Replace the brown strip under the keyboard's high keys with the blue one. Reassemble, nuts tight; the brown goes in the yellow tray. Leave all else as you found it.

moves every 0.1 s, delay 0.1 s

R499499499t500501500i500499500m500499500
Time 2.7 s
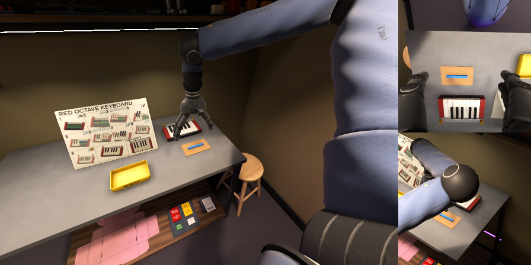C538 R493604391500600500408500462152t500408677i515590678m485590678e595486371

R499498499t500509500i500491500m500491500
Rt500512500i500488500m500488500
Rt500511499i500489499m500489499
Rt500508499i500490499m500490499
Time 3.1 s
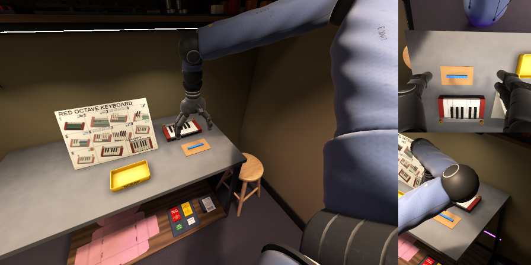C538 R493603391500600500408500462136t500420677i515578678m485578678e595486371

Rt500507500i500489500m500489500
Rt500506500i500488500m500488500
Rt500506500i500488500m500488500
Rt500507500i500488500m500488500
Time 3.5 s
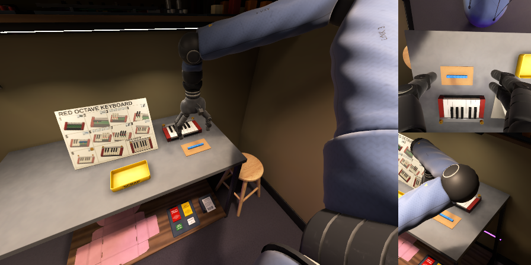C538 R493603391500600500408500462111t500429677i515562678m485562678e595486371

R499498498t500508500i500488500m500488500
R499497497t500508500i500488500m500488500
Rt500509500i500488500m500488500
Rt500509500i500488500m500488500
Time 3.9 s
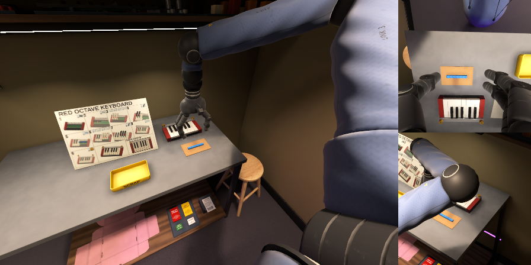C538 R493603390500600500408500462089t500438677i515550678m485550678e595486370

Rt500510500i500488500m500488500
Rt500510500i500488500m500488500
Rt500510500i500488500m500488500
R498498498t500512500i500488500m500488500
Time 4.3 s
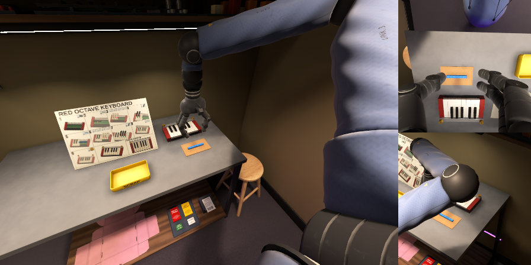C538 R493603390500600500408500462063t500450677i515536678m485536678e595486370

R497498497t500512500i500488500m500488500 B501500498
R495499496500499500500t500512500i500495500m500495500 B502500495
R494499496500498500500t500512500i500495500m500495500 B503501493
R492499495500498500500t500512500i500497500m500497500 B504501492
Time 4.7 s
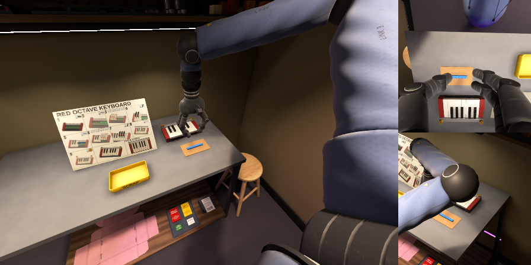C538 R491603390499600500408500461039t500465677i515526678m485526678e594485371

R489499493500498500500t500505500i500499500m500499500 B505501490
R488499492500498500500t500506498i500493498m500493498 B506501488
R487498491500497500500t500505500i500499500m500499500 B507501486
R486498490500497500500t500506498i500496499m500496499 B508501485
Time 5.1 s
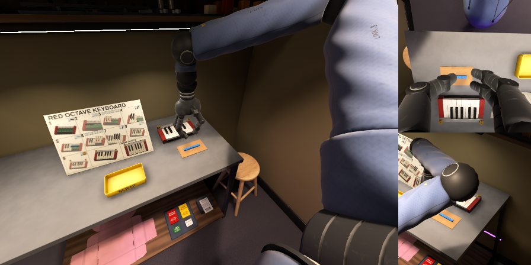C538 R486603387500600500410500457025t500474676i515521677m485521677e589485372

R485499490500497500500t500499501i500502501m500502501e487496502 B508502484
R484499489500496500500t500501500i500499500m500499500 B509502482
R483498487501496500500t500506499i500496499m500496499 B510502480
R482499487500496500500t500499500i500501500m500501500 B510502479
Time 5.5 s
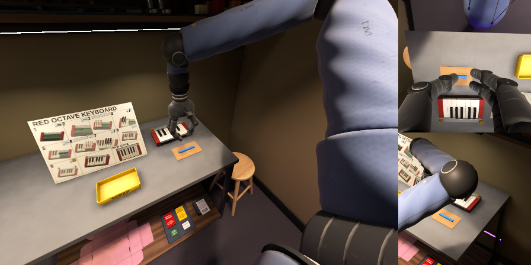C538 R479603382500600501412500452021t500477676i515520677m485520677e582483373

R481499486500496500500t500499501 B510502479
R481498485500495501500 B511502478
R481499484500495501500e484498502 B511502477
R481499484500496500500e481496501 B511502477
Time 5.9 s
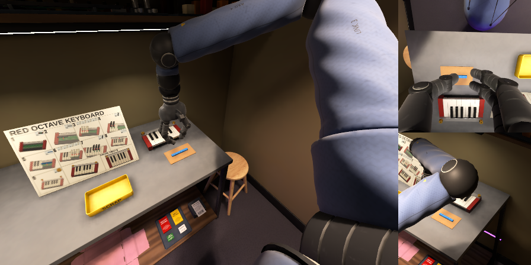C538 R471603376499600501416500446024t500476677i515522678m485522678e574481374

R481498483500496500500e482499502 B512502477
R480499483500495500500e484500503 B512502477
R481499483500495500500e482499502 B512502476
R482499482499495500500e483499501 B511502476
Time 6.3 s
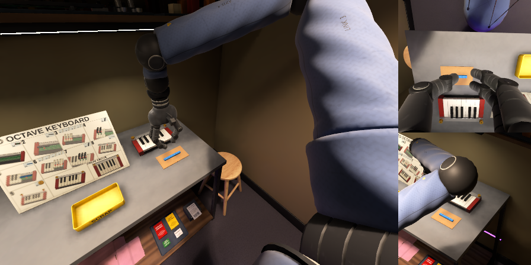C538 R463603369500600501420500440024t500476677i515522678m485522678e565479374

R483499483499496500500e484499501 B511502478
R483498483500496500500 B511502478
R484499484500496500500 B510502479
R486499483500496501500 B510502480
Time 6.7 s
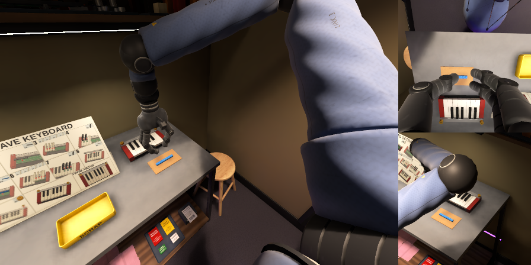C538 R455603361500600500424500435024t500476677i515522678m485522678e556478374

R486498484500496501500 B510502481
R487499485500496500500 B509501482
R488500486500497500500 B508501483
R490499487500497500500e489498499 B507502485
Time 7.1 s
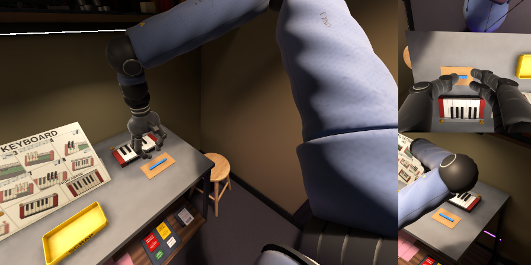C538 R450603356499600500428500431024t500476677i515522678m485522678e551478374

R491498488500497500500e490497498 B506501487
R492498489500498500500 B506501489
R494499491500498500500 B505501490
R494500493 B504501492
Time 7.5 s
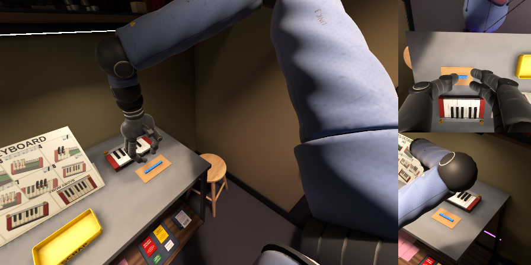C538 R447603351500600500430500428024t500476677i515522678m485522678e546476373

R496499494500499500500 B503501494
R497499496 B502500496
hold
hold
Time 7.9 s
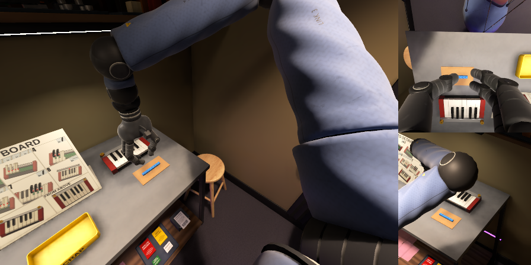C538 R446603350500600500431500428024t500476677i515522678m485522678e545476372

hold
hold
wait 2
Re502503500
Re503504499
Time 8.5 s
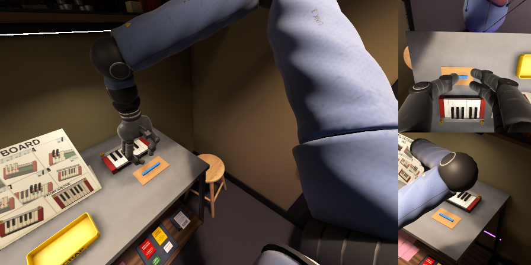C538 R446603350500600500431500428024t500476677i515522678m485522678e545476372

Re504505498
R499497499e504506497
Re504507497
Re505508496
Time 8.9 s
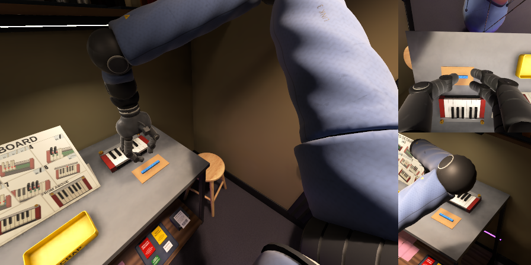C538 R446598350500600500431500428024t500476677i515522678m485522678e546474371

Re505509496
Re505509495
Re505509494
Re505511494
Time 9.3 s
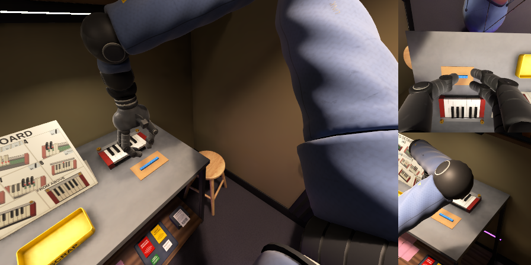C538 R446590350499600500431500428024t500476677i515522678m485522678e548469368

Re506512494
Re506512493
Re505512493
Re505512493
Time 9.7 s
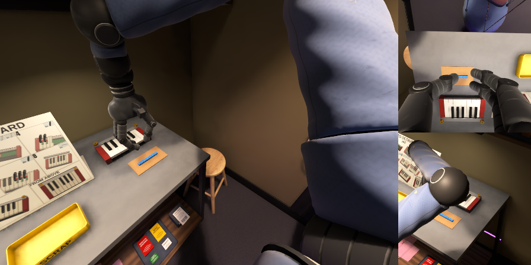C538 R446580350499600500431500428024t500476677i515522678m485522678e551464365

Re505512493
Re505512493
Re504512493
Re504512493
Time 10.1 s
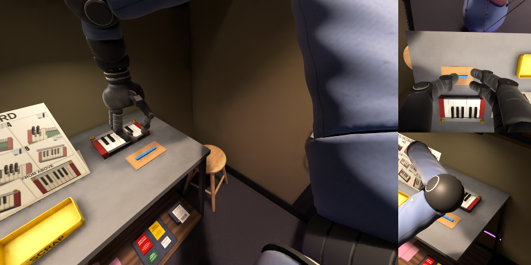C538 R446571350499600500431500428024t500476677i515522678m485522678e553460361

Re504512493
Re503512493
Re503512493
Re503512493
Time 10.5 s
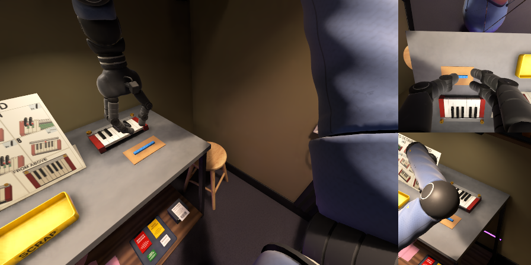C538 R446563351499600500431500428024t500476677i515522678m485522678e555457358

Re503512492
R499500499e502512492
Re502511494
Re501508495
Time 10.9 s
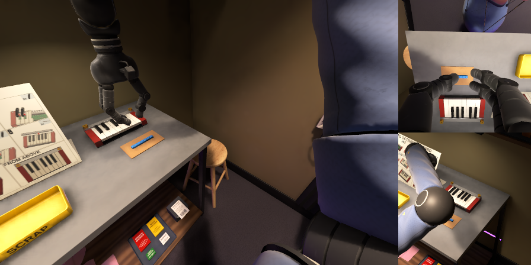C538 R446555351499600500431500428024t500476677i515522678m485522678e556453354

Re501506496
Re501506498
hold
Re500504500
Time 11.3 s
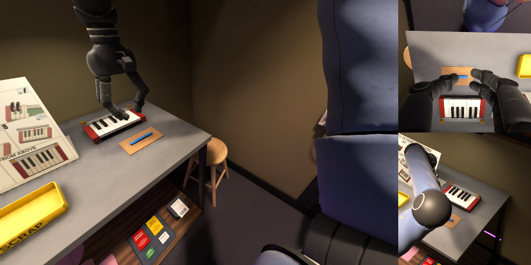C538 R446552351499600500431500428024t500476677i515522678m485522678e556452352

hold
hold
hold
hold
R494503503e495497495
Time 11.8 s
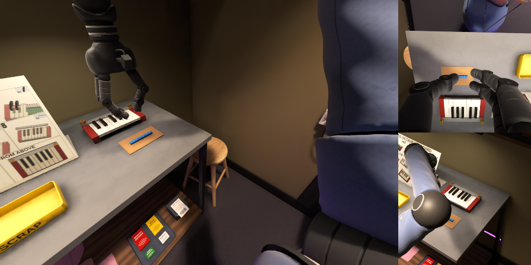C538 R446551351500600500431500428024t500476677i515522678m485522678e556451352

R487507508500501500500e487493491
R477512514500502500500e477499499
R469516520500503500500e469508508
R464519523500504500500e463513512
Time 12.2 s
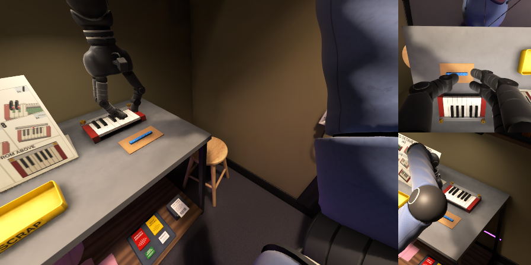C538 R438555356500600500430500429024t500476677i515522678m485522678e546451351

R461518524501504501500e461514511
R459517523501503501500e460515509
R458516521501503501500e458516507
R456514520501504501500
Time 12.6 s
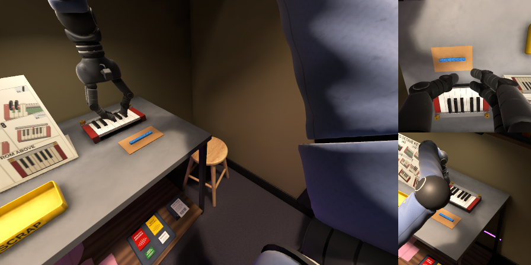C538 R421564366500600499426500433024t500476677i515522678m485522678e527456353

R455512519501504501500
R454511518502504501500
R453509517502504501500
R452507515501504501500e450517492
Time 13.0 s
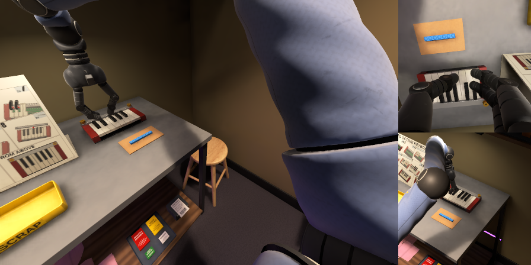C538 R401569375500600499422500438024t500476677i515522678m485522678e506464353

R452506514501504501500e449517488
R453504511501503501500
R457502509501503501500
R467501506501503501500
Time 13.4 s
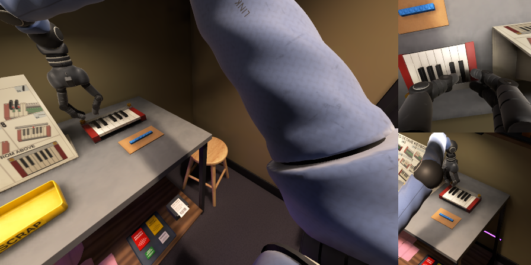C538 R381572381500600499419499442024t500476677i515522678m485522678e485471346

R478500503
R489498501
hold
hold
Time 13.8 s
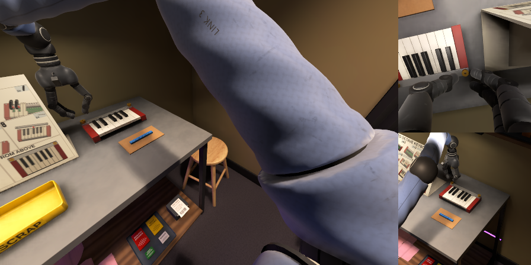C538 R372572383500600499417499444024t500476677i515522678m485522678e479474344

hold
hold
hold
R501500499
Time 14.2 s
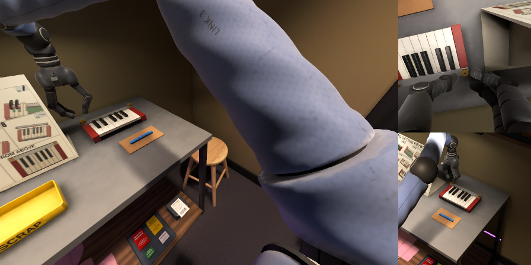C538 R372572383499600500417499444024t500476677i515522678m485522678e479473344

hold
hold
hold
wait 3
R500499499501503499500
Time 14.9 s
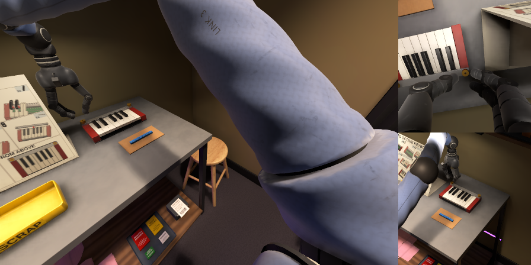C538 R373572383499600500417500444024t500476677i515522678m485522678e479473344

R500500499501507499500
R500501499500510500500
R501502500500511500500
R501507500500508500500
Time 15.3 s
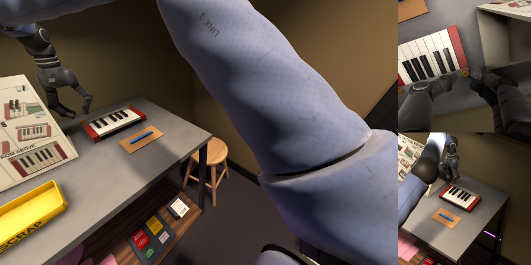C538 R373573383500600500410500456024t500476677i515522678m485522678e479475345

R501511499500504500500
R500513499
R500514499
R500512499
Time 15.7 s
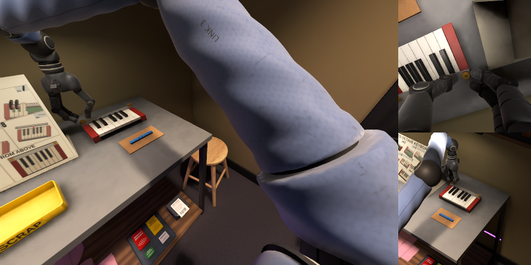C538 R373579383500600500409500459024t500476677i515522678m485522678e479479348

R501508499
R501503499
R500500499
R500500499500501500500t500504500i500497500m500497500
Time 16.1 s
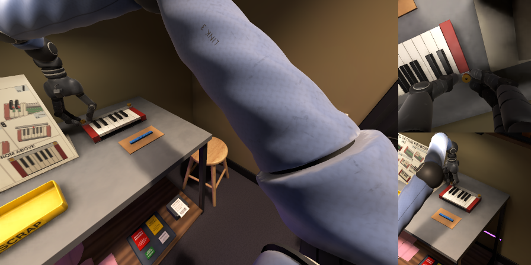C538 R373582383500600500409500459023t500477676i515522678m485522678e479480349

Rt500505500i500496500m500496500
hold
Rt500505500i500496500m500496500
Rt500505500i500496500m500496500
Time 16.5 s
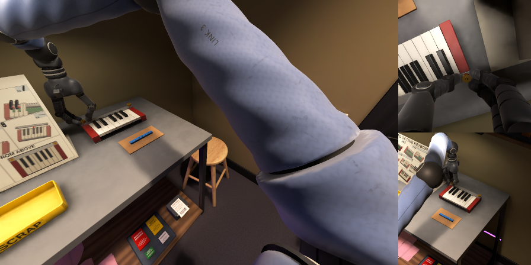C538 R373582383500600500409500460013t500482676i515517678m485517678e479480349

Rt500505500i500496500m500496500
Rt500505500i500496500m500496500
Rt500501500i500501500m500499500
Rt500504498i500498499m500498499
Rt500507497i500495498m500495498
Rt500509496i500493497m500493497
hold
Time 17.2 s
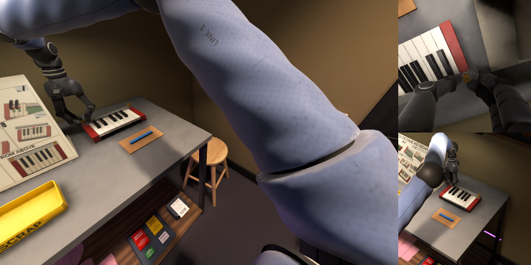C538 R373582383500600500409500459006t500486676i515514677m485515677e479480349

Rt500509497m500493498
Ri500494498
hold
R499500499500497500500e498499498
R499500499500483500500e497494493
R499500499500468500500
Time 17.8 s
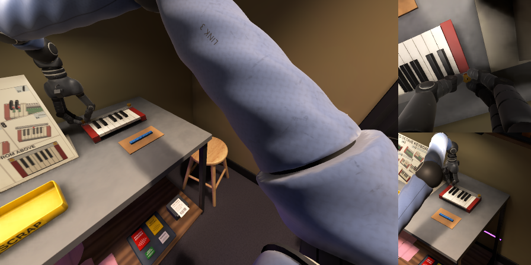C538 R373582383500600500414500449006t500486676i515515677m485514678e479478348

R499500500500459500500
R498500500500454500500
R498500499500452501500
R499500499500453501500e497487485
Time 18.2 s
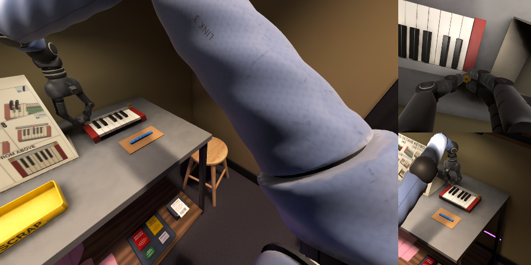C538 R372582384500600501465501406006t500486676i515514677m485514678e478473342

R499500499500453500500
R499500498500452500500
R499500498500453500500
R500500498500453500500
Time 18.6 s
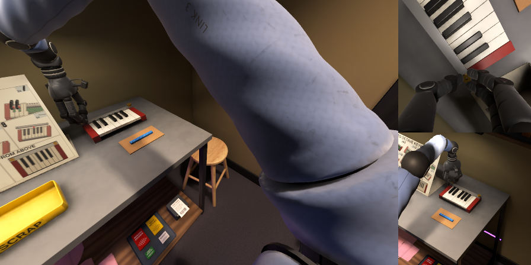C538 R372582384500600501544501410006t500486676i515514677m485514678e475467334

R500500498500456500500
R500500498500459501500
R501500498499461501500e499498497
R501500498499461500500e499502501
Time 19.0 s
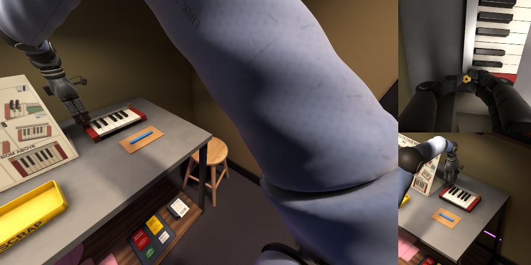C538 R371582384500600501585501448006t500486677i515514677m485514678e474463329

R501500498500461500500e499504504
R501500498500461500500e501506508
R502500498500467500500e501507510
R502500498500482500500
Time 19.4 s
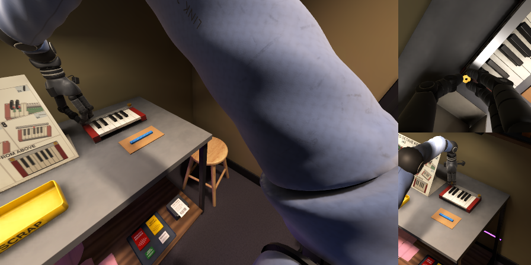C538 R371582383499600500600501505006t500485677i515514677m485514678e475464330

R502500499500495500500
hold
Rt500509496i500496499
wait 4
R501499499500485500500e499506506
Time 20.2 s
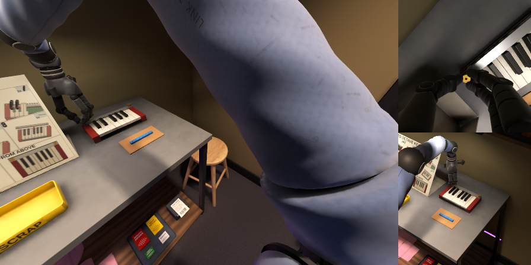C538 R371582383499600500600501508006t500485676i515514677m485513678e475464331

R501499498500469500500e500506508
R501499498500462500500
R501499498500459500500
R501499498500457500500e496498493
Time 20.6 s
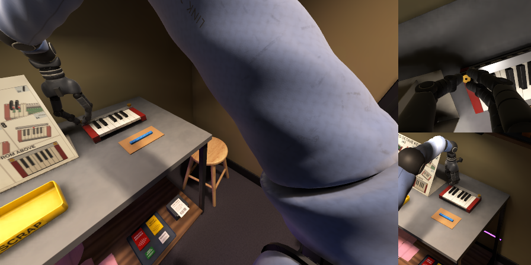C538 R371582382499600500575500566006t500485676i515514677m485514678e475463329

R502499498500458500500e498501499
R502499499500458500500e499502501
R502499499500458500500e499502501
R502499499500461500500e499503503
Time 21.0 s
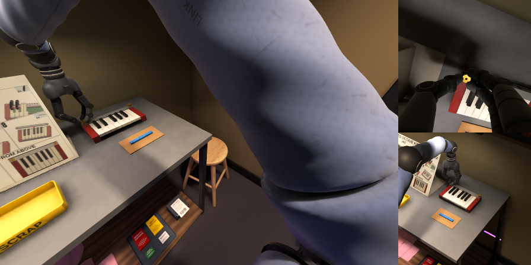C538 R372582382499600500520500598006t500486676i515514678m485514678e475462328

R502499499500465500500t500508497m500496498e500505506
R501499500500477500500t500503498i500498499m500498499
R500499500500491500500t500499500i500501500m500501500
R500498499t500498500i500502500m500502500
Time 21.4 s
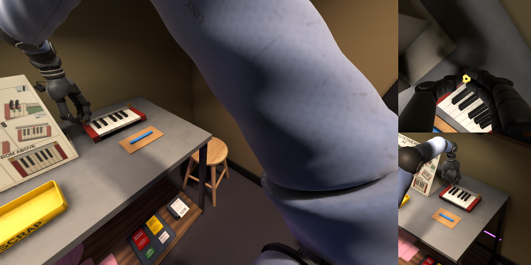C538 R372582382499600500492500600007t500484676i515514677m485514678e476462329

Rt500497500i500504500m500503500
Rt500496500i500505500m500504500
Rt500495500i500505500m500505500
R500499499
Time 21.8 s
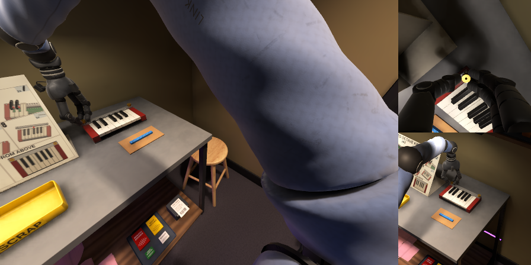C538 R372581382499600500493500600016t500480676i515519677m485518678e476462329

R500499499500501500500
R500499499500515500500e500509512
R499499499500533500500e503517523
R499499500500544500500
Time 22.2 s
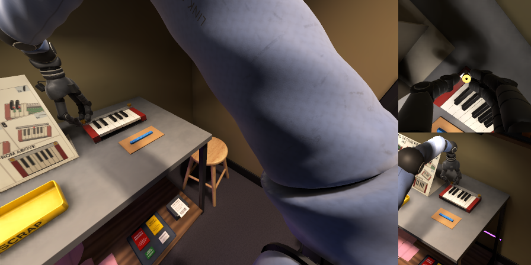C538 R372581382499600500518500598020t500478676i515521678m485520678e477465334

R499499499500550500500
R498498499501553499500
R499499499500553499500
R499501500500553500500
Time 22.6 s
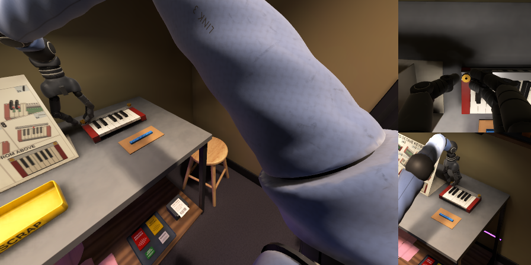C538 R371581382499600500588501547020t500478676i515521678m485521678e478472342

R500500501500552500500
R500499500500549499500
R499499500500543499500
R499499499500542499500
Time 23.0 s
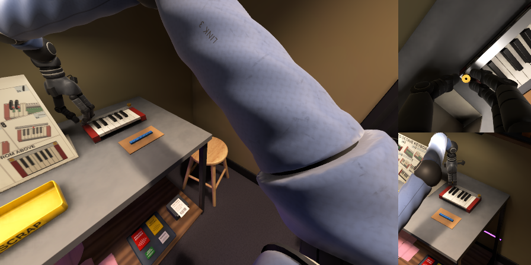C538 R371582383499600500597501477020t500478676i515521678m485521678e478480349

R500499500500547500500e497516510
R501500500500551500500
R502499501500552500500
R502499500500551499500
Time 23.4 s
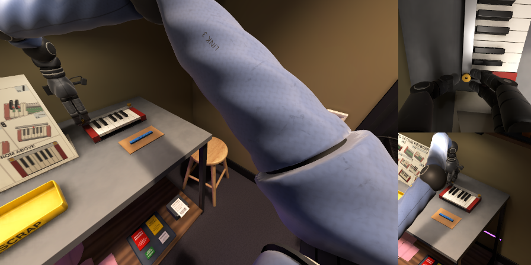C538 R371581384499600501561501420020t500478676i515521678m485521678e479486354

R502499499500549499500
R501500498500547500500
R501499499500547500500e497511505
R502500500500547500500e496504501
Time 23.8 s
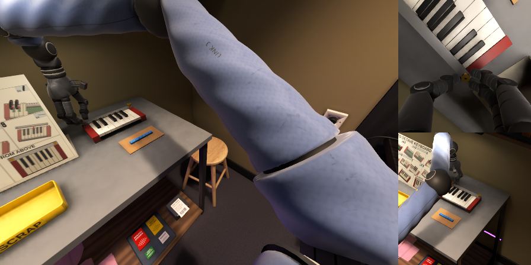C538 R372582384499600501490501400020t500478676i515521678m485521678e479492358

R502499499500547500500e497502500
R502499498499546500500e498503501
R501499498499545500500t500505500i500496500m500496500e498499498
R501500498500543500500e498491493
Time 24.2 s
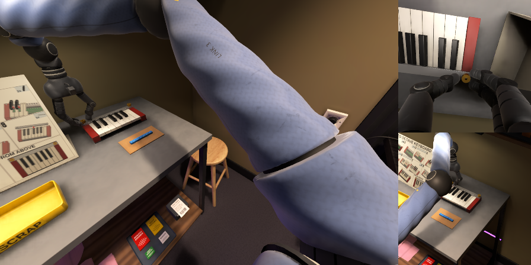C538 R373582383499600500427500431019t500479676i515520678m485520678e480491358

R501500498500536500500m500496500e498486490
R501499498500520500500t500504500i500496500m500496500
Rt500504500i500496500m500496500
Rt500499500m500501500
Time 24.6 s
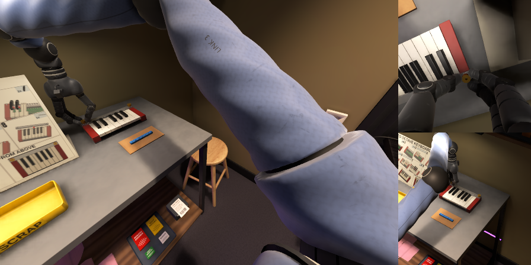C538 R373582383500600501409500460010t500484677i515516678m485516678e480487355

Rt500501500i500500499m500499500
R500500499500494500500t500504498i500497499m500496498e497498497
R499500500500478500500t500507497i500496498m500494498
R499499500500462500500i500495499m500494498e496489489
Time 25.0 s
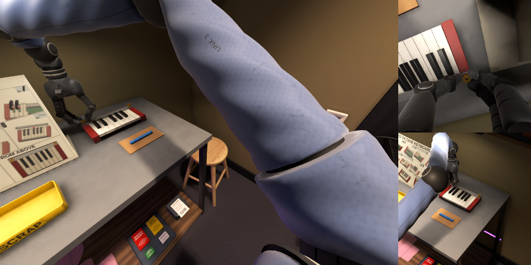C538 R373582384500600500420500439008t500485676i515515677m485515678e479485354

R499499500500453500500t500507497i500495498m500494498
R498499499500448500500t500508497i500494498m500494498
R498499499500447501500e497484484
R499499498500447501500
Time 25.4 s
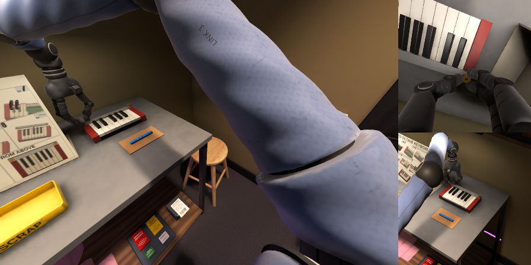C538 R372582384500600500478500403006t500485675i515514677m485514677e478477346

R499499498501447500500
R499499498501447500500i500496499
R499498498500447501500
R499499498500447501500
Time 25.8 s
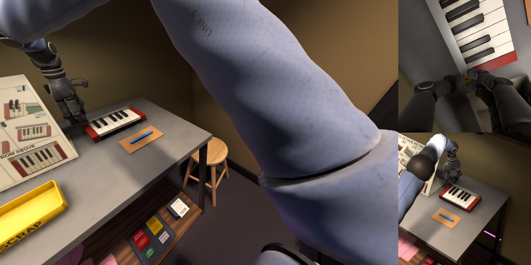C538 R372582384500600500556501417006t500485676i515514677m485514677e477470339

R499499498500447500500
R500498497500448500500
R500499497500453500500
R501498498500458501500
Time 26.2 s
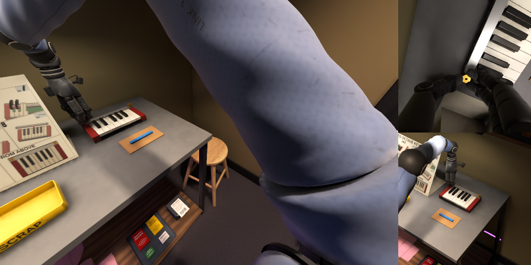C538 R371582383500600501598500481006t500485676i515514677m485514677e475465330

R501498498500459501500e499497496
R501499498500459500500e499501501
R501499498500460500500e499502502
R501498498500460500500e500502502
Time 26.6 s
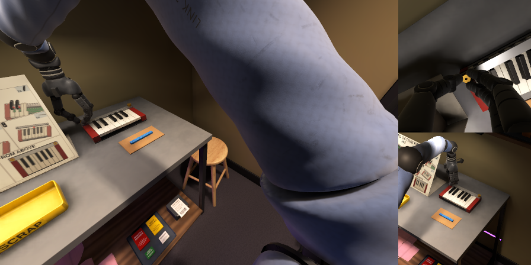C538 R371582382500600500590500543006t500485676i515513677m485514677e475463329

R501498498500459500500e500502502
R501499498500460500500e499502502
R501499499500460500500e499502502
R502498499500459500500e499502501
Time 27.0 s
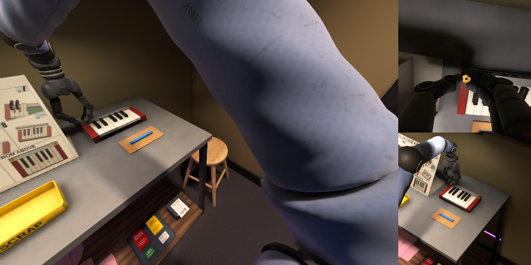C538 R371582382500600500548500588006t500485676i515514677m485514677e475463329

R502498499500459500500e499503502
R501499499500460500500m500496498e499504503
R501499500500472500500t500503499i500498499m500498499
Rt500499500i500501500m500501500
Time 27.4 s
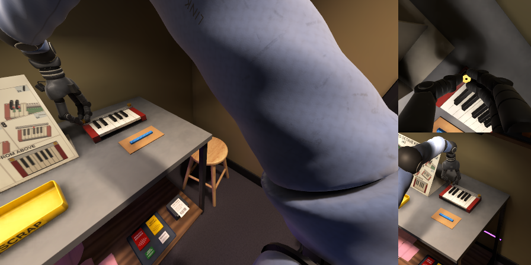C538 R372582382499600500494500600007t500485676i515514677m485514677e475462328

Rt500498500i500502500m500502500
R500499499500500500500t500497500i500503500m500503500
Rt500497500i500504500m500504500
Rt500497500i500504500
Ri500503500m500503500
R500498499500501500500t500498500i500503500
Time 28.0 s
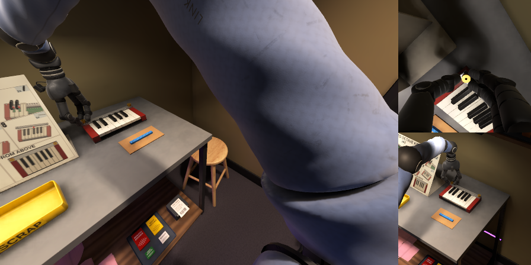C538 R372582382499600500492500600017t500480676i515519677m485519677e475462328

R500498499500513500500e500508511
R499499499500531500500m500501501
R499499500500544500500i500501501
R498499499500550500500t500499500
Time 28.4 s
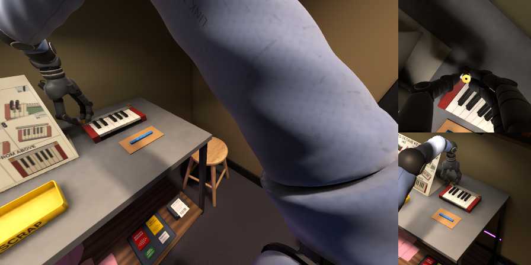C538 R372582382499600500534500594020t500478676i515521678m485521678e477466334

R498499499500552500500e500521522
R499499500500552500500
R500499500500553500500
R499499500500553499500
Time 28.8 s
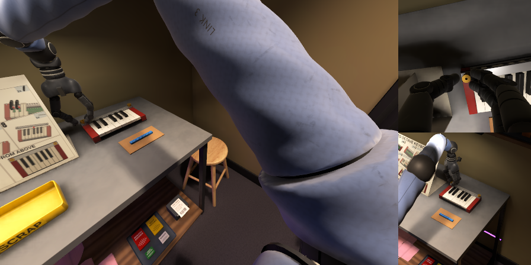C538 R371581382498600500592501539021t500478676i515521678m485521678e479473343

R500499500500552499500
R500500500500552499500
R500500501500553500500
R500500500500553500500
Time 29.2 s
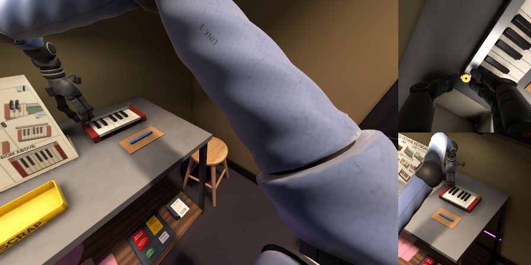C538 R371582383499600500592501460021t500478676i515521678m485521678e479482351

R501499500500552499500
R501499500500551499500
R501499500500550499500
R502500499500548500500e496515508
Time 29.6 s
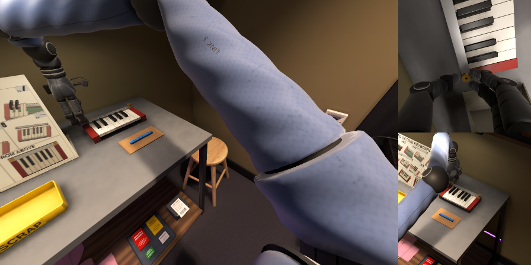C538 R372582384499600500535501406021t500478676i515521678m485521678e479489356

R501500499500548500500
R502499498500547500500e497509504
R502499499500546500500e497503501
R503499498500546499500t500501500e498503500
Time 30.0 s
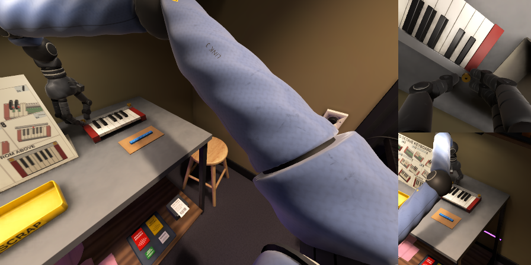C538 R372582384499600501464501407024t500475677i515522679m485521678e480492358

R504499497499546500500t500504500m500497500e498502501
R504499497499545500500t500506500m500494500e499494496
R504499497499543500500t500506500e498485490
R503499496500529499500t500505500m500494500e498491492
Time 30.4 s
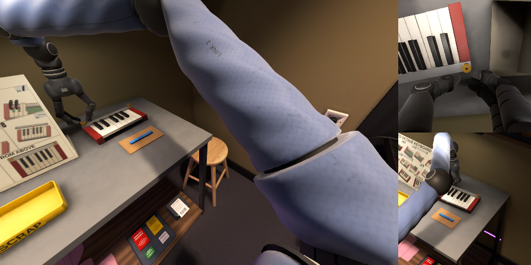C538 R373582383499600501413500450015t500482676i515522679m485516678e480488356

R502499497500512500500t500504500m500494499e497499498
Rt500505500m500494500
Rt500505500m500495500
Rt500505500m500495500
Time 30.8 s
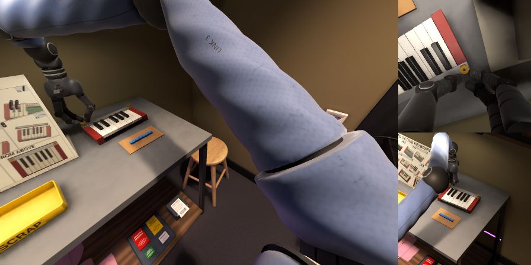C538 R373582383500600500409500459006t500487677i515521679m485510678e480487355

R500500499500495500500t500505500e497499497
R499500500500480500500t500502499i500496499m500498499e496491491
R499500500500464500500t500505498i500493498m500495498
R499499500501453500500t500507496i500490497m500493497
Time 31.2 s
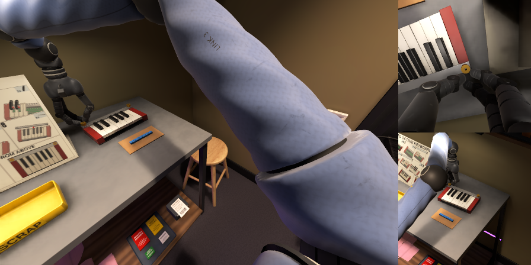C538 R373582383500600500424500434000t500491676i515520678m485506678e479483352

R499499500501448500500t500508496m500493497
R501498500500447500500t500503499i500492498m500496499e497484484
R503499501500446500500t500498501i500493498m500499500
R503499502501446500500
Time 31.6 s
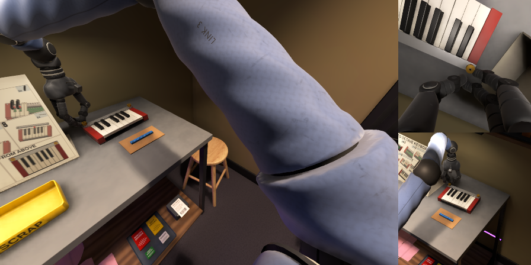C538 R371582383500600500505500400003t500492675i515531681m485505678e478476345

R503499503501446501500
R502499503500445501500
R501499503501446501500t500502499i500481496m500498499e495485482
R499499501501446501500t500506498i500479495m500495498
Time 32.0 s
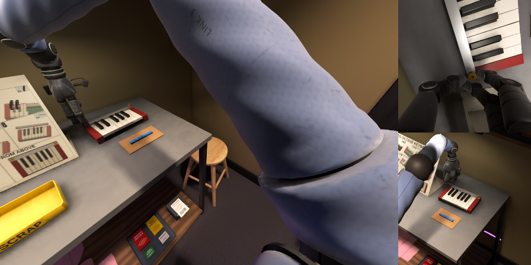C538 R371582383500600500570500428004t500492675i515531681m485505677e476469337

R499498500501447501500t500504498i500482495m500497498
R500499501501452501500t500500501i500485496m500501500
R500500502501456501500t500499500
R500500503501457501500t500501500m500502501e499497495
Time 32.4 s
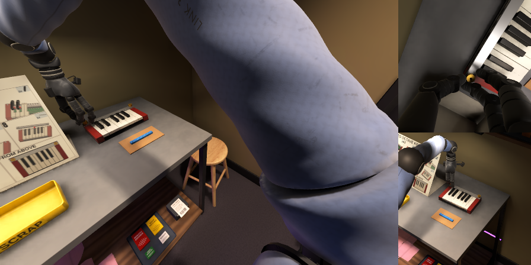C538 R371581382501600500600499493005t500491676i515533681m485504677e474464329

R499500503501457502500t500502499i500481496m500499500e501500502
R499500503500457502500t500507497i500478495m500496499e502501503
R499500502500457501500t500508496i500478494m500495498e501502503
R498499500500457501500e502501503
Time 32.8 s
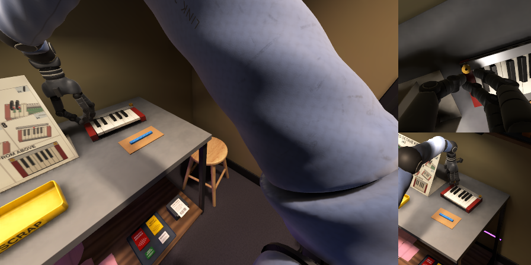C538 R372582382501600500580500560000t500493675i515520679m485504677e474464329

R499497499500457501500e502500502
R499497499500457501500e501501501
R499498498500458501500t500504498i500494498m500496498e500501501
R498498498500458501500t500499501i500498500m500501500e500501501
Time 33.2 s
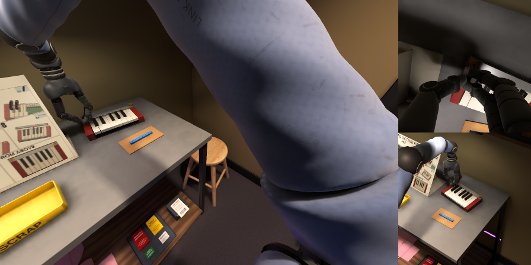C538 R372582382500600500535500594000t500494675i515513676m485504677e475463329

R499499499500459501500t500498501e499503502
R500499499500470500500t500497501i500505502m500502501e499504503
R500499499500486500500t500492501i500506502m500508501
Rt500488501i500508502m500514501
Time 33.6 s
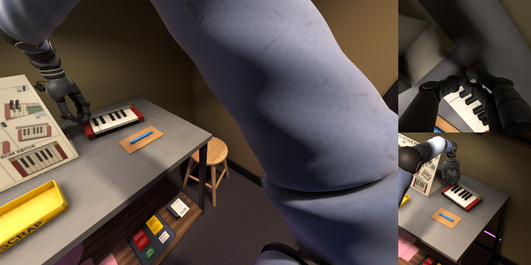C538 R372581382500600500493500600000t500490676i515513676m485507678e476462329

Rt500488501m500514501
Ri500509502m500509500
Ri500511502
Ri500512503
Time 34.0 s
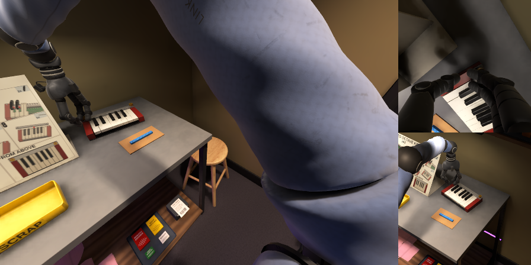C538 R372581382500600500492500600017t500478677i515515676m485521678e476462329

Ri500513503
R499500501500512500500i500514504
R498500501500530500500i500515504e501513517
R499500501500543500500i500516505
R500501502500551500500i500518505
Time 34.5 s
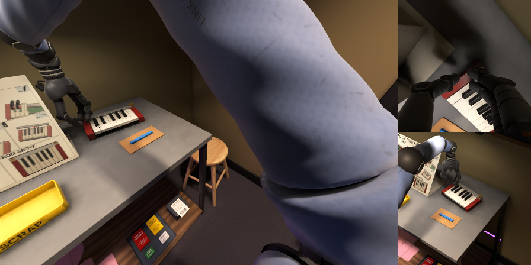C538 R371581382499600500530500595017t500478677i515514675m485521678e477465334

R500501502500554499500i500520506
R500502503500555499500i500521506
R500501502500555500500i500518504
R500499500500554500500i500496499
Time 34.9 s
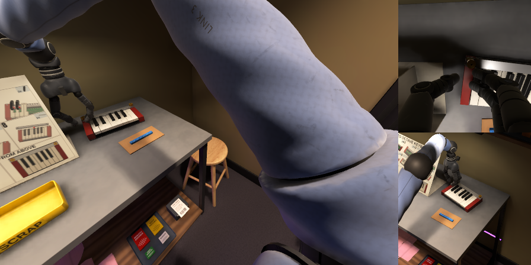C538 R371582382499600500586501552025t500478677i515529680m485521678e478473342

R501499500500554499500i500495499
R500500500500553499500i500494499
R500499500500553500500i500494499
R501499500500553500500i500496499
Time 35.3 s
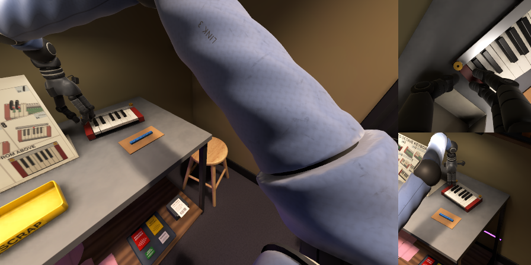C538 R371582383499600500596501472023t500478677i515525679m485521678e479481350

R502499501500553499500
R502499502500551499500
R504500504500551499500
R505500503500550500500t500498500
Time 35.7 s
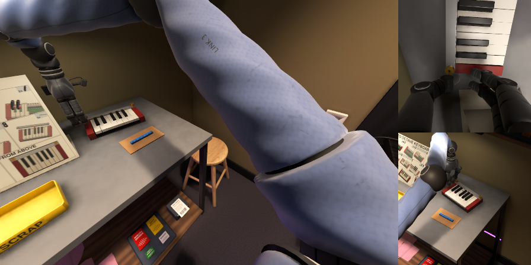C538 R371582383499600501547501412018t500481676i515522679m485521678e479489356

R504501502500549500500
R502501501500548500500t500492502e497510504
R501500499499547500500t500493502e497503500
R501498498500546500500t500496501e497501499
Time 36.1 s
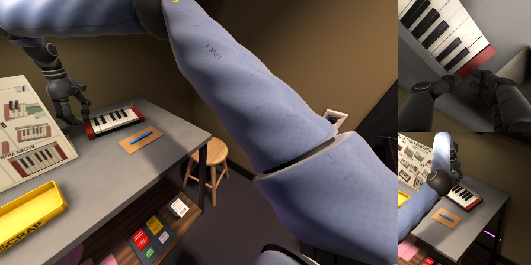C538 R372582384499600501474501403021t500477676i515522679m485521678e479492358

R502498498500546500500t500501500i500497500m500498500e497501500
R501499498500544500500t500506500i500494500m500495500e497496496
R501499498500542500500i500494500m500495500e498488491
R501499498500530500500t500505500i500494500m500495500e498489491
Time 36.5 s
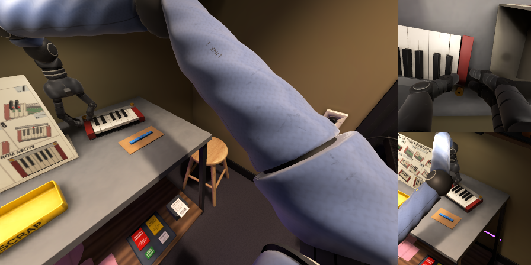C538 R373582383499600501418500442017t500479677i515518679m485518678e480489356

Rt500506500i500494500m500495500
R500499499499502500500t500506500i500494500m500495500
Rt500506500i500494500m500495500
Rt500506500i500494500m500495500
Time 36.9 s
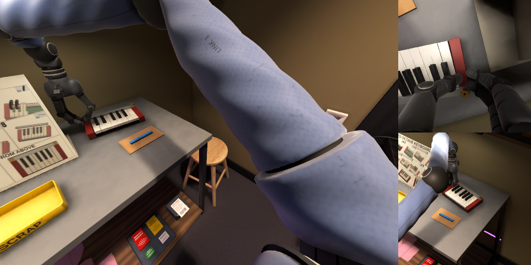C538 R373582383500600500409500459002t500487677i515510679m485512678e480487355

R500499499501488500500t500503500i500498499m500498500e498493494
R500499500501471500500t500504498i500496498m500497499
R499497499500458500500t500507497i500494497m500494498e497487488
R498499499500450500500t500510496i500492497m500492497
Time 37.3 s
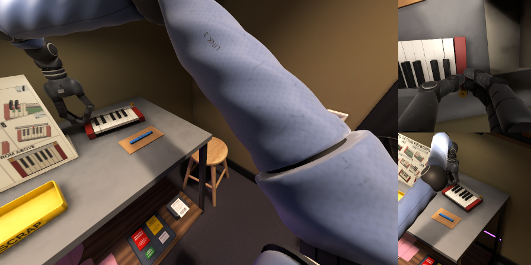C538 R373582384500600500431500427000t500492676i515506677m485507678e479482351

R498499500500447500500t500508497e496486485
R499498500500447501500t500501500i500498500m500499500
R499497499500447501500t500499500i500499500m500501500
R499499499500447500500i500499500m500499500e495485482
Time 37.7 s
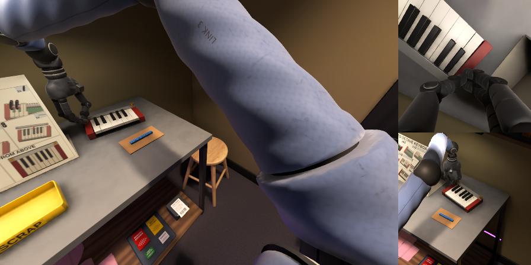C538 R372582384500600500496500400000t500493676i515505678m485506677e478475344

R498499499501448500500t500501500m500499500
R499498498501448501500
R500498498500447501500
R500498499500447500500i500499500
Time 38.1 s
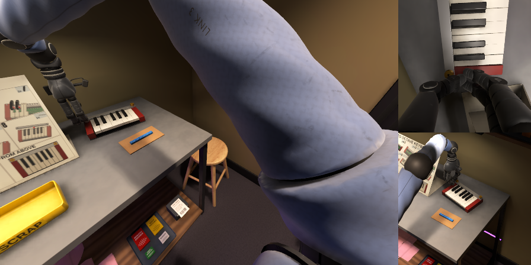C538 R371582383500600501570501429000t500492676i515505678m485506678e476468336

R499499498500450500500
R499499497500456501500
R500497498500459501500
R501498498500459500500t500501500i500500499e498500497
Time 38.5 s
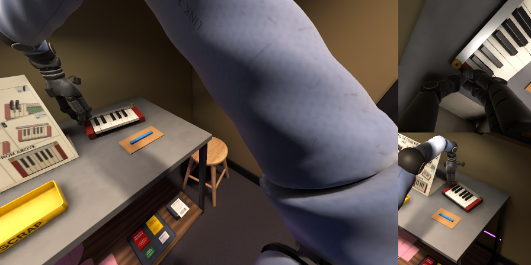C538 R371582383499600501600501495000t500492676i515506678m485506678e475463328

R501499498500460500500e500503503
R501500499500460500500e500503504
R501498498500459500500i500499500e499502502
R500498497500459500500e499502501
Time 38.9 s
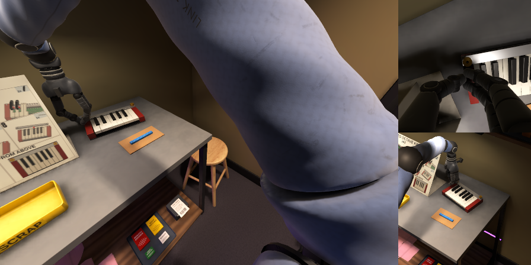C538 R371582382500600500579500562000t500492676i515506678m485506678e475463329

R501498498500460500500e499503501
R501499499500460500500e499503502
R501499499499459500500e499502502
R501499499499459500500e498502502
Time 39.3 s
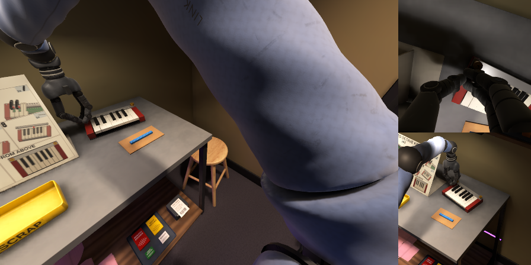C538 R372582382499600500527500596000t500492676i515506678m485506678e475462328

R501499499500464500500m500499500e499504503
R501498499501479500500t500496500i500504500m500504500
Rt500490500i500510500m500510500
Rt500486500i500513500m500514500
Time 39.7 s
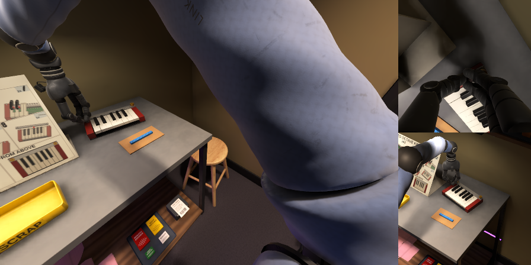C538 R372581382499600501492499600000t500491676i515508678m485508678e475462328

Ri500512500
Ri500507500
Ri500505501
Ri500505501
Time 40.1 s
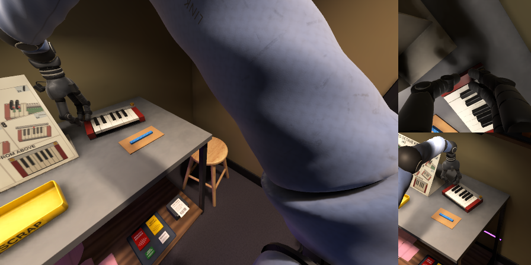C538 R372581382499600501493499600018t500478676i515517677m485521678e475462328

R500499499500504500500i500506501
R499500499500520500500i500507502e501511515
R499500500500537500500i500507502
R500500501500547500500i500507502
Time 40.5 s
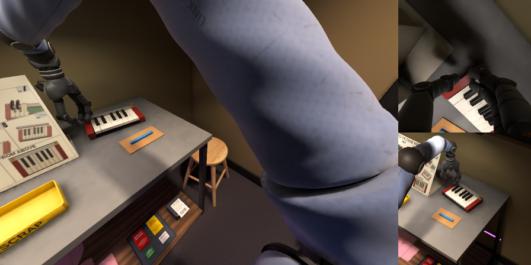C538 R371581382499600501522500597018t500478676i515516676m485521678e476465333

R500500501500552500500i500510503
R499500501500554500500i500511503
R499500501499554500500i500510503
R499500500499553500500i500501500
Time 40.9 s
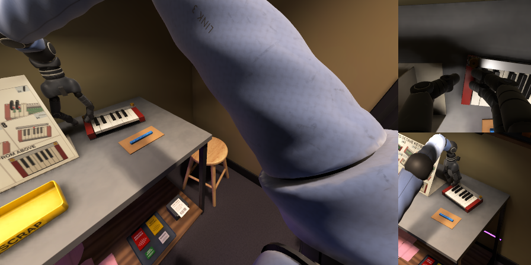C538 R371582382499600500586501551023t500478676i515526679m485521678e478472342

R500499500500553499500i500496499
R500499500500553499500i500495499
R500499500500553500500
R501499500500553499500
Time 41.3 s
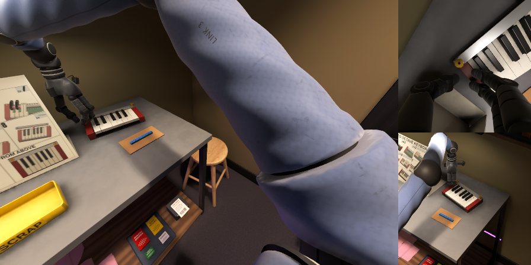C538 R371582383498600500596502472021t500478676i515522678m485521678e479480349

R501499500500553499500i500499500
R501500500500551499500
R502499500500550500500
R503500502500550500500
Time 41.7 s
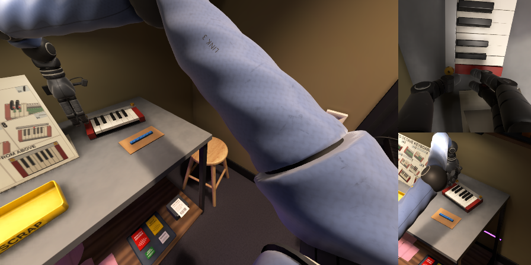C538 R371581383499600501547501412017t500481675i515521678m485521678e479488356

R503501502500550499500t500495502
R502501501500548499500t500493502e495512504
R501501500500546500500t500493503e496505501
R501499499500546500500t500493502e498503500
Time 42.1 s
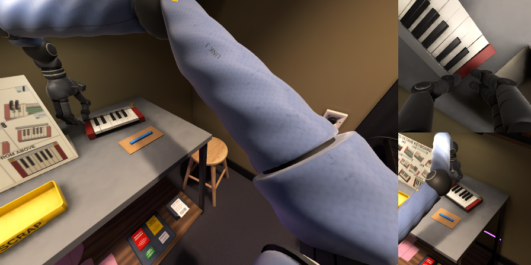C538 R372582384499600501474501403022t500477677i515521678m485521678e479492358

R502498498500546500500t500499500e498503500
R502498498500545500500t500507499i500494500m500495500e498499498
R501499498500543500500t500507499e498491493
R500499498499537500500t500506500i500494500m500495500e498486490
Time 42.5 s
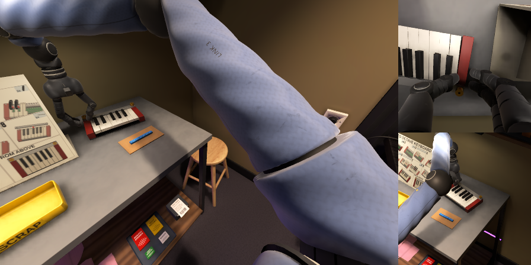C538 R373582383500600501414500449013t500481677i515517678m485517678e480489357

R501499498499521500500t500505500i500494500m500495500
R501499499500506500500t500505500i500494500m500495500
Rt500506500i500494500m500495500
Rt500505500i500494500m500495500
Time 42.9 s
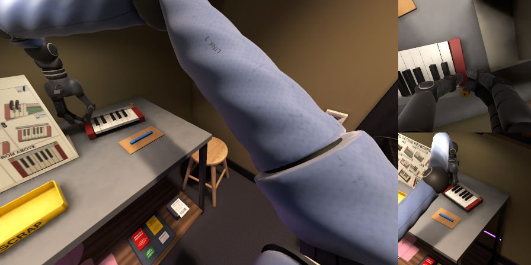C538 R373582383500600500409500459001t500487677i515510679m485512678e480487355

R499498499500496500500t500505500m500495500e498497496
R499498499500480500500t500502499i500497499m500498499e497490490
R500499499501463500500t500506498i500495498m500496498
R499499500501453500500t500509496i500493497m500493497
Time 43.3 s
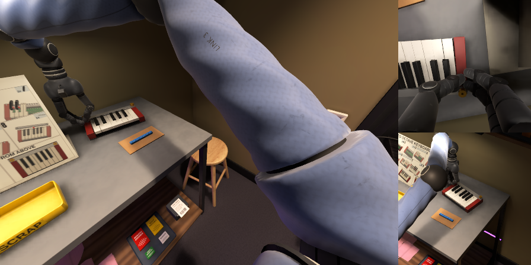C538 R373582383500600501425500434000t500491676i515506678m485508677e479483352

R499499500500449500500t500509496i500493497m500493498e496486486
R499498500500447500500t500504498i500496498m500497499
R499498499500447500500t500500501i500499499m500501500
R498498498500447500500t500500501i500499500
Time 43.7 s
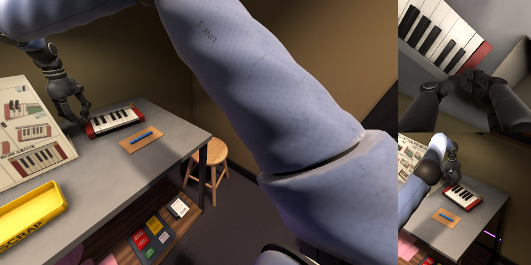C538 R372582384500600500496500400000t500493676i515505677m485506677e478476345

R498498499500447501500t500501500e496485483
R499498499500447501500m500499500
R500498498500447501500i500499499
R499499498500447501500
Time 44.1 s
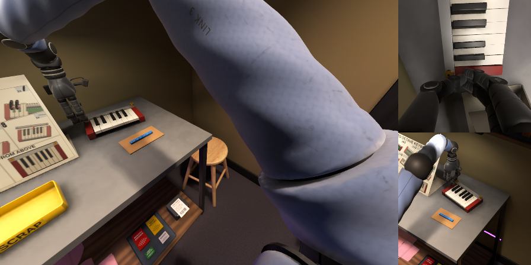C538 R371582383500600500571500429000t500493676i515506678m485507677e476468337

R500499498500449500500m500499500
R500498497500453500500
R499498498500457501500
R500498498500459501500e499497495
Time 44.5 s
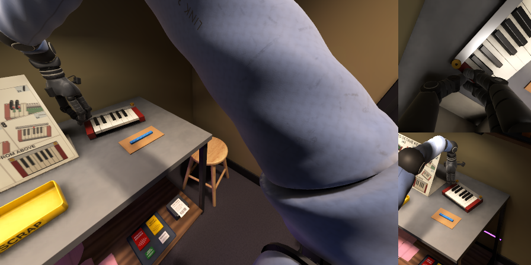C538 R371582383500600500600500496000t500493676i515506678m485507678e474464329

R501499498500460501500e500501501
R501499498500460500500e500502502
R501499498500459500500e499502502
R500498498500459500500e499502502
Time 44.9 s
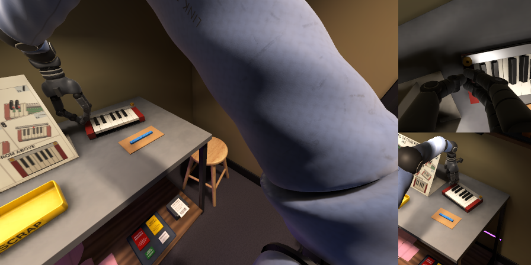C538 R371582382500600500583500555000t500493676i515506678m485507678e475463329

R500498498500459500500e499503502
R501499498500459500500e499503501
R501499499500460500500e499502501
R501498499500460500500e499502502
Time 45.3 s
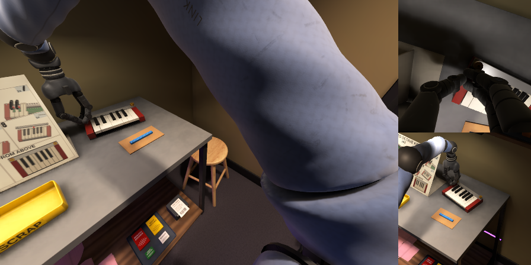C538 R372582382499600500535500594000t500493676i515506678m485507678e475462328

R502499499500460500500e499503503
R501499499500470500500t500499500i500501500m500501500e499504504
R500498499500487500500t500493500i500507500m500507500
Rt500487500i500513500m500512500
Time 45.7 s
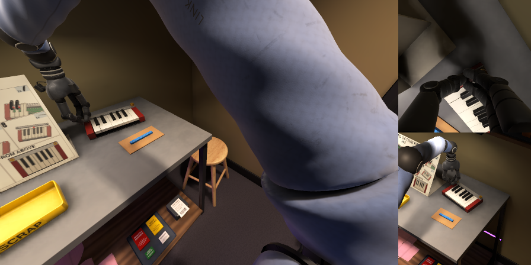C538 R372582382499600500493500600000t500489676i515510677m485510677e476462329

Rt500487501i500513501m500513501
hold
Rt500496500i500506500
Ri500506501
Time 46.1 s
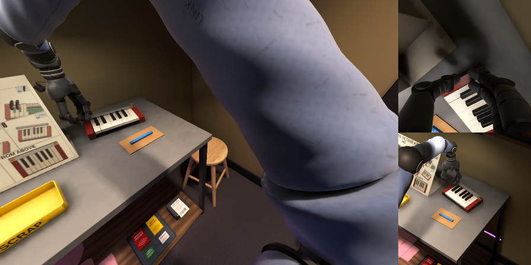C538 R372582382499600500493500600019t500478677i515517677m485521678e475462329

Ri500506501
R500499500500511500500i500507502
R499499500500529500500i500508502e501513516
R499500500500543500500
R500501501500551500500i500509502
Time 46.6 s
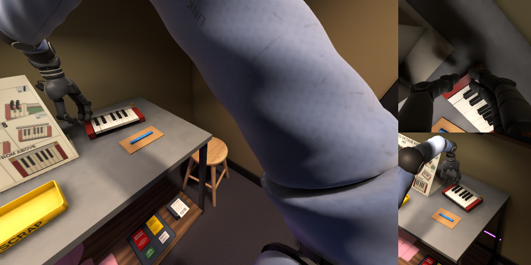C538 R371581382499600500522500598019t500478676i515517676m485521678e477466334

R500501501500554500500i500511503
R500501501500554500500i500511504
R500500501499554499500i500508503
R499499500499554499500i500498500
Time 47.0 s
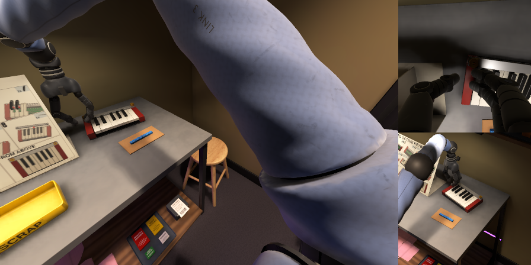C538 R371582382499600500586501551024t500478676i515526679m485521678e478473342

R499499500500553500500i500494498
R500499500501553500500
R501499500500553499500
R501500500500553499500
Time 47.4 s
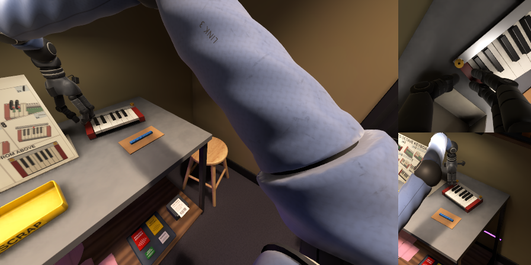C538 R371582383499600501596502471021t500478676i515522678m485521678e479481350

R501500500500552499500
R501499500500551500500
R502499502500550500500
R504500503500550499500
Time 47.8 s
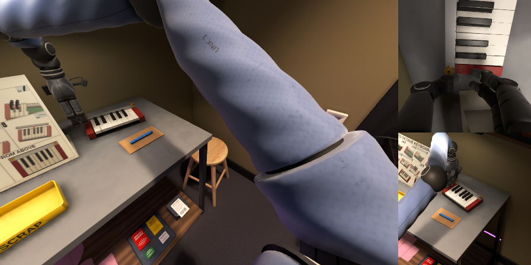C538 R371581383499600501546501411017t500482675i515522678m485521678e479489356

R503501502500549499500t500494502e496514506
R502501500500547500500t500492503e498509504
R501500499500546500500t500492503e498505501
R501499498499546500500t500497501e497503500
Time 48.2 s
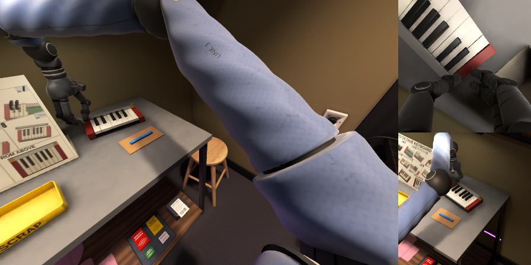C538 R372582384499600501474501403022t500477677i515522678m485521678e479492358

R501498498499546500500t500503500i500499500m500498500e498501500
R502499498500544500500t500507499i500495500m500494500e498495496
R501499498500542500500t500507499e498487491
R501499498500530500500t500506499i500495500m500494499e498488491
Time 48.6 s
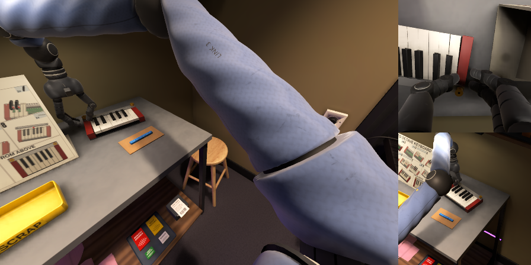C538 R373582383500600501418500442016t500480677i515519678m485518678e480488356

R501499499500513500500t500505500i500495500m500494500
Rt500505500i500495500m500495500
R500499500t500504500i500495500m500495500
Rt500505500i500495500m500494500
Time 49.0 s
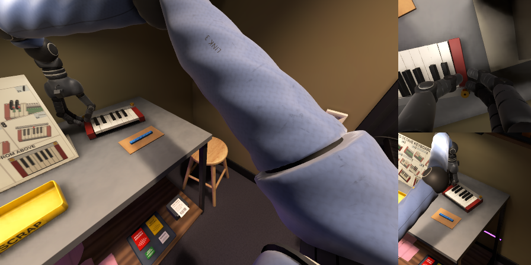C538 R373582383500600500409500460004t500486677i515513678m485511678e480487355

R499499499500488500500t500505500i500495500m500496500e497495494
R499499499500470500500t500502500i500498500m500499500
R499498499501457500500t500503499i500497499m500497499
R499498499501451500500t500506497i500495498m500494498e496485486
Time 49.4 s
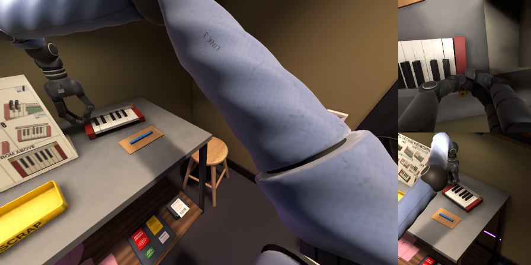C538 R373582384500600501432500427000t500491676i515509678m485507678e479483352

R499498500500448500500t500509496i500493497m500492497
R499498500500447500500m500493497
R498499499500446501500t500501500i500499500m500499499e496485484
R498499499500447501500i500501500
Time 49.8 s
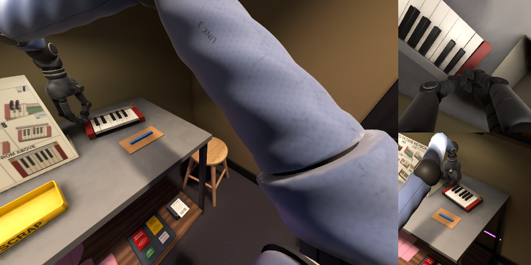C538 R372582384500600500496500400000t500493675i515506677m485505677e478475344

R499498499500447501500m500499500
R499498498500447500500t500501500
R499499497501447500500i500499500
R499498498500448501500
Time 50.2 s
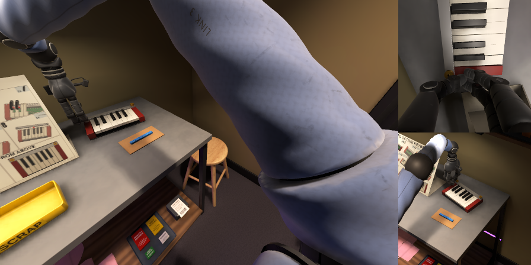C538 R371582383500600500571500429000t500493676i515507677m485506678e476468335

R500498499500451501500
R501499498500455501500m500499499
R500498498500458501500
R501498498500459500500e497499496
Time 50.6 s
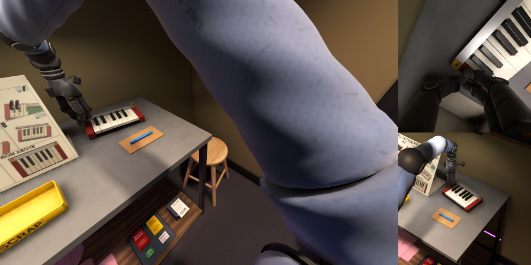C538 R371582383499600500600501495000t500493676i515507677m485506678e475463329

R500498498500460500500e499503502
R500499498500460500500e500503503
R501499498500459500500e499502502
R501498498500459500500e499502501
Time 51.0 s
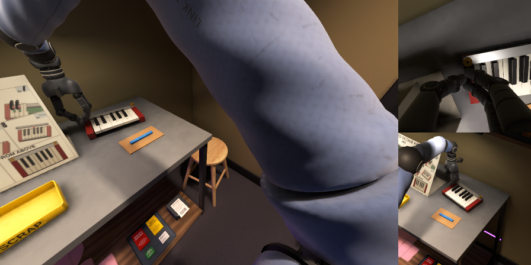C538 R371582382500600500578500562000t500493676i515507677m485506678e475463329

R501498498500460500500e499503501
R501499498500460500500e499503502
R501499499500460500500e499502502
R501499499500459500500e499502502
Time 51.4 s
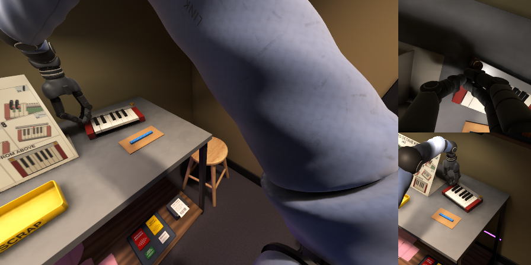C538 R372582382500600500527500596000t500493676i515507677m485506678e475462328

R501499499500463500500e499503503
R501498499500479500500t500496500i500503500m500503500
Rt500489500i500510500m500510500
R500499499500499500500t500486501i500513501m500514501
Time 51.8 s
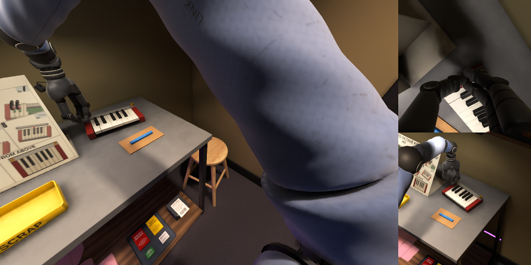C538 R372582382499600500493500600000t500491676i515508677m485507678e476462328

Rt500489501i500511501
Rt500494500m500507500
Ri500507501
hold
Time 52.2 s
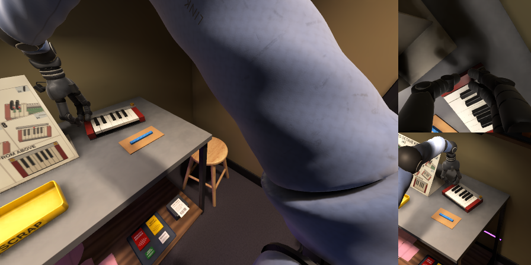C538 R372582382499600500492500600018t500478677i515516677m485520678e475462328

R500499500500505500500i500508501
R500499500500521500500i500508502e501511514
R499499500500537500500i500509502
R500500501500547500500i500509503
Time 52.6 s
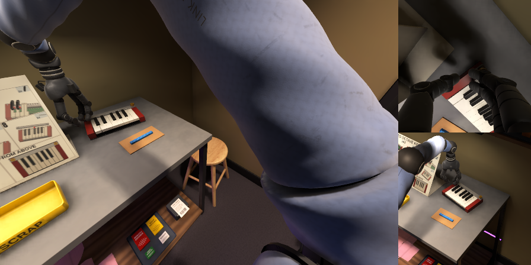C538 R371581382499600500522500598019t500478676i515516676m485521678e477465333

R500501500500552500500i500511503
R499501501500554500500i500512504
R499500501499554500500i500510503
R499499500499553499500i500499500
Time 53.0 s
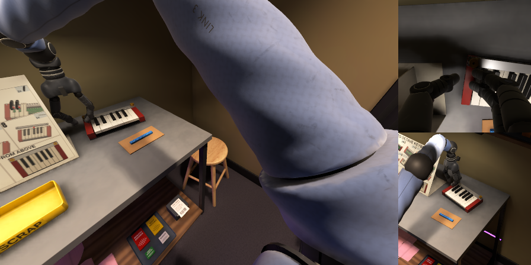C538 R371582382498600500586501551024t500478676i515527679m485521678e478472341

R500498500500553499500i500495499
R500499500500553499500i500494498
R501499501500553500500i500496499
R500500500500553500500
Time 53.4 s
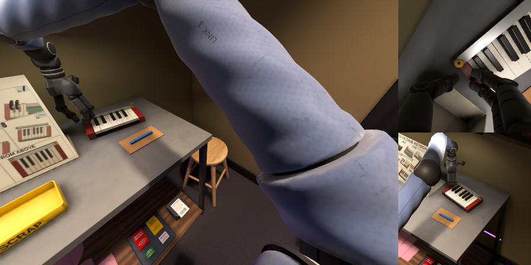C538 R371582383499600500596501472021t500478676i515522678m485521678e479480349

R501499500500553499500
R501500500500552499500
R501500500500551499500
R503500502500550499500t500498501
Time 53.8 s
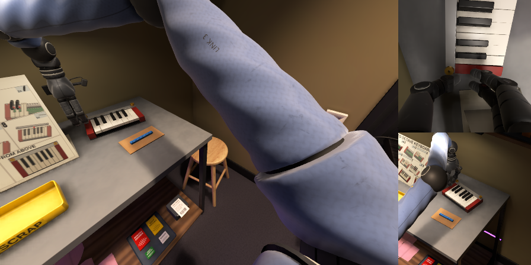C538 R371581383499600500546501411017t500481675i515521678m485521678e479488355

R504501502500548500500t500495502
R503501502500548500500t500493503e498512506
R502501501500547499500t500493503e496507501
R501499499500546500500t500494502e496503500
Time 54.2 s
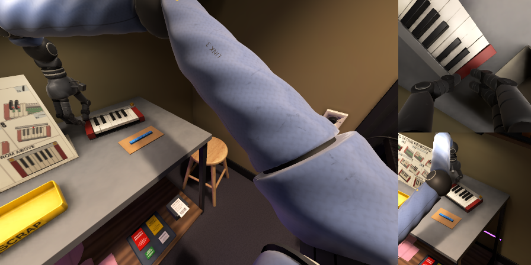C538 R372582384499600501474501403022t500477677i515521678m485521678e479492358

R501498498500546500500t500499500e498502500
R502499498499545500500t500507499i500495500m500495500e498500499
R501499498499543500500e498491493
R501499498500537500500t500507499i500495500e498486490
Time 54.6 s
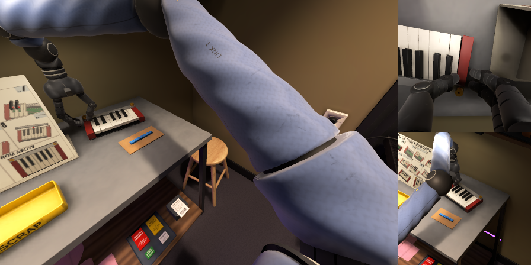C538 R373582383500600500418500443015t500481677i515518678m485518678e480490357

R501498498500521500500t500506500i500495500m500495500
R500499498500507500500t500505500i500495500m500495500
Rt500505500i500495500m500495500
R500499499t500505500i500495500m500495500
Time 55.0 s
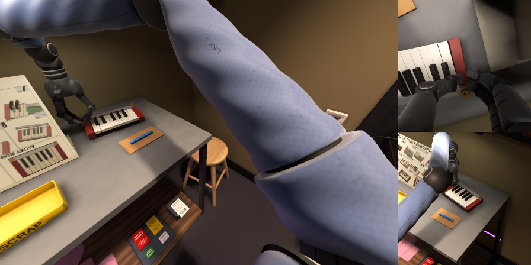C538 R373582383500600500409500459003t500487677i515512678m485512678e480488355

Rt500505500i500495500m500495500
Rt500501500i500499500m500499500
Rt500504499i500497499m500497499
Rt500507497i500494498m500494498
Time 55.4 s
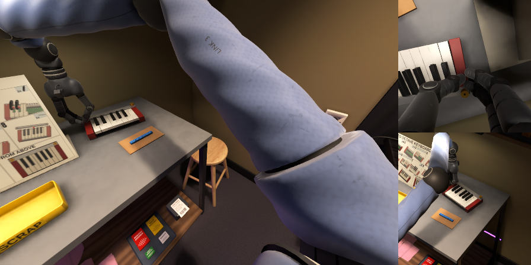C538 R373582383500600500409500459000t500491677i515509678m485509678e480488356

Rt500510496i500492497m500492497
hold
Rt500502500i500499500m500499500
Rt500501500
R500498499t500501500
Rt500500499i500499500m500499500
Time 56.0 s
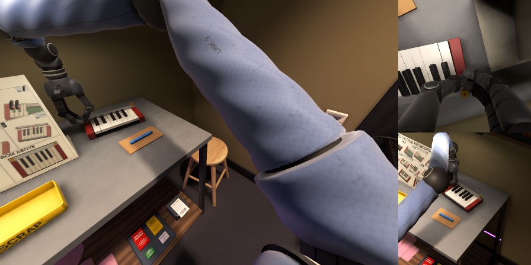C538 R373582383500600500409500459000t500493676i515507678m485507678e480487356

hold
Rt500501500
Ri500498499
hold
Rt500501500i500499500
hold
hold
Rt500500499
hold
hold
Rt500502499
Ri500499499m500499499
hold
hold
Ri500498500m500498500
hold
hold
Rt500501500i500499500m500499500
hold
hold
Rt500501500i500500499m500500499
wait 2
Ri500499500m500499500
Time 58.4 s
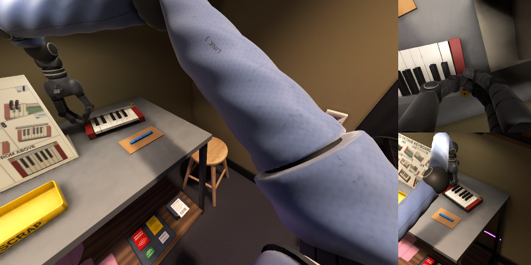C538 R373582383500600500409500459000t500492676i515506678m485506678e480487355

Rt500501499
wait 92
R500498499e498499497
R500492499e498491492
R499486500e496485486
R496486509t500497500i500503500m500503500e489486481
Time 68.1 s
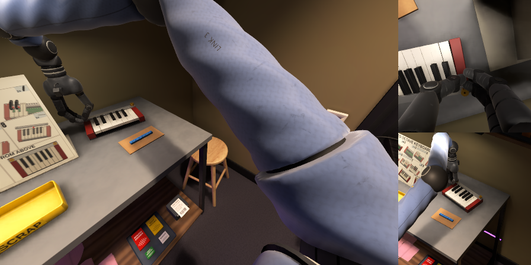C538 R373579383500600500409500459000t500492676i515506678m485506678e479483352

R492490519t500489500i500511500m500511500e483495481
R492493520t500485501i500513500m500513500
R493497515t500487500i500513500m500513500
R497498508t500493500
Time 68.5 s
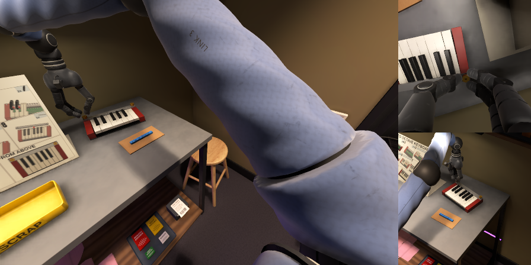C538 R369576392500600500409500459019t500478676i515520678m485520678e473482346

hold
hold
hold
hold
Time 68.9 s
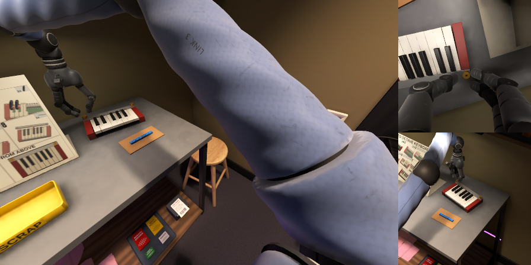C538 R370576392500600500409500459023t500476676i515522678m485522678e472482346

hold
R500500499
R500500500
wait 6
R500500498500502500500
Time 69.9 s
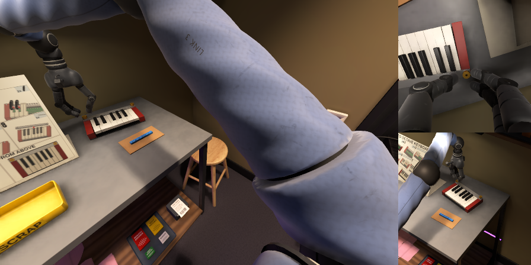C538 R369576392500600500409500459023t500476676i515522678m485522678e472482346

R500500498500505500500
R500501499500508500500e501502500
R501502499500509501500
R501505498500506500500e500503502
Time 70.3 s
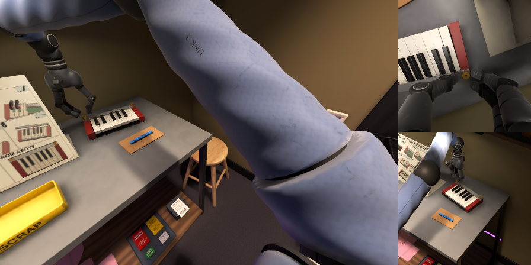C538 R369577392499600500405499469023t500476676i515522678m485522678e473482347

R500509499500503500500e498505502
R499509498e498507504
R501506499
R501502499
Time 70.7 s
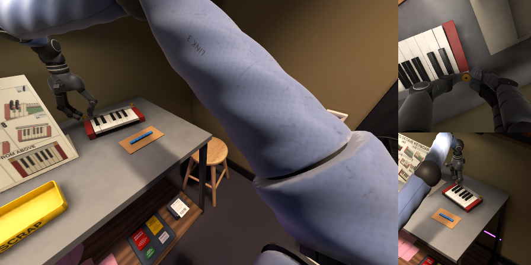C538 R369581392499600500404499471023t500476676i515522678m485522678e474484348

hold
hold
Rt500504500i500495500m500496500
R500499499
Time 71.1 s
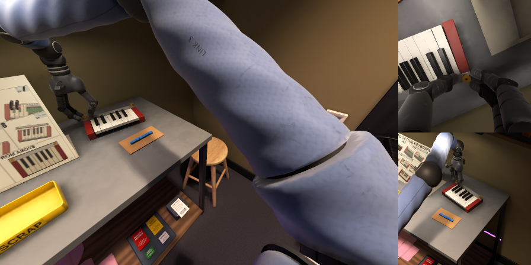C538 R369582392499600500404499471022t500477676i515521678m485522678e474484348

Rt500504500i500495500m500496500
Rt500504500i500495500m500495500
Rt500504500i500495500
Rt500504500i500495500m500495500
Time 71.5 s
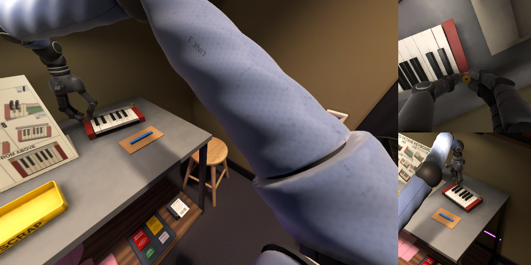C538 R369582392499600500404499471011t500482676i515516678m485517678e474484348

Rt500501500i500500499m500501500
Rt500503499i500497499m500497499
Rt500506497i500494497m500495497
Rt500509496i500492497m500492497
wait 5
R500497499
hold
hold
R500497499500482500500
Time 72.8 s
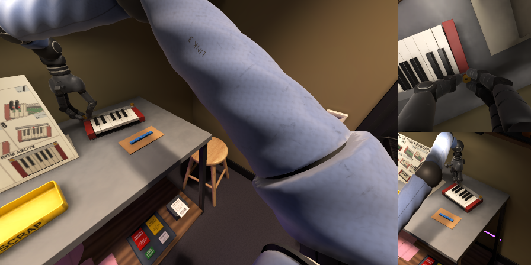C538 R369582392499600500404499471007t500484676i515513678m485514677e474484348

R500497500501463500500
R499497500501454500500
R499497499500450500500e496487484
R499498499500448501500
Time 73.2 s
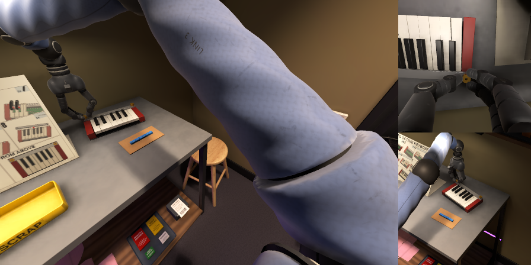C538 R369582392500600500434500425007t500484676i515513677m485514677e472478342

R499497499500447501500
R499497499500447500500
R499497498501448501500
R499497498501452501500
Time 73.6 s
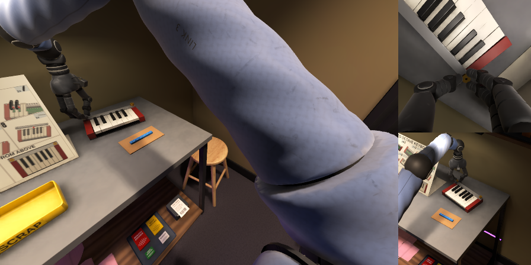C538 R368581393500600500510500401007t500484676i515513677m485514677e472472335

R499497498500456501500
R499498498500458500500e497501498
R499497497500458501500e499505504
R500498497500459501500e500504504
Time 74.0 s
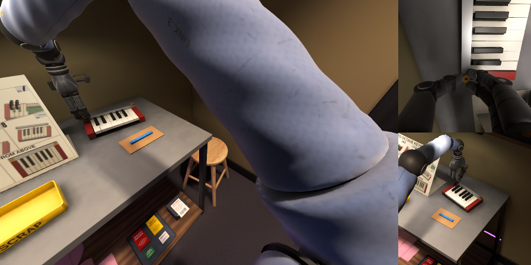C538 R368581392499600500571501429006t500484676i515512677m485514677e471470333

R500497497500458500500e498503501
R500497497500458500500e498504503
R500498497500458500500e499504503
R500498497500458501500e499503502
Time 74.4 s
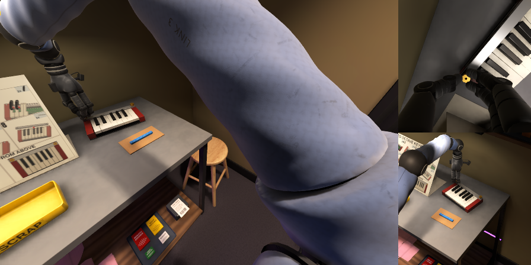C538 R368581392499600500600501495006t500484676i515512677m485513677e471470333

R501498497500458500500e499503501
R501498497500458500500e499503501
R501498497500459500500e499503502
R501498498500459500500e500505504
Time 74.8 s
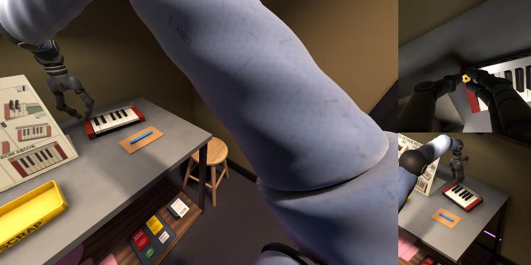C538 R368581391499600500583501556006t500485676i515513677m485513677e471469332

R501498498500458500500e500505504
R501498498500468500500
R501498499500485500500i500493497e498504502
R500498499
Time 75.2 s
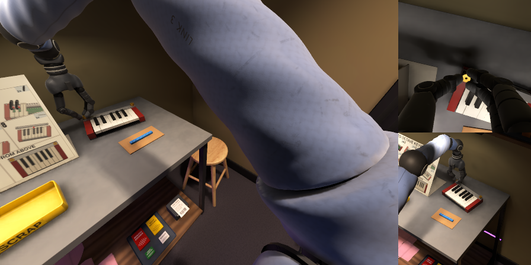C538 R368581391499600500550501587005t500485675i515514678m485513677e471469333

Ri500492497
R500497499e499506505
R500496499e499507507
R500496499e498507505
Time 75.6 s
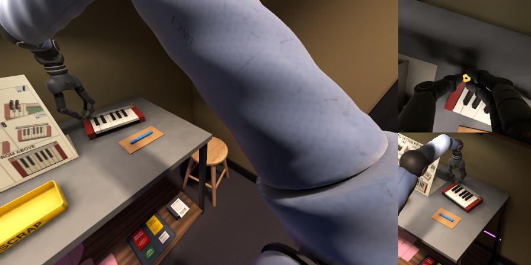C538 R368580391499600500549501587001t500487675i515511677m485512676e472471334

R500497498t500503499i500497499m500498499e498506503
R500497498t500499501i500499500m500501501e498506503
R500494498t500500501m500500501e498505503
R501494499t500501500i500497499e498504502
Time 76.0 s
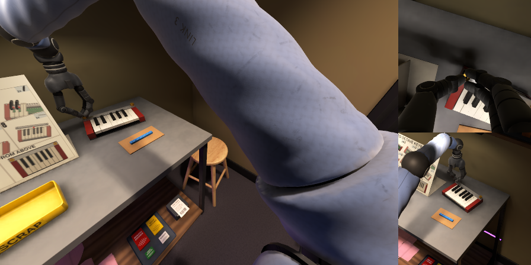C538 R368579391499600500549501587000t500490674i515510677m485510676e472471335

R501496499t500502499m500498499e497504501
R500498499t500504499i500495499m500496499
Rt500504499i500496499
Rt500498503i500500502m500500502
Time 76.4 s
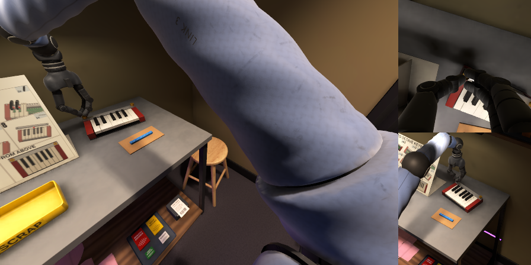C538 R368578391499600500549501587000t500493674i515506676m485507676e472471335

Rt500498503i500500502m500500502
Rt500491503i500509502m500508502
Rt500485501i500515501m500514501
Ri500514500
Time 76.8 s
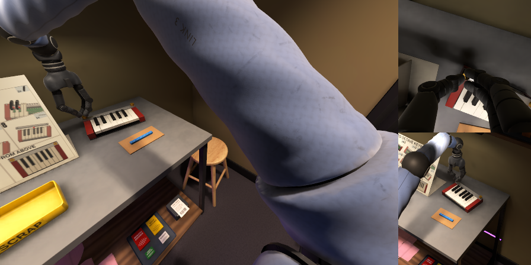C538 R368578391499600500549501587013t500481677i515517678m485517678e472471335

hold
hold
hold
R500498499500503500500
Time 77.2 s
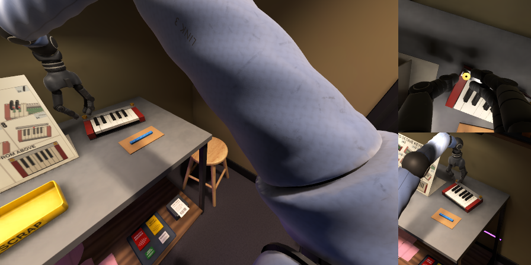C538 R368578391499600500550501587024t500476677i515522678m485522678e472471335

R500497499500518500500e499513511
R499496500500535500500
R499497501500545500500
R499498500500549500500
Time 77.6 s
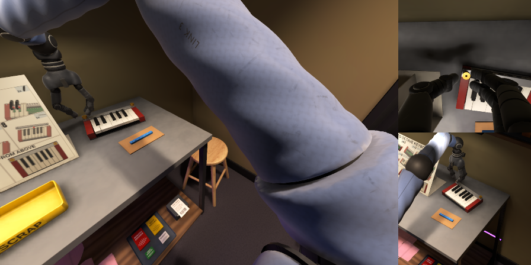C538 R367577391498600500588502547024t500476677i515522678m485522678e472476340

R500498500500548500500
R500499499500544499500
R500499500500544499500
R500499500500548499500
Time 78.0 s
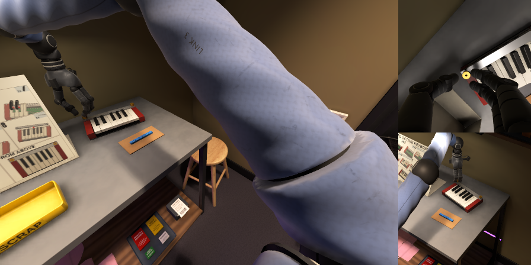C538 R367577392498600500599502487024t500476677i515522678m485522678e472483346

R501499501499551500500
R501499500499552500500
R502499500500551499500
R501499499500548499500e494513503
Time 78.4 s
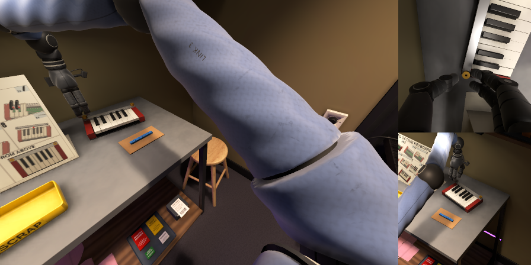C538 R368577392498600500560501420024t500476677i515522678m485522678e472490351

R501500499500545499500e496508500
R502499499500545500500e496503500
R502499499499546500500e497503500
R502499499499545500500e497503500
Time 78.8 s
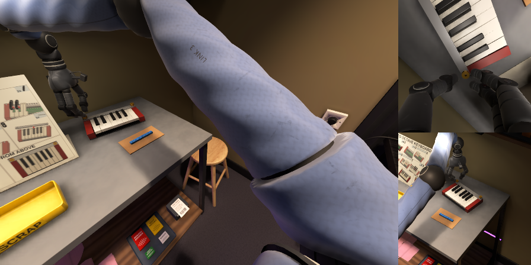C538 R368577392499600500494500400024t500476677i515522678m485522678e472491351

R502499499500545500500e497503500
R502498499500544500500e497499498
R502498498500541500500e498492494
R502498498500531500500e498492494
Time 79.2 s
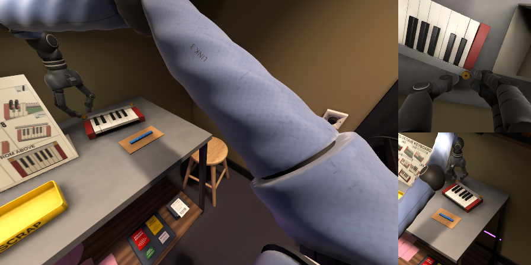C538 R369577392499600501433500426024t500476677i515522678m485522678e473488350

R501499499500514500500
hold
hold
hold
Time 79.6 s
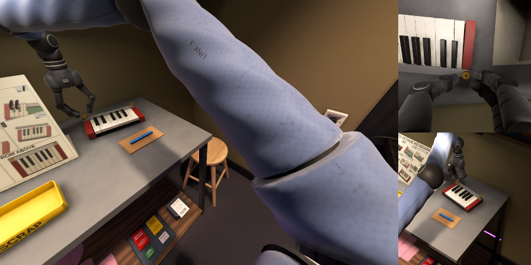C538 R369577392499600500424500435024t500476677i515522678m485522678e473487350

R501499498500500500500
hold
R500499499
hold
hold
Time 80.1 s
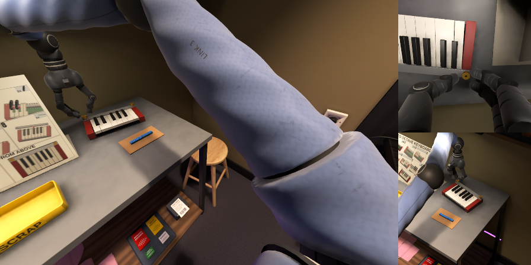C538 R369577392499600500424500435024t500476677i515522678m485522678e473487350

hold
R500503499e498502499
R500508500e499501499
R500508500e499502500
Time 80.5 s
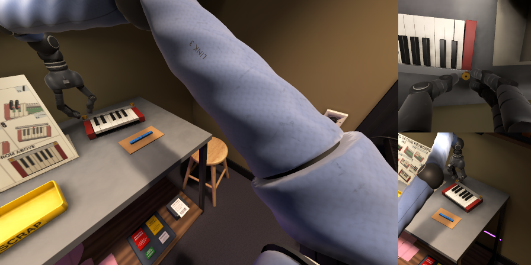C538 R369579393499600500424500435024t500476677i515522678m485522678e473487350

R500506499e499502500
hold
hold
R500499499
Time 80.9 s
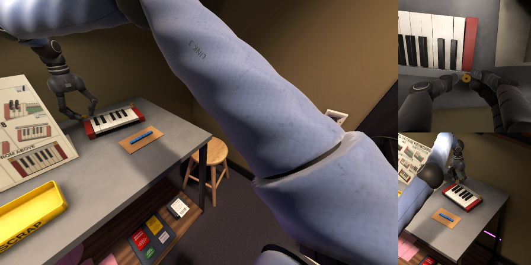C538 R369581393499600500424500435024t500476677i515522678m485522678e473486349

Rt500505500i500496500m500495500
Ri500495500m500494500
Rt500505500i500495500m500494500
Rt500505500i500495500m500494500
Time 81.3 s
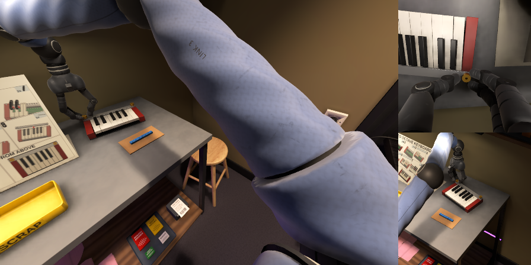C538 R369581393499600500424500435015t500481677i515518678m485517679e473487350

Rt500505500i500495500m500494500
Rt500505500i500498500m500494500
Rt500501499m500498499
Rt500505498i500496498m500496498
Rt500508496i500493497m500494497
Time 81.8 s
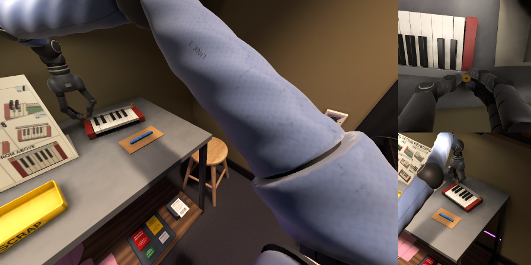C538 R369581393499600500424500435008t500484677i515516678m485513679e473487350

Rt500507497
hold
Rt500507498
hold
Rt500507497
Ri500493498m500494498
R500498499500497500500
R500498499500482500500t500508497e497493492
R499498499500466500500
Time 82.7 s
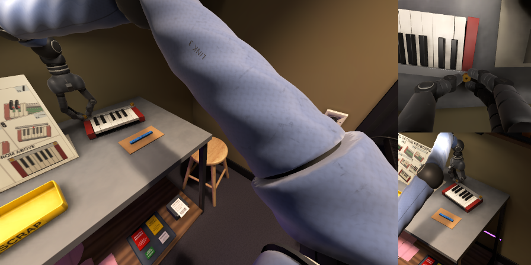C538 R369581393499600500432499426007t500485676i515516678m485512678e473485348

R499498499501455500500i500492497
R499499500501450501500t500510496m500493497
R499498499500448501500e498486486
R499498499500447500500
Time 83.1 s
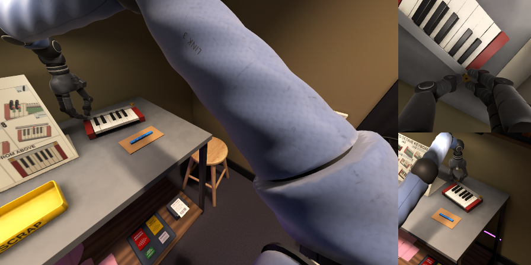C538 R368581393499600500500500400006t500485676i515515678m485512678e472478342

R499498499501447500500
R499498499501448501500
R500498498500448501500
R500498498500448501500
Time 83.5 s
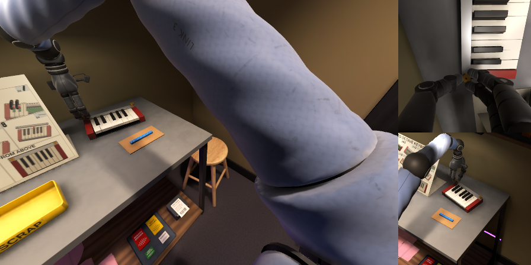C538 R368581392499600500573501432006t500485676i515515678m485512678e471472334

R500498498501453501500e499496495
R501498498501457501500e500500501
R501498499500458501500e499502502
R500498499500458500500e498504503
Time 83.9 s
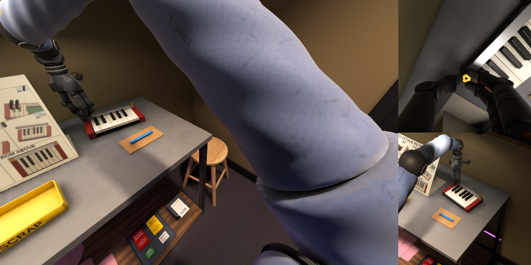C538 R367581392499600500600501495006t500485676i515515678m485512678e471470332

R501498498501458500500e498504503
R501498499500458500500e499503502
R501498499500458500500e498503501
R501498499501459500500e499503501
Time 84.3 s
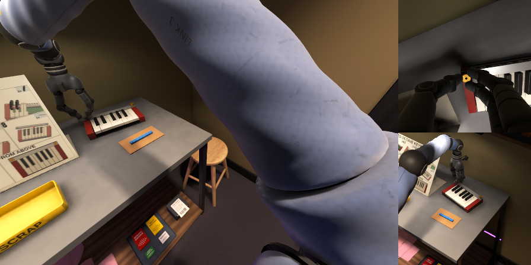C538 R368581391499600500582501557006t500485676i515515678m485512678e471470333

R501498499501459501500e499504504
R501498499500468500500e499506505
R500498500500485500500
hold
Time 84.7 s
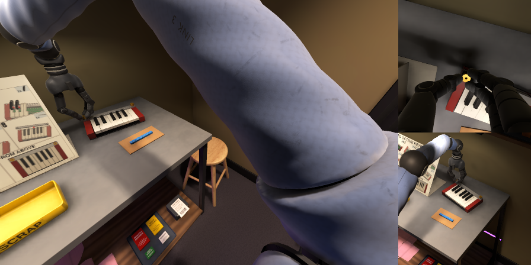C538 R368581391499600500549501587006t500485676i515515678m485512678e472470334

R500497500500500500500
R500496500e498506505
Re498507506
R500495499
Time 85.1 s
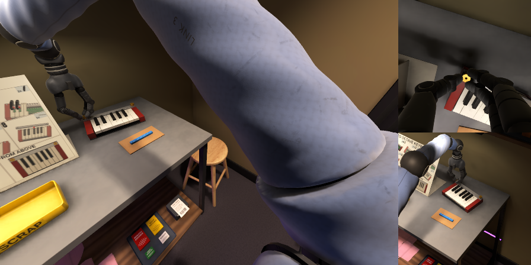C538 R368581391499600500549501587005t500485676i515514678m485511678e472471335

R499495499e497506503
R499494499e497507504
R500495499t500502500i500499500m500496499e497507504
R500494499e497505502
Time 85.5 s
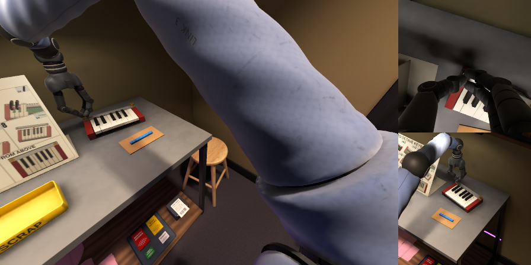C538 R368579391499600500549501587000t500493673i515509676m485509677e472472336

Rt500501500i500499500m500496499
Rt500503499i500497499m500494498
Ri500496499
Rt500504499
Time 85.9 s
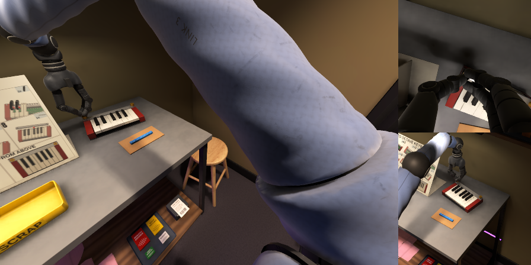C538 R368578391499600500549501587000t500493674i515507676m485506676e472472336

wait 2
Rt500498500i500502501m500501500
Rt500489502i500510502m500510501
Rt500484502i500515502m500515501
Rt500485502m500514501
Rm500509501
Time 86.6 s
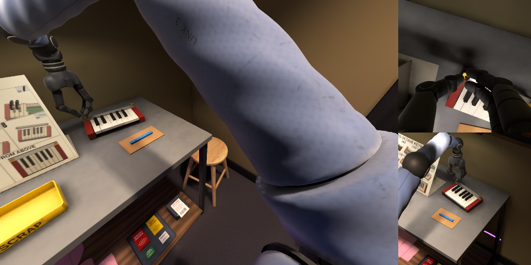C538 R368578391499600500549501587013t500482676i515518678m485516677e472472336

hold
Rt500499500
R500498499
R500496499
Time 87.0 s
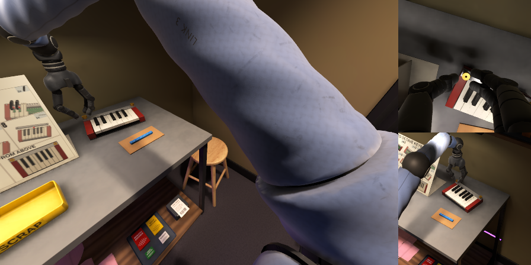C538 R368578391499600500550501587024t500476676i515522678m485522678e472472336

R500494499e498505502
hold
hold
hold
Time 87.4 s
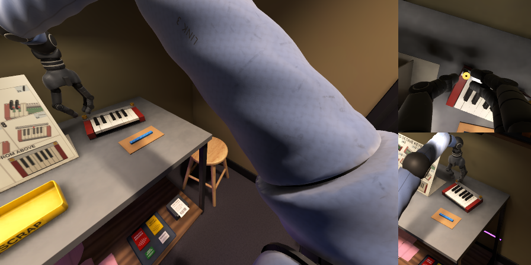C538 R368577391499600500549501587024t500476676i515522678m485522678e472472336

hold
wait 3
R501504499
R501509499501500499500e497510506
R501510499e497512508
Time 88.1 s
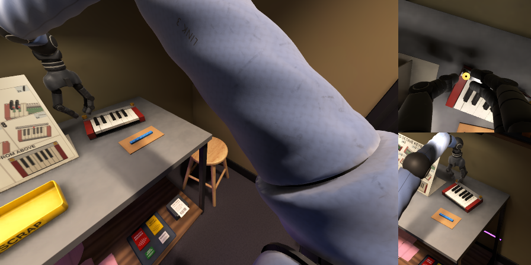C538 R368580391499600501549500587024t500476676i515522678m485522678e472473337

R500507499e497511508
R500503499500500500500
hold
hold
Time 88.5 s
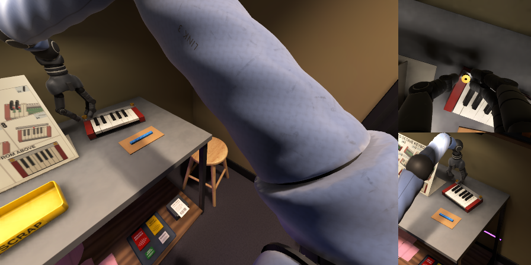C538 R368581391499600500549500587024t500476676i515522678m485522678e472475339

Rt500505500i500495500m500495500
hold
Rt500505500i500495500m500495500
Rt500505500i500495500m500495500
Rt500505500i500495500m500495500
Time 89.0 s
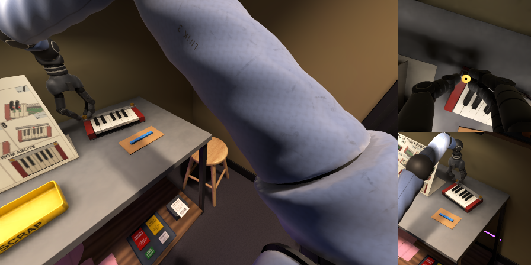C538 R368581391499600500549500587012t500482676i515517678m485517678e472475339

Rt500505500i500495500m500495500
Rt500499500i500499500m500498500
Rt500504498i500497498m500497498
Rt500508496i500494497m500495497
Rt500511496i500492497m500493497
hold
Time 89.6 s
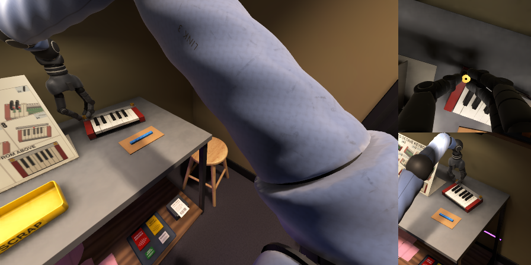C538 R368582391499600500549500587007t500484676i515514678m485513678e472475339

hold
hold
R501498499
R501497499
hold
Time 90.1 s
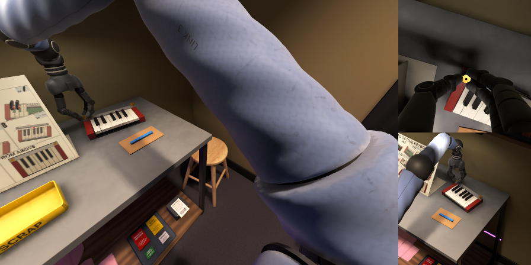C538 R368581391499600500549500587006t500485676i515514678m485513678e472475339

hold
hold
R501496499
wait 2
R501496499
R501495499
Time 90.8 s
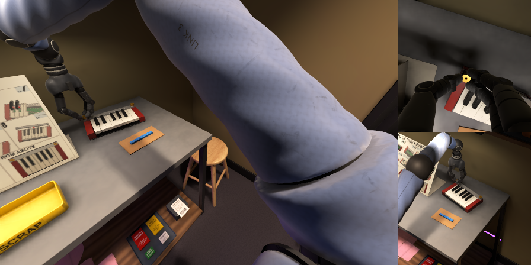C538 R368581391499600500549500587006t500485676i515514678m485513678e472475339

hold
Rt500509496i500492497m500494498
Rt500504498i500496498m500497499
R500501499i500498499m500499500
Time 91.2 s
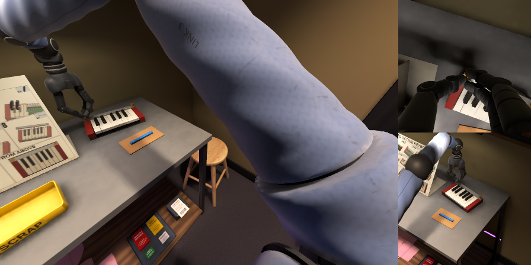C538 R368580391499600501549500587000t500492673i515510677m485509676e472474339

R500500499
R500498499t500501500i500497499m500498499
R500496499t500502500m500497499
R500495499i500496499
Ri500497499
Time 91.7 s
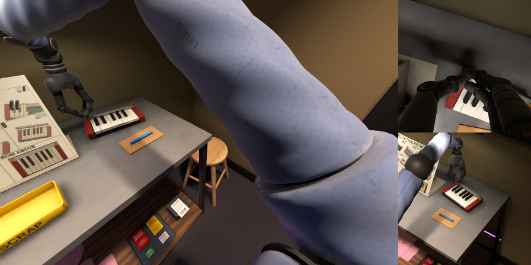C538 R368579391499600500549500587000t500493673i515509676m485509676e472474338

Rt500502499
Rt500503499i500497499m500496499
hold
Rt500498503i500500502m500500502
Ri500500502m500500502
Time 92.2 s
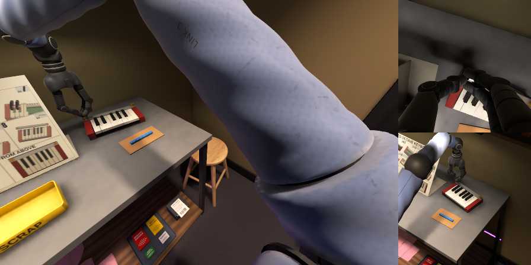C538 R368579391499600500549500587000t500493674i515507676m485507677e472474338

R501500499t500496502i500502501m500502501
Rt500502499i500498499m500498499
Rt500507497i500495498m500495498
Rt500509496i500494498m500494498
R500499499m500494498
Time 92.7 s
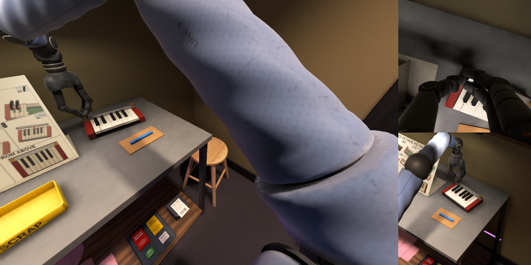C538 R368579391499600501549500587000t500493675i515506677m485506677e472474338

hold
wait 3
R500497498
R500496498501503500500t500501498i500500499m500500499
R500496499501518500500t500491501i500509501m500509501
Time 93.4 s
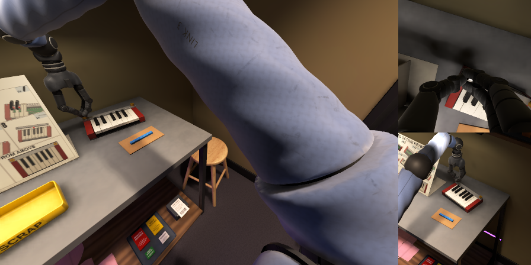C538 R368578391499600501551499586000t500493675i515505677m485505677e472474338

R499497500500534500500t500484502i500515501m500514501
R499498500500545501500t500485502i500516502m500516502
R499499500500551501500m500511501
R500499500499552500500
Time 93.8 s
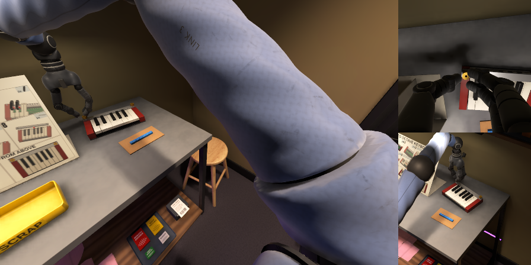C538 R368577392499600501588501547019t500478677i515520678m485519678e472479343

R500499500499552499500
R500499500500552499500
R500499500500552500500
R501499500500552500500
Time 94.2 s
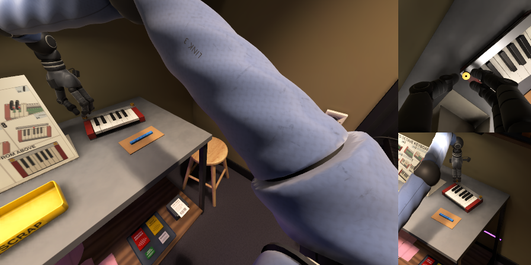C538 R368577392499600501595501468024t500476677i515523678m485522678e471487348

R502499500500550499500
R501499499500548499500e494512502
R501499499500546500500e497505500
R502499499500545500500e497503499
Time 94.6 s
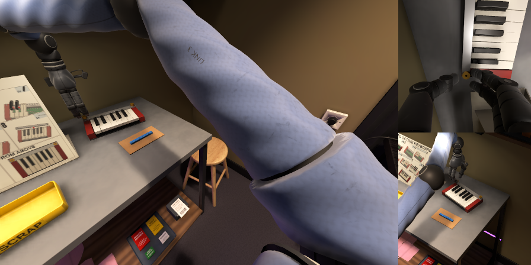C538 R368578392499600501546501411024t500476677i515523678m485522678e471491351

R502499499500546500500e497503500
R502498499500546500500e497503500
R502499499500545500500e498503500
R502499499500545500500e498503500
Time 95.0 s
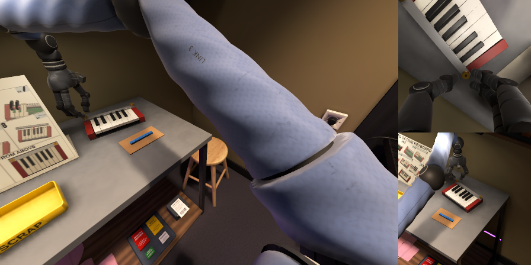C538 R369577393500600501477501403024t500476677i515523678m485522678e471491351

R501498498500546500500e498503500
R501499498500545500500e499503500
R501499498500543500500e500498497
R501499498500541500500e500492493
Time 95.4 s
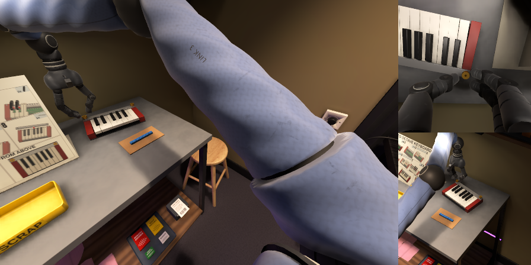C538 R369577392500600501415500447024t500476677i515523678m485523678e472490351

R501498497500530501500e499492495
R501498498500513500500
R501499500
hold
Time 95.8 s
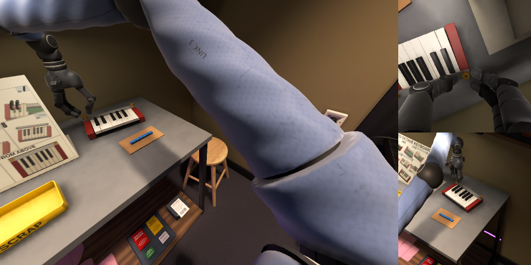C538 R369577392500600501404500472024t500476677i515523678m485523678e472487349

hold
hold
hold
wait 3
R500504498
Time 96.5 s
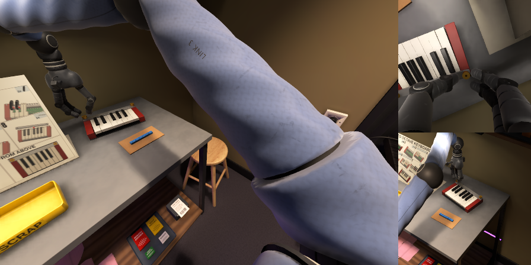C538 R369577392500600501404500471024t500476677i515523678m485523678e472487349

R500509498e500504502
R501510499e500501501
R501506499
R500503499e499502500
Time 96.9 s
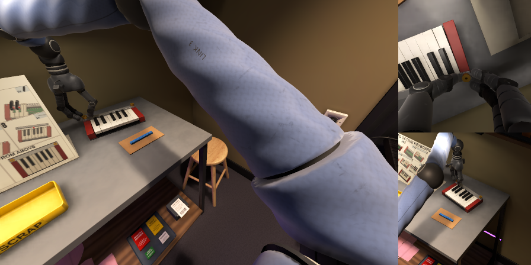C538 R369582392500600501404500471024t500476677i515523678m485523678e473487350

Re499502500
hold
Rt500504500i500495500m500495500
Rt500505500
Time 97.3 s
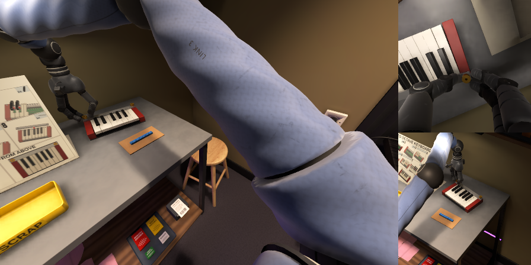C538 R369582392500600501404500471020t500478677i515521678m485520678e473487350

Rt500505500i500494500m500494500
Rt500505500i500494500m500494500
Rt500505500i500494500m500494500
Rt500505500i500494500m500494500
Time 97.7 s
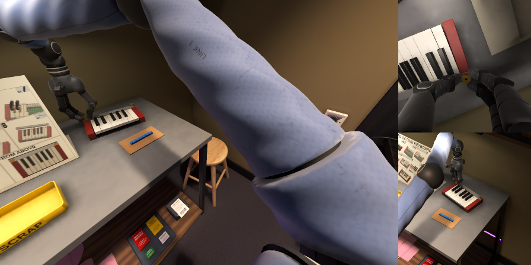C538 R369582392500600501404500471009t500484677i515515679m485514679e473487350

Rt500501499i500498499m500498499
Rt500505498i500495498m500496498
Rt500509496i500493496m500493496
Ri500492497
Rt500510496i500492497m500492497
hold
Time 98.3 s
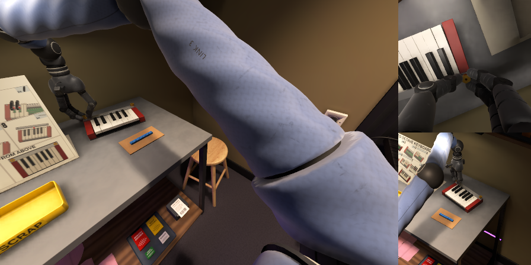C538 R369582392500600501404500471006t500485676i515514678m485513678e473487350

Rm500493498
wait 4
R500498498
hold
hold
R500498499500482500500e497493492
R500498500500463500500
R500498499500453500500
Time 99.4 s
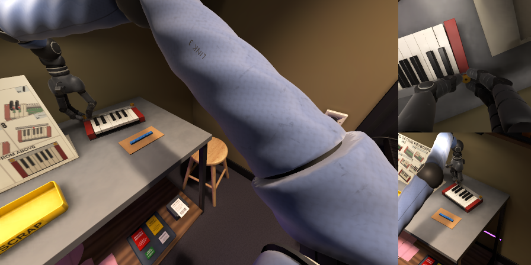C538 R369582392500600501412500453006t500485676i515513678m485513678e473483346

R499498500500450500500e495487485
R499498499500448500500
R499498499500447500500
R498498499500447500500
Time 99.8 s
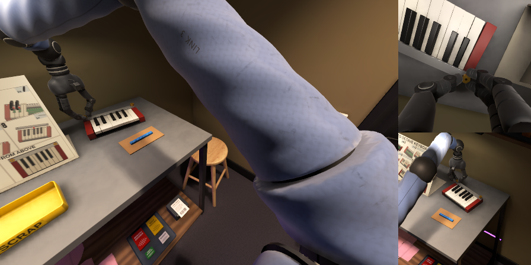C538 R369582392500600500480500402006t500485676i515513678m485513678e471476339

R499498498500449500500
R499498498500452501500
R499499498500456501500
R499498498500458500500e497499495
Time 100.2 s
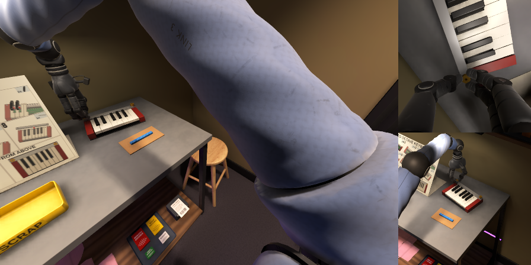C538 R368582392500600501545500410006t500484676i515513678m485513678e470471333

R499498498500458500500e498504501
R499499498500458501500e500504504
R500499497500459501500e500504504
R500499497500459500500e499504502
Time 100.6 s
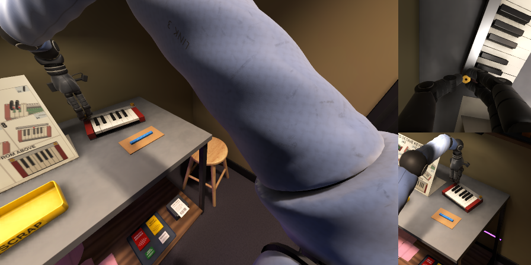C538 R368581392500600501590501456006t500484676i515513678m485513678e471471333

R500499497500458500500e498503501
R500498497500458500500e498502501
R500498497500459500500e499502502
R501499497500458500500e499503502
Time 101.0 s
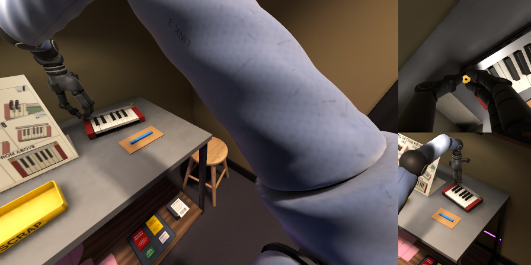C538 R367581391500600501598500519006t500485676i515513678m485513678e471470332

R501499498500458500500e499503502
R501499498500458500500e499505504
R501499498500458500500e499504505
R501499499500468500500
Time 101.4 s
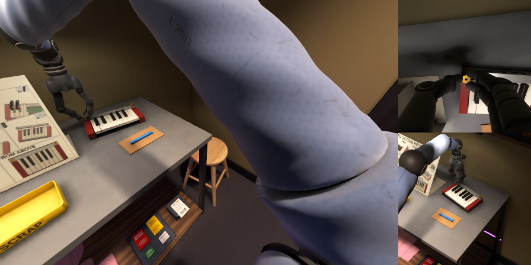C538 R368581391499600501566500575006t500485676i515513678m485513678e471470333

R500499499500486500500e498505503
R500499498
R500499499500500500500
hold
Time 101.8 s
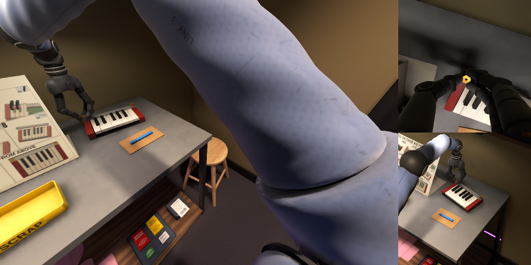C538 R368581391499600501549500587006t500485676i515513678m485513678e471470333

hold
hold
R500498499i500495498m500492497
R500497499e498507506
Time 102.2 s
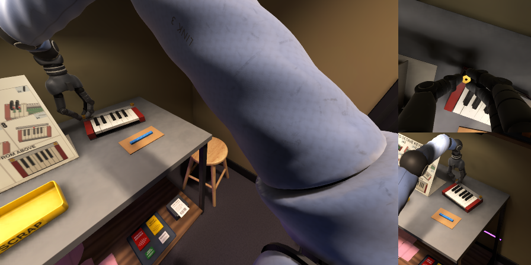C538 R368581391499600501549500587006t500485676i515513678m485513678e471470333

R501497499e499508507
R501497499e498507505
R500496499e497506504
R500494499e497505503
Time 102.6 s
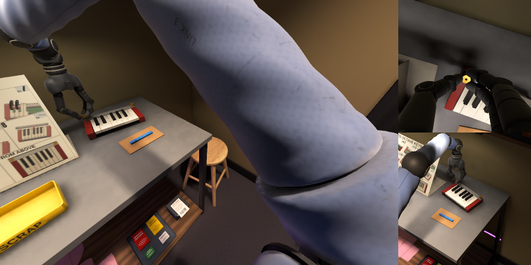C538 R368580391499600501549500587006t500485676i515513678m485513678e472472336

R500493499e497505502
hold
hold
hold
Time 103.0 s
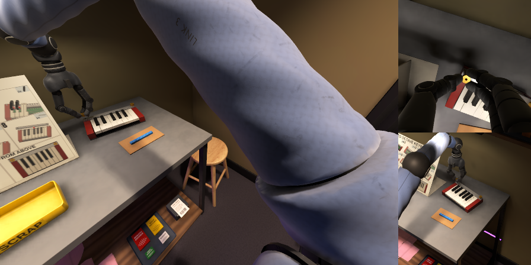C538 R368579391499600501549500587006t500485676i515513678m485513678e472472336

R502495501500502500500
R504492503500505500500e500505505
R508494509500510500500e502511513
R513498514500516500500e504516520
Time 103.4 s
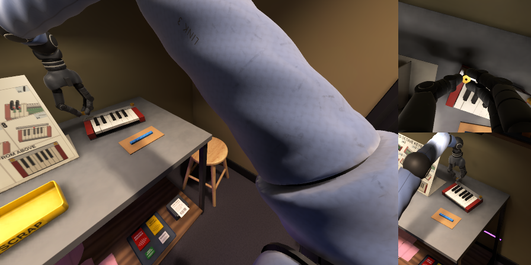C538 R370577393499600501556500583006t500485676i515513678m485513678e473473339

R517500520500521500500e506518522
R521501524500526499500e507516520
R525501528500531499500
R528501532500535499500
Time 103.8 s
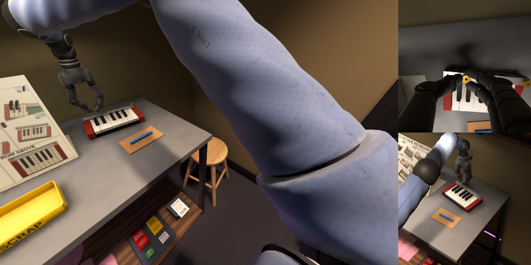C538 R380578406500600501587500548006t500485676i515513678m485513678e479479348

R530502536500539499500
R531501538500541499500e510517519
R532502538500540499500e510517518
R532501537500540499500e508513513
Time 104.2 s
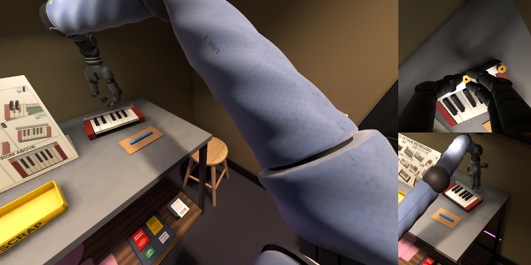C538 R394579423500600499599500488006t500485676i515513678m485513678e486485358

R531502536500539499500e506513511
R529501534501537499500e504514511
R525501530501533499500e502510507
R522501525500528499500e500511506
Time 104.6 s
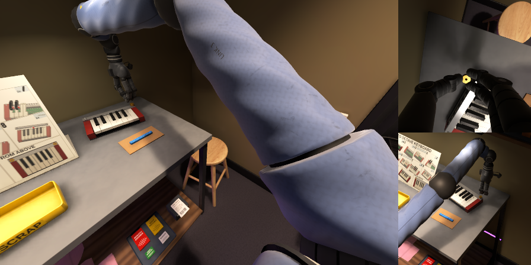C538 R405580437500600499582499443006t500485676i515513678m485513678e490488362

R517506519500522500500
R512513514501515500500
R506517506501508499500
R501515501
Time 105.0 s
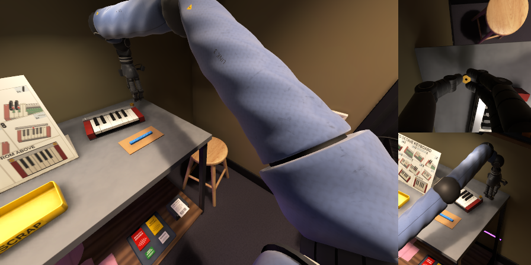C538 R411585444500600499565499424006t500485676i515513678m485513678e492493366

R499509498500500500500
hold
hold
hold
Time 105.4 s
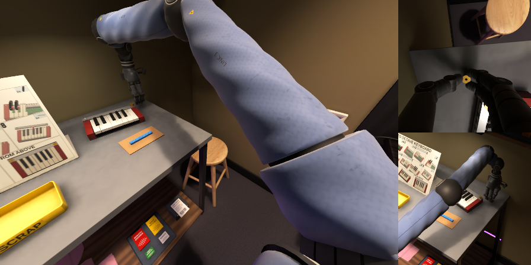C538 R411588444500600499565499424006t500485676i515513678m485513678e493494368

hold
hold
hold
R499499498
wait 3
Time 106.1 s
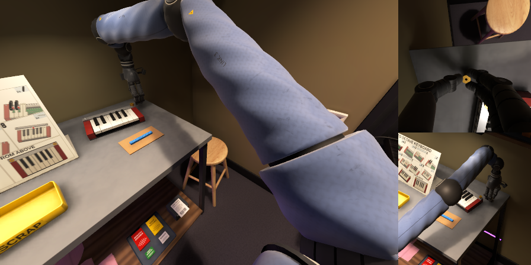C538 R411588444500600499565499424006t500485676i515513678m485513678e493494368

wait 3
R500504498
R500508498
R500508499499500500500
R500505499
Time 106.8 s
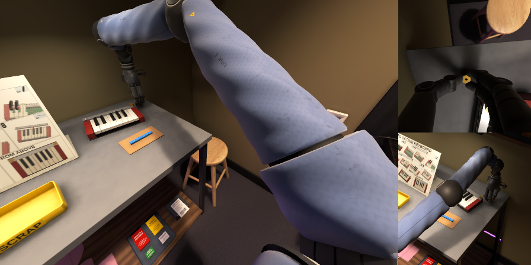C538 R411591444500600498565499424006t500485676i515513678m485513678e493495368

R500503498
hold
hold
hold
Rt500505498i500498499m500496498
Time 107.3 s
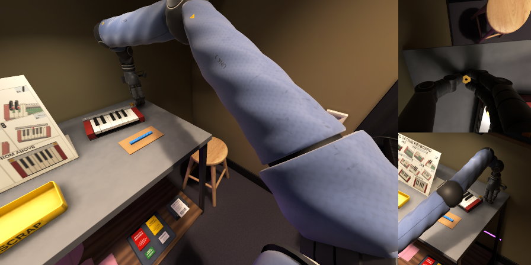C538 R411592444500600498565498424006t500485676i515513678m485513678e493496369

Rt500501500i500499500m500499500
Rt500498500i500501500m500501500
Rt500497500i500503500m500503500
Rt500496500i500504500m500504500
Rt500493500i500508500m500509500
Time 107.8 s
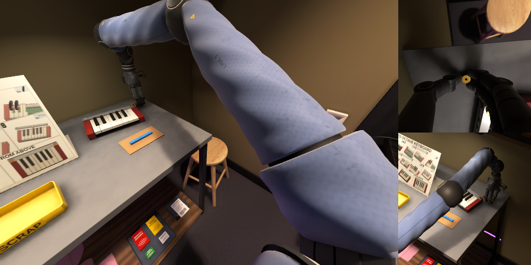C538 R411592444500600498565498424012t500481677i515516678m485516678e493496369

Rt500495500m500507500
hold
Rt500499500
hold
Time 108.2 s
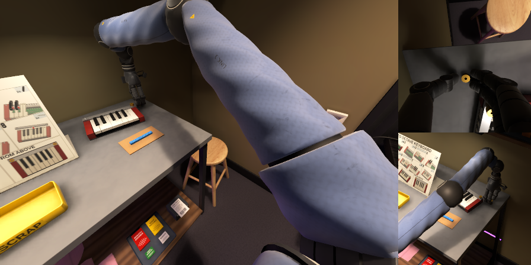C538 R411592444500600498565498424024t500476677i515523678m485523679e493496369

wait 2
R500491499
R500482499
R500474498501501500500
R500472498500503499500e486488484
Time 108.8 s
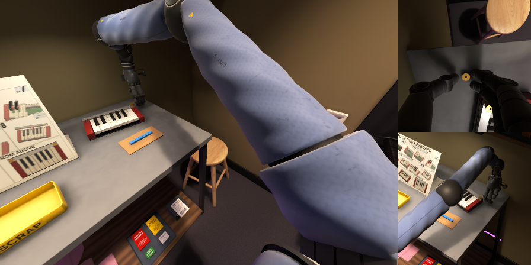C538 R411586444500600498565499424024t500476677i515523678m485523679e492493367

R500474497500507499500e485489485
R499479496500511500500e490494491
R500488496500517500500e496499496
R501496495500523499500e498504500
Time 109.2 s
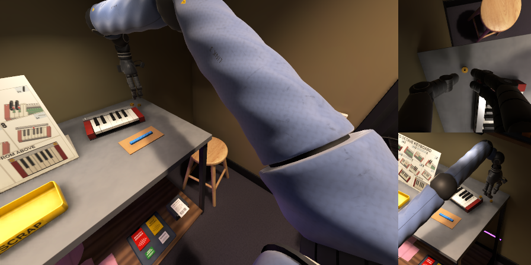C538 R411577443500600498554498416024t500476677i515523678m485523679e490487362

R500498493500529499500e501503502
R500498492500534500500e504500503
R499498491500536500500e504502504
R500498491500536500500e503507507
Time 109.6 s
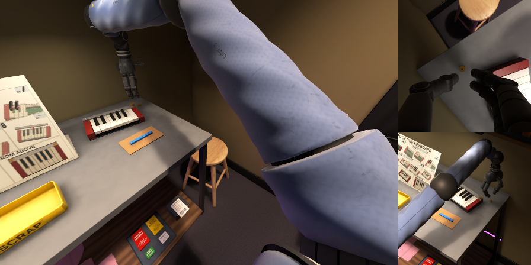C538 R411577440499600498509498400024t500476677i515523678m485523679e494486363

R500499491500539499500e504511508
R500499491500543499500
R499499490500545499500
R500499490500544500500
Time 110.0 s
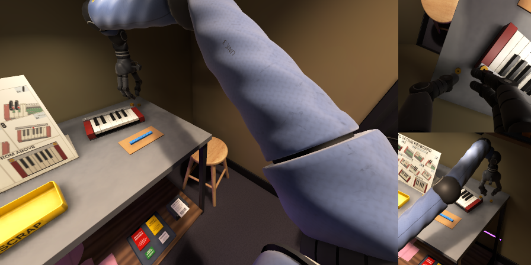C538 R411576437499600499449499414024t500476677i515523678m485523679e498489368

R500498490500543500500e504506506
R500498491499543499500e500502500
R499498490499542499500e500502500
R499499490500542500500e502502503
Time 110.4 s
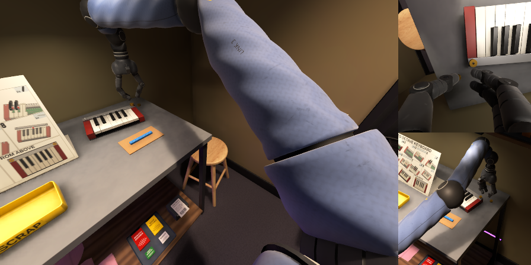C538 R410576433499600500404499472024t500476677i515523678m485523679e501489369

R500499491500542500500e503502502
R500498491500542500500e501502502
R499498490500543500500e501502502
R499498490500543500500e501501501
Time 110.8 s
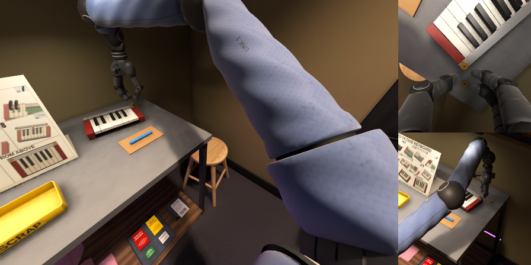C538 R410576430499600500404499529024t500476677i515523678m485523679e504488370

R500498491499542500500e500494497
R500498492499540500500e499487492
R499497492500535500500e498485490
R499498492500531500500e498489492
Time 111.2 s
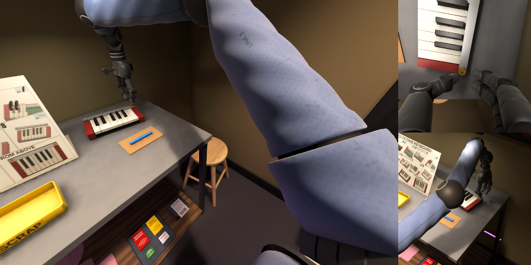C538 R410576426499600500440499580024t500476677i515523678m485523679e505483367

R500498494500526500500e499493494
R500499496500521500500e499496496
R500499496500515500500e499500499
R500499496500510500500
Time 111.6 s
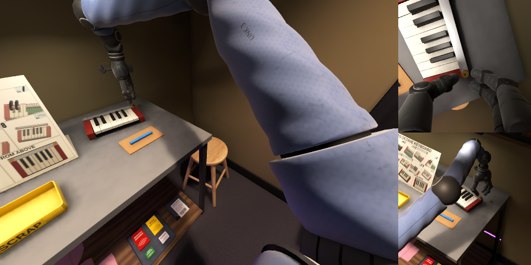C538 R410576424499600500475499597024t500476677i515523678m485523679e505479365

R500499498500506500500
hold
hold
R499498498
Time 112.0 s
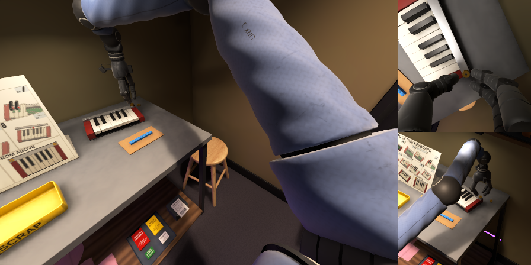C538 R410576424499600500481500598024t500476677i515523678m485523679e506480365

hold
hold
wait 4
R500500499500502500500
R499501499500504500500
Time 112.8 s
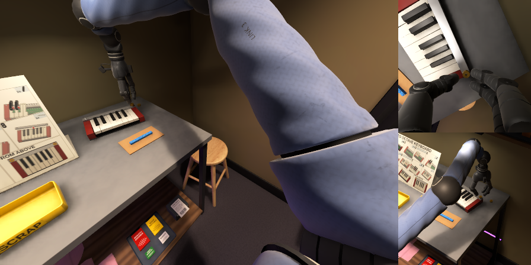C538 R410576424499600500481500598024t500476677i515523678m485523679e506480365

R499502499500506500500
R499504498500507500500
R500507498500505500500
R500509499
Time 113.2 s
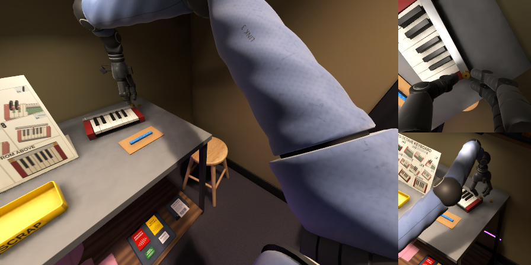C538 R410578424499600500490500599024t500476677i515523678m485523679e506482367

R500508499
R499506499
R499503498
hold
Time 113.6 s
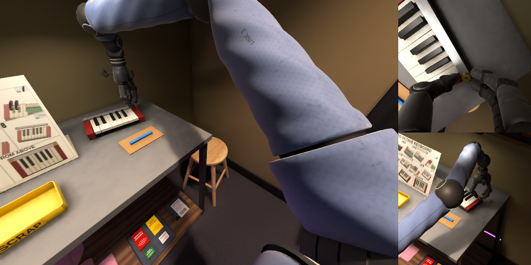C538 R410582424499600500491500600024t500476677i515523678m485523679e506484368

hold
Rt500504500i500495500m500495500
Rt500505500m500494500
R500499499t500505500i500495500m500494500
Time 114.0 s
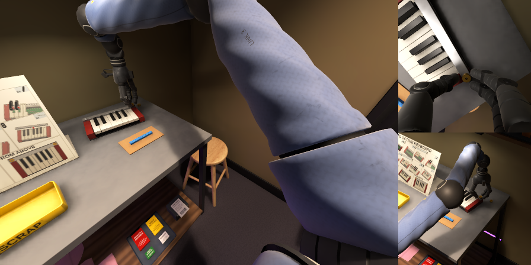C538 R410582424499600500491500600016t500480677i515519678m485519679e506484368

Rt500505500i500494500m500494500
Rt500505500i500495500m500494500
Rt500505500i500494500m500494500
Rt500501500i500499500m500498499
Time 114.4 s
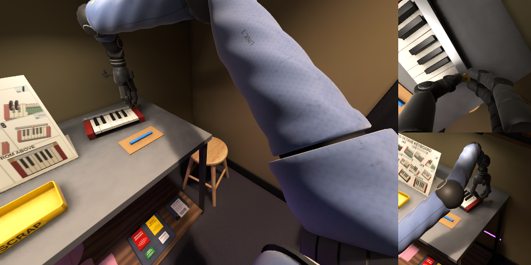C538 R410582424499600500491500600008t500484677i515515679m485515679e506484368

Rt500504498i500497498m500495497
Rt500507496i500494497m500493496
Rt500510495i500492496m500491496
Rt500509496i500493497
hold
Rt500508497i500494498
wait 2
R500498499501482500500e497496496
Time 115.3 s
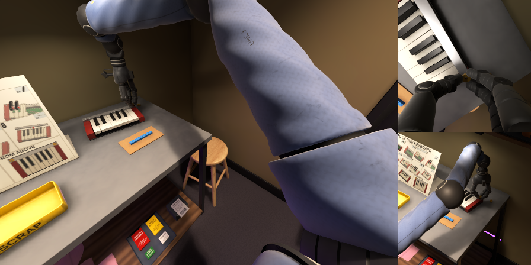C538 R410582424499600500487500599005t500486676i515513677m485514678e506484368

R500498499501463500500
R501498499500453500500e494488490
R501498500500449500500
R500498500500447500500e492486486
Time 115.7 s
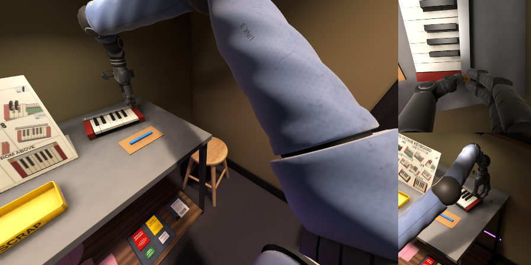C538 R410582424499600500431500572005t500486676i515513677m485513678e505478364

R500498500500446500500
R500499500501447500500
R500499501501447501500e491486485
R499499500500447500500
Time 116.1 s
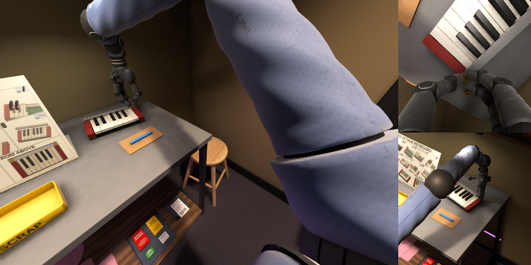C538 R411582425499600500400499498004t500486676i515512677m485513678e502470356

R499498500500448500500
R498499500500450501500
R499499500501453501500e494497494
R498499500501454500500e496502499
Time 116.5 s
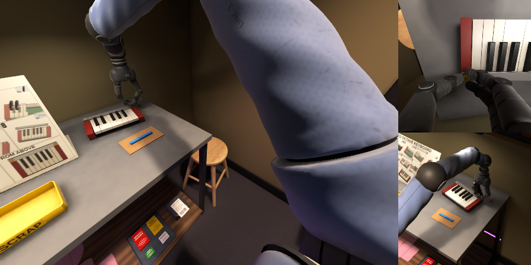C538 R410581426500600500437500423004t500485676i515512677m485512677e498466350

R498499500500454500500e496504502
R498499499500454500500m500495498e497504503
R498499499501454500500e498505502
R498499499500454500500e497505502
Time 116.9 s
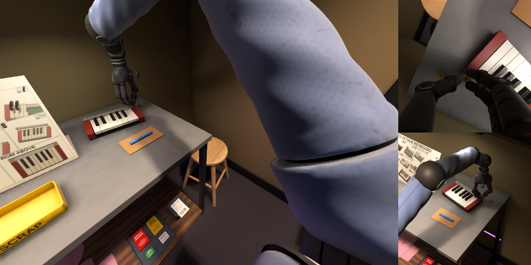C538 R410582426500600500494500400004t500486676i515512677m485513677e498466350

R498499498500454500500e497504502
R498499498500454500500e497504502
R498499498500454500500e497504502
R498499497500454500500e498503502
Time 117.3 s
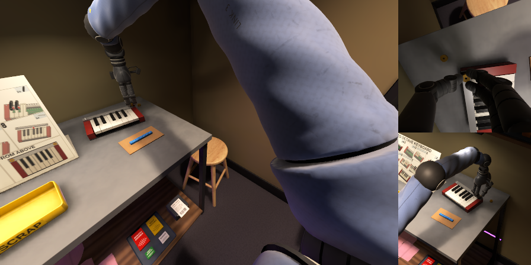C538 R409582426500600500568500426004t500486676i515512677m485513677e497466350

R498499497500454500500e498504502
R499499497500454500500e498504502
R499499497500454500500e499503501
R499499497500454500500e499503502
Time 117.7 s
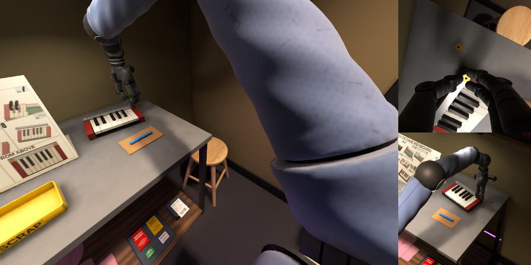C538 R409582425500600501598500480004t500486676i515512677m485513677e497466350

R499499497500454500500e499503502
R500499497500455500500e500503502
R500499497500459500500t500507498i500496499m500495499e500503502
R500499498500474500500t500502499i500498500m500498500
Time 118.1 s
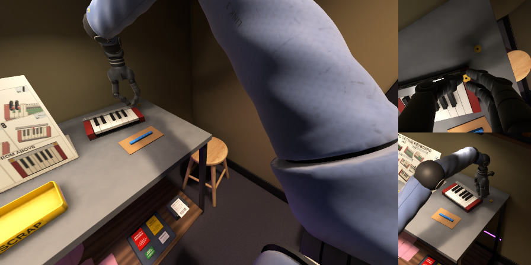C538 R409581425499600501587500550004t500486676i515513678m485513678e498465350

Rt500499500i500501500m500501500e500506506
R500499498500499500500t500498500i500502500m500502500
R500500499t500496500i500503499m500503499
Rt500496500i500504500m500504500
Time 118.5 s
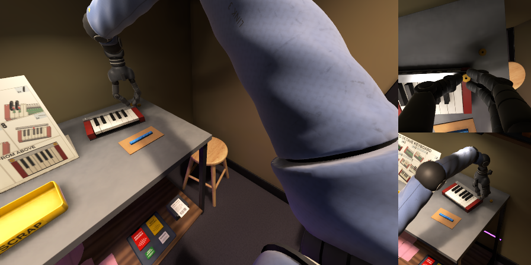C538 R409582424499600501585500553008t500484676i515514677m485515678e498466350

Rt500492500i500508500m500508500
Rt500494500i500508500
Ri500505500m500504500
hold
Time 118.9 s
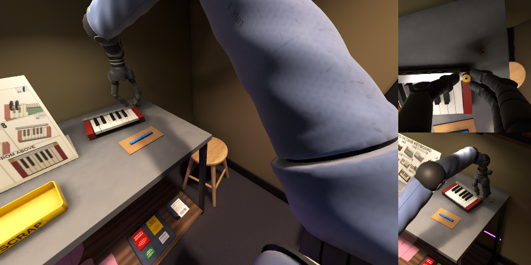C538 R409582424500600501585500553023t500477676i515522677m485522678e498466351

R499498499500502500500
R499498499500516500500
R499499499500533500500
R500499500500545500500
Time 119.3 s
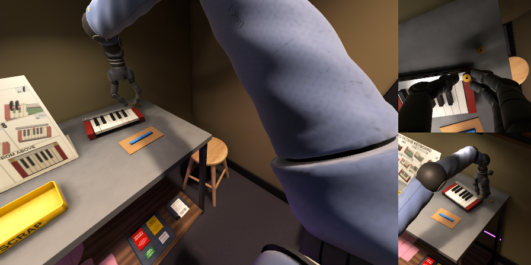C538 R409582425499600501598501521023t500476676i515522677m485522678e500468353

R500499501500551500500i500500501
R499499501500553500500
R499500500500553500500
R500499499500553499500
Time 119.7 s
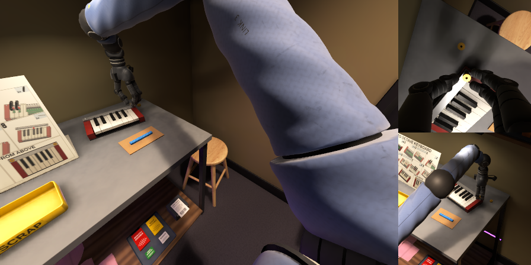C538 R409582425499600501587502451024t500476676i515523678m485522678e503475361

R501499499500552499500
R501499500500553500500
R501499500499553500500
R501500499499551499500e497518509
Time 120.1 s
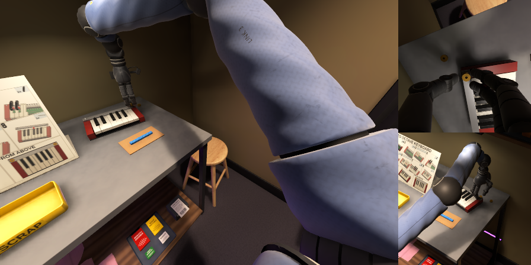C538 R410582426499600500514500401024t500476676i515522678m485522678e505483367

R500499499500550499500
R500498498500549500500
R501499498500549500500
R501500498499548500500
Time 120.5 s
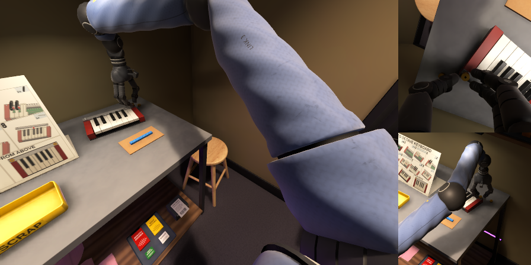C538 R410582426499600501449500414024t500476676i515522678m485522678e507490372

R500499498499546500500e497511505
R501499498500546499500e496505501
R500498497500546499500e497503500
R500499497500546500500e498503501
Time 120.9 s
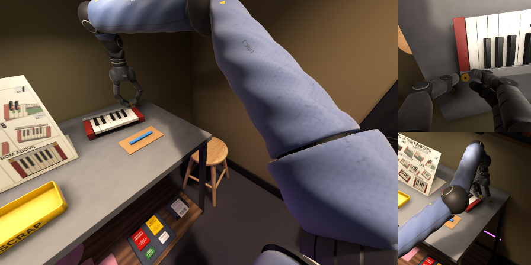C538 R410582425500600500405500469024t500476676i515522678m485522678e507492373

R501499498500546500500e499503501
R500499497500546500500e499504501
R499498497500546500500e498504501
R499499498500546500500e498503500
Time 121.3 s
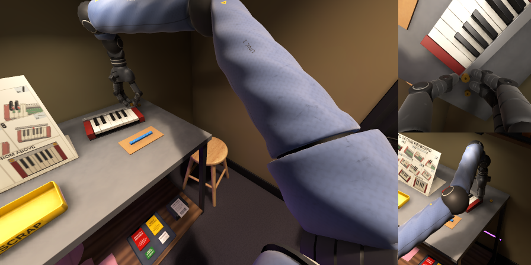C538 R410582425499600501408499539024t500476676i515522678m485522678e508492373

R499499498500546500500e498503500
R499499497500546500500e498504501
R499499498500545500500t500504501i500494500m500496501e497501499
R499499498500543500500e496493494
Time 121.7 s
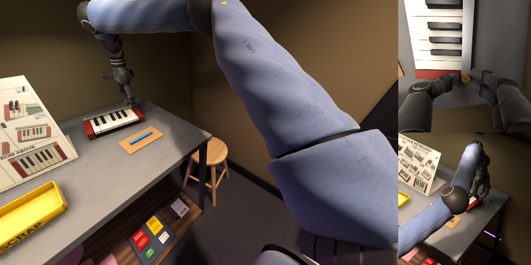C538 R410582424500600501455499589022t500477676i515521678m485522678e508491373

R499498498500539500500t500504500i500494500m500495500e496491493
R499498498500523500500t500506500i500494500m500494500
R500499499500507501500t500506500i500494500m500494500
Rt500505500i500494500m500499500
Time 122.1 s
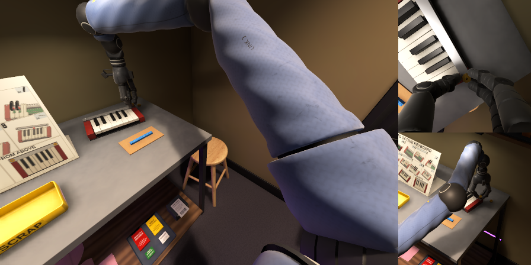C538 R410582424499600501491499600009t500483677i515514679m485516679e508489372

Rt500501499i500494499m500500499
R499499498500497500500t500502499i500496499m500497499e494499497
R500499499500482500500t500505498i500495498m500494498e492487489
R501499499500465500500t500509497i500494497m500491497
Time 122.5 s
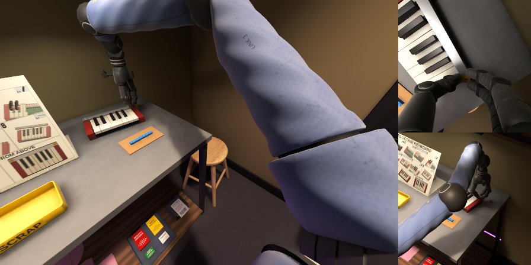C538 R410582424499600500479500598008t500484677i515512679m485515678e507485369

R501499499501455500500t500511496i500493497e494486489
R501499500501451500500t500511496i500492497m500491497
R501498500500453500500
R500499500500458500500i500493497
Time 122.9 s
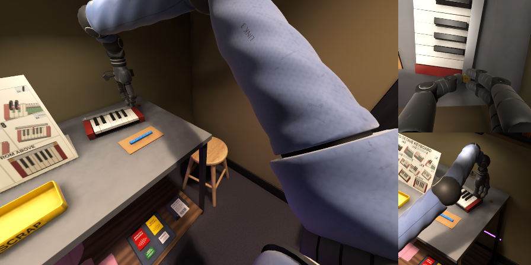C538 R411581424499600500420499560005t500485677i515510678m485514678e505478364

R500499500501457500500
R500499501501452500500
R499499501500449500500
R498498501500448500500e489488486
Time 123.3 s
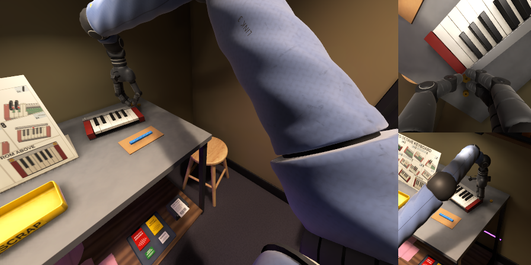C538 R411581425500600500400500492005t500485677i515510678m485514678e503473359

R498499501501447500500
R498499500501447501500
R498499500500448501500e490490485
R497499500500451500500e489494488
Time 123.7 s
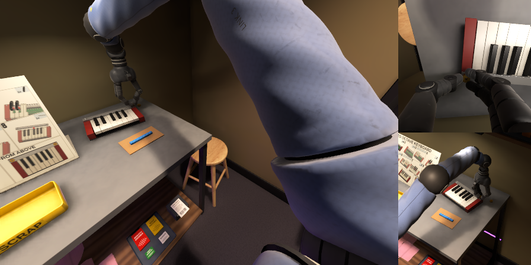C538 R410582426500600500437500422004t500485677i515510678m485514678e499467352

R497499499501453500500e494500497
R497499499501454501500e498503502
R497499499500454501500e498504502
R497499498500454500500e497505502
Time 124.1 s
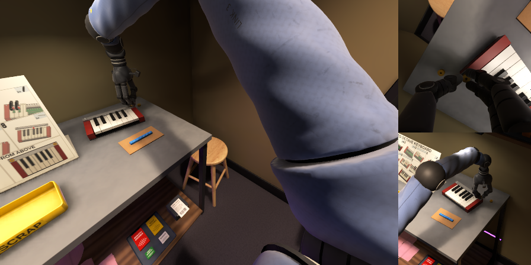C538 R410581426500600500505500400004t500485677i515510678m485514678e498466350

R497499498500454500500e497505503
R497499497500453500500e498504503
R498499497501454500500e498503502
R498499497500454500500e498504502
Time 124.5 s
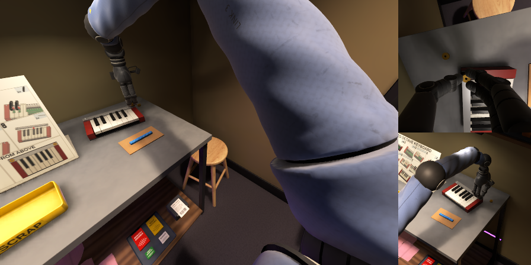C538 R409582426500600501569501428004t500485677i515510678m485514678e497466350

R498499496500454500500e498504502
R498499496500454500500e498503502
R499499496500454500500e498503502
R499499496500454500500e499503502
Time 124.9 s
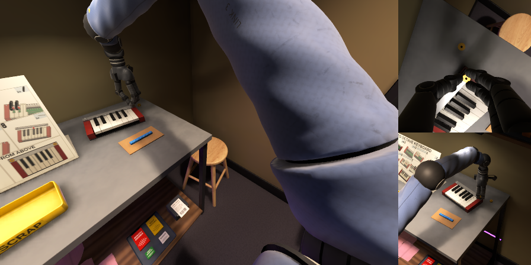C538 R409582425500600501600500491004t500485677i515510678m485514678e497466350

R500499496500455500500e499504502
R500499497500457500500e499504502
R500499497500467500500t500508496i500495497m500493497e499504504
R500499497500485500500t500501498i500502499m500500499
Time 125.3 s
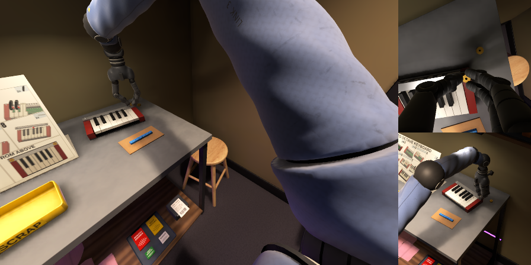C538 R409581425499600501586500551004t500485677i515510678m485514678e498465350

Rt500493500i500509500m500506500
Rt500491501i500511501m500508500
Rt500491501i500512501m500508500
Rt500496500i500509501
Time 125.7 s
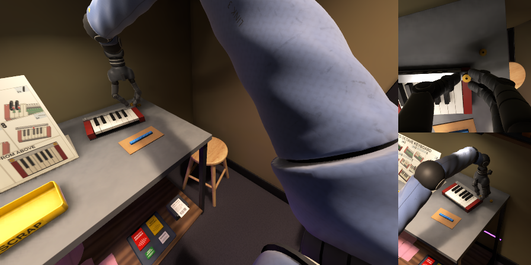C538 R409582424499600501585500553021t500477677i515521678m485521678e498465350

Ri500503500m500502500
R500499499500500500500i500499500
R499499499500510500500
R499498500500527500500
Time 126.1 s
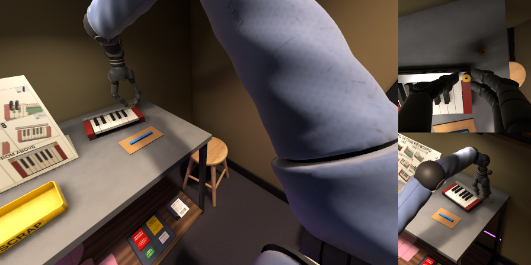C538 R409582424499600501588500548024t500476676i515523678m485523678e499466351

R499499500500541500500
R499499501500549500500
R500499500500552500500
R499499500500553500500
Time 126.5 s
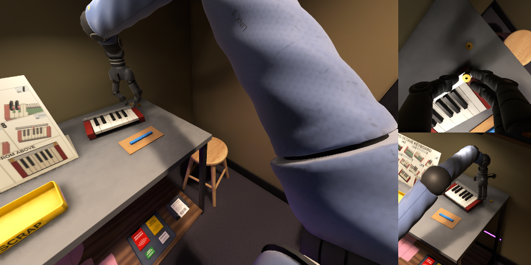C538 R409581425499600501595501468024t500476676i515523678m485523678e502472357

R500499500500553499500
R500499500499552499500
R500499499500552500500
R501500500500553500500
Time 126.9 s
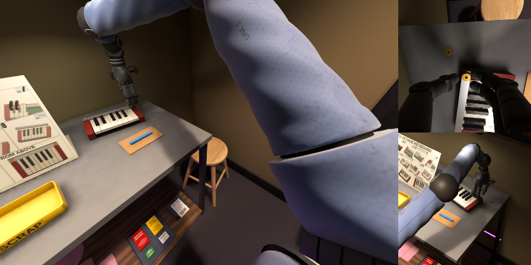C538 R409582426499600501551501414024t500476676i515522678m485523678e504480365

R501499499499553500500
R501499499499551499500
R501499499500550499500
R500499498500549499500e498515507
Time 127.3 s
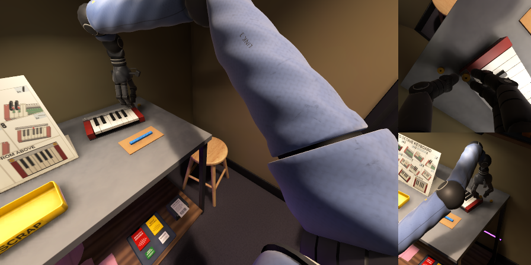C538 R410582426499600501464500407024t500476676i515522678m485523678e506488370

R501499498500548500500
R500498497500546500500
R501499498499546500500e497510504
R500500498499546500500e497505501
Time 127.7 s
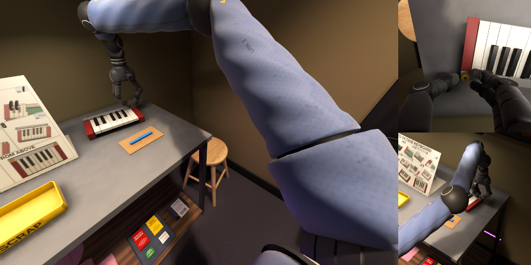C538 R410582425499600500416499446024t500476676i515522678m485523678e507491373

R500498497500546500500e497503501
R500498497500546500500e498503501
R500499497500546500500e498503501
R500499497500546500500e497503501
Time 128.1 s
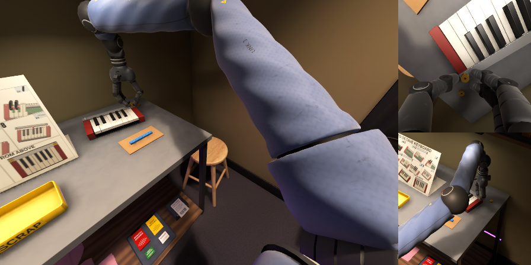C538 R410581425499600500401499514024t500476676i515522678m485523678e508491373

R500499498500546500500e497503501
R500499498500546500500e497504501
R499499497500546500500e497504501
R499499497500546500500t500501500i500498500m500499500e497503501
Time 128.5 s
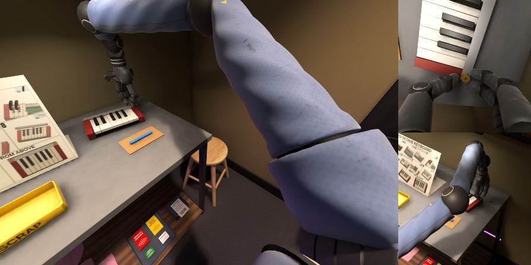C538 R410582424499600501434499576024t500476676i515522678m485523678e508492373

R499499498500545500500t500505500i500495500m500495500e496497497
R499499498500542500500i500495500e495491493
R498498498500530501500t500505500i500495500m500495500e496494495
Rt500505500i500495500m500495500
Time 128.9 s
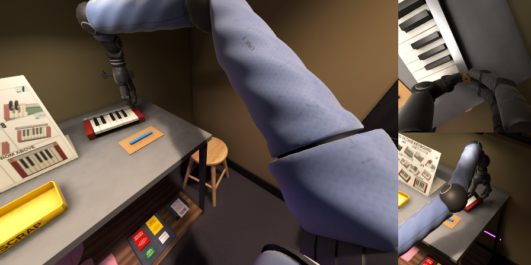C538 R410582424499600501489499599015t500481676i515518678m485518678e507488371

R501499500500502500500t500505500i500495500m500499500
Rt500505500i500495500m500501500
Rt500501500i500499500m500499500
R500499499500489500500t500504498i500497498m500496499e496492494
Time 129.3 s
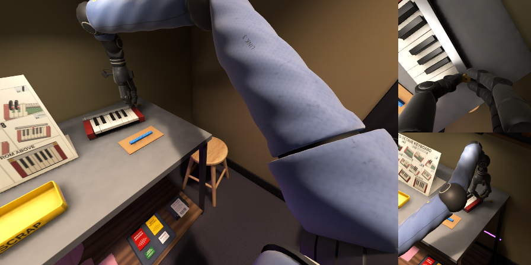C538 R410581424499600500490500600009t500484677i515514679m485518678e507488371

R500499499500471500500t500507497i500494497m500493498e494484488
R500498499501458500500t500510496i500493497m500492497
R501498500501452500500t500509496m500494498e495487489
R501498500500452500500t500509496i500493498m500494498
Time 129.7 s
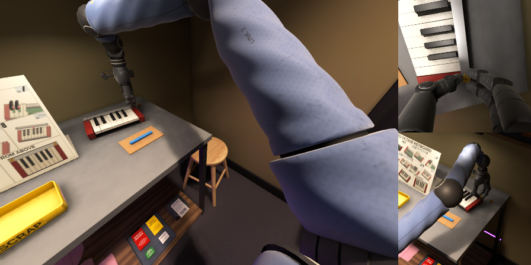C538 R410582424499600500438499578006t500485676i515513677m485514677e506480366

R500498500500456500500i500494498
R500499500500458500500m500494498
R500498501501454500500
R499498501501450500500
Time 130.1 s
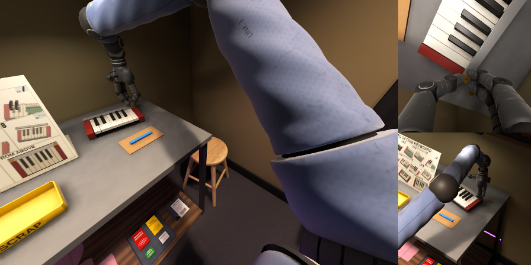C538 R411582425500600500402500520005t500485676i515512677m485514678e504475361

R499498501500448500500
R498499501500447500500e489488485
R498499501500446500500
R498498500501448501500
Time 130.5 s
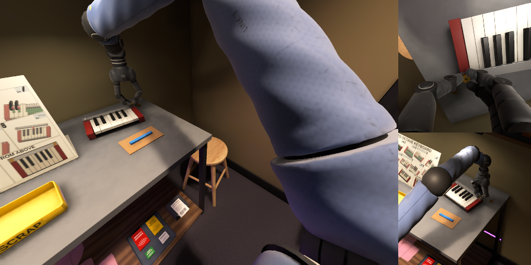C538 R410582426500600500418500442005t500485676i515512677m485514677e500469354

R498498500501450501500
R498498500500452500500e492498493
R497499499500453500500e494502499
R497499499500454501500e497503501
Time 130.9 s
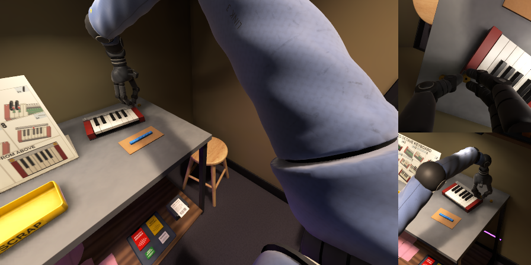C538 R410582426500600500480500402005t500485676i515512677m485514678e498466350

R497498498501454501500e498504502
R497499498501454500500e497505502
R497499498500454500500e496504502
R497499497500454500500e497503502
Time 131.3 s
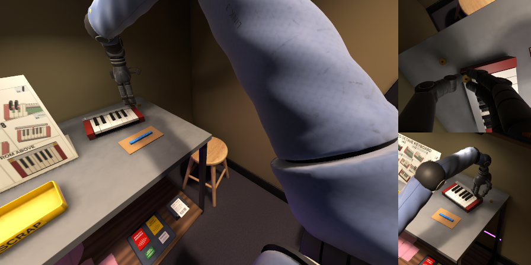C538 R409582426500600500557500418005t500485676i515512677m485514678e497466350

R498499497500454500500e498504502
R498499497500454500500e498504502
R498499496500454500500e499503502
R499499496500454500500e499503502
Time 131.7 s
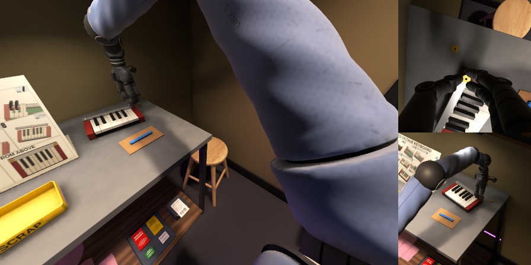C538 R409582425500600500594500467005t500485676i515512677m485514678e497466350

R499499496500454500500e499503502
R499499496500455500500e499503502
R500499496500456500500e500503502
R500499497500461500500t500507498i500496499m500496499e500504503
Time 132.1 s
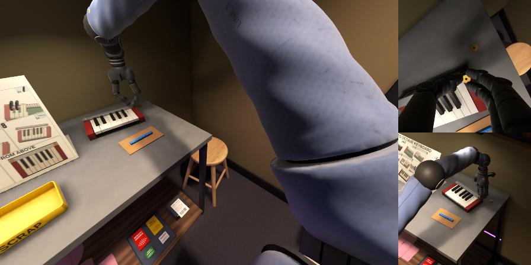C538 R409582425500600501594500535005t500485676i515512677m485514678e498465349

R500499497500477500500t500502500i500499500m500499500
Rt500499500i500501500m500501500e500506505
R500499498t500498500i500502500m500502500
Rt500496499i500503499m500503499
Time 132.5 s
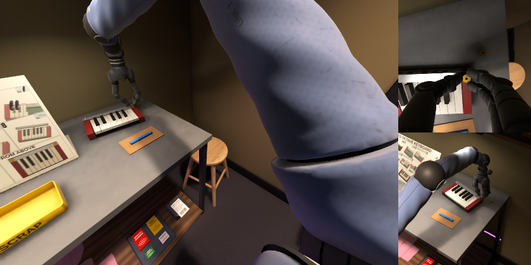C538 R409581425499600501584500554008t500484677i515514678m485515678e499466350

Rt500495500i500505500m500505500
Rt500493500i500509500m500507500
Rm500505500
Rt500497500i500504500m500503500
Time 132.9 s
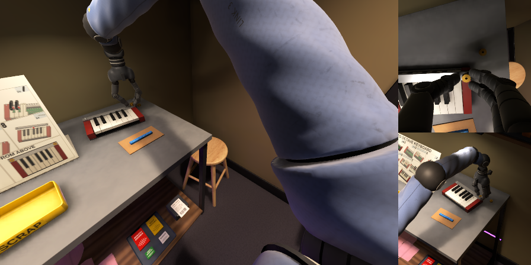C538 R409581424499600501585500553022t500477676i515522678m485522678e498466350

hold
R499498499500504500500
R499498499500520500500
R499499500500537500500
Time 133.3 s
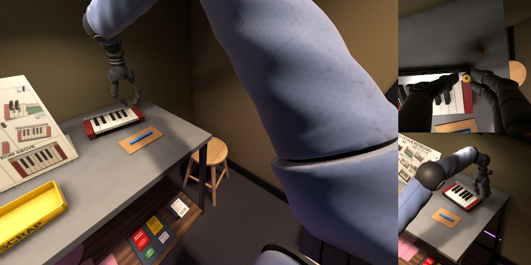C538 R409581425499600501594500534024t500476676i515523678m485522678e499467352

R499500501500546500500
R500500500500551500500
R500499500500553500500
R500499500500553500500
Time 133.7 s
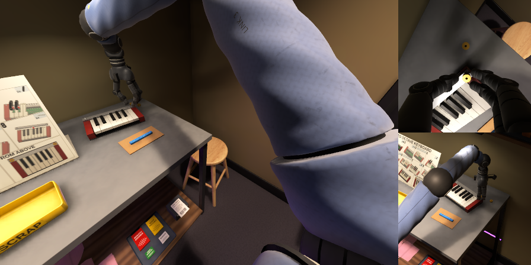C538 R409581425499600501594501466024t500476676i515523678m485522678e503473359

R500499500500553499500
R500499499499552499500
R500499499499552500500
R501499500500552500500
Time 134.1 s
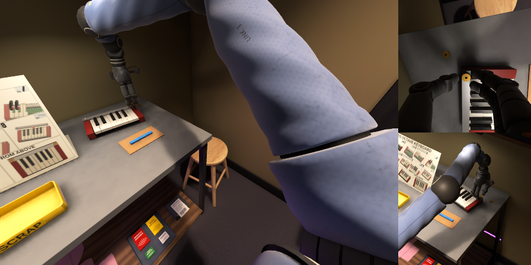C538 R409581426499600500530501405024t500476676i515523678m485522678e505482366

R501499499500552499500e498517510
R501499498500551499500
R500499498500549500500
R501500498499548500500
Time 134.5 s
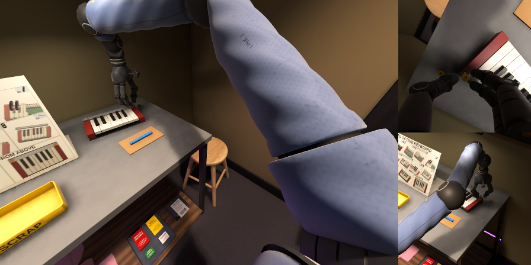C538 R410582426499600501463501407024t500476676i515523678m485522678e507488371

R501499498499547500500e497514506
R501499498500546500500
R501498498500546499500e497506502
R500498498499546500500e495502500
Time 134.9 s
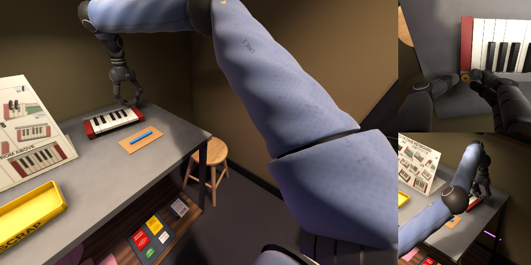C538 R411582425499600500411500455024t500476676i515523678m485522678e507492373

R499499497500546500500e497502500
R501500497500546500500e498504502
R500498497500546500500e498503501
R500499497500546500500e498503501
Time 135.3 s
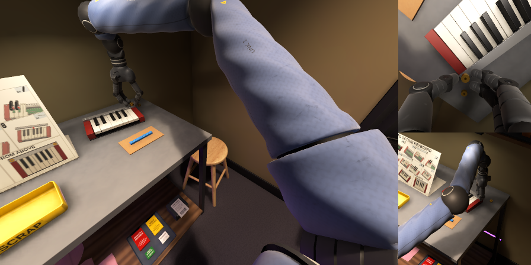C538 R411582425499600501403499525024t500476676i515523678m485522678e508492373

R499499497500545500500e497503500
R499499498500546500500e497505501
R499499498500546500500e497504501
R499499498500545500500t500505500i500496500m500496500e497499498
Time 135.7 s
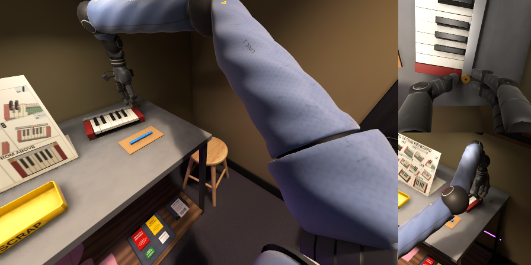C538 R410582424500600501443499582024t500476676i515523678m485522678e508492373

R499498498500543501500e496491494
R499498498500536501500i500496500e496492494
R500498498500520500500t500505500i500496500m500496500
Ri500496500m500496500
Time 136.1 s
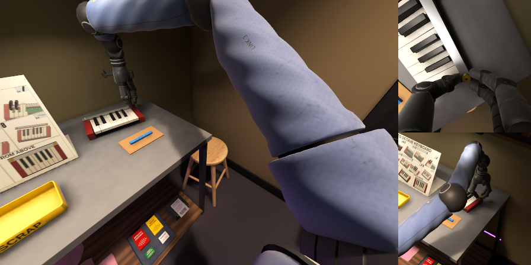C538 R410581424499600501490499600014t500482676i515518678m485518678e507488371

Rt500505500i500496500m500496500
Rt500499500i500496500m500496500
R499499499500494500500t500501500i500499500m500499500e496497497
R500499499500478500500t500505498i500497499m500497499e494486490
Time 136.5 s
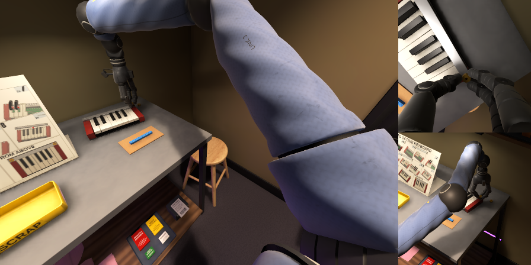C538 R410582424499600500482500598010t500483677i515515678m485516678e507487370

R500499498500463500500t500510496i500496498m500496498
R501499499500454500500t500511496i500494498m500494498e495487489
R501499500500452500500m500493497
R500498500501454500500i500495498
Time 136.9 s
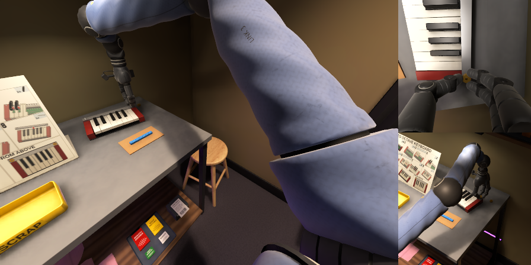C538 R411582424500600500430500571006t500486676i515514677m485515678e505480365

R499499500501457501500
R499498500500456500500
R499498500500451500500
R498499500500448500500
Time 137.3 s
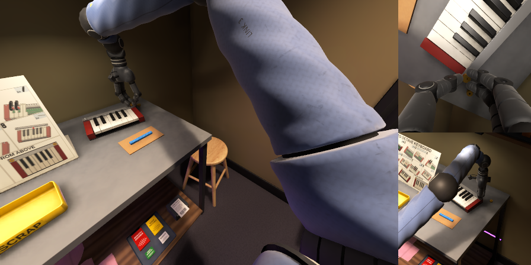C538 R411582425500600500400500508006t500485676i515513677m485514677e504475361

R498498500501448500500e490488485
R498499500501447501500
R498498500500447501500e490488485
R498499500500449500500
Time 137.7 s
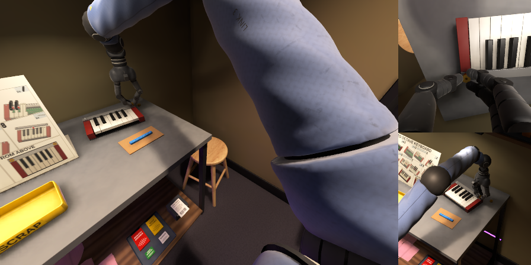C538 R410582426500600500433500426006t500485676i515513677m485514677e500468353

R497498499501452500500e491496492
R498498498500453501500e497501499
R498499498500454501500e498504502
R498499498500454500500e497505503
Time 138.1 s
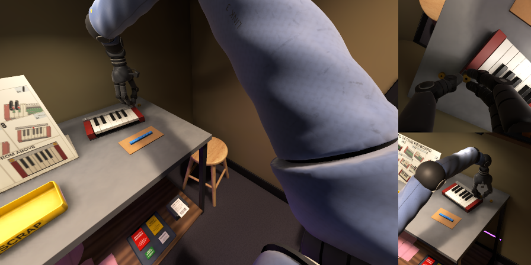C538 R410581426500600500491500400006t500485676i515513677m485514677e498466350

R498499498500454500500e497504503
R498499497500454500500e498504503
R498499497501454500500e498504502
R498499497500454500500e498504501
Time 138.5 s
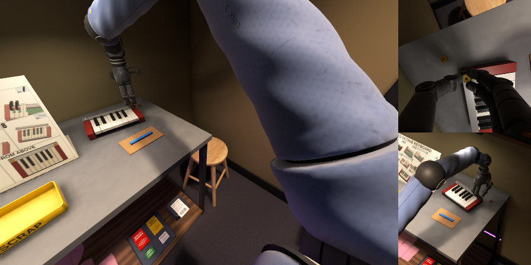C538 R409582426500600501558501419006t500485676i515513677m485514677e497466350

R499499497500454500500e498504502
R499499497500455500500e499504503
R499499497500454500500e499504503
R500499497500454500500e499503503
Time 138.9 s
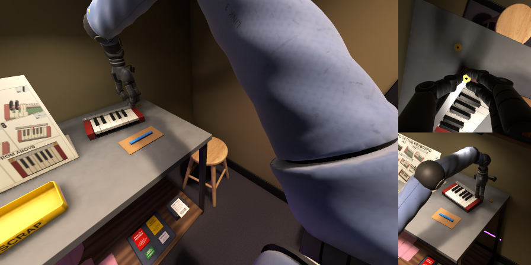C538 R409582425500600501597500477006t500485676i515513677m485514677e497466350

R500499497500455500500e499503502
R500499497500456500500e499503502
R500499497500457500500i500496499m500496499e499504502
R500499498500470500500t500504498i500498499m500498499e500505504
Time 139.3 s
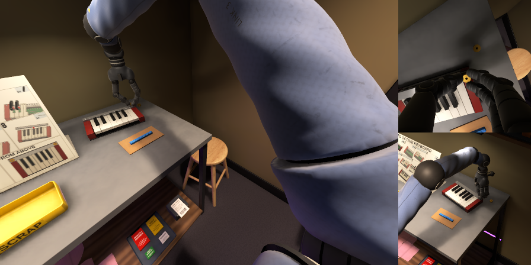C538 R409581424499600501587500549006t500486676i515514677m485514677e498465349

R500499499500488500500t500499500i500500499m500500499
R500499499t500498500i500501500m500501500
Rt500497500i500503500m500503500
Rt500496500i500504500m500504500
Rt500493500i500508500m500507500
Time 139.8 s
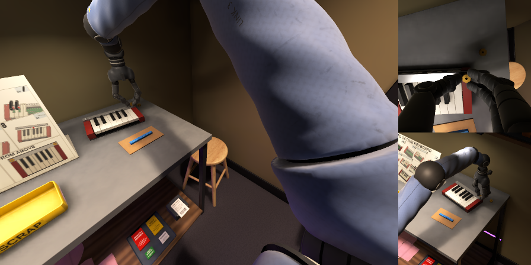C538 R409581424499600501585500553012t500482676i515516677m485517677e498465350

Ri500507501m500506501
Ri500504501m500503501
Rm500501501
hold
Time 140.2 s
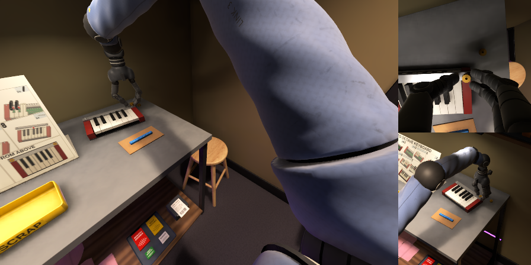C538 R409582424499600501585500553024t500476676i515523678m485522678e498465350

R499499499500513500500
R499499499500531500500
R499499500500543500500
R500499501500550500500
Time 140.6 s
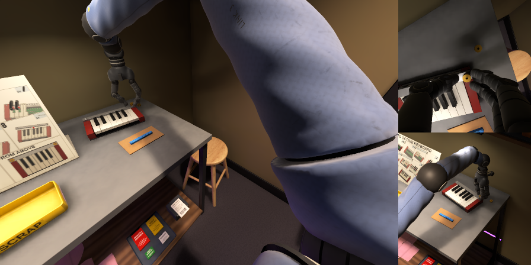C538 R409581425499600501599501515024t500476676i515523678m485522678e500469354

R500499500500552500500
R499498500500552500500
R500499500500553499500
R500500500499553499500
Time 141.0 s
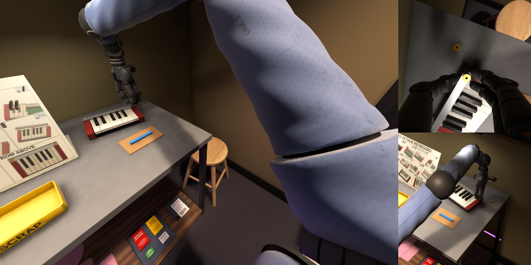C538 R409581425499600501578501438024t500476676i515522678m485522678e503476361

R500499499499553500500
R501499499500553500500
R501499499500552499500
R501499499500550499500
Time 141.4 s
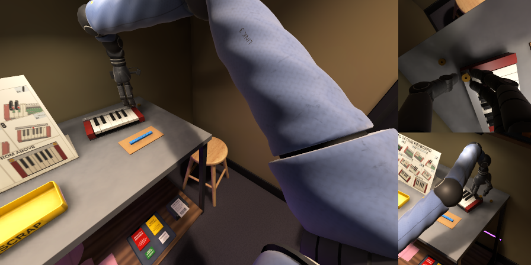C538 R409581426499600501499501400024t500476676i515522678m485522678e505484368

R501499498500550500500
R501499498499549500500e498515508
R500499498499548500500
R500499498500547499500
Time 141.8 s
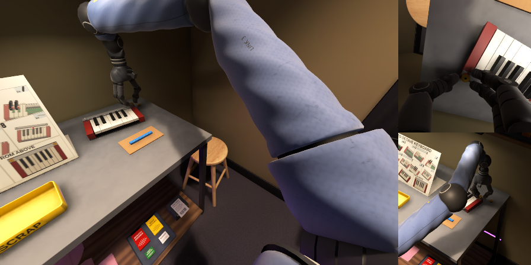C538 R410581425499600500437500422024t500476676i515522678m485522678e507490372

R501499498500546499500e497509504
R501499498500545500500e498503501
R500498497500546500500e499502500
R500499497500546500500e498503501
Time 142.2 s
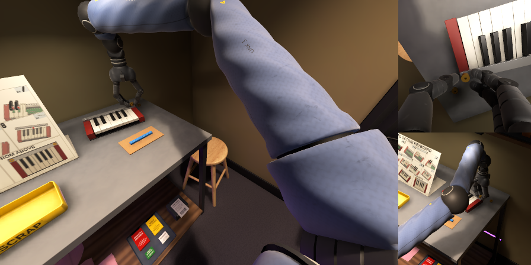C538 R411582425500600501402500482024t500476676i515522678m485522678e507492373

R500499497500546500500e498503501
R500499497499546500500e498504501
R499498498500546500500e498504500
R499499498500546500500e498503500
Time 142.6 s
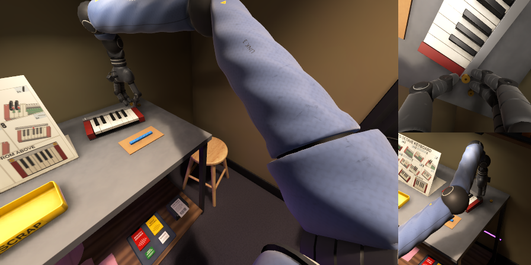C538 R410582424500600500419499559024t500476676i515522678m485522678e508492373

R499499497500546500500e498504501
R499498498500546500500t500503500i500497500m500496500e498502500
R499499498500543500500t500505500i500495500m500495500e496495496
R499499498500540500500m500495500e495491493
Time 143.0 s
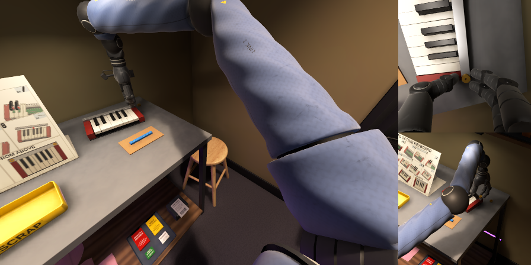C538 R410582424500600500467500595019t500479676i515520678m485520678e507490372

R499498498500526500500t500505500i500495500m500494500
R499499499500510501500t500505500i500495500m500495500
Rt500505500i500495500m500499500
Rt500502500i500495500
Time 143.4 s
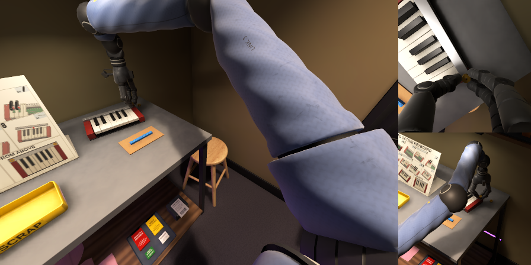C538 R410582424499600500491500600009t500483677i515515678m485515679e508489372

R500499498500499500500t500502499i500499499m500497499e495499498
R500499498500485500500t500505498i500497498m500493498e493487490
R501499499501467500500t500507497i500496498m500492497
R501498499501457500500t500508497i500495498e494486489
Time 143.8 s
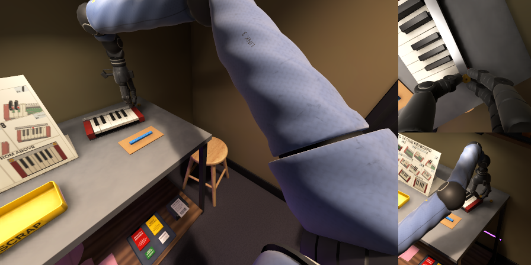C538 R410582424499600500458499591007t500485676i515514678m485514678e507484369

R501499500500452500500i500494498m500492497
R500498500500453500500t500509496i500494498
R500498500501457500500
R500499500501457500500
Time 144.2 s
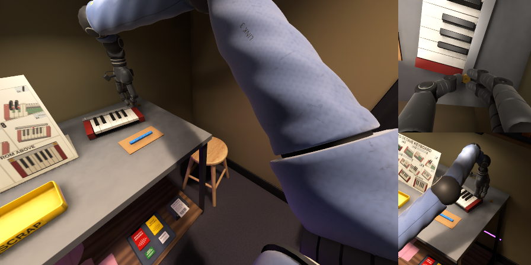C538 R411582424499600500413499550006t500485676i515513677m485514678e505478364

R500498500500453500500
R499498501500449500500e490488487
R499498501501448500500
R498498500501447500500
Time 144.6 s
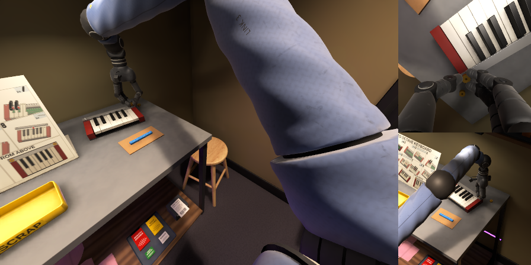C538 R411582425500600500403500476006t500485676i515513677m485513678e502472358

R498498501500447500500e489490485
R498498500500448501500
R498498500500450501500
R498498500500453500500e493498494
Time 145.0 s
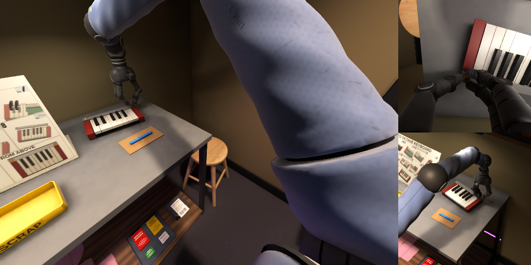C538 R410582426500600500450500413006t500485676i515513677m485513678e498466351

R497498499501454500500e496502500
R497499499501454501500e498504502
R497498498500454501500e498504502
R497498498500454500500e497504502
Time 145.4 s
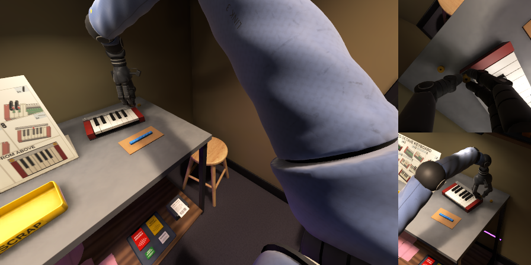C538 R410582426500600500528500404006t500485676i515513677m485513678e498466350

R497499498501454500500e497504502
R498498497501454500500e498504502
R498498497500454500500e498504502
R498499497500454500500e497504502
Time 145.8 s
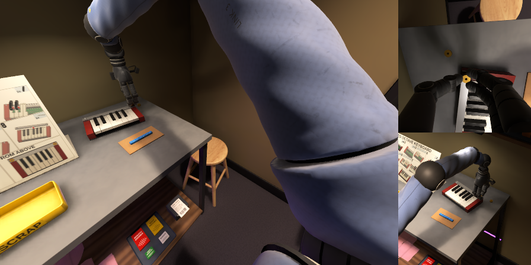C538 R409582426500600501584501446006t500485676i515513677m485513678e497466350

R498499496500454500500e498503502
R499498496500454500500e498503502
R499499496500454500500e499503502
R500499496500455500500e499503502
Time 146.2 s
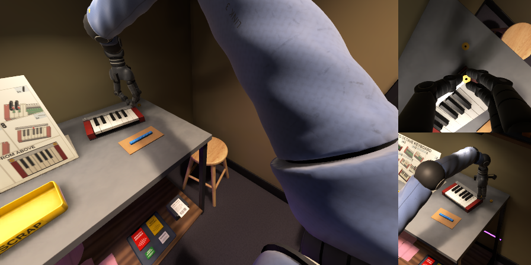C538 R409582425500600501600500505006t500485676i515513677m485513678e498465349

R500498497500456500500e499503502
R500499497500464500500t500505498i500497499m500496499e499504503
R500499497500481500500t500501500i500499500m500499500
R500498498t500499500i500501500m500501500e500507506
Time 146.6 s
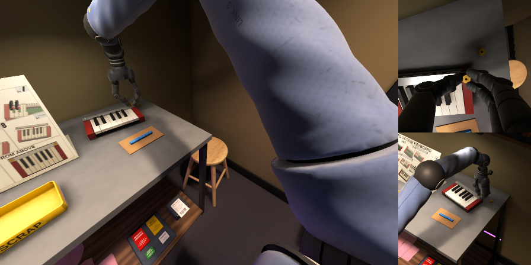C538 R409581424499600501585500553007t500484676i515513678m485514678e498465349

Rt500497500i500503500m500502500
Rt500496499i500504499m500503499
Rt500494500i500507500m500507500
Rt500495500i500507500m500507499
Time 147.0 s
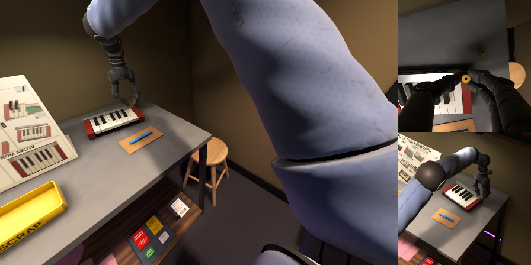C538 R409581424499600501585500553018t500479676i515519677m485519678e499466351

Ri500505501m500505500
hold
Rt500499500
R499499499500507500500
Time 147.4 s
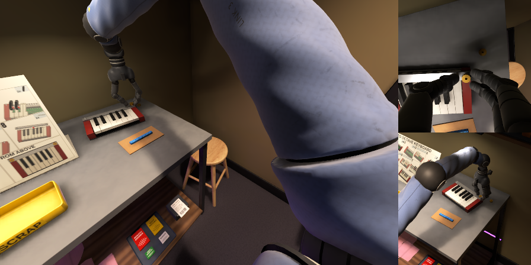C538 R409581424499600501585500553023t500477676i515522678m485522678e499466350

R499499499500524500500
R499499500500539500500
R500499501500548500500
R500499500500551500500
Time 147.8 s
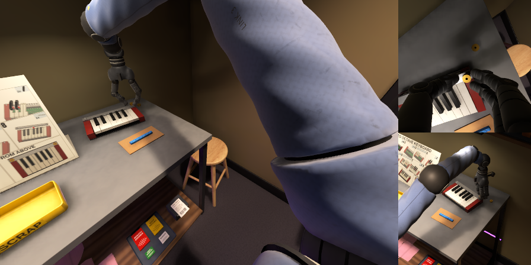C538 R409581425499600501600501492024t500476676i515522678m485522678e501470356

R499499500500552500500
R500499500500553499500
R500500500500553499500
R500499499500553500500
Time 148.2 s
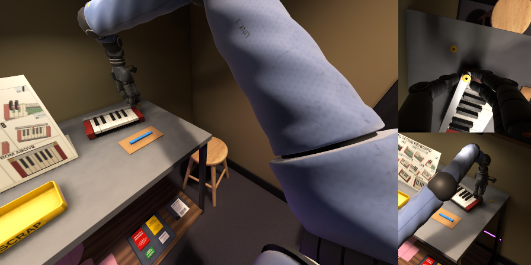C538 R409581426499600501570501429024t500476676i515522678m485522678e503478363

R501499499499553500500
R501499499499552500500e497518511
R500499499500551499500
R501499499500550499500
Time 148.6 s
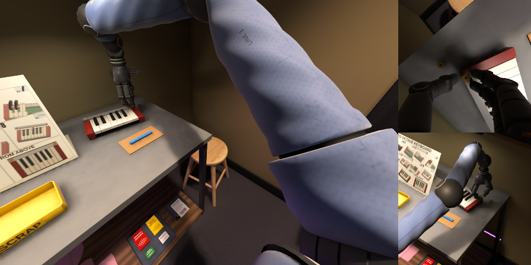C538 R409581426499600501496501400024t500476676i515522678m485522678e505485368

R501499498499549500500
R501499498499548500500
R501499498500547500500e498513508
R501500497500546499500e498508504
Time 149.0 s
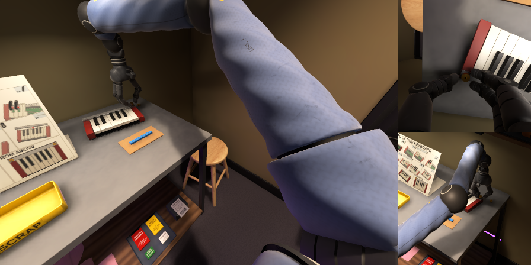C538 R410581425499600500429500429024t500476676i515522678m485522678e507491373

R500499497500546500500e497505502
R500498497500546500500e498504501
R501498498500546500500e498503501
R500499498500546500500e498503501
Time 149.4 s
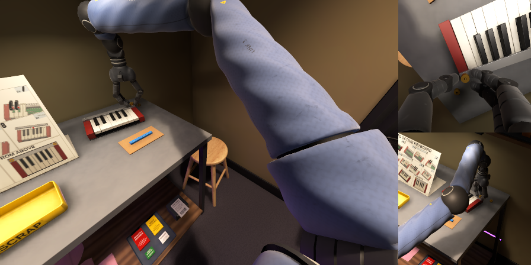C538 R411582425499600501400499493024t500476676i515522678m485522678e508492373

R500499497499546500500e497504501
R500499497499546500500e497503500
R499499498500545500500e498503500
R499499498500546500500e498504501
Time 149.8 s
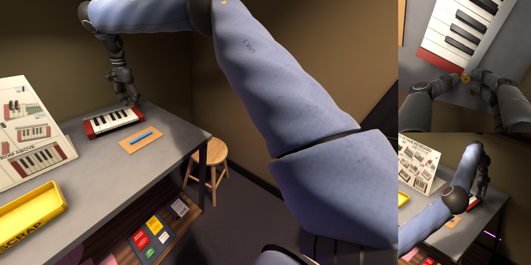C538 R410582424499600500420499560024t500476676i515522678m485522678e508492373

R499499498500547500500e497504501
R499499498500545500500t500504500i500495500m500496500e496498498
R498499498500542500500e495490493
R499498498500533500500i500495500m500495500e496493494
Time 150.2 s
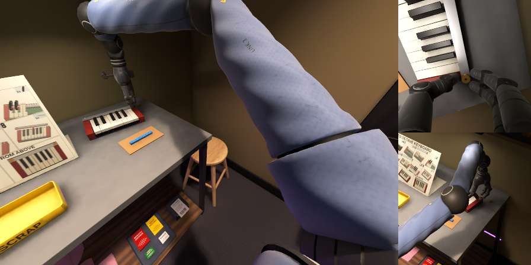C538 R410582424499600500476500597018t500479676i515519678m485520678e507489372

R500498498500516500500t500504500i500495500m500495500
R500499499i500495500m500495500
Rt500504501i500495500m500495500
Rt500504501i500495500m500500501
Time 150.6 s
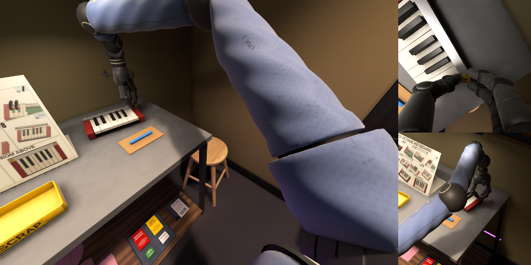C538 R410582424499600500491500600010t500483676i515514678m485515678e507488371

R500499498501492500500t500501499i500498499m500499499e497494496
R500499499501475500500t500504498i500496498m500495498e495485489
R500498499500460500500t500507496i500494497m500492497
R501499499500453500500t500508496e494487489
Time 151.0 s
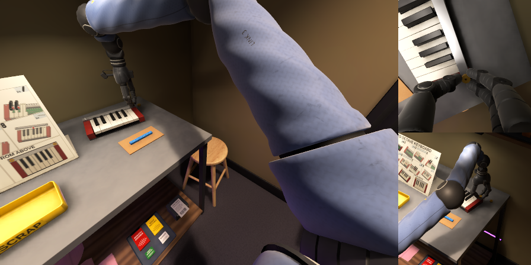C538 R410582424499600500457499590007t500484676i515513678m485514678e506483367

R501499500500452500500t500509496i500493497m500492497
R500497500500455500500t500508497
R500498499500458500500
R500499500500455500500
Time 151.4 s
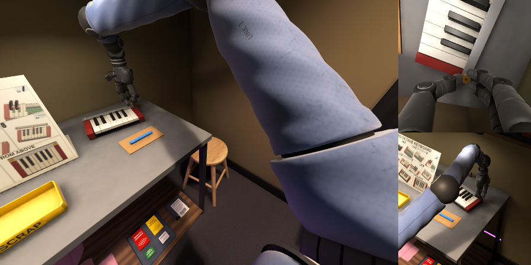C538 R411582425500600500409500541006t500484676i515512677m485514678e504477363

R500499500500451500500
R499498500501448501500
R499497501501447501500e492487486
R499498500500447500500
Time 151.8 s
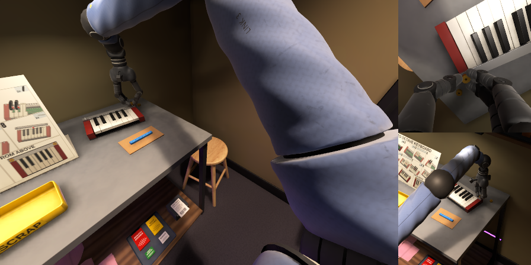C538 R410582425499600500407499464006t500484676i515512677m485513678e502471357

R498498500500447500500
R499499500500449500500
R499498500501452500500e493495492
R498499499501454501500e497500499
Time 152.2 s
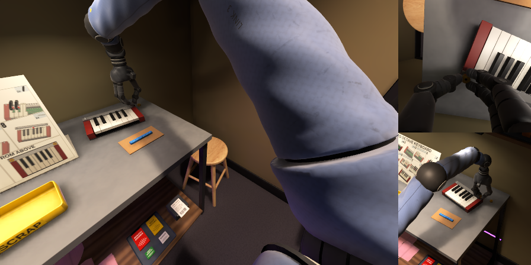C538 R410582426500600500460500408006t500484676i515512677m485513678e498466350

R498499499500454501500e498503502
R498498499500455500500e497505502
R498498498501455500500e497504502
R498498498501454500500e497504502
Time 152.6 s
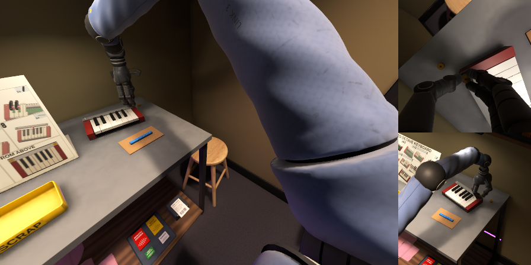C538 R409582426500600500529501404006t500484676i515512677m485513678e498466350

R498498498500454500500e496504502
R498499498500454500500e496504502
R499499498500454500500e497503502
R499499498500454500500e498503502
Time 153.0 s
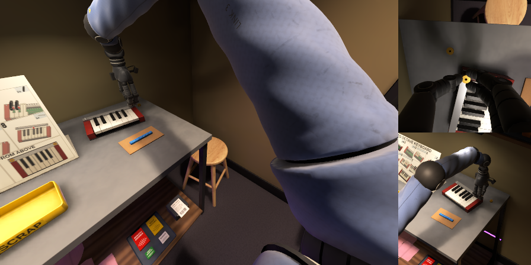C538 R409582425500600500585500447006t500484676i515512677m485513678e497466350

R499499498500454500500e498504502
R499499497500454500500e499504502
R499498497500454500500e499502501
R500498497500455500500e499502501
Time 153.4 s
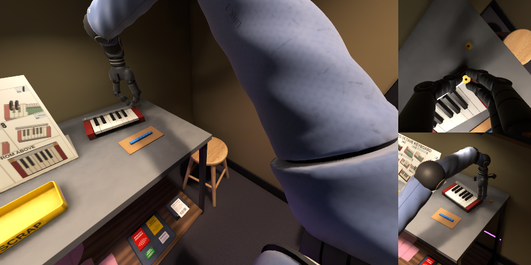C538 R409582425500600500599500515006t500484676i515512677m485513678e497466350

R500498497500459500500e499503502
R500499498500474500500
hold
R499498498t500507497i500496499m500495498
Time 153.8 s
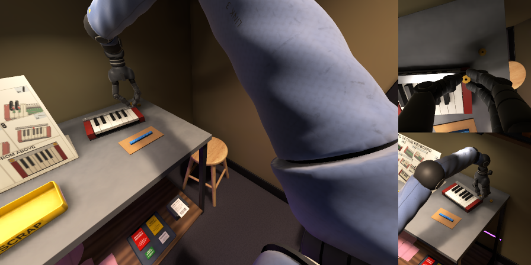C538 R409582424500600500585500553006t500484676i515512677m485513678e498465349

R499497498500500500500t500506498i500497500m500496499e501507507
Ri500496499m500495498e502508508
R500497499t500507497i500495498m500494498
Rt500505498i500496498m500495498e500507505
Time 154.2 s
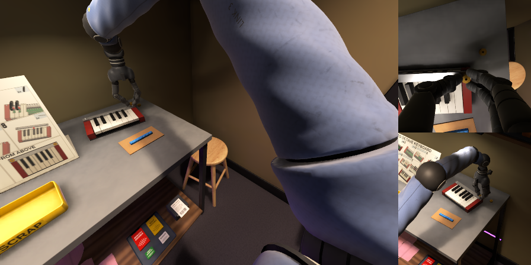C538 R409581424499600500585500553006t500484676i515513678m485514678e499466351

R500496499e501508507
R500494499e501508507
R500493499i500496499e499505504
Re498504502
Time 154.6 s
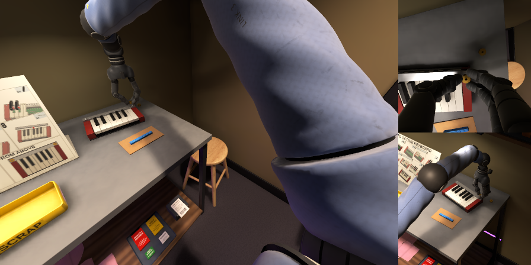C538 R409579424499600500585500553007t500484676i515513678m485514678e500467352

R499498499
hold
hold
R501494499501502500500
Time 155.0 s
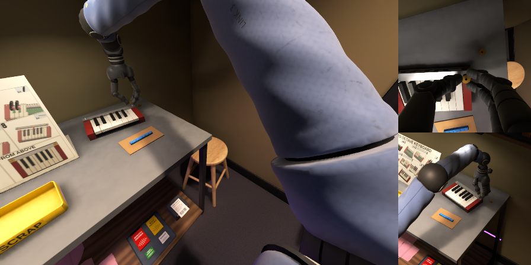C538 R409579424500600500585500553007t500484676i515513678m485514678e499467352

R502491499501506500500e503505505
R504494499500511500500e506511512
R506499499500516500500e506515516
R507500499500522500500t500507498i500495498m500494498
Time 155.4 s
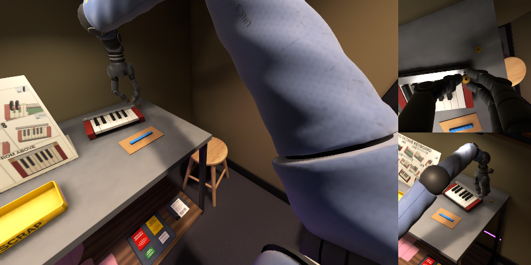C538 R411577425499600501592500539007t500484676i515513678m485514678e503469356

R509500499500527499500t500508497i500494498m500493498
R512501499500532499500m500493497
R514501499500537499500i500493497
R516502500500543499500
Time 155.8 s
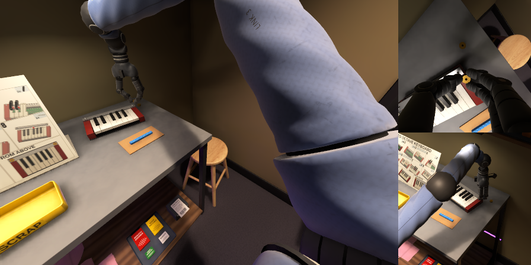C538 R416578425500600501600500491006t500485676i515513678m485514678e510473362

R517503500500547499500
R518503500500548499500
R518502500500548499500e514513514
R517501500499544499500e510504506
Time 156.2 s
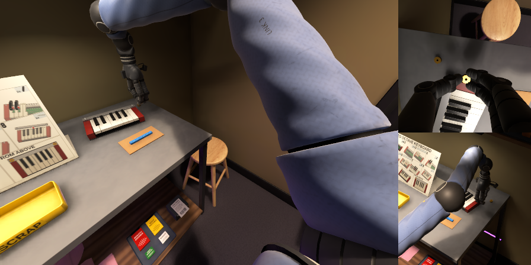C538 R424580425501600500567500426006t500485676i515512678m485514678e519479369

R515501499499540499500e508500502
R513501499500535499500e507502503
R510502500500529499500e505499501
R508506500499522499500e504502502
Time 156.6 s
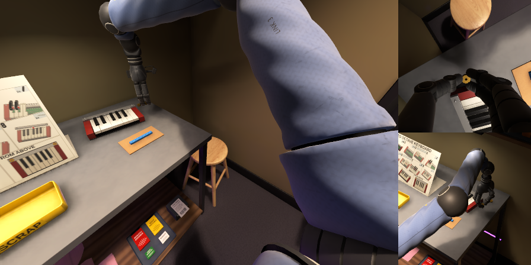C538 R431582426502600499515498401006t500485676i515512678m485514678e523478370

R506511499500516500500e505509507
R503517499500509500500
R501516499
R499509498t500507497i500495498m500494498
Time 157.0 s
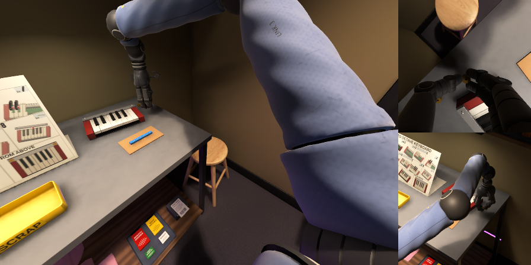C538 R432588426501600498504498400006t500485676i515512678m485514678e525481372

Rt500506498i500497499m500495499
hold
R500498499i500496499
Rm500495498
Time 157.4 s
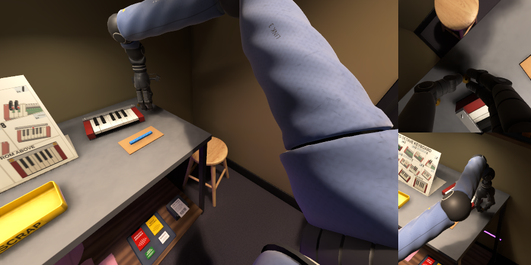C538 R432588426501600498504498400006t500485676i515513678m485514678e526481373

hold
hold
hold
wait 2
R499503499
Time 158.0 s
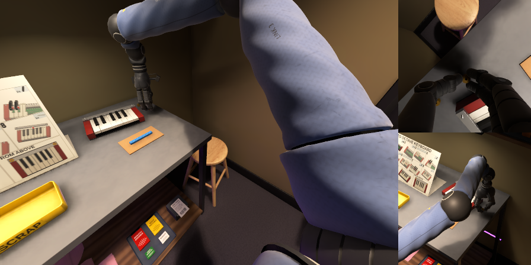C538 R432589426501600498504498400006t500485676i515513678m485514678e526481373

R499508499499501500500
R500509499
R500506499
hold
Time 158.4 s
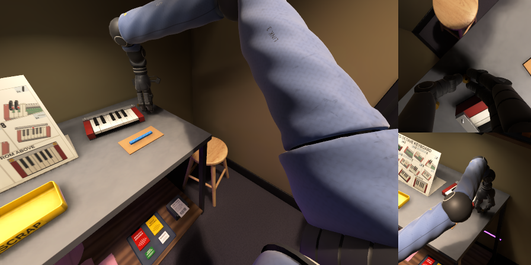C538 R432592426501600497503497400006t500485676i515513678m485514678e526483374

hold
Rt500505498
R500499499t500504498i500496498m500496498
Rt500501499i500499499m500498499
Rt500499500i500501500m500501500
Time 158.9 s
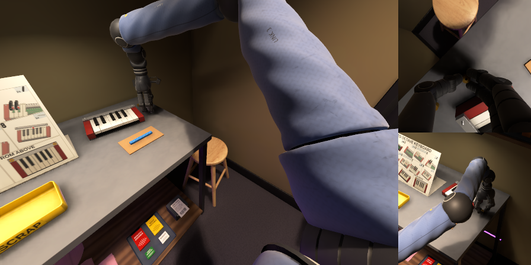C538 R432592426501600497503497400007t500484676i515513678m485514678e526484374

Rt500498500i500502500m500502500
Rt500497500i500503500m500503500
Rt500495500i500505500m500504500
Rt500491501i500509500m500507500
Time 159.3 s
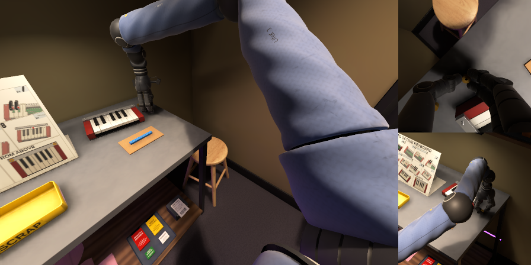C538 R432592426501600497503497400011t500482676i515516678m485517678e526484374

Rt500491501i500507500
Rt500492501i500504500m500503500
Rt500494501
hold
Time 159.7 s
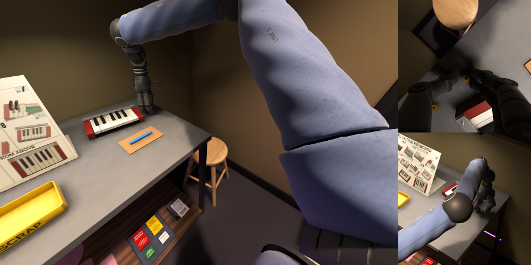C538 R432592426501600497503497400027t500474676i515523678m485523678e526484374

hold
R499493499
R500487499t500498501
R503480500t500503500
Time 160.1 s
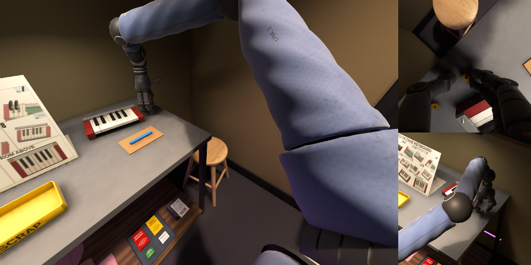C538 R432590426501600497503497400029t500471677i515523678m485523678e526482373

R506477501t500505500
R507480501
R507486501
R504492501
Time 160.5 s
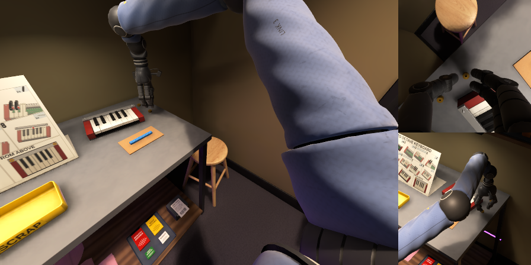C538 R435582427501600497503497400024t500476677i515523678m485523678e528478372

hold
hold
hold
R500498498t500490503i500510503m500510503
Rt500472506i500527505m500528505
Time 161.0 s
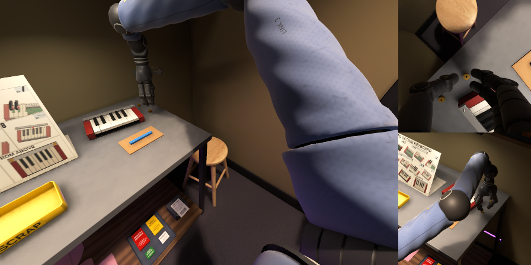C538 R435581427501600497503497400025t500476677i515523678m485523678e528478371

Rt500446503i500550503m500550503
Rt500447498i500551499m500551499
Rt500463494i500537495m500536495
Rt500482495i500522495m500522495
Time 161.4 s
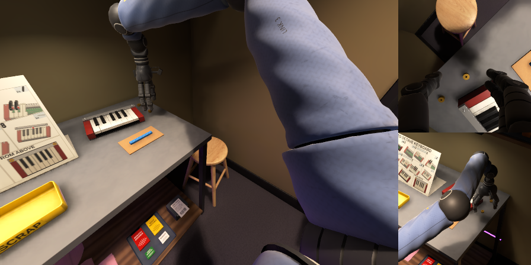C538 R435581427501600497503497400132t500421681i515575682m485575682e528478371

Rt500490497
hold
R499497499t500503499i500497499m500497499
R499490499500501500500t500513500i500489500m500489500
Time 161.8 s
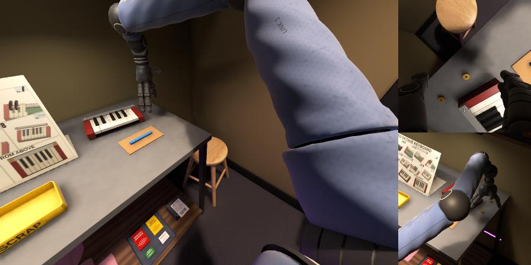C538 R435581427501600497503497400152t500407677i515590679m485590678e528478371

R497484498500503500500i500489500m500489500e494493494
R493486495500509500500t500511499i500490499m500490499e489490491
R488492493500516500500t500508499i500490499m500490499e487495494
R483497492501523500500t500507500i500490500m500489500
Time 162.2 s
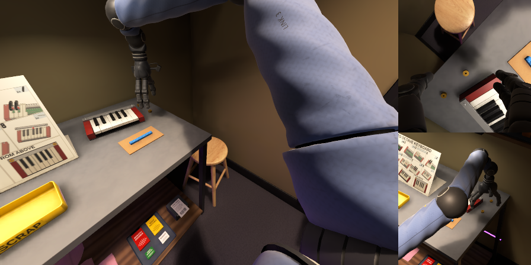C538 R433576426501600497493497400130t500422677i515575678m485575678e525474368

R479499490501529500500t500506500i500488500m500488500e485506501
R477500489500533499500t500506500i500488500m500488500e481505498
R474499487500536500500t500507500i500489500m500488500e481510502
R471500486501540500500t500508500i500488500m500488500
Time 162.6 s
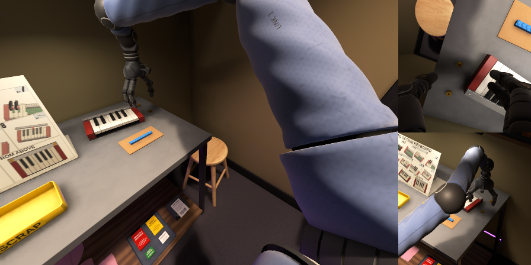C538 R422576421500600497443497418105t500432677i515560678m485559678e519476368

R469501486501544500500t500508500i500488500m500488500
R466500485501546500500t500509500i500488497m500488496
R466501483500546499500t500509500i500488491m500488490e472518501
R466500483500546499500t500510500i500487485m500487484e470517499
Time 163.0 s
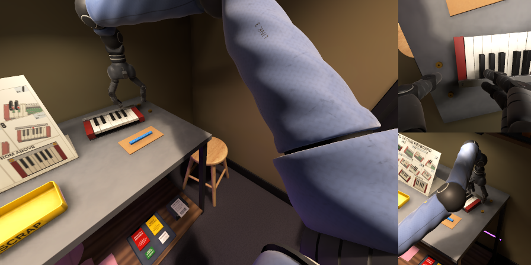C538 R410577416498600499406498466083t500441677i515546676m485546676e509484369

R466500484500545500500t500509500i500488485m500489486e469517498
R469501485500543500500t500512493i500490491m500489492e469507490
R472501487501541499500t500512488i500490496m500490497e469494481
R474498487501537500500t500512484i500494499m500494499e471489479
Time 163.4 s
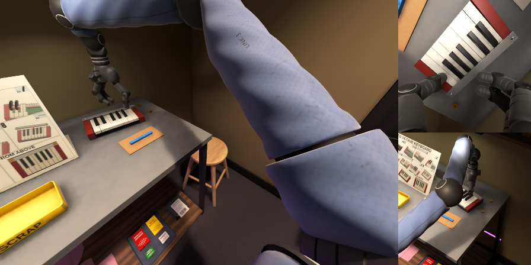C538 R396578409499600499406499533054t500455673i515531661m485531661e496485364

R477499488500532500500t500512488i500495500m500495500e475491480
R481500491500526500500t500509494i500496500m500497500e478493482
R485501493501521500500t500507498e483495486
R491506495501514500500t500505500e490501494
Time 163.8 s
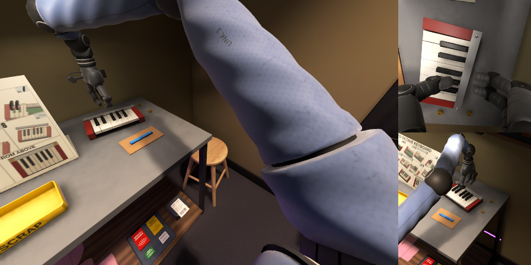C538 R386578405500600500430500572033t500469659i515525660m485524660e486481355

R496512497500506501500t500505500e497508503
R498512498
Rt500501500
R500498499i500499500m500499500
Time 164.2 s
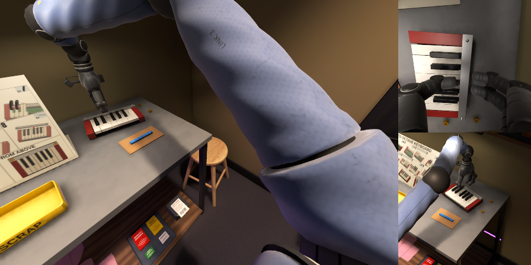C538 R384583404499600500437500578027t500474659i515523660m485524660e486482356

Rt500501500i500501500
Ri500501500
Ri500501500
hold
R500499499
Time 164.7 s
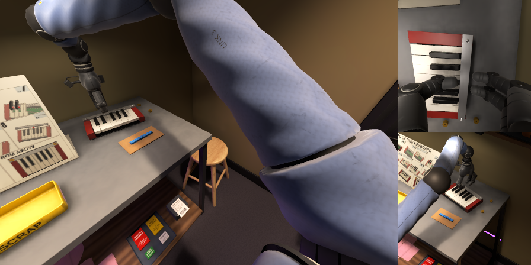C538 R384582405499600500437499578026t500475659i515524660m485523660e486482356

hold
R500499499
hold
hold
R500499499
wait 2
R500503499
R500507499
R499508499
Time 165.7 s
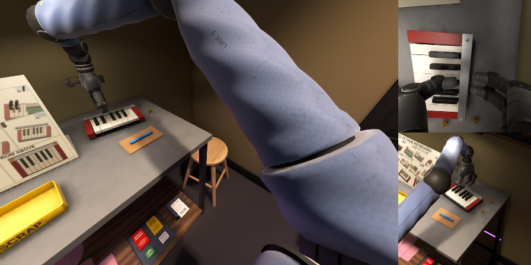C538 R385584405499600500437499578026t500475659i515524660m485523660e487483357

R499507499
R500506498
R500505499
hold
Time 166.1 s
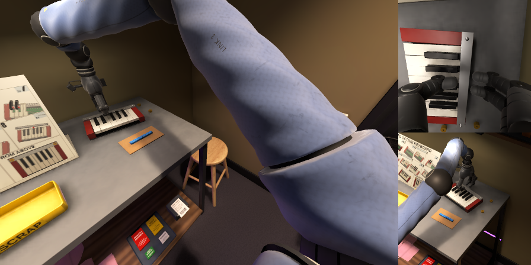C538 R384587405499600500437499578026t500475659i515524660m485523660e487485359

hold
R500499498t500504500i500496500m500496500
Rt500505500i500495500m500495500
Ri500495500m500495500
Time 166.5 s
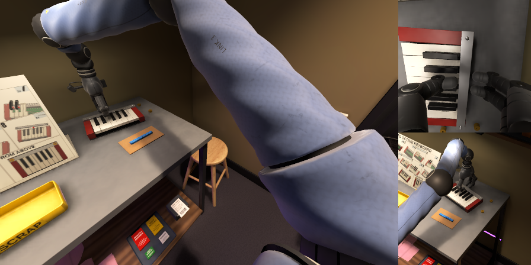C538 R384588405499600500437499578023t500477659i515522660m485521660e487485359

Rt500504500i500495500m500495500
Ri500495500m500495500
Rt500503500i500495500m500495500
Rt500500499i500499499m500499499
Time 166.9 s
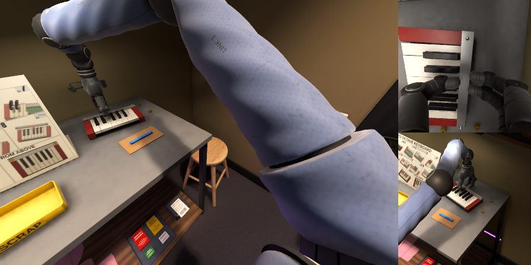C538 R384587405499600500437499578015t500480660i515517661m485517661e487485359

Rt500504497i500497498m500496498
Rt500508494i500494496m500493496
Rt500511493i500492495m500491495
Ri500492496
Rt500512494i500491496
Rm500490496
Rm500490495
hold
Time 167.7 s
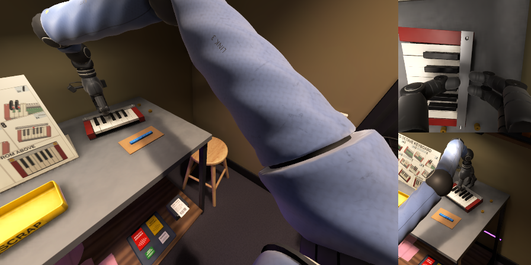C538 R384587405499600500437499578014t500480659i515517660m485517661e487485359

R499498499
R499495499
R500492499
R500489499
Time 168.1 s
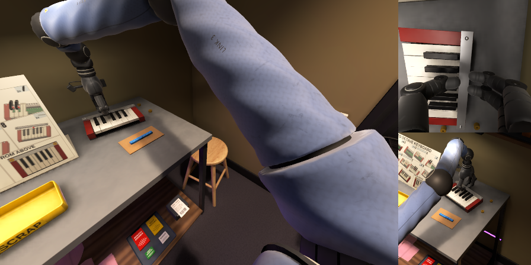C538 R384585405499600500437499578014t500480660i515517660m485517661e487484358

R500488499
R500489498
R500490499500500499500
R500493499
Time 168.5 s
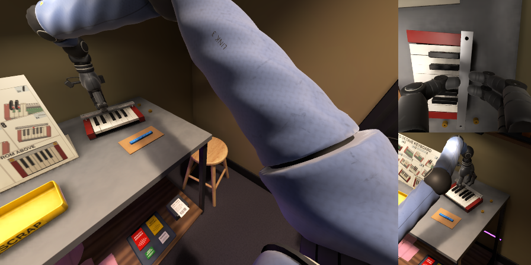C538 R384582405499600500437499578014t500480660i515517660m485517661e486483356

hold
hold
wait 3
R501495495500497500500
R504492491500494500500
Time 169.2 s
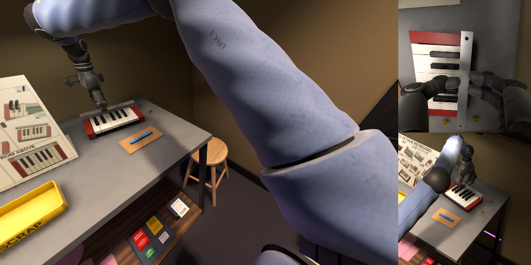C538 R385581405500600500437500577014t500480660i515517660m485517661e486482356

R508493483501489500500e510488498
R511497475500484500500e516485499
R515499466500477500500e520483500
R519500460500472499500e524482499
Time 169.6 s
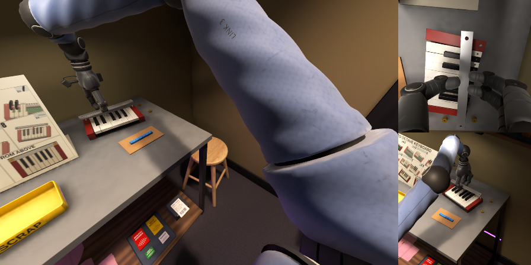C538 R389580394499600501419499558014t500480660i515517660m485517661e495474355

R521500455499469499500e524480497
R522500452499466499500e524479495
R522500450499465499500e522480493
R522500450499465499500e520481491
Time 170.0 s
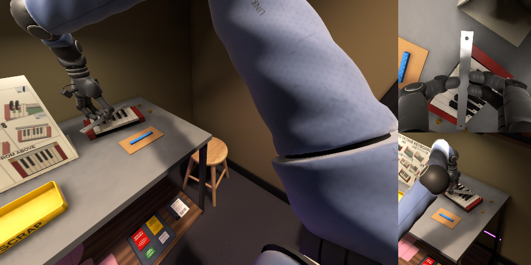C538 R398581376500600501402500517014t500480660i515517660m485516661e506464353

R522500451499466499500e519481490
R523500451499465499500e517482489
R523500450499465499500e515483488
R522499451499466499500e514483488
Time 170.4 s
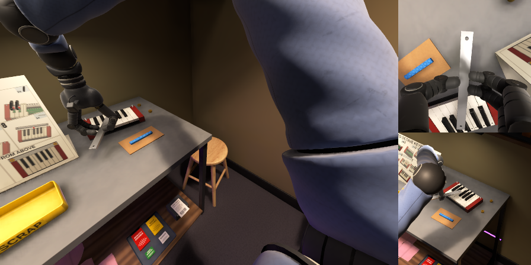C538 R408581355500600502407501464014t500480660i515517660m485516661e515455347

R520499454499468499500e511485488
R518502458499471499500e509488490
R514512467499477499500e502497497
R509521478499485499500e496505504
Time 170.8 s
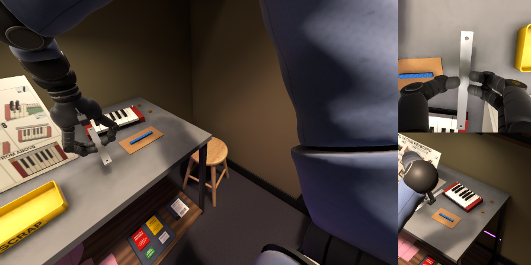C538 R417583336500600502433502426014t500480660i515517660m485516661e518449343

R504523489499493499500e492510508
R501518496e493510509
R499510499e496506506
hold
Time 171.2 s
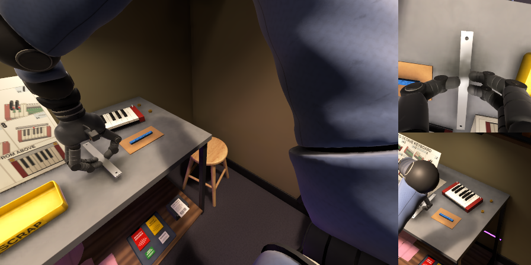C538 R419592332501600501441502419014t500480660i515517660m485516661e515452345

hold
hold
hold
hold
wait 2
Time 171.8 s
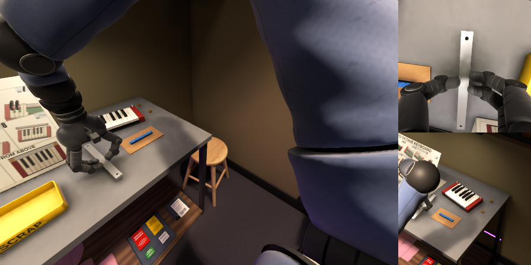C538 R419592332501600501441502420014t500480660i515517660m485516661e515452345

R499499498
hold
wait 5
R500503499
R500508499501500500500
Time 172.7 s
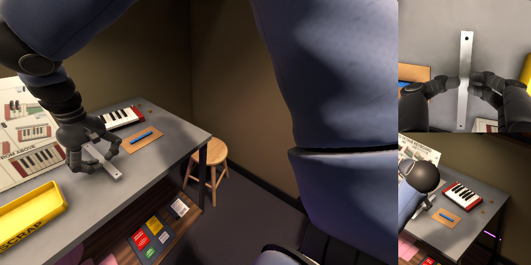C538 R419592332501600501441502420014t500480660i515517660m485516661e515453345

R499509499
R499506499
hold
R500501499
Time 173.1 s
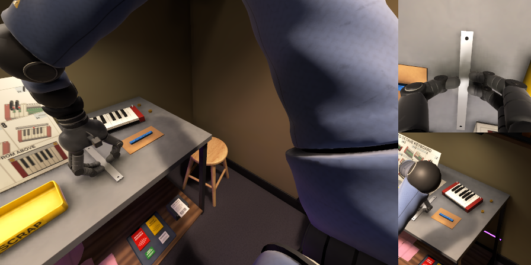C538 R419596332501600502441502420014t500480660i515517660m485517660e513454346

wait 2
R500500499
Rt500509495i500493497m500493497
Rt500503498i500498499m500497499
Rt500499500i500501500m500501500
Rt500498500i500502500m500502500
R500499499t500496500i500504500m500504500
R500499499t500495500i500505500m500505500
Ri500505500m500506500
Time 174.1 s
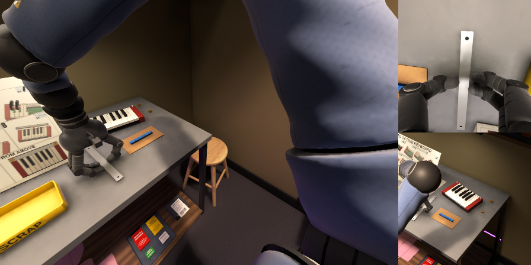C538 R419596332501600502441502420021t500476660i515520660m485520660e513454346

Rt500498499m500504500
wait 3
Rt500501500
hold
hold
R499491499
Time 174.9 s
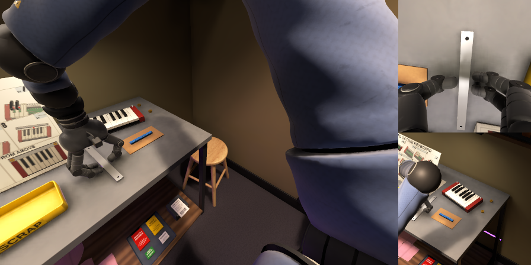C538 R419596332501600502441502420026t500475659i515523660m485524660e513454346

R499483501t500504500i500495500m500495500
R498480509500501501500t500505500e509493496
R496483520499502501500i500495500m500494500e510496500
R494488534498503501500t500503500i500496500e509504509
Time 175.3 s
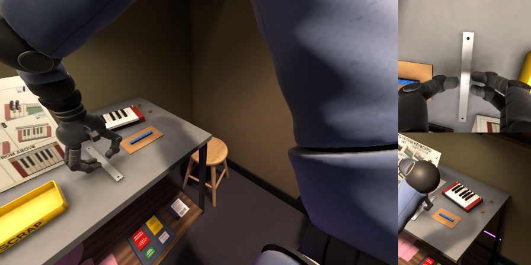C538 R418589335500600502440501420018t500479659i515519660m485520661e517451345

R491493545498505502500t500499499i500499499m500499499e508511515
R490495550497505503500t500502498i500496498m500497498e507513516
R491495551498505503500t500499500i500499500m500499500e505512515
R491495550498505503500t500502499i500497499m500497499e503512514
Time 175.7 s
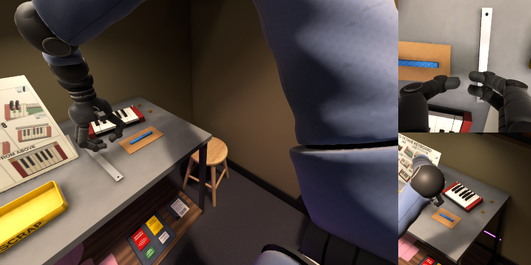C538 R414586358497600497434495425013t500481657i515516659m485516659e521456351

R491495550498505503500t500501501i500501501m500500501
R491495550498505503500t500502500i500499500m500499500
R490495550498505503500t500501501i500502501m500501501e496515512
R490495550499505503500
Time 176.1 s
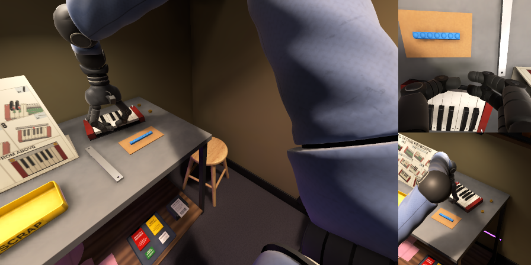C538 R410585378493599493429489430011t500482658i515515660m485516660e521462357

R491494549499505503500
R491494547498505503500
R492495543499505502500e488515509
R494497533500504502500e489512507
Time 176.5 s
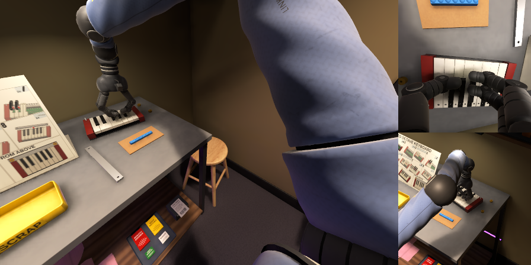C538 R406582400488599489425484436012t500482658i515517660m485516660e517468361

R495497521500502502500e494512508
R497498509e497510507
hold
hold
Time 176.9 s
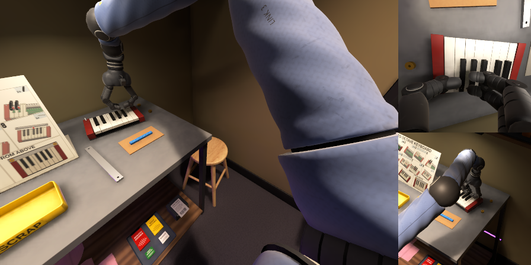C538 R405582408486598489423482438012t500482658i515517660m485516660e516471363

hold
R500499499
hold
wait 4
R500503499
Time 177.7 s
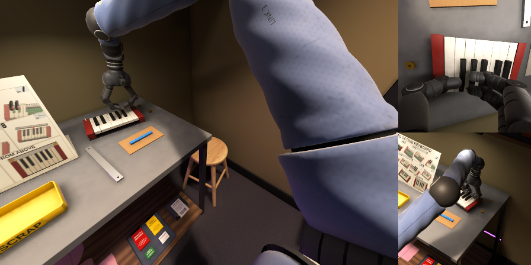C538 R405582408486598489423482438012t500482658i515517660m485516660e516471363

R500507498
R500508498
R500506498
R499505498
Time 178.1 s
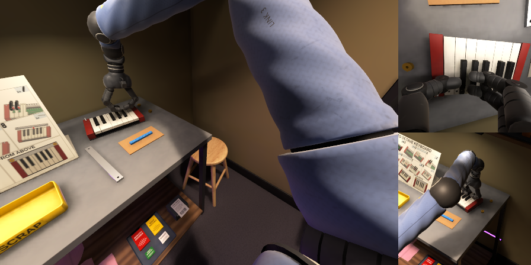C538 R405585408486598489423482438012t500482658i515517660m485516660e516473364

R499505499
hold
hold
Rt500504500i500496500m500496500
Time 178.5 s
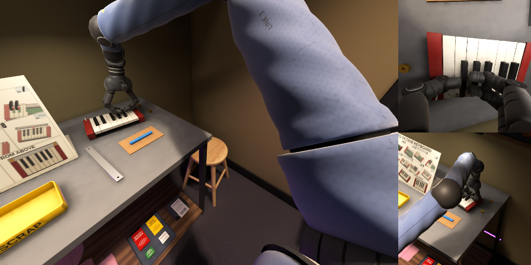C538 R405587408486598489423482438012t500482658i515517660m485516660e516474365

R500498499500500499500t500505500i500495500m500495500
R500499499i500495500m500495500
Rt500504500i500495500m500495500
Rt500500499i500499499m500499499
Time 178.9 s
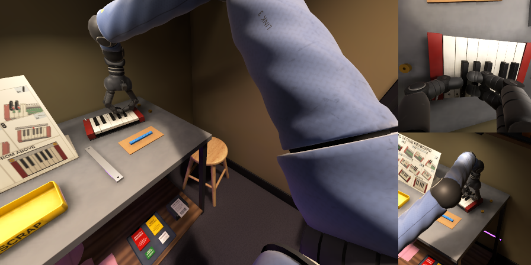C538 R405587408487599489423483438005t500486659i515513661m485513661e515474365

Rt500502498i500498498m500498498
hold
Rt500503499i500497499m500497499
Rt500503499
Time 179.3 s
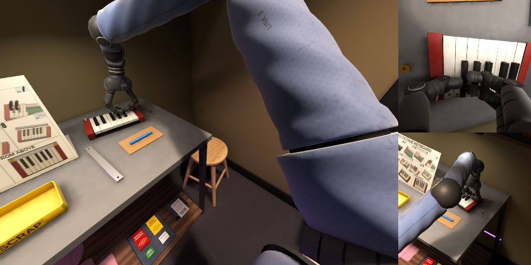C538 R405587408487599489423483438005t500485658i515513660m485513660e515474365

hold
hold
R499495499
R499490499
R500488498
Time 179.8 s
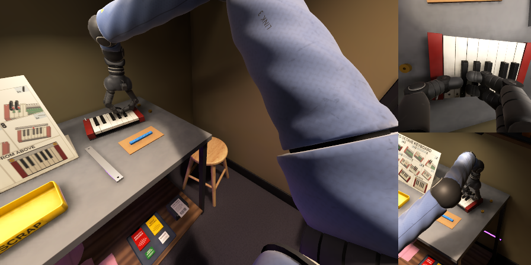C538 R405586408487599489423483438005t500485659i515512661m485512661e515473364

R501487498
R508486496
R517486494
R531490491
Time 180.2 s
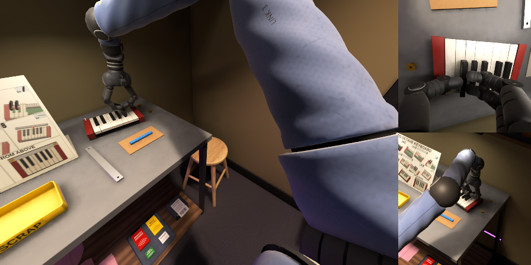C538 R407581407487599489423483438005t500485659i515512661m485512661e520469363

R542497487e541491503
R546501486e544492502
R547501485e547500507
R547501486e550507510
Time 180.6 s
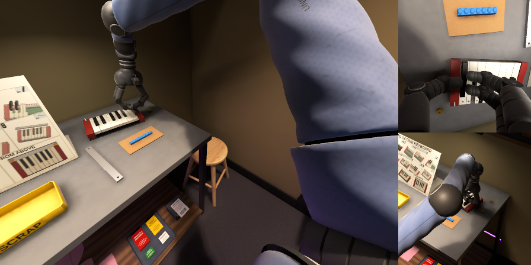C538 R428580402486599490423483438005t500485659i515512661m485512661e541466365

R546502487
R540507487
R532513489
R518517494
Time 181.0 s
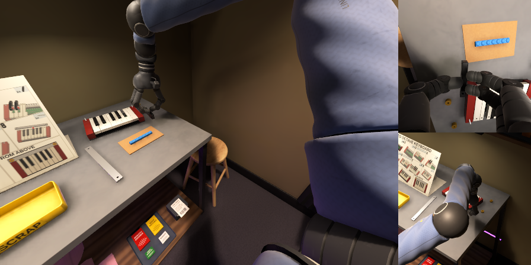C538 R445583397486598490423483438005t500485659i515512661m485512661e560468367

R505515498
R499509499
hold
hold
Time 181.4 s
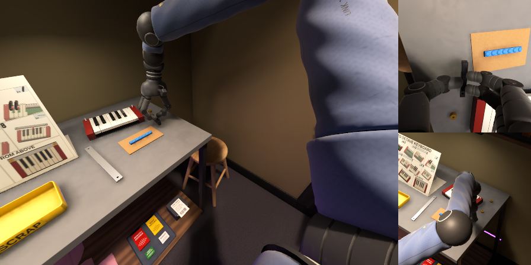C538 R448588396487599489423483438005t500485659i515512661m485512661e560470368

hold
hold
hold
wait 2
R500500498501500499500
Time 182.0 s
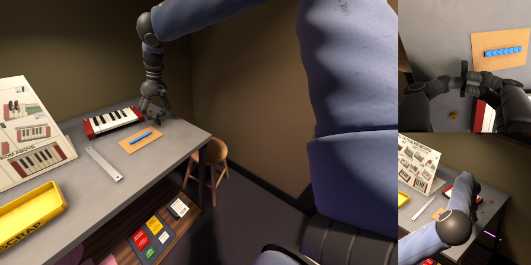C538 R448588397487599489423483438005t500485659i515512661m485512661e560470368

R499501498503500497500
R499504498503500497500e489496498
R499507498502501498500
R500507499502501499500
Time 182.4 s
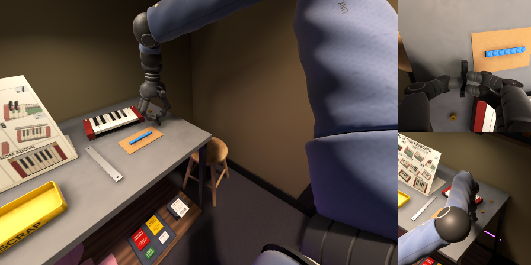C538 R448590396490599492423487438005t500485659i515512661m485512661e557469367

R500506499e501511508
hold
hold
hold
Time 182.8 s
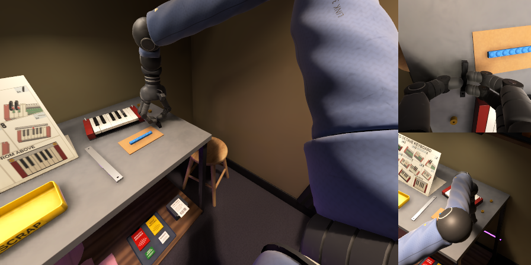C538 R448592396490599494422488438005t500485659i515512661m485512661e557471369

hold
Rt500502499i500498499m500498499
R499499499t500501500i500499500m500499500
Rt500499500i500501500m500501500
Rt500498500i500502500m500502500
Rt500496500i500504500m500504500
R500499499t500497500i500504500m500505500
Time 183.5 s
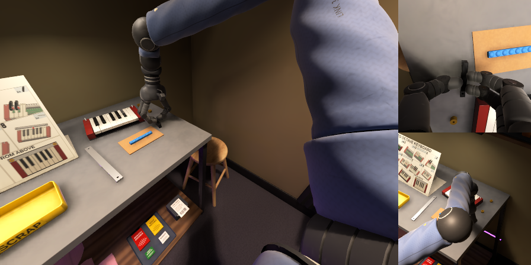C538 R448592396490599494422488438007t500484659i515513661m485513661e557471369

Rm500503500
Rm500501499
hold
Ri500500499
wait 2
R499492499t500501500
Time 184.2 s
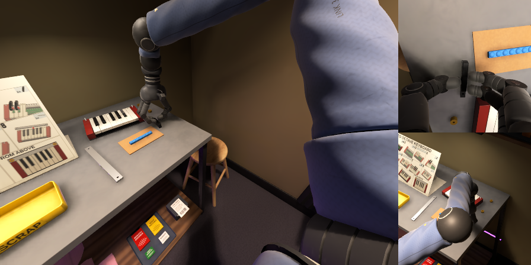C538 R448592396490599494422488438013t500481659i515516660m485516660e557471369

R498485499
R490484500
R480486502499500500500
R467490505499500501500
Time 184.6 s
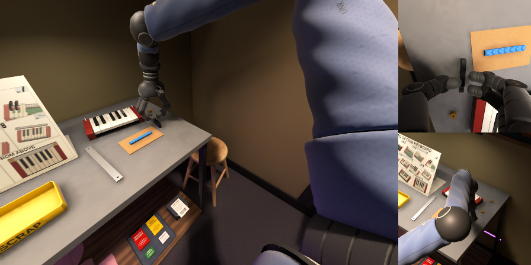C538 R445587397490599493422488438012t500482659i515516660m485516660e553469368

R457493506499500501500e462504502
R454495506499500501500e457505501
R453494506e457507501
R453494507500500502500e458509501
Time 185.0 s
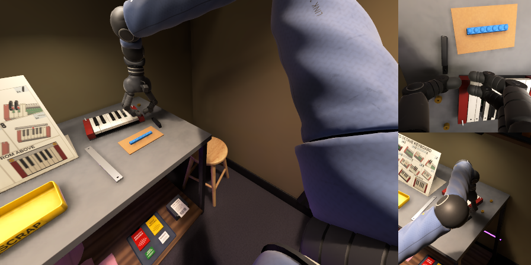C538 R426584400489599491422486439012t500482659i515516660m485516660e535470367

R454495506499500502500e458510500
R457496506e460511498
R461496506500500502500e463511498
R471496504
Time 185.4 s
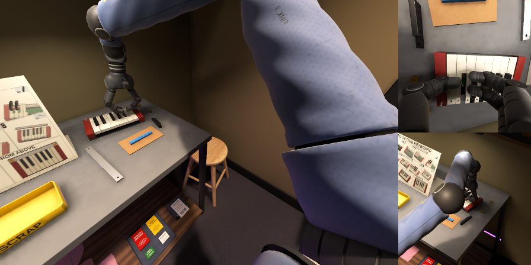C538 R405582403487599489423483439012t500482659i515516660m485516660e517474366

R482496502
R491498500
R497499499
hold
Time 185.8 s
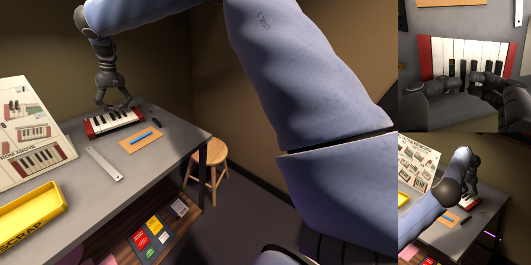C538 R400582404487599489423483439012t500482659i515516660m485516660e513475365

hold
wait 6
R500498499
hold
hold
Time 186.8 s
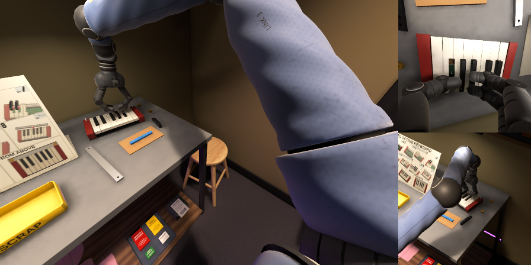C538 R400582404486599490423483439012t500482659i515516660m485516660e513475365

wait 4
R500503498
R500507498
R499509499500499500500
R499508499
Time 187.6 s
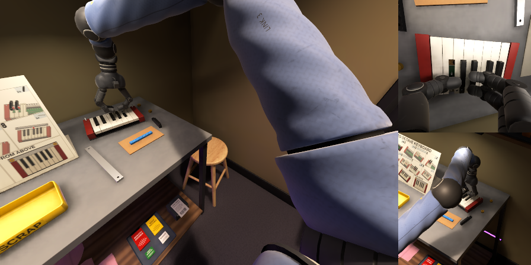C538 R400584404486599490423483439012t500482659i515516660m485516660e513477366

R499506499
R500504499
hold
hold
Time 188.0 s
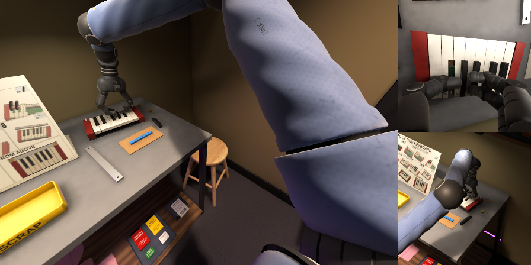C538 R400587404486599489423483438012t500482659i515516660m485516660e513478367

Rt500504500i500496500m500496500
Rt500505500i500495500m500495500
Rt500505500m500495500
Rt500504500i500495500m500495500
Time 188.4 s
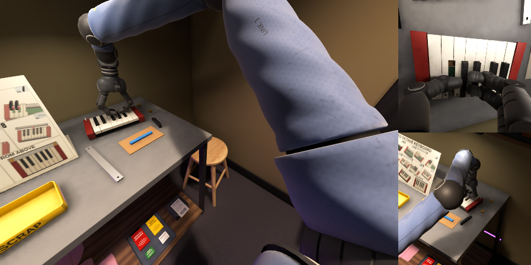C538 R400587404486598489423483438005t500486659i515513660m485513660e513478367

Rt500501498i500499499m500499499
Rt500502497i500498498m500498498
hold
Rt500504498i500497499m500497499
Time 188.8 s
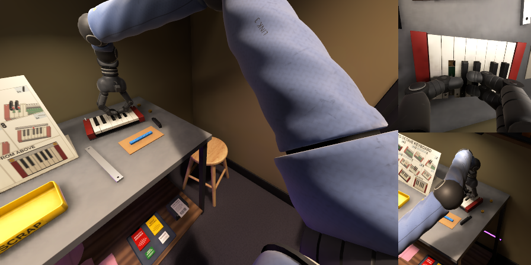C538 R400587404486598489423483438005t500485659i515513660m485513660e513478367

hold
hold
R499495499
R499491499
R500488499
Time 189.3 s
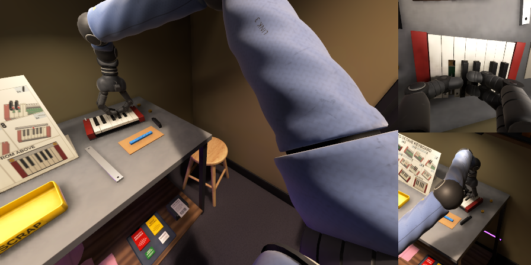C538 R400585404486598489423483438005t500486659i515513660m485513661e513477366

R501488499
R509489498
R520490498
R533494498e530493504
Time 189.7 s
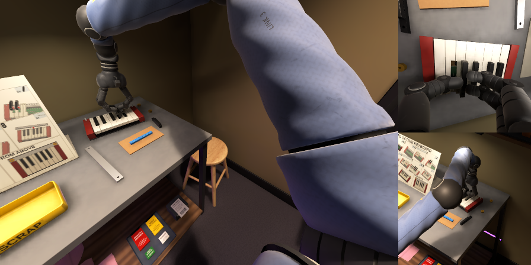C538 R404581404486599490423483438005t500486659i515513660m485513661e519474366

R542498497e539493505
R547500496e544495506
R548500496e543497505
R547500497e543497503
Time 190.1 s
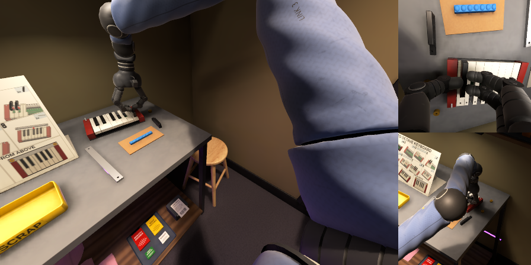C538 R424581403486598490423483438005t500486659i515513660m485513661e538471368

R547500497e542498501
R547501497499500499500e541499500
R547501496e541500499
R542504497e536502499
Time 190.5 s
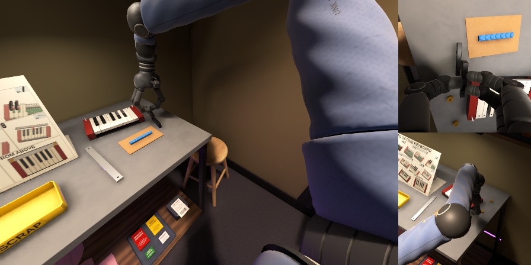C538 R445582402486598489423482438005t500486659i515513660m485513661e558470368

R535508498e529504501
R519512498e515507504
R505514498e502508506
R499509499
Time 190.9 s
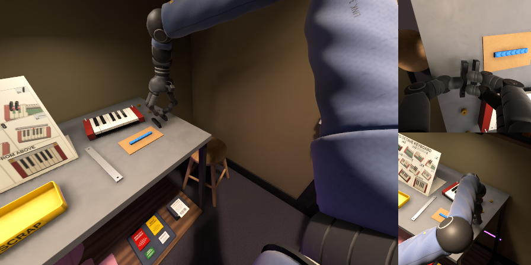C538 R455588402486598489423482438005t500486659i515513660m485513661e566472369

hold
hold
hold
hold
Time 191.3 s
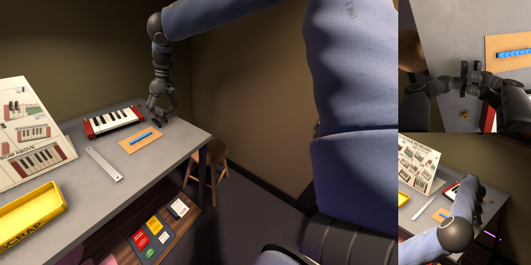C538 R455588402486598489423483438005t500486659i515513660m485513661e566472369

hold
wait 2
R500504498501501501500t500503499m500496498
R500509498
R500509498
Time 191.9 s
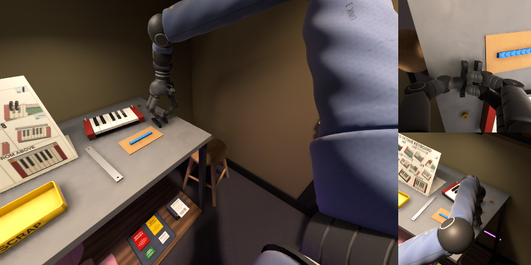C538 R455591402486598490423482439005t500485660i515512660m485512661e567473370

R499506499501500500500e502511507
R499502499e503510506
hold
hold
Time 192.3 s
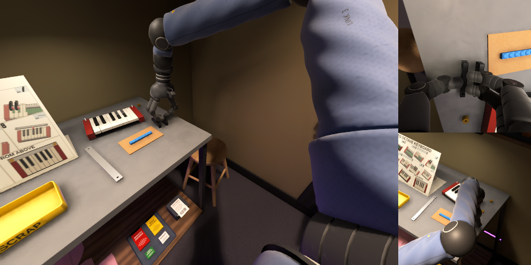C538 R455592402485598491423483438005t500485659i515513661m485512661e568476371

Rt500501499i500499499m500498499
Rt500500499i500500501m500500501
Rt500498500i500502500m500502500
Rt500497500i500503500m500503500
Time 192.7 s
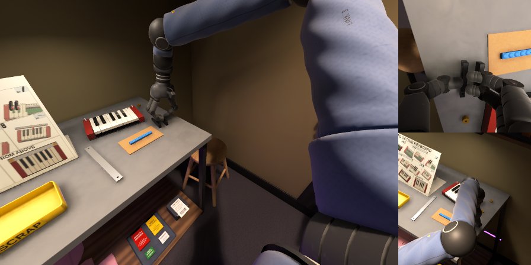C538 R455592402485598491423483439005t500485659i515513661m485513661e568476371

Rt500496501i500504500m500504500
Rt500498500
hold
Rm500501499
Ri500500499
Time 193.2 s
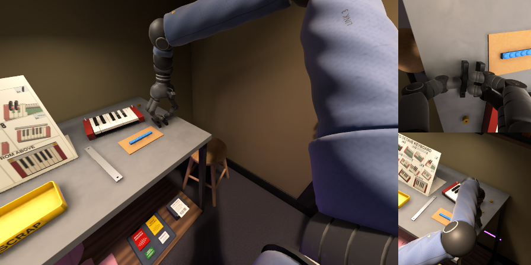C538 R455592402485598491423483439012t500482659i515516660m485517660e568476371

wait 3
R499492499
R498485499
R489483498
R478486498
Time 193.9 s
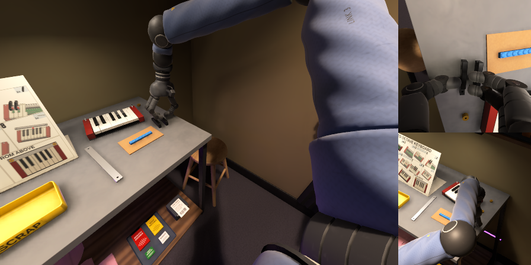C538 R454589402485598491423483439012t500482659i515516660m485517660e567474370

R465491498e467498502
R456494498e458500503
R452496498e455502503
R452496498500500500500e455504502
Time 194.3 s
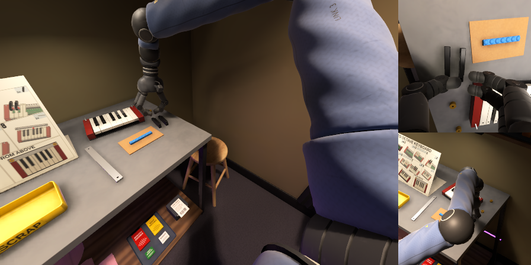C538 R438585401486599490423483439012t500482659i515517660m485517660e549473370

R452495497e455505500
R451494497e454505498
R451495498e454506497
R453496498e454508496
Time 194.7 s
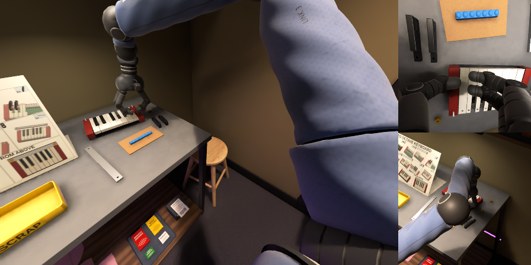C538 R414583400486599490423483439012t500482659i515517660m485517660e529474369

R455496498500500500500e457509495
R459495498e460508494
R469497498e470507495
R481498498e482506497
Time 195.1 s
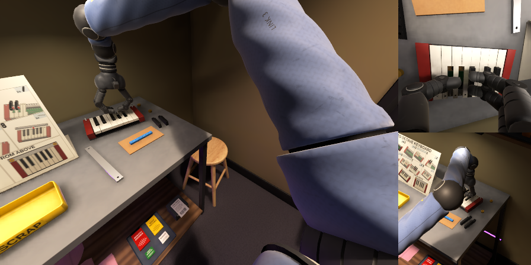C538 R397582400487599489423483439012t500482659i515517660m485517660e512476365

R491498499
hold
hold
hold
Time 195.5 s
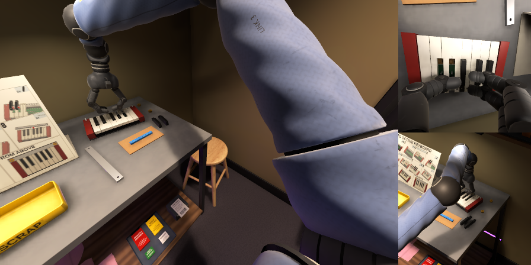C538 R395582400487599489423483439012t500482659i515517660m485517660e510477365

hold
hold
R499503498
R499507498500499500500
R500508498
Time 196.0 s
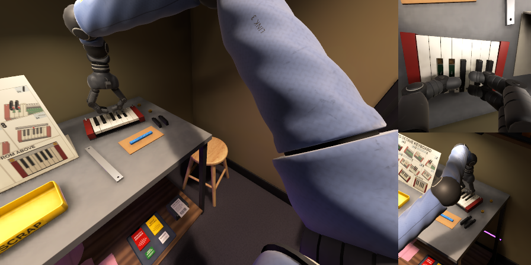C538 R394583400487599489423483439012t500482659i515517660m485517660e509478366

R500507499
R500506499
R499505498
hold
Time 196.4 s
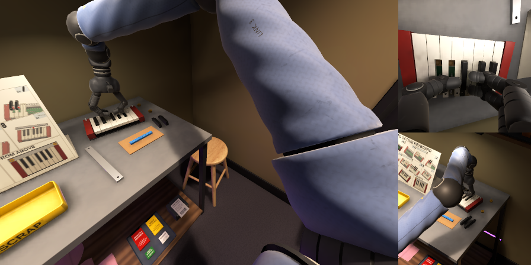C538 R395587400487599489423483438012t500482659i515517660m485517660e509479367

hold
Rt500505499i500496500m500496500
Ri500495500m500495500
Rt500505500m500495500
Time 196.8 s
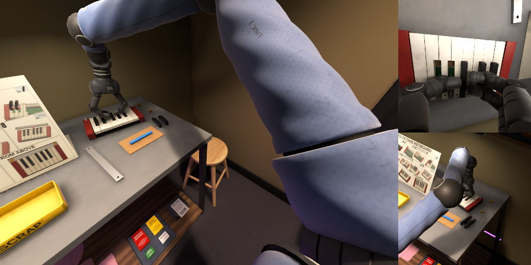C538 R394587400487599489423483438008t500484659i515515660m485515660e509480367

Rt500499500i500495500m500495500
R500499499t500499500i500499500m500499500
Rt500502498i500499499m500499499
hold
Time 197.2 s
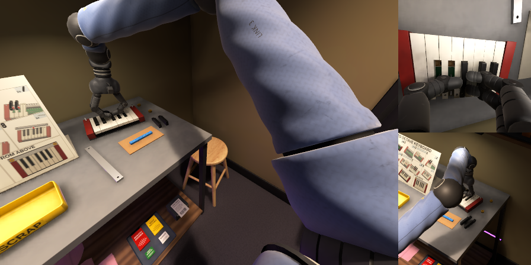C538 R394587400487599489423483438005t500484659i515512660m485512660e510480367

Rt500504498i500499499m500499499
Rt500503499i500498499m500498499
hold
hold
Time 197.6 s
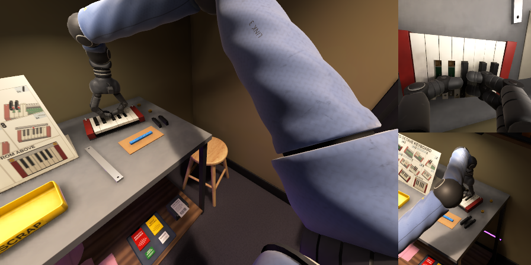C538 R395587400487599489423483438005t500485658i515513660m485513660e510480367

R499495499
R499491499
R500488499
R502488498
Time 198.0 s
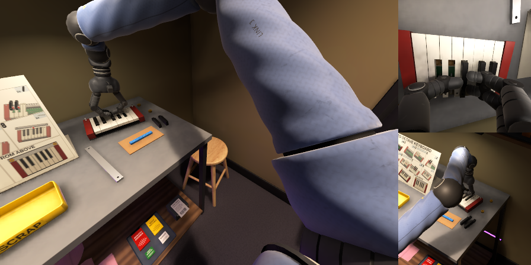C538 R394585400486599489423483438005t500485659i515513660m485513660e510478366

R510488499
R521489501
R534493503e531493505
R543499503e539494507
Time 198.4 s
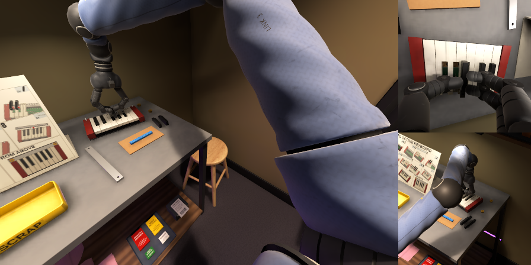C538 R404580401486599490423483438005t500485659i515513660m485513660e519475367

R547500504e542496508
R548500504e543497506
R548500504e542498504
R548500504e541498503
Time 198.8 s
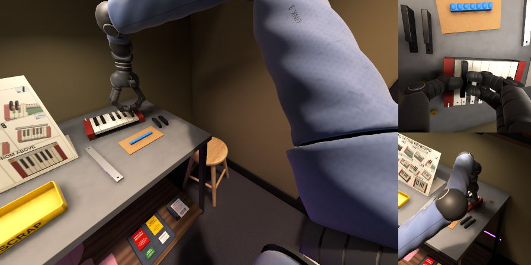C538 R425581403486598490423482438005t500485659i515513660m485513660e539472369

R548500504e540498502
R548500503e540499500
R548500504e539500499
R547500504e538501498
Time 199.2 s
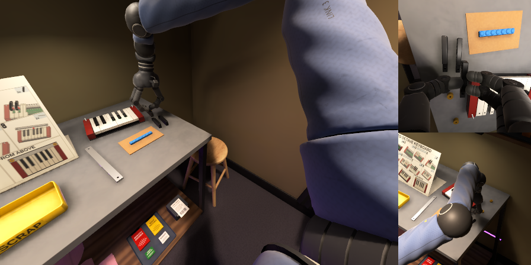C538 R444582405486598490423482438005t500485659i515513660m485513660e559471369

R542504503e535507501
R535509502e532518508
R520512501e518519511
R506514500e503513508
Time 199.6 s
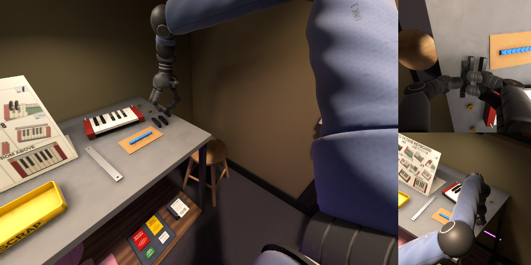C538 R461585407486598490423482438005t500485659i515513660m485513660e573476371

R499508499
hold
hold
hold
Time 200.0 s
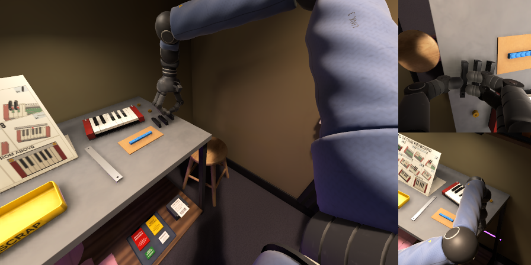C538 R462588407487599489423483438005t500485659i515513660m485513660e573477372

hold
hold
R499499498
hold
hold
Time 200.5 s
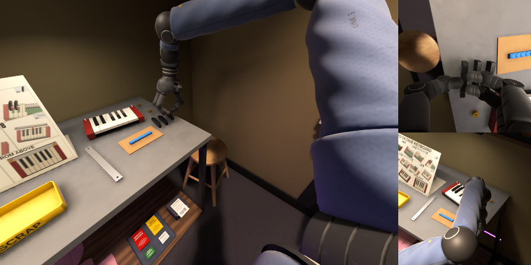C538 R462588407487599489423483438005t500485659i515513660m485513660e573477372

hold
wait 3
R500504499500501500500
R500509499501501500500
R499509499
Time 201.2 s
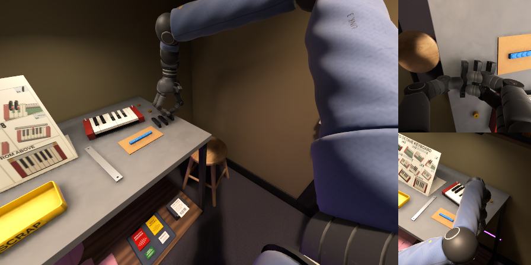C538 R462591407487599490423483439005t500485659i515513660m485513660e573479373

R499506499
hold
R500500499
hold
hold
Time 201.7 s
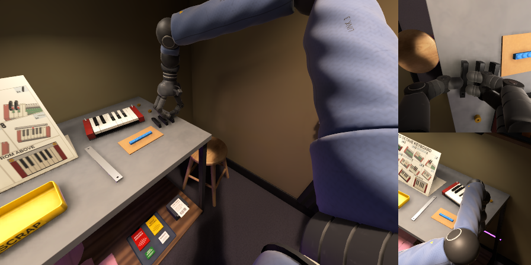C538 R462592407486599490423483439005t500485659i515513660m485513660e573480373

hold
R499499499t500502499
Rt500501500i500499500m500499500
Rt500499500i500501500m500501500
Rt500498500i500502500m500502500
Rt500496500i500504500m500504500
Rt500497500i500503500m500503500
hold
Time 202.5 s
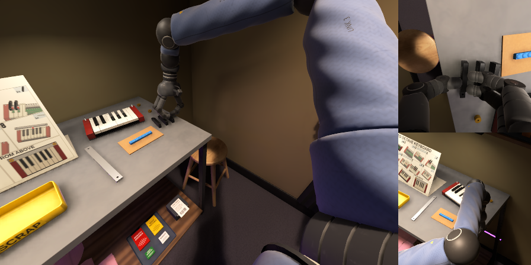C538 R462593407486599490423483439012t500482659i515516660m485516660e573480373

hold
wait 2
R500490499
R500481499
R499475498e497488493
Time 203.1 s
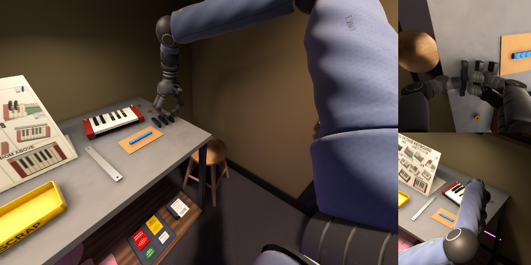C538 R462587407486599490423483439012t500482659i515516660m485516660e573478372

R497474498500498499500t500497500i500504500m500504500
R494474499501495498500t500489500i500512500m500512500
R491477500501492496500t500481503i500520503m500520503
R485484501500487494500t500481510i500525516m500525516
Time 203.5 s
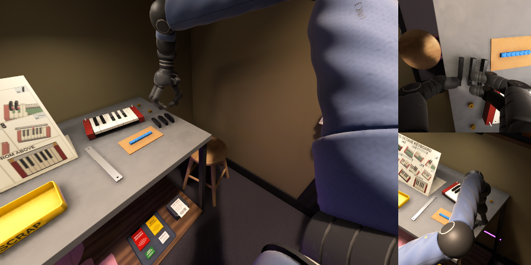C538 R459578407490599490427486433032t500472659i515527661m485527661e567471368

R480492500501482493500t500473517i500525516m500525516
R475498500501477492500t500475514i500527512m500527512e439493496
R473500501501474490500t500473507i500526504m500526504e431495494
R471501501502473490500t500475502i500522501m500522501e425491486
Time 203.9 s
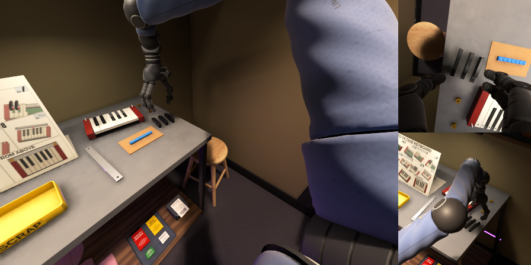C538 R450577408505599490452494412098t500440677i515561678m485560678e542466364

R471500500502473490500t500479500i500524500m500524500
R472499499502474490500t500487500
R471500500503473490500t500491500
R471501500503472490500t500494500
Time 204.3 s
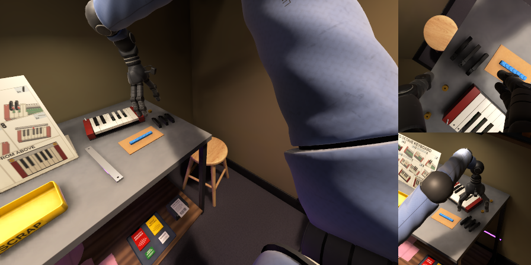C538 R438577409522597498492500400144t500418677i515584678m485584678e511462353

R471501500502472489500t500494499
R471500500502473489500t500498499e436503463
R471500499503473490500e445505465
R473500499503473491500e457511477
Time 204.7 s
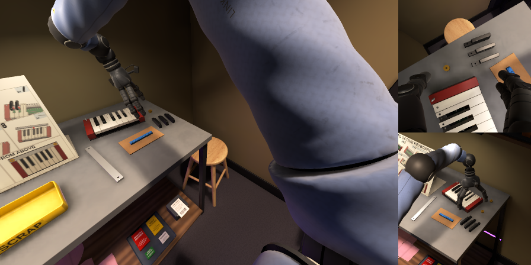C538 R426578410535593513534500406148t500414676i515585678m485585678e485462337

R474501500502473491500e464513482
R477501500502477492500e472513489
R481501499502482493500e483515500
R489506499501488496500e492515510
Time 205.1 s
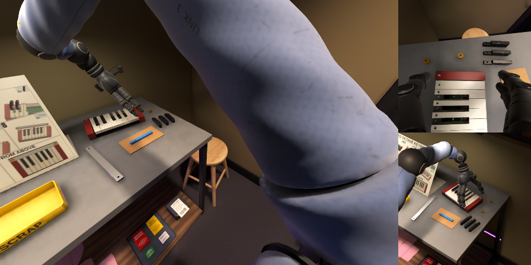C538 R416578410539587528564496424148t500414676i515585678m485585678e474467333

R495511500501494498500e496513511
R499509499
R500502499
R500498499
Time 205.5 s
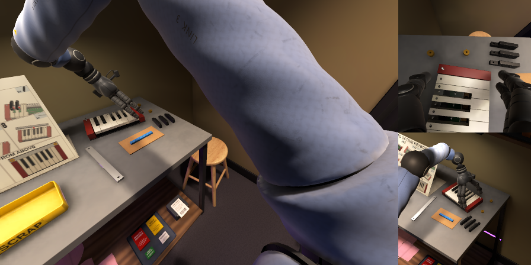C538 R414582410539586531568495427148t500414676i515585678m485585678e473470335

hold
hold
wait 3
R500502499
R501507499
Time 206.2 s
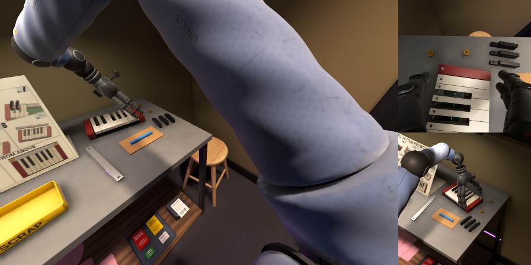C538 R414582410539587531568495427148t500414676i515585678m485585678e473470335

R501508499
R500507499
R500506499
R500505499
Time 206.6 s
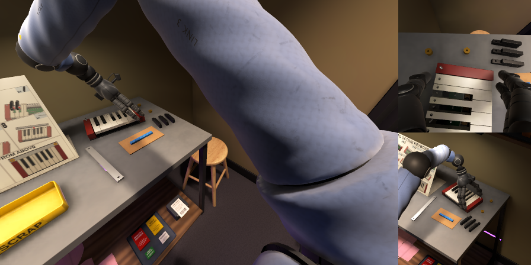C538 R414586410539586531568495427148t500414676i515585678m485585678e473471337

R500502499
hold
Rt500505500i500496500m500496500
Rt500511500i500489500m500489500
R500499499t500504501i500498500m500498500
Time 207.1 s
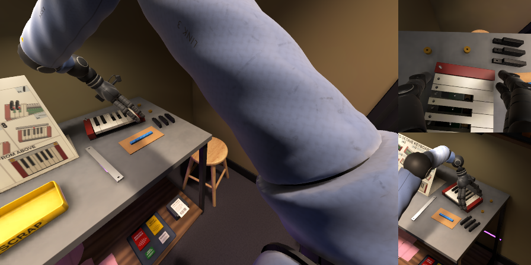C538 R414587410539587531568495427143t500417676i515582678m485582678e473472337

Ri500499500m500499500
Rt500497500i500500499m500499500
Rt500502501i500495501m500495501
Rt500502500i500498500m500498500
Rt500505500i500497500m500496500
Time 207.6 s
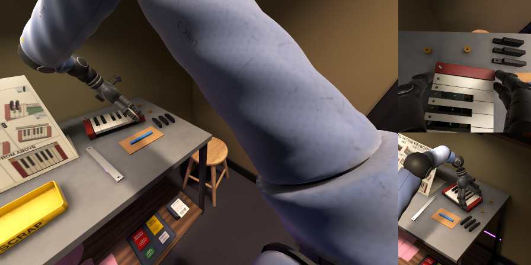C538 R414587410539587531568495427134t500420677i515576679m485577679e473472337

Rt500504499m500501499
Rt500501500i500501500m500499500
Rt500502501i500499501m500496501
Rt500503502i500497501m500494502
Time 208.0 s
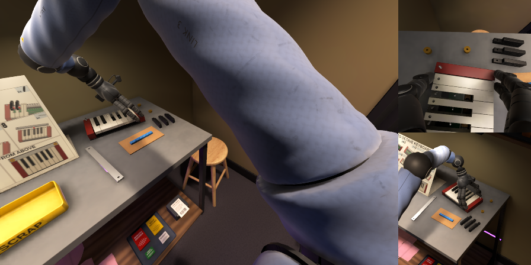C538 R414587410539587531568495427132t500422677i515575679m485577678e473472337

Rt500504501
Rt500506501i500496500m500494501
hold
Rm500493501
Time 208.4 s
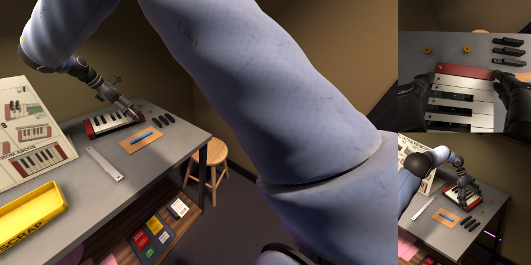C538 R414587410539587531568495427128t500423678i515570679m485577678e473472337

Ri500499500m500492501
R500498499t500505500i500499500
R500494499t500506500
R500490499
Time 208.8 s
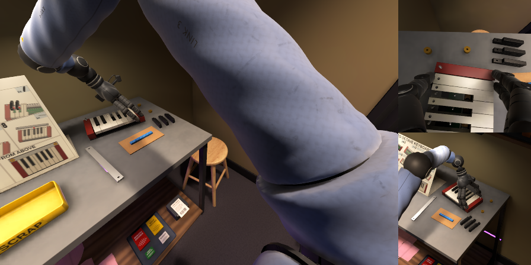C538 R414586410539587531568495427127t500423677i515569679m485577678e474471337

R500487499
R500487497500499500500t500504501m500493501
R501488491500495500500i500501500
R503489483500490500500t500503501m500494501
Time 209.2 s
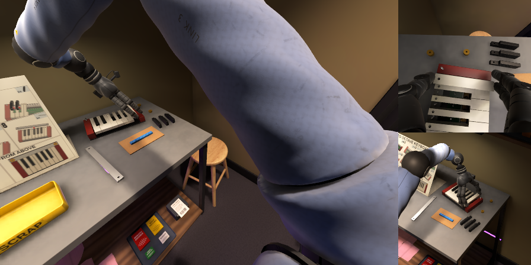C538 R415582409538587532571495429128t500423677i515569679m485577678e476468335

R504493473500484500500
R505497463500478500500e528471491
R507499456500474500500m500494501e534470492
R507500451499471500500e542478506
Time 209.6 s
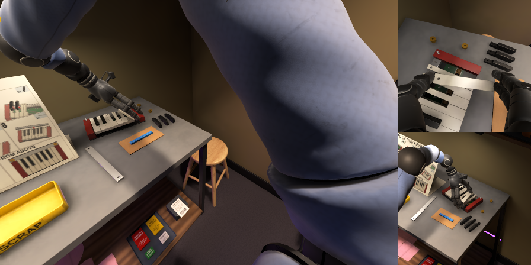C538 R417580394526586544589495455128t500423677i515570679m485577678e488454331

R507500450499470500500e543483510
R508500451499470500500e540482503
R507500450499470500500t500505501m500493501e537481498
R506500450499469500500e536483498
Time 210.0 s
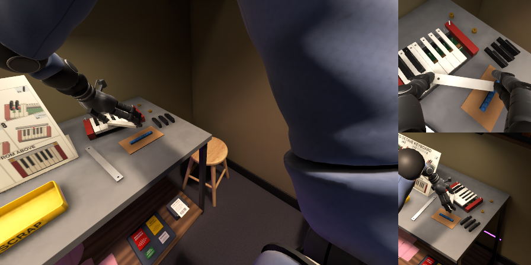C538 R419580373504586551600495501128t500423677i515570679m485576678e506445331

R506501451499469500500e535487500
R507501452498470499500e535490503
R507500452498470499500e536493505
R507500452499470500500e536496509
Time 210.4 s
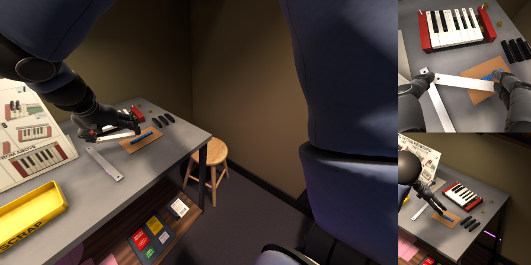C538 R422581351481586547588494547128t500423677i515570679m485576678e520439330

R506500454499471500500e534499511
R505501457499472500500e531502513
R504501464499476500500e526505515
R503502472498482500500e520506515
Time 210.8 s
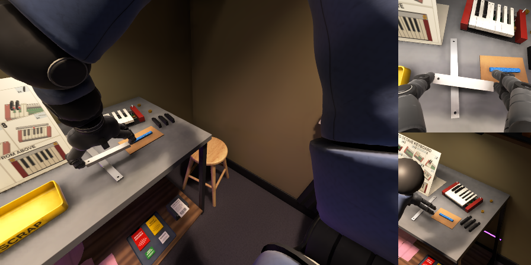C538 R424581332463585536562494579128t500423677i515570679m485576678e532439334

R501509484498490500500t500504501m500495502
R500514494499496500500
R499510498m500494502
Rt500505501i500499500m500492501
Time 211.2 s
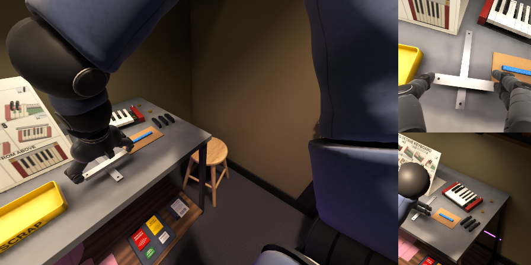C538 R424586328459586531554495584128t500423677i515570679m485577678e532441337

R500499499t500506501
Ri500498500m500491501
hold
Ri500499500m500493501
R499499499t500505501
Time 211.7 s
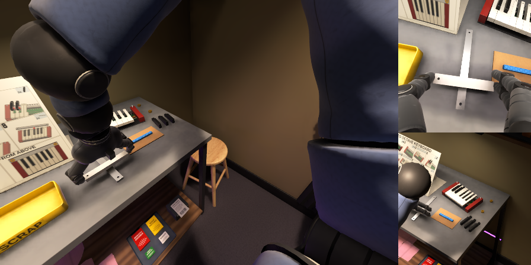C538 R424586328459586531554495584127t500423677i515569679m485577678e532442338

Ri500501500
R499500499t500504500m500494501
Rt500503500i500502500
hold
Rm500495501
Rt500503501
hold
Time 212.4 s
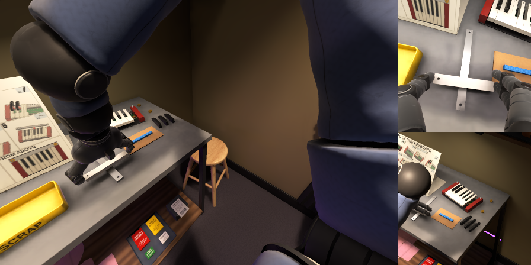C538 R424586328459586531554495584128t500423677i515570679m485577678e532442338

Rm500494501
Rt500504501
Rt500505501m500493502
Rt500506501i500499500
Rm500493501
R499502499500499499500t500506501m500492501
R499507499t500506501i500499500
R499509499
R499508498t500505501m500493501
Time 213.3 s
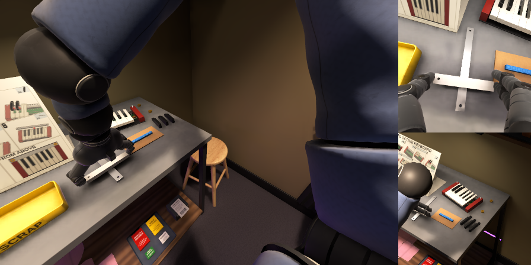C538 R424589328460586531553494584127t500423677i515569679m485577678e530443339

R499505498t500504501
Ri500501500m500494501
Rt500503500
hold
Rt500502500i500501499m500494501
hold
Ri500501500
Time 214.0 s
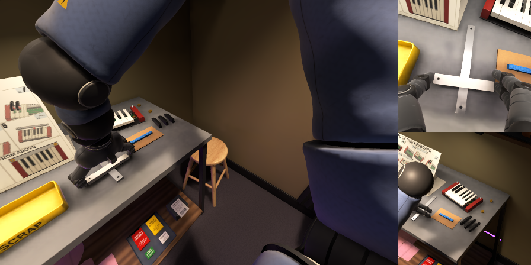C538 R424591328460586531553494584128t500423676i515570678m485577677e529444340

R500499499t500501500m500497500
Rt500501500i500499500m500500501
Rt500499500i500501500m500502500
Rt500497500i500502500m500503500
Rt500496500i500505500m500504500
Rt500493500i500510500m500507500
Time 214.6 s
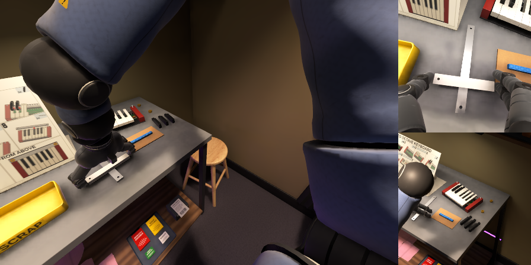C538 R424591328460586531553494584134t500420676i515573679m485580677e529444340

Rt500494501i500511500m500505501
hold
Ri500504500m500499501
hold
hold
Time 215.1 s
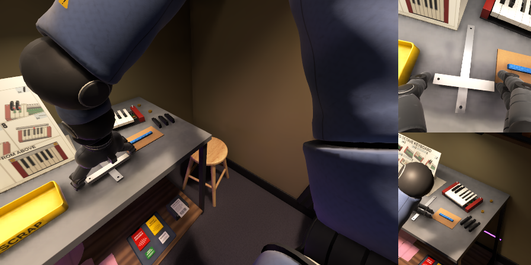C538 R424591328460586531553495584149t500413677i515585679m485585678e529444340

hold
R499491499e508497498
R499483499e514494494
R499476500500501500500e518491493
R499474503500503500500e517491492
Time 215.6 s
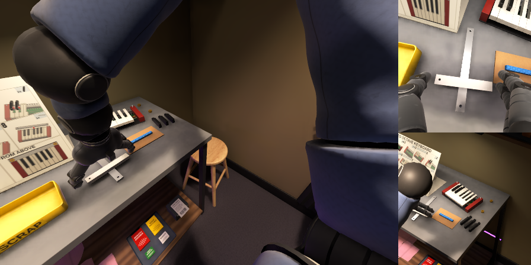C538 R424585328460586531553495584149t500413677i515585679m485585678e534441337

R497478510500507500500e509492491
R495484517499512499500e499494491
R494492525499518499500e487497493
R493498532500523499500e477499495
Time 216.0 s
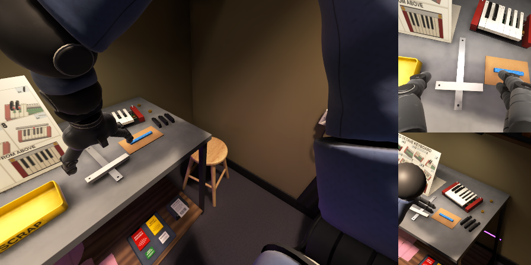C538 R423577334465587535565496576149t500413677i515585679m485585678e534438333

R492500538500527499500e469502495
R491500541500529499500e466504496
R491500544500530499500e464508497
R490500544500531499500e463511500
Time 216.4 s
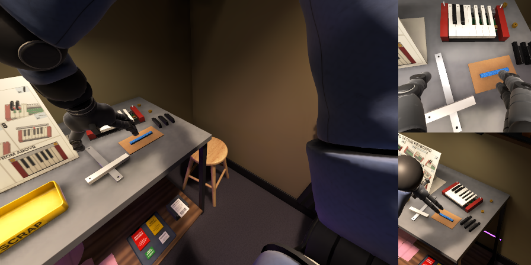C538 R419578355486588545592496538149t500413677i515585679m485585678e520440331

R490500544500531500500e462514502
R491500544500530500500e463516504
R491499544500530500500
R491500544500531500500
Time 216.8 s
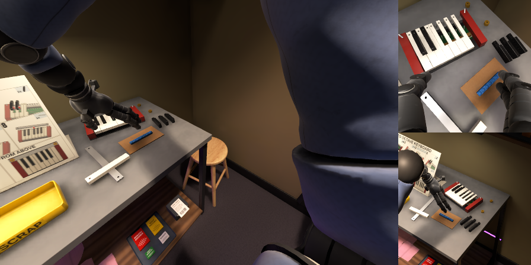C538 R417578372504589545600496498149t500414677i515585679m485585678e505447333

R490500545500531500500
R490500545500530500500
R491500543501528500500
R492500540501526500500e462531506
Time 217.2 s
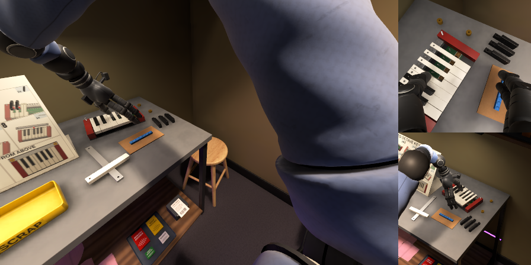C538 R413578392524590536588496453149t500413677i515585679m485585678e490459338

R493500534500522500500e466529505
R494500527500518500500e471528505
R496505516501511500500e481521505
R498509507502505500500e490514505
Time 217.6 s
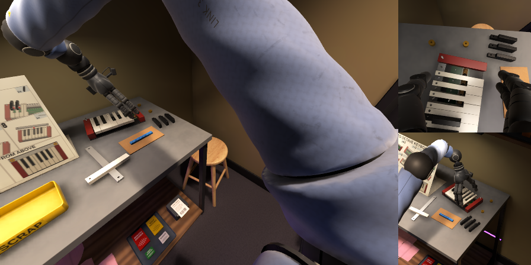C538 R411579406533591525569495427149t500413677i515584679m485585678e478470340

R500506501e495508503
R500501499501500500500
hold
hold
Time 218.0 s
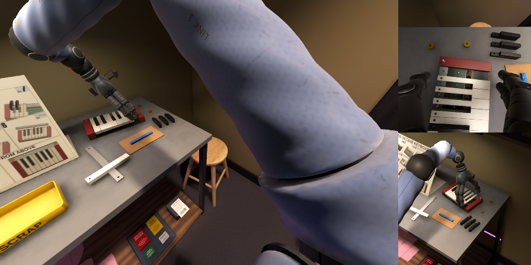C538 R410582407534591525567496426149t500413677i515585679m485585678e477471340

hold
hold
R501498499
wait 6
R500503499
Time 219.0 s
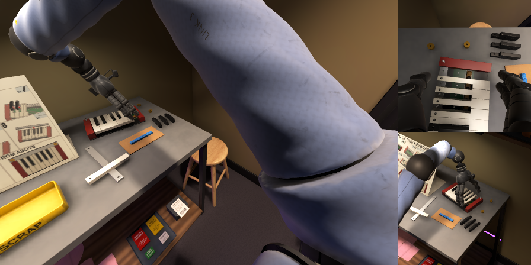C538 R411582407534591526567496426149t500413677i515584679m485585678e478471340

R500507498
R500508498
R500507499
R500506499
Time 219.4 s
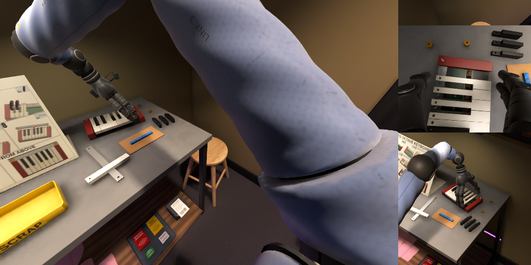C538 R411585407534591526567496426149t500413677i515585679m485585678e478472342

R500505499
hold
hold
Rt500505500i500497500m500496500
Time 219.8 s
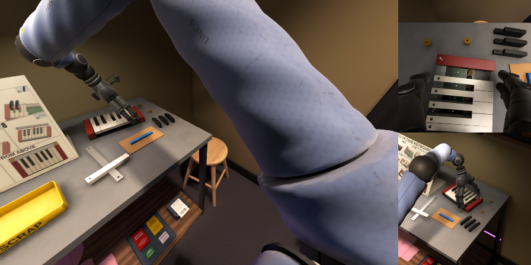C538 R411587407534591526567496426148t500414677i515584679m485585678e478473342

Rt500512500i500489500m500489500
R500499499t500508500i500496500m500497500
Rt500502500m500499500
Rt500502501i500500501m500498501
hold
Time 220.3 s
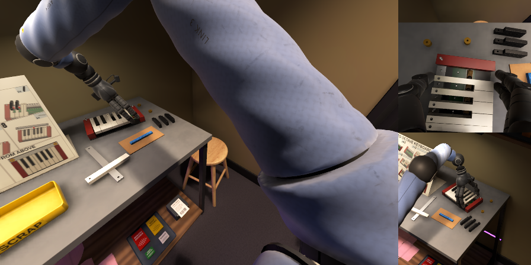C538 R411587407534591526567496426135t500421677i515579679m485579678e478473342

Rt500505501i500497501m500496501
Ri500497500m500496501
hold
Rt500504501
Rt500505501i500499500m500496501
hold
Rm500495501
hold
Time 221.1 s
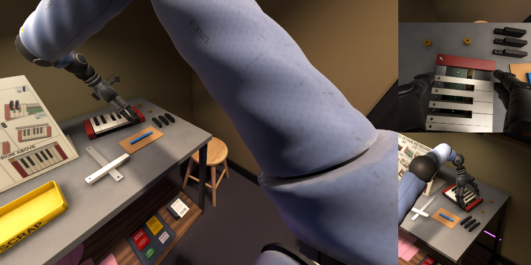C538 R411587407534591526567496426130t500423678i515574680m485577679e478473342

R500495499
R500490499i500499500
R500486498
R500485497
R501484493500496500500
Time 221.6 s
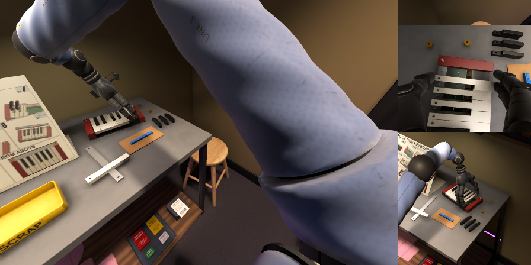C538 R411583407534591526567496426130t500423678i515574680m485577679e478471341

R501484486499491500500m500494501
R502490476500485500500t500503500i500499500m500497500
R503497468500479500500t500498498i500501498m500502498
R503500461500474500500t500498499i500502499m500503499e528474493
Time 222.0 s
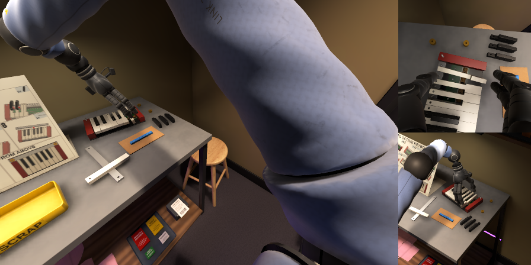C538 R411578400529591531579496439121t500428678i515573680m485572680e487461338

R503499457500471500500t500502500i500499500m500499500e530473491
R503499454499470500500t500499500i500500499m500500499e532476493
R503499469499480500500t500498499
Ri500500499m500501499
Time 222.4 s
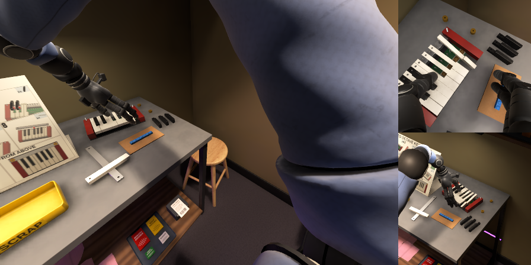C538 R412578382514590541597496478123t500427677i515573678m485573678e498451334

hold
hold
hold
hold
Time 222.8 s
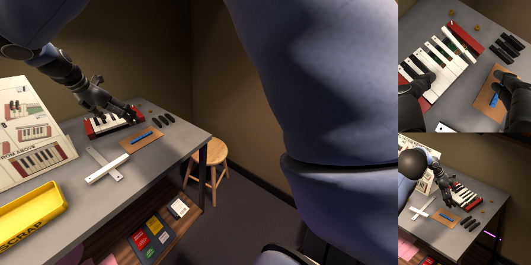C538 R412579381513590541598496480126t500425676i515573678m485573678e499451334

R500495501500502501500t500492500i500509500m500508500
R501493505499504503500i500511500m500511500
R502495511496507506500t500494501
R503499518495511508500t500495500i500504500
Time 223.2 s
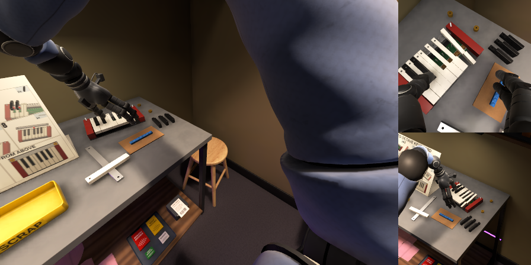C538 R413577383511591539597499475142t500418676i515582678m485582678e503451338

R504502525493516511500t500497500
R505503528492519514500
R507502530491520515500
R506502529491519515500
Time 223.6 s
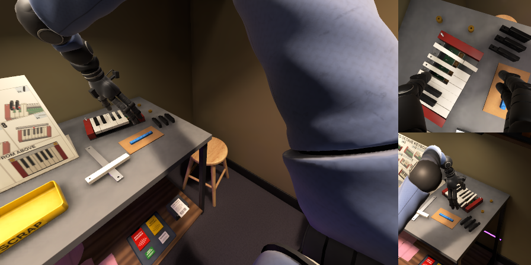C538 R414579394502597526586511451148t500414676i515585678m485584678e517460353

R504502525493516513500
R503501520495513510500e526518522
R503500513496510507500e519513515
R502500507497506505500
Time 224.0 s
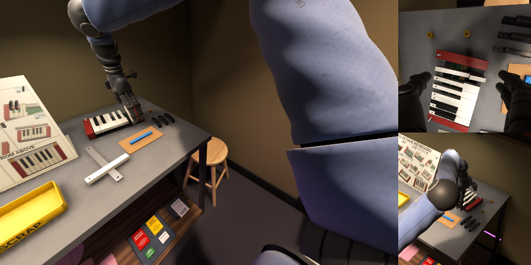C538 R416580405490598516569518430148t500414676i515585678m485584678e529467363

R500499503
hold
hold
hold
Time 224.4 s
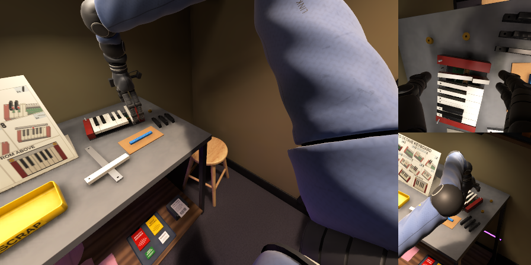C538 R416580406488598515566519428148t500414676i515585678m485584678e530468365

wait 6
R499499499
hold
hold
hold
R498504499
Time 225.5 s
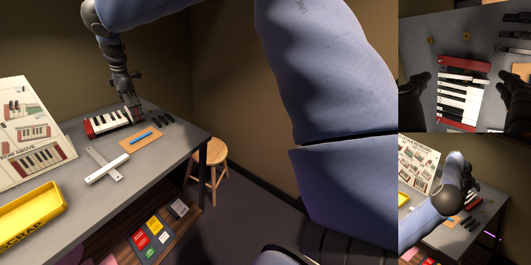C538 R416580406488598515567519428148t500414676i515585678m485584678e530468365

R497509500
R497511501499501500500
R498511502
R499509501
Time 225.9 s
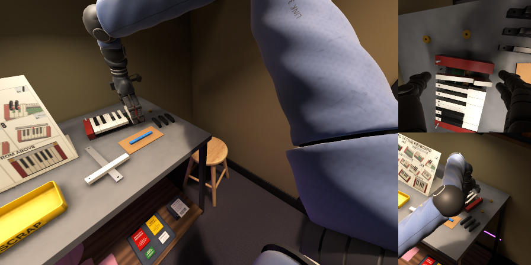C538 R415585407488598514566518427148t500414676i515585678m485584678e529471367

R499505500
R499502499
hold
hold
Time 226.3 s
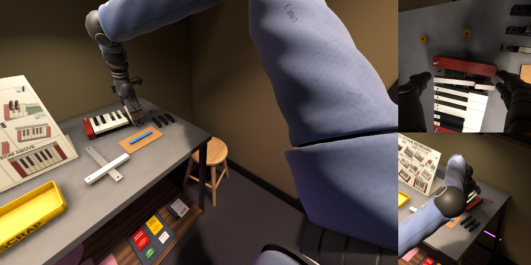C538 R415587407488598514566518427148t500414676i515585678m485584678e528472368

Rt500505500i500495500m500495500
Rt500506500i500494500m500494500
Rt500505500i500494500m500494500
Rt500503500i500495500m500495500
Ri500496500m500496500
Rt500502500m500499500
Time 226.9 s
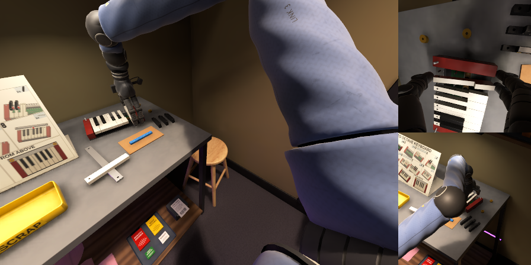C538 R415587407488598514566518427133t500420677i515575678m485576678e528472368

Rt500500501i500498501m500498501
Rt500504501i500497501m500495501
Ri500496501
Rt500506501i500495501m500493501
Rt500506501i500495500
Rm500493501
hold
Rt500505501
R499497499t500503501i500497501m500494501
R499495499
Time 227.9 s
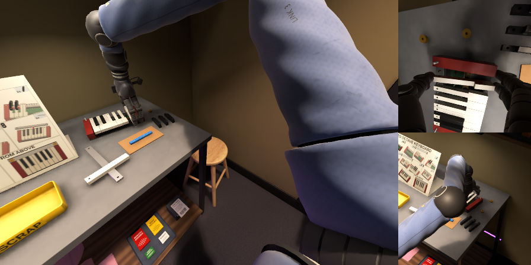C538 R415587407488598514566518427130t500422677i515573678m485576678e528472368

R499491499t500502501i500498501m500495501
R499487499
R499485499i500497500
R500485499t500505500i500496500m500494501
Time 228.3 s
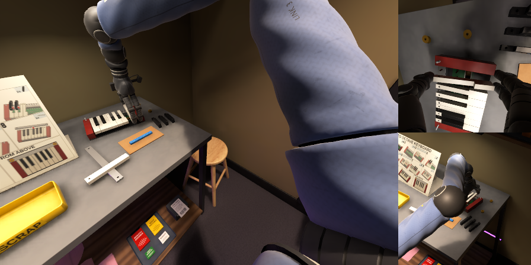C538 R415583407488598514566519427131t500421677i515574678m485576678e529470366

R500488499500500499500i500496500
R500493499i500497500m500493501
Rt500504501i500499500
Rt500503501i500501500m500494501
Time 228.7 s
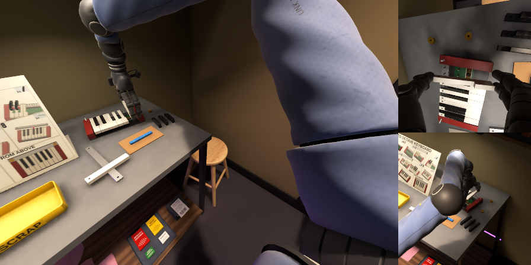C538 R415579407488598514566518427128t500422677i515569678m485576678e529469365

R499499499t500502501m500495501
Rt500502500i500502500m500496500
Rt500502500
Rt500502500
Ri500501500m500497501
hold
Rt500502501
hold
R500497498501499500500
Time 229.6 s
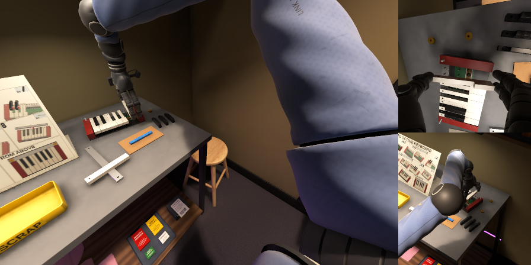C538 R415579407488598514566518427131t500420676i515572678m485576678e528469365

R500494497501497499500e498495496
R499493494501493498500
R499495490503488497500
R500499486504484496500
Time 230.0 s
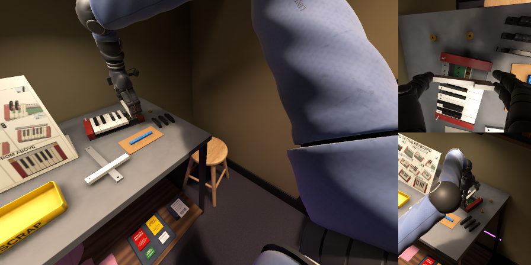C538 R415578405489598515574518436131t500420677i515572678m485576678e527466362

R501501483505479494500
R500501480507475493500
R499501477508473494500e492483482
R499502475509473494500e494483482
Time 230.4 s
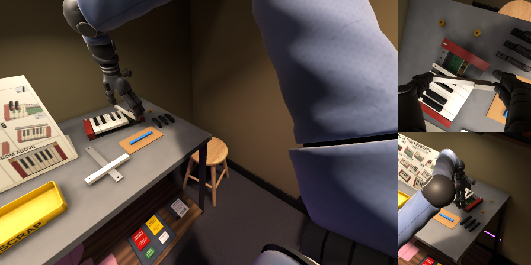C538 R415579397492597522594515469131t500420677i515572678m485576678e525459355

R500501475510473495500e497485484
R499501474511473496500e500485484
R498502472512473497500
R497503471513473498500
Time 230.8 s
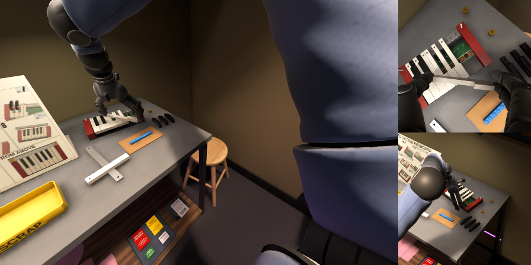C538 R415580386486593534599510512131t500420677i515572678m485576678e524451347

R497503470514474500500
R496503468514475502500
R495504467515475503500e506491491
R494505465516476505500e502493492
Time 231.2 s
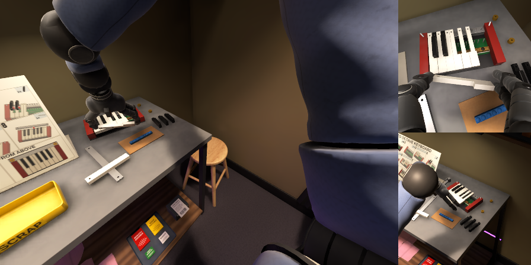C538 R412582373469583546586504552131t500420677i515572678m485576678e526446342

R492506462517477507500e498497496
R489506460518479509500e489501497
R487506459518483511500e475504495
R485507459517487512500e459505490
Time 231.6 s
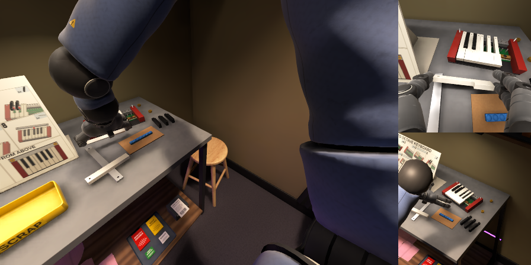C538 R407584356444564552565496575131t500420677i515572678m485576678e520445338

R485506464515492512500e446507483
R487505471512496510500e445512486
R490503480509498507500e455514491
R493502488506499505500e468510494
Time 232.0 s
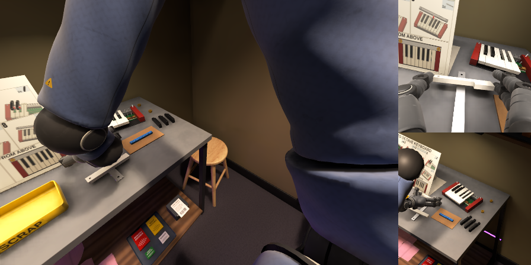C538 R402586344431545557559490580131t500420677i515572678m485576678e499448331

hold
hold
hold
hold
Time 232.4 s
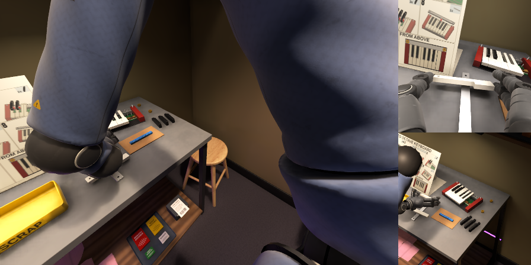C538 R401586342430542557559490580131t500420677i515572678m485576678e495449330

hold
hold
hold
R500504498500500500500
R500508498499500500500
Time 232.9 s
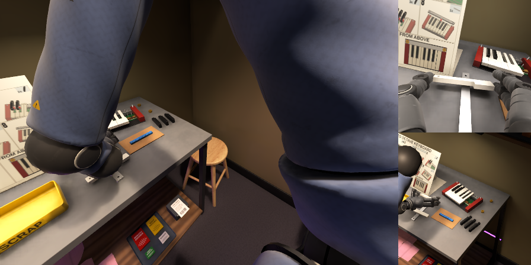C538 R401586342430542558559490580131t500420677i515572678m485576678e494450330

R499509499
R500506499
R500503498
hold
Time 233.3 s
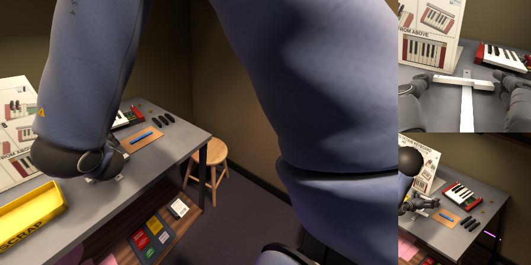C538 R401590342430543557559491580131t500420677i515572678m485576678e492452331

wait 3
Rt500501500m500497500
Rm500499500
Rt500499500i500501500m500501500
Rt500498500i500503500m500503500
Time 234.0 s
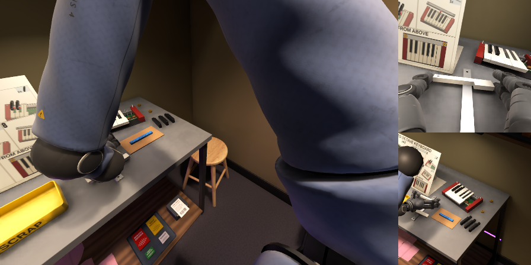C538 R401590342430543557559491580132t500420676i515572678m485576677e492452331

Rt500496500i500504500m500504500
Rt500495500i500507500m500505500
Rt500495500i500510500m500507500
hold
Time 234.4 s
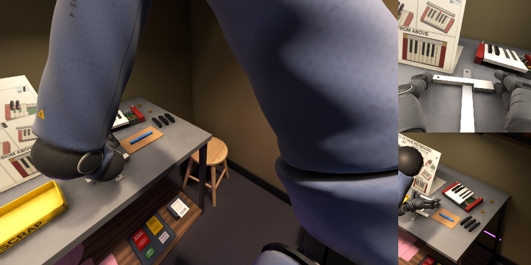C538 R401590342430543557559491580142t500415676i515578679m485581677e492452331

Rt500499500
Rm500500501
Ri500501500
hold
Rt500501500
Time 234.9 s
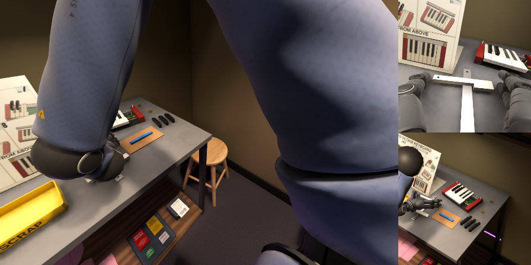C538 R401590342430543557559491580149t500414676i515585678m485585678e492452331

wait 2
R500491499
R500483499
R500476499e526487502
R500474500500500499500e532486503
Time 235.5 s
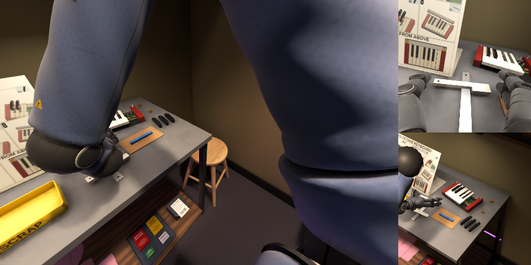C538 R401584342430543557559491580148t500414676i515585678m485585678e498448330

R506477508498501497500e543489513
R512484519495503495500e550494521
R517490531492507493500e548497521
R520496538490512490500e538498515
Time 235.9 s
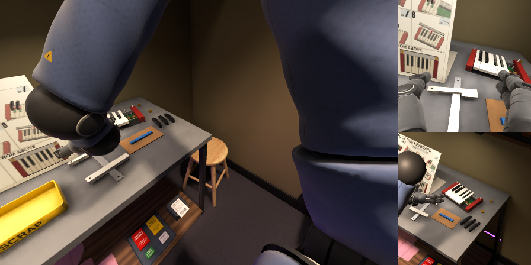C538 R406577351437551558563492577148t500414676i515585678m485585678e517444336

R517498541489518490500e517497503
R511499540489523491500
R505499536489527492500
R502499534490529494500
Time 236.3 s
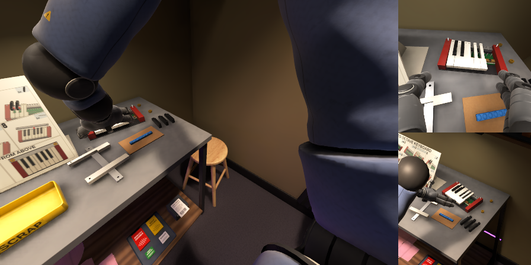C538 R413577369464569563584494554148t500414676i515585678m485585678e518443336

R499498531491529496500e468508495
R497498529491529497500e465511497
R495498527492530498500
R493499525493530499500
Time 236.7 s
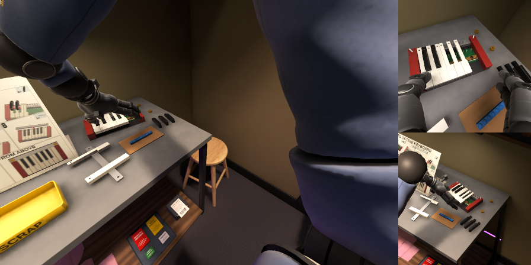C538 R413578383496579561599495514148t500414676i515585678m485585678e506448335

R491500524493530500500
R490499523494530501500
R490499522494530501500
R490499521495529502500e463527503
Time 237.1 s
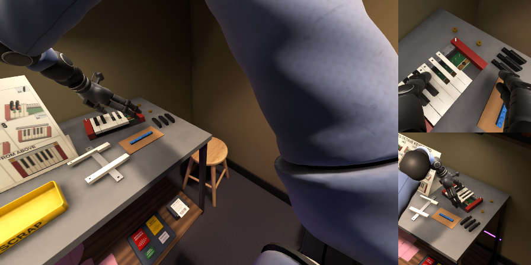C538 R409578394522587545593495463148t500414676i515585678m485585678e491458338

R491500520496528503500e462520492
R491499518497527503500e465521493
R492498515497522503500e471524501
R494500512498517502500e476520499
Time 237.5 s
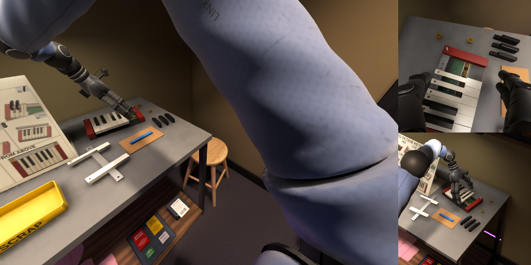C538 R407578401532590530575496434148t500414676i515585678m485585678e478467336

R497506507499510501500e482512496
R498510502500504501500e489508499
R500507500e494506502
R501502500501500500500e497505503
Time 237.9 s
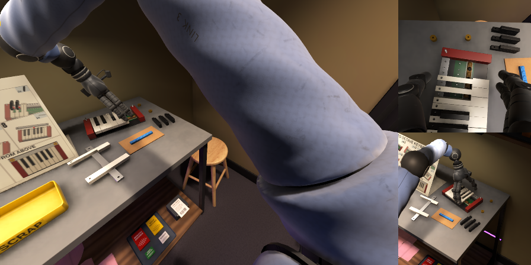C538 R406582403534591526568495427148t500414676i515585678m485585678e473470335

hold
hold
R500499499500500500500
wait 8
R501498499
hold
hold
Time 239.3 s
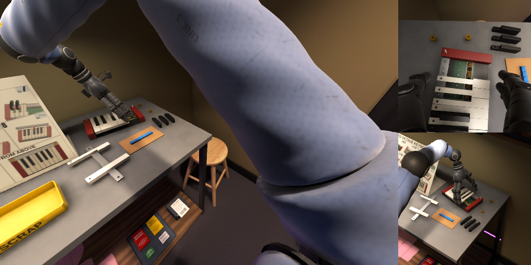C538 R406582403534591526568496427148t500414676i515585678m485585678e473470335

R500499499
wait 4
R500503499
R500507499
R500508499
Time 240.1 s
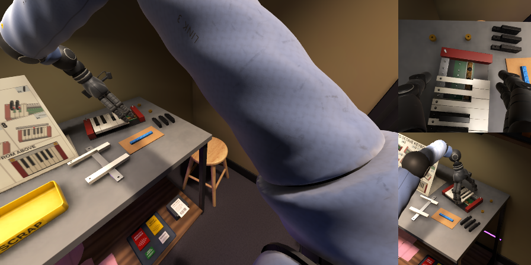C538 R406584404534591526568496427148t500414676i515585678m485585678e473471336

R500507499500499500500
R500506498
R500504498
R500502499
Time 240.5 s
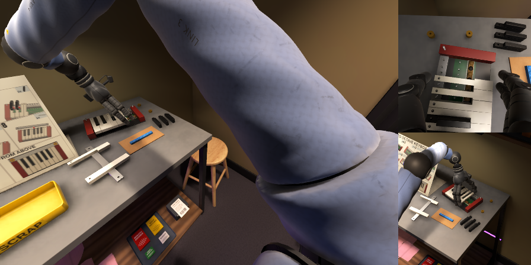C538 R406587403534591526568496427148t500414676i515585678m485585678e473472337

hold
hold
Rt500509501i500492500m500492500
Rt500511501i500489500m500489500
Rt500503501i500501500m500501500
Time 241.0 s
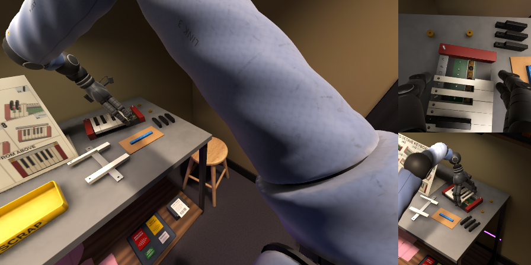C538 R406587403534591526568496427139t500419677i515580679m485580679e473472338

Rt500502501i500500501m500500501
Rt500503501i500499501m500498501
Rt500505501m500495501
hold
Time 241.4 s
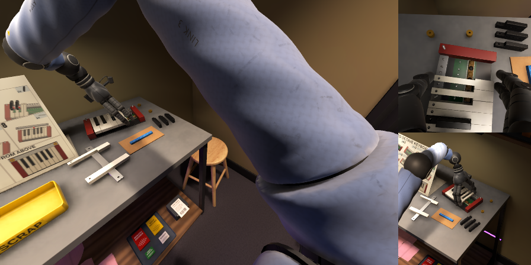C538 R406587403534591526568496427133t500423678i515578679m485578679e473472338

Rt500504500i500498500m500497500
Rt500503500
hold
Rt500504501i500499500m500496501
Ri500498500m500495501
Rt500505501
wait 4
Rm500495501
hold
hold
Ri500499500
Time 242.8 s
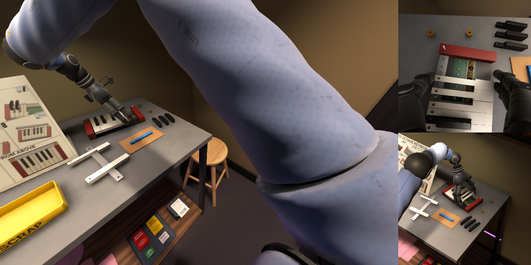C538 R406587403534591526568496427129t500424677i515573680m485577679e473472337

hold
Rm500494501
hold
Rt500505500
hold
R500498499
R500494499
R501490499
R501488499
R500487498
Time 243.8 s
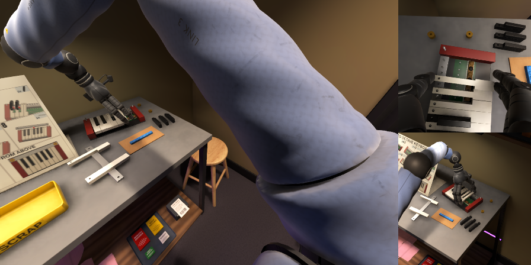C538 R406585404534591526568496427129t500424677i515573680m485577678e474471336

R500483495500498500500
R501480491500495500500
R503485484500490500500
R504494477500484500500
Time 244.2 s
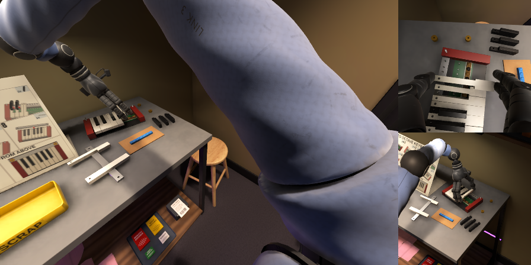C538 R406578401532591528573496431129t500424677i515573680m485578678e478465333

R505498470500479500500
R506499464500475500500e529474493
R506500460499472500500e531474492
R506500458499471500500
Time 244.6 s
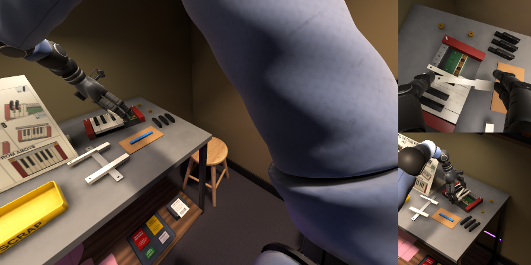C538 R408577387521590538592496460129t500424677i515573680m485578678e490453330

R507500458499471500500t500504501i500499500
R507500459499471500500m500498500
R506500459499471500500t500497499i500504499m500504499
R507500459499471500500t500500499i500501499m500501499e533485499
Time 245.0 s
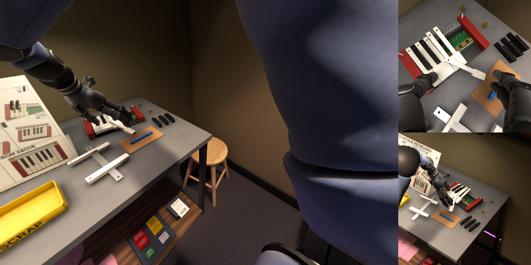C538 R410578369502590544600495504120t500429678i515572680m485572679e505443328

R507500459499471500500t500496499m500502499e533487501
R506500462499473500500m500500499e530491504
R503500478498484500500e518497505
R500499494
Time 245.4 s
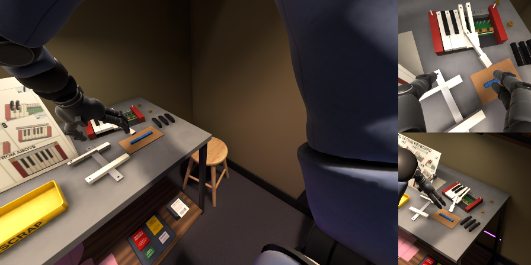C538 R413578353485590541589495544125t500425677i515573679m485573678e515439327

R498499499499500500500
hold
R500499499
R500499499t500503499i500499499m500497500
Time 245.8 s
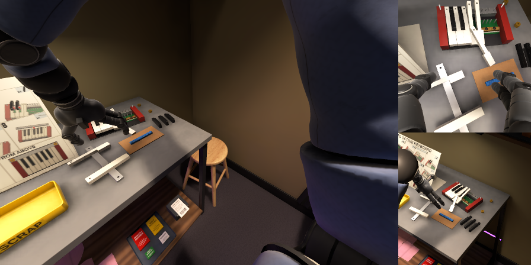C538 R413578352484590540589495546126t500425677i515573679m485574678e516439328

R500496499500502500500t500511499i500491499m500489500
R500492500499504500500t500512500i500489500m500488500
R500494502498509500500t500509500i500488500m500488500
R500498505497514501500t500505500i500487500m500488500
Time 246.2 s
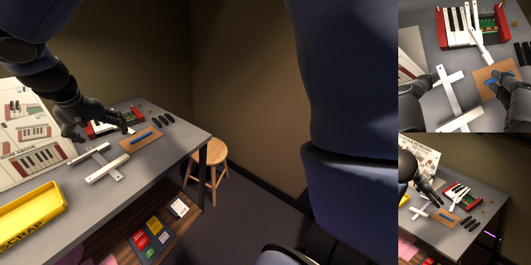C538 R413576353486591539591496541106t500435676i515564678m485563678e516439327

R501501506495519501500t500504500i500488500m500488500
R502501508493524501500t500505500i500488500m500488499
R502501509493527502500t500507500i500488494m500488494e491511512
R503501510493528502500t500509500i500488489m500488488e492512513
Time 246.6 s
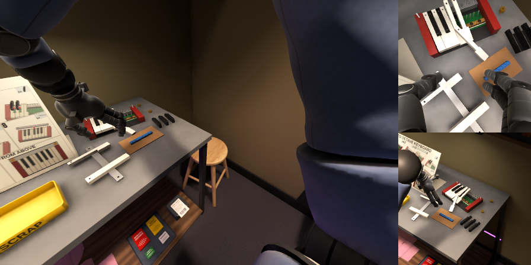C538 R414577356496594534599501510086t500441676i515550678m485549677e513443332

R503501509493529501500t500509500i500487483m500487484e493515517
R503502510492529501500t500511494i500489488m500489488e495517520
R502502511492529502500t500512488i500489493m500489494
R503502511493529502500t500512484i500490498m500490498
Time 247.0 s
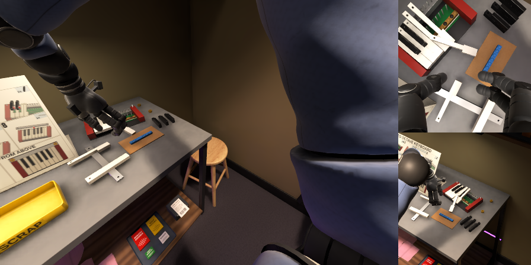C538 R416578361506598521594502466056t500454673i515533661m485532661e512449340

R504502510493529501500t500512488i500494500m500494500
R503501509493528502500t500509493i500496500m500496500
R503502510495528504500t500507498e514518525
R505502510498529506500t500505500e521517525
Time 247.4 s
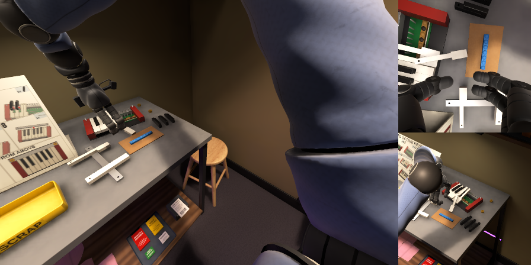C538 R418580366508600506566499425033t500469658i515525660m485524660e516457351

R505502509499529508500t500505500e527518526
R504502509500529508500t500504500
R504501509500529508500
R504502509499529508500
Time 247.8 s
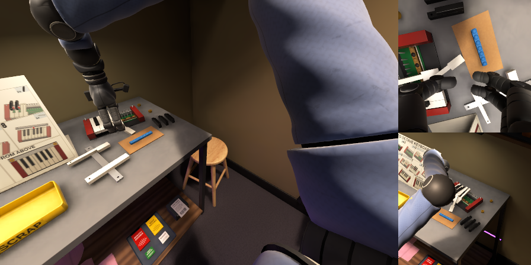C538 R419581370499600503531504405028t500474659i515524660m485524660e528465361

R505502509499528508500
R505502509500528508500e526515516
R504502508500528508500e524513513
R504501507500527508500
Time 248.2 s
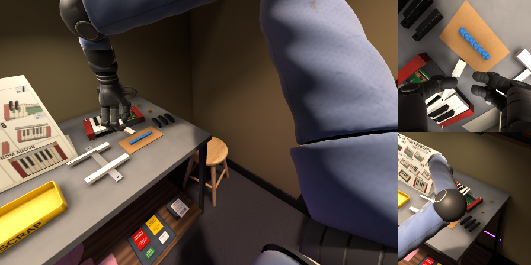C538 R421582375488599505486504401027t500474659i515524660m485524660e539471369

R504501507500523507500
R503503505500518505500
R501508502500511503500
R500513500
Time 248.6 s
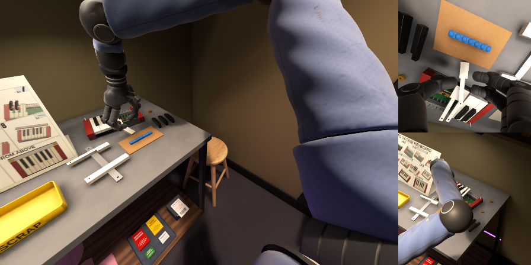C538 R422584378481598510455500411027t500474659i515524660m485524660e545476373

R500510499500501500500
R499504499
hold
R500498499
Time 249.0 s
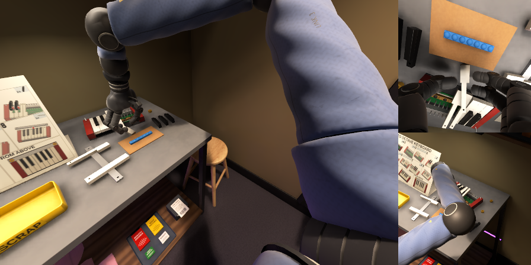C538 R422588378481598510453500412027t500474659i515524660m485524660e544478374

hold
hold
hold
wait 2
R499501499499498502500
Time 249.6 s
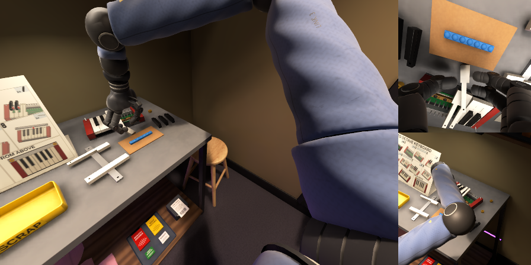C538 R423588378481598510454500411027t500474659i515524660m485524660e545478374

R499503499498496503500
R500507499499496503500e509509506
R500511498e504508505
R500511498499499501500e501509505
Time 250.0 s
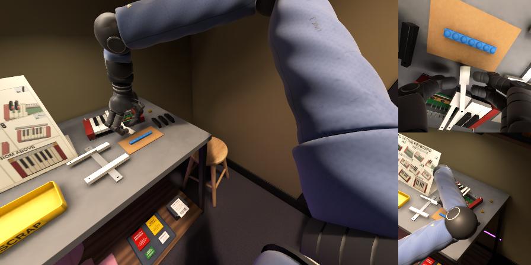C538 R422592378477597507458497409027t500474659i515524660m485524660e548481376

R499508499e501508505
R500503499500500500500
hold
hold
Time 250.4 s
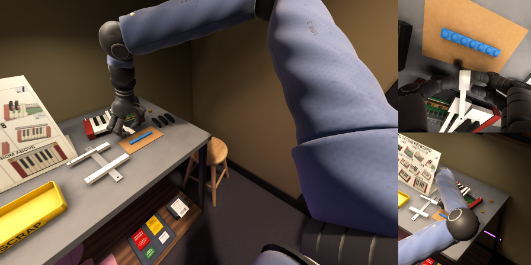C538 R423594378477597506458496409027t500474659i515524660m485524660e548482377

Rt500503500i500495500m500496500
R499499499t500504500m500495500
Rt500504500i500495500m500495500
Rt500504500i500495500m500495500
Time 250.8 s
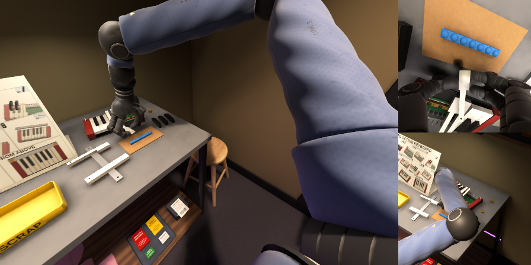C538 R422594378477597506458496409019t500478659i515519660m485519660e547483377

Rt500503500i500495500m500495500
Rt500503500i500495500m500495500
Rt500500499i500499499m500499499
Rt500502497i500498498m500498498
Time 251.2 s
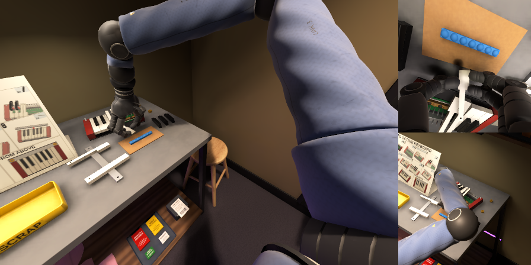C538 R422593378477597506458496409015t500479659i515517661m485517661e548482377

Rt500504497i500497498m500497498
hold
Rt500505499i500496499m500496499
Rt500505498
Ri500495498m500495498
Rt500506497
R500497499
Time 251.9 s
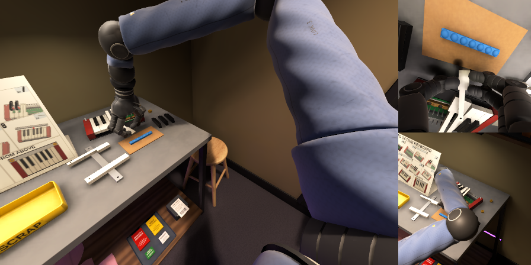C538 R422594378477597506458496409015t500479659i515517660m485517660e548482377

R500494499
R499492499t500508496i500494497m500494497
R499492499
R500493499
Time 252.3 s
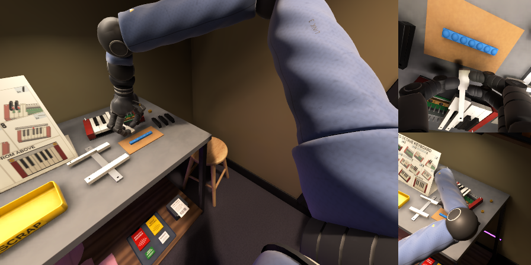C538 R422591378477597506458496409015t500479659i515517660m485517660e548481376

R500492499t500509495i500492496m500492496
R499489499
R499486499
R500486499
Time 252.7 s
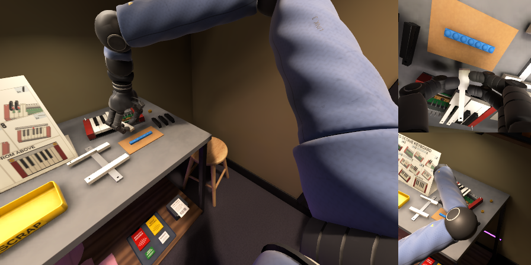C538 R422587378477597506458496409015t500479659i515516660m485516660e549480375

R500487499
R499492499
hold
hold
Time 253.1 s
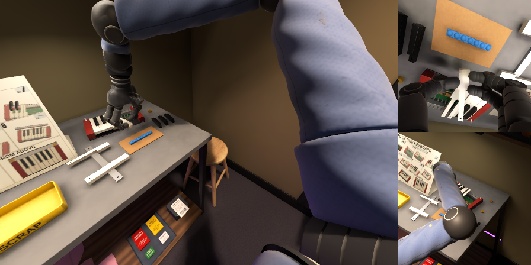C538 R422584378477597506458496409015t500479659i515516660m485516660e549478374

hold
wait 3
R499495497500498500500
R499493495501495499500
R498495491501491498500e496494496
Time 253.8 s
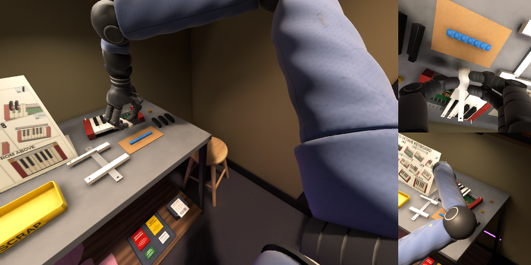C538 R422583377477597506460496408015t500479659i515516660m485516660e549477373

R497500487501486497500e493494496
R497502483501481496500e490495496
R496503479501477496500e487494495
R495504476502474495500
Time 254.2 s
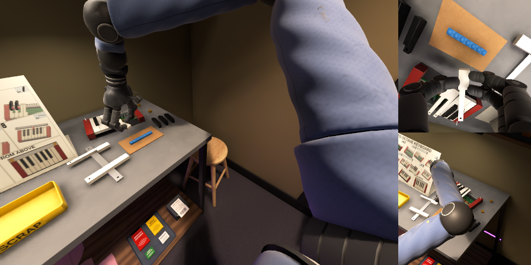C538 R421583371480598503484499401015t500479659i515516660m485516660e544473371

R495504475502473495500
R495504474502472495500
R496503475502472495500
R496504475501472495500e476488487
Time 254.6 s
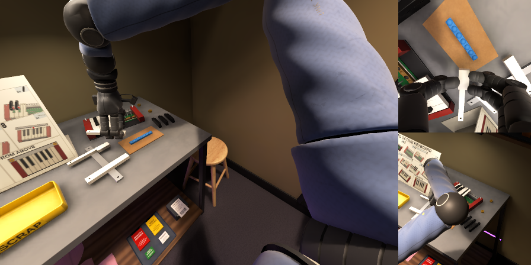C538 R420585360488599499526503404015t500479659i515516660m485516660e535469367

R495504475501472495500
R495504476502474495500
R496504478502476495500
R497503481501479496500
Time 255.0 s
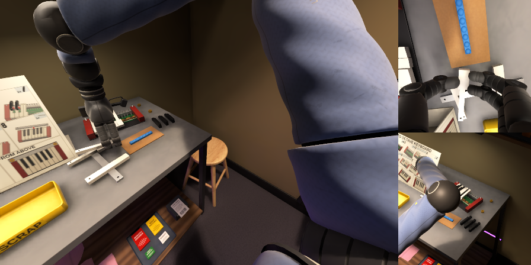C538 R418588350496600499563501423015t500479659i515516660m485516660e524464360

R497502485501483497500
R498501489500489498500
R498500492500493499500
hold
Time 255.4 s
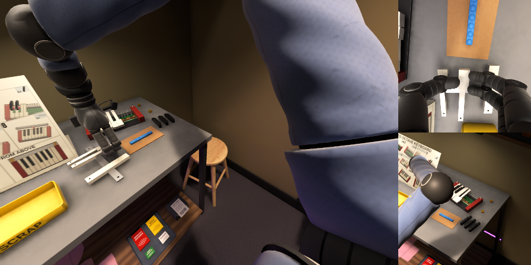C538 R418589345501600499579499439015t500479659i515516660m485516660e520462357

hold
hold
hold
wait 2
R503500496
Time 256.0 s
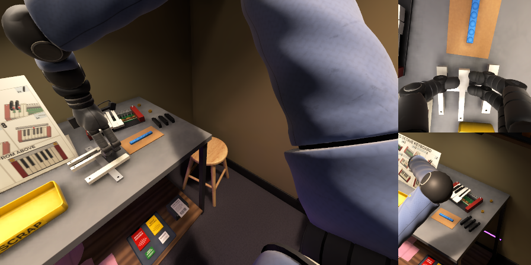C538 R417589344501600499580499440015t500479659i515516660m485516660e519462357

R506502494500500499500
R505505495e500501501
R502508496e498503502
R501507498
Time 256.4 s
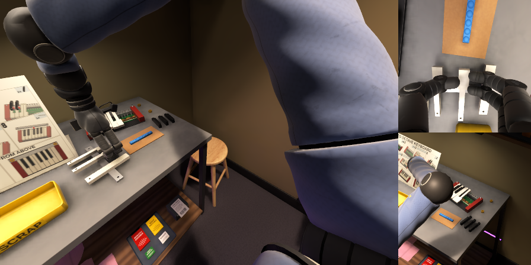C538 R419592342501600499580499441015t500479659i515516660m485516660e520462357

R500505499
hold
hold
Rt500507496i500494497m500494497
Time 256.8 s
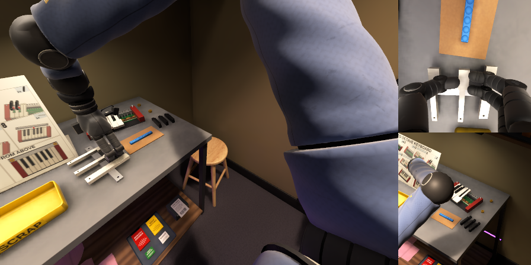C538 R420593342501600499580499440015t500479659i515516660m485516660e519463357

Rt500503499i500498499m500498499
Rt500499500i500501500m500501500
Rt500498500i500502500m500502500
Rt500496500i500504500m500504500
Rt500498500
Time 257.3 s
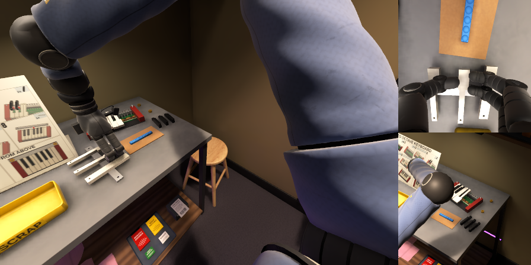C538 R420593342501600499580498440019t500477659i515518660m485518660e519463357

Ri500503500m500503500
hold
Rt500501500
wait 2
R499492499
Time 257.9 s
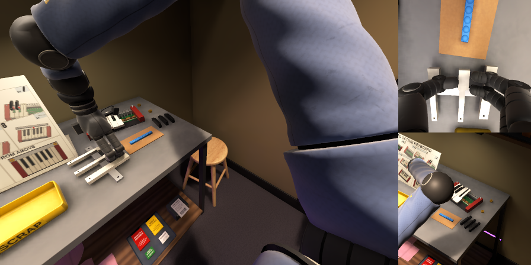C538 R420593342501600499580498440022t500477659i515521660m485521660e519463357

R499485499
R500481499
R500480500
R498480503501500500500
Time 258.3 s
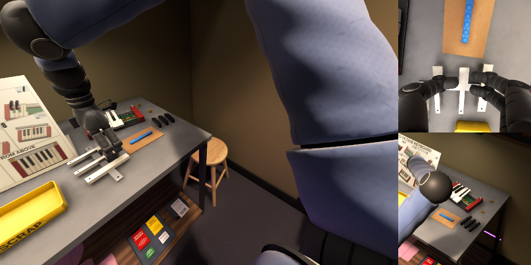C538 R419586343501600499580499440022t500477659i515521660m485521660e522459355

R496481506502500499500t500496500i500504500m500504500
R495482512503501498500t500488500i500512500m500512500e494489487
R493485518504502498500t500485506i500520511m500520511e490490486
R490490525505502497500t500481515i500525517m500525518e484493487
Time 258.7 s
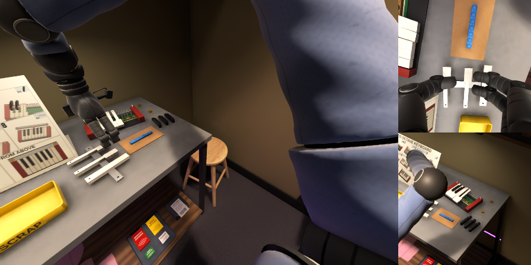C538 R417578349503600503579500439042t500467660i515532663m485532663e520455350

R489495532507503497500t500475516i500521513m500521514e477496488
R487499534508503497500t500473510i500521506m500521506e474499489
R487500534508503497500t500472504i500527502m500527502e472501489
R488501534508503496500t500473501i500526502m500525502
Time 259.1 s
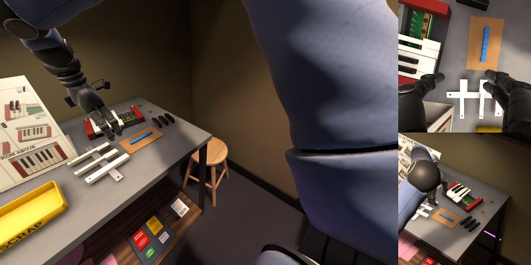C538 R412578366509599514576502435115t500430677i515568678m485568678e510454344

R488500534508502496500t500483500i500523500m500523500
R487501534508502497500t500490500
R487501534509503497500t500494499m500506499
R488501534509503497500t500495499
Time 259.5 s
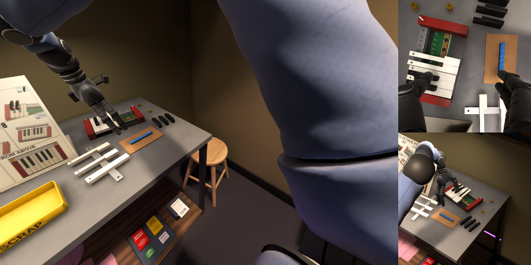C538 R407578380514596522574505433145t500416677i515584678m485584678e497456340

R487501534508502497500e469510489
R488501533508502497500t500499500
R488501531508503497500
R491503524506502498500
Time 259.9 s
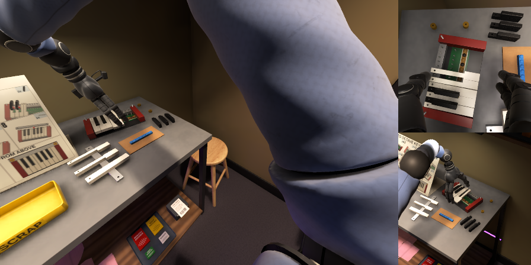C538 R402578395520593531572508431149t500413676i515585678m485584678e485461336

R495504515505501499500t500501500
R498502506
hold
hold
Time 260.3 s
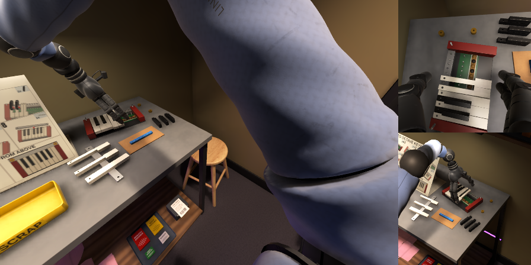C538 R401580399521591535571510430148t500414677i515585678m485584678e481463335

R500500499
hold
hold
hold
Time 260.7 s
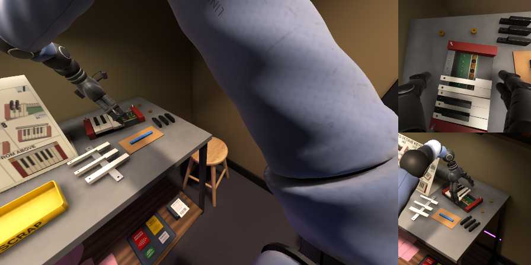C538 R401580400521591535571510430148t500414677i515585678m485584678e481463335

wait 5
R500504498499500499500
R501509498
R501511498499501500500
R501510498498501500500
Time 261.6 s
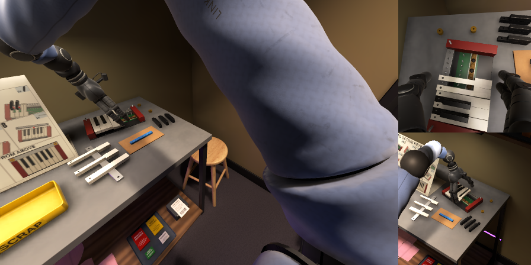C538 R401583399522591534571509430148t500414677i515585678m485584678e481465337

R500508499
R500506499
R500503499
hold
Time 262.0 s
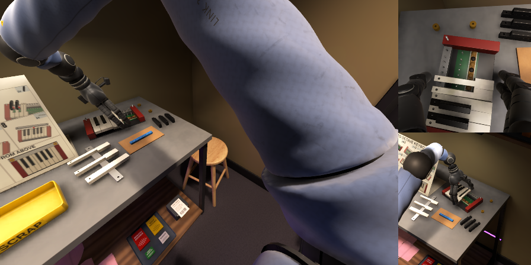C538 R401587399522592532570508429148t500414677i515585678m485584678e480467338

hold
Rt500508500i500491500m500491500
Rt500503501i500498501m500498501
Rt500505501i500496501m500496501
Rt500502500i500495500m500496500
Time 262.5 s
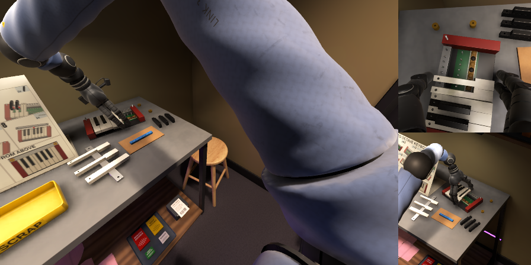C538 R401587399522592532570508429139t500419677i515581678m485580678e480467338

Rt500502499i500496499m500496499
Rt500502499i500497499m500497499
Rt500499500i500501500m500501500
Rt500503501i500498501m500498501
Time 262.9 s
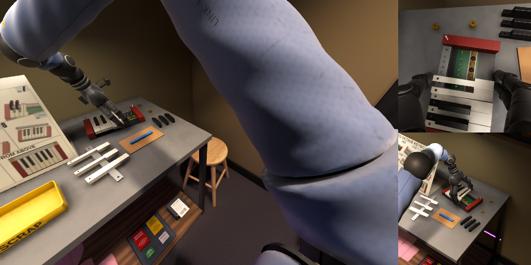C538 R401587399522592532570508429133t500421676i515576678m485577678e480467338

Rt500506502i500496502m500495502
Rt500508501i500493501m500493501
Rm500493501
hold
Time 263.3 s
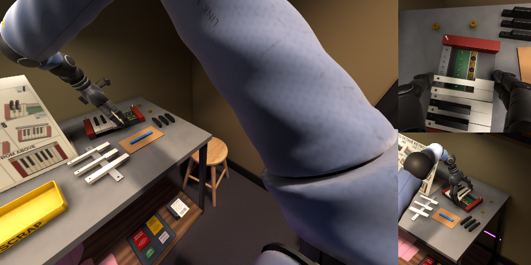C538 R401587399522592532570508429128t500423677i515571679m485577678e480467338

Ri500498500m500491501
Rt500506501
Ri500498500
R500496498
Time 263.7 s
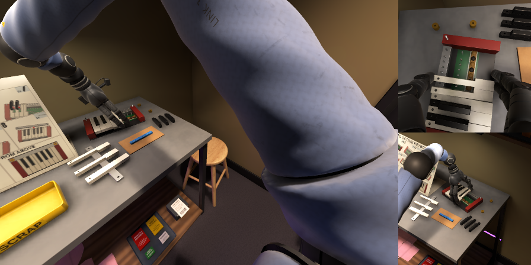C538 R401587399522592532570508429127t500423677i515569679m485577678e480467338

R500492498i500499500m500492501
R500489499t500505501i500501500
R500488499t500504500m500493501
R501487497500498500500t500503500i500502499m500494501
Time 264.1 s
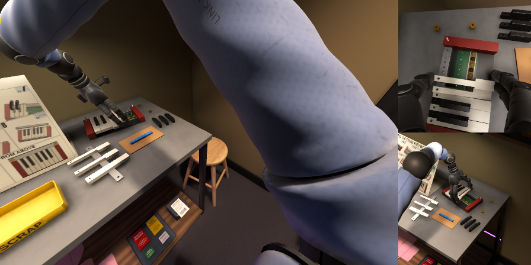C538 R401583399522592532570508429127t500423677i515568679m485577677e481465337

R504485493500494500500t500502500i500502499
R509488486500489499500i500503499m500495501
R514494479499483499500t500502501e529488510
R517498473499477499500t500501501m500496501e537487513
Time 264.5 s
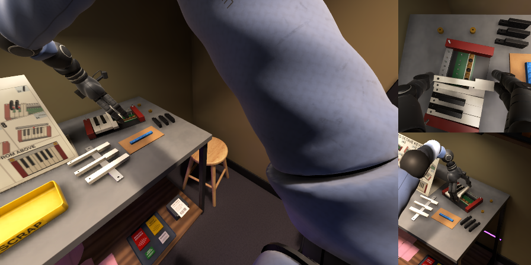C538 R405579393517592535582507443129t500422676i515571678m485577678e490459338

R519500469499473498500
R516500464499470498500t500502500i500501500
R513499463499469498500t500504500m500496501
R510500463499469498500t500505501i500499501m500495501
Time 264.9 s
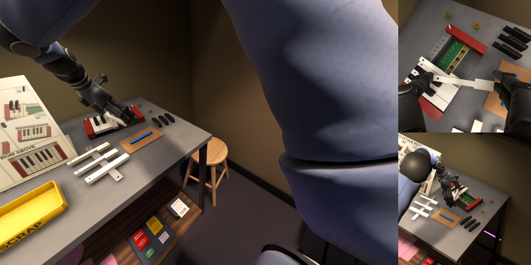C538 R411579381505592540598504479130t500422677i515572678m485576678e506450338

R507501464499470498500m500494501e527487498
R504500463499470497500t500505501i500498500m500493501e524489497
R501500463499469497500t500506501i500497500m500492501e522492499
R498500463499469498500t500507501e520494501
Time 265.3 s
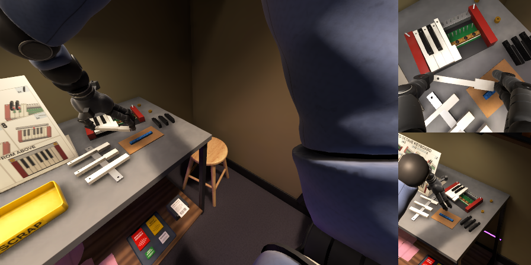C538 R413580363488592538595500532128t500423677i515570679m485576678e517444335

R494500462500469499500t500506501e517496502
R491501464500470499500t500504501i500501500m500493502e513499503
R488500465500471498500t500503500m500494501
R487501468500473499500t500502500i500502500
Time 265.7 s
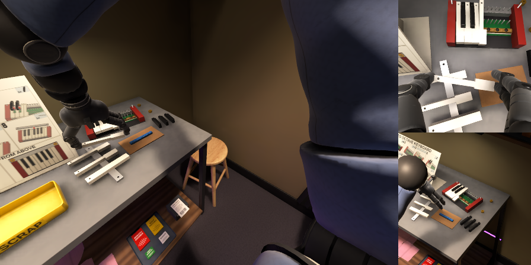C538 R410581348475592531574497567127t500423677i515569679m485577677e522442335

R488504474500478500500t500502500m500495501
R492509483500486500500i500502500
R496515492500494500500t500502501
R499514497e493507506
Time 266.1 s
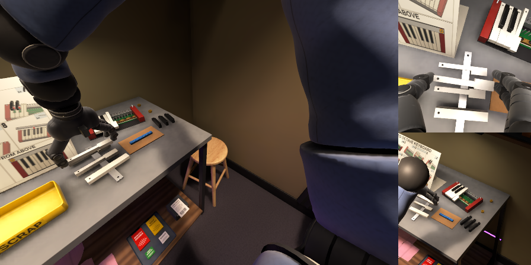C538 R406585339468592525552495585129t500422676i515571679m485577677e521444337

Rt500503501m500495501e497503503
Rt500505501i500499500m500494501
R499499499t500506501i500498500m500493501
Rt500506501
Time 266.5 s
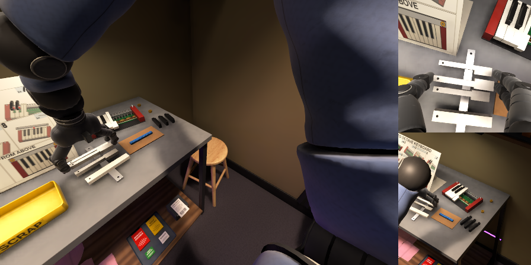C538 R406587338468592524552496585129t500422677i515571679m485576678e520445338

hold
Rt500505501
Rt500504501m500494501
R499499499i500501500
Rt500503501
Rm500495501
hold
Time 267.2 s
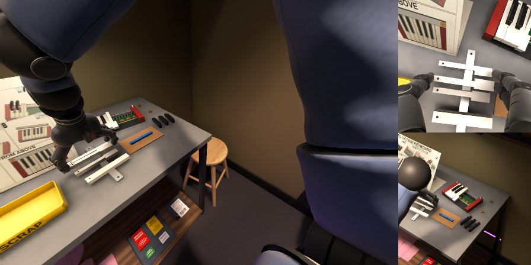C538 R406587339468592524552496585129t500422677i515570679m485576677e520445338

hold
hold
Rm500494501
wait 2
R499504499500499500500
R499509500
R500510500
R500507499501500501500
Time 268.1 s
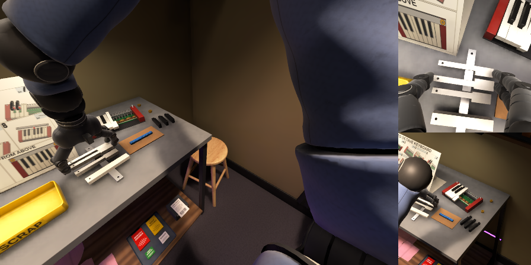C538 R406590339468592524551496586129t500422677i515570679m485576677e518447340

hold
R500500499500500500500
hold
hold
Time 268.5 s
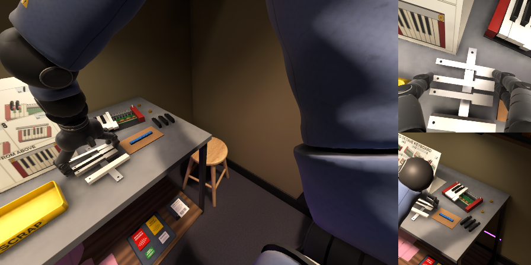C538 R406591339467591524551496586129t500422677i515570679m485576677e518447340

Rt500503500m500496501
Rt500501500m500499500
Rt500499500i500501500m500501500
Rt500498500i500503500m500502500
Rt500497500i500504500m500503500
Rt500496500i500505500m500504500
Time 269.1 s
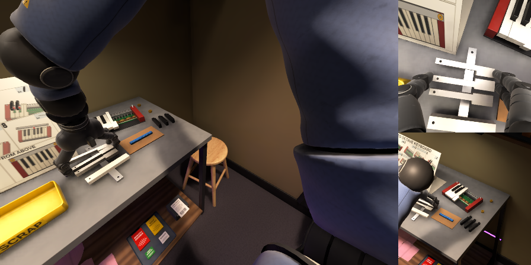C538 R406591339467591524551496586134t500419676i515573679m485578677e518447340

Rt500494500i500511499m500507500
hold
Rm500503501
Ri500503500m500500501
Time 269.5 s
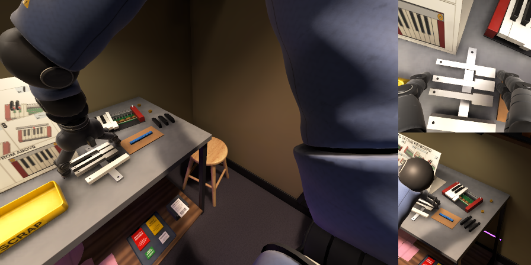C538 R406591339467591524551496586148t500413676i515583678m485586677e518447340

hold
hold
Rt500501500
hold
Rm500499500
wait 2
R499491499
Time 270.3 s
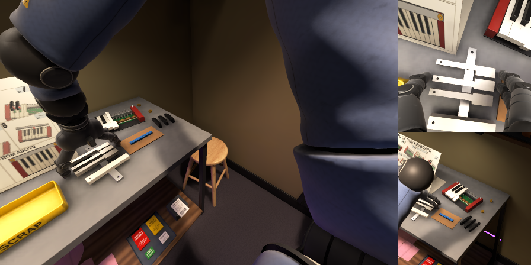C538 R406591339467591524551496586148t500414676i515584678m485584678e518447340

R499482499e508493493
R500476499
R501474500t500504500i500496500m500495500
R503475508499501499500t500512500i500488500m500487500
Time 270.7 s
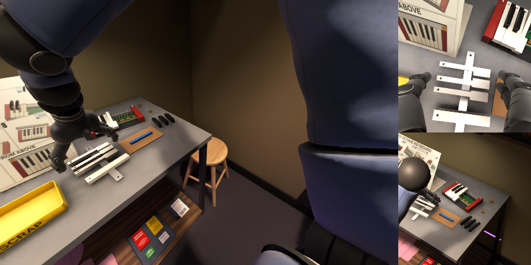C538 R406582339467591524551496586145t500415676i515583678m485583678e523443337

R506480517498503498500t500512500m500488500
R511488530497507496500t500509500i500489500m500488500e511500504
R514496540497511495500t500505500i500489500m500488500e506503507
R512499544496517495500t500504500i500489500m500488500e499507509
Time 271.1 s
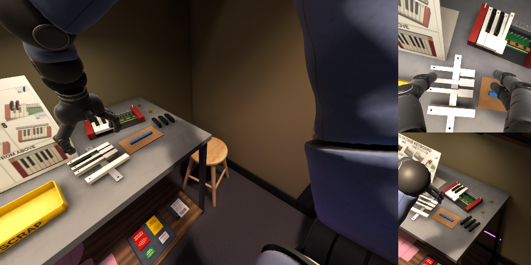C538 R411577352474594523559497580117t500428677i515569678m485567678e529443338

R508500542496523496500t500506500i500489500m500488500
R504500538496527496500t500508500i500489500m500488500
R501499534496529496500t500509500i500489500m500488500
R498499530497530497500t500509500i500489500m500488496
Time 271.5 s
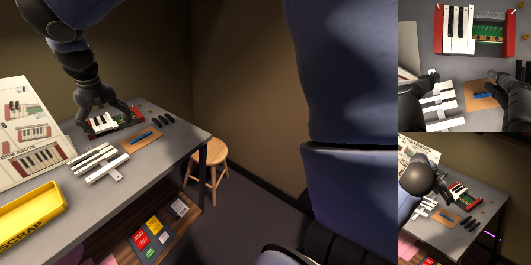C538 R414577370489597522586498552095t500436677i515555678m485552678e524447342

R495500526497531498500t500509500i500488495m500488490e474512506
R493500523497531499500t500509500i500488490m500487484e474513506
R493499521498530499500t500509500i500487483m500488486
R492499520498530499500t500511495i500489487m500489492
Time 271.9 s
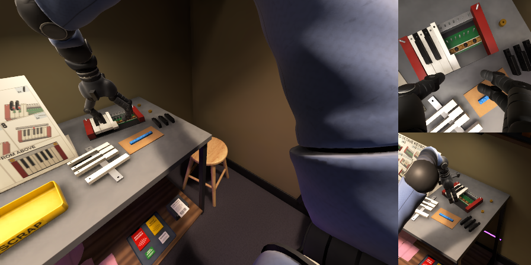C538 R412577381500598519600498507067t500447677i515538668m485535663e514453345

R491500519498531500500t500512489i500490492m500490497
R491500517498530501500t500512485i500490497m500488499
R491500516498530501500t500512487i500488499m500488500
R490499515498530501500t500509492i500488500m500495500
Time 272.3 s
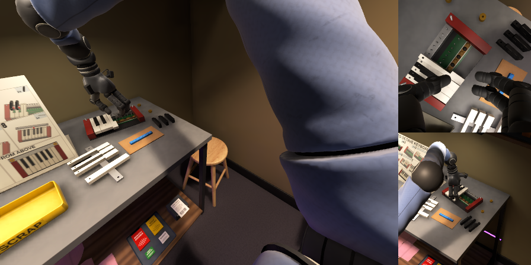C538 R408577389507599512592499460037t500464662i515525660m485522660e506461350

R489499514499530501500t500507497i500495500m500495500
R489500513499530501500t500505499i500495500m500497500e481519508
R489499513499530502500t500505500i500497500m500497500e483519508
R489499513499530502500t500508500i500497500e485520509
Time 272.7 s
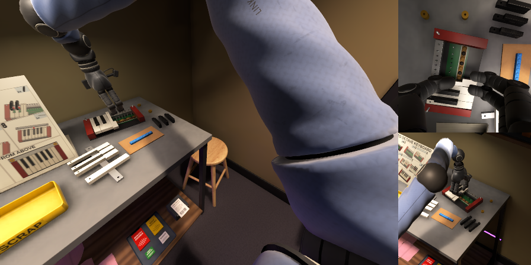C538 R404578396509599506564499423023t500472658i515518660m485517660e499468353

R489500511500530502500e484515504
R488500510500530502500t500506500e484511500
R488498510500530502500t500505500e486513502
R488499511500530502500t500505500e487511501
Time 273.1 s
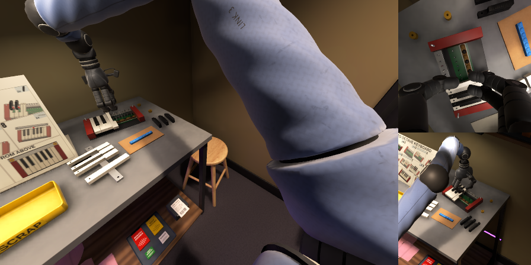C538 R398577402507600500515499401014t500480659i515516660m485516660e493473354

R488500511501530502500t500501499i500498499m500498499e488513503
R488499509501530502500t500502500i500499500m500499500e490515506
R488500508501531502500t500501500e489511502
R487499508502531502500i500501500m500501500e488512502
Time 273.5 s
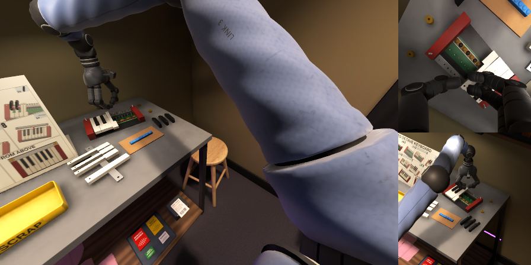C538 R393578406504600498474499404011t500482658i515515660m485515660e489478355

R487499507502530501500e488512500
R488499507501529501500e488510498
R489499507502527502500
R491501506502523502500
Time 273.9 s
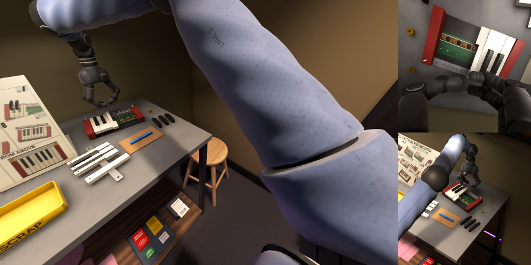C538 R387578410501600499431500428011t500482659i515516660m485516660e485481355

R493504505501518501500e491511502
R495509502501510500500e493505498
R497513498e497506502
R500510498e500508505
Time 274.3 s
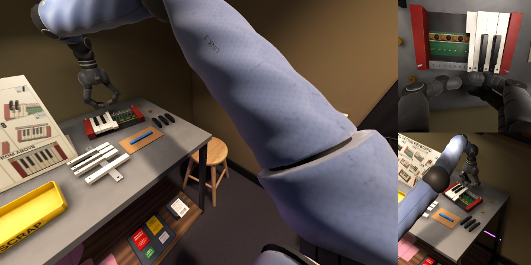C538 R386583411500600500422500437011t500482659i515516660m485516660e483484356

R501503500500500501500e499505503
hold
R500498498
hold
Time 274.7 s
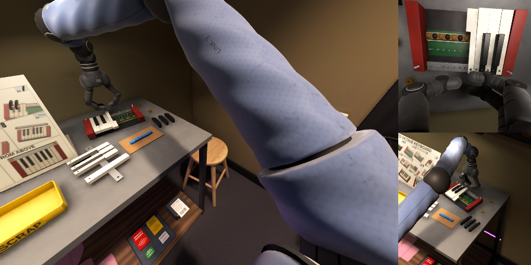C538 R386583411499600500422500437011t500482659i515516660m485516660e484484356

hold
hold
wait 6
R501503499
R501507499
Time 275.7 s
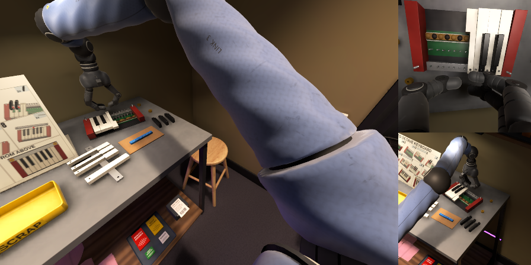C538 R386584411499600500422500437011t500482659i515516660m485516660e485484357

R500507499
R500505499
R500503498
R500502498
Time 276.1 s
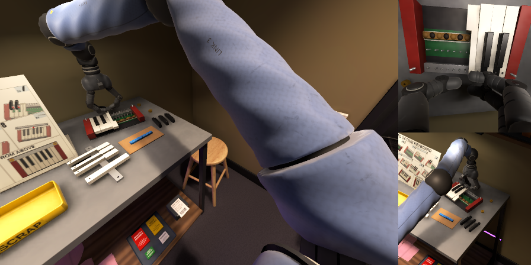C538 R386587411499600500422500437011t500482659i515516660m485516660e485486358

R500501499
hold
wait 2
R499500499
R499502499
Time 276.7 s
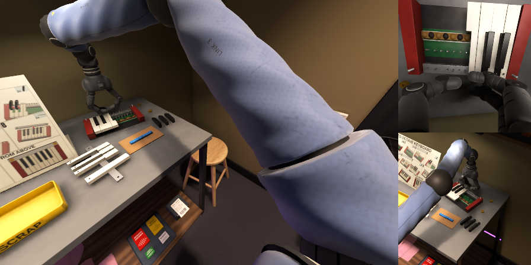C538 R386587411499600500422500437011t500482659i515516660m485516660e485486358

hold
hold
hold
R500491499
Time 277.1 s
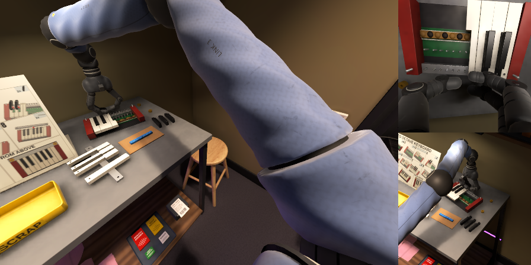C538 R386588411499600500422500437011t500482659i515516660m485516660e485486359

R501484499
R503484497501495499500
R505490495501490499500
R508496494502484499500
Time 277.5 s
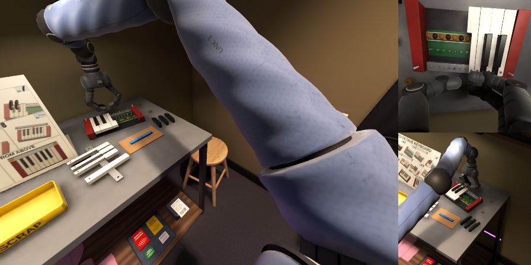C538 R387583411500600501425501433011t500482659i515516660m485516660e486482356

R511499495503479500500
R513500493504475500500
R515500492505472499500e518482497
R515500491505471499500e519481496
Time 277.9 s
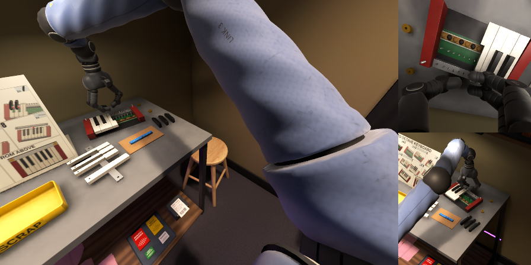C538 R392583408499600506452505412011t500482659i515516660m485516660e494475355

R515501491504470500500e520483498
R515501492504470500500
R515500492504471500500
R515500491504471499500e524495507
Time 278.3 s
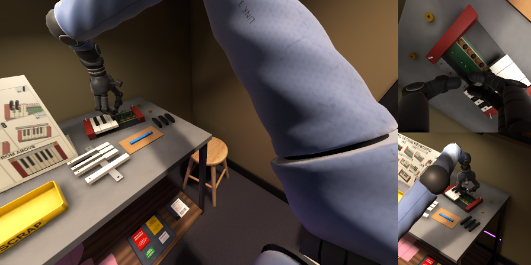C538 R398584405496599512497512401011t500482659i515516660m485516660e504466354

R515500492504471499500
R515501493503472499500
R514500492503474500500e522496505
R511500493503478500500e523503511
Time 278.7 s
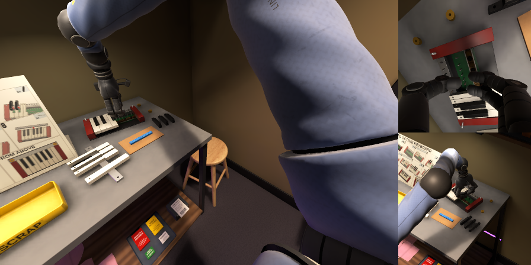C538 R405585403491598516540518410011t500482659i515516660m485516660e515463356

R509501495503482500500e517504509
R505503496502488500500
R502503497501494500500
R501502498
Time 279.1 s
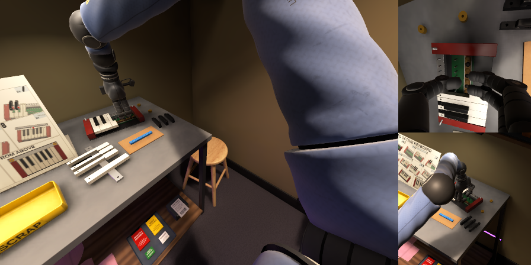C538 R408586401487598517560522423011t500482659i515516660m485516660e520463358

hold
R500499499
hold
hold
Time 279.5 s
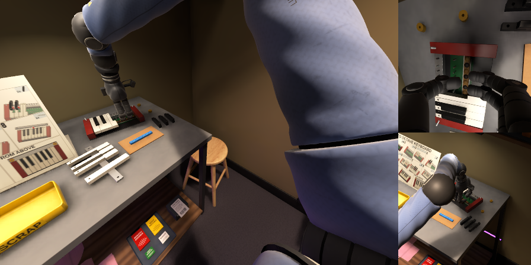C538 R409587401487598517560521423011t500482659i515516660m485516660e521463358

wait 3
R499504499
R499509499500499500500
R499511499
R500509499
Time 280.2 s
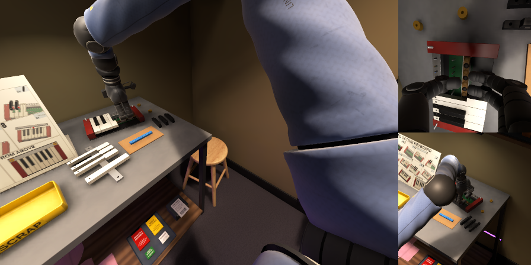C538 R409590401487598517561521424011t500482659i515516660m485516660e520465360

R500508498
R500506498
hold
R499500499
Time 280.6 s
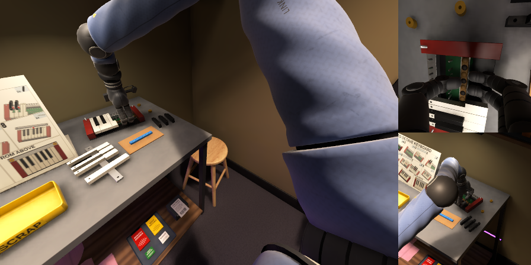C538 R409593401487598517561521424011t500482659i515516660m485516660e520467361

Rt500504500i500496500m500496500
Rt500505500i500495500m500495500
Rt500501500
Rt500499499i500500501m500499500
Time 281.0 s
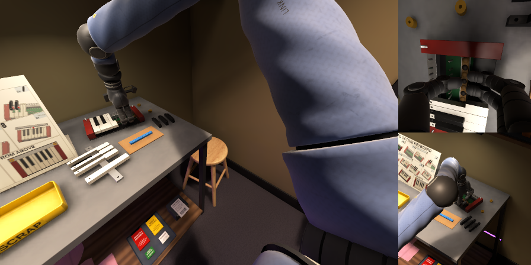C538 R408593401487598517561521424007t500484660i515513660m485513660e520467361

Rt500502498i500499499m500499499
Rt500504498i500499499m500499499
hold
Ri500498499m500498499
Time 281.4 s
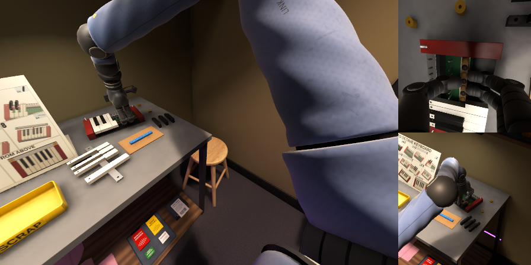C538 R408593401487598517561521424007t500484659i515513660m485513660e520467361

hold
hold
R500494499
R500490499
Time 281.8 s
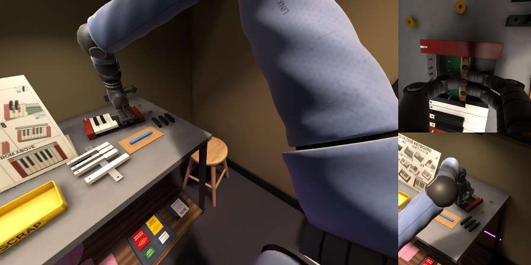C538 R409592401487598517561521424007t500484659i515513660m485513660e520467361

R500486498
R499485497500501500500
R499483489500502499500
R499483479499504499500
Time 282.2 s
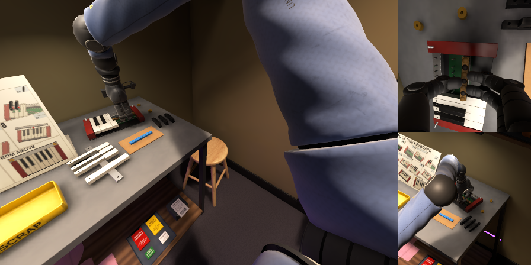C538 R409585398487598517559521422007t500484659i515514660m485513660e521464358

R498488464498507499500e496491491
R498497451497509498500e491493491
R496501445497510497500e488496492
R495502445497511497500e487498494
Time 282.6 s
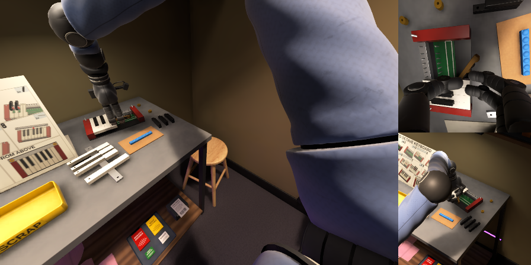C538 R408584380491598515550517415003t500487657i515513660m485512659e519460354

R495500446497511498500t500501500i500497499m500499500e487498494
R495500445496511498500t500501502i500497501m500498501e486499494
R494500446496511498500t500503501i500496501m500496501
R492500446496511498500t500504501i500496501m500496501
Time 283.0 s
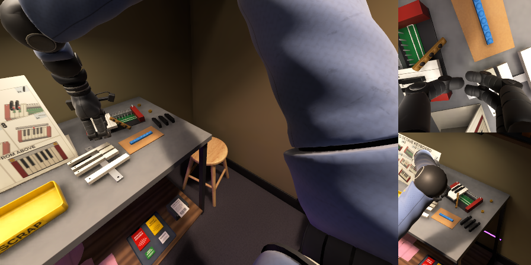C538 R406584357495599512535513407000t500488659i515509660m485510660e513458351

R491501446496510498500t500501500i500499500m500499500
R493500459497508499500t500502499i500498499m500498499e486502496
R497499480t500503498i500497498m500498498
Rm500498499
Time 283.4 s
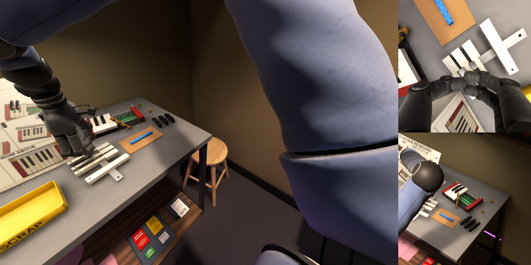C538 R404585340498600509524509403000t500491658i515507660m485507659e508458349

Ri500498499
R500499499500500500500
R500496499501498500500t500498500i500502500m500502500
R500492501501496499500t500492502i500508501m500508501
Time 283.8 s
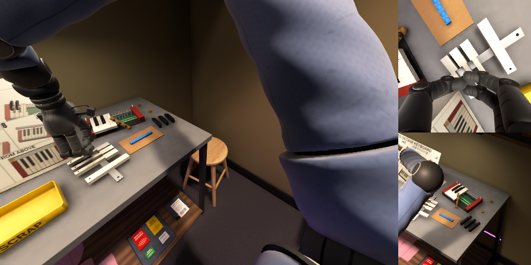C538 R404584340498600509525509404000t500492657i515506659m485507659e508458348

R501493504501491498500t500486503i500511501m500511501
R501498508501486498500t500488501i500513501m500512501
R502500511502481497500
R504500514502476496500i500505500
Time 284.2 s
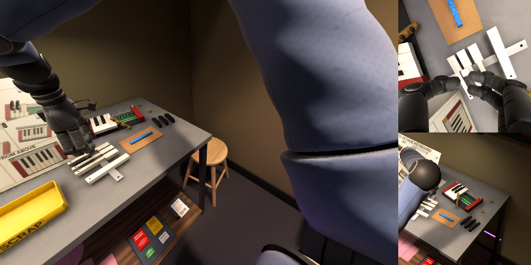C538 R405583344499599510545510411018t500479659i515519660m485519660e508456346

R504500515503473496500e499491489
R504500516503471496500e499490487
R504500516503471496500e499491489
R504500517503471496500
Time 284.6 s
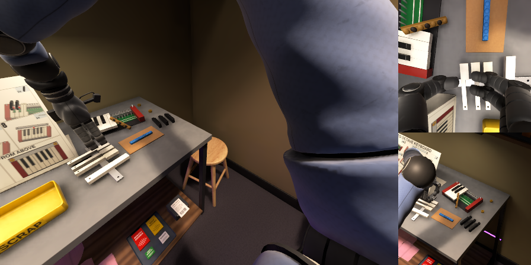C538 R407583353500599515582508444021t500478659i515521660m485521660e508451340

R505500516503471496500
R505500516503471496500
R505500517504471496500e500492490
R504500517504471496500e500492490
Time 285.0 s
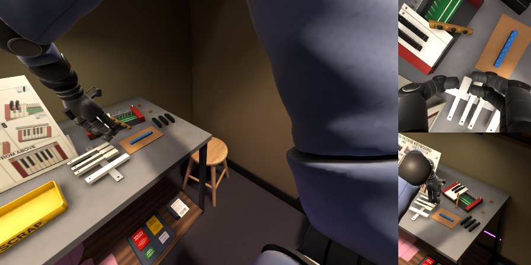C538 R409584360499598519598505481021t500478659i515521660m485521660e509448336

R504499516504471498500e507494495
R505500517505470500500e515495500
R506500517505470501500e520495504
R506499516505471502500e525501513
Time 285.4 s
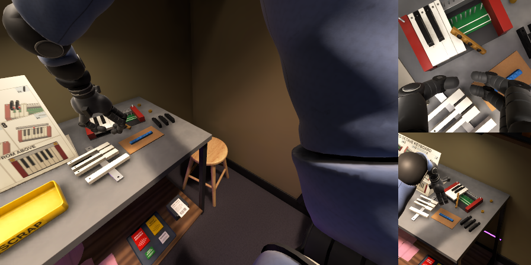C538 R411584368491597524596503527021t500478659i515521660m485521660e514445335

R506500516505471502500e531509525
R505501517505471502500e531510525
R505500518505471503500e535515530
R505500516505471502500e536518531
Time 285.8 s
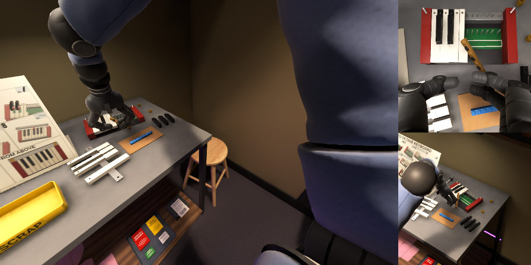C538 R413585377475594523571501570021t500478659i515521660m485521660e528449346

R505500516505472502500e536522531
R504500515505473502500e534523529
R504500514504477502500e528517521
R503499511503481502500e522516518
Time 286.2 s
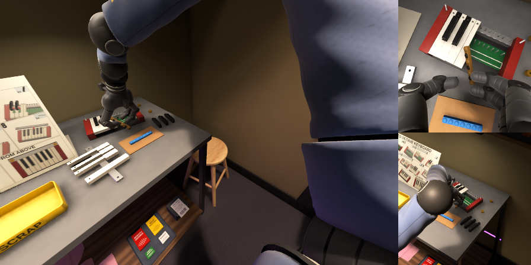C538 R415585383466592519543498590021t500478659i515521660m485521660e542456356

R502498507502486501500e518517517
R501499504502492500500e513516515
R500500501501496500500
R500499500
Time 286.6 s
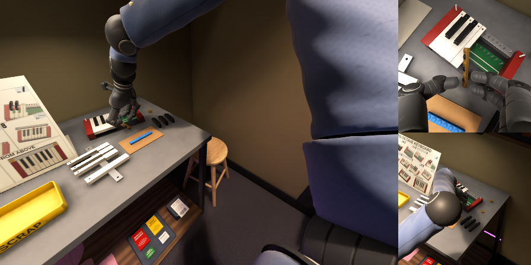C538 R415585385462591516529495596021t500478659i515521660m485521660e547462362

hold
hold
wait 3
R497503499501500501500
R495508500
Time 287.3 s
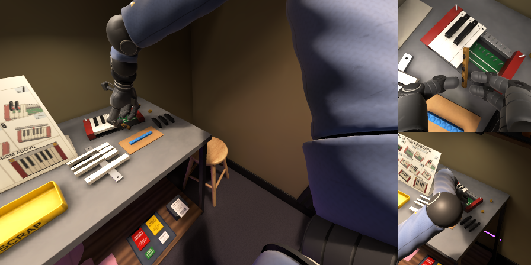C538 R415585386462591516529495596021t500478659i515521660m485521660e547462362

R495511501500500501500
R495511502500499502500
R496509502
R497506500
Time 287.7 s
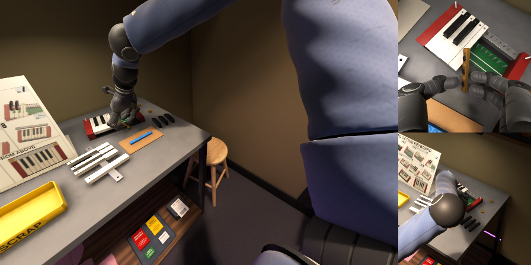C538 R413591387460590516528496596021t500478659i515521660m485521660e546466365

R496504499
R497504500
R498502500
hold
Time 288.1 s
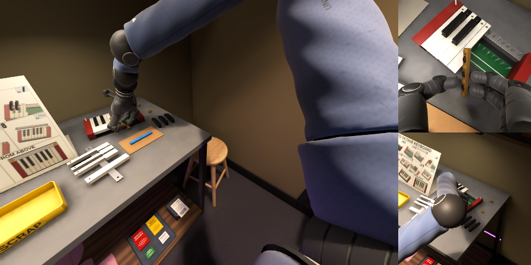C538 R412593387460590516528496596021t500478659i515521660m485521660e545467366

Rt500506500i500496500m500495500
R500499499t500507500i500495500
Ri500495500m500495500
Rt500504500i500495500m500494500
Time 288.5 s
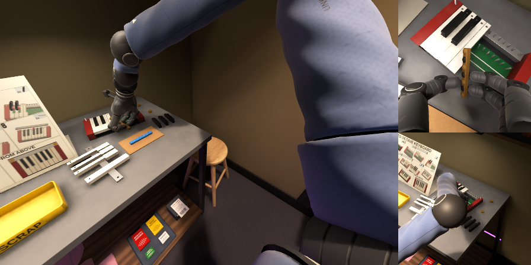C538 R412593387460590516528496596012t500483659i515518660m485517660e545467366

Rt500500499i500499499m500499499
Rt500501497i500498498m500498498
Rt500504496i500498498m500498498
Rt500504497
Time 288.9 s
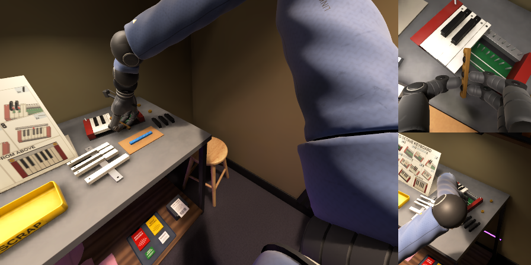C538 R412593387460590516528496596011t500482658i515516660m485515660e545467366

Rt500504498i500497499m500497499
hold
Rt500504498
hold
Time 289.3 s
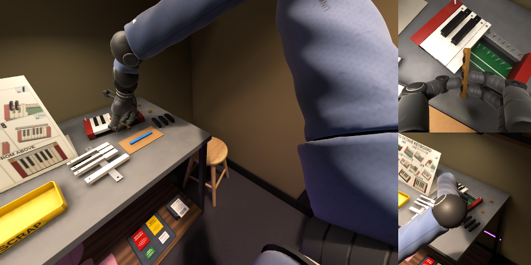C538 R412593387460590516528496596010t500483658i515516659m485515659e545467366

hold
R499496499
R499493499
R500489499
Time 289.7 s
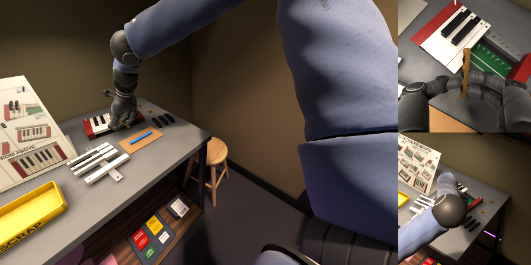C538 R412592387460590516528496596009t500483658i515515659m485515659e545467366

R500486499
R499484499
R499482498e501492493
R500483498
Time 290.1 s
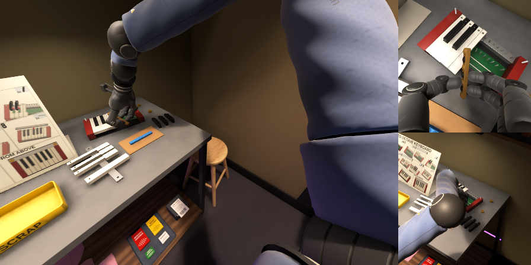C538 R412586387460590516528496596009t500483658i515515659m485515659e546463363

R500486498
R500492499
hold
R499499499
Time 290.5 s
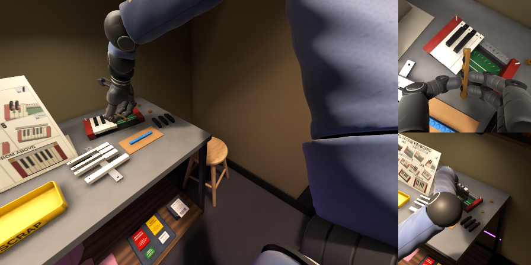C538 R412582387460590516528496596009t500483658i515515659m485515659e547462362

hold
hold
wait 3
R498495494500502499500
R497492486499504499500
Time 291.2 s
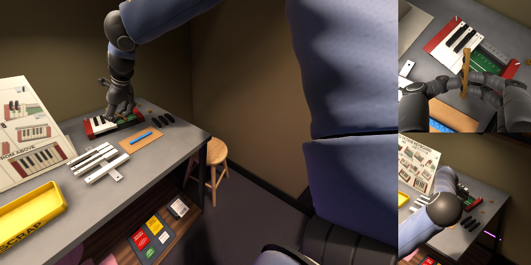C538 R412581386460590516529496596009t500483658i515515659m485515659e546461361

R494495472498507498500
R491500461497510497500
R489501454496512496500e470490488
R489502451495513495500e468490486
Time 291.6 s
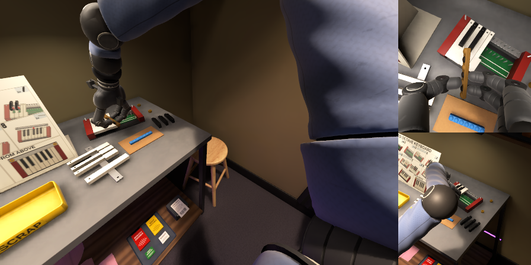C538 R409581371466593517543499591009t500483658i515515659m485515659e538457356

R489502449495513495500e467493487
R489502450495513495500e467495487
R489502450495513496500e467496487
R488502450495513496500e467498487
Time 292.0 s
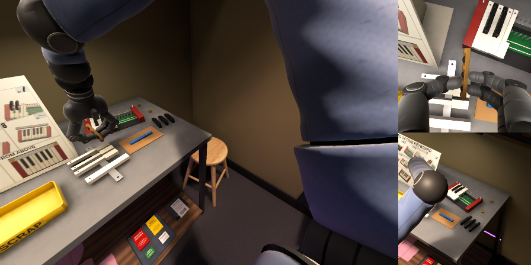C538 R404583346477596516562502578009t500483658i515515659m485515659e524453350

R489502451495513495500e467499487
R489502451495513495500e467500488
R488502450495513496500e468502488
R488502450495513496500e468504489
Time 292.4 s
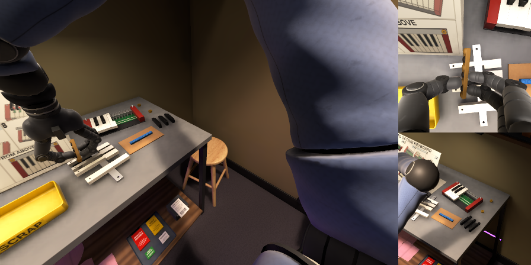C538 R400584324486598512577503564009t500483658i515515659m485515659e509453343

R489502450494513496500e469505489
R489503450494513496500
R489503450495513495500
R489503451495512495500
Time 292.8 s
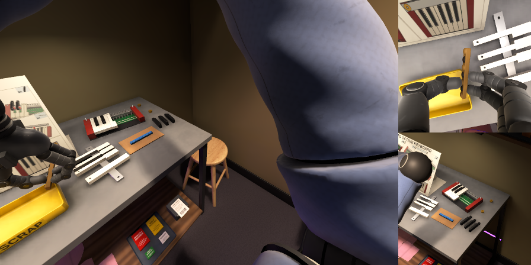C538 R396585305493600507588502548009t500483658i515515659m485515659e495455337

R489502453495512496500
R490502457495511497500
R493501468496508498500
R496501479497505498500
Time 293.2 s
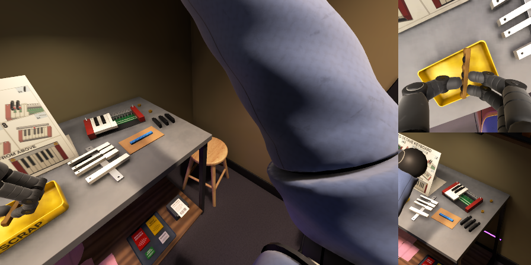C538 R392586287499600501594501534009t500483658i515515659m485515659e485459334

R498500489499503499500
hold
hold
hold
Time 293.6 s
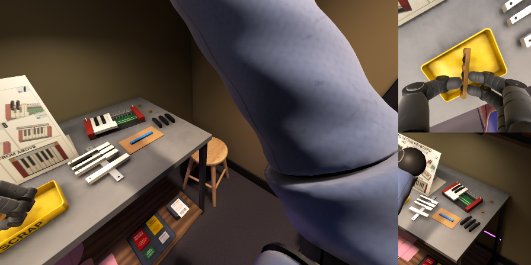C538 R391587284500600500595500531009t500483658i515515659m485515659e483460333

hold
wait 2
R501499500
hold
hold
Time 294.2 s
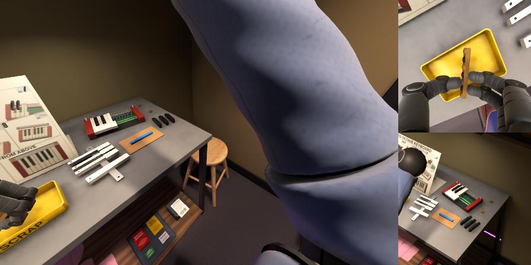C538 R392587285500600500595500531009t500483658i515515659m485515659e483460333

hold
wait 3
R498505500e497502500
R497511500e494505500
R498515500
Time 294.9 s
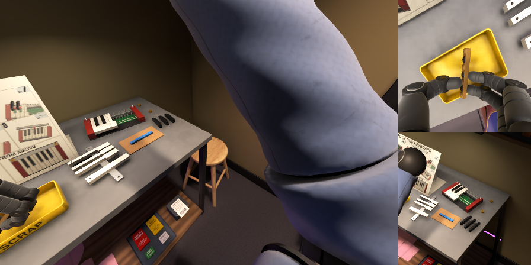C538 R391589285500600500595500531009t500483658i515515659m485515659e482461333

R500514500
R501511499
R501509499
R500505499
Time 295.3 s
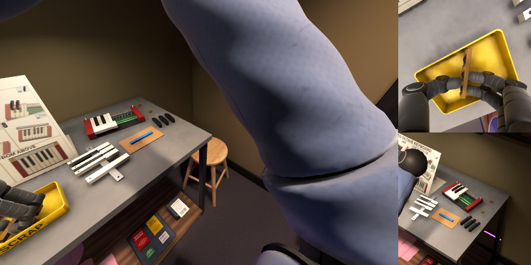C538 R391594285500600500595500531009t500483658i515515659m485514659e479464334

hold
hold
hold
Rt500502499i500499500m500499500
Rt500500499i500499500m500501500
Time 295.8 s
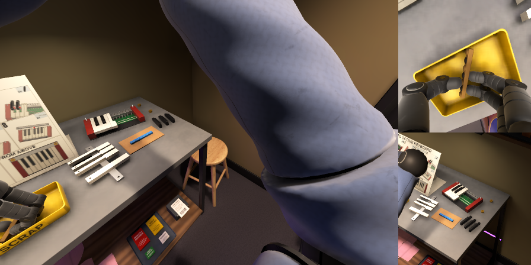C538 R391595285500600500595500531009t500483658i515515659m485514659e479464334

Rt500498500i500501500m500502500
Rt500497500i500503500m500503500
Rt500497500i500504500m500504500
hold
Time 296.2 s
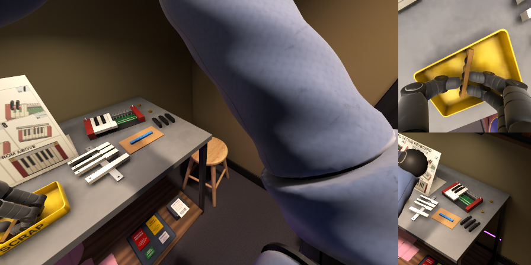C538 R391595285500600500595500531014t500480658i515518659m485516659e479464334

Ri500501500
hold
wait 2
R500491500
R501482500t500503501i500497501m500499501
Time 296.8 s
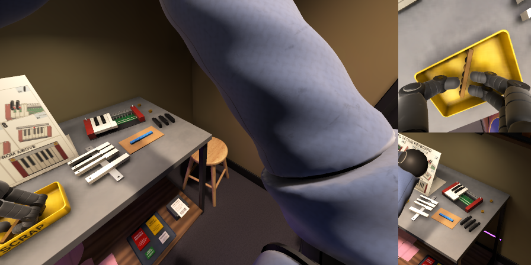C538 R391595285500600500595500531017t500479658i515519659m485518659e480463334

R502476501t500502500i500500501m500500501
R504475505501502501500t500504499i500498500m500498500
R511484519501507502500t500501500i500499500m500500501
R520496533500512502500t500502499i500498499m500499499e530499524
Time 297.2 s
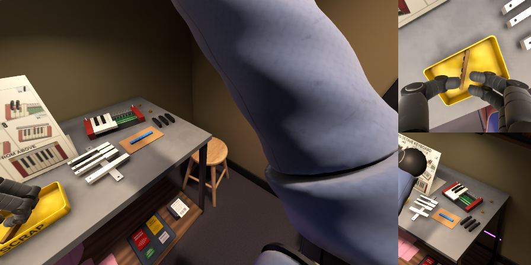C538 R392585287499600501596501529013t500482658i515518660m485517660e487459336

R525501542500515503500t500499500i500499500m500499500
R527501544501516503500t500501499i500498499m500498499
R528501544501516503500t500500501i500500501m500500501
R527501544501516503500t500502500i500499500m500499500
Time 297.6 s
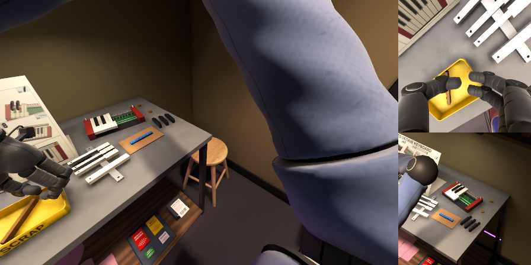C538 R403586306494600502600506506011t500483657i515516659m485516659e504461349

R527501544501516503500t500500501i500500501m500500501e540505522
R527501544501516503500
R527501544502516503500
R526501544501516503500
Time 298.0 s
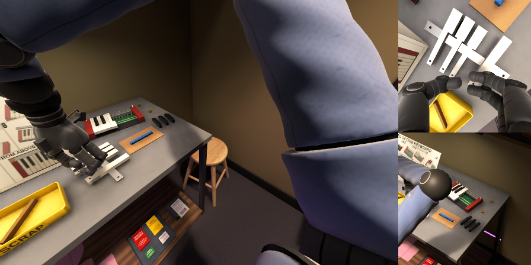C538 R415587327489599504598511481011t500483658i515516660m485516660e523464359

R526502544501516502500e538508515
R527502544502516502500e537507512
R527500544502517503500e538508512
R526500544501516503500e538509512
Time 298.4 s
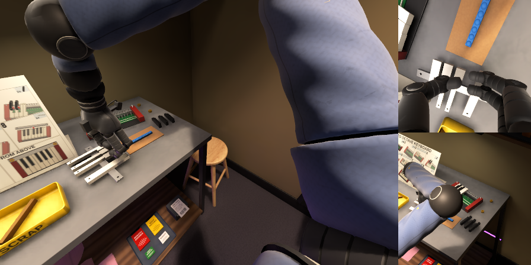C538 R427588347487599508589516457011t500483658i515516660m485516660e541467366

R525501543501515503500e535510510
R522502538502514503500
R516503527502511502500
R509504515501506500500
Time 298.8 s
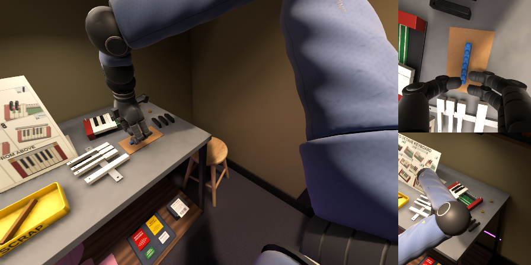C538 R438589366484598513575521438011t500483658i515516660m485516660e554472370

R503503506501503500500
hold
hold
hold
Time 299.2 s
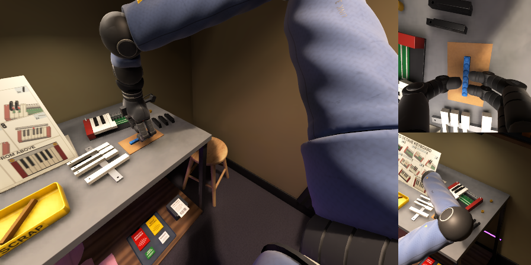C538 R439590368484598514574521436011t500483658i515516660m485516660e555472370

R500499499
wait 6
R499498498
hold
hold
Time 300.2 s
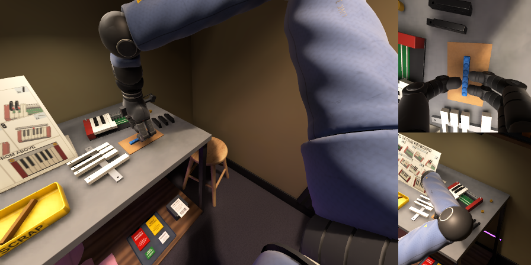C538 R439590368484598514574521436011t500483658i515516660m485516660e555472370

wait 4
R499504499
R499509499
R500510499
R500507499
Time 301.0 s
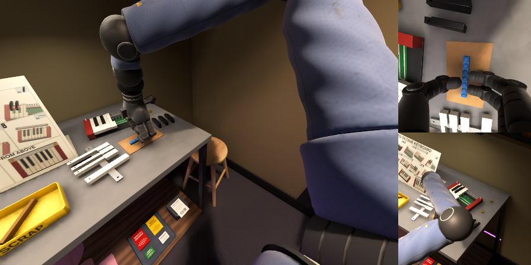C538 R439593368484598514574521436011t500483658i515516660m485516660e554474372

R500503499
hold
hold
Rt500505500i500495500m500495500
hold
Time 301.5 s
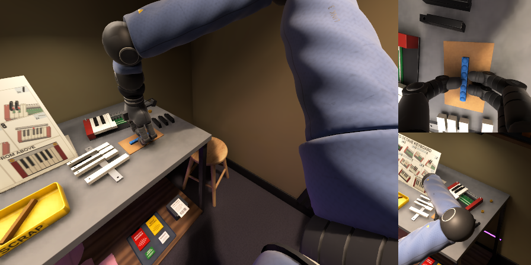C538 R439595368484598514574521436011t500483658i515516660m485516660e554475372

Ri500495500m500495500
Rt500501499i500499499m500499499
Rt500503497i500497497m500497497
hold
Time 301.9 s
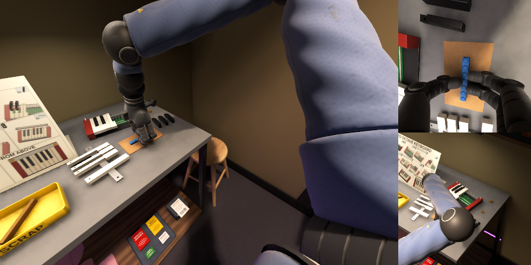C538 R439595368484598514574521436007t500484660i515514661m485514661e554475372

Rt500505497i500496498m500496498
hold
hold
R499496499
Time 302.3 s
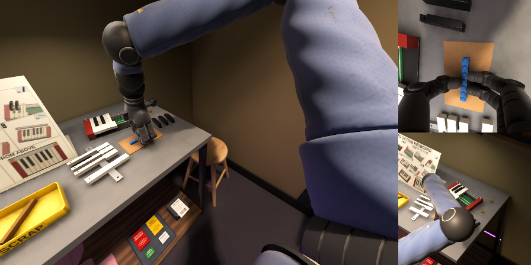C538 R439595368484598514574521436007t500484659i515514660m485514660e554475372

R499493499
R500492499
R500493499
R499495499e502498498
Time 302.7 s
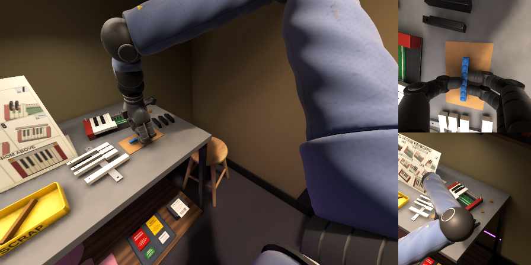C538 R439592368484598514574521436007t500484659i515514660m485514660e554474371

Re501498499
hold
hold
hold
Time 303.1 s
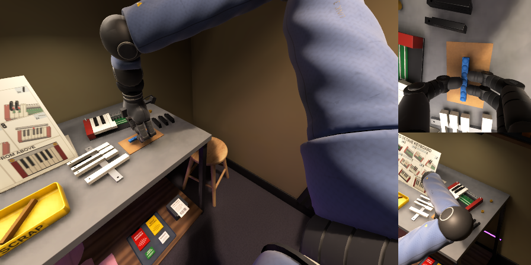C538 R439592368484598514574521436007t500484659i515514660m485514660e554473371

hold
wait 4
R499490499
R497482502
R488478512500502500500
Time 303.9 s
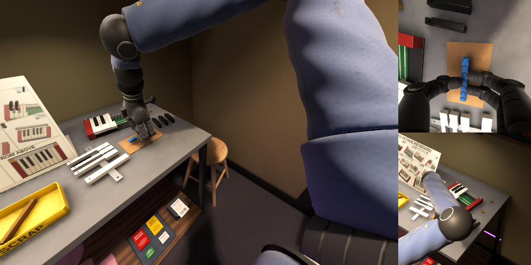C538 R438589369484598514574521436007t500484659i515514660m485514660e555471369

R477480522500504500500
R469488531501505501500e475500499
R466498535502506501500e469504502
R464501537502506501500e466508504
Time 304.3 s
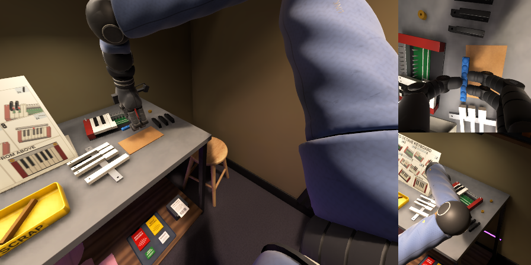C538 R428583380484598515569522431007t500484659i515514660m485514660e545471369

R464501537502506501500e465510504
R466501535502506501500e466511503
R469502531502506501500e468511502
R479506521502504501500
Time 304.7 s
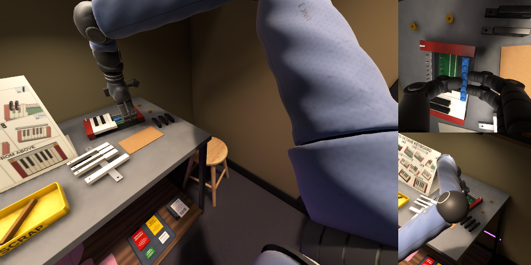C538 R413584396485597517563523425007t500484659i515514660m485514660e529475369

R490509511502502501500
R497506504
hold
R499498498
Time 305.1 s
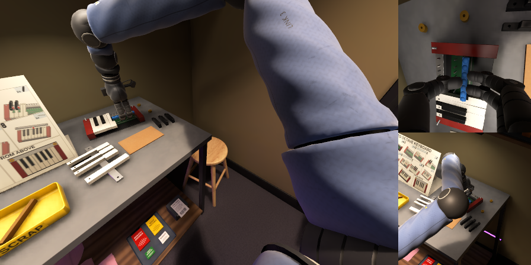C538 R409587401485597519560524424007t500484659i515514660m485514660e527477370

hold
hold
hold
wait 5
R500504499500500501500
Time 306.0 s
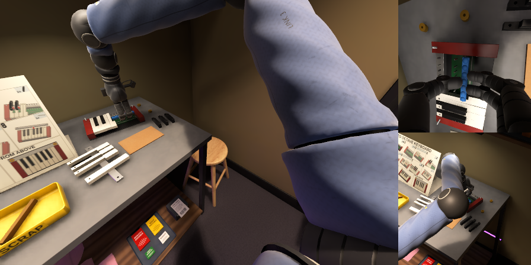C538 R408587401485597519560525424007t500484659i515514660m485514660e527477370

R500509499
R500509499499500502500
R499507499
R500506499
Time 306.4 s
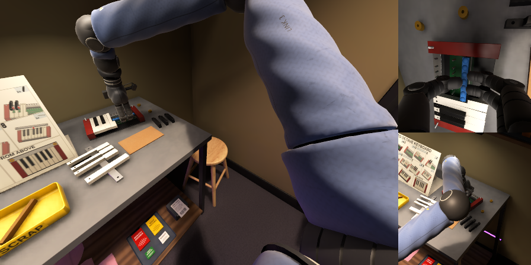C538 R409590401483597518560525424007t500484659i515514660m485514660e528480373

R499505498
R499503498500500501500t500505496i500497499m500497499
R500502499
R501500499500500500500
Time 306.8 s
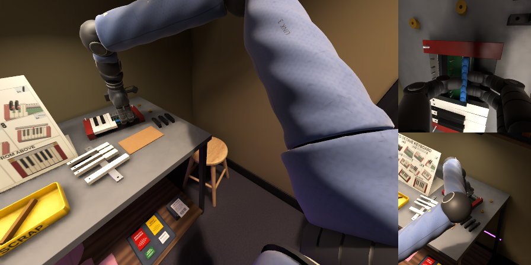C538 R408593401482597518559526424007t500485659i515514661m485514661e529481374

R500500499500500499500
R500500499501500498500
R499500499502500497500
R499500499
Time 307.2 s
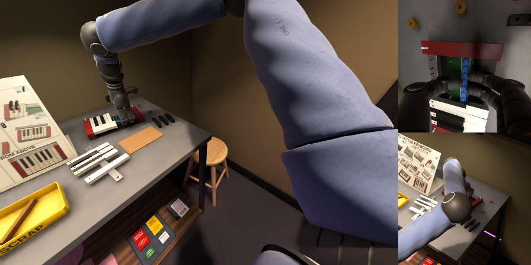C538 R409593401484597519560525424007t500485658i515514661m485514661e526480373

hold
hold
Rt500504498i500498499m500497499
Rt500501500i500499500m500499500
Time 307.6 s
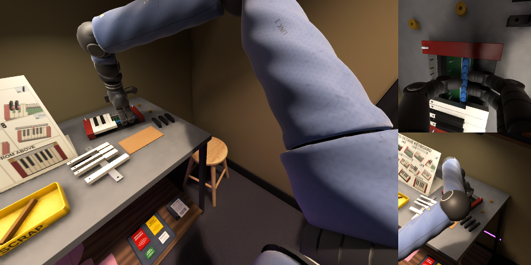C538 R409593401485597520560525424007t500485658i515514661m485514661e526480373

Rt500499500i500501500m500501500
Rt500498500i500503500m500503500
Rt500497499i500504500m500504500
Rt500498500
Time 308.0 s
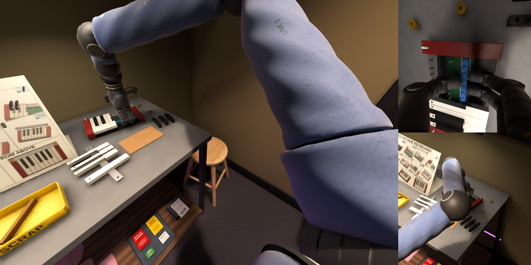C538 R409594401485597520560525424010t500483659i515515661m485515661e526481373

hold
hold
Ri500500499
hold
Rm500499500
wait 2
R500491499
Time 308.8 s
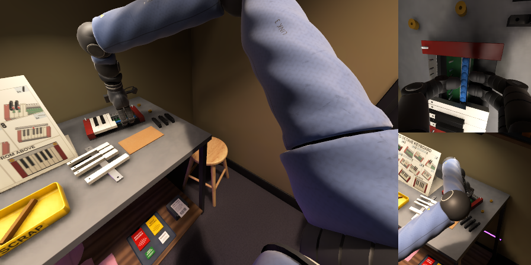C538 R409593401485597520560525424013t500481659i515517660m485517661e526480372

R500483499
R500477498501499500500
R500476497t500496500i500504500m500504499e501488492
R503480493500495498500t500487501i500512500m500513499
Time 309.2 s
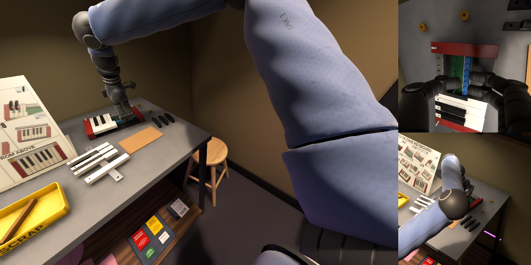C538 R409585401484597520561526425014t500481659i515518660m485517660e527476370

R505487487500489497500t500481503i500520506m500521505
R508494481501484496500t500481511i500525518m500526518
R511498475501480495500t500476516i500522515m500522515
R511499470501477494500t500472513i500525510m500524510
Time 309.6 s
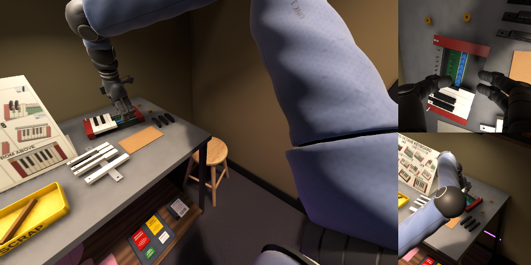C538 R413582393486597518578522441066t500457670i515545675m485545675e530471367

R509499467502474493500t500470507i500524503m500524503e501485489
R507500467503473493500t500472502i500529502m500529502
R506500467504473494500t500480500i500525500m500525500
R504500467504473495500t500488500i500515500
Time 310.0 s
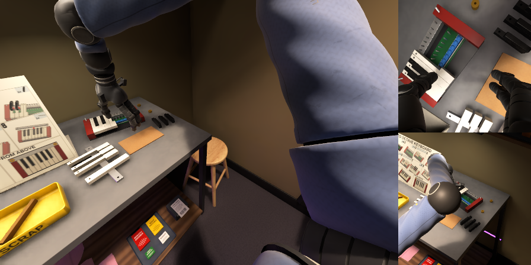C538 R416582379488598518597516479134t500421677i515578679m485577679e531464361

R502500467504473495500t500494499i500507499
R499500467505473495500t500496500e493486486
R496500467506473496500m500501500e492486485
R494500467506473497500e493489487
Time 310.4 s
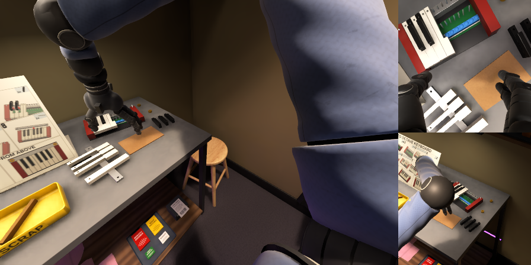C538 R416583365486597522597509522147t500414677i515584678m485584678e528457355

R493500468506473498500
R491500468506473499500
R489501468506474499500
R487500470507474500500
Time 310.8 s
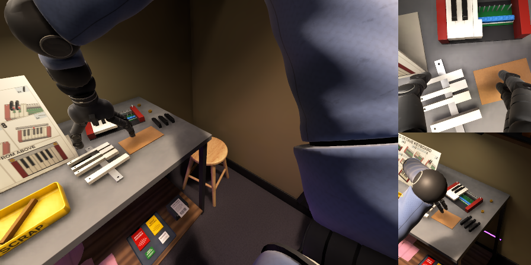C538 R412583351479595524580502560148t500414677i515584678m485584678e525453350

R486500471506475501500e496495493
R488500476505480501500
R489501481504484501500
R492504487502489501500
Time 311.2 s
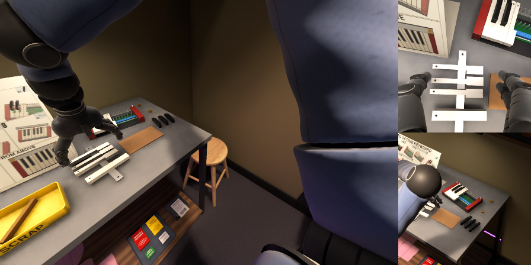C538 R407584340471592525556496583148t500414677i515584678m485584678e523451346

R496506493500494501500
R498503496
R499500498
hold
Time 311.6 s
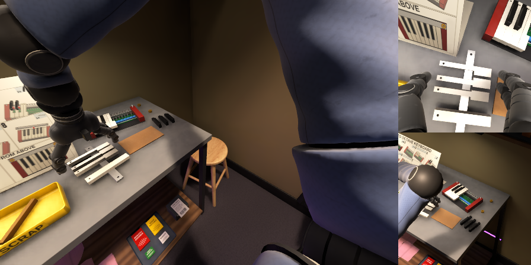C538 R406586338468592523552496586148t500414677i515584678m485584678e522452347

hold
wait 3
R500505499
R500510499
R499510500
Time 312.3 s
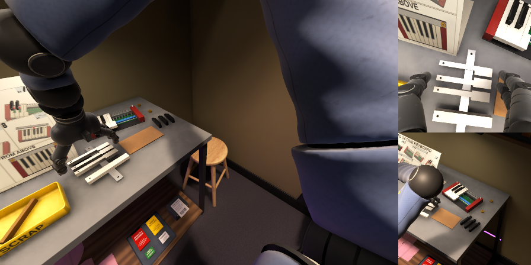C538 R406588339468592523552496586148t500414677i515584678m485584678e521453349

R500507499
R500504499
hold
hold
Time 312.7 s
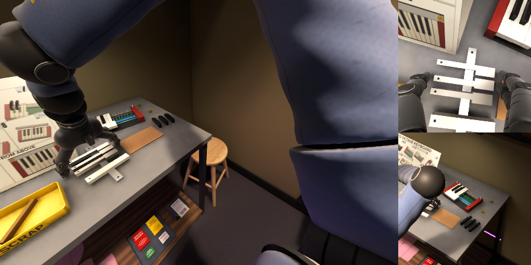C538 R406590339468592523552496586148t500414677i515584678m485584678e520454350

Rt500505500i500495500m500495500
Rt500510500i500492500m500493500
Rt500504501i500497501m500497501
Rt500500499i500498500m500498500
Rt500500499i500495500m500495500
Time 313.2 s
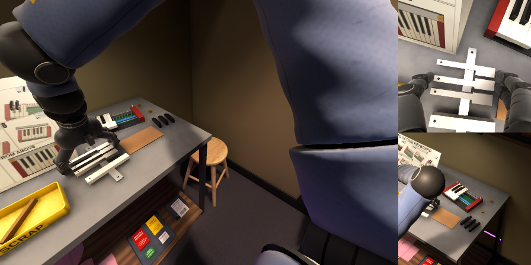C538 R406590339468592523552496586137t500420677i515579678m485579678e520454350

Rt500502499i500496499m500496499
Rt500504500i500497500m500496500
Rt500502501m500499500
Rt500504501i500498501m500496501
Rt500506502i500496501m500494502
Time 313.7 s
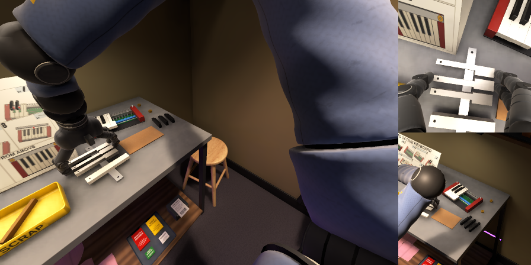C538 R406590339468592523552496586132t500421677i515574678m485576678e520454350

hold
Rt500507501i500495500m500491501
Rm500491501
Ri500497500
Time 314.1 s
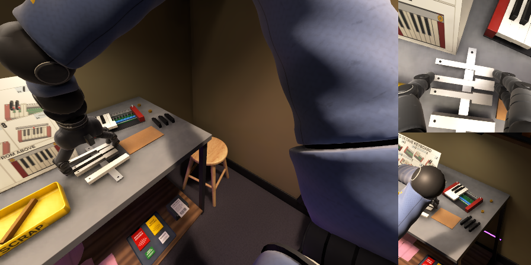C538 R406590339468592523552496586128t500423677i515570679m485576678e520454350

Rm500490502
Rt500505500i500501500m500492501
R500495498t500504500m500493501
R500490498t500503501i500502500m500494501
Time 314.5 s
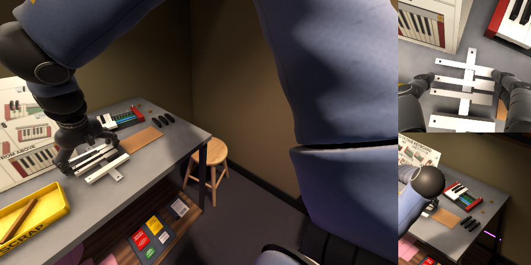C538 R406590339468592523552496586127t500423676i515569679m485576678e521454349

R499486499t500502501i500503500m500495501e504493494
R499484500t500501501
R500479501501502499500m500496501
R501476504501504500500t500503500m500494501
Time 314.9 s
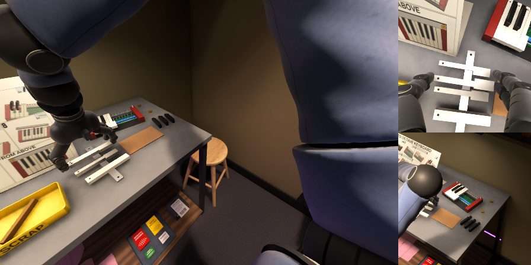C538 R406583339469592524553496585130t500421677i515571679m485576678e523450346

R501481509500509500500t500506501i500499500m500494501
R502489516500515500500t500507501i500498500m500493501
R503496522500520499500
R503499526500524499500i500498500m500492501e486500495
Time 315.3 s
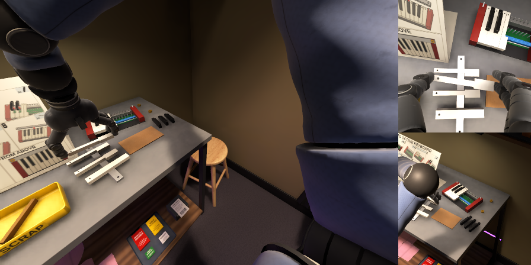C538 R407577347475592529569496572128t500423677i515570679m485576678e523448344

R502500529501527500500e481501495
R501500531501528500500t500505501m500493501e478504496
R500500532501529500500t500504501i500501500e475506497
R499500532501530500500t500503501m500494502
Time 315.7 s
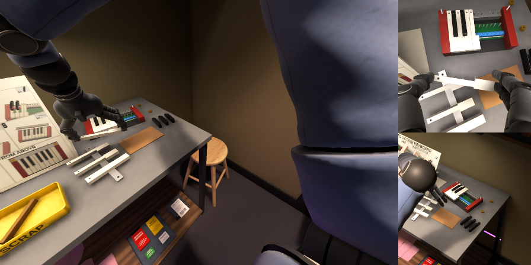C538 R408578363491592537595497531128t500422677i515569679m485576677e515450342

R497500533501530500500t500502500m500494501
R495500532501529499500i500502499m500495501
R494500532501529499500i500501500
R493500532502529500500i500501500
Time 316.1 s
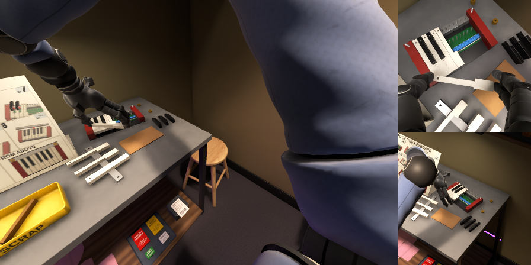C538 R407578378508593537599497486129t500421676i515571678m485576678e502456343

R492500533502529500500e462517496
R491500532501529499500e457513485
R489500530501527499500t500504501m500495501e457517486
R489499529502525500500e461524494
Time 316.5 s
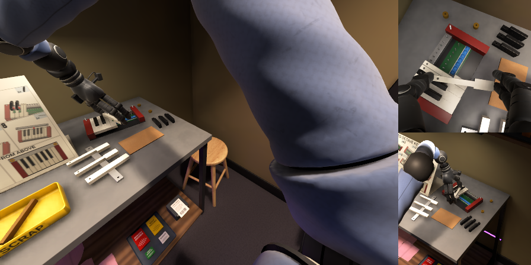C538 R404579390522592531586496449130t500422676i515571679m485576678e486462339

R491499525502521500500i500499500e467524498
R493501519501517500500m500494501e470520494
R496505511501510500500t500505501e478513493
R498508504501504500500e487508496
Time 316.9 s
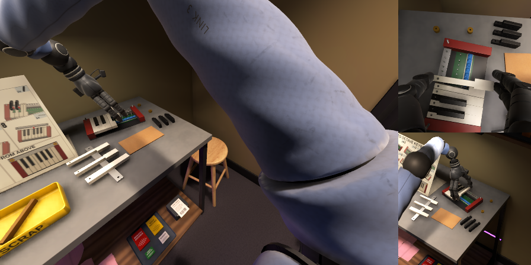C538 R401581399530592524570496428129t500422676i515571679m485576678e475470336

R499505500t500504501
R500501499501500500500
Rm500495501
hold
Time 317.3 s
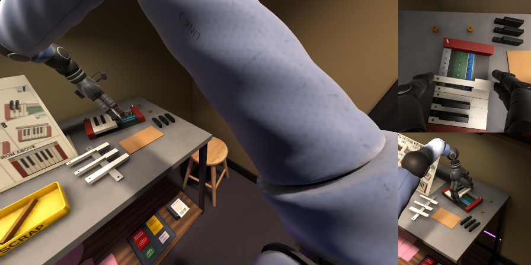C538 R401582399530592525569497428129t500422676i515571679m485576678e473470335

hold
hold
R500499500
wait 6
R501502499
R501505499501499499500
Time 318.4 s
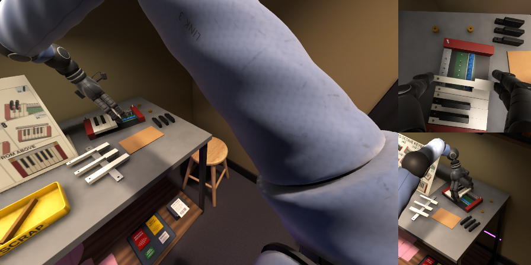C538 R401582400530592525569497428129t500422676i515571679m485576678e473470336

R501506499
R500505498
R500504498
R500504499
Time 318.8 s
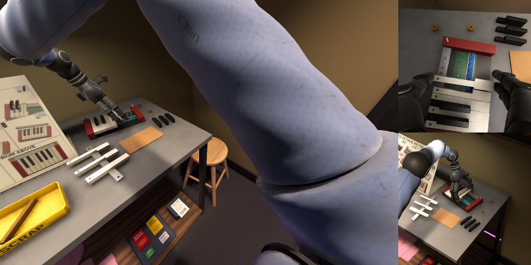C538 R401585400531592526570497429129t500422676i515571679m485576678e473472336

R501504499
R501504499
R500502499
hold
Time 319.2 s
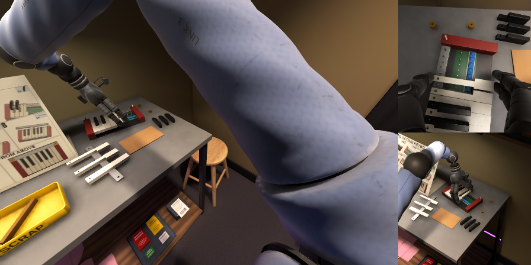C538 R401588400531592526570497429129t500422676i515571679m485576678e473473337

hold
Rt500502501m500496501
Rt500501500m500499500
Rt500499500i500501500m500501500
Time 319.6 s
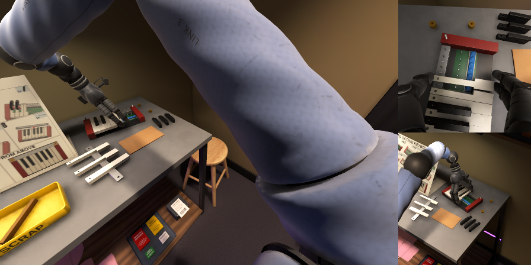C538 R401588400531592526570497429133t500420676i515572679m485578678e473473337

Rt500498500i500503500m500502500
Rt500497500i500504500m500503500
Rt500496500i500505500m500504500
Rt500494500i500511500m500507500
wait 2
Rm500500501
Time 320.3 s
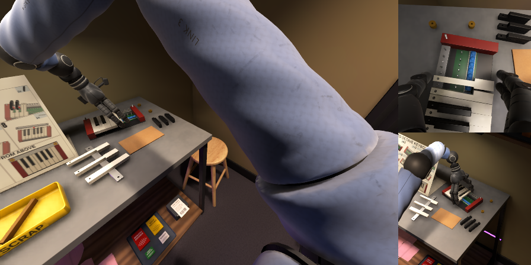C538 R401588400531592526570497429149t500413676i515584679m485585677e473473337

hold
Rt500501500
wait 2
R500491499
R500483499
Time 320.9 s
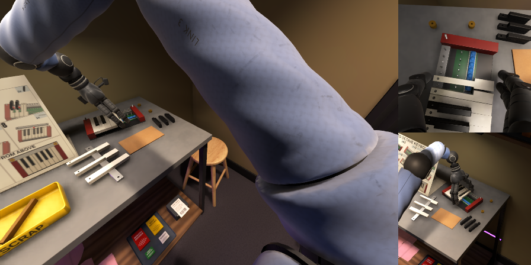C538 R401586399531592526570497429148t500414676i515584679m485585678e473472337

R501478497500498500500
R503477493500495500500
R506483487500491500500
R509492482500486500500
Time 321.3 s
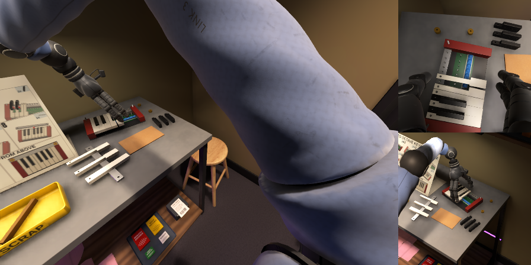C538 R402578397528592528575497434148t500414676i515584679m485585678e477465334

R511498475500480500500
R513499469500476500500
R513499464500473500500e534473495
R512499463500472500500
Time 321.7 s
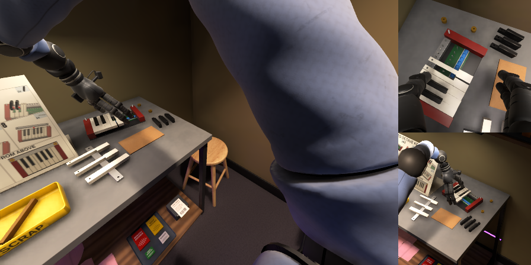C538 R407578384517591538594497465148t500414676i515584679m485585678e492453332

R511500462499472500500
R510501463499471500500
R508500464500471500500
R507500463500472500500
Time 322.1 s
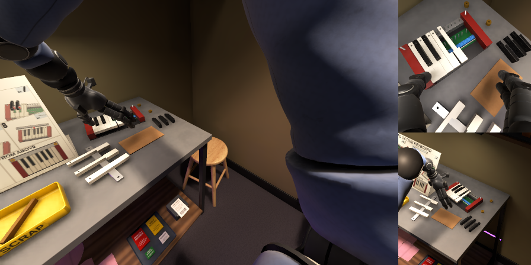C538 R411578368499591542599497510148t500414676i515584679m485585678e506444331

R506500462499472499500e529489500
R504500462499471499500e528491501
R502500463499471500500e528493504
R501501463499472500500e526497508
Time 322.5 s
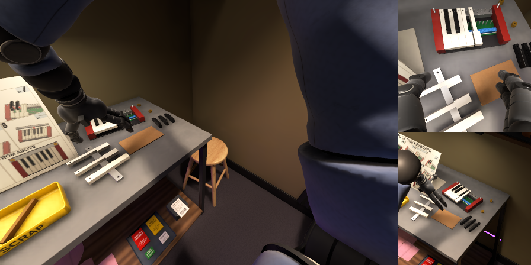C538 R413579350480590537583495556148t500414676i515584679m485585678e518440330

R500500464499472500500e524499509
R498500468499474501500e521501510
R497504473499479501500e514504511
R498508480499485500500
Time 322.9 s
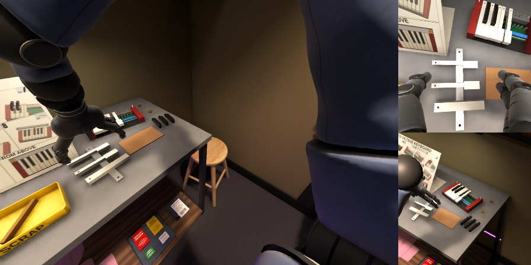C538 R412581336467590528557495582148t500414676i515584679m485585678e526439332

R498512489499492500500
R499514496499497500500
R500510499
R500503499
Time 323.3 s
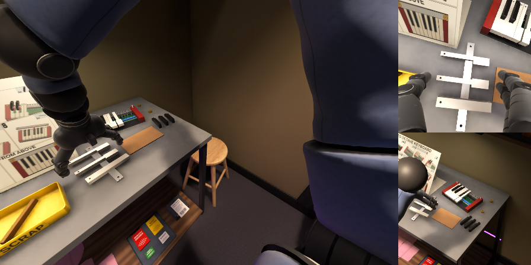C538 R412585335466590526553496585148t500414676i515584679m485585678e525442336

hold
hold
hold
hold
R499499499
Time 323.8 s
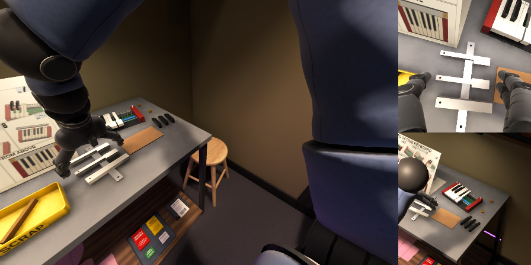C538 R412585335466590526553496584148t500414676i515584679m485585678e525442336

R498499499
hold
hold
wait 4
R500503498
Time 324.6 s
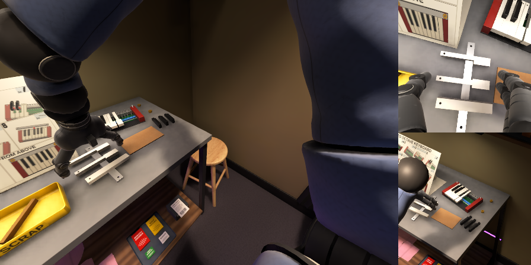C538 R412585335466590526553496584148t500414676i515584679m485585678e525442336

R500507498
R499508498
R499507498
R499506499501500500500
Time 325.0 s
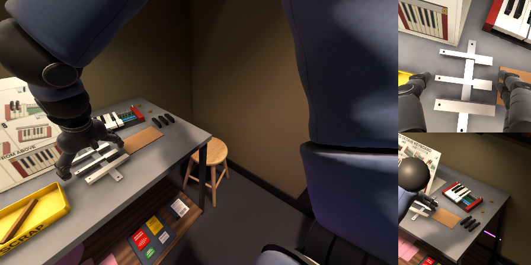C538 R412589334466591526553496584148t500414676i515584679m485585678e522443337

R499505499
hold
hold
Rt500505501i500497500m500496500
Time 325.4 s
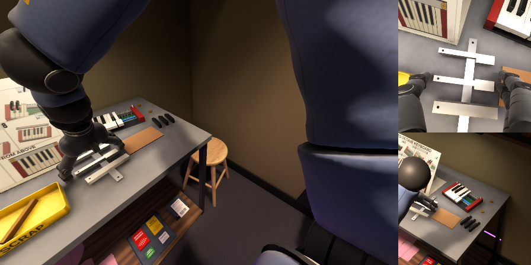C538 R411591334466590526553496584147t500414676i515584679m485585678e521444337

R500499499t500511501i500489500m500489500
Rt500503501i500499500m500499500
Ri500500499m500500499
Rt500495499i500497499
Ri500497499m500501499
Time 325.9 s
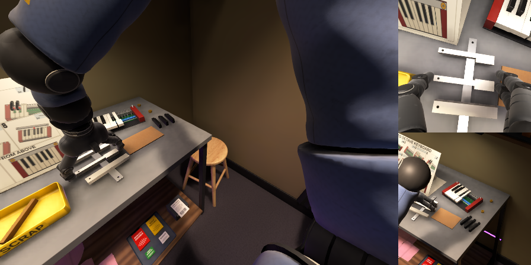C538 R412591334466590526553496584138t500417677i515576678m485580678e521444338

Ri500496500m500501500
Rt500505501m500496501
Rt500505500i500498500m500495500
Rt500506500m500495500
Rt500504500m500496500
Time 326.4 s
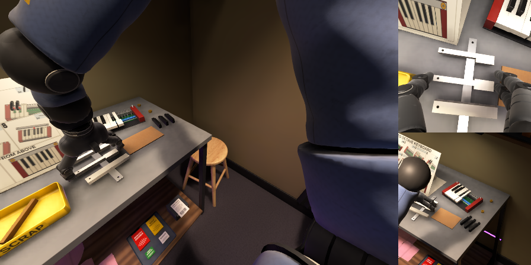C538 R412591334466590526553496584131t500422676i515574678m485577678e521444338

Rt500501501i500498501m500498501
Rt500504502i500496501m500495502
Rt500506502i500495501m500494502
hold
Rt500507501i500496500m500493501
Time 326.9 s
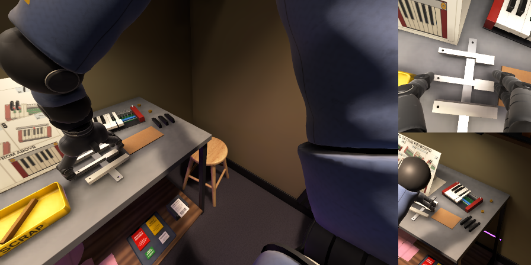C538 R411590334466590526553496584127t500423678i515568679m485577678e521444338

Rm500492501
Rm500491501
Ri500498500m500490501
R500498499t500504500i500499500m500492501
R500495499t500503500i500501500m500493501
R499491499t500503500i500502500m500494501e504496496
R499487499t500502500i500503500m500495501
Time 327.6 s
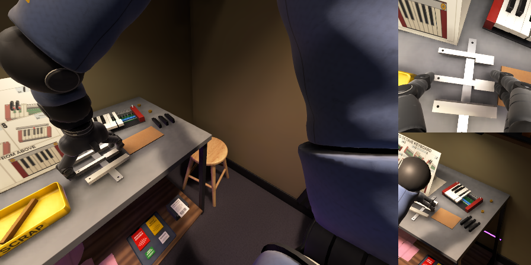C538 R412589334466590526553496584126t500423677i515567679m485577678e522443336

R499484499t500502500
R499479502500502500500t500501500i500502499m500496500
R499476505500505499500i500502499
R498481511500510499500m500497501
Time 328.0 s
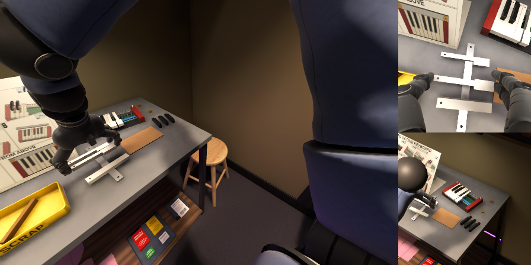C538 R411581335466590527555496583129t500422676i515569679m485576678e526440333

R497489517500514500500e493496492
R496495524500519500500e485499492
R497499530501524500500e478502494
R496500533501527500500e473505496
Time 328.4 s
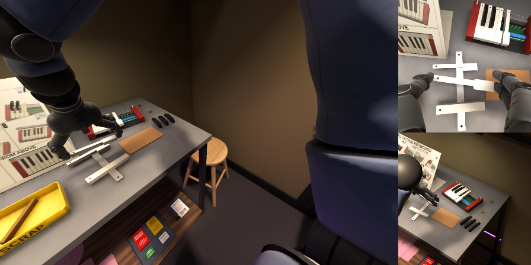C538 R410577345474591533574496567129t500422676i515570678m485576678e521439330

R495500535501529500500e470507497
R495500536501529499500
R495500537501529499500
R495500537501529500500
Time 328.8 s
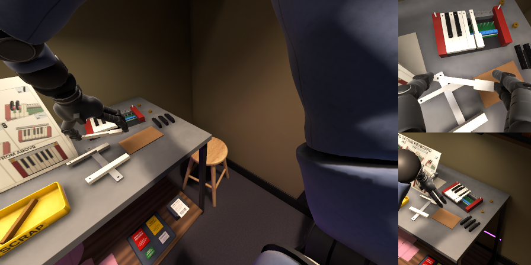C538 R409578361491591541596496529129t500422676i515570678m485576678e508443330

R496500537501529500500
R496500537502529499500e465518502
R494500537502529499500e463521502
R494500537501529500500e464524505
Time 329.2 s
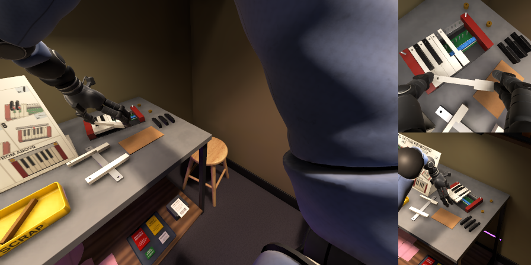C538 R408578378510591540599496484129t500422676i515570678m485576678e495451332

R495501538501529500500
R496500536502527499500
R496500533501525499500
R496500527501521500500
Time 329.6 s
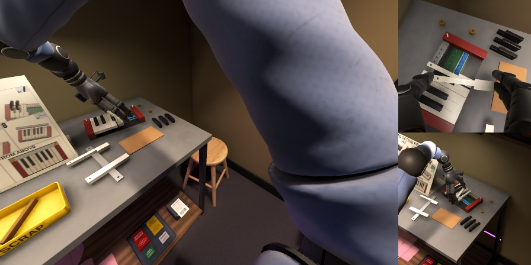C538 R406579395527591532583495444129t500422676i515570678m485576678e481463334

R498501522502516500500
R499505513502510500500
R499509505501505500500
R500506500
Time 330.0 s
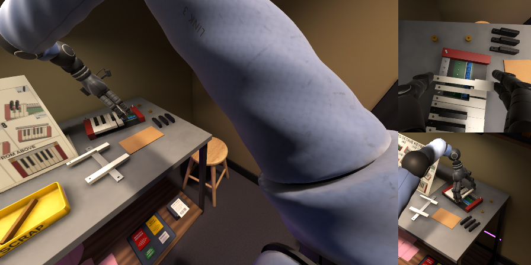C538 R406581403533591526568496427129t500422676i515570678m485576678e474470336

hold
hold
hold
hold
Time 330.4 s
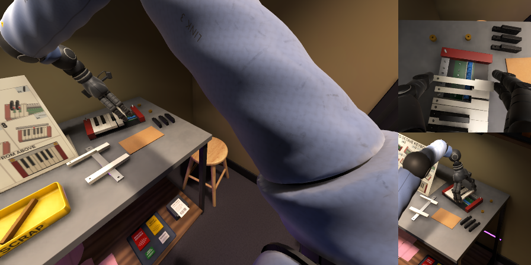C538 R406582403533591526568496427129t500422676i515570678m485576678e474471337

hold
R501499499
hold
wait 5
R500501499501499498500
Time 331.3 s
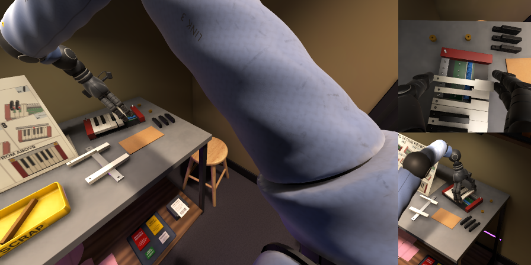C538 R406582403533591526568496427129t500422676i515570678m485576678e474470337

R500504499502499497500
R500505499502499498500
R500504499
R500504499
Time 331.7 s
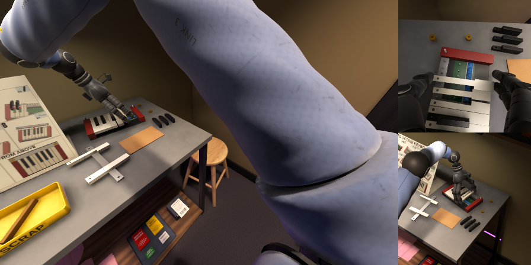C538 R406585404535589529569496428129t500422676i515570678m485576678e472472336

R500505499
R500505499500501500500
R500505498
hold
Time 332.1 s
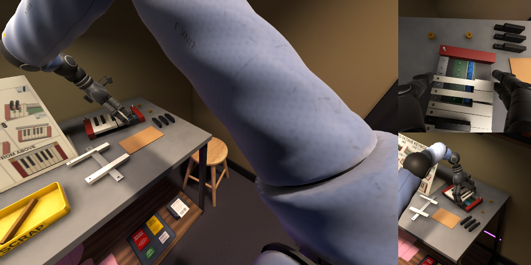C538 R406588403536589528568496427129t500422676i515570678m485576678e471473337

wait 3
Rm500498500
Rt500501500m500499500
Rt500499500i500501500m500501500
Rt500498500i500502500m500502500
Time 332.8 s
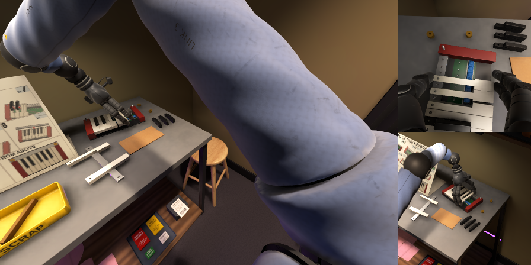C538 R406588403536589528568496427130t500421676i515571678m485577678e471473337

Rt500496500i500504500m500503500
Rt500496500i500506500m500504500
Rt500493500i500512500m500507500
Rt500496500m500504500
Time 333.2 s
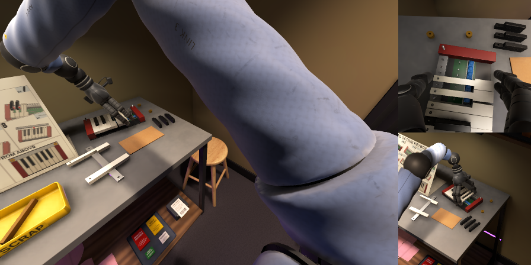C538 R406588403536589528568496427142t500416676i515578678m485583678e471473337

hold
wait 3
Rt500500501
hold
hold
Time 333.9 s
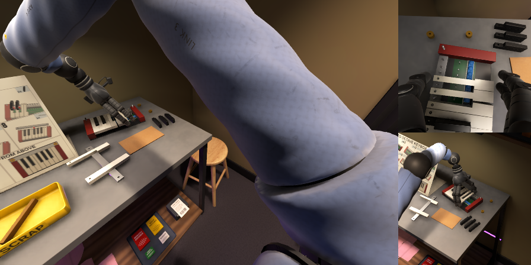C538 R406588403536589528568496427149t500413677i515584678m485585678e471473337

Rt500501500
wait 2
R500492499
R500483499
R501476498500498500500
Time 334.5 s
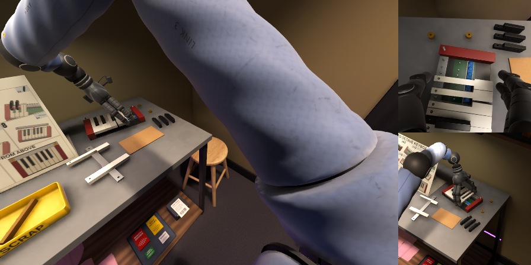C538 R406584403536589528568496427148t500414677i515584678m485584678e472472336

R502475496500495500500e504485489
R504482491500489500500e512481491
R506491487501483500500
R508498484500478500500
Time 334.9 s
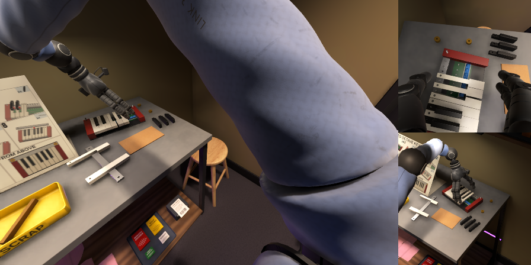C538 R407577400531589534580496440148t500414677i515584678m485584678e479463332

R509499480500474500500
R510499477500471500500e544482515
R509499476499469500500e547486519
R508500476499469500500
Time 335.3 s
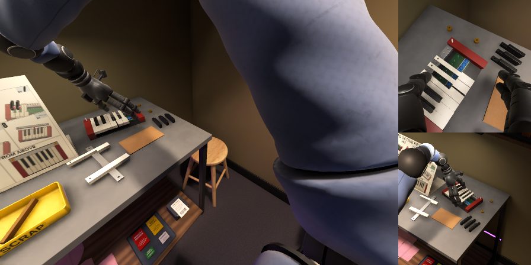C538 R411577391514589544598495479148t500414677i515584678m485584678e496453336

R507500474500469500500
R506499472499469501500
R505500472499469500500
R502500470499469500500e536492506
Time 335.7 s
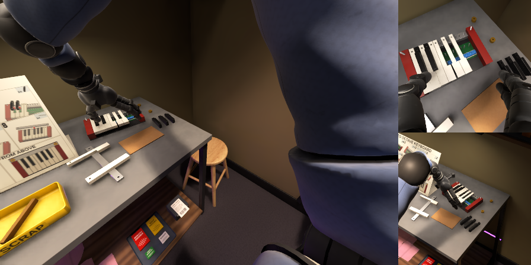C538 R413578380491588546596495528148t500414677i515584678m485584678e514446338

R499500467499469500500e535494506
R495500463499470501500e530498508
R491500459499471501500e524500508
R486501457499475500500e512501506
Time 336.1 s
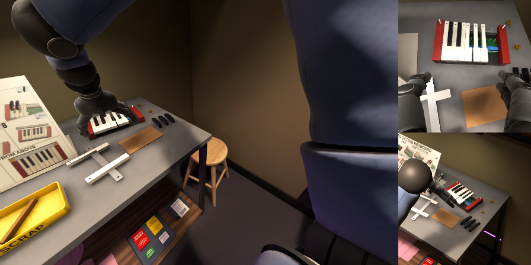C538 R410578363471588538573495568148t500414677i515584678m485584678e526444339

R480501456499479500500e500502503
R476504459499486501500e487503499
R475507464500492501500
R483512476500496500500
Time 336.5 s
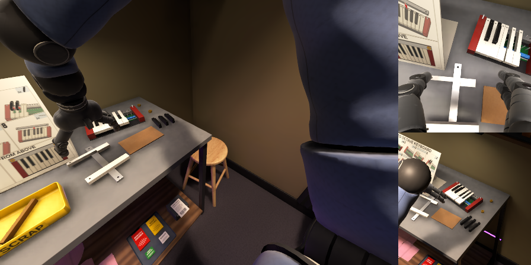C538 R400581344463588530555494583148t500414677i515584678m485584678e521444337

R494516491
R500511499
hold
R500499498
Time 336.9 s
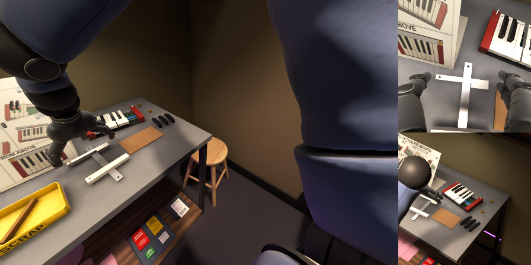C538 R400585343463588530555495583148t500414677i515584678m485584678e517446338

R499499498
hold
hold
hold
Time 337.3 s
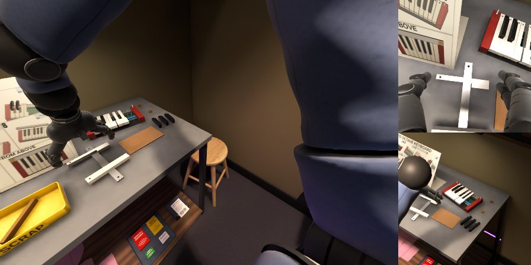C538 R399585343463588530555495583148t500414677i515584678m485584678e517446338

R499499499
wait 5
R498503499499501499500
R497506499
R497508499499501499500
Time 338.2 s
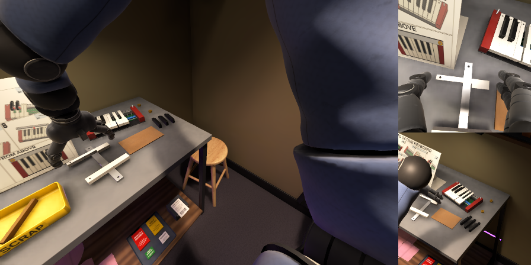C538 R399586343464589529556495583148t500414677i515584678m485584678e515447339

R499508499
R500507499
R500505499
hold
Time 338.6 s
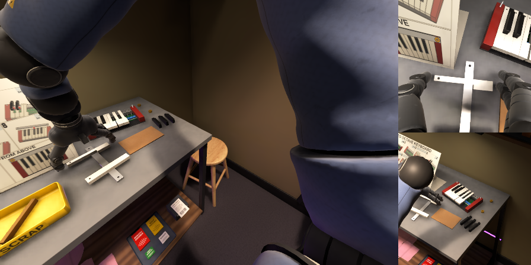C538 R399590343465589529556496583148t500414677i515584678m485584678e514449340

hold
Rt500504500i500496500m500495500
Rt500511500i500489500m500494500
Ri500494500m500494500
Rt500502500i500496500m500494500
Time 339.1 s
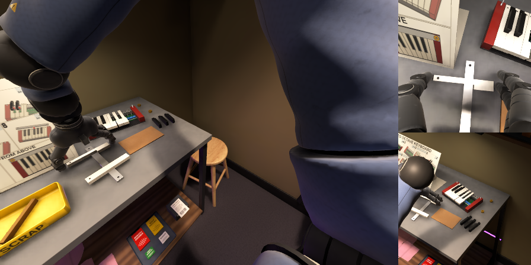C538 R399590343465589529556496583134t500422677i515577678m485579678e514449340

Rt500495500m500498501
Rt500499501i500497500m500496501
Rt500504502i500495501m500495502
Rt500508502i500493501m500493501
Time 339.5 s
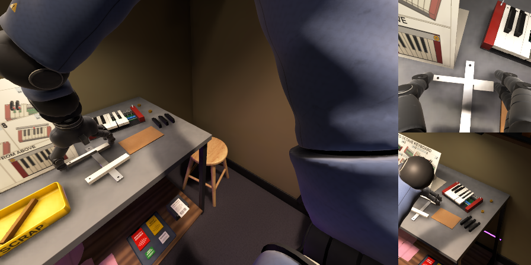C538 R399590343465589529556496583133t500420677i515574678m485576678e514449340

Rm500493501
hold
Rt500506500i500498500m500492501
Ri500498500m500491501
Rt500507500i500498500m500490501
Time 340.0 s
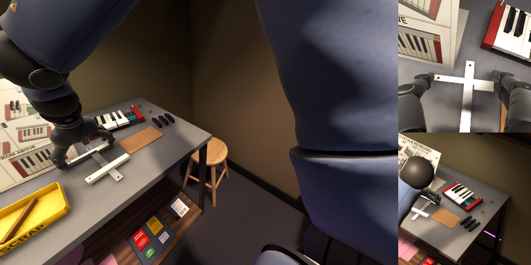C538 R399590343465589529556496583126t500423677i515567679m485576678e514449340

Rt500506501m500491501
R499495499t500505501m500492501
R499490499t500503501i500501500m500493501
R500485498t500502500i500502499m500494501e507493494
R500481499t500502500i500503499m500495501
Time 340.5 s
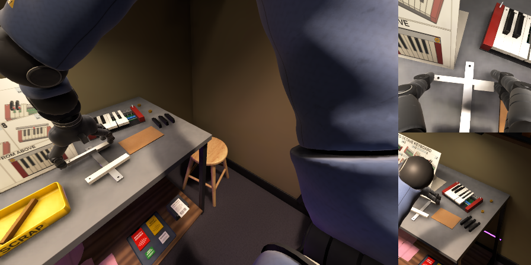C538 R399588343465589529556496583127t500422677i515567679m485576678e515447339

R500476502t500502500
R503475506500501500500i500502500m500496501
R509483520500503500500t500502501
R515493534500507500500e516501508
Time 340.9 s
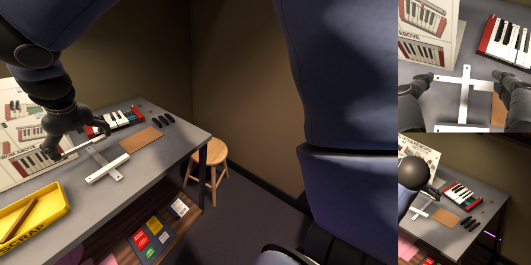C538 R400578346465589529557496582129t500421676i515570678m485576678e522444338

R517499542500513500500t500502501i500501500e509503508
R516500544500519500500e501504505
R512500543501524499500t500504501i500499500m500495501
R510500541501528499500t500505501i500498500
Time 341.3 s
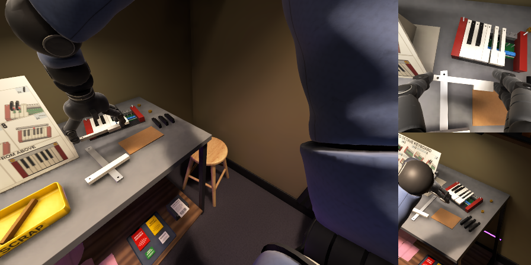C538 R407578365472589536575497567130t500421677i515571678m485576678e523445340

R506500537501531499500t500505501m500494501
R504500535501532499500
R502500530501532499500e463510496
R501499528501532500500t500504501m500495501e461512496
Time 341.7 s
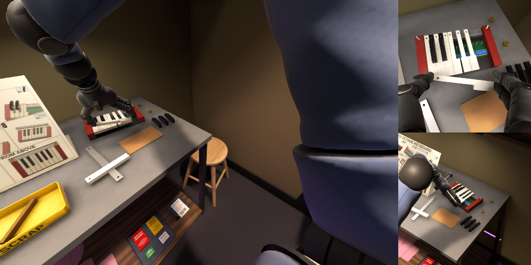C538 R411578383492590543596496526128t500422677i515569678m485576678e512449339

R499499526502532499500t500503501
R498500525501532499500t500503500i500501500
R497500524501532499500
R497500523501531499500t500503500m500496501
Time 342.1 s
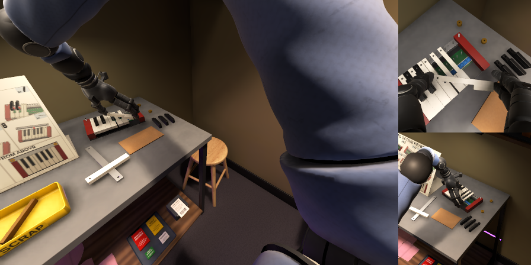C538 R411579395513590542597496477129t500421677i515569678m485576678e496457340

R497500521501530499500t500502501
R496500519502528499500i500501500
R497499516502524499500e465525498
R497500512501519500500t500503501e470519493
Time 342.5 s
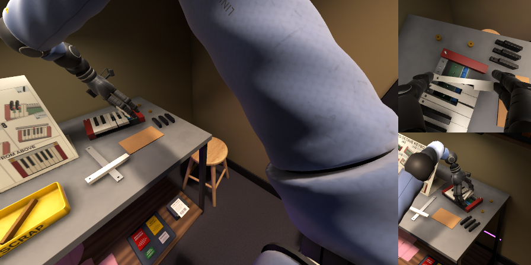C538 R411579404531590532578495437130t500421677i515570678m485576678e481467340

R499504507501512500500t500505501i500499500m500495501e477513493
R500508503501506499500i500498500m500494501e485510496
R500506501t500506501e491507499
Re496504500
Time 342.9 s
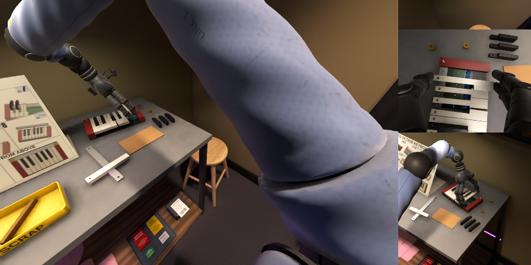C538 R411582407536589527566496425128t500422677i515569678m485576678e475471337

Rt500504500
Rm500494501
Rt500503500i500501500m500495501
Rt500502501
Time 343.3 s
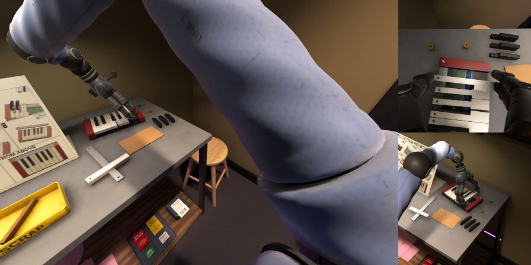C538 R411582407536589527567496426129t500421676i515569678m485576678e475471337

Rm500496501
Rt500502501i500501500
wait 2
Rt500504501m500495501
Ri500499500
R501498498
Rm500494501
hold
Rm500495501
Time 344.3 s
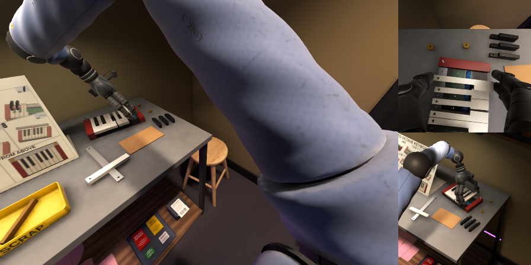C538 R411582407536589527567496426129t500421676i515570678m485576678e475470337

hold
R500499499
hold
hold
Rt500503500i500501500
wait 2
R500502499
R500506499500499500500
R500506499
R500504499500499500500
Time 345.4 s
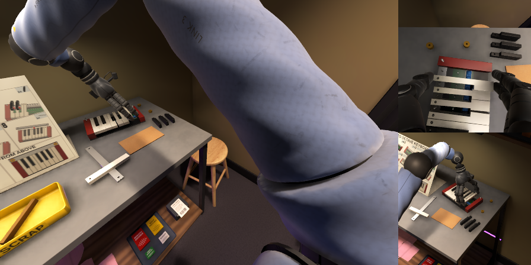C538 R411584407536589527567495426129t500421676i515570678m485576678e475471338

R500503499
R500503499m500496501
R500504499500501500500m500496500
R500504499
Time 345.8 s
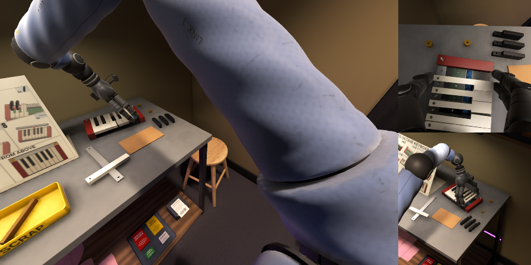C538 R411587407536589527567495426129t500421676i515570678m485576678e475472339

R500502499
R500500499
Rt500502501
Rm500496501
Rt500502501m500497501
Rt500501500m500499500
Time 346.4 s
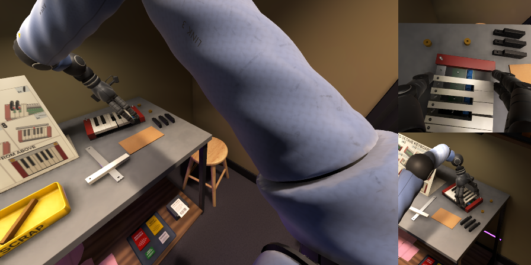C538 R411588407536589527567495426130t500421676i515570679m485576677e475473339

Rt500499500i500501500m500501500
Rt500498500i500503500m500502500
Rt500497500i500504500m500504500
Rt500496500i500505500m500504500
Rt500494500i500512500m500507500
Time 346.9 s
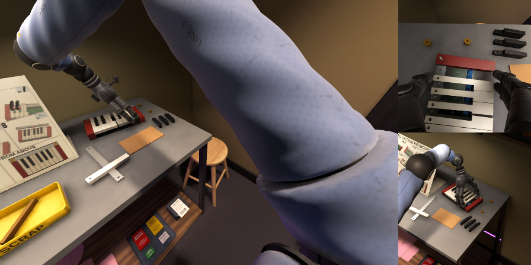C538 R411588407536589527567495426137t500418676i515574679m485580677e475473339

hold
Rt500498500
Rm500500501
hold
hold
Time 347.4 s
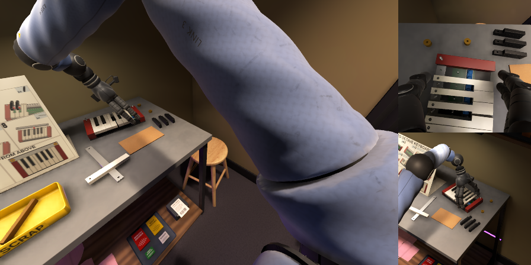C538 R411588407536589527567495426149t500413676i515584679m485585678e475473339

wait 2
R500491499
R500483498
R501477495501498500500
R502476492501495500500
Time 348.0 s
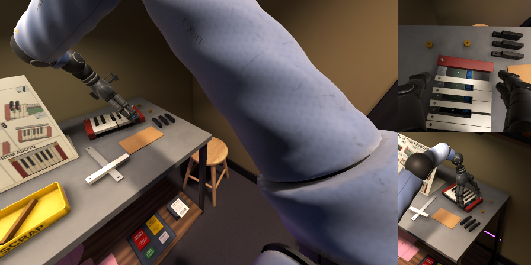C538 R411583407536589527567496426149t500413676i515584679m485585678e476469337

R503483484500490500500
R504493475500485500500
R506498467501480499500e525475492
R508499461501475499500e530472490
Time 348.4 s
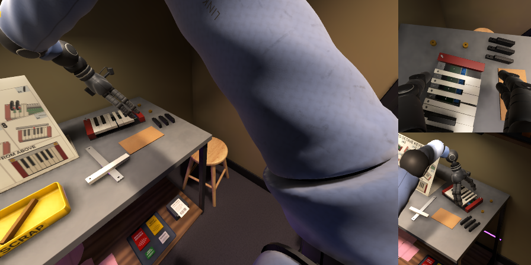C538 R413578397529589536583496444149t500413676i515584679m485585678e485459333

R508499456500473500500e534472492
R509500455500472500500
R509500454500471500500
R509500454499471499500
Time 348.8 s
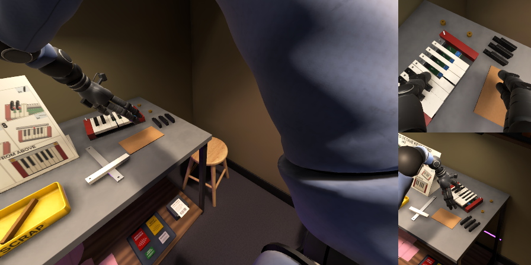C538 R416578380514588546598496479149t500413676i515584679m485585678e500446329

R509500455499471499500e534483495
R508501456499471500500e535485497
R508500455500471501500e536487500
R509500456500471501500e536490503
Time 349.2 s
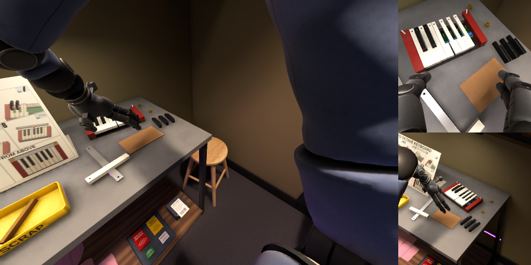C538 R419578360492587548597495525149t500413676i515584679m485585678e515438326

R509500456499470500500e536494506
R508501456499470500500e536497509
R507500459500472500500
R506501462500474500500
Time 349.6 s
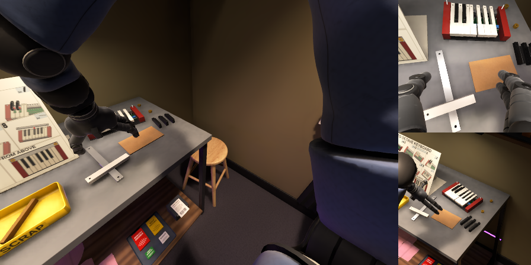C538 R422579341471586541576495565149t500413676i515584679m485585678e529435328

R505504468499478500500
R504508476499484500500e515508515
R501512487499491500500e502508512
R500514495e494508512
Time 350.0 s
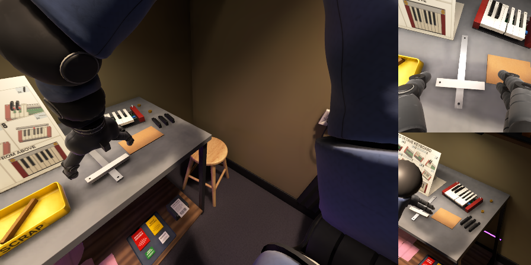C538 R424581328460586532554494584149t500413676i515584679m485585678e534437332

R499510499e495506509
hold
hold
hold
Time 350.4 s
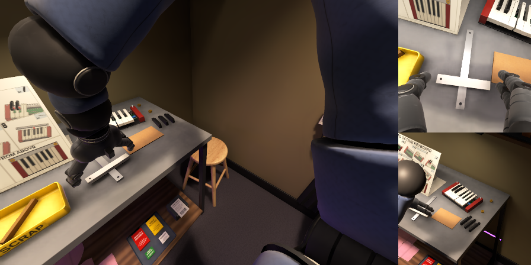C538 R424585328460586531553495585149t500413676i515584679m485585678e533439334

hold
hold
hold
hold
R500503499
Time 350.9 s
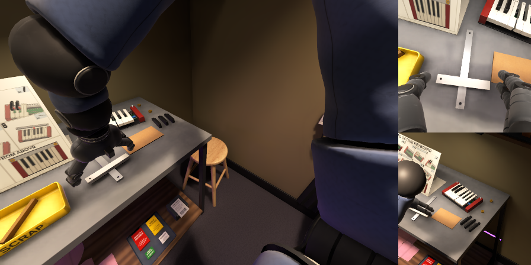C538 R424585328460586531553495585149t500413676i515584679m485585678e533439334

R500507499
R499508499
R499507499
R500506499
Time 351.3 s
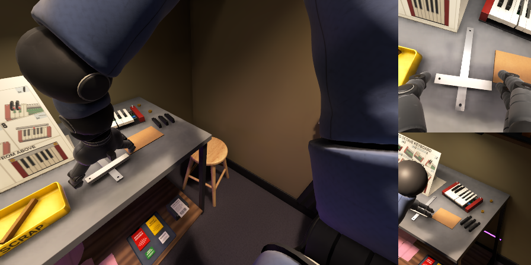C538 R424589328460586531553495585149t500413676i515584679m485585678e530440336

R500504499
R499502498
hold
hold
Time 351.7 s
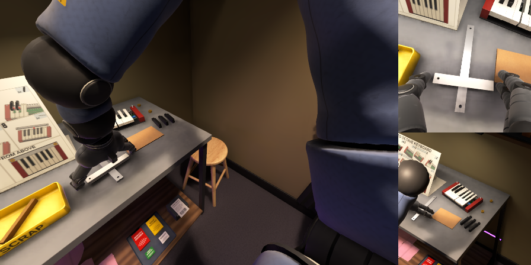C538 R424590328460586531553495585149t500413676i515584679m485585678e529441336

R500499499t500505500i500497499m500496500
Rt500512500i500489499m500489500
Rt500504501i500499500m500498500
Rt500500501i500499500m500499500
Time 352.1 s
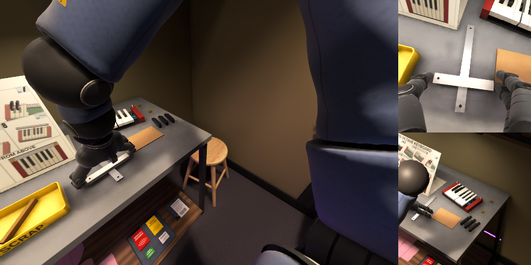C538 R424590328460586531553495585136t500420677i515579678m485579678e529441336

Rt500496500i500499500m500499500
Rt500502501i500493501m500495501
Rt500502499i500498500m500498500
Rt500505500i500497500m500496500
Rt500502499
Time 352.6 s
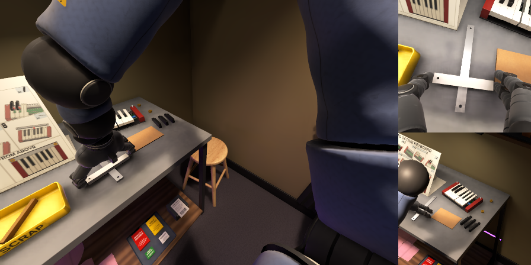C538 R424590328460586531553495585133t500420677i515575679m485577678e529441336

Rt500501500i500499500m500499500
Rt500504501i500498500m500497501
Rt500507502i500497501m500496501
Rt500508502i500495501m500493502
Rt500507501m500492501
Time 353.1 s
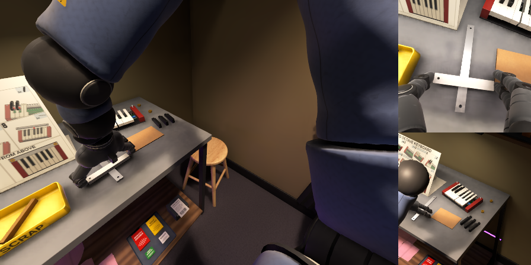C538 R424590328460586531553495585128t500424677i515570679m485577678e529441336

Ri500497500m500491501
hold
Rm500490502
R500498499t500505501m500492502
R500495499t500504501i500501500
R499490499m500493501
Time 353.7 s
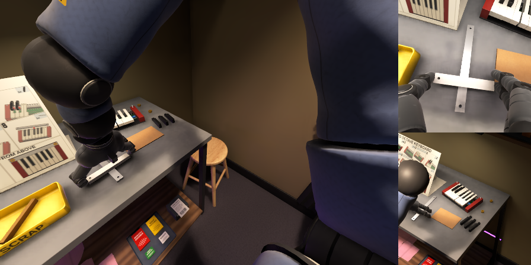C538 R425589328460586531553495585127t500423677i515568679m485577678e530441336

R499485499t500503500i500502499m500494501e512495496
R499482500e514493494
R499479505500504500500t500503500e513492492
R498478512500508500500t500502501i500502500m500495501e509493491
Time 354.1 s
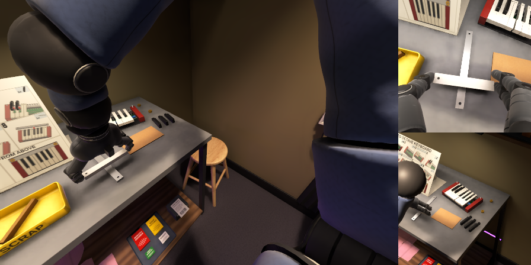C538 R424582329460586531555495583128t500423677i515569678m485577678e535438333

R496486520500514500500m500496501e496495491
R495495528500520500500t500501501i500502500e482498492
R493500537500524499500t500503500m500495501e473501493
R493500543501528499500t500505500i500498500m500493501e467503494
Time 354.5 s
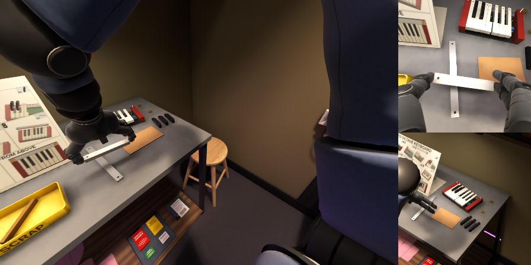C538 R422579342471587540576496565130t500422677i515571678m485577678e529436329

R493500545501531500500t500507501e463505495
R492499546501532500500i500497500m500492501
R492499547502531499500
R493500547502531499500t500505501m500493501
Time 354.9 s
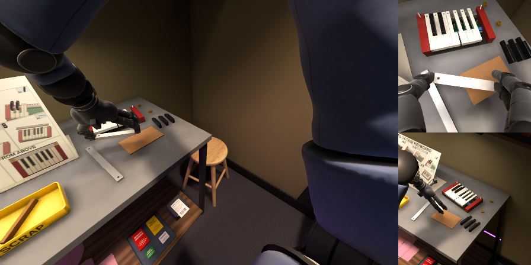C538 R420579363493587549597495523127t500423677i515569678m485577678e514440328

R492500547502531500500t500504500i500501500e459519504
R492501548501532500500t500503500m500494501e458522505
R492500548501531499500t500502500i500502500m500495501
R492500548502531499500
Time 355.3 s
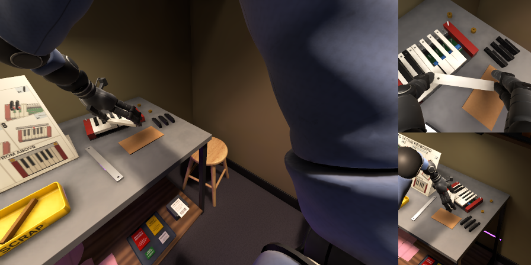C538 R417580385517587546597495475128t500423676i515570678m485577678e497449331

R493500546502530500500t500502501i500502500
R493500544502528500500m500496501
R494500537501523499500t500502501
R495500529501518499500t500503501m500495501
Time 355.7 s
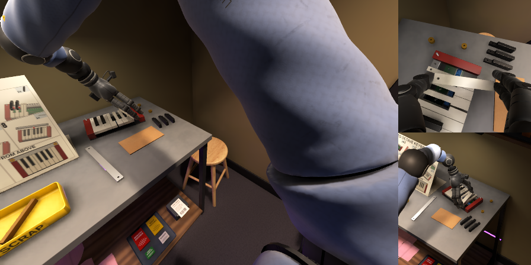C538 R415580404535587534577494437129t500422676i515571679m485577678e481464335

R497501519502513500500t500505501i500499500m500494501
R498503510502507500500i500498500m500493501
R500502504t500506501
Ri500498500
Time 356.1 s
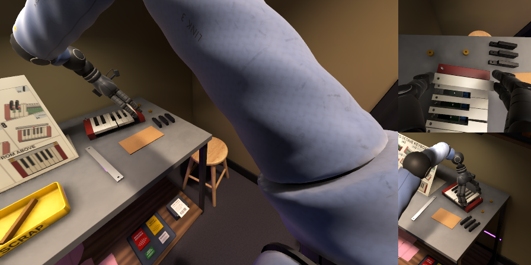C538 R415582410539587531568495427128t500423677i515570678m485576678e475470337

R500499499t500505501i500499500m500494501
Rt500504500
Rt500503500i500501500m500495501
Rt500502500i500502500
Rm500496501
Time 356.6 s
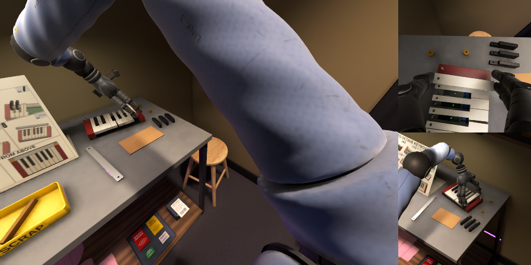C538 R414582410539587531569495427129t500422676i515570678m485577678e475470337

R500499499500501500500t500502501
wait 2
Rt500503501m500495501
Rt500504501i500499500m500494501
hold
Rt500505501
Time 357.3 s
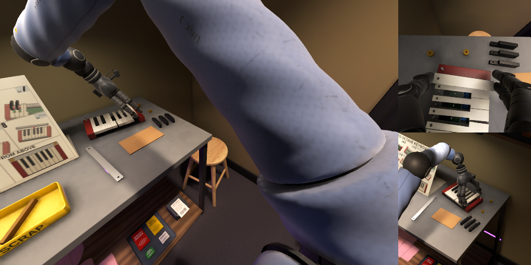C538 R414582410539587531568495427128t500422677i515570678m485576678e474470337

hold
Rt500504501
R500499499
R501502500500499500500m500495501
R501506500
R500506500t500503500e498504502
R499504499e497504501
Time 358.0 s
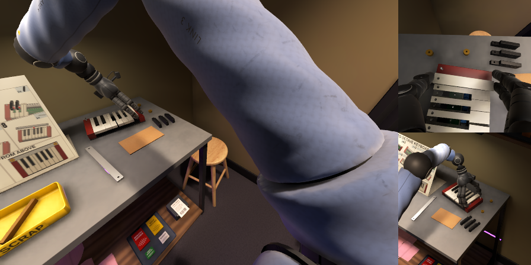C538 R415584411539587531569495427128t500422677i515570678m485576678e474471337

R500503498e498505503
R500504499i500501500e499506504
R500505500e498506503
R500505499m500496501
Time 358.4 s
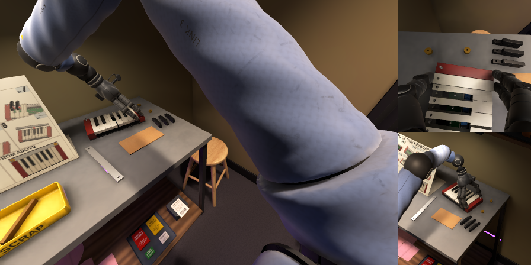C538 R415587411539587531569495427129t500422676i515571678m485576678e474472338

hold
hold
Rm500495501
hold
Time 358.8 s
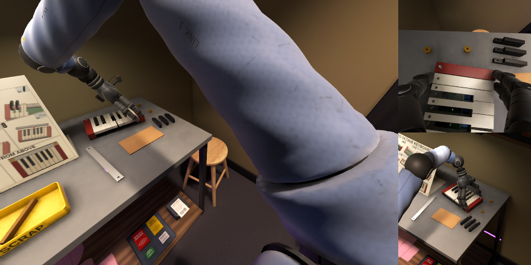C538 R415588411539587531569495427129t500422676i515571678m485577678e474472338

R500499499m500496501
Rt500501500m500499500
Rt500499500i500501500m500501500
Rt500497500i500503500m500502500
Rt500496500i500504500m500503500
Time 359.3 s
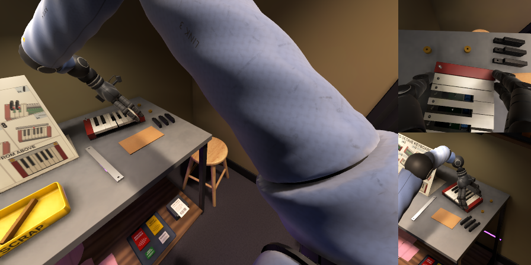C538 R415588411539587531569495427132t500421676i515572679m485578677e474472338

Rt500496500i500505500m500504500
Rt500494500i500511500m500507500
Rm500504501
hold
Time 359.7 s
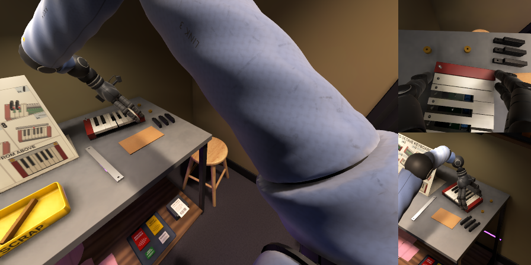C538 R415588411539587531569495427145t500415676i515581679m485584677e474472338

hold
Rt500500501
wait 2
Rt500501500
hold
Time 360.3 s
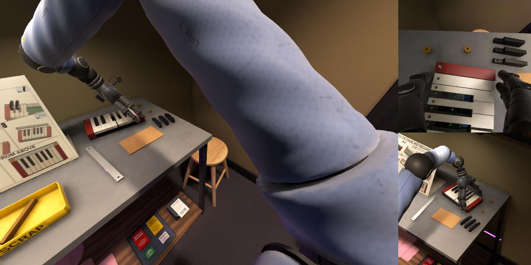C538 R415588411539587531569495427148t500414677i515584679m485585678e474472338

hold
R500491499
R500483499t500504500i500497500m500496500
R502479498500502501500t500512500i500489500m500489500
R505480499500505502500m500489500
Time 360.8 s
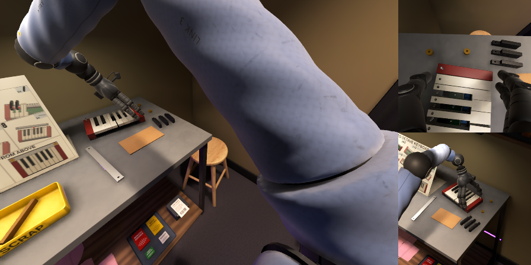C538 R415582410539587530568495427138t500419677i515580679m485580679e475470337

R510487500500510504500t500509499i500490499m500489499
R515495499500515505500t500505500i500490500m500489500e514500512
R521499499500520507500t500504500i500489500m500489500e518496511
R524499498500523508500t500506500i500488500m500488500e525494514
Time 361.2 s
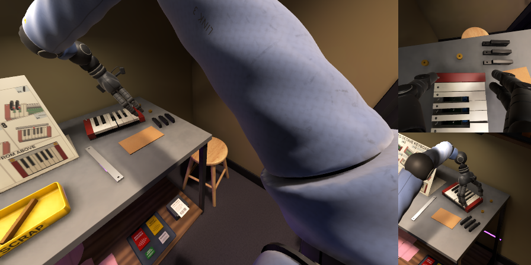C538 R421579410537590522550500413114t500429677i515566678m485565678e482467340

R526498498500525509500t500507500i500489500m500489500e531496520
R526499498499525509500t500508500i500489500m500488500e534495519
R526499498499525509500t500508500i500489500m500488499e539496521
R525499497500525509500t500509500i500488496m500488495
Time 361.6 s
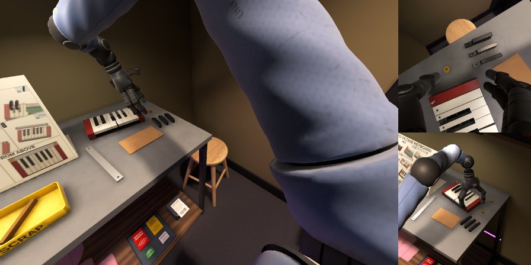C538 R432579409530595509514505401091t500438677i515552678m485551678e499463348

R526500498500525509500t500509500i500488491m500488489
R526500498499525509500t500509500i500488485m500487484
R525499498499525509500t500509499i500488486m500489487
R525499497499524509500t500512492i500489491m500490493
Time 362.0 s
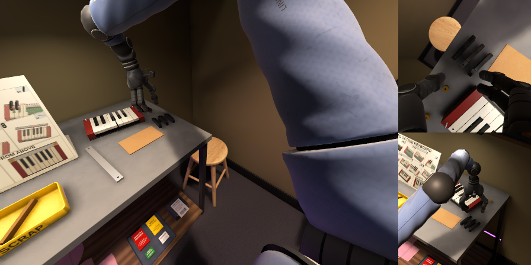C538 R443580409518598499474504404063t500449676i515535664m485534662e524465361

R526499497499524508500t500512487i500490496m500491498e558512521
R526500497499525508500t500512484i500491499m500487499e559514518
R525500497500525509500t500511489i500487500m500488500e562517516
R525500497500524509500t500508495i500495500m500495500
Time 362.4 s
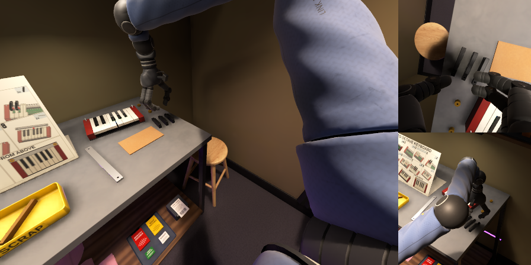C538 R456581408502600495436497423031t500467659i515521661m485519660e551471369

R522502497500521508500t500507499i500494500m500496500
R516506497499516506500t500505500i500496500
R508512498499509503500t500505500
R502515499t500507500
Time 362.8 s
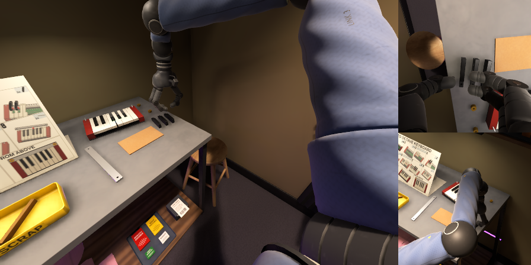C538 R462584407493600495422491438022t500473659i515517661m485517660e569478373

R499509499t500506500
Rt500506500
Rt500501499i500500499
Rt500502499i500498499m500498499
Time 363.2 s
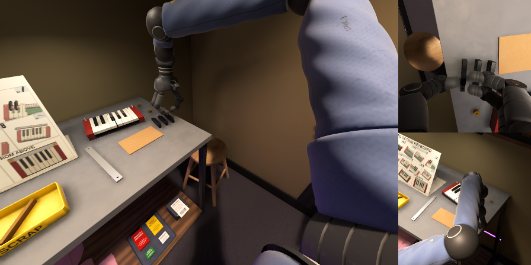C538 R462586407493600495422491438015t500479659i515516660m485517660e569480374

Rt500500499i500500499m500499500
Rt500502499i500499499m500499499
Rt500502500i500501500m500501500
Rt500502501
Ri500501501
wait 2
R499504499
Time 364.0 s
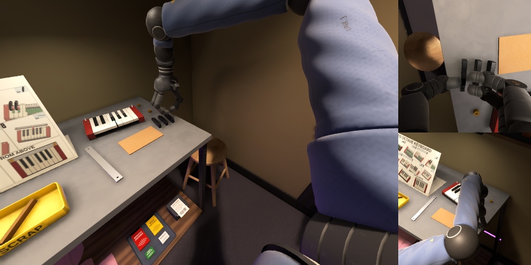C538 R462586407493600495422491438012t500482659i515516660m485517660e569480374

R499508499500501501500
R500510499e502506504
R500509498
R499506498
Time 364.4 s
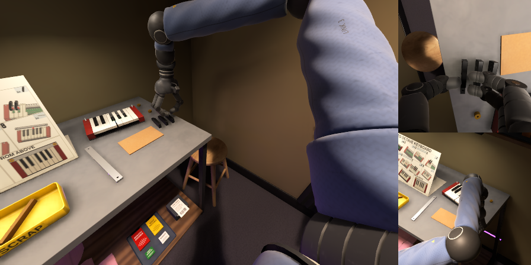C538 R462591407492600494422490438012t500482659i515516660m485517660e569482375

R500505499
hold
hold
Rt500504500i500496500m500496501
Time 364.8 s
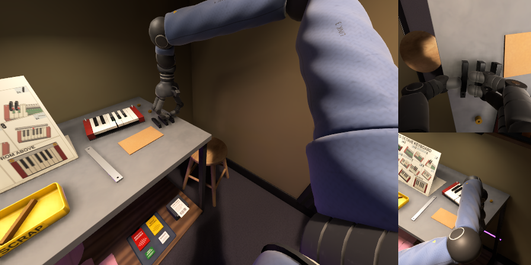C538 R462593407492600494422490438012t500482659i515516660m485517660e570483376

Rt500505500i500495500
Rt500505500i500495500m500495500
Rt500504500i500495500m500494500
Rt500500499i500499499m500498499
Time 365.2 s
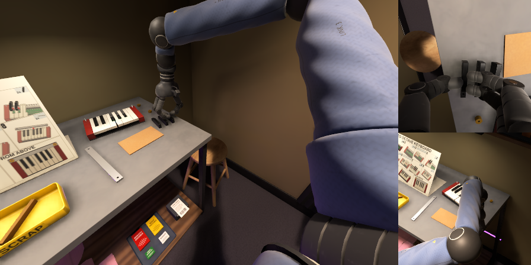C538 R462593407492600494422490438005t500485659i515513661m485513661e570483376

Rt500502497i500498498m500498498
hold
Rt500504498i500497499m500498499
hold
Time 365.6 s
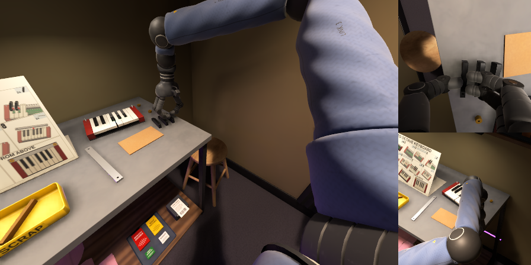C538 R462593407492600494422490438005t500485659i515512660m485513660e570483376

hold
R499494499
R499488499
R496480498
R492475497
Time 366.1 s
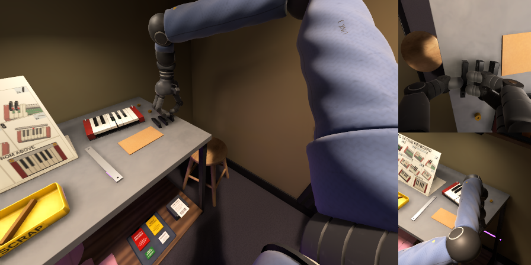C538 R461588407492600494422490438005t500485659i515513661m485513660e569481374

R484475497
R475479497500500499500e473489495
R462487495501500498500e460491497
R451494494e451496500
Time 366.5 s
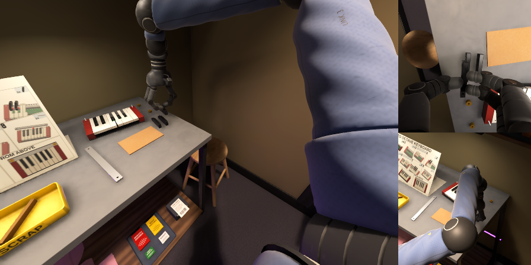C538 R450579406493600495422491438005t500485659i515513661m485513660e558475372

R447499494501500499500
R448500494502500499500
R447500493502500499500
R446500493501500499500e444504494
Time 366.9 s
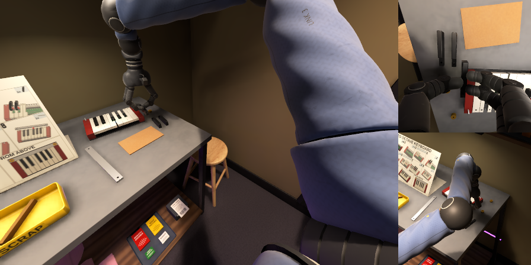C538 R424580403496600496422494438005t500485659i515513661m485513660e534476371

R447501493501499499500e443504491
R448501493502499499500e445507489
R449500493502500499500e446509488
R454501494e451509487
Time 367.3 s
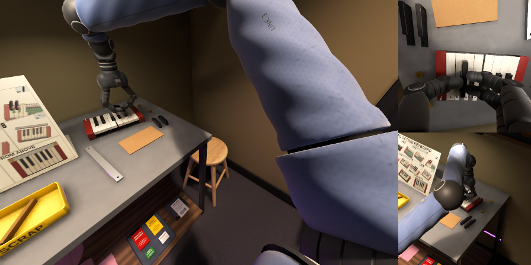C538 R404580401498600497422497438005t500485659i515513661m485513660e509477365

R468504496502500500500e466510492
R484508497e482510499
R495505499
R499501499
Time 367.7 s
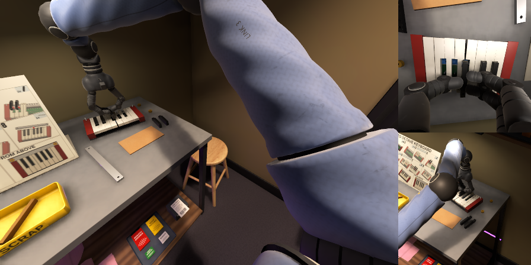C538 R395583400498600499422498438005t500485659i515513661m485513660e500480363

hold
hold
hold
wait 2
R499500499499500501500
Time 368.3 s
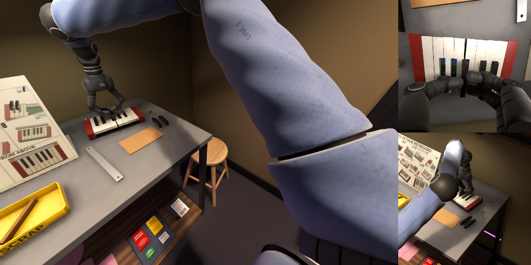C538 R395583400498600499422498437005t500485659i515513661m485513660e500480363

R499501499498501502500
R500502499498501502500
R500502498
R499503498
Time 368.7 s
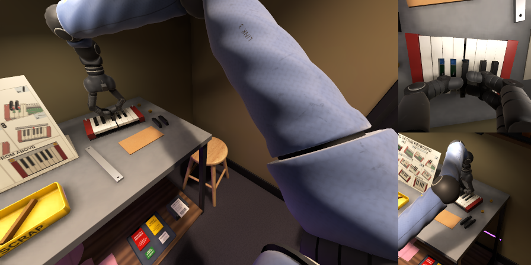C538 R395584400496600496422494438005t500485659i515513661m485513660e502482365

R499504498
R500506499
R500508500500499500500
R500508500
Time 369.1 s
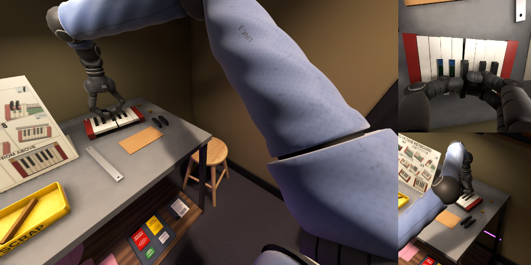C538 R394585400495600497422494438006t500486658i515514661m485514660e502483366

Rt500502500i500495498
hold
hold
hold
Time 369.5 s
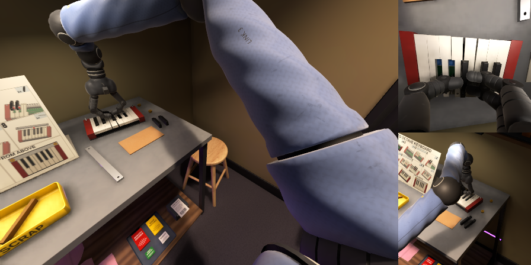C538 R395587400495600496422494437005t500485659i515512660m485513660e502483366

hold
Rt500501499i500498499m500499500
Rt500500499i500500499m500500499
Rt500498500i500502500m500502500
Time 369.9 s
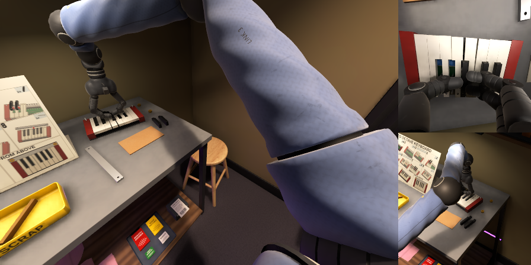C538 R395587400496600496422494438005t500485659i515512660m485512660e502483366

Rt500497500i500503500m500504500
Ri500504500
hold
hold
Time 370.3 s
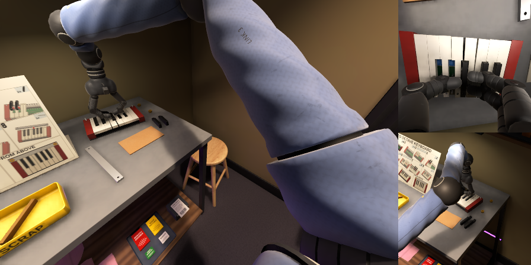C538 R395587400496600496422494438011t500482659i515516660m485516660e502483366

hold
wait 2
R500492499
R502485499
R510485499
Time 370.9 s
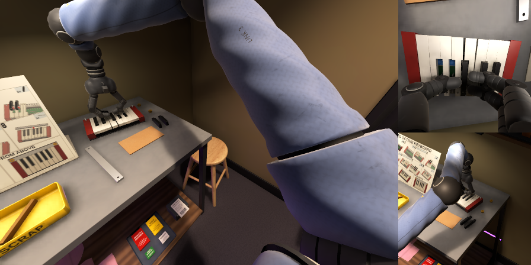C538 R395584400495600496422494438012t500482659i515516660m485516660e503482365

R521491499
R534497500
R544501500e544496512
R547503500499500501500e548497512
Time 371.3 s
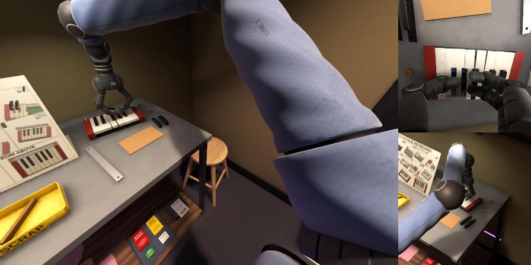C538 R412583400495600497422494438012t500482659i515516660m485516660e518479369

R547503500
R547503500
R547503500499500500500
R547503500e545502506
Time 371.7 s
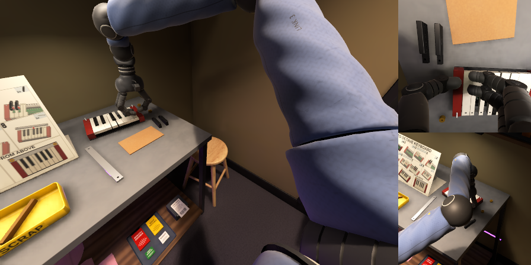C538 R430585401494600496422492438012t500482659i515516660m485516660e540479374

R547503500e544501503
R543503499499500500500e541503502
R539503500e537504501
R529502500
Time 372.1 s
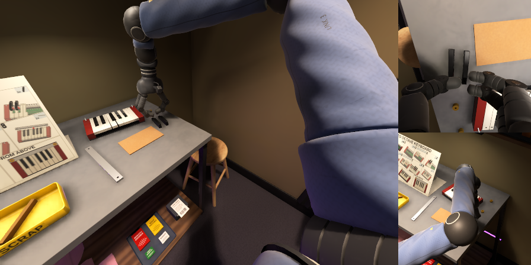C538 R451587402493600495422491438012t500482659i515516660m485516660e559479374

R519500499
R509499499
hold
R499499499
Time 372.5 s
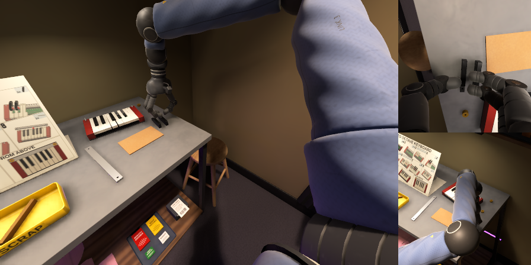C538 R455587402493600495422491438012t500482659i515516660m485516660e564479374

hold
hold
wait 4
R499503499500501501500
R499507499
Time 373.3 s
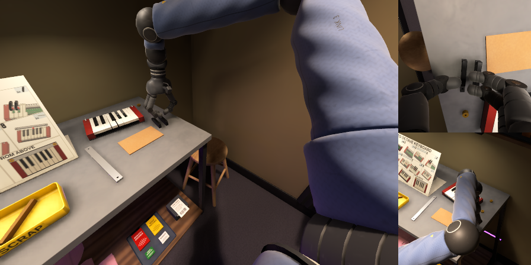C538 R455587402493600495422491438012t500482659i515516660m485516660e564480375

R500508499
R500507499
R500506499
R499505499
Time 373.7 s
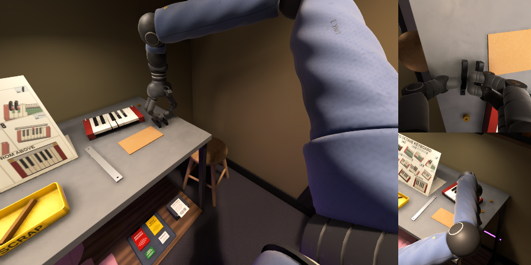C538 R455591402492600495422491438012t500482659i515516660m485516660e565482376

hold
hold
Rt500506500i500496500m500496500
Ri500495500m500495500
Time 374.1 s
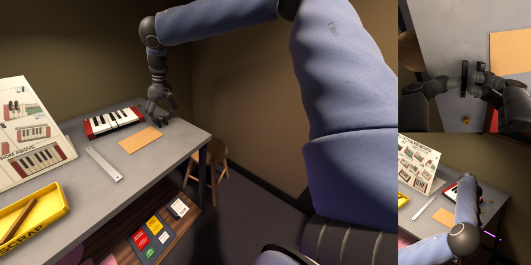C538 R455593402492600495422491438012t500482659i515516660m485516660e565483376

Rt500506500i500495500m500495500
Rt500500499i500500499m500499499
Rt500502497i500499498m500498498
hold
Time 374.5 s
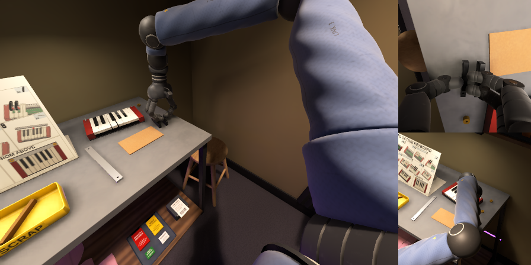C538 R455592402492600495422491438005t500486659i515514660m485513660e565483376

Ri500498499
Rt500502499i500498500
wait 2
R500493498
R499487498
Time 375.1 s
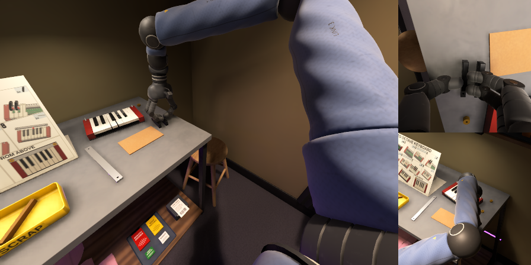C538 R455592402492600495422491438005t500486658i515513660m485513660e565482376

R496480499e497491495
R493476500e492488493
R484475500e483488494
R475479500500500499500
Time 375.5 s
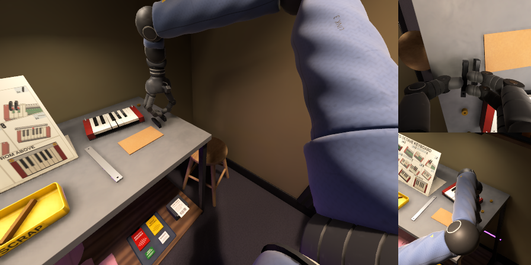C538 R452583402492600495422491438005t500486658i515513660m485513660e561477373

R462487501501500498500
R452495501502500498500
R447500501502500498500e443501498
R447501501e442502495
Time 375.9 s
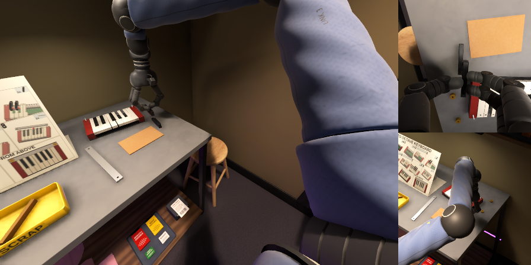C538 R435579403495600496422493438005t500486658i515513660m485513660e540475372

R447500501502500499500
R447500501502500499500
R449501502502499499500
R454502501502499499500
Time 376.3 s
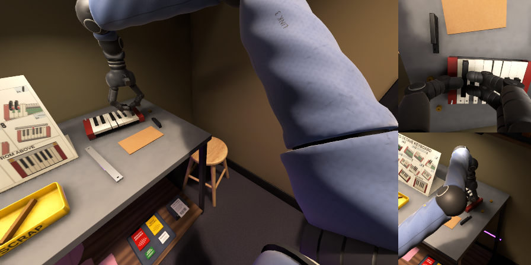C538 R411580404497600497422496438005t500486658i515513660m485513660e514478367

R468505500502500499500
R484508500
R495505500
R499501499
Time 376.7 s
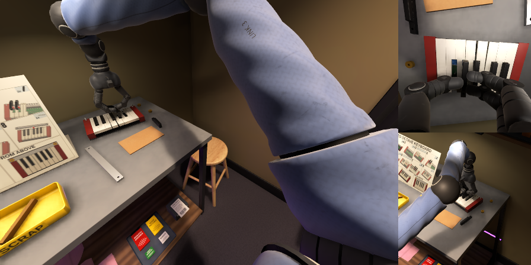C538 R400583404499600499422498438005t500486658i515513660m485513660e504481365

hold
hold
hold
hold
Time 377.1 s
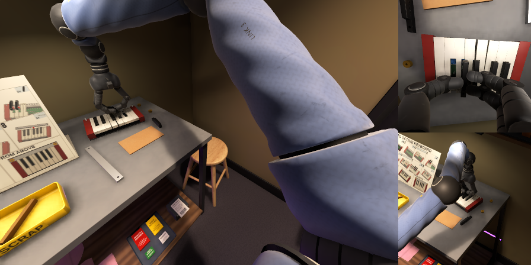C538 R400583404499600499422498438005t500486658i515513660m485513660e504481365

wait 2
R500499499499499500500
R500499500498498501500
R500500500498498501500
R500501500
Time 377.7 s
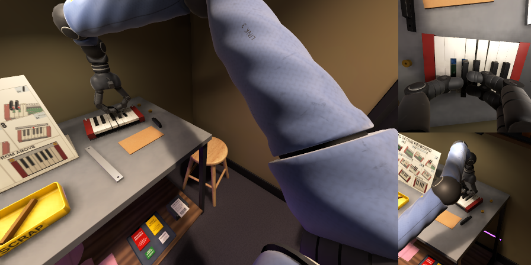C538 R400583405498600497423496436005t500486658i515513660m485513660e504481366

R500501499e496501499
R500502499
R499503498
R499504498500501500500
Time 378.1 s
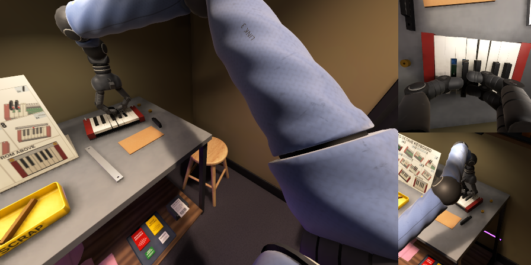C538 R400585405498600496423496436004t500486658i515513660m485513660e504481366

R500504498500502500500i500498498m500499500
R500504499500502500500
hold
hold
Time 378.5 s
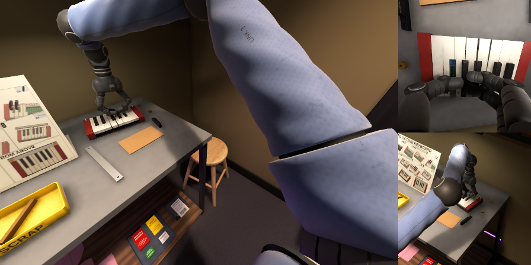C538 R400587405498600496422496438005t500486658i515513659m485513660e504483367

hold
Rt500501500i500499500
Rt500500499i500499500m500499500
Rt500498500i500502500m500502500
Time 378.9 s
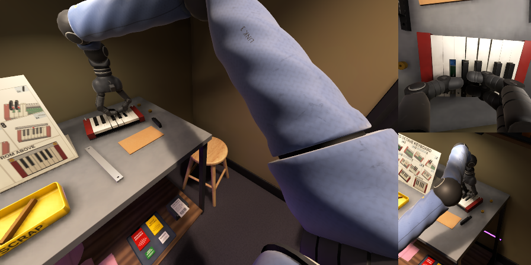C538 R400587405498600496422496438005t500486658i515513660m485513660e504483367

Rt500497500i500503500m500503500
Ri500502500
Ri500501500
hold
hold
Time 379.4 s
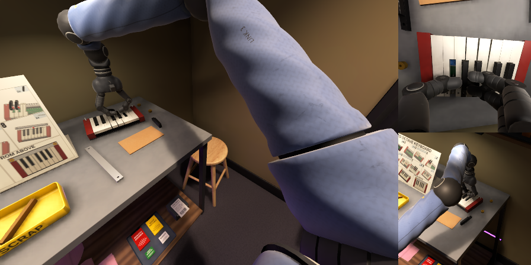C538 R400587405498600496422496438010t500483658i515515660m485516660e504483367

R499492498
R501486498t500499500i500501500
R510486497
R521490495
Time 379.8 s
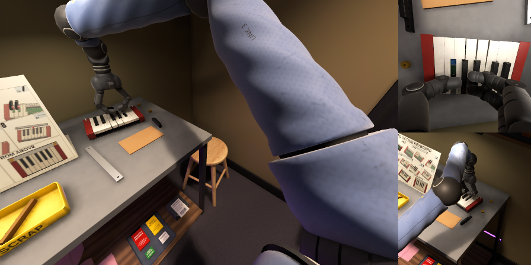C538 R402583404498600496422496437011t500483658i515516660m485516660e507480366

R533496494500500501500
R542502492499500501500e547497514
R546505491499500501500e550499513
R546505491499500501500e550501511
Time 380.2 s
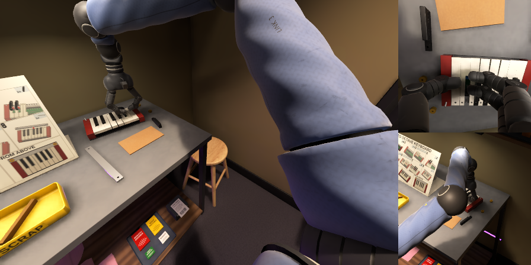C538 R419584401496600496422494438011t500482658i515516660m485516660e527478371

R546504490
R545503491499500501500
R542504491
R538504492499500501500e539504503
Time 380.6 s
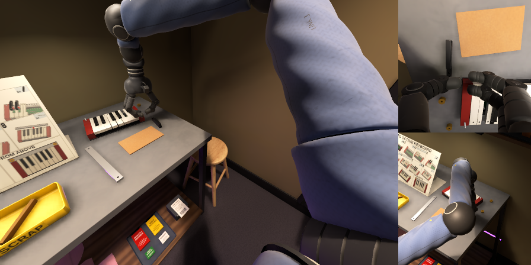C538 R439586398494600496422492438011t500482658i515516660m485516660e549479375

R529502494
R519501496
R508500497
hold
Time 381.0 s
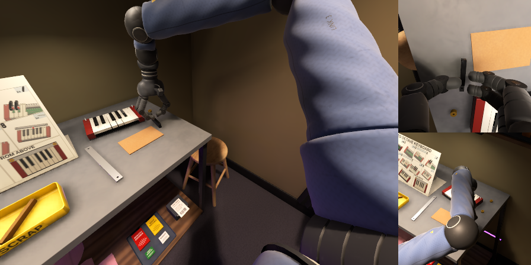C538 R448587396493600495422491438011t500482658i515516660m485516660e559479375

hold
hold
hold
hold
R499503499500501500500
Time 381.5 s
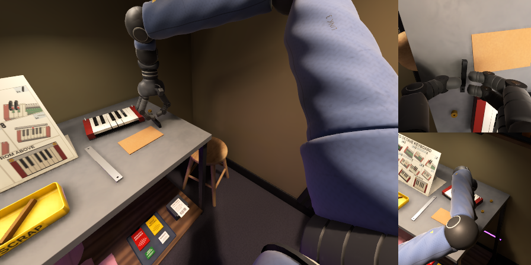C538 R448587396493600495422491438011t500482658i515516660m485516660e559479375

R499507499
R499508499
R499507499500500501500
R500506499
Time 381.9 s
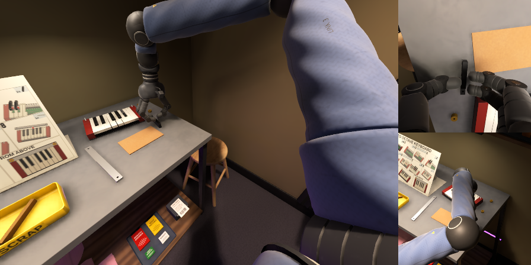C538 R448591396492600495422491439011t500482658i515516660m485516660e559482376

R500505499
hold
hold
Rt500504500i500496500m500496500
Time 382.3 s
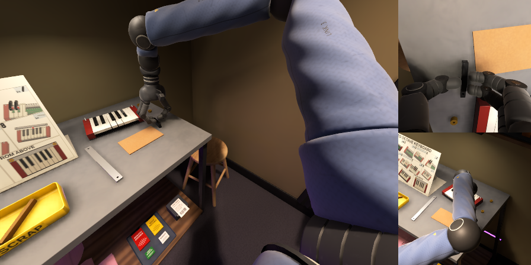C538 R448592396492600495422491438011t500482658i515516660m485516660e559483377

Rt500505500m500495500
Rt500505500i500496500m500495500
Rt500504500i500495500m500495500
Rt500500499i500499499m500499499
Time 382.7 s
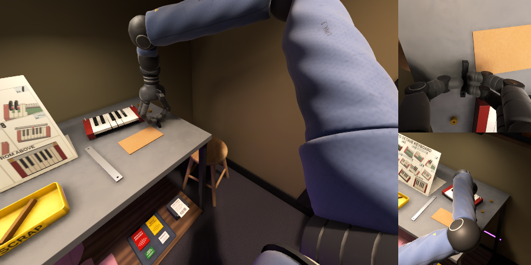C538 R448592396492600495422491438005t500486659i515513661m485513661e559483377

Rt500501498i500498498m500498498
Ri500499498
Rt500503499i500498499m500497499
hold
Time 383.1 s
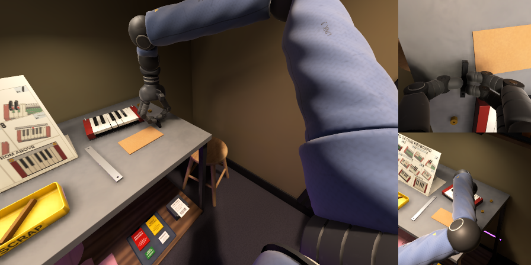C538 R448592396492600495422491438005t500485658i515513660m485513660e559483377

hold
R500495499
R499490499
R497483499
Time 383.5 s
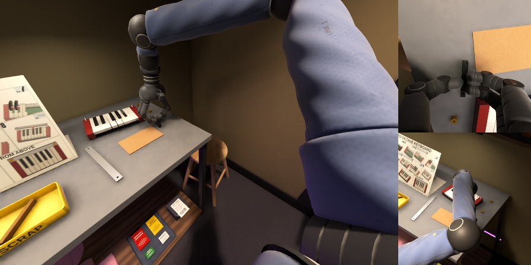C538 R448590396492600495422491438005t500485659i515513660m485512661e559482376

R495478500e495489494
R491477501500500499500e489487493
R484479503
R473485506501500499500
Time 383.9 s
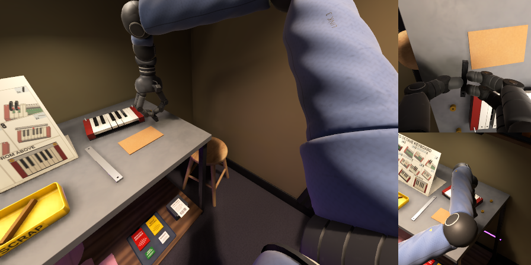C538 R444581398493600495422491438005t500485659i515513660m485512661e555477373

R464491509502500498500
R458496511
R455499511502500498500e447501495
R455501511e445502493
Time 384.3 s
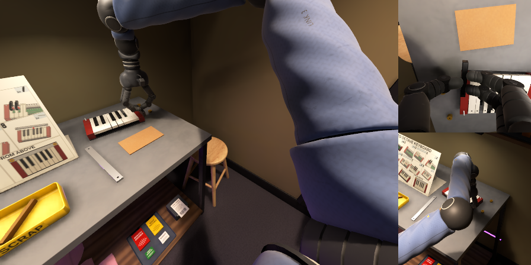C538 R426580402496600496422494438005t500485659i515513660m485512661e534476371

R455501510502499498500
R458501511
R462501509502500499500
R476505506
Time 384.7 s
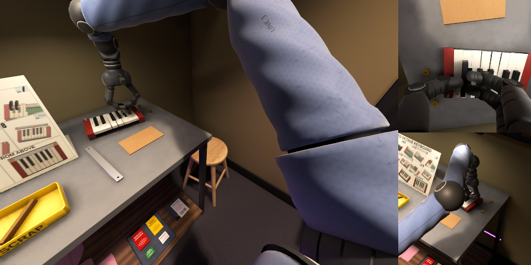C538 R406581408499600498422497438005t500485659i515513660m485512661e511478366

R489508501502500500500
R497505500
R499501499
hold
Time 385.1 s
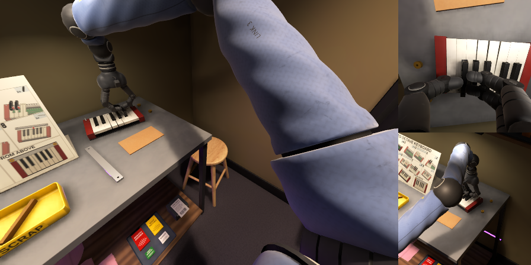C538 R405583408499600499422498438005t500485659i515513660m485512661e508480367

hold
hold
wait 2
R499498499501499499500
R499498499501498498500
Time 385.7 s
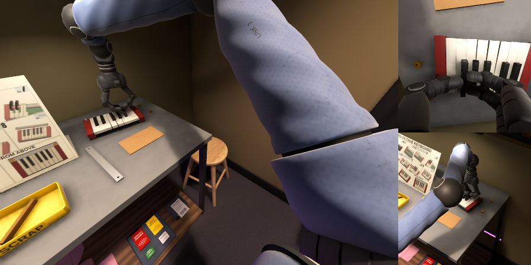C538 R405583408499600500422499437005t500485659i515513660m485512661e507480366

hold
R500499499500498498500
R501499500
hold
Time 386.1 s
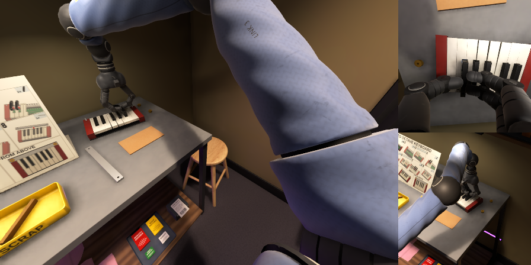C538 R405583408501600500424501435005t500485659i515513660m485512661e505479365

hold
hold
hold
Rt500504498i500498500
hold
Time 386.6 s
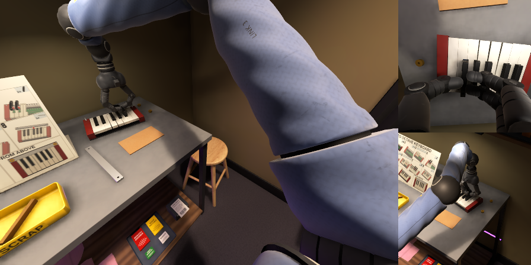C538 R405583409501600500424501435005t500486659i515513660m485512661e505479365

hold
R500500499501500501500
R499501499
R500502499500500501500
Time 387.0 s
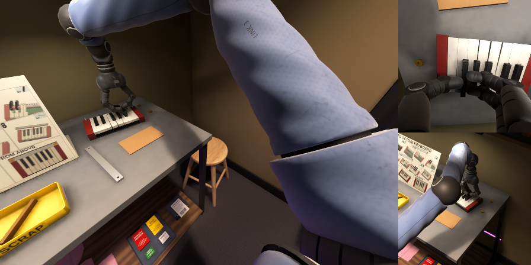C538 R405584409501600500424501435005t500486659i515513661m485513661e506480365

R499502499
R500503499
R499504498500501500500
R499505498
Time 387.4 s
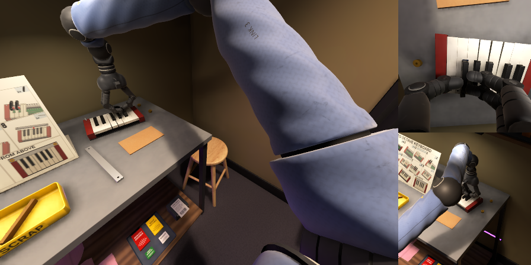C538 R405585408500600500424500435005t500486659i515513661m485513661e506481366

R500507499500502500500
hold
hold
hold
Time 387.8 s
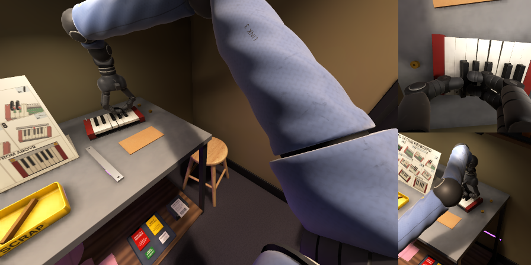C538 R405586408500600500423500436006t500486658i515514661m485515661e507481367

hold
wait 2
R501501500
R501498500t500502500i500496498
R501494500
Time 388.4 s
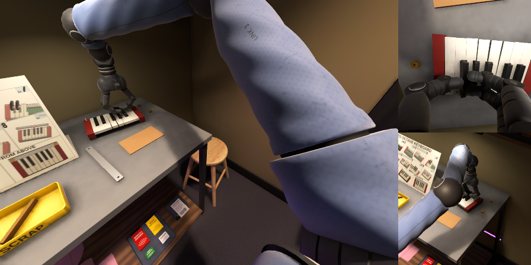C538 R405585408500600500423500436006t500486659i515514661m485515661e507481367

R500492500
R500493499
R499495498
hold
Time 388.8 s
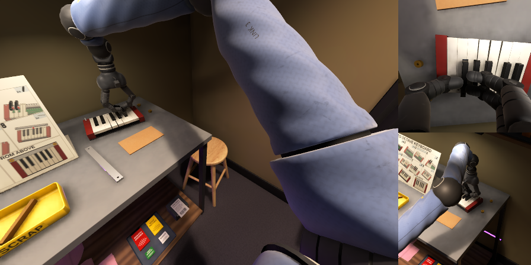C538 R405583408500600500423500437005t500486660i515513660m485513661e507480366

hold
hold
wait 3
R500499499500499499500
R500499499500498498500
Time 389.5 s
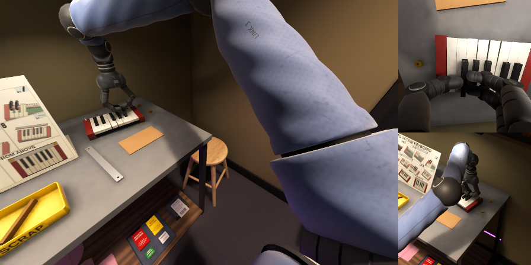C538 R405583408500600500423500437005t500486660i515513660m485513661e506480366

R500500499
R500502499500500499500
R500504499
R500505499e497503501
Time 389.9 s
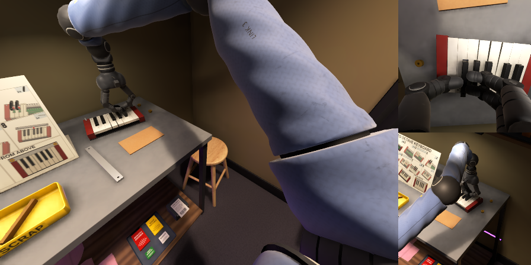C538 R405584408502600500424501436005t500486660i515513660m485513661e504481365

R500505499500501500500
R499504498500502500500
hold
hold
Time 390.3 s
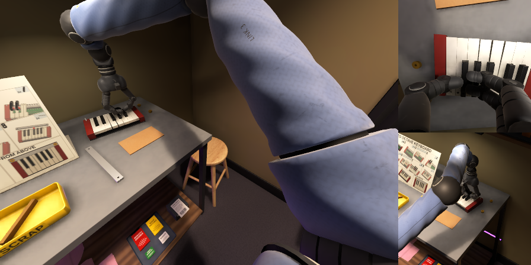C538 R405587408502600499422501437004t500486660i515513660m485512661e504481366

R500499498t500503497
hold
Rt500502498i500498499m500498499
Rt500501500i500499500m500499500
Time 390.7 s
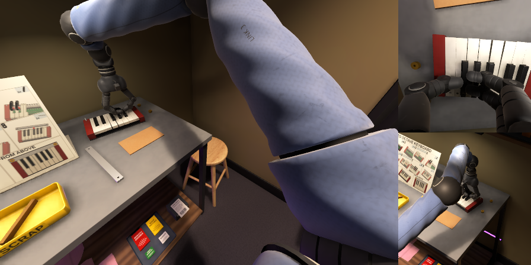C538 R405587408502600499422501437005t500485659i515512660m485512661e505481366

Rt500499501i500501500m500501500
Rt500498501i500503500m500503500
Rt500496500i500504500m500504500
Rt500497500m500504500
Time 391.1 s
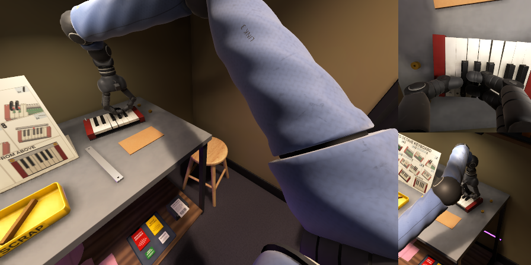C538 R405587408502600499422501437007t500484660i515514660m485514660e505481366

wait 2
Rm500502501
hold
Rm500502501
hold
Rm500502501
R499498499
R499491499m500502501
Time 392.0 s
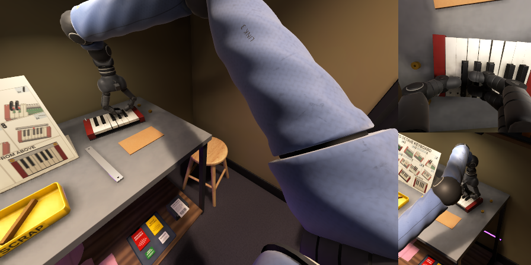C538 R405586408502600499422501437013t500482660i515516661m485517661e504481366

R500485496t500496500i500504500m500506501
R503486484500499500500t500493500i500507500m500507500
R506493471500497500500t500494499m500505499
R509499459500496500500e518493502
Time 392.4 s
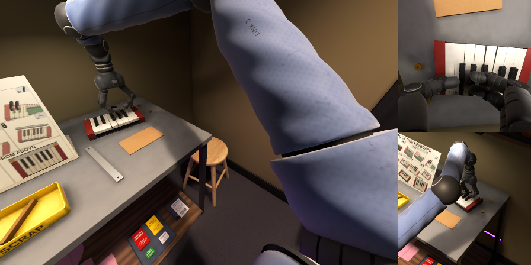C538 R406582402502600500424501435024t500476660i515522661m485523661e508478365

R510504451500496500500e519494502
R510505448500495500500e518496503
R509505448499495500500e516498504
R510505448499496500500e514499504
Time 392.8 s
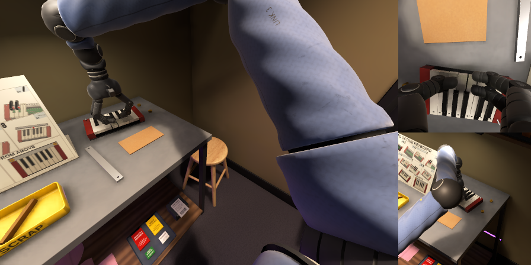C538 R411584380501600501429501430026t500475659i515523661m485524660e517474366

R510506448499495500500e511500503
R510506447499495500500e509501503
R510506447499495500500e507501503
R510506448499495500500e504501502
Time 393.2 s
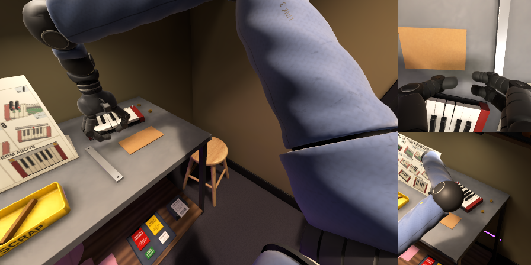C538 R416587357500600501434501425026t500475659i515523661m485524660e521473366

R510506448499496500500e501501501
R509505450499496500500e499501500
R508505454499496500500e497501500
R506504465499497500500e497502501
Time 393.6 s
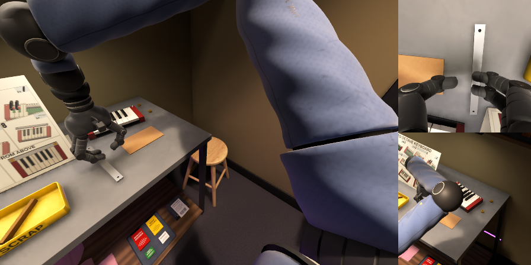C538 R420590336500600501439501421026t500475659i515523661m485524660e521472365

R504502476499498500500e498502501
R502500488
R500499496
hold
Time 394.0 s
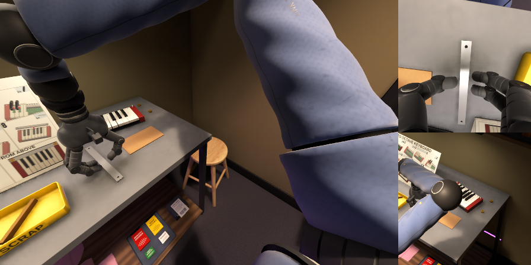C538 R422591330499600501440500420026t500475659i515523661m485524660e520472365

hold
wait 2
R499500499
hold
hold
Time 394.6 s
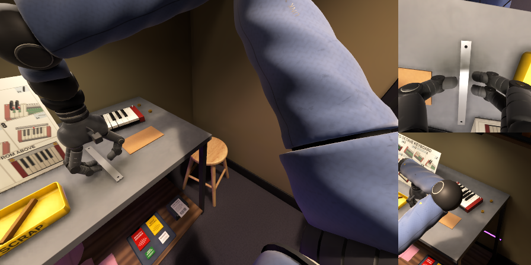C538 R421591330499600500440500420026t500475659i515523661m485524660e520472365

hold
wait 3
R495501502
R491503505
R493506504
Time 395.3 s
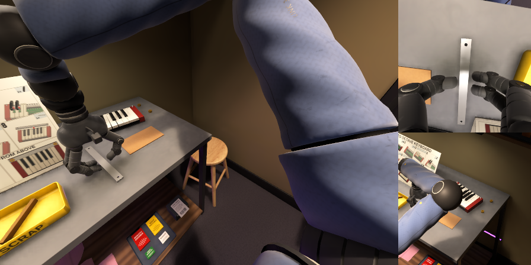C538 R419592331500600500440500420026t500475659i515523661m485524660e518473366

R497509502
R499509500
R499506499
R499502498
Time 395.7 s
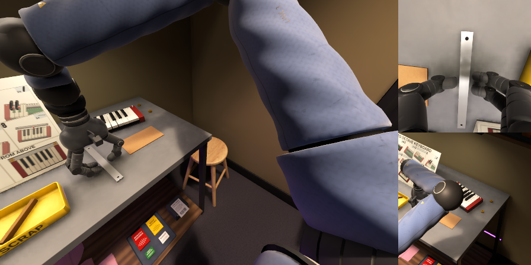C538 R419595332500600500440500420026t500475659i515523661m485524660e517475367

hold
hold
R500499499t500506500i500495500m500496500
Rt500507500m500495500
Ri500494500m500495500
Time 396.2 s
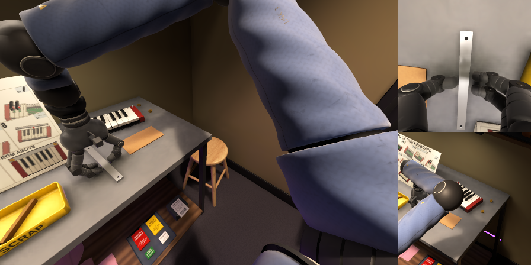C538 R419596332499600500440500420021t500478659i515521661m485522660e517476367

Rt500499500i500494500m500495500
Rt500497500i500498500m500495500
Ri500500499m500495500
Rm500495500
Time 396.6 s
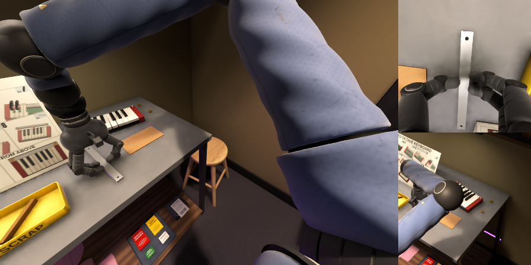C538 R419596332499600500440500420015t500479659i515516661m485516660e517476367

Rt500503499i500497499m500499499
Rt500507496i500493497m500496497
Rt500512494i500490496m500493495
Ri500491496m500492495
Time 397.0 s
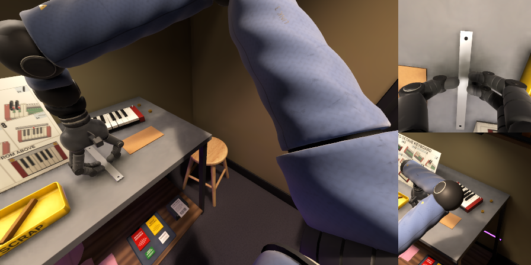C538 R419596332499600500440500420014t500479659i515516660m485515660e517476367

Rt500512494i500490496m500491495
hold
hold
R499495499
R499490499
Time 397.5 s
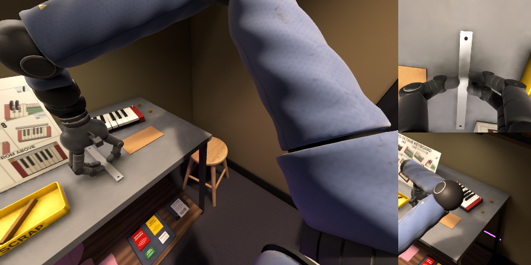C538 R419595332500600500440500420014t500479659i515515660m485515660e517475367

R500484499
R500480500e505489494
R498475502500502500500e506487492
R497473505500504500500e506488492
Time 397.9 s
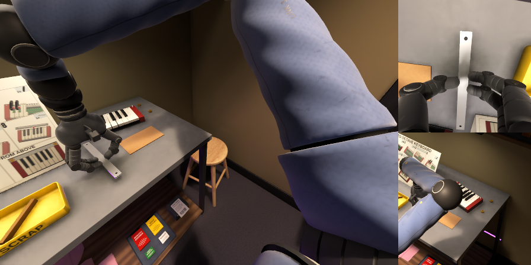C538 R419588332499600500440500420014t500479660i515515660m485515660e519471364

R495474510500508500500
R492478515500512500500
R488487523500518500500
R485495530501523499500e491498496
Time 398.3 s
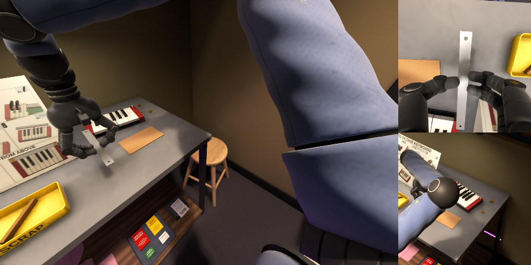C538 R415578340499600500425499434014t500479660i515515660m485515660e520468363

R481499537501528499500e488495492
R479499542501533500500e486503498
R478500545501535500500e485511504
R478501547501535501500e482506498
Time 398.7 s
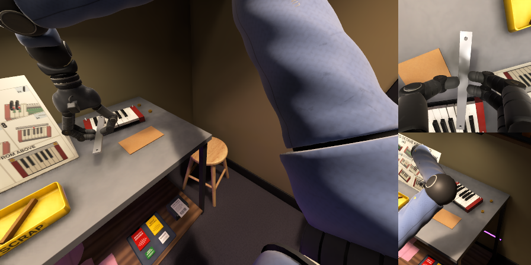C538 R408578356501600500405500470014t500479660i515515660m485515660e514469361

R478501548501536501500e479507497
R478500546501536500500e477513501
R478501547501535500500e473510497
R477501546502535501500e472512497
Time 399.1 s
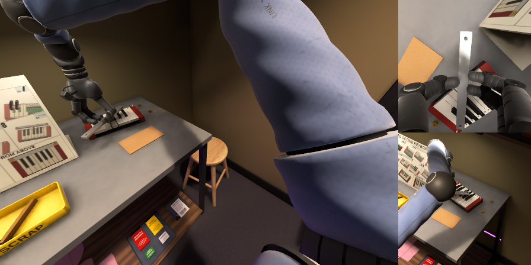C538 R398579377500600498403501524014t500479660i515515660m485515660e504473359

R478499543502533501500e473518500
R481500539502530500500e472516497
R485501532502524500500e474510493
R487500524502519500500e479510494
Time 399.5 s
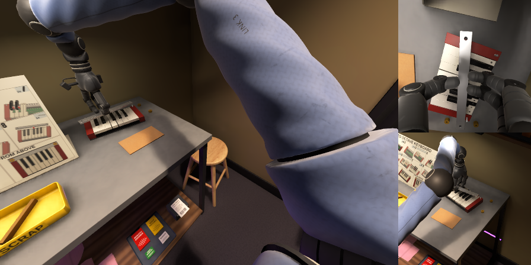C538 R389580396500600499426501567014t500479660i515515660m485515660e492478357

R492502515502513500500
R496505508501507500500t500513492m500492496
R498504503
R499501499501500501500
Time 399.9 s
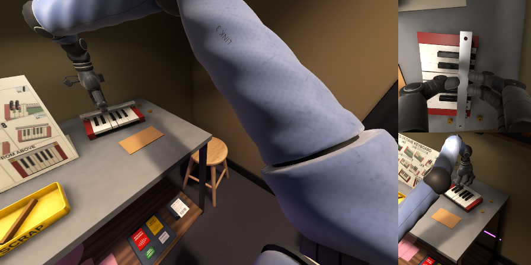C538 R386581403500600499438500579014t500479660i515515660m485515660e488481357

hold
R500498499501500500500
hold
hold
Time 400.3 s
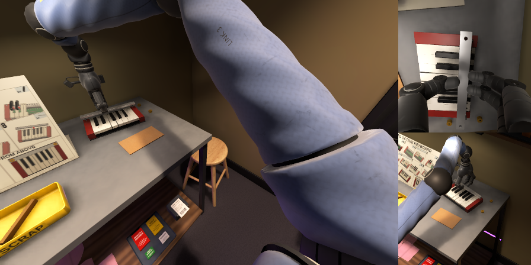C538 R386582403499600500438499578014t500479660i515515660m485515661e489481357

hold
hold
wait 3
R496499503499500499500
R492500507
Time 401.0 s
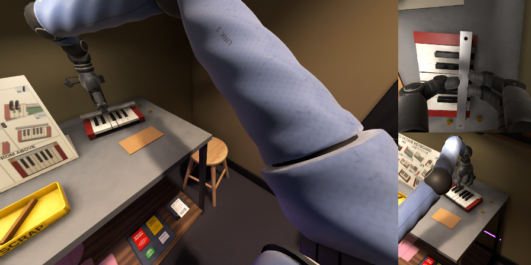C538 R386582403500600500438500579014t500479660i515515660m485515661e487482357

R493503505499499499500
R498505502
R499505499
R500504499
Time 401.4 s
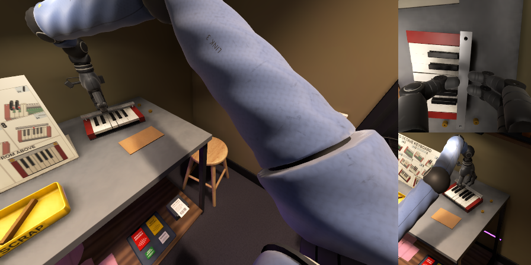C538 R384584405501600499437501578014t500479660i515515660m485515661e484485356

R500504499
R499505499
R499505498
R500504498
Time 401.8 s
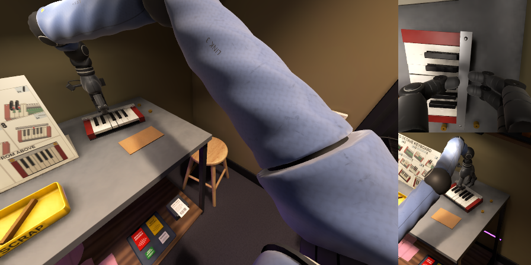C538 R384587405501600499438501578014t500479660i515515660m485515661e484486357

R500502498
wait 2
Rt500507496i500495497m500496498
Rt500499500i500499500m500499500
Rt500498500i500501500m500502500
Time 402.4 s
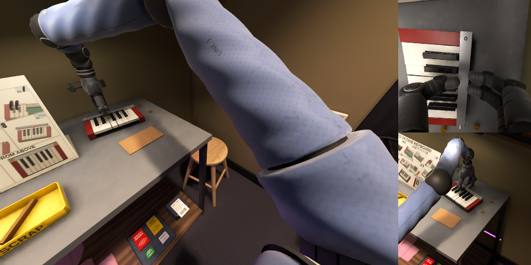C538 R384588405500600499437501578014t500479660i515515660m485515661e484486358

Rt500497500i500503500m500503500
R500499499t500496500i500505500m500505500
Rt500496500i500508500m500507500
Rt500498500i500506500
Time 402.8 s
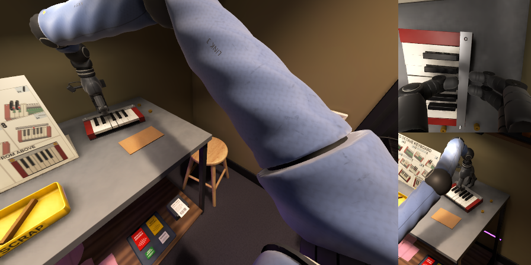C538 R384588405501600499437501578021t500475660i515519660m485519661e484486358

Rt500500499
Rm500501499
hold
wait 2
R500491499
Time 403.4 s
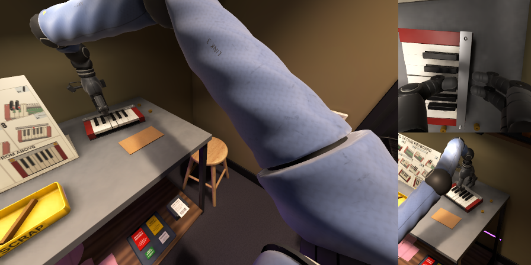C538 R384588405501600499437501578026t500475658i515524660m485523660e484486358

R499483499
R499480499
R500483499e493494491
R500490498
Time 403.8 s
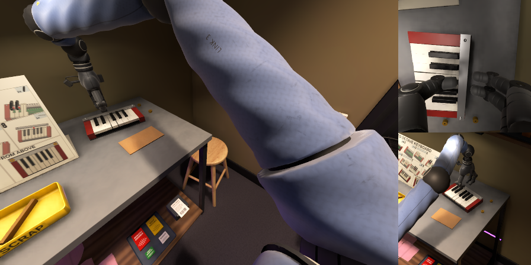C538 R384580405500600499437501578026t500475658i515524660m485523660e483483355

hold
hold
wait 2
R501498499
hold
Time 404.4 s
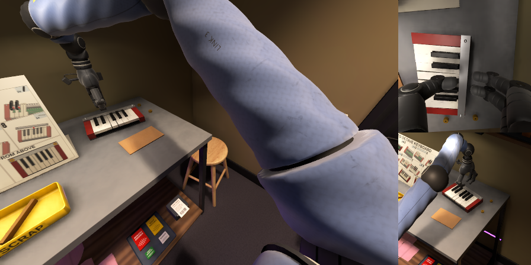C538 R384580405501600499437501578026t500475658i515524660m485523660e483482354

hold
hold
Rt500498503i500502502m500503503
Rt500484513i500516512m500517513
Rt500462520i500541519m500541520
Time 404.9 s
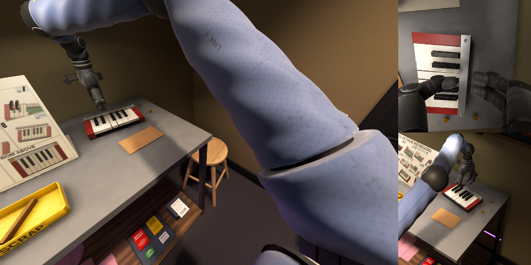C538 R384580405501600499437501578035t500470663i515528665m485528665e483482354

Rt500446515i500552515m500552515
Rt500455506i500544506m500544506
Rm500525499
Rt500486497i500514498m500515497
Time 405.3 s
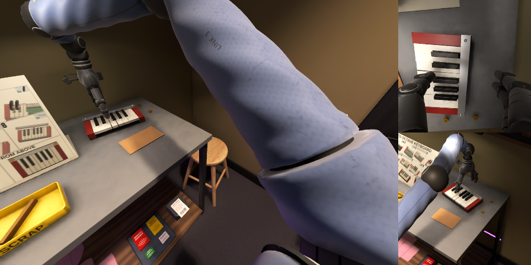C538 R384580405501600499437501578145t500415679i515583680m485583680e483482354

Ri500508498
hold
hold
R501493499500499500500t500508500i500492500m500491500
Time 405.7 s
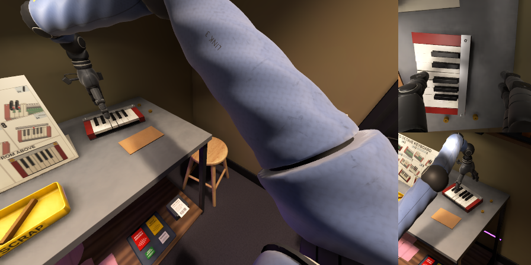C538 R384579405501600499437501578152t500408677i515590678m485590678e483482354

R503487500500496500500t500512500i500488500m500487500
R506490501500491500500t500511500i500489500m500488500
R510497503500486500500t500509500i500489500m500489500
R513500505500480500500t500507500i500489500m500489500
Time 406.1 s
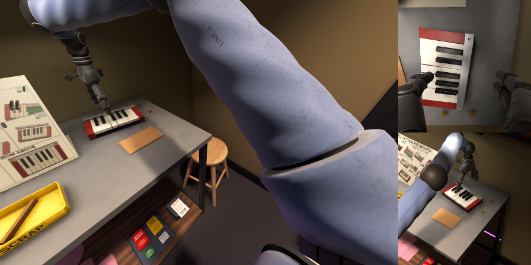C538 R387576406501600499428501569132t500422677i515576678m485575678e485479354

R516499506500475500500t500506500i500489500m500489500
R519499506500470500500t500506500i500489500m500489500e512487498
R522499508500466500500t500507500i500489500m500488500e515485497
R525499510500462500500t500508500i500489500m500488500e517485497
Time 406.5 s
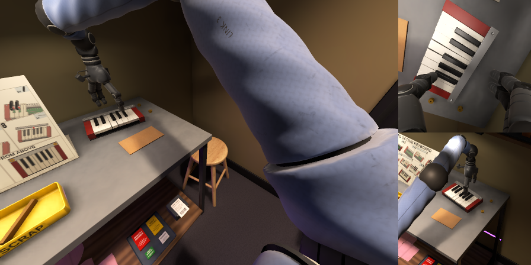C538 R395577410501600499404501530109t500430677i515562678m485561678e492473353

R527500510500458500500t500508500i500489500m500488500e518485497
R528499511500456501500t500509500i500489500m500488500e518484496
R528499511500456501500t500509499i500488500m500488500e516484494
R529499511500456500500t500509499i500488500m500488500
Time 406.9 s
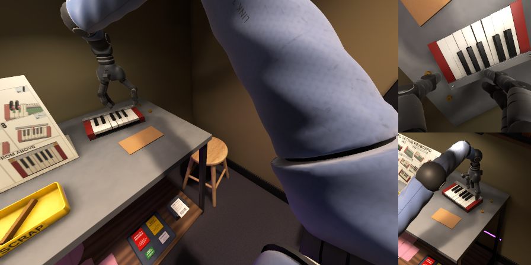C538 R407577415501600500407501464085t500440677i515549678m485547678e501464350

R528499511500456500500t500509500i500488500m500488500
R527500511500457500500t500510500i500488500m500488500
R527500510500458500500t500512500i500488500m500488500e514493500
R525499509500461501500t500512500i500487500m500487500e517498507
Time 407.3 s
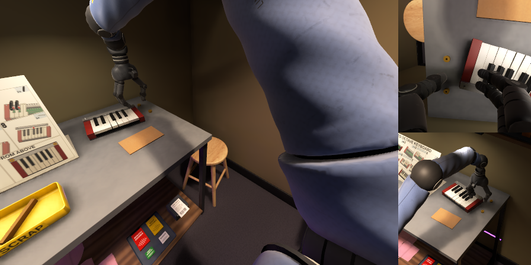C538 R421578421500600500457501410054t500455677i515532678m485531678e507458348

R523499509500464501500t500512500i500488500m500494500e518501509
R520500507500469500500t500512500i500494500m500494500e514503509
R517500506500473500500t500512500i500496500e511503508
R513500505500478500500t500512500e508504507
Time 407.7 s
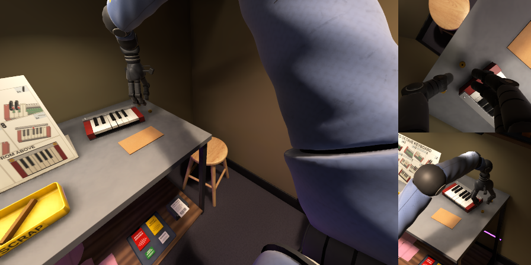C538 R429578424499600500498500400034t500468677i515524678m485524678e515457350

R510501504501483499500t500503499i500495499m500496499e506506508
R506507501501490499500t500502500i500499500m500499500e505510512
R502513500500496500500t500503499i500498499m500498499e504514515
R500510500t500509498i500495498m500495498e501512512
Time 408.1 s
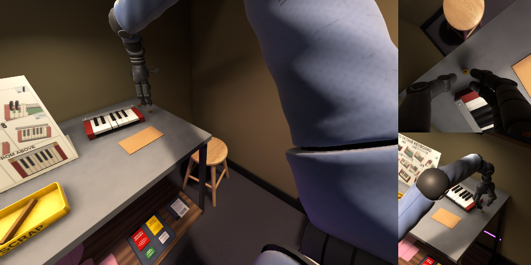C538 R432583426499600500515500401024t500474676i515521678m485521678e519460355

Rt500500501i500501500m500501500e499507506
Rt500500501
hold
hold
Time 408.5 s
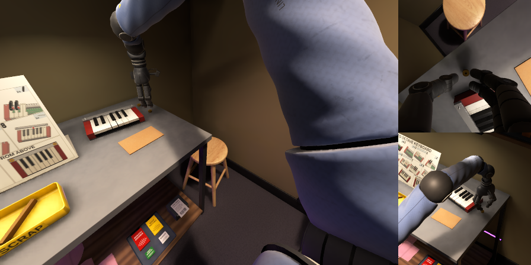C538 R432583426500600501515501401024t500476677i515522678m485522678e519461356

hold
hold
hold
hold
R499499499
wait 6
R499503498
R499508498e500512511
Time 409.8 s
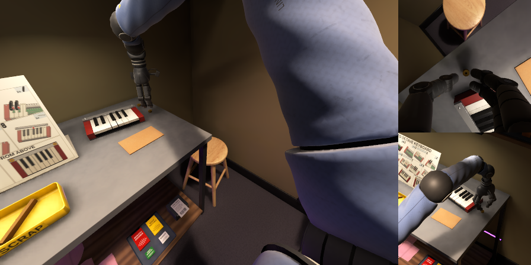C538 R432583426500600501515501401024t500476677i515522678m485522678e519461356

R499512499e503517516
R500513499e504519518
R500512498e503517516
R500509498e502514512
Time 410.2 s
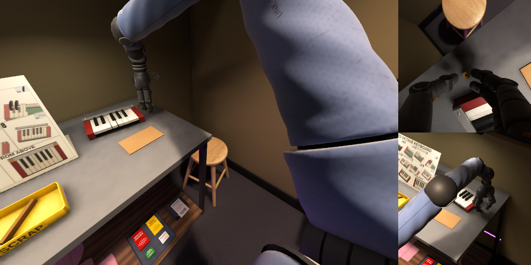C538 R432589426500600500515500401024t500476677i515522678m485522678e522468362

R499508498e500514511
R499506499e500513510
hold
hold
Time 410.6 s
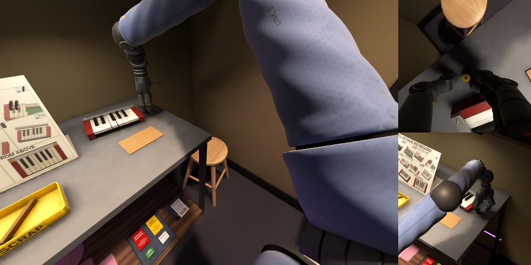C538 R432592426500600501515501401023t500476676i515522678m485522678e523471365

hold
Rt500505500i500495500m500496500
hold
Rm500495500
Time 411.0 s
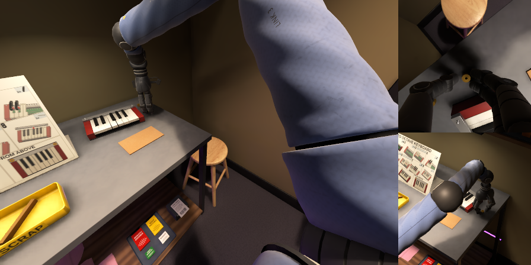C538 R432592426500600501515501401018t500479677i515519678m485520678e523471365

R500500498t500505500i500495500m500495500
Rt500505500i500495500m500496500
Rt500505500i500495500m500495500
Rt500502500i500499500m500495500
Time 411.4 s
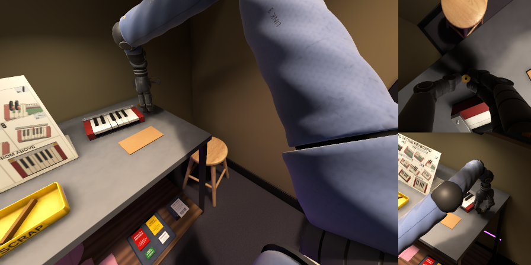C538 R432592426499600501515501401009t500483677i515515678m485515678e523471365

Rt500500499m500495500
Rt500503499i500497499m500499499
Rt500507497i500494498m500497498
Rt500511496i500492497m500495497
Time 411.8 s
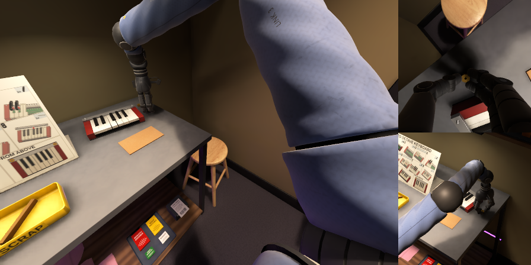C538 R432592426499600501515501401008t500483677i515514678m485513678e523471365

Rt500511496
Rm500494498
hold
hold
R500497499e499505504
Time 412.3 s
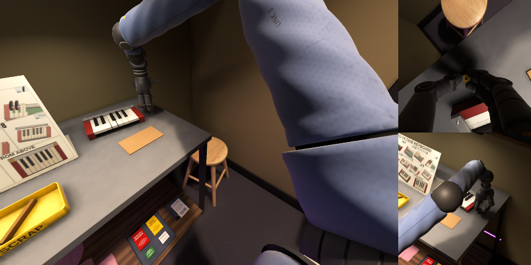C538 R432592426500600501515501401006t500485676i515513678m485513678e523471365

R500495499e500507505
R499494499e501507505
R499494498e500506505
R499495498e499505504
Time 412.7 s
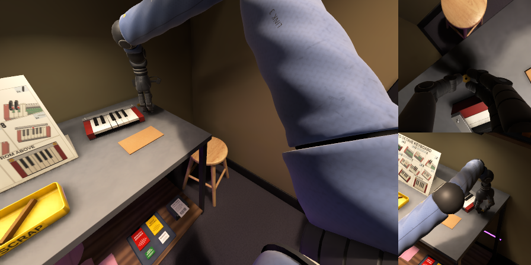C538 R432591426499600501515501401006t500485676i515513678m485513678e524473367

hold
hold
hold
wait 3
R500494499
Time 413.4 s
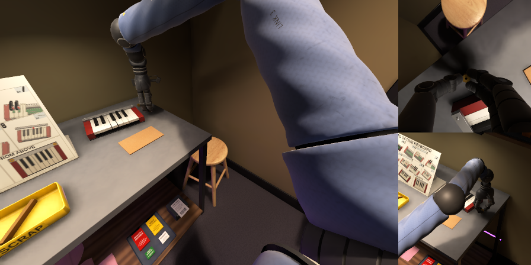C538 R432590426500600501515501401006t500485676i515513678m485513678e524473367

R500489499e500504503
R499485499500499500500e502507506
R499485499500497500500e501509507
R497489499500492500500e498508505
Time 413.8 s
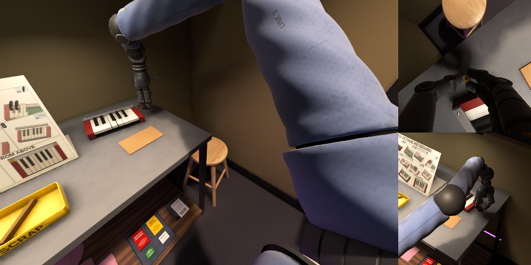C538 R432586426499600501516501401006t500485676i515513678m485513678e526474368

R495494498500486500500e493504501
R494496497500479499500
R492496498500474499500e489501498
R491495498500468500500e490504500
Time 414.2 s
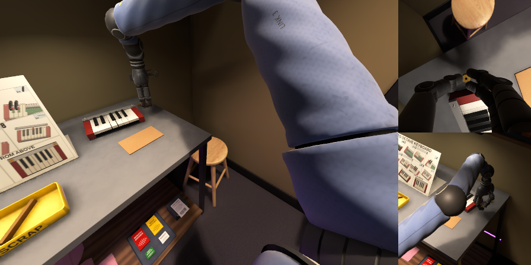C538 R429583425500600500546500411006t500485676i515513678m485513678e523474367

R491496498500463500500
R489495498500458500500
R486493497500453500500
R486493497500450500500
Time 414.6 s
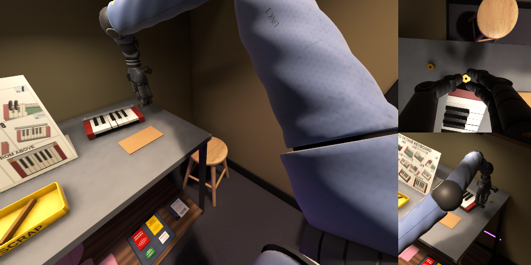C538 R425582425500600500585500448006t500485676i515513678m485513678e516470362

R487493498500449501500
R487494498500449501500
R487494498501451501500
R487494497501454500500e485498492
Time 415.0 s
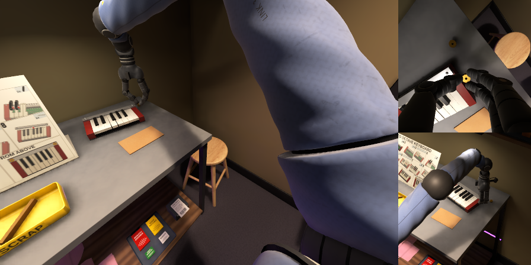C538 R418580424500600500594500533006t500485676i515513678m485513678e508464354

R489494497500458500500e492508504
R491496498500464501500e495513510
R492496499500470501500e496514510
R493496498500475500500e494511507
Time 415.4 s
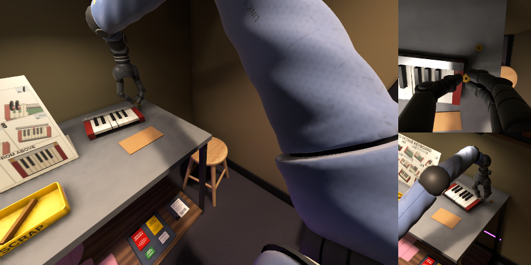C538 R415578424499600500566500575006t500485676i515513678m485513678e506467356

R494497498500480500500e492505501
R495497498500486500500e492502498
R497498498501492500500t500508497m500493497
R499498499501496500500
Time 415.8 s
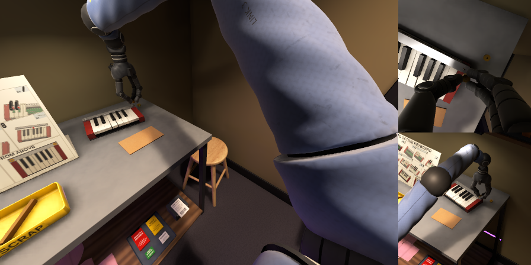C538 R412577424499600500543500591006t500485676i515513678m485513678e504467355

hold
hold
hold
hold
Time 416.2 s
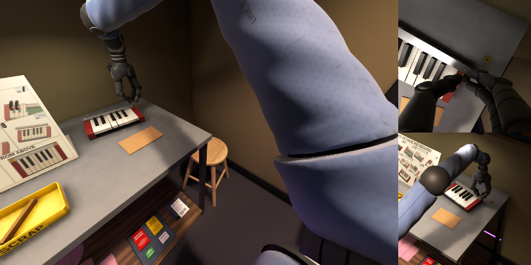C538 R412577424499600501541500591006t500485676i515513678m485513677e504467355

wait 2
R498500499500497500500
R496500499500494500500
R494500499500491500500
R494501499500489500500
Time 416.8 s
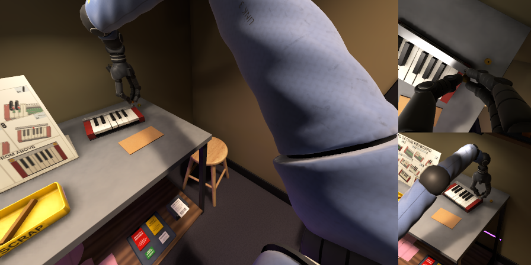C538 R411578424499600500534500594006t500485676i515513678m485513677e503467354

R495504499500492500500
R497507499501495500500
R499507499
R500505499
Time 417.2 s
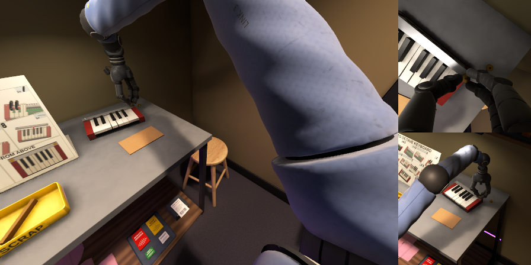C538 R410581424499600501525499597006t500485676i515513678m485513677e501468354

hold
hold
hold
R499499499500518500500
R498499499500537500500
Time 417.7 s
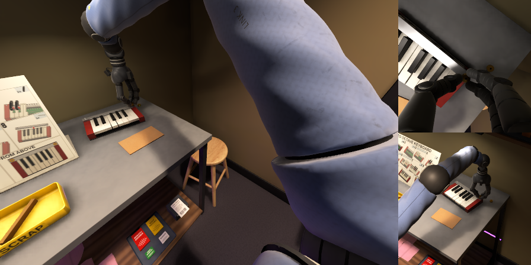C538 R410581424499600501529499596006t500485676i515513678m485513677e501469355

R498499499500547501500e503523521
R498499500500552501500
R498500500499553500500
R498499500499553500500
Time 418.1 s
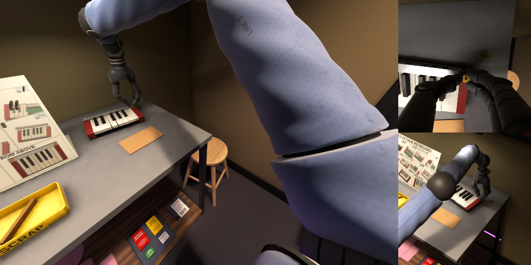C538 R409581425499600501586501551006t500485676i515513678m485513677e504478363

R499499500500553500500
R499499500500553500500
R499499500500552500500
R500500500499551499500
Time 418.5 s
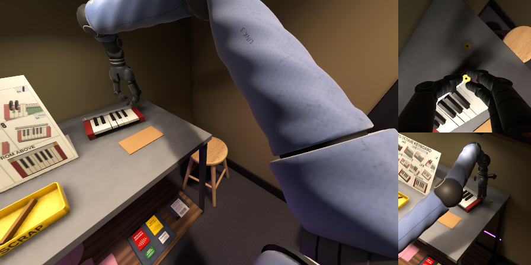C538 R409581425499600501593502463006t500485676i515513678m485513677e506485369

R500499500499551499500
R500500500500550500500
R501499500500548500500e499513507
R501499499500547500500e496508503
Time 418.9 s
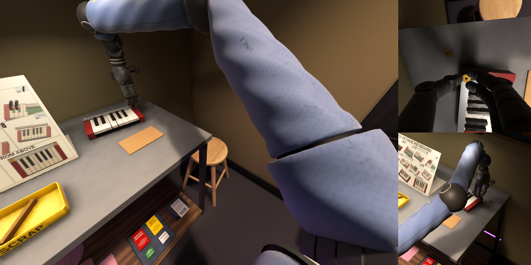C538 R410582426499600501541501409006t500485676i515513678m485513677e507491373

R501499499500547500500e496505502
R501499499500547500500e497504501
R501499499500546500500e496502500
R501499498500546500500e497502500
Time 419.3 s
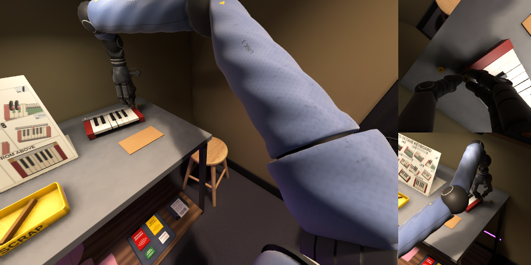C538 R410582426499600501470501404006t500485676i515513678m485513677e507492373

R501499498500546500500e497503501
R501499498499546500500e498504501
R500499498499546501500e498504502
R500499498500546500500e498504501
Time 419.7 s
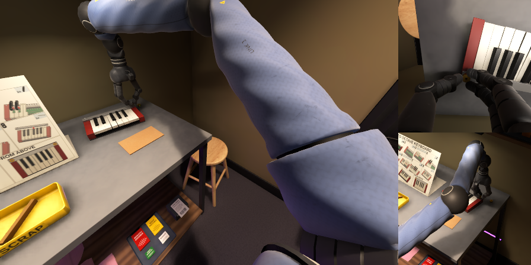C538 R411582426499600500420500440006t500485676i515513678m485513677e508492373

R500499497500546500500e497503501
R500500497500546500500e498503501
R500499497500546500500e498503501
R499499497500546500500e497502500
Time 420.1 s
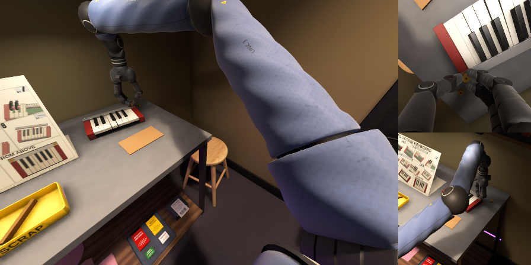C538 R411582425500600501401500516006t500485676i515513678m485513677e508492373

R499500498500543500500e496494495
R499499498500539500500t500507498i500494498m500495498e495487490
R499499498500525500500t500503499i500498499m500498499e496489491
R500499499500509500500t500499500i500501500m500501500
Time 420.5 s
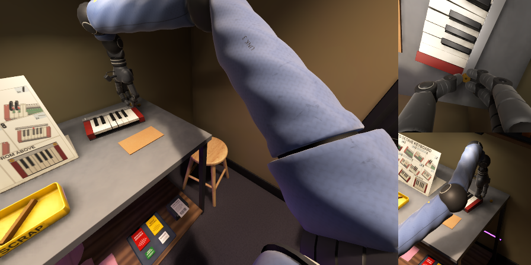C538 R411582425500600501422500563006t500485676i515513678m485513677e507486370

Rt500498500i500502500m500502500e498499498
Rt500497500i500503500m500503500
Rt500496500i500505500m500504500
Rt500494500i500508500m500508500
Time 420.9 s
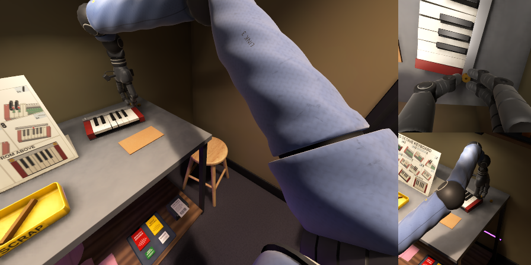C538 R411582425500600500425500566011t500482677i515516678m485516677e507485369

Ri500507500m500506500
Ri500504500m500504501
hold
R499499498500498500500t500499500
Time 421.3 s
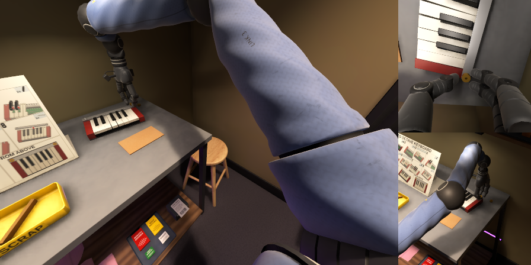C538 R411582425500600500425499566023t500477677i515523678m485522678e507485369

R499499499500484500500e496494494
R500498500500468500500
R500497499501458500500
R501499500501452500500
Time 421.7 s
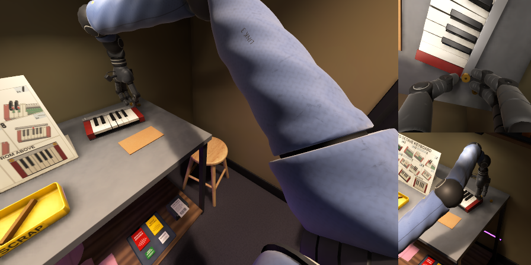C538 R411582425500600500407500537024t500476677i515523678m485522678e506481366

R500499501500449500500
R499499500500448500500
R499499500500447500500
R499498500500447500500e490486485
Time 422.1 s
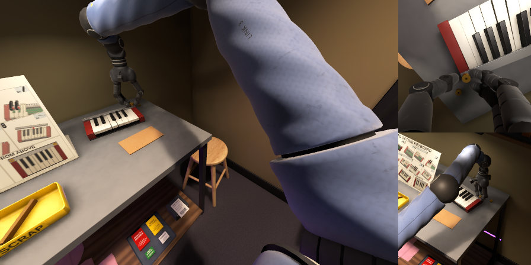C538 R411582425500600500408500460024t500476677i515523678m485522678e504475361

R499498500501447500500
R499498499501447500500
R499499499500448500500
R498499500500449500500
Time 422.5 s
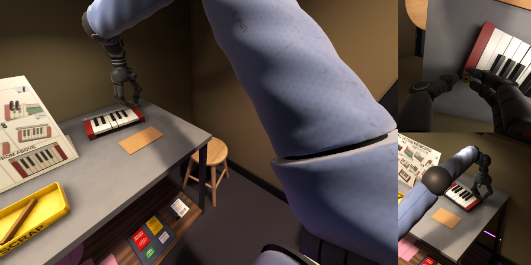C538 R410582426500600501467501406024t500476677i515523678m485522678e500469354

R498498499500451500500
R499498498500453501500e497499496
R499498498501454501500e501503503
R499498499501455501500e499503503
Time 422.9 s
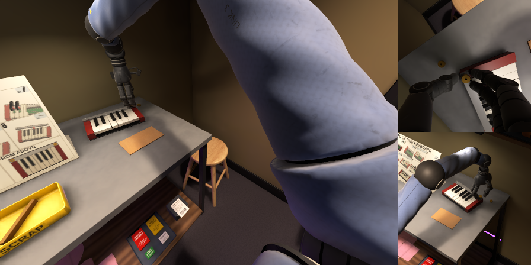C538 R410582426500600501549501413024t500476677i515523678m485522678e498466350

R498498498500454500500e497504502
R498499497500454500500e497504502
R498499497500454500500e497504502
R499498498501454500500e497503502
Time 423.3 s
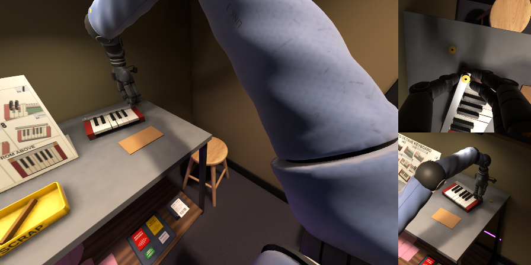C538 R409582425499600500594501466024t500476677i515523678m485522678e498466350

R499499498501454500500e498503502
R500498497500455500500e498503502
R500499497500455500500e498504502
R500499498500454500500e498503502
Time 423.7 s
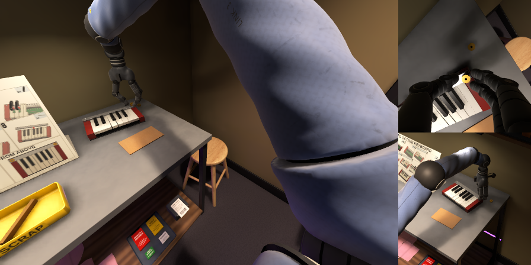C538 R409582425499600501596501527024t500476677i515523678m485522678e498465350

R501499497500454499500e498503502
R501498497500454499500t500503500i500498500m500497500e498503502
R500499498500455500500t500505500i500495500m500494500e498504502
R500499499500458500500t500505500e499504502
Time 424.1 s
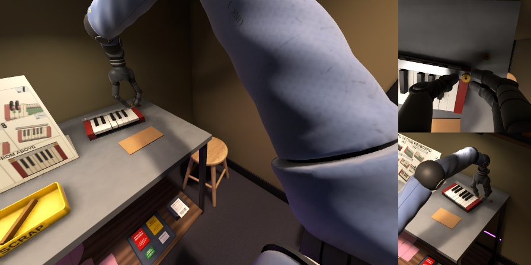C538 R409582424499600501555500583022t500477677i515522678m485521678e499465350

R501499498500472500500t500505500i500495500m500494500
Rt500505500i500495500m500494500
Rt500505500i500495500m500494500
Rt500500499i500501500m500494500
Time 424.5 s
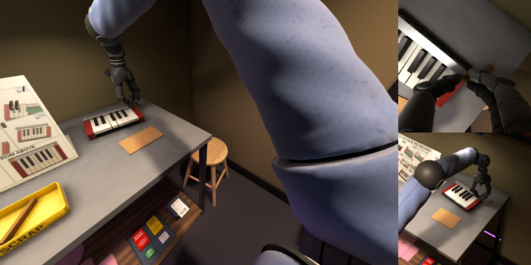C538 R410582424499600500525500597010t500483677i515517678m485514679e499464349

R499499499500501500500t500499499i500501499m500493499
R498499499500515500500t500505499i500497499m500497499e500510510
R498499499500532500500t500509498i500494498m500495497
R498499500500544500500t500510497i500492498m500493496e505519519
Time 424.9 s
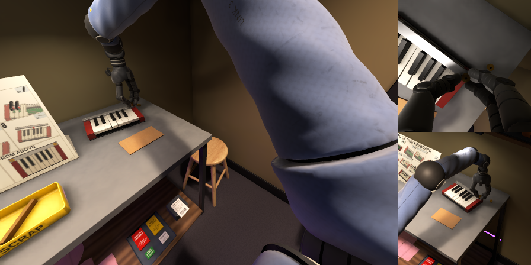C538 R409582424499600500547500588008t500484677i515516678m485512679e500467352

R498499500500551500500t500510496i500492498m500492496
R499499501500554500500t500510496m500491497
R499499501500554500500
R499499501500554499500t500510496m500491497
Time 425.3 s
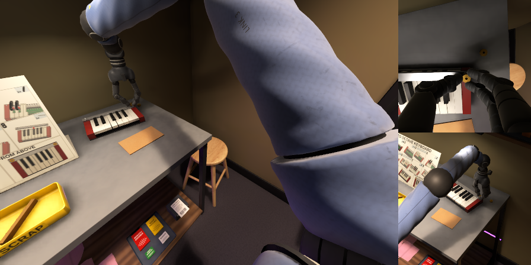C538 R409582425499600501593501537006t500485677i515514678m485512679e503474360

R499499501500553499500m500491496
R500499501500553500500
R501499500500553500500
R501499500500553500500
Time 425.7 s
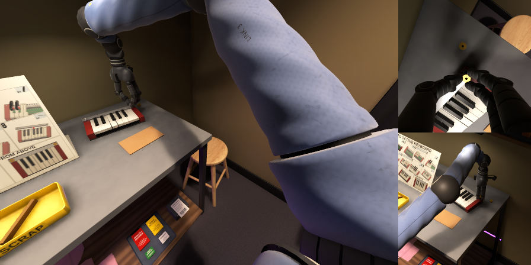C538 R409582425499600501590501457006t500485677i515515678m485512679e505482367

R501499500500552500500
R501499500499550500500
R501499499499550500500
R501499499500549499500e496514506
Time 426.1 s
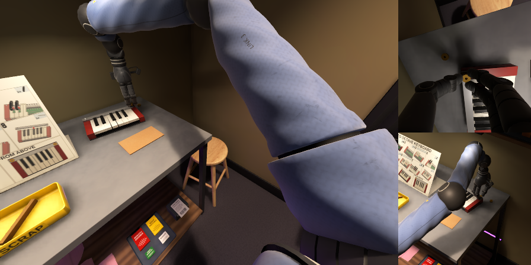C538 R410582426499600501533501406006t500485677i515514678m485512678e507490372

R501499499500548499500
R501498498500547500500e497508503
R501499498500546500500e498503500
R501499498500546500500e497502500
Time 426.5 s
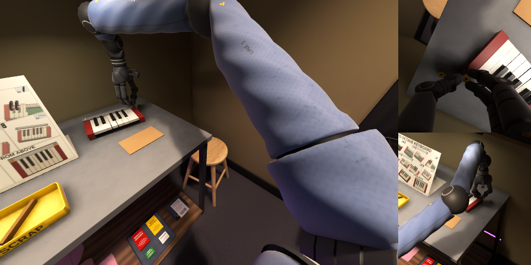C538 R410582426499600501460501408006t500485677i515514678m485512678e507492373

R501498498499546500500e498504501
R501499498499546500500e498504501
R500499497500545500500e498503500
R500498497500546500500e498502500
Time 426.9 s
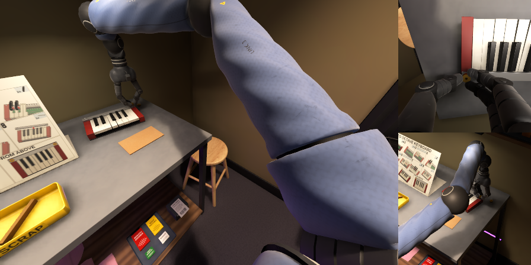C538 R411582425500600500410500456006t500485677i515514678m485512678e508492373

R500498497500546500500i500493497m500493497e498503501
R499499497500546500500e498503501
R499499497500545500500e498501499
R499498497500544500500e496493494
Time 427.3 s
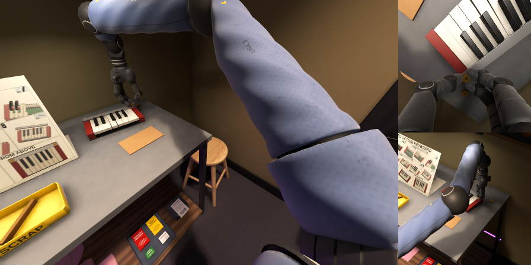C538 R411582425500600500403500525006t500485677i515514678m485512678e508491373

R499498498500539500500t500508497i500495498m500494498e495487490
R499498498500523500500t500503499i500498499m500498499e496490492
Rt500499500i500501500m500501500e497494495
Rt500498500i500502500m500502500
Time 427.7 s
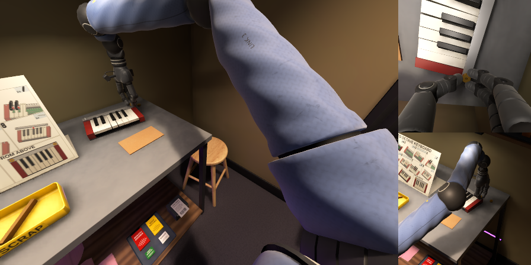C538 R411582425500600500425500566008t500484677i515515678m485513679e507486369

Rt500497500i500503500m500503500
Rt500496500i500504500m500504500
Rt500493500i500507500m500510499
R500499499t500495500i500505500m500508499
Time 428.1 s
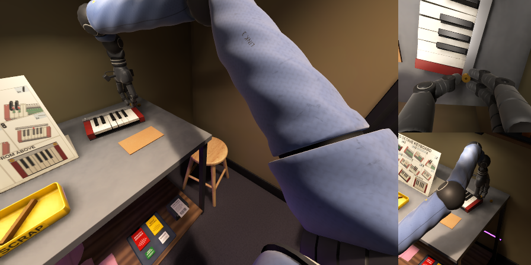C538 R411582424500600500425500566015t500480677i515518678m485516679e507485369

Rm500505500
Rm500501500
R500499499500498500500
R500499499500483500500e496494494
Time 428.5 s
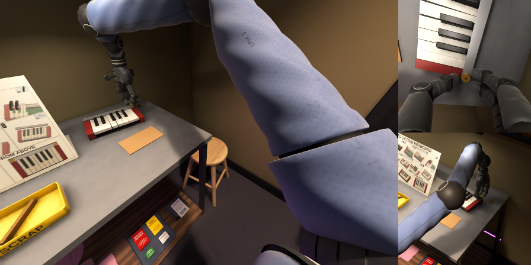C538 R411582425500600500424500565024t500476677i515523678m485523678e507485369

R500498499501467500500
R500497499501457500500
R500499501500451500500
R500499501500449500500
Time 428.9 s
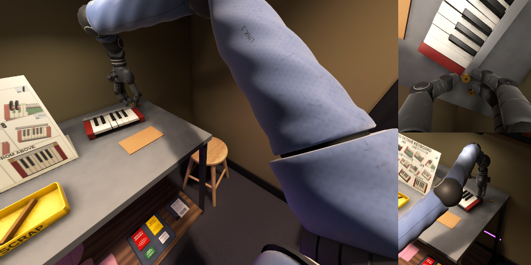C538 R411582425500600500400500508024t500476677i515523678m485523678e505480365

R499499500500448500500
R499498500500447500500e490487486
R499498500501447500500
R499498500501447500500
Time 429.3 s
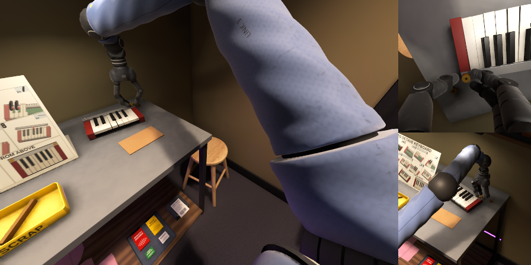C538 R411582426500600500420500440024t500476677i515523678m485523678e502473359

R499499499500448500500e489488485
R498499499500448500500
R498498499500449500500
R499498499501451501500e494496493
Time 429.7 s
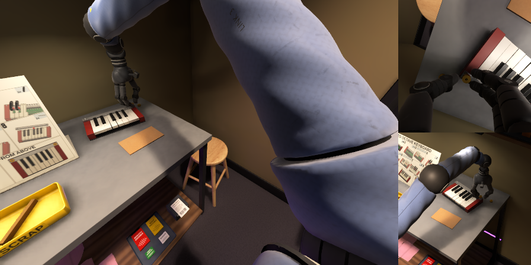C538 R410582426500600500488500401024t500476677i515523678m485523678e498467351

R499499498500453501500e499501499
R499498499500454500500e498504502
R498498499501454500500e498503502
R498499498501454500500e498503502
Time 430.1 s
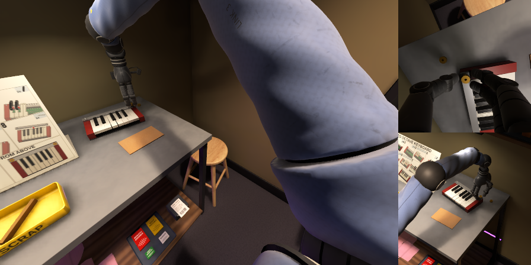C538 R410582426500600501557501418024t500476677i515523678m485523678e498466350

R499498497500454500500e498503502
R499498497500454500500e498503502
R499499497500454500500e498504502
R499499497500455500500e497504502
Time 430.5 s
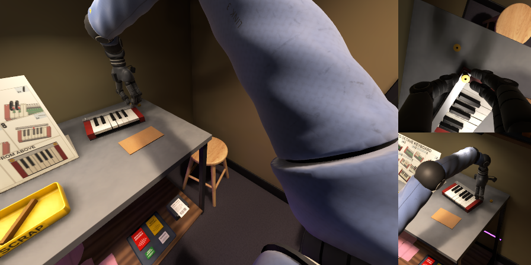C538 R409582425499600501597501476024t500476677i515523678m485523678e498466350

R499498498500454500500e497503501
R500498498500454500500e498503502
R500499497500454500500e498503502
R500499497500454500500e498503502
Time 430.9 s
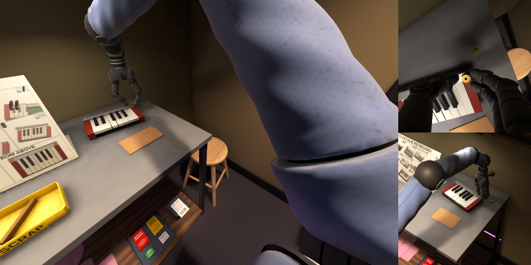C538 R409582425499600500585500553024t500476677i515523678m485523678e498465350

R501499498500454500500t500504500i500497500m500497500e498504502
R501499498500455500500t500506500i500495500m500495500e499504503
R501499498501459500500t500506500m500495500e498503503
R500498498501475500500t500506500i500495500m500495500
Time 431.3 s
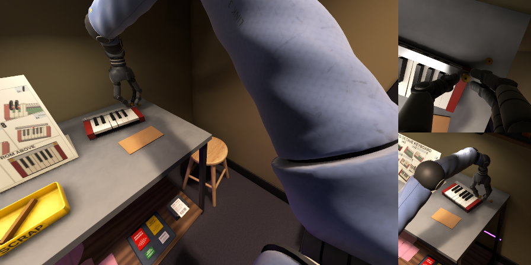C538 R410582424499600500539500592017t500480677i515519678m485520678e499465350

R500498498500491500500t500506500i500495500m500495500
R499499499t500506500i500495500m500495500
Rt500500499i500499500m500495500
R499499499500502500500t500504498i500498499m500499499
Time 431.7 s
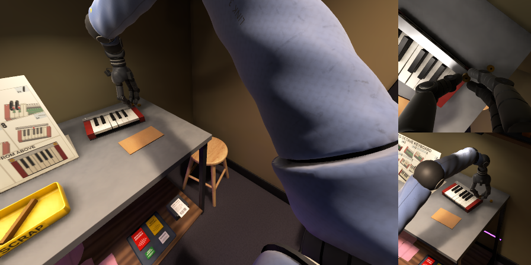C538 R410582424499600501525500597008t500484678i515515679m485515678e499464349

R499499499500517500500t500508496i500496498m500496498e501511511
R499499499500534500500t500512495i500494497m500494497
R499499500500545500500i500493498m500493497
R498499501500551500500t500511496i500493498e503522520
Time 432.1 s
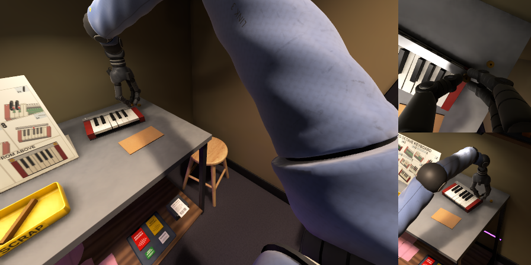C538 R409582424499600501556500583007t500485677i515514678m485514678e501468354

R499498501500554500500m500493498
R499499501500554500500
R499499501500553499500
R500499501500553499500
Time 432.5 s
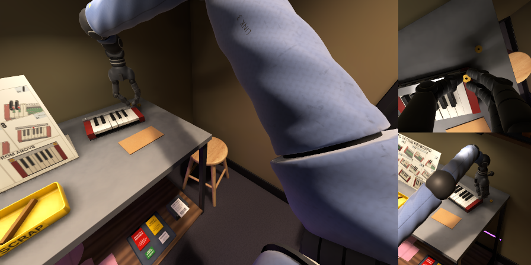C538 R409582425499600501599501515006t500486677i515514678m485514678e503477362

R500499501500553500500
R501499500500553500500
R501499500500551500500
R501499500500550500500
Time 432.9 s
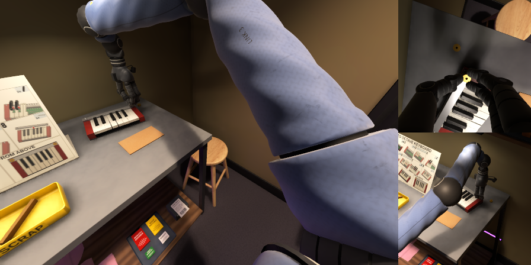C538 R409582426499600501578502438006t500486677i515514678m485514678e506485368

R501499499499550500500
R501499499499551500500e496516508
R501499499500549499500
R501499498500547499500
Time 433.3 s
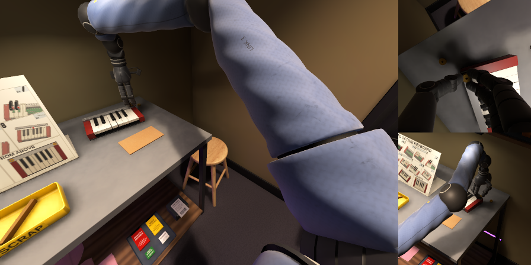C538 R410582426499600501512501401006t500486677i515514678m485514678e507490372

R501499498499547500500e498509504
R501499498500546500500e498502500
R501499497500546500500e498502500
R500499497500546500500e498504501
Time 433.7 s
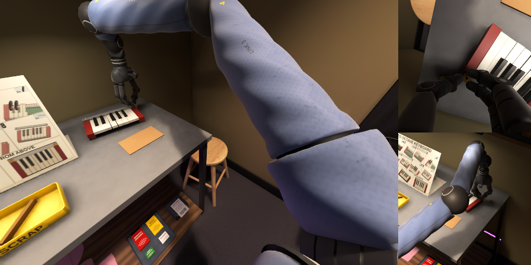C538 R411582426500600501436500423006t500486677i515514678m485514678e507492373

R500499497500546500500e498503501
R500499497499546500500e498504501
R500499497499546500500e498503500
R499499497500546500500e498503500
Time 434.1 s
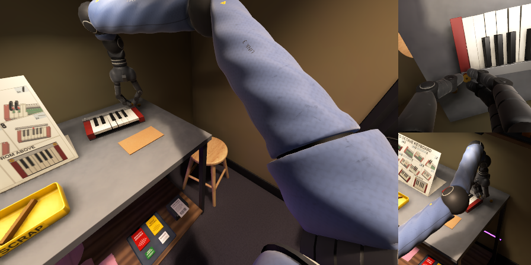C538 R411582425500600500403500475006t500486677i515514678m485514678e508492373

R499498497500546500500e498504501
R499499497500545501500e498500500
R498499498500543500500e496492494
R498498498500538500500t500507497i500495498m500495498e494487490
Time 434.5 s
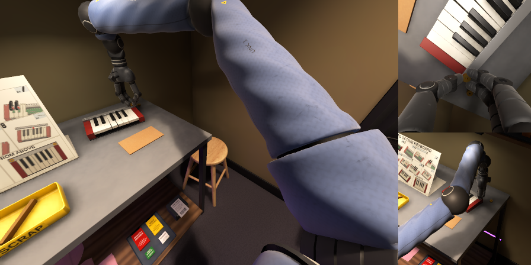C538 R411582425500600500410499543005t500486677i515514678m485514678e507489372

R498499498500522500500t500502499i500499499m500499499e496489491
Rt500499500i500501500m500501500
Rt500498500i500503500m500502500
Rt500497500i500504500m500504500
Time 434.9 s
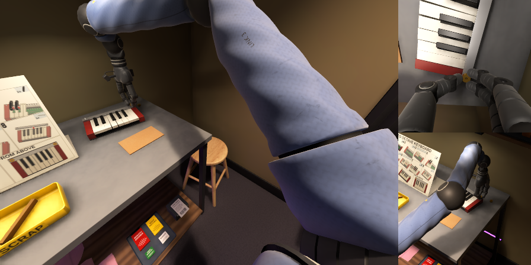C538 R411582425500600500425500566008t500484677i515515678m485515678e507486370

Rt500496499i500505500m500505500
Rt500492499i500507500m500508500
Rt500494500i500505500m500505500
hold
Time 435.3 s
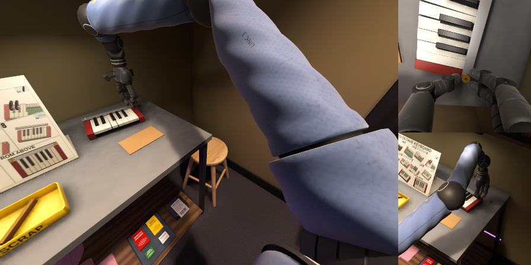C538 R411582424500600500425499566021t500478676i515521678m485521678e507486370

R500498499
R500498499500496500500e496497497
R500499499500481500500e495490492
R500499500501465500500
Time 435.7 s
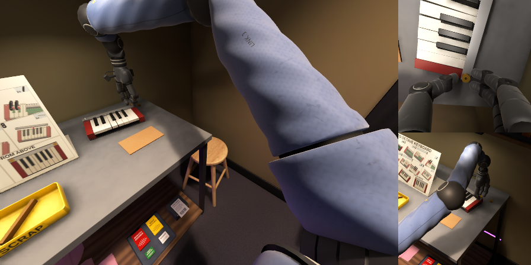C538 R411582425499600500421500561025t500476677i515523678m485522678e506483368

R500498500501456500500
R501498500500452500500
R501498501500449500500
R500499500500447500500
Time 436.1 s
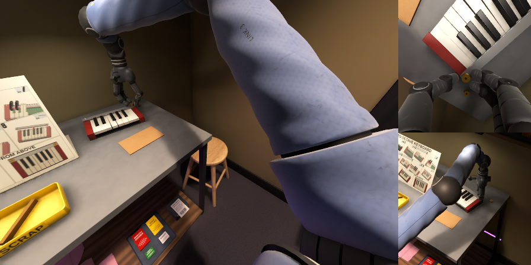C538 R411582425500600500400500496025t500475677i515523678m485522678e505478363

R499499500501447500500
R499499500501448500500e490488485
R499498500500448500500
R498498499500447500500
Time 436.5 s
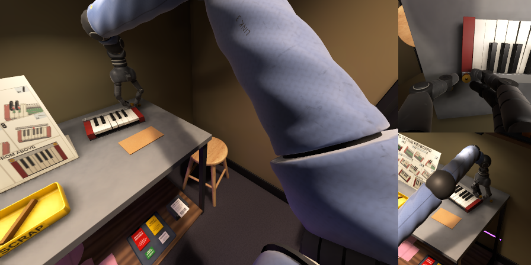C538 R410582426500600500443500418025t500475677i515523678m485522678e501471356

R499498500501448500500
R499499499501449500500
R498498499500451501500
R498499498500453500500e496500499
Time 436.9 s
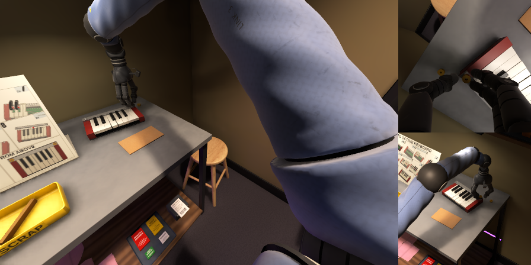C538 R410582426500600501509501400025t500475677i515523678m485522678e498466350

R499498498501454500500e499504504
R499499499500454500500e499504503
R499499498500454500500e497503501
R498498497500455500500e498503501
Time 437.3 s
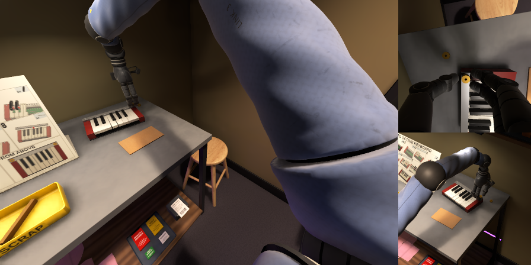C538 R410582426500600501573501431025t500475677i515523678m485522678e498466350

R498498497500455500500e498504502
R499498498500454500500e498503502
R499499498500454500500e498503502
R499499497500454500500e499503502
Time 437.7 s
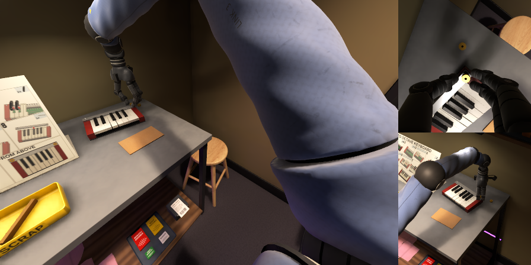C538 R409582425500600501600501495025t500475677i515523678m485522678e498466350

R500498497500454500500e499503502
R501498498500454500500e499503501
R500499498500454500500e499503501
R500499497500455500500t500505500i500496500m500496500e498503502
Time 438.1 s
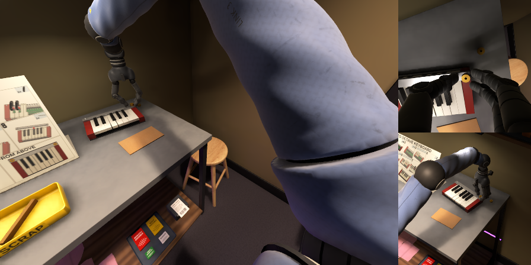C538 R409582425499600500579500562025t500475677i515523678m485522678e498465350

R501499497500456500500t500506500i500495500m500495500e499503502
R501499498501460500500t500506500m500495500e499504503
R500498499501476500500t500506500i500495500m500495500
R500498499500492500500t500506500i500495500m500495500
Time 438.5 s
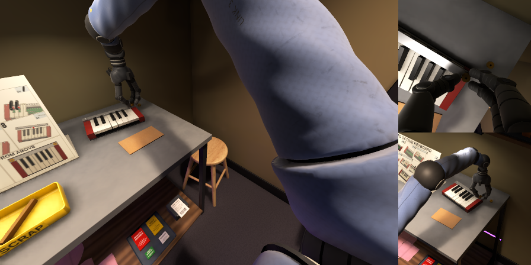C538 R410582424499600501526499597013t500482677i515518678m485517678e499464349

Rt500501500i500495500m500495500
Ri500499500m500495500
R499500499500503500500m500494500
R499500499500518500500i500501500m500494500e500511511
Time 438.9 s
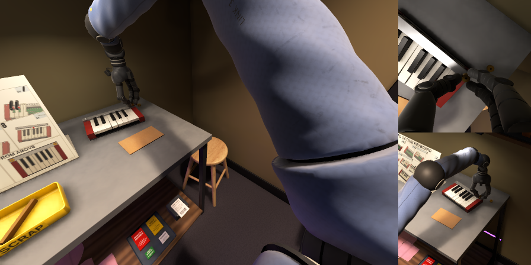C538 R410582424499600501525500597010t500482677i515516679m485513679e499465350

R498499499500535500500t500503499i500499499m500498499
R498499499500546500500t500506498i500496499m500496498
R498499499500552500500t500510496i500493497m500493496e503522520
R498499500500554500500t500511496i500492498m500491496
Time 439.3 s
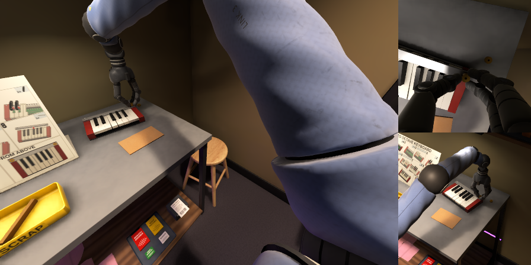C538 R409582424499600501573500568007t500484677i515515678m485513679e502471357

R499499501500554500500i500492497m500490496
R499498501500554500500i500493498
R499498501500553500500
R500499501500553500500
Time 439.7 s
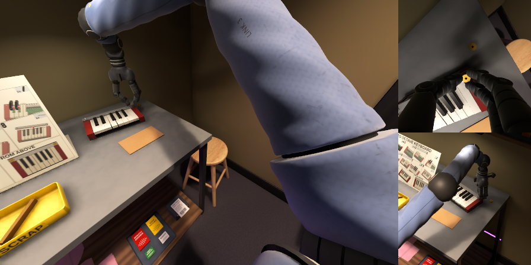C538 R409582425499600501598501482006t500485677i515514678m485512679e505479364

R500499500500553500500
R500499500499552500500
R501499500499551500500
R501499500500551499500
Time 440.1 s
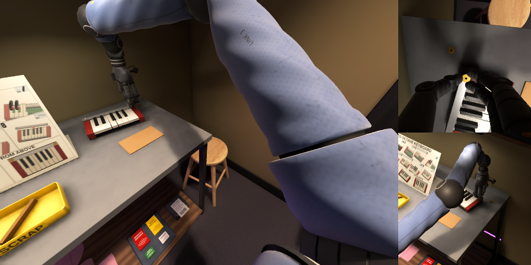C538 R409582426499600501563501422006t500485677i515514678m485512679e507487370

R501499500500550499500e495515507
R501498499500549500500
R501499499500547500500e498512506
R501499499499546500500e497508502
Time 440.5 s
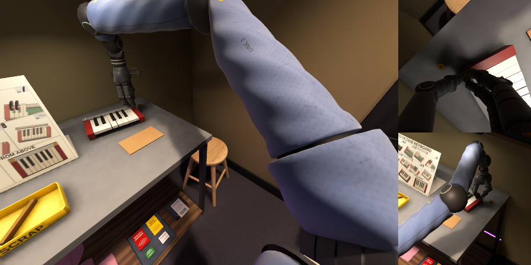C538 R410582426499600501483501401005t500485677i515514678m485512679e507492373

R501498498500546500500e497504501
R501499498500546500500e498503501
R501499498500547500500e498503501
R501498498500546500500e497503500
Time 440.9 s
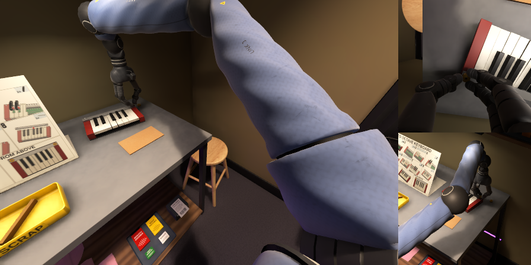C538 R411582426500600501428500430005t500485677i515514678m485512679e508492373

R501499498500546500500e498503500
R500499497500546500500e498504501
R500498497500546500500e498503501
R500499497499546501500e498502501
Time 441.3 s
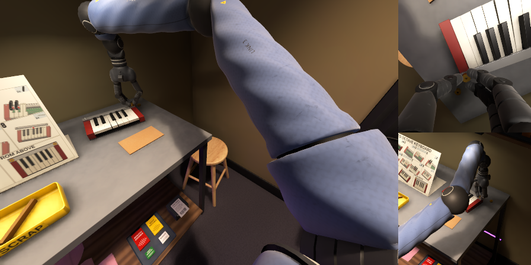C538 R411582425500600501400500494005t500485677i515514678m485512679e508492373

R499499497500545501500e498499499
R499498497500543500500e495492494
R499498498500536500500t500506497i500495498m500494497e494487491
R499499498500520500500t500501500i500499500m500498500e495490492
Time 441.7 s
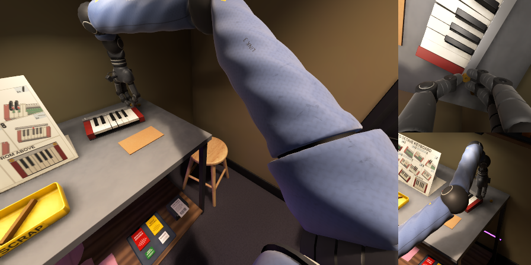C538 R411582425500600500418500558005t500485677i515513678m485512679e507488371

Rt500499500i500501500m500501500
Rt500498500i500503500m500502500
Rt500497500i500504500m500503500
Rt500495500i500506500m500507500
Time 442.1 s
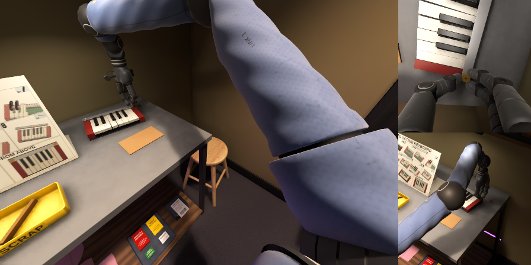C538 R411582425500600500425499566010t500483677i515515678m485514679e507486370

Rt500493500i500508500m500511499
Rt500495499i500505500m500508499
R500498499m500503499
hold
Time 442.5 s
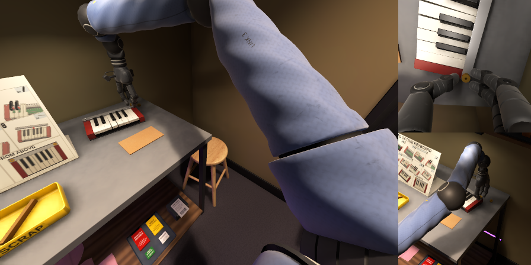C538 R411582425499600500425499566024t500476677i515522678m485523678e507486370

R500499499500495500500m500499500e496497496
R500499499500479500500e494490491
R500498499501464500500
R500498499501456500500
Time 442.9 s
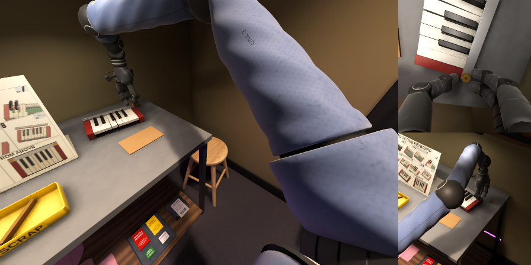C538 R411582425500600500412499548024t500476676i515523678m485523678e506481367

R501499501500452500500
R500498501500449500500
R500499500500447500500
R499498500501447500500
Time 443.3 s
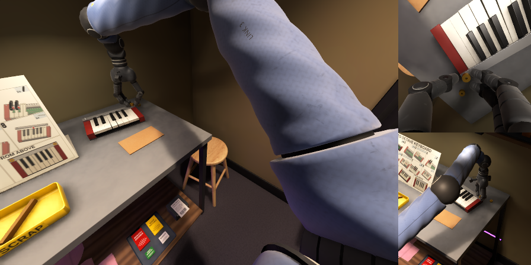C538 R411582425499600500404499474024t500476676i515523678m485522678e504476362

R499498500501448500500e489487485
R499498500501447500500
R499499499500447500500
R499499500500449500500
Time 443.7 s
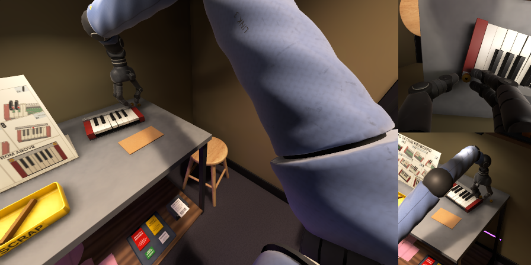C538 R410582426500600501454500411024t500476676i515523678m485522678e501469355

R498499499501450500500
R498498499501451500500e493494491
R499498498500453500500e496500498
R499498498500454500500e498503502
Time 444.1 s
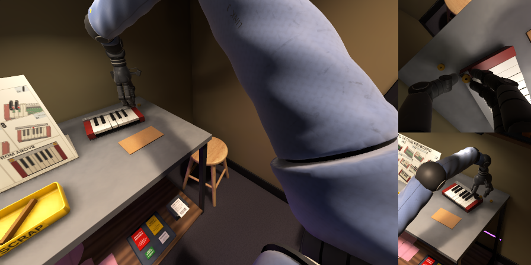C538 R410582426500600501529501404024t500476676i515523678m485522678e498466350

R498499498500454500500e499504502
R498499498500455500500e498504502
R499498498500455500500e498503502
R499498498500454500500e498503502
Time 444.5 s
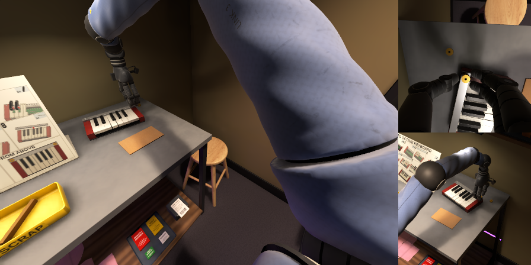C538 R409582426500600501584501446024t500476676i515523678m485522678e498466350

R499498497500454500500e498504502
R499499497500454500500e498503501
R500499498500454500500e499502501
R500498497500454500500e499503502
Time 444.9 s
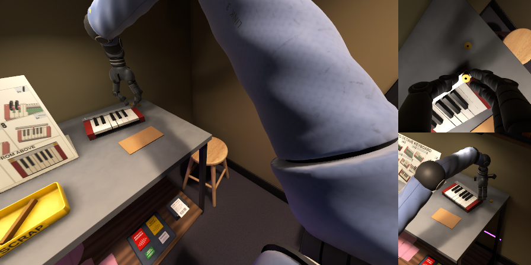C538 R409582425500600500599500515024t500476676i515523678m485522678e498465350

R500498497500454500500e499503502
R500499498500454500500e499503502
R500499498501454500500t500504500i500495500m500496500e499503502
R501499498500455500500e499504502
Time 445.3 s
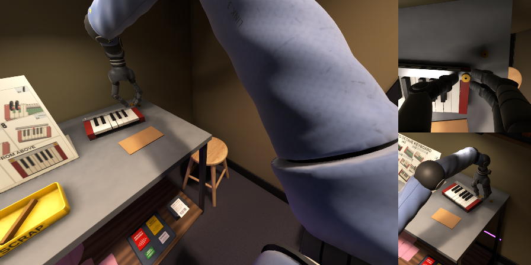C538 R409582424499600501565500576024t500476676i515523678m485522678e499465350

R501499498500462500500i500495500m500495500e498504502
R500499499500478500500t500504500i500495500m500495500
R500499498500493500500i500495500m500495500
R499498498t500504500i500495500m500495500
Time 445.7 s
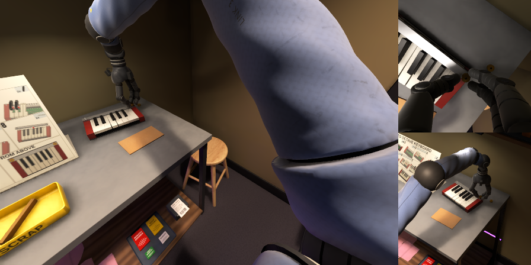C538 R410582424499600500525500597013t500481676i515516678m485516678e499464349

Rt500504500i500499499m500495500
Rt500501500i500500499m500499500
Rt500502499i500496499m500497499
R499499499500511500500t500505498i500493498m500495498
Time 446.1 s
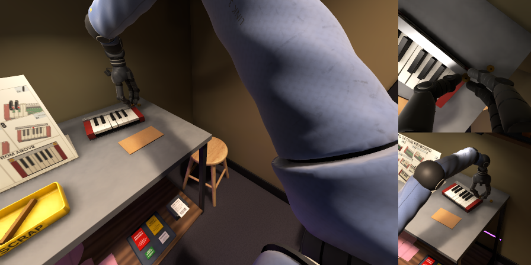C538 R410582424499600500525500597010t500483676i515516678m485514679e499464349

R499499499500529500500e503515516
R499499499500543500500t500505498i500494498
R499499500500550500500t500506497i500493497m500494497
R498499500500552500500t500507497m500494497
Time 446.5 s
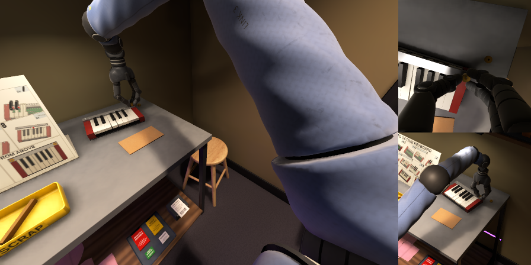C538 R409582424499600501581501558006t500484676i515513678m485513678e502470356

R498499500500553500500i500493497m500494497
R499499500500553499500t500507497i500492497
R499499500500553499500m500494498
R499499500500553500500
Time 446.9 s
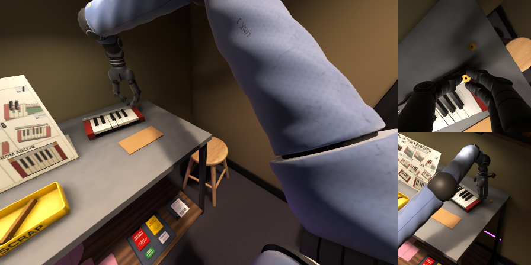C538 R409582425499600501598501480005t500485675i515513678m485512677e504478363

R500499500500553500500
R500499500500552500500
R500499500500551500500
R501499500499550500500
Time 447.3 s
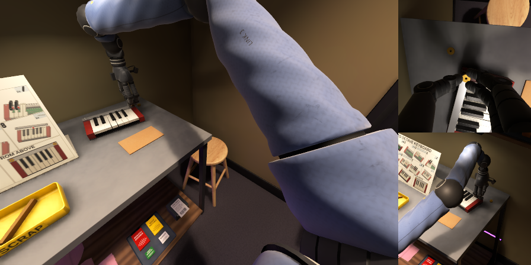C538 R410582426499600501554501416005t500485675i515512677m485512677e506486369

R501499499499551500500
R500499499500550500500
R500499499500548500500e496512506
R501499499500546500500e496507503
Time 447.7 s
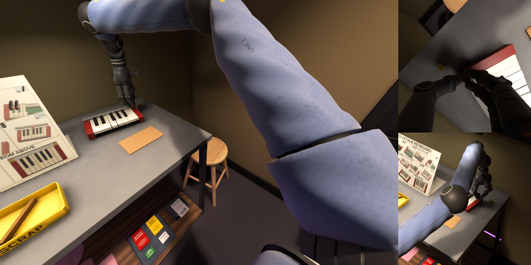C538 R410582426499600501490501401005t500485675i515512677m485512677e507491373

R500499499500546500500e496505501
R501499499499546500500e496504501
R501499498499546500500e497503501
R500499498500546500500e498503501
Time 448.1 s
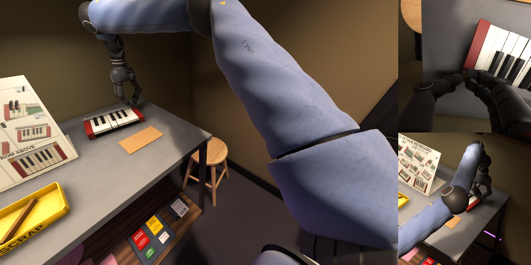C538 R411582426499600500421500439005t500485675i515512677m485512677e507492373

R500499498500545500500e498503500
R500499498500546500500e498503500
R500499498500546500500e498503501
R500499498500546500500e498503501
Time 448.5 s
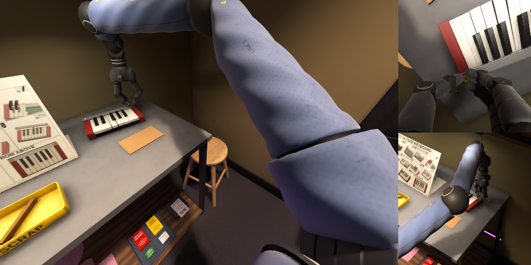C538 R411582425500600501400500495005t500484675i515512677m485512677e508492373

R500499498500546500500e498502500
R499499498500544500500e496495496
R499499498500541500500i500494498e495487491
R499499498500526500500t500505498i500497498m500497498e496488491
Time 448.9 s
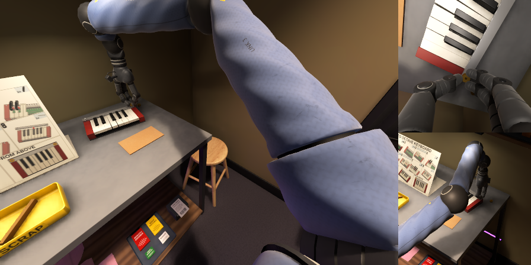C538 R411582425500600500419500559005t500484675i515512677m485512677e507488371

R500499499500510500500t500498500i500504500m500504500e497494494
Rt500493501i500509500m500509500
Rt500492501i500510501m500510501
Rt500493501i500509501m500509501
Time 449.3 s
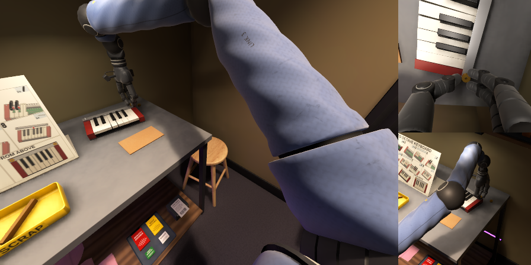C538 R411582425500600500425500566018t500479676i515519677m485519677e507486370

Rt500497501i500504501m500504501
Ri500501500m500501500
R499498498500498500500
R500498499500486500500e496493494
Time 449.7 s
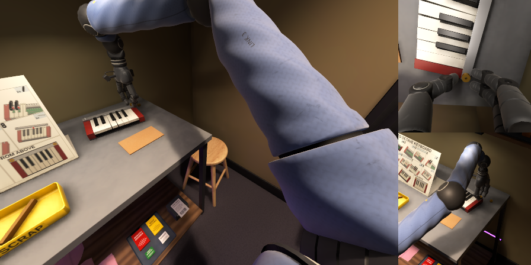C538 R411582425500600500424500565025t500476677i515523678m485523678e507486370

R500499500500470500500
R500498499501458500500
R500499500501452500500
R500498501500450500500
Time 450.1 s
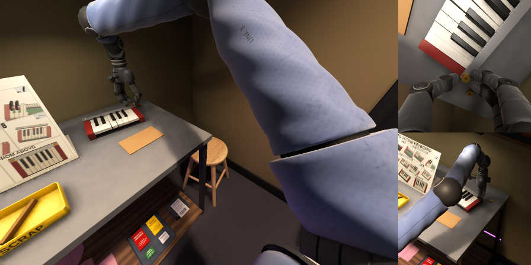C538 R411582425500600501401500512024t500476677i515523678m485523678e506480365

R500499501500448500500
R499499500500447500500
R499498499501447500500e490486485
R499498499501447500500
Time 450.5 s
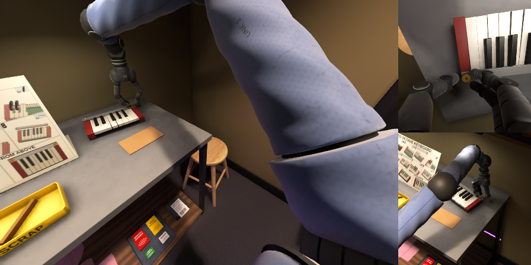C538 R411582426500600500424500436024t500476677i515523678m485522678e503473359

R499498500500448500500
R499499500500447500500e489489485
R498499500500447500500
R498498498501449500500e493494491
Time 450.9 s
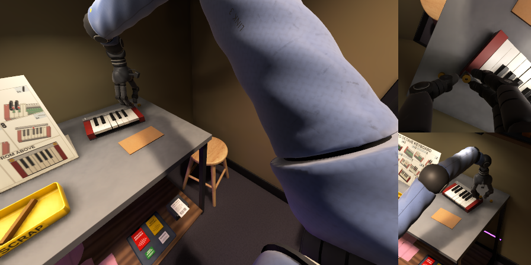C538 R410582426500600500495500400024t500476677i515523678m485522678e498467351

R499499498501452501500e498499498
R499499499500454501500e499502501
R499498498500454500500e498504502
R498498497500454500500e497504503
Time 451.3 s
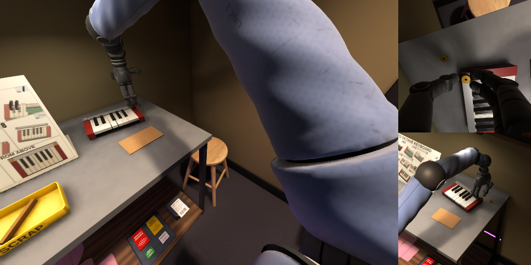C538 R410582426500600501570501428024t500476677i515523678m485522678e498466350

R498498498500454500500e498504502
R499498498501454500500e497503502
R499499497501454500500e498503502
R499498497500454500500e498503502
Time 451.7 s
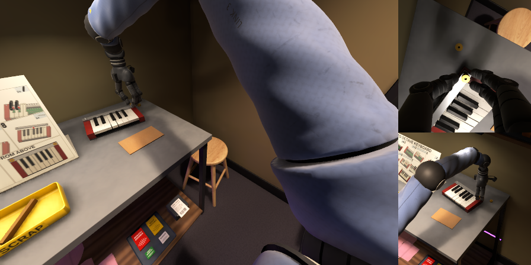C538 R409582425499600501598501483024t500476677i515523678m485522678e498466350

R500499498500454500500e497504502
R500499498500455500500e498503502
R500498497500454500500e498503502
R500498497500454500500e498503502
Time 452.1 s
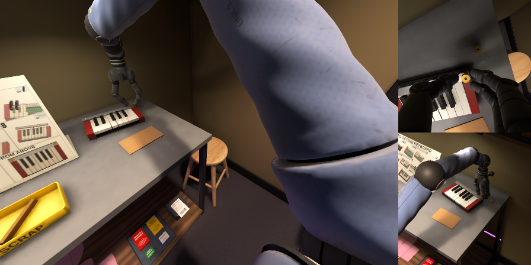C538 R409582425499600501581500559024t500476677i515523678m485522678e498465350

R500499498500454500500t500503499i500498500m500498500e498504502
R501499498500456500500t500506499i500496500m500496500e498503502
R501499498500458499500t500506500i500496500m500496500e498503502
R500499498501472500500i500496500m500496500
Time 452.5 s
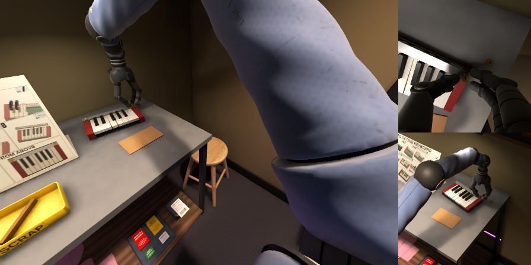C538 R410582424499600500534500594016t500481676i515520678m485519678e499465350

R499499498500489500500t500504500i500496500m500496500
Rt500505500i500496500m500496500
Rt500505500i500496500m500496500
R500499499500502500500t500499500i500495500m500496500
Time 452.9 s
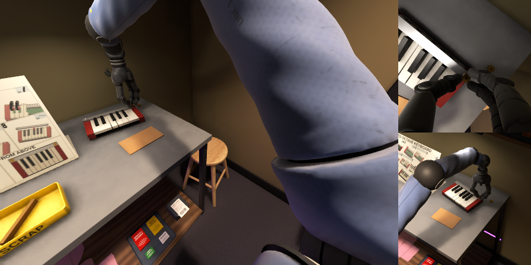C538 R410582424499600500524500597008t500485677i515516678m485515678e498465349

R499499499501515500500t500502499i500499500m500499500e502511510
R499499500500532500500t500506498i500498499m500498499
R499500500500545500500t500510497i500496498m500495498
R498499500500551500500t500511496i500494498m500493497
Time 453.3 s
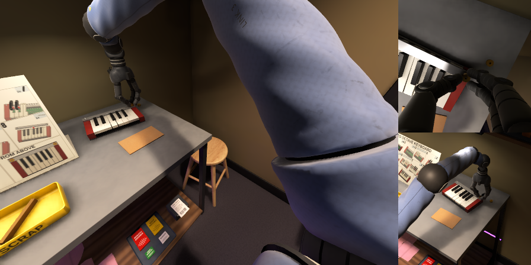C538 R409582424499600501563500578007t500485677i515514678m485515678e501469354

R499499500500553500500i500495498
R500500501500554500500t500510496i500494498m500492497
R500499501500553499500
R500500501500554499500
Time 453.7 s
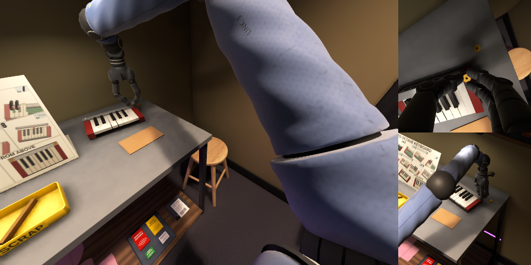C538 R409582425499600501600501507004t500486677i515513678m485512677e503476362

R500500501500554500500i500494498
R501500500500553500500t500508497i500496498m500497499
R502501500499552500500t500505498i500498499m500499500
R501501499499552500500
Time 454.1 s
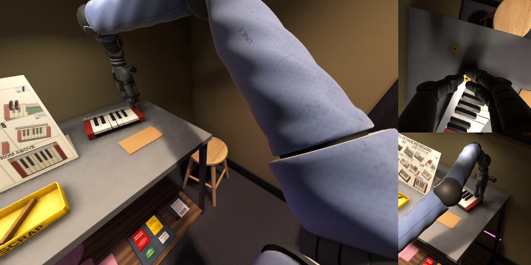C538 R409581426498600501574502433001t500488676i515509676m485514678e506484368

R501502499500552499500i500503502
R501502498500551499500
R500502497499549500500
R500502498499547500500e497514507
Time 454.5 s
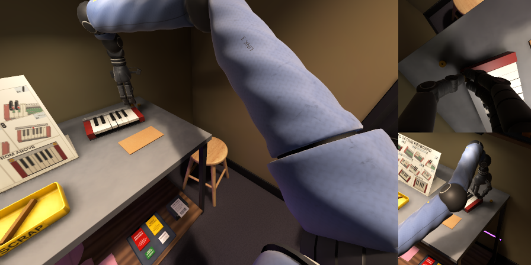C538 R410581426499600501505501400000t500489676i515506675m485514678e507491373

R500502498499547500500t500503499i500505502e496508503
R500502497500546500500e497505502
R499502497500546500500e497504501
R499502497500546500500e497504501
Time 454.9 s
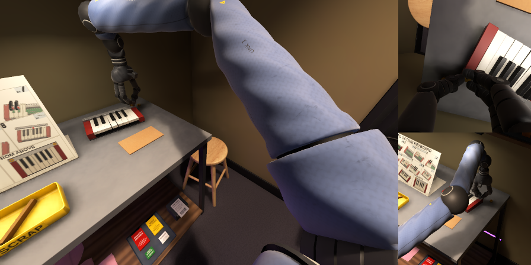C538 R411581426500600501438501422000t500489675i515504674m485515678e507492373

R499502497500546500500e498505502
R498501497499547500500e498505501
R498501497499547501500e498503501
R497501497500546500500e499503500
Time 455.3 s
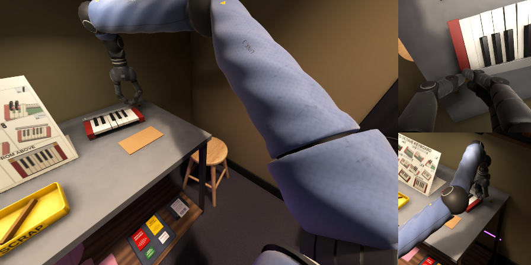C538 R411581425500600500400500490000t500489675i515503674m485516678e508491373

R497501498500546500500e498504501
R497501498500546500500e498502500
R498501498500544500500e497494495
R498501499500539500500t500502499i500505502m500497499e496488491
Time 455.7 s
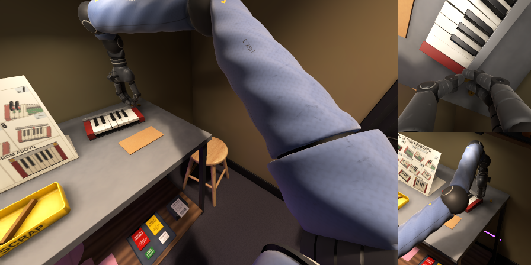C538 R411581424500600500416500555000t500488676i515504674m485515678e507490372

R498501500501524501500t500501500i500502501m500498500
Rt500499500i500501500m500500499
R499502500500501500500t500498500i500503500m500502500
Rt500497500i500505501m500503500
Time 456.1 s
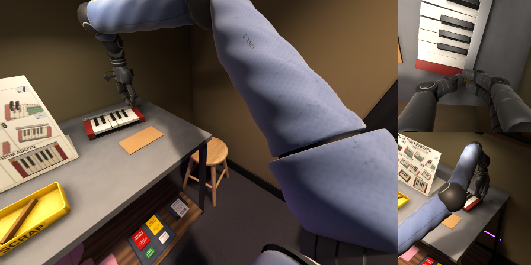C538 R411582425500600500425500566002t500486676i515504673m485516678e507488371

R500501500t500496500i500506501m500505500
Rt500491500i500517504m500509500e499501500
R500500500t500490500i500522506
Rt500493500i500525507m500503500
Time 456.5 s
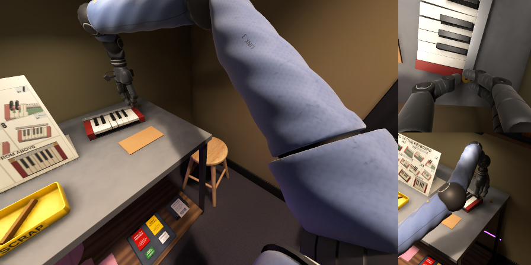C538 R411582425500600500425500566019t500478676i515515675m485523678e507487371

Rt500498500i500517504
Rt500501501i500502501
Ri500495499m500499500
hold
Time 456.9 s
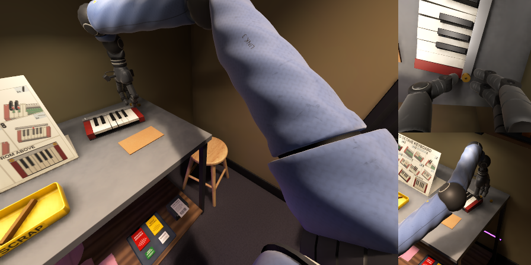C538 R411582425500600500425500566027t500476677i515527679m485523678e507487371

Ri500496499
Ri500498500
R500499499500497500500e497499498
R500499499500484500500e495489491
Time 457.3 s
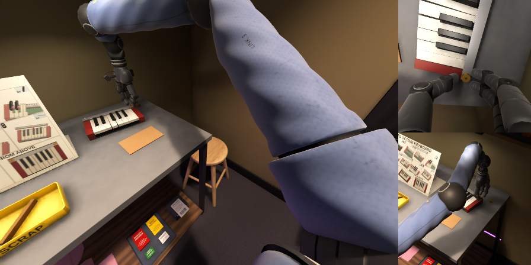C538 R411582425500600500423500564024t500476677i515523678m485523678e507486370

R500498499501470500500e493485488
R499497499501461500500
R500499499500457500500
R500499500500458500500
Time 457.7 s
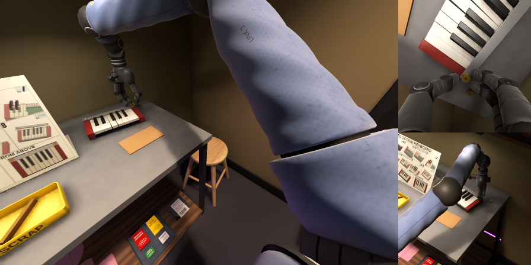C538 R411582425500600500401500514024t500476677i515523678m485523678e505480365

R500499500500464500500
R500498499500479500500
R500498499500493500500
R499499499
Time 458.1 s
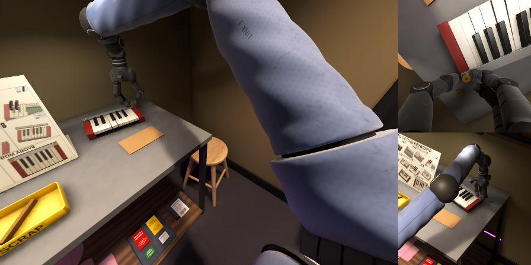C538 R411582425500600500402500479024t500476677i515523678m485523678e505477363

Rt500505500i500496500m500497501
Rt500506500i500495500m500496501
Rt500506500i500495500m500495500
Rt500506500i500495500m500494500
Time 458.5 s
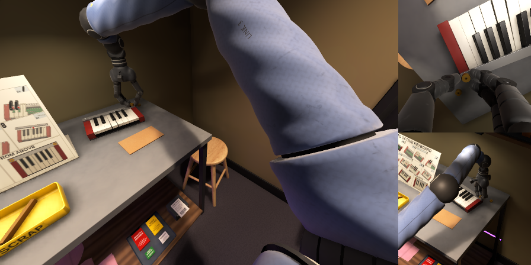C538 R411582425500600500402500479015t500482677i515519678m485519679e504477363

Rt500506500i500495500m500494500
Rt500501500i500495500m500494500
Rt500500499i500499499m500497499
Rt500506497i500497498m500497498
Rt500510496i500495497m500494497
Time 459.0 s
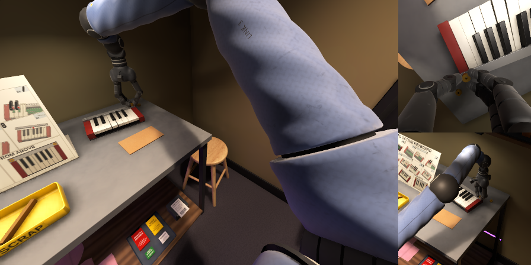C538 R411582425500600500402500480009t500484677i515515678m485514678e504477363

Rt500511496i500494498m500494497
R500498498501502500500i500494498m500494498
R499498498501516500500
R499499498500531500500t500510496m500494498
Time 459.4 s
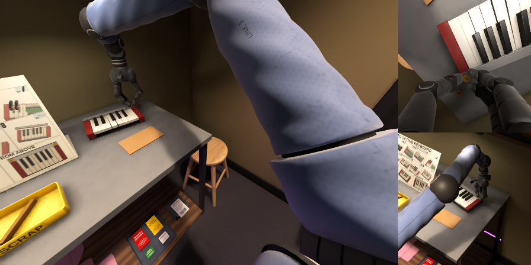C538 R411582425500600501400500496006t500485677i515514677m485513678e505478364

R499499498500539500500t500511496i500494498m500494498
R499499498500544500500e500514509
R499499498500543500500m500493497e498506503
R499500498500537500500t500507497i500498499m500494498e498506503
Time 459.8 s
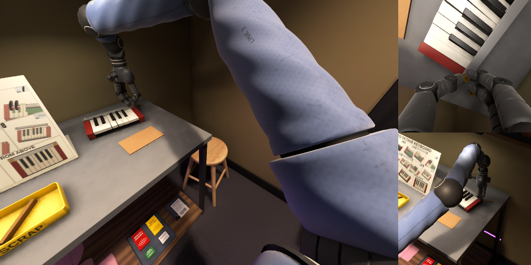C538 R411582425500600501413499550003t500487676i515511677m485512677e506482367

R498500498500522500500t500502499i500499500m500499500
Rt500498501i500502501m500502501
Rt500497501i500504501m500504501
Rt500496500i500506501m500505500
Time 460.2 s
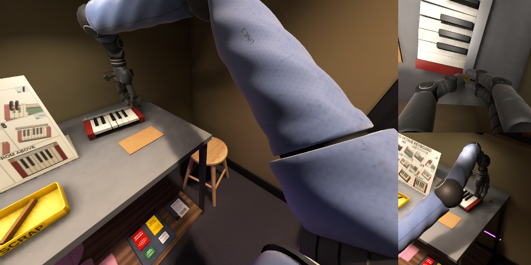C538 R411582424500600501425499566005t500485677i515511676m485513678e506483368

Rt500495499i500507500m500506500
Rt500491499i500511501m500509500
Rt500493500i500510501m500509500
Rt500496500i500505501m500504500
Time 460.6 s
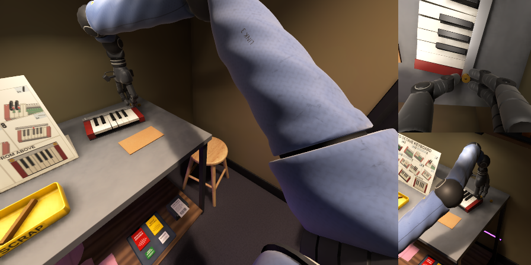C538 R411582424500600501425500566023t500476676i515521677m485522678e506483368

hold
R500499499
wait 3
R499491499
R499484499500499500500e494491491
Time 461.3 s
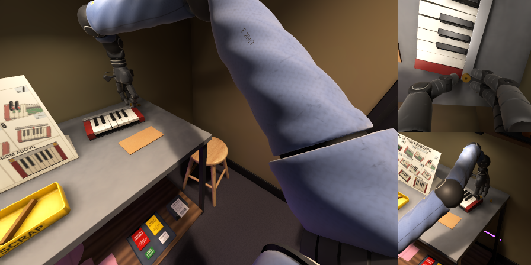C538 R411582424500600500425500566025t500476676i515522678m485523678e506483367

R500486501500494500500e493490490
R501491505500488500500
R501499509500483500500
R500503512500477500500
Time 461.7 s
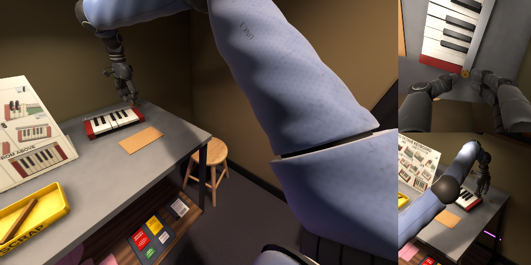C538 R411577427500600500417500555025t500476676i515522678m485523678e504479364

R500504514501471500500
R501503516501467500500
R502504518500465500500
R501505518501463500500
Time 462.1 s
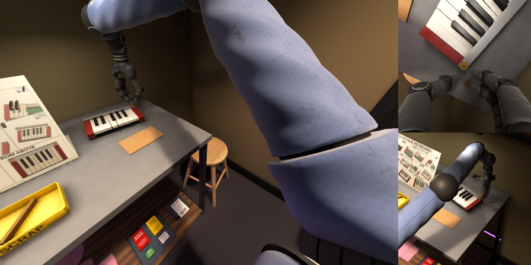C538 R411580434500600500401500512025t500476676i515522678m485523678e499479362

R501504517501466500500e489511501
R501503514501471500500e491518507
R501504511501477500500e492518508
R500505508500482500500e492516506
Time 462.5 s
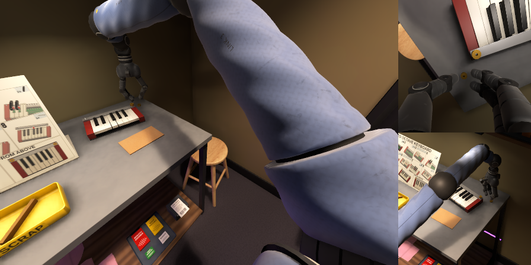C538 R412582441500600500407500464025t500476676i515522678m485523678e496483363

R500509504500490500500e495515507
R500514501501496500500e498516509
R500510499e499513507
hold
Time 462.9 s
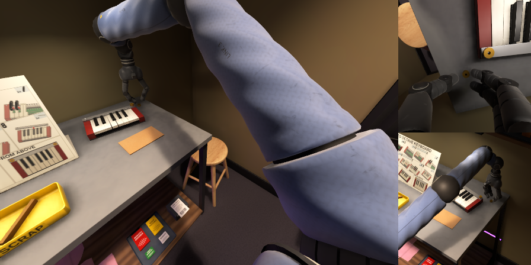C538 R412587443499600501413500452025t500476676i515522678m485523678e496487366

hold
hold
hold
hold
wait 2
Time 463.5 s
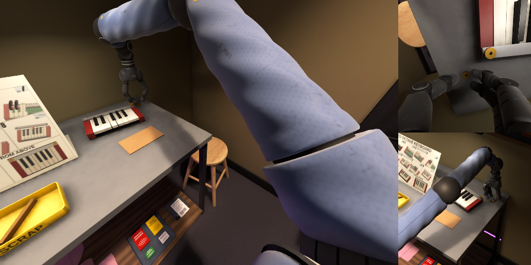C538 R412587443499600501412500452025t500476676i515522678m485523678e496487366

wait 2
R499503499
R499507499
R499509499
R500508498
R500506498
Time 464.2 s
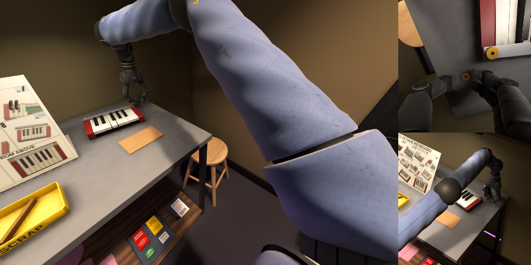C538 R412590443500600501412500452025t500476676i515522678m485523678e497489367

R500504499
hold
hold
Rt500504501i500496501m500496501
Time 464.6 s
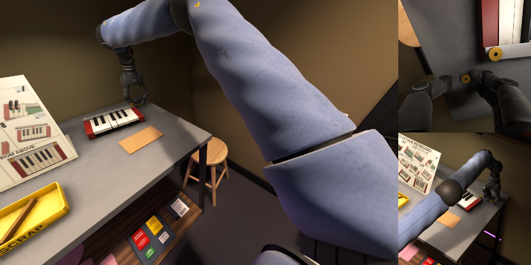C538 R412592443500600501412500452024t500476676i515522678m485523678e497490368

hold
Rt500504500i500496500m500496500
Rt500506500i500494500m500494500
Ri500494500m500494500
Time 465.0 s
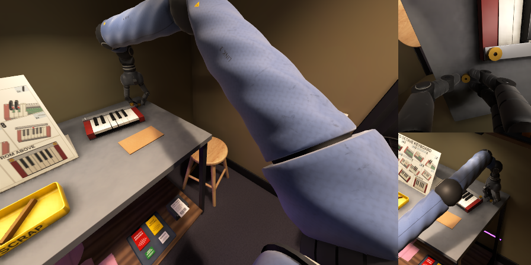C538 R412592443500600501412500452013t500481677i515517678m485517678e497490368

Rt500505500i500495500m500495500
Rt500506500i500494500m500494500
Rt500501500i500494500m500499500
Rt500502499i500498499m500498499
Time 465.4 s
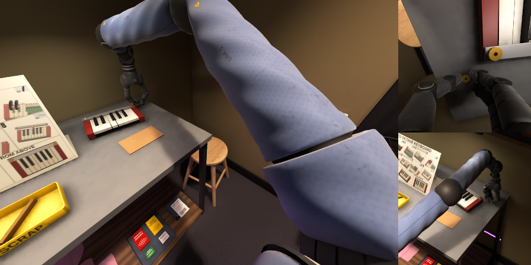C538 R412592443500600501412500452008t500483678i515512679m485515679e497490367

Rt500506498i500497498m500495498
Rt500510496i500495497m500493497
Rt500512495i500493497m500492497
hold
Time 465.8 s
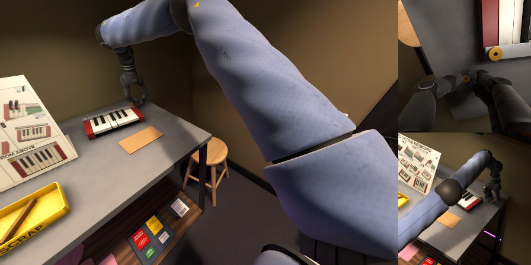C538 R412592443500600501412500452006t500484677i515512678m485514678e497490367

Ri500493497m500491497
hold
Rt500510496
hold
R500499499
R500496499
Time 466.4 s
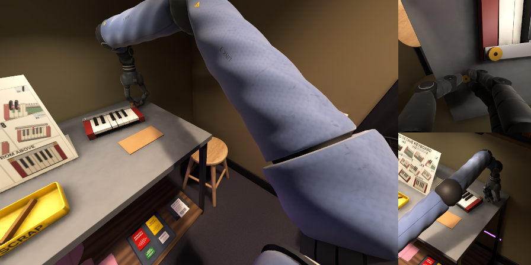C538 R412592443499600501412500452006t500485676i515512678m485513678e497490368

R500494499
R499493498
R499495498
R500497499
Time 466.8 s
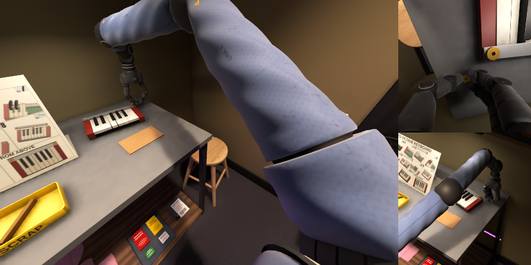C538 R412590443499600501412500452005t500485676i515512678m485513678e497489367

hold
hold
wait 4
R500494499
R500489499
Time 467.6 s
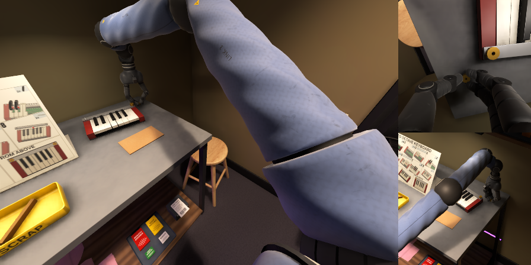C538 R412589443499600501412500452005t500485676i515512678m485513678e497489367

R500486498
R499484498
R498479497500498500500
R497475496500495500500
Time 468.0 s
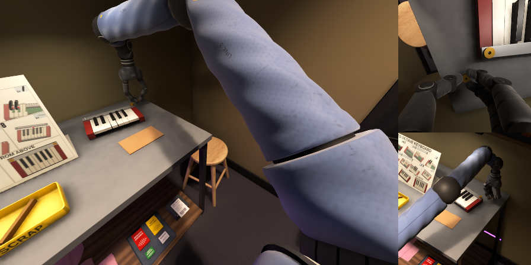C538 R412584443499600501413500451005t500485676i515512678m485513678e495486364

R496479493500490499500
R494488491500485499500
R491495489500479500500
R490498486500475500500e494499496
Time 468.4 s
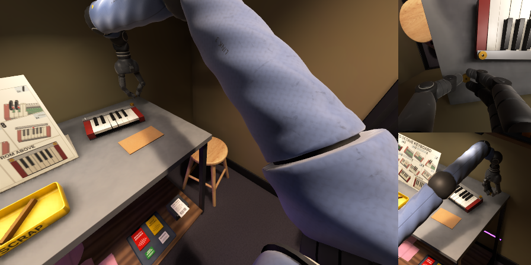C538 R409577440500600501427500432005t500485676i515512678m485513678e493481360

R488499483500470500500e493503499
R485499480499464500500e492500495
R483499478499459500500
R482499476500455500500
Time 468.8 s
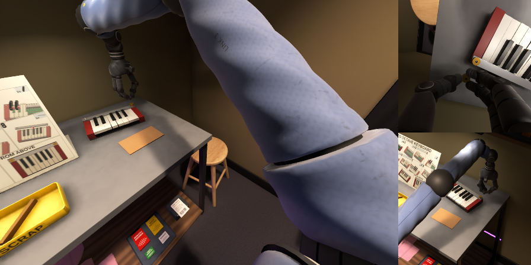C538 R404577433500600500464500407005t500485676i515512678m485513678e490479356

R481498474500452500500
R481499473500451500500
R481499474500451501500
R480499474500451501500
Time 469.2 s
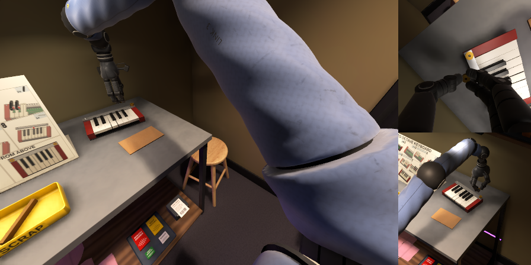C538 R395577422501600500537500407005t500485676i515512678m485513678e486471347

R481498475500451501500
R480498474500451500500
R480499474500451500500e486495483
R480499474500451501500e489498488
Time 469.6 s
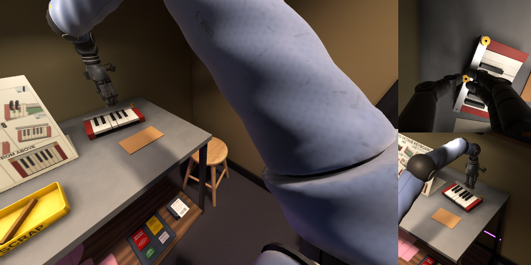C538 R387577411501600500591499459005t500485676i515512678m485513678e480466338

R481499475499451501500e490499489
R482499476499453501500e489499489
R483498477500457501500e491502495
R484499479500462501500e494506501
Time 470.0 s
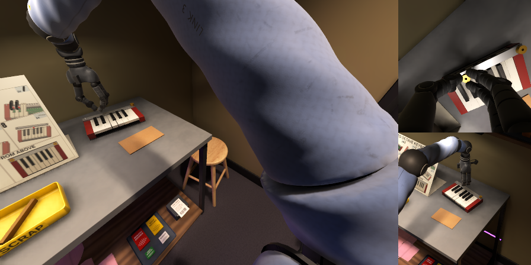C538 R378577400500600501595500531005t500485676i515512678m485513678e476465332

R487500483500467501500e494508504
R489499485500471500500e494509505
R491498487500477500500e494508504
R493498490500482500500e495506502
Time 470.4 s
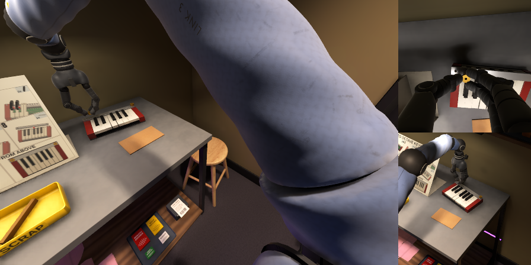C538 R372577393499600501569500572005t500485676i515512678m485513678e475466333

R496499493500487500500e495506501
R497499495500492500500e496506502
hold
R500499498500499500500
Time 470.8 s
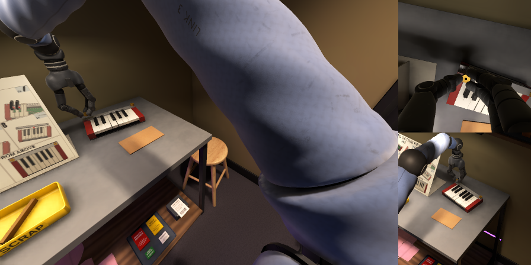C538 R371577391499600501555500583005t500485676i515512678m485513678e474467333

hold
hold
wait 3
R501498500
hold
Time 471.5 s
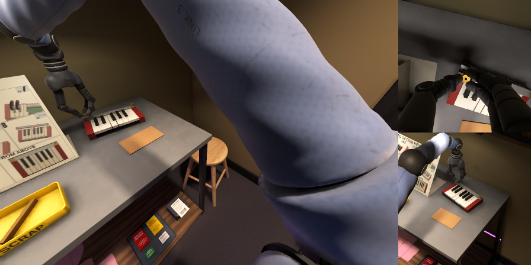C538 R371577390499600501555500584005t500485676i515512678m485513678e474467333

hold
hold
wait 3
R498499499500498500500
R496500499500495500500e494508503
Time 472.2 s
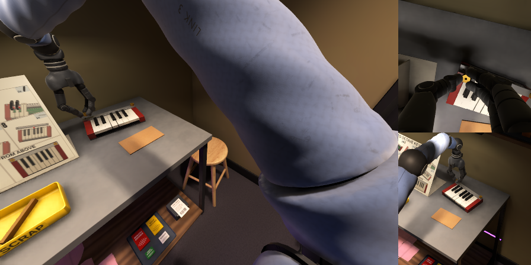C538 R370577391499600501553500585005t500485676i515512678m485513678e474467333

R495501500500492500500e493511505
R494502500500491500500m500491496e492512505
R495504499500493500500e493512506
R497506499500496500500e495511507
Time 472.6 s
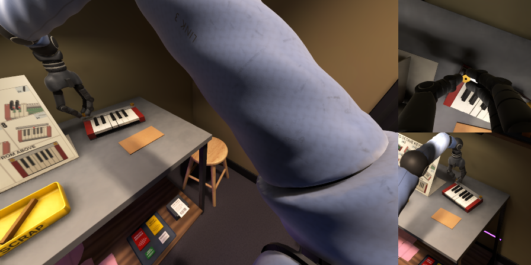C538 R368579391499600500544500590005t500485676i515512678m485513678e472471335

R499506499e496510507
R500505499e497509506
Re498507504
hold
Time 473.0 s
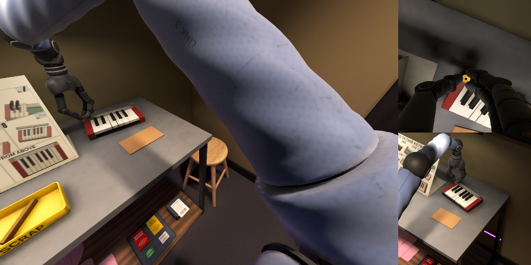C538 R368581391499600500543500590005t500485676i515512678m485512678e472473337

hold
R500500499500518500500e497512509
R499500499500537500500
R499501500500547500500
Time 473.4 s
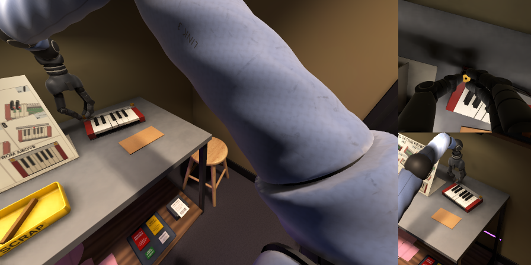C538 R368581391499600500565500576005t500485676i515512678m485513678e472476340

R499500500500552500500
R500500500500553500500
R500500500500554499500
R500500500500554499500
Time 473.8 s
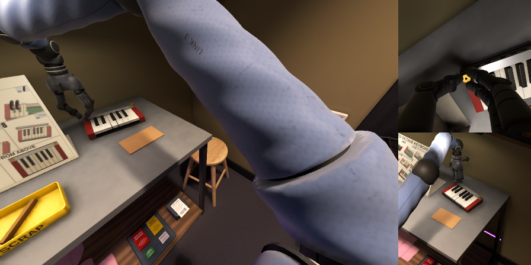C538 R368581392499600501600501505005t500485676i515513678m485513678e472483346

R500501500500554500500
R501500500500552500500
R501500500500552500500
R501501499500550500500
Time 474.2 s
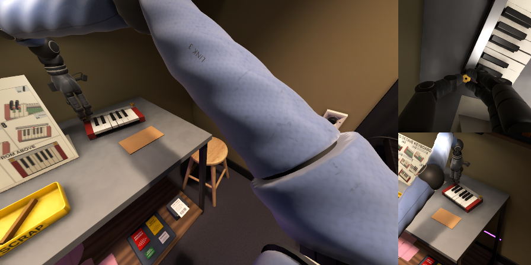C538 R368581392499600501566502425005t500486676i515513678m485513678e472491352

R502500499499548499500e494515504
R502501499499547499500e493509500
R501501499500547500500e496504500
R502500499500546500500e498504501
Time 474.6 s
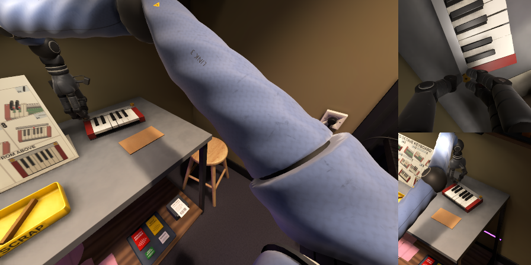C538 R368581393499600501509501400005t500485676i515513678m485513678e472493353

R502500499500546500500e497505501
R502501499500547500500e498504501
R502501498500547500500e498503500
R502500498499546500500e498503500
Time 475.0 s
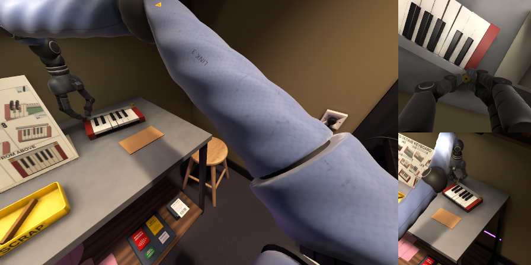C538 R369581393500600501435501424005t500485676i515512678m485513678e473493354

R501500498499545500500e499498497
R501501498500543500500t500508497e499492494
R501500498500530500500t500504499i500496499m500496499e499491493
R501500498500513500500t500499500i500501500m500501500
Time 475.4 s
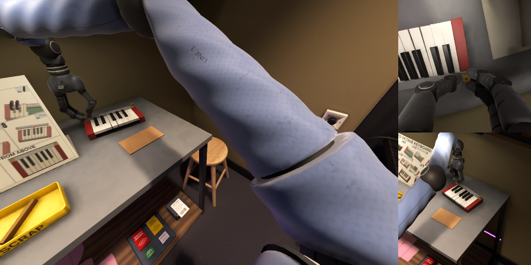C538 R369581392500600501406500465005t500485676i515513678m485513678e473490352

Rt500498500i500502500m500502500e499499498
Rt500497500i500503500m500502500
Rt500496500i500504500m500503500
R500500499t500493500i500509500m500508500
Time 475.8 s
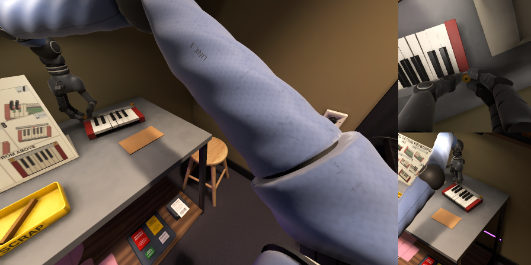C538 R369582392500600501405500468013t500481676i515517678m485517678e473488351

Rm500508500
Ri500505500m500505500
hold
hold
R500499499500489500500
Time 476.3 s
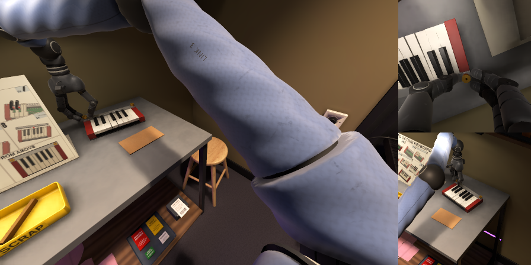C538 R369582392500600501405500468024t500476676i515523678m485523678e473489351

R500499500500471500500
R500499500500458500500
R500498500500451500500e496486486
R499498500501448500500
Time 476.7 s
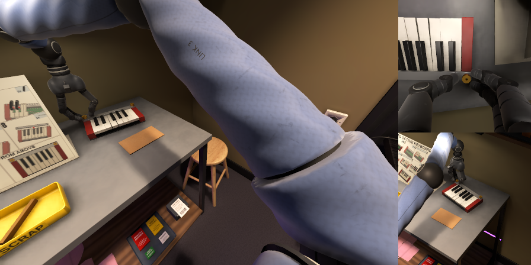C538 R369582392500600500431500427024t500476676i515523678m485523678e472484347

R499498499501447500500
R499499500500447500500
R499499499500447500500
R499499498500447501500
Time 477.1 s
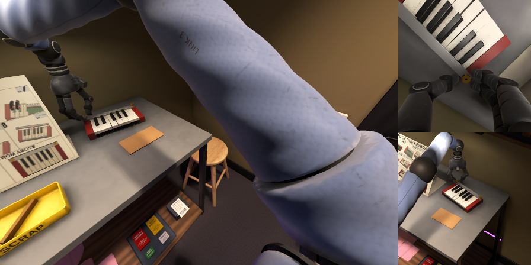C538 R368582393500600501518501402024t500476676i515523678m485523678e471477339

R499498498500448501500
R499498499500451501500
R499499498500455500500
R500498498500457500500e498496493
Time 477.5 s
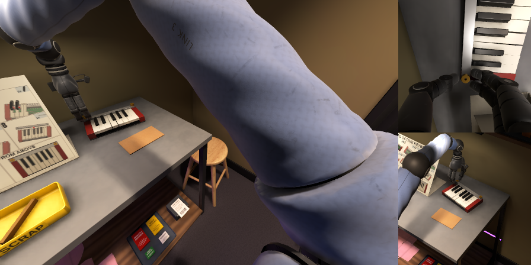C538 R368582392500600500581500441024t500476676i515523678m485523678e470471333

R500498498500457501500e500501501
R500498499500458501500e501503504
R500499498500458500500e499503502
R500499497500458500500e499502501
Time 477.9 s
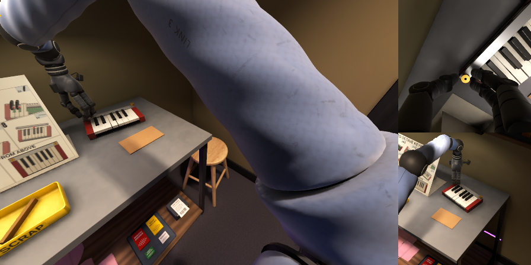C538 R368582392500600500600500495024t500476676i515523678m485523678e470470333

R500499497500458500500e499502501
R501498498500458500500e499502501
R501498499500458500500i500499500m500499500e499502501
R501499499500458500500t500504500i500495500m500495500e499502501
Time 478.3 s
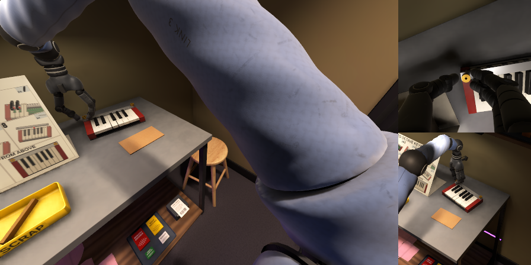C538 R368582391500600500582500557024t500476676i515523678m485523678e471470332

R501499498500460500500e499502501
R501498498500469500500t500504500i500495500m500495500e499503502
R501498499500486500500t500504500i500495500m500495500
R500499499500497500500t500504500i500495500m500495500
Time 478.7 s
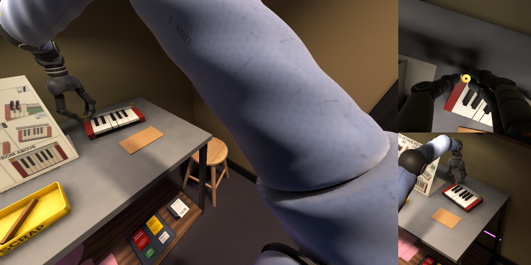C538 R368582391499600500543500590014t500481676i515517678m485517678e471469332

Rt500504500i500495500m500495500
Rt500504501i500499500m500495500
R500499499500510500500t500501500i500498499m500499499
R499499499500527500500t500503498i500495498m500497498e500514513
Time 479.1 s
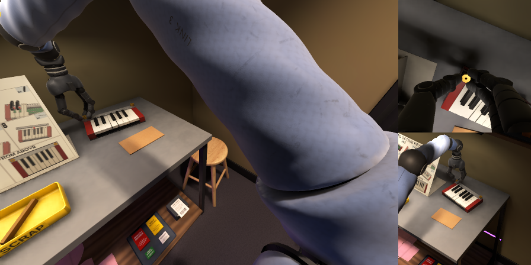C538 R368582391499600500548500588008t500484677i515515679m485514679e471470333

R499499500500541500500t500507496i500492497m500494497
R499499500500549500500t500509496i500491497m500492497
R499498500500553500500i500493497
R500499501500554500500
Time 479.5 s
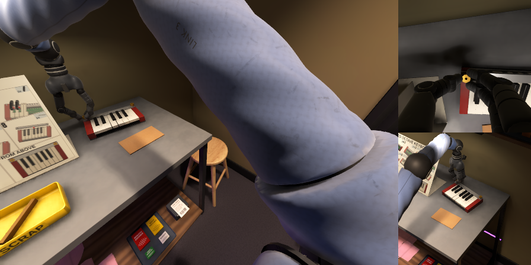C538 R368582391499600500590501544006t500485676i515514678m485513678e472476340

R500499501500553500500
R500499500500553499500
R501499500500553499500
R501499500500552500500
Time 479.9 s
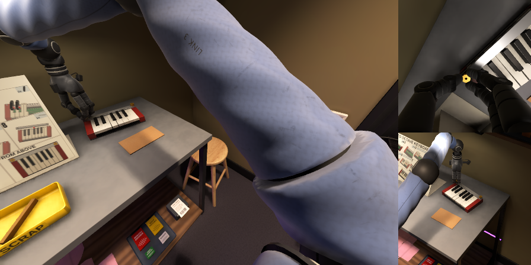C538 R368582392499600500593501464006t500485676i515514678m485513678e472484347

R501499500500552500500
R502499500500553499500
R502499500500551499500
R502499500500548500500
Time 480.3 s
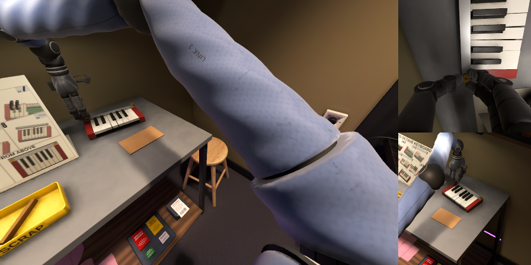C538 R368582393499600501529501404006t500485676i515513678m485512678e472492352

R502499499500547500500e497512505
R502499499499546500500e496506500
R502499498499546500500e497503499
R502498498500546500500e497503500
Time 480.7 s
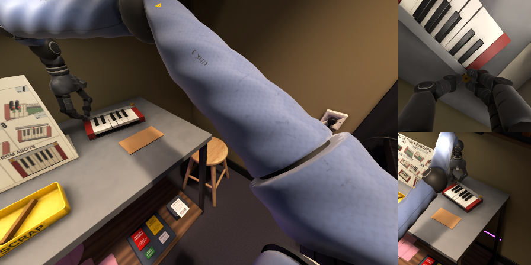C538 R369582393499600501467500406006t500485676i515513678m485512678e473494354

R502498498500546500500e498503501
R502499498500544500500e498498497
R502499498500542500500e498491493
R501498497500531500500t500504498i500496499m500497499e498490492
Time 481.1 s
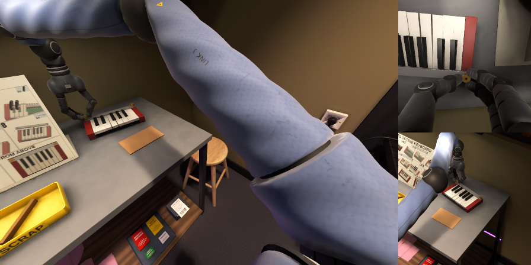C538 R369582392500600501410500457006t500485676i515514678m485513678e473491353

R501498498500514500500t500499500i500499500m500499500e497494494
Rt500498500i500501500m500501500
Rt500497500i500503500m500502500
Rt500496500i500504499m500504499
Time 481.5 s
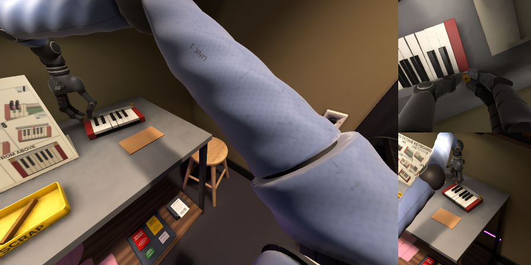C538 R369582392500600501405500468009t500483676i515515678m485514678e473489351

Rt500494500i500507499m500508499
Ri500507500m500509500
Ri500505500m500506500
Ri500502501m500502501
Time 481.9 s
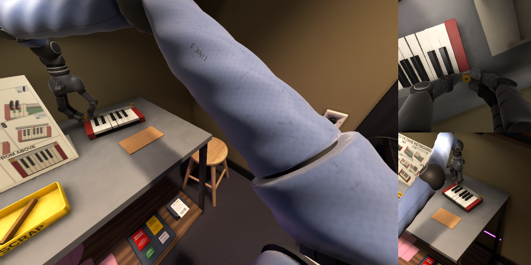C538 R369582392500600501405500468022t500477676i515522678m485522678e473489351

hold
R500499499500490500500
R500499500500473500500e496494493
R499499500500459500500t500499501
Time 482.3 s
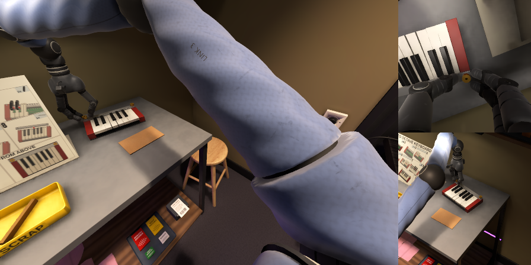C538 R369582392500600501410500457024t500477676i515523678m485523678e473487350

R499498499500451500500
R499499499500448500500e496486485
R499499500500447500500
R499498500500447500500
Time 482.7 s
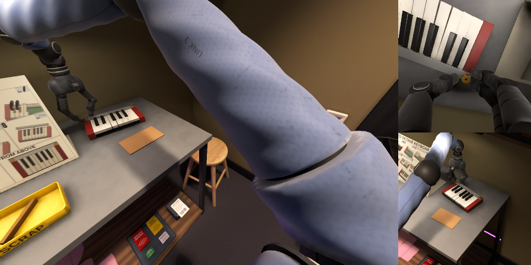C538 R369582392500600500465500407025t500476677i515523678m485523678e472480343

R499499499501447501500
R499499499501448501500
R500498499500447500500
R499498498500449500500
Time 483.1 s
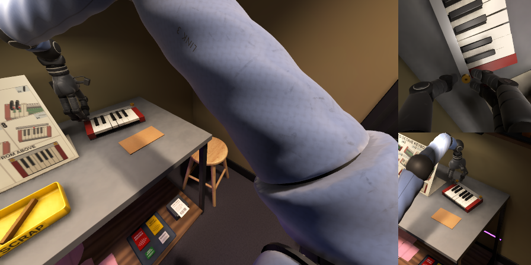C538 R368582393500600501544501410025t500476677i515523678m485523678e471474336

R499498497500455501500
R500498498500457501500e499496495
R500498499500458501500e499502502
R500499498500458500500e499504504
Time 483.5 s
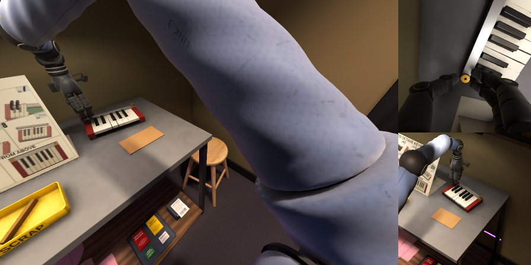C538 R368582392500600501592500461025t500476677i515523678m485523678e470471333

R500499498500458500500e499503502
R500499497500458500500e499502500
R501498498500458500500e499502501
R501498498500458500500e499503502
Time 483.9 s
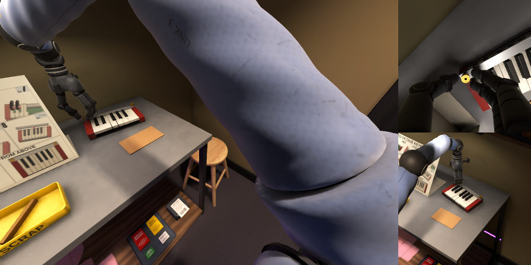C538 R368582391500600501597500525025t500476677i515523678m485523678e471470333

R501498498500458500500e499503501
R501499498500458500500t500506500i500494500m500494500e498502500
R501498498500459500500e498502501
R500499499500467500500t500506500i500494500m500494500
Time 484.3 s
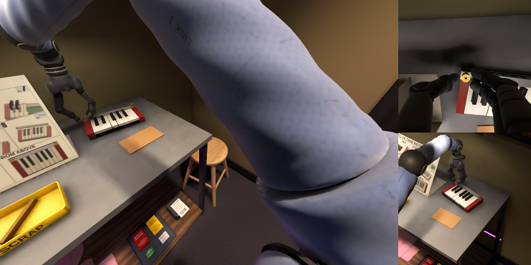C538 R368582391500600501561500579020t500478677i515520678m485520678e471469332

R500499499500484500500t500506500i500494500m500494500e498504502
Rt500506500i500494500m500494500
Rt500506500i500499500m500494500
Rt500503499i500497499m500498499
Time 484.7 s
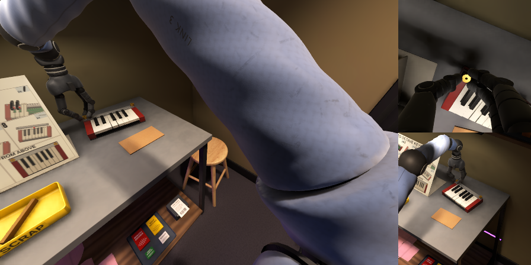C538 R368582391499600500543500590008t500484678i515515679m485514679e471469332

R500499499500508500500t500507496i500495497m500496497
R500499500500525500500t500509495i500492496m500494496e499513512
R499499500500540500500i500492497
R499499501500549500500t500509496m500494498
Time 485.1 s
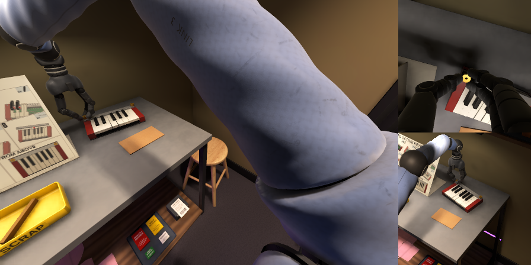C538 R368582391499600500571500570006t500485676i515514678m485513677e472473336

R499498501500552500500t500510496
R500499501500553500500
R500498501500554500500
R501498501500553499500
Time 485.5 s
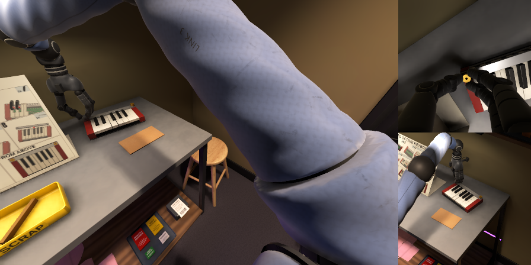C538 R368582392499600500600501507006t500485676i515514678m485513678e472480344

R501499501500553499500
R501499500500553499500
R502499500500553500500
R502499500500553500500
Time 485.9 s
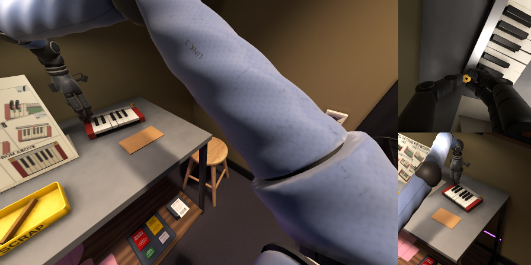C538 R368582392499600501565501424006t500485676i515514678m485513678e472488350

R503498499500551499500
R503499499500549499500
R502499499500547500500e497512505
R502499498500546500500e497506502
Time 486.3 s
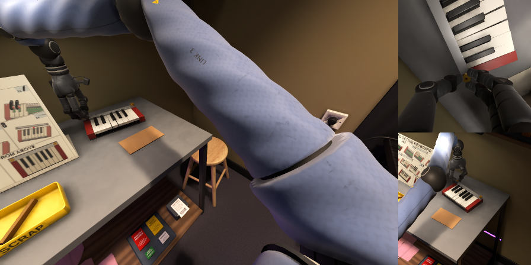C538 R369582393499600501503501400006t500485676i515514678m485513678e473494354

R502499498500545500500e497503500
R502499498499546500500e497503499
R502498497499546500500e498503499
R502498497500545500500e498499498
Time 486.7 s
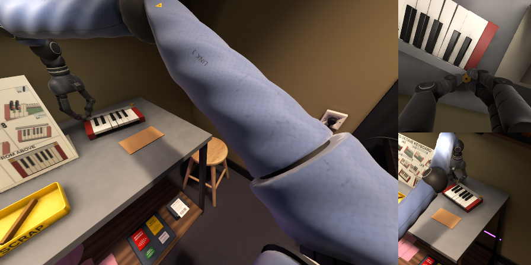C538 R369582393499600501437500422006t500485676i515514678m485513678e473494354

R501499497500542500500e498492494
R501498497500533500500t500505498i500496498m500497499e498490492
R501498497500516500500t500501500i500499500m500499500e497493493
Rt500498500i500501500m500501500
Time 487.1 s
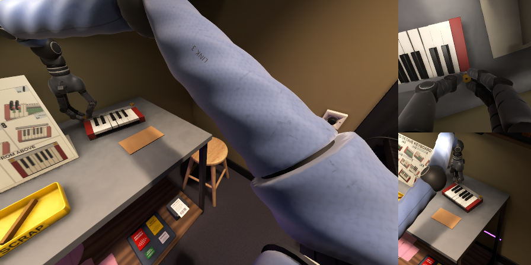C538 R370582392500600501405500468007t500485677i515515678m485514678e473489351

Rt500497500i500502500m500502500
Rt500496500i500504500m500504500
Rt500493500i500507500m500507500
R500499499m500508500
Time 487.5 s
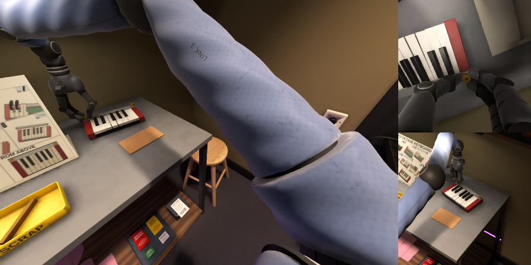C538 R369582392500600501405500468016t500480677i515519679m485518678e473489351

hold
R500499499500500500500m500502500
hold
R500499499500492500500
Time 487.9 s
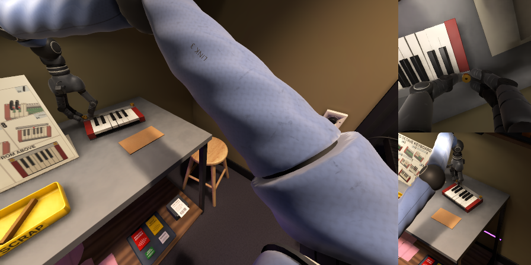C538 R369582392500600501405500468024t500476677i515523679m485523678e473489351

R500499500500475500500e497494493
R500499500500460500500
R499498499500451500500
R499499500500448500500
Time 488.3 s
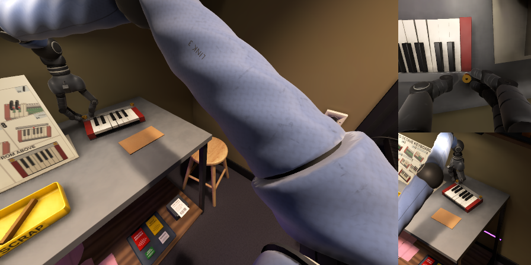C538 R369582392500600500429500430024t500476677i515523679m485523678e472484347

R499499500501447500500e497485485
R499499499501447501500
R499498498500447501500
R499499499500447500500
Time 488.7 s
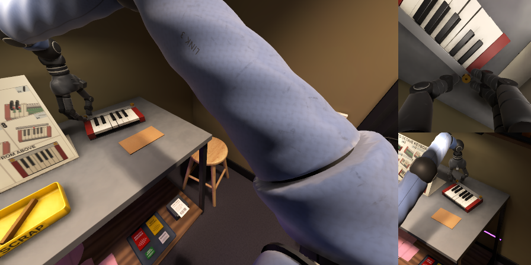C538 R368582393500600500513500401024t500477677i515523679m485523678e472477340

R499498499500447500500
R499498499500449501500
R500498498500453501500
R500498498501457500500e498496493
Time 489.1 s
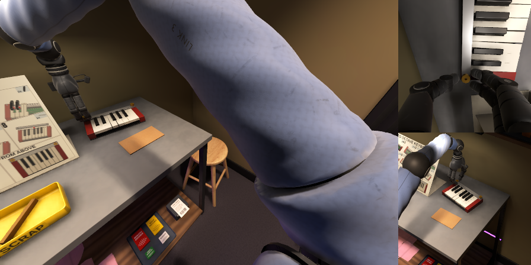C538 R368582392500600500574500432024t500477677i515523679m485523678e471471334

R499498498501459501500e499501500
R500499498500458501500e500502503
R501499498500458500500e499503502
R500498498500458500500e498503501
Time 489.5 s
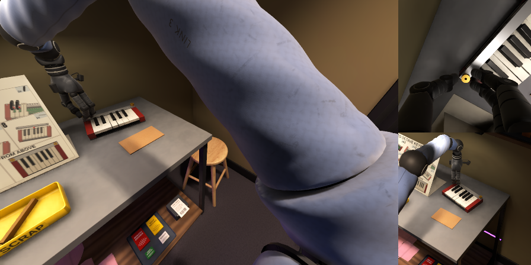C538 R368582392499600501600501491024t500477677i515523679m485523678e471470333

R500499498500457500500e498503501
R501499498500457500500e498502501
R501498498500458500500e498502501
R501498498500459500500t500505500i500494500m500494500e498502501
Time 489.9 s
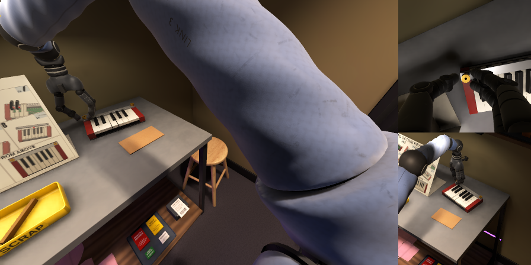C538 R368582391499600501584500555024t500477677i515523679m485523678e471470332

R501499498500460500500e498503501
R501499498500466500500t500505500i500494500m500494500e498503502
R500499499500482500500t500505500i500494500m500494500
Rt500505500i500494500m500494500
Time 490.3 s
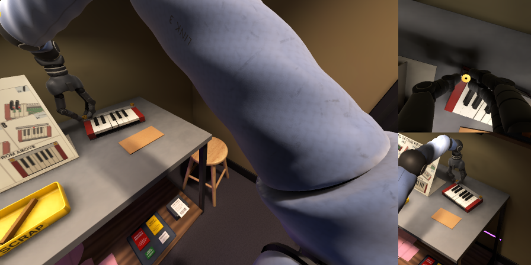C538 R368582391499600501544500590013t500482677i515517679m485517678e471469332

Rt500502500i500493500m500494500
Rt500502499i500497499m500498499
R500499499500507500500t500506497i500495497m500496497
R500499499500523500500t500510495i500493496m500494496e500513513
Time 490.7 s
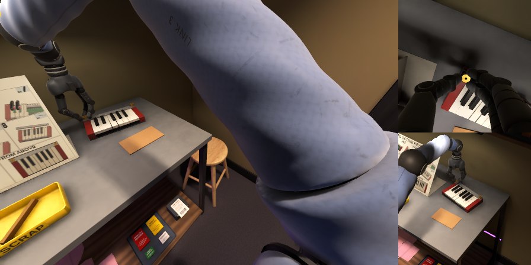C538 R368582391499600500547500589008t500484677i515514679m485514678e471470333

R499499499500539500500t500509496
R499499500500548500500m500494498
R499498500500552500500t500509497i500493497m500494498
R500498501500553500500
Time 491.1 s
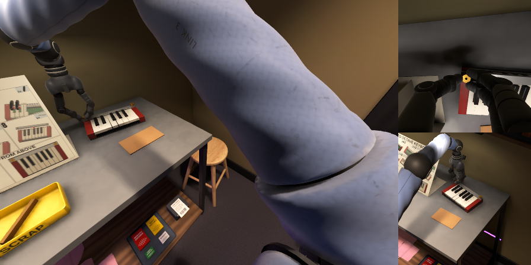C538 R368582391499600500588501548006t500485676i515514678m485513677e472476340

R500498501500553500500
R500499500500553499500
R501499500500553499500
R501498500500553500500
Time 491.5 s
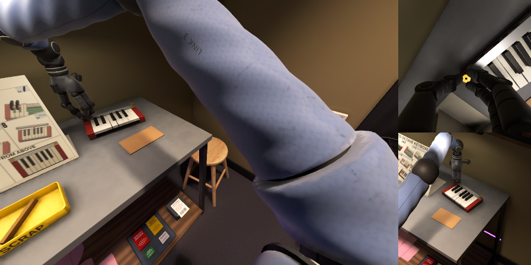C538 R368582392499600501595501468006t500485676i515514678m485513677e472484347

R502499500500553500500
R502499500500553499500
R502498500500551499500
R502499499499549500500
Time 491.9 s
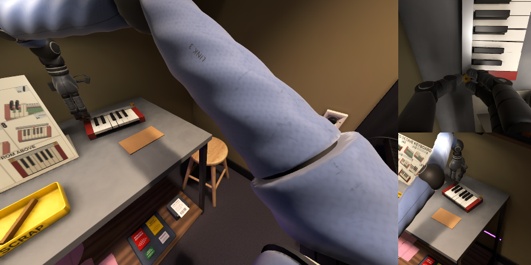C538 R368582393499600501532501405006t500485676i515514678m485513677e472492352

R502499499499547500500e497513505
R502499499500546500500e496506501
R502498498500546499500e497503498
R502498498500546500500e497503499
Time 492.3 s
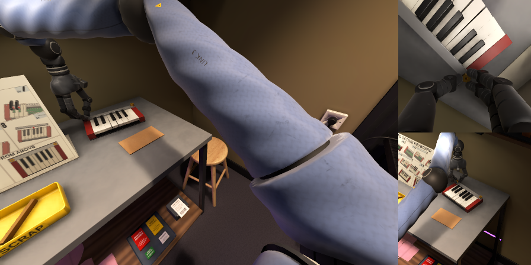C538 R369582393499600501470501405006t500485676i515513678m485513677e473494354

R502499498500546500500e498503500
R502498498499545500500e498500498
R501498497499542500500e498493494
R501499497500534500500t500505498i500495498m500497499e498490492
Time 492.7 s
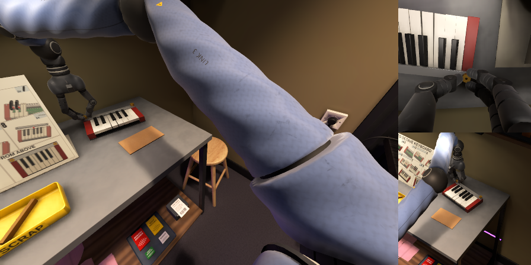C538 R369582392500600500415500447006t500485676i515514678m485513677e473492353

R501498498500518500500t500501500i500499500m500499500e498493493
Rt500499500i500501500m500501500
Rt500497500i500502500m500502500
Rt500496499i500504499m500503499
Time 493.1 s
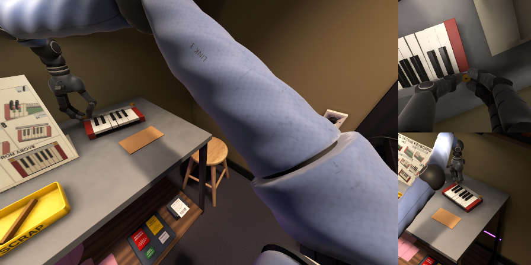C538 R369582392500600500405500468009t500483677i515515678m485515678e473489351

Rt500494500i500507500m500506500
Rt500494500i500508500m500508500
Ri500505500
Ri500502500m500503500
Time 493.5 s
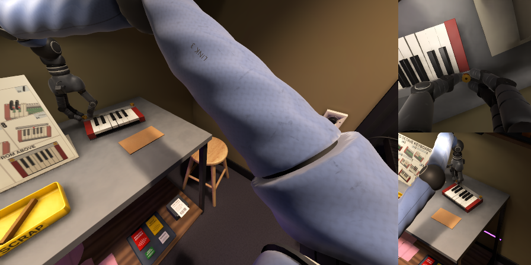C538 R369582392499600500405500468023t500477677i515523678m485522678e473489351

hold
R500499499500493500500
R500499499500477500500
R500499500501462500500e496488489
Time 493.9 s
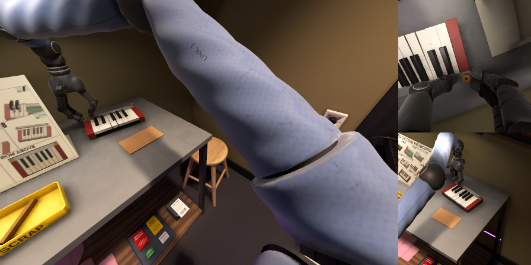C538 R369582392499600500409500459024t500476676i515523678m485523678e473488350

R499499500501452500500
R499498499500448500500
R499499500500447500500
R499499500500447500500
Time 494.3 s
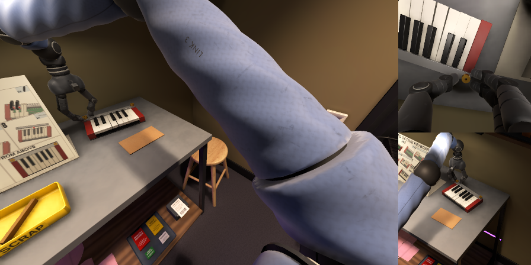C538 R369582392500600500461500408024t500476676i515523678m485523678e472481344

R499498499500447500500
R499498498500447501500
R499498499501448501500
R500499499501449501500e497486484
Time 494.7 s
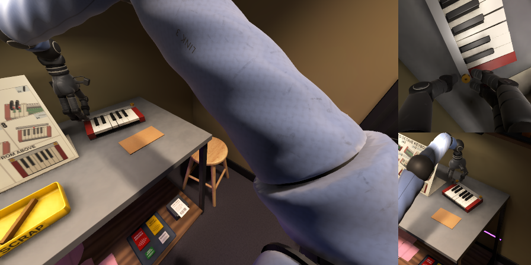C538 R368582393500600500541500409024t500476676i515523678m485523678e471474337

R499498498500453500500
R499498497500457500500e498497495
R500499498500458501500e501501502
R500499499500458501500e501503504
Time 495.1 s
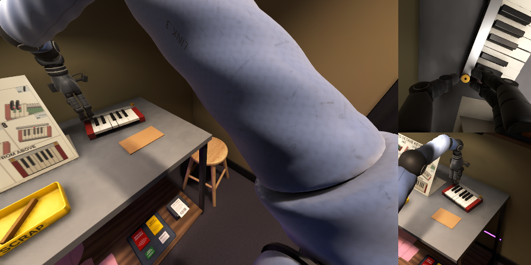C538 R368582392500600501591500458024t500476676i515523678m485523678e470471333

R501498498500458500500e500504503
R500498498500458500500e499503502
R500499498500458500500e499503502
R501499498500458500500e499502502
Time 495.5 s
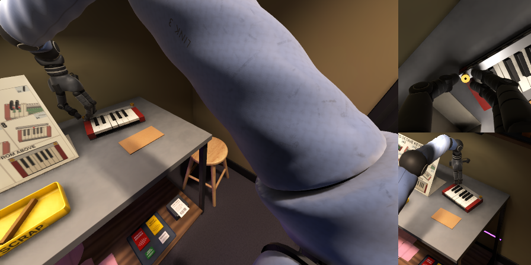C538 R368582392499600501595500530024t500476676i515523678m485523678e471470333

R501499498500457500500e499502501
R501498498500458500500t500505500i500495500m500496500e498502500
R501498498500459500500e498503501
R501498498500465500500i500495500m500496500e498503502
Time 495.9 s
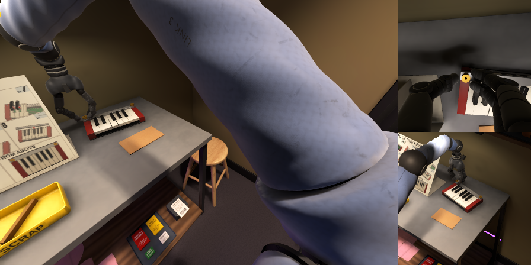C538 R368582391499600501557500582018t500480676i515520678m485520678e471469332

R501499499500481500500t500505500i500495500m500496500
R500499499500494500500i500495500m500496500
Rt500504500i500495500m500496500
Rt500499500i500499500m500495500
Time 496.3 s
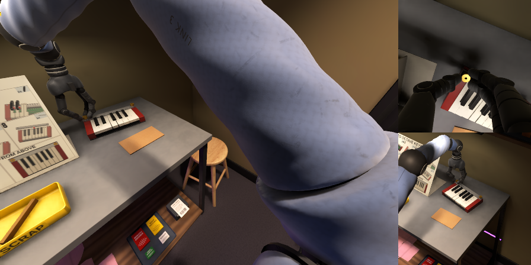C538 R368582391499600500542500591010t500483677i515516679m485516678e471469332

R500499499500506500500m500495500
R500499499500522500500t500502500i500497499m500500499e499512512
R499499500500538500500t500506498i500494498m500498498
R499499500500548500500t500510496i500492497m500495497
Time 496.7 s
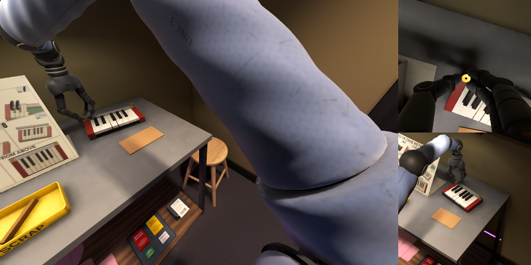C538 R368582391499600500562500579009t500483677i515515679m485514678e472472336

R499499500500552500500t500511496i500492497m500493498
R500499501500553500500i500492497m500494498
R500498501500553500500
R500499500500553499500
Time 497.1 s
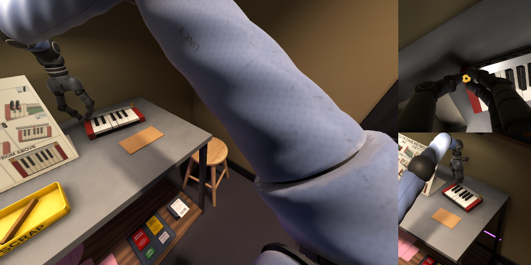C538 R368582392499600500599501511006t500485676i515514678m485513677e473480343

R501499500500553499500
R501499500500552499500
R502499500500553500500
R502499500500553500500
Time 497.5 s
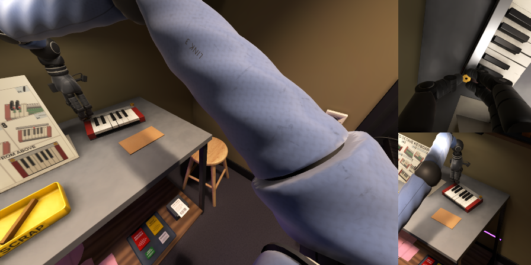C538 R368582392499600501576501435006t500485676i515514678m485513677e473488350

R502499499500552499500
R502499499500549499500
R502499498500547500500e497514506
R502499498499546500500e497508502
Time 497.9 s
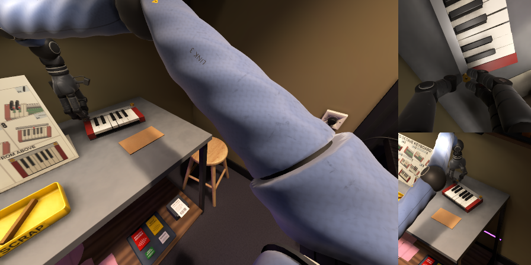C538 R369582393499600501507501400006t500485677i515514678m485513677e473494354

R502499498499546500500e496504500
R502499498500546500500e497503500
R502499498500546500500e498503500
R501499497500545500500e497501498
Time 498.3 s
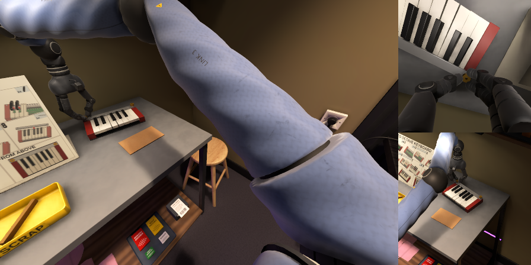C538 R369582393499600501433500426006t500485676i515514678m485513677e473494354

R501499497500543500500e498494494
R501499497499536500500t500508496i500493497e498490492
R501499498499519500500t500503497i500498498m500500499e498492493
R500499498500505500500t500495500i500505500m500506501
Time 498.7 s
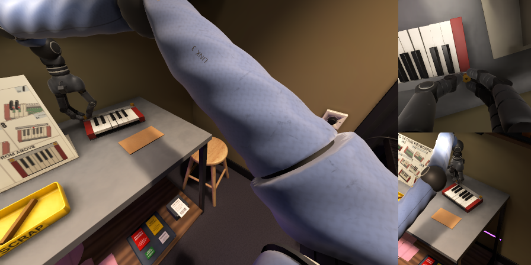C538 R369582392500600500406500467006t500485676i515514678m485513677e473489351

Rt500491501i500508500m500509501
Rt500491501i500509500m500509501
Rt500494501
Rt500498500i500502500m500502500
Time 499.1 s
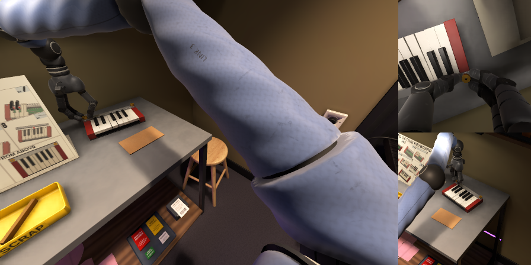C538 R369582392500600501405500468023t500476677i515522678m485522678e473489351

hold
R501499500500494500500
R500499500500478500500
R500499500500463500500e497491490
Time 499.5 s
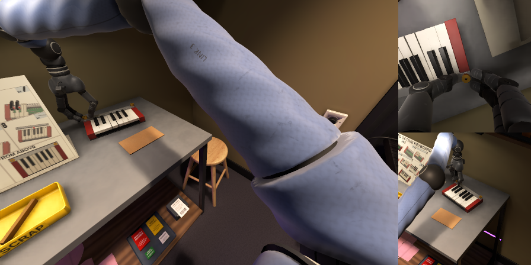C538 R369582392500600500408500460024t500476676i515523678m485523678e473488350

R499499500500453500500
R499498500501449500500
R499499500501447501500
R499499500500447500500
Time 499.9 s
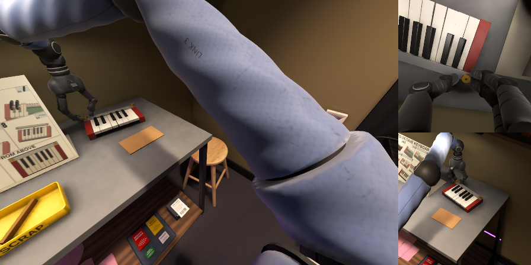C538 R369582393500600501458501409024t500476676i515523678m485523678e472481345

R499498499500447500500e495485483
R498499498500447500500
R499497499500447501500
R499498498500449501500
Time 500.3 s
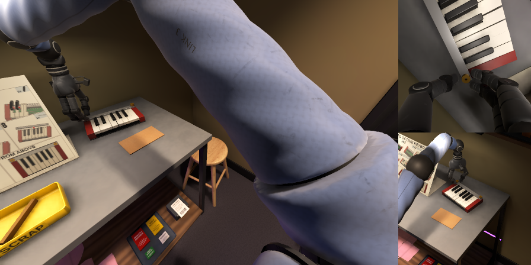C538 R368582393500600500539500408024t500476676i515523678m485523678e471474337

R500498498500453501500
R500499498500456501500e499495493
R500498498500458501500e499500499
R500498498500458500500e499504503
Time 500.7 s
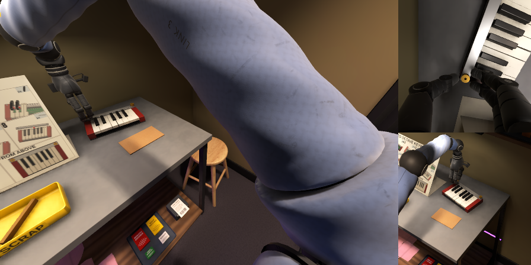C538 R368582392500600500590500457024t500476676i515523678m485523678e470470333

R500498498500458500500e500504504
R500499498500458500500e499504503
R500499498500458500500e499502501
R500499498500458500500e499502500
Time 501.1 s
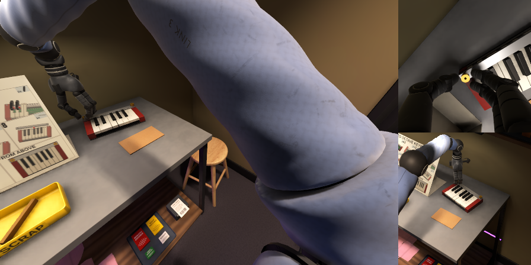C538 R368582391500600500598500521024t500476676i515523678m485523678e471470333

R501499498500458500500e499502500
R501499498500458500500t500505500i500496500m500495500e499502501
R501498498500459500500e500502502
R501498499500464500500t500505500i500496500e500503502
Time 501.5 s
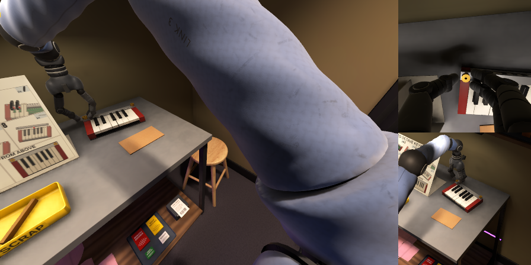C538 R368582391500600500559500581018t500479677i515520678m485520678e471470332

R501498499500479500500t500505500i500496500m500495500
R500499499500493500500t500505500i500496500m500495500
R500499499t500505500i500496500m500495500
Rt500499500i500500501m500495500
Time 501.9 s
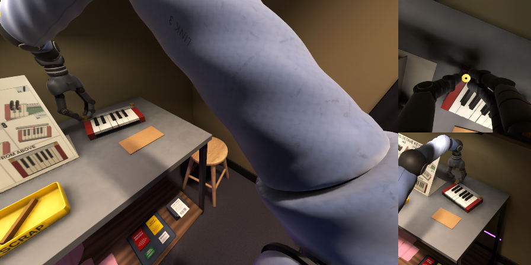C538 R368582391499600500542500591010t500483677i515517678m485515678e471469332

R500499499500505500500t500503498i500498499m500499499
R499499499500520500500t500507497i500495498m500497498e500512512
R499499500500536500500t500510496i500494497m500496497
R500499500500547500500i500494498m500495498
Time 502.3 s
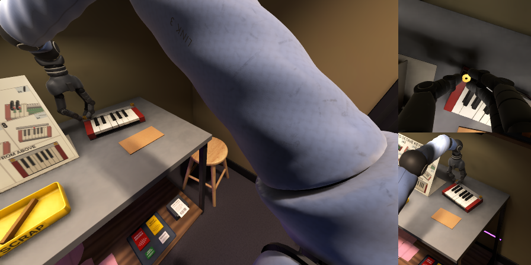C538 R368582391499600500560500580008t500485676i515516678m485514678e472473336

R500499500501552500500t500509497i500494498m500495499
R500499501500553500500m500495499
R500499501500553500500
R501500500500553499500i500494498m500495498
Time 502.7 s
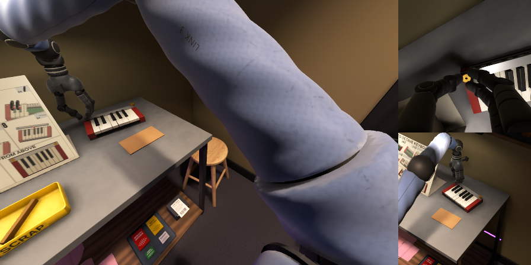C538 R367582392499600501600501502006t500485676i515515678m485513677e472479343

R501500500500553499500
R501500500500552500500
R502500500500553500500
R502500500500553499500
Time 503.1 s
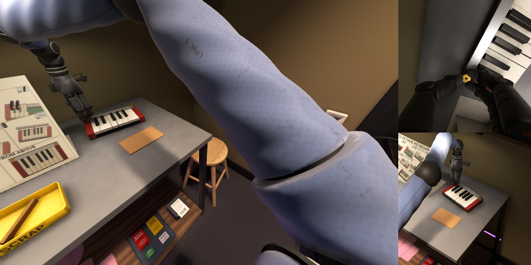C538 R368582392499600501577502436006t500485676i515514678m485512677e473487350

R502500499499552499500
R502500499499549500500
R502500499500546500500e496514506
R502500498500546499500e495508500
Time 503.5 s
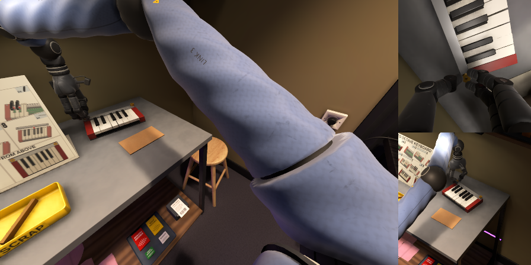C538 R369582393499600500509501400006t500485676i515514677m485513677e473494354

R501499498500546500500e496504499
R501499498500546500500e497503500
R502500498500546500500e497503500
R501500498500546500500e498501499
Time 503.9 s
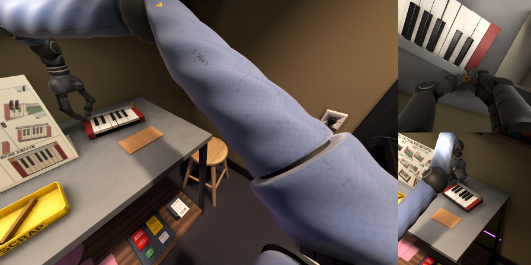C538 R369582393499600501442500419005t500485676i515514678m485513677e473494354

R501499498499543500500e498495495
R501499498499537500500t500506498i500496499m500496499e498490492
R500500498500521500500t500502500i500499500m500499500e498492492
R500499498t500499500i500501500m500501500
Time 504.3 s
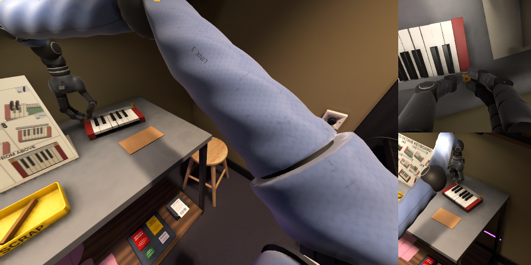C538 R369582392500600500406500466006t500485676i515515678m485513678e473489351

R500499499500501500500t500498500i500502500m500502500
R500500499t500497500i500504500m500504500
Rt500495500i500505500m500505500
Rt500492500i500507500m500508500
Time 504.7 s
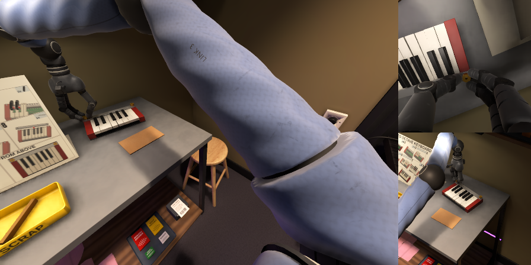C538 R369582392500600500405500468012t500482677i515517678m485516678e473489351

Rt500494500i500504500
Rt500497500
hold
R501499499500496500500
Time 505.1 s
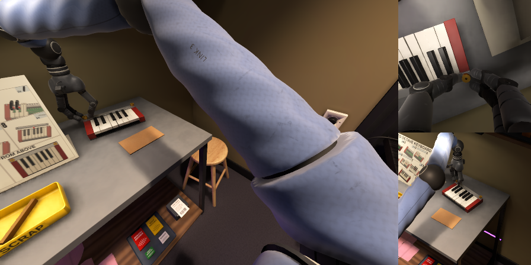C538 R369582392500600500405500468024t500476677i515522678m485522678e473489351

R500499499500480500500
R500499500500463500500e497490490
R499499500501453500500
R499498500501449500500
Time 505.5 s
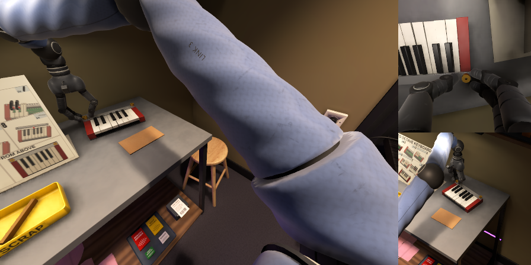C538 R369582392500600501432500427023t500477677i515522678m485523678e472484347

R499499500500447500500
R499499500500447500500
R499498499500448501500e498485486
R499499498500447501500
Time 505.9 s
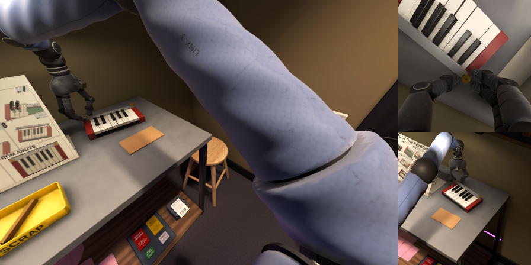C538 R368582393500600500497500400024t500476677i515522678m485523678e471478341

R499498499500447501500
R499498499500449501500
R499498498501452501500
R500499498501456500500
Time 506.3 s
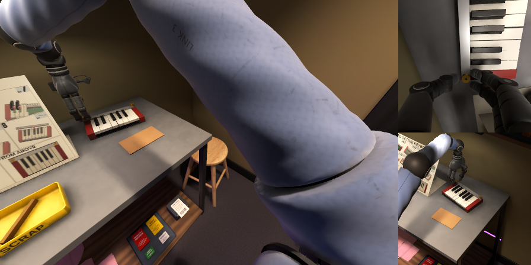C538 R368582392500600500570500428024t500476677i515522678m485523678e471471334

R500498498500458500500e498500497
R500498498500458501500e501504505
R500499498500458501500e500504505
R500499498500458500500e498504503
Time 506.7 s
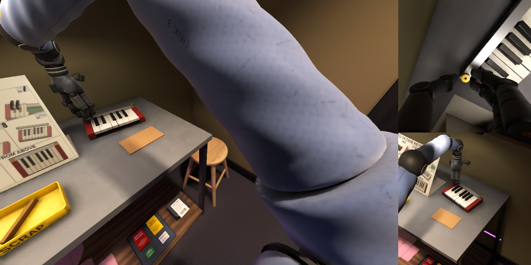C538 R368582392499600501599501486024t500476677i515522678m485523678e471470333

R500498498500458500500e498503502
R501499498500458500500e498503501
R501499498500458500500e498502500
R501498498500458500500t500505500i500495500m500496500e498502501
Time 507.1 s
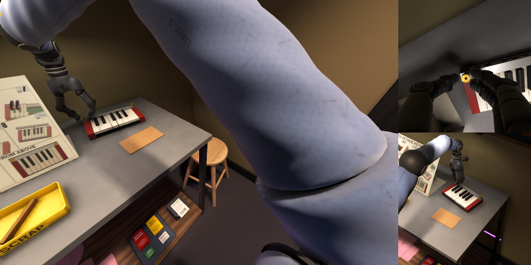C538 R368582391499600500582500557024t500476677i515522678m485523678e471470332

R501498498500459500500e499503502
R501499498500462500500t500505500i500495500e499503502
R501499499500477500500t500505500i500495500m500496500
R500498499500493500500t500505500i500495500m500496500
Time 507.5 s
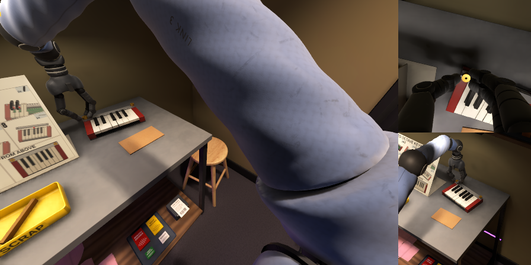C538 R368582391499600500543500590013t500482677i515517678m485519678e471469332

Rt500502500i500495500
Rt500499500i500500499m500496501
R500499499500503500500i500500499m500496500
R500499499500518500500m500495500e499512511
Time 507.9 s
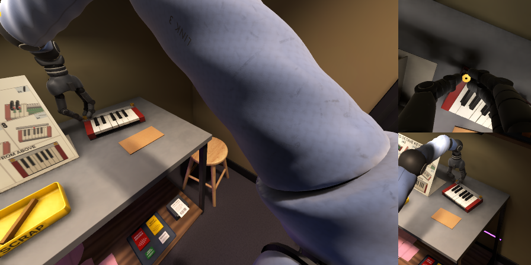C538 R368582391499600500543500590011t500483677i515516678m485515678e471469332

R499499500500535500500t500501500m500499500
R499499500500546500500t500505498i500497499m500497499
R499500499500551500500t500509496i500494498m500494497
R499499500500553500500t500511496i500492498m500492497
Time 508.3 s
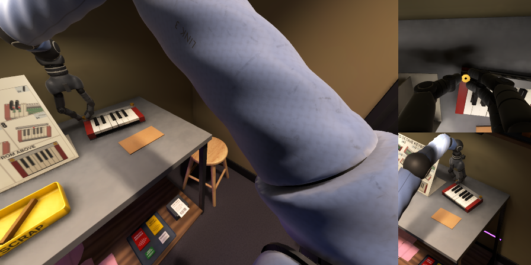C538 R368582391499600500585501553009t500484677i515515678m485514679e472475339

R500499501500554500500t500509497i500493498m500492497
R500500501500554499500
R501499501500553499500
R501499500500552499500t500509497i500494498
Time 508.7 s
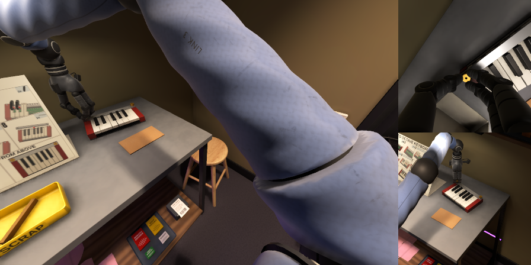C538 R368582392499600500597501474005t500485676i515514678m485512678e472483346

R501500500500553500500
R502500500500554500500
R502500500500553499500
R502500499500549499500
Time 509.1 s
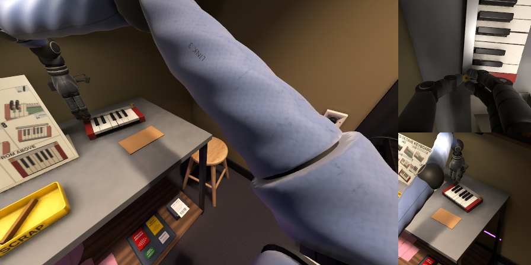C538 R368582393499600501547501411004t500485677i515514678m485511677e472491352

R502500499500547500500
R503500499499546500500e497509504
R503500498499546500500t500509496i500493497e496503500
R502500498500546499500e497503498
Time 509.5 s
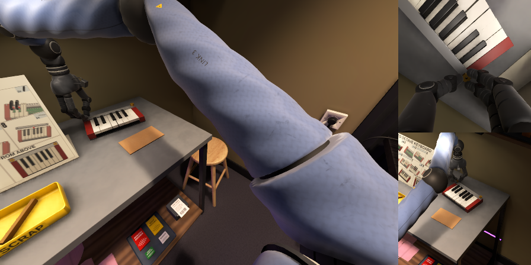C538 R369582393499600500475500403004t500486677i515514678m485511677e473494354

R502500498500546500500e497503500
R502500497500545500500e499501500
R502500497500543500500e498495496
R501500497500539500500t500506498i500495498m500496499e498490492
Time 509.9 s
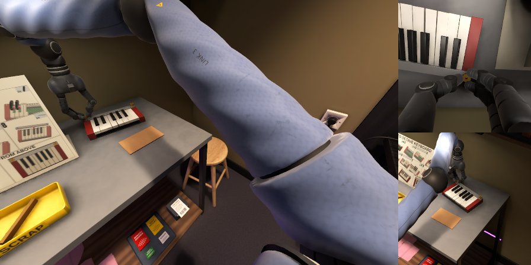C538 R369582392500600501414500449004t500486676i515514677m485511677e473492353

R501499497500523500500t500502499i500498499m500498499e497492493
R500499498500507500500t500499500i500501500m500501500e497496495
Rt500498500i500502500m500501500
Rt500497500i500504500m500503500
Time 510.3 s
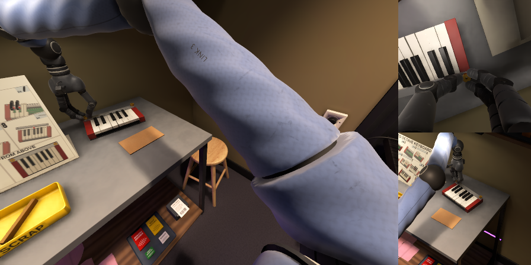C538 R369582392500600501405500468007t500484677i515514677m485513678e473489351

Rt500496500i500505500m500504500
Rt500492500i500509501m500510500
Rt500494500i500509501m500511501
Ri500504500m500509500
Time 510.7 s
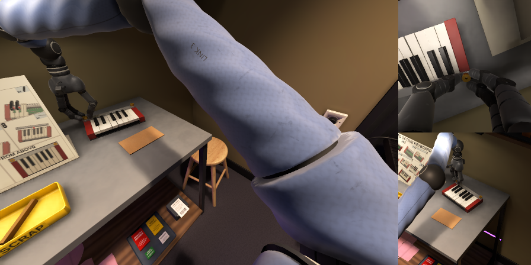C538 R369582392500600501405500468019t500478677i515521678m485519678e473489351

Rm500503500
R500499499500497500500i500498500m500499500
R500499500500482500500
R500499500500465500500
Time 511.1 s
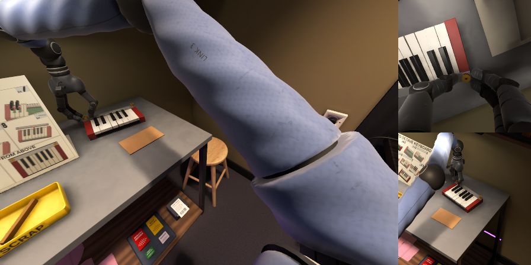C538 R369582392500600501407500462025t500476676i515523678m485524678e473488351

R500499499500454500500e496488488
R499498500500449500500
R499499500500448500500
R499499500500447500500
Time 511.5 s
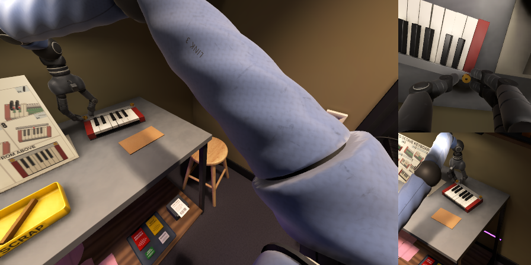C538 R369582393500600500455500411024t500476676i515522678m485523678e472482345

R499498499501447501500
R499499498501447501500e498485485
R499498499500448500500
R499498498500448500500
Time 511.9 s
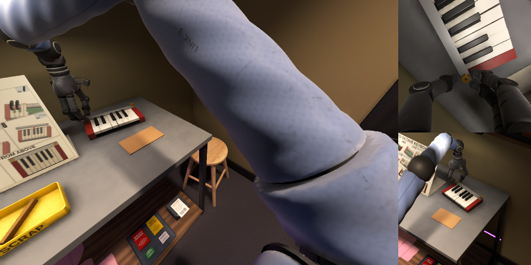C538 R368582392500600501535501406024t500476676i515522678m485523678e471474337

R499498498500451501500
R500499498500456501500
R500499499500458501500e499499498
R500498498500458500500e500504504
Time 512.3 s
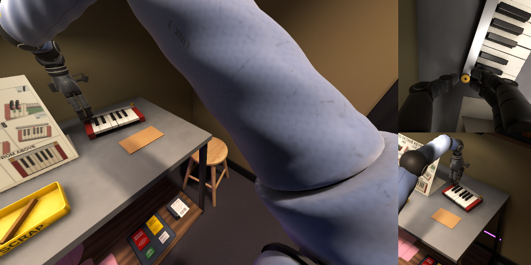C538 R368582392500600501589500454024t500476676i515522678m485523678e470470332

R500498498500458500500e500504505
R500499498500458500500e499503503
R500499497500458500500e499503501
R500499497500458500500e499502500
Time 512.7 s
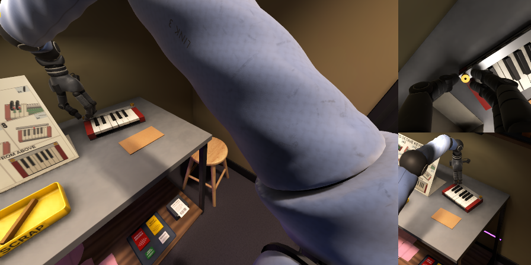C538 R368582392500600501598500518024t500476676i515522678m485523678e471471333

R501498498500458500500e499502501
R501498499500459500500t500504500i500496500m500496500e499502501
R501499499500459500500i500495500m500495500e499503502
R501499498500461500500t500505500i500495500e499503502
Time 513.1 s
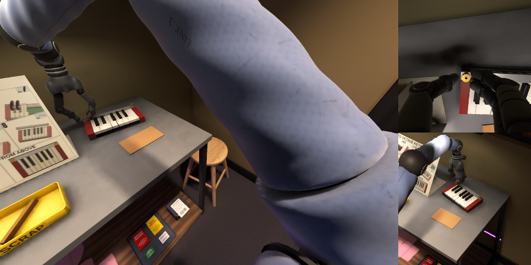C538 R368582391499600501568500574020t500478676i515521678m485521678e471470332

R501499498500475500500t500505500i500495500m500495500
R501498499t500504500i500495500m500495500
R500498499500499500500t500505500i500499500m500495500
Rt500499500m500495500
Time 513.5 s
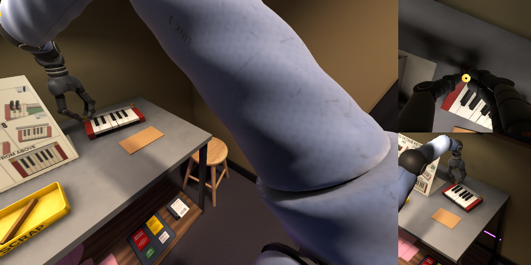C538 R368582391499600501542500591011t500483677i515517679m485515678e471469332

R500499499500502500500t500499500m500495500
R500499499500517500500m500494500e499511511
R499499500500534500500m500494500
R499499500500545500500t500504499i500497499m500497499
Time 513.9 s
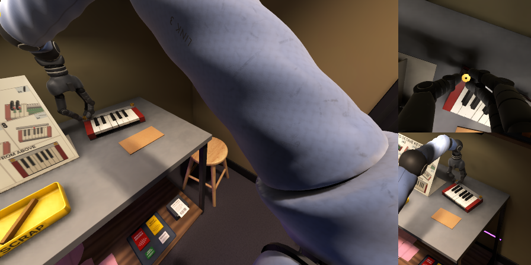C538 R368582391499600500558500581010t500482677i515517679m485512679e472472336

R498500499500551500500t500508497i500494498m500495497
R498500499500554500500t500511496i500492497m500492496
R499500501500554500500m500491495
R500500501500554500500i500493498m500493497
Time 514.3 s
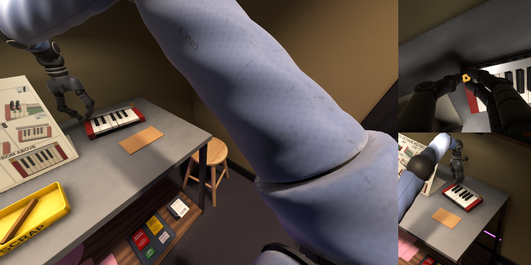C538 R368582392499600500600501507004t500485676i515514677m485510678e472479343

R501499501500554499500
R501500500500553499500t500507497i500495498
R500501500500553500500i500498500
R501501500500554500500t500504499i500501501m500493498
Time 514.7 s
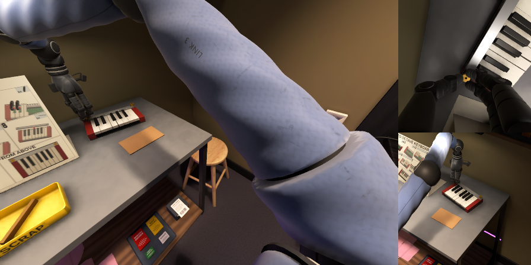C538 R368582393499600501573502432001t500487675i515510676m485510678e472487349

R502502500500553499500t500502500m500496499
R501502499499551499500
R501502499499548500500
R501503499500547500500t500502499m500493497e497512505
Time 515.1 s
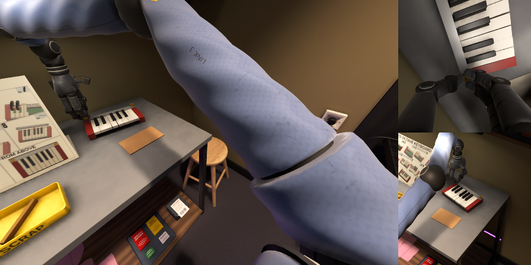C538 R368581393499600501513501401000t500487675i515507675m485513679e472494354

R501503498500547499500i500503501e497505499
R501503498500547500500e497504501
R501502498500547500500i500504502m500493498e498504501
R501502498500546500500e498503500
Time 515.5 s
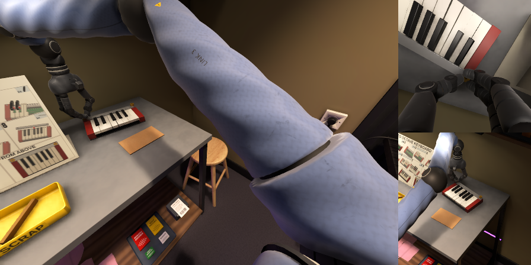C538 R369581393499600501445500417000t500487675i515505674m485513679e473494354

R500502498500544500500e498497496
R500502498500540500500e498491493
R500502498500525500500t500499500i500510504m500495498
R500502499500509500500t500494501i500515504m500503499e498500499
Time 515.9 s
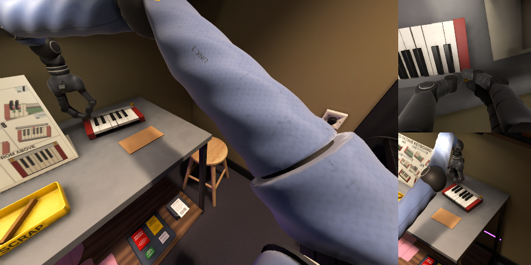C538 R369581392500600501407500464000t500487675i515504674m485514679e473490352

Rt500490502i500518504m500508499
Rt500490501i500519504m500508499
Ri500519505m500508500
Ri500519505m500504500
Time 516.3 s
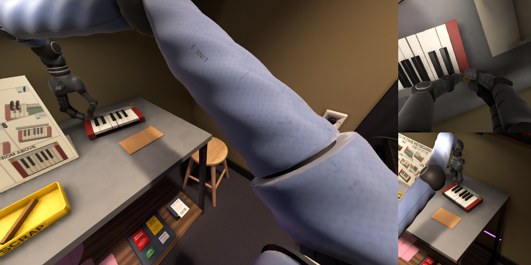C538 R370582392500600500405500468019t500477676i515516676m485521678e473490352

Ri500505501m500501500
Rt500499501i500498500
Rt500499501
hold
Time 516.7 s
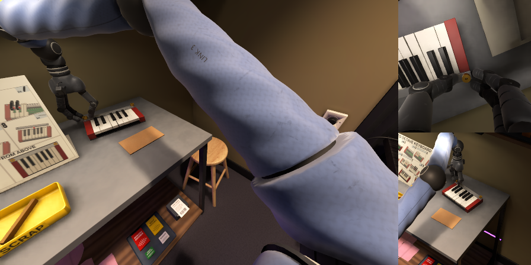C538 R369582392500600501405500468025t500476676i515525679m485523678e473490352

hold
hold
R500499499500485500500e497495493
R500499500500468500500
R500499500500459500500
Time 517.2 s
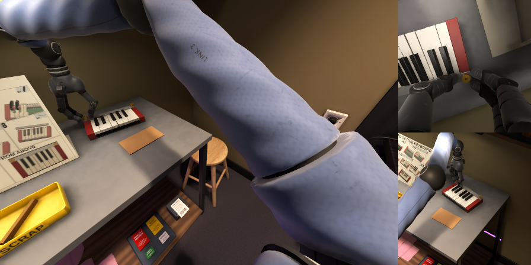C538 R369582392500600500412500452024t500476677i515523678m485523678e473487349

R499499500500457500500
R499499499500458500500e496488488
R499499499500464500500
R500499499500479500500
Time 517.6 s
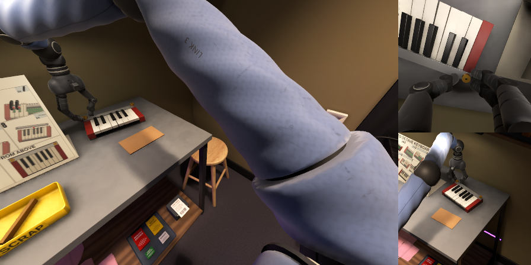C538 R369582392500600500458500409025t500476677i515523678m485523678e472481344

hold
R500499500501499501500
Rt500505500i500495500m500495500
Rt500506500i500494500
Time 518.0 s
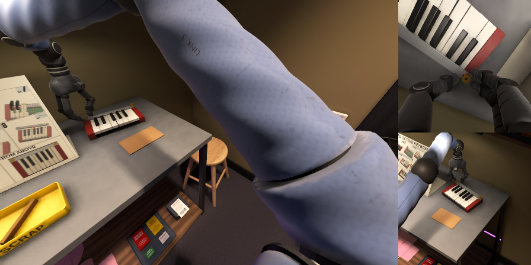C538 R369582393500600501469501405025t500476677i515523678m485523678e472481344

Rt500506500i500494500m500495500
Rt500506500i500494500m500494500
Rt500506500i500494500m500494500
Rt500506500i500494500m500494500
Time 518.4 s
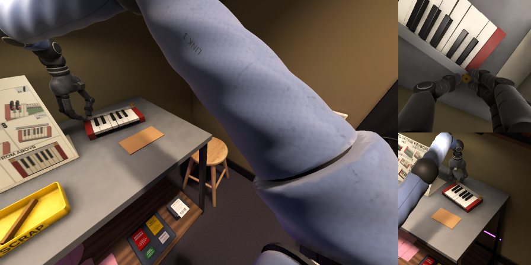C538 R369582393499600501469501405009t500484677i515516679m485516679e472481344

Rt500502499i500498499m500499499
Rt500505497i500495497m500496498
Rt500509496i500493496m500494497
Rt500511495i500491496m500492497
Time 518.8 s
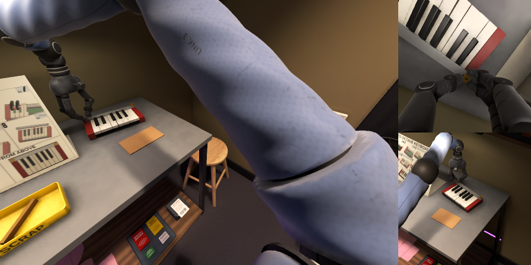C538 R369582393500600501469501405007t500485677i515514678m485514678e472481344

R500499499500503500500t500510496
R501499498500516500500i500492497
R501499498500531500500
R501499498499540500500
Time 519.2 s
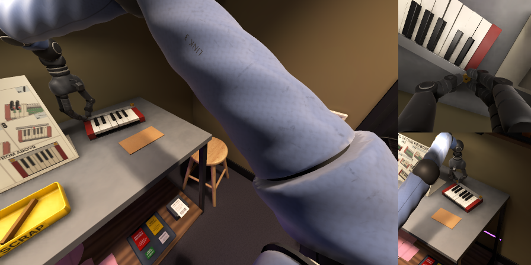C538 R369582393500600501447501415005t500486676i515513678m485514678e473483347

R501499498499543500500e498515509
R501499497500542500500e498506502
R500499497500537500500e497500497
R500500498500522500500t500504497i500500499m500496498
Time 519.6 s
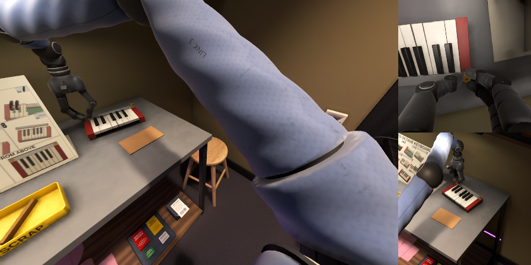C538 R369582392499600500407500462003t500486676i515509676m485515678e473485348

Rt500496499i500508501m500503499
Rt500490501i500514503m500507500
R499499500t500490501i500515503m500507500
Ri500515503m500506500
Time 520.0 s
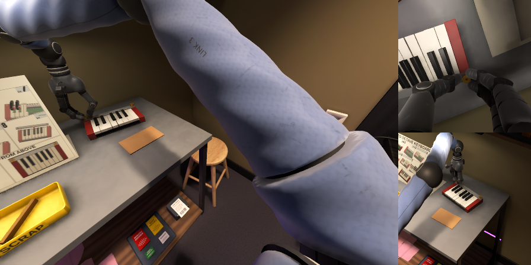C538 R369582392499600500405500468019t500478676i515519678m485521678e473485349

Ri500506500m500502500
Ri500501500
hold
Ri500498500
hold
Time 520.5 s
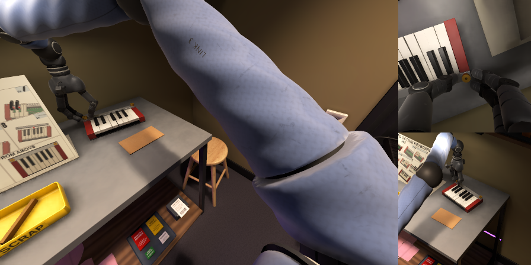C538 R369582392499600500405500468025t500476676i515523678m485523678e473485348

hold
R500493499
R501485499t500495501i500505500m500505500
R502479497t500487500i500513500m500513500
R502475496t500483500i500517500m500517500e496489488
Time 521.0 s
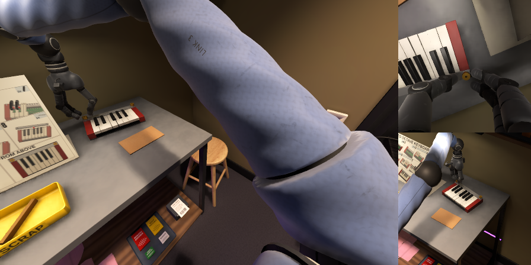C538 R370577392499600501405499468034t500471677i515527678m485528678e474482347

R504472493e499484486
R507471491e503479484
R507476492e503483487
R505483494
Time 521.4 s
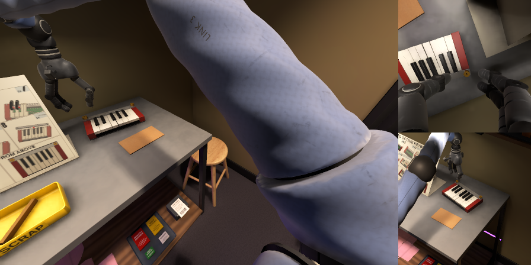C538 R372564389499600501405499468060t500458676i515540678m485540678e476473341

R503492497
R501498498
hold
hold
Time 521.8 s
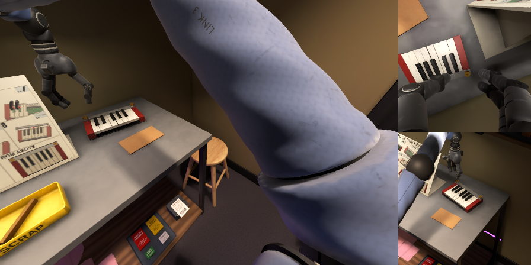C538 R372563388499600500405499468060t500458676i515540678m485541678e477471340

R506498496
R514497492
R524496487
R533495483
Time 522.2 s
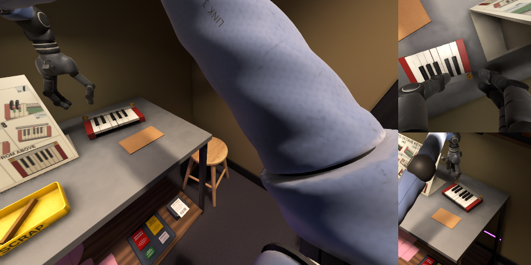C538 R378563385499600501405500468060t500458676i515540678m485541678e484468343

R539495479
R541495478e543485513
R541495477
R540495477
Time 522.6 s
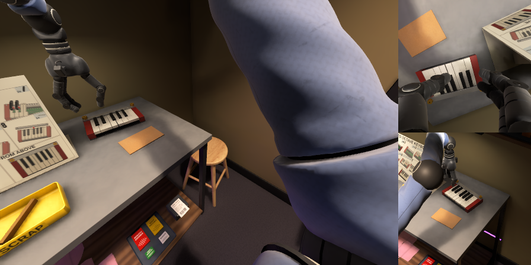C538 R396561376499600501405499468060t500458676i515540678m485541678e506461350

R538496479499500499500
R534496481
R525497485
R516497489e513496501
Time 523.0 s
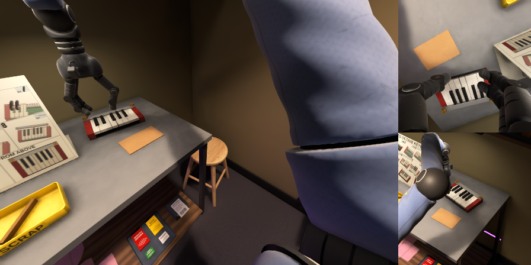C538 R411560368499600501405499468060t500458676i515540678m485541678e521458354

R508498494
hold
R499500499
hold
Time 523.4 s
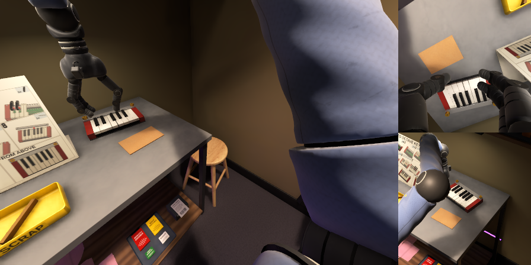C538 R413560367499600501405500468060t500458676i515540678m485541678e523457353

hold
hold
hold
R499499498
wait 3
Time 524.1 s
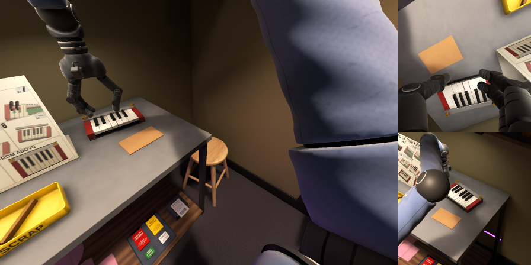C538 R413560367499600501405500468060t500458676i515540678m485541678e523457353

hold
hold
hold
hold
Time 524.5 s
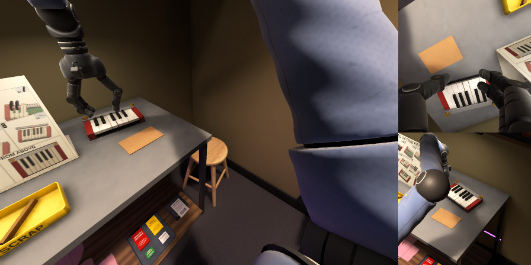C538 R413560367499600500405500468060t500458676i515540678m485541678e523457353

hold
hold
hold
hold
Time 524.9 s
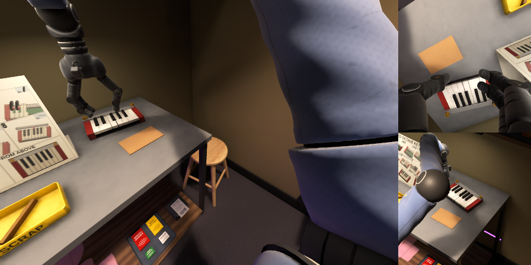C538 R413560367499600500405500468060t500458676i515540678m485541678e523457353

done
